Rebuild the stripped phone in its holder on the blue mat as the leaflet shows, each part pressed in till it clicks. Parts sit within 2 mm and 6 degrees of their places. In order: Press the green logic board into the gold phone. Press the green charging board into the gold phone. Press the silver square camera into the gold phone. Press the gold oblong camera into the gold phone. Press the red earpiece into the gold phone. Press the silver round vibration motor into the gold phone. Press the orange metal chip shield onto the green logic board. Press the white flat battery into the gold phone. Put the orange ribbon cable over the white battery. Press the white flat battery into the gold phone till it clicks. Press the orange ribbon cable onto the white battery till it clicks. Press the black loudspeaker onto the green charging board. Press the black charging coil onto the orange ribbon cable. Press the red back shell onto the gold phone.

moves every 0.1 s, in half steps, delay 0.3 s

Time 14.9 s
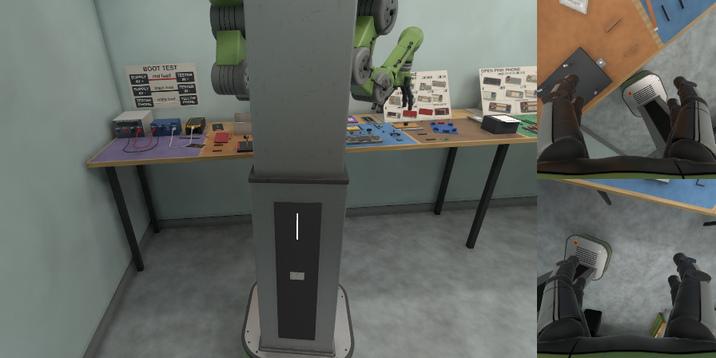C527 R624583560493599512596504527126t518426647i518574647m482574647r482426647e580550500 L514601604519598503579487440126t518574647i518426647m482426647r482574647e482552529

R499498497 L499498497
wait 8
L496500499
R501502498t500506500i500494500m500494500r500506500 L484498503500496500500
R503506497501500498500t500512500i500489500m500489500r500511500 L470498507502492501500
R505508498t500511500i500489500m500489500r500511500 L449496512502486501500
R505508498501498498500t500509499i500490499m500490499r500510499 L427496515502480501500
R506508500t500506500i500489500m500489500r500511500 L408494517503474503500
R508510501499500497500t500505500i500489500m500489500r500511500 L394492515503472503500
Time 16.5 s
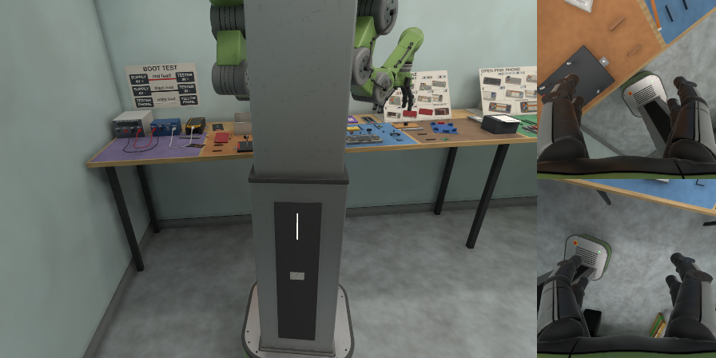C527 R625583560493599512596503527119t518432647i518567647m482567647r482433647e580550500 L511601606519598504580487442126t518574647i518426647m482426647r482574647e481552529

R510510501499500496500t500505500i500488500m500488500r500512500 L389492509503470503500
R512512502t500507500i500489498m500489498r500511498 L389492504503470503500
R514512503501498496500t500508500i500489493m500489493r500511493 L389492498502470505500
R514514503t500508500i500488487m500488487r500512487 L389492492502470505500
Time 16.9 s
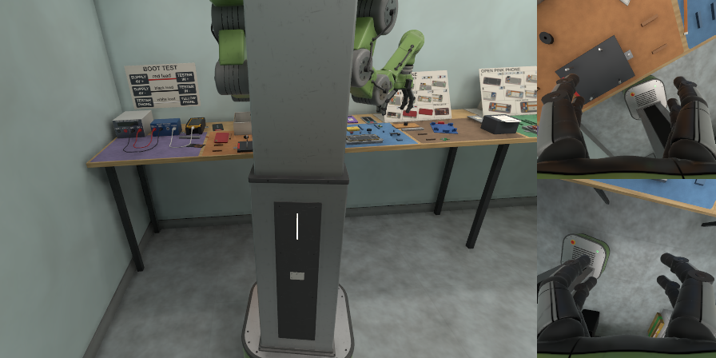C527 R627585560494599512596502527095t518443647i518554647m482554647r482446647e581552501 L493600610517598508589489457126t518574647i518426647m482426647r482574647e476552528

R516514503501500496500t500508498i500489486m500489486r500511486 L389492483502468505500
R518516504499500496500t500509494i500496493m500496493r500504493 L389492477502468505500
R520516503499498496500t500509491i500498496m500498496r500502496 L391492473502470505500
R518516502499498496500t500510487 L393492468502470507500
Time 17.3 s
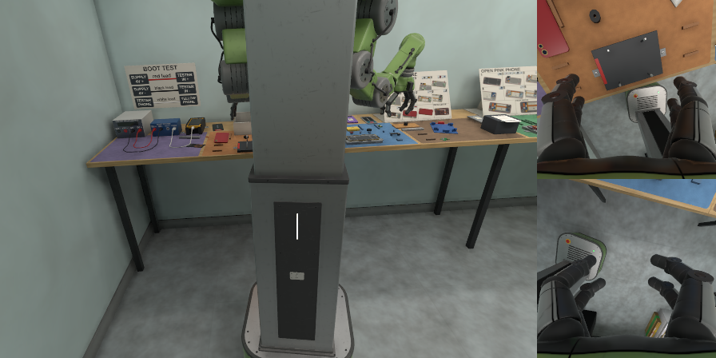C527 R630588561497599512596500528071t518452647i518538640m482538640r482462640e582554502 L469599610512598514597491477126t518574647i518426647m482426647r482574647e471552527

R518516504t500504493 L395492460500468506500
R520516505501500496500t500502495 L399490455501468504500
R520518503501500496500t500502497 L401490449501470504500
R521518501499498496500t500503501i500495498m500495498r500505498 L403492444500470506500
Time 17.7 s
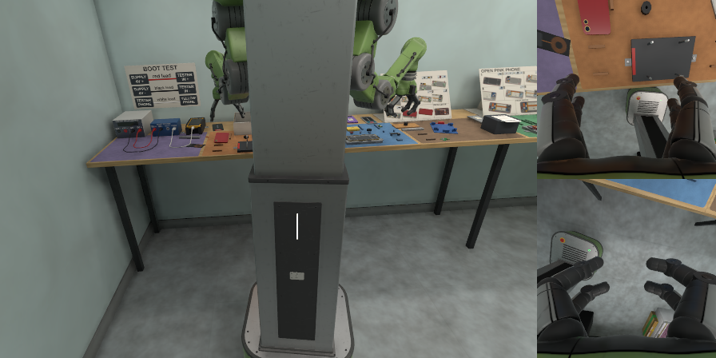C527 R634592562499599511596498529052t518464637i518532631m482532631r482468631e584557503 L446597605506598518600494500126t518574647i518426647m482426647r482574647e467553523

R519518500499498496500t500500502i500500499m500500499r500500499 L407492437500468506500
R519518500502500494500t500501500i500499500m500499500r500501500 L411492434500468506500
R519518500502500494500t500500497i500502501m500502501r500498501 L414490429501468504500
R520518498499500496500 L418490424501468504500
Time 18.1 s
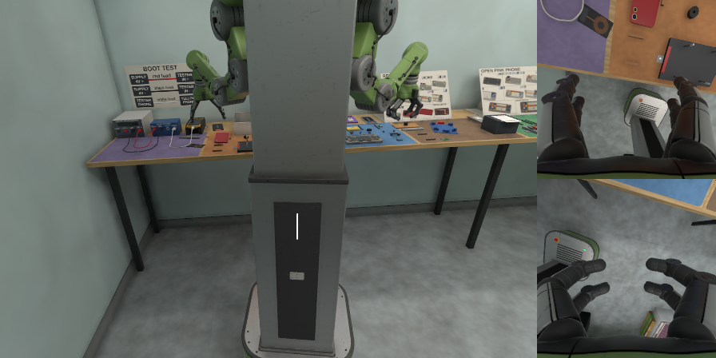C527 R638596563501599511595495530048t518468632i518531631m482531631r482469631e586559505 L424596595499598519597496522126t518574647i518426647m482426647r482574647e464553520

R518520498499498496500 L425490417500468506500
R518520496499498496500 L428492414498468506500
R517520493499498496500 L434492410498468506500
R515518493499500496500 L439490407498468506500
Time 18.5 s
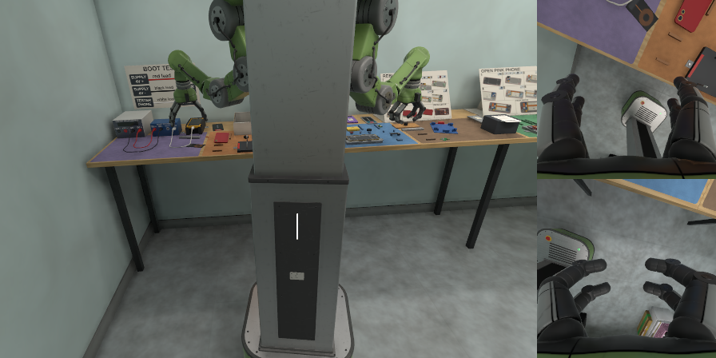C527 R642600563504599511595492530047t518468631i518531631m482531631r482469631e587561505 L405594581492598519589498545126t518574647i518426647m482426647r482574647e462553516

R511518491501500496500 L446490404499468504500
R510518489501500496500 L449490400499468504500
R508516488499498496500 L455490396496466505500
R508516490499498496500 L462490394496466505500
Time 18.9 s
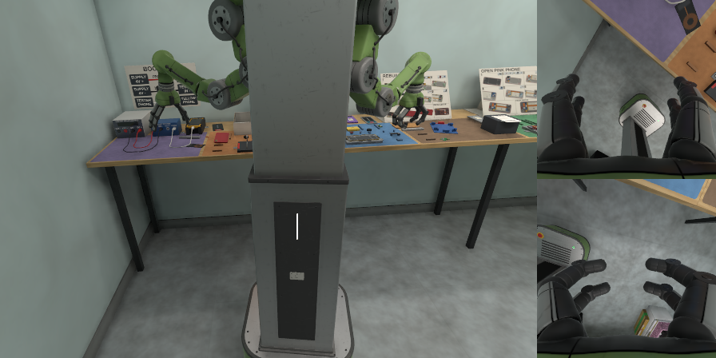C527 R646605563507599510595490531048t518468631i518532631m482532631r482468631e587563506 L390592562485597516577501564126t518574647i518426647m482426647r482574647e462553512

R507514492 L470490397498468506500
R507512492501500496500 L477492401497470503500
R505512491499498496500 L483492418497476503500
R504510493 L489494439497482501500
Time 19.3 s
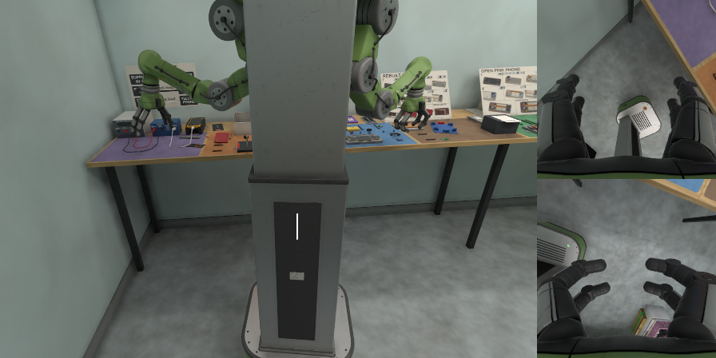C527 R648608561510599510594487532048t518468631i518532631m482532631r482468631e586565504 L380590541478597511559504581126t518574647i518426647m482426647r482574647e462553508

L496498467497490501500
R501502498 L500498487
hold
L500500500
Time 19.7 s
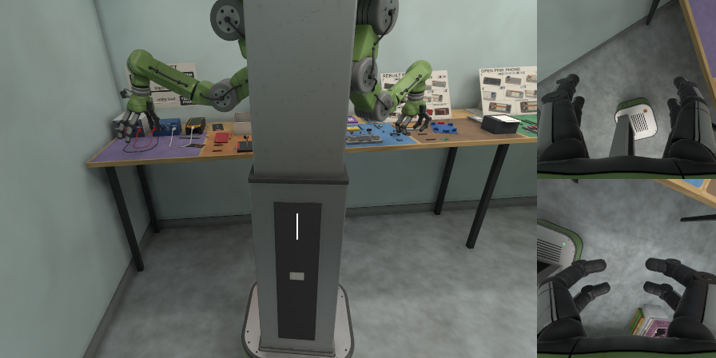C527 R649611559512599510593486533048t518468631i518532631m482532631r482468631e586566503 L376588523475597506543505590126t518574647i518426647m482426647r482574647e463553506

R501500498
R501514498500496500500
R501528498500492500500
R499538497501490498500
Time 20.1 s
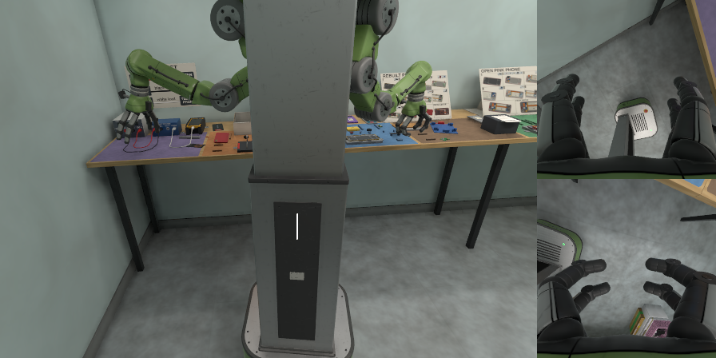C527 R649611559512599510593485533048t518468631i518532631m482532631r482468631e585566503 L376588522474597505542506591126t518574647i518426647m482426647r482574647e463553505

R501540498499490497500
R500526500
hold
hold
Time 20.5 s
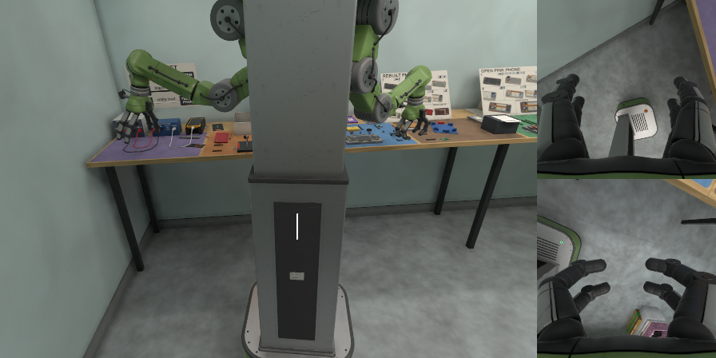C527 R649617559512599511592485537048t518468631i518532631m482532631r482468631e585568503 L376588522474597505542507591126t518574647i518426647m482426647r482574647e463553505

hold
hold
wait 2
R499500496
hold
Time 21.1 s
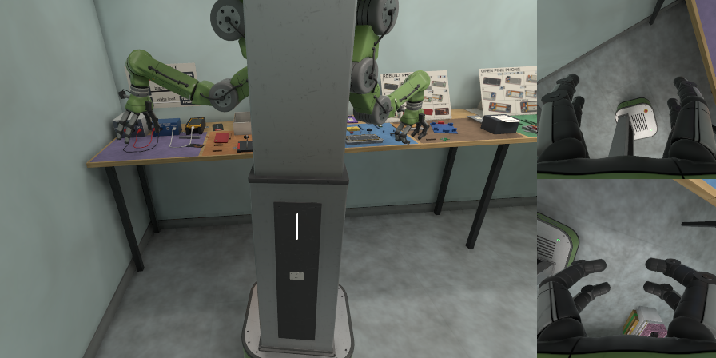C527 R649620559512599510591485540048t518468631i518532631m482532631r482468631e585569503 L376588522474597505542507591126t518574647i518426647m482426647r482574647e463553505

R501498498
hold
hold
B504496505
B512490515
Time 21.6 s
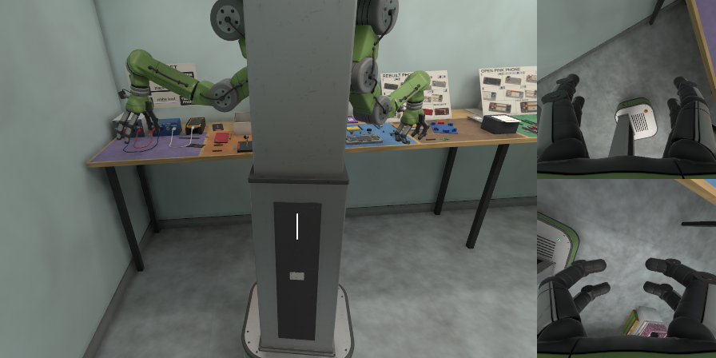C527 R649620559512599510591485539048t518468631i518532631m482532631r482468631e584569502 L376588522474597505542507591126t518574647i518426647m482426647r482574647e463553505

B522484526
B530478535
B538472544
B545467552
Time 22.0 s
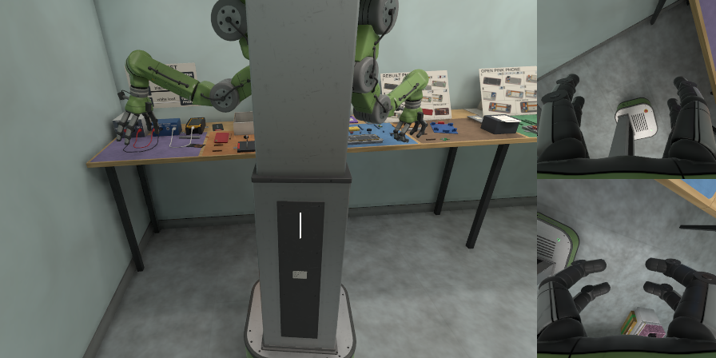C527 R649619564512599511589484542048t518468631i518532631m482532631r482468631e586569505 L377589519475597505539506592126t518574647i518426647m482426647r482574647e465553506

B550464558
B553462561
B555461564
B555461565
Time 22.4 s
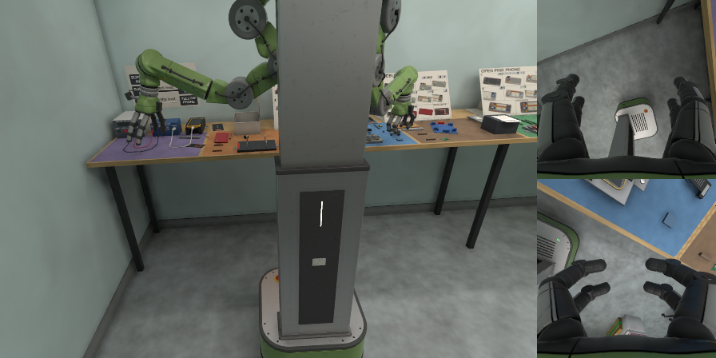C527 R651620598510599512583485554048t518468631i518532631m482532631r482468631e595569528 L387588516474597501526506596126t518574647i518426647m482426647r482574647e474553513

B554461563
B551463559
B547466555
B541470548
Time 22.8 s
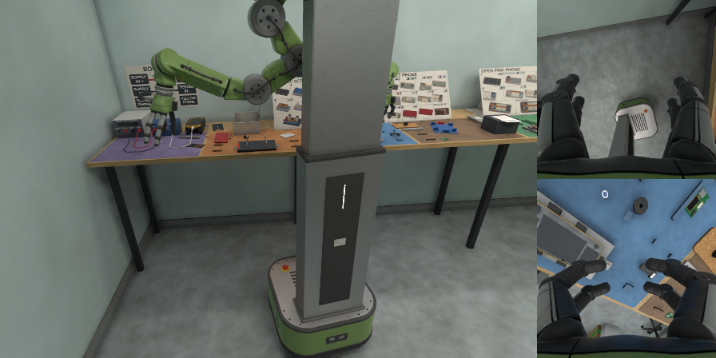C527 R644620642508599514571485568048t518468631i518532631m482532631r482468631e602569562 L401588512474597496508506599126t518574647i518426647m482426647r482574647e487553525

B534475540
B526481531
B517487520
B507494509
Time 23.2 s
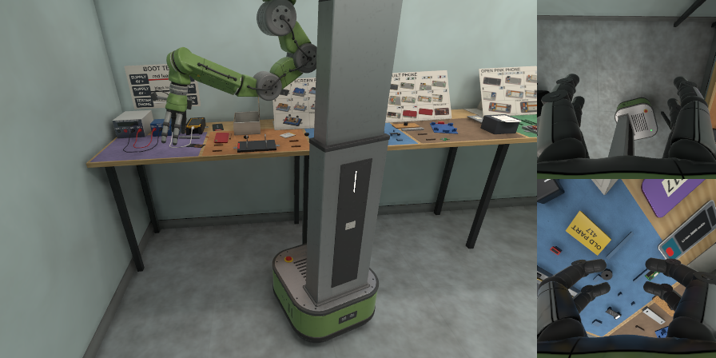C527 R633620678505599514560485579048t518468631i518532631m482532631r482468631e604569593 L413588512475596492492507599126t518574647i518426647m482426647r482574647e496553538

hold
hold
hold
hold
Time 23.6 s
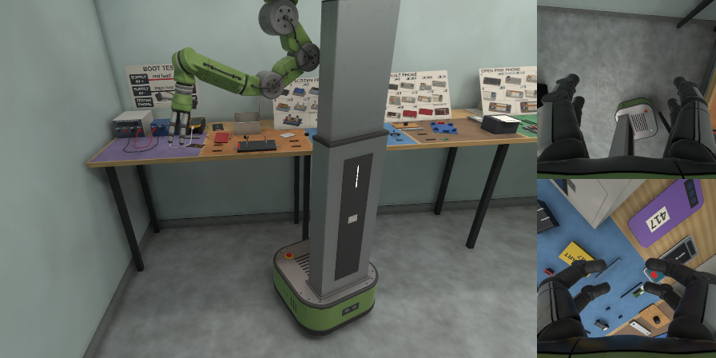C527 R628620688505599515556485582048t518468631i518532631m482532631r482468631e603569605 L416588512476597490487507599126t518574647i518426647m482426647r482574647e499553543

hold
hold
hold
hold
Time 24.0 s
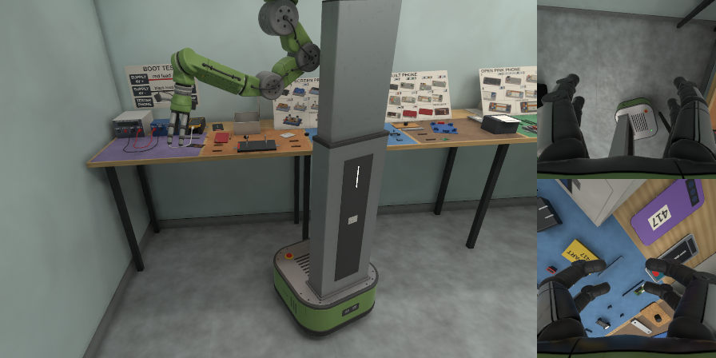C527 R628620687505599515556485581048t518468631i518532631m482532631r482468631e603569605 L416588510476597491487506599126t518574647i518426647m482426647r482574647e499553543

hold
R514482496500498500500
R531470496499496497500
R558474492495490496500
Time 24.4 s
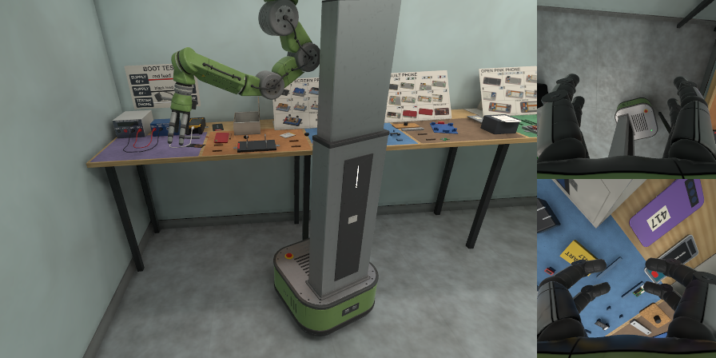C527 R628620688505599515556485581048t518468631i518532631m482532631r482468631e603569605 L416588511476597490488507599126t518574647i518426647m482426647r482574647e499553543

R580490489492482493500
R592502489491478490500
R597514487489476490500
R596526486489476490500
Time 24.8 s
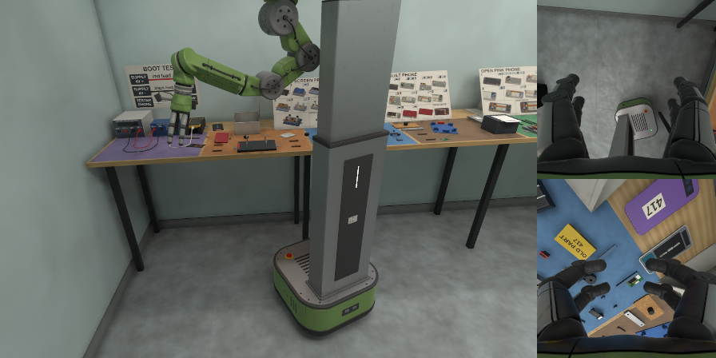C527 R637615686506599513551486585048t518468631i518532631m482532631r482468631e605567607 L416588511476597491488506599126t518574647i518426647m482426647r482574647e499553543

R589538488489476490500
R573552491484476490500
R555560493484480492500
R533558496487484494500
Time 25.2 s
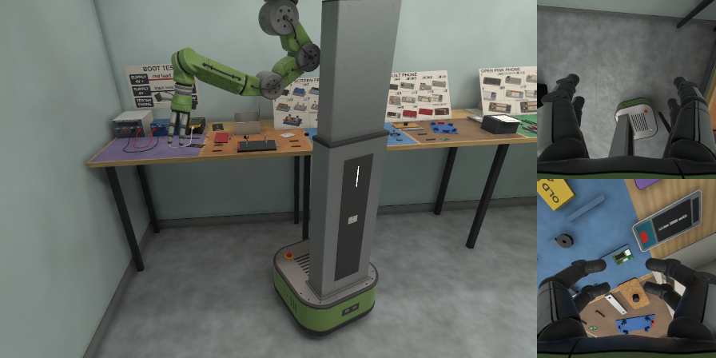C527 R657620683510599507534490593048t518468631i518532631m482532631r482468631e611565612 L416588511476597491488506599126t518574647i518426647m482426647r482574647e499553543

R515548499491490495500
R504530499
R501516498501498498500
hold
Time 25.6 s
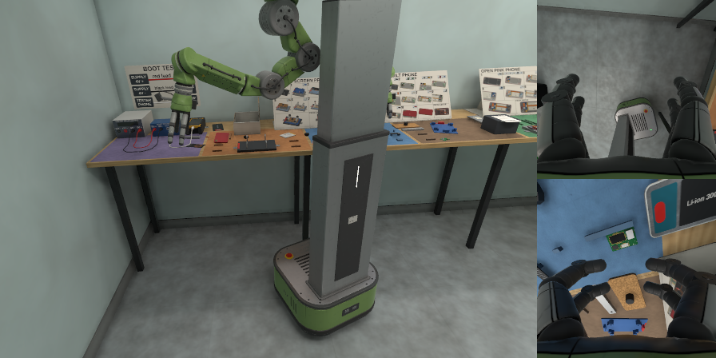C527 R667632682514599498521499598048t518468631i518532631m482532631r482468631e617565618 L416588511476597491488507599126t518574647i518426647m482426647r482574647e499553543

R499500497
R498498499500500500500
hold
hold
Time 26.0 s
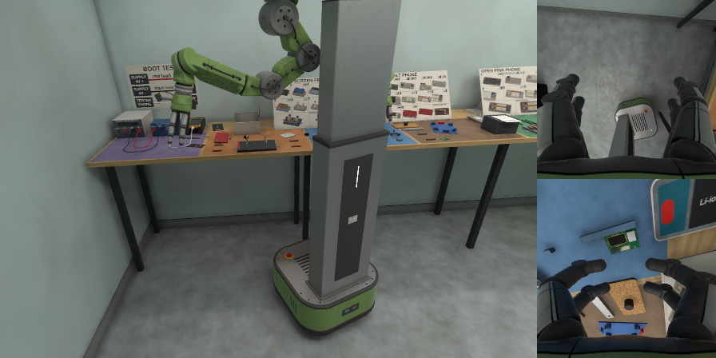C527 R668635682515599497520500598048t518468631i518532631m482532631r482468631e617566619 L416588511476597491488507599126t518574647i518426647m482426647r482574647e499553543

hold
R495504496499498489500
R491512495498498482500
R489520494497498484500
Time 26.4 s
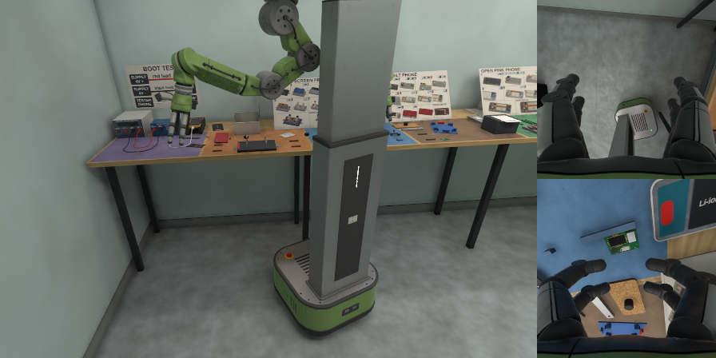C527 R668635682515599497520500598048t518468631i518532631m482532631r482468631e617566619 L416588511476597491488507599126t518574647i518426647m482426647r482574647e499553543

R494522498
R498522499499500496500
R500518500
R501516498500500500500
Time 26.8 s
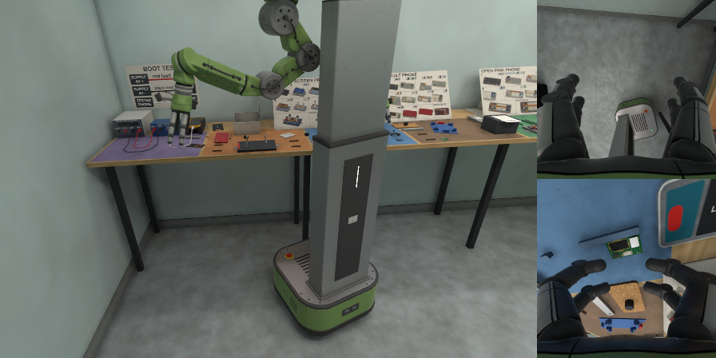C527 R666638681524597495518500598048t518468631i518532631m482532631r482468631e614567617 L416588511476597491488507599126t518574647i518426647m482426647r482574647e499553543

R501510498
R499506497
R499502497
hold
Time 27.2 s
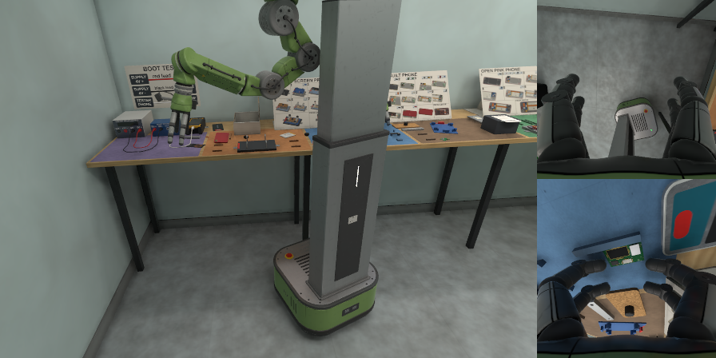C527 R666642682525597495518500598048t518468631i518532631m482532631r482468631e614568618 L416588511476597491488507599126t518574647i518426647m482426647r482574647e499553543

Ri500501500
Rt500503500i500498500m500497500r500503500
Rt500505500i500495500m500495500r500505500
Rm500495500r500505500
Rt500505500m500495500r500505500
Rt500501500i500499500m500499500r500501500
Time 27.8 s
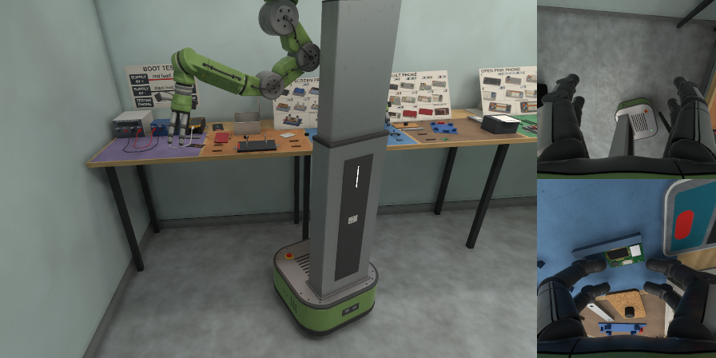C527 R666642681525597496518500598048t518468631i518532630m482531631r482469631e614568618 L416588511476597491488507599126t518574647i518426647m482426647r482574647e499553543

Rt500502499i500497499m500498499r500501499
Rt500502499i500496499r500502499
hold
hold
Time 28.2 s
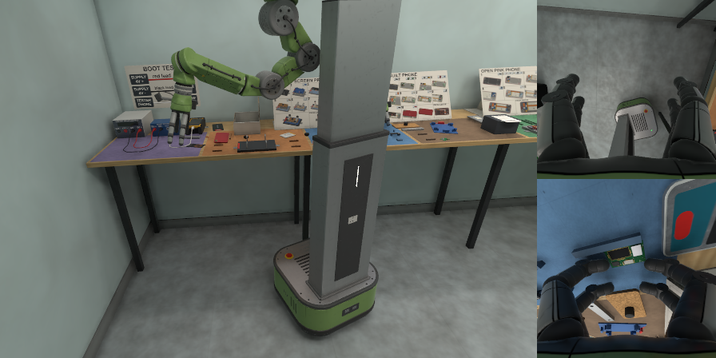C527 R666642681525597496518500598042t518472631i518530630m482525630r482474630e614568618 L416588511476597491488507599126t518574647i518426647m482426647r482574647e499553543

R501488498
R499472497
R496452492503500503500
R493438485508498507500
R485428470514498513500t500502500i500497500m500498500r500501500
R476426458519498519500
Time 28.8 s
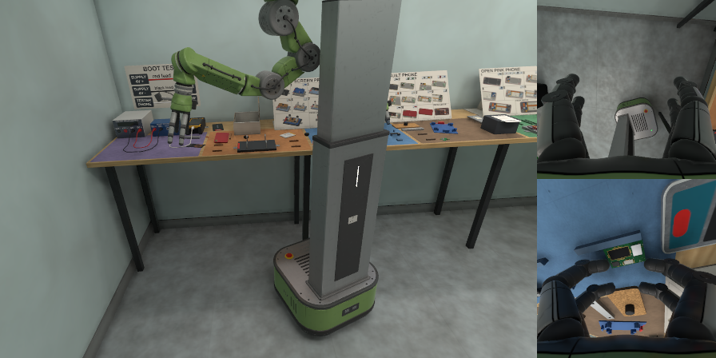C527 R666640681525597495518500598042t518472631i518530630m482525630r482476630e614568617 L416588511476597491488507599126t518574647i518426647m482426647r482574647e499553543

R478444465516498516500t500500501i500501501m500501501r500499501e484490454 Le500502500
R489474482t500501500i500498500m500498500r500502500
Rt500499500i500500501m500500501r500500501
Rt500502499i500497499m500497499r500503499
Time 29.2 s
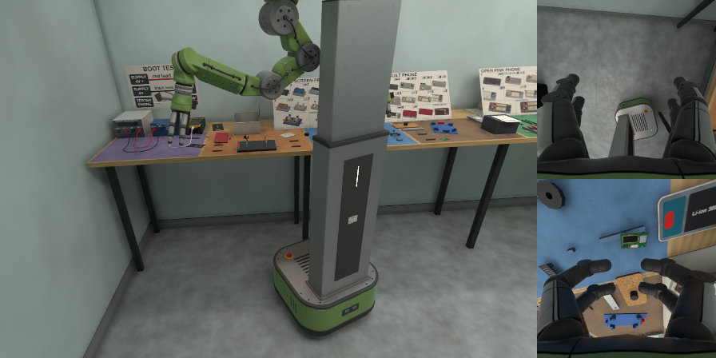C527 R662626676517598505517492598035t518474630i518525630m482524630r482477630e610568608 L416588511476597490488507599126t518574647i518426647m482426647r482574647e499553543

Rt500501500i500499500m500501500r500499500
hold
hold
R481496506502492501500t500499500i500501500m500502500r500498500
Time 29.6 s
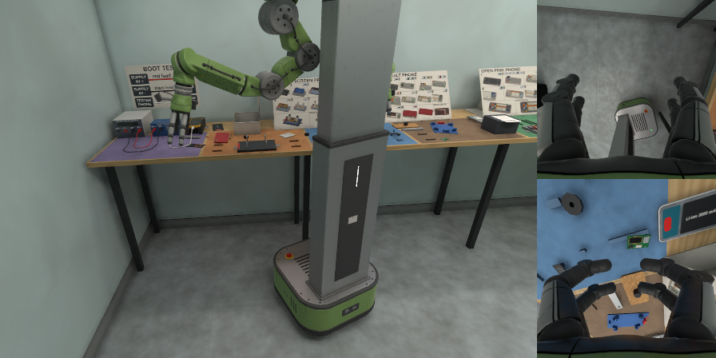C527 R661623674514599509517489598034t518475630i518525630m482523630r482477630e609567605 L416588511476597491488506599126t518574647i518426647m482426647r482574647e499553543

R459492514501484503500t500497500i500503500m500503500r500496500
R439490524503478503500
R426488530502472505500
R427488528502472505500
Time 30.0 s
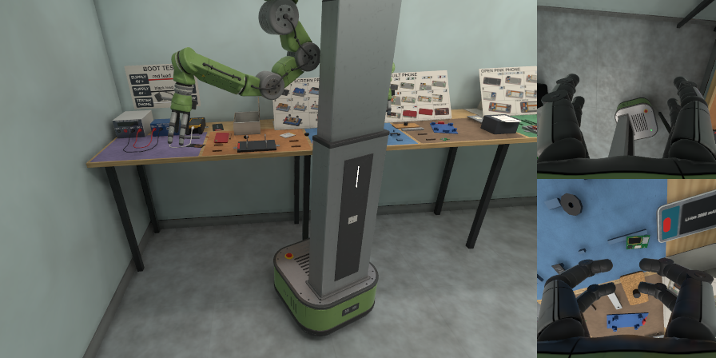C527 R660622675513599509515489598032t518475630i518524630m482524630r482476630e609567605 L416588511476597491488507599126t518574647i518426647m482426647r482574647e499553543

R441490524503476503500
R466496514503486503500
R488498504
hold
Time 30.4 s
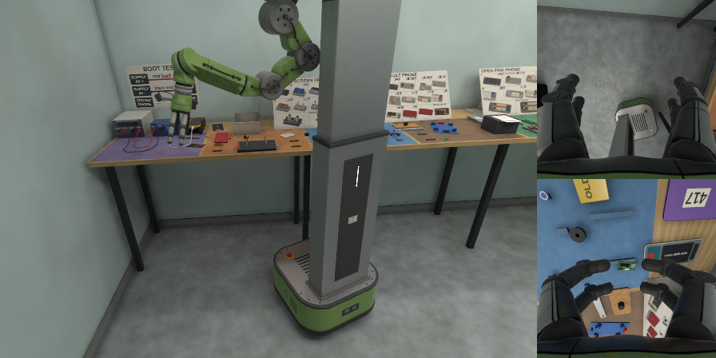C527 R645620681509599513497487599038t518473630i518527630m482526630r482473630e606567604 L416588511476597491488507599126t518574647i518426647m482426647r482574647e499553543

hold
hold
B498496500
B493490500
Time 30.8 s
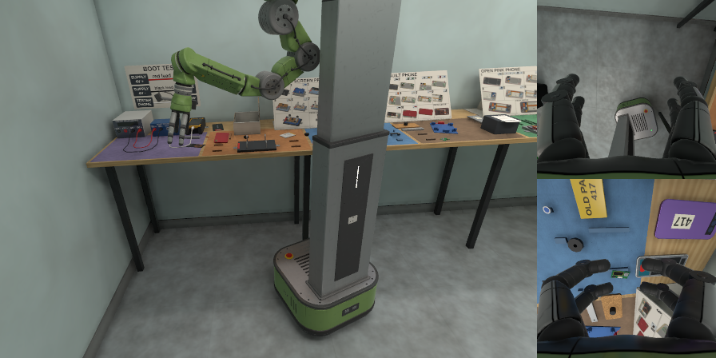C527 R641619683507599514491486599038t518473630i518527630m482526630r482473630e605567604 L416588511476597491488507599126t518574647i518426647m482426647r482574647e499553543

B488483500
B483476499
B479468499
B474462499
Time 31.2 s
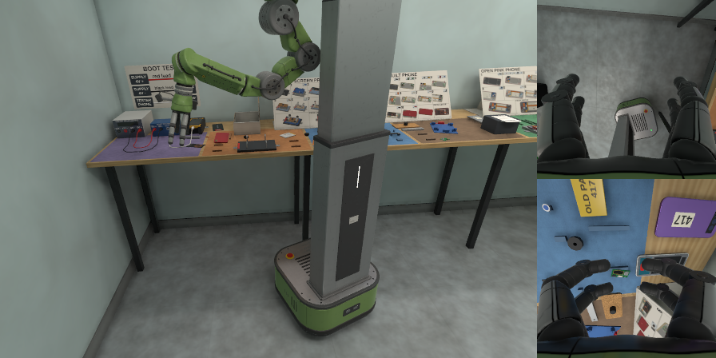C527 R642619683507599514491486599038t518473630i518527630m482526630r482473630e607567604 L417589511476597490488507599126t518574647i518426647m482426647r482574647e501553543

B471457500
B467452499
B465448499
B462445499
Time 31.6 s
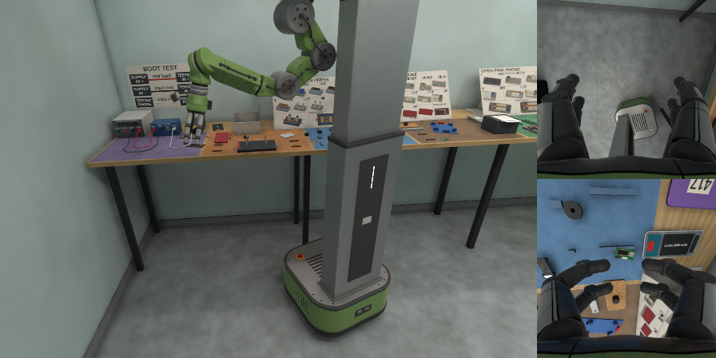C527 R658619680507599515492486599038t518473630i518527630m482526630r482473630e622567601 L433588509476597491488506599126t518574647i518426647m482426647r482574647e516553541

B461443499
B460441499
B460440499
B459440499
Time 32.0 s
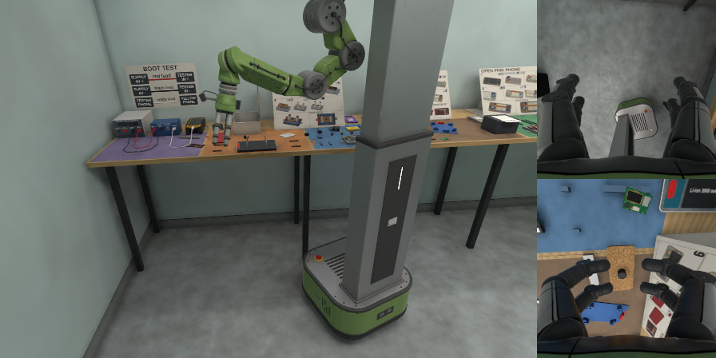C527 R684619676507599514492486599038t518473630i518527630m482526630r482473630e648567597 L458588505476597491488507599126t518574647i518426647m482426647r482574647e541553537

B460442499
B462445499
B464447499
B467451499
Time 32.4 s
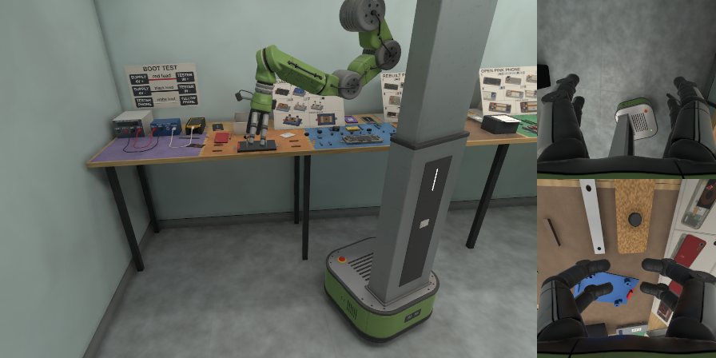C527 R715620670507599514492486599038t518473630i518527630m482526630r482473630e678567592 L489588500476597491488507599126t518574647i518426647m482426647r482574647e572553532

B470456499
B474461499
B478467500
B482474500
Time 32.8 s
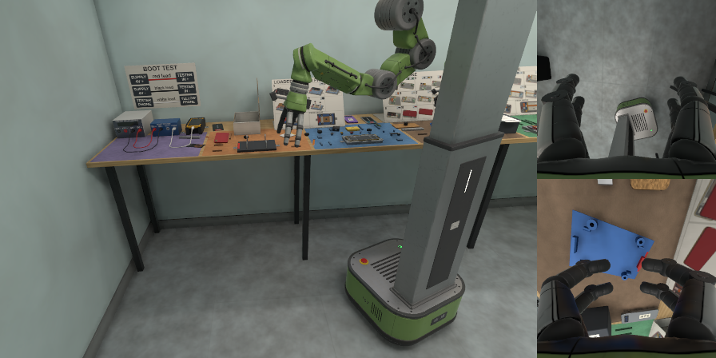C527 R743620666507599515493486599038t518473630i518527630m482526630r482473630e706567587 L516588496475597491489506599126t518574647i518426647m482426647r482574647e599553528

B486481500
B492488500
hold
hold
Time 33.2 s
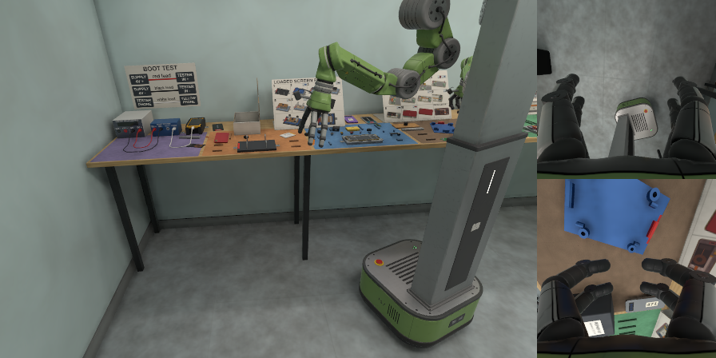C527 R760620663506599514493486599038t518473630i518527630m482526630r482473630e723567584 L534588494475596491489506599126t518574647i518426647m482426647r482574647e616553525

hold
R479486506500496500500 B500500500
R459476509500492500500
R432476513502482501500
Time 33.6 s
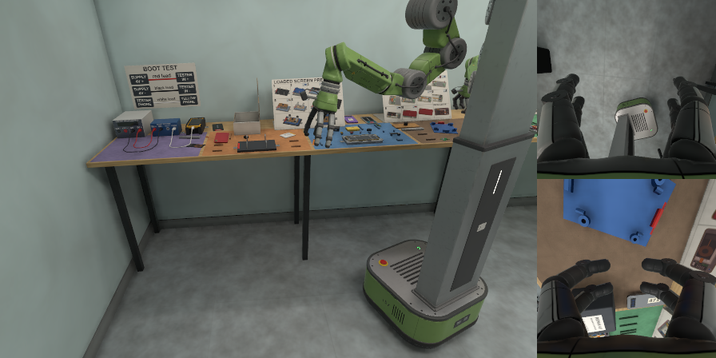C527 R764619662507599515493486599038t518473630i518527630m482526630r482473630e726567584 L537588493475597491489506599126t518574647i518426647m482426647r482574647e619553524

R411484518501472503500
R397492522499466502500
R392496527498464499500
R392498527500462500500
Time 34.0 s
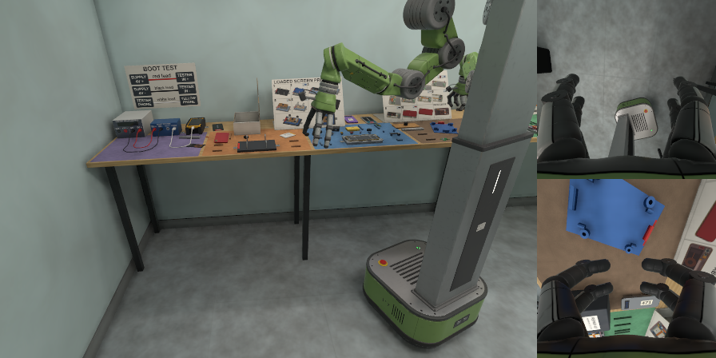C527 R755616664506599515486486598038t518473630i518527630m482526630r482473630e725566583 L536588493476597491489507599126t518574647i518426647m482426647r482574647e619553524

R394500525500462500500
R397504522503462499500
R399504523504460499500
R402506522506460500500
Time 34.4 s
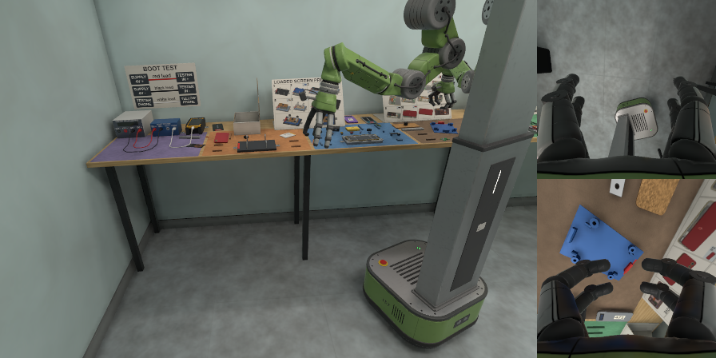C527 R732615670503599516461487591038t518473630i518527630m482526630r482473630e722566585 L536588493476597491489507599126t518574647i518426647m482426647r482574647e619553524

R402506522506460500500
R404508522506460500500
R404510522508462501500
R406514521511464504500
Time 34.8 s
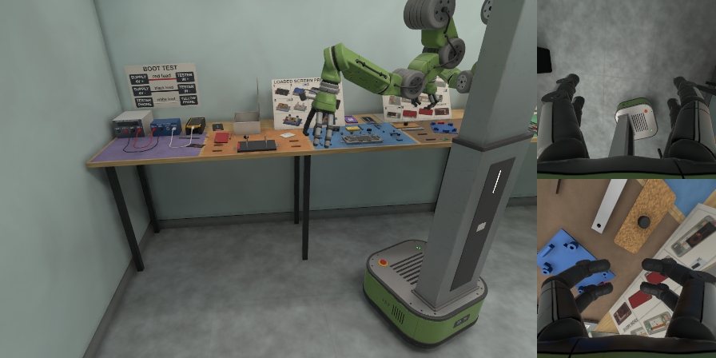C527 R711616675500598518437486576038t518473630i518527630m482526630r482473630e718566588 L536588493476597491489507599126t518574647i518426647m482426647r482574647e619553524

R409514520513464505500
R418516518515468505500
R423518516515472505500
R420528517514472503500
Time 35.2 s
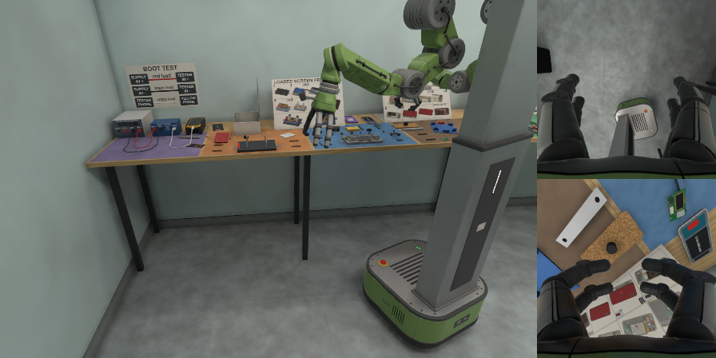C527 R690618680495597523418483555038t518473630i518527630m482526630r482473630e713566592 L536588493476597491489507599126t518574647i518426647m482426647r482574647e619553524

R418538518512470502500
R433544515510474501500
R458544511508480501500
R481532506
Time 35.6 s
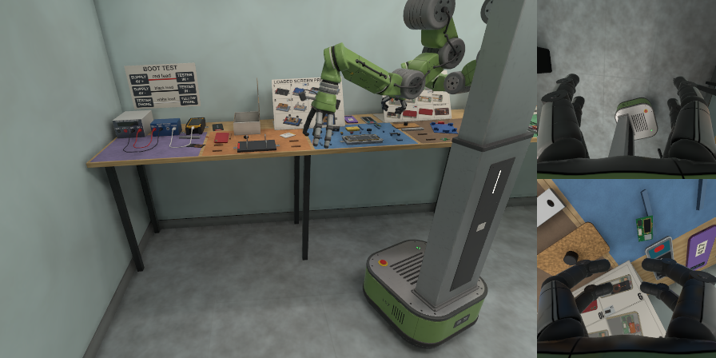C527 R671623684488595530408477533038t518473630i518527630m482526630r482473630e709567595 L536588493476597491489507599126t518574647i518426647m482426647r482574647e619553524

R495518502504496501500
R503508499
hold
hold
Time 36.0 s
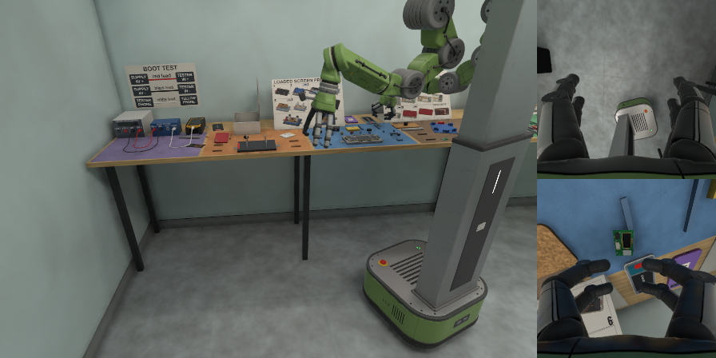C527 R660631687484593532405477519038t518473630i518527630m482526630r482473630e705568598 L536588493476597491489507599126t518574647i518426647m482426647r482574647e619553524

R502500501
hold
hold
hold
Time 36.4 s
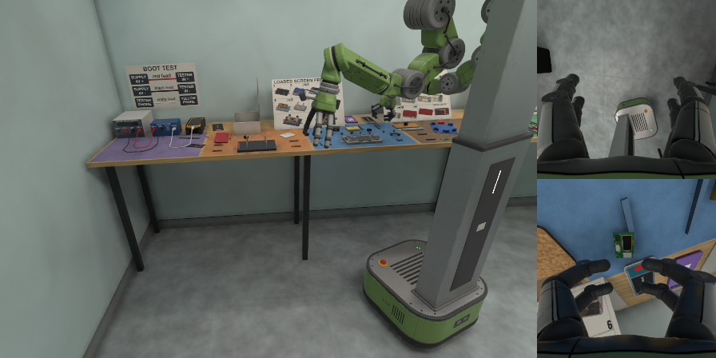C527 R661632687483593533405476518038t518473630i518527630m482526630r482473630e706569598 L536588493476597491489506599126t518574647i518426647m482426647r482574647e619553524

hold
hold
R503498499
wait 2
R496510501
R489522501
R491526501
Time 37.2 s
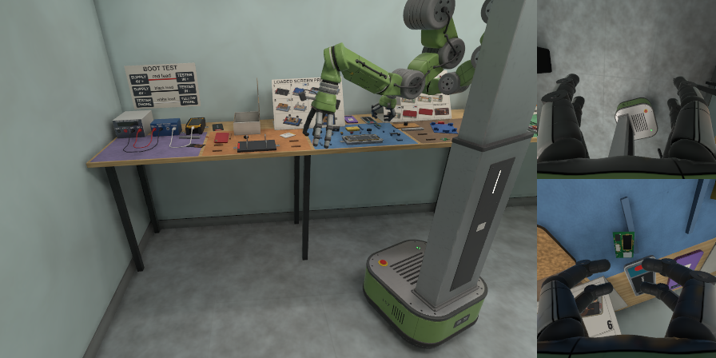C527 R661633687483593533405476518038t518473630i518527630m482526630r482473630e706569598 L536588493476597491489507599126t518574647i518426647m482426647r482574647e619553524

R496526499
R500520500
R503516499
R503510499
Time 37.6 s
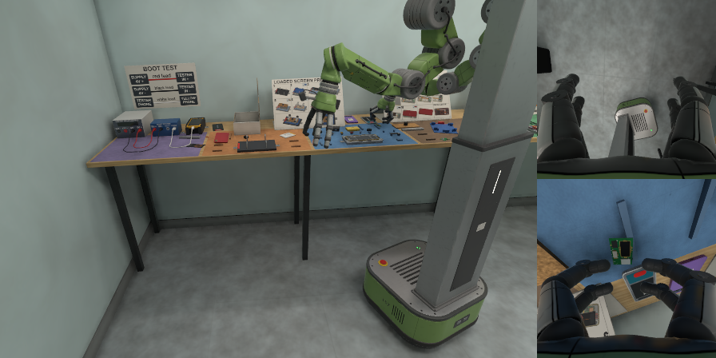C527 R659637688483593533405476518038t518473630i518527630m482526630r482473630e705569599 L536588493476597491489507599126t518574647i518426647m482426647r482574647e619553524

R503508499
hold
hold
Rt500500501
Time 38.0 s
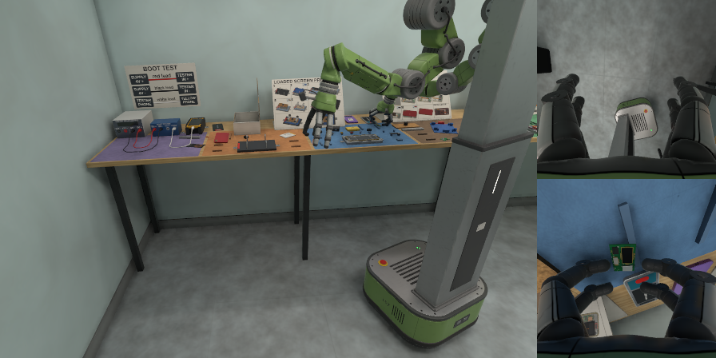C527 R659640688483593533405476518038t518473630i518527630m482526630r482473630e704569600 L536588493476597491489507599126t518574647i518426647m482426647r482574647e619553524

hold
Rt500504501i500498500m500498500r500502500
Rt500510501i500492501m500492501r500508501
Rt500508500i500492500r500509500
Rt500500499i500498499m500498499r500502499
R501502498t500499499i500499499m500499499r500501499
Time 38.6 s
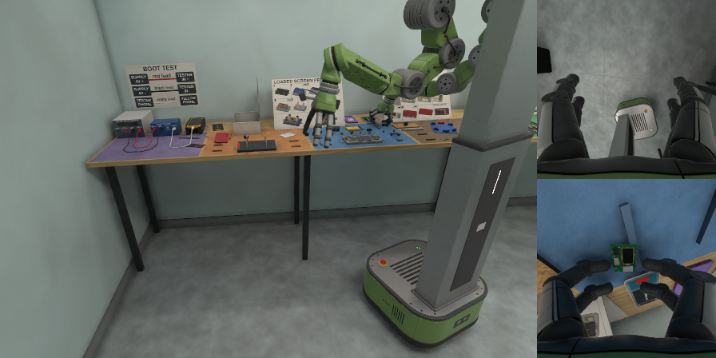C527 R659640688483593533404476518037t518474630i518527630m482526630r482473630e704569600 L536588493476597491489507599126t518574647i518426647m482426647r482574647e619553524

Ri500499499m500499499r500500499
hold
Rt500501501i500498500r500502500
Rt500501500i500498500m500498500
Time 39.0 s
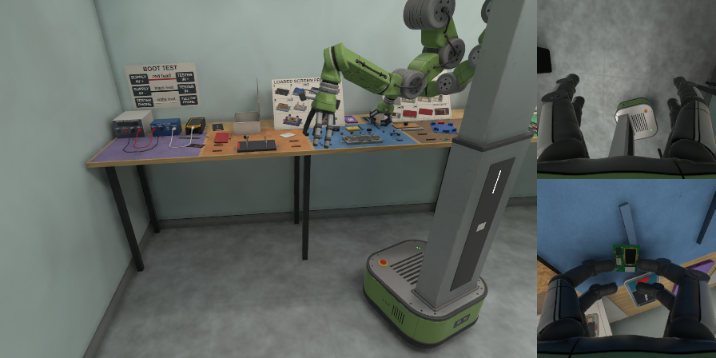C527 R659641688483593533404476518026t518479630i518521630m482521630r482479630e704569600 L536588493476597491489507599126t518574647i518426647m482426647r482574647e619553524

Rt500502500
Rr500501500
Ri500497499r500501500
Rm500499500
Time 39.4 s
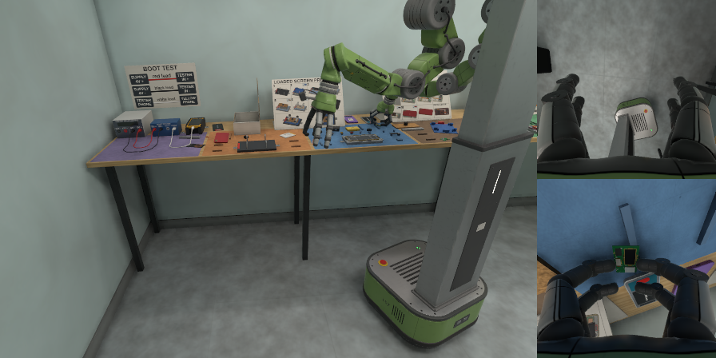C527 R659641688483593533405476518024t518480630i518520630m482518630r482481630e704569600 L536588493476597491489507599126t518574647i518426647m482426647r482574647e619553524

Rr500501500
hold
R500498500
R501488498
R498476495
R489464483
R476458471499496497500
R460458450498494495500
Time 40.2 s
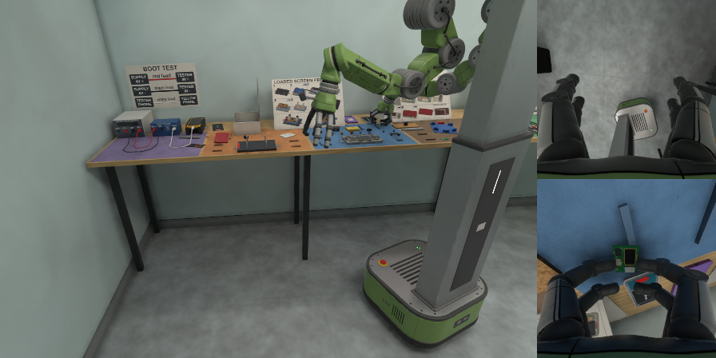C527 R659639688483593533405476518024t518480630i518520630m482517630r482482630e704569599 L536588493476597491489507599126t518574647i518426647m482426647r482574647e619553524

R446462435495492496500e489488477 Le500502500
R438468426494490498500
R435476423493488502500
R435486419493488502500
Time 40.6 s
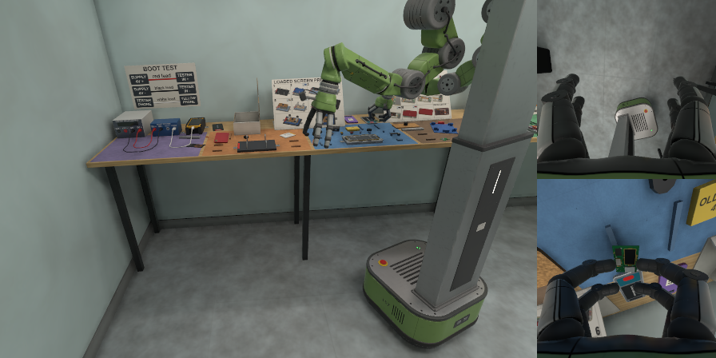C527 R652631680484594532404478515024t518480630i518520630m482517630r482482630e704569596 L536588493476597491489507599126t518574647i518426647m482426647r482574647e619553524

R435488419493488502500
R435490419496488501500
R433494418497488501500
R433498418501490496500
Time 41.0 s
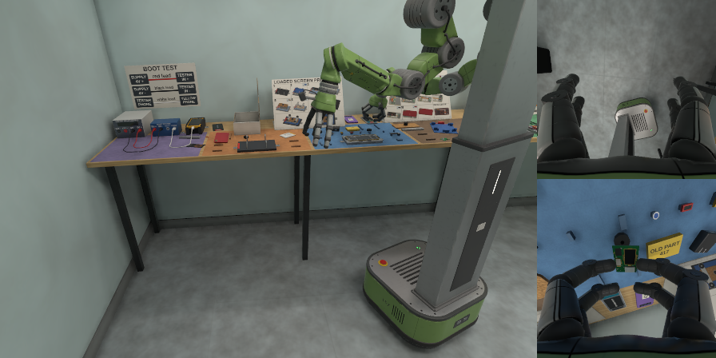C527 R637627663482595526403479508024t518480630i518520630m482517630r482482630e702568590 L536588493476597491489507599126t518574647i518426647m482426647r482574647e619553524

R433502418506490489500
R435504419513492481500
R436508421517496476500
R443512432513496479500
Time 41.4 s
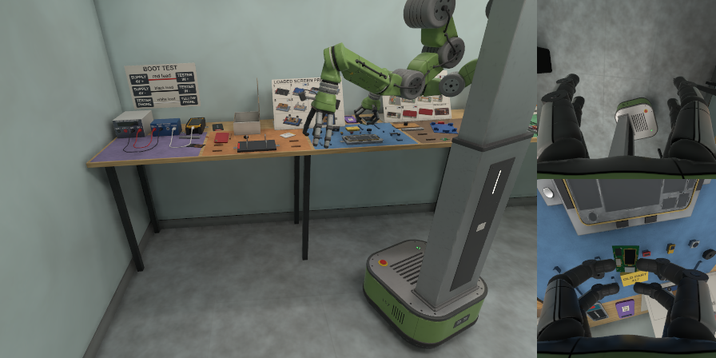C527 R623626646482595525402481501024t518480630i518520630m482517630r482482630e698568586 L536588493476597491489507599126t518574647i518426647m482426647r482574647e619553524

R454516444510496484500
R472518463505498491500
R488516479
R499508491
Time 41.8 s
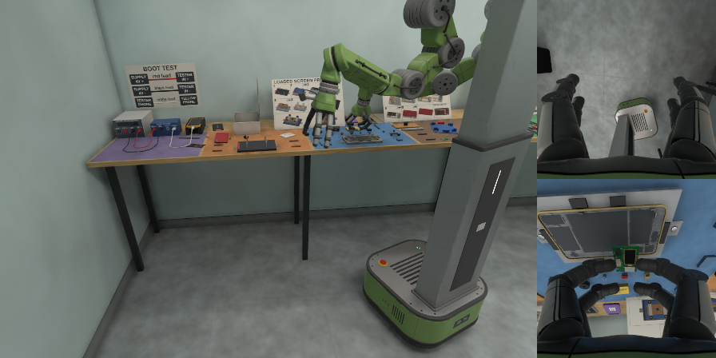C527 R610629631496594534400497496024t518480630i518520630m482517630r482482630e686565583 L536588493476597491489507599126t518574647i518426647m482426647r482574647e619553524

hold
hold
hold
hold
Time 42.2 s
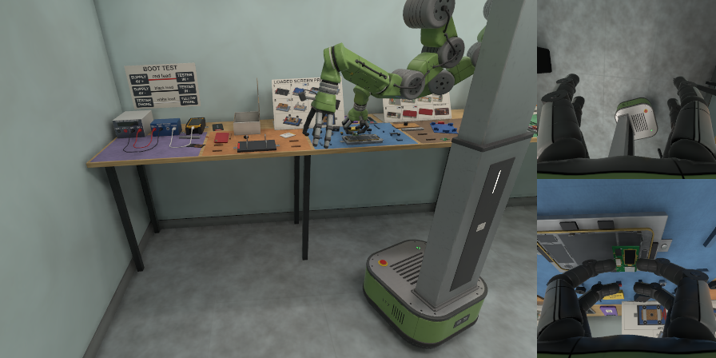C527 R607631627499593535400500495024t518480630i518520630m482517630r482482630e681564582 L536588493476597491489507599126t518574647i518426647m482426647r482574647e620553524

R499508497503498497500
R495516496506498496500
R493518496508498496500
R495516496508498496500
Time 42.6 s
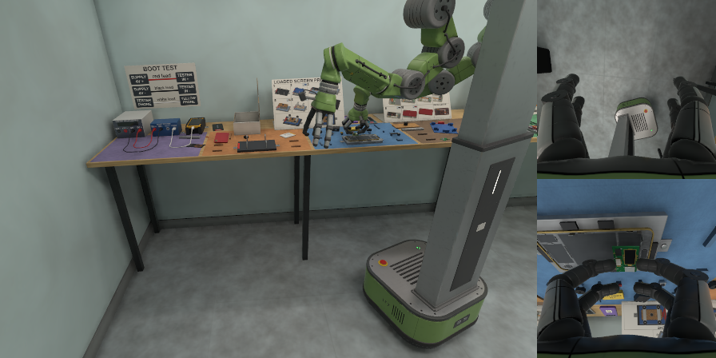C527 R607632627498593535400500495024t518480630i518520630m482517630r482482630e681564582 L536588493476597491489507599126t518574647i518426647m482426647r482574647e619553524

R497512497
R501508498
R503504499
R503504499
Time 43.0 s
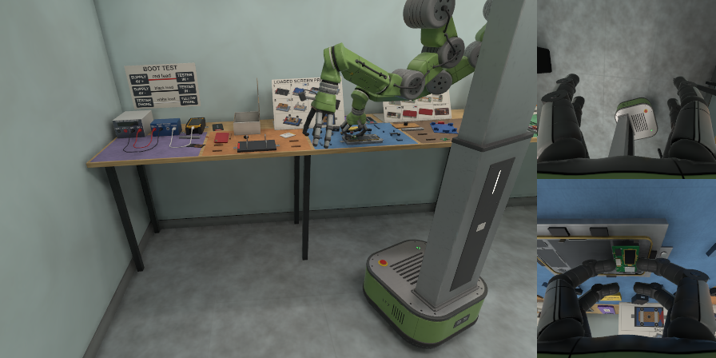C527 R605636627501592540400504494024t518480630i518520630m482517630r482482630e678563581 L536588493476597491489507599126t518574647i518426647m482426647r482574647e619553524

R503504499
hold
hold
hold
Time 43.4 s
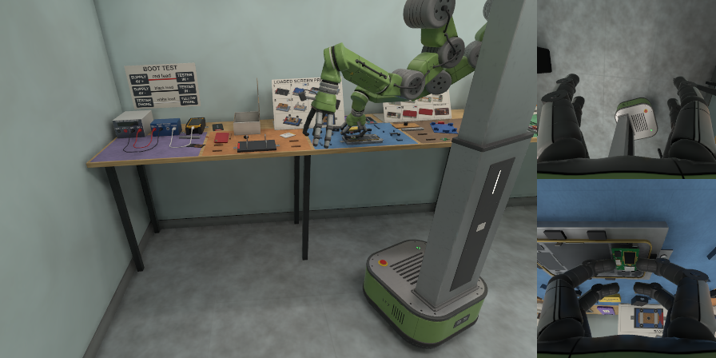C527 R605637627501592540400504494024t518480630i518520630m482517630r482482630e677563581 L536588493476597491489507599126t518574647i518426647m482426647r482574647e620553524

Ri500499500
Rt500501500i500500501
Rt500499500i500501500m500501500r500499500
Rt500498500i500502500m500502500r500498500
Rt500497500i500503500m500503500r500497500
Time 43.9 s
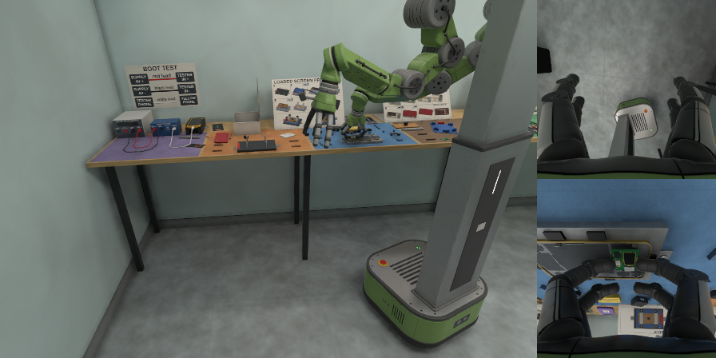C527 R605637627501592540400504494024t518479630i518519630m482517630r482482630e677563581 L536588493476597491489507599126t518574647i518426647m482426647r482574647e619553524

Rt500497500i500504501m500503500r500497500
Rt500497500i500504501
Ri500501500
Rt500497501
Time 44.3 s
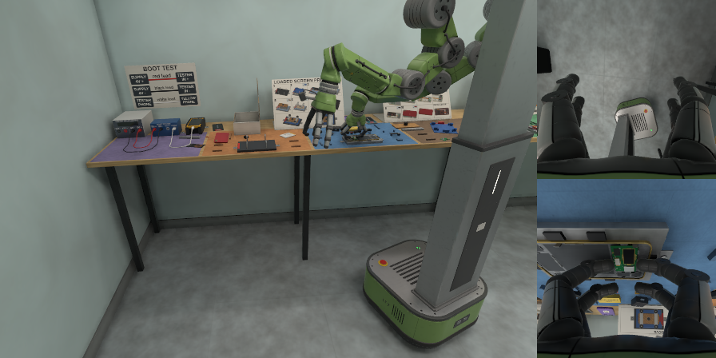C527 R605637627501592540400504494027t518478630i518521629m482519630r482480630e677563581 L536588493476597491489507599126t518574647i518426647m482426647r482574647e619553524

Rt500499501
R502496501
R502494501t500501500
R503492499m500502500r500499500
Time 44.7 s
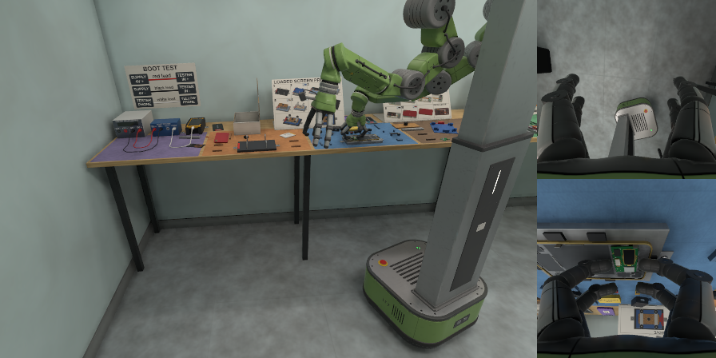C527 R605637627501592540400504494032t518475631i518523630m482521630r482478630e677563581 L536588493476597491489507599126t518574647i518426647m482426647r482574647e619553524

R503488499t500501500i500500501
R503488499t500501500m500502501r500499501
Rr500499501
hold
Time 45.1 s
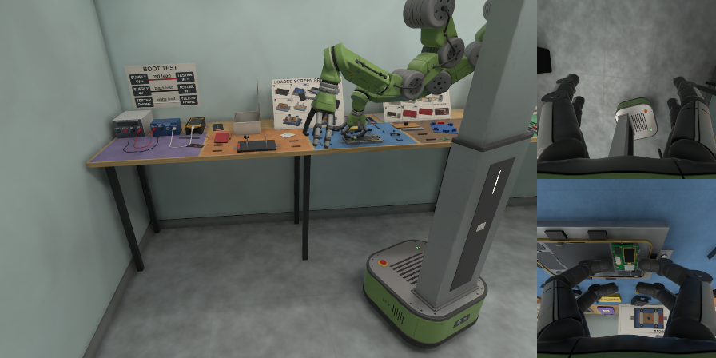C527 R605636627501592540400504494031t518475631i518523630m482521630r482478630e677563581 L536588493476597491489507599126t518574647i518426647m482426647r482574647e619553524

Ri500501500m500501500
hold
Rt500506500i500495500m500495500r500505500
R502498501497500503500i500495500m500495500
R502500501495500502500i500495500m500495500r500505500
R501500503493500502500t500503500i500495500m500495500r500505500
R501500503493500502500i500495500m500495500r500505500
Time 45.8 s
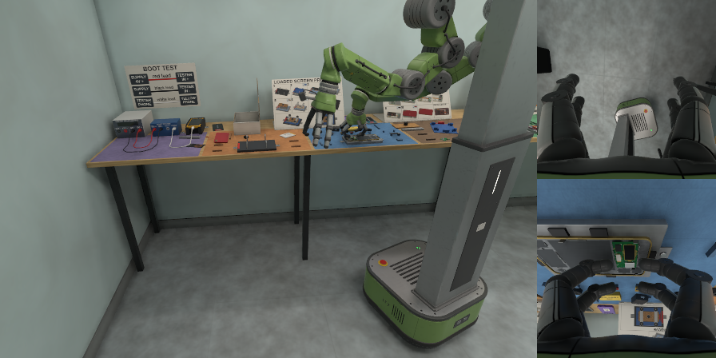C527 R605635627501592540400504494029t518477631i518523630m482523631r482478631e678563581 L536588493476597491489507599126t518574647i518426647m482426647r482574647e619553524

R500500500494500504500t500502500
R500502500497500503500t500500499i500499500m500499500r500501500
R502506501497500501500t500501498i500496498m500496498r500504498
R504508499t500501500i500499500m500499500r500501500
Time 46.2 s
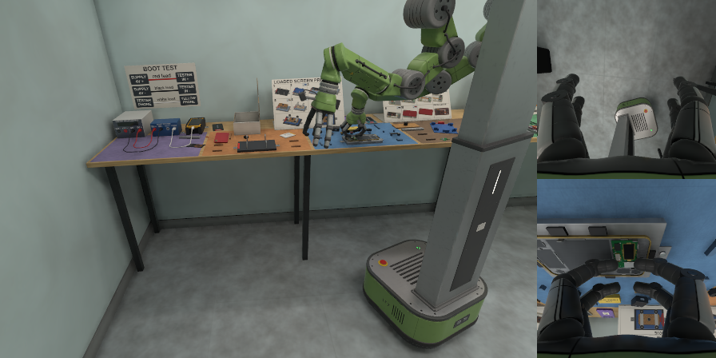C527 R605635627500593536400502494017t518483631i518516631m482516631r482484631e678563582 L536588493476597491489507599126t518574647i518426647m482426647r482574647e619553524

R504508499t500501500i500497499m500497499r500503499
R503508499t500504499i500494497m500494497r500506497
R503510499t500502502i500501501m500501501r500498501
R503514499
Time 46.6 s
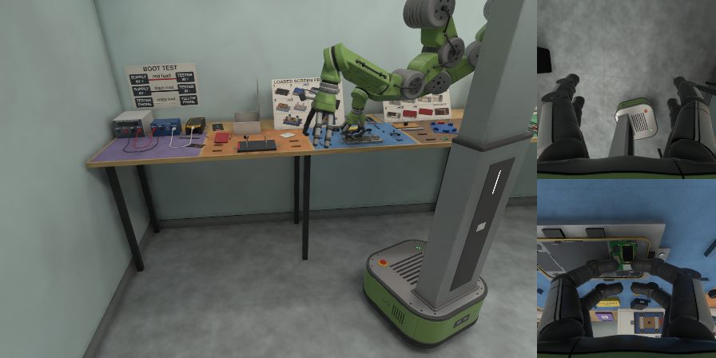C527 R605637627498594534400501494012t518484629i518513630m482513630r482488630e678563583 L536588493476597491489507599126t518574647i518426647m482426647r482574647e619553524

R503516499i500505503
Ri500505503
R500516500t500500504i500506503m500501500
Ri500506503
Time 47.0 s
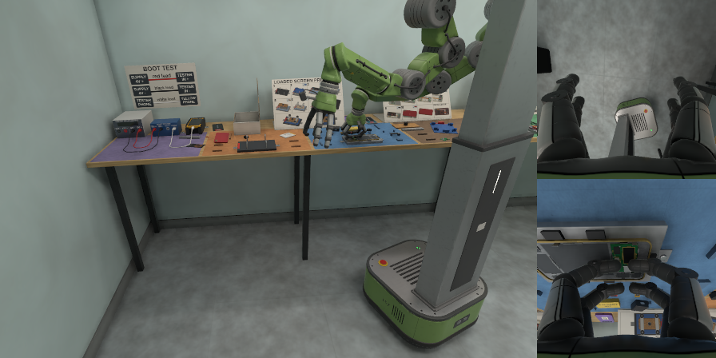C527 R605637627498594534400500494008t518486629i518510628m482512630r482488630e678563583 L536588493476597491489506599126t518574647i518426647m482426647r482574647e619553524

hold
Rt500499505i500506504
Ri500507504
hold
R500506500t500492506i500515504m500506500r500494500
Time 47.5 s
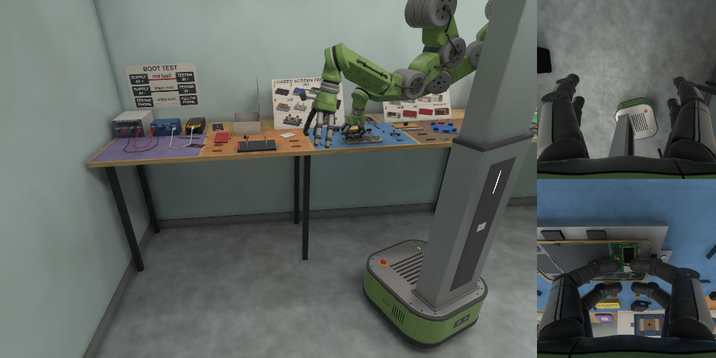C527 R605638627498594533400500493009t518487629i518512629m482514631r482486631e677563583 L537588493476597491489506599126t518574647i518426647m482426647r482574647e619553524

R501484498t500484506i500523503m500512500r500488500
R504466499499496504500t500475505i500528501m500516500r500484500
R508452501494488511500t500480501i500514499
R515446499489480515500t500495498i500501498
R518446496485476518500t500504497i500494499
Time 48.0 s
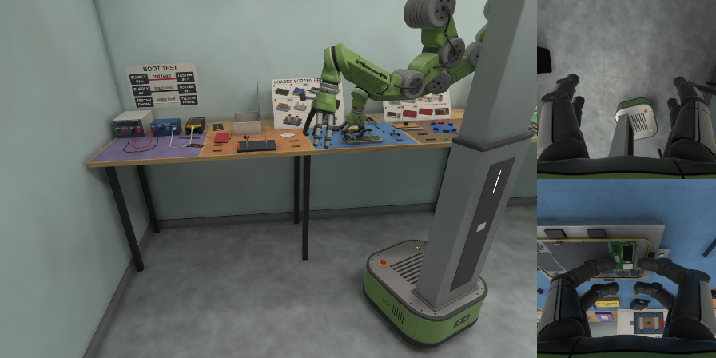C527 R604635627498594533400500493035t518476634i518528633m482521631r482478631e678563583 L536589493476597491489507599126t518574647i518426647m482426647r482574647e619553524

R518450496485474520500t500506497i500494499
R514456496485474520500
R510468497489480515500
R504484499494490506500
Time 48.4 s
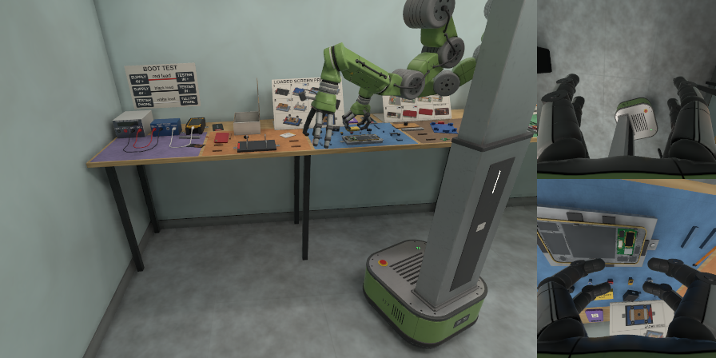C527 R607625626482596523403487479051t518467633i518534631m482531631r482469631e688565582 L536588493476597491489506599126t518574647i518426647m482426647r482574647e620553524

Rt500500499
hold
hold
hold
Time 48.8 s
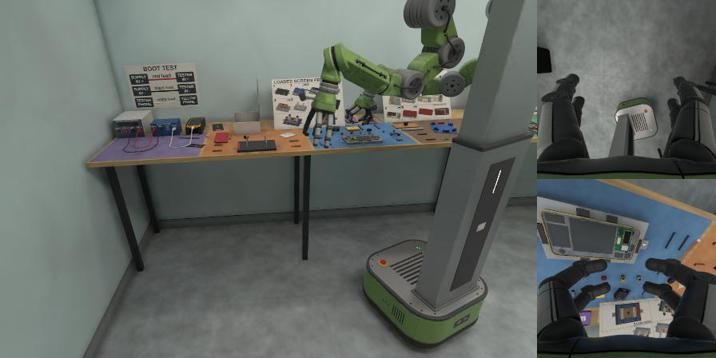C527 R608619626472595514408477469046t518469631i518531631m482531631r482469631e694566582 L536588493476597491489507599126t518574647i518426647m482426647r482574647e619553524

hold
R504500499
hold
hold
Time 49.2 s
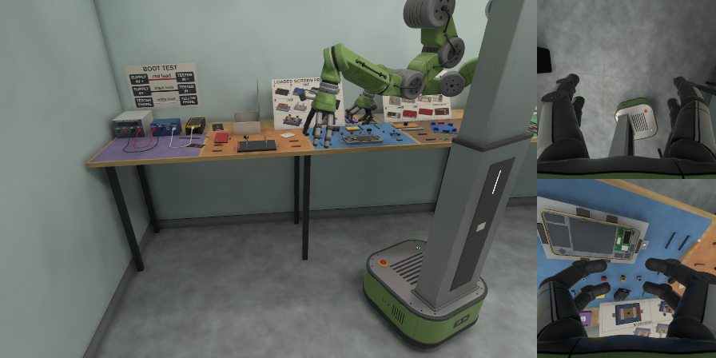C527 R608619626472595514408478469047t518469630i518531631m482531631r482469631e694566582 L536588493476597491489507599126t518574647i518426647m482426647r482574647e619553524

hold
B497497496
B490490484
B480480467
B470471452
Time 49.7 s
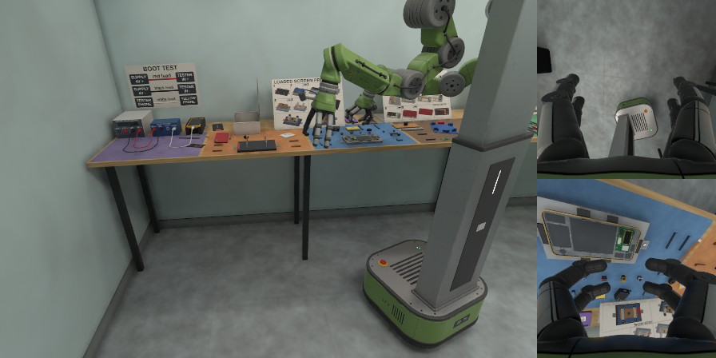C527 R608619626472595514408478469047t518469630i518531631m482531631r482469631e694566582 L536588493476597491489507599126t518574647i518426647m482426647r482574647e619553524

B462464440
B457460433
B455459430
B458461434
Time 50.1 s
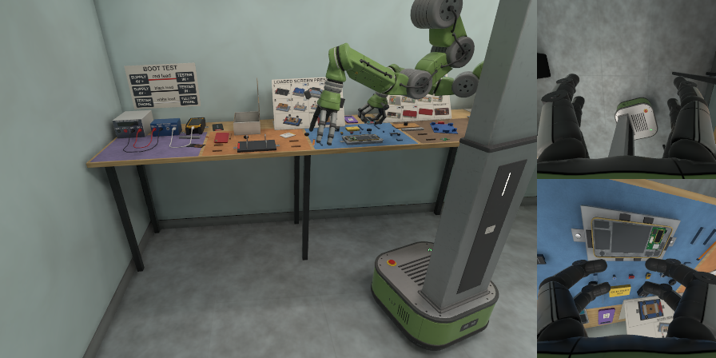C527 R630620629474595517405478479047t518469630i518531631m482531631r482469631e709567577 L544589505475597493499507600126t518574647i518426647m482426647r482574647e630553526

B463466442
B471473454
B481483469
B493493486
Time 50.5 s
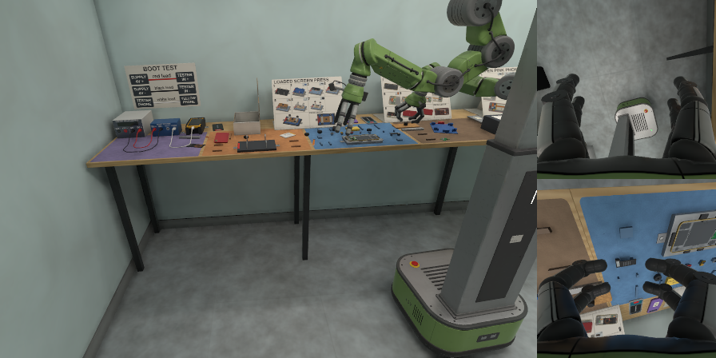C527 R675619626477595522403477498047t518469630i518531631m482531631r482469631e740566561 L567587521474596499519507598126t518574647i518426647m482426647r482574647e652553526

hold
hold
hold
hold
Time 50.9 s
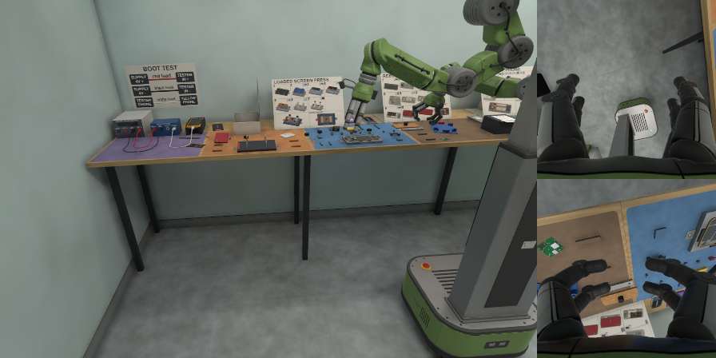C527 R691619622479595524403477506047t518469630i518531631m482531631r482469631e753566551 L574588526474596501527506596126t518574647i518426647m482426647r482574647e662553525

hold
hold
hold
hold
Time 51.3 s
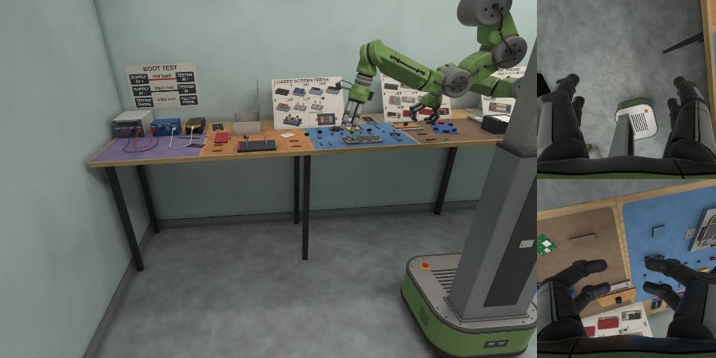C527 R689620624480595523403478506047t518469630i518531631m482531631r482469631e753566551 L573589528474597500526507596126t518574647i518426647m482426647r482574647e662553525

hold
hold
R515482499501498498500
R535468497503494497500
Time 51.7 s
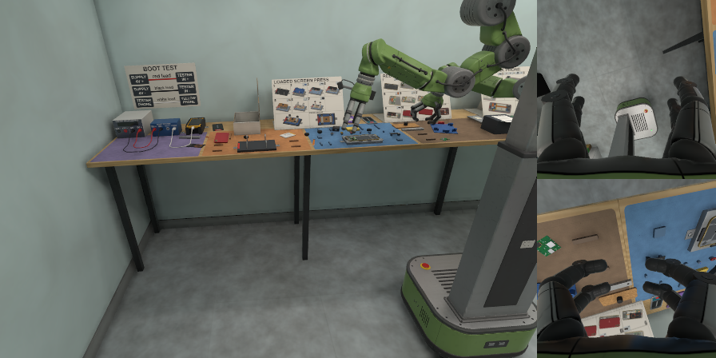C527 R689619623479595524403478506047t518469630i518531631m482531631r482469631e753566551 L573588527474597501526506596126t518574647i518426647m482426647r482574647e662553525

R565474497504484493500
R586492495505476487500
R596512497506472483500
R594530498508470484500
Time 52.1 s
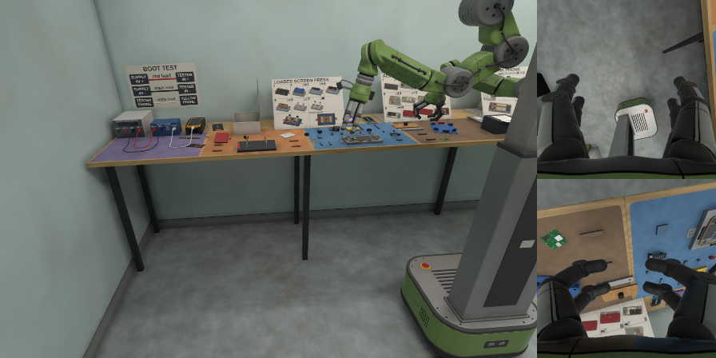C527 R694615624480595524402479502047t518469630i518531631m482531631r482469631e755566550 L573588527474597501526507596126t518574647i518426647m482426647r482574647e662553525

R581550498508470484500
R565562497508472484500
R541562497506478487500
R522552499505484491500
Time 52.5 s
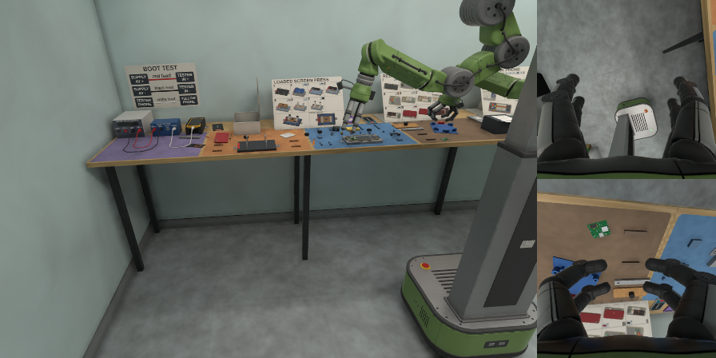C527 R713619623485596525402490480047t518469630i518531631m482531631r482469631e763568544 L573588527474597501526506596126t518574647i518426647m482426647r482574647e662553525

R509536499504492495500
R504520499
hold
R501500498
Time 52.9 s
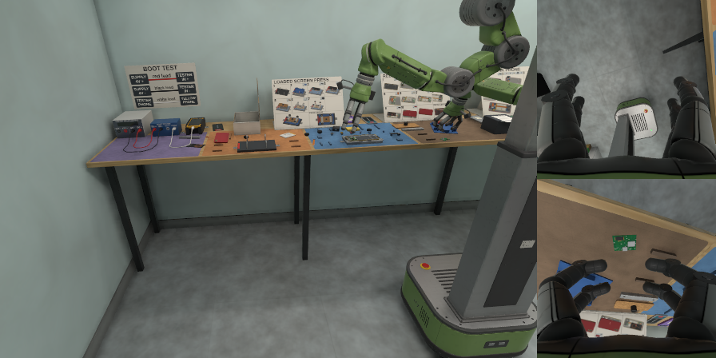C527 R721631623489596527406499466047t518469630i518531631m482531631r482469631e766570540 L573588527474597501526507596126t518574647i518426647m482426647r482574647e662553525

hold
hold
R503500499
hold
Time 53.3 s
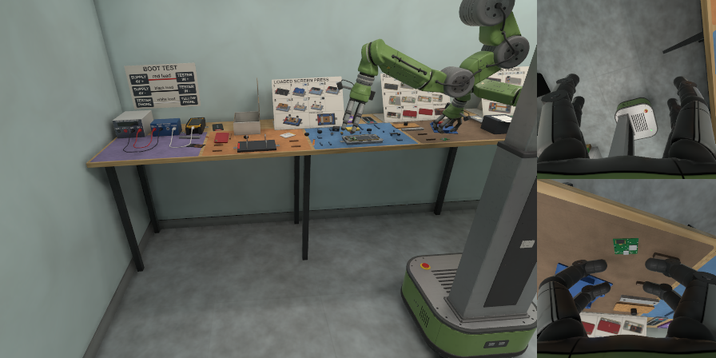C527 R721633623490596527406500466047t518469630i518531631m482531631r482469631e766571539 L573588527474597501526507596126t518574647i518426647m482426647r482574647e662553525

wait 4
R500498500
hold
hold
hold
R499514502
R497528503
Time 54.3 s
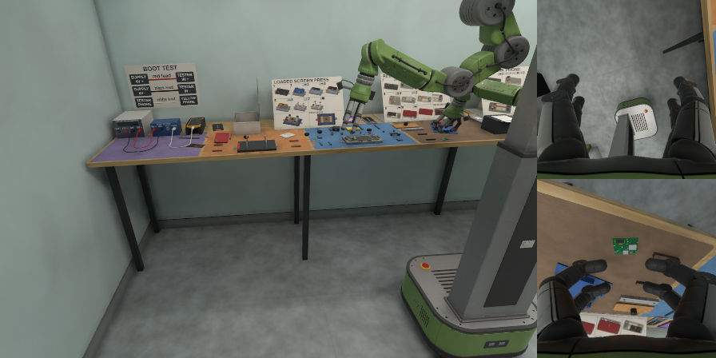C527 R721633623490596527406500466047t518469630i518531631m482531631r482469631e766571539 L573588527474597501526507596126t518574647i518426647m482426647r482574647e662553525

R497530501500502500500
R499524502
R502520501
R503516499
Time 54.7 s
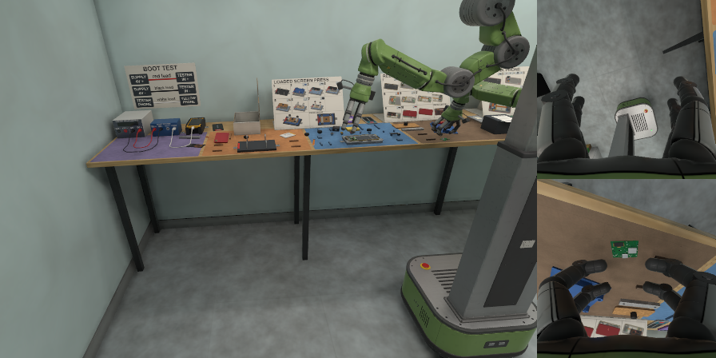C527 R720637623490596527406500466046t518469630i518531631m482531631r482469631e766571540 L573588527474597501526507596126t518574647i518426647m482426647r482574647e662553525

R503512499
R501510498
hold
R503502497
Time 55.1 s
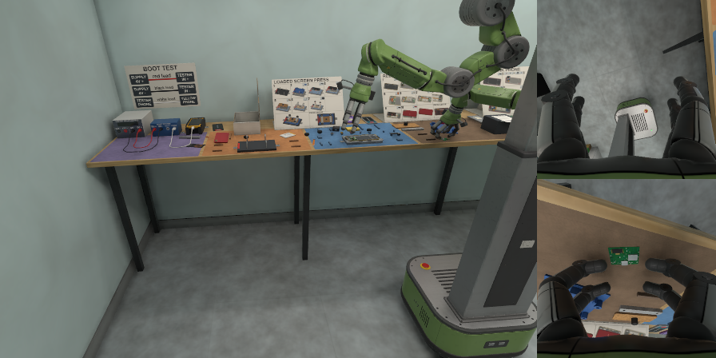C527 R720641624490596527406500467047t518469630i518531631m482531631r482469631e765572541 L573588527474597501526507596126t518574647i518426647m482426647r482574647e662553525

hold
R503502499
Rt500502501i500498501m500497500r500503500
Rt500507501i500492501m500491500r500509500
Ri500489501m500489500r500511500
Rt500505500m500495500r500505500
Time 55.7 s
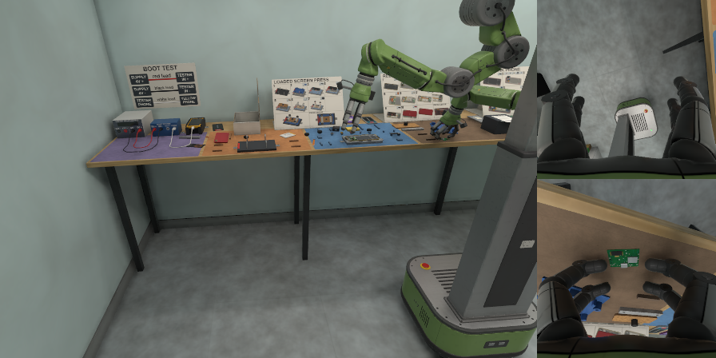C527 R720642624490596527406500467046t518469630i518531630m482531631r482469631e765572541 L573588527474597501526507596126t518574647i518426647m482426647r482574647e662553525

Rt500503500i500495500m500496500r500505500
Rt500497500i500499500m500499500r500501500
Rt500499499i500497499m500497499r500503499
hold
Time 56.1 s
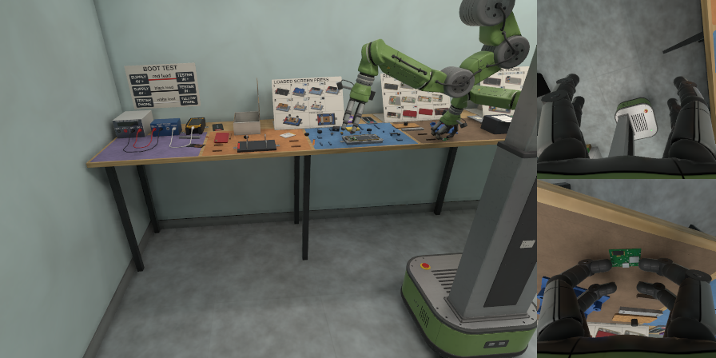C527 R720642624490596527406500467032t518475631i518523631m482521631r482479631e765572541 L573588527474597501526506596126t518574647i518426647m482426647r482574647e662553525

Rt500502500i500495499m500496499r500504499
hold
Rm500497499r500503499
hold
Rt500502499m500499500
R503500499
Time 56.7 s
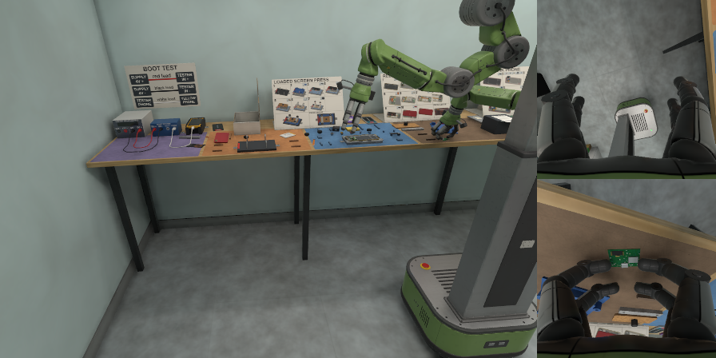C527 R720642624490596527406500467032t518474630i518522630m482518630r482482630e765572541 L573588527474597501526506596126t518574647i518426647m482426647r482574647e662553525

R503488499
R505474498
R513462498497510501500
R527458496493520502500
R542456495490528503500
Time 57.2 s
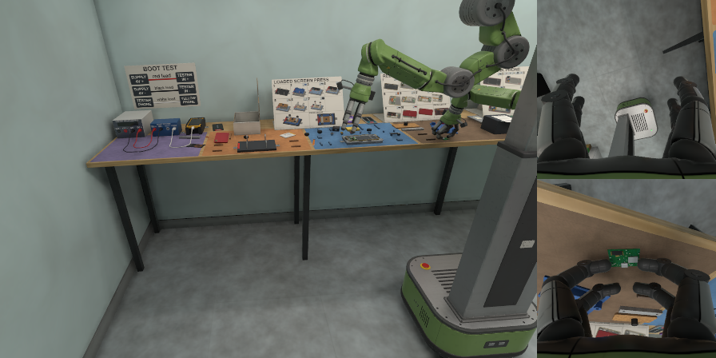C527 R720641624490596527406500467031t518474631i518521631m482516630r482484629e765572541 L573588527474597501526507596126t518574647i518426647m482426647r482574647e662553525

R551458494489530502500
R553460495487532502500
R553462495487532500500
R551464494487532500500
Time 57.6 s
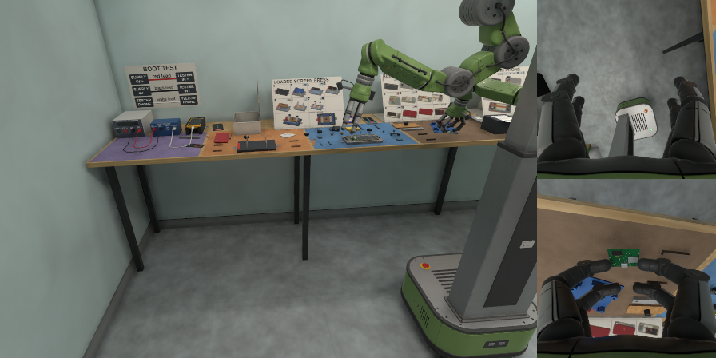C527 R726632623492597524402497481031t518474631i518521631m482516630r482484629e767571540 L573588527474597501526507596126t518574647i518426647m482426647r482574647e662553525

R550466496487532502500
R548468495487532502500
R544470494489528501500
R528480497494518500500
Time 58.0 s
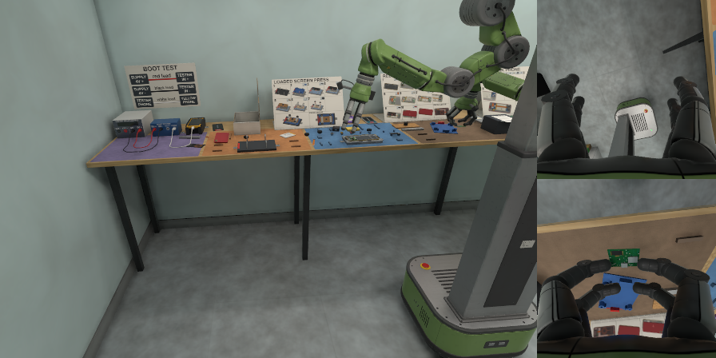C527 R737624621495599516400495505031t518474631i518521631m482516630r482484629e768569539 L573588527474597501526507596126t518574647i518426647m482426647r482574647e662553525

hold
R503498499
hold
hold
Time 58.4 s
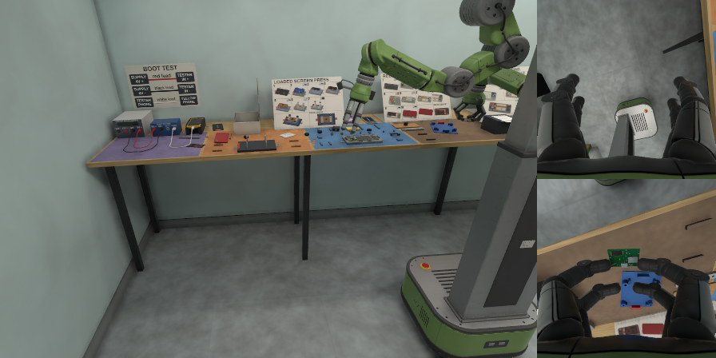C527 R744619621496599511403494521031t518474631i518521631m482516630r482484629e769567540 L573588527474597501526507596126t518574647i518426647m482426647r482574647e662553525

B500503501
B501507503
B502513505
B503519507
B503525509
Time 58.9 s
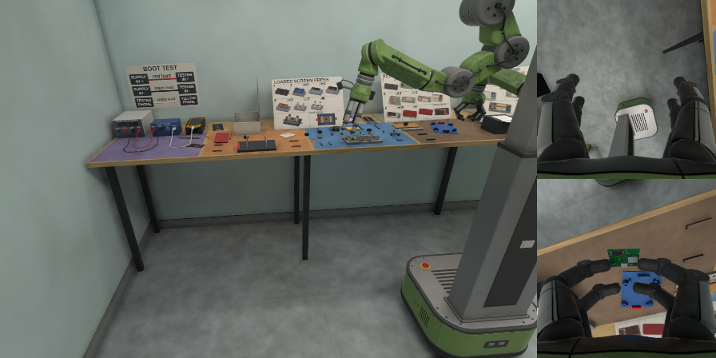C527 R744619621497599511402494521031t518474631i518521631m482516630r482484629e768567541 L573588527474597501526507596126t518574647i518426647m482426647r482574647e662553525

B503531510
B504536512
B505540514
B505544516
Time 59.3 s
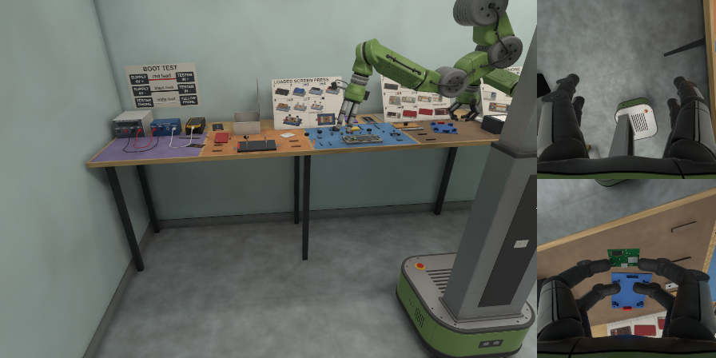C527 R735619622496599511402494519031t518474631i518521631m482516630r482484629e760567542 L566588525474596500524507597126t518574647i518426647m482426647r482574647e654553524

B505548517
B506552519
B507555520
B507558521
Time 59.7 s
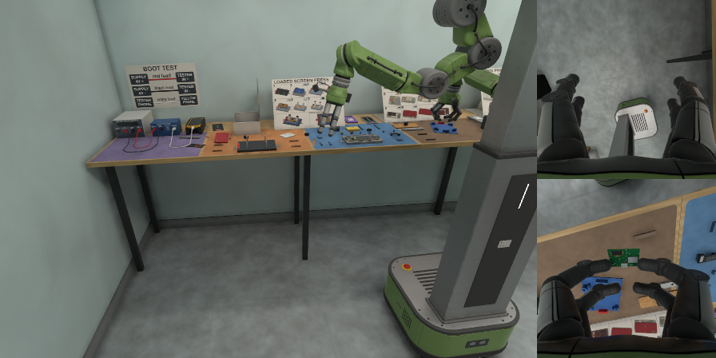C527 R713619623496599511401494515031t518474631i518521631m482516630r482484629e742567545 L548588519474597499521507598126t518574647i518426647m482426647r482574647e637553523

B507561522
B507563522
B507564523
B507565523
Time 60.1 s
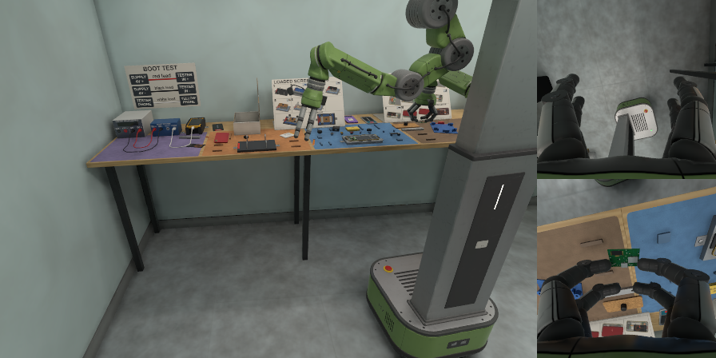C527 R683619624495599510401494510031t518474631i518521631m482516630r482484629e717567547 L525588510474597497515507599126t518574647i518426647m482426647r482574647e613553519

B507566523
B507566523
B507565523
B507564523
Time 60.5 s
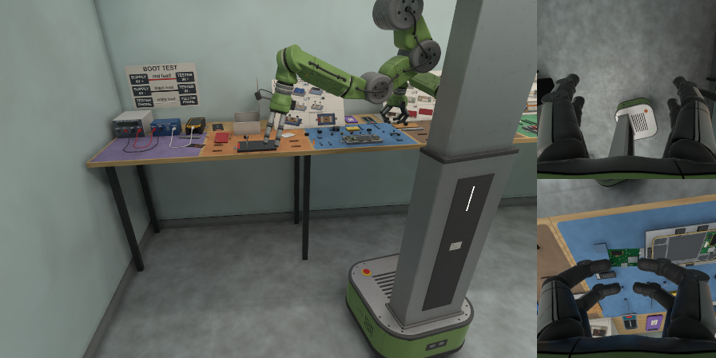C527 R648619622495599510400495503031t518474631i518521631m482516630r482484629e687567548 L497588498474597496508507599126t518574647i518426647m482426647r482574647e585553513

B507562522
B507560522
B507558521
B506555519
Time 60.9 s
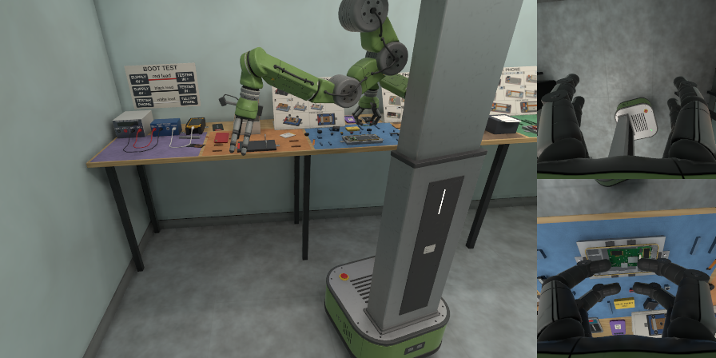C527 R612619618494599510400495496031t518474631i518521631m482516630r482484629e656567546 L470588484475597494501507600126t518574647i518426647m482426647r482574647e557553504

B506551518
B505547517
B505543516
B505539514
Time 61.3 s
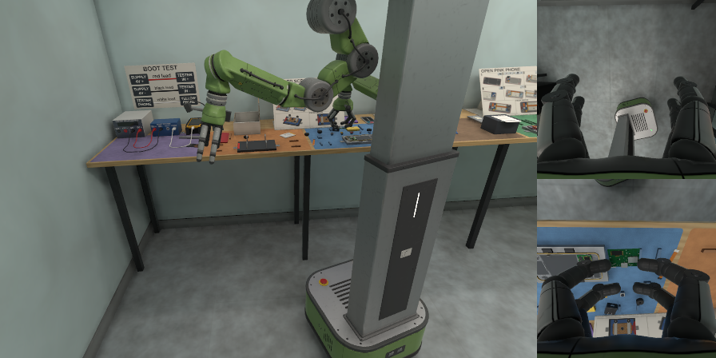C527 R581619612494599509401495490031t518474631i518521631m482516630r482484629e629567543 L447588470475597493495507600126t518574647i518426647m482426647r482574647e533553496

B504534512
B503529510
B503523508
B503518506
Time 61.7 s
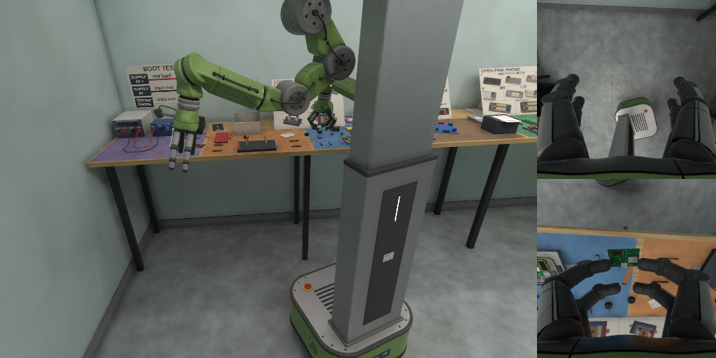C527 R557619606493599509401495485031t518474631i518521631m482516630r482484629e609567540 L431588458476597491491506599126t518574647i518426647m482426647r482574647e515553488

B502512505
B501507503
hold
hold
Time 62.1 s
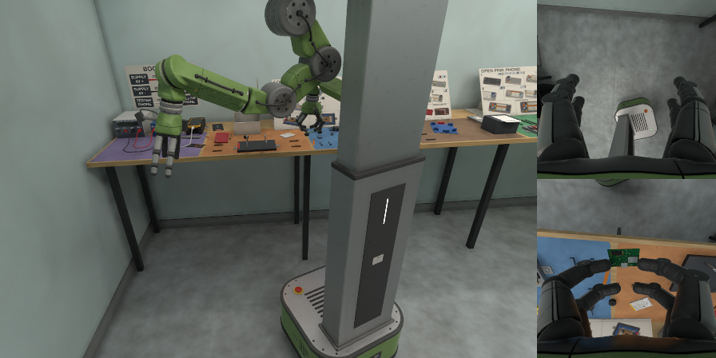C527 R544619602493599509402495483031t518474631i518521631m482516630r482484629e597567538 L421589451476597491488506599126t518574647i518426647m482426647r482574647e505553483

hold
hold
hold
R508490501
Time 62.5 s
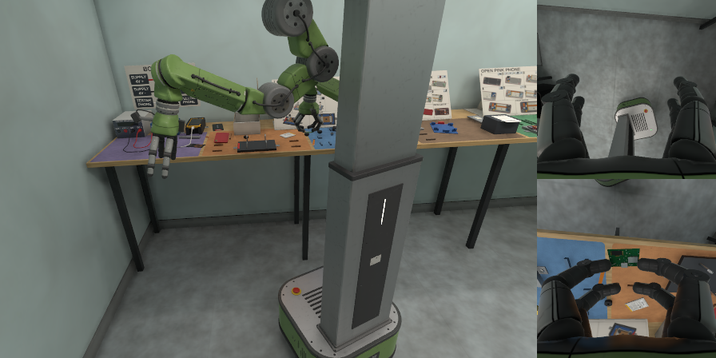C527 R542619602493599509402495482031t518474631i518521631m482516630r482484629e595567538 L420588450476597491488507599126t518574647i518426647m482426647r482574647e503553482

R518482504500502500500
R538480513498512499500
R558482522497522497500
R573488527497530497500
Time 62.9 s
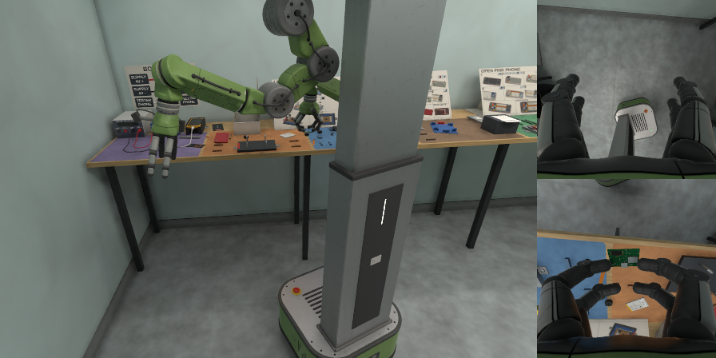C527 R543618602493599509402494482031t518474631i518521631m482516630r482484629e596567537 L420588450476597491488507599126t518574647i518426647m482426647r482574647e503553482

R581492530497536497500
R583494530499538497500
R579496529498540499500
R577500528498540499500
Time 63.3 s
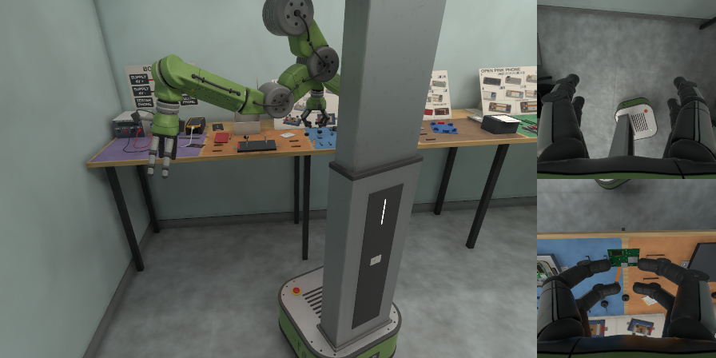C527 R553615606495600508400495496031t518474631i518521631m482516630r482484629e597566537 L420588450476597491488506599126t518574647i518426647m482426647r482574647e503553482

R575502528499538502500
R573502527501538503500
R572502524502540501500
R572504524503540499500
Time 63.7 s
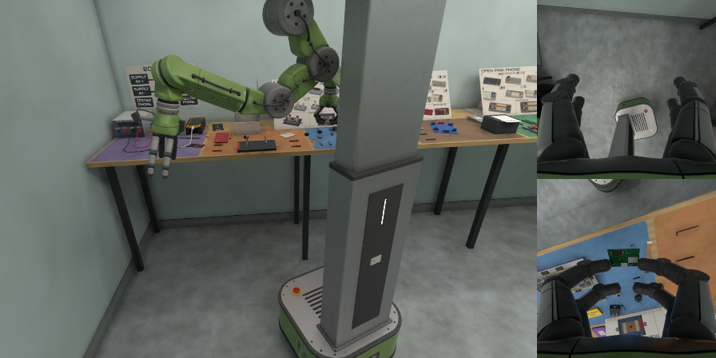C527 R570614612497600507403496525031t518474631i518521631m482516630r482484629e599566537 L420588450476597491488506599126t518574647i518426647m482426647r482574647e503553482

R571504522502538501500
R571504522502538501500
R569506519502538501500
R570508518502538501500
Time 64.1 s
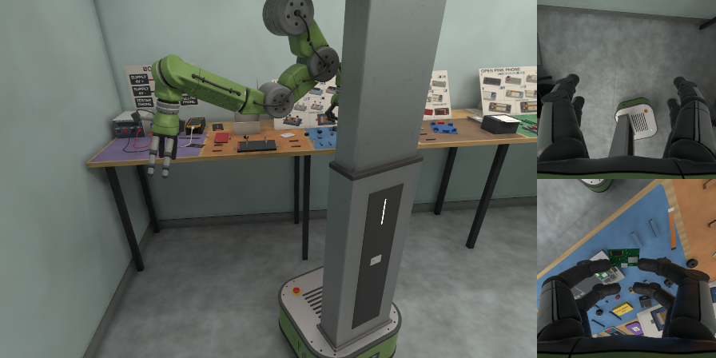C527 R586615618498600509415494552031t518474631i518521631m482516630r482484629e601567538 L420588450476597491488506599126t518574647i518426647m482426647r482574647e503553482

R571510516504538499500
R573510516505538498500
R573512514501538496500
R571514514499538491500
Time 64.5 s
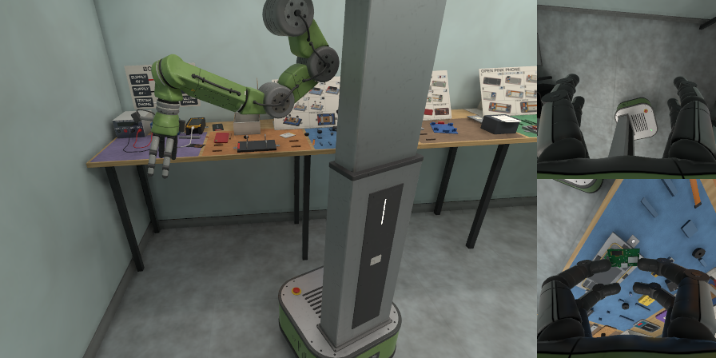C527 R600616622499600510432492573031t518474631i518521631m482516630r482484629e603568540 L420588450476597491488506599126t518574647i518426647m482426647r482574647e503553482

R566516510499536485500
R565518507498534480500
R564522505496534480500
R563528500496534480500
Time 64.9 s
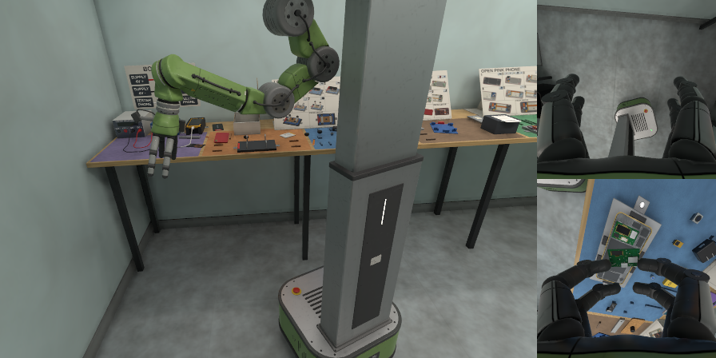C527 R616619625505599510455493589031t518474631i518521631m482516630r482484629e604569543 L420588450476597491488506599126t518574647i518426647m482426647r482574647e503553482

R562536498498532480500
R551542494501528484500
R534544493504522489500
R517534493502514494500
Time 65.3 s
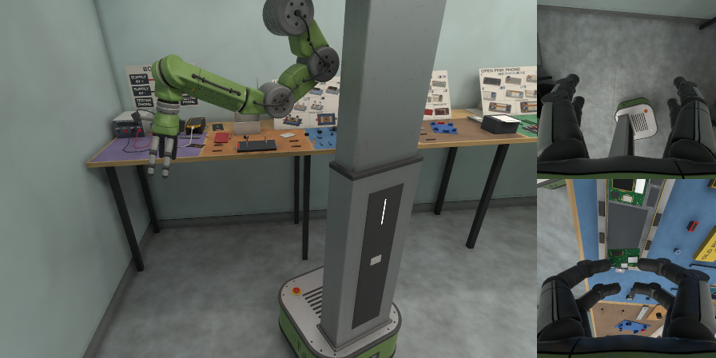C527 R630624626520598505479500598031t518474631i518521631m482516630r482484629e606570548 L420588450476597491488507599126t518574647i518426647m482426647r482574647e503553482

R508518496
R503506499
hold
hold
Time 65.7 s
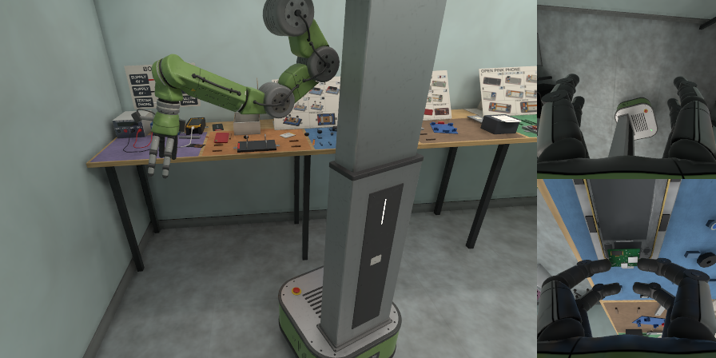C527 R638633625529596501495501600031t518474631i518521631m482516630r482484629e606571549 L420588450476597491488507599126t518574647i518426647m482426647r482574647e503553482

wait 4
R499500497
hold
hold
hold
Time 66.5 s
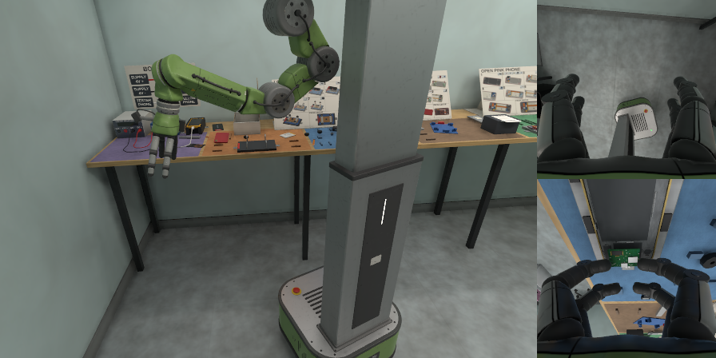C527 R638634625529596501495500600031t518474631i518521631m482516630r482484629e606572549 L420588450476597491488507599126t518574647i518426647m482426647r482574647e503553482

R501506503
R502512505
R501514504
R501510503
R500508500
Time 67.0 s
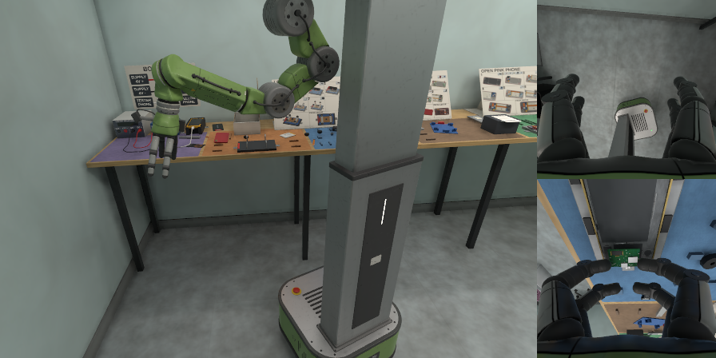C527 R638634625529596501495500600031t518474631i518521631m482516630r482484629e606572549 L420588450476597491488507599126t518574647i518426647m482426647r482574647e503553482

R501506498
hold
hold
Rt500502500
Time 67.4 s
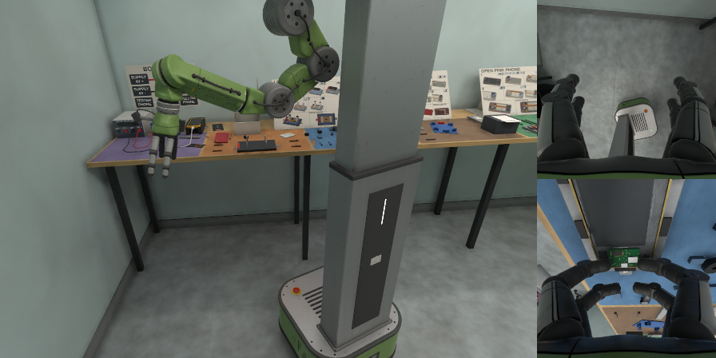C527 R638637626529596501496501600031t518474631i518521631m482516630r482484629e607572550 L420588450476597491488507599126t518574647i518426647m482426647r482574647e503553482

Rt500501500i500499500
Rt500499500i500501500m500501500r500499500
Rt500498500i500502500m500502500r500498500
Rt500497500i500503500m500503500r500497500
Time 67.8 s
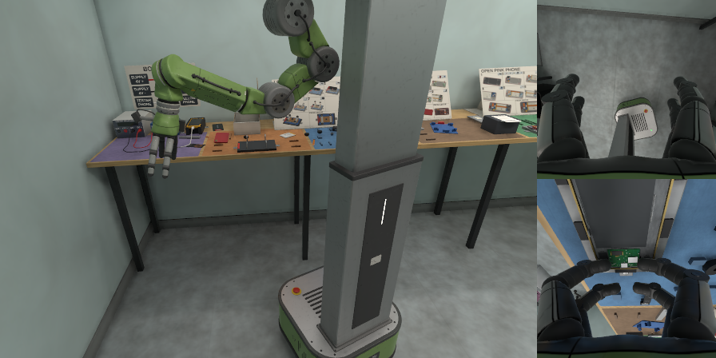C527 R638637626529596501496500600031t518474631i518521631m482516630r482484629e607572550 L420588450476597491488507599126t518574647i518426647m482426647r482574647e503553482

Rt500497500i500503500m500503500r500497500
Rt500495499i500506500m500507500r500493500
Rt500499500i500507500m500508501r500492501
Rt500502500m500507501
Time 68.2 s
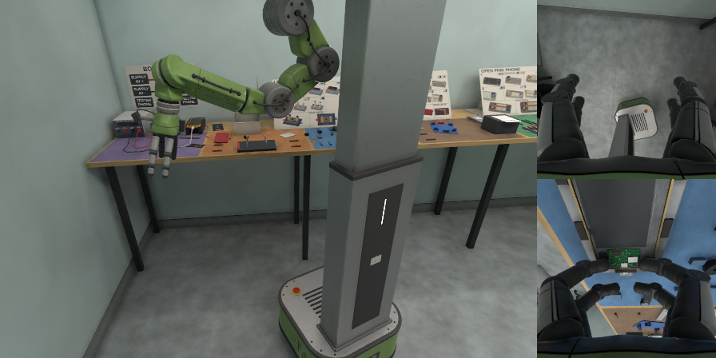C527 R638637626529596501496500600034t518472631i518522631m482518630r482482629e607572550 L420588450476597491488507599126t518574647i518426647m482426647r482574647e503553482

Ri500502500r500496501
R503494499i500499500
R501490498t500501500m500501500
R501490498m500501500
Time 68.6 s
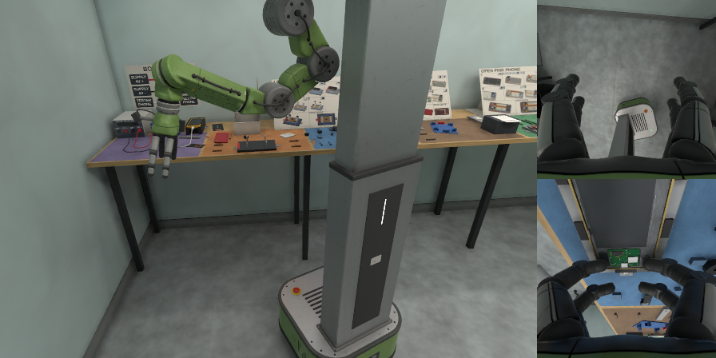C527 R638637626529596501495500600043t518470631i518529630m482525630r482475630e607572550 L420588450476597491488507599126t518574647i518426647m482426647r482574647e503553482

R500494500
hold
R500498500
hold
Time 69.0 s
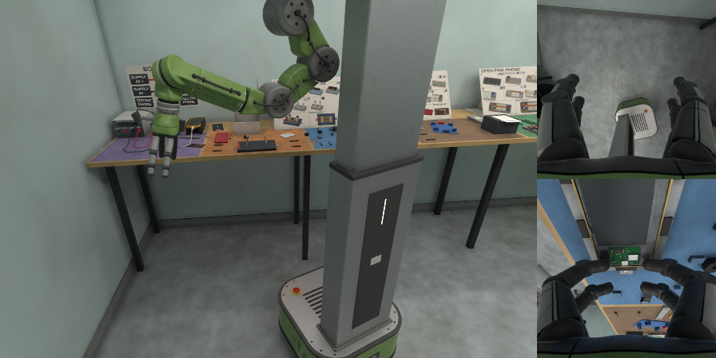C527 R638636626529596501495500600040t518472631i518528630m482527631r482473630e607572550 L420588450476597491488507599126t518574647i518426647m482426647r482574647e503553482

Rt500503500i500497500m500497500r500503500
Rt500505500i500495500m500495500r500505500
R501500498i500495500m500495500
Rt500503500i500495500m500495500r500505500
Rt500502500i500495500m500495500r500505500
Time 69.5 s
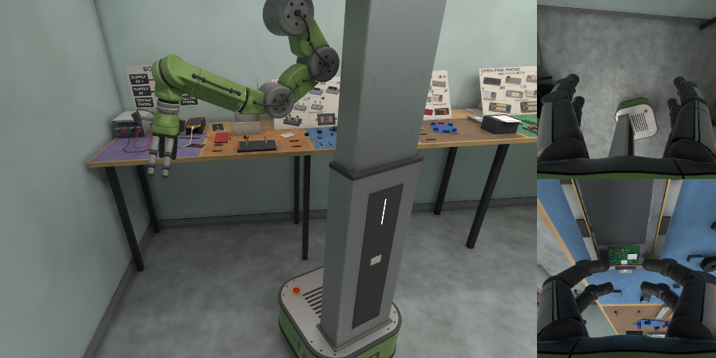C527 R638636626529596501495501600038t518473631i518527630m482527631r482473630e607572550 L420588450476597491488507599126t518574647i518426647m482426647r482574647e503553482

Rt500502500i500495500m500495500r500505500
Rt500503500i500495500m500495500r500505500
Rt500504500i500495500m500495500r500505500
Rt500504500i500495500m500495500r500505500
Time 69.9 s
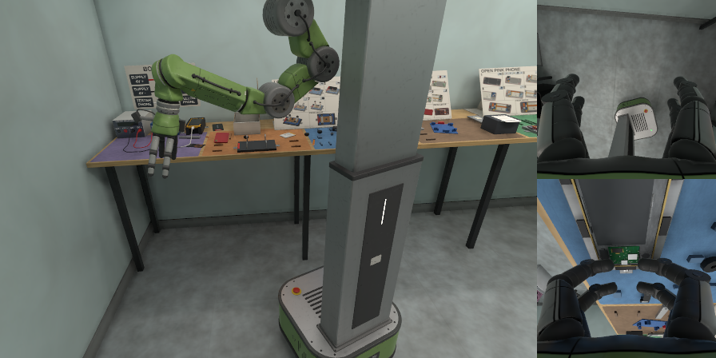C527 R638636626529596501495500600027t518478631i518521630m482521631r482480630e607572550 L420588450476597491488507599126t518574647i518426647m482426647r482574647e503553482

Rt500504500i500495500m500495500r500505500
Rt500504500i500495500m500495500r500505500
Rt500504500i500495500m500495500r500505500
Rt500504500i500495500m500495500r500505500
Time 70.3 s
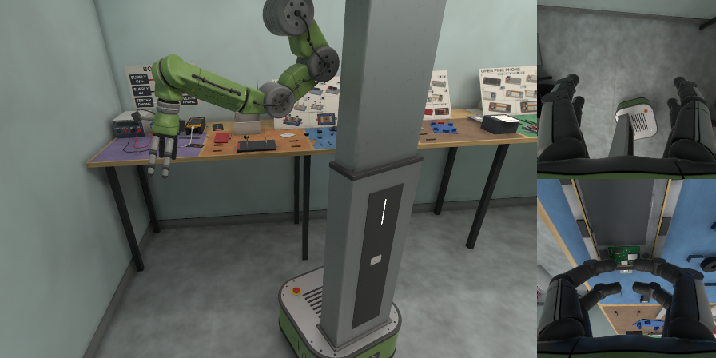C527 R638636626529596501495500600018t518482631i518515630m482515631r482485630e607572550 L420588450476597491488507599126t518574647i518426647m482426647r482574647e503553482

Rt500504500i500495500m500495500r500505500
Rt500505500i500495500m500495500r500505500
Rt500505500i500496500
Rt500505500
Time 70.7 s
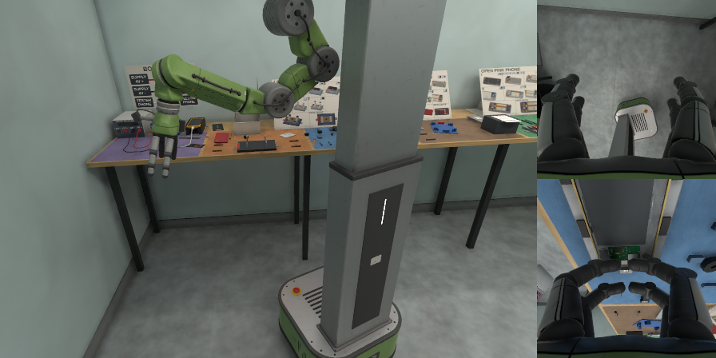C527 R638636626529596501495500600007t518486631i518510631m482509631r482491631e607572550 L420588450476597491488507599126t518574647i518426647m482426647r482574647e503553482

R501500496t500505500
Rt500501498i500497498m500496497r500504497
Rt500502498i500495497m500494497r500506497
R501500498
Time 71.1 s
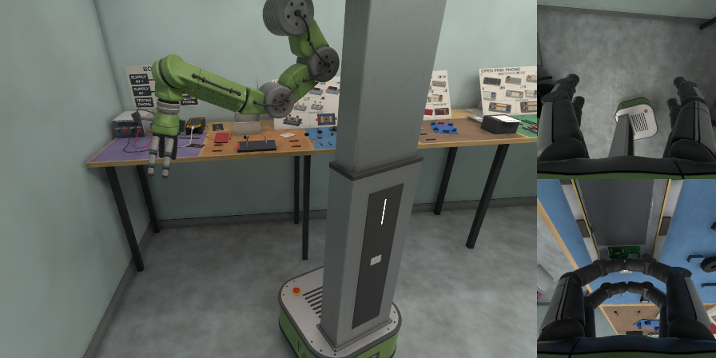C527 R638636626529596501495500600000t518492631i518506631m482507632r482494632e607572550 L420588450476597491488507599126t518574647i518426647m482426647r482574647e503553482

R499502497
Ri500496498
R501500496m500495497r500504497
R501500496
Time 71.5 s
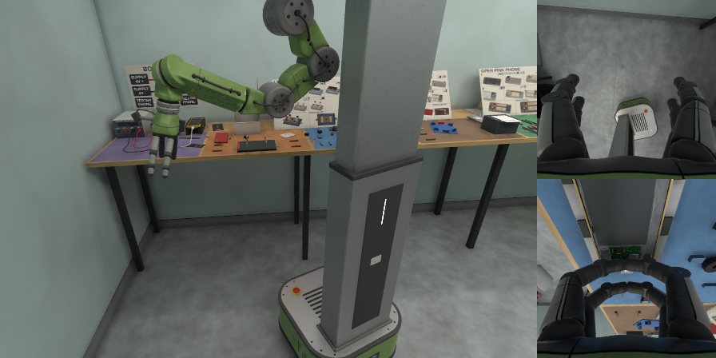C527 R638636626529596501496500600000t518492631i518505630m482506631r482494631e607572550 L420588450476597491488507599126t518574647i518426647m482426647r482574647e503553482

Rm500496497
R499500497t500502499
Rr500504498
R501502498t500501499i500497499
R501506498r500503498
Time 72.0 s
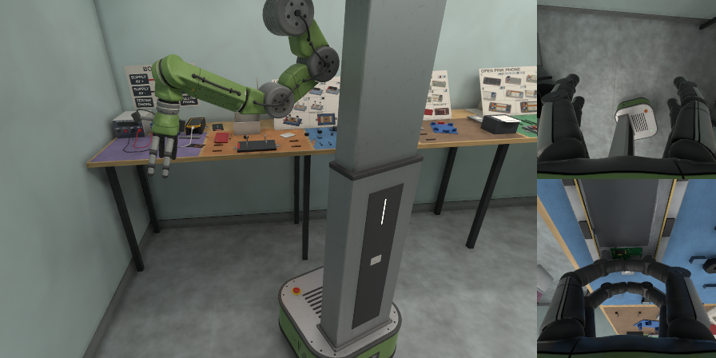C527 R638636625529596501496500600000t518492631i518505630m482506631r482494631e606572549 L420588450476597491488507599126t518574647i518426647m482426647r482574647e503553482

R501510496i500497498m500497498
R501514496
R501518496500500500500i500498499
R499520496t500503498i500496499m500495497r500505497
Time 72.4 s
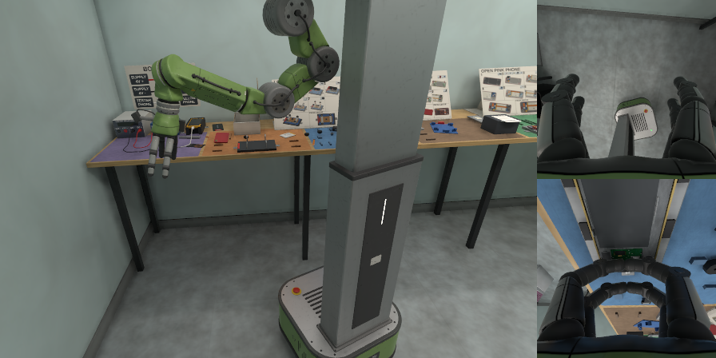C527 R638637625529596501496500600000t518492631i518504630m482506631r482494631e606572549 L420588450476597491488507599126t518574647i518426647m482426647r482574647e503553482

R500522494t500506497i500492497m500490494r500510494
R500522494t500508496i500489496m500487492r500513492
R500522494i500489496m500487492r500513492
hold
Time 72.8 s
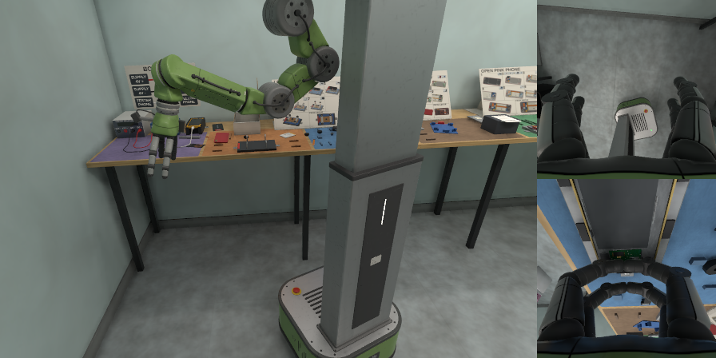C527 R638637626529596502495499600000t518492629i518504628m482506631r482494631e606572549 L420588450476597491488506599126t518574647i518426647m482426647r482574647e503553482

hold
R500524494t500508497m500486492
R500526494t500509497r500514492
hold
hold
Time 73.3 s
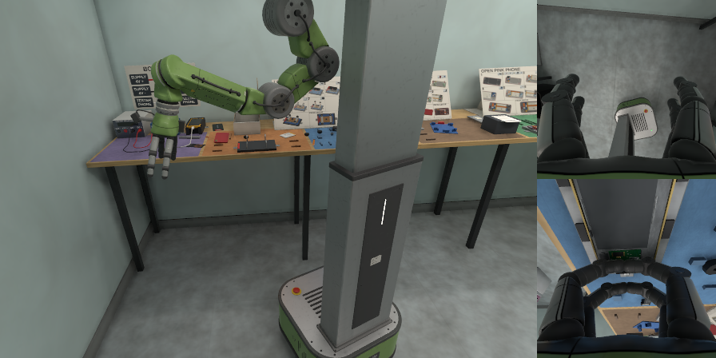C527 R638638626528596503495498600000t518492629i518504627m482506630r482494630e607572549 L420588450476597491488506599126t518574647i518426647m482426647r482574647e503553482

hold
R500528494
R500530494
hold
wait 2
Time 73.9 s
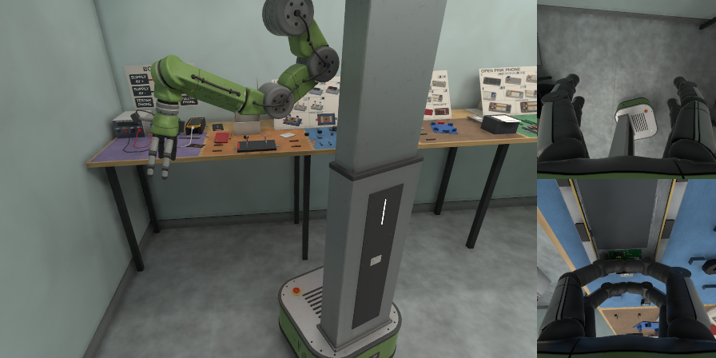C527 R638638626528596503495498600000t518492629i518504627m482506631r482494631e607572549 L420589449476597491488506599126t518574647i518426647m482426647r482574647e503553482

R500518494
R500506494
R500496494t500508496i500488495
R499490496
R501488498
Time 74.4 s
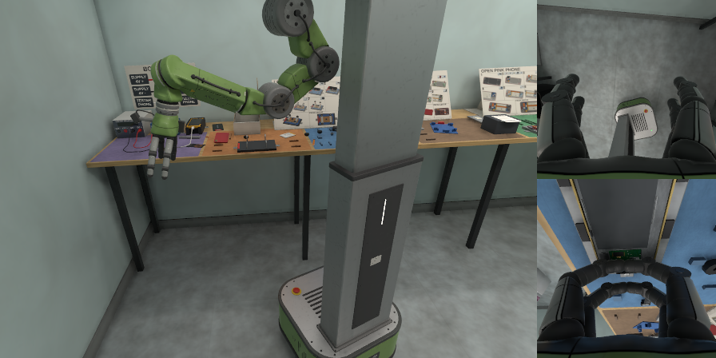C527 R638638626528596503495498600000t518493629i518504628m482506631r482494631e607572549 L420589449476597491488506599126t518574647i518426647m482426647r482574647e503553482

hold
hold
hold
R501486498499494502500e499490497 Le500502500
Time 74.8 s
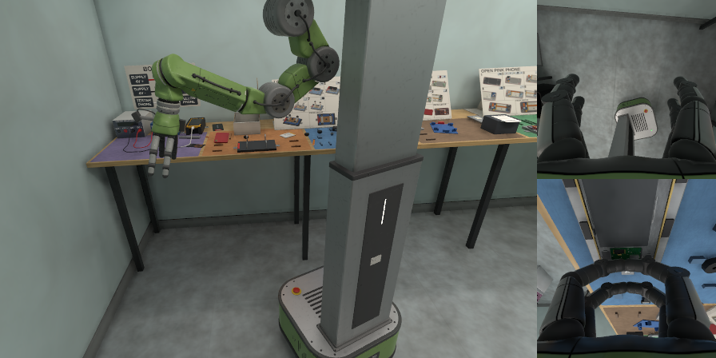C527 R638636625529596501495500600000t518493630i518504630m482506631r482494631e606572549 L420588450476597490488507599126t518574647i518426647m482426647r482574647e503553482

R500474500499484504500t500501497i500496496m500494495r500506495
R500474500498474506500t500489500i500512500m500510499r500490499
R501482498500466506500t500481502i500522501m500520500r500480500
R499488497499462508500t500482502i500522502m500520501r500479501
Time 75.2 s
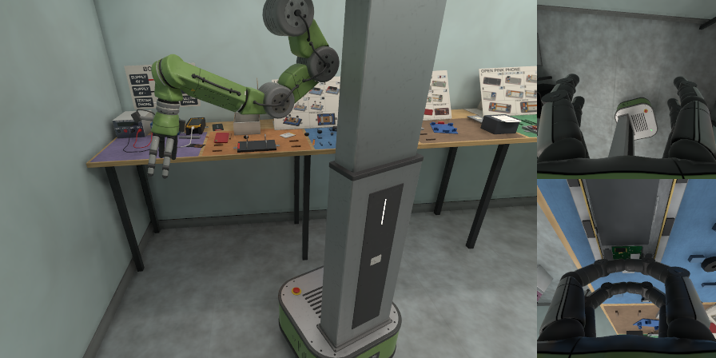C527 R638634625528596502494500600000t518493630i518504630m482506631r482494631e606572548 L420588450476597491488507599126t518574647i518426647m482426647r482574647e503554482

R500488500499462508500r500486501
R500490500498462506500
R497490501499462504500
R497490501499462504500t500501499i500499500r500500499
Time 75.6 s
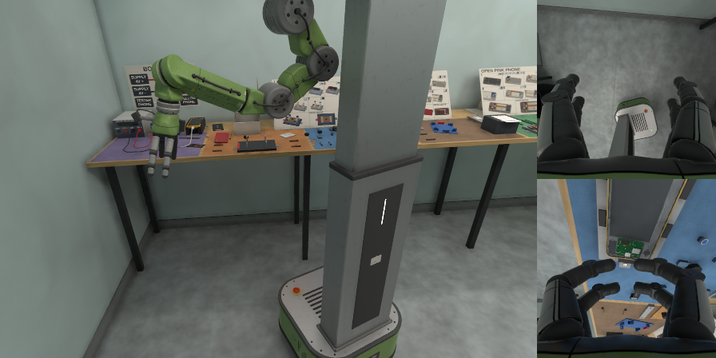C527 R637630625523597507471500596028t518476632i518521630m482521631r482479631e607571546 L420588450476597491488507599126t518574647i518426647m482426647r482574647e503554482

R497490501499462502500i500499500r500501500
R497490501501462503500m500499500
R496492501501462503500
R496494501500462500500
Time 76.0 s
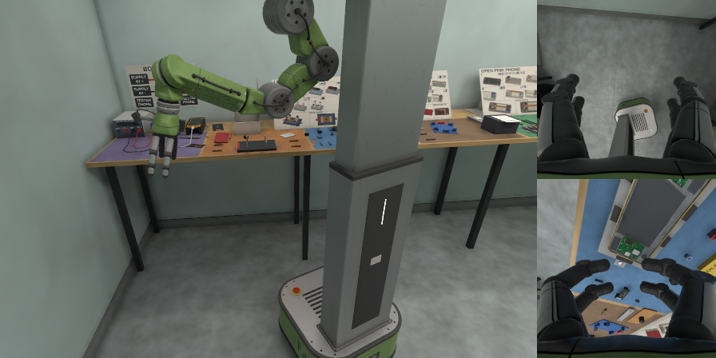C527 R637628626517598511445499584038t518473631i518526631m482527631r482473631e607570544 L420588450476597491488507599126t518574647i518426647m482426647r482574647e503554482

R495494502501462498500
R495494502503460499500
R495494502503460499500
R492496504503462499500
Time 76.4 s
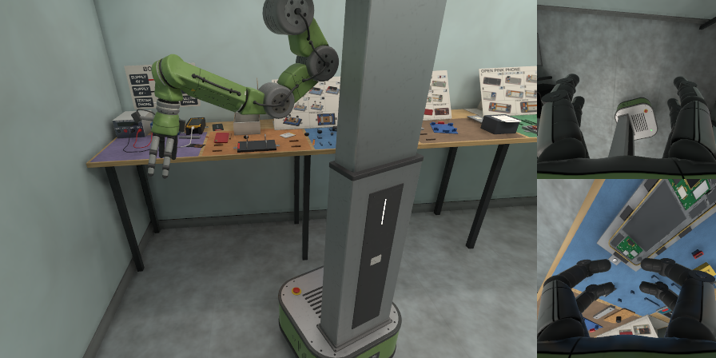C527 R635626626512598516424499565036t518474630i518526631m482526631r482474631e607570543 L420588450476597491488507599126t518574647i518426647m482426647r482574647e503554482

R492498504504462499500
R492502504505462498500
R493504502507462498500
R493508502507462498500
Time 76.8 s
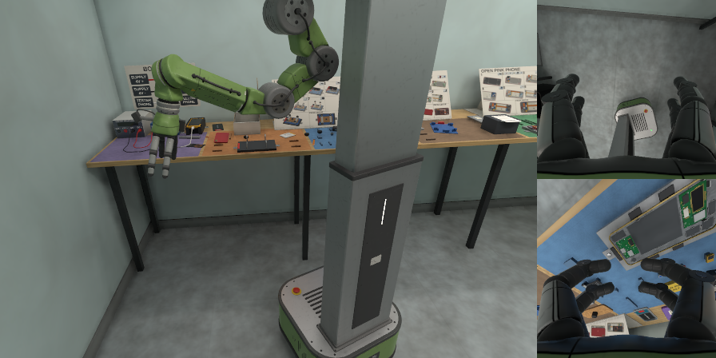C527 R634625628508598520409499541036t518474630i518526631m482526631r482474631e607570541 L420588450476597491488507599126t518574647i518426647m482426647r482574647e503554482

R496510501507466498500
R498512499507474498500
R501512498504484499500
R502508501
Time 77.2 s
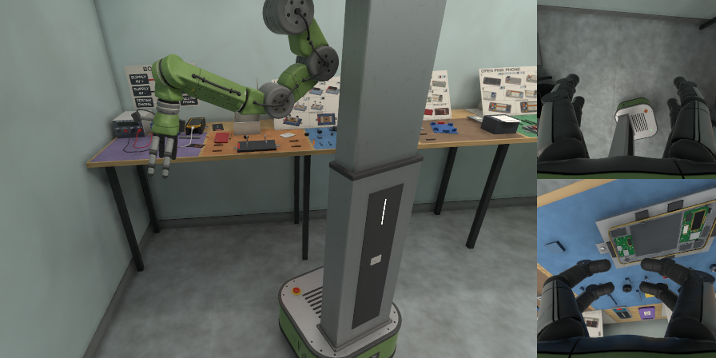C527 R632626629503596526401499513036t518474630i518526631m482526631r482474631e606570539 L420588450476597491488507599126t518574647i518426647m482426647r482574647e503554482

R502502501500498500500
hold
hold
hold
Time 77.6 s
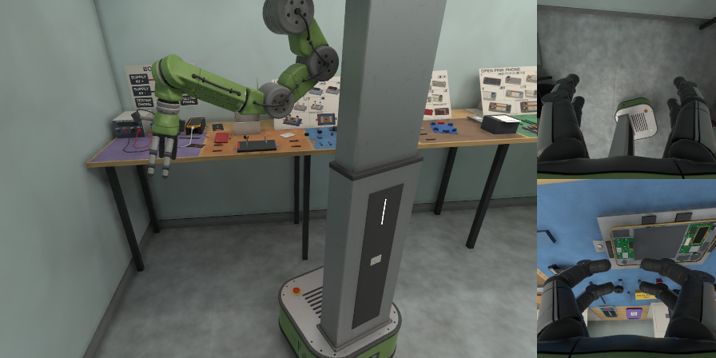C527 R632629629500596529400500500036t518474630i518526631m482526631r482474631e606571538 L420588450476597491488507599126t518574647i518426647m482426647r482574647e503554482

R500512500502498501500
R499526502501496503500
R502530501499498502500
R502526501
R500522500
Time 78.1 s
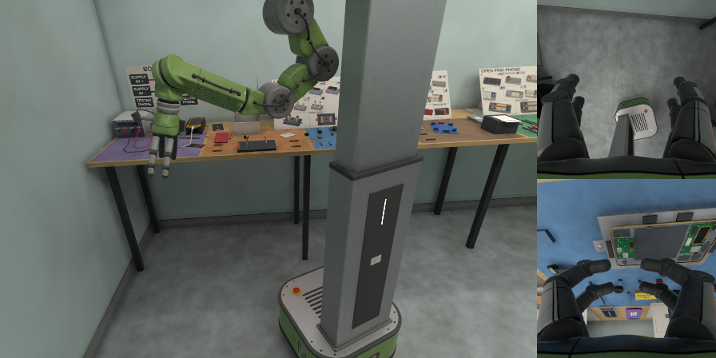C527 R632629629499596529400500499036t518474630i518526631m482526631r482474631e606571538 L420588450476597491488507599126t518574647i518426647m482426647r482574647e503554482

R499516497
R501512498
R501510498
hold
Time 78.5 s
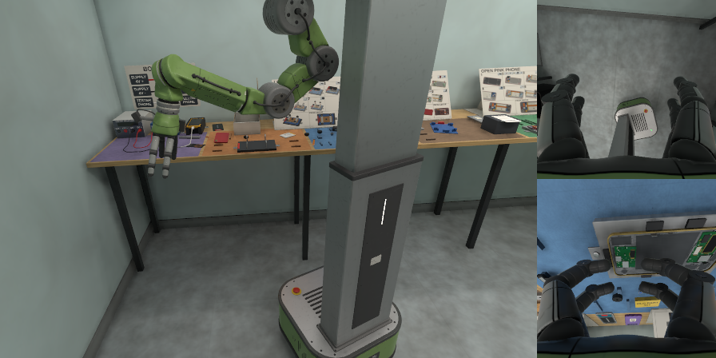C527 R632635629498596529400499498036t518474630i518526631m482526631r482474631e606572539 L420588450476597491488507599126t518574647i518426647m482426647r482574647e503554482

hold
Rt500502500i500497500m500497500r500503500
Rt500508500i500492500m500491500r500509500
Rt500511500i500489500m500489500r500511500
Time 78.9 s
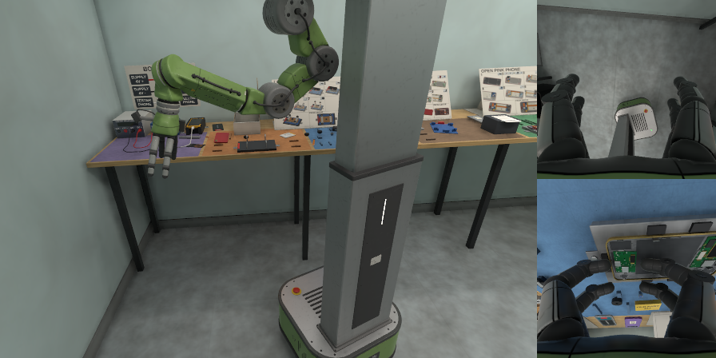C527 R632637629498596529400499498036t518474630i518526631m482526631r482474631e606572539 L420588450476597491488507599126t518574647i518426647m482426647r482574647e503554482

Rt500501500i500498499m500498499r500502499
Rt500499500i500498499m500498499r500501499
Rt500500499i500497498m500499499r500501499
Rm500498499
Rm500498499
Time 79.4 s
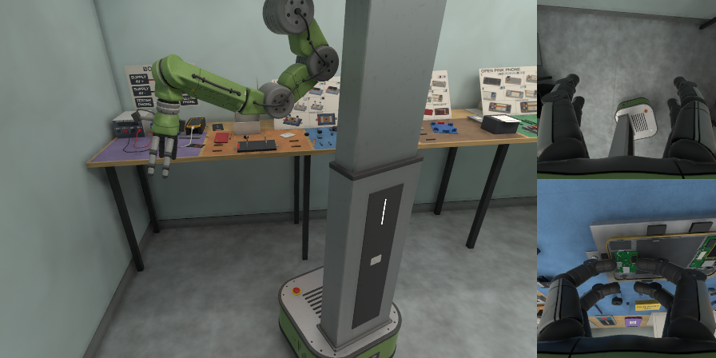C527 R632637629499596529400499498022t518481631i518519631m482517631r482483631e606572539 L420588450476597491488507599126t518574647i518426647m482426647r482574647e503554482

Rt500502500i500497500r500502500
hold
Rm500499500
Ri500497499
R502490501
R502480501
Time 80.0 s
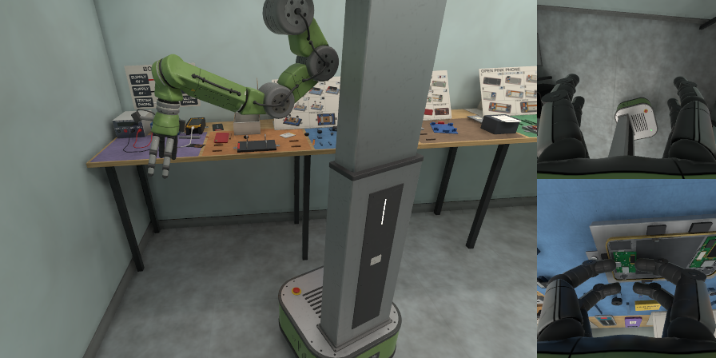C527 R632637629498596529400499498022t518480631i518518631m482516629r482485630e606572539 L420588450476597491488507599126t518574647i518426647m482426647r482574647e503554482

R503472499505498498500
R501472498508494494500
R501488498506496494500
R501510498504498495500
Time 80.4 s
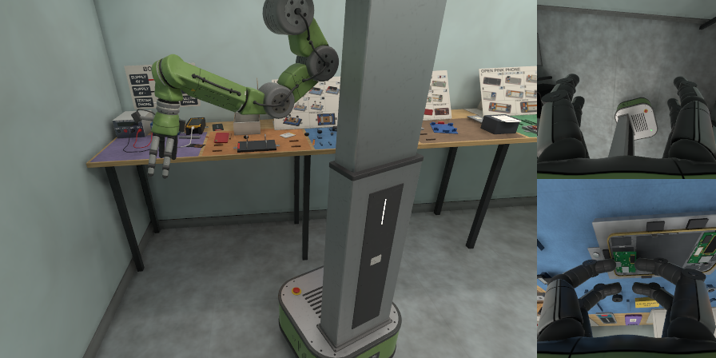C527 R632635629499596529400499498022t518480631i518518631m482515629r482485630e606572539 L420588450476597491488507599126t518574647i518426647m482426647r482574647e503554482

hold
hold
R502500501
hold
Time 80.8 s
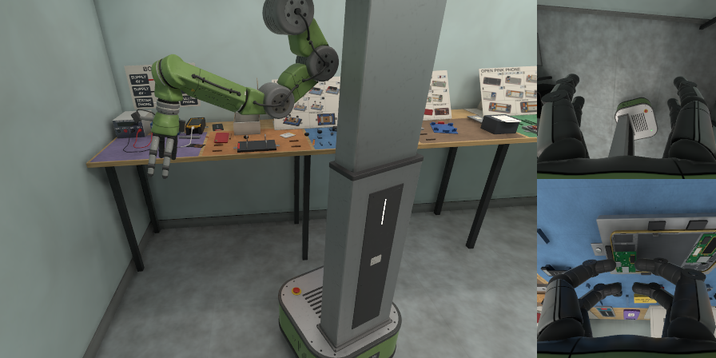C527 R632634629502594533400503495022t518480631i518518631m482515629r482485630e605572536 L420588450476597491488506599126t518574647i518426647m482426647r482574647e503554482

hold
hold
R502506501500502500500
R502512501500504500500
R502514501500504500500
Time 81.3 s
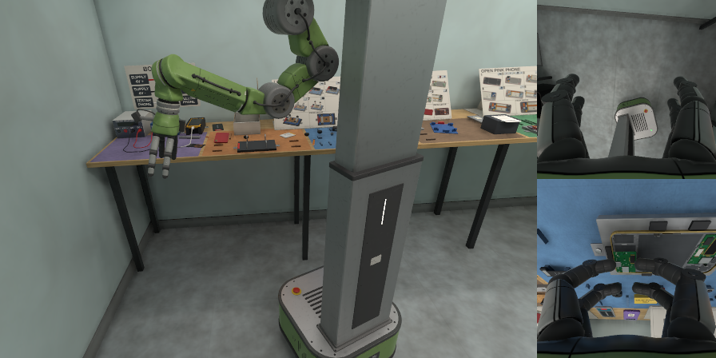C527 R632634629502594534400504495022t518480631i518518631m482515629r482485630e605572536 L420588450476597491488507599126t518574647i518426647m482426647r482574647e503554482

R501512498
R501508498
R501506498
hold
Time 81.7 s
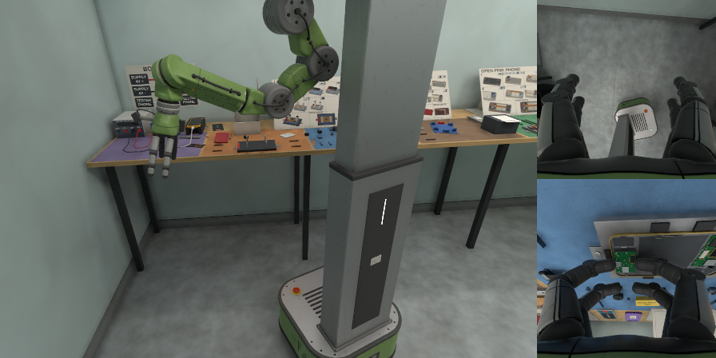C527 R632636630503594533400504498022t518480631i518518631m482515629r482485630e605572536 L420588450476597491488507599126t518574647i518426647m482426647r482574647e503554482

hold
Ri500498499
Rt500501500i500499500
Rt500499500i500501500m500501500r500499500
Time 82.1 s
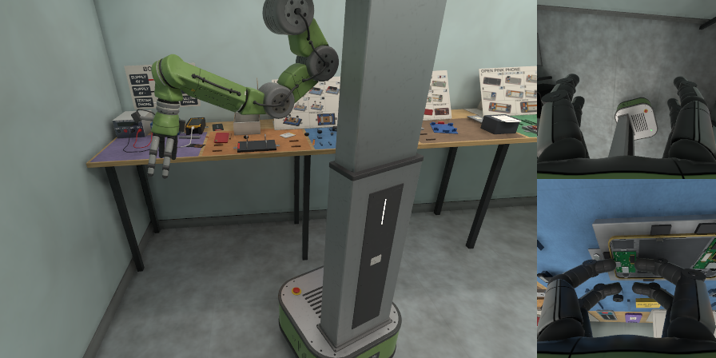C527 R632637629503594533400504498022t518480631i518518630m482515629r482485630e605573536 L420588450476597491488507599126t518574647i518426647m482426647r482574647e503554482

Rt500498500i500502500m500502500r500498500
Rt500497500i500503500m500503500r500497500
Rt500497500i500504500m500503500r500497500
Rt500496500i500504501m500503500r500497500
Rt500496500i500504501
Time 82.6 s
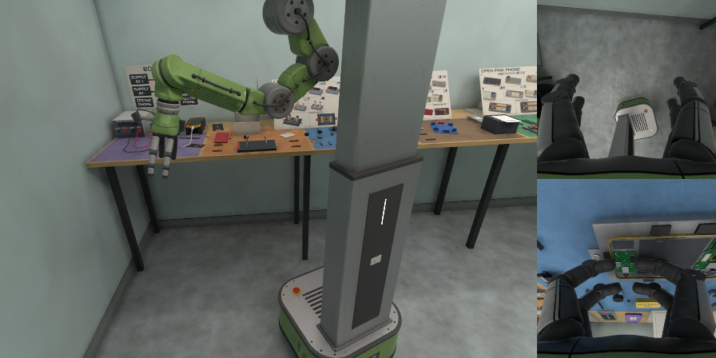C527 R632637629503594533400504498023t518479631i518518630m482516629r482484630e605573536 L420588450476597491488507599126t518574647i518426647m482426647r482574647e503554482

Ri500502500
Rt500499500m500502500r500497500
Rt500502500
R502496501t500503500m500502501
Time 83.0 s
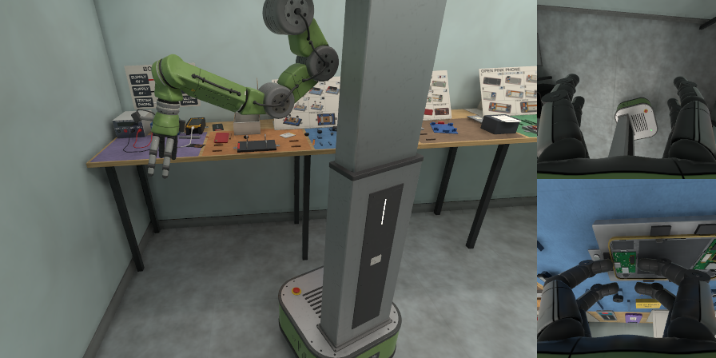C527 R632637629503594533400504498030t518475630i518522630m482519629r482481630e605573536 L420588450476597491488507599126t518574647i518426647m482426647r482574647e503554482

R502494501
R501490498
R501490498
Rm500501500
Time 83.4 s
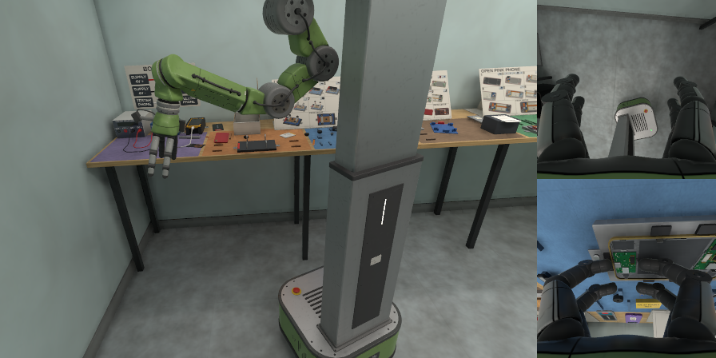C527 R632637629503594533400504498031t518476631i518523630m482521630r482478630e605573536 L420588450476597491488507599126t518574647i518426647m482426647r482574647e503554482

hold
hold
R500500500t500505500i500496500m500495500r500504500
R499500502501500503500m500495500
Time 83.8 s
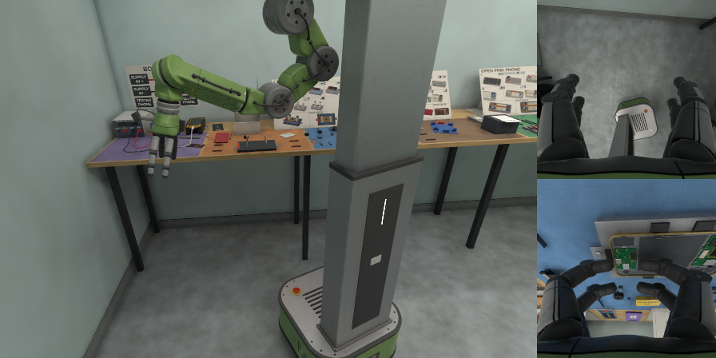C527 R632636629503594533400504498030t518477631i518523630m482522630r482478630e605572536 L420588450476597491488507599126t518574647i518426647m482426647r482574647e503554482

Rt500505500i500496500r500504500
R501502503499500502500t500503500i500496500m500495500r500504500
Rt500502500i500496500m500495500r500504500
R501500503499500502500t500502500i500496500m500495500r500504500
R499500502501500503500t500503500i500496500m500495500r500504500
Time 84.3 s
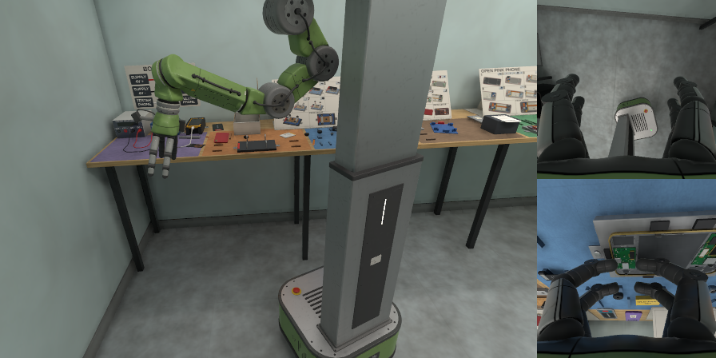C527 R632636630502594534400503498020t518482631i518519630m482518630r482482630e605572536 L420588450476597491488507599126t518574647i518426647m482426647r482574647e503554482

R499500502501498503500t500504500i500496500m500495500r500504500
R499500502t500504500i500496501m500495500r500504501
R501500503499500502500t500504500i500496501m500495500r500504501
R502506501t500504500i500495500m500495500r500505500
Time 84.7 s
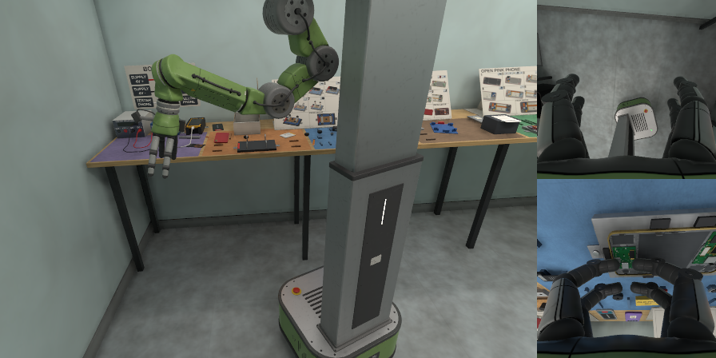C527 R632636630500594534400501497013t518485631i518514630m482512630r482487630e606572537 L420588450476597491488507599126t518574647i518426647m482426647r482574647e503554482

R501510498t500504500i500495500m500496500r500505500
R501514498t500504500i500495500r500505500
R499518497i500495500
R498520495t500503501
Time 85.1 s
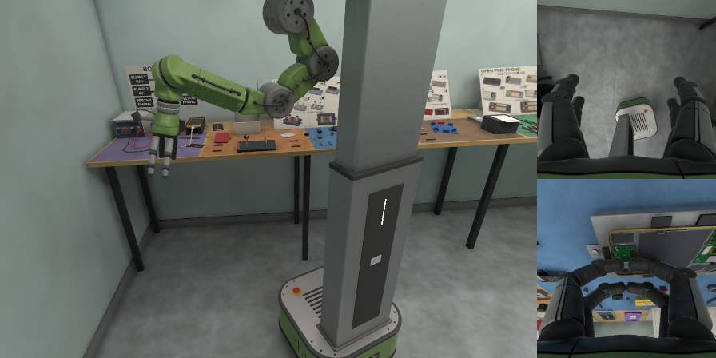C527 R632637631499594534400500497003t518491630i518509631m482506631r482491631e606572538 L420588450476597491488507599126t518574647i518426647m482426647r482574647e503554482

R497524497
hold
hold
Rt500499501i500498499m500497498r500504497
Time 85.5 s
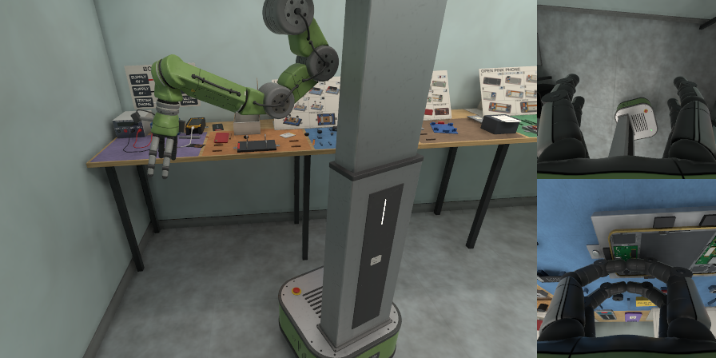C527 R633637631500594534400501497000t518493629i518507631m482506631r482493632e606572538 L420588450476597491488506599126t518574647i518426647m482426647r482574647e503554482

Rt500502499i500494496m500492495r500508494
Rt500505498i500489494m500488492r500513492
R498522495t500506498i500488493m500487491r500514491
R496516494t500505499i500489495m500488492r500513492
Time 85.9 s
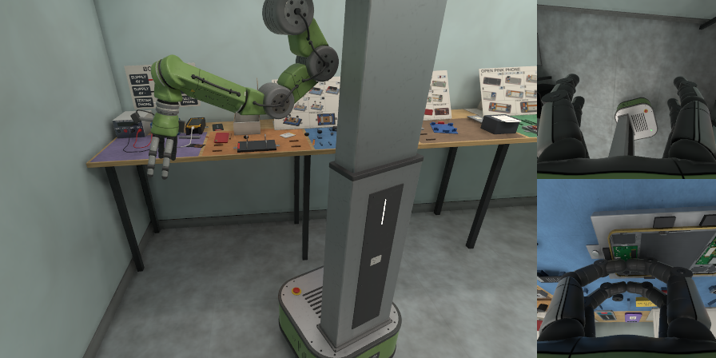C527 R632637631500594534400501497000t518493628i518506630m482506631r482494631e607572539 L420589450476597491488506599126t518574647i518426647m482426647r482574647e503554482

R492498497t500501501i500495498m500493495r500507495
R482478502t500493503i500507501m500505499r500495499
R458460519497500501500t500488504i500515502m500513500r500487500
R432452532494500498500t500489503i500514501m500513500
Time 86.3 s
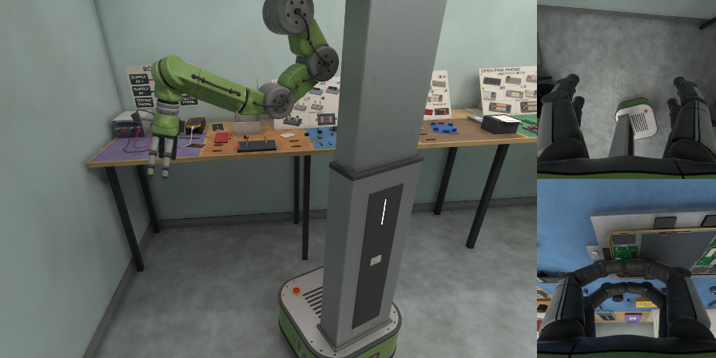C527 R632638631500594533400501497000t518493627i518504628m482506631r482494631e606573539 L420588450476597491488506599126t518574647i518426647m482426647r482574647e503554482

R412462540492500497500t500493501m500510501r500490501
R404474547
R401484549r500498500
R404490547501498504500
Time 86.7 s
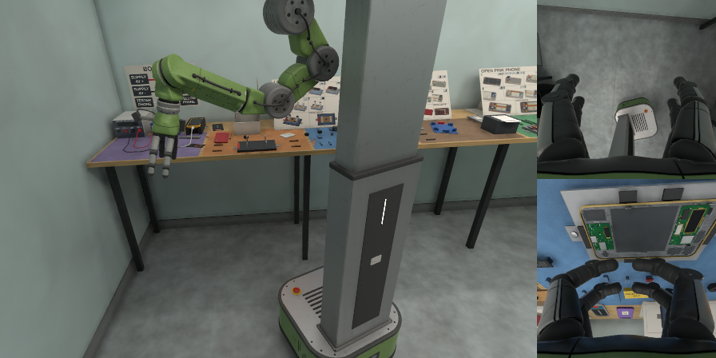C527 R622630636500595530400501497019t518482631i518517630m482516630r482483630e606571541 L420588450476597491488507599126t518574647i518426647m482426647r482574647e503554482

R409496545502498505500
R414500541505498504500
R420504536
R430508531
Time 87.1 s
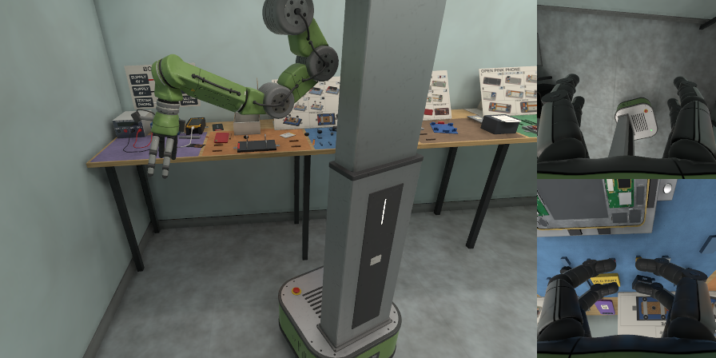C527 R601627647500596529400501497023t518480631i518519630m482519630r482481631e603569550 L420588450476597491488507599126t518574647i518426647m482426647r482574647e503554482

R452514522
R475516512
hold
R501502498
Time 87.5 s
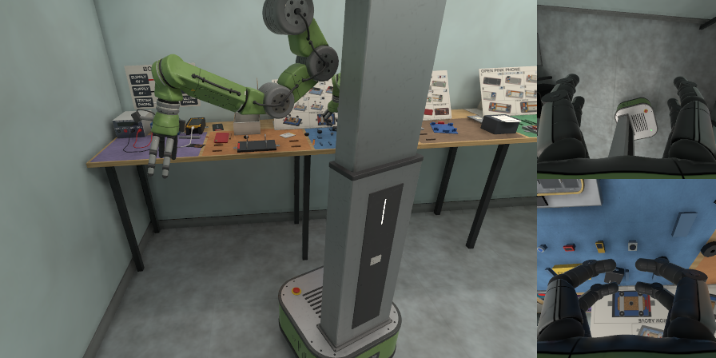C527 R585629655499595531400500496023t518480631i518519630m482519630r482480631e598568558 L420588450476597491488507599126t518574647i518426647m482426647r482574647e503554482

hold
hold
hold
hold
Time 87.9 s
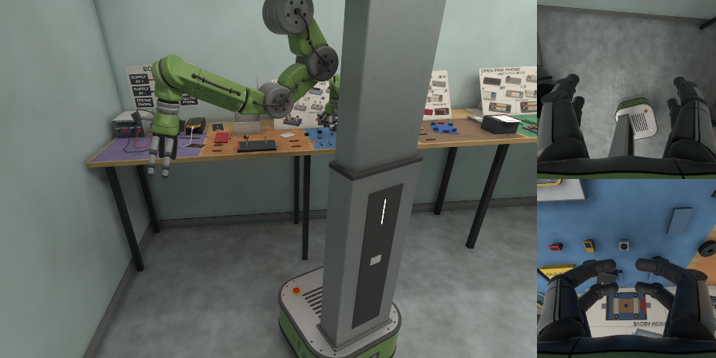C527 R583631656499595531400500496023t518480631i518519630m482519630r482480631e597568560 L420588450476597491488507599126t518574647i518426647m482426647r482574647e503554482

R502514501
R504526499
R503530499
R501526496
R501520498
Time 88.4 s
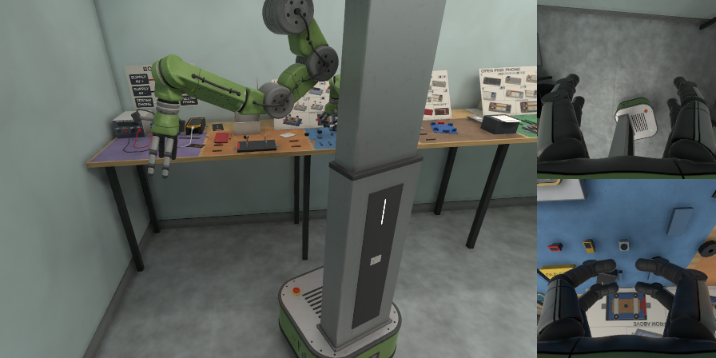C527 R583632656499595531400500496023t518480631i518519630m482519630r482480631e597568560 L420588450476597491488507599126t518574647i518426647m482426647r482574647e503554482

R503514499
R503510499
R501510498
R501506498
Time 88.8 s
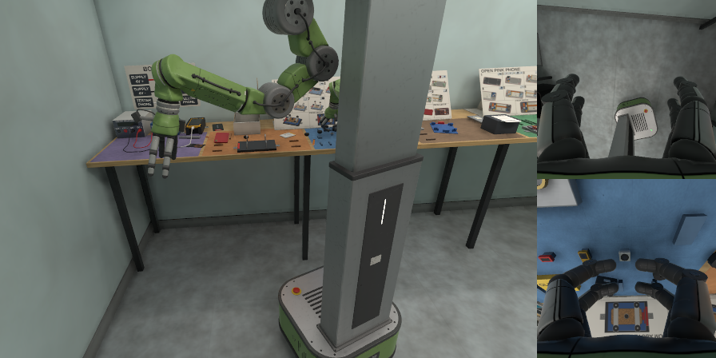C527 R583637656499595531400500496023t518480631i518519630m482519630r482480631e597568561 L420588450476597491488507599126t518574647i518426647m482426647r482574647e503554482

hold
hold
Rt500506499i500496500m500495500r500505500
hold
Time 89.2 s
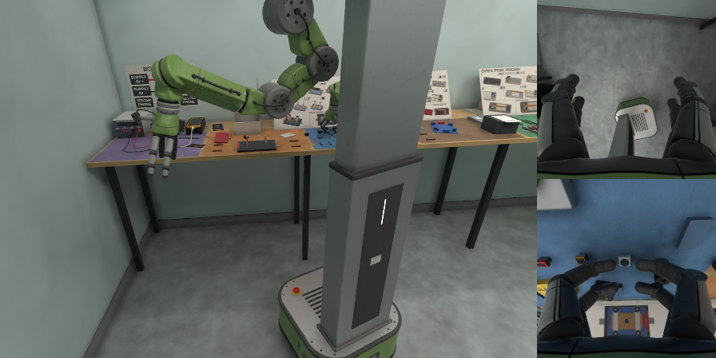C527 R583640656499595531400500496023t518480631i518519630m482519630r482480631e597569561 L420588450476597491488507599126t518574647i518426647m482426647r482574647e503554482

Rt500505500i500496500m500495500r500505500
Rt500503500i500495500m500495500r500505500
Rm500495500r500505500
Rt500503500i500495500m500495500r500505500
Rt500503500i500495500m500495500r500505500
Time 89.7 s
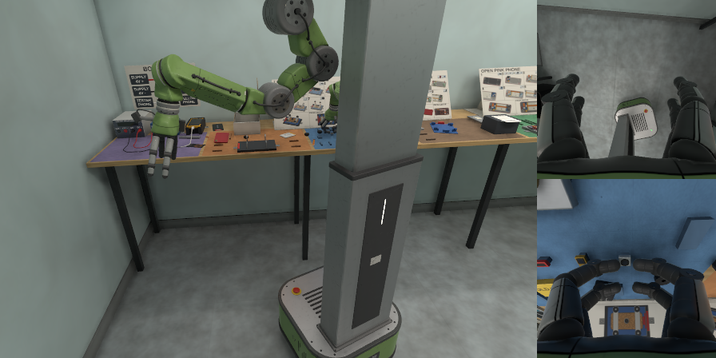C527 R583639656499595531400500496014t518486630i518516630m482515631r482485631e597569561 L420588450476597491488507599126t518574647i518426647m482426647r482574647e503554482

Rt500499500i500501500m500495500r500505500
Rm500495500r500505500
Rt500502499i500497498m500499499r500501499
Rt500503499i500495498m500499498r500502498
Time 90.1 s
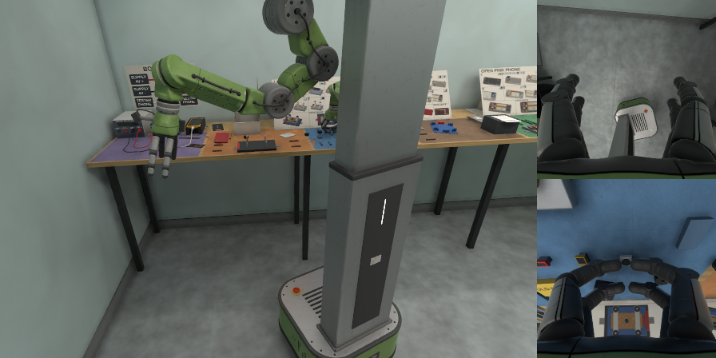C527 R583639656499595531400500496009t518487631i518513631m482509631r482490631e597569561 L420588450476597491488507599126t518574647i518426647m482426647r482574647e503554482

Rt500503499m500499498
hold
hold
hold
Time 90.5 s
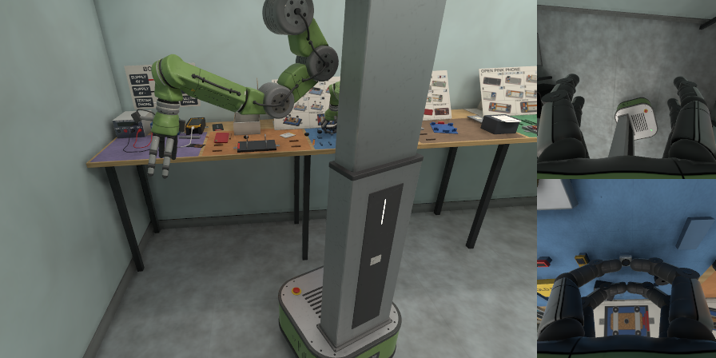C527 R583639656499595531400500496009t518487631i518513631m482507630r482493630e597569561 L420588450476597491488507599126t518574647i518426647m482426647r482574647e503554482

hold
R503488497
R506474494
R517464481
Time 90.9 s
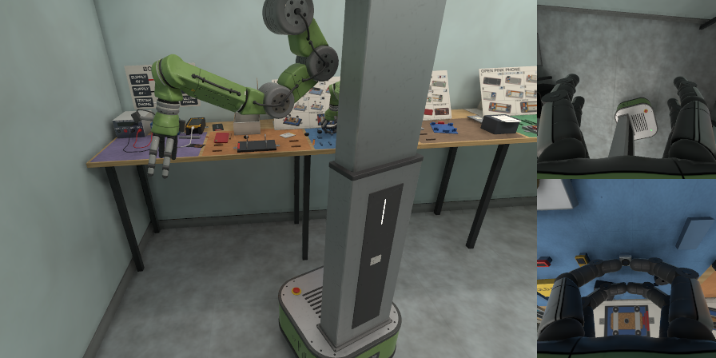C527 R583639656499595531400500496009t518487631i518512631m482507630r482493630e597569561 L420588450476597491488507599126t518574647i518426647m482426647r482574647e503554482

R531458466
R548466445498498499500
R560476430
R562494428
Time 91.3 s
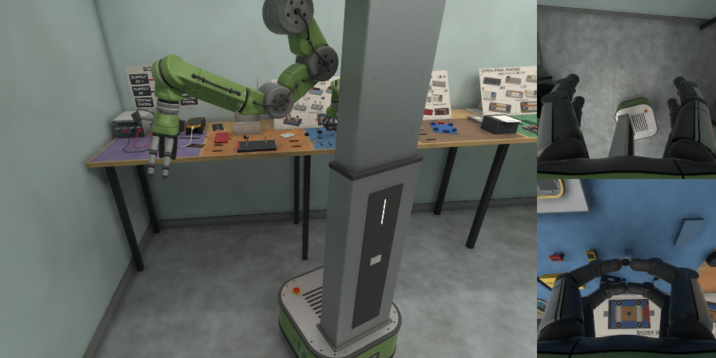C527 R585634653498595531400500496009t518487631i518512631m482507630r482493630e598569558 L420588450476597490488507599126t518574647i518426647m482426647r482574647e503554482

R555508438
R535518459500500500500
R517520481
R506514494
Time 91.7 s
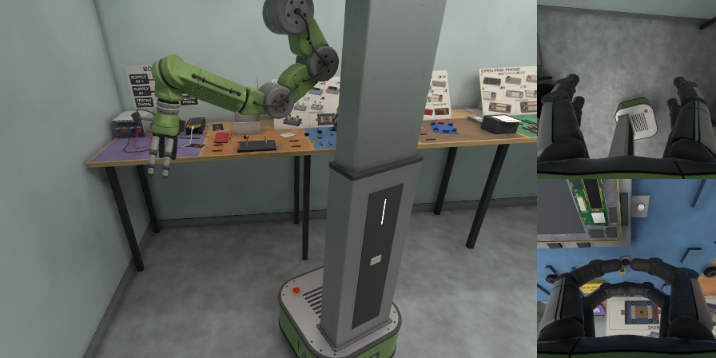C527 R597630639498595531400500495009t518487631i518512631m482507630r482493630e602571545 L420588450476597491488506599126t518574647i518426647m482426647r482574647e503554482

hold
hold
hold
hold
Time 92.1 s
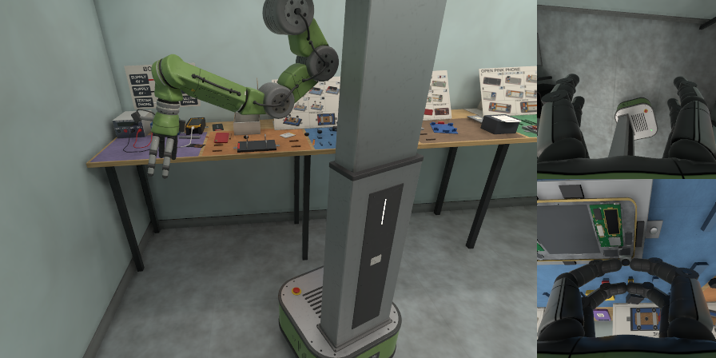C527 R600633635498595531400500495009t518487631i518512631m482507630r482493630e603572539 L420588450476597491488507599126t518574647i518426647m482426647r482574647e503554482

R501506498500502500500
R501512498
R501514498
R503510499
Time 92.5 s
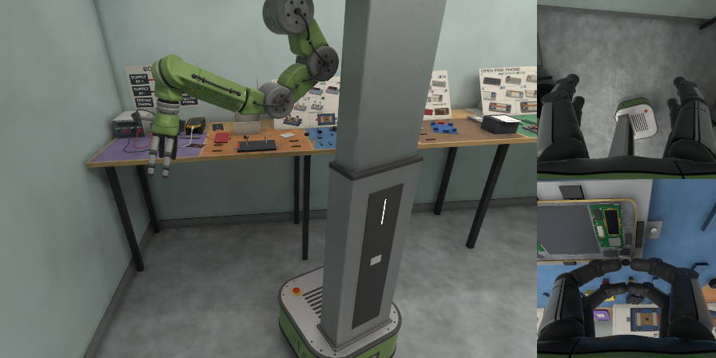C527 R600634635498595531400500495009t518487631i518512631m482507630r482493630e603572539 L420588450476597491488507599126t518574647i518426647m482426647r482574647e503554482

R503508499
R502506501
hold
R501500498
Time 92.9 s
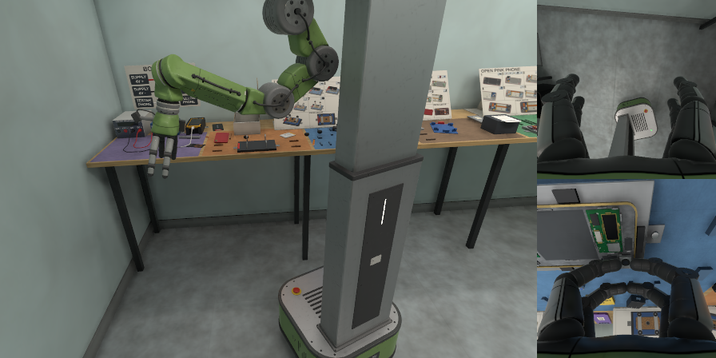C527 R600636635499595531400500496009t518487631i518512631m482507630r482493630e603573539 L420588450476597491488507599126t518574647i518426647m482426647r482574647e503554482

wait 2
R501504498t500504498i500495498m500497499r500502499
R501508498t500507496i500491495m500493496r500506496
R501510498t500509495i500487493m500490494r500510494
R501514498t500510494i500486492m500490493r500511493
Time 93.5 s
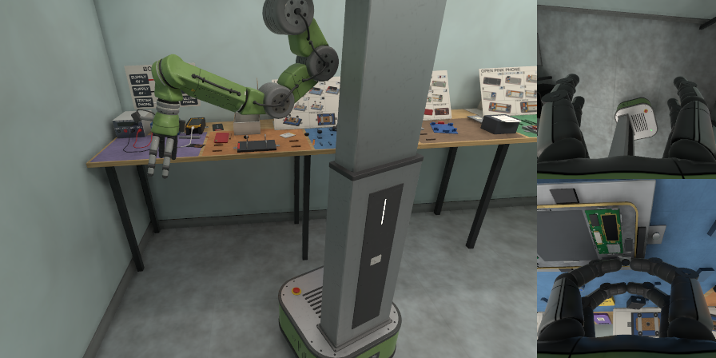C527 R600637635499595531400500496009t518487631i518512631m482507630r482493630e603573539 L420588450476597491488507599126t518574647i518426647m482426647r482574647e503554482

R501518498i500486493m500490494r500510494
R501520498
hold
hold
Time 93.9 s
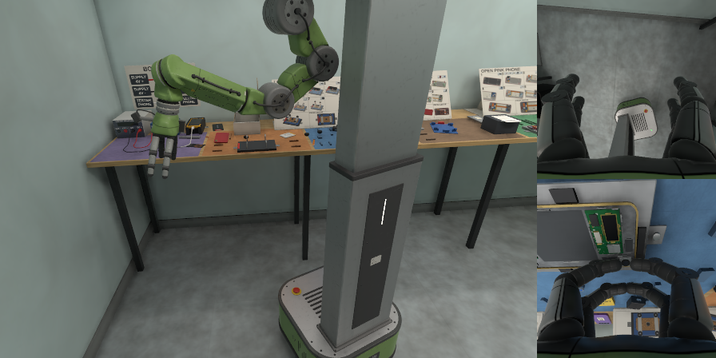C527 R600637635499595531400500495009t518487631i518512630m482506629r482494629e603573539 L420588450476597491488506599126t518574647i518426647m482426647r482574647e503554482

hold
R501500498t500505498i500493497m500495497r500505497
R499482502t500500501i500499500m500499500r500501500
R497460520t500499499i500501499m500501500r500499500
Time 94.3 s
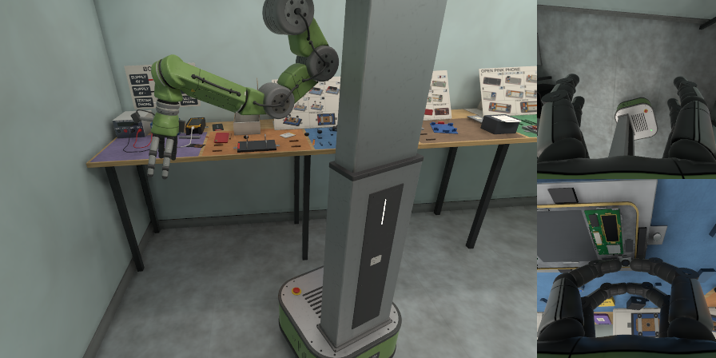C527 R600637635499595531400500495009t518487630i518512630m482506629r482494629e603573540 L420588450476597491488506599126t518574647i518426647m482426647r482574647e503554482

R492444544502498501500t500498499i500502499m500502500r500498500
R488456561500496500500t500494499i500507500m500510500r500491500
R486472573i500506501m500510501r500490501
R486490571500498500500t500498500m500509501
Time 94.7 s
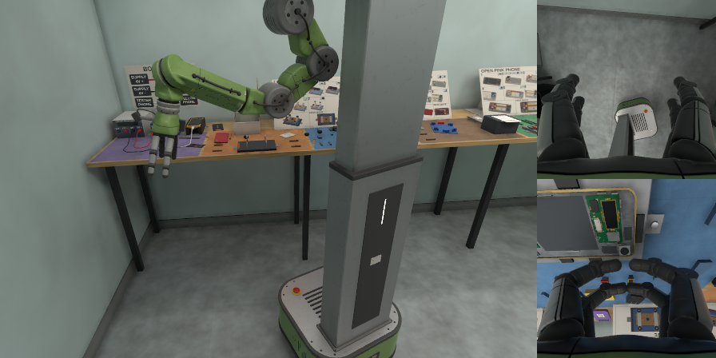C527 R600632639498595531400500495009t518486630i518512630m482507630r482493630e603572541 L420588450476597490488507599126t518574647i518426647m482426647r482574647e503554482

R491506558502498501500
R495514534502498501500r500498500
R500514513
R502508501
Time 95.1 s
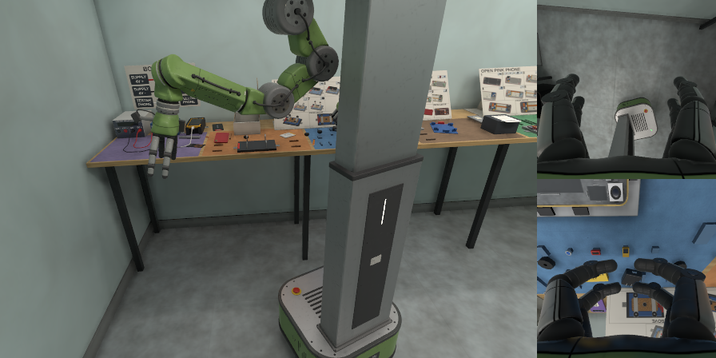C527 R597628653498595530400500493020t518482630i518518630m482517630r482484631e602569555 L420588450476597491488507599126t518574647i518426647m482426647r482574647e503554482

hold
hold
hold
hold
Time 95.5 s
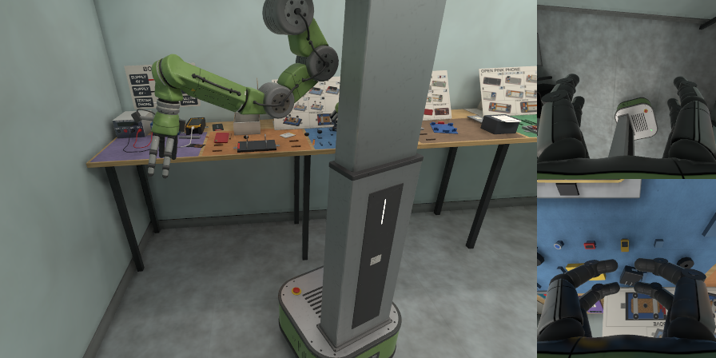C527 R596631656498595531400500492020t518482630i518518631m482518631r482482630e601568560 L420588450476597491488507599126t518574647i518426647m482426647r482574647e503554482

R502512501500504500500
R503526499500506500500
R503530499
R503524499
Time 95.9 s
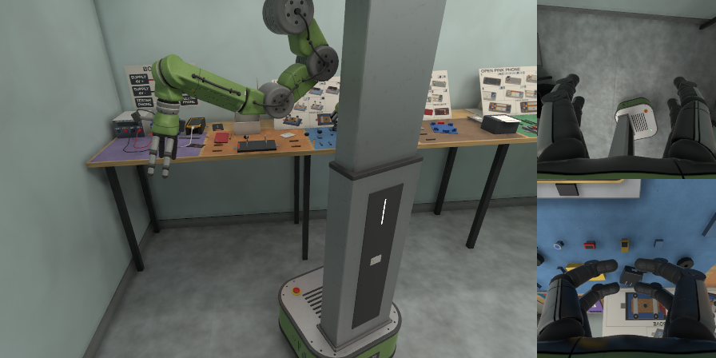C527 R596631656498595531400500493020t518482630i518518631m482518631r482482630e601568560 L420588450476597491488507599126t518574647i518426647m482426647r482574647e503554482

R501518498
R501516496
R501512498
R502508501
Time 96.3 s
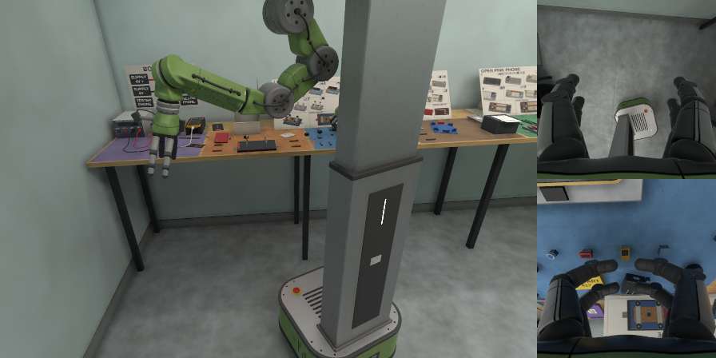C527 R597637656499595531400500495020t518482630i518518631m482518631r482482630e601569561 L420588450476597491488507599126t518574647i518426647m482426647r482574647e503554482

R501504498
hold
hold
hold
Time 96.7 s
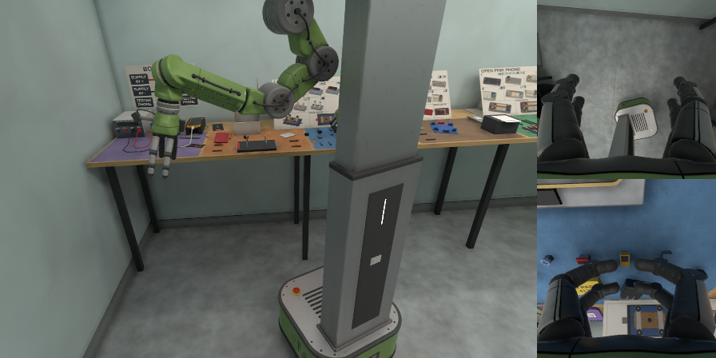C527 R597639656499595531400500495020t518482630i518518631m482518631r482482630e601569561 L420588450476597491488507599126t518574647i518426647m482426647r482574647e503554482

Rt500505500i500495500m500495500r500505500
hold
Rt500505500i500495500m500495500r500505500
Rt500503500i500495500m500495500r500505500
Rt500503500i500495500m500495500r500505500
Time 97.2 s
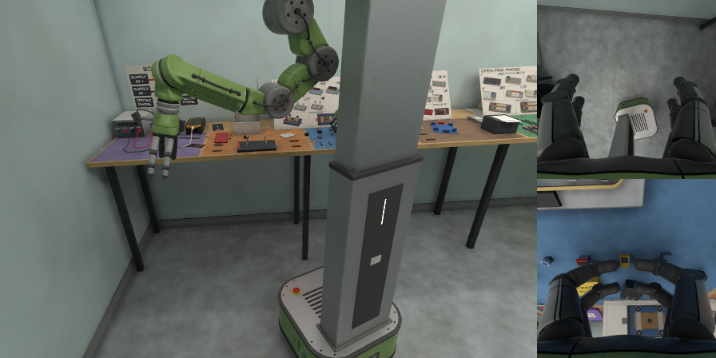C527 R597639656499595531400500495015t518485630i518516631m482516631r482484631e601569561 L420588450476597491488507599126t518574647i518426647m482426647r482574647e503554482

Ri500495500m500495500r500505500
Rt500499500i500499500m500495500r500505500
Ri500500499m500495500r500505500
Rt500502499i500496498m500498499r500502499
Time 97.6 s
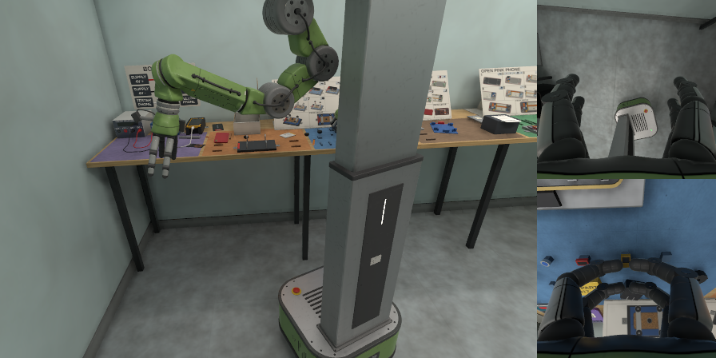C527 R597639656499595531400500495006t518488631i518511631m482510631r482490631e601569561 L420588450476597491488507599126t518574647i518426647m482426647r482574647e503554482

Ri500496498m500498498
Rr500502498
Ri500495498
hold
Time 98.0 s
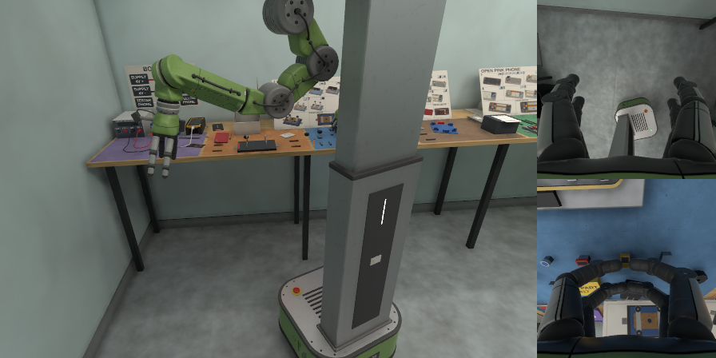C527 R597639656499595531400500495006t518488631i518510631m482507631r482493631e601569561 L420588450476597491488507599126t518574647i518426647m482426647r482574647e503554482

hold
R503488497
R504478495500504500500
R508472490497516501500
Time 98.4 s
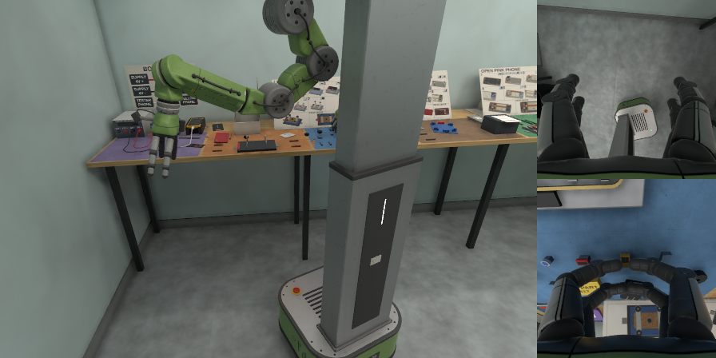C527 R597639656499595531400500495006t518488631i518510631m482507630r482493630e601569561 L420588450476597491488507599126t518574647i518426647m482426647r482574647e503554482

R507474485495528502500
R510478482494534504500
R511482480494536504500
R512488479494538504500
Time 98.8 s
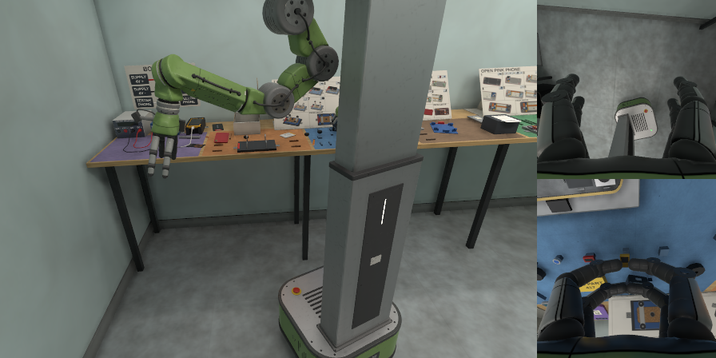C527 R598635655500596530400499503006t518488631i518510631m482507630r482493630e601569559 L420588450476597491488507599126t518574647i518426647m482426647r482574647e503554482

R512488479497538503500
R512490479497538503500
R512492479495538502500
R511494480495538502500
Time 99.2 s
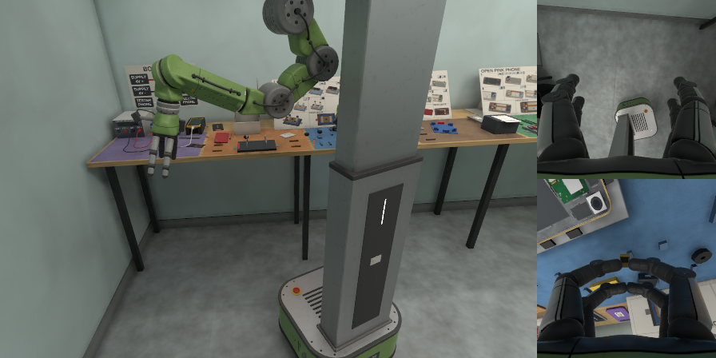C527 R600632651505597525405497530006t518488631i518510631m482507630r482493630e601569558 L420588450476597491488507599126t518574647i518426647m482426647r482574647e503554482

R511494480495538502500
R512494479497538501500
R512496479498538499500
R512498479498538499500
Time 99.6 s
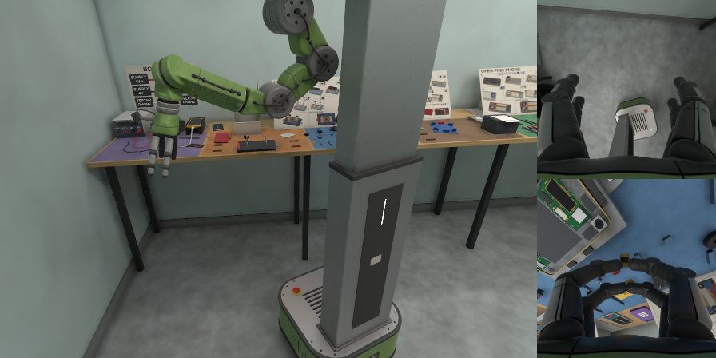C527 R602630646509597521417496555006t518488631i518510631m482507630r482493630e601569556 L420588450476597491488507599126t518574647i518426647m482426647r482574647e503554482

R512498479498538499500
R513498479498538499500
R513498479499538497500
R512500479499538496500
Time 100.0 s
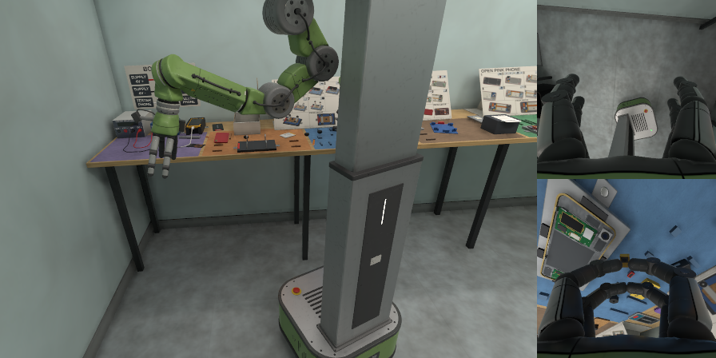C527 R604630642514598516435497576006t518488631i518510631m482507630r482493630e601569555 L420588450476597491488507599126t518574647i518426647m482426647r482574647e503554482

R512500479500538494500
R512502479498536493500
R512504479499536491500
R512508477501536490500
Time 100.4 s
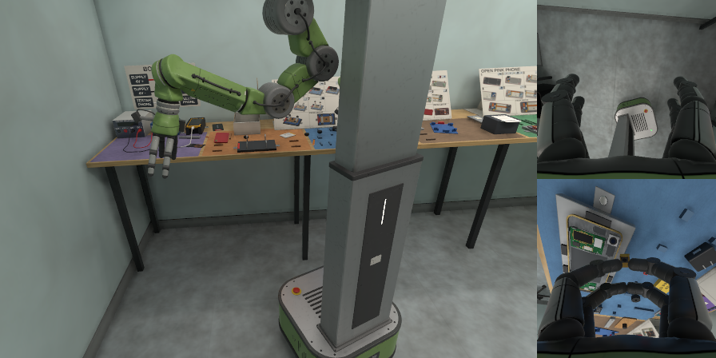C527 R607630637520597511459499591006t518488631i518510631m482507630r482493630e601570554 L420588450476597491488507599126t518574647i518426647m482426647r482574647e503554482

R512512479501534490500
R510514484500526494500t500504498i500496498
R508514490501516496500
hold
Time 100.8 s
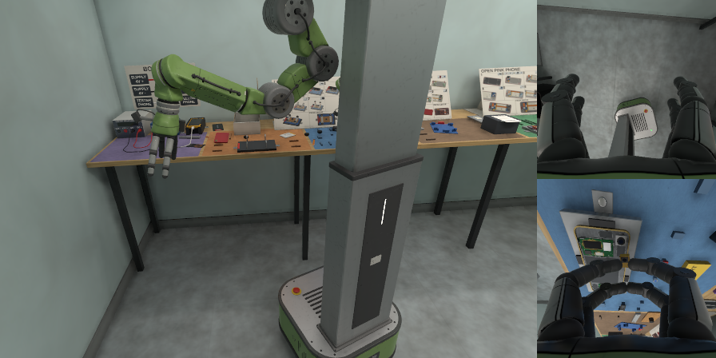C527 R609631633528596504485500599006t518488631i518510631m482507630r482493630e600570554 L420588450476597491488507599126t518574647i518426647m482426647r482574647e503554482

R501504496
hold
hold
hold
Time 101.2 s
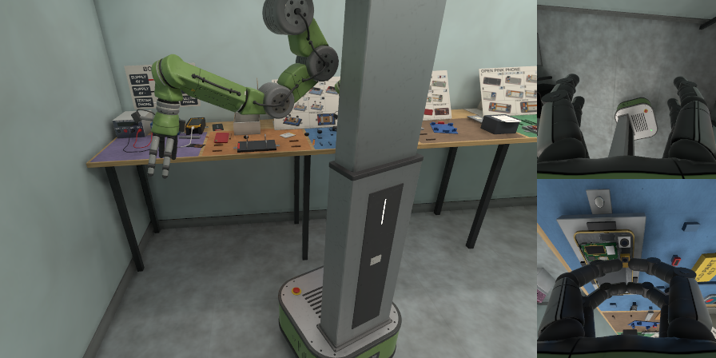C527 R610633631531595502495500600006t518488631i518510631m482507630r482493630e600571554 L420588450476597491488507599126t518574647i518426647m482426647r482574647e503554482

R500506500
R500510500
R501510498
R503508499
R503508499
R501506498
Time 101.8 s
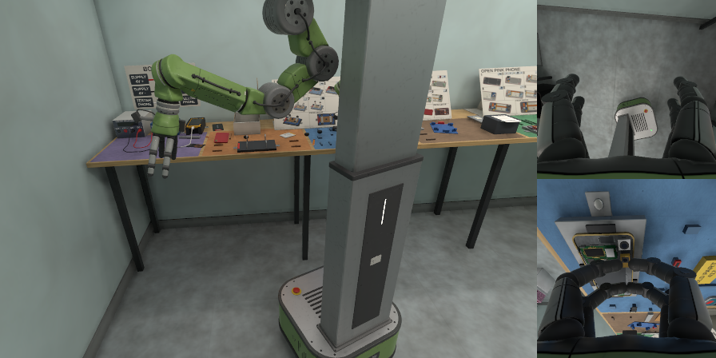C527 R610635631531595501495500600006t518488631i518510631m482507630r482493630e600571554 L420588450476597491488507599126t518574647i518426647m482426647r482574647e503554482

hold
hold
R501504498i500494497m500497498r500503498
R501508498t501506496i500490495m500494496r500507496
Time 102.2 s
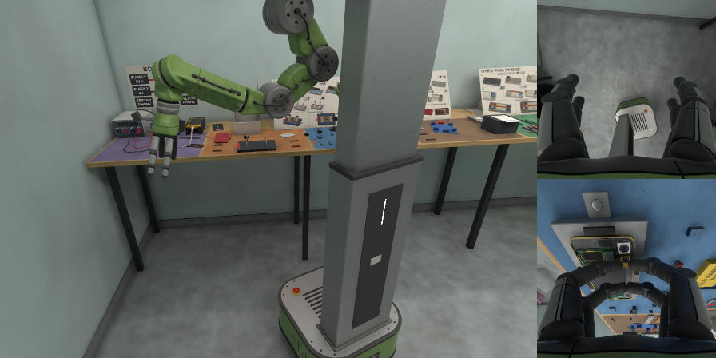C527 R610637631531595501495500600006t518488631i518510632m482507630r482493630e600571554 L420588450476597491488507599126t518574647i518426647m482426647r482574647e503554482

R501510498t501509494i500486492m500490493r500510493
R501514498m500489493r500511493
R501516498t500510494r500510494
R499518497
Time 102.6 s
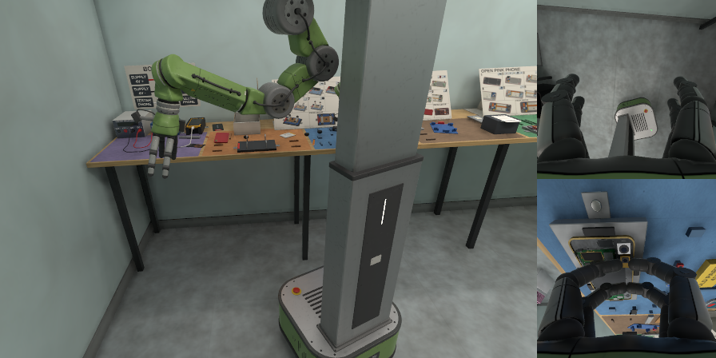C527 R610637631531595502495500600006t518488631i518510631m482506630r482494630e600571554 L420588450476597491488506599126t518574647i518426647m482426647r482574647e503554482

R499518497498502499500
hold
hold
R499520497
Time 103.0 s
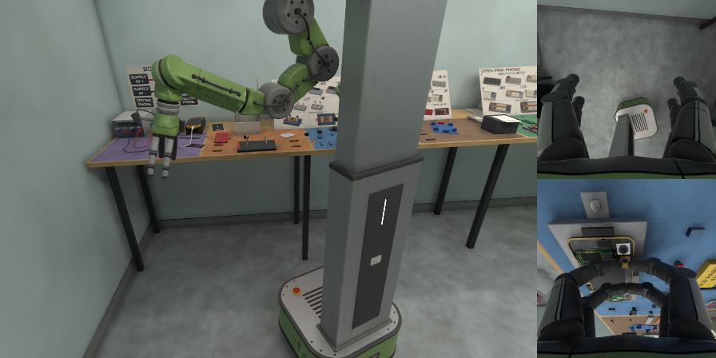C527 R610637631531595503495499600006t519488630i518510630m482506629r482494629e600571554 L420588450476597491488506599126t518574647i518426647m482426647r482574647e503554482

hold
R499520497
hold
L501498504
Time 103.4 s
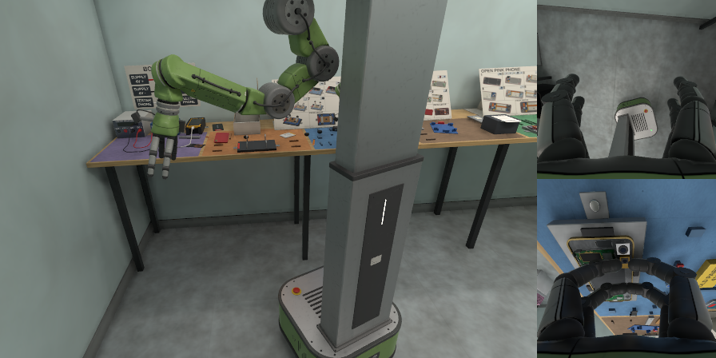C527 R611637631530595502495499600006t519487630i518510630m482506629r482494629e600571554 L420588450476597491488506599126t518574647i518426647m482426647r482574647e503554482

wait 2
R499502497t500505498i500493497m500495497r500505497
R499484502t500501500i500499500m500499500r500501500
R504462518500500500500t500498499i500500499m500501500r500499500
R509442541504500501500t500497499i500502499m500502500r500498500
R515452560t500494500i500507500m500508500r500491500
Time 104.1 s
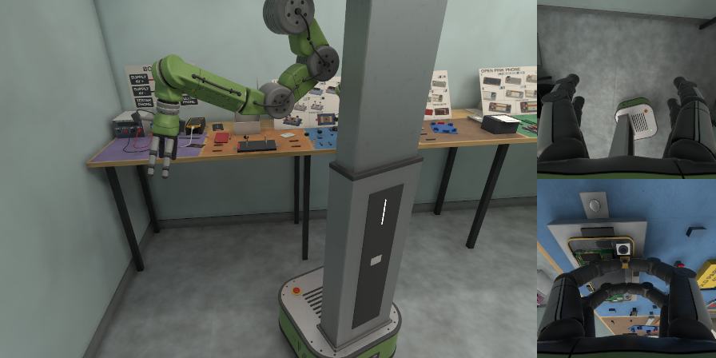C527 R611637631530595502495500600006t519488630i518510631m482506629r482494629e600571554 L420588450476597491488506599126t518574647i518426647m482426647r482574647e503554482

R520470572500502500500t500496501m500508501
R520492570498502499500t500499501m500507501r500493501
R518506559499502497500r500496501
R509514535t500501500i500501500m500502500
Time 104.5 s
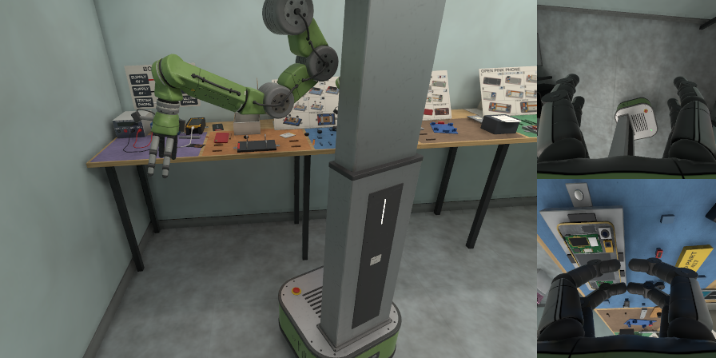C527 R612629639530595503495499600011t519485630i518512630m482509629r482491630e600568561 L420588450476597491487507599126t518574647i518426647m482426647r482574647e503554482

R504514514
R502508501
hold
hold
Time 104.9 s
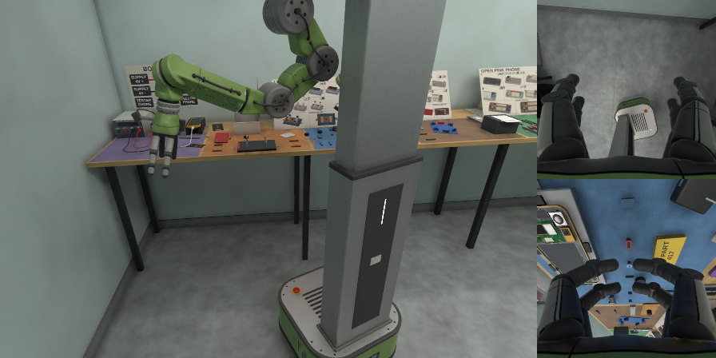C527 R615629652531595500497501600016t519483631i518516630m482516630r482484630e600562574 L420588451476597490488507599126t518574647i518426647m482426647r482574647e503554482

R501500498
hold
hold
R501500498
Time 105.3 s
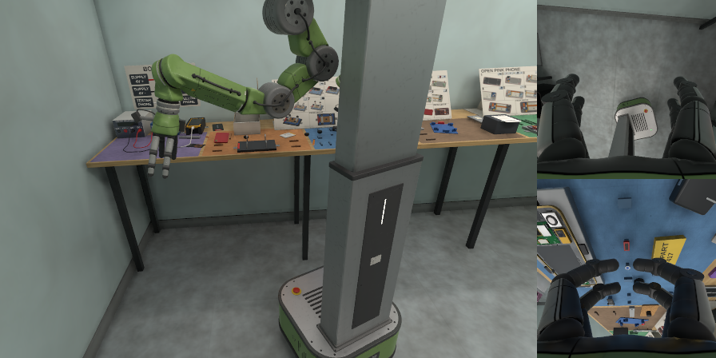C527 R616630652531595501497500600017t519484631i518516630m482516630r482484631e600562575 L420588450476597491488506599126t518574647i518426647m482426647r482574647e503554482

hold
hold
hold
R503512499500498500500
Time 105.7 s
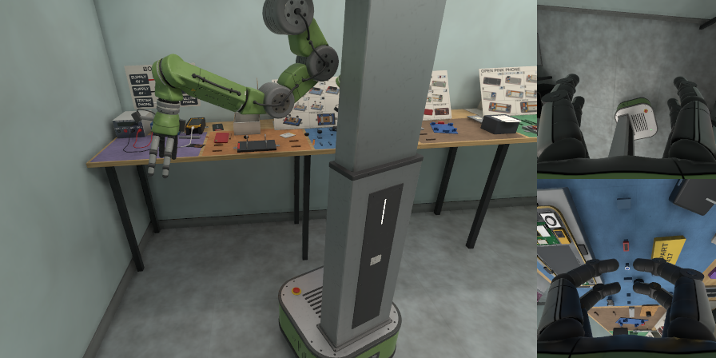C527 R616630652531595501497500600017t519484631i518516630m482516630r482484631e600562575 L420588450476597490488507599126t518574647i518426647m482426647r482574647e503554482

R502526501
R503532499500498500500
R502526501
R501520498
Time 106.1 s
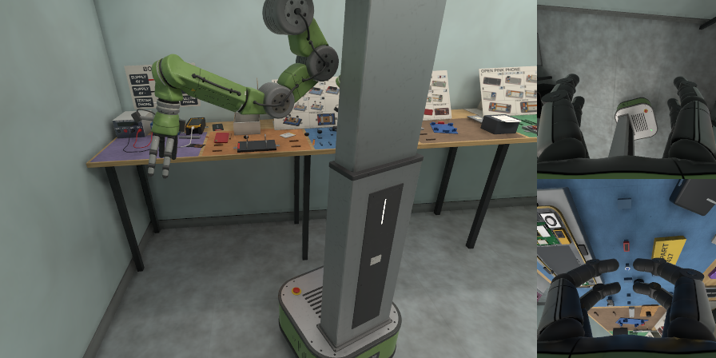C527 R616631652531595501496500600017t519484631i518516630m482516630r482484631e600562575 L420588450476597491488507599126t518574647i518426647m482426647r482574647e503554482

R501514498
R501512496
R501508498
R501504498
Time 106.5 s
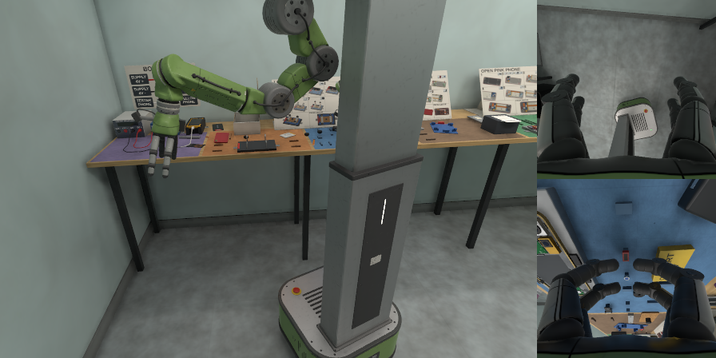C527 R616637652531595501495500600017t519484631i518516630m482516630r482484631e600563576 L420588450476597491488507599126t518574647i518426647m482426647r482574647e503554482

R501502498
hold
hold
Rt500503500i500498500m500498500r500503500
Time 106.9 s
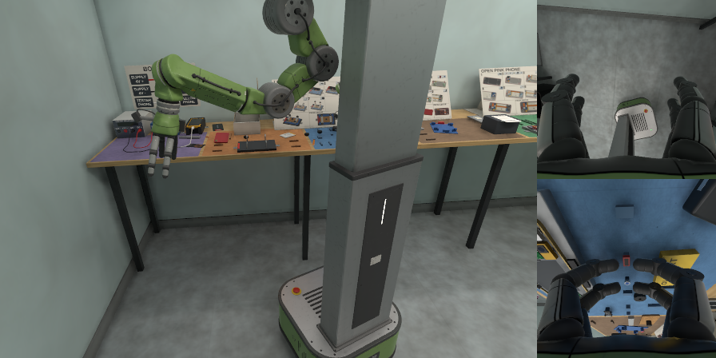C527 R616639652531595501495500600017t519484631i518516630m482516630r482484631e600563576 L420588450476597491488507599126t518574647i518426647m482426647r482574647e503554482

Rt500506500i500495500m500495500r500505500
Rr500505500
Rt500504500i500495500m500495500r500505500
Rt500503500i500495500m500495500r500505500
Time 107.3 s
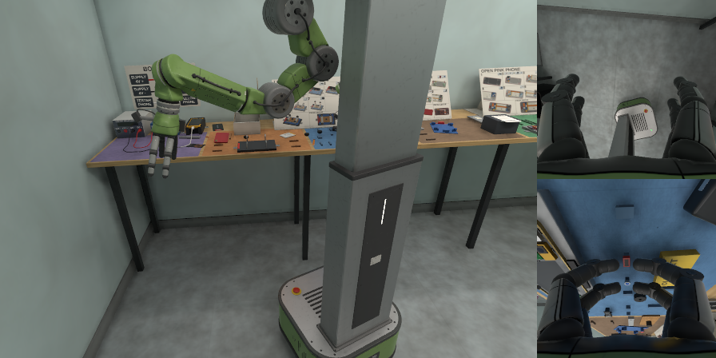C527 R616640652531595501495500600014t519485631i518515630m482515630r482485631e600563576 L420588450476597491488507599126t518574647i518426647m482426647r482574647e503554482

Rt500503500i500495500m500495500r500505500
Rt500499500i500500501m500495500r500505500
Rt500500499i500499499m500498500r500502500
Rt500501499i500497498m500499499r500502499
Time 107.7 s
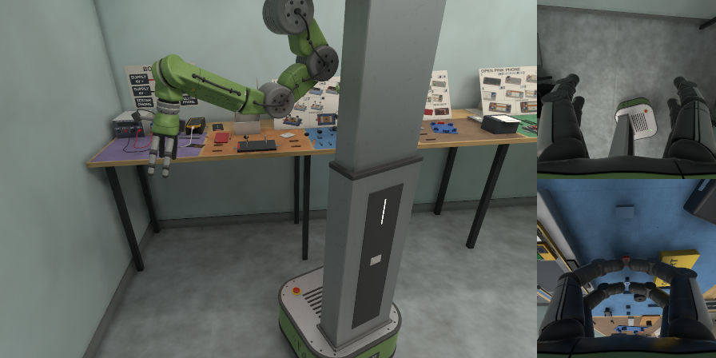C527 R616639652531595502495500600004t519490631i518510631m482509630r482491631e600563576 L420588450476597491488507599126t518574647i518426647m482426647r482574647e503554482

Rt500502499r500501498
Ri500496498m500498498r500502498
Rm500498499
hold
hold
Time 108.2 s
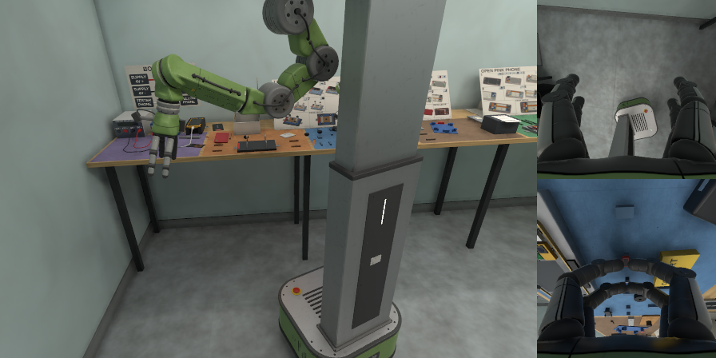C527 R616639652531595501495500600004t519490631i518510631m482507630r482493631e600563576 L420588450476597491488507599126t518574647i518426647m482426647r482574647e503554482

R501488498
R498476495500496500500
R495472490499484504500
R493474485500472506500
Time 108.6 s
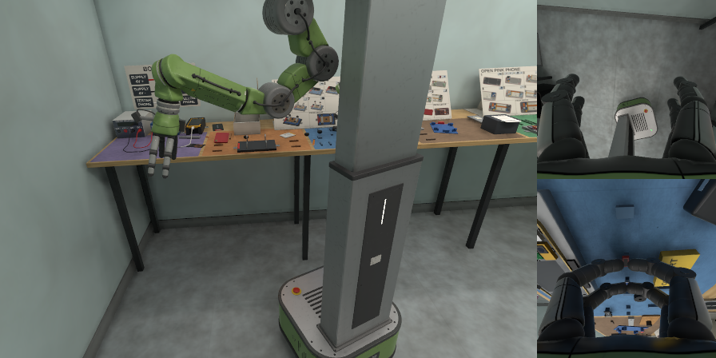C527 R616639652531595501495500600004t519490631i518510631m482507630r482493630e600563576 L420588450476597491488507599126t518574647i518426647m482426647r482574647e503554482

R491478482499466508500
R490482480501464509500
R491486482501464509500
R489490482499462508500
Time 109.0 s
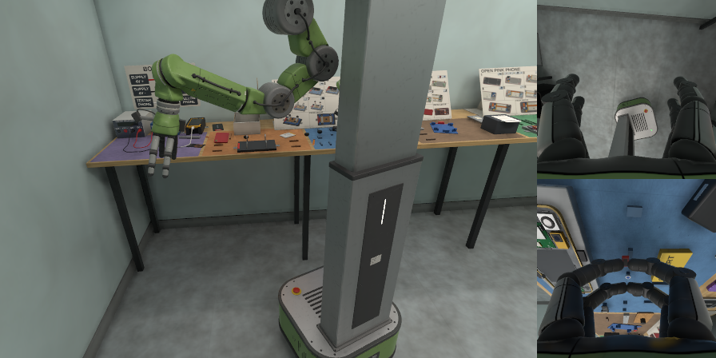C527 R615635651528596505484500599003t519490631i518509631m482507630r482493630e601565571 L420588450476597490488507599126t518574647i518426647m482426647r482574647e503554482

R489492482498462506500
R488494479499462504500
R488492479499462502500
R488494479499462502500
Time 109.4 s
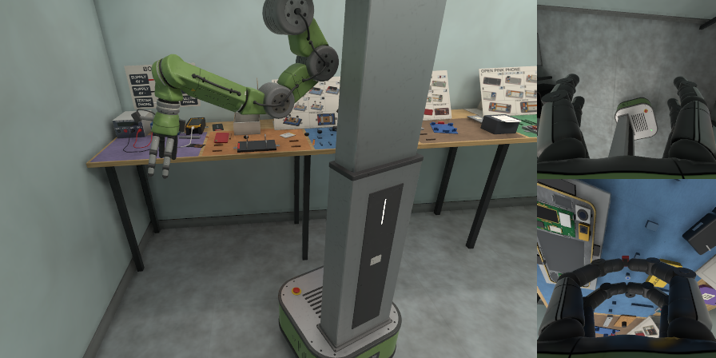C527 R612631647520597512458498591003t519490631i518509631m482507630r482493630e602568563 L420588450476597491488507599126t518574647i518426647m482426647r482574647e503554482

R488496479500462500500
R490498480500462500500
R489496482500462500500
R487496481500462500500
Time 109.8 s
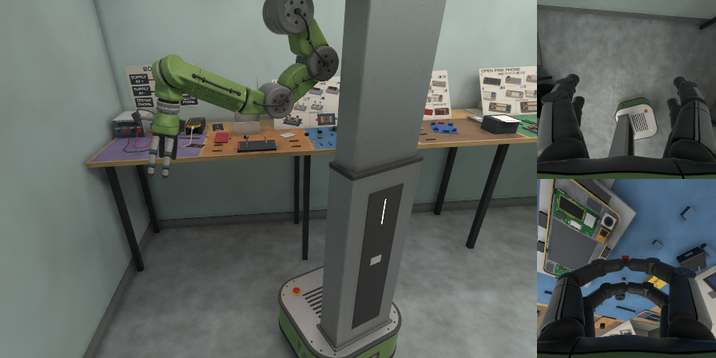C527 R609630643514598516435497576003t519490631i518509631m482507630r482493630e602570556 L420588450476597491488507599126t518574647i518426647m482426647r482574647e503554482

R488498479503462499500
R488500479503462499500
R488500479503462499500
R486500478503464497500
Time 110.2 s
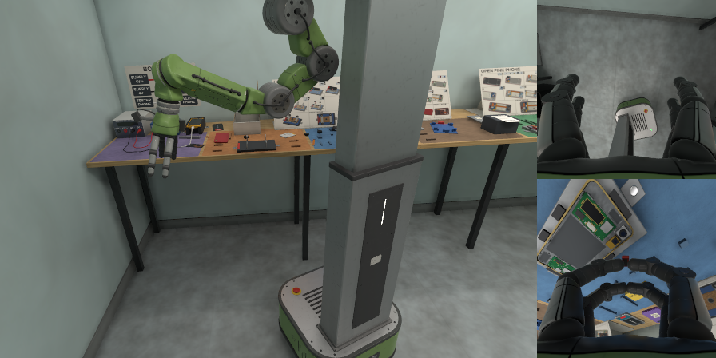C527 R606630639509598520416497554003t519490631i518509631m482507630r482493630e602571550 L420588450476597491488507599126t518574647i518426647m482426647r482574647e503554482

R487504477505464498500
R487504477507462498500
R489508477507462498500t500503498i500497499
R488510479508466496500
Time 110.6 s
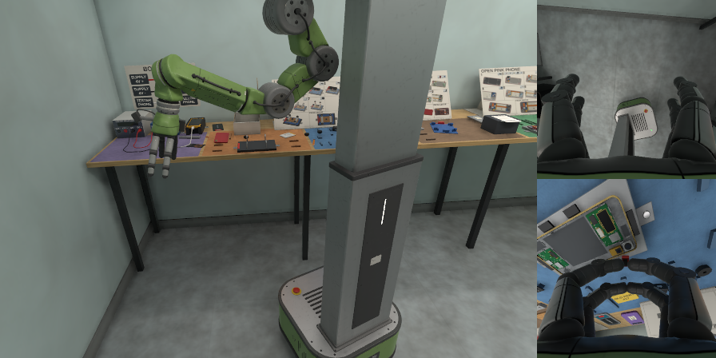C527 R603630635505597524404498529003t519490631i518509631m482507630r482493630e602572543 L420588450476597491488507599126t518574647i518426647m482426647r482574647e503554482

R493514485507476498500
R494514492504484499500
R499510496
hold
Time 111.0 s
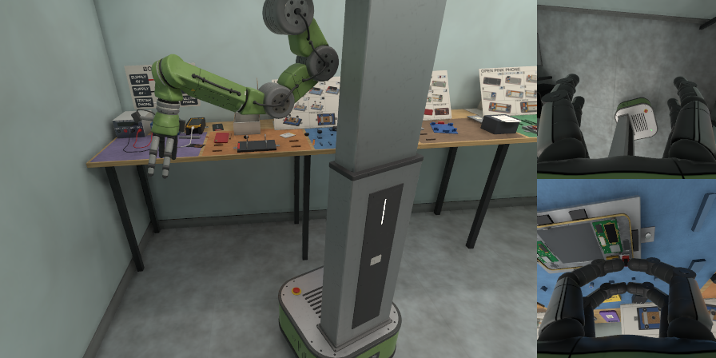C527 R600631631500596529400500502003t519490630i518510631m482507630r482493630e603573536 L420588450476597491488507599126t518574647i518426647m482426647r482574647e503554482

hold
R501500498
hold
hold
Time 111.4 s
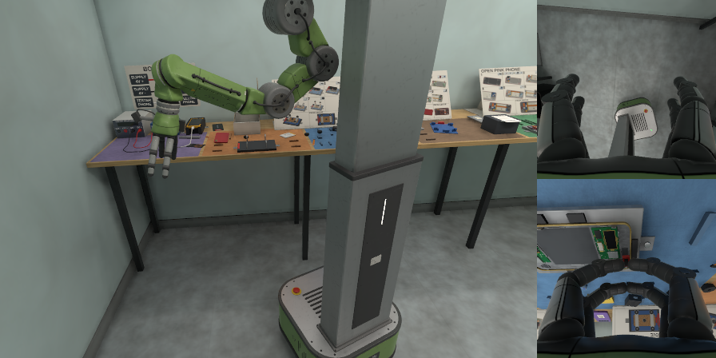C527 R599633630498595531400500495003t519491630i518510631m482507630r482493630e603574533 L420588450476597491488507599126t518574647i518426647m482426647r482574647e503554482

hold
R503506499500502500500
R503512499500504500500
R503514499
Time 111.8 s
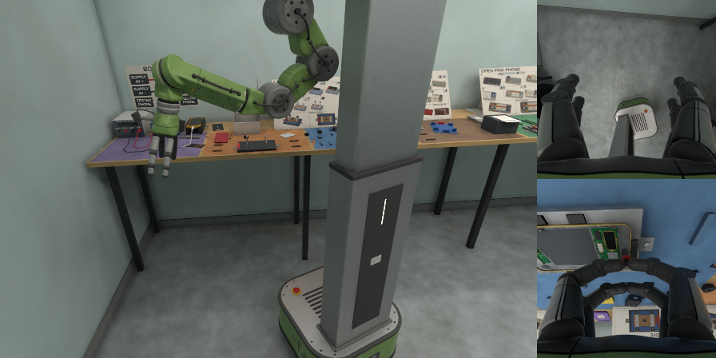C527 R599633630498595531400500495003t519491630i518510631m482507630r482493630e603574533 L420588450476597491488507599126t518574647i518426647m482426647r482574647e503554482

R503510499
R503508497t500501500i500496498
R501506498
R501504498
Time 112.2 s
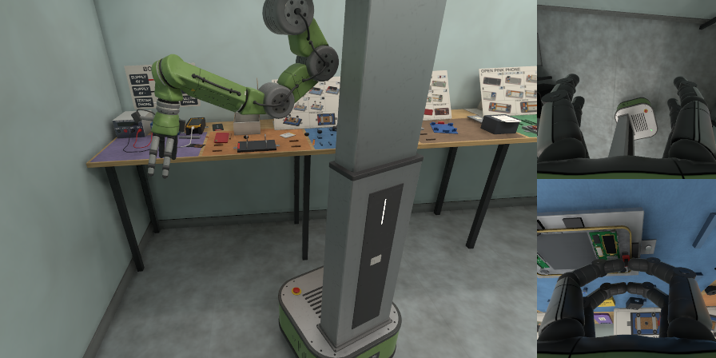C527 R599636630499595531400500497003t519491630i518510631m482507630r482493630e603574533 L420588450476597491488507599126t518574647i518426647m482426647r482574647e503554482

hold
hold
hold
Ri500497498
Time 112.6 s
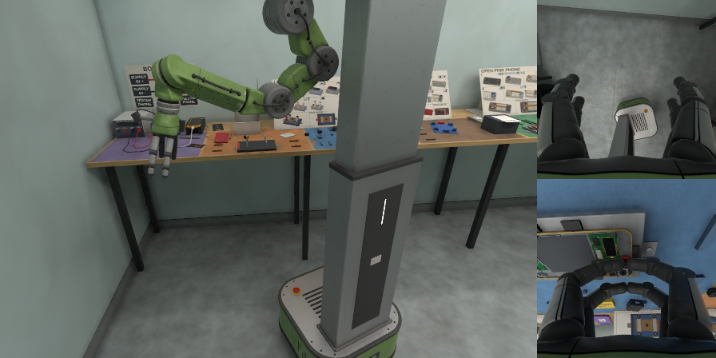C527 R600637630499595531400500497003t519490631i518509631m482507630r482493630e603574533 L420588450476597491488507599126t518574647i518426647m482426647r482574647e503554482

Rt500501500i500499500m500499500r500501500
Rt500499500i500501500m500501500r500499500
Rt500498500i500502500m500502500r500498500
Rt500497500i500503500m500502500r500498500
Rt500497500i500503500m500503500r500497500
Rt500496500i500504500m500504500r500496500
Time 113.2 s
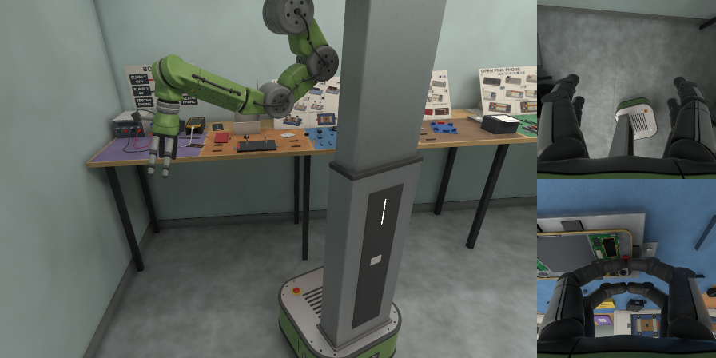C527 R600637629499595531400500497004t519490631i518510631m482508630r482493630e603574533 L420588450476597491488507599126t518574647i518426647m482426647r482574647e503554482

Rt500496500
Rt500496500
hold
hold
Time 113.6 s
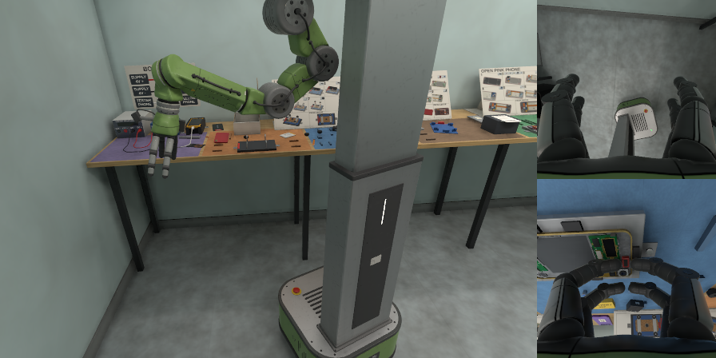C527 R599637629499595531400500497011t519486631i518514631m482511630r482489630e603574533 L420588450476597491488507599126t518574647i518426647m482426647r482574647e503554482

R501496498t500501501
R501494498
R502490501t500502500m500501500r500498500
R502486501t500502499i500499499
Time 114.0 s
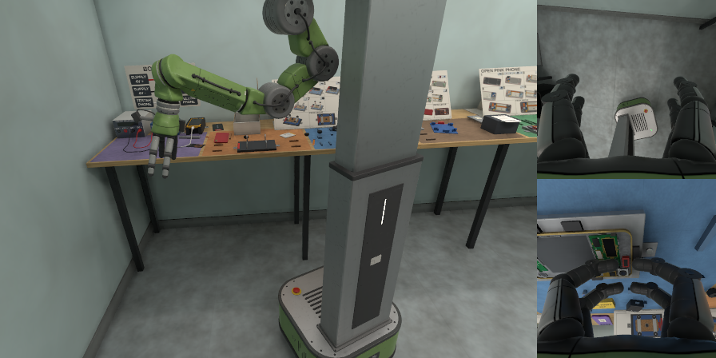C527 R600637629499595531400500497016t519483630i518515631m482512630r482488630e603574533 L420588450476597491488507599126t518574647i518426647m482426647r482574647e503554482

Rm500501500
R501496498t500501500
Rm500501500
hold
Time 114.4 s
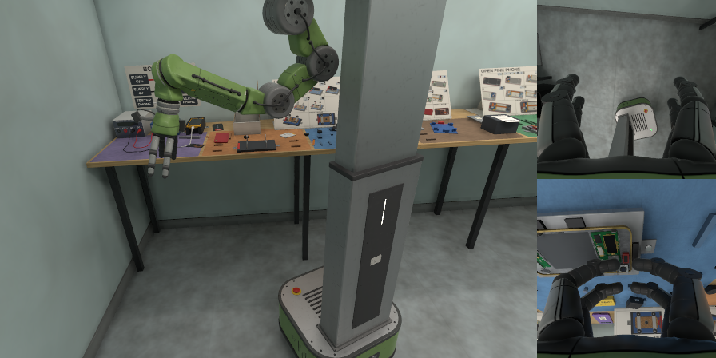C527 R600635630499595531400500497013t519485631i518515631m482513630r482487630e603574533 L420588450476597491488507599126t518574647i518426647m482426647r482574647e503554482

Rt500503500i500498500m500498500r500502500
R501500503t500505500i500495500m500495500r500505500
R501500504t500505500
R499500504t500504500i500495500m500495500r500505500
R499502502t500504500i500495500m500495500r500505500
R500506500i500495500m500495500r500505500
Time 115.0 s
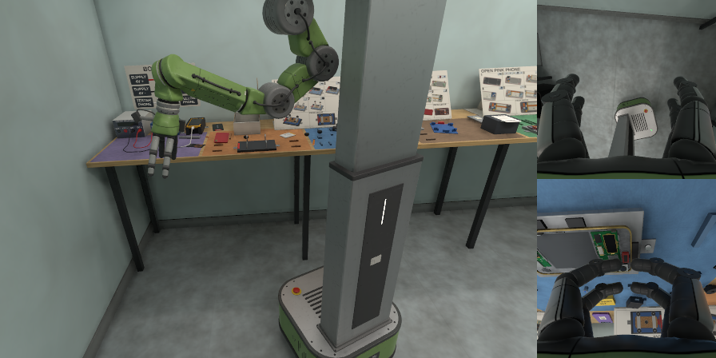C527 R599635630499595531400500497008t519488631i518512630m482512630r482488630e603574533 L420588450476597491488507599126t518574647i518426647m482426647r482574647e503554482

R500508500t500499500i500499500m500499500r500501500
R500510500t500502498i500496497m500496497r500504497
R503510499i500496498m500496498r500504498
R501510498t500505497i500493496m500492496r500508496
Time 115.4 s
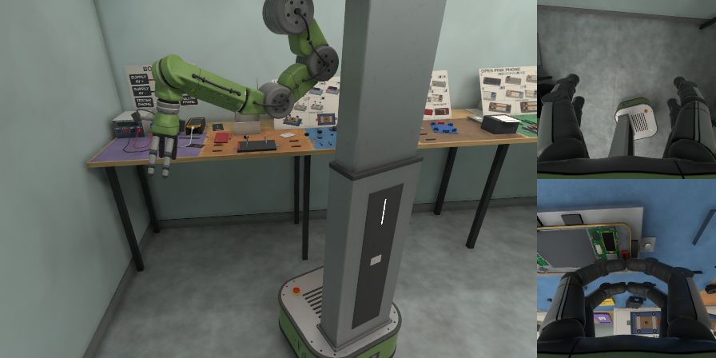C527 R599635630499595531400500497000t519493631i518507631m482507631r482493631e603574534 L420588450476597491488507599126t518574647i518426647m482426647r482574647e503554482

R501512498t500507496i500489494m500488493r500512493
R501516498t500508496i500489493m500488492r500512492
R501518496t500507497i500489494
R501518496
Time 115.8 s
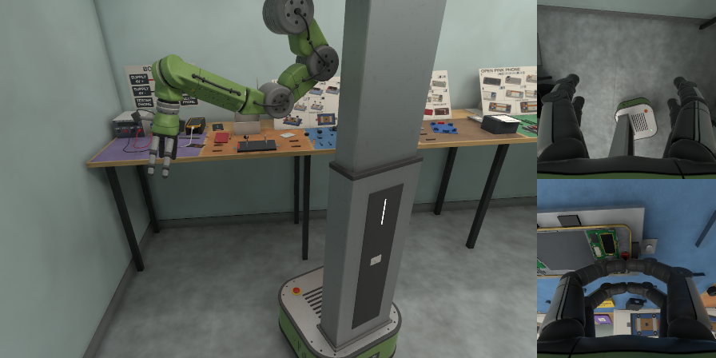C527 R599637631499595531400500497000t519494629i518506629m482506630r482494630e603574534 L420588450476597491488506599126t518574647i518426647m482426647r482574647e503554482

hold
hold
R504496499500504500500t500505498i500491496m500490494r500510494
R509478505500508500500t500497500i500500499m500500497r500500497
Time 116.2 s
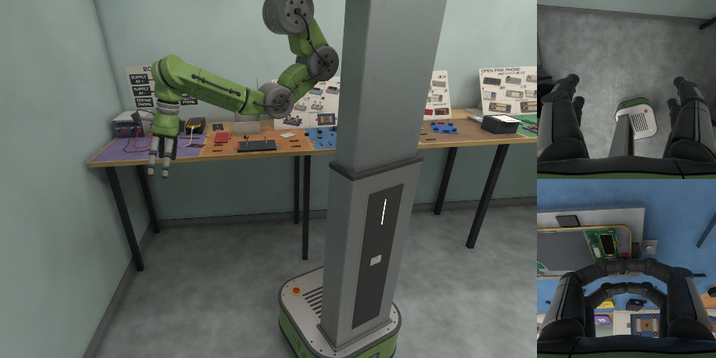C527 R599637631499595531400500497000t519494628i518506629m482506630r482494630e603574535 L420588450476597491488506599126t518574647i518426647m482426647r482574647e503554482

R521464520497520501500t500488503i500511501m500511500r500489500
R532462530495530502500t500486502i500515502m500515501r500485501
R539468534495536502500i500514502
R540478537497536501500
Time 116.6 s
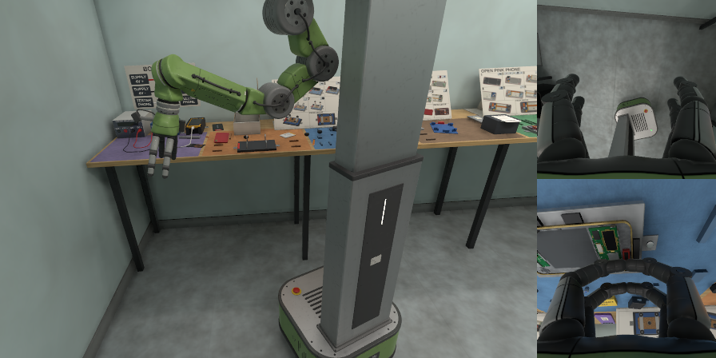C527 R600634632501595530400500501000t519492629i518506629m482506629r482494629e603574535 L420588450476597491488507599126t518574647i518426647m482426647r482574647e503554482

R540486537498536499500i500503500
R538490536500538500500
R538492536502538501500
R539494534502536501500
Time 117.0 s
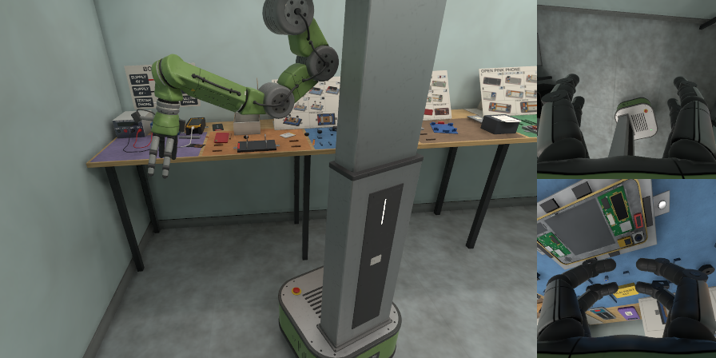C527 R608629639506596527404499527025t519480631i518520631m482520631r482480631e603572544 L420588450476597491488506599126t518574647i518426647m482426647r482574647e503554482

R541496535503536499500
R541498535503536497500
R540502537504534495500
R538508536502532494500
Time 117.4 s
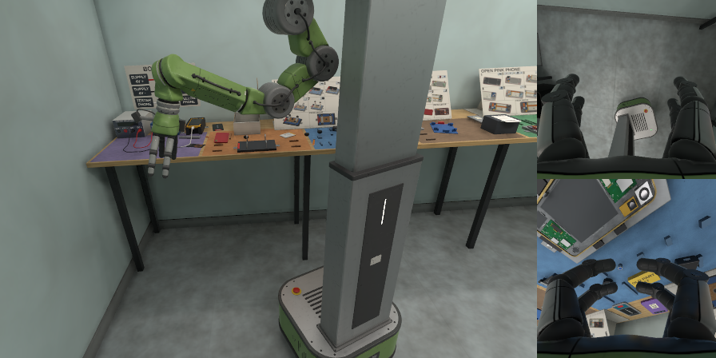C527 R617628647513596524415498552025t519479631i518521631m482521631r482479631e604570553 L420588450476597491488507599126t518574647i518426647m482426647r482574647e503554482

R529512527501524496500
R516514514501512498500
R508510503
hold
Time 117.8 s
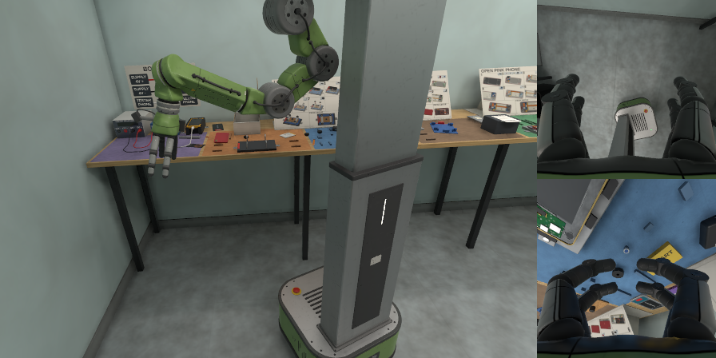C527 R625629655522595521430500571025t519479631i518521631m482521631r482479631e606568563 L420588450476597491488507599126t518574647i518426647m482426647r482574647e503554482

R499498497502500501500
R499498497
hold
hold
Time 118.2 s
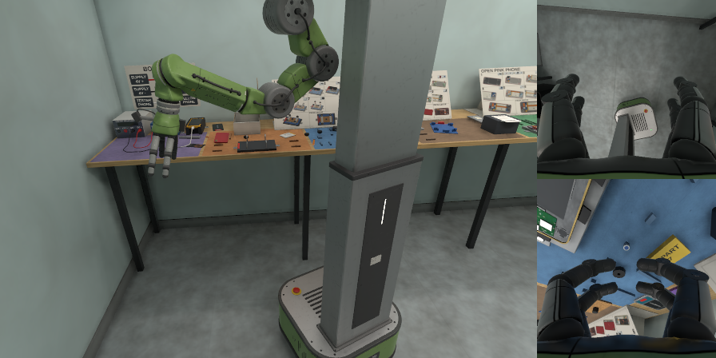C527 R627631656523595521432500573025t519479631i518521631m482521631r482479631e606567566 L420588450476597491488507599126t518574647i518426647m482426647r482574647e503554482

R502512501
R501526503
R502530501
R503526499
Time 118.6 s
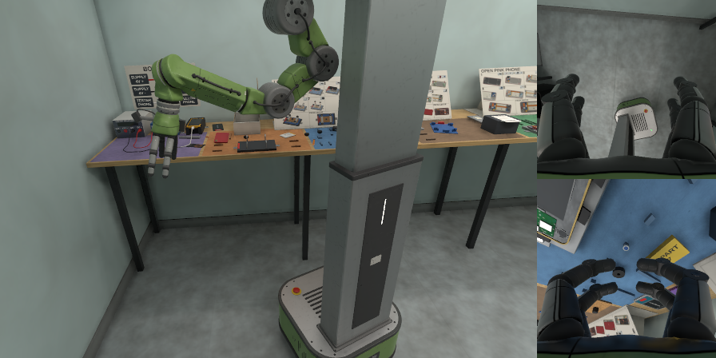C527 R627631656522595521432500573025t519479631i518521631m482521631r482479631e606567566 L420588450476597491488507599126t518574647i518426647m482426647r482574647e503554482

R501520498
R501514498
R501510498
R501508498
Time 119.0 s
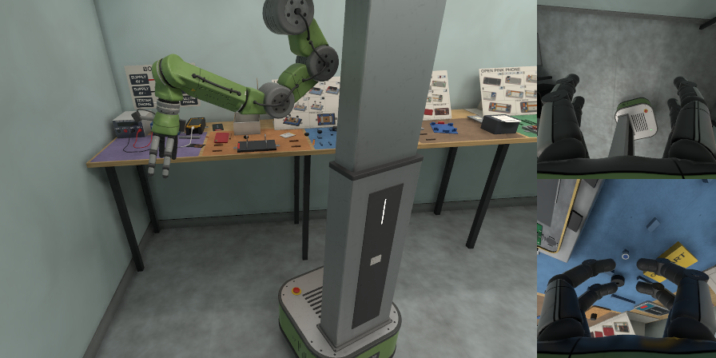C527 R627637656522595521432500573025t519479631i518521631m482521631r482479631e606567567 L420588450476597491488507599126t518574647i518426647m482426647r482574647e503554482

hold
R501502498
R501500498
hold
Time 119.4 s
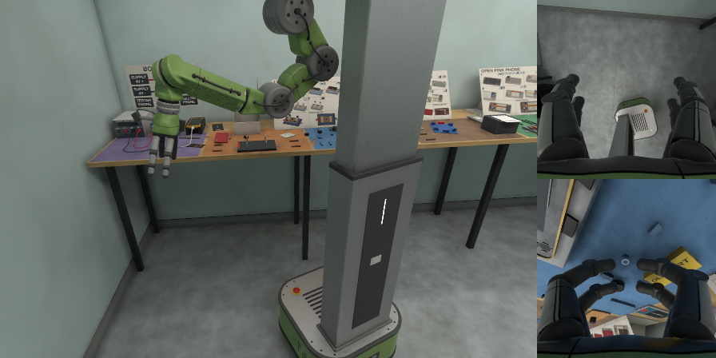C527 R627639656522595521432500573025t519479631i518521631m482521631r482479631e606567567 L420588450476597491488507599126t518574647i518426647m482426647r482574647e503554482

Rt500505500i500497500m500497500r500503500
Rt500507500i500495500m500495500r500505500
Ri500495500m500495500r500505500
Ri500495500m500495500r500505500
Rt500502500i500495500m500495500r500505500
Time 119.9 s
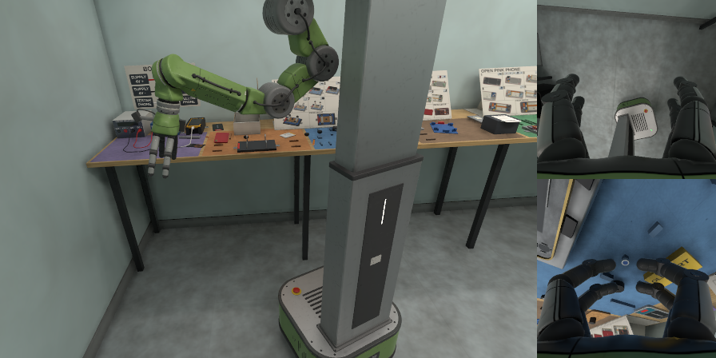C527 R627640656522595521432500573024t519480631i518520631m482520631r482480631e606567567 L420588450476597491488507599126t518574647i518426647m482426647r482574647e503554482

Rt500502500i500495500m500495500r500505500
Rt500503500i500495500m500495500r500505500
Rt500504500i500495500m500495500r500505500
Rt500504500i500495500m500495500r500506500
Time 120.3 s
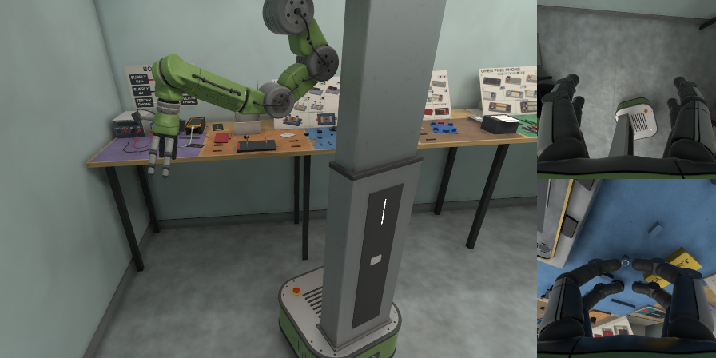C527 R627640656522595521432500573012t519486631i518514631m482514631r482486631e606567567 L420588450476597491488507599126t518574647i518426647m482426647r482574647e503554482

Rt500500499i500499499m500494499r500506499
Rt500501498i500497498m500498498r500502498
Ri500496497m500499498
Rt500503499i500496498m500498498r500502498
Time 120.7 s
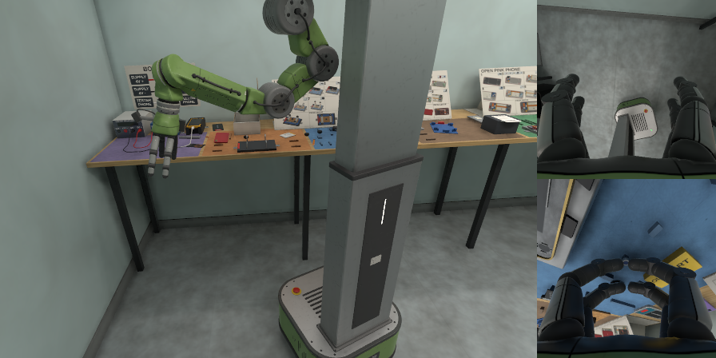C527 R627639656522595521432500573004t519489632i518510632m482508631r482492631e606567567 L420588450476597491488507599126t518574647i518426647m482426647r482574647e503554482

hold
hold
R501490498
R502480494
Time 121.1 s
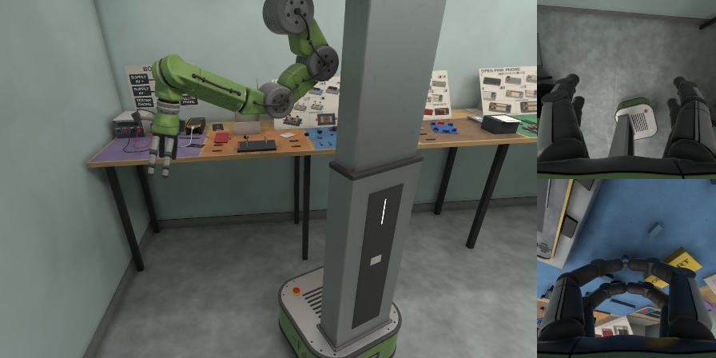C527 R627640656522595521432500573004t519489631i518509631m482507630r482493630e606567567 L420588450476597491488507599126t518574647i518426647m482426647r482574647e503554482

R506468487500492500500
R510464476500482500500
R515468463499474502500
R518474453499470502500
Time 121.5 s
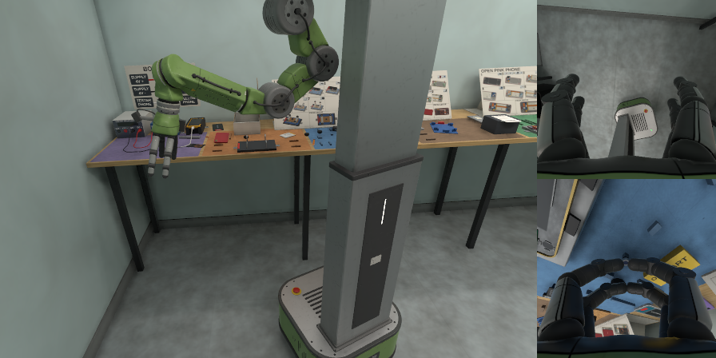C527 R627638656522595521432500573004t519490631i518510631m482507630r482493630e606568566 L420588450476597491488507599126t518574647i518426647m482426647r482574647e503554482

R521484450500468500500
R521492450498466499500
R519504450498468499500
R517510455501472498500
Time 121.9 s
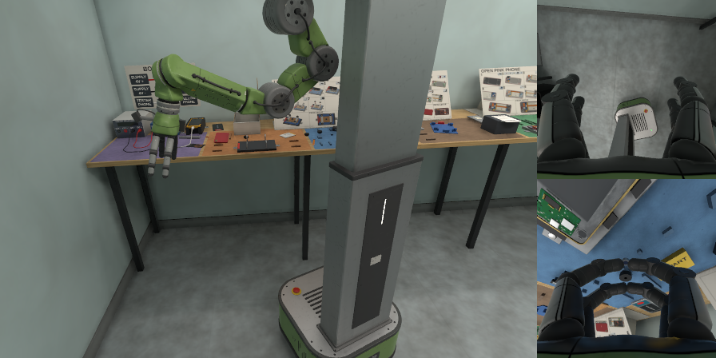C527 R629631649518595525420499560004t519490631i518510631m482507630r482493630e607570557 L420588450476597491488507599126t518574647i518426647m482426647r482574647e503554482

R513518468501482498500
R507516485500490500500
R504510495
R503504499500500500500
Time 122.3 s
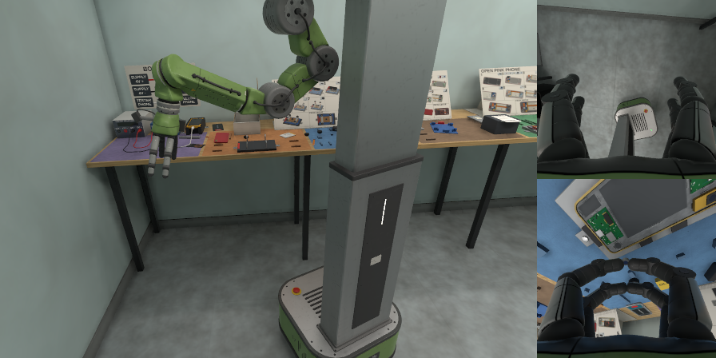C527 R633631639512595528408500540004t519490631i518510631m482507630r482493630e607572546 L420588450476597491488507599126t518574647i518426647m482426647r482574647e503554482

hold
hold
hold
R501506498
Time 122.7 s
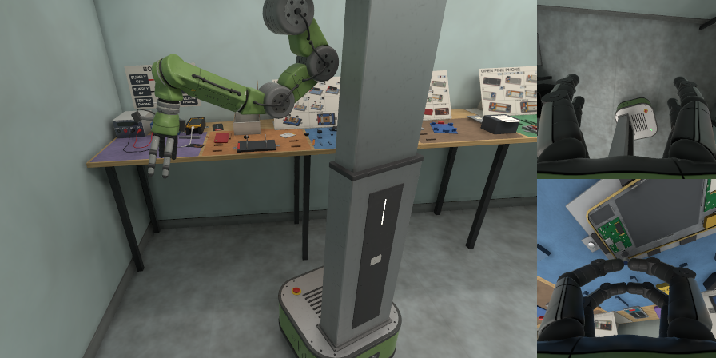C527 R634634637511595529407500536004t519490631i518510631m482507630r482493630e607573545 L420588450476597491488507599126t518574647i518426647m482426647r482574647e503554482

R503514499
R503514499
R502510501
R500508500
R501506498
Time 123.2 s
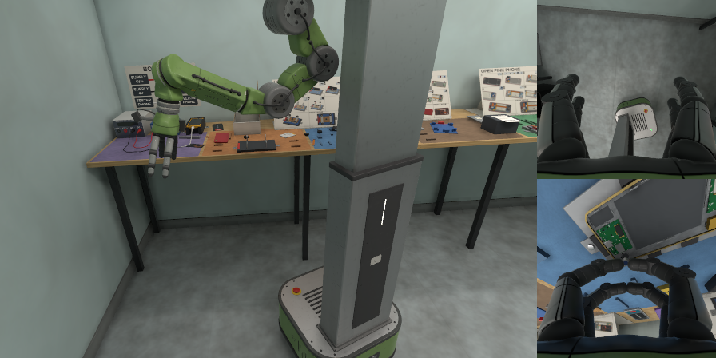C527 R634635637511595528407500536004t519490631i518510631m482507630r482493630e607573545 L420588450476597491488507599126t518574647i518426647m482426647r482574647e503554482

hold
hold
R501508498t500504498i500492496m500495498r500505498
R501510498t500507496i500488493m500491495r500509495
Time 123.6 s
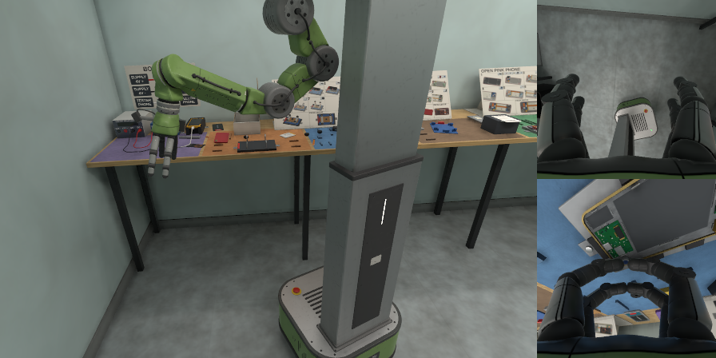C527 R634637637511595529407500536004t519490631i518510631m482507630r482493630e607573545 L420588450476597491488507599126t518574647i518426647m482426647r482574647e503554482

R501512498t500509495i500485491m500489493r500511493
R499516497
R499518497
R499520496
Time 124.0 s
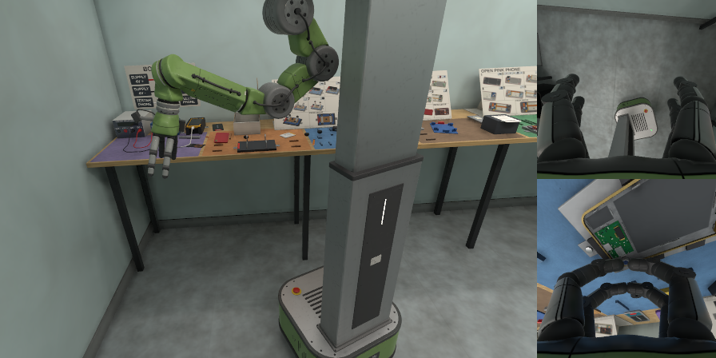C527 R634637637511595529407500536004t519490631i518510631m482506630r482494630e607573545 L420588450476597491488506599126t518574647i518426647m482426647r482574647e503554482

R501520498
hold
hold
R499498496t500507496i500489495m500492495r500508495
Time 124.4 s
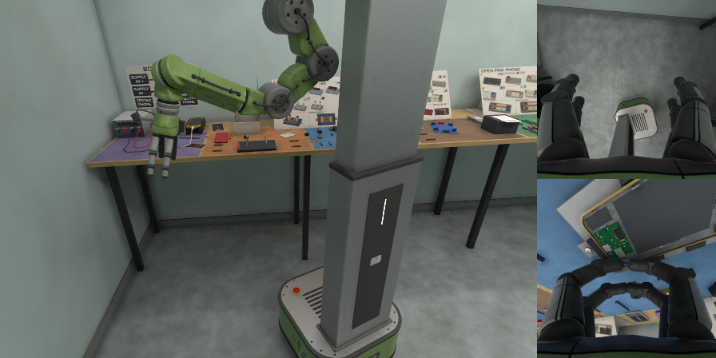C527 R634638637511595529407500536004t519490630i518510630m482506629r482494629e607573545 L420588450476597491488506599126t518574647i518426647m482426647r482574647e503554482

R498476495t500502499i500496499m500497499r500503499
R481450487496492501500t500499499i500500499m500501500r500499500
R462426476491484501500t500498499i500503499m500502500r500498500
R443428462486480504500t500491501i500510501m500509500r500490500
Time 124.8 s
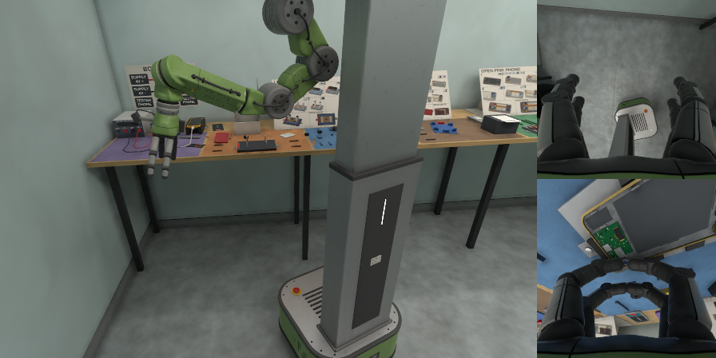C527 R634637637511595528407500536004t519489631i518509631m482506629r482494630e607573545 L420588450476597491488507599126t518574647i518426647m482426647r482574647e503554482

R432432458486480504500t500489501i500512501m500513501r500487501
R429438461484478505500t500492501i500510501
R434442463482478504500
R445452469484480505500m500503500r500497500
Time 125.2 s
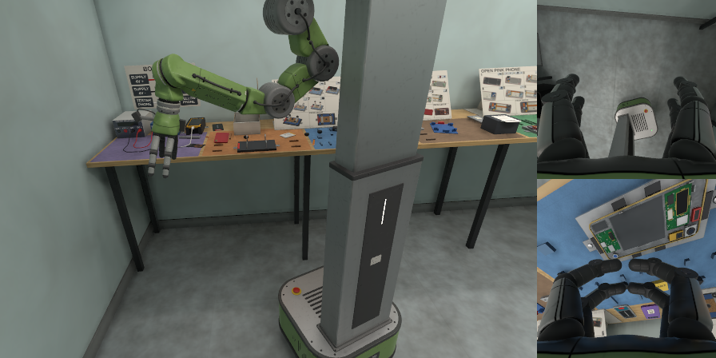C527 R625624632507597523403501526012t519485630i518513630m482511630r482489630e606572543 L420588450476597491488507599126t518574647i518426647m482426647r482574647e503554482

R455462476488484504500
R474478485
R490492492496496501500
hold
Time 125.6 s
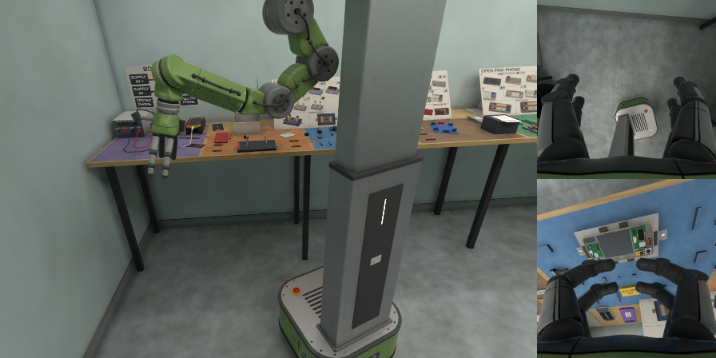C527 R612612624502599513401500512025t519479631i518520631m482520631r482480631e604569541 L420588450476597491488507599126t518574647i518426647m482426647r482574647e503554482

hold
hold
B504503500
B512507500
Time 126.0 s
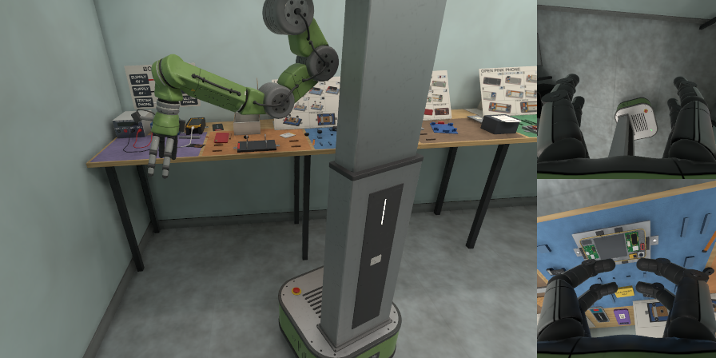C527 R609611623501599511400500509025t519479631i518521631m482520631r482479631e604567541 L420588450476597491488507599126t518574647i518426647m482426647r482574647e503554482

B521512499
B528517499
B536521499
R492500504 B543525499
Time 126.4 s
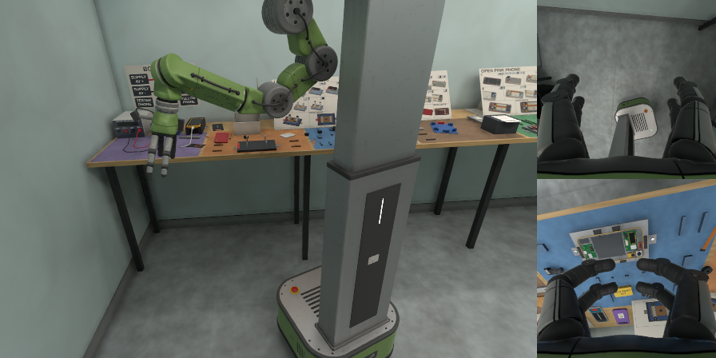C527 R608610624501599511400500509025t519479631i518521631m482520631r482479631e602567543 L418588451475596491488506599126t518574647i518426647m482426647r482574647e501554484

B549529499
B553532499
B557534499
B559535499
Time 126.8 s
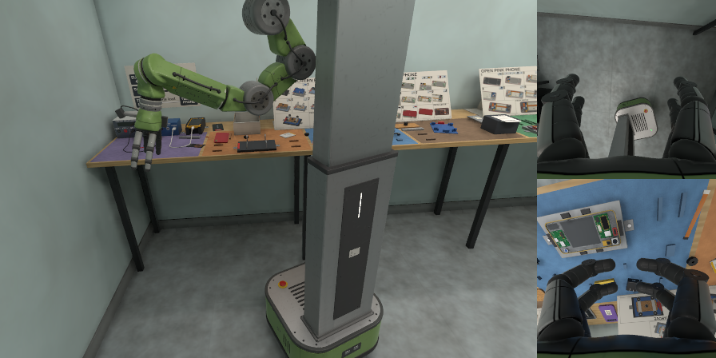C527 R592610635501599511400500509025t519479631i518521631m482520631r482479631e588567552 L402588463476597491488506599126t518574647i518426647m482426647r482574647e487554493

B561536499
B561535499
B559535498
B557534498
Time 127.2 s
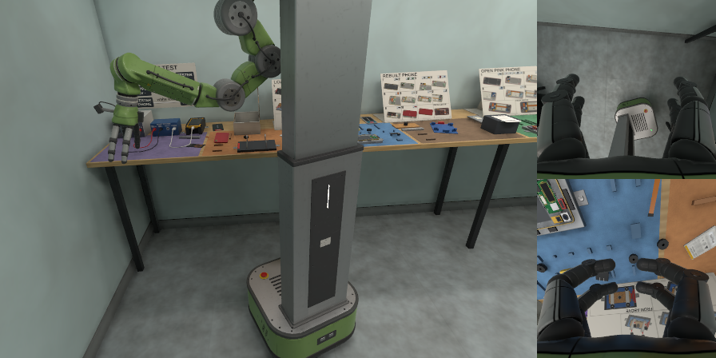C527 R569610651501599511400500509025t519479631i518521631m482520631r482479631e565567568 L378588479476597491488506599126t518574647i518426647m482426647r482574647e464554509

B553531499
B548528499
B542525499
B536521499
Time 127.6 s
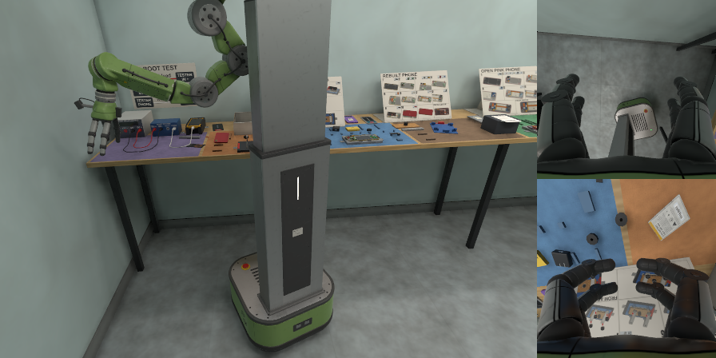C527 R545611668501599511400500510025t519479631i518521631m482520631r482479631e541567584 L354588497476597491489507599126t518574647i518426647m482426647r482574647e440554526

B528517500
B520512500
B512507500
hold
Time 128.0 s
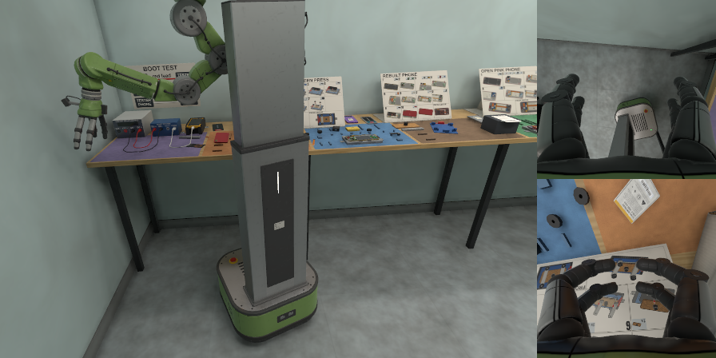C527 R529610679502599511400501510025t519479631i518521631m482520631r482479631e524567596 L337589509476597491489507599126t518574647i518426647m482426647r482574647e422554538

hold
hold
hold
hold
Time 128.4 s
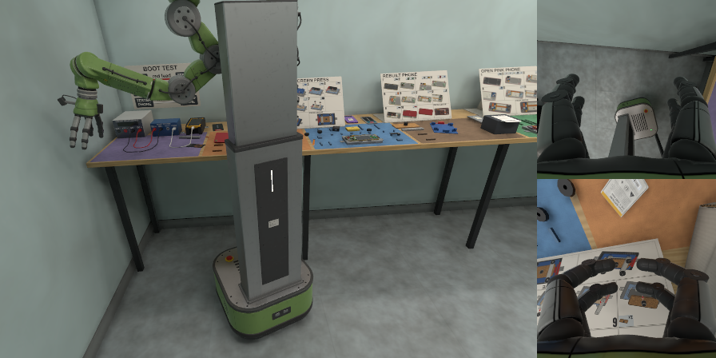C527 R525610681501599511400500510025t519479631i518521631m482520631r482479631e518567600 L333588511476597491489507599126t518574647i518426647m482426647r482574647e417554542

hold
hold
hold
hold
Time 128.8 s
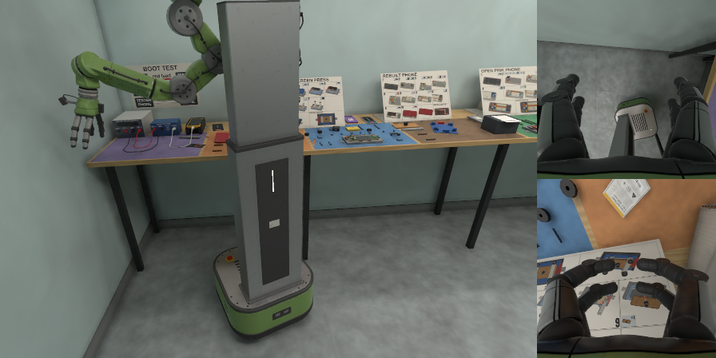C527 R526610681501599511400500510025t519479631i518521631m482520631r482479631e519567600 L334588511476597491489506599126t518574647i518426647m482426647r482574647e417554542

R499470502502498501500
R495440509501496503500
R484418522501492503500
R471412535503490503500
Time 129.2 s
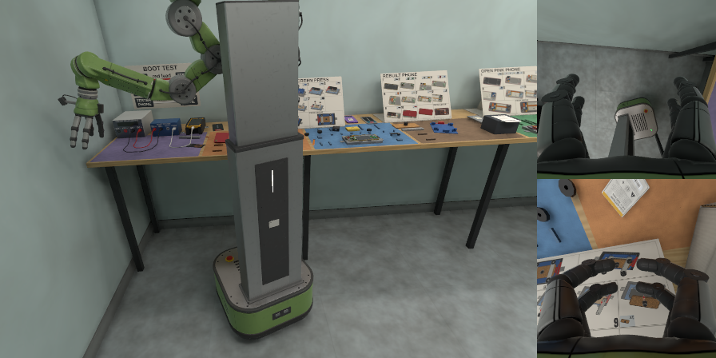C527 R525610681501599511400500510025t519479631i518521631m482520631r482479631e518567600 L334588511476597491489507599126t518574647i518426647m482426647r482574647e417554542

R458412543506488502500
R447418545506486502500
R435424543506486502500
R425430540508486503500e478456539 Le500502500
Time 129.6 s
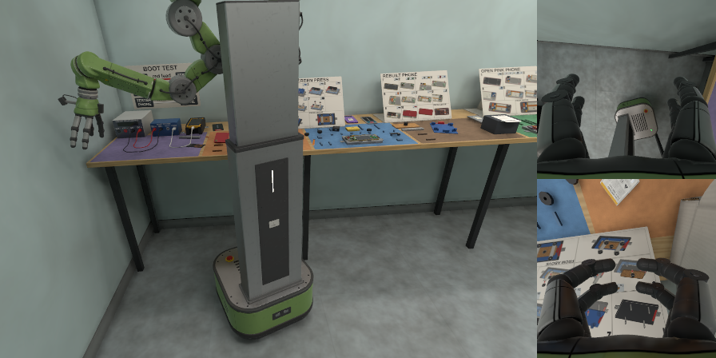C527 R521593687499599513400498504025t519479631i518521631m482520631r482479631e518562606 L334588511476597491489507599126t518574647i518426647m482426647r482574647e417554542

R415438532510486501500
R408446522510486501500
R401456511509484503500
R398464503509484503500
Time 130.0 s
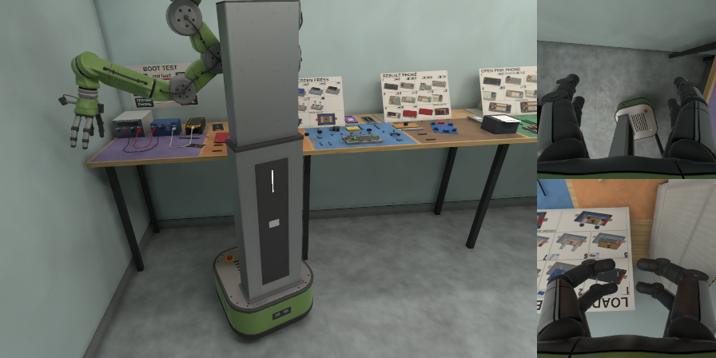C527 R506577697497598518400498493025t519479631i518521631m482520631r482479631e515553616 L334588511476597491489507599126t518574647i518426647m482426647r482574647e417554542

R397474492507484504500
R398480484504484506500
R406490479506484506500
R412496474508484507500
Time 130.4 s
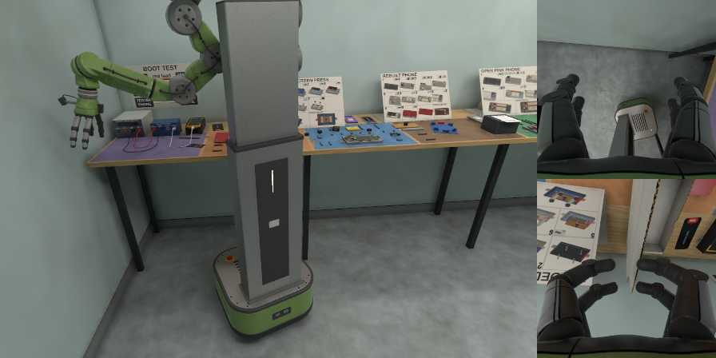C527 R484569699494597524402498482025t519479631i518521631m482520631r482479631e508548621 L334588511476597491489507599126t518574647i518426647m482426647r482574647e417554542

R412504466506484508500
R411508463502484507500
R409516458501484504500e473508487 Le500502500
R405524455501484504500
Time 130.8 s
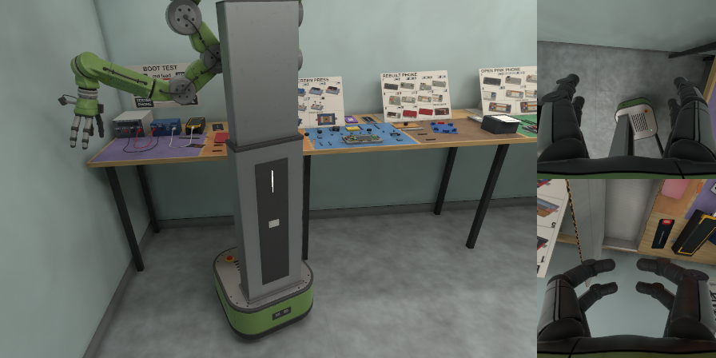C527 R463567695487596527405495471025t519479631i518521631m482520631r482479631e501549621 L334588511476597491489507599126t518574647i518426647m482426647r482574647e417554542

R408532454501484504500
R410538453499482504500
R417546451501482504500
R421556452502484505500
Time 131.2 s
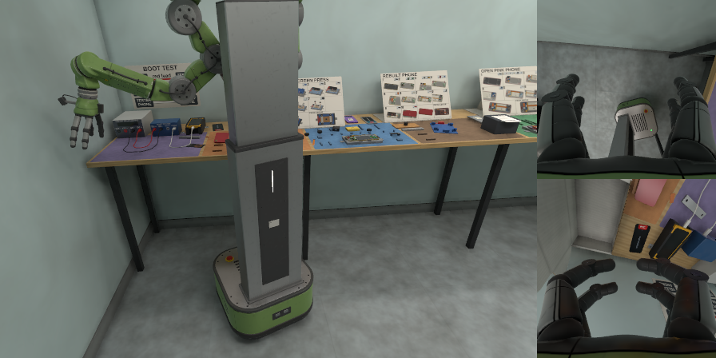C527 R443571686482595525409493460025t519479631i518521631m482520631r482479631e495552618 L334588511476597491489507599126t518574647i518426647m482426647r482574647e417554542

R427564454504484506500
R432572458507484504500
R439580462509486505500
R446588467513486506500
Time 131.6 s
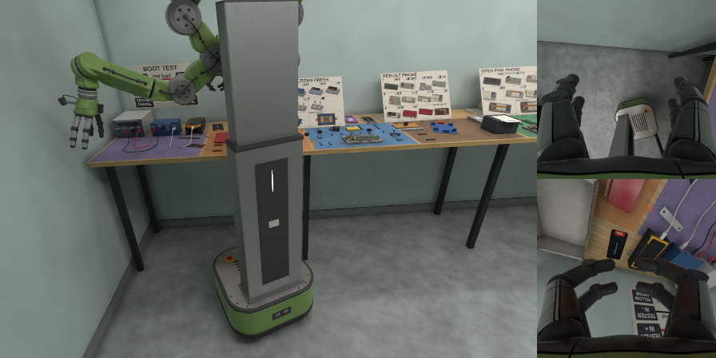C527 R424582677477594524414492449025t519479631i518521631m482520631r482479631e489556615 L334588511476597491489507599126t518574647i518426647m482426647r482574647e417554542

R457596473515486507500
R465600480515488505500
R474604485515488505500
R482604490515488507500
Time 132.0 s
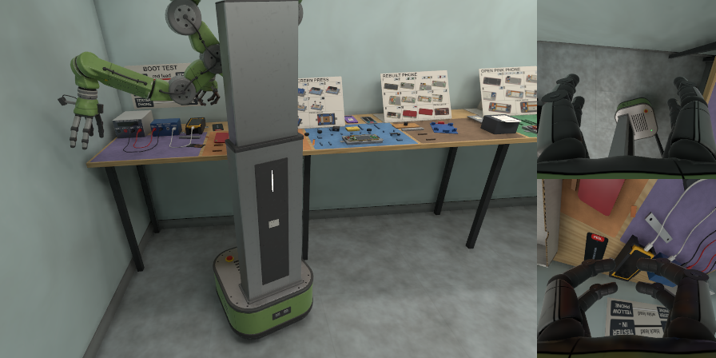C527 R411600669472592528421494440025t519479631i518521631m482520631r482479631e488563609 L334588511476597491489507599126t518574647i518426647m482426647r482574647e417554542

R491592495513490506500
R499572497509494503500
R503546499506496502500
R504524499
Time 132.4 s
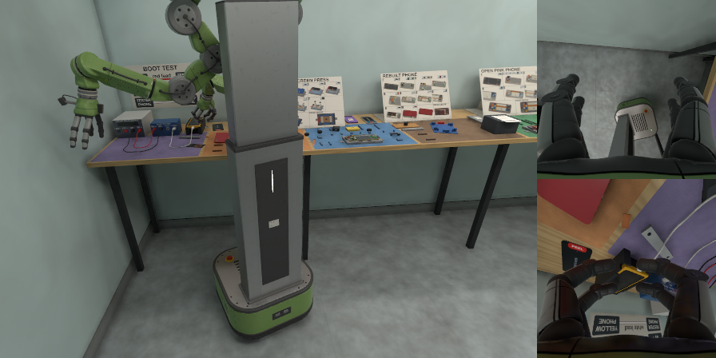C527 R404621667467588534426498433025t519479631i518521631m482520631r482479631e490568605 L334588511476597491489507599126t518574647i518426647m482426647r482574647e417554542

R504510501
R504508501
R504508501
R503508499
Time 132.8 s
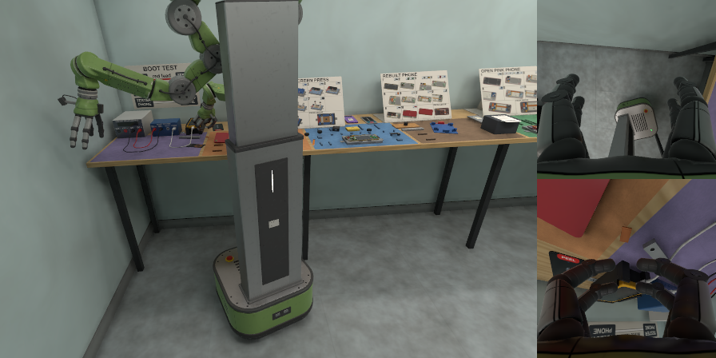C527 R404630667466587536428500431025t519479631i518521631m482520631r482479631e491570603 L334588511476597491489507599126t518574647i518426647m482426647r482574647e417554542

R503504499
hold
hold
hold
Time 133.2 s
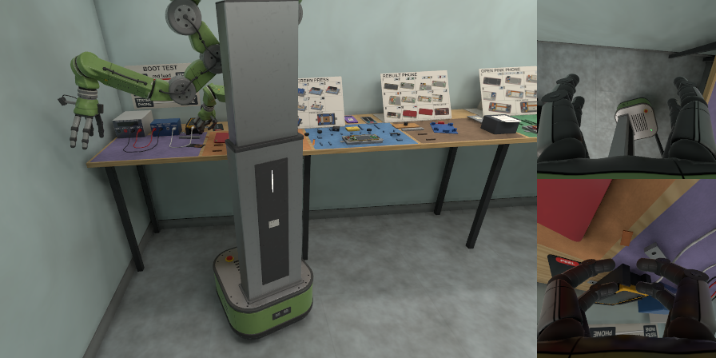C527 R404632667466587536428500431025t519479631i518521631m482520631r482479631e491570604 L334588511476597491489507599126t518574647i518426647m482426647r482574647e417554542

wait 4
R504498499
hold
hold
hold
R506512496502498501500
R507526492
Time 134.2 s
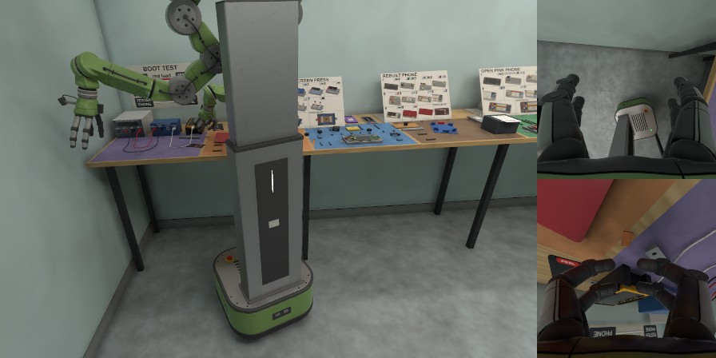C527 R404632667466587536428500431025t519479631i518521631m482520631r482479631e491570603 L334588511476597491489507599126t518574647i518426647m482426647r482574647e417554542

R507530492500498500500
R503524497
R503520499
R503516499
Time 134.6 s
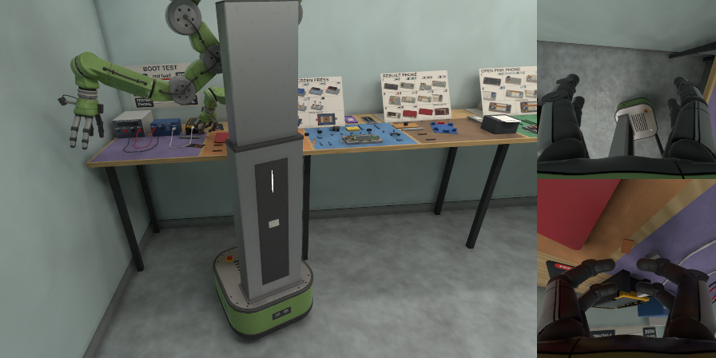C527 R405636666465587536428500430025t519479631i518521631m482520631r482479631e492571603 L334588511476597491489507599126t518574647i518426647m482426647r482574647e417554542

R503512499
R503508499
hold
hold
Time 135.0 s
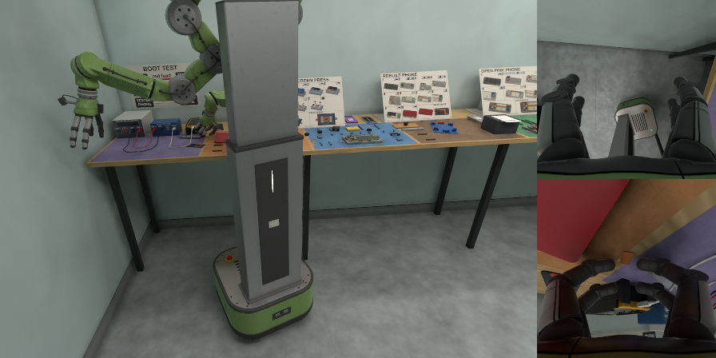C527 R405640666465587536429500430025t519479631i518521631m482520631r482479631e492571603 L334588511476597491489507599126t518574647i518426647m482426647r482574647e417554542

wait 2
Rt500507500i500495500m500495500r500505500
hold
Ri500495500m500495500r500505500
Rt500503500i500495500m500495500r500505500
R502500501t500502500i500495500m500495500r500505500
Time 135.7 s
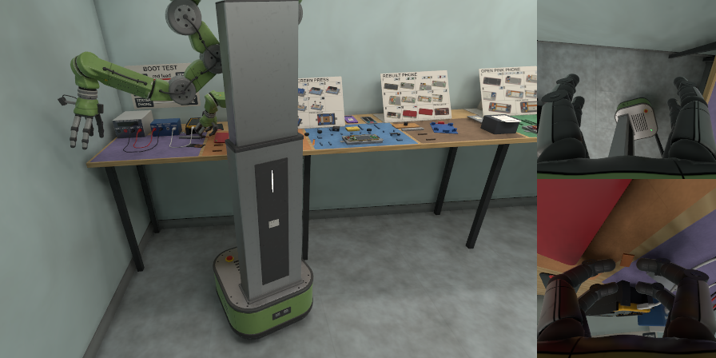C527 R405641666465587536429500430024t519480631i518520631m482520631r482480631e491571603 L334588511476597491489507599126t518574647i518426647m482426647r482574647e417554542

Rt500502500i500495500m500495500r500505500
Rt500503500i500495500m500495500r500505500
R503500499t500503500i500495500m500495500r500505500
Rt500499500i500500499m500495500r500505500
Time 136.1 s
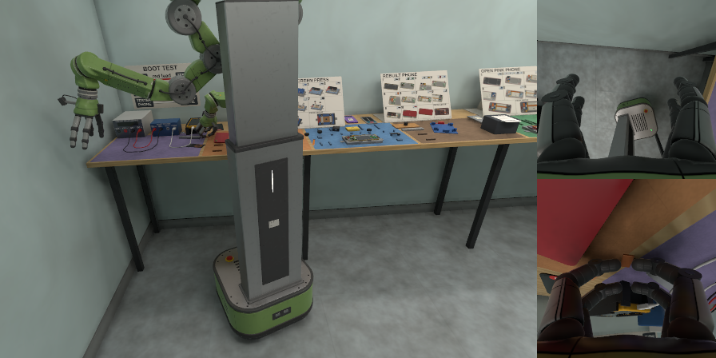C527 R405641666465587536429500430011t519487631i518514631m482513631r482487631e491571603 L334588511476597491489507599126t518574647i518426647m482426647r482574647e417554542

Rt500500499i500499499m500497499
Rt500502498i500496498m500498498r500502498
hold
hold
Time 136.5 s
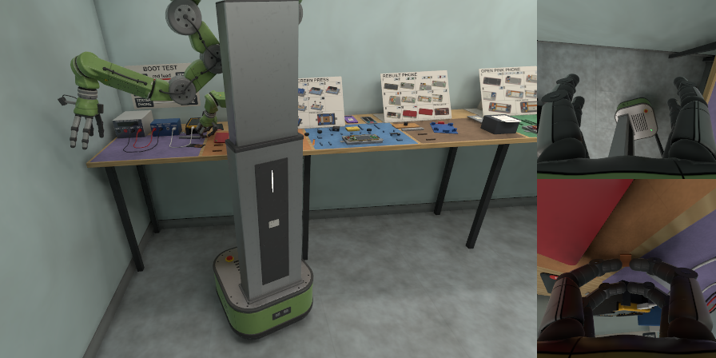C527 R405641665465587536429500430008t519487631i518512631m482508631r482492631e491571603 L334588511476597491489507599126t518574647i518426647m482426647r482574647e417554542

hold
R503484499t500503499
R508468496
R522450486495502496500
R543444472486506491500
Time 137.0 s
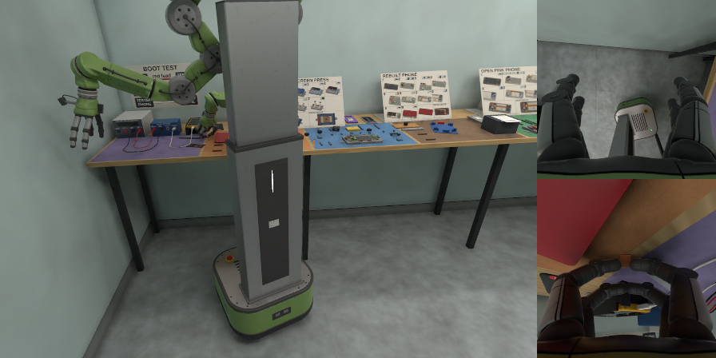C527 R405641665465587536429500430008t519487631i518511631m482507630r482493630e491571603 L334588511476597491489507599126t518574647i518426647m482426647r482574647e417554542

R562440460481508487500
R573444453480508485500
R578444451478510484500
R578444451478510484500
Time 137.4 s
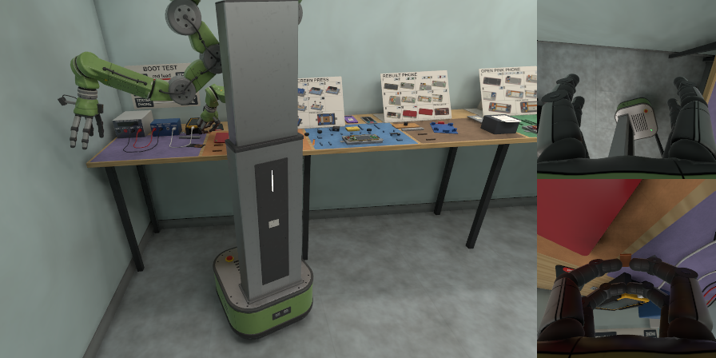C527 R410632662468589532427499431008t519487631i518512631m482507630r482493630e495572601 L334588511476597491489507599126t518574647i518426647m482426647r482574647e417554542

R576446450478510484500
R574448451478508484500
R562456460480508485500
R551464469484506486500
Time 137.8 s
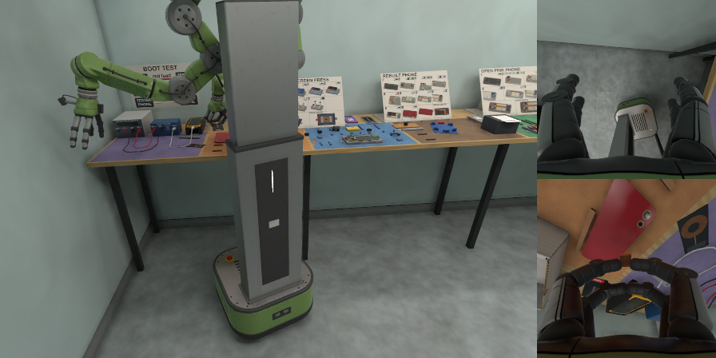C527 R426620652479596520423497436008t519488631i518512631m482507630r482493630e503571597 L334588511476597491489507599126t518574647i518426647m482426647r482574647e417554542

R529480482490504492500
hold
R503500499
R502500501499500497500
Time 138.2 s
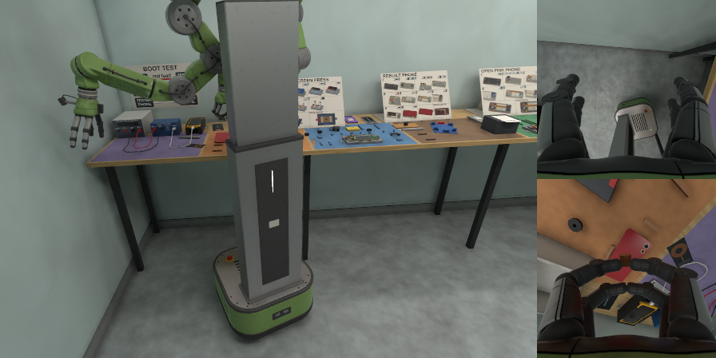C527 R439611642489599508419496441008t519488631i518511631m482507630r482493630e507569595 L334588511476597491489507599126t518574647i518426647m482426647r482574647e417554542

hold
hold
R503498499
B497496498
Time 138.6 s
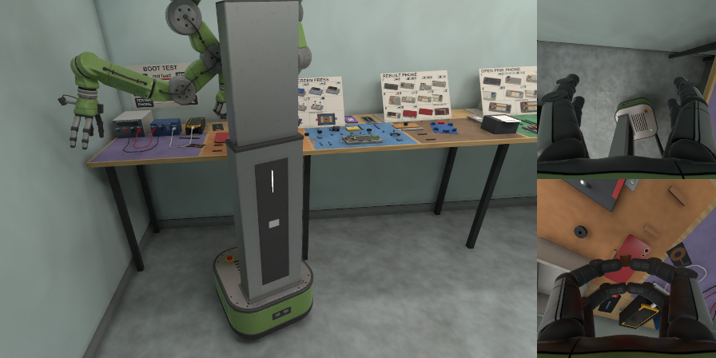C527 R440611642491599506419496442008t519488631i518512631m482507630r482493630e507569595 L334588511476597491489507599126t518574647i518426647m482426647r482574647e417554542

B491490493
B484483488
B477477483
R512496496501500503500 B471470479
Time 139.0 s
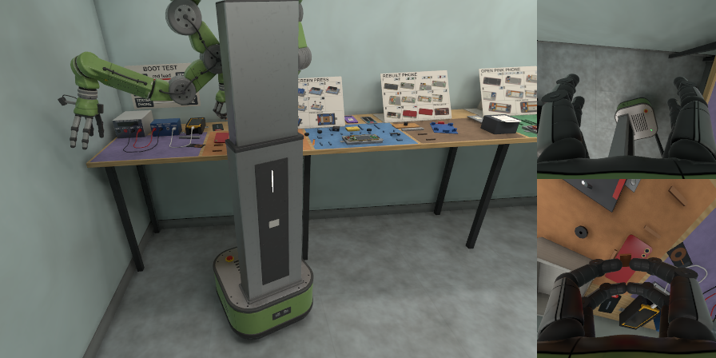C527 R440610642491599506419496442008t519488631i518512631m482507630r482493630e507568595 L334589511476597491489507599126t518574647i518426647m482426647r482574647e417554542

B466465475
B461460472
B457456469
B454453467
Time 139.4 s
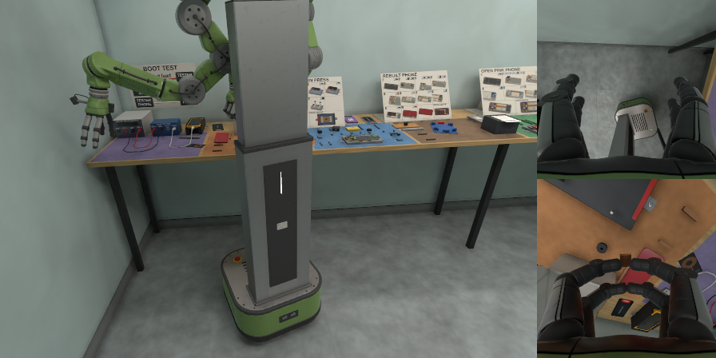C527 R457610639491599507416496446008t519488631i518512631m482507630r482493630e522569588 L344588514476597492494507600126t518574647i518426647m482426647r482574647e430554541

B452452465
B450451464
B450450464
Rt500502499i500495497 B451450464
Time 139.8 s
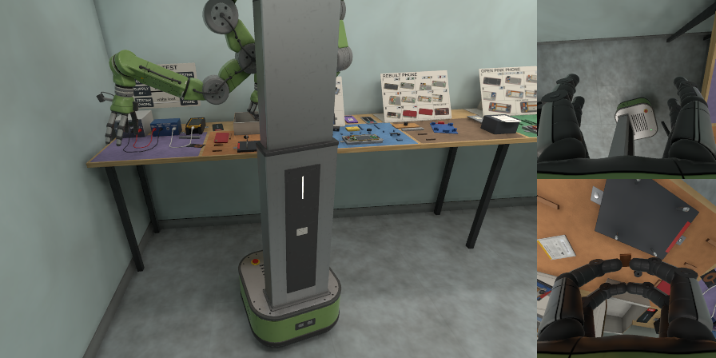C527 R489610632492599508412496453008t519488631i518512631m482507630r482493630e549569576 L366588517475597494503507600126t518574647i518426647m482426647r482574647e453554536

B453452466
R500500500 B455455468
B459459470
B464464473
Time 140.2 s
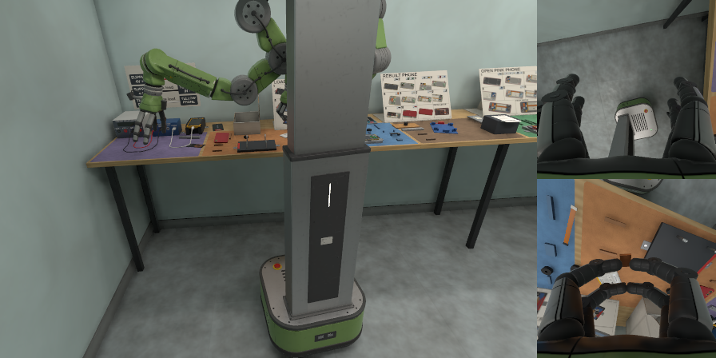C527 R526610619492599509407496463008t519487631i518512631m482507630r482493630e579569557 L391588518474597497513507599126t518574647i518426647m482426647r482574647e479554528

B470469478
B475474482
B482480486
B488488491
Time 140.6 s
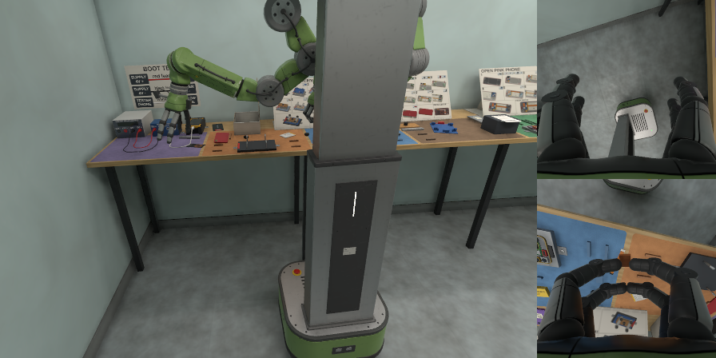C527 R556610606493599509404496471008t519487631i518511631m482507630r482493630e603569540 L413588517474596499522507597126t518574647i518426647m482426647r482574647e501554520

B495495496
hold
hold
hold
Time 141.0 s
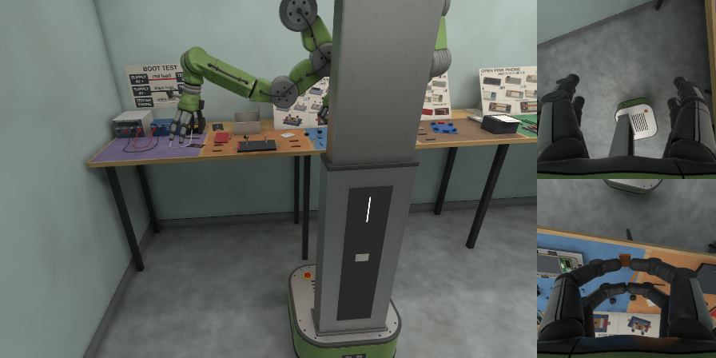C527 R570610598493599510403496476008t519487631i518511631m482507630r482493630e614569530 L423588516474596501526506596126t518574647i518426647m482426647r482574647e511554515

hold
hold
hold
hold
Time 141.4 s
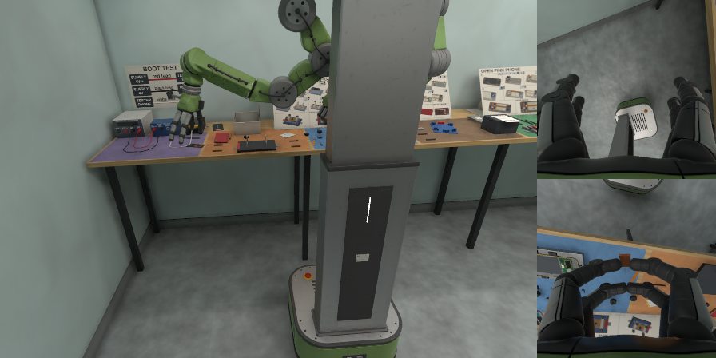C527 R569610599494599509403496476008t519487631i518511631m482507630r482493630e614569530 L422589517474597500526507596126t518574647i518426647m482426647r482574647e511554515

hold
hold
R503490503
R513480506
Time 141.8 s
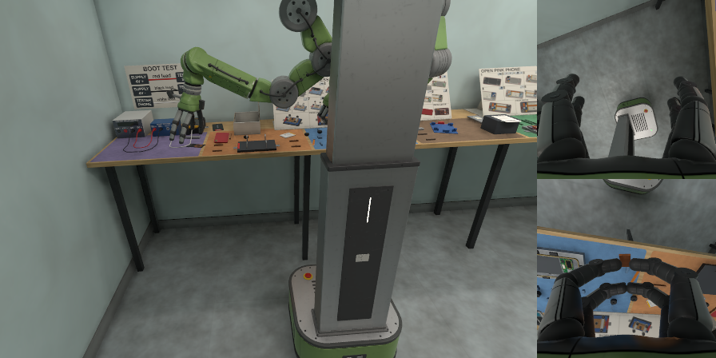C527 R570610598494599510403496476008t519487631i518511631m482507630r482493630e614569530 L423588516474597501526506596126t518574647i518426647m482426647r482574647e511554515

R528476516504502499500
R547482531508504501500
R565492545513506500500
R578504556517508499500
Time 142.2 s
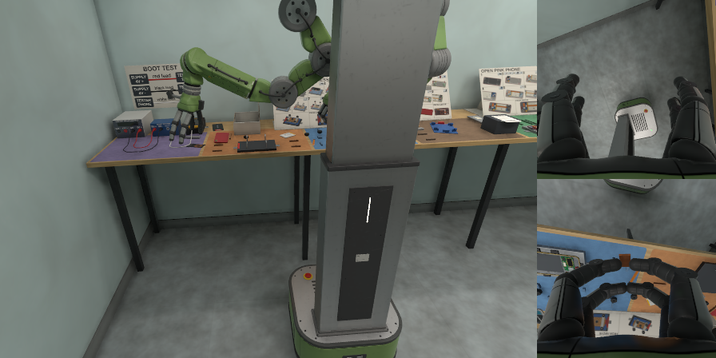C527 R570608599494599510403496476008t519487631i518511631m482507630r482493630e614568531 L422588517474597501526507596126t518574647i518426647m482426647r482574647e511554515

R582518562519508500500
R582532562521508501500
R578548556523510501500
R569562547527510503500
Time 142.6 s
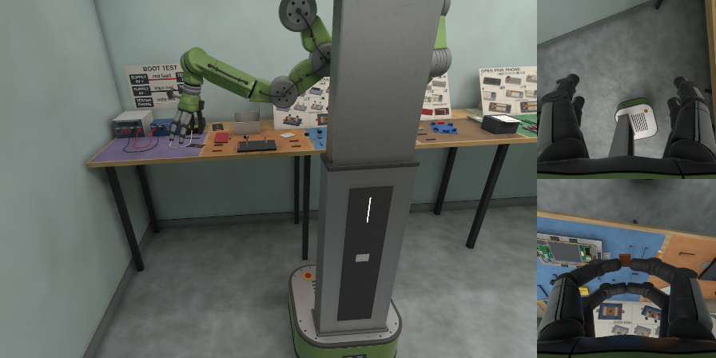C527 R583607608494598518402498479008t519487631i518511631m482507630r482493630e616569530 L422588516474597501526506596126t518574647i518426647m482426647r482574647e511554515

R552576534529508501500
R535580520531508502500
R520568509525506502500i500497499
R510552501516504501500
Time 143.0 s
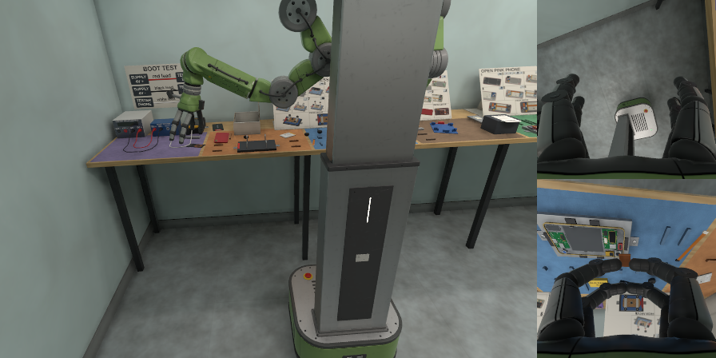C527 R599616621494594533401499486008t519487631i518511631m482507630r482493630e619572527 L422588517474597501526507596126t518574647i518426647m482426647r482574647e511554515

R503532499510502501500
R501516498
R500506500
hold
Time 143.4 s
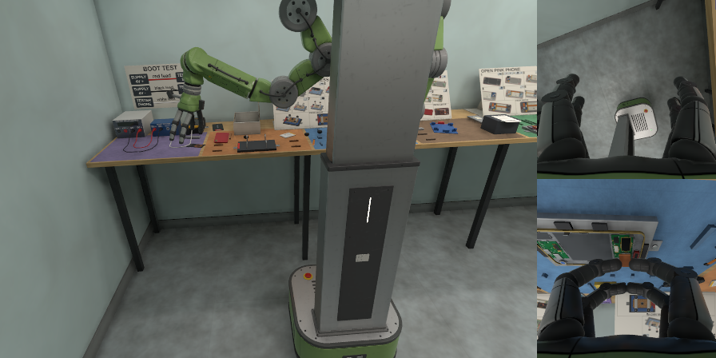C527 R604630625495588548401500490008t519487631i518511631m482507630r482493630e621575519 L422588516474597501526506596126t518574647i518426647m482426647r482574647e511554515

hold
hold
hold
R501506498500504500500
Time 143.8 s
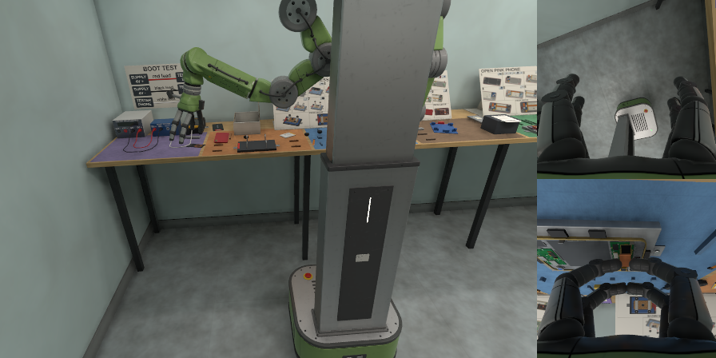C527 R604633625495587550401500490008t519487631i518511631m482507630r482493630e621576518 L422588517474597501526507596126t518574647i518426647m482426647r482574647e511554515

R499512497500506500500
R498512499
R500510500
R501508498
R501506496
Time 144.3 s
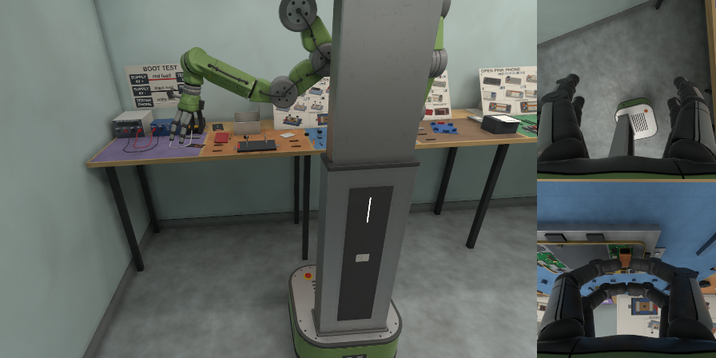C527 R604634625497587550400500493008t519487631i518511631m482507630r482493630e621576518 L422588516474597501526507596126t518574647i518426647m482426647r482574647e511554515

R501504498i500496498m500498500
hold
hold
Rt500502499i500498499m500499499r500501500
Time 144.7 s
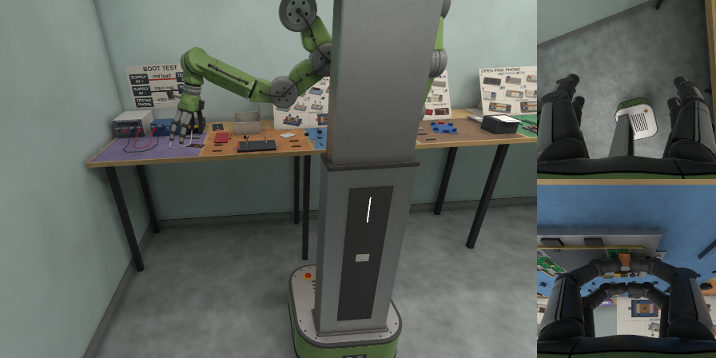C527 R604636625497587550400500493008t519487631i518511631m482507630r482493630e621576518 L422588517474597501526507596126t518574647i518426647m482426647r482574647e511554515

Rt500501500i500500501m500500499r500501500
Rt500499500i500501500m500501500r500499500
Rt500498500i500502500m500502500r500498500
Rt500497500i500503500m500503500r500497500
Rt500496500i500504500m500504500r500497500
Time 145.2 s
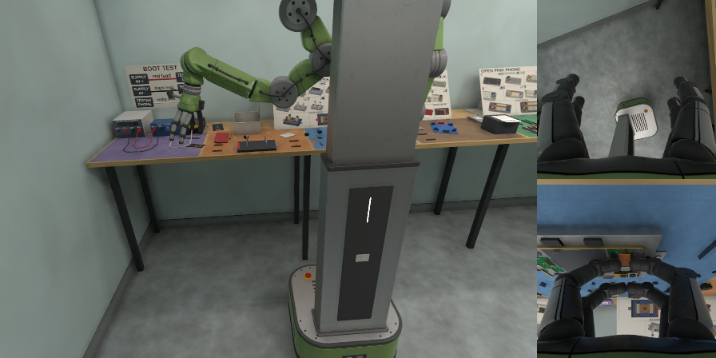C527 R604636625497587550400500493008t519487631i518511631m482507630r482493630e621576518 L422588516474597501526507596126t518574647i518426647m482426647r482574647e511554515

R503500499t500495501i500505501m500504500r500497500
Rt500495501i500503500
Rt500498501
Rt500501500
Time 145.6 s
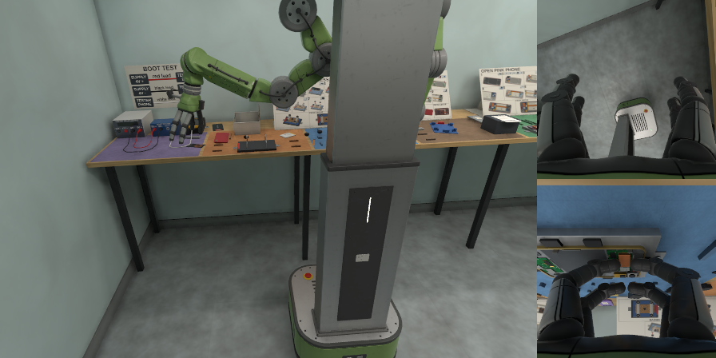C527 R603636625497587550400500493012t519485630i518513631m482509630r482490630e621576518 L422588516474597501526507596126t518574647i518426647m482426647r482574647e511554515

R501498498
R501496498
R502492501t500501500m500502500r500497500
R502490501t500501500m500503500
R500490500r500497500
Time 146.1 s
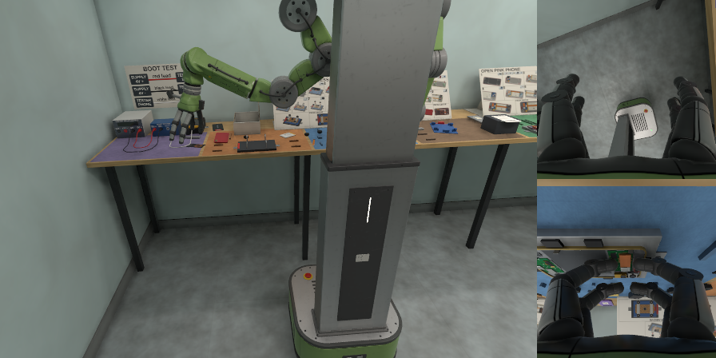C527 R604636625497587550400500493018t519482631i518516631m482512630r482488630e621576518 L422588516474597501526507596126t518574647i518426647m482426647r482574647e511554515

Rt500501499i500499499
hold
R503500499m500501501
hold
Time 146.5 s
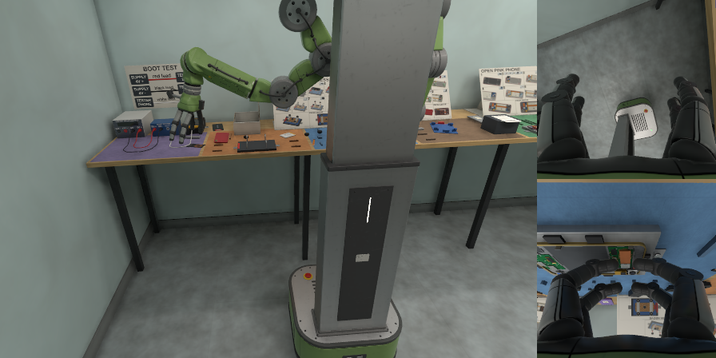C527 R604634625497587550400500493017t519483631i518516631m482514630r482486630e621576518 L422588516474597501526507596126t518574647i518426647m482426647r482574647e511554515

R503500499496502501500t500505500i500495500m500496500r500505500
R501502503485502499500m500495500
R501502504479500499500m500495500
R500502506475500498500t500503500i500495500m500495500r500505500
R501504504480500497500t500503500i500495500m500495500r500505500
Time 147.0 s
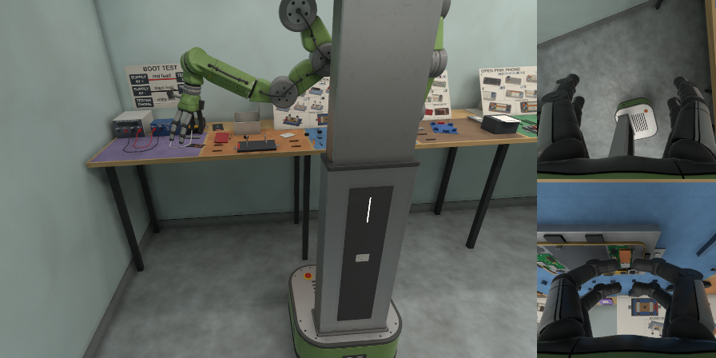C527 R604634625497587549400500493014t519485630i518515630m482515631r482486630e621576519 L422588516474597501526507596126t518574647i518426647m482426647r482574647e511554515

R501506503t500503500i500495500m500495500
R503508499t500504500i500495500m500495500r500504500
R503510497t500504500i500497500
R501510496t500499500i500499500m500499499r500501500
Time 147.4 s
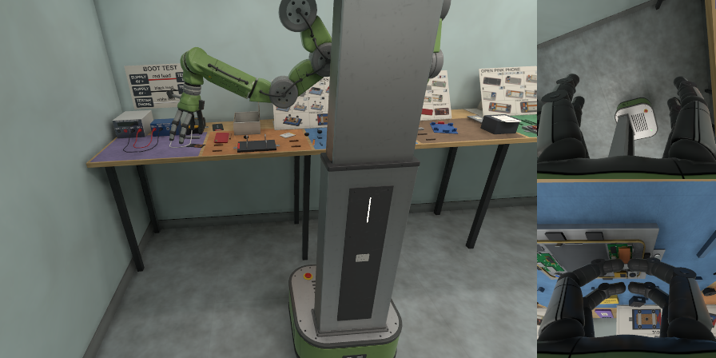C527 R603635626498594535400500493002t519490630i518509631m482509631r482492630e619575528 L422588517474597501526507596126t518574647i518426647m482426647r482574647e511554515

R501514496t500502498i500494497m500494496r500506496
R501518496t500506496i500490494m500489492r500511493
R503520497t500508496i500487493m500486491r500513491
R503522497i500488494
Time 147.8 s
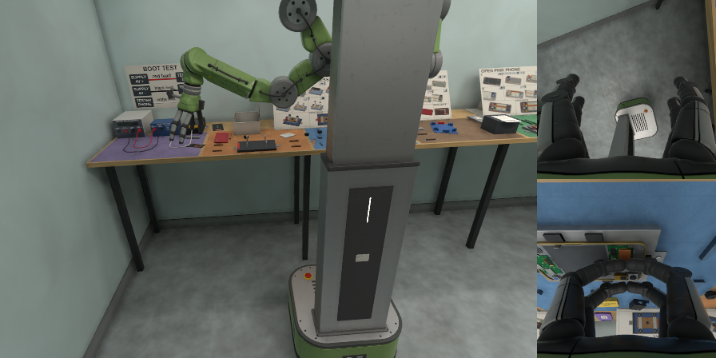C527 R604636626498594534400501493000t519493630i518506630m482506632r482493631e619575529 L422588516474597501526506596126t518574647i518426647m482426647r482574647e511554515

hold
R504518495i500489495
hold
hold
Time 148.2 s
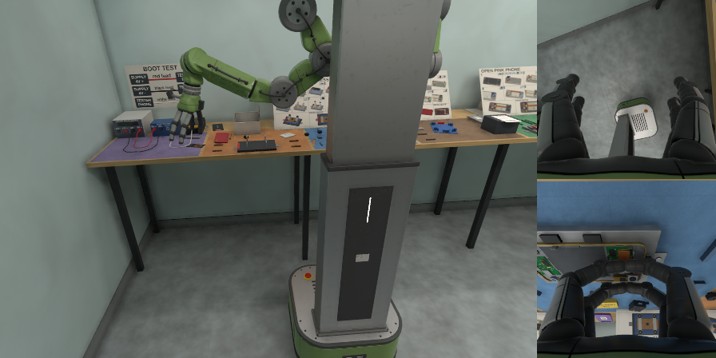C527 R603637626498594534400501493000t519493628i518504628m482505630r482494630e619575529 L422588516474597501526506596126t518574647i518426647m482426647r482574647e511554515

R502496494t500504500i500492498m500491495r500509495
R500478494500498500500t500491505i500507505m500506502r500494502
R494466498501488498500t500476507i500526508m500524506r500476506
R488466498499476496500t500474506i500532507m500531507r500469507
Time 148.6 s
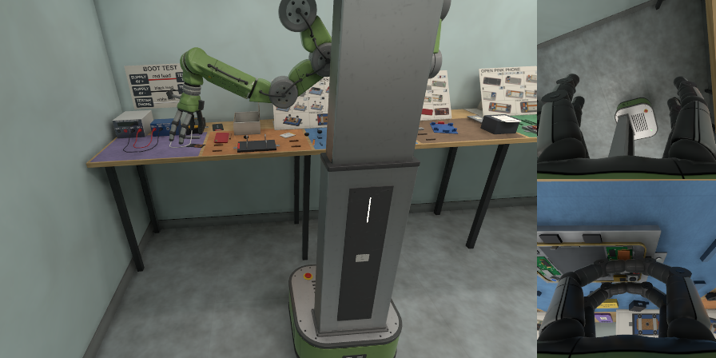C527 R603637626498594534400501493000t519494628i518504628m482505630r482494630e619575530 L422588516474597501526506596126t518574647i518426647m482426647r482574647e511554515

R483474494498468493500t500480504
R477478494498464493500t500490502
R472478495496464492500m500505500
R470478494496464492500
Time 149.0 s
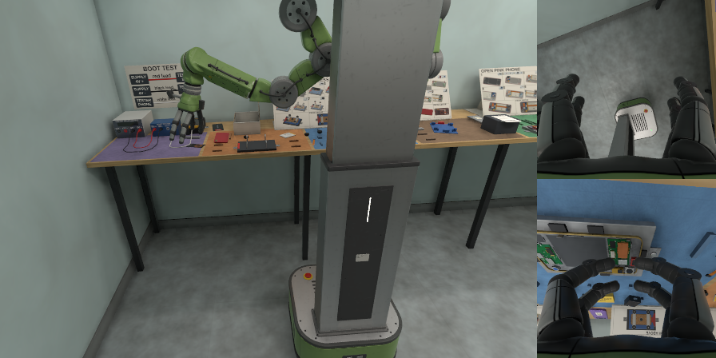C527 R602632626497594533401502485034t519473636i518524636m482523636r482476636e619574529 L422588517474597500526507596126t518574647i518426647m482426647r482574647e511554515

R472480495496466492500
R473484493496466492500
R473484493496464492500
R475484494496464492500
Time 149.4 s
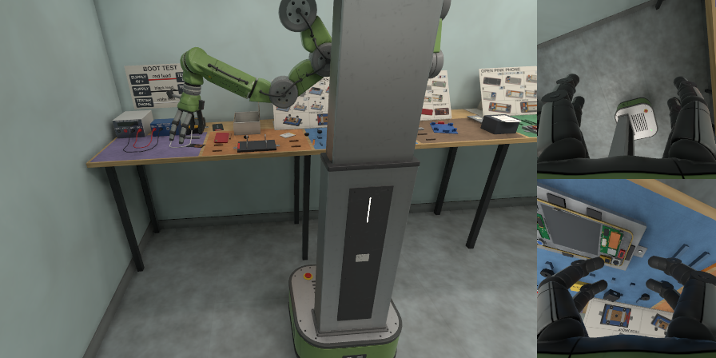C527 R596627624494595530409507459057t519464638i518536637m482537638r482463637e618573531 L422588516474597501526507596126t518574647i518426647m482426647r482574647e511554515

R475484494496464492500
R474484495498464493500
R474484495498466493500
R475484494496466492500
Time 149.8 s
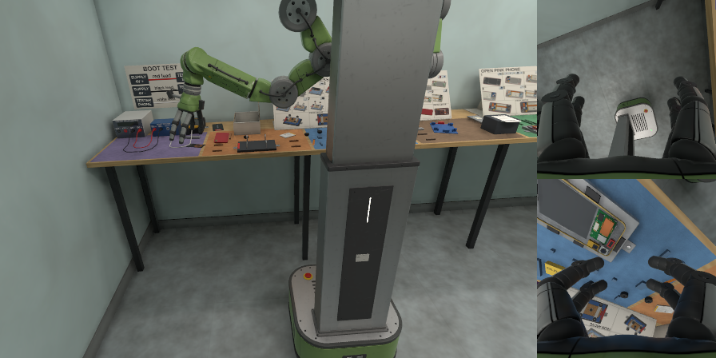C527 R590624623493596525423511437057t519463638i518536637m482537638r482463637e617572534 L422588517474597501526507596126t518574647i518426647m482426647r482574647e511554515

R475486494496466492500
R479488495496470492500
R489490496498482495500
hold
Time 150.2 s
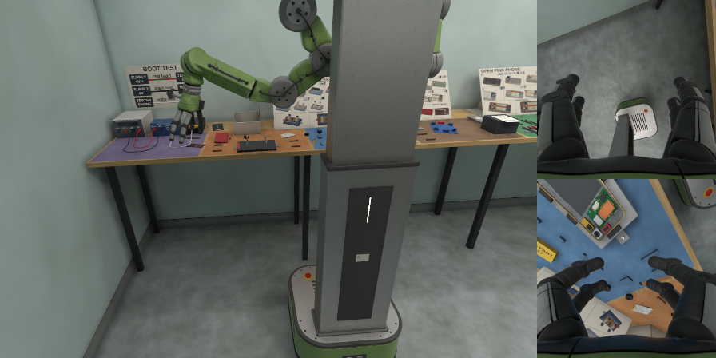C527 R584621622492597522443513419057t519463638i518536637m482537638r482463637e615570537 L422588517474597501526507596126t518574647i518426647m482426647r482574647e511554515

hold
hold
hold
hold
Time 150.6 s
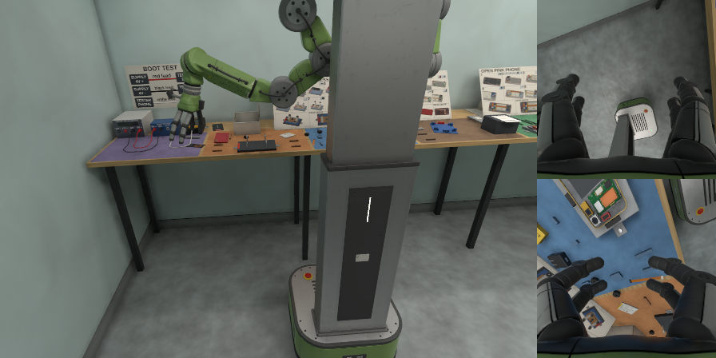C527 R581619622493598519455514412057t519463638i518536637m482537638r482463637e613569539 L422588517474597501526507596126t518574647i518426647m482426647r482574647e511554515

B505505500
B514515500
B524525500
B531534500
B538540500
B542545501
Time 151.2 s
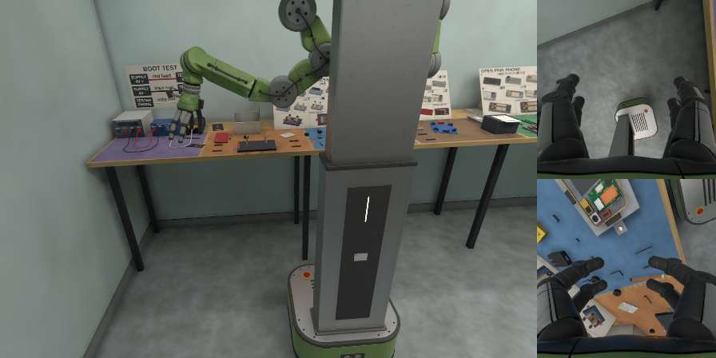C527 R580619623493598519455514412057t519463638i518536637m482537638r482463637e611569541 L421587518474596501526506596126t518574647i518426647m482426647r482574647e508554517

B543546501
R503500499 B541544500
B537539500
B531533500
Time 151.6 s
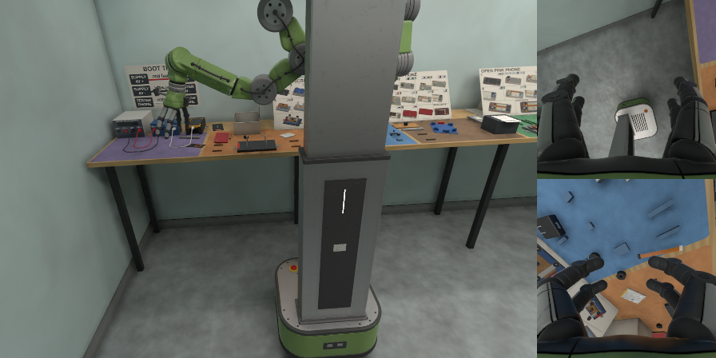C527 R561619638493598519455514412057t519463638i518536637m482537638r482463637e594569556 L403588533474597501526506596126t518574647i518426647m482426647r482574647e491554531

B523525500
B514515500
hold
hold
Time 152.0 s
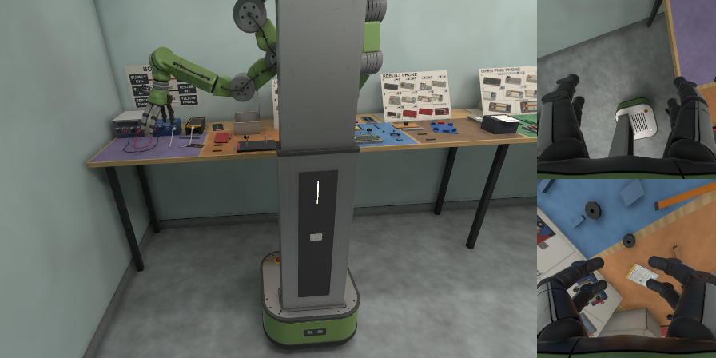C527 R543620654493598518455514411057t519463638i518536637m482537638r482463637e576569570 L384589548474597500526507596126t518574647i518426647m482426647r482574647e474554546

R506496494501498503500
hold
R497502503500500500500
hold
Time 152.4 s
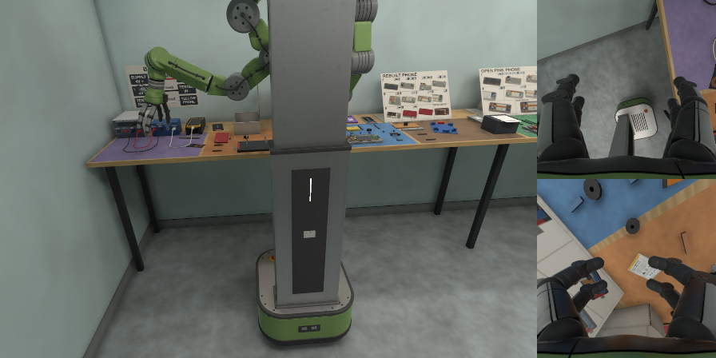C527 R539619657493598519455514412057t519463638i518536637m482537638r482463637e572569573 L381588551474597500526507596126t518574647i518426647m482426647r482574647e470554549

hold
hold
hold
hold
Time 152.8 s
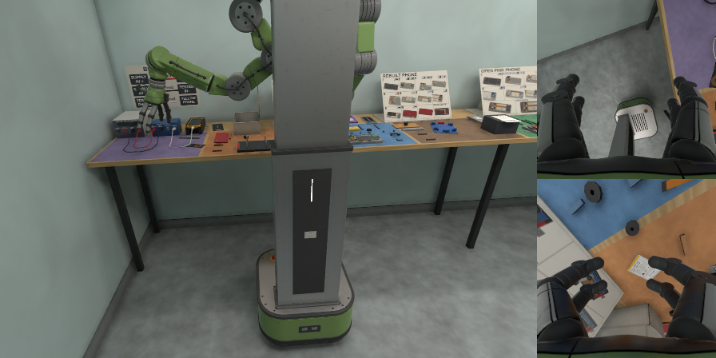C527 R540619657493598519456514411057t519463638i518536637m482537638r482463637e572569574 L381588551474597501526507596126t518574647i518426647m482426647r482574647e470554549

R497482497500494500500
R485470499499488497500
R475472500498480495500
R467486497496470492500 L500500500
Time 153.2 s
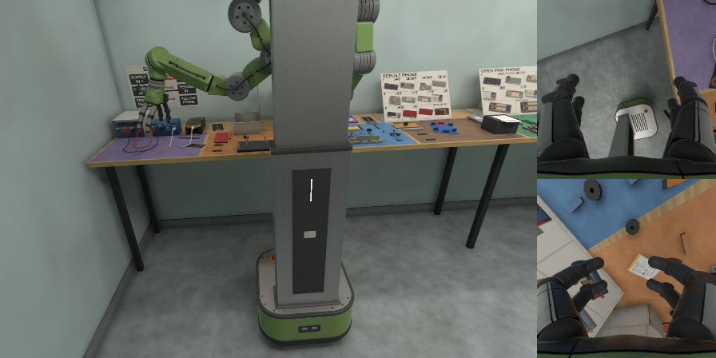C527 R540619657493598519456514411057t519463638i518536637m482537638r482463637e572569574 L381588551474597500526507596126t518574647i518426647m482426647r482574647e470554549

R466496495496466492500
R470502496498466493500
R474506495498466493500
R474508495498464495500
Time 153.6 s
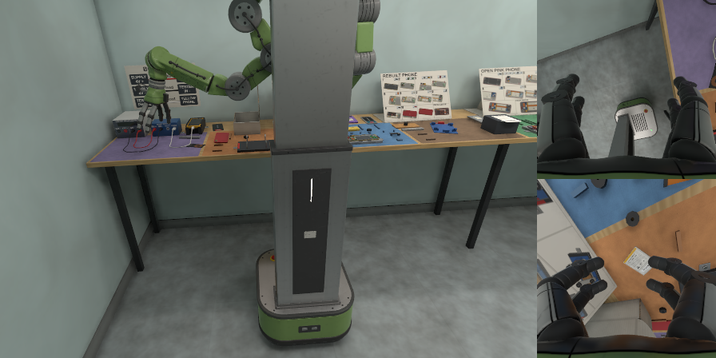C527 R535615657494598516470514406057t519463638i518536637m482537638r482463637e570567577 L381588551474597500526507596126t518574647i518426647m482426647r482574647e470554549

R474512495496464494500
R478514497496466494500
R480516497496466494500
R482520496497466497500
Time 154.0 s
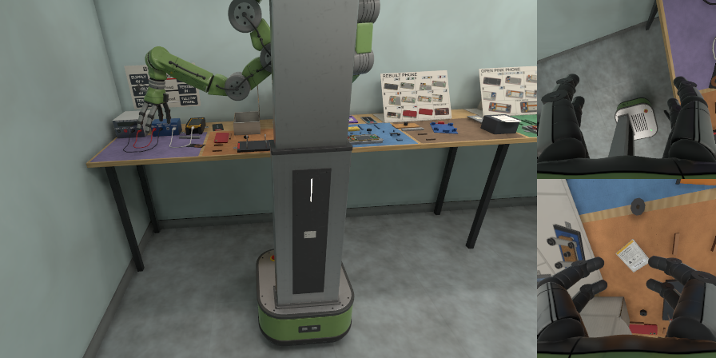C527 R528616656495599513496512401057t519463638i518536637m482537638r482463637e567566580 L381588551474597500526507596126t518574647i518426647m482426647r482574647e470554549

R484522497497466497500
R486524497495466496500
R491528497493466496500
R492530497493466496500
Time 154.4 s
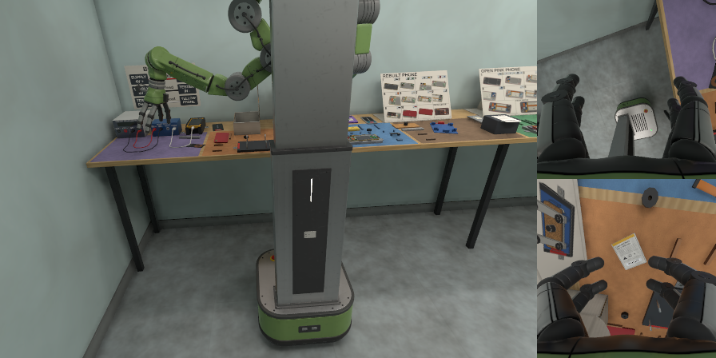C527 R523620656497600508521509403057t519463638i518536637m482537638r482463637e563564583 L381588551474597500526507596126t518574647i518426647m482426647r482574647e470554549

R494530498495468496500
R498528499496472499500
R501522498496482499500
R501514498
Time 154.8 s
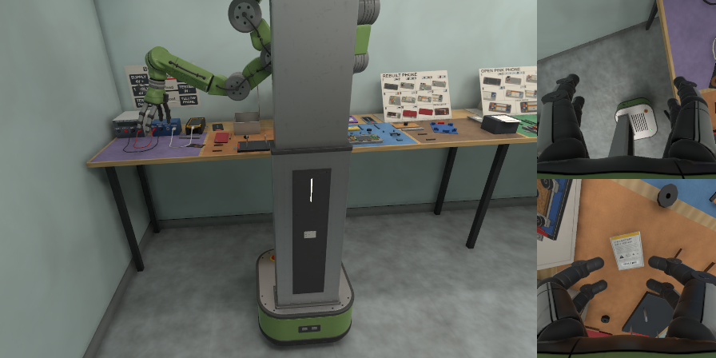C527 R521626655499600502545503411057t519463638i518536637m482537638r482463637e561563587 L381588551474597500526507596126t518574647i518426647m482426647r482574647e470554549

R503506497500498500500
R503500499
hold
hold
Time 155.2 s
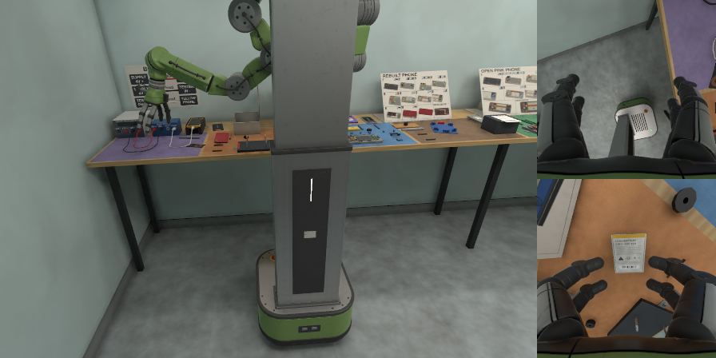C527 R520631655500600499557499418057t519463638i518536637m482537638r482463637e559562589 L381588551474597500526507596126t518574647i518426647m482426647r482574647e470554549

hold
R504516495
R505532491
R503536491
R502530494
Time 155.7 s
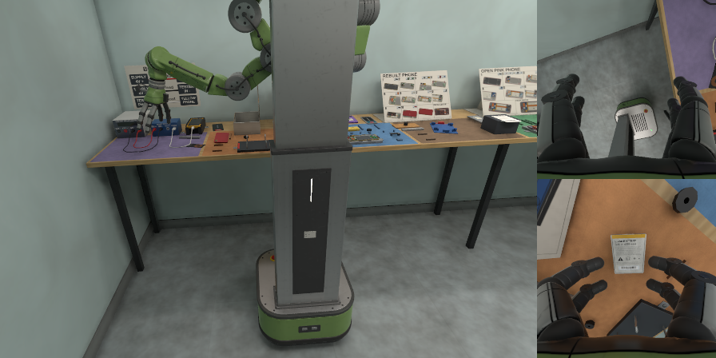C527 R520631655500600500558500418057t519463638i518536637m482537638r482463637e559562589 L381588551474597500526507596126t518574647i518426647m482426647r482574647e470554549

R503524497
R503520497
R503514497
R501510498
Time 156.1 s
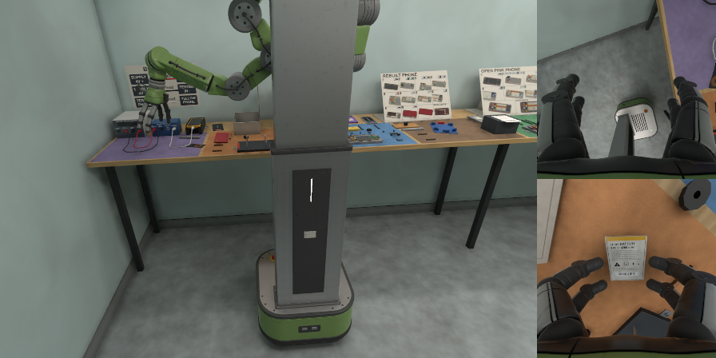C527 R520638654500600500558499418057t519463638i518536637m482537638r482463637e559564589 L381588551474597500526507596126t518574647i518426647m482426647r482574647e470554549

R501506498
Rt500499500
hold
Rt500498500
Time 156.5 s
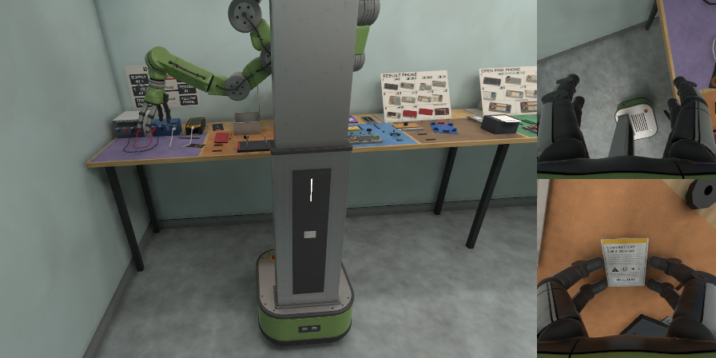C527 R520642654500600500558500418056t519464637i518536637m482537637r482463637e559564589 L381588551474597500526507596126t518574647i518426647m482426647r482574647e470554549

Rt500501498i500498496m500497496r500502496
Rt500505494i500495494m500494494r500504494
Rr500505494
Rt500503497i500499499m500498499r500501500
Rt500499504i500497501m500497501r500503501
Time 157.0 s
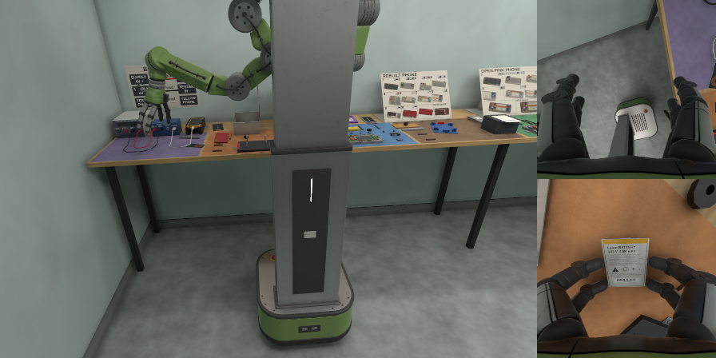C527 R520642654500600500558500418055t519464636i518535635m482535635r482465635e559564589 L381588551474597500526507596126t518574647i518426647m482426647r482574647e470554549

Rt500501502i500494499m500494499r500506499
Rt500502501
Rt500503499i500494497m500494497r500506497
hold
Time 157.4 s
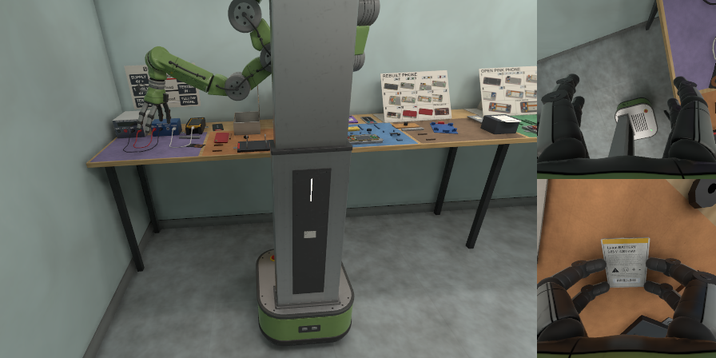C527 R520642654500600500558500418049t519467633i518532633m482532633r482468633e559564589 L381588551474597500526507596126t518574647i518426647m482426647r482574647e470554549

hold
Rt500503500
R503498499
R505488498
R510474497500504500500
R516464495502516501500
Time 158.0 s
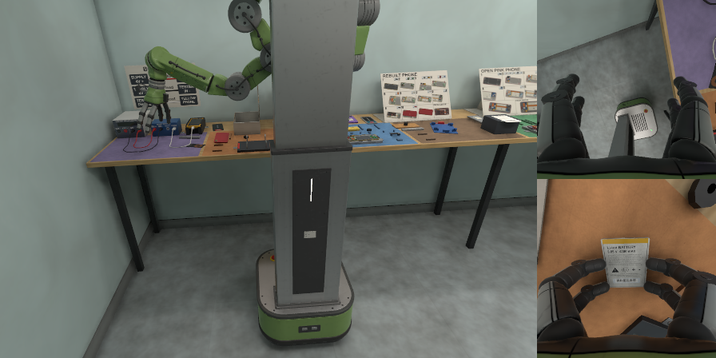C527 R520642654500600500558500418049t519467633i518532632m482532632r482467632e559564589 L381588551474597500526507596126t518574647i518426647m482426647r482574647e470554549

R527462490501530503500
R534466488501536503500
R540472488503538503500
R541478486503538503500
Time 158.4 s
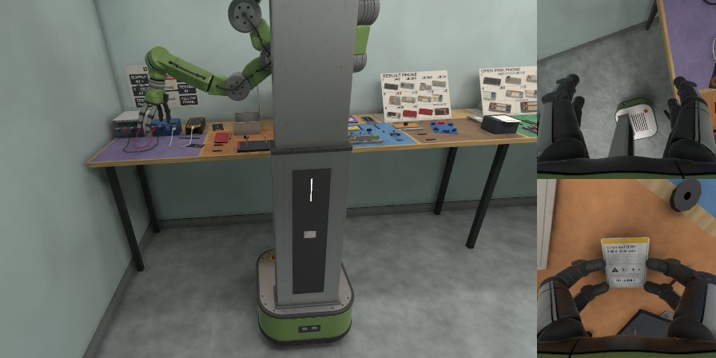C527 R523637653500600501551501414049t519466634i518532632m482532632r482467632e561565587 L381588551474597500526507596126t518574647i518426647m482426647r482574647e470554549

R541482486503538503500
R540484488505538504500
R540486488505538504500
R541488486503538503500
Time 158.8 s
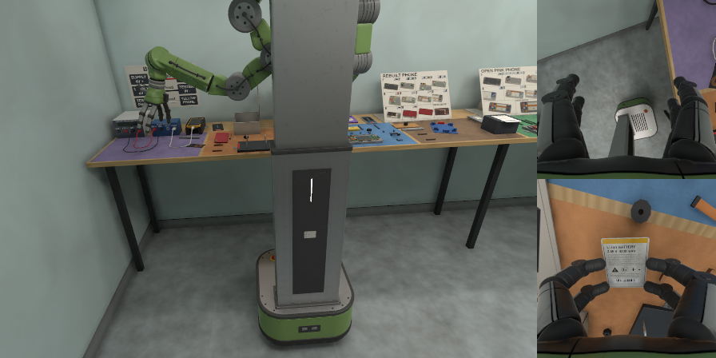C527 R530631651497600504525504403049t519466634i518532632m482532632r482467632e566567580 L381588551474597500526507596126t518574647i518426647m482426647r482574647e470554549

R541490486503538503500t500504499i500495498m500495499
R541490486503538503500
R538490488501538503500
R538492488501538503500
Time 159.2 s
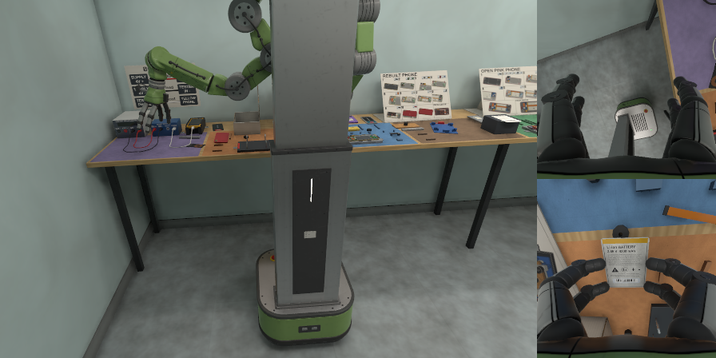C527 R539629648496600508497508400049t519466634i518532632m482532632r482467632e571569574 L381588551474597500526507596126t518574647i518426647m482426647r482574647e470554549

R538494488499538502500
R538494488499538504500
R537494489497538503500
R537494489497538501500
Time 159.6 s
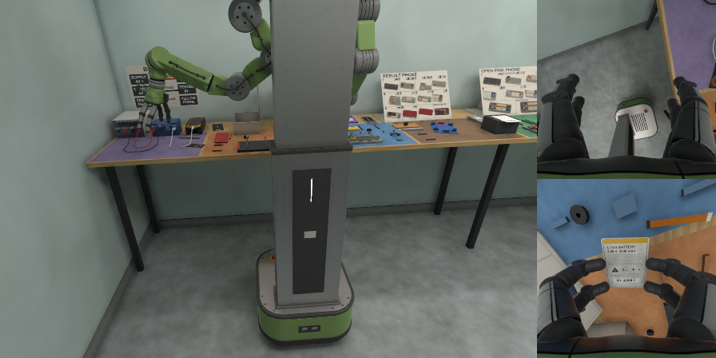C527 R547627646496599510469509405049t519467634i518532632m482532632r482467632e575571568 L381588551474597500526507596126t518574647i518426647m482426647r482574647e470554549

R535494489496538501500
R536496487496538501500
R535496489496538501500
R535496489497538501500
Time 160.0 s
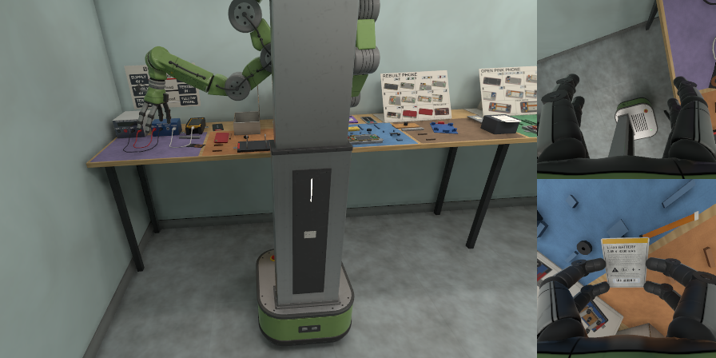C527 R554626644497599510443506418049t519467634i518532632m482532632r482467632e577571564 L381588551474597500526507596126t518574647i518426647m482426647r482574647e470554549

R535496489497538501500
R538498488497538501500
R537498489499538502500
R535498489499538502500
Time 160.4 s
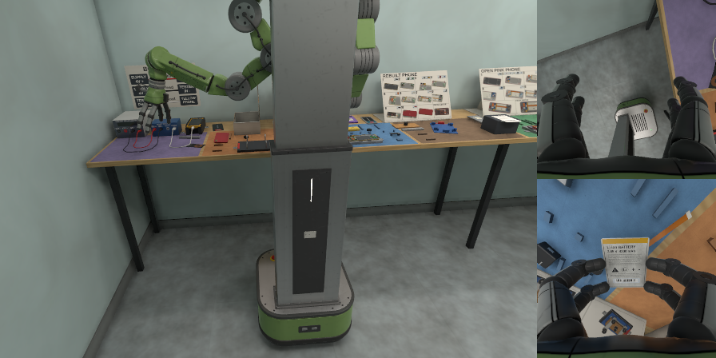C527 R562625642498600508423503437049t519467634i518532632m482532632r482467632e578571562 L381588551474597500526507596126t518574647i518426647m482426647r482574647e470554549

R535498489499538502500
R535498489499538502500
R534498488499538502500
R535498489500538500500
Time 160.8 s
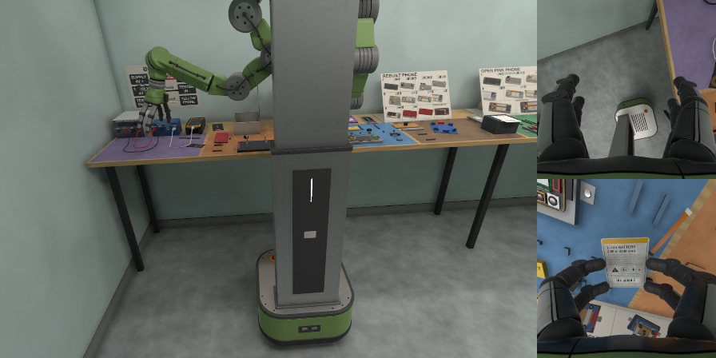C527 R569625639499600507408501461049t519467634i518532632m482532632r482467632e579572559 L381588551474597500526507596126t518574647i518426647m482426647r482574647e470554549

R535500489500538500500
R535500489499536502500
R535500489499538502500
R535500489499538502500
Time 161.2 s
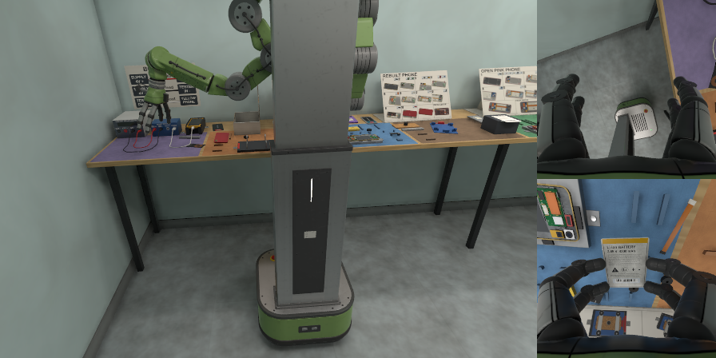C527 R577624637499600507401500488049t519467634i518532632m482532632r482467632e580572557 L381588551474597501526507596126t518574647i518426647m482426647r482574647e470554549

R535500489500538500500
R537500489500538500500
R537500489499538502500
R535500489499538502500
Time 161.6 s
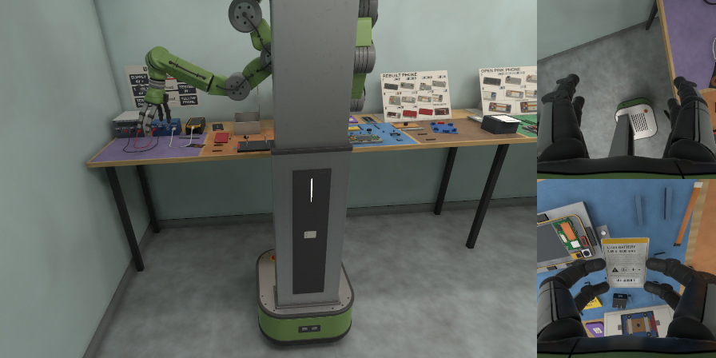C527 R584625635500600507401498516049t519467634i518532632m482532632r482467632e580572554 L381588551474597501526507596126t518574647i518426647m482426647r482574647e470554549

R535502489497538501500
R538502488497538501500
R538502488497538501500
R537502489497538501500
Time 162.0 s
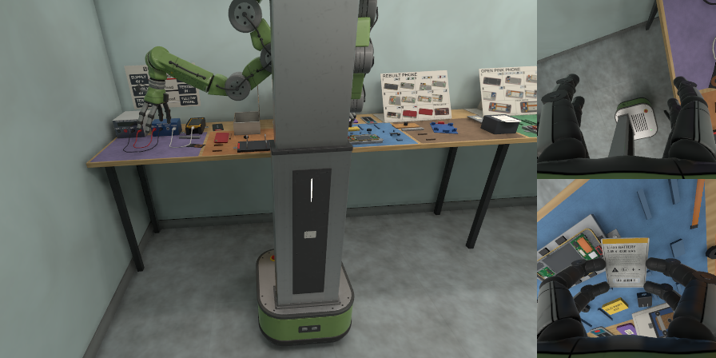C527 R591625633500600507410497543049t519467634i518532632m482532632r482467632e580573553 L381588551474597501526507596126t518574647i518426647m482426647r482574647e470554549

R539504490497538501500
R540504488497538501500
R538506488497538501500
R538506488497538501500
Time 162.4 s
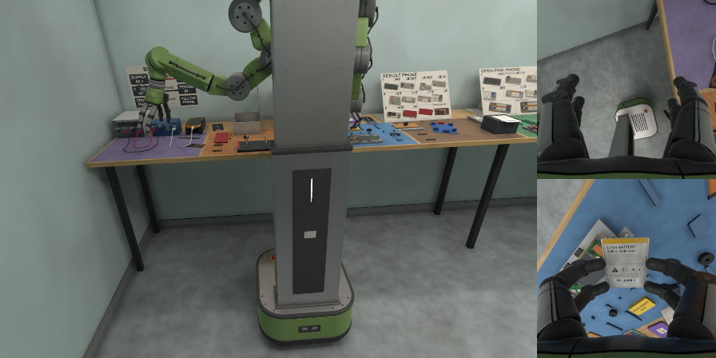C527 R599625630500600505426497567049t519467634i518532632m482532632r482467632e580573553 L381588551474597501526506596126t518574647i518426647m482426647r482574647e470554549

R540506488496538501500
R542508489496538501500
R542510487498538499500
R542512487498538499500
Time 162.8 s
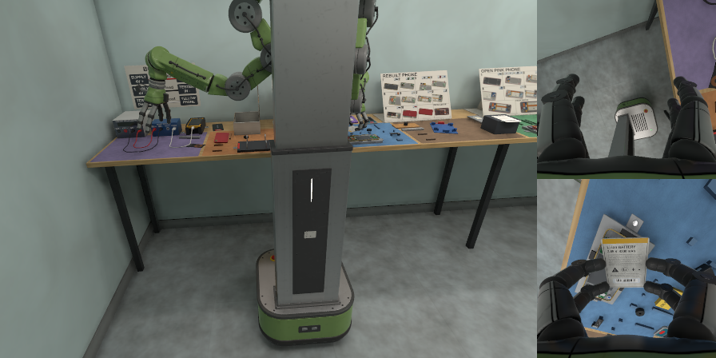C527 R608627628500600503448498585049t519467634i518532632m482532632r482467632e580573555 L381588551474597501526507596126t518574647i518426647m482426647r482574647e470554549

R542514487498538499500
R540520488498538499500
R535524489500534500500
R523522493500522500500
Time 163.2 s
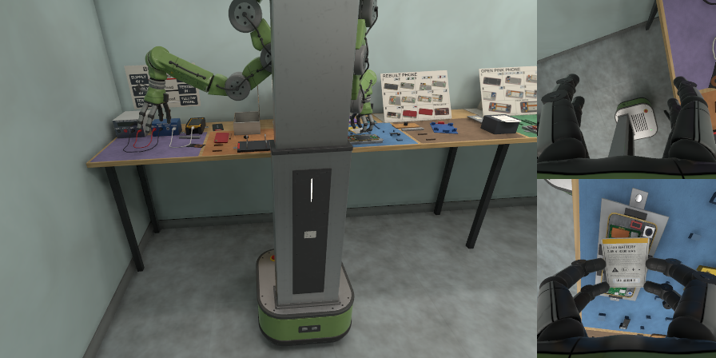C527 R616629626500600501474499596049t519467634i518532632m482532632r482467632e581574557 L381588551474597501526507596126t518574647i518426647m482426647r482574647e470554549

R510518495500512500500
R503510499
hold
R501498498
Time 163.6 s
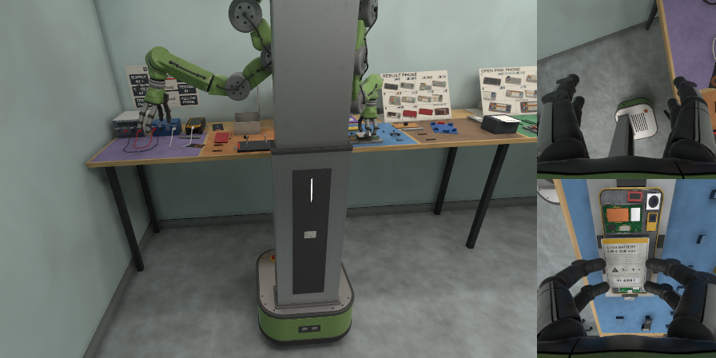C527 R623634624499600500494500600049t519467634i518532632m482532632r482467632e582575558 L381588551474597501526507596126t518574647i518426647m482426647r482574647e470554549

hold
hold
hold
hold
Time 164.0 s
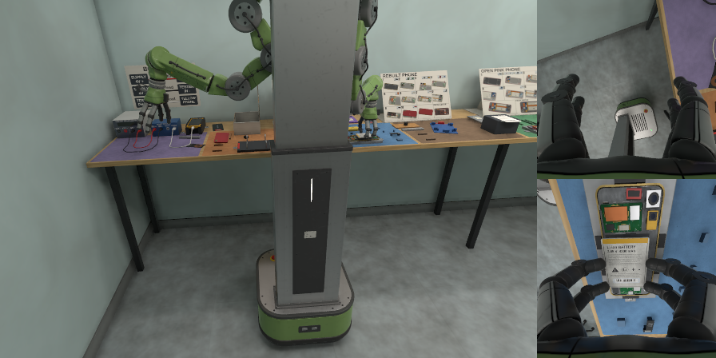C527 R623635624500600500495500600049t519467634i518532632m482532632r482467632e582575558 L381588551474597500526507596126t518574647i518426647m482426647r482574647e470554549

hold
R498500499
hold
R501500498
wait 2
R499504502497500501500
R499510502496500505500
R499510502
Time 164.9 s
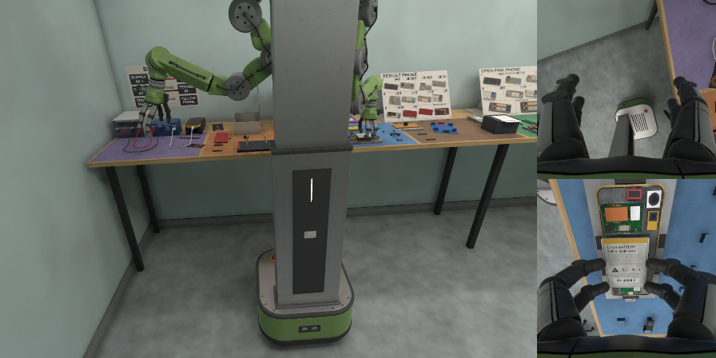C527 R623635624500600500495500600049t519467634i518532632m482532632r482467632e582575558 L381588551474597500526507596126t518574647i518426647m482426647r482574647e470554549

R502508501
R500508500
R500510500
hold
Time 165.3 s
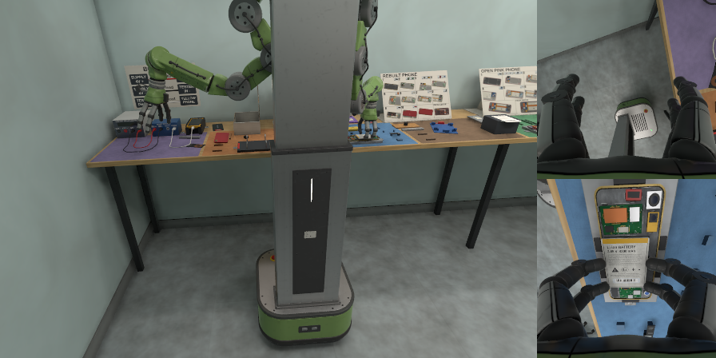C527 R622637624497600498495502600049t519467634i518532632m482532632r482467632e583575560 L381588551474597501526507596126t518574647i518426647m482426647r482574647e470554549

Rm500494499
hold
hold
R503506499t500505498i500496499m500490498r500509497
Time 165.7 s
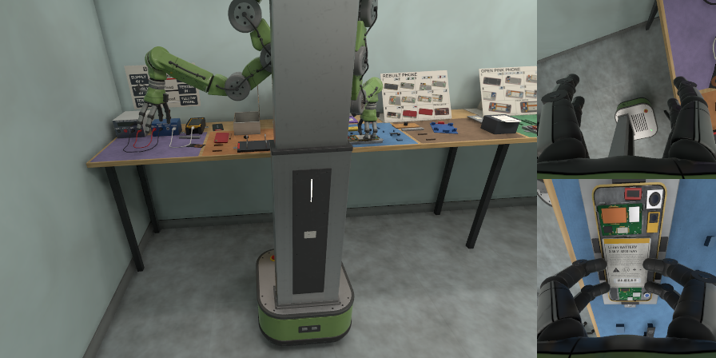C527 R622638624498600498495502600044t519468633i518528630m482533632r482468632e583575560 L381588551474597501526506596126t518574647i518426647m482426647r482574647e470554549

R503512499t500508497i500492497m500486496r500513496
R501516498i500493498
R500518500i500496499m500487497r500512496
R502518501t500506499i500501501m500488498r500510497
Rt500504501i500503502m500489498r500509498
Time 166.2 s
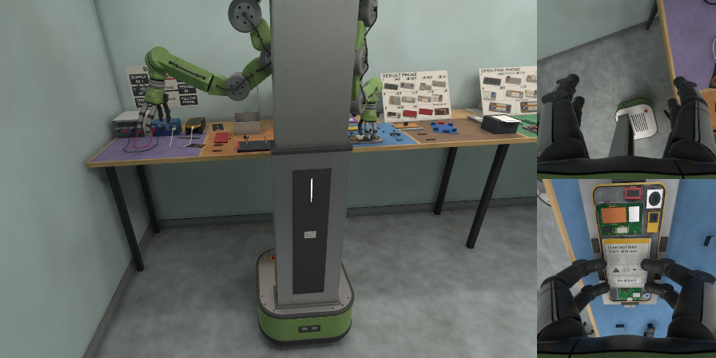C527 R622638624498600499495501600040t519468633i518524629m482533632r482468631e583575560 L381588551474597501526506596126t518574647i518426647m482426647r482574647e470554549

Rt500503501i500505502m500491499r500507499
Rt500502501i500505501m500492499r500506499
R502516501i500504501m500493499r500506499
hold
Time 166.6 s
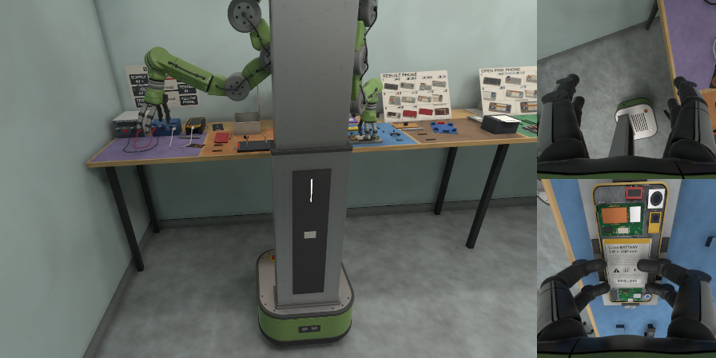C527 R622638624498600499495501600037t519468632i518521629m482534631r482468631e583575560 L381588551474597501526506596126t518574647i518426647m482426647r482574647e470554549

Rt500503499i500501500m500495500r500505499
R502510501t500501500i500500501m500498500r500502500
R502504501t500499501i500501500m500500501r500500501
R502498501t500499502m500501503r500499503
R503492499t500497504i500503500m500503504r500498504
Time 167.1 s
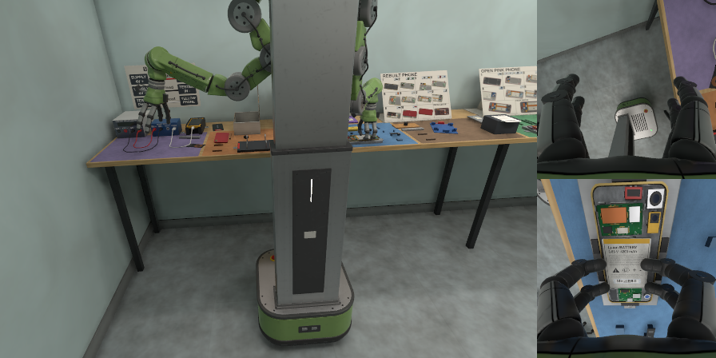C527 R622639624498600499495501600042t519467632i518525630m482533630r482468631e583575560 L381588551474597501526506596126t518574647i518426647m482426647r482574647e470554549

R501486498i500503500m500504505r500497505
R501482498t500497504i500506502m500504505r500496505
R501486498t500500501i500509507m500501503r500498502
hold
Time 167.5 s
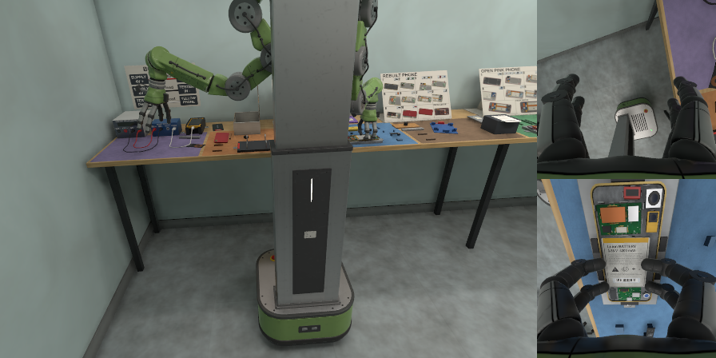C527 R622638624498600498495502600045t519466634i518526630m482535633r482466634e583575560 L381588551474597500526507596126t518574647i518426647m482426647r482574647e470554550

hold
R500500500t500500499
R497498501t500501498i500497496m500497496r500503496
R485484507500494500500t500509494i500491494m500491493r500508493
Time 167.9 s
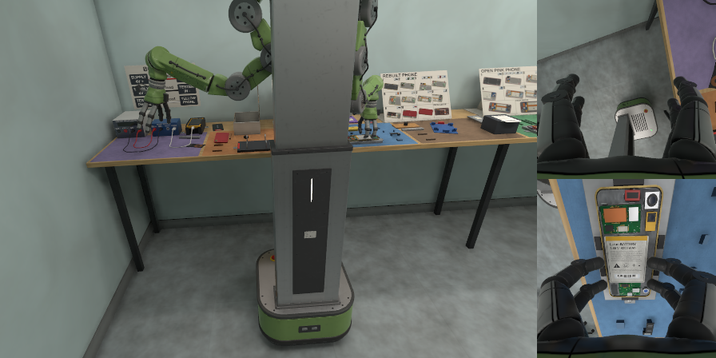C527 R622635624498600498495501600055t519464637i518535636m482538637r482463637e583575560 L381588551474597501526507596126t518574647i518426647m482426647r482574647e470554550

R470470515500486500500t500511494i500488494m500488494r500512494
R451468519503476499500i500489497m500489497r500511497
R437474519505468498500i500491499m500491499r500510499
R431482510507462498500i500495500r500505500
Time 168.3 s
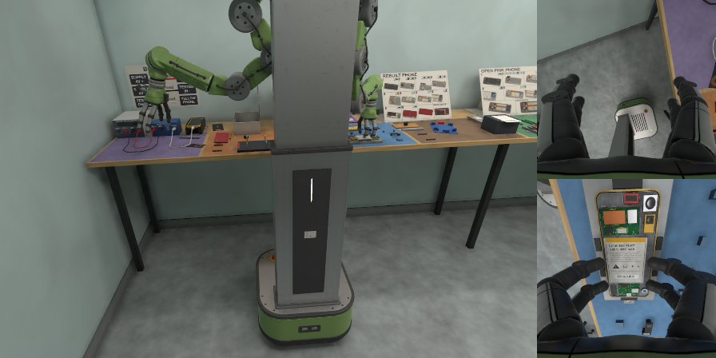C527 R621634625498600498494502600049t519467634i518533633m482533634r482467634e583575560 L381588551474597500526507596126t518574647i518426647m482426647r482574647e470554549

R433486505507462498500t500503500i500495500m500495500r500505500
R436492501504462499500t500505500i500496500m500495500r500504500
R437494498503462499500
R438496496502462501500t500504500
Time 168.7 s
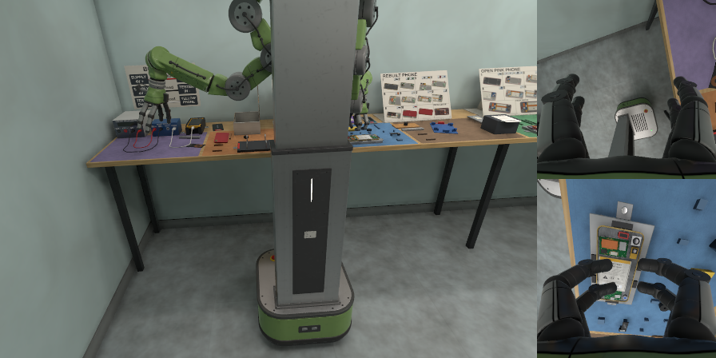C527 R609628629500600501472499596029t519476630i518521630m482522631r482479631e581574557 L381588551474597500526507596126t518574647i518426647m482426647r482574647e470554549

R439496494502462501500t500501500
R440498490502460501500t500502499i500494498m500494498r500506498
R440498490499460502500t500501500i500499500m500501500r500501500
R441500488499462502500t500502500i500497499m500497499r500503499
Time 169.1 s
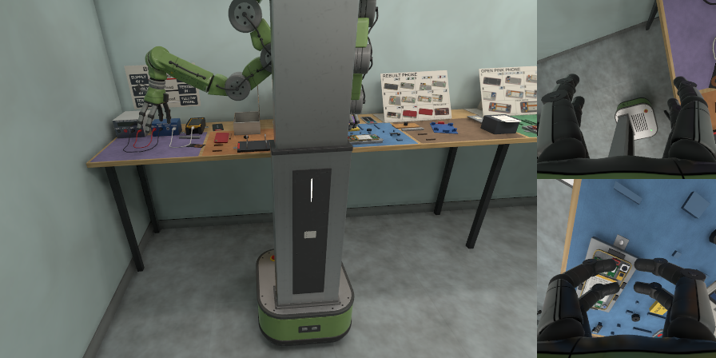C527 R595627629501600503446498584021t519481630i518517630m482517631r482483630e579574552 L381588551474597500526507596126t518574647i518426647m482426647r482574647e470554549

R439502486500462500500t500501501i500503501m500503501r500497501
R437504485500462500500i500502501
R437504485497462501500
R437506485496462501500m500501500
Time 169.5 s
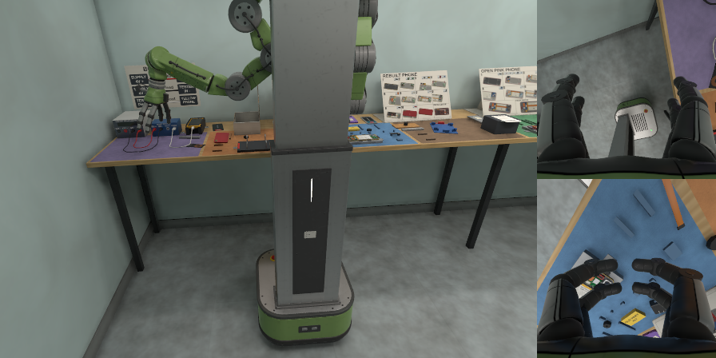C527 R582627627500600504425498566016t519483630i518515630m482515630r482485630e580574548 L381588551474597500526507596126t518574647i518426647m482426647r482574647e470554549

R436508484496462501500
R436514484496464501500
R439518486497468501500
R457520490499478502500
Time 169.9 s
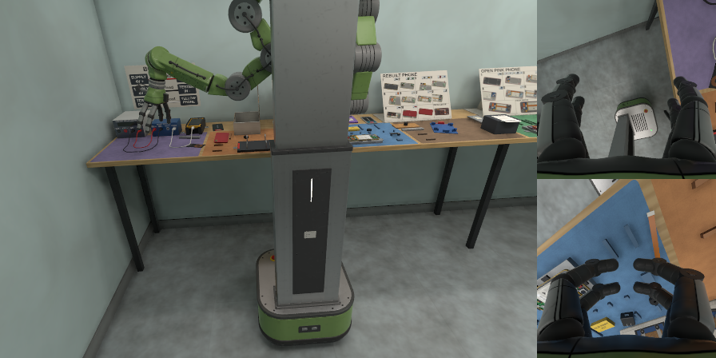C527 R568628624500600502409499542017t519483631i518516631m482517631r482483630e581573547 L381588551474597500526507596126t518574647i518426647m482426647r482574647e470554549

R477518494499488502500
R491512497499494502500
hold
hold
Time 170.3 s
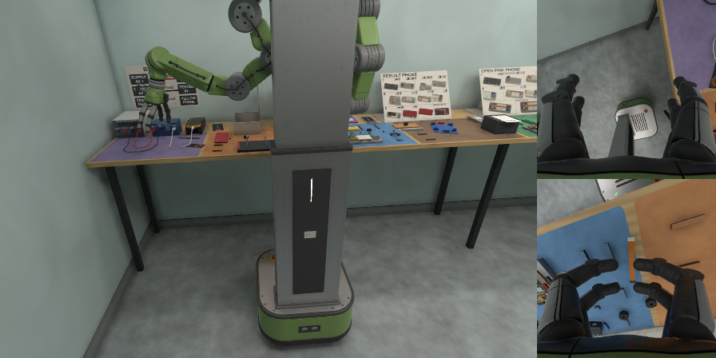C527 R556631621501600500402501520017t519483631i518516631m482517631r482483630e582574549 L381588551474597500526507596126t518574647i518426647m482426647r482574647e470554549

hold
hold
R500516500
R500532500
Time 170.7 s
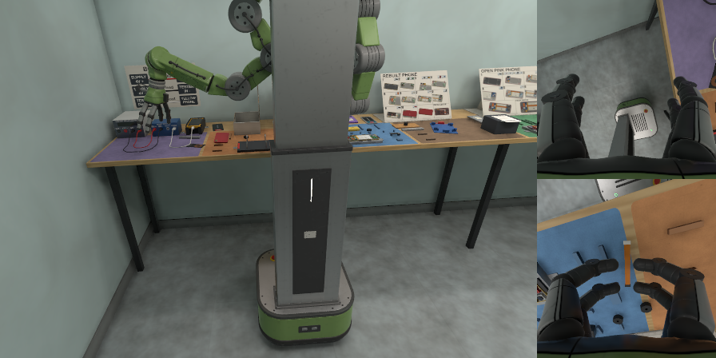C527 R554633621500600500402500517017t519483631i518516631m482517631r482483630e582574549 L381588551474597501526507596126t518574647i518426647m482426647r482574647e470554549

R500536500
R500530500
R501524498
R501518498
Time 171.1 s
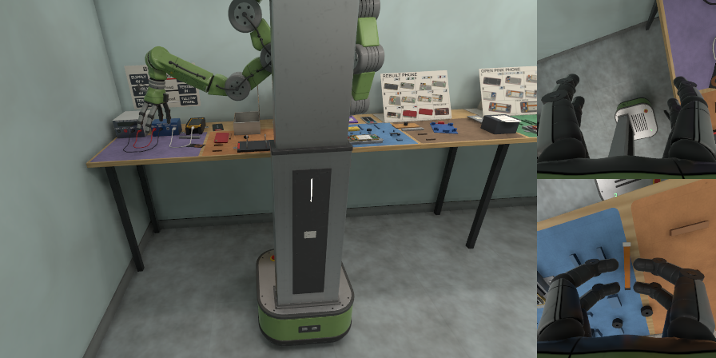C527 R554636621500600500402500518017t519483631i518516631m482517630r482483630e582575549 L381588551474597501526506596126t518574647i518426647m482426647r482574647e470554549

R502514501
R503512499
hold
hold
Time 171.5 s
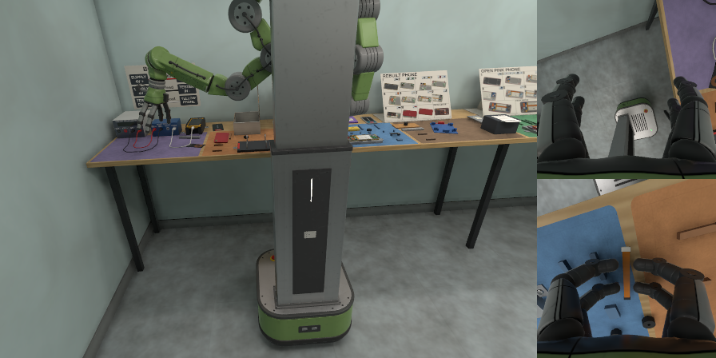C527 R554642621500600500402500518017t519483631i518516631m482517630r482483630e582575549 L381588551474597501526507596126t518574647i518426647m482426647r482574647e470554549

Rt500503500i500497500m500497500r500503500
Rt500505500i500495500m500495500r500505500
Rt500505500i500495500
R500502500t500505500i500495500m500495500r500505500
Ri500495500m500495500r500505500
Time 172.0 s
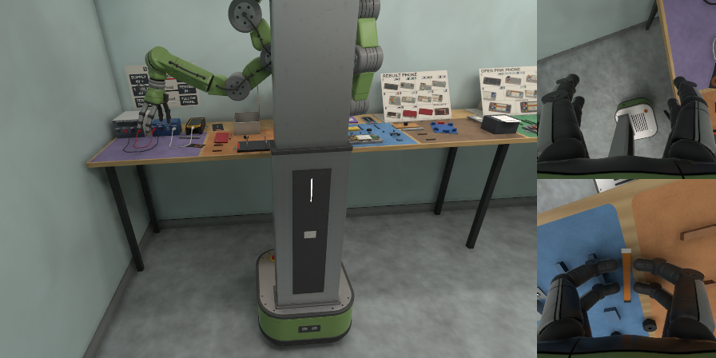C527 R554643621500600500402500518017t519483631i518516631m482517630r482483631e582575550 L381588551474597501526506596126t518574647i518426647m482426647r482574647e470554549

Rt500505499i500495500m500495500r500505500
Rt500505499i500495500m500495500r500505500
Rt500505500i500496500m500495500r500505500
Rt500499500i500499500m500499500r500501500
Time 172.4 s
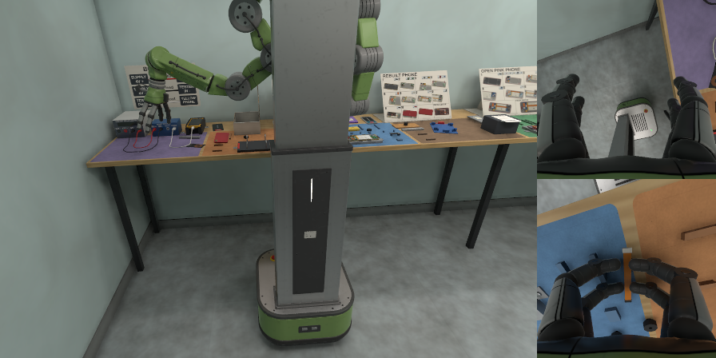C527 R554643621500600500402500518008t519486632i518510631m482511631r482489631e582575550 L381588551474597501526506596126t518574647i518426647m482426647r482574647e470554549

Rt500500499i500499499m500499499r500501499
Rt500502498i500498499m500498499r500502499
hold
hold
R504490501
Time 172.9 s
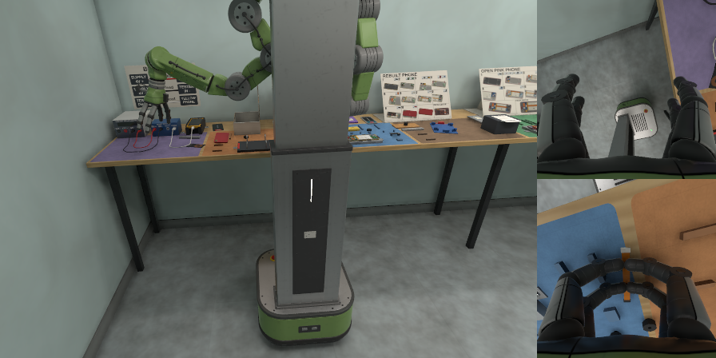C527 R554643621500600500402500518000t519490631i518506630m482507630r482493630e582575550 L381588551474597501526506596126t518574647i518426647m482426647r482574647e470554549

R508478503500502500500
R517464512500512500500r500502499
R532456519502524501500
R545458522502532501500
R555466519502536501500
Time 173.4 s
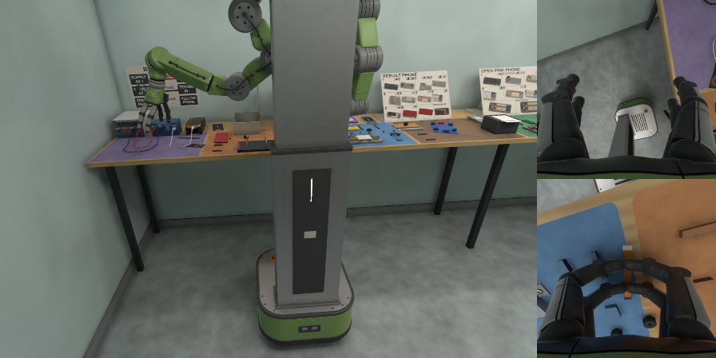C527 R555641622500600500402500518000t519491630i518505630m482507631r482493631e582575549 L381588551474597501526507596126t518574647i518426647m482426647r482574647e470554549

R560474516504538501500
R562480511504538499500
R561484508503536499500
R560488504500536500500
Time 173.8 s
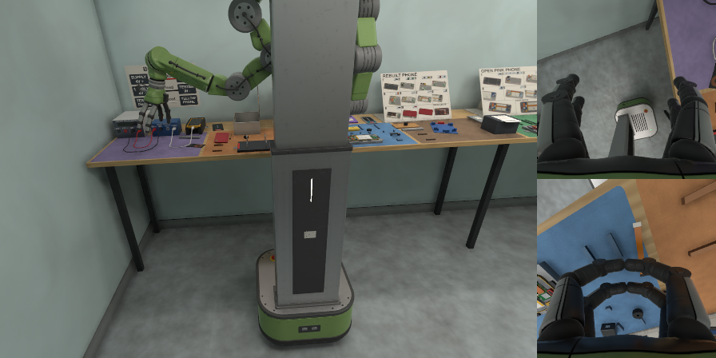C527 R563633626499600502408498538000t519491630i518505630m482507631r482493631e581574550 L381588551474597501526506596126t518574647i518426647m482426647r482574647e470554549

R561490500500538500500
R560492497500538500500
R559496495500536500500
R559498495499536497500
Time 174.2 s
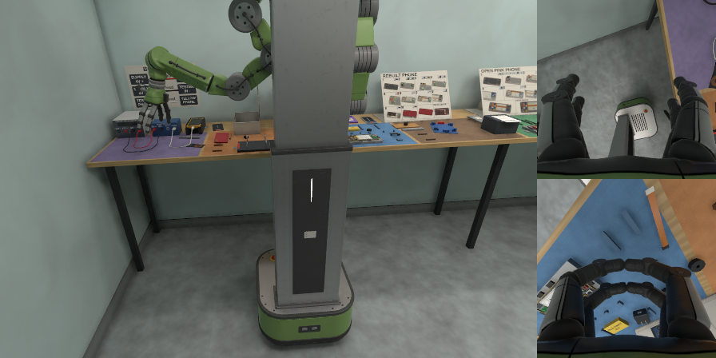C527 R576629628499600504422497562000t519491630i518505630m482507631r482493631e580574549 L381588551474597501526506596126t518574647i518426647m482426647r482574647e470554549

R561498493499538497500
R562500492500538500500
R563502490500536500500
R563504490498536499500
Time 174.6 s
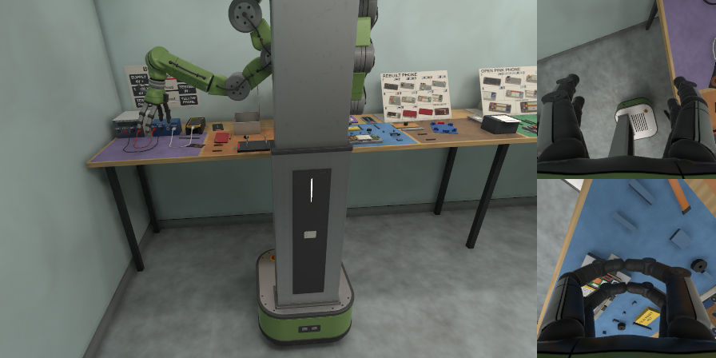C527 R589628627500600504441497581000t519491630i518505630m482507631r482493631e579574549 L381588551474597501526506596126t518574647i518426647m482426647r482574647e470554549

R565508490496536499500
R565512490496536501500
R563518490496534501500
R556524491498532499500
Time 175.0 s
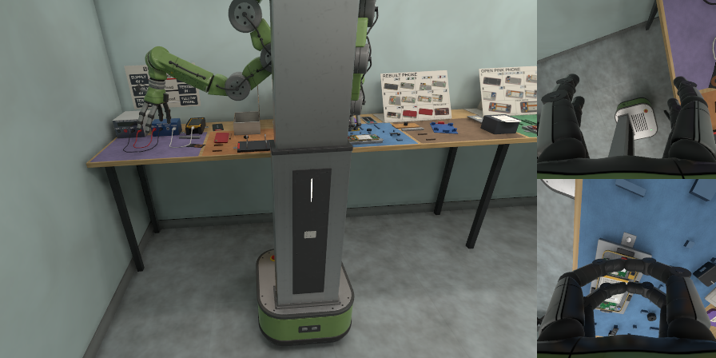C527 R602628625500600503465497594000t519491630i518505630m482507631r482493631e579574550 L381588551474597501526506596126t518574647i518426647m482426647r482574647e470554549

R538524494498522499500
R520520496498510499500
R507512498501504498500
hold
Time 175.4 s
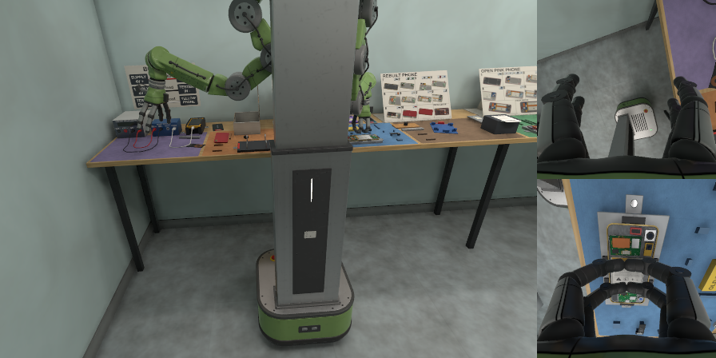C527 R615632623499600500490499600000t519491630i518505630m482507631r482493631e580575554 L381588551474597501526506596126t518574647i518426647m482426647r482574647e470554549

hold
hold
hold
Rt499500500i500501500m500499499r500501499
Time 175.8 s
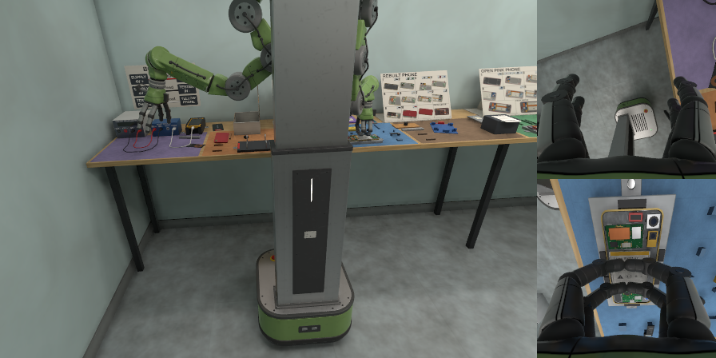C527 R617635623500600500496500600000t519491630i518505630m482507631r482493631e580575555 L381588551474597501526507596126t518574647i518426647m482426647r482574647e470554549

Rt500497500i500505501m500504500r500497500
Rt500493501i500510501m500509500r500492500
Rt500493500i500511500m500510500r500490500
Rt500495500i500508500
Rr500496500
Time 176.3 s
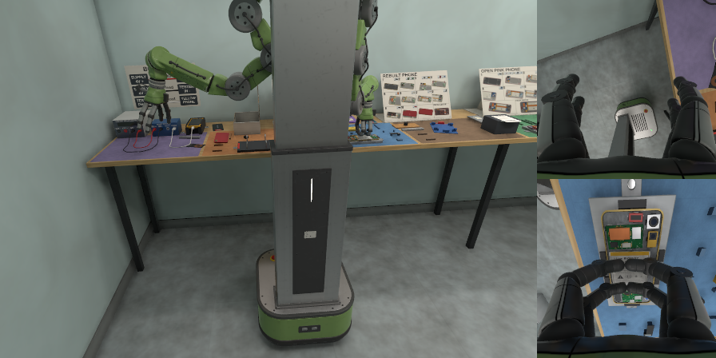C527 R617635623500600500495500600002t518490630i518507630m482508631r482492630e580575555 L381588551474597500526507596126t518574647i518426647m482426647r482574647e470554549

hold
hold
R501496498
R501488498
R501478498
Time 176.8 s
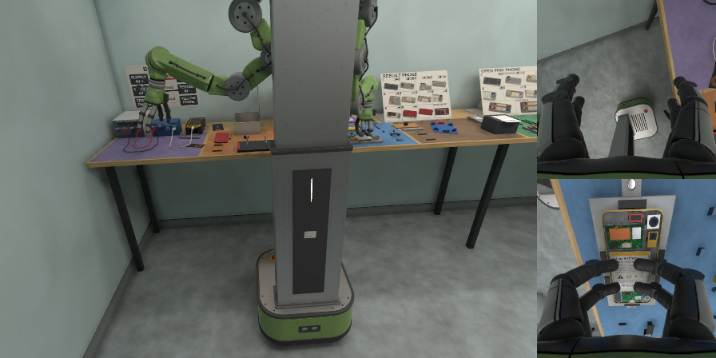C527 R617635623500600500495500600018t518483631i518517631m482517631r482483631e580575555 L381588551474597501526507596126t518574647i518426647m482426647r482574647e470554549

R500468500
R500468500
R500474500
R503484499
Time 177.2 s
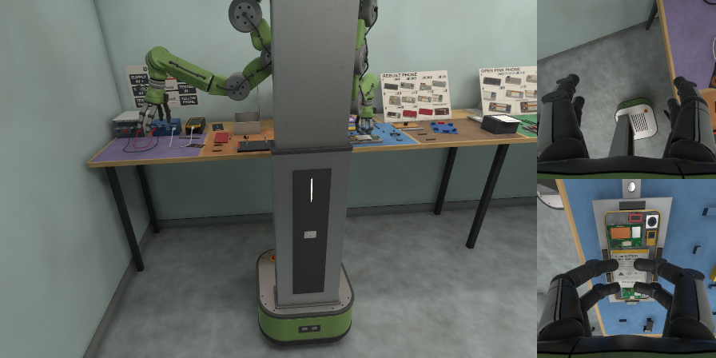C527 R617632623500600500495500600018t518483631i518517631m482517631r482483631e580575555 L381588551474597500526507596126t518574647i518426647m482426647r482574647e470554549

hold
hold
hold
hold
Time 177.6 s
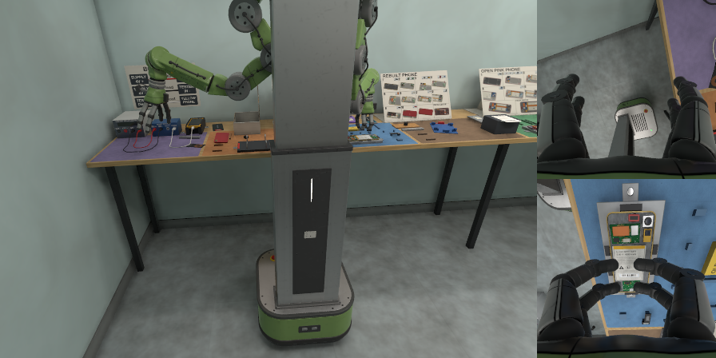C527 R617627623500600501495499600018t518483631i518517631m482517631r482483631e580574555 L381588551474597501526507596126t518574647i518426647m482426647r482574647e470554549

hold
R504482495
R512468489500498500500
R529476476
R544494464500496500500
R543514466500496500500
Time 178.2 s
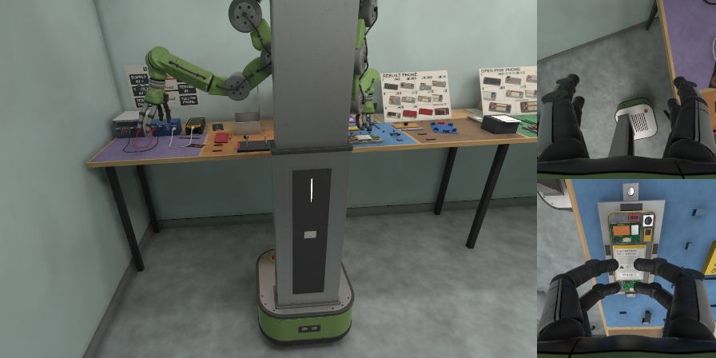C527 R618626622500600500495500600018t518483631i518517631m482517631r482483631e581574556 L381588551474597500526507596126t518574647i518426647m482426647r482574647e470554549

R532526475
R517528487498498499500
R506520494
R503510499
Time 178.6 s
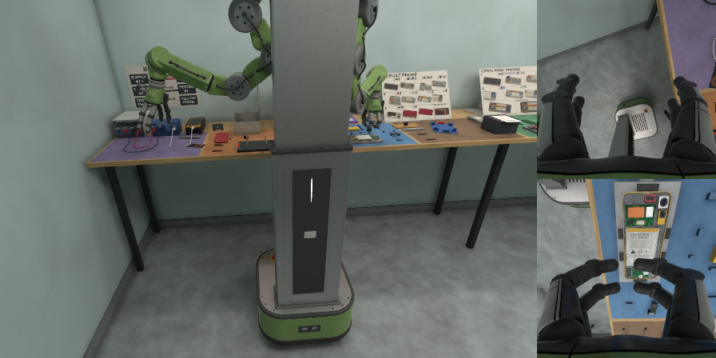C527 R625624616500600501493499600018t518483631i518517631m482517631r482483631e580574555 L381588551474597501526506596126t518574647i518426647m482426647r482574647e470554549

hold
hold
hold
hold
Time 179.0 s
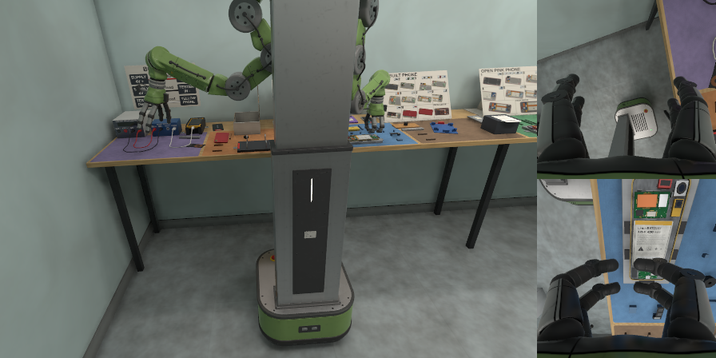C527 R627628615500600500492500600018t518483631i518517631m482517631r482483631e580574555 L381588551474597501526507596126t518574647i518426647m482426647r482574647e470554549

R484486505500494500500
R463474511500488500500
R443474519503478499500
R430484525504468499500
R425492527504462499500
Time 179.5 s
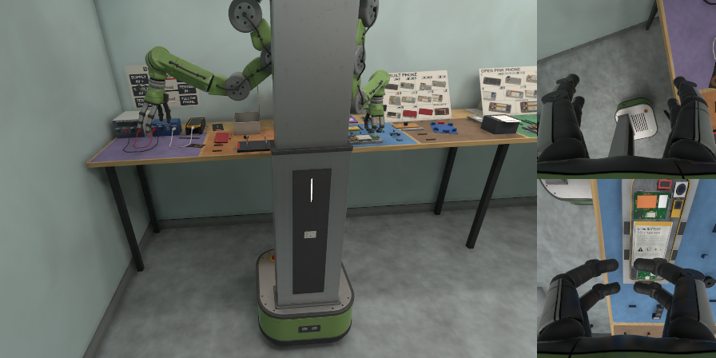C527 R626627615500600500490500600018t518483631i518517631m482517631r482483631e580574554 L381588551474597501526507596126t518574647i518426647m482426647r482574647e470554549

R430496527505462498500
R432498526504462499500
R435498524504462501500
R435500522502460501500
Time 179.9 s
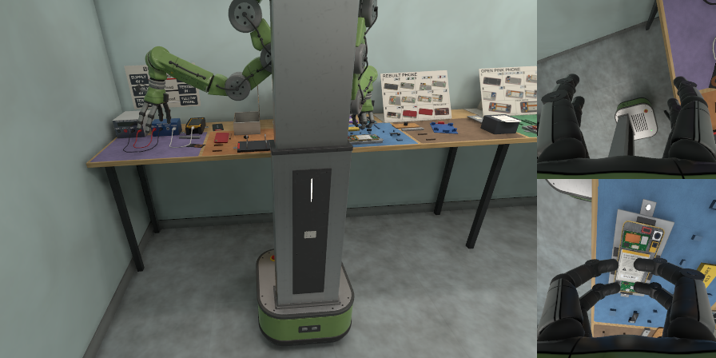C527 R612623620501600502470498595018t518483631i518517631m482517631r482483631e578573551 L381588551474597500526507596126t518574647i518426647m482426647r482574647e470554549

R438502521502460501500
R436504520502462501500
R437504519499462502500
R435504516499462502500
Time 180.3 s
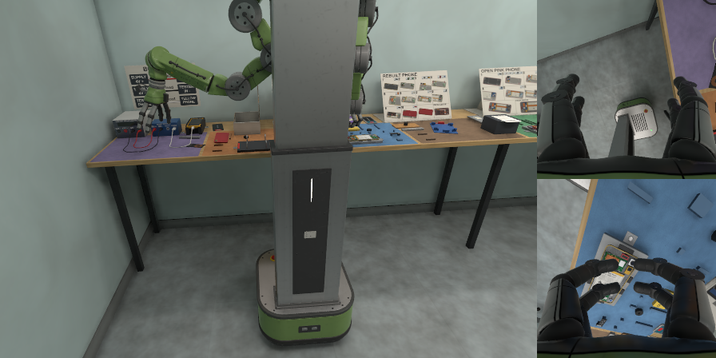C527 R598623626502600504444497583018t518483631i518517631m482517631r482483631e579573549 L381588551474597500526507596126t518574647i518426647m482426647r482574647e470554549

R434504514499462502500
R433508511499462502500
R432508508497462501500
R429512503496462501500
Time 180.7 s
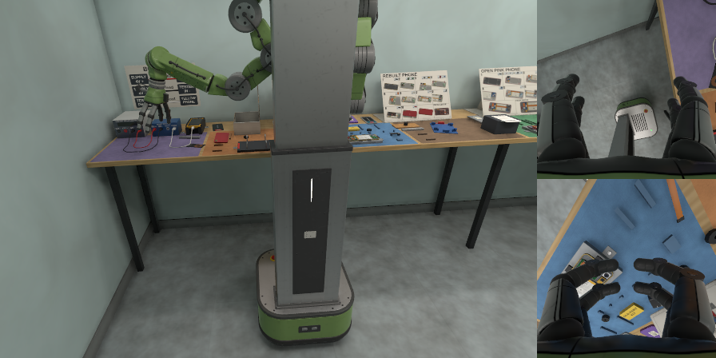C527 R584624630501600505423498564018t518483631i518517631m482517631r482483631e580574551 L381588551474597500526507596126t518574647i518426647m482426647r482574647e470554549

R427516498496462501500
R431524491496464501500
R441528486497470501500
R463524490499480502500
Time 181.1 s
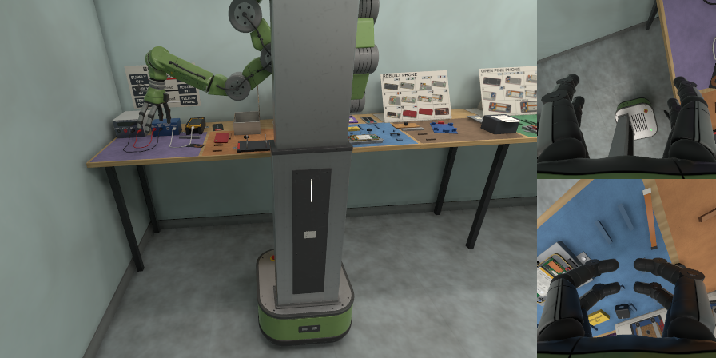C527 R569626632500600502408499540018t518483631i518517631m482517631r482483631e580574555 L381588551474597500526507596126t518574647i518426647m482426647r482574647e470554549

R484520492499490502500
R495510496
hold
hold
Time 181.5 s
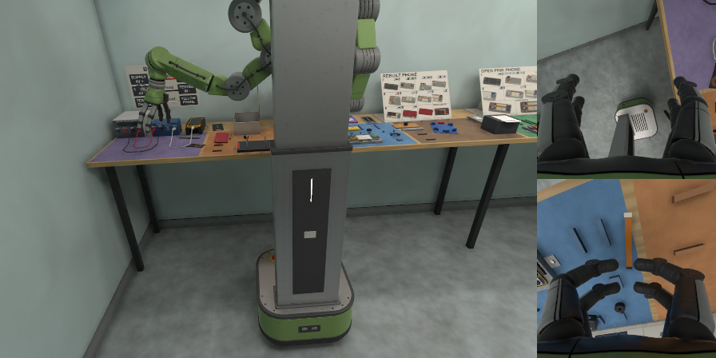C527 R557632630500600500402500519018t518483631i518517631m482517631r482483631e579574557 L381588551474597500526507596126t518574647i518426647m482426647r482574647e470554549

hold
hold
R503516499500502500500
R503534499
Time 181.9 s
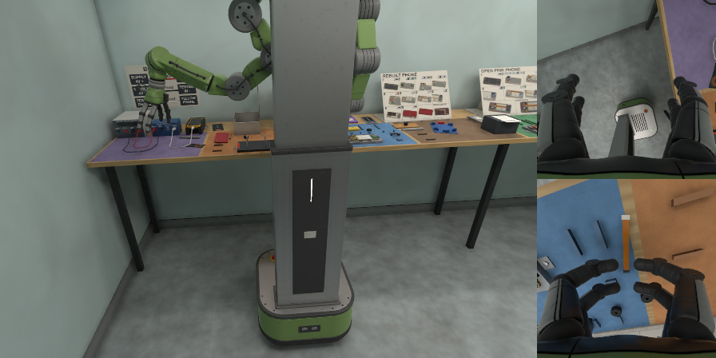C527 R556633630500600500402500518018t518483631i518517631m482517631r482483631e579575557 L381588551474597500526507596126t518574647i518426647m482426647r482574647e470554549

R503538499500502500500
R503530499
R502522501
R501518498
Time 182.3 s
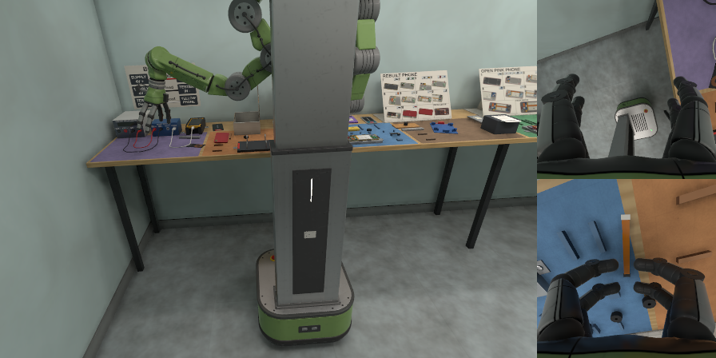C527 R556638630500600499402500519018t518483631i518517631m482517631r482483631e579575557 L381588551474597501526506596126t518574647i518426647m482426647r482574647e470554549

R501514498
R503510499
R503506499
hold
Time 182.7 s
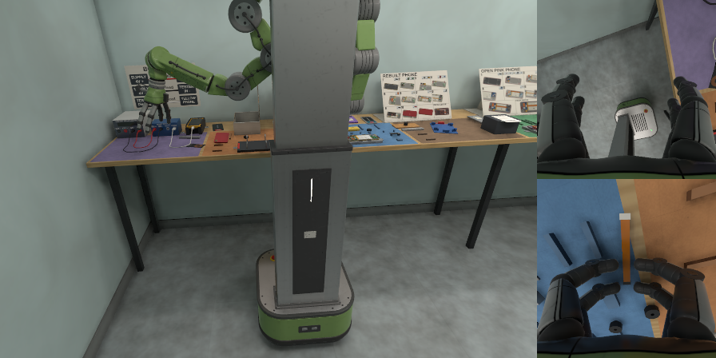C527 R556642630500600499402500519018t518483631i518517631m482517631r482483631e579576557 L381588551474597500526507596126t518574647i518426647m482426647r482574647e470554549

R501500498
hold
Rt500504500i500497500m500497500r500503500
Rt500507500i500495500m500495500r500505500
Ri500495500
Ri500495500m500495500r500505500
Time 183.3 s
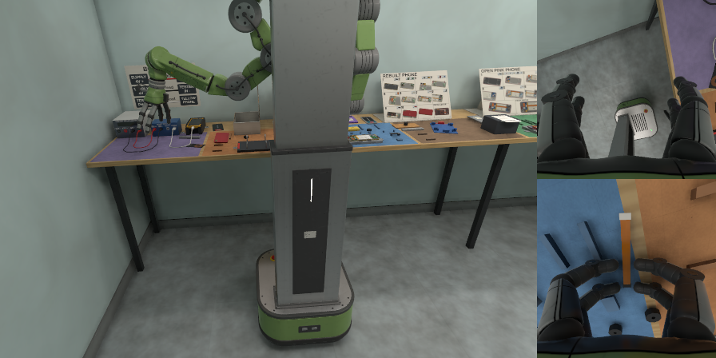C527 R556644630500600500402500519018t518483631i518517631m482517631r482483631e579576557 L381588551474597500526507596126t518574647i518426647m482426647r482574647e470554549

Rt500503500i500495500m500495500r500505500
Rt500503500i500495500m500495500r500505500
Rt500499499i500498499m500498499r500502499
hold
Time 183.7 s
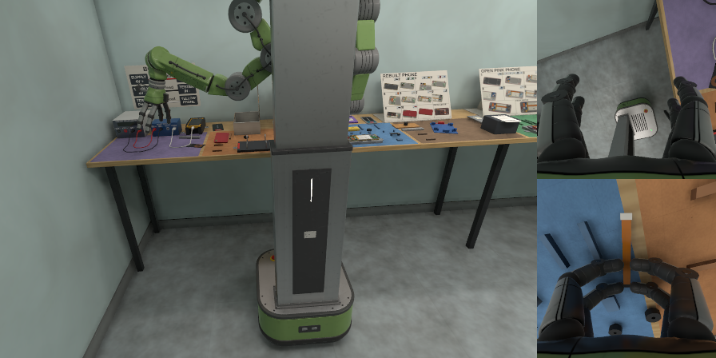C527 R556644630500600500402500519006t518490631i518511631m482512631r482488631e579576557 L381588551474597500526507596126t518574647i518426647m482426647r482574647e470554549

Rr500502498
hold
hold
hold
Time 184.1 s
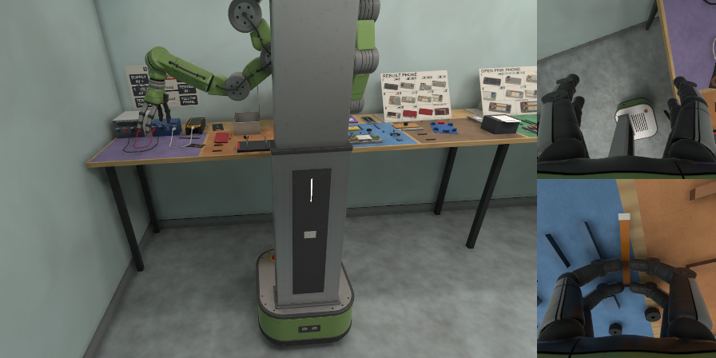C527 R556643630500600500402500519004t518489630i518510630m482511631r482488631e579576557 L381588551474597501526506596126t518574647i518426647m482426647r482574647e470554549

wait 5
R504488499
R507476498500502500500
R507478498502504501500
hold
hold
hold
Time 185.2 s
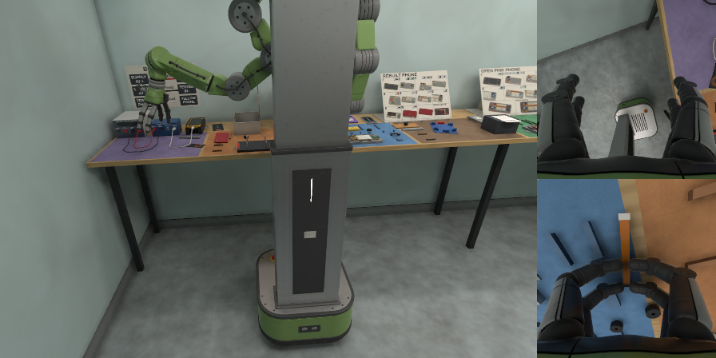C527 R556641630500600500402500520004t518489630i518509630m482511631r482489631e579576556 L381588551474597500526507596126t518574647i518426647m482426647r482574647e470554549

hold
hold
R505488498
R510476497500502500500
R524466498502512501500
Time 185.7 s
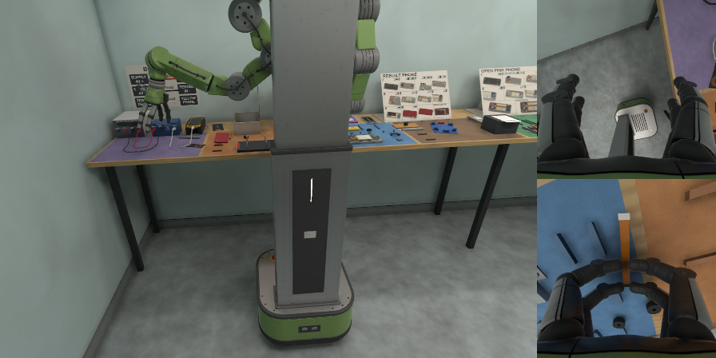C527 R557640630500600500402500521004t518489630i518509630m482511631r482489631e579575556 L381588551474597500526507596126t518574647i518426647m482426647r482574647e470554549

R540462495502522501500
R555464493502530501500
R566472493502534501500
R570480492504536499500
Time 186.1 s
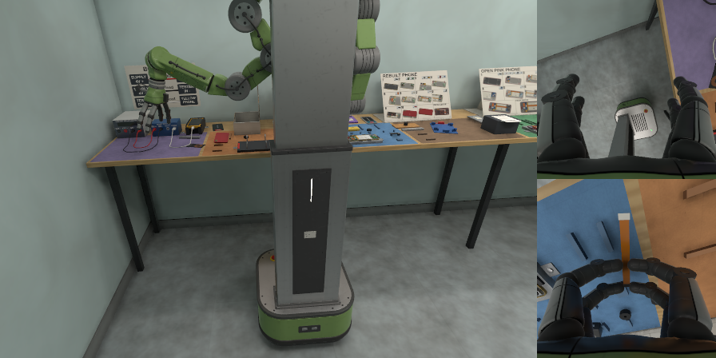C527 R560635630499600501404499526004t518489630i518509630m482511631r482489631e580575555 L381588551474597500526507596126t518574647i518426647m482426647r482574647e470554549

R570484494504536499500
R568488493503536499500
R565492495501538498500
R563494494501538498500
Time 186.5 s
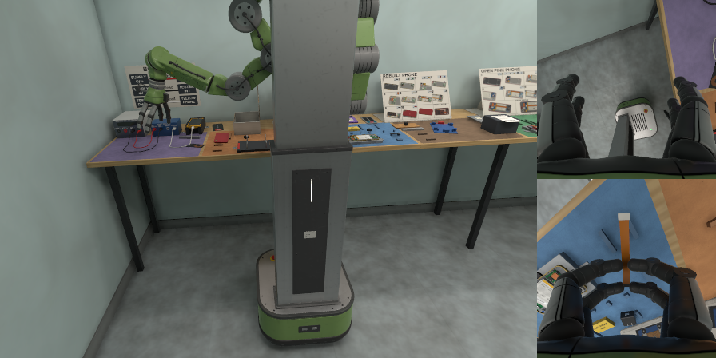C527 R574629628499600504413497549004t518489630i518509630m482511631r482489631e580574550 L381588551474597501526506596126t518574647i518426647m482426647r482574647e470554549

R563494494500538500500
R564498492500536500500
R563500494500536500500
R563500494499536497500
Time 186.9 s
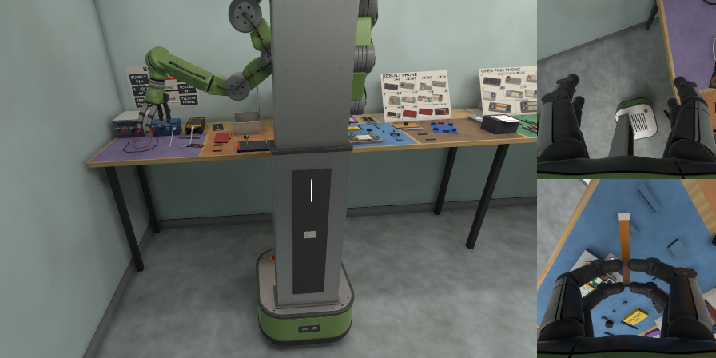C527 R587627627500600505430497571004t518489630i518509630m482511631r482489631e579574548 L381588551474597501526506596126t518574647i518426647m482426647r482574647e470554549

R565500495499538497500
R566504493498536499500
R568506493498536499500
R570510494498536499500
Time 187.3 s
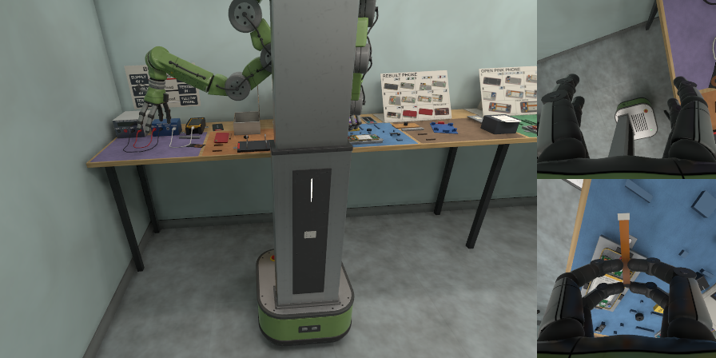C527 R601627626501600504451497587004t518489630i518509630m482511631r482489631e578574549 L381588551474597501526506596126t518574647i518426647m482426647r482574647e470554549

R570514494498536499500
R566520493496534499500
R557524494498530499500
R537524496500520500500
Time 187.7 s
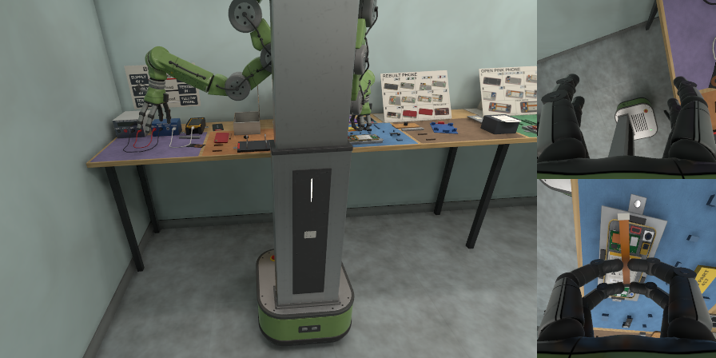C527 R615629624502600503476498597004t518489630i518509630m482511631r482489631e580575554 L381588551474597501526506596126t518574647i518426647m482426647r482574647e470554549

R518520498
R504510499501502498500
R501502498
hold
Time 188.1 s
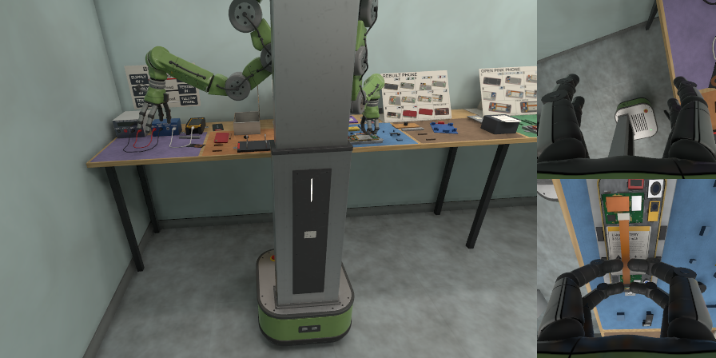C527 R625634623501600501495499600004t518489630i518509630m482511631r482489631e582575558 L381588551474597501526507596126t518574647i518426647m482426647r482574647e470554549

hold
hold
hold
hold
hold
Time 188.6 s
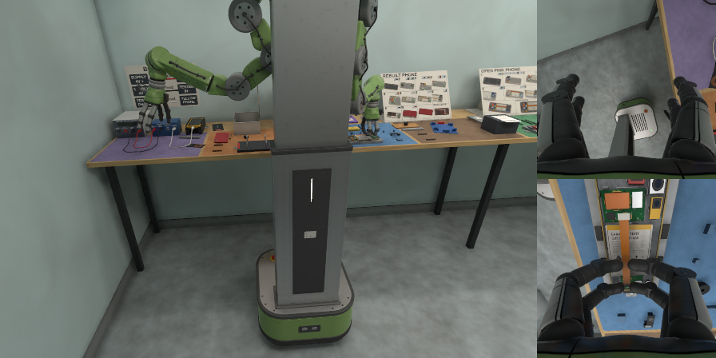C527 R626635623502600501495499600004t518489630i518509630m482511631r482489631e582575558 L381588551474597501526507596126t518574647i518426647m482426647r482574647e470554549

hold
hold
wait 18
Rt500501500
hold
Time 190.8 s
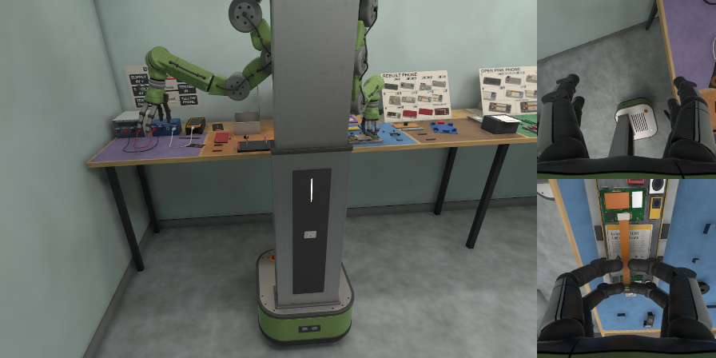C527 R626635623502600501495499600004t518489630i518509630m482511631r482490630e582575558 L381588551474597500526507596126t518574647i518426647m482426647r482574647e470554549

hold
Rm500498499r500502499
hold
R500506500500502500500
R500512500
R500512500500502500500
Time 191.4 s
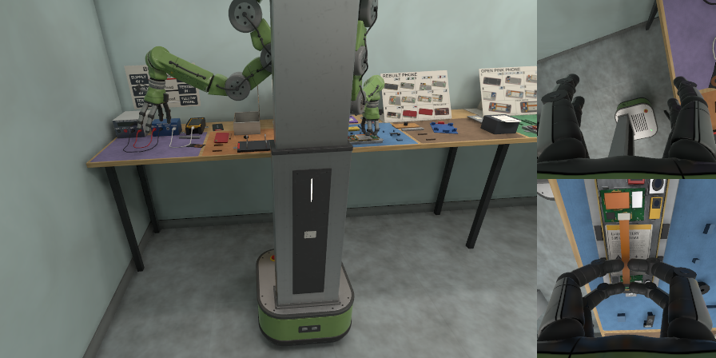C527 R626635623502600501495499600003t518490630i518509630m482511630r482490630e582575558 L381588551474597501526507596126t518574647i518426647m482426647r482574647e470554549

R500510500
R501508498
R501508498
R501506498
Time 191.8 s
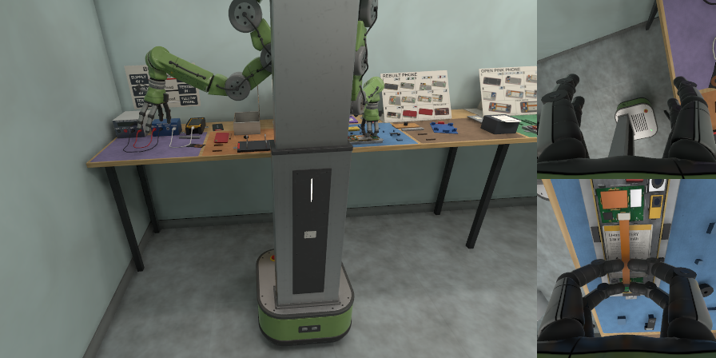C527 R626637624502600501496499600003t518490630i518509630m482511630r482490630e582576558 L381588551474597501526507596126t518574647i518426647m482426647r482574647e470554549

R501506498
R501506498
Ri500499500
Rr500502500
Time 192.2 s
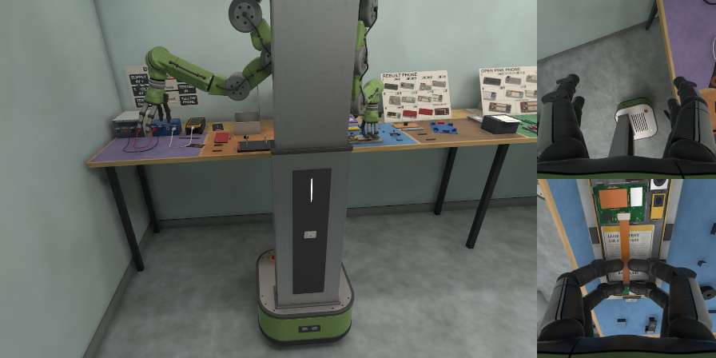C527 R626638624502600501496499600003t518490630i518509630m482511631r482490630e582576558 L381588551474597501526507596126t518574647i518426647m482426647r482574647e470554549

hold
R502500501
hold
hold
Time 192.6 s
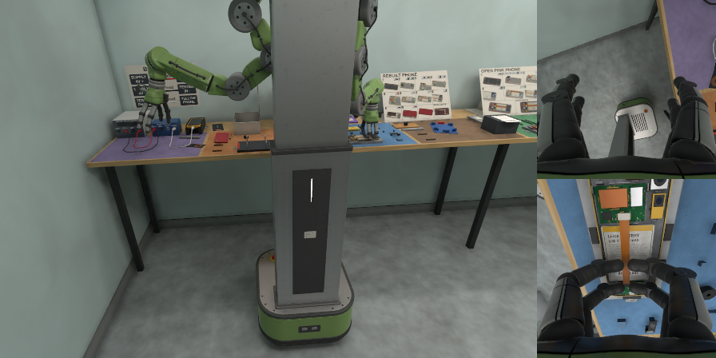C527 R626638624502600501496499600003t518490630i518509630m482511631r482490630e582576558 L381588551474597501526506596126t518574647i518426647m482426647r482574647e470554549

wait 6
Rm500499499r500501500
Rm500499500r500501500
Rt500499500i500501500m500501500r500499500
Rt500498500i500502500m500502500r500498500
Rt500497500i500503500m500503500r500497500
Rt500496500i500504500m500504500r500496500
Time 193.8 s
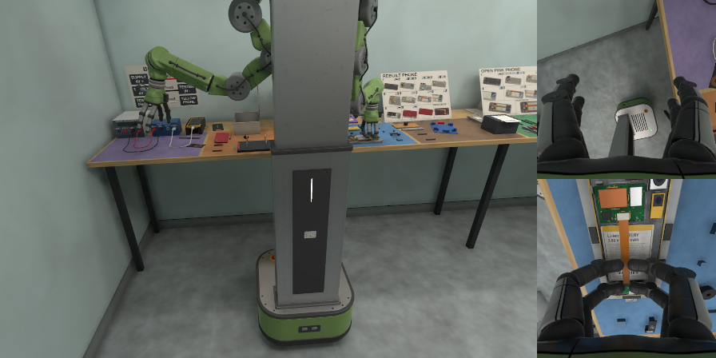C527 R626638624502600501496499600003t518490630i518509630m482511631r482490630e582576558 L381588551474597501526506596126t518574647i518426647m482426647r482574647e470554549

R501500498t500496500r500495501
hold
Rr500496501
Rr500496501
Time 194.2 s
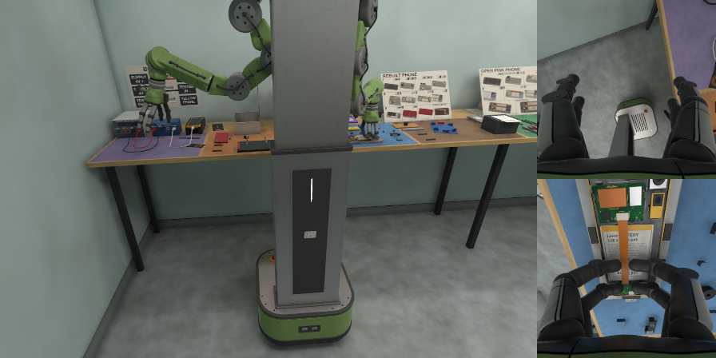C527 R626638624502600501496499600009t518486630i518512630m482514631r482488630e582576558 L381588551474597500526507596126t518574647i518426647m482426647r482574647e470554549

R501498498r500496501
R501496498t500501500
R501494498
R501490496
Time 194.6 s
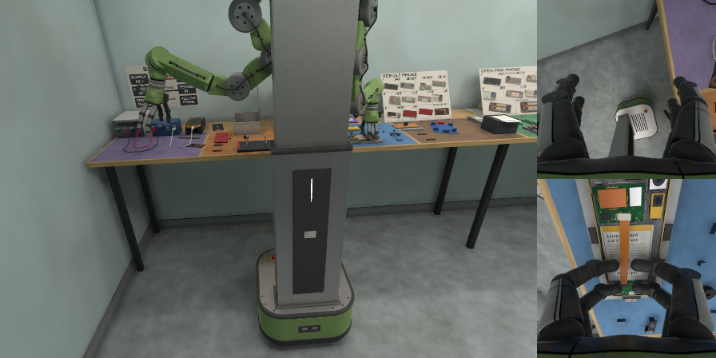C527 R626638624502600501496499600013t518484630i518513630m482515631r482486630e582576558 L381588551474597500526507596126t518574647i518426647m482426647r482574647e470554549

R501490498r500498501
R499494497r500499501
hold
Rr500500501
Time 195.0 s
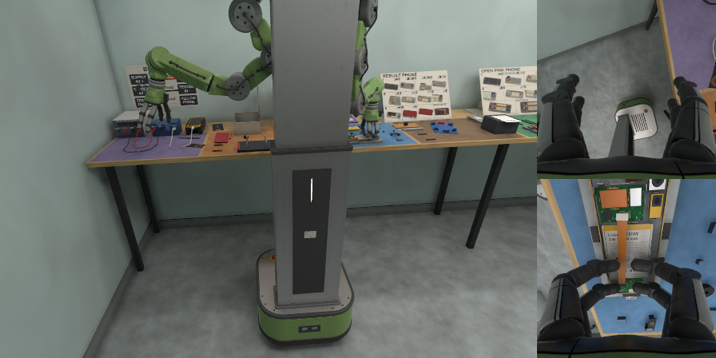C527 R626637624502600501497499600012t518485630i518513630m482516631r482483630e582576558 L381588551474597500526507596126t518574647i518426647m482426647r482574647e470554549

Rt500501500
R501500503500498500500r500501500
R501504504500494500500r500501500
R498506506500490500500
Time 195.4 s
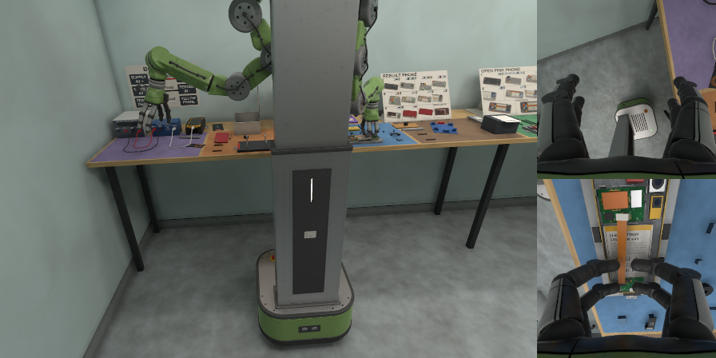C527 R626636623502600501496499600013t518485630i518513630m482516631r482483631e582576558 L381588551474597501526507596126t518574647i518426647m482426647r482574647e470554549

R498508506500490500500r500501500
R499506504500494500500
R500506500r500501500
R500506500
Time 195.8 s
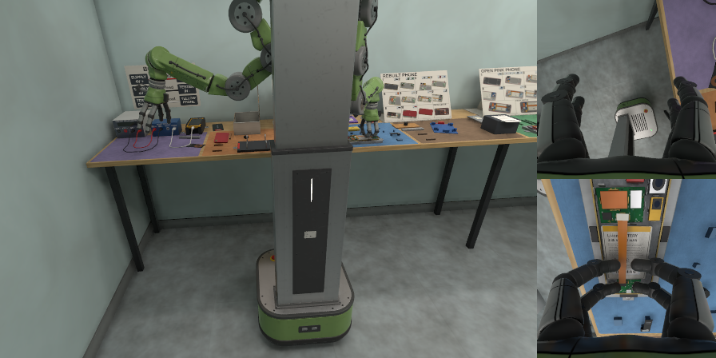C527 R625637625502600501491499600012t518485630i518513630m482516631r482484631e583576559 L381588551474597501526507596126t518574647i518426647m482426647r482574647e470554549

R500508500r500501500
R500508500
hold
hold
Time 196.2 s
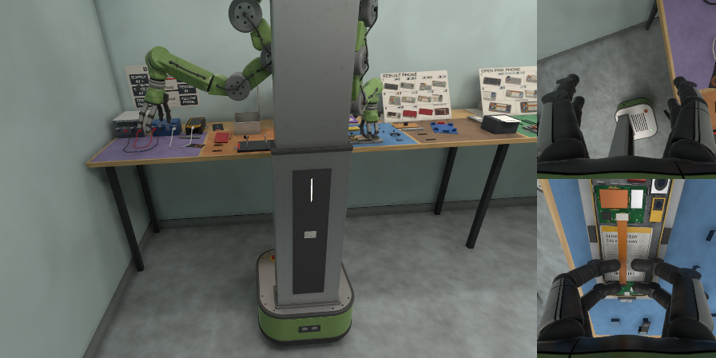C527 R625638625502600501490499599012t518486630i518513630m482516631r482484630e583576559 L381588551474597501526506596126t518574647i518426647m482426647r482574647e470554549

R502500501t500499501
Ri500501501r500501501
hold
R500502500
R501500498
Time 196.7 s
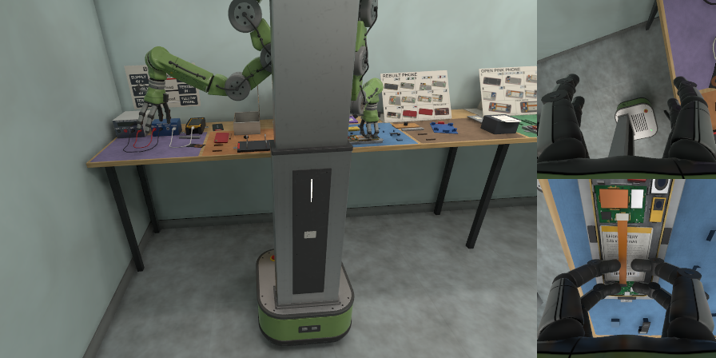C527 R625638625502600501490499599012t518486630i518514630m482516631r482485630e583576559 L381588551474597501526506596126t518574647i518426647m482426647r482574647e470554549

hold
hold
hold
hold
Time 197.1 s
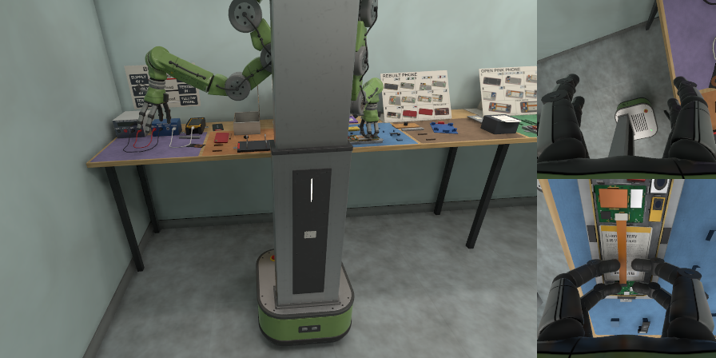C527 R625638625502600501490499599013t518485630i518514630m482516631r482485630e583576559 L381588551474597501526506596126t518574647i518426647m482426647r482574647e470554549

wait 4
Rt500497500i500504500m500504500r500496501
R500504500t500495500i500506500m500505500r500493501
R500508500r500492501
Rt500496500i500504500r500493501
R499506497t500497501i500504501r500493502
Rt500497502
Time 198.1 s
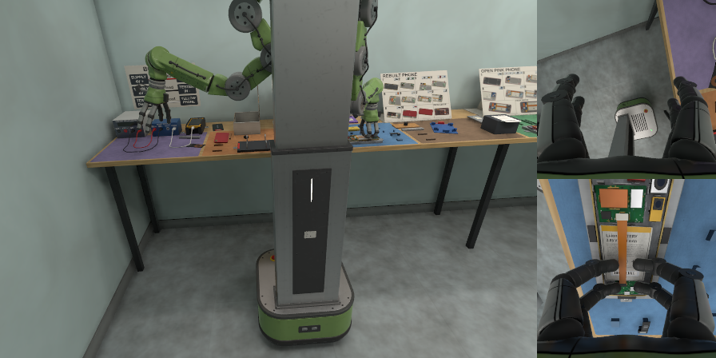C527 R625638625502600501490499599018t518483630i518517630m482518631r482484630e583576559 L381588551474597501526507596126t518574647i518426647m482426647r482574647e470554549

Rt500497502i500504502m500501500
Rt500497502r500494503
Rt500497502
Ri500503502m500501500
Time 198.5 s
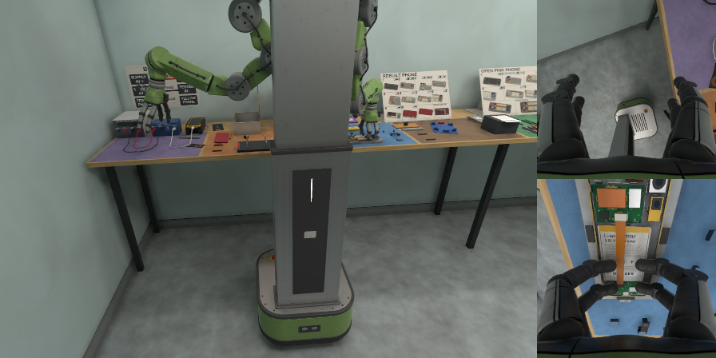C527 R625639625503600501490499599023t518480629i518519629m482520631r482480629e583576559 L381588551474597501526506596126t518574647i518426647m482426647r482574647e470554549

Rt500497503
Ri500503502r500495504
hold
R499508496499498502500i500503502
R501508496499498508500m500499500r500495503
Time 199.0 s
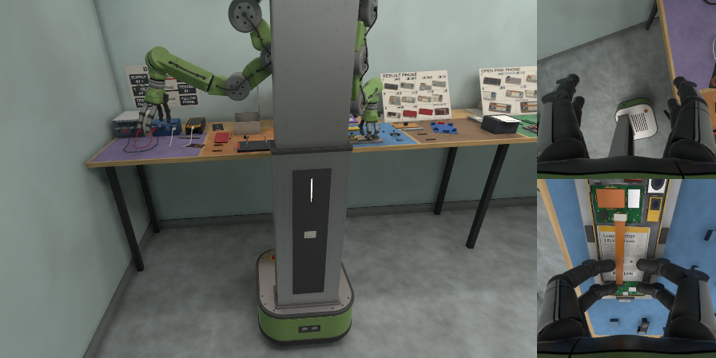C527 R625638626502600501490499599025t518480630i518520630m482521631r482479630e583576559 L381588551474597501526507596126t518574647i518426647m482426647r482574647e470554549

R501506496499500510500
R502506494500500506500t500498502
R500504494
R501504490t500499501i500500501r500495504
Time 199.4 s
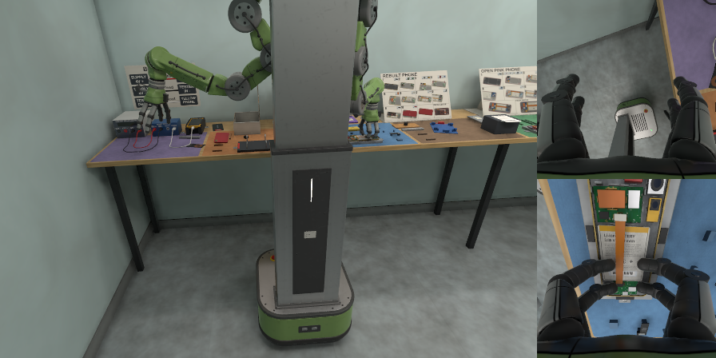C527 R625638626499600501489499599027t518479631i518522631m482521631r482479630e584576560 L381588551474597501526506596126t518574647i518426647m482426647r482574647e470554549

R500502487i500498499
R500500487t499500500
R497498490499502502500t500501499r500494503
R494496494498506499500i500499499
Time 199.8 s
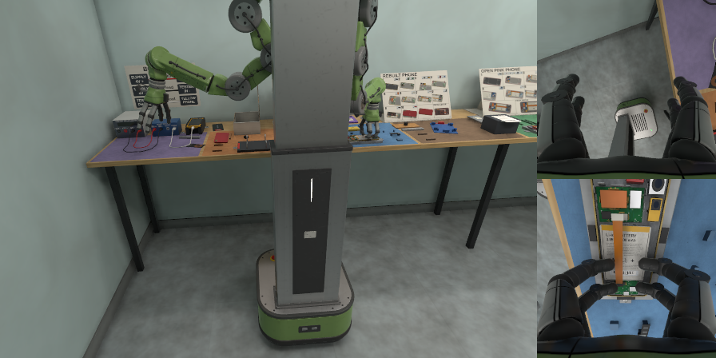C527 R626638625498600501489498599029t518478632i518523632m482520631r482480630e584576560 L381588551474597500526507596126t518574647i518426647m482426647r482574647e470554549

R489492494499510497500
R482492496499510497500t500501499
R475492498499506497500r500498501
R475496498r500499500
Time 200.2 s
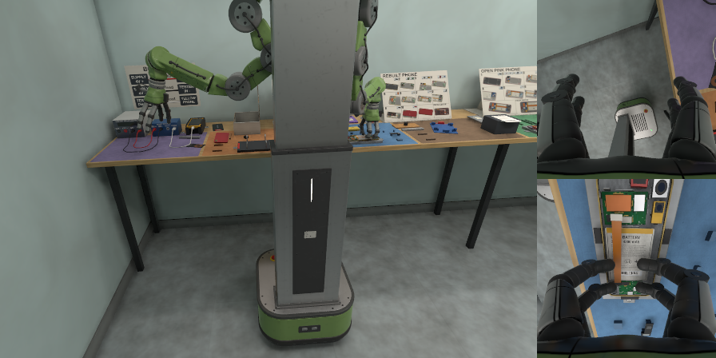C527 R625637624498600501492499600026t518479632i518521631m482520631r482477632e583576559 L381588551474597501526507596126t518574647i518426647m482426647r482574647e470554549

R484498499t500502498r500500499
R492500497r500501499
Rt500502499
Rt500502499r500501500
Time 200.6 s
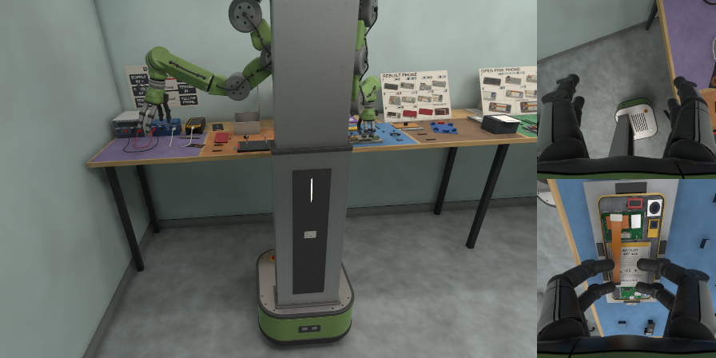C527 R620636623500600500496500600026t518478631i518521631m482520631r482476632e581576557 L381588551474597500526507596126t518574647i518426647m482426647r482574647e470554549

R502500501500502500500
Rr500501500
R501500498t500501500
hold
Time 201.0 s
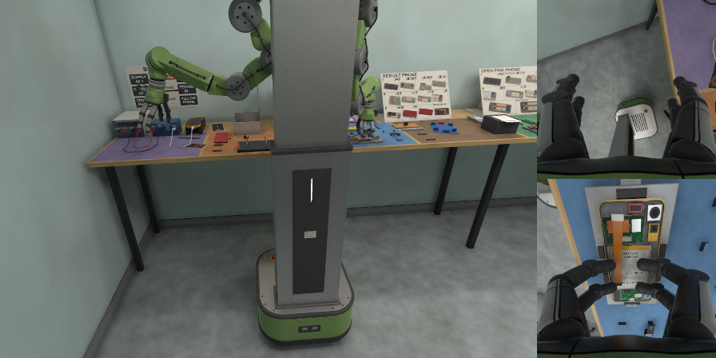C527 R619636623500600500496500600025t518480630i518521631m482520631r482478631e581576556 L381588551474597501526507596126t518574647i518426647m482426647r482574647e470554549

R503500499500498500500r500500499
R509500503500496500500t500499500
R516498508500494500500
R520498511500492500500t500499501
R520500511500492500500
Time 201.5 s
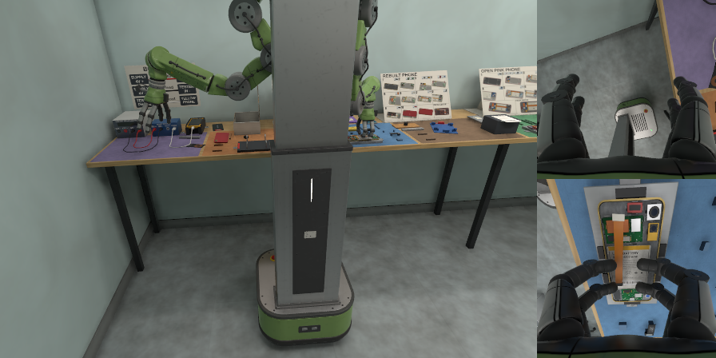C527 R620636623500600500496500600024t518481630i518521631m482520631r482479631e581576556 L381588551474597501526507596126t518574647i518426647m482426647r482574647e470554549

R516502510500492500500
R513504506
R508506503r500501500
R503506499t500499501
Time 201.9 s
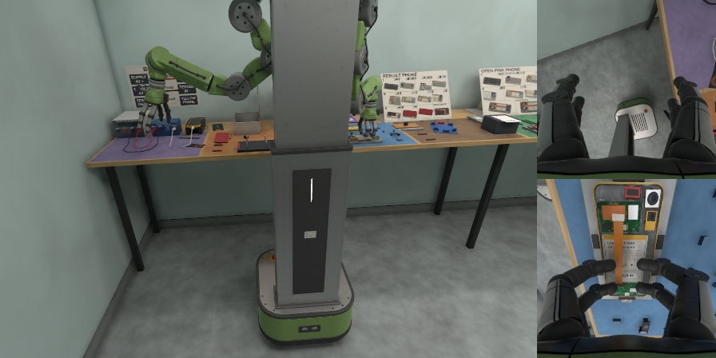C527 R623636625500600500491500600025t518480630i518521631m482520631r482479631e583575560 L381588551474597501526507596126t518574647i518426647m482426647r482574647e470554549

R501506498
R500506500
R496504499t500500499
R494500498
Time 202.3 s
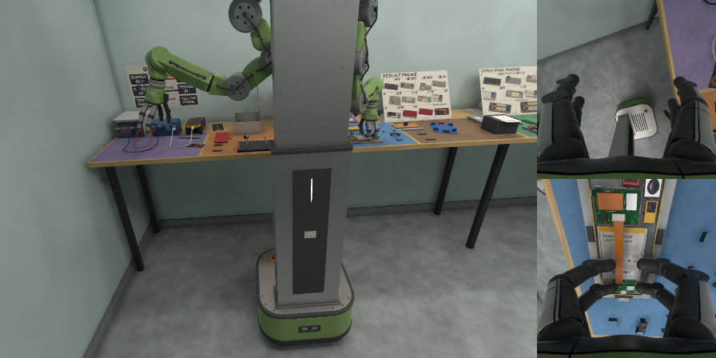C527 R625637626500600500489500599025t518480631i518521631m482520631r482480631e584575561 L381588551474597500526507596126t518574647i518426647m482426647r482574647e470554549

R492500497
R492500499r500499500
R490500499
R486500497
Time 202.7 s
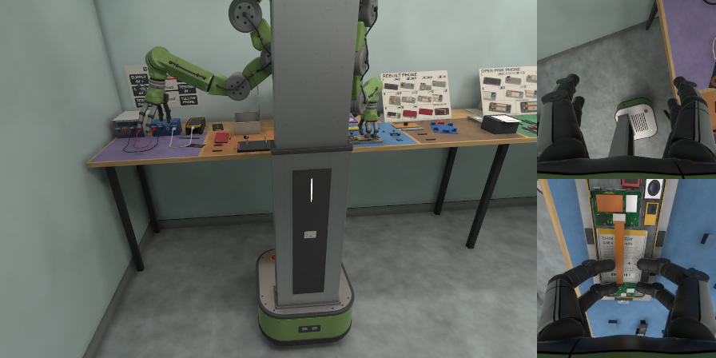C527 R624638626500600500489500599025t518479631i518521631m482520631r482480630e584575561 L381588551474597500526507596126t518574647i518426647m482426647r482574647e470554549

R484500497
R482500496
R483500494499500502500
Rr500501500
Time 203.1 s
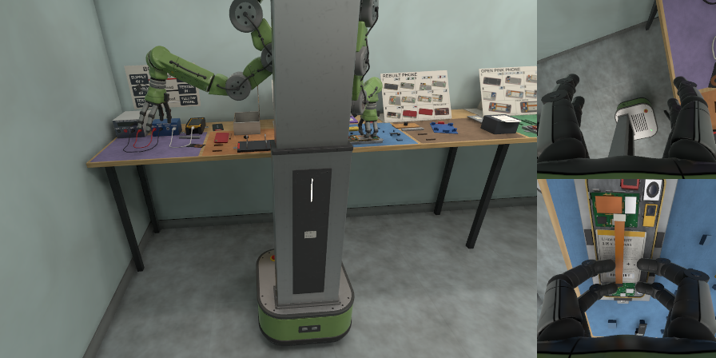C527 R624638626501600500489500599025t518479630i518521631m482520631r482479631e583576560 L382588551474597500526507596126t518574647i518426647m482426647r482574647e470554550

hold
hold
R500500500
hold
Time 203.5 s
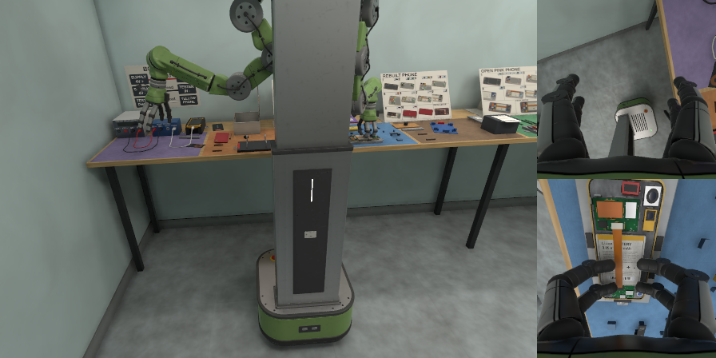C527 R622638626500600500488500599025t518479630i518521630m482520631r482479630e583576560 L382588551474597500526507596126t518574647i518426647m482426647r482574647e470554549

hold
hold
R503500499
R503500499
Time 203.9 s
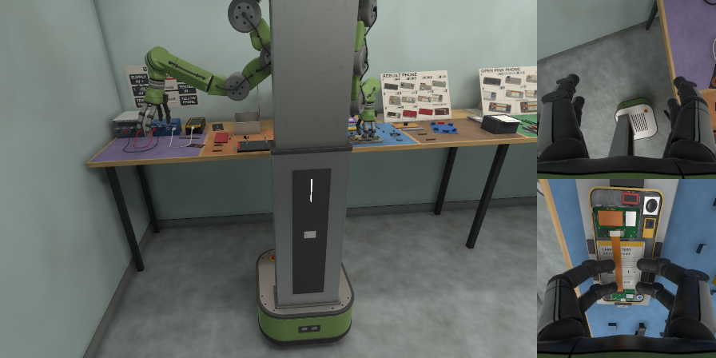C527 R621638626500600500488500599025t518479630i518521630m482520631r482480630e583576560 L381588551474597500526507596126t518574647i518426647m482426647r482574647e470554549

hold
hold
R501500496
R502500494
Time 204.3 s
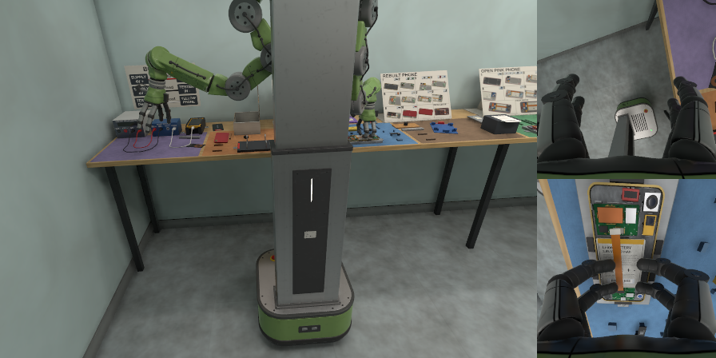C527 R622638626500600500489500599025t518479630i518521630m482520631r482480630e583576560 L381588551474597501526507596126t518574647i518426647m482426647r482574647e470554549

R503500492r500499501
R502498494r500499500
R500496494
R500494494
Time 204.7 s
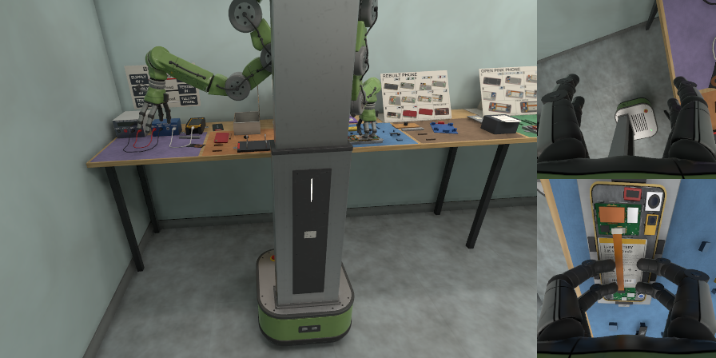C527 R622638626500600500489500599025t518479630i518521630m482520631r482480630e583576559 L381588551474597500526507596126t518574647i518426647m482426647r482574647e470554549

R502488494500508500500
R503482497500514500500
hold
R501496498500504500500
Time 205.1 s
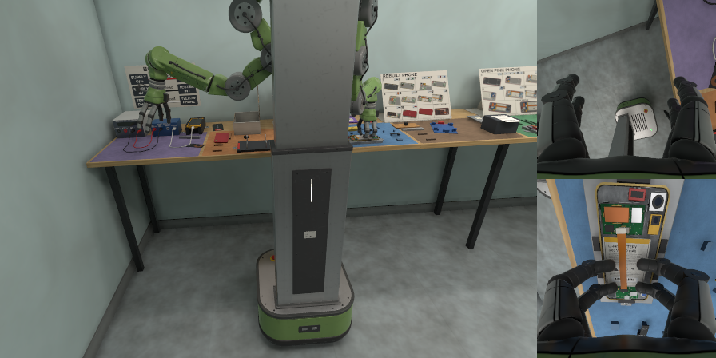C527 R622637624500600500489500599025t518479630i518521630m482520631r482479631e582576559 L381588551474597500526507596126t518574647i518426647m482426647r482574647e470554549

hold
hold
hold
hold
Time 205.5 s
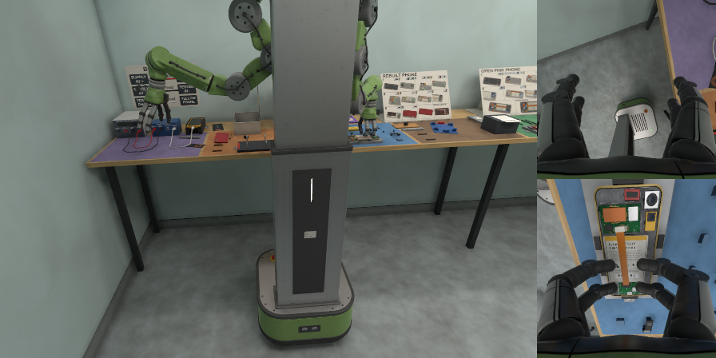C527 R622635624500600500495500600025t518479630i518521630m482520631r482479631e582575558 L381588551474597500526507596126t518574647i518426647m482426647r482574647e470554549

hold
R498498499
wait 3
Rt500494500i500506500m500506500r500495500
Rt500488502i500511500m500512500r500489500
Rt500486506i500515507m500516507r500485507
hold
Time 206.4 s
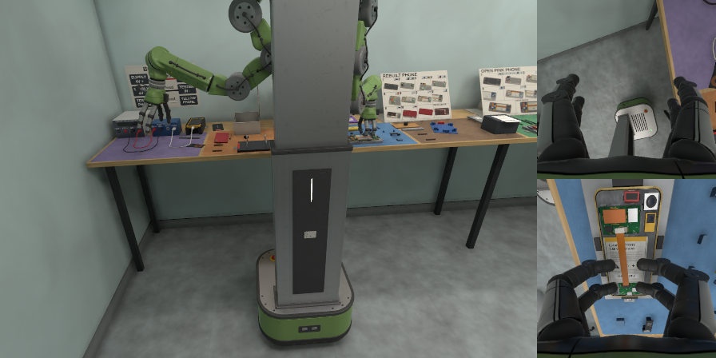C527 R622635624500600500495500600026t518479630i518521630m482520631r482479631e582575558 L381588551474597501526507596126t518574647i518426647m482426647r482574647e470554549

Ri500507505m500507505
hold
hold
hold
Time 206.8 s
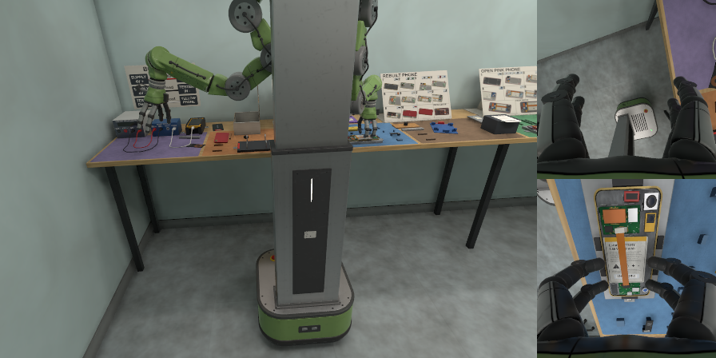C527 R622635624500600500495500600055t518464636i518536637m482536637r482464637e582575558 L381588551474597500526507596126t518574647i518426647m482426647r482574647e470554549

hold
R502500501t500499501
hold
hold
R501500498
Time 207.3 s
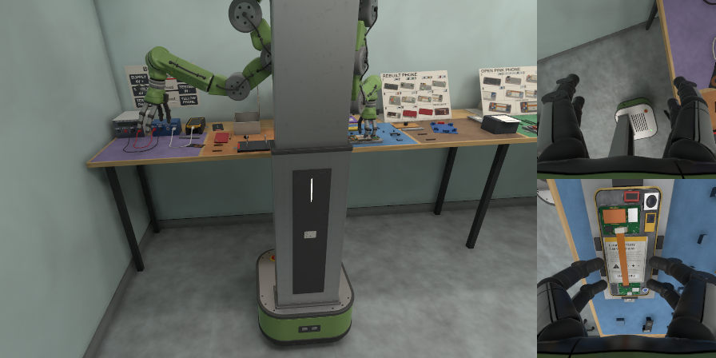C527 R622635624500600500495500600056t518464636i518537637m482537637r482463637e582575558 L381588551474597500526507596126t518574647i518426647m482426647r482574647e470554549

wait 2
R501500498
R501502498
R501508498
R501510498
R501510498
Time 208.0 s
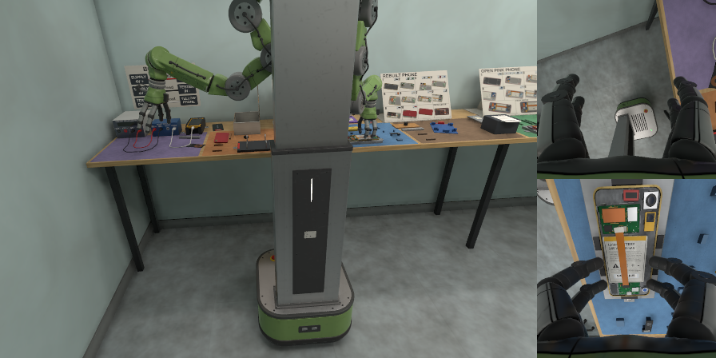C527 R622635624500600500495500600057t518463637i518537637m482537637r482463637e582575559 L381588551474597501526507596126t518574647i518426647m482426647r482574647e470554549

R500508500
R500508500
R501508498
hold
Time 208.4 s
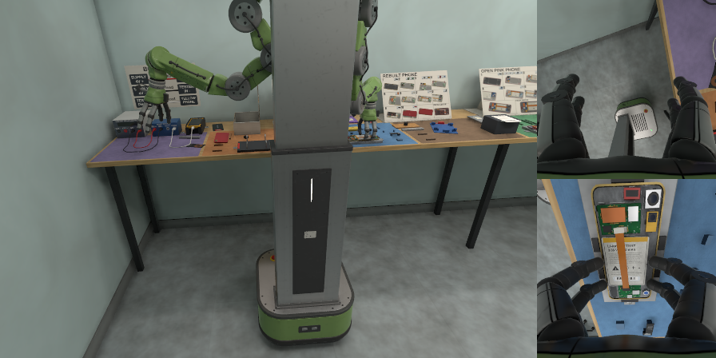C527 R622637624500600500495500600057t518463637i518537637m482537637r482463637e582576558 L381588551474597501526507596126t518574647i518426647m482426647r482574647e470554549

R501506498
Rr500499500
hold
Rt500504496i500495494m500495494r500505494
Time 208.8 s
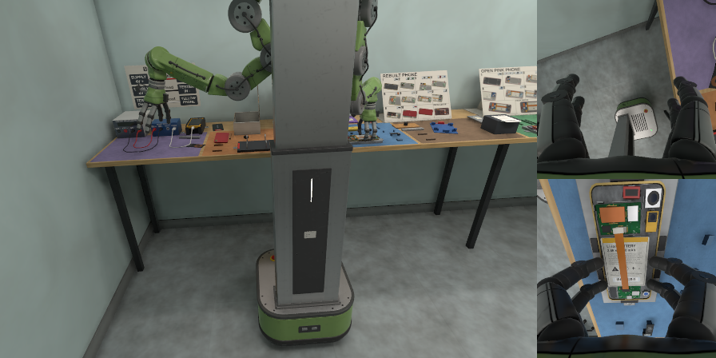C527 R622638624500600500495500600057t518463637i518537637m482537637r482463637e582576559 L381588551474597501526506596126t518574647i518426647m482426647r482574647e470554549

Rt500505494
Ri500495495m500495495r500501499
Rt500503498i500499500m500499500r500502500
Rt500502503i500496500m500496500r500506500
Rt500504502i500494500m500494500r500509498
hold
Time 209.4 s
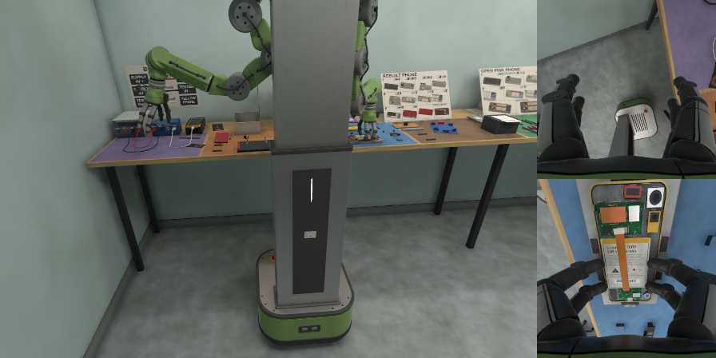C527 R622638624500600500495500600053t518465633i518534632m482534632r482464633e582576558 L381588551474597501526507596126t518574647i518426647m482426647r482574647e470554549

Rt500505500
Rt500506499i500494498m500495498r500509496
Rt500506497r500505497
hold
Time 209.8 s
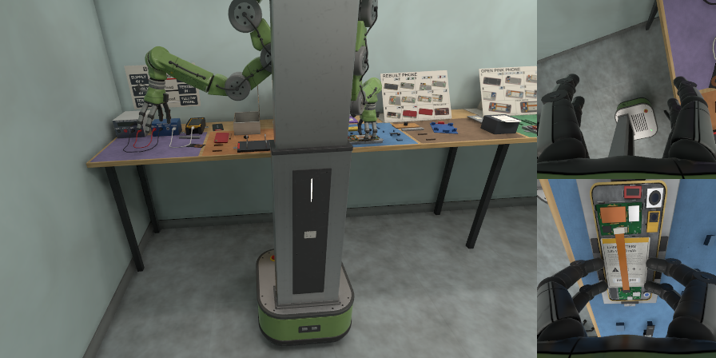C527 R622638624500600500495500600052t518464636i518532632m482533633r482465634e582576559 L381588551474597501526506596126t518574647i518426647m482426647r482574647e470554549

R500502500
R500498500
Ri500495498r500505499
R500496500
R500494500
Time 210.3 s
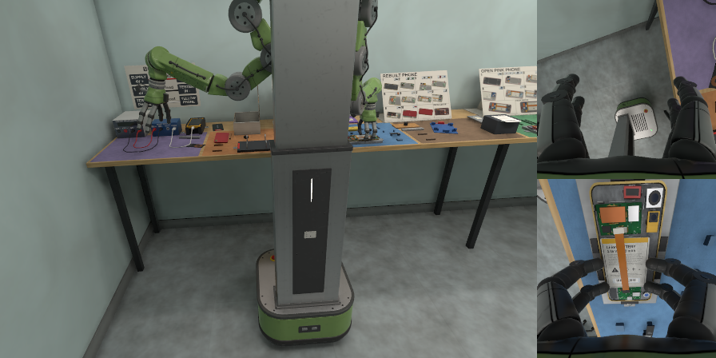C527 R622638624500600500495500600052t518464635i518532632m482532632r482467632e582576558 L381588551474597501526506596126t518574647i518426647m482426647r482574647e470554549

R500492500
R500490500
R499490497t500503500i500494498m500494498r500507498
R501488498
R501484498
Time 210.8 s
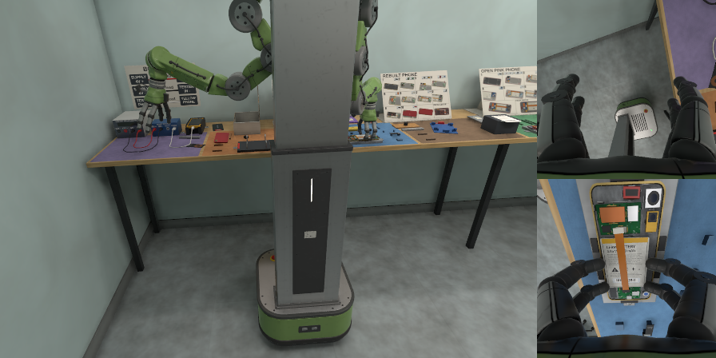C527 R622637625500600500495500600049t518467634i518532632m482532632r482467632e582576558 L381588551474597500526507596126t518574647i518426647m482426647r482574647e470554549

R503484499
R503486499i500499500
R501490498
R501492498
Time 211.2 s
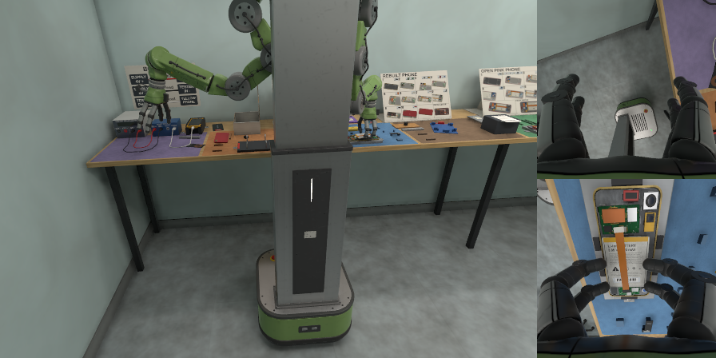C527 R622635624500600500495500600044t518467634i518527630m482533632r482468632e582575558 L381588551474597500526507596126t518574647i518426647m482426647r482574647e470554549

hold
hold
hold
hold
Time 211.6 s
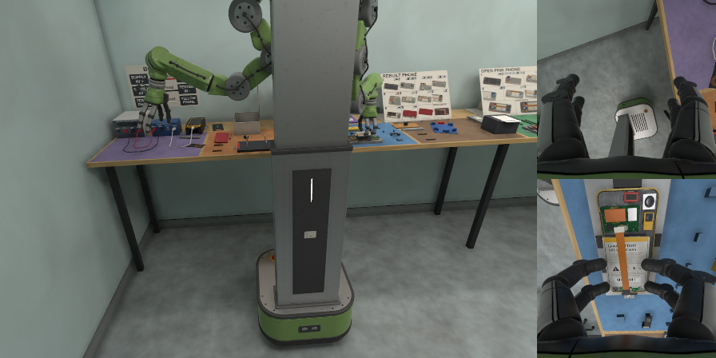C527 R622632624500600500495500600043t518468634i518526630m482533632r482468632e582575559 L381588551474597500526507596126t518574647i518426647m482426647r482574647e470554549

R500508500
R501516498t500501500
R501518498
R501516498
R501512498
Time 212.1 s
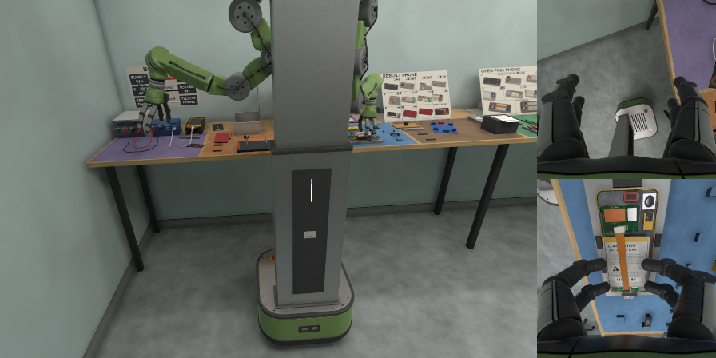C527 R622634624500600500495500600043t518468634i518526630m482533632r482468632e582575559 L381588551474597501526507596126t518574647i518426647m482426647r482574647e470554549

R501508498
R501508498
R501508498
hold
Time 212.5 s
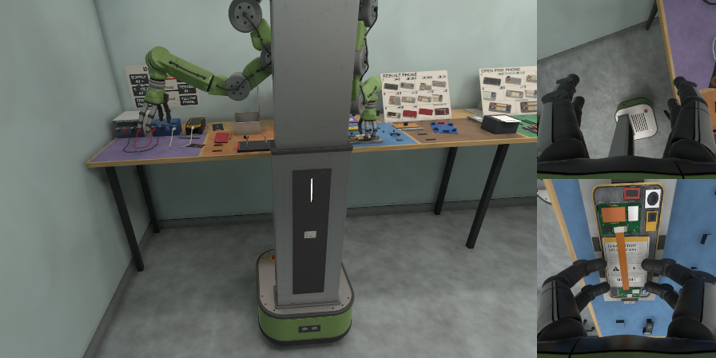C527 R622637624500600500495500600043t518467635i518526630m482533632r482468632e582576559 L381588551474597500526507596126t518574647i518426647m482426647r482574647e470554549

hold
R500506500t500502500i500499499m500490497r500508497
R500512500t500505499i500495498m500487495r500512496
R500514500t500506499i500494498m500486495
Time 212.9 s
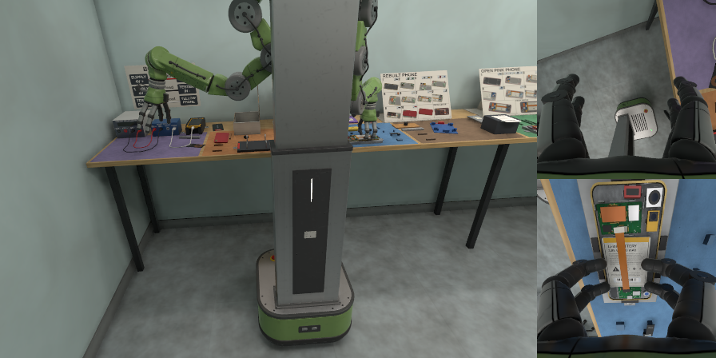C527 R622638624500600500495500600043t518468634i518526630m482533632r482468632e582576559 L381588551474597501526506596126t518574647i518426647m482426647r482574647e470554549

R501516498m500487496
R500516500t500505500i500499500m500487497
R500516500i500501501m500488497r500509497
Rt500504500i500503501m500489497r500508498
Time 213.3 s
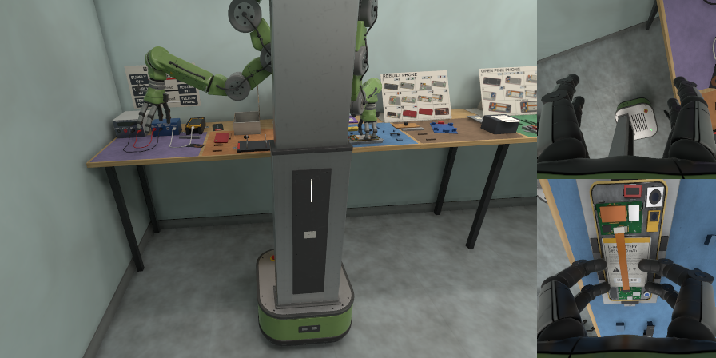C527 R623638624500600500495500600038t518468633i518522628m482533631r482468632e583576559 L381588551474597501526506596126t518574647i518426647m482426647r482574647e470554549

Rt500503501i500504501m500490498r500507499
Rt500502501m500491498r500506499
hold
Rt500503499m500494499r500505499
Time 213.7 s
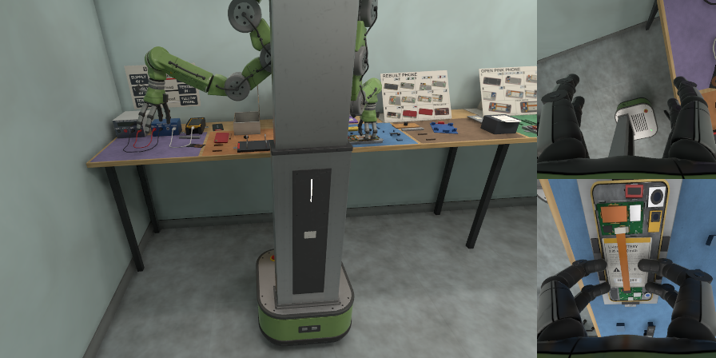C527 R622638624500600500495500600038t518468632i518523629m482534631r482469631e583576559 L381588551474597501526506596126t518574647i518426647m482426647r482574647e470554549

R500508500t500501501i500499500m500498500r500502500
R500504500t500500501m500501501r500500501
R500496500t500499502i500501500m500502503r500499503
R500490500t500498504i500502500m500503504r500498504
R500484500t500496505i500504500m500503505r500497505
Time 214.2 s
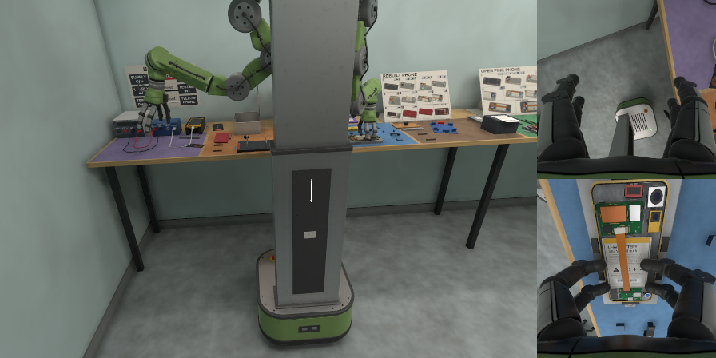C527 R622638624500600500495500600041t518468632i518525629m482534631r482468631e582576559 L381588551474597501526506596126t518574647i518426647m482426647r482574647e470554549

R500482500i500509506m500502504r500496504
R501488498i500510508r500497502
hold
Ri500504503m500499500
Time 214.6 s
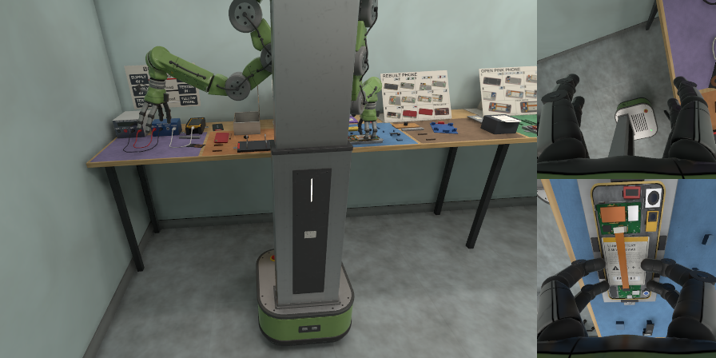C527 R622637624500600500495500600045t518465636i518526629m482537635r482466635e582576558 L381588551474597500526507596126t518574647i518426647m482426647r482574647e470554549

hold
Rt500502496i500498496m500497496r500502496
R498500499t500510492i500492493m500491493r500508493
R497500497t500512494i500489494m500488494r500512494
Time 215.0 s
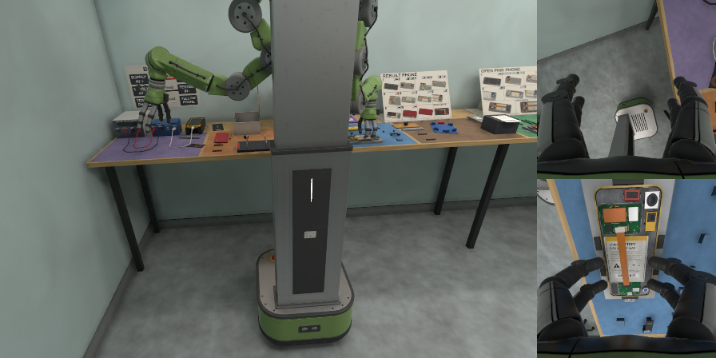C527 R622635624500600500495500600056t518464638i518536637m482538637r482463637e582575558 L381588551474597501526507596126t518574647i518426647m482426647r482574647e470554550

R495502496t500508497i500489497m500489497r500511497
R495502496i500490499m500490499r500510499
R495502496t500501500i500495500m500495500r500506500
R495502496t500502500i500495500m500495500r500505500
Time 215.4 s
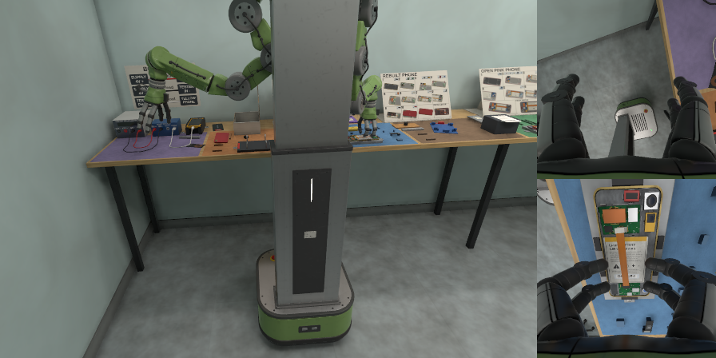C527 R622635624500600500495500600041t518472631i518529631m482530632r482470632e582575558 L381588551474597500526507596126t518574647i518426647m482426647r482574647e470554549

R494502498t500507500i500496500m500495500r500504500
R494502498t500505500m500496500
R495502496t500504500
R495502496t500499499m500499499r500501499
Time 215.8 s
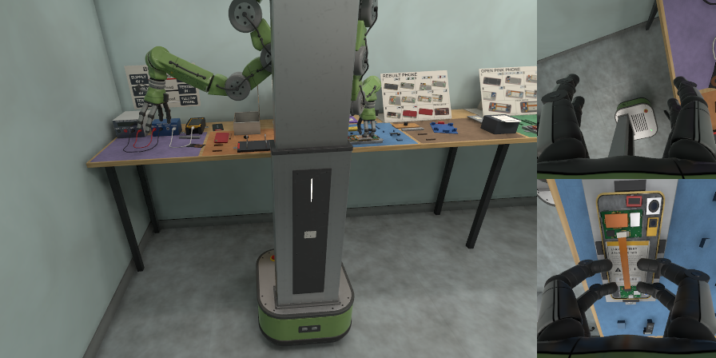C527 R621636623500600500495500600029t518476631i518521631m482521631r482480631e582576557 L381588551474597501526507596126t518574647i518426647m482426647r482574647e470554549

R497504497t500502498i500494498m500494497r500506497
R499506497t500502500i500499500m500499500r500501500
R501508498t500503499i500497499m500497499r500503499
R503508499t500501501i500502501m500503502r500498502
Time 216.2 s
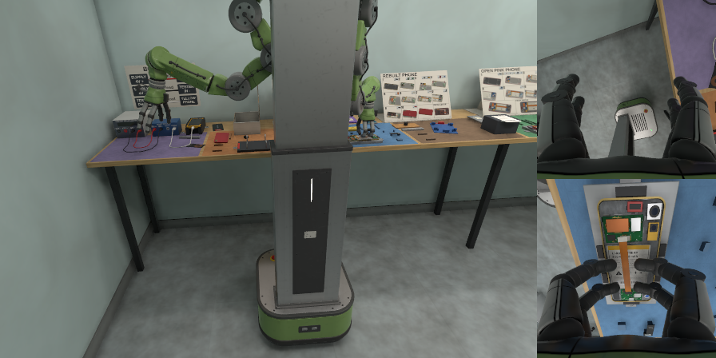C527 R620636623500600500495500600021t518481631i518517630m482517631r482483631e581576557 L381588551474597500526507596126t518574647i518426647m482426647r482574647e470554549

R501508498i500502501r500498501
R500506500
Rm500501500
hold
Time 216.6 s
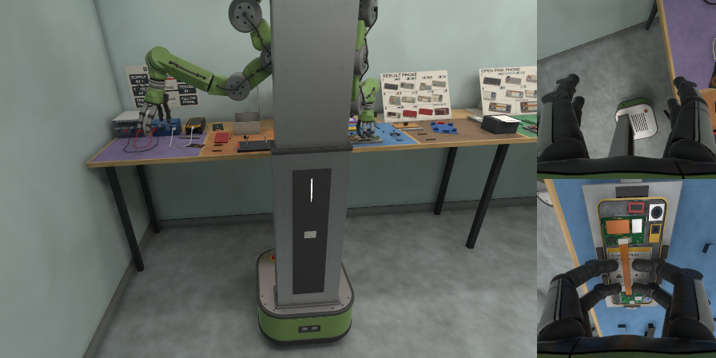C527 R620638623500600500495500600016t518483630i518515630m482514630r482485630e581576556 L381588551474597501526507596126t518574647i518426647m482426647r482574647e470554549

Rm500502500
hold
Rt500503500i500498500m500498500r500502500
Rt500505500i500495500m500496500r500505500
Rt500505500
R501502498t500504500i500495500m500495500r500505500
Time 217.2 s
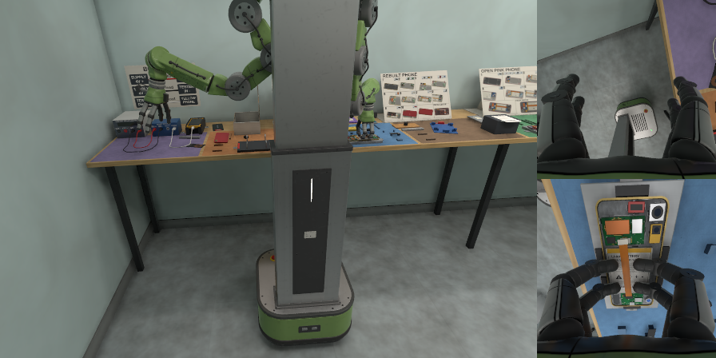C527 R619638623500600500495500600017t518483630i518516630m482517630r482484630e581576556 L381588551474597501526506596126t518574647i518426647m482426647r482574647e470554549

Rt500503500i500495500m500495500r500505500
Rt500503500r500505500
Rt500503500i500496500m500496500r500505500
Rt500499500i500499500m500499500r500501500
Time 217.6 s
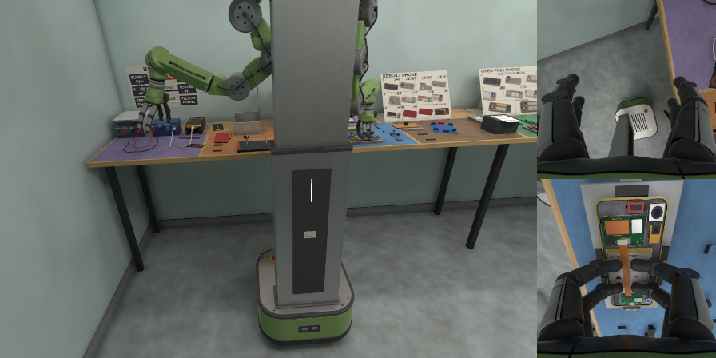C527 R619638623500600500495500600007t518488630i518512630m482513630r482488630e581576556 L381588551474597501526507596126t518574647i518426647m482426647r482574647e470554549

Ri500499499m500499499r500501499
hold
hold
hold
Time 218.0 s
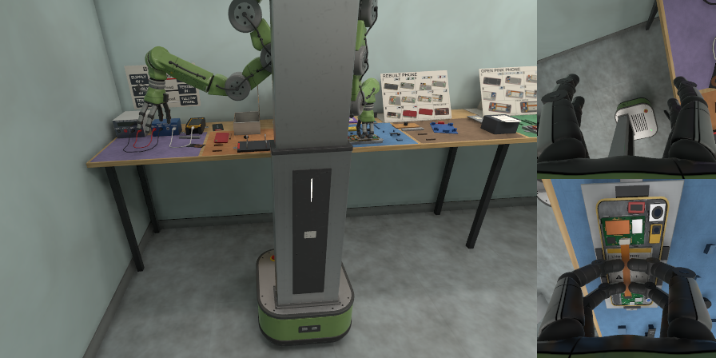C527 R619638623500600500495500600003t518490630i518509631m482510631r482491631e581576556 L381588551474597501526506596126t518574647i518426647m482426647r482574647e470554549

Rr500501500
Rt500498500i500503500m500502500r500498500
Rt500496501i500506501m500505501r500495501
Ri500506501m500505501r500494501
Rt500496501i500505501m500505501r500494501
Ri500504501r500495501
Rt500497501i500504501m500503501r500496501
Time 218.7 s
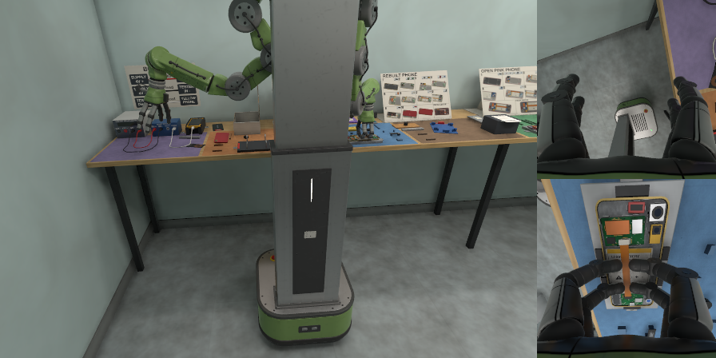C527 R619638623500600500495500600009t518487630i518512630m482512630r482489630e581576556 L381588551474597501526507596126t518574647i518426647m482426647r482574647e470554549

hold
R501500498
R501498498
R502494501r500498500
R502488501i500499500r500501500
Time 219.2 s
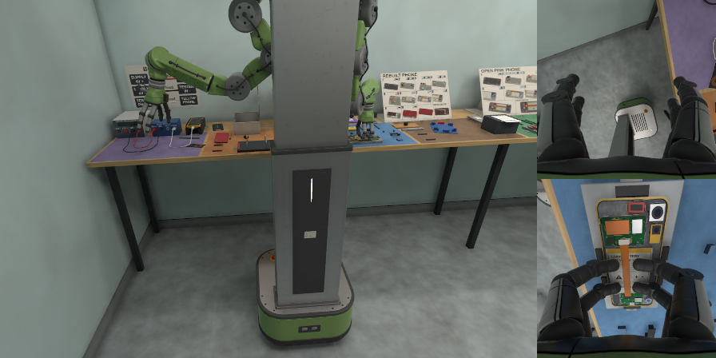C527 R619638623500600500495500600016t518484631i518516630m482516631r482484631e581576556 L381588551474597501526506596126t518574647i518426647m482426647r482574647e470554549

R500488500t500501500m500499500
hold
hold
hold
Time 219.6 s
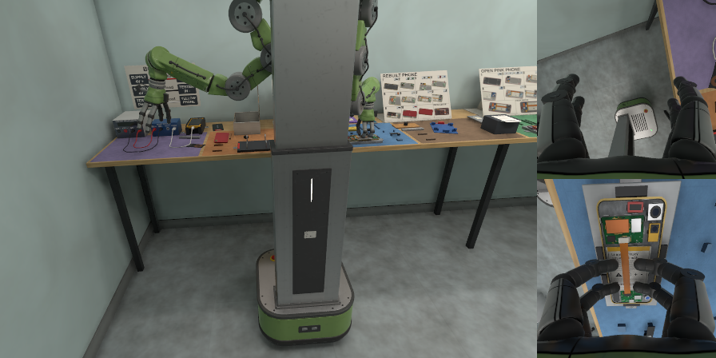C527 R620637623500600500495500600018t518483631i518517631m482517631r482483631e581576556 L381588551474597500526507596126t518574647i518426647m482426647r482574647e470554549

Rt500505500i500495500m500494500r500505500
hold
Ri500495500m500494500r500505500
Rt500504500i500495500m500494500r500506500
R501500498i500495500m500494500r500505500
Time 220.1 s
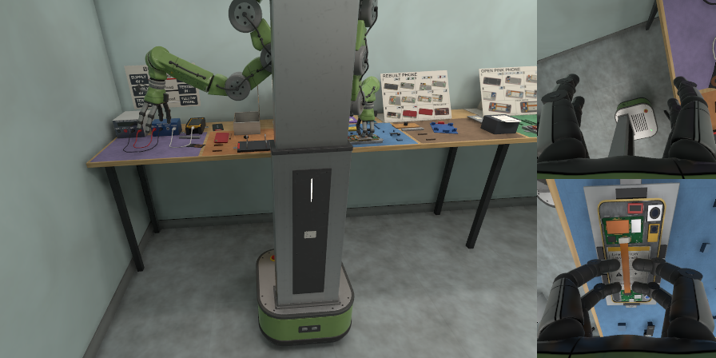C527 R619636623500600500495500600011t518487631i518514631m482513631r482486631e581576556 L381588551474597501526507596126t518574647i518426647m482426647r482574647e470554549

Rt500504500i500495500r500506500
Rt500504499i500495499m500497499
Rt500500499i500499499r500502499
Rt500503497i500495497m500493496r500506496
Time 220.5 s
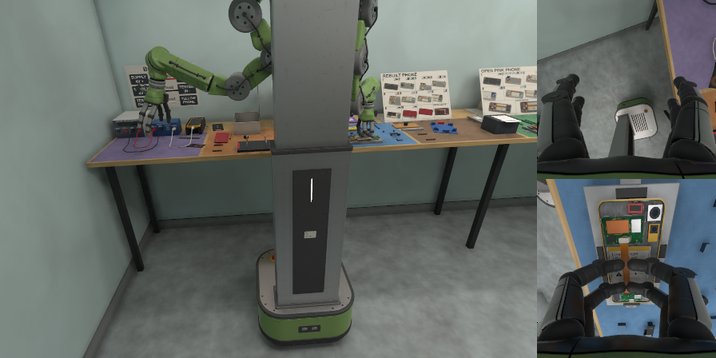C527 R619637623500600500495500600001t518491631i518508631m482506631r482492631e581576556 L381588551474597501526507596126t518574647i518426647m482426647r482574647e470554549

Rt500502498i500496498m500494497r500505497
R500502500t500505497i500492496m500491495r500509495
Rt500502500i500497499m500495498r500505498
R501504498m500496498r500504498
R503508499i500498499r500503498
R501510498m500496497
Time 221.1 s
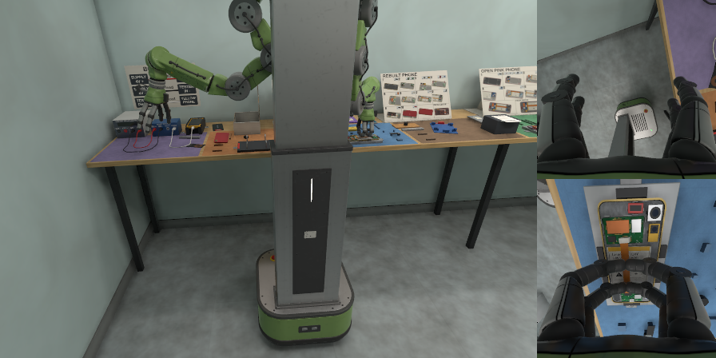C527 R619637623500600500495500600000t518493630i518505630m482505631r482494631e581576556 L381588551474597501526507596126t518574647i518426647m482426647r482574647e470554549

R500510500t500501498m500497497
R501514498t500504497i500493496m500493495r500508495
R501518498t500507496i500489493m500488493r500513493
R501518498t500508496i500488493m500487493r500513493
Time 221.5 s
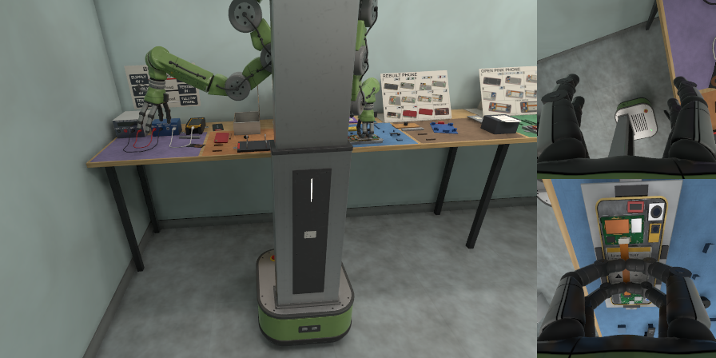C527 R620638623500600500495500600000t518493631i518506631m482505631r482493631e581576556 L381588551474597501526507596126t518574647i518426647m482426647r482574647e470554549

R501518498i500489494r500513493
Rr500514493
hold
hold
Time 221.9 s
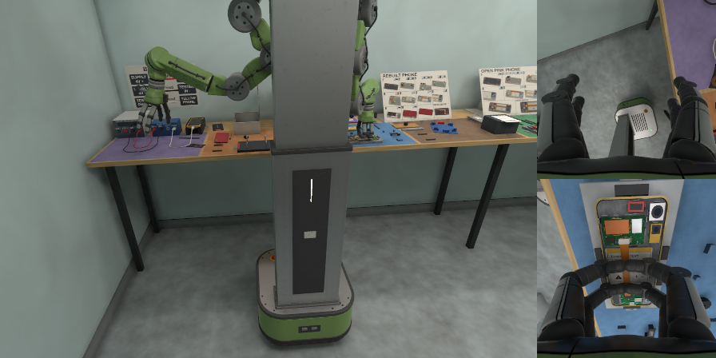C527 R620639623501600500495500600000t518494629i518505629m482504629r482494629e581576557 L381588551474597501526506596126t518574647i518426647m482426647r482574647e470554549

R500512500t500506497i500491495m500490494r500511494
R500508500t500499500i500499499m500499499r500503498
R500506500t500492501i500509501m500509501r500493500
R501504498t500490502i500512502m500512502r500490501
R501502498t500491502m500511502
R501500498t500493503i500508502m500509502r500493502
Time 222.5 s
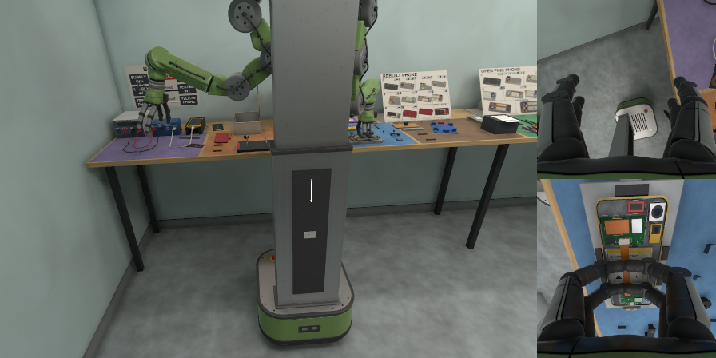C527 R619639623500600500495500600000t518493629i518505629m482505629r482493629e581576557 L381588551474597501526506596126t518574647i518426647m482426647r482574647e470554549

R501496498
R501490498t500497501i500504501m500504501
R500486500i500501500m500501500r500500501
R500484500t500501500i500499500m500499500r500501500
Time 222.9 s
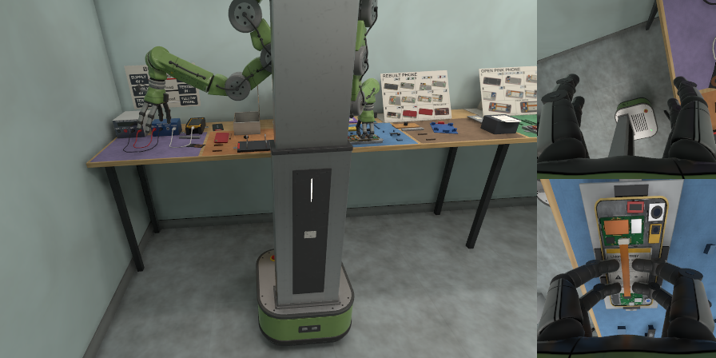C527 R619638623500600500495500600016t518484630i518516630m482516630r482484630e581576557 L381588551474597501526507596126t518574647i518426647m482426647r482574647e470554549

R501490498t500502500r500501500
hold
hold
hold
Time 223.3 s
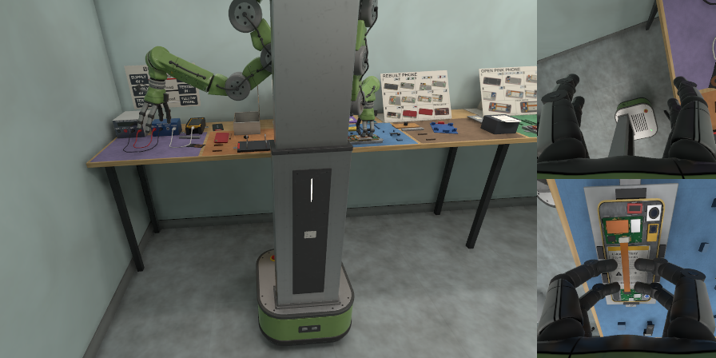C527 R619636623500600500495500600019t518482631i518517631m482518631r482483631e581576556 L381588551474597500526507596126t518574647i518426647m482426647r482574647e470554549

Rt500505500i500495500m500495500r500505500
R503502499
R503504499i500495500m500495500r500505500
R501504498t500503500i500495500m500495500r500505500
R501504498t500503500i500495500m500495500r500505500
R501504498t500504500i500495500m500495500r500505500
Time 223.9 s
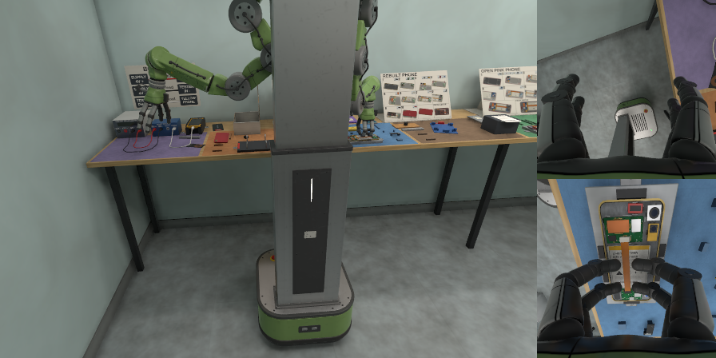C527 R620636623500600500495500600010t518487631i518513631m482514631r482487631e581576556 L381588551474597501526507596126t518574647i518426647m482426647r482574647e470554549

R501508498t500504500i500495500m500495500r500505500
R500510500t500504500i500496500m500496500
R500512500t500501499i500498499m500498499r500502499
R500512500t500502498i500496497m500495497r500505497
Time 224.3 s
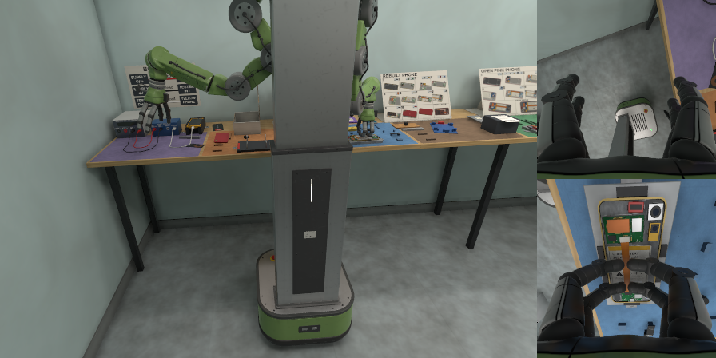C527 R620637623500600500495500600001t518491631i518508631m482508631r482492631e581576556 L381588551474597501526507596126t518574647i518426647m482426647r482574647e470554549

R501516498t500505497i500492495m500492495r500509495
R501518498t500508495i500488492m500488492r500513492
R501518498i500487493m500487493r500514493
R500518500i500488494
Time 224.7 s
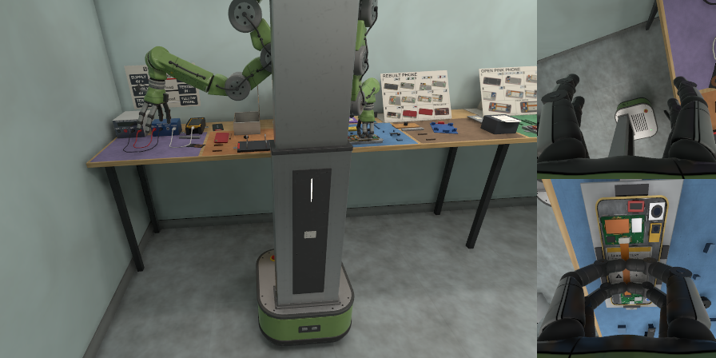C527 R620638623500600500496500600000t518493630i518506630m482506630r482493631e581576557 L381588551474597501526506596126t518574647i518426647m482426647r482574647e470554549

Rm500488494
hold
hold
R500518500
R500520500
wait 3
R500522500
R500524500
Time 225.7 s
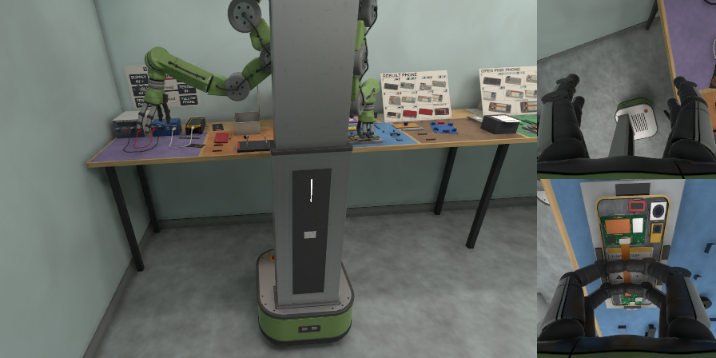C527 R620639623501600501496499600000t518494629i518504629m482505629r482494629e581576556 L381588551474597501526506596126t518574647i518426647m482426647r482574647e470554549

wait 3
R500516500
R500508500
R500500500
R500494500r500513493
R500484500
R498478499r500513492
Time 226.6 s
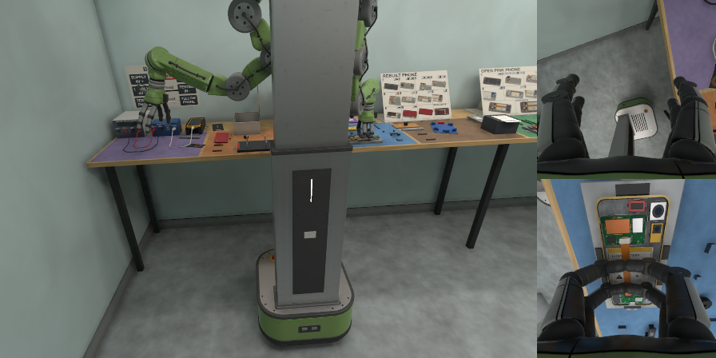C527 R620638623500600500496500600000t518494629i518504629m482505629r482494630e581576556 L381588551474597501526506596126t518574647i518426647m482426647r482574647e470554549

R499484497
R501494498
hold
hold
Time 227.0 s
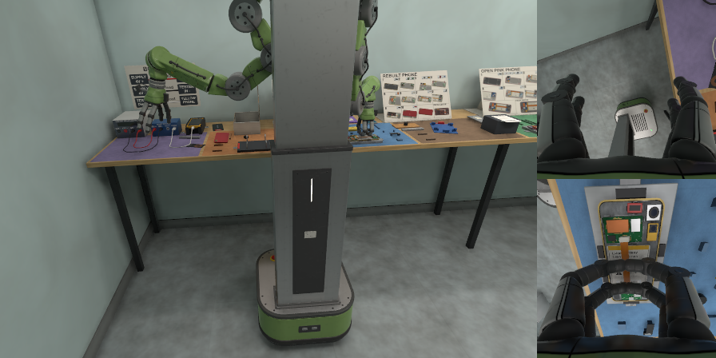C527 R619635623500600500495500600000t518493630i518504630m482505630r482495630e581576556 L381588551474597500526507596126t518574647i518426647m482426647r482574647e470554550

hold
Rt500506497i500492495m500491495r500510494
Rt500504497i500494496m500493495r500508495
R500502500t500497499i500502499m500501498r500499498
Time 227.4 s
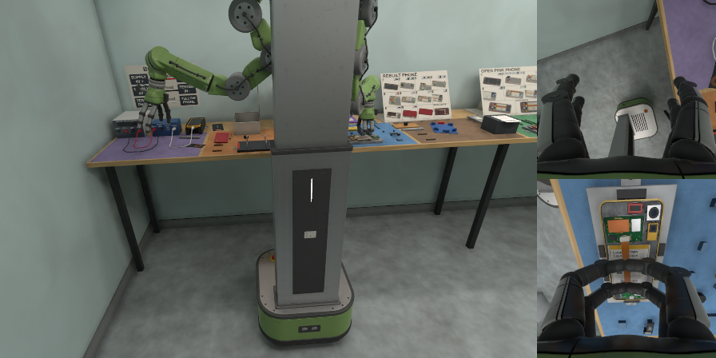C527 R620635623500600500495500600000t518493630i518504630m482505630r482495630e581576556 L381588551474597500526507596126t518574647i518426647m482426647r482574647e470554549

R500504500t500490501i500511500m500510500r500490500
R503506499t500488502i500514501m500513501r500487501
R503508499t500492501r500489501
R501508498i500506501m500506501
R501508498r500498500
R501508498m500499500
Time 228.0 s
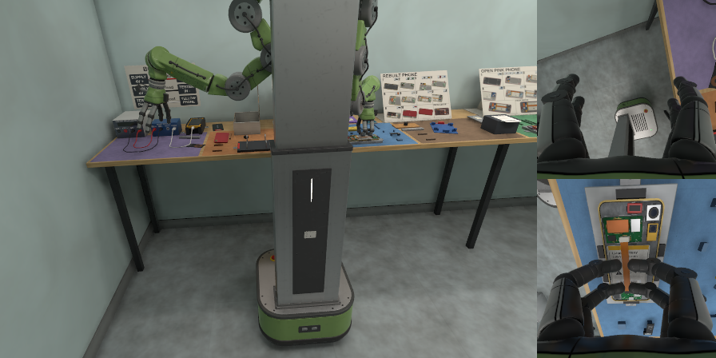C527 R620636623500600500495500600011t518485631i518512630m482513630r482487630e581576557 L381588551474597501526507596126t518574647i518426647m482426647r482574647e470554549

R501508498t500501500m500499500r500501500
R500508500i500499500
R500506500
hold
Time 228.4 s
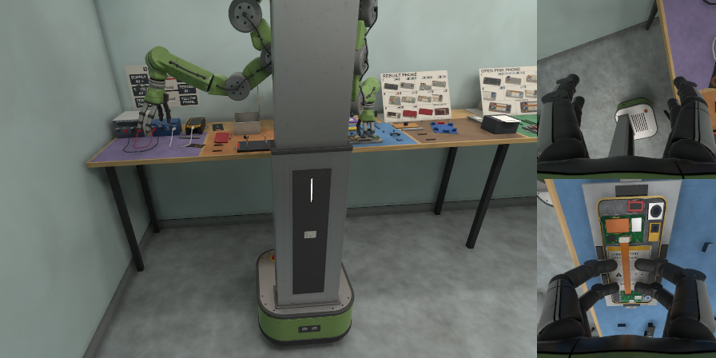C527 R620637623500600500495500600020t518482631i518518631m482518631r482482631e581576557 L381588551474597501526507596126t518574647i518426647m482426647r482574647e470554549

Rt500501500r500501500
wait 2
Rt500504500i500495500m500495500r500505500
hold
Rt500504500r500505500
Rt500503500i500495500m500495500r500505500
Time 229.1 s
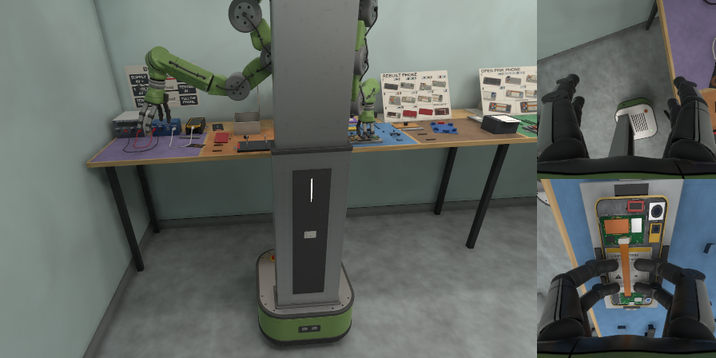C527 R620638623500600500495500600018t518483630i518517630m482517630r482483630e581576557 L381588551474597501526506596126t518574647i518426647m482426647r482574647e470554549

Rt500503500m500495500r500505500
Rt500503500i500496500r500505500
Rt500503500i500496500m500495500r500505500
Rt500499500i500496500m500501500r500499500
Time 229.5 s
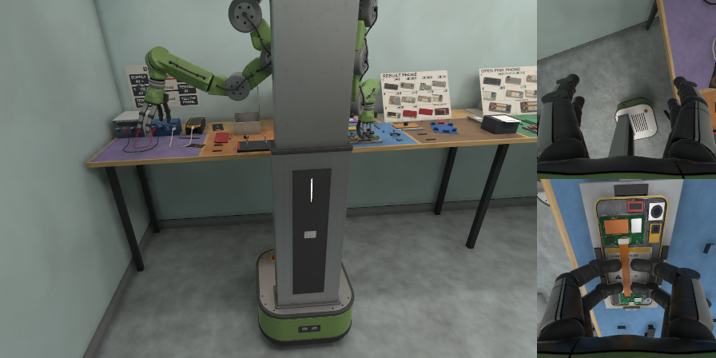C527 R620638623500600500495500600008t518488630i518512630m482512630r482488630e581576557 L381588551474597501526507596126t518574647i518426647m482426647r482574647e470554549

Rt500499500i500500501m500499500r500501500
Rt500500499i500499499m500498499r500502499
Rt500501500
hold
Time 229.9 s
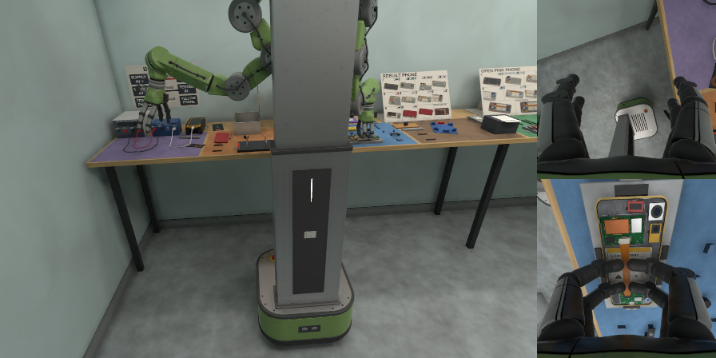C527 R620638623500600500495500600002t518490631i518508631m482510631r482491631e581576557 L381588551474597501526506596126t518574647i518426647m482426647r482574647e470554549

hold
R501498498
R501494498
R502486501
R500482500
R501482498
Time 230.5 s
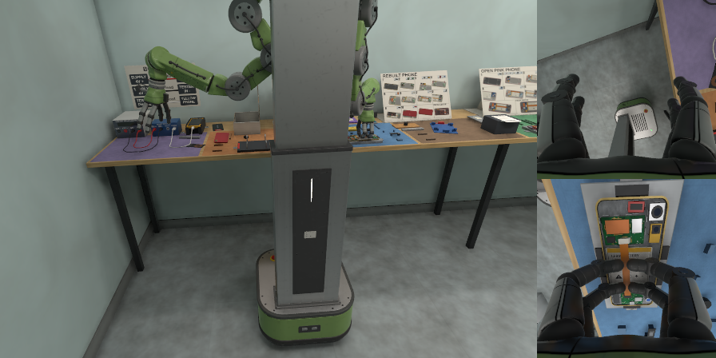C527 R620638623500600500495500600003t518490630i518508630m482510631r482491631e581576556 L381588551474597501526507596126t518574647i518426647m482426647r482574647e470554549

R501484498
R501488498
R501492498
hold
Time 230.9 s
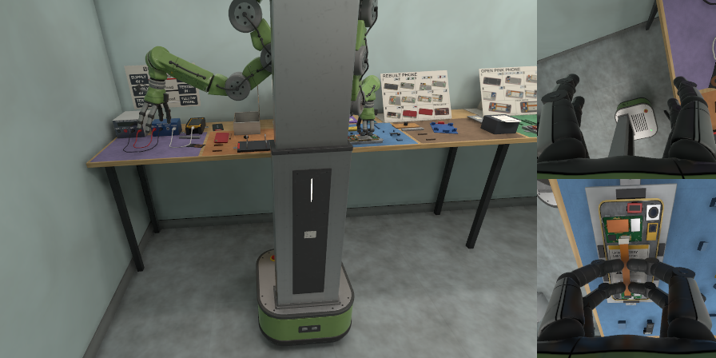C527 R620635623500600500495500600003t518490630i518508630m482510631r482491631e581576556 L381588551474597500526507596126t518574647i518426647m482426647r482574647e470554549

hold
hold
R500510500498502499500
R500518500496506499500
R500518500
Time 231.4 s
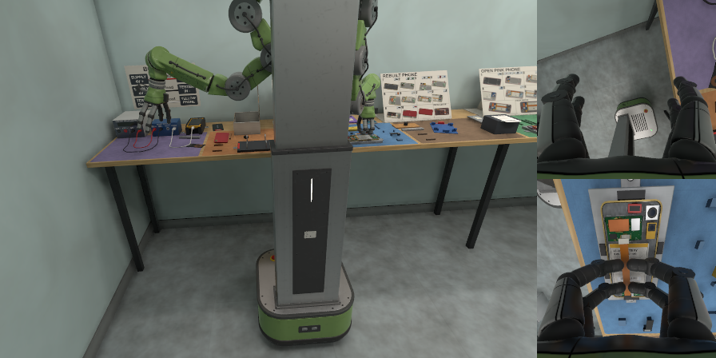C527 R620633623500600500495500600003t518490630i518508630m482510631r482491631e581575557 L381588551474597500526507596126t518574647i518426647m482426647r482574647e470554549

R499512497498502499500
R501508498
R501506498
R501506498
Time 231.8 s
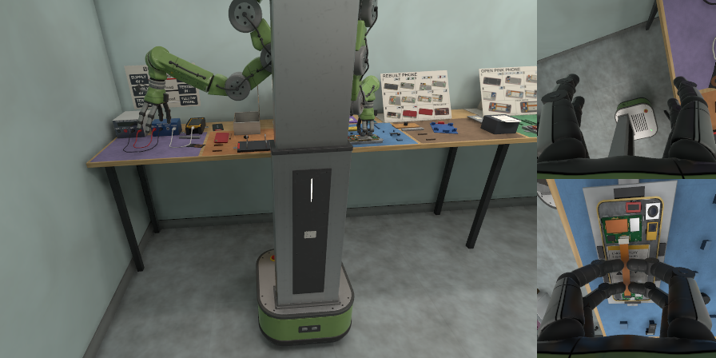C527 R620636623501600498498502600003t518490630i518508630m482510631r482491631e582576557 L381588551474597501526507596126t518574647i518426647m482426647r482574647e470554549

R500508500
hold
hold
hold
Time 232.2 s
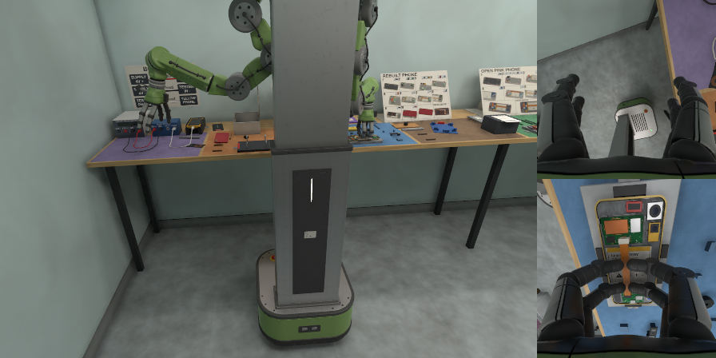C527 R619638623501600497498503600003t518490630i518508630m482510631r482491631e581576557 L381588551474597501526507596126t518574647i518426647m482426647r482574647e470554549

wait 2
Rm500499500r500501500
Rt500499500i500501500m500501500r500499500
Rt500498500i500502500m500502500r500498500
Rt500497500i500503500m500503500r500497500
R501500498t500497500i500503500m500503500r500497500
Rt500496500i500505500m500505500r500496500
Ri500505500m500505500
Ri500503500
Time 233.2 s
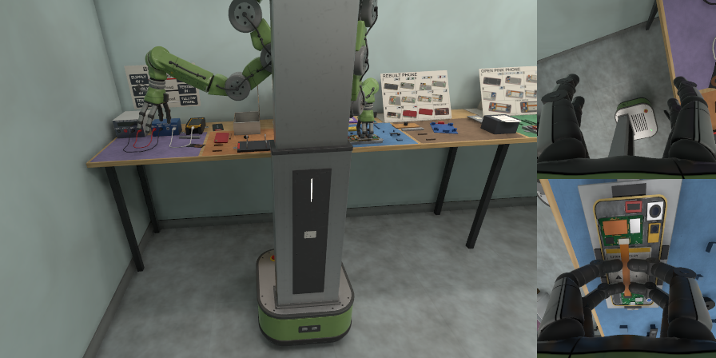C527 R619638623501600497498503600005t518488630i518509630m482511630r482489631e582576557 L381588551474597501526507596126t518574647i518426647m482426647r482574647e470554549

Rm500501500
hold
R500494500
R501490498t500501500
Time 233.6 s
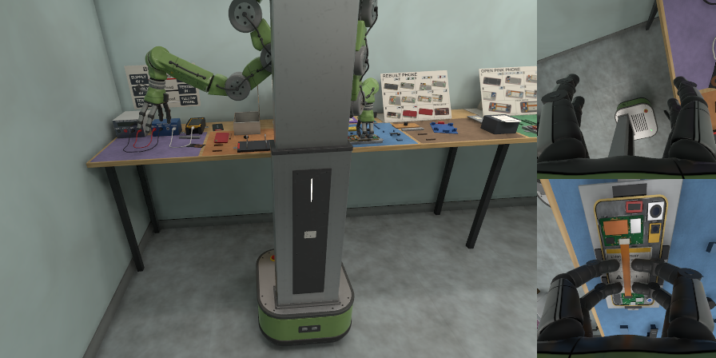C527 R619638623501600498498503600014t518484630i518514630m482516630r482486631e581576557 L381588551474597501526507596126t518574647i518426647m482426647r482574647e470554549

R501488498i500501501r500499500
R501490498
R500492500
hold
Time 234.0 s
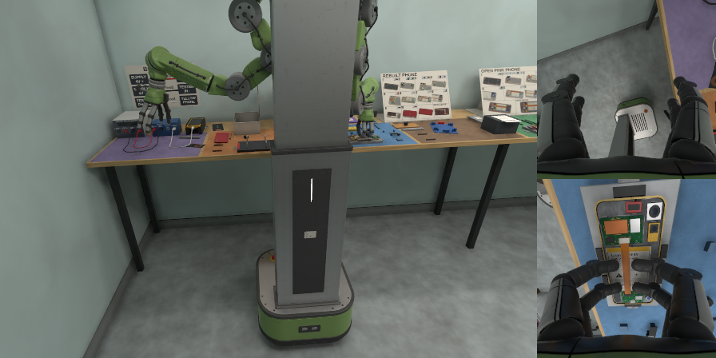C527 R619637623501600498498502600014t518484630i518514630m482515630r482486631e581576557 L381588551474597500526507596126t518574647i518426647m482426647r482574647e470554549

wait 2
R503500499t500505500i500495500m500496501r500505500
R503502499502500501500
Ri500495500m500495500r500505500
R501500498504500501500t500503500i500495500m500495500r500505500
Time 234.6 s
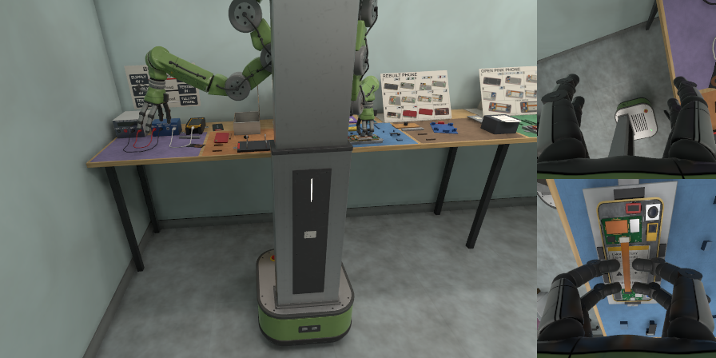C527 R619636623501600498498502600014t518485630i518515631m482515630r482485631e582576557 L381588551474597500526507596126t518574647i518426647m482426647r482574647e470554549

R501500498t500503500i500495500m500495500r500505500
R501502498t500503500i500495500m500495500r500505500
R501506498t500504500i500496500m500495500r500504500
R501510498t500504500
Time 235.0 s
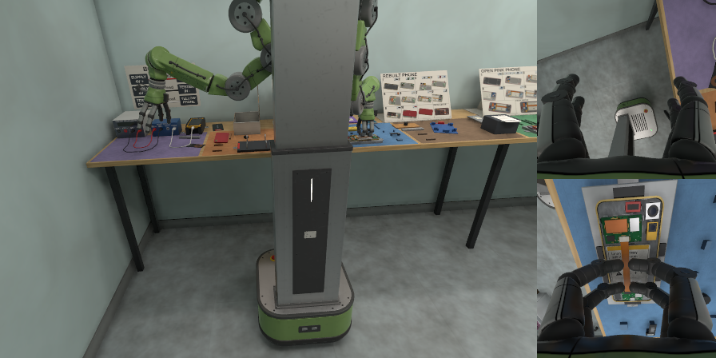C527 R620636623500600499498501600003t518490630i518510631m482510631r482490631e581576557 L381588551474597500526507596126t518574647i518426647m482426647r482574647e470554549

R500512500502500501500t500502498i500496497m500496497r500505497
R500512500t500502498i500494497m500495497r500506497
R501514498t500503497i500493496m500494496r500508496
R501516498t500506497i500489494m500489494r500512494
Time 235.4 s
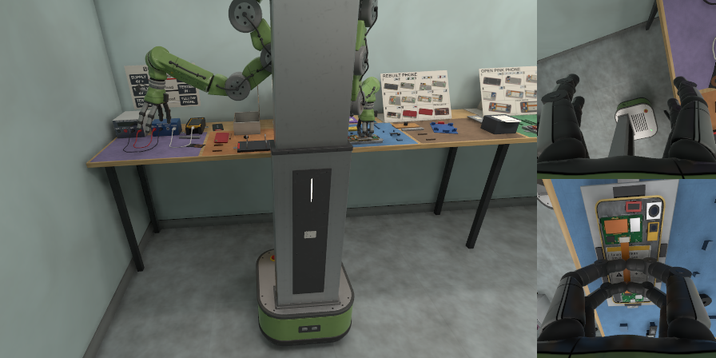C527 R620637623500600499498501600000t518493631i518506632m482507632r482493632e581576557 L381588551474597501526507596126t518574647i518426647m482426647r482574647e470554549

Rt500508495i500486492m500487492r500515492
Rr500514492
hold
R499514497
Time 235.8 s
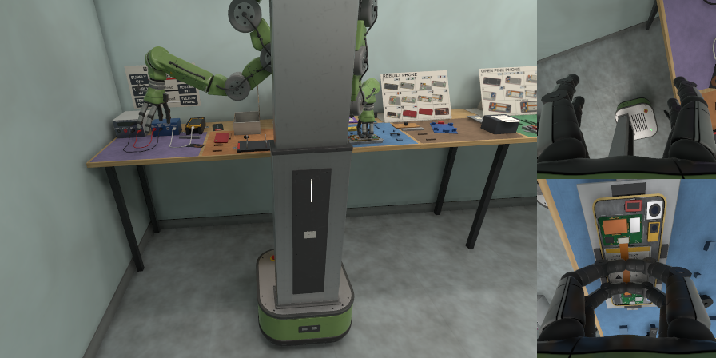C527 R620638623500600501498499600000t518494630i518505630m482506630r482494630e581576556 L381588551474597501526506596126t518574647i518426647m482426647r482574647e470554549

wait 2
R499508497t500506496i500489493m500489493r500512493
R499504497t500500499i500498497m500498497r500503497
R501502498t500492501i500508500m500507500r500493500
Rt500490501i500511501m500511501r500489501
R501498498t500491502
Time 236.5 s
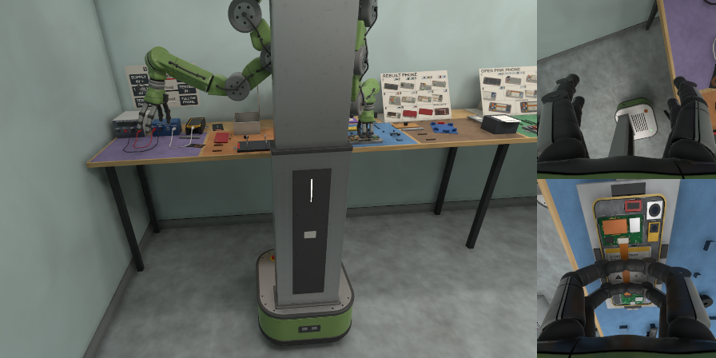C527 R620638623500600501498499600000t518494630i518505630m482506630r482494630e581576556 L381588551474597501526506596126t518574647i518426647m482426647r482574647e470554549

R499496497t500493501i500507501m500507501r500493501
R501492498t500497501r500496501
R502488501t500499500i500501500m500501500r500499500
R500486500t500501500
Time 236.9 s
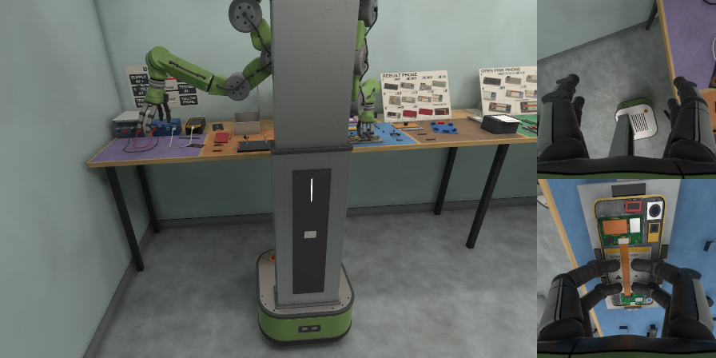C527 R619638623500600500498500600014t518484630i518515630m482515630r482485630e581576556 L381588551474597500526507596126t518574647i518426647m482426647r482574647e470554549

R501486498
R501490498
hold
hold
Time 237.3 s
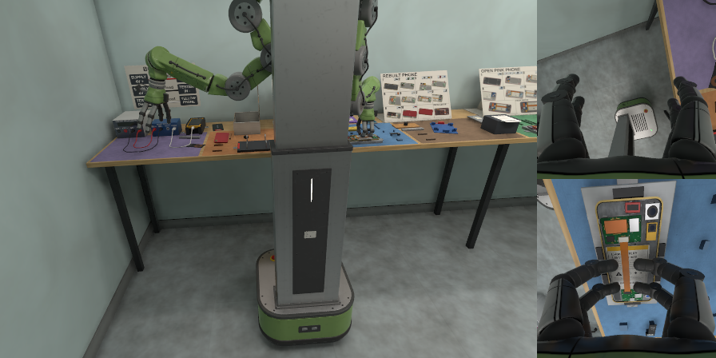C527 R619636623500600500498500600018t518483631i518517631m482517631r482483631e581576556 L381588551474597500526507596126t518574647i518426647m482426647r482574647e470554549

hold
R514482503501500498500t500496500i500504500m500504500r500496500
R531468508501500496500
R556466517503500492500
R576474524503500491500
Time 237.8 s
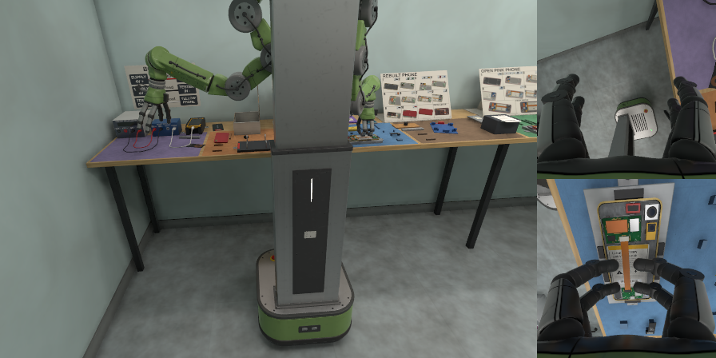C527 R619635623500600500498500600017t518483631i518517631m482517631r482483631e581576556 L381588551474597501526507596126t518574647i518426647m482426647r482574647e470554549

R592480529505498487500
R598488529505498485500
R598492529506498483500
R597494531504498482500
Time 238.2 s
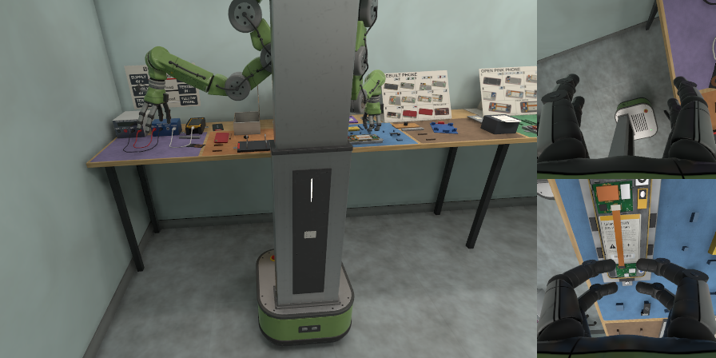C527 R630629626505600502498498600025t518480630i518520631m482521631r482479631e585575562 L381588551474597501526506596126t518574647i518426647m482426647r482574647e470554549

R597498531501498479500
R593502530497498478500
R582506526494498479500
R566510523495500484500
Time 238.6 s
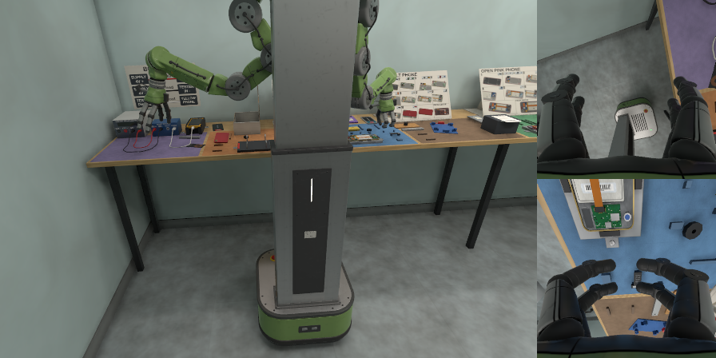C527 R651627633515599505496495600025t518480630i518520631m482521631r482479631e593573570 L381588551474597501526507596126t518574647i518426647m482426647r482574647e470554549

R544514515498500489500
R523514506
R506508500
R501502498
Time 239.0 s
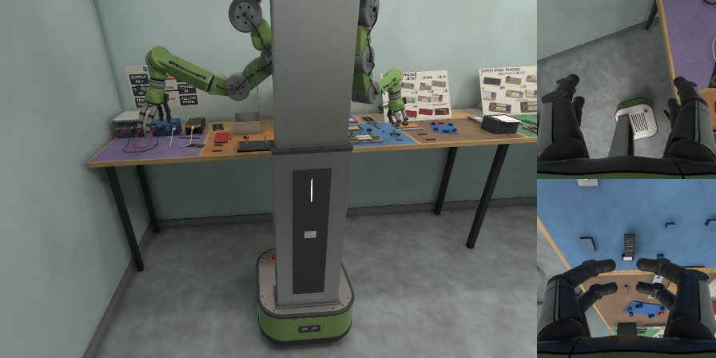C527 R670628639528596502495500600025t518480630i518520631m482521631r482479631e601570579 L381588551474597501526507596126t518574647i518426647m482426647r482574647e470554549

hold
hold
hold
R500512500
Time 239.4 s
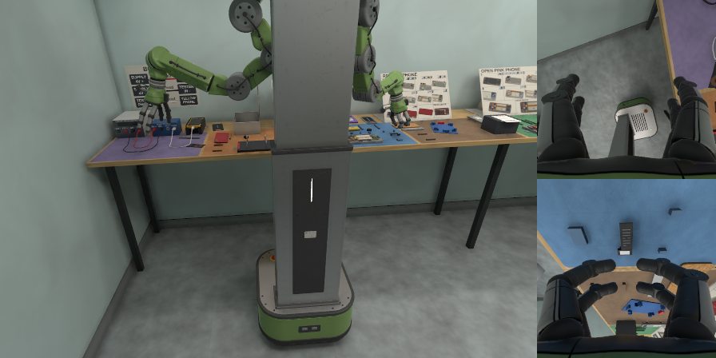C527 R673630640530595501495500600025t518480630i518520631m482521631r482479631e603569581 L381588551474597500526507596126t518574647i518426647m482426647r482574647e470554549

R502526501
R500530500
R501528498
R501520498
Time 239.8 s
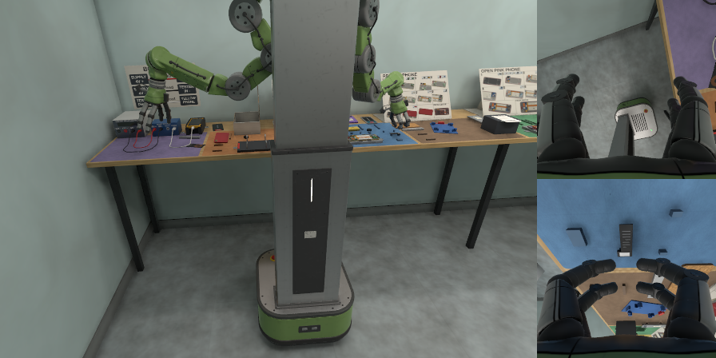C527 R673632640531595502495500600025t518480630i518520631m482521631r482479631e603569581 L381588551474597500526507596126t518574647i518426647m482426647r482574647e470554549

R499514497
R499512497
R499510497
hold
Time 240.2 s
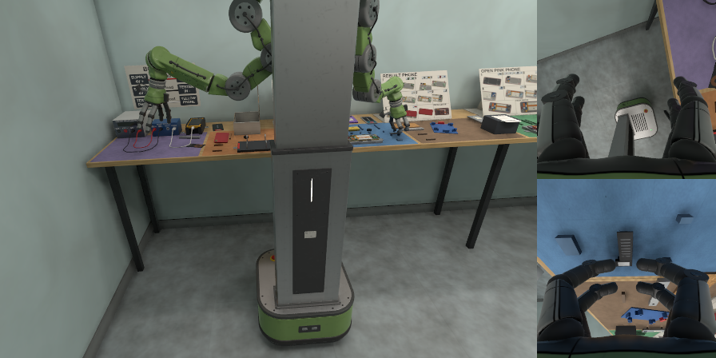C527 R673638640531595501495500600025t518480630i518520631m482521631r482479631e603569581 L381588551474597500526507596126t518574647i518426647m482426647r482574647e470554549

hold
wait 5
Rt500507500i500495500m500495500r500505500
hold
Ri500495500m500495500r500505500
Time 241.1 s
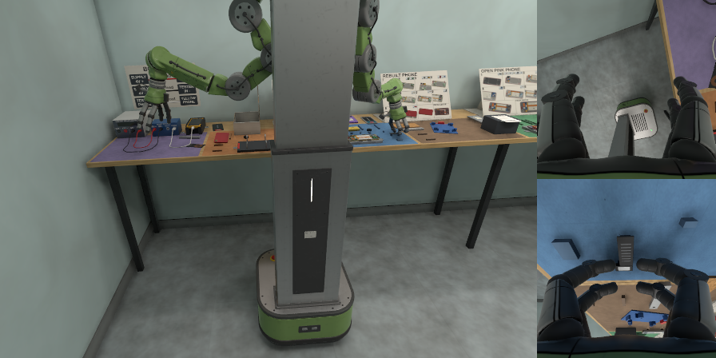C527 R673639640531595502495500600025t518480630i518520631m482521631r482479631e603570581 L381588551474597500526507596126t518574647i518426647m482426647r482574647e470554549

Rt500503500i500495500m500495500r500505500
Ri500495500m500495500r500505500
Rt500497500i500500499m500495500r500505500
Rm500495500r500505500
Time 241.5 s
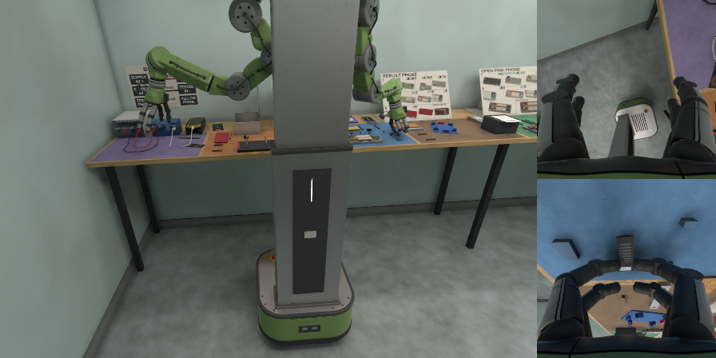C527 R673639640531595502495500600013t518486631i518516631m482516631r482484631e603570581 L381588551474597500526507596126t518574647i518426647m482426647r482574647e470554549

Ri500501500m500495500r500505500
Rm500495500r500505500
Rm500495500r500505500
R499498497t500503499i500497498m500498498r500502498
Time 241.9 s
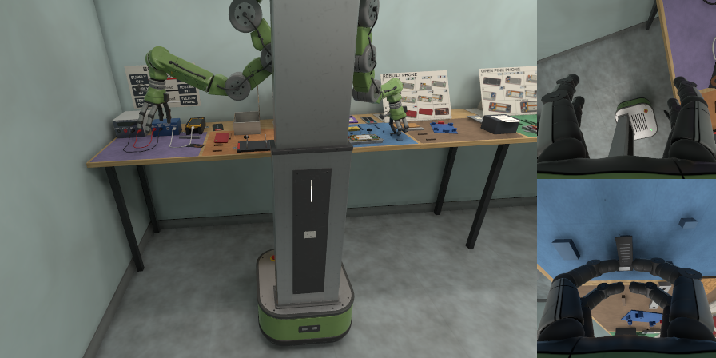C527 R673639640531595502495500600015t518484631i518515630m482510631r482490631e603570581 L381588551474597500526507596126t518574647i518426647m482426647r482574647e470554549

Rt500504499i500496498m500498498r500502498
Rt500506500i500495500m500497499r500503499
Rt500501500i500501500m500499500r500501500
Rt500502499i500498499m500498499r500502499
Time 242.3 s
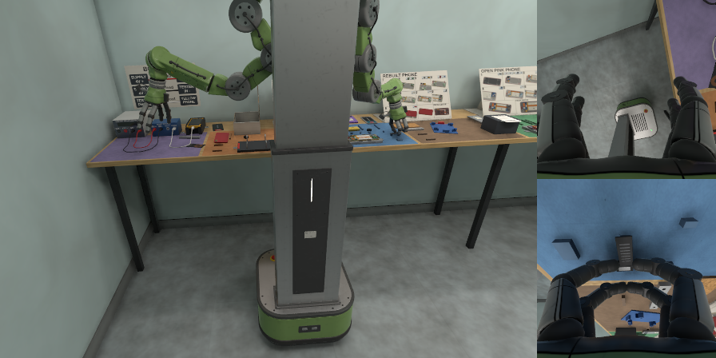C527 R673639640531595502495500600013t518485630i518514630m482507630r482493631e603570581 L381588551474597500526507596126t518574647i518426647m482426647r482574647e470554549

Ri500497498
Rt500502499i500496498m500497498r500504498
hold
Ri500496499
Rr500503499
hold
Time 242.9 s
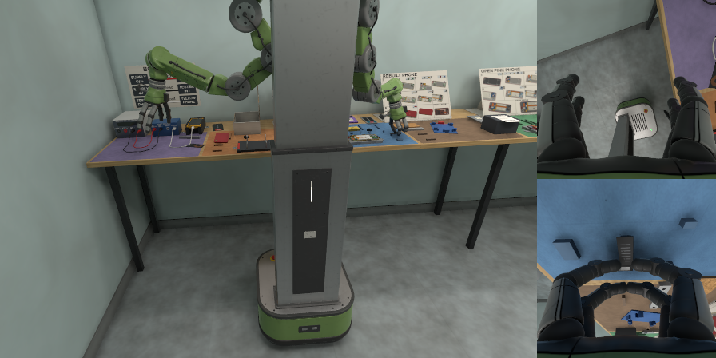C527 R673639640531595502495500600012t518486630i518514631m482507630r482494630e603570581 L381588551474597500526507596126t518574647i518426647m482426647r482574647e470554549

R501492498
R501476498
R501462490504508501500
R504458476507518504500
R506460458510528508500
R510464444514532509500
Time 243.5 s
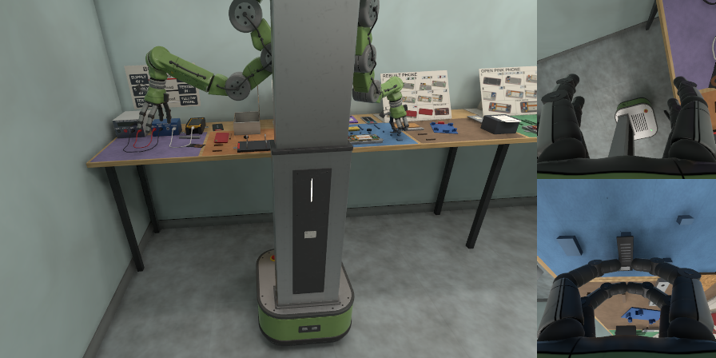C527 R673636640531595502495500600012t518486631i518514631m482507630r482494631e603570581 L381588551474597500526507596126t518574647i518426647m482426647r482574647e470554549

R511468438514534509500
R510470440514534509500
R509472442514534509500
R509474444514536509500
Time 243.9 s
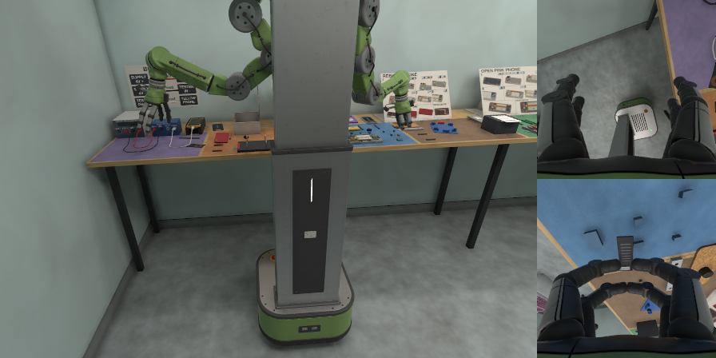C527 R674628630526596504516491598012t518486631i518514631m482507630r482494631e602571576 L381588551474597500526507596126t518574647i518426647m482426647r482574647e470554549

R509474444511534510500
R510474446511532510500
R508482458510524508500
R503492480505512504500
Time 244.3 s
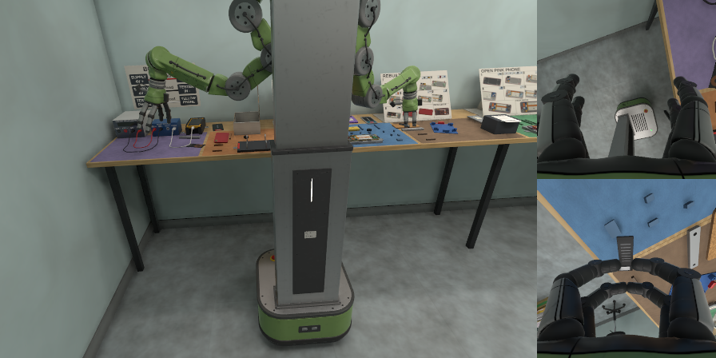C527 R676622618522597509541483590012t518486631i518514631m482507630r482494631e600572569 L381588551474597501526507596126t518574647i518426647m482426647r482574647e470554549

R500498494500504500500
hold
hold
R500498500 B502503500
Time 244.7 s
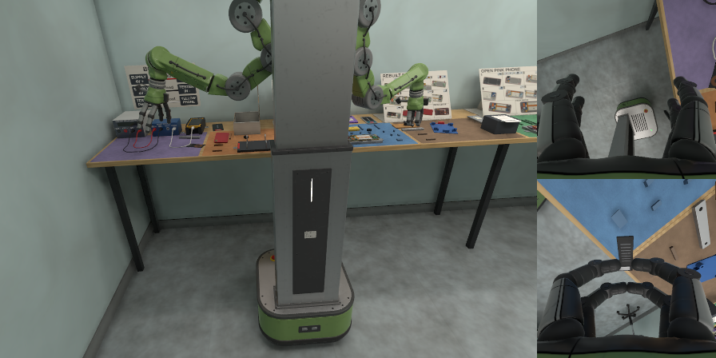C527 R677619612519598512554480582012t518486631i518514631m482507630r482494631e600572566 L381588551474597501526506596126t518574647i518426647m482426647r482574647e470554549

B506513500
B512527499
B518539499
B523548499
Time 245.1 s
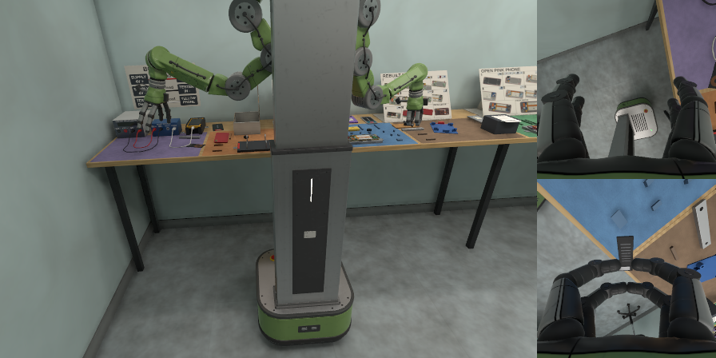C527 R676619612519598511554480582012t518486631i518514631m482507630r482494631e599572566 L381588551474597501526506596126t518574647i518426647m482426647r482574647e469554550

B526553499
B526553499
B523548499
B518538499
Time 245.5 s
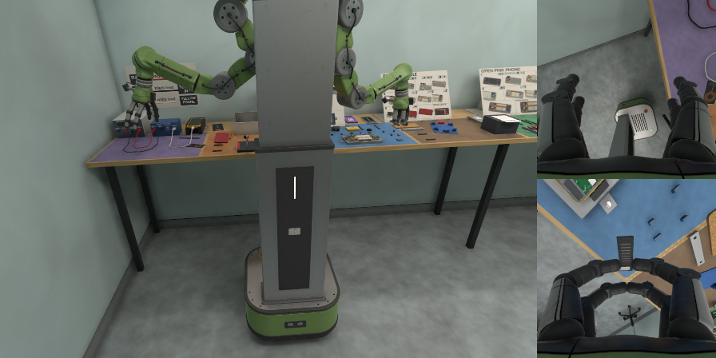C527 R659619618519598511554480582012t518486631i518514631m482507630r482494631e584572572 L363588559474597501526506596126t518574647i518426647m482426647r482574647e454554556

B512526499
B506513499
B507506500
B516509500
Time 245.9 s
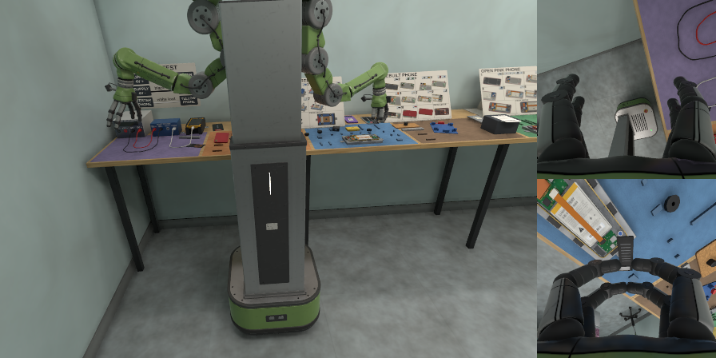C527 R638619627520597511554480582012t518486631i518514631m482507630r482494631e564572581 L342589569475597500527507596126t518574647i518426647m482426647r482574647e434554565

R501502503 B529517500
B541524499
B548529499
B550530499
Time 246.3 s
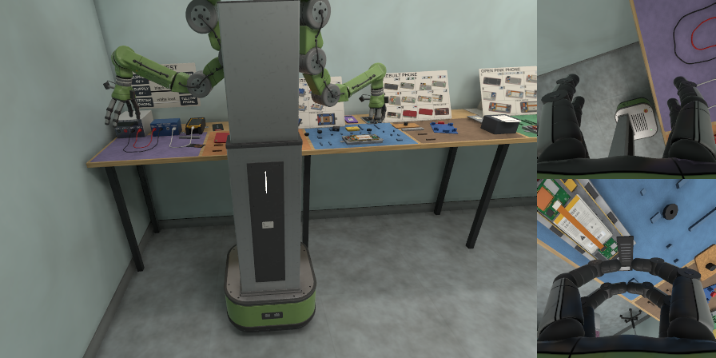C527 R637619630519598512555480581012t518486631i518514631m482507630r482494631e559572585 L341587571473596502527506596126t518574647i518426647m482426647r482574647e429554569

B546528500
B539523500
B527517499
B513508499
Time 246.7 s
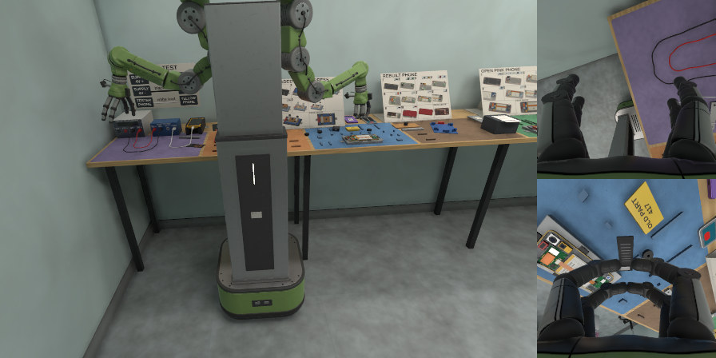C527 R622619652520597511554480582012t518486631i518514631m482507630r482494631e547572603 L325589594475597500527507596126t518574647i518426647m482426647r482574647e416554588

hold
hold
hold
hold
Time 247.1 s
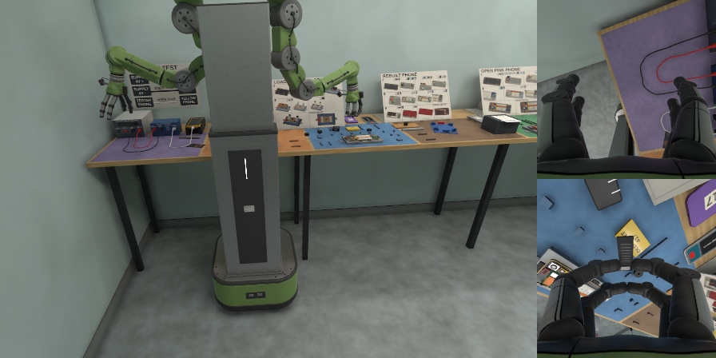C527 R616619660519598511555480581012t518486631i518514631m482507630r482494631e539572615 L320588603474597500527507596126t518574647i518426647m482426647r482574647e409554600

hold
hold
hold
hold
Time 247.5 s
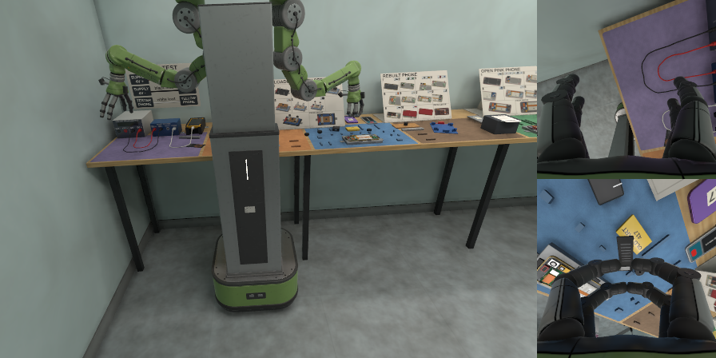C527 R617619659519598511555480581012t518486631i518514631m482507630r482494631e539572614 L321588601474597501527506596126t518574647i518426647m482426647r482574647e409554599

hold
R503490492
R504480489500502500500
R511476474497510503500
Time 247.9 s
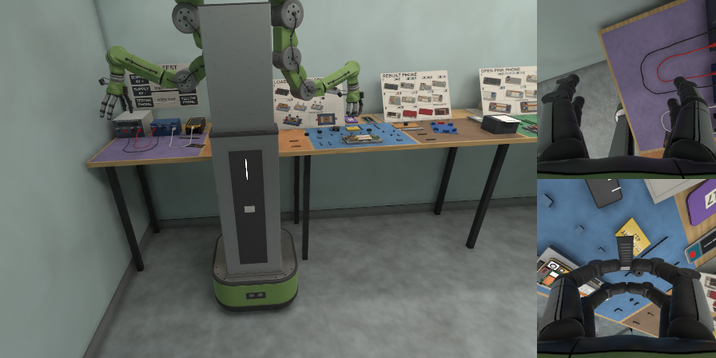C527 R616619660519598511555480581012t518486631i518514631m482507630r482494631e539572615 L320588602474597501527507596126t518574647i518426647m482426647r482574647e409554599

R516480459496520505500
R523488444494528506500
R528496438494532506500
R528500438494536506500
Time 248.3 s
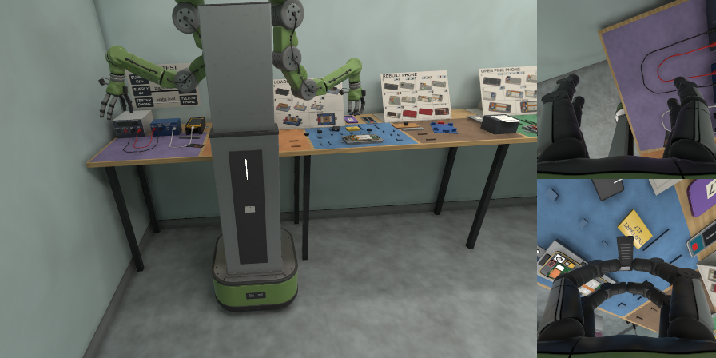C527 R618615656519598509559482579012t518486631i518514631m482507630r482494631e540572615 L320588602474597501527507596126t518574647i518426647m482426647r482574647e409554599

R527504439492536504500
R524508443492536504500
R523510444490536503500
R523514444491536501500
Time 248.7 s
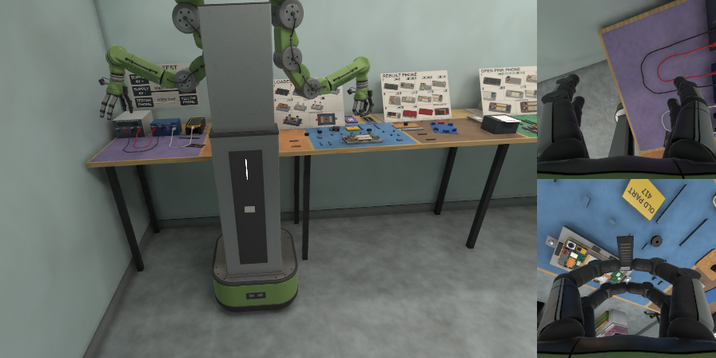C527 R624615643515599501577488563012t518486631i518514631m482507630r482494631e544570614 L321588602474597501527506596126t518574647i518426647m482426647r482574647e409554599

R522518446491534501500
R521524450489534502500
R522528455485534501500
R518536460482532502500
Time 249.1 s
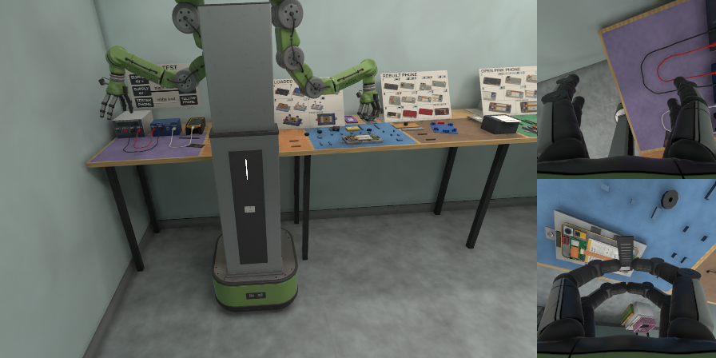C527 R629618631512599492591492541012t518486631i518514631m482507630r482494631e548569613 L321588602474597501527507596126t518574647i518426647m482426647r482574647e409554599

R515542467482530504500
R510546476482526502500
R507542485485520499500
R502532494492512499500
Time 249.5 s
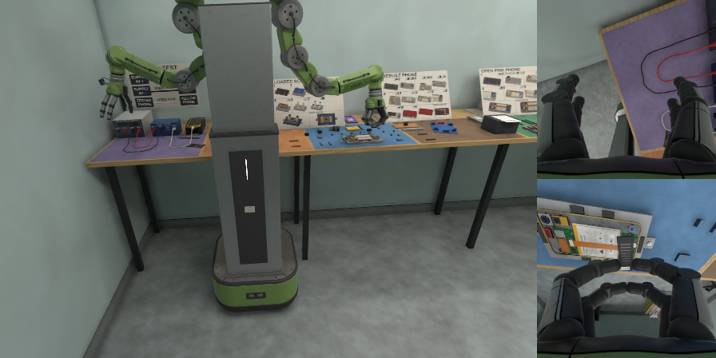C527 R633625621506597478598498518012t518486631i518514631m482507630r482494631e554568613 L321588602474597501527506596126t518574647i518426647m482426647r482574647e409554599

R498516499
R498506499
R498500499501500498500
hold
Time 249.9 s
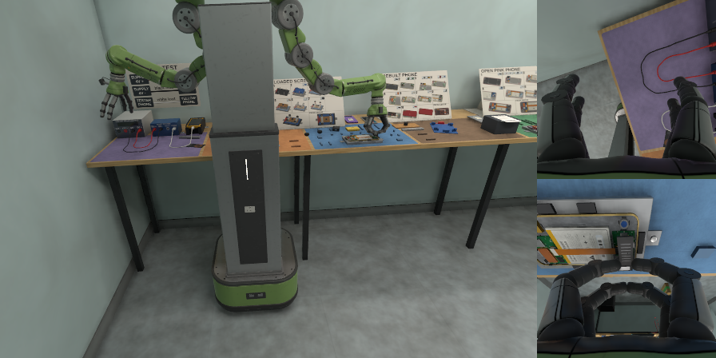C527 R634633618501595469600501506012t518486631i518514631m482507630r482494631e560566615 L321588602474597501527507596126t518574647i518426647m482426647r482574647e409554599

hold
hold
hold
hold
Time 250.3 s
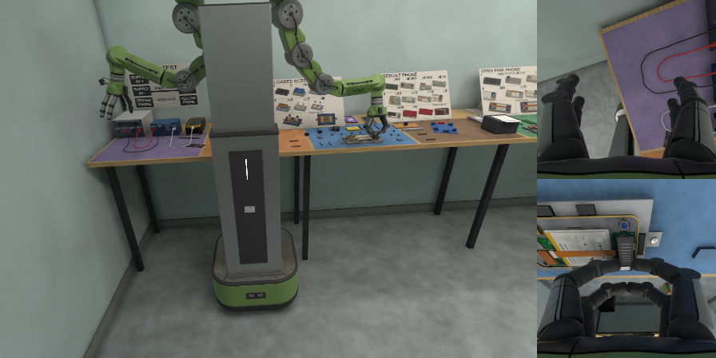C527 R634633618502595470600500505012t518486631i518514631m482507630r482494631e559566615 L321588602474597501527507596126t518574647i518426647m482426647r482574647e409554599

R501506496
R503510492500502500500
R503510492
R501508496
R500506500
R498506499
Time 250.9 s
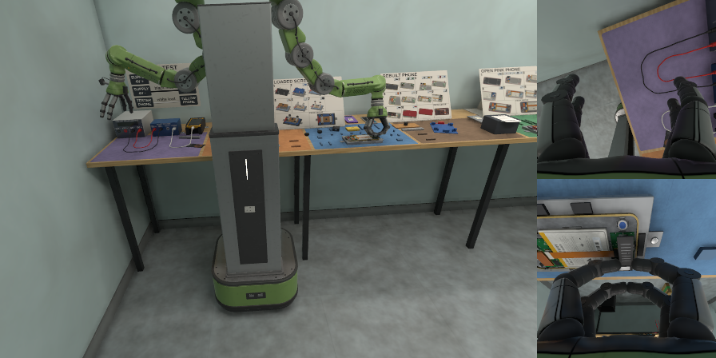C527 R634635617501595469600500505012t518486631i518514631m482507630r482494631e560566615 L321588602474597501527507596126t518574647i518426647m482426647r482574647e409554599

hold
hold
hold
hold
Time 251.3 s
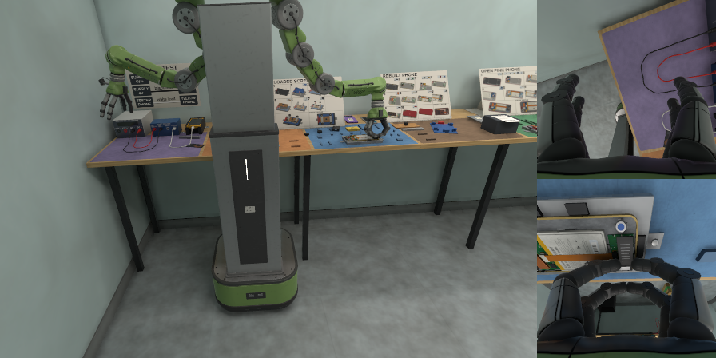C527 R634636617501595469600500505011t518486631i518514631m482507630r482494631e560566615 L321588602474597501527507596126t518574647i518426647m482426647r482574647e409554599

hold
R498500499
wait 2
Rt500501500i500498499m500498499r500502499
Rt500500501i500499500m500499500r500501500
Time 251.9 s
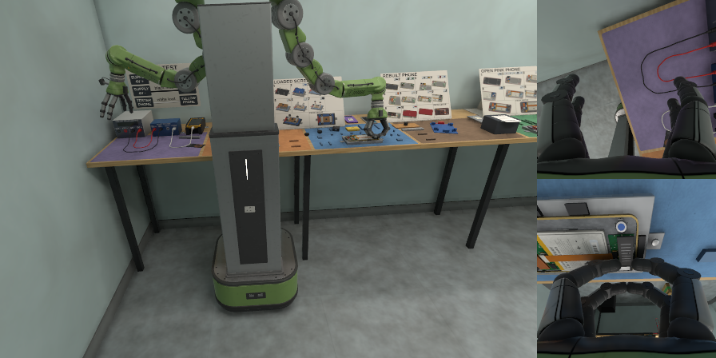C527 R634636617501595470600500505011t518486630i518514631m482507630r482494631e560566615 L321588602474597501527507596126t518574647i518426647m482426647r482574647e409554599

Rt500499500i500501500m500501500r500499500
Rt500498500i500502500m500502500r500498500
Rt500497500i500503500m500503500r500497500
R500500500t500496500i500504500m500503500r500497500
Rt500493501i500504500m500509500r500491500
Ri500501500
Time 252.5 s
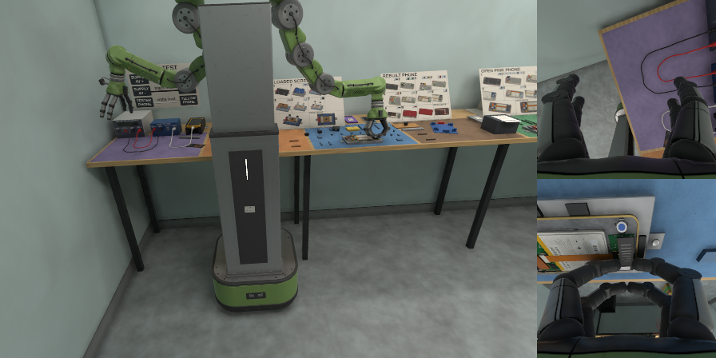C527 R634637617501595470600500505013t518486630i518515631m482508631r482492631e560566615 L321588602474597501527507596126t518574647i518426647m482426647r482574647e409554599

Rt500495501m500506500
Ri500499499
hold
R498496499
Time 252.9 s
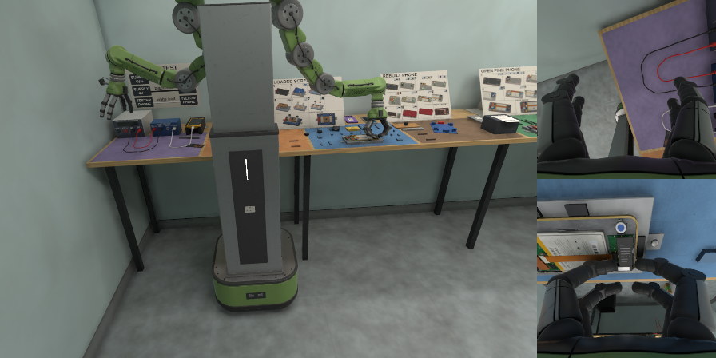C527 R634637617501595470600500505022t518481630i518519631m482516631r482485631e560566615 L321588602474597501527507596126t518574647i518426647m482426647r482574647e409554599

R498492499
R500488500t500501501
R501490498t500504500
R498494499
Rt500503500
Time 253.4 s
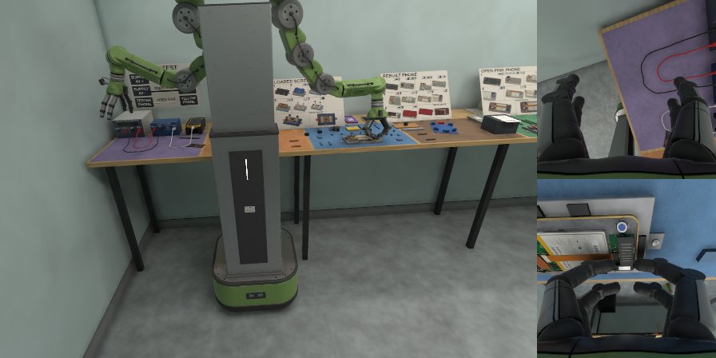C527 R634636617501595470600500504023t518478631i518518630m482517631r482483631e560566615 L321588602474597501527507596126t518574647i518426647m482426647r482574647e409554599

R500498500
Rt500501500
Rt500505500i500495500m500495500r500505500
hold
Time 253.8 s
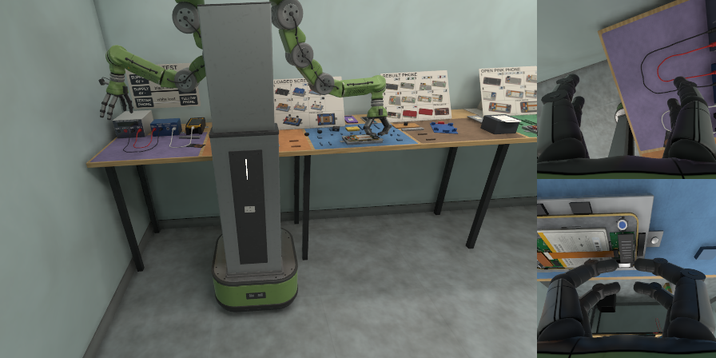C527 R634635617501595469600500505019t518482631i518518630m482517631r482483631e560566615 L321588602474597501527507596126t518574647i518426647m482426647r482574647e409554599

Rt500504500i500495500m500495500r500506500
Rt500504500i500495500m500495500r500506500
Ri500495500m500495500r500506500
R498500499t500504500i500495501m500495500r500506500
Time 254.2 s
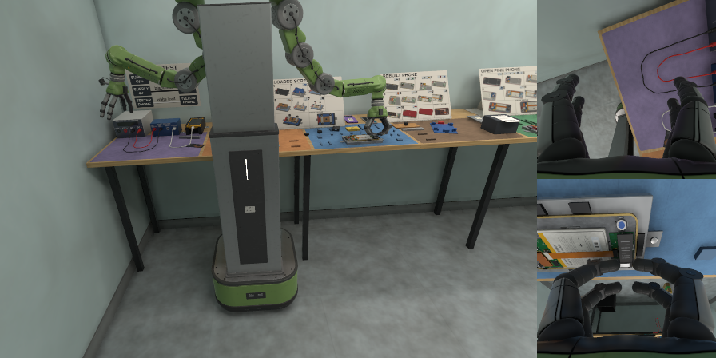C527 R634635617501595469600500505012t518486631i518514630m482514631r482486631e560566615 L321588602474597501527507596126t518574647i518426647m482426647r482574647e409554599

Rt500504499i500495500m500495499r500505499
Rt500504500i500495500m500495500
Rt500504500
Rt500501499i500496498m500496498r500505498
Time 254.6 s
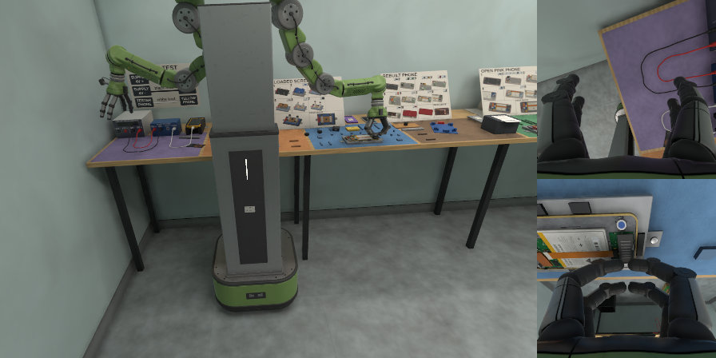C527 R634635617501595469600500505003t518490631i518509631m482509631r482493631e560566615 L321588602474597501527507596126t518574647i518426647m482426647r482574647e409554599

R500500500t500502498i500495497m500495497
hold
R497502501r500505497
R497506501
R498508499m500496497r500504497
R501508498
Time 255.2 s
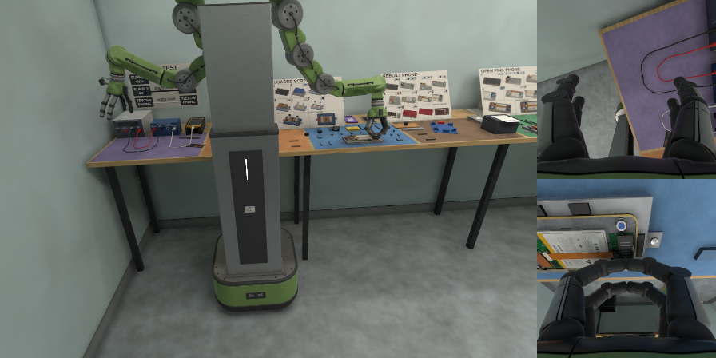C527 R634635617501595469600500505000t518493631i518505631m482506631r482494631e560566615 L321588602474597501527507596126t518574647i518426647m482426647r482574647e409554599

R499512497t500505498i500493496m500492495r500508495
R498514499t500507496i500489493m500488492r500513492
R498518499t500508496i500488493m500486492r500514492
R498522499
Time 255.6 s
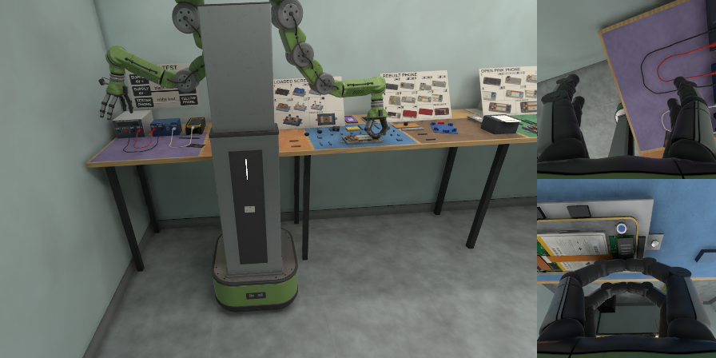C527 R634636618502595470600500505000t518493630i518505630m482506631r482494631e560566615 L320588602474597501527507596126t518574647i518426647m482426647r482574647e409554599

R498522499
hold
Rr500514491
hold
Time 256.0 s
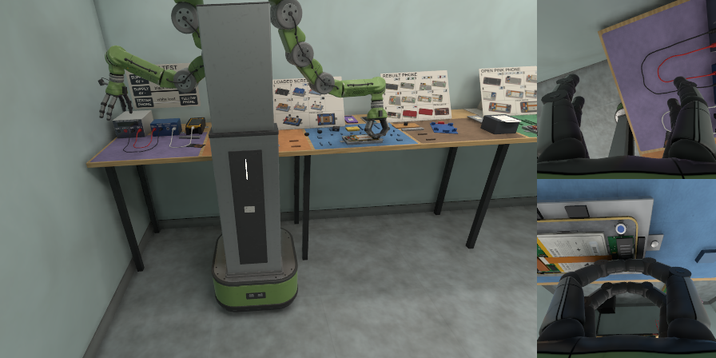C527 R635637618502595470600499505000t518493629i518505629m482506631r482495631e561566615 L320588602474597501527506596126t518574647i518426647m482426647r482574647e409554599

hold
R496500499t500505498i500491495m500490493r500510493
R494480498t500493501i500506500m500504498r500496498
R488466498502490501500t500479501i500521501m500520499r500479499
R478460497509480499500t500476502i500527501m500526500r500474500
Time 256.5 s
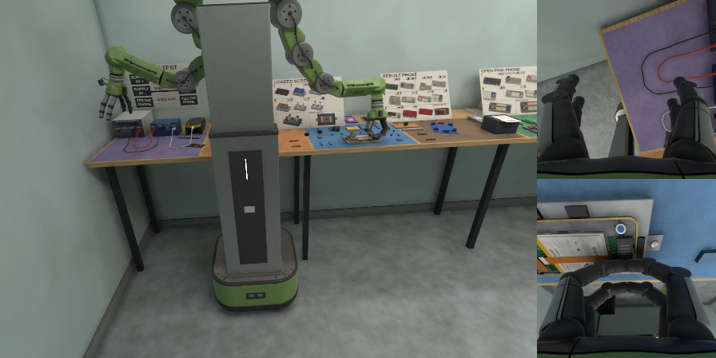C527 R634637618502596471600499505000t518493629i518505629m482506631r482495631e561566615 L320589602474597501527506596126t518574647i518426647m482426647r482574647e409554599

R461462491515474501500t500482502r500478501
R451462488516470501500
R449468489515468499500m500504500
R453474490515468499500
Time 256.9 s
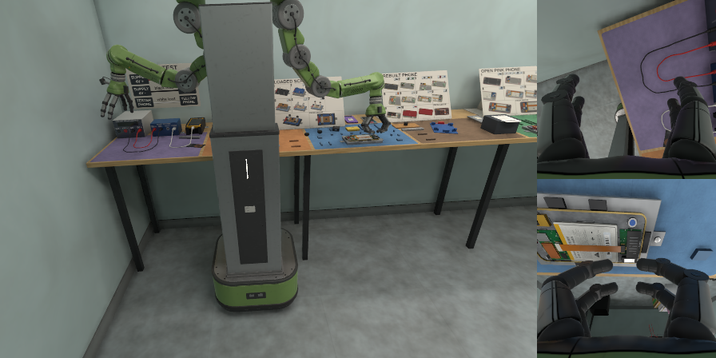C527 R632631618505597475599499514036t518473631i518525631m482525630r482476631e555568613 L321588602474596501527507596126t518574647i518426647m482426647r482574647e409554599

R456478492516468501500t500500499
R458478492516468501500
R459478490515470501500
R463480492513474500500
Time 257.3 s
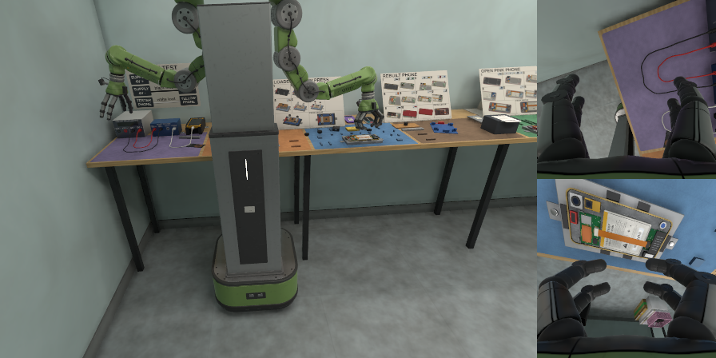C527 R621624616510599488593495536048t518468632i518532630m482532630r482468631e542572608 L320588602474597501527506596126t518574647i518426647m482426647r482574647e409554599

R476488496508484501500
R492496499504494501500
hold
hold
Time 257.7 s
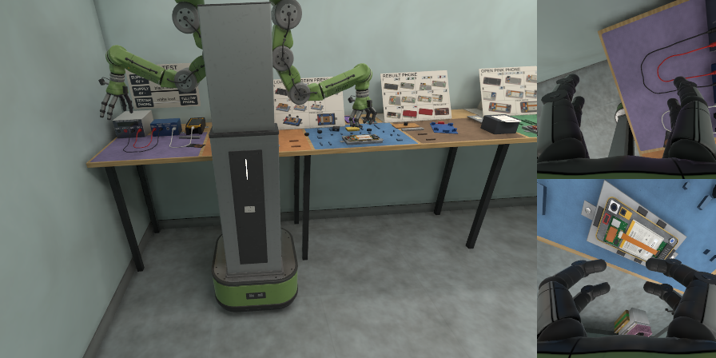C527 R613619615512599501584490554048t518468631i518532630m482532630r482468631e532574605 L320588602474597501527507596126t518574647i518426647m482426647r482574647e409554599

hold
hold
B496502500
B485506501
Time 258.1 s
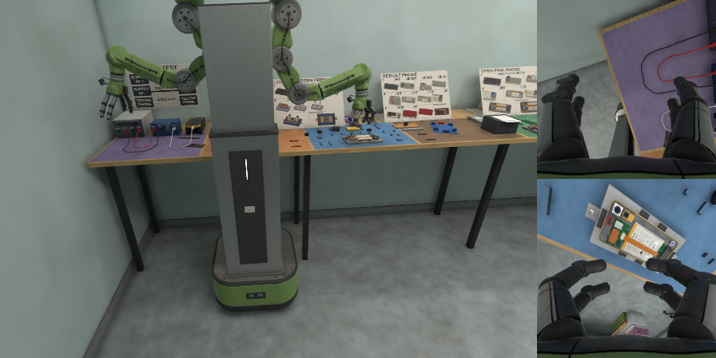C527 R613619615511599502583490555048t518468631i518532630m482532630r482468631e531574605 L321588602474597501527507596126t518574647i518426647m482426647r482574647e409554599

B471511502
B459515503
B452518503
R496494488 B453517503
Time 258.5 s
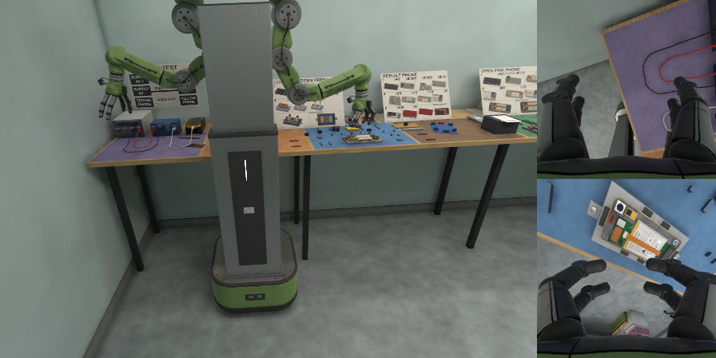C527 R612620613511599501583491555048t518468631i518532630m482532630r482468631e531574602 L320588599474597500527507596126t518574647i518426647m482426647r482574647e408554597

B462514502
B477509501
hold
hold
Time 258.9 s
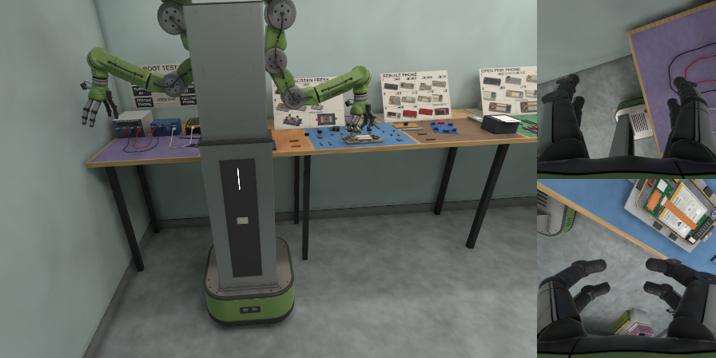C527 R605619591511599503583489555048t518468631i518532630m482532630r482468631e524574584 L312588575474597501526506596126t518574647i518426647m482426647r482574647e402554577

hold
hold
hold
hold
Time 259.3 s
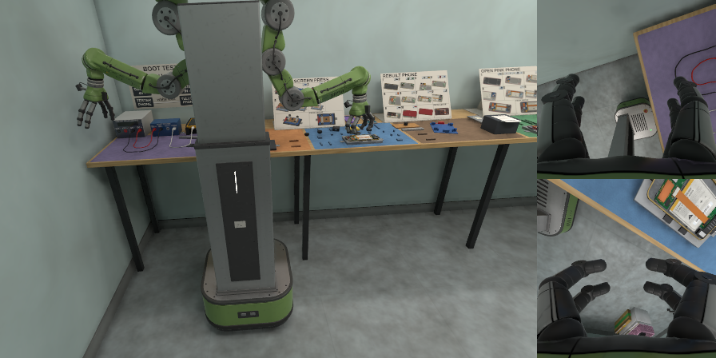C527 R604619590511599502582490556048t518468631i518532630m482532630r482468631e522574578 L311588574474597500526507596126t518574647i518426647m482426647r482574647e400554571

hold
hold
hold
hold
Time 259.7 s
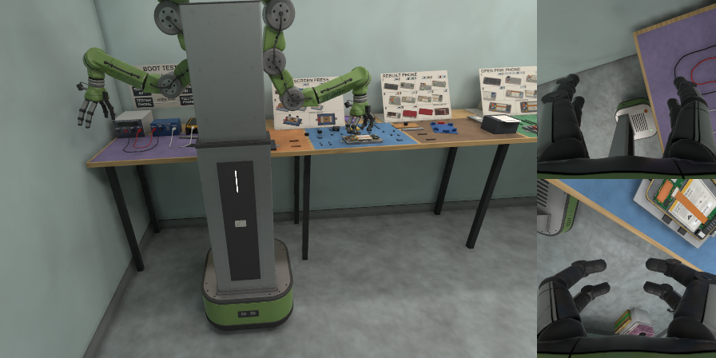C527 R604619589511599502582490556048t518468631i518532630m482532630r482468631e522574578 L311588573474597501526506596126t518574647i518426647m482426647r482574647e400554572

R494492525500494500500
R482484547498488499500
R467482565497478501500
R456486574497468501500
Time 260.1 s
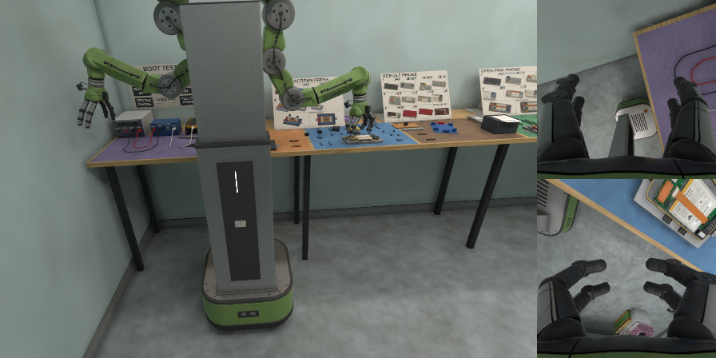C527 R604619590511599502582490556048t518468631i518532630m482532630r482468631e522574578 L311588573474597500526507596126t518574647i518426647m482426647r482574647e400554572

R450490578497462501500
R445492574497460501500
R443494567497462503500
R439496562499462504500
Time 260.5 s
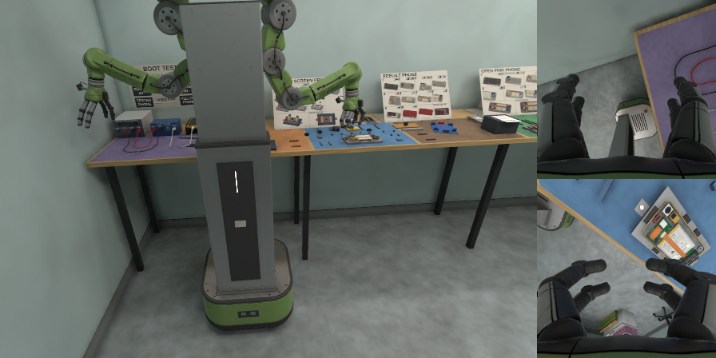C527 R596616604511599502570491570048t518468631i518532630m482532630r482468631e520573580 L311588573474597501526506596126t518574647i518426647m482426647r482574647e400554572

R437496555499462504500
R435498550499462502500
R434496545499460502500
R433498541501460504500
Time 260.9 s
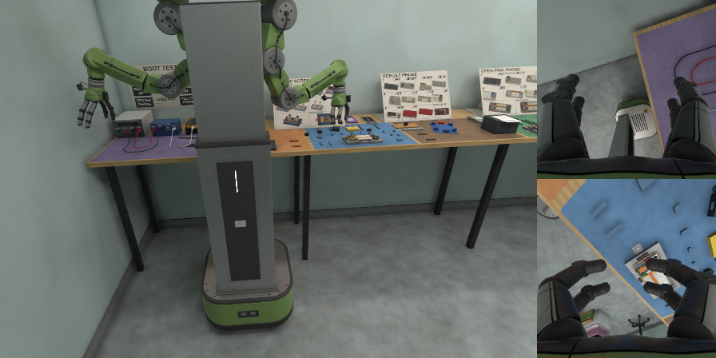C527 R584615619509600502548494588048t518468631i518532630m482532630r482468631e515573580 L311588573474597500526507596126t518574647i518426647m482426647r482574647e400554572

R431498536501462504500
R431498534501462503500
R431500529501462503500
R430500525501462503500
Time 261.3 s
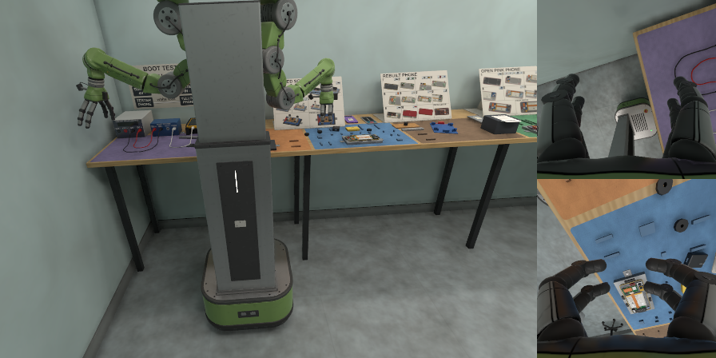C527 R570614628507600503521496598048t518468631i518532630m482532630r482468631e511573577 L311588573474597500526507596126t518574647i518426647m482426647r482574647e400554572

R431500523501462503500
R432498521501462503500
R429500516501462503500
R430500514502462501500
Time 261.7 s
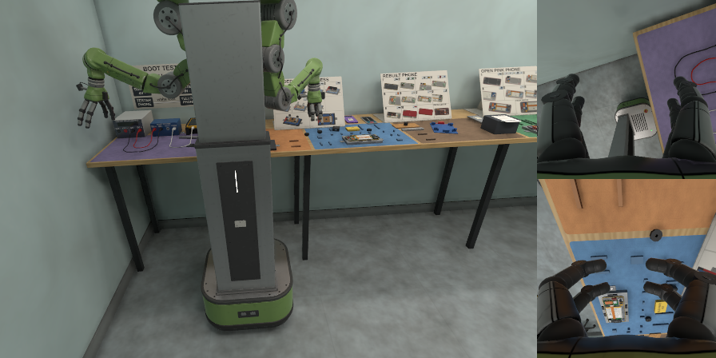C527 R555614635505600505493496600048t518468631i518532630m482532630r482468631e507572573 L311588573474597500526507596126t518574647i518426647m482426647r482574647e400554572

R430502512500462500500
R431500510499462502500
R430502508499460502500
R430502506501462503500
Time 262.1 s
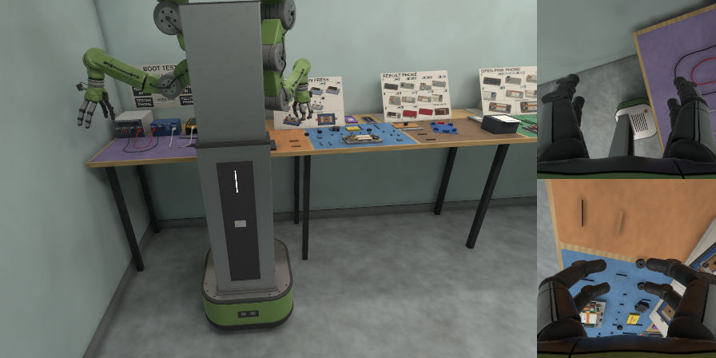C527 R539614639504600506465496594048t518468631i518532630m482532630r482468631e506572568 L311588573474597500526507596126t518574647i518426647m482426647r482574647e400554572

R431502504501462503500
R431500504500462500500
R432502502500462500500
R432502502501462503500
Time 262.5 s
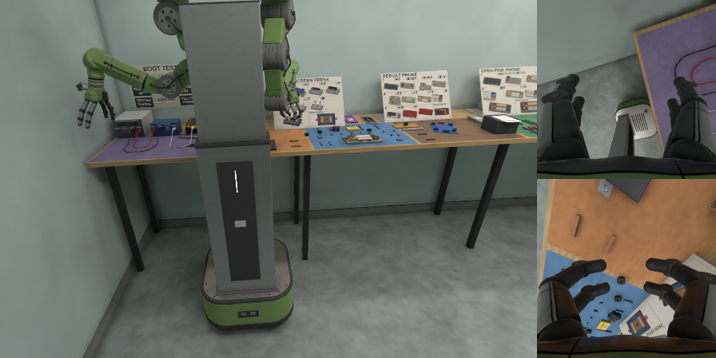C527 R524614641502600507440496580048t518468631i518532630m482532630r482468631e507571564 L311588573474597500526507596126t518574647i518426647m482426647r482574647e400554572

R432502500501462503500
R430502500499462502500
R431502498499460502500
R432502496499460502500
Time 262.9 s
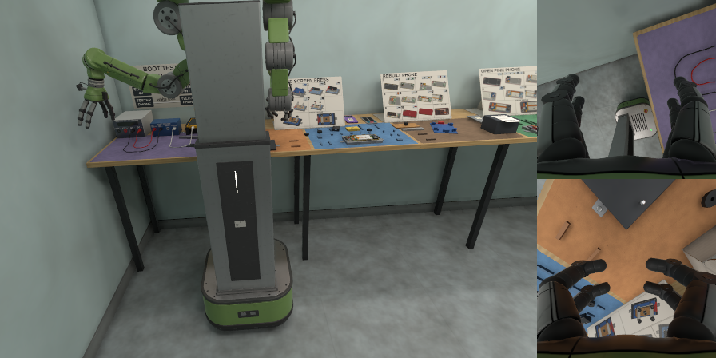C527 R509615641501600507420496560048t518468631i518532630m482532630r482468631e510571562 L311588573474597500526507596126t518574647i518426647m482426647r482574647e400554572

R432502496499462502500
R430502495499462502500
R430502493501462503500
R430502493501462503500
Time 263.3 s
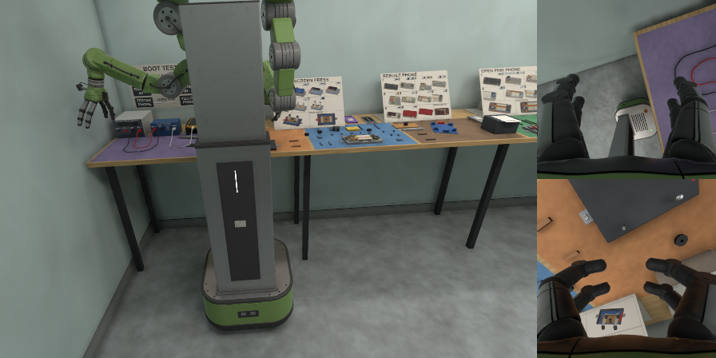C527 R494615641499600506406497535048t518468631i518532630m482532630r482468631e513571564 L311588573474597500526507596126t518574647i518426647m482426647r482574647e400554572

R431504491500462500500
R431504491500462500500
R429504491499462502500
R427504490499462502500
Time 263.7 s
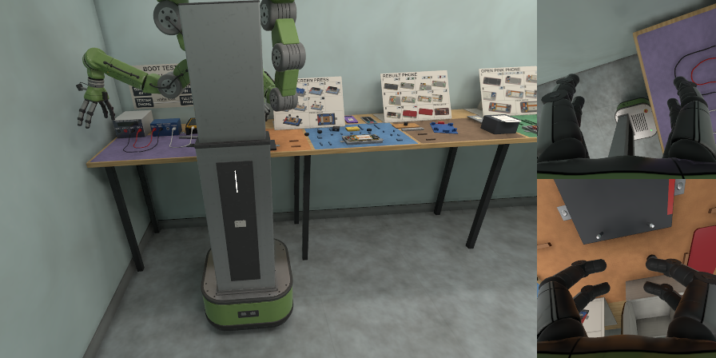C527 R479616640497600506400497507048t518468631i518532630m482532630r482468631e514572568 L311588573474597500526507596126t518574647i518426647m482426647r482574647e400554572

R430504489500462500500
R430504489499462497500
R428504488498462499500
R426506488498462499500
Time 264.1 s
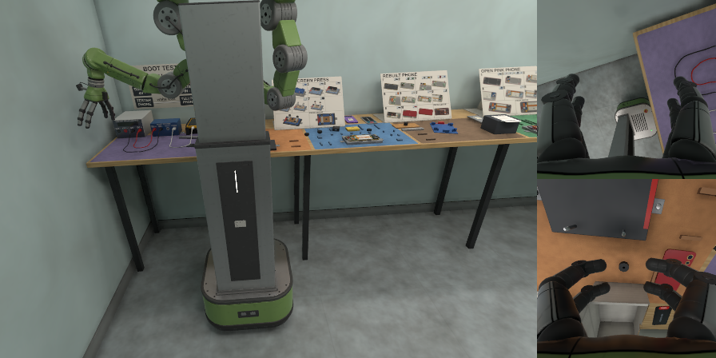C527 R463617638497600505402498479048t518468631i518532630m482532630r482468631e511572574 L311588573474597500526507596126t518574647i518426647m482426647r482574647e400554572

R424508487498462499500
R424506487500462500500
R425506485500462500500
R423508484500462500500
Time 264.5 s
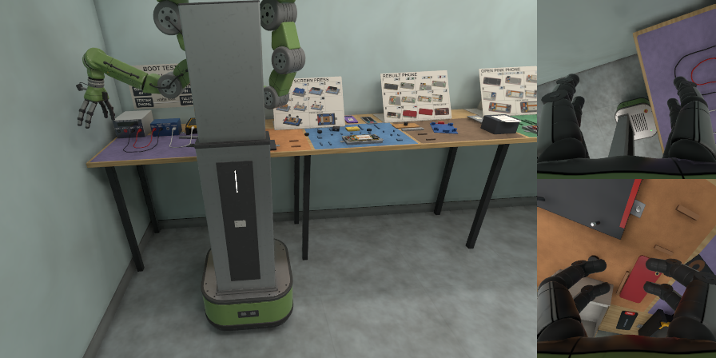C527 R447619635498600503412500453048t518468631i518532630m482532630r482468631e505572581 L311588573474597500526507596126t518574647i518426647m482426647r482574647e400554572

R421510484499462502500
R420512486499462502500
R418516487498462499500
R416518486498462499500
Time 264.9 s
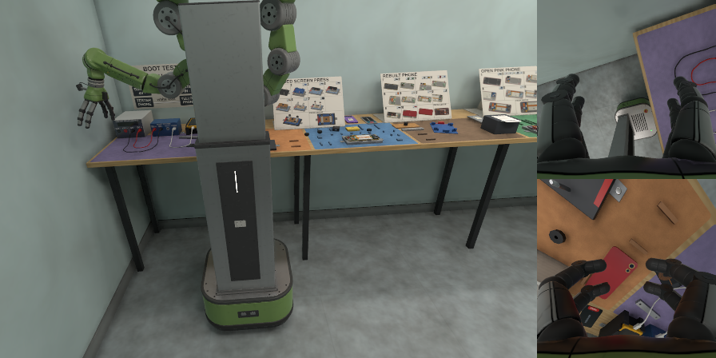C527 R430621633499600503429501430048t518468631i518532630m482532630r482468631e495571587 L311588573474597500526507596126t518574647i518426647m482426647r482574647e400554572

R413522487498462499500
R417528491498462499500
R434532495500468500500
R454534497499476502500
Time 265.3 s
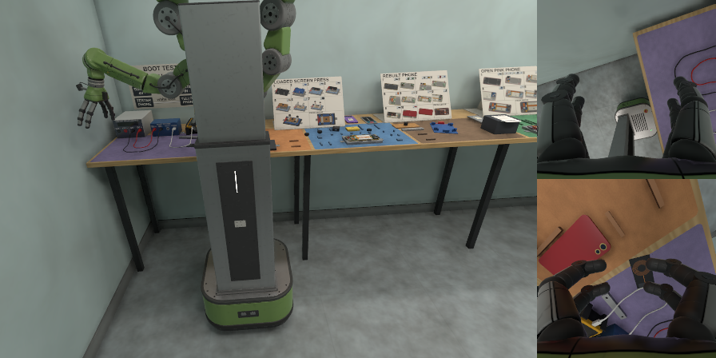C527 R412624630500600501451501413048t518468631i518532630m482532630r482468631e482568592 L311588573474597500526507596126t518574647i518426647m482426647r482574647e400554572

R477526499499486504500
R494516500
R504508501501500503500
hold
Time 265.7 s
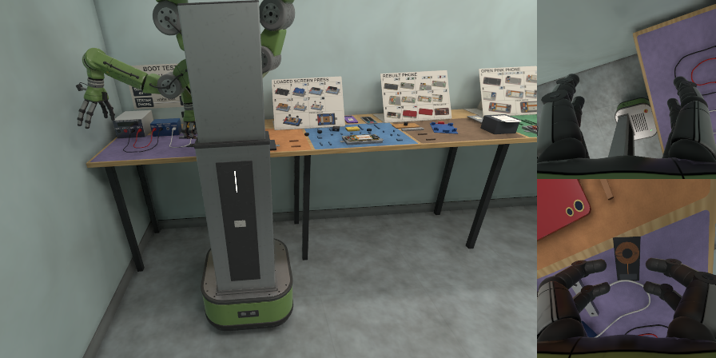C527 R399631629501600499471500404048t518468631i518532630m482532630r482468631e469563596 L311588573474597500526507596126t518574647i518426647m482426647r482574647e400554572

hold
hold
hold
hold
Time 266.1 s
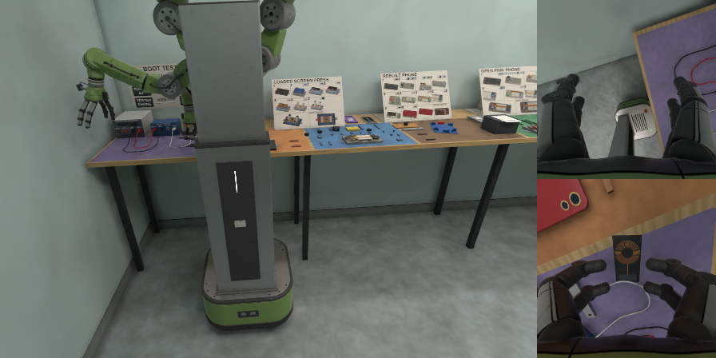C527 R399633629500600500472500404048t518468631i518532630m482532630r482468631e468563596 L311588573474597500526507596126t518574647i518426647m482426647r482574647e400554572

hold
R505498498
hold
hold
hold
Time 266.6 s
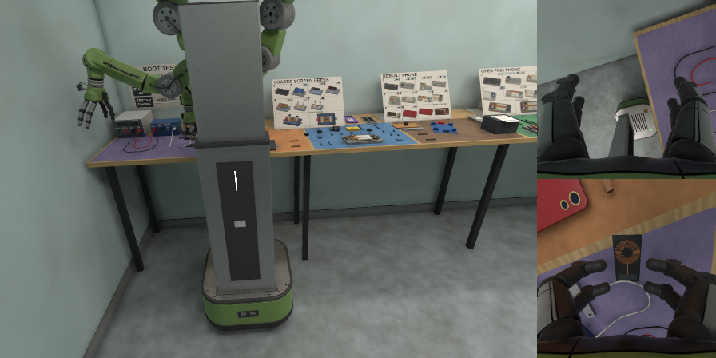C527 R399633629500600500472500404048t518468631i518532630m482532630r482468631e468563596 L311588573474597500526507596126t518574647i518426647m482426647r482574647e400554572

R503516499
R504534499501500503500
R504538499
R503532499501502503500
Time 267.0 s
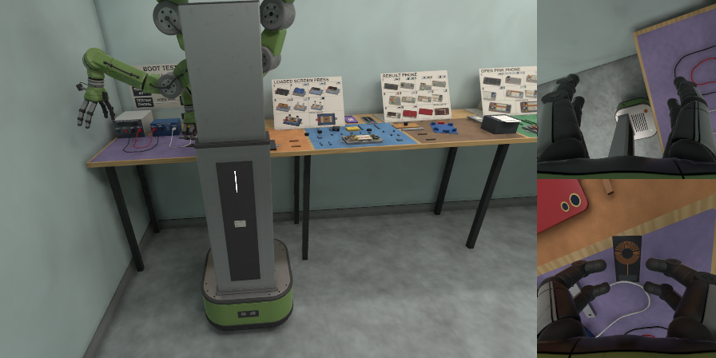C527 R399633629500600500472500404048t518468631i518532630m482532630r482468631e469563596 L311588573474597500526507596126t518574647i518426647m482426647r482574647e400554572

R501522498
R503518497
R503514499
R502510501
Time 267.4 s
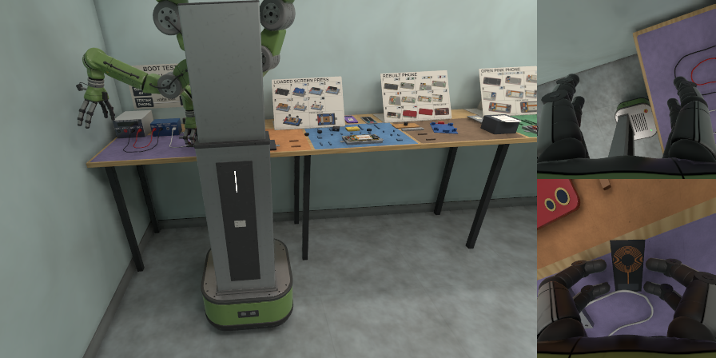C527 R399640629499600500471500404048t518468631i518532630m482532630r482468631e469564596 L311588573474597500526507596126t518574647i518426647m482426647r482574647e400554572

R503504499
R503502499
hold
Ri500500501
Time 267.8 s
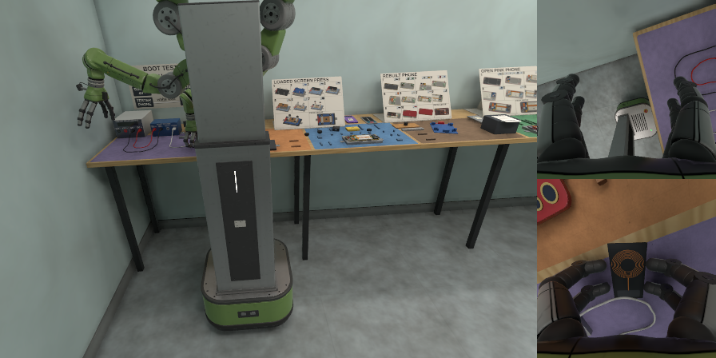C527 R399644629499600500471500404048t518468631i518532630m482532630r482468631e468564596 L311588573474597500526507596126t518574647i518426647m482426647r482574647e400554572

Rt500502500i500497501m500497500r500503500
Rt500505500i500495501m500495500r500505500
hold
Rt500505500i500495500m500495500r500505500
Rt501500500i500495500m500500501r500504500
Ri500498500r500499500
Rt500500499m500498499r500502499
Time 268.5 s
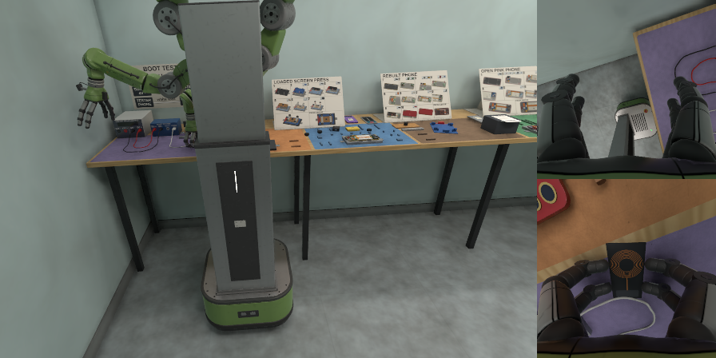C527 R399644629499600500471500404042t518472631i518530630m482528630r482472631e468564596 L311588573474597501526506596126t518574647i518426647m482426647r482574647e400554572

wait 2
R504500499
R506498500
R509498499
R512496496
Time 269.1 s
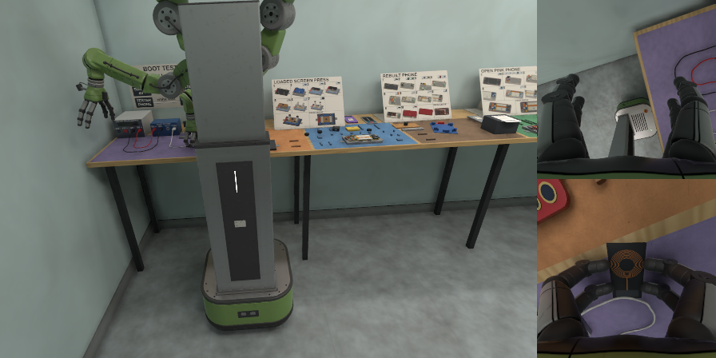C527 R399644629498600500471500404040t518472630i518528630m482528630r482473630e468564596 L311588573474597501526506596126t518574647i518426647m482426647r482574647e400554572

R515496494
R515496494t500501500m500498500
R515494494
R512492496
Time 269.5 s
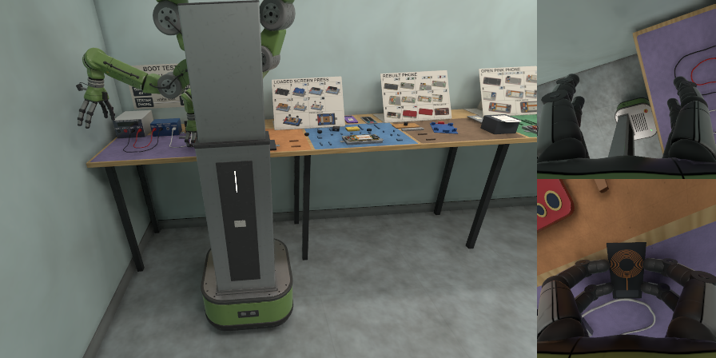C527 R401643629499600500471500404040t518472630i518528631m482528630r482473630e470565596 L311588573474597500526507596126t518574647i518426647m482426647r482574647e400554572

R510486497
R508482496
R505486498
hold
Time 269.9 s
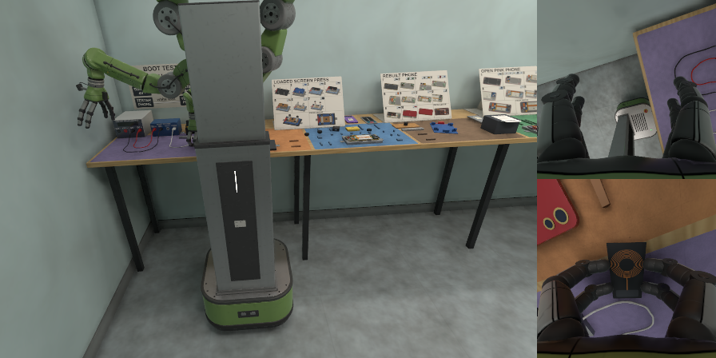C527 R403642628498600501471500404040t518472630i518528631m482528631r482473630e473566594 L311588573474597500526507596126t518574647i518426647m482426647r482574647e400554572

hold
hold
B495500500
B483500500
B469500500
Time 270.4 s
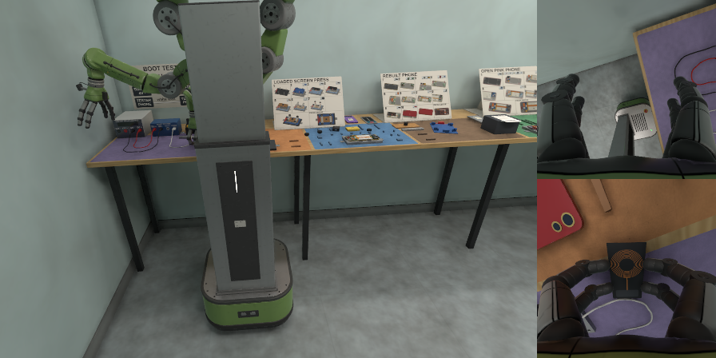C527 R404640628499600501471500404040t518472630i518528631m482528631r482473630e474567594 L311588573474597500526507596126t518574647i518426647m482426647r482574647e400554572

B461500500
B462500500
B473500500
hold
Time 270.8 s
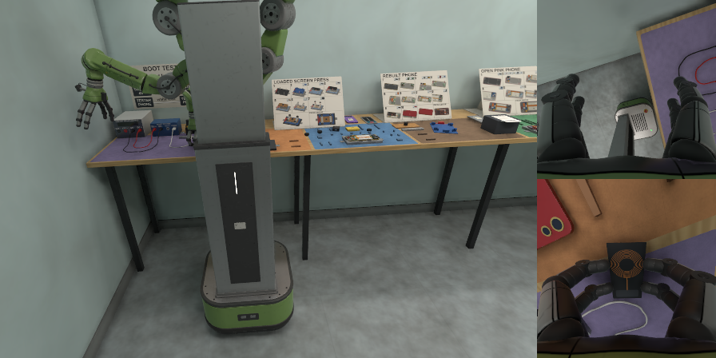C527 R404641623499600500471499404040t518472630i518528631m482528631r482473630e474567587 L311589569474597500526507596126t518574647i518426647m482426647r482574647e400554565

hold
hold
hold
hold
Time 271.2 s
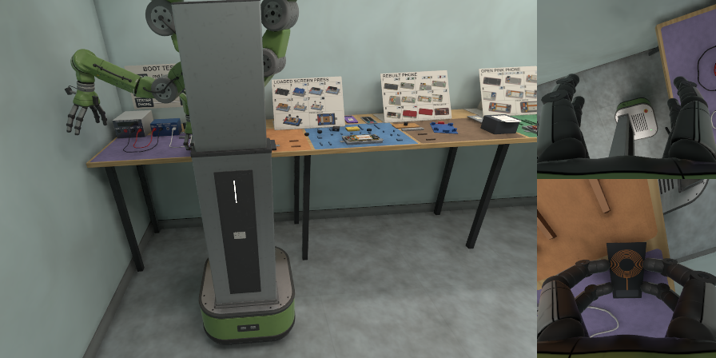C527 R405639607498600502471502404040t518472630i518528631m482528631r482473630e475566576 L312588552474597502526505596126t518574647i518426647m482426647r482574647e401554553

hold
hold
hold
hold
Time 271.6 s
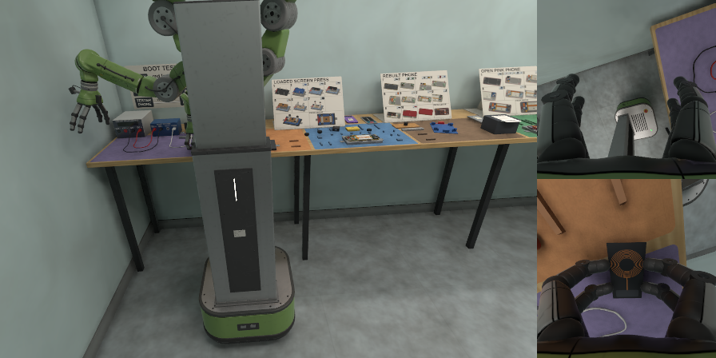C527 R405641612499600500471499404040t518472630i518528631m482528631r482473630e475567577 L312589558474597500526507596126t518574647i518426647m482426647r482574647e401554554

hold
R505488504
R512472502
R529458501
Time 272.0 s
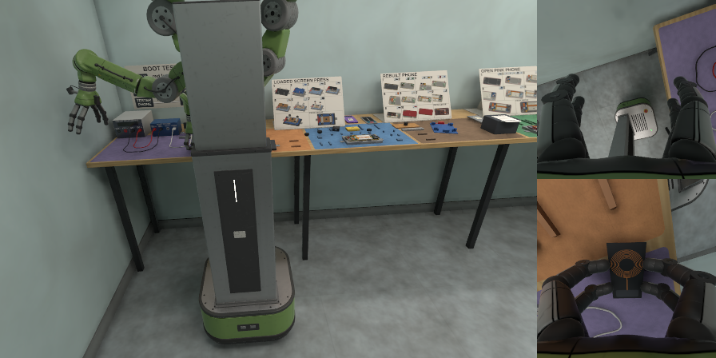C527 R405640609499600501471500404040t518472630i518528631m482528631r482473630e475566576 L312588555474597501526506596126t518574647i518426647m482426647r482574647e401554554

R549452504502498501500
R571452514501496503500t500501500
R589458524501496503500
R600466530502496501500
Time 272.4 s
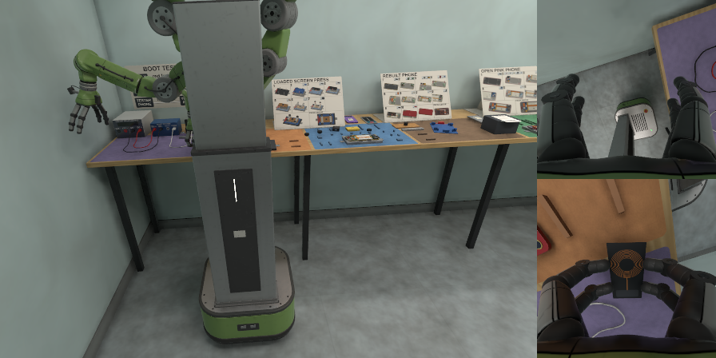C527 R408635611498600501471500404040t518472630i518528631m482527631r482473630e478567576 L312588556474597500526507596126t518574647i518426647m482426647r482574647e401554554

R604472531502496501500t500501500
R605476532503496499500
R605480532503494499500
R605482532501494496500
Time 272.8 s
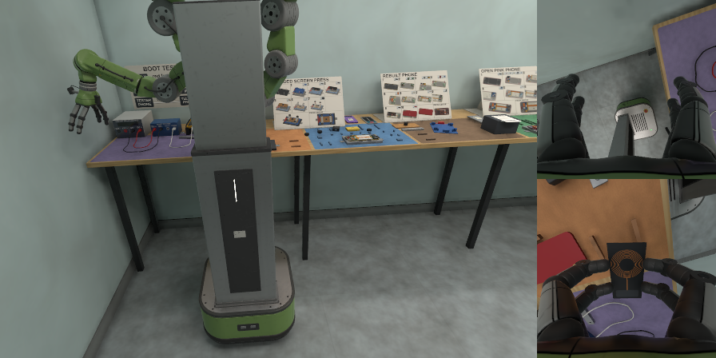C527 R425626615496600502474501404039t518472630i518528631m482527631r482474630e492571572 L312588556474597501526506596126t518574647i518426647m482426647r482574647e401554554

R608486530501496496500
R608488530503496497500
R608490530503494497500
R608490530503494497500
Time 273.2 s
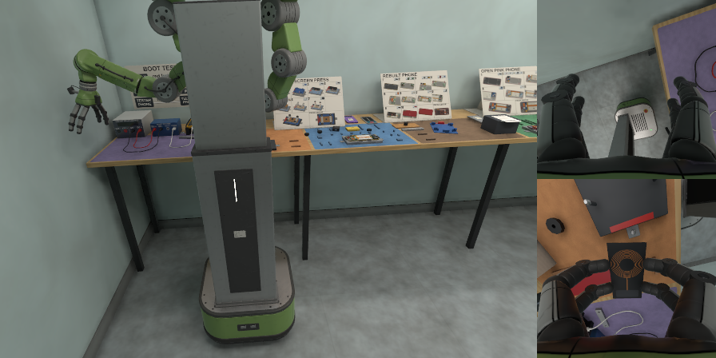C527 R446621622495600503477502403039t518472630i518528631m482527631r482474630e504571566 L312588556474597501526506596126t518574647i518426647m482426647r482574647e401554554

R608492530503496497500
R609494529504496495500
R609496529502494494500
R609496527502494494500
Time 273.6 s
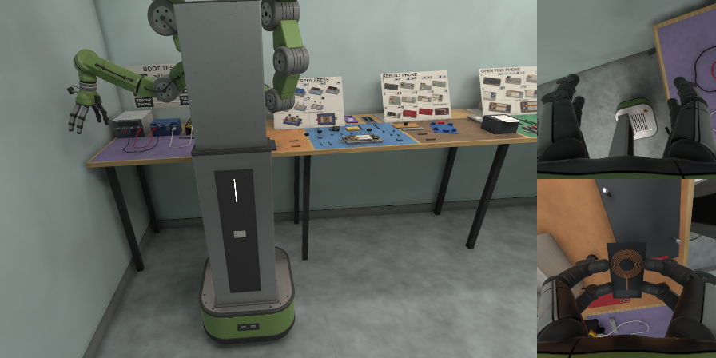C527 R469619628495600505481504402039t518472630i518528631m482527631r482474630e510571560 L312588556474597501526506596126t518574647i518426647m482426647r482574647e401554554

R610496525502494494500
R611498523502494494500
R611500523500496494500
R611500521500496494500
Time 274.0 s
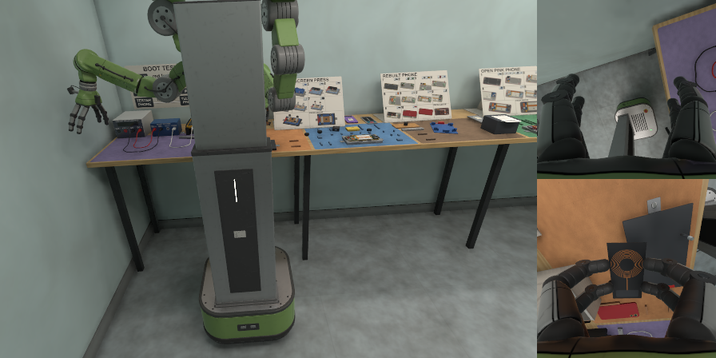C527 R491617634497600506485506401039t518472630i518528631m482527631r482474630e511570557 L312588556474597501526506596126t518574647i518426647m482426647r482574647e401554554

R612500519499494496500
R611502517499494496500
R611502515500494494500
R613504511502494494500
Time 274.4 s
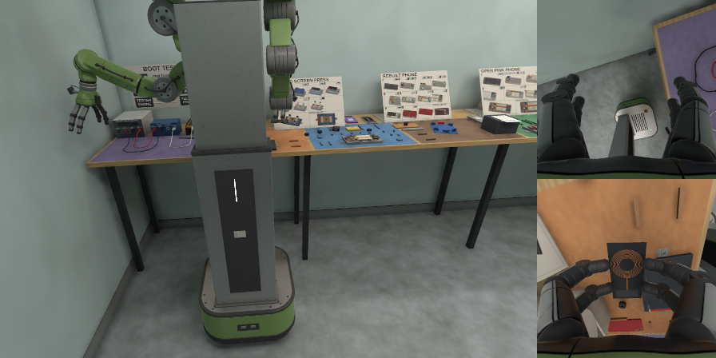C527 R514617639499600506489506401039t518472630i518528631m482527631r482474630e511569559 L312588556474597501526506596126t518574647i518426647m482426647r482574647e401554554

R613504509502494494500
R613506504503496492500
R612506500503496492500
R611508496502494494500
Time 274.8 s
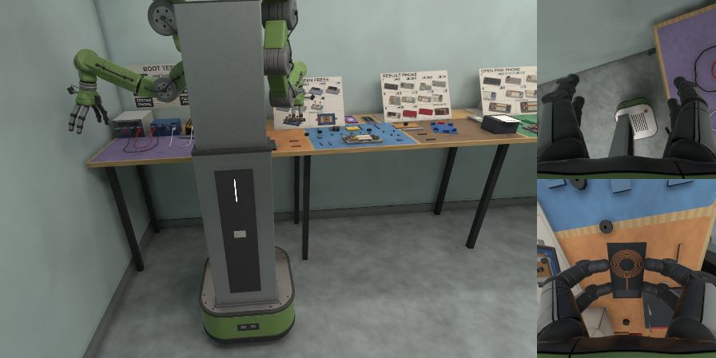C527 R537618642501600506494506400039t518472630i518528631m482527631r482474630e513568565 L312588556474597501526506596126t518574647i518426647m482426647r482574647e401554554

R612508494499494496500
R611512489497496497500
R611514485495496496500
R611514479494496500500
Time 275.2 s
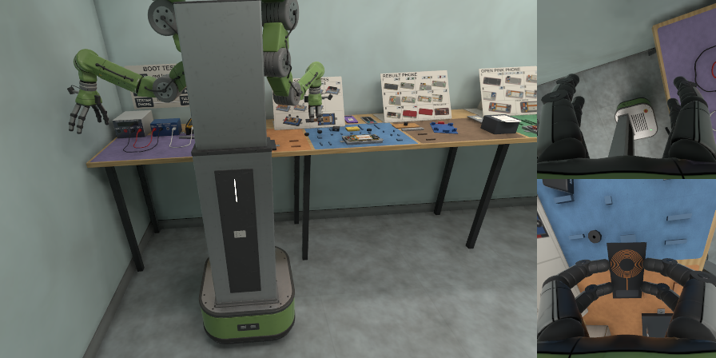C527 R561619642504600508498508400040t518472630i518528631m482527631r482474630e519567572 L312588556474597501526506596126t518574647i518426647m482426647r482574647e401554554

R608516473493496502500
R605520466493496502500
R601524458493494502500
R592528453495496502500
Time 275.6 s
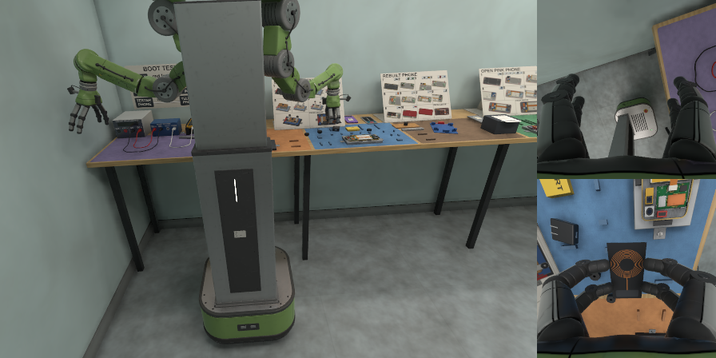C527 R584622639504600505501505400040t518472630i518528631m482527631r482474630e529565579 L312588556474597501526506596126t518574647i518426647m482426647r482574647e401554554

R583532450496496501500
R562536455
R539534467500498500500
R519524481
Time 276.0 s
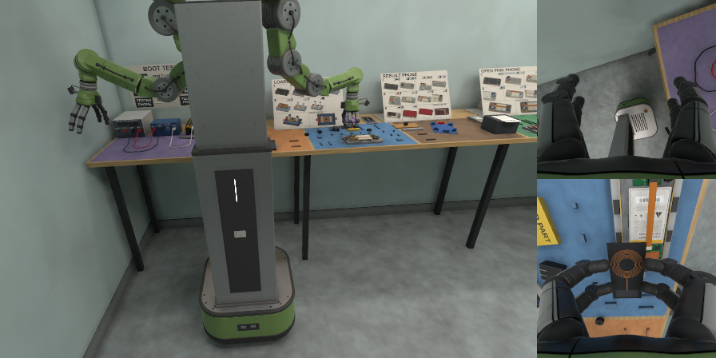C527 R604627631501600500504500400040t518472631i518528631m482527631r482474630e543561584 L312588556474597501526506596126t518574647i518426647m482426647r482574647e401554554

R507512492
R501506496
hold
hold
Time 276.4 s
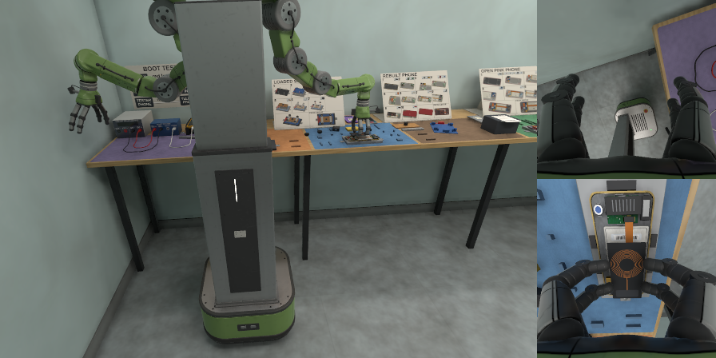C527 R614634624499600499506499400040t518472631i518528631m482527631r482474630e550559584 L312588556474597501526507596126t518574647i518426647m482426647r482574647e401554554

hold
hold
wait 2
R496498499
hold
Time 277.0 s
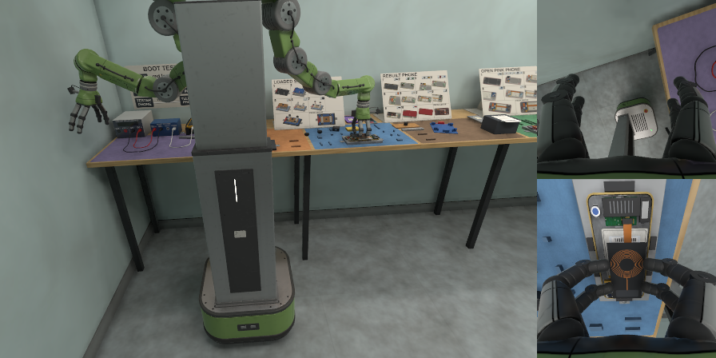C527 R614635623500600499506499400040t518472631i518528631m482527631r482474630e550559583 L312588556474597500526507596126t518574647i518426647m482426647r482574647e401554554

R496498499
hold
hold
R499504496
R498510495500498500500
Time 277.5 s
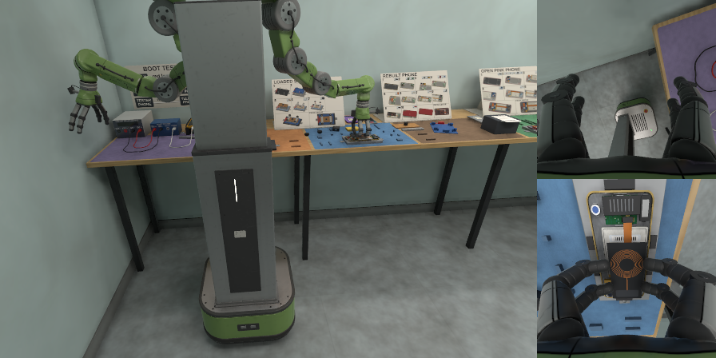C527 R614635624500600499506499400040t518472631i518528631m482527631r482474630e549560583 L312588556474597500526507596126t518574647i518426647m482426647r482574647e401554554

R498512495
R499508497
R499506497
R499506497
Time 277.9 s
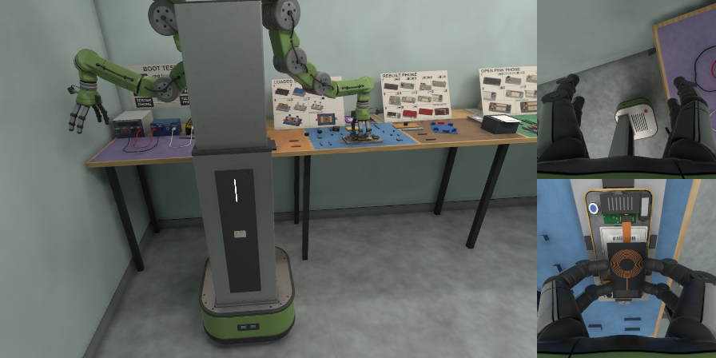C527 R613636623500600499506499400040t518472631i518528631m482527631r482474630e549560583 L312588556474597500526507596126t518574647i518426647m482426647r482574647e401554554

Ri500498499r500502500
R498502499
hold
hold
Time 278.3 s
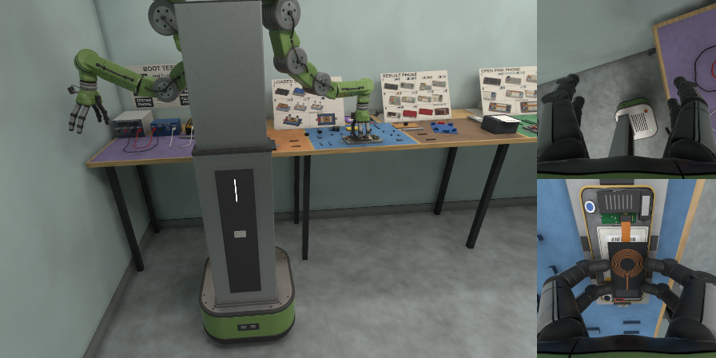C527 R614638623500600499507499400040t518473630i518528631m482528631r482474630e549560583 L312588556474597501526507596126t518574647i518426647m482426647r482574647e401554554

Rr500501500
Rt500498500i500500499m500501500r500498500
Rt500496500i500502500m500503500r500496500
Rt500496500i500503500m500504500r500495501
Rt500497500i500503500m500504500r500495500
Ri500503500m500504500r500497500
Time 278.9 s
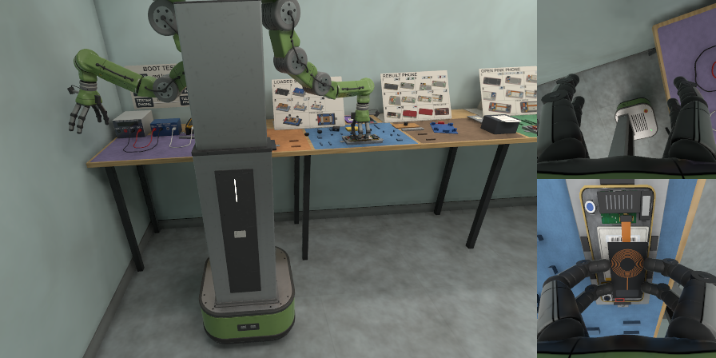C527 R613638623500600499507499400041t518472630i518529630m482528630r482473630e550560583 L312588556474597501526507596126t518574647i518426647m482426647r482574647e401554554

Rm500503501
Ri500502501m500501501
R501498498r500499501
R501494498i500499500m500499500
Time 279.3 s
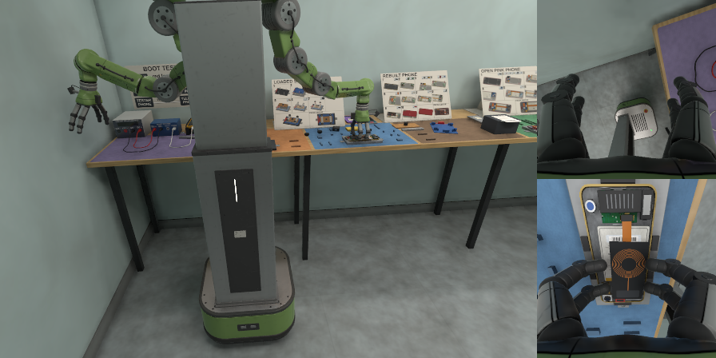C527 R613638623500600499507499400047t518468630i518532630m482532630r482469630e549560583 L312588556474597500526507596126t518574647i518426647m482426647r482574647e401554554

R500492500i500499500
R500488500
hold
R499494497
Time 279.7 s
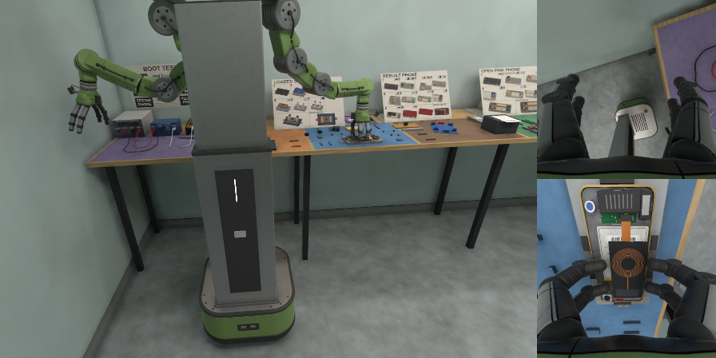C527 R613638623500600499507499400048t518468631i518532631m482532631r482468631e549560583 L312588556474597500526507596126t518574647i518426647m482426647r482574647e401554554

hold
hold
hold
Rt500504500i500495500m500495500r500505500
R498500499
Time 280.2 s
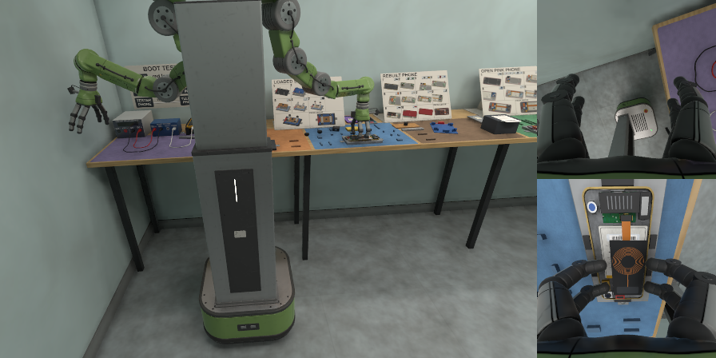C527 R613636623500600499507499400047t518468631i518532631m482532631r482468631e549560583 L312588556474597500526507596126t518574647i518426647m482426647r482574647e401554554

Ri500495500m500495500r500505500
R496500499t500505500i500495500m500495500r500505500
R497500497502500501500i500496500m500495500r500505500
Rt500504500i500497500
R499504497t500499499m500498499r500502499
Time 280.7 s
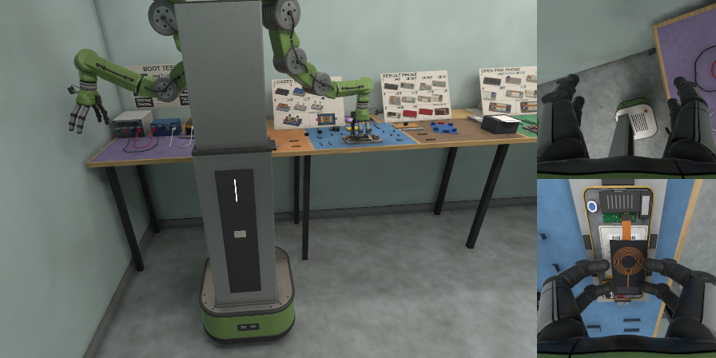C527 R613637623500600499507499400039t518472631i518527631m482527631r482473631e549560583 L312588556474597500526507596126t518574647i518426647m482426647r482574647e401554554

R498510499t500501499i500494498m500494498r500506498
R498512499t500499500i500499500m500499500r500501500
R498512499t500502500i500495499m500496499r500505499
R499514497t500501501i500503501m500503501r500497501
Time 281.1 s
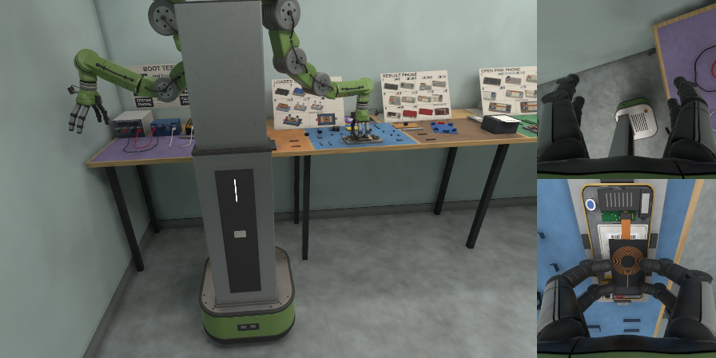C527 R613637623500600500507500400032t518476630i518523631m482523630r482477630e549560583 L312588556474597500526507596126t518574647i518426647m482426647r482574647e401554554

R499518497i500503502m500504502r500497502
R499520497t500501502i500504502r500496502
Rm500505503r500495503
Ri500504503r500494503
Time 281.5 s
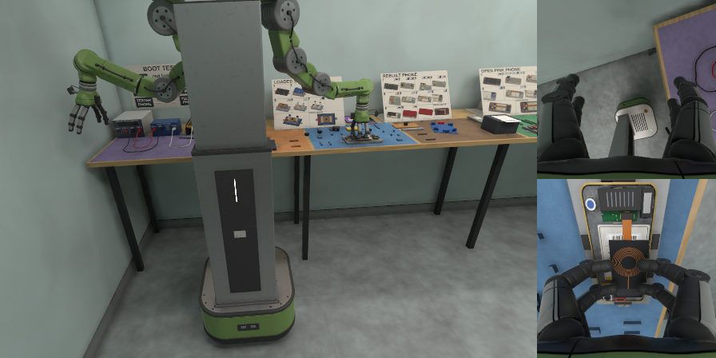C527 R613638623500600500507500400028t518477629i518521629m482520629r482480629e549560583 L312588556474597501526506596126t518574647i518426647m482426647r482574647e401554554

Rt500499502m500505503r500494503
Rt500499502i500504503m500505503r500494503
Rt500499503m500505504r500494504
R498514495t500496503i500507504m500508504r500491504
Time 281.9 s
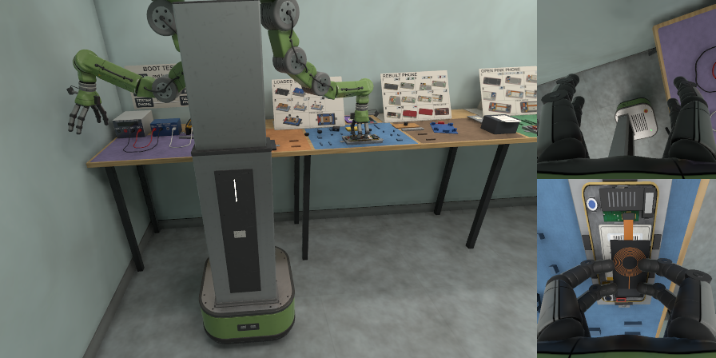C527 R613638623501600500507500400028t518478630i518522629m482522629r482479629e549560583 L312589556474597501526506596126t518574647i518426647m482426647r482574647e401554554

R495498496t500488503i500514503m500515503r500484503
R489478501t500481507i500522508m500524508r500476508
R473452512499494502500t501478511i500525512m500528512r500475512
R452434522500486500500t500489509i500513510m500511510r500491509
R428434531499482502500t500498504i500500504m500498504r500502504
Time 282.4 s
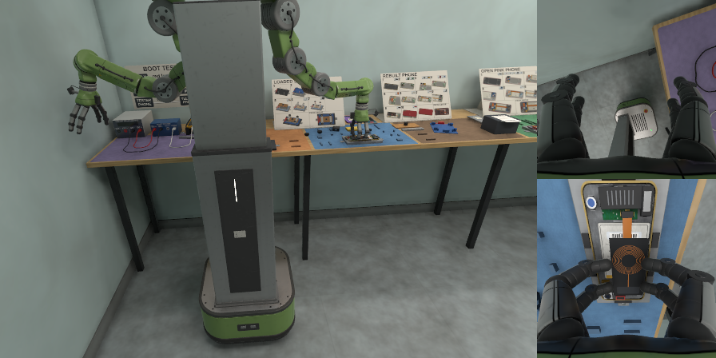C527 R612637623500600500507500400042t518471633i518530632m482530632r482469632e549561583 L312588556474597501526507596126t518574647i518426647m482426647r482574647e401554554

R411442537499478502500t500502502i500493501m500491501r500507501
R402454539499476502500t500502500r500505500
R399464535499476504500i500497500m500497500
R398472533497476503500
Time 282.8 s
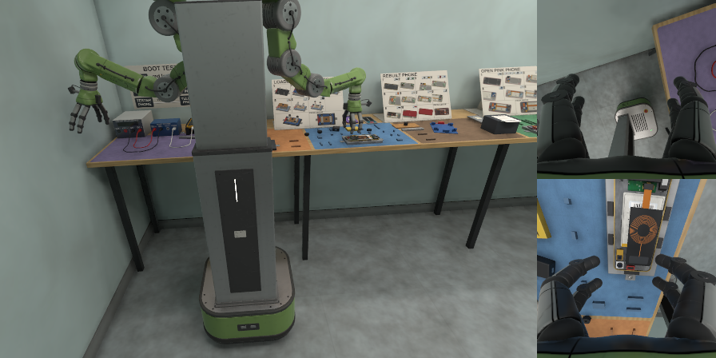C527 R601625629500600500517500401072t519457643i518546643m482545643r482455643e542561582 L312588556474597500526507596126t518574647i518426647m482426647r482574647e401554554

R397476530497476503500
R392480525499474504500
R389482521499474502500
R389484517499474502500
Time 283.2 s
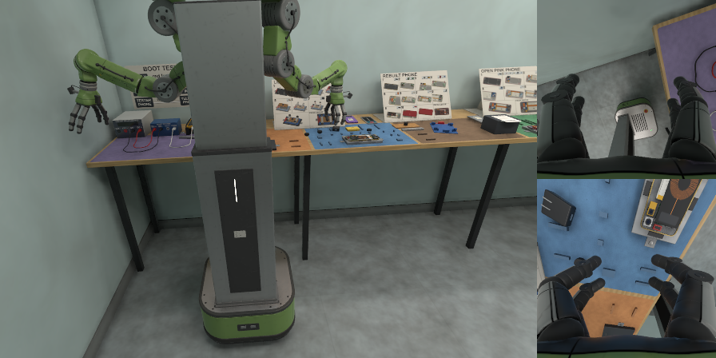C527 R580618636500600498534499406067t519459643i518542643m482541643r482459643e531562580 L312588556474597500526507596126t518574647i518426647m482426647r482574647e401554554

R388486513499472502500
R388488506501472503500
R389490502501472503500
R389492498499472502500
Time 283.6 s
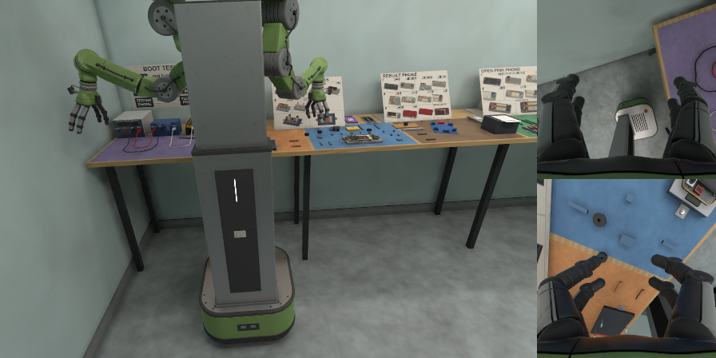C527 R557614641500600498551498414067t519459643i518542643m482541643r482459643e521562576 L312588556474597500526507596126t518574647i518426647m482426647r482574647e401554554

R388494494499470502500
R389496490499470502500
R389498485499472504500
R389500479499472504500
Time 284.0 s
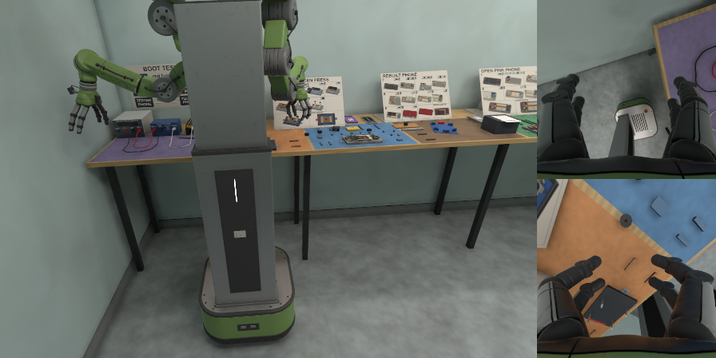C527 R534612642501600498568498426067t519459643i518542643m482541643r482459643e514562571 L312588556474597500526507596126t518574647i518426647m482426647r482574647e401554554

R390500475501472503500
R391502471501470503500
R393506468499472502500
R395510462499472502500
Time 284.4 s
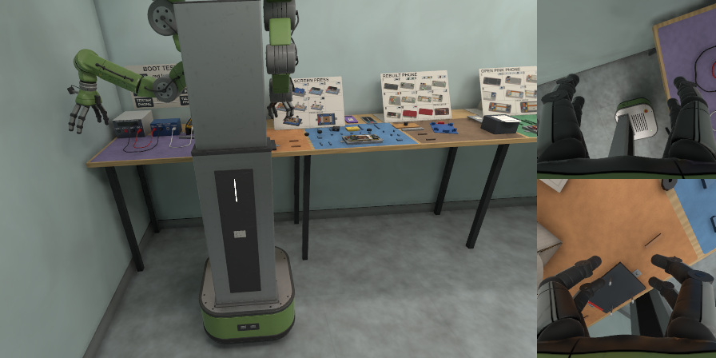C527 R510612639501600498582498442067t519459643i518542643m482541643r482459643e511563565 L312588556474597500526507596126t518574647i518426647m482426647r482574647e401554554

R395510460499472504500
R397514461499472504500
R398518465499474502500
R395520485501474503500
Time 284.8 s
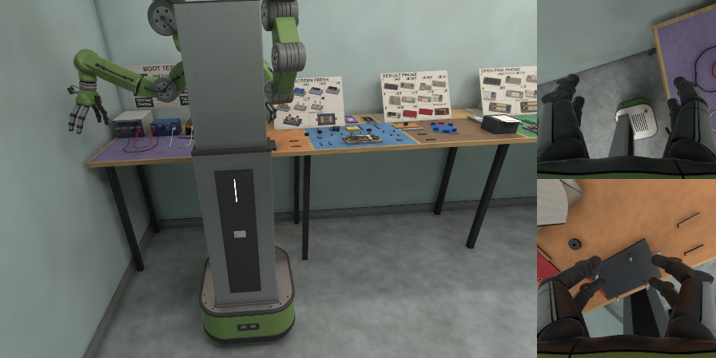C527 R487613632502600498592498460067t519459643i518542643m482541643r482459643e510563561 L312588556474597500526507596126t518574647i518426647m482426647r482574647e401554554

R394518508501474504500
R394518525500476506500
R395518534501476509500
R399520537501478511500
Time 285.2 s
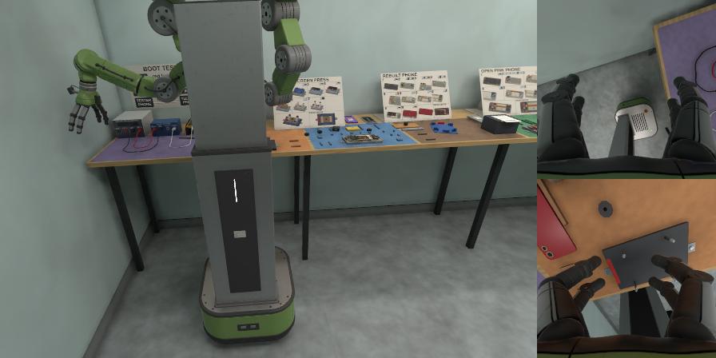C527 R465617628502600499598498479067t519459643i518542643m482541643r482459643e508565564 L312588556474597500526507596126t518574647i518426647m482426647r482574647e401554554

R403522537502478511500
R418524531503482510500
R435524524502486507500
R459520516502492507500
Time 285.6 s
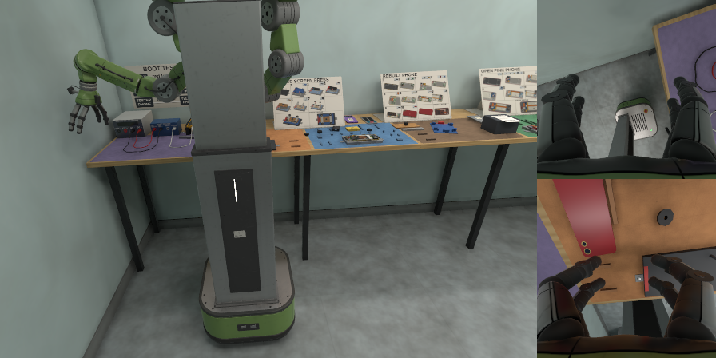C527 R444621635498600498600502495067t519459643i518542643m482541643r482459643e496565576 L312588556474597500526507596126t518574647i518426647m482426647r482574647e401554554

R481516506502496505500
R496510501
hold
hold
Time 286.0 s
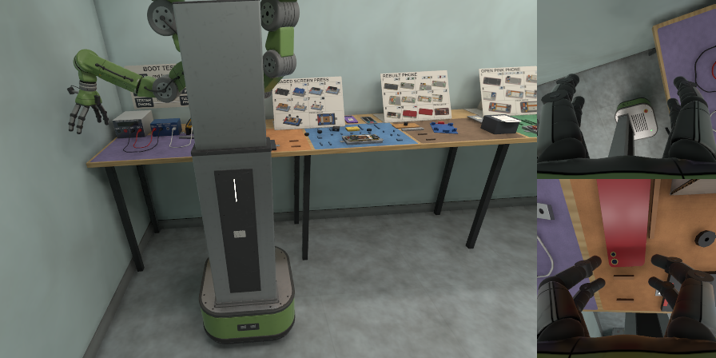C527 R431626640494600499600506504067t519459643i518542643m482541643r482459643e488564584 L312588556474597500526507596126t518574647i518426647m482426647r482574647e401554554

hold
hold
hold
hold
hold
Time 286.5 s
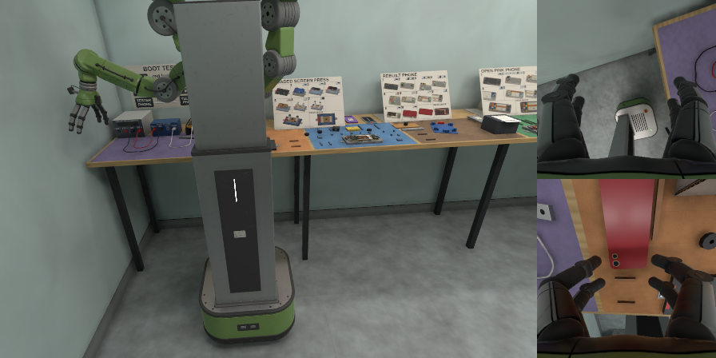C527 R431627640494600499600506505067t519459643i518542643m482541643r482459643e488564584 L312588556474597500526507596126t518574647i518426647m482426647r482574647e401554554

R505498498
hold
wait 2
R503520499499500502500
R503540497499500504500
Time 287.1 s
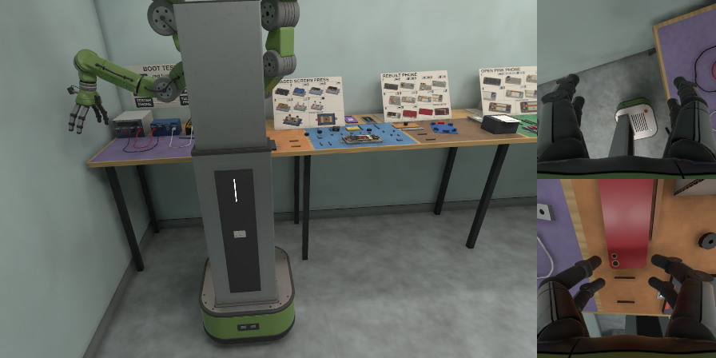C527 R431627640494600499600506505067t519459643i518542643m482541643r482459643e488564584 L312588556474597500526507596126t518574647i518426647m482426647r482574647e401554554

R503544497
R503536499501500503500
R503530499
R503524497
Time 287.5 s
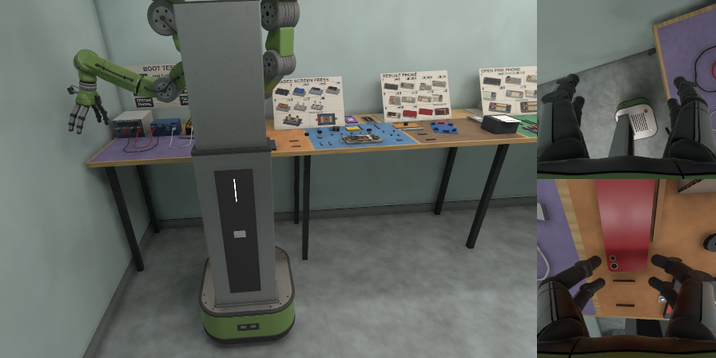C527 R431632640493600498600507505067t519459643i518542643m482541643r482459643e488565584 L312588556474597500526507596126t518574647i518426647m482426647r482574647e401554554

R503516499
R503510499
Rt500501500
R501506496i500499500
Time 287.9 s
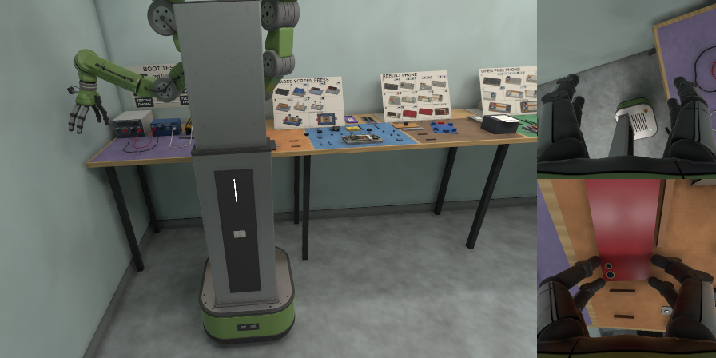C527 R432639640492600499600508505067t519459643i518542643m482541643r482459643e488566584 L312588556474597500526507596126t518574647i518426647m482426647r482574647e401554554

hold
hold
Rt500503497m500497496r500503496
Rt500505497i500497500m500497500r500502500
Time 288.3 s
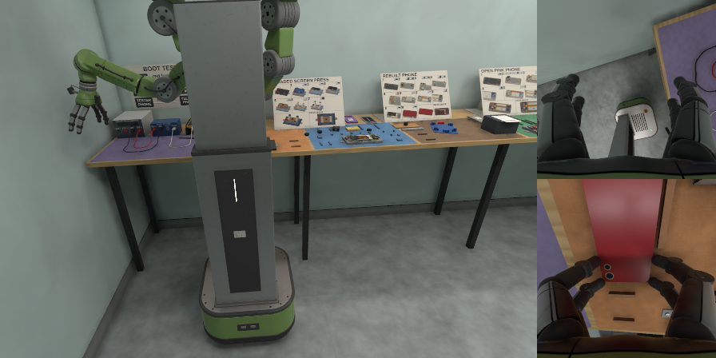C527 R432639640492600499600508505067t519458643i518542643m482541643r482459643e488566584 L312588556474597501526506596126t518574647i518426647m482426647r482574647e401554554

Rt500505500i500491500m500493500r500506500
Rt500505501i500489499m500493501r500507501
hold
hold
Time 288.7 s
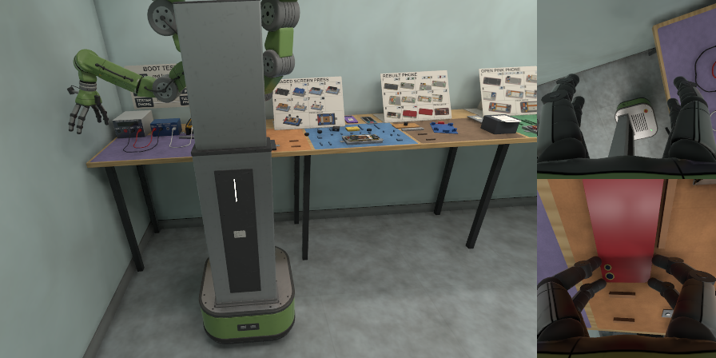C527 R431640640492600499600508505066t519460641i518542642m482539641r482461641e488566584 L312588556474597501526506596126t518574647i518426647m482426647r482574647e401554554

R496504499497504501500
R491504497497510501500
R482504496500516500500
R474504495500522500500
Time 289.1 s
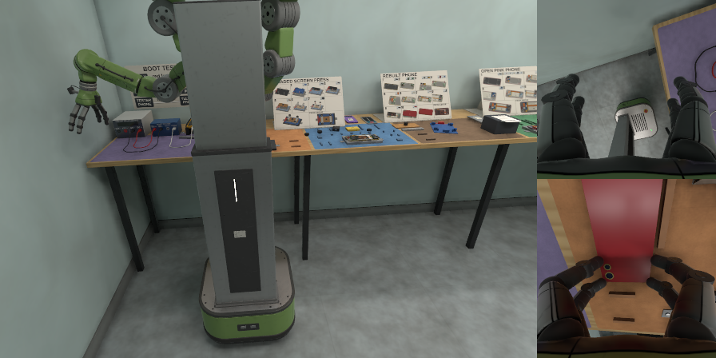C527 R432640640492600500600508505062t519462642i518540642m482538642r482461642e488566584 L312588556474597501526506596126t518574647i518426647m482426647r482574647e401554554

R470504496499526502500
R470504494497526501500
R472504495497526501500
R474504495500524500500
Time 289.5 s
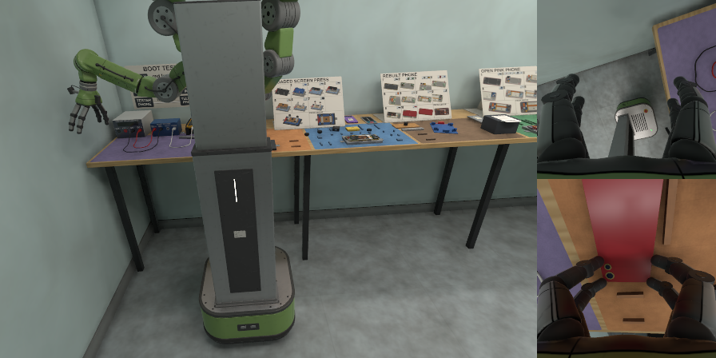C527 R428639640492600501599508493062t519463642i518541642m482538642r482461643e486566585 L312588556474597501526507596126t518574647i518426647m482426647r482574647e401554554

R480502495500518500500
R489502496499512502500
R495502496
hold
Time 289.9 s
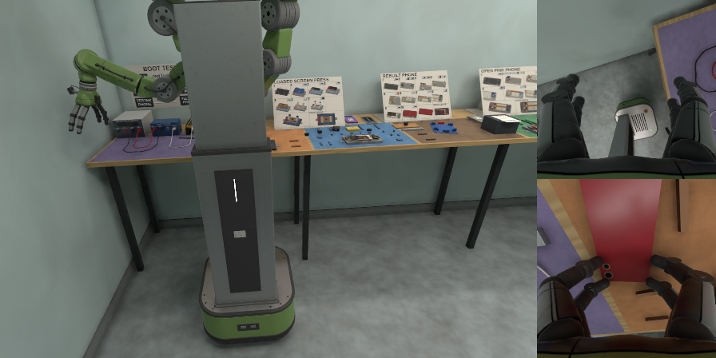C527 R422640640492600502596508475062t519461642i518540642m482536642r482466642e482565586 L312588556474597500526507596126t518574647i518426647m482426647r482574647e401554554

hold
hold
R501498498
hold
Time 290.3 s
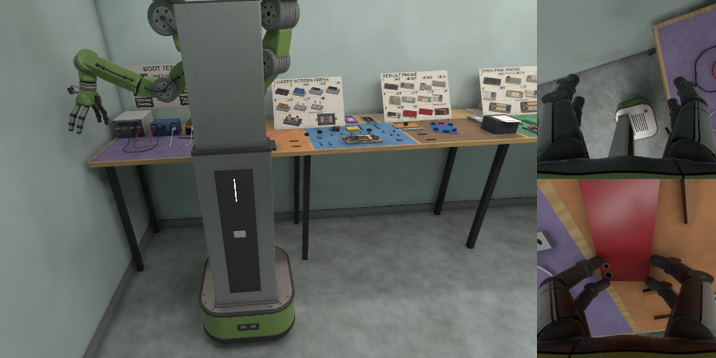C527 R420640639492600502595508470062t519461642i518539642m482536642r482466642e481564586 L312588556474597500526507596126t518574647i518426647m482426647r482574647e401554554

hold
hold
R503498499t500506499i500494500r500502500
hold
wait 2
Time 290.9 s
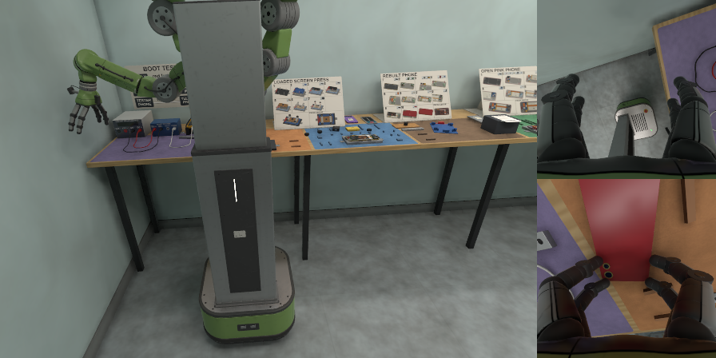C527 R420639639492600502595508470061t519461642i518539642m482536642r482466642e481564586 L312588556474597500526507596126t518574647i518426647m482426647r482574647e401554554

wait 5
Rt500503500i500496500m500499500r500501500
Rt500501500i500499500m500499500r500501500
Rt500499501i500501501m500501501r500499501
Rt500498503i500502503m500502503r500498503
hold
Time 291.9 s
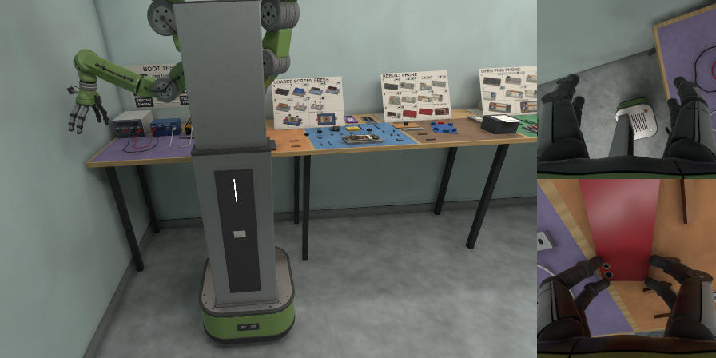C527 R420639639492600502595509470061t519461642i518539642m482535642r482466642e481564586 L312588556474597500526507596126t518574647i518426647m482426647r482574647e401554554

hold
R501500498m500501502
Ri500501501
R501498496m500500501
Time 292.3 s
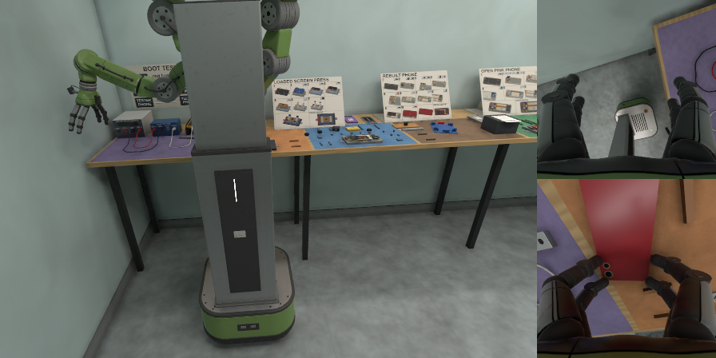C527 R420639639492600502595509470065t519460645i518541644m482537644r482464645e481564586 L312588556474597500526507596126t518574647i518426647m482426647r482574647e401554554

R503490497t500499500
R503486499i500500501
Rm500501500r500499500
Rt500499500i500501500m500503500r500496500
R501498496m500504500r500495501
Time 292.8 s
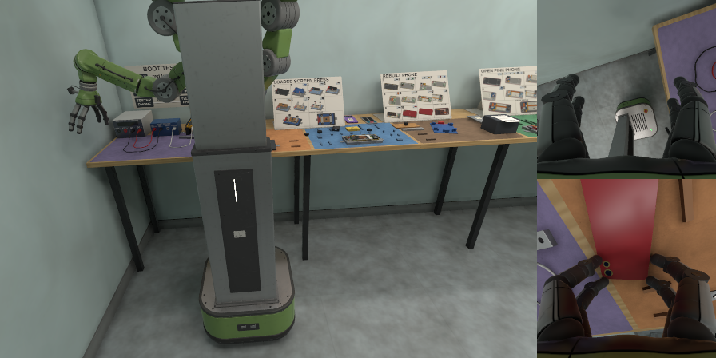C527 R420638639492600501595508470066t519459646i518541645m482538646r482464645e482564586 L312588556474597500526507596126t518574647i518426647m482426647r482574647e401554554

Rr500495500
R502498505501500498500i500499500r500498500
R508496526500500494500t500506499i500491499m500492499r500508498
R510494546498500489500t500501500i500499500m500500499r500500499
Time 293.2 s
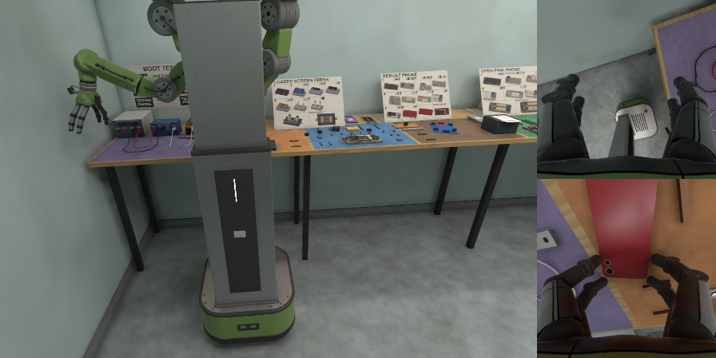C527 R420637639491600502595509470067t519458646i518542646m482540646r482461645e482564586 L312588556474597500526507596126t518574647i518426647m482426647r482574647e401554554

R510490558499500485500t500507499i500490499m500490499r500509499
R510492556499500485500t500512497i500483496m500483496r500516496
R509492541499500489500t500515496i500479494m500479495r500521495
R507494523500500494500t500493500i500508500m500508500r500492500
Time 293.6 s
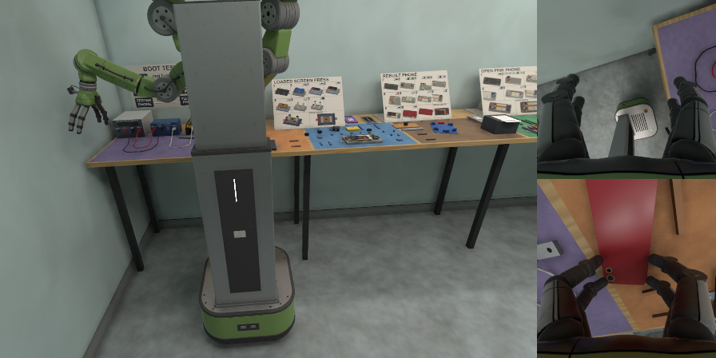C527 R422637644496600501595504470060t519461645i518537645m482537645r482463644e479561591 L312588556474597501526506596126t518574647i518426647m482426647r482574647e401554554

R506496508t500487500i500517500m500518500r500483501
Ri500518501m500518501
hold
hold
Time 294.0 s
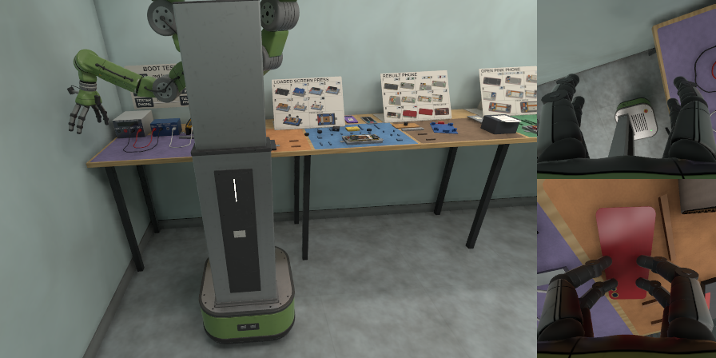C527 R423636654504600500595496470035t519472643i518523642m482523642r482477641e473555599 L312588556474597500526507596126t518574647i518426647m482426647r482574647e401554554

hold
R503508499
R503518497
R503518497
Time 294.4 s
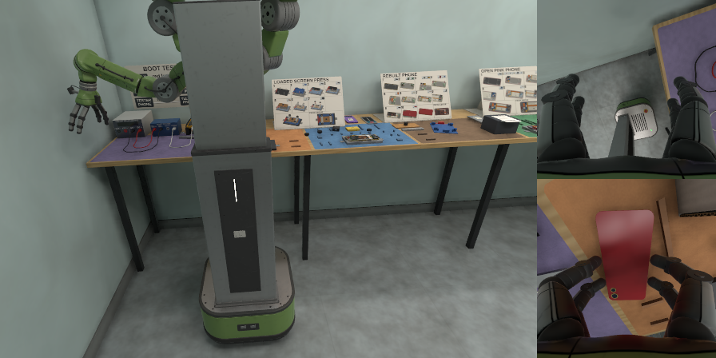C527 R424635654505600500595496470065t519459643i518540643m482540643r482460643e472554599 L312588556474597501526506596126t518574647i518426647m482426647r482574647e401554554

R503512497
R503508499
R503510497
hold
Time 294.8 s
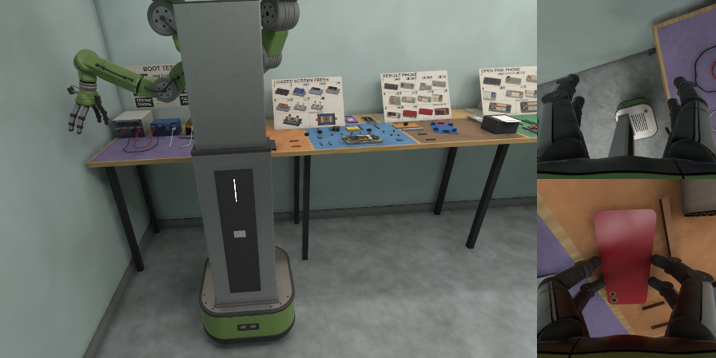C527 R424638654505600500595495470065t519459643i518541643m482540643r482459643e472554600 L312588556474597500526507596126t518574647i518426647m482426647r482574647e401554554

Rr500499501
Rr500498501
hold
Rr500501496
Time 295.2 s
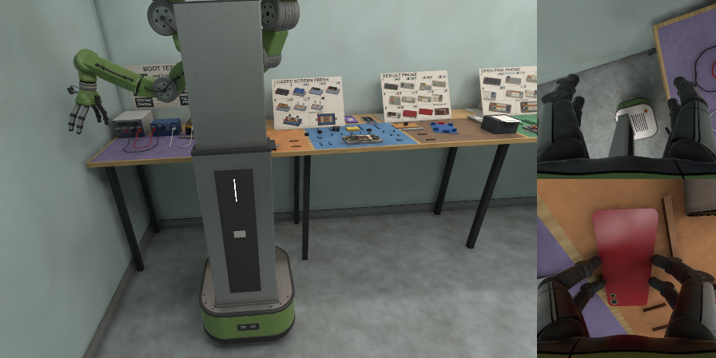C527 R423639654504600500595496470066t519459642i518541642m482541643r482460642e472554600 L312588556474597501526506596126t518574647i518426647m482426647r482574647e401554554

Rt500502500i500496500m500496500r500503500
Rt500506499i500491499m500491499r500508499
Ri500490499r500507501
Rt500506499m500490499r500508500
Rr500508499
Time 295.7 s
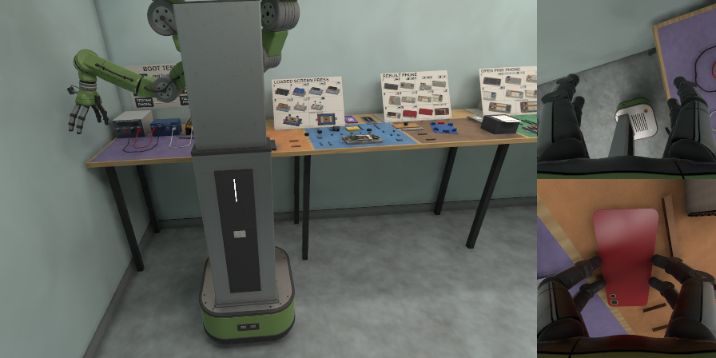C527 R423639654504600500595496470065t519460642i518541642m482541642r482460641e472554600 L312588556474597501526506596126t518574647i518426647m482426647r482574647e401554554

Ri500492499m500492499
hold
hold
R504498495499500502500
R504484493
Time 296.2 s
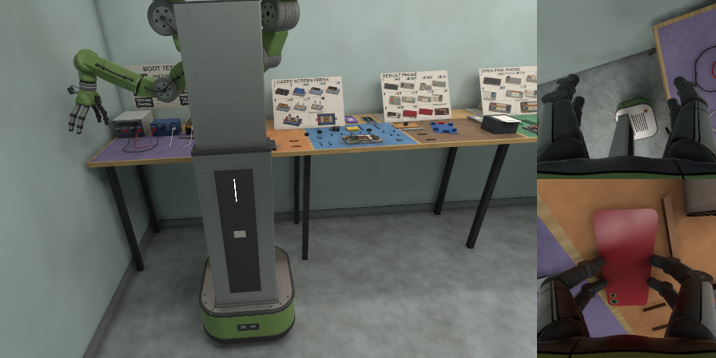C527 R423639654505600500595496470058t519464642i518538642m482538642r482462642e472554600 L312588556474597501526506596126t518574647i518426647m482426647r482574647e401554554

R501460485500502500500i500493499m500493499
R500440475500506500500
R506430451500510500500
R513428431500512500500
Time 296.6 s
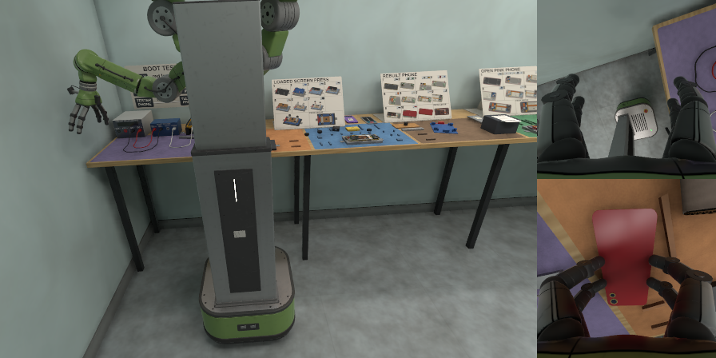C527 R424637653504600500595496469058t519464642i518538642m482538642r482461642e473555599 L312588556474597500526507596126t518574647i518426647m482426647r482574647e401554554

R532436418500514500500
R551448418500514500500i500494499m500494499
R574464430498516499500
R591478444498516499500t500503499
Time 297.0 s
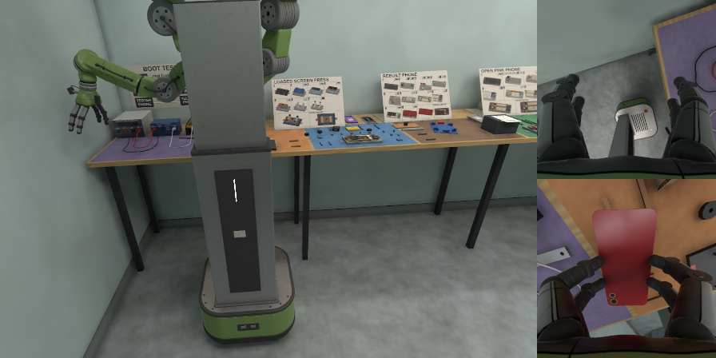C527 R425622642503600501593497462058t519464642i518538642m482538642r482461642e478559591 L312588556474597500526507596126t518574647i518426647m482426647r482574647e401554554

R603488459498516499500
R609492472499518497500
R610496487499518497500
R613498498499518497500
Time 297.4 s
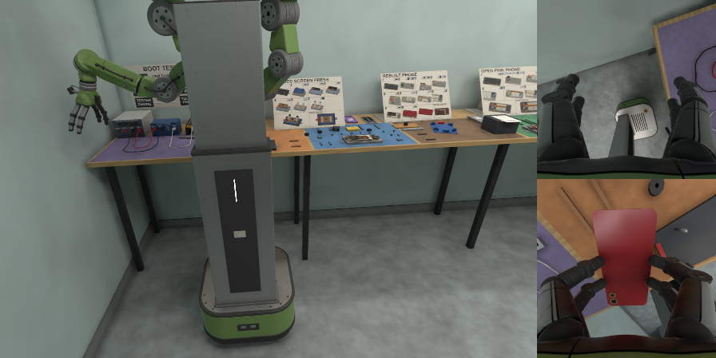C527 R441616629502600501588499452058t519464642i518538642m482538642r482461642e492564576 L312588556474597500526506596126t518574647i518426647m482426647r482574647e401554554

R613502509499518497500
R612502517499518497500
R610504525498520499500
R609504529500520500500
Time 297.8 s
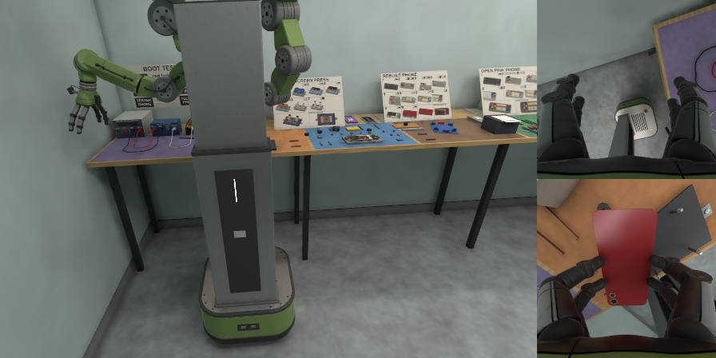C527 R464614627502600501581499441058t519464642i518538642m482538642r482461642e506565566 L312588556474597501526506596126t518574647i518426647m482426647r482574647e401554554

R611504529501518498500
R611504529501518496500
R609504527501520498500
R611504523501520498500
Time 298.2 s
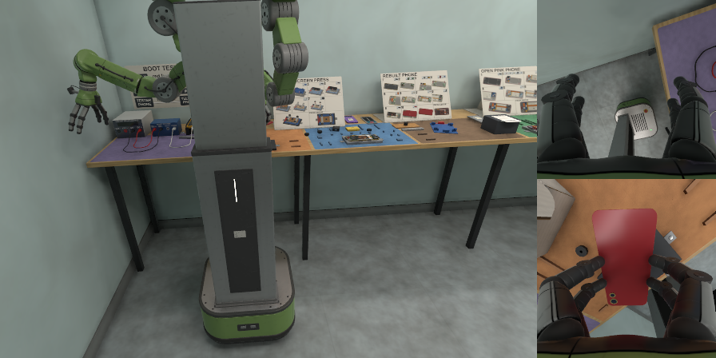C527 R487615632501600500572499431058t519464642i518538642m482538642r482461642e510565560 L312588556474597501526506596126t518574647i518426647m482426647r482574647e401554554

R614504520501520498500
R614504513501520498500
R613506509501520498500
R614504505501520498500
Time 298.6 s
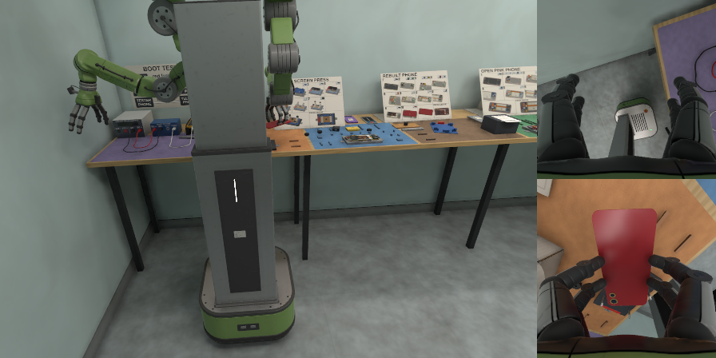C527 R509616637501600500562499421058t519464641i518538642m482538642r482461642e511565561 L312588556474597501526506596126t518574647i518426647m482426647r482574647e401554554

R614506501501520498500
R613506496501518498500
R613506492501518498500
R613504490501518498500
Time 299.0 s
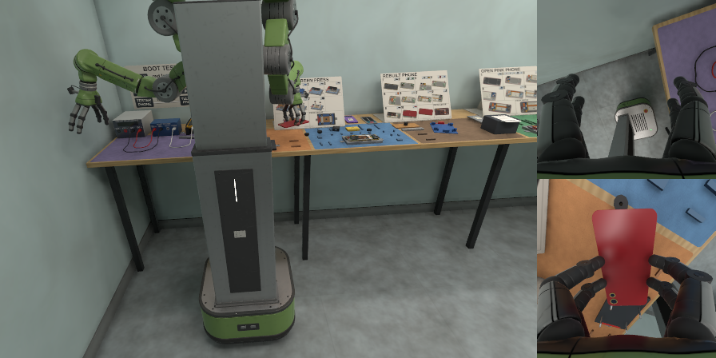C527 R533617639500600500549499413058t519464641i518538642m482538642r482461642e512565565 L312588556474597501526506596126t518574647i518426647m482426647r482574647e401554554

R615506486501518498500
R613506484501518498500
R611506479499518497500
R610508474498518499500
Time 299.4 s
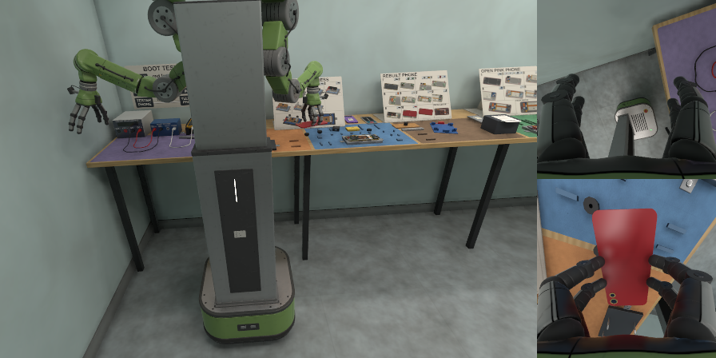C527 R556619637500600500538500407058t519464641i518538642m482538642r482461642e517564570 L312588556474597501526506596126t518574647i518426647m482426647r482574647e401554554

R609508472500518500500
R610508470501518498500
R608508467501516498500
R605510464501516498500
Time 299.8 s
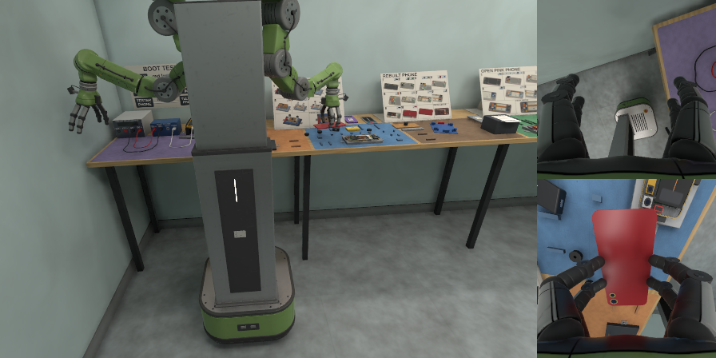C527 R579620633499600499525500403058t519464641i518538642m482538642r482461642e526563576 L312588556474597501526506596126t518574647i518426647m482426647r482574647e401554554

R603516463499516497500
R599522464499514497500
R580530470501512498500
R556536479501508498500
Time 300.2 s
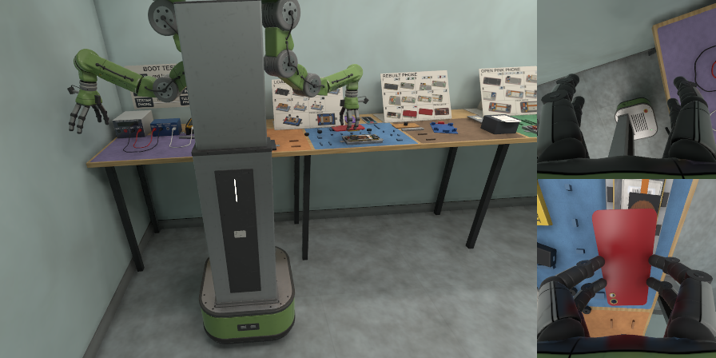C527 R602623626499600500513500401058t519464641i518538642m482538642r482461642e538561580 L312588556474597501526506596126t518574647i518426647m482426647r482574647e401554554

R532530488501506498500
R513520494
R501510498
hold
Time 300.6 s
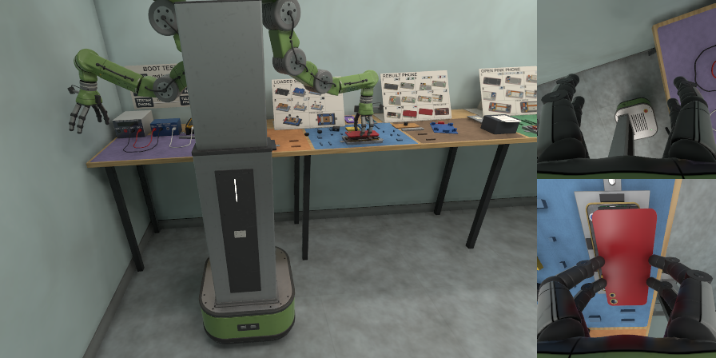C527 R617630620499600499506499400058t519464641i518538642m482538642r482461642e550558582 L313588556474597501526507596126t518574647i518426647m482426647r482574647e401554554

R498498499501500498500
hold
R501498498
hold
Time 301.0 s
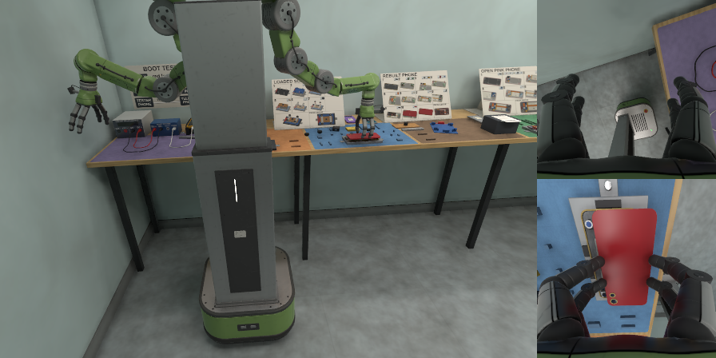C527 R618632620499600499505500400058t519464641i518538642m482538642r482461642e552558582 L312588556474597500526507596126t518574647i518426647m482426647r482574647e401554554

hold
hold
hold
R498498499
R496498501
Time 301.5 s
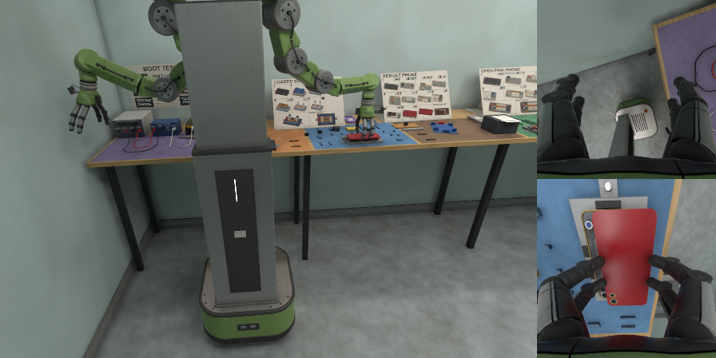C527 R618632620500600500505500400058t519464641i518538642m482538642r482461642e552558582 L312588556474597500526507596126t518574647i518426647m482426647r482574647e401554554

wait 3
R500500506
R499502516
R499504523
R499506521
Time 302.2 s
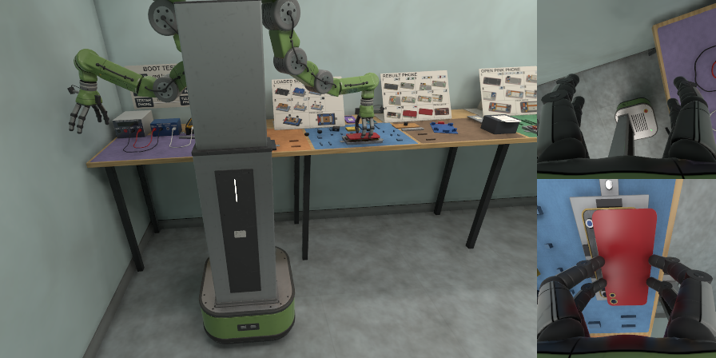C527 R617632620500600500505500400058t519464641i518538642m482538642r482461642e551558582 L312588556474597500526507596126t518574647i518426647m482426647r482574647e401554554

R499506515
R500504506
R500506500
R501506498
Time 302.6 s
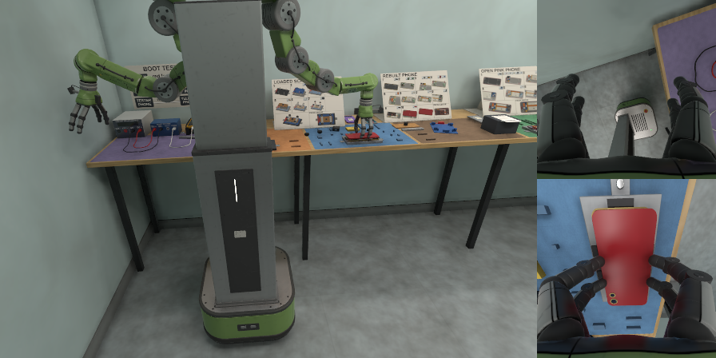C527 R617633624500600499505499400058t519464641i518538642m482538642r482461642e553557585 L312588556474597500526507596126t518574647i518426647m482426647r482574647e401554554

hold
hold
hold
R500500500
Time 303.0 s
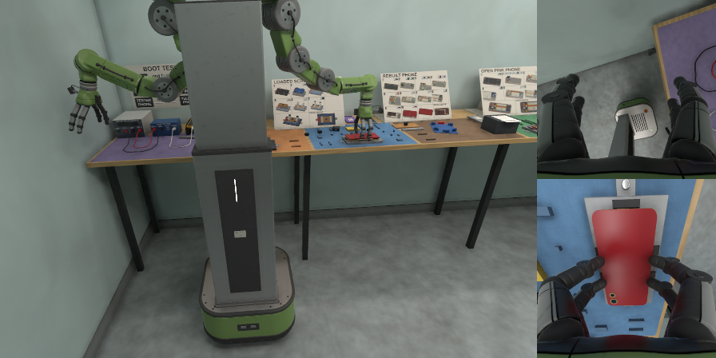C527 R618634626500600499505499400058t519464641i518538642m482538642r482461642e554557586 L312588556474597500526507596126t518574647i518426647m482426647r482574647e401554554

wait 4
R500498500500500500500
hold
hold
hold
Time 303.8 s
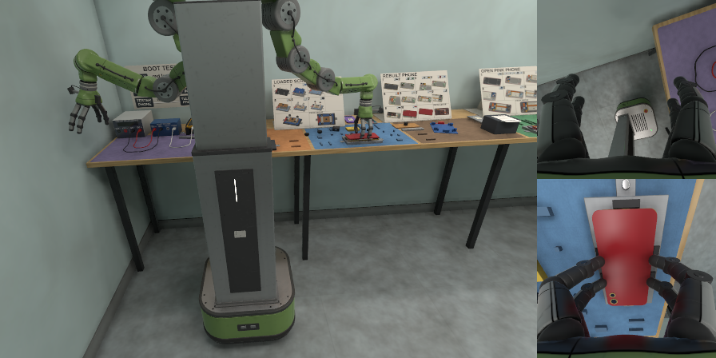C527 R618634626500600499505499400058t519464641i518538642m482538642r482462642e554556586 L312588556474597501526507596126t518574647i518426647m482426647r482574647e401554554

Rt500501500i500497500m500497500r500503500
Rt500500501i500500501m500500501r500500501
Rt500499502i500501502m500501502r500499502
R499500497t500498503i500502503m500502503r500498503
Rt500497504i500503504m500503504r500497504
Rt500496504i500504504m500504504r500496504
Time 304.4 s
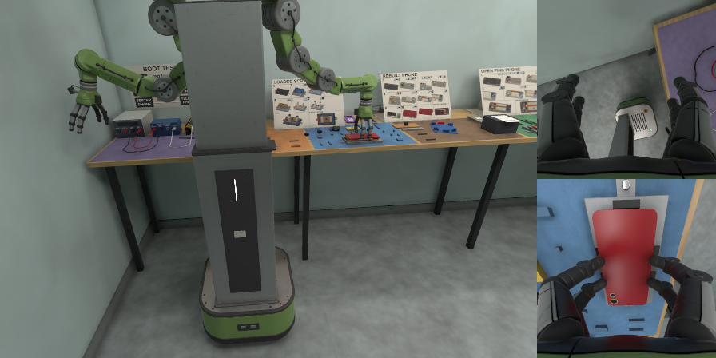C527 R618634626500600499504499400058t519464642i518538642m482538642r482462642e554556586 L312588556474597500526507596126t518574647i518426647m482426647r482574647e401554554

Rt500496503i500506503m500506503r500497502
Rt500498501i500507502m500507502
Ri500507501m500508501
Ri500507501
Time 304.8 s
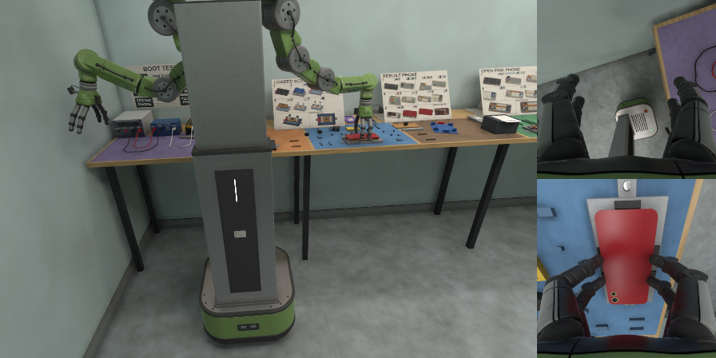C527 R618633626500600499505499400063t519460646i518539646m482539646r482458646e554556586 L312588556474597500526507596126t518574647i518426647m482426647r482574647e401554554

Rt500499500i500502500m500502500r500499500
Ri500499500m500499500
Ri500497499m500497499
R496496499
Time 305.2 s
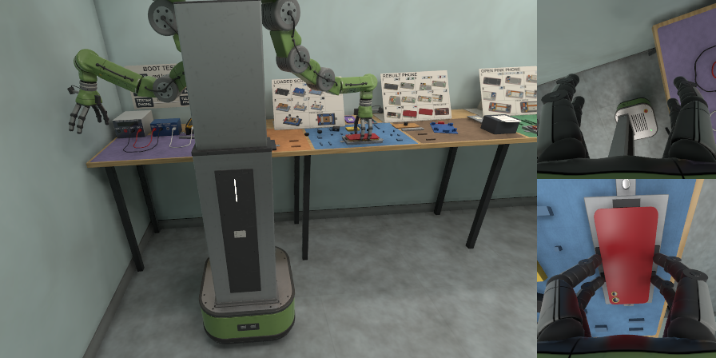C527 R618634626500600499505499400072t519458647i518546648m482546647r482456647e554556586 L312588556474597500526507596126t518574647i518426647m482426647r482574647e401554554

R496494499
R499492497m500499500
R501492498
Rt500498500i500501500m500501500r500499500
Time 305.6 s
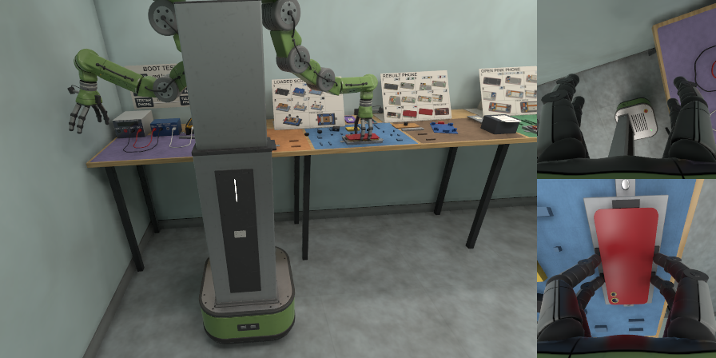C527 R618634626500600499505499400071t519457647i518545647m482545647r482456647e554557586 L312588556474597500526507596126t518574647i518426647m482426647r482574647e401554554

Rm500502500
Rt500497500i500502500r500498500
Rt500500499i500499500m500499500r500500499
R498500499t500506493i500494492m500493492r500506493
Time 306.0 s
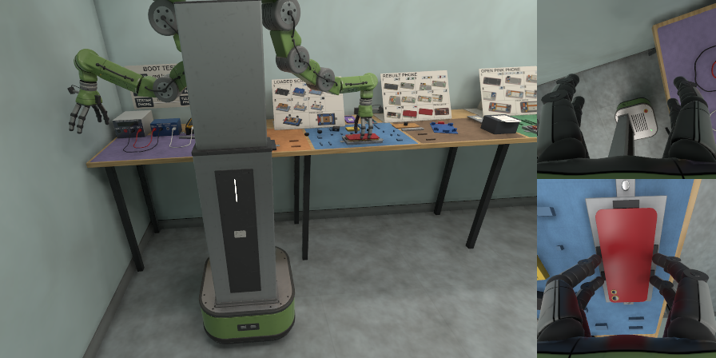C527 R618633626500600499505499400072t519456647i518544647m482544647r482456647e553556586 L312588556474597500526507596126t518574647i518426647m482426647r482574647e401554554

R498502499t500510488i500488485m500488485r500512485
R498504499t500511485i500490485m500490485r500511485
R499504497t500508496i500497501m500497501r500503500
R499504497t500497502i500500498m500500498r500500498
R498504499t500497501i500499497m500499497r500501497
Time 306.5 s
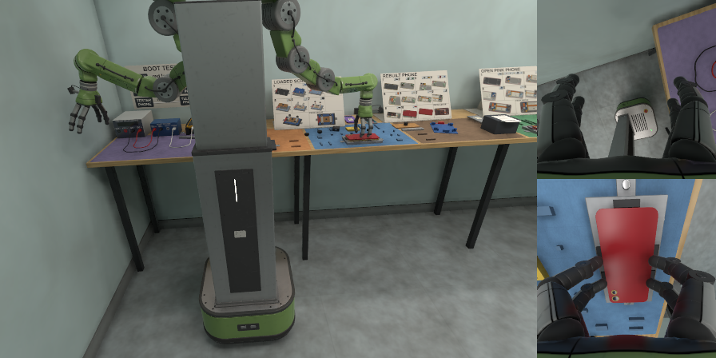C527 R618633626500600499505499400055t519463638i518535637m482535636r482465637e553556586 L312588556474597500526507596126t518574647i518426647m482426647r482574647e401554554

R498504499t500499496
R498504499t500504496i500499499m500499499r500502499
R498504499t500507497i500493498m500493498r500507498
R498508499t500502499i500499500m500499500r500501500
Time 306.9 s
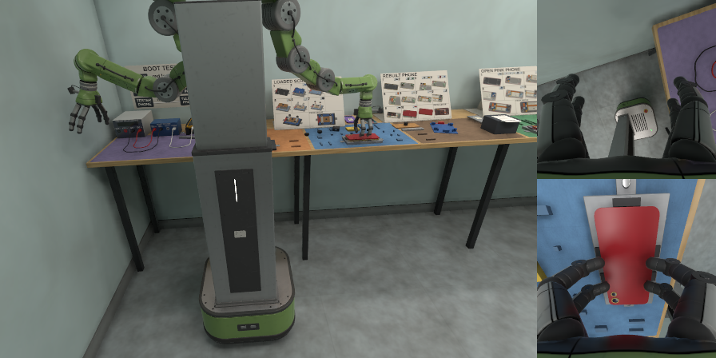C527 R617635626500600499505499400051t519464636i518532632m482532632r482468632e554557586 L312588556474597500526507596126t518574647i518426647m482426647r482574647e401554554

R499510497t500503499i500495497m500495497r500505497
R499510497t500498499i500504500m500504500r500496500
R501508498
R499510497t500497500
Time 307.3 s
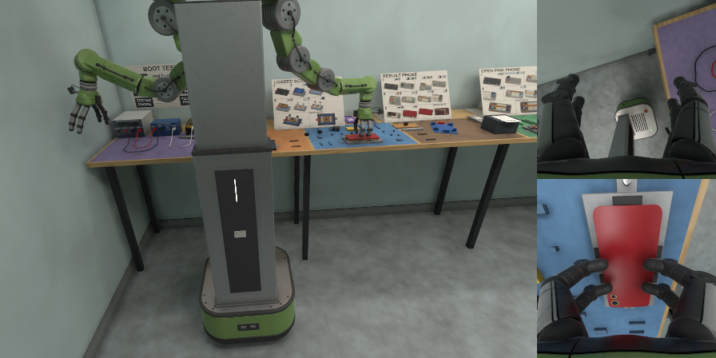C527 R617636626500600499505499400043t519470632i518529631m482529631r482472631e554557586 L312588556474597500526507596126t518574647i518426647m482426647r482574647e401554554

R499514497
R497518497t499497500
R497522497i500502501r500497501
R497526497m500502502r500497502
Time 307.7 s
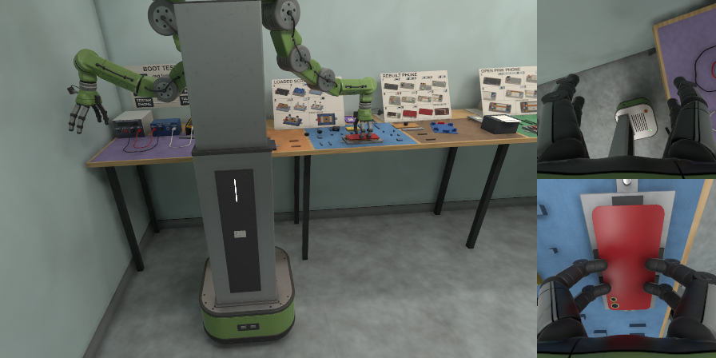C527 R617637626500600500505500400045t519470630i518531630m482531630r482470630e554557586 L312588556474597501526506596126t518574647i518426647m482426647r482574647e401554554

R497526497i500503502
Rt500497502m500503503r500496503
Ri500503503r500496504
Ri500504503
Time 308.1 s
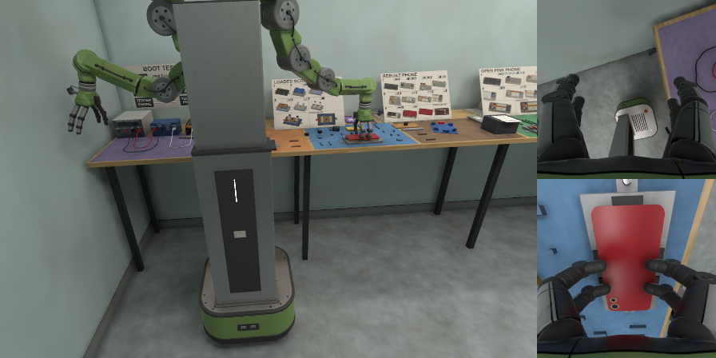C527 R617638626501600500505500400046t518468629i518531629m482531629r482469629e555557587 L312589555474597501526506596126t518574647i518426647m482426647r482574647e401554554

Rt500497502m500503503r500495504
Rt501498503m500504504
Rt501497503i500505504m500504505r500493505
R499510497t501493510i500512512m500512513r500486513
R497488497499500502500t501485516i500521519m500520519r500476519
R487462489501500498500t500481515i500520517m500521517
R472440478504500493500t500490507i500517510m500519510r500488507
R461414472508500488500t499499501i500502501m500505501r500502500
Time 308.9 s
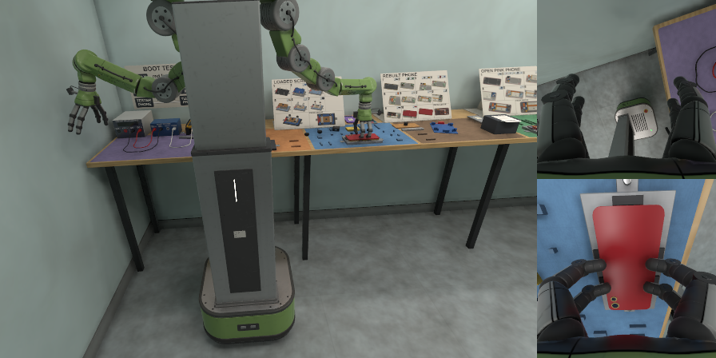C527 R617637626501600500505500400050t519466633i518533633m482532633r482468633e555557587 L312589555474597501526506596126t518574647i518426647m482426647r482574647e401554554

R450404466509500486500t499502499i500495498m500496498r500505499
R448410466509500486500i500494497
R453422471508500488500r500502499
R465442478505500491500m500499499
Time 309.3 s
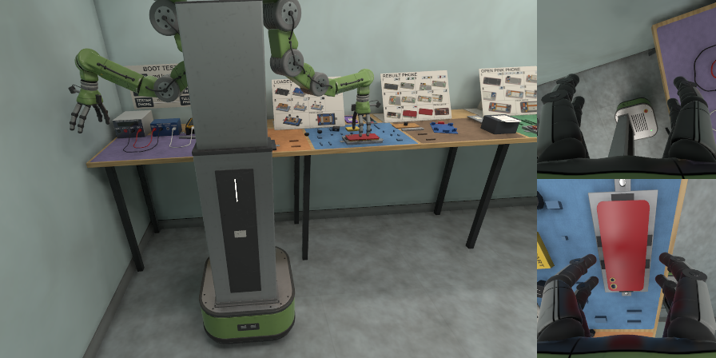C527 R613625623505600503505503400087t519451648i518554650m482554649r482448648e544561580 L313588556474596500526507596126t518574647i518426647m482426647r482574647e401554554

R479462487504500495500
R490480492
hold
hold
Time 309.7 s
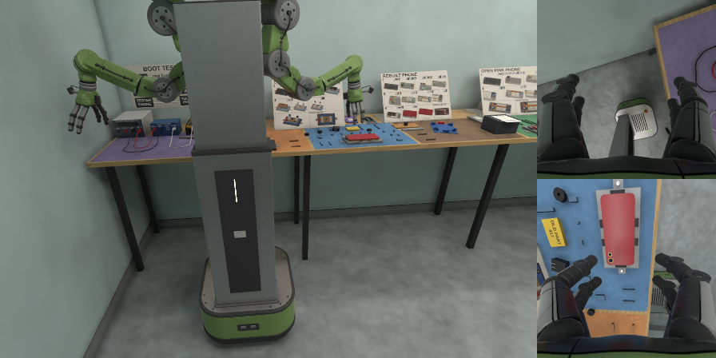C527 R604608617516598509505509400080t518452647i518548647m482548647r482452647e531562571 L312588556474597501526506596126t518574647i518426647m482426647r482574647e401554554

hold
hold
hold
hold
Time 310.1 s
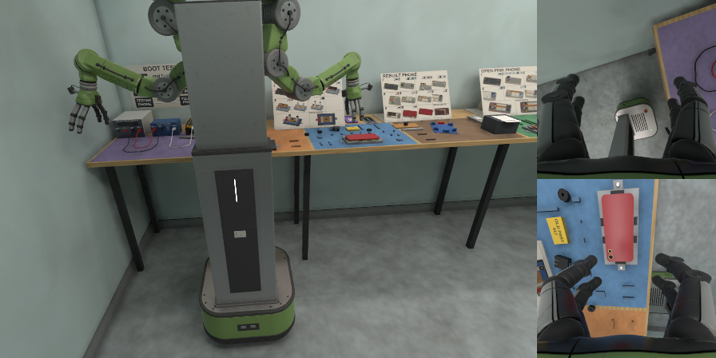C527 R602606617516598510505509401080t518452647i518548647m482548647r482452646e529562570 L312588556474597500526507596126t518574647i518426647m482426647r482574647e401554554

hold
hold
hold
hold
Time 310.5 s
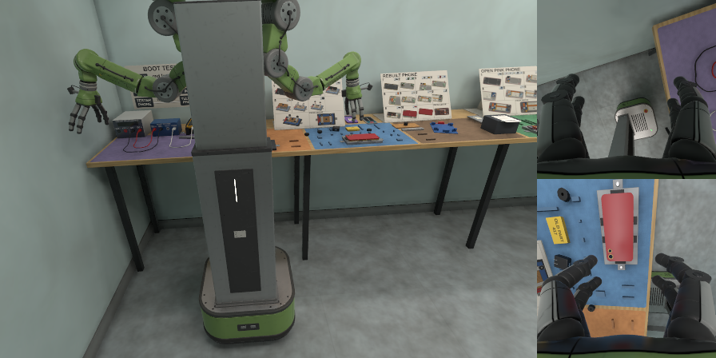C527 R602606617516598510505509401080t518452647i518548647m482548647r482452646e529562570 L312588556474597500526507596126t518574647i518426647m482426647r482574647e401554554

hold
hold
hold
hold
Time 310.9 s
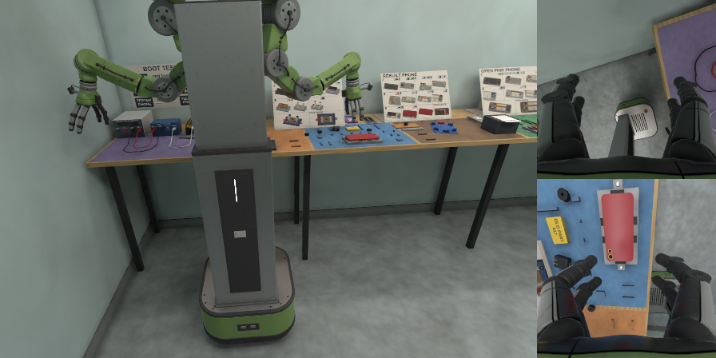C527 R602606617516598510505509401080t518452647i518548647m482548647r482452646e529562570 L312588556474597500526507596126t518574647i518426647m482426647r482574647e401554554

hold
hold
hold
hold
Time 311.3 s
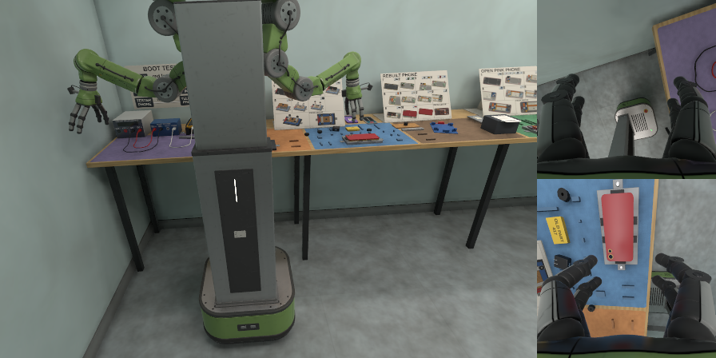C527 R602606617516598510505509401080t518452647i518548647m482548647r482452646e529562570 L312588556474597500526507596126t518574647i518426647m482426647r482574647e401554554

done
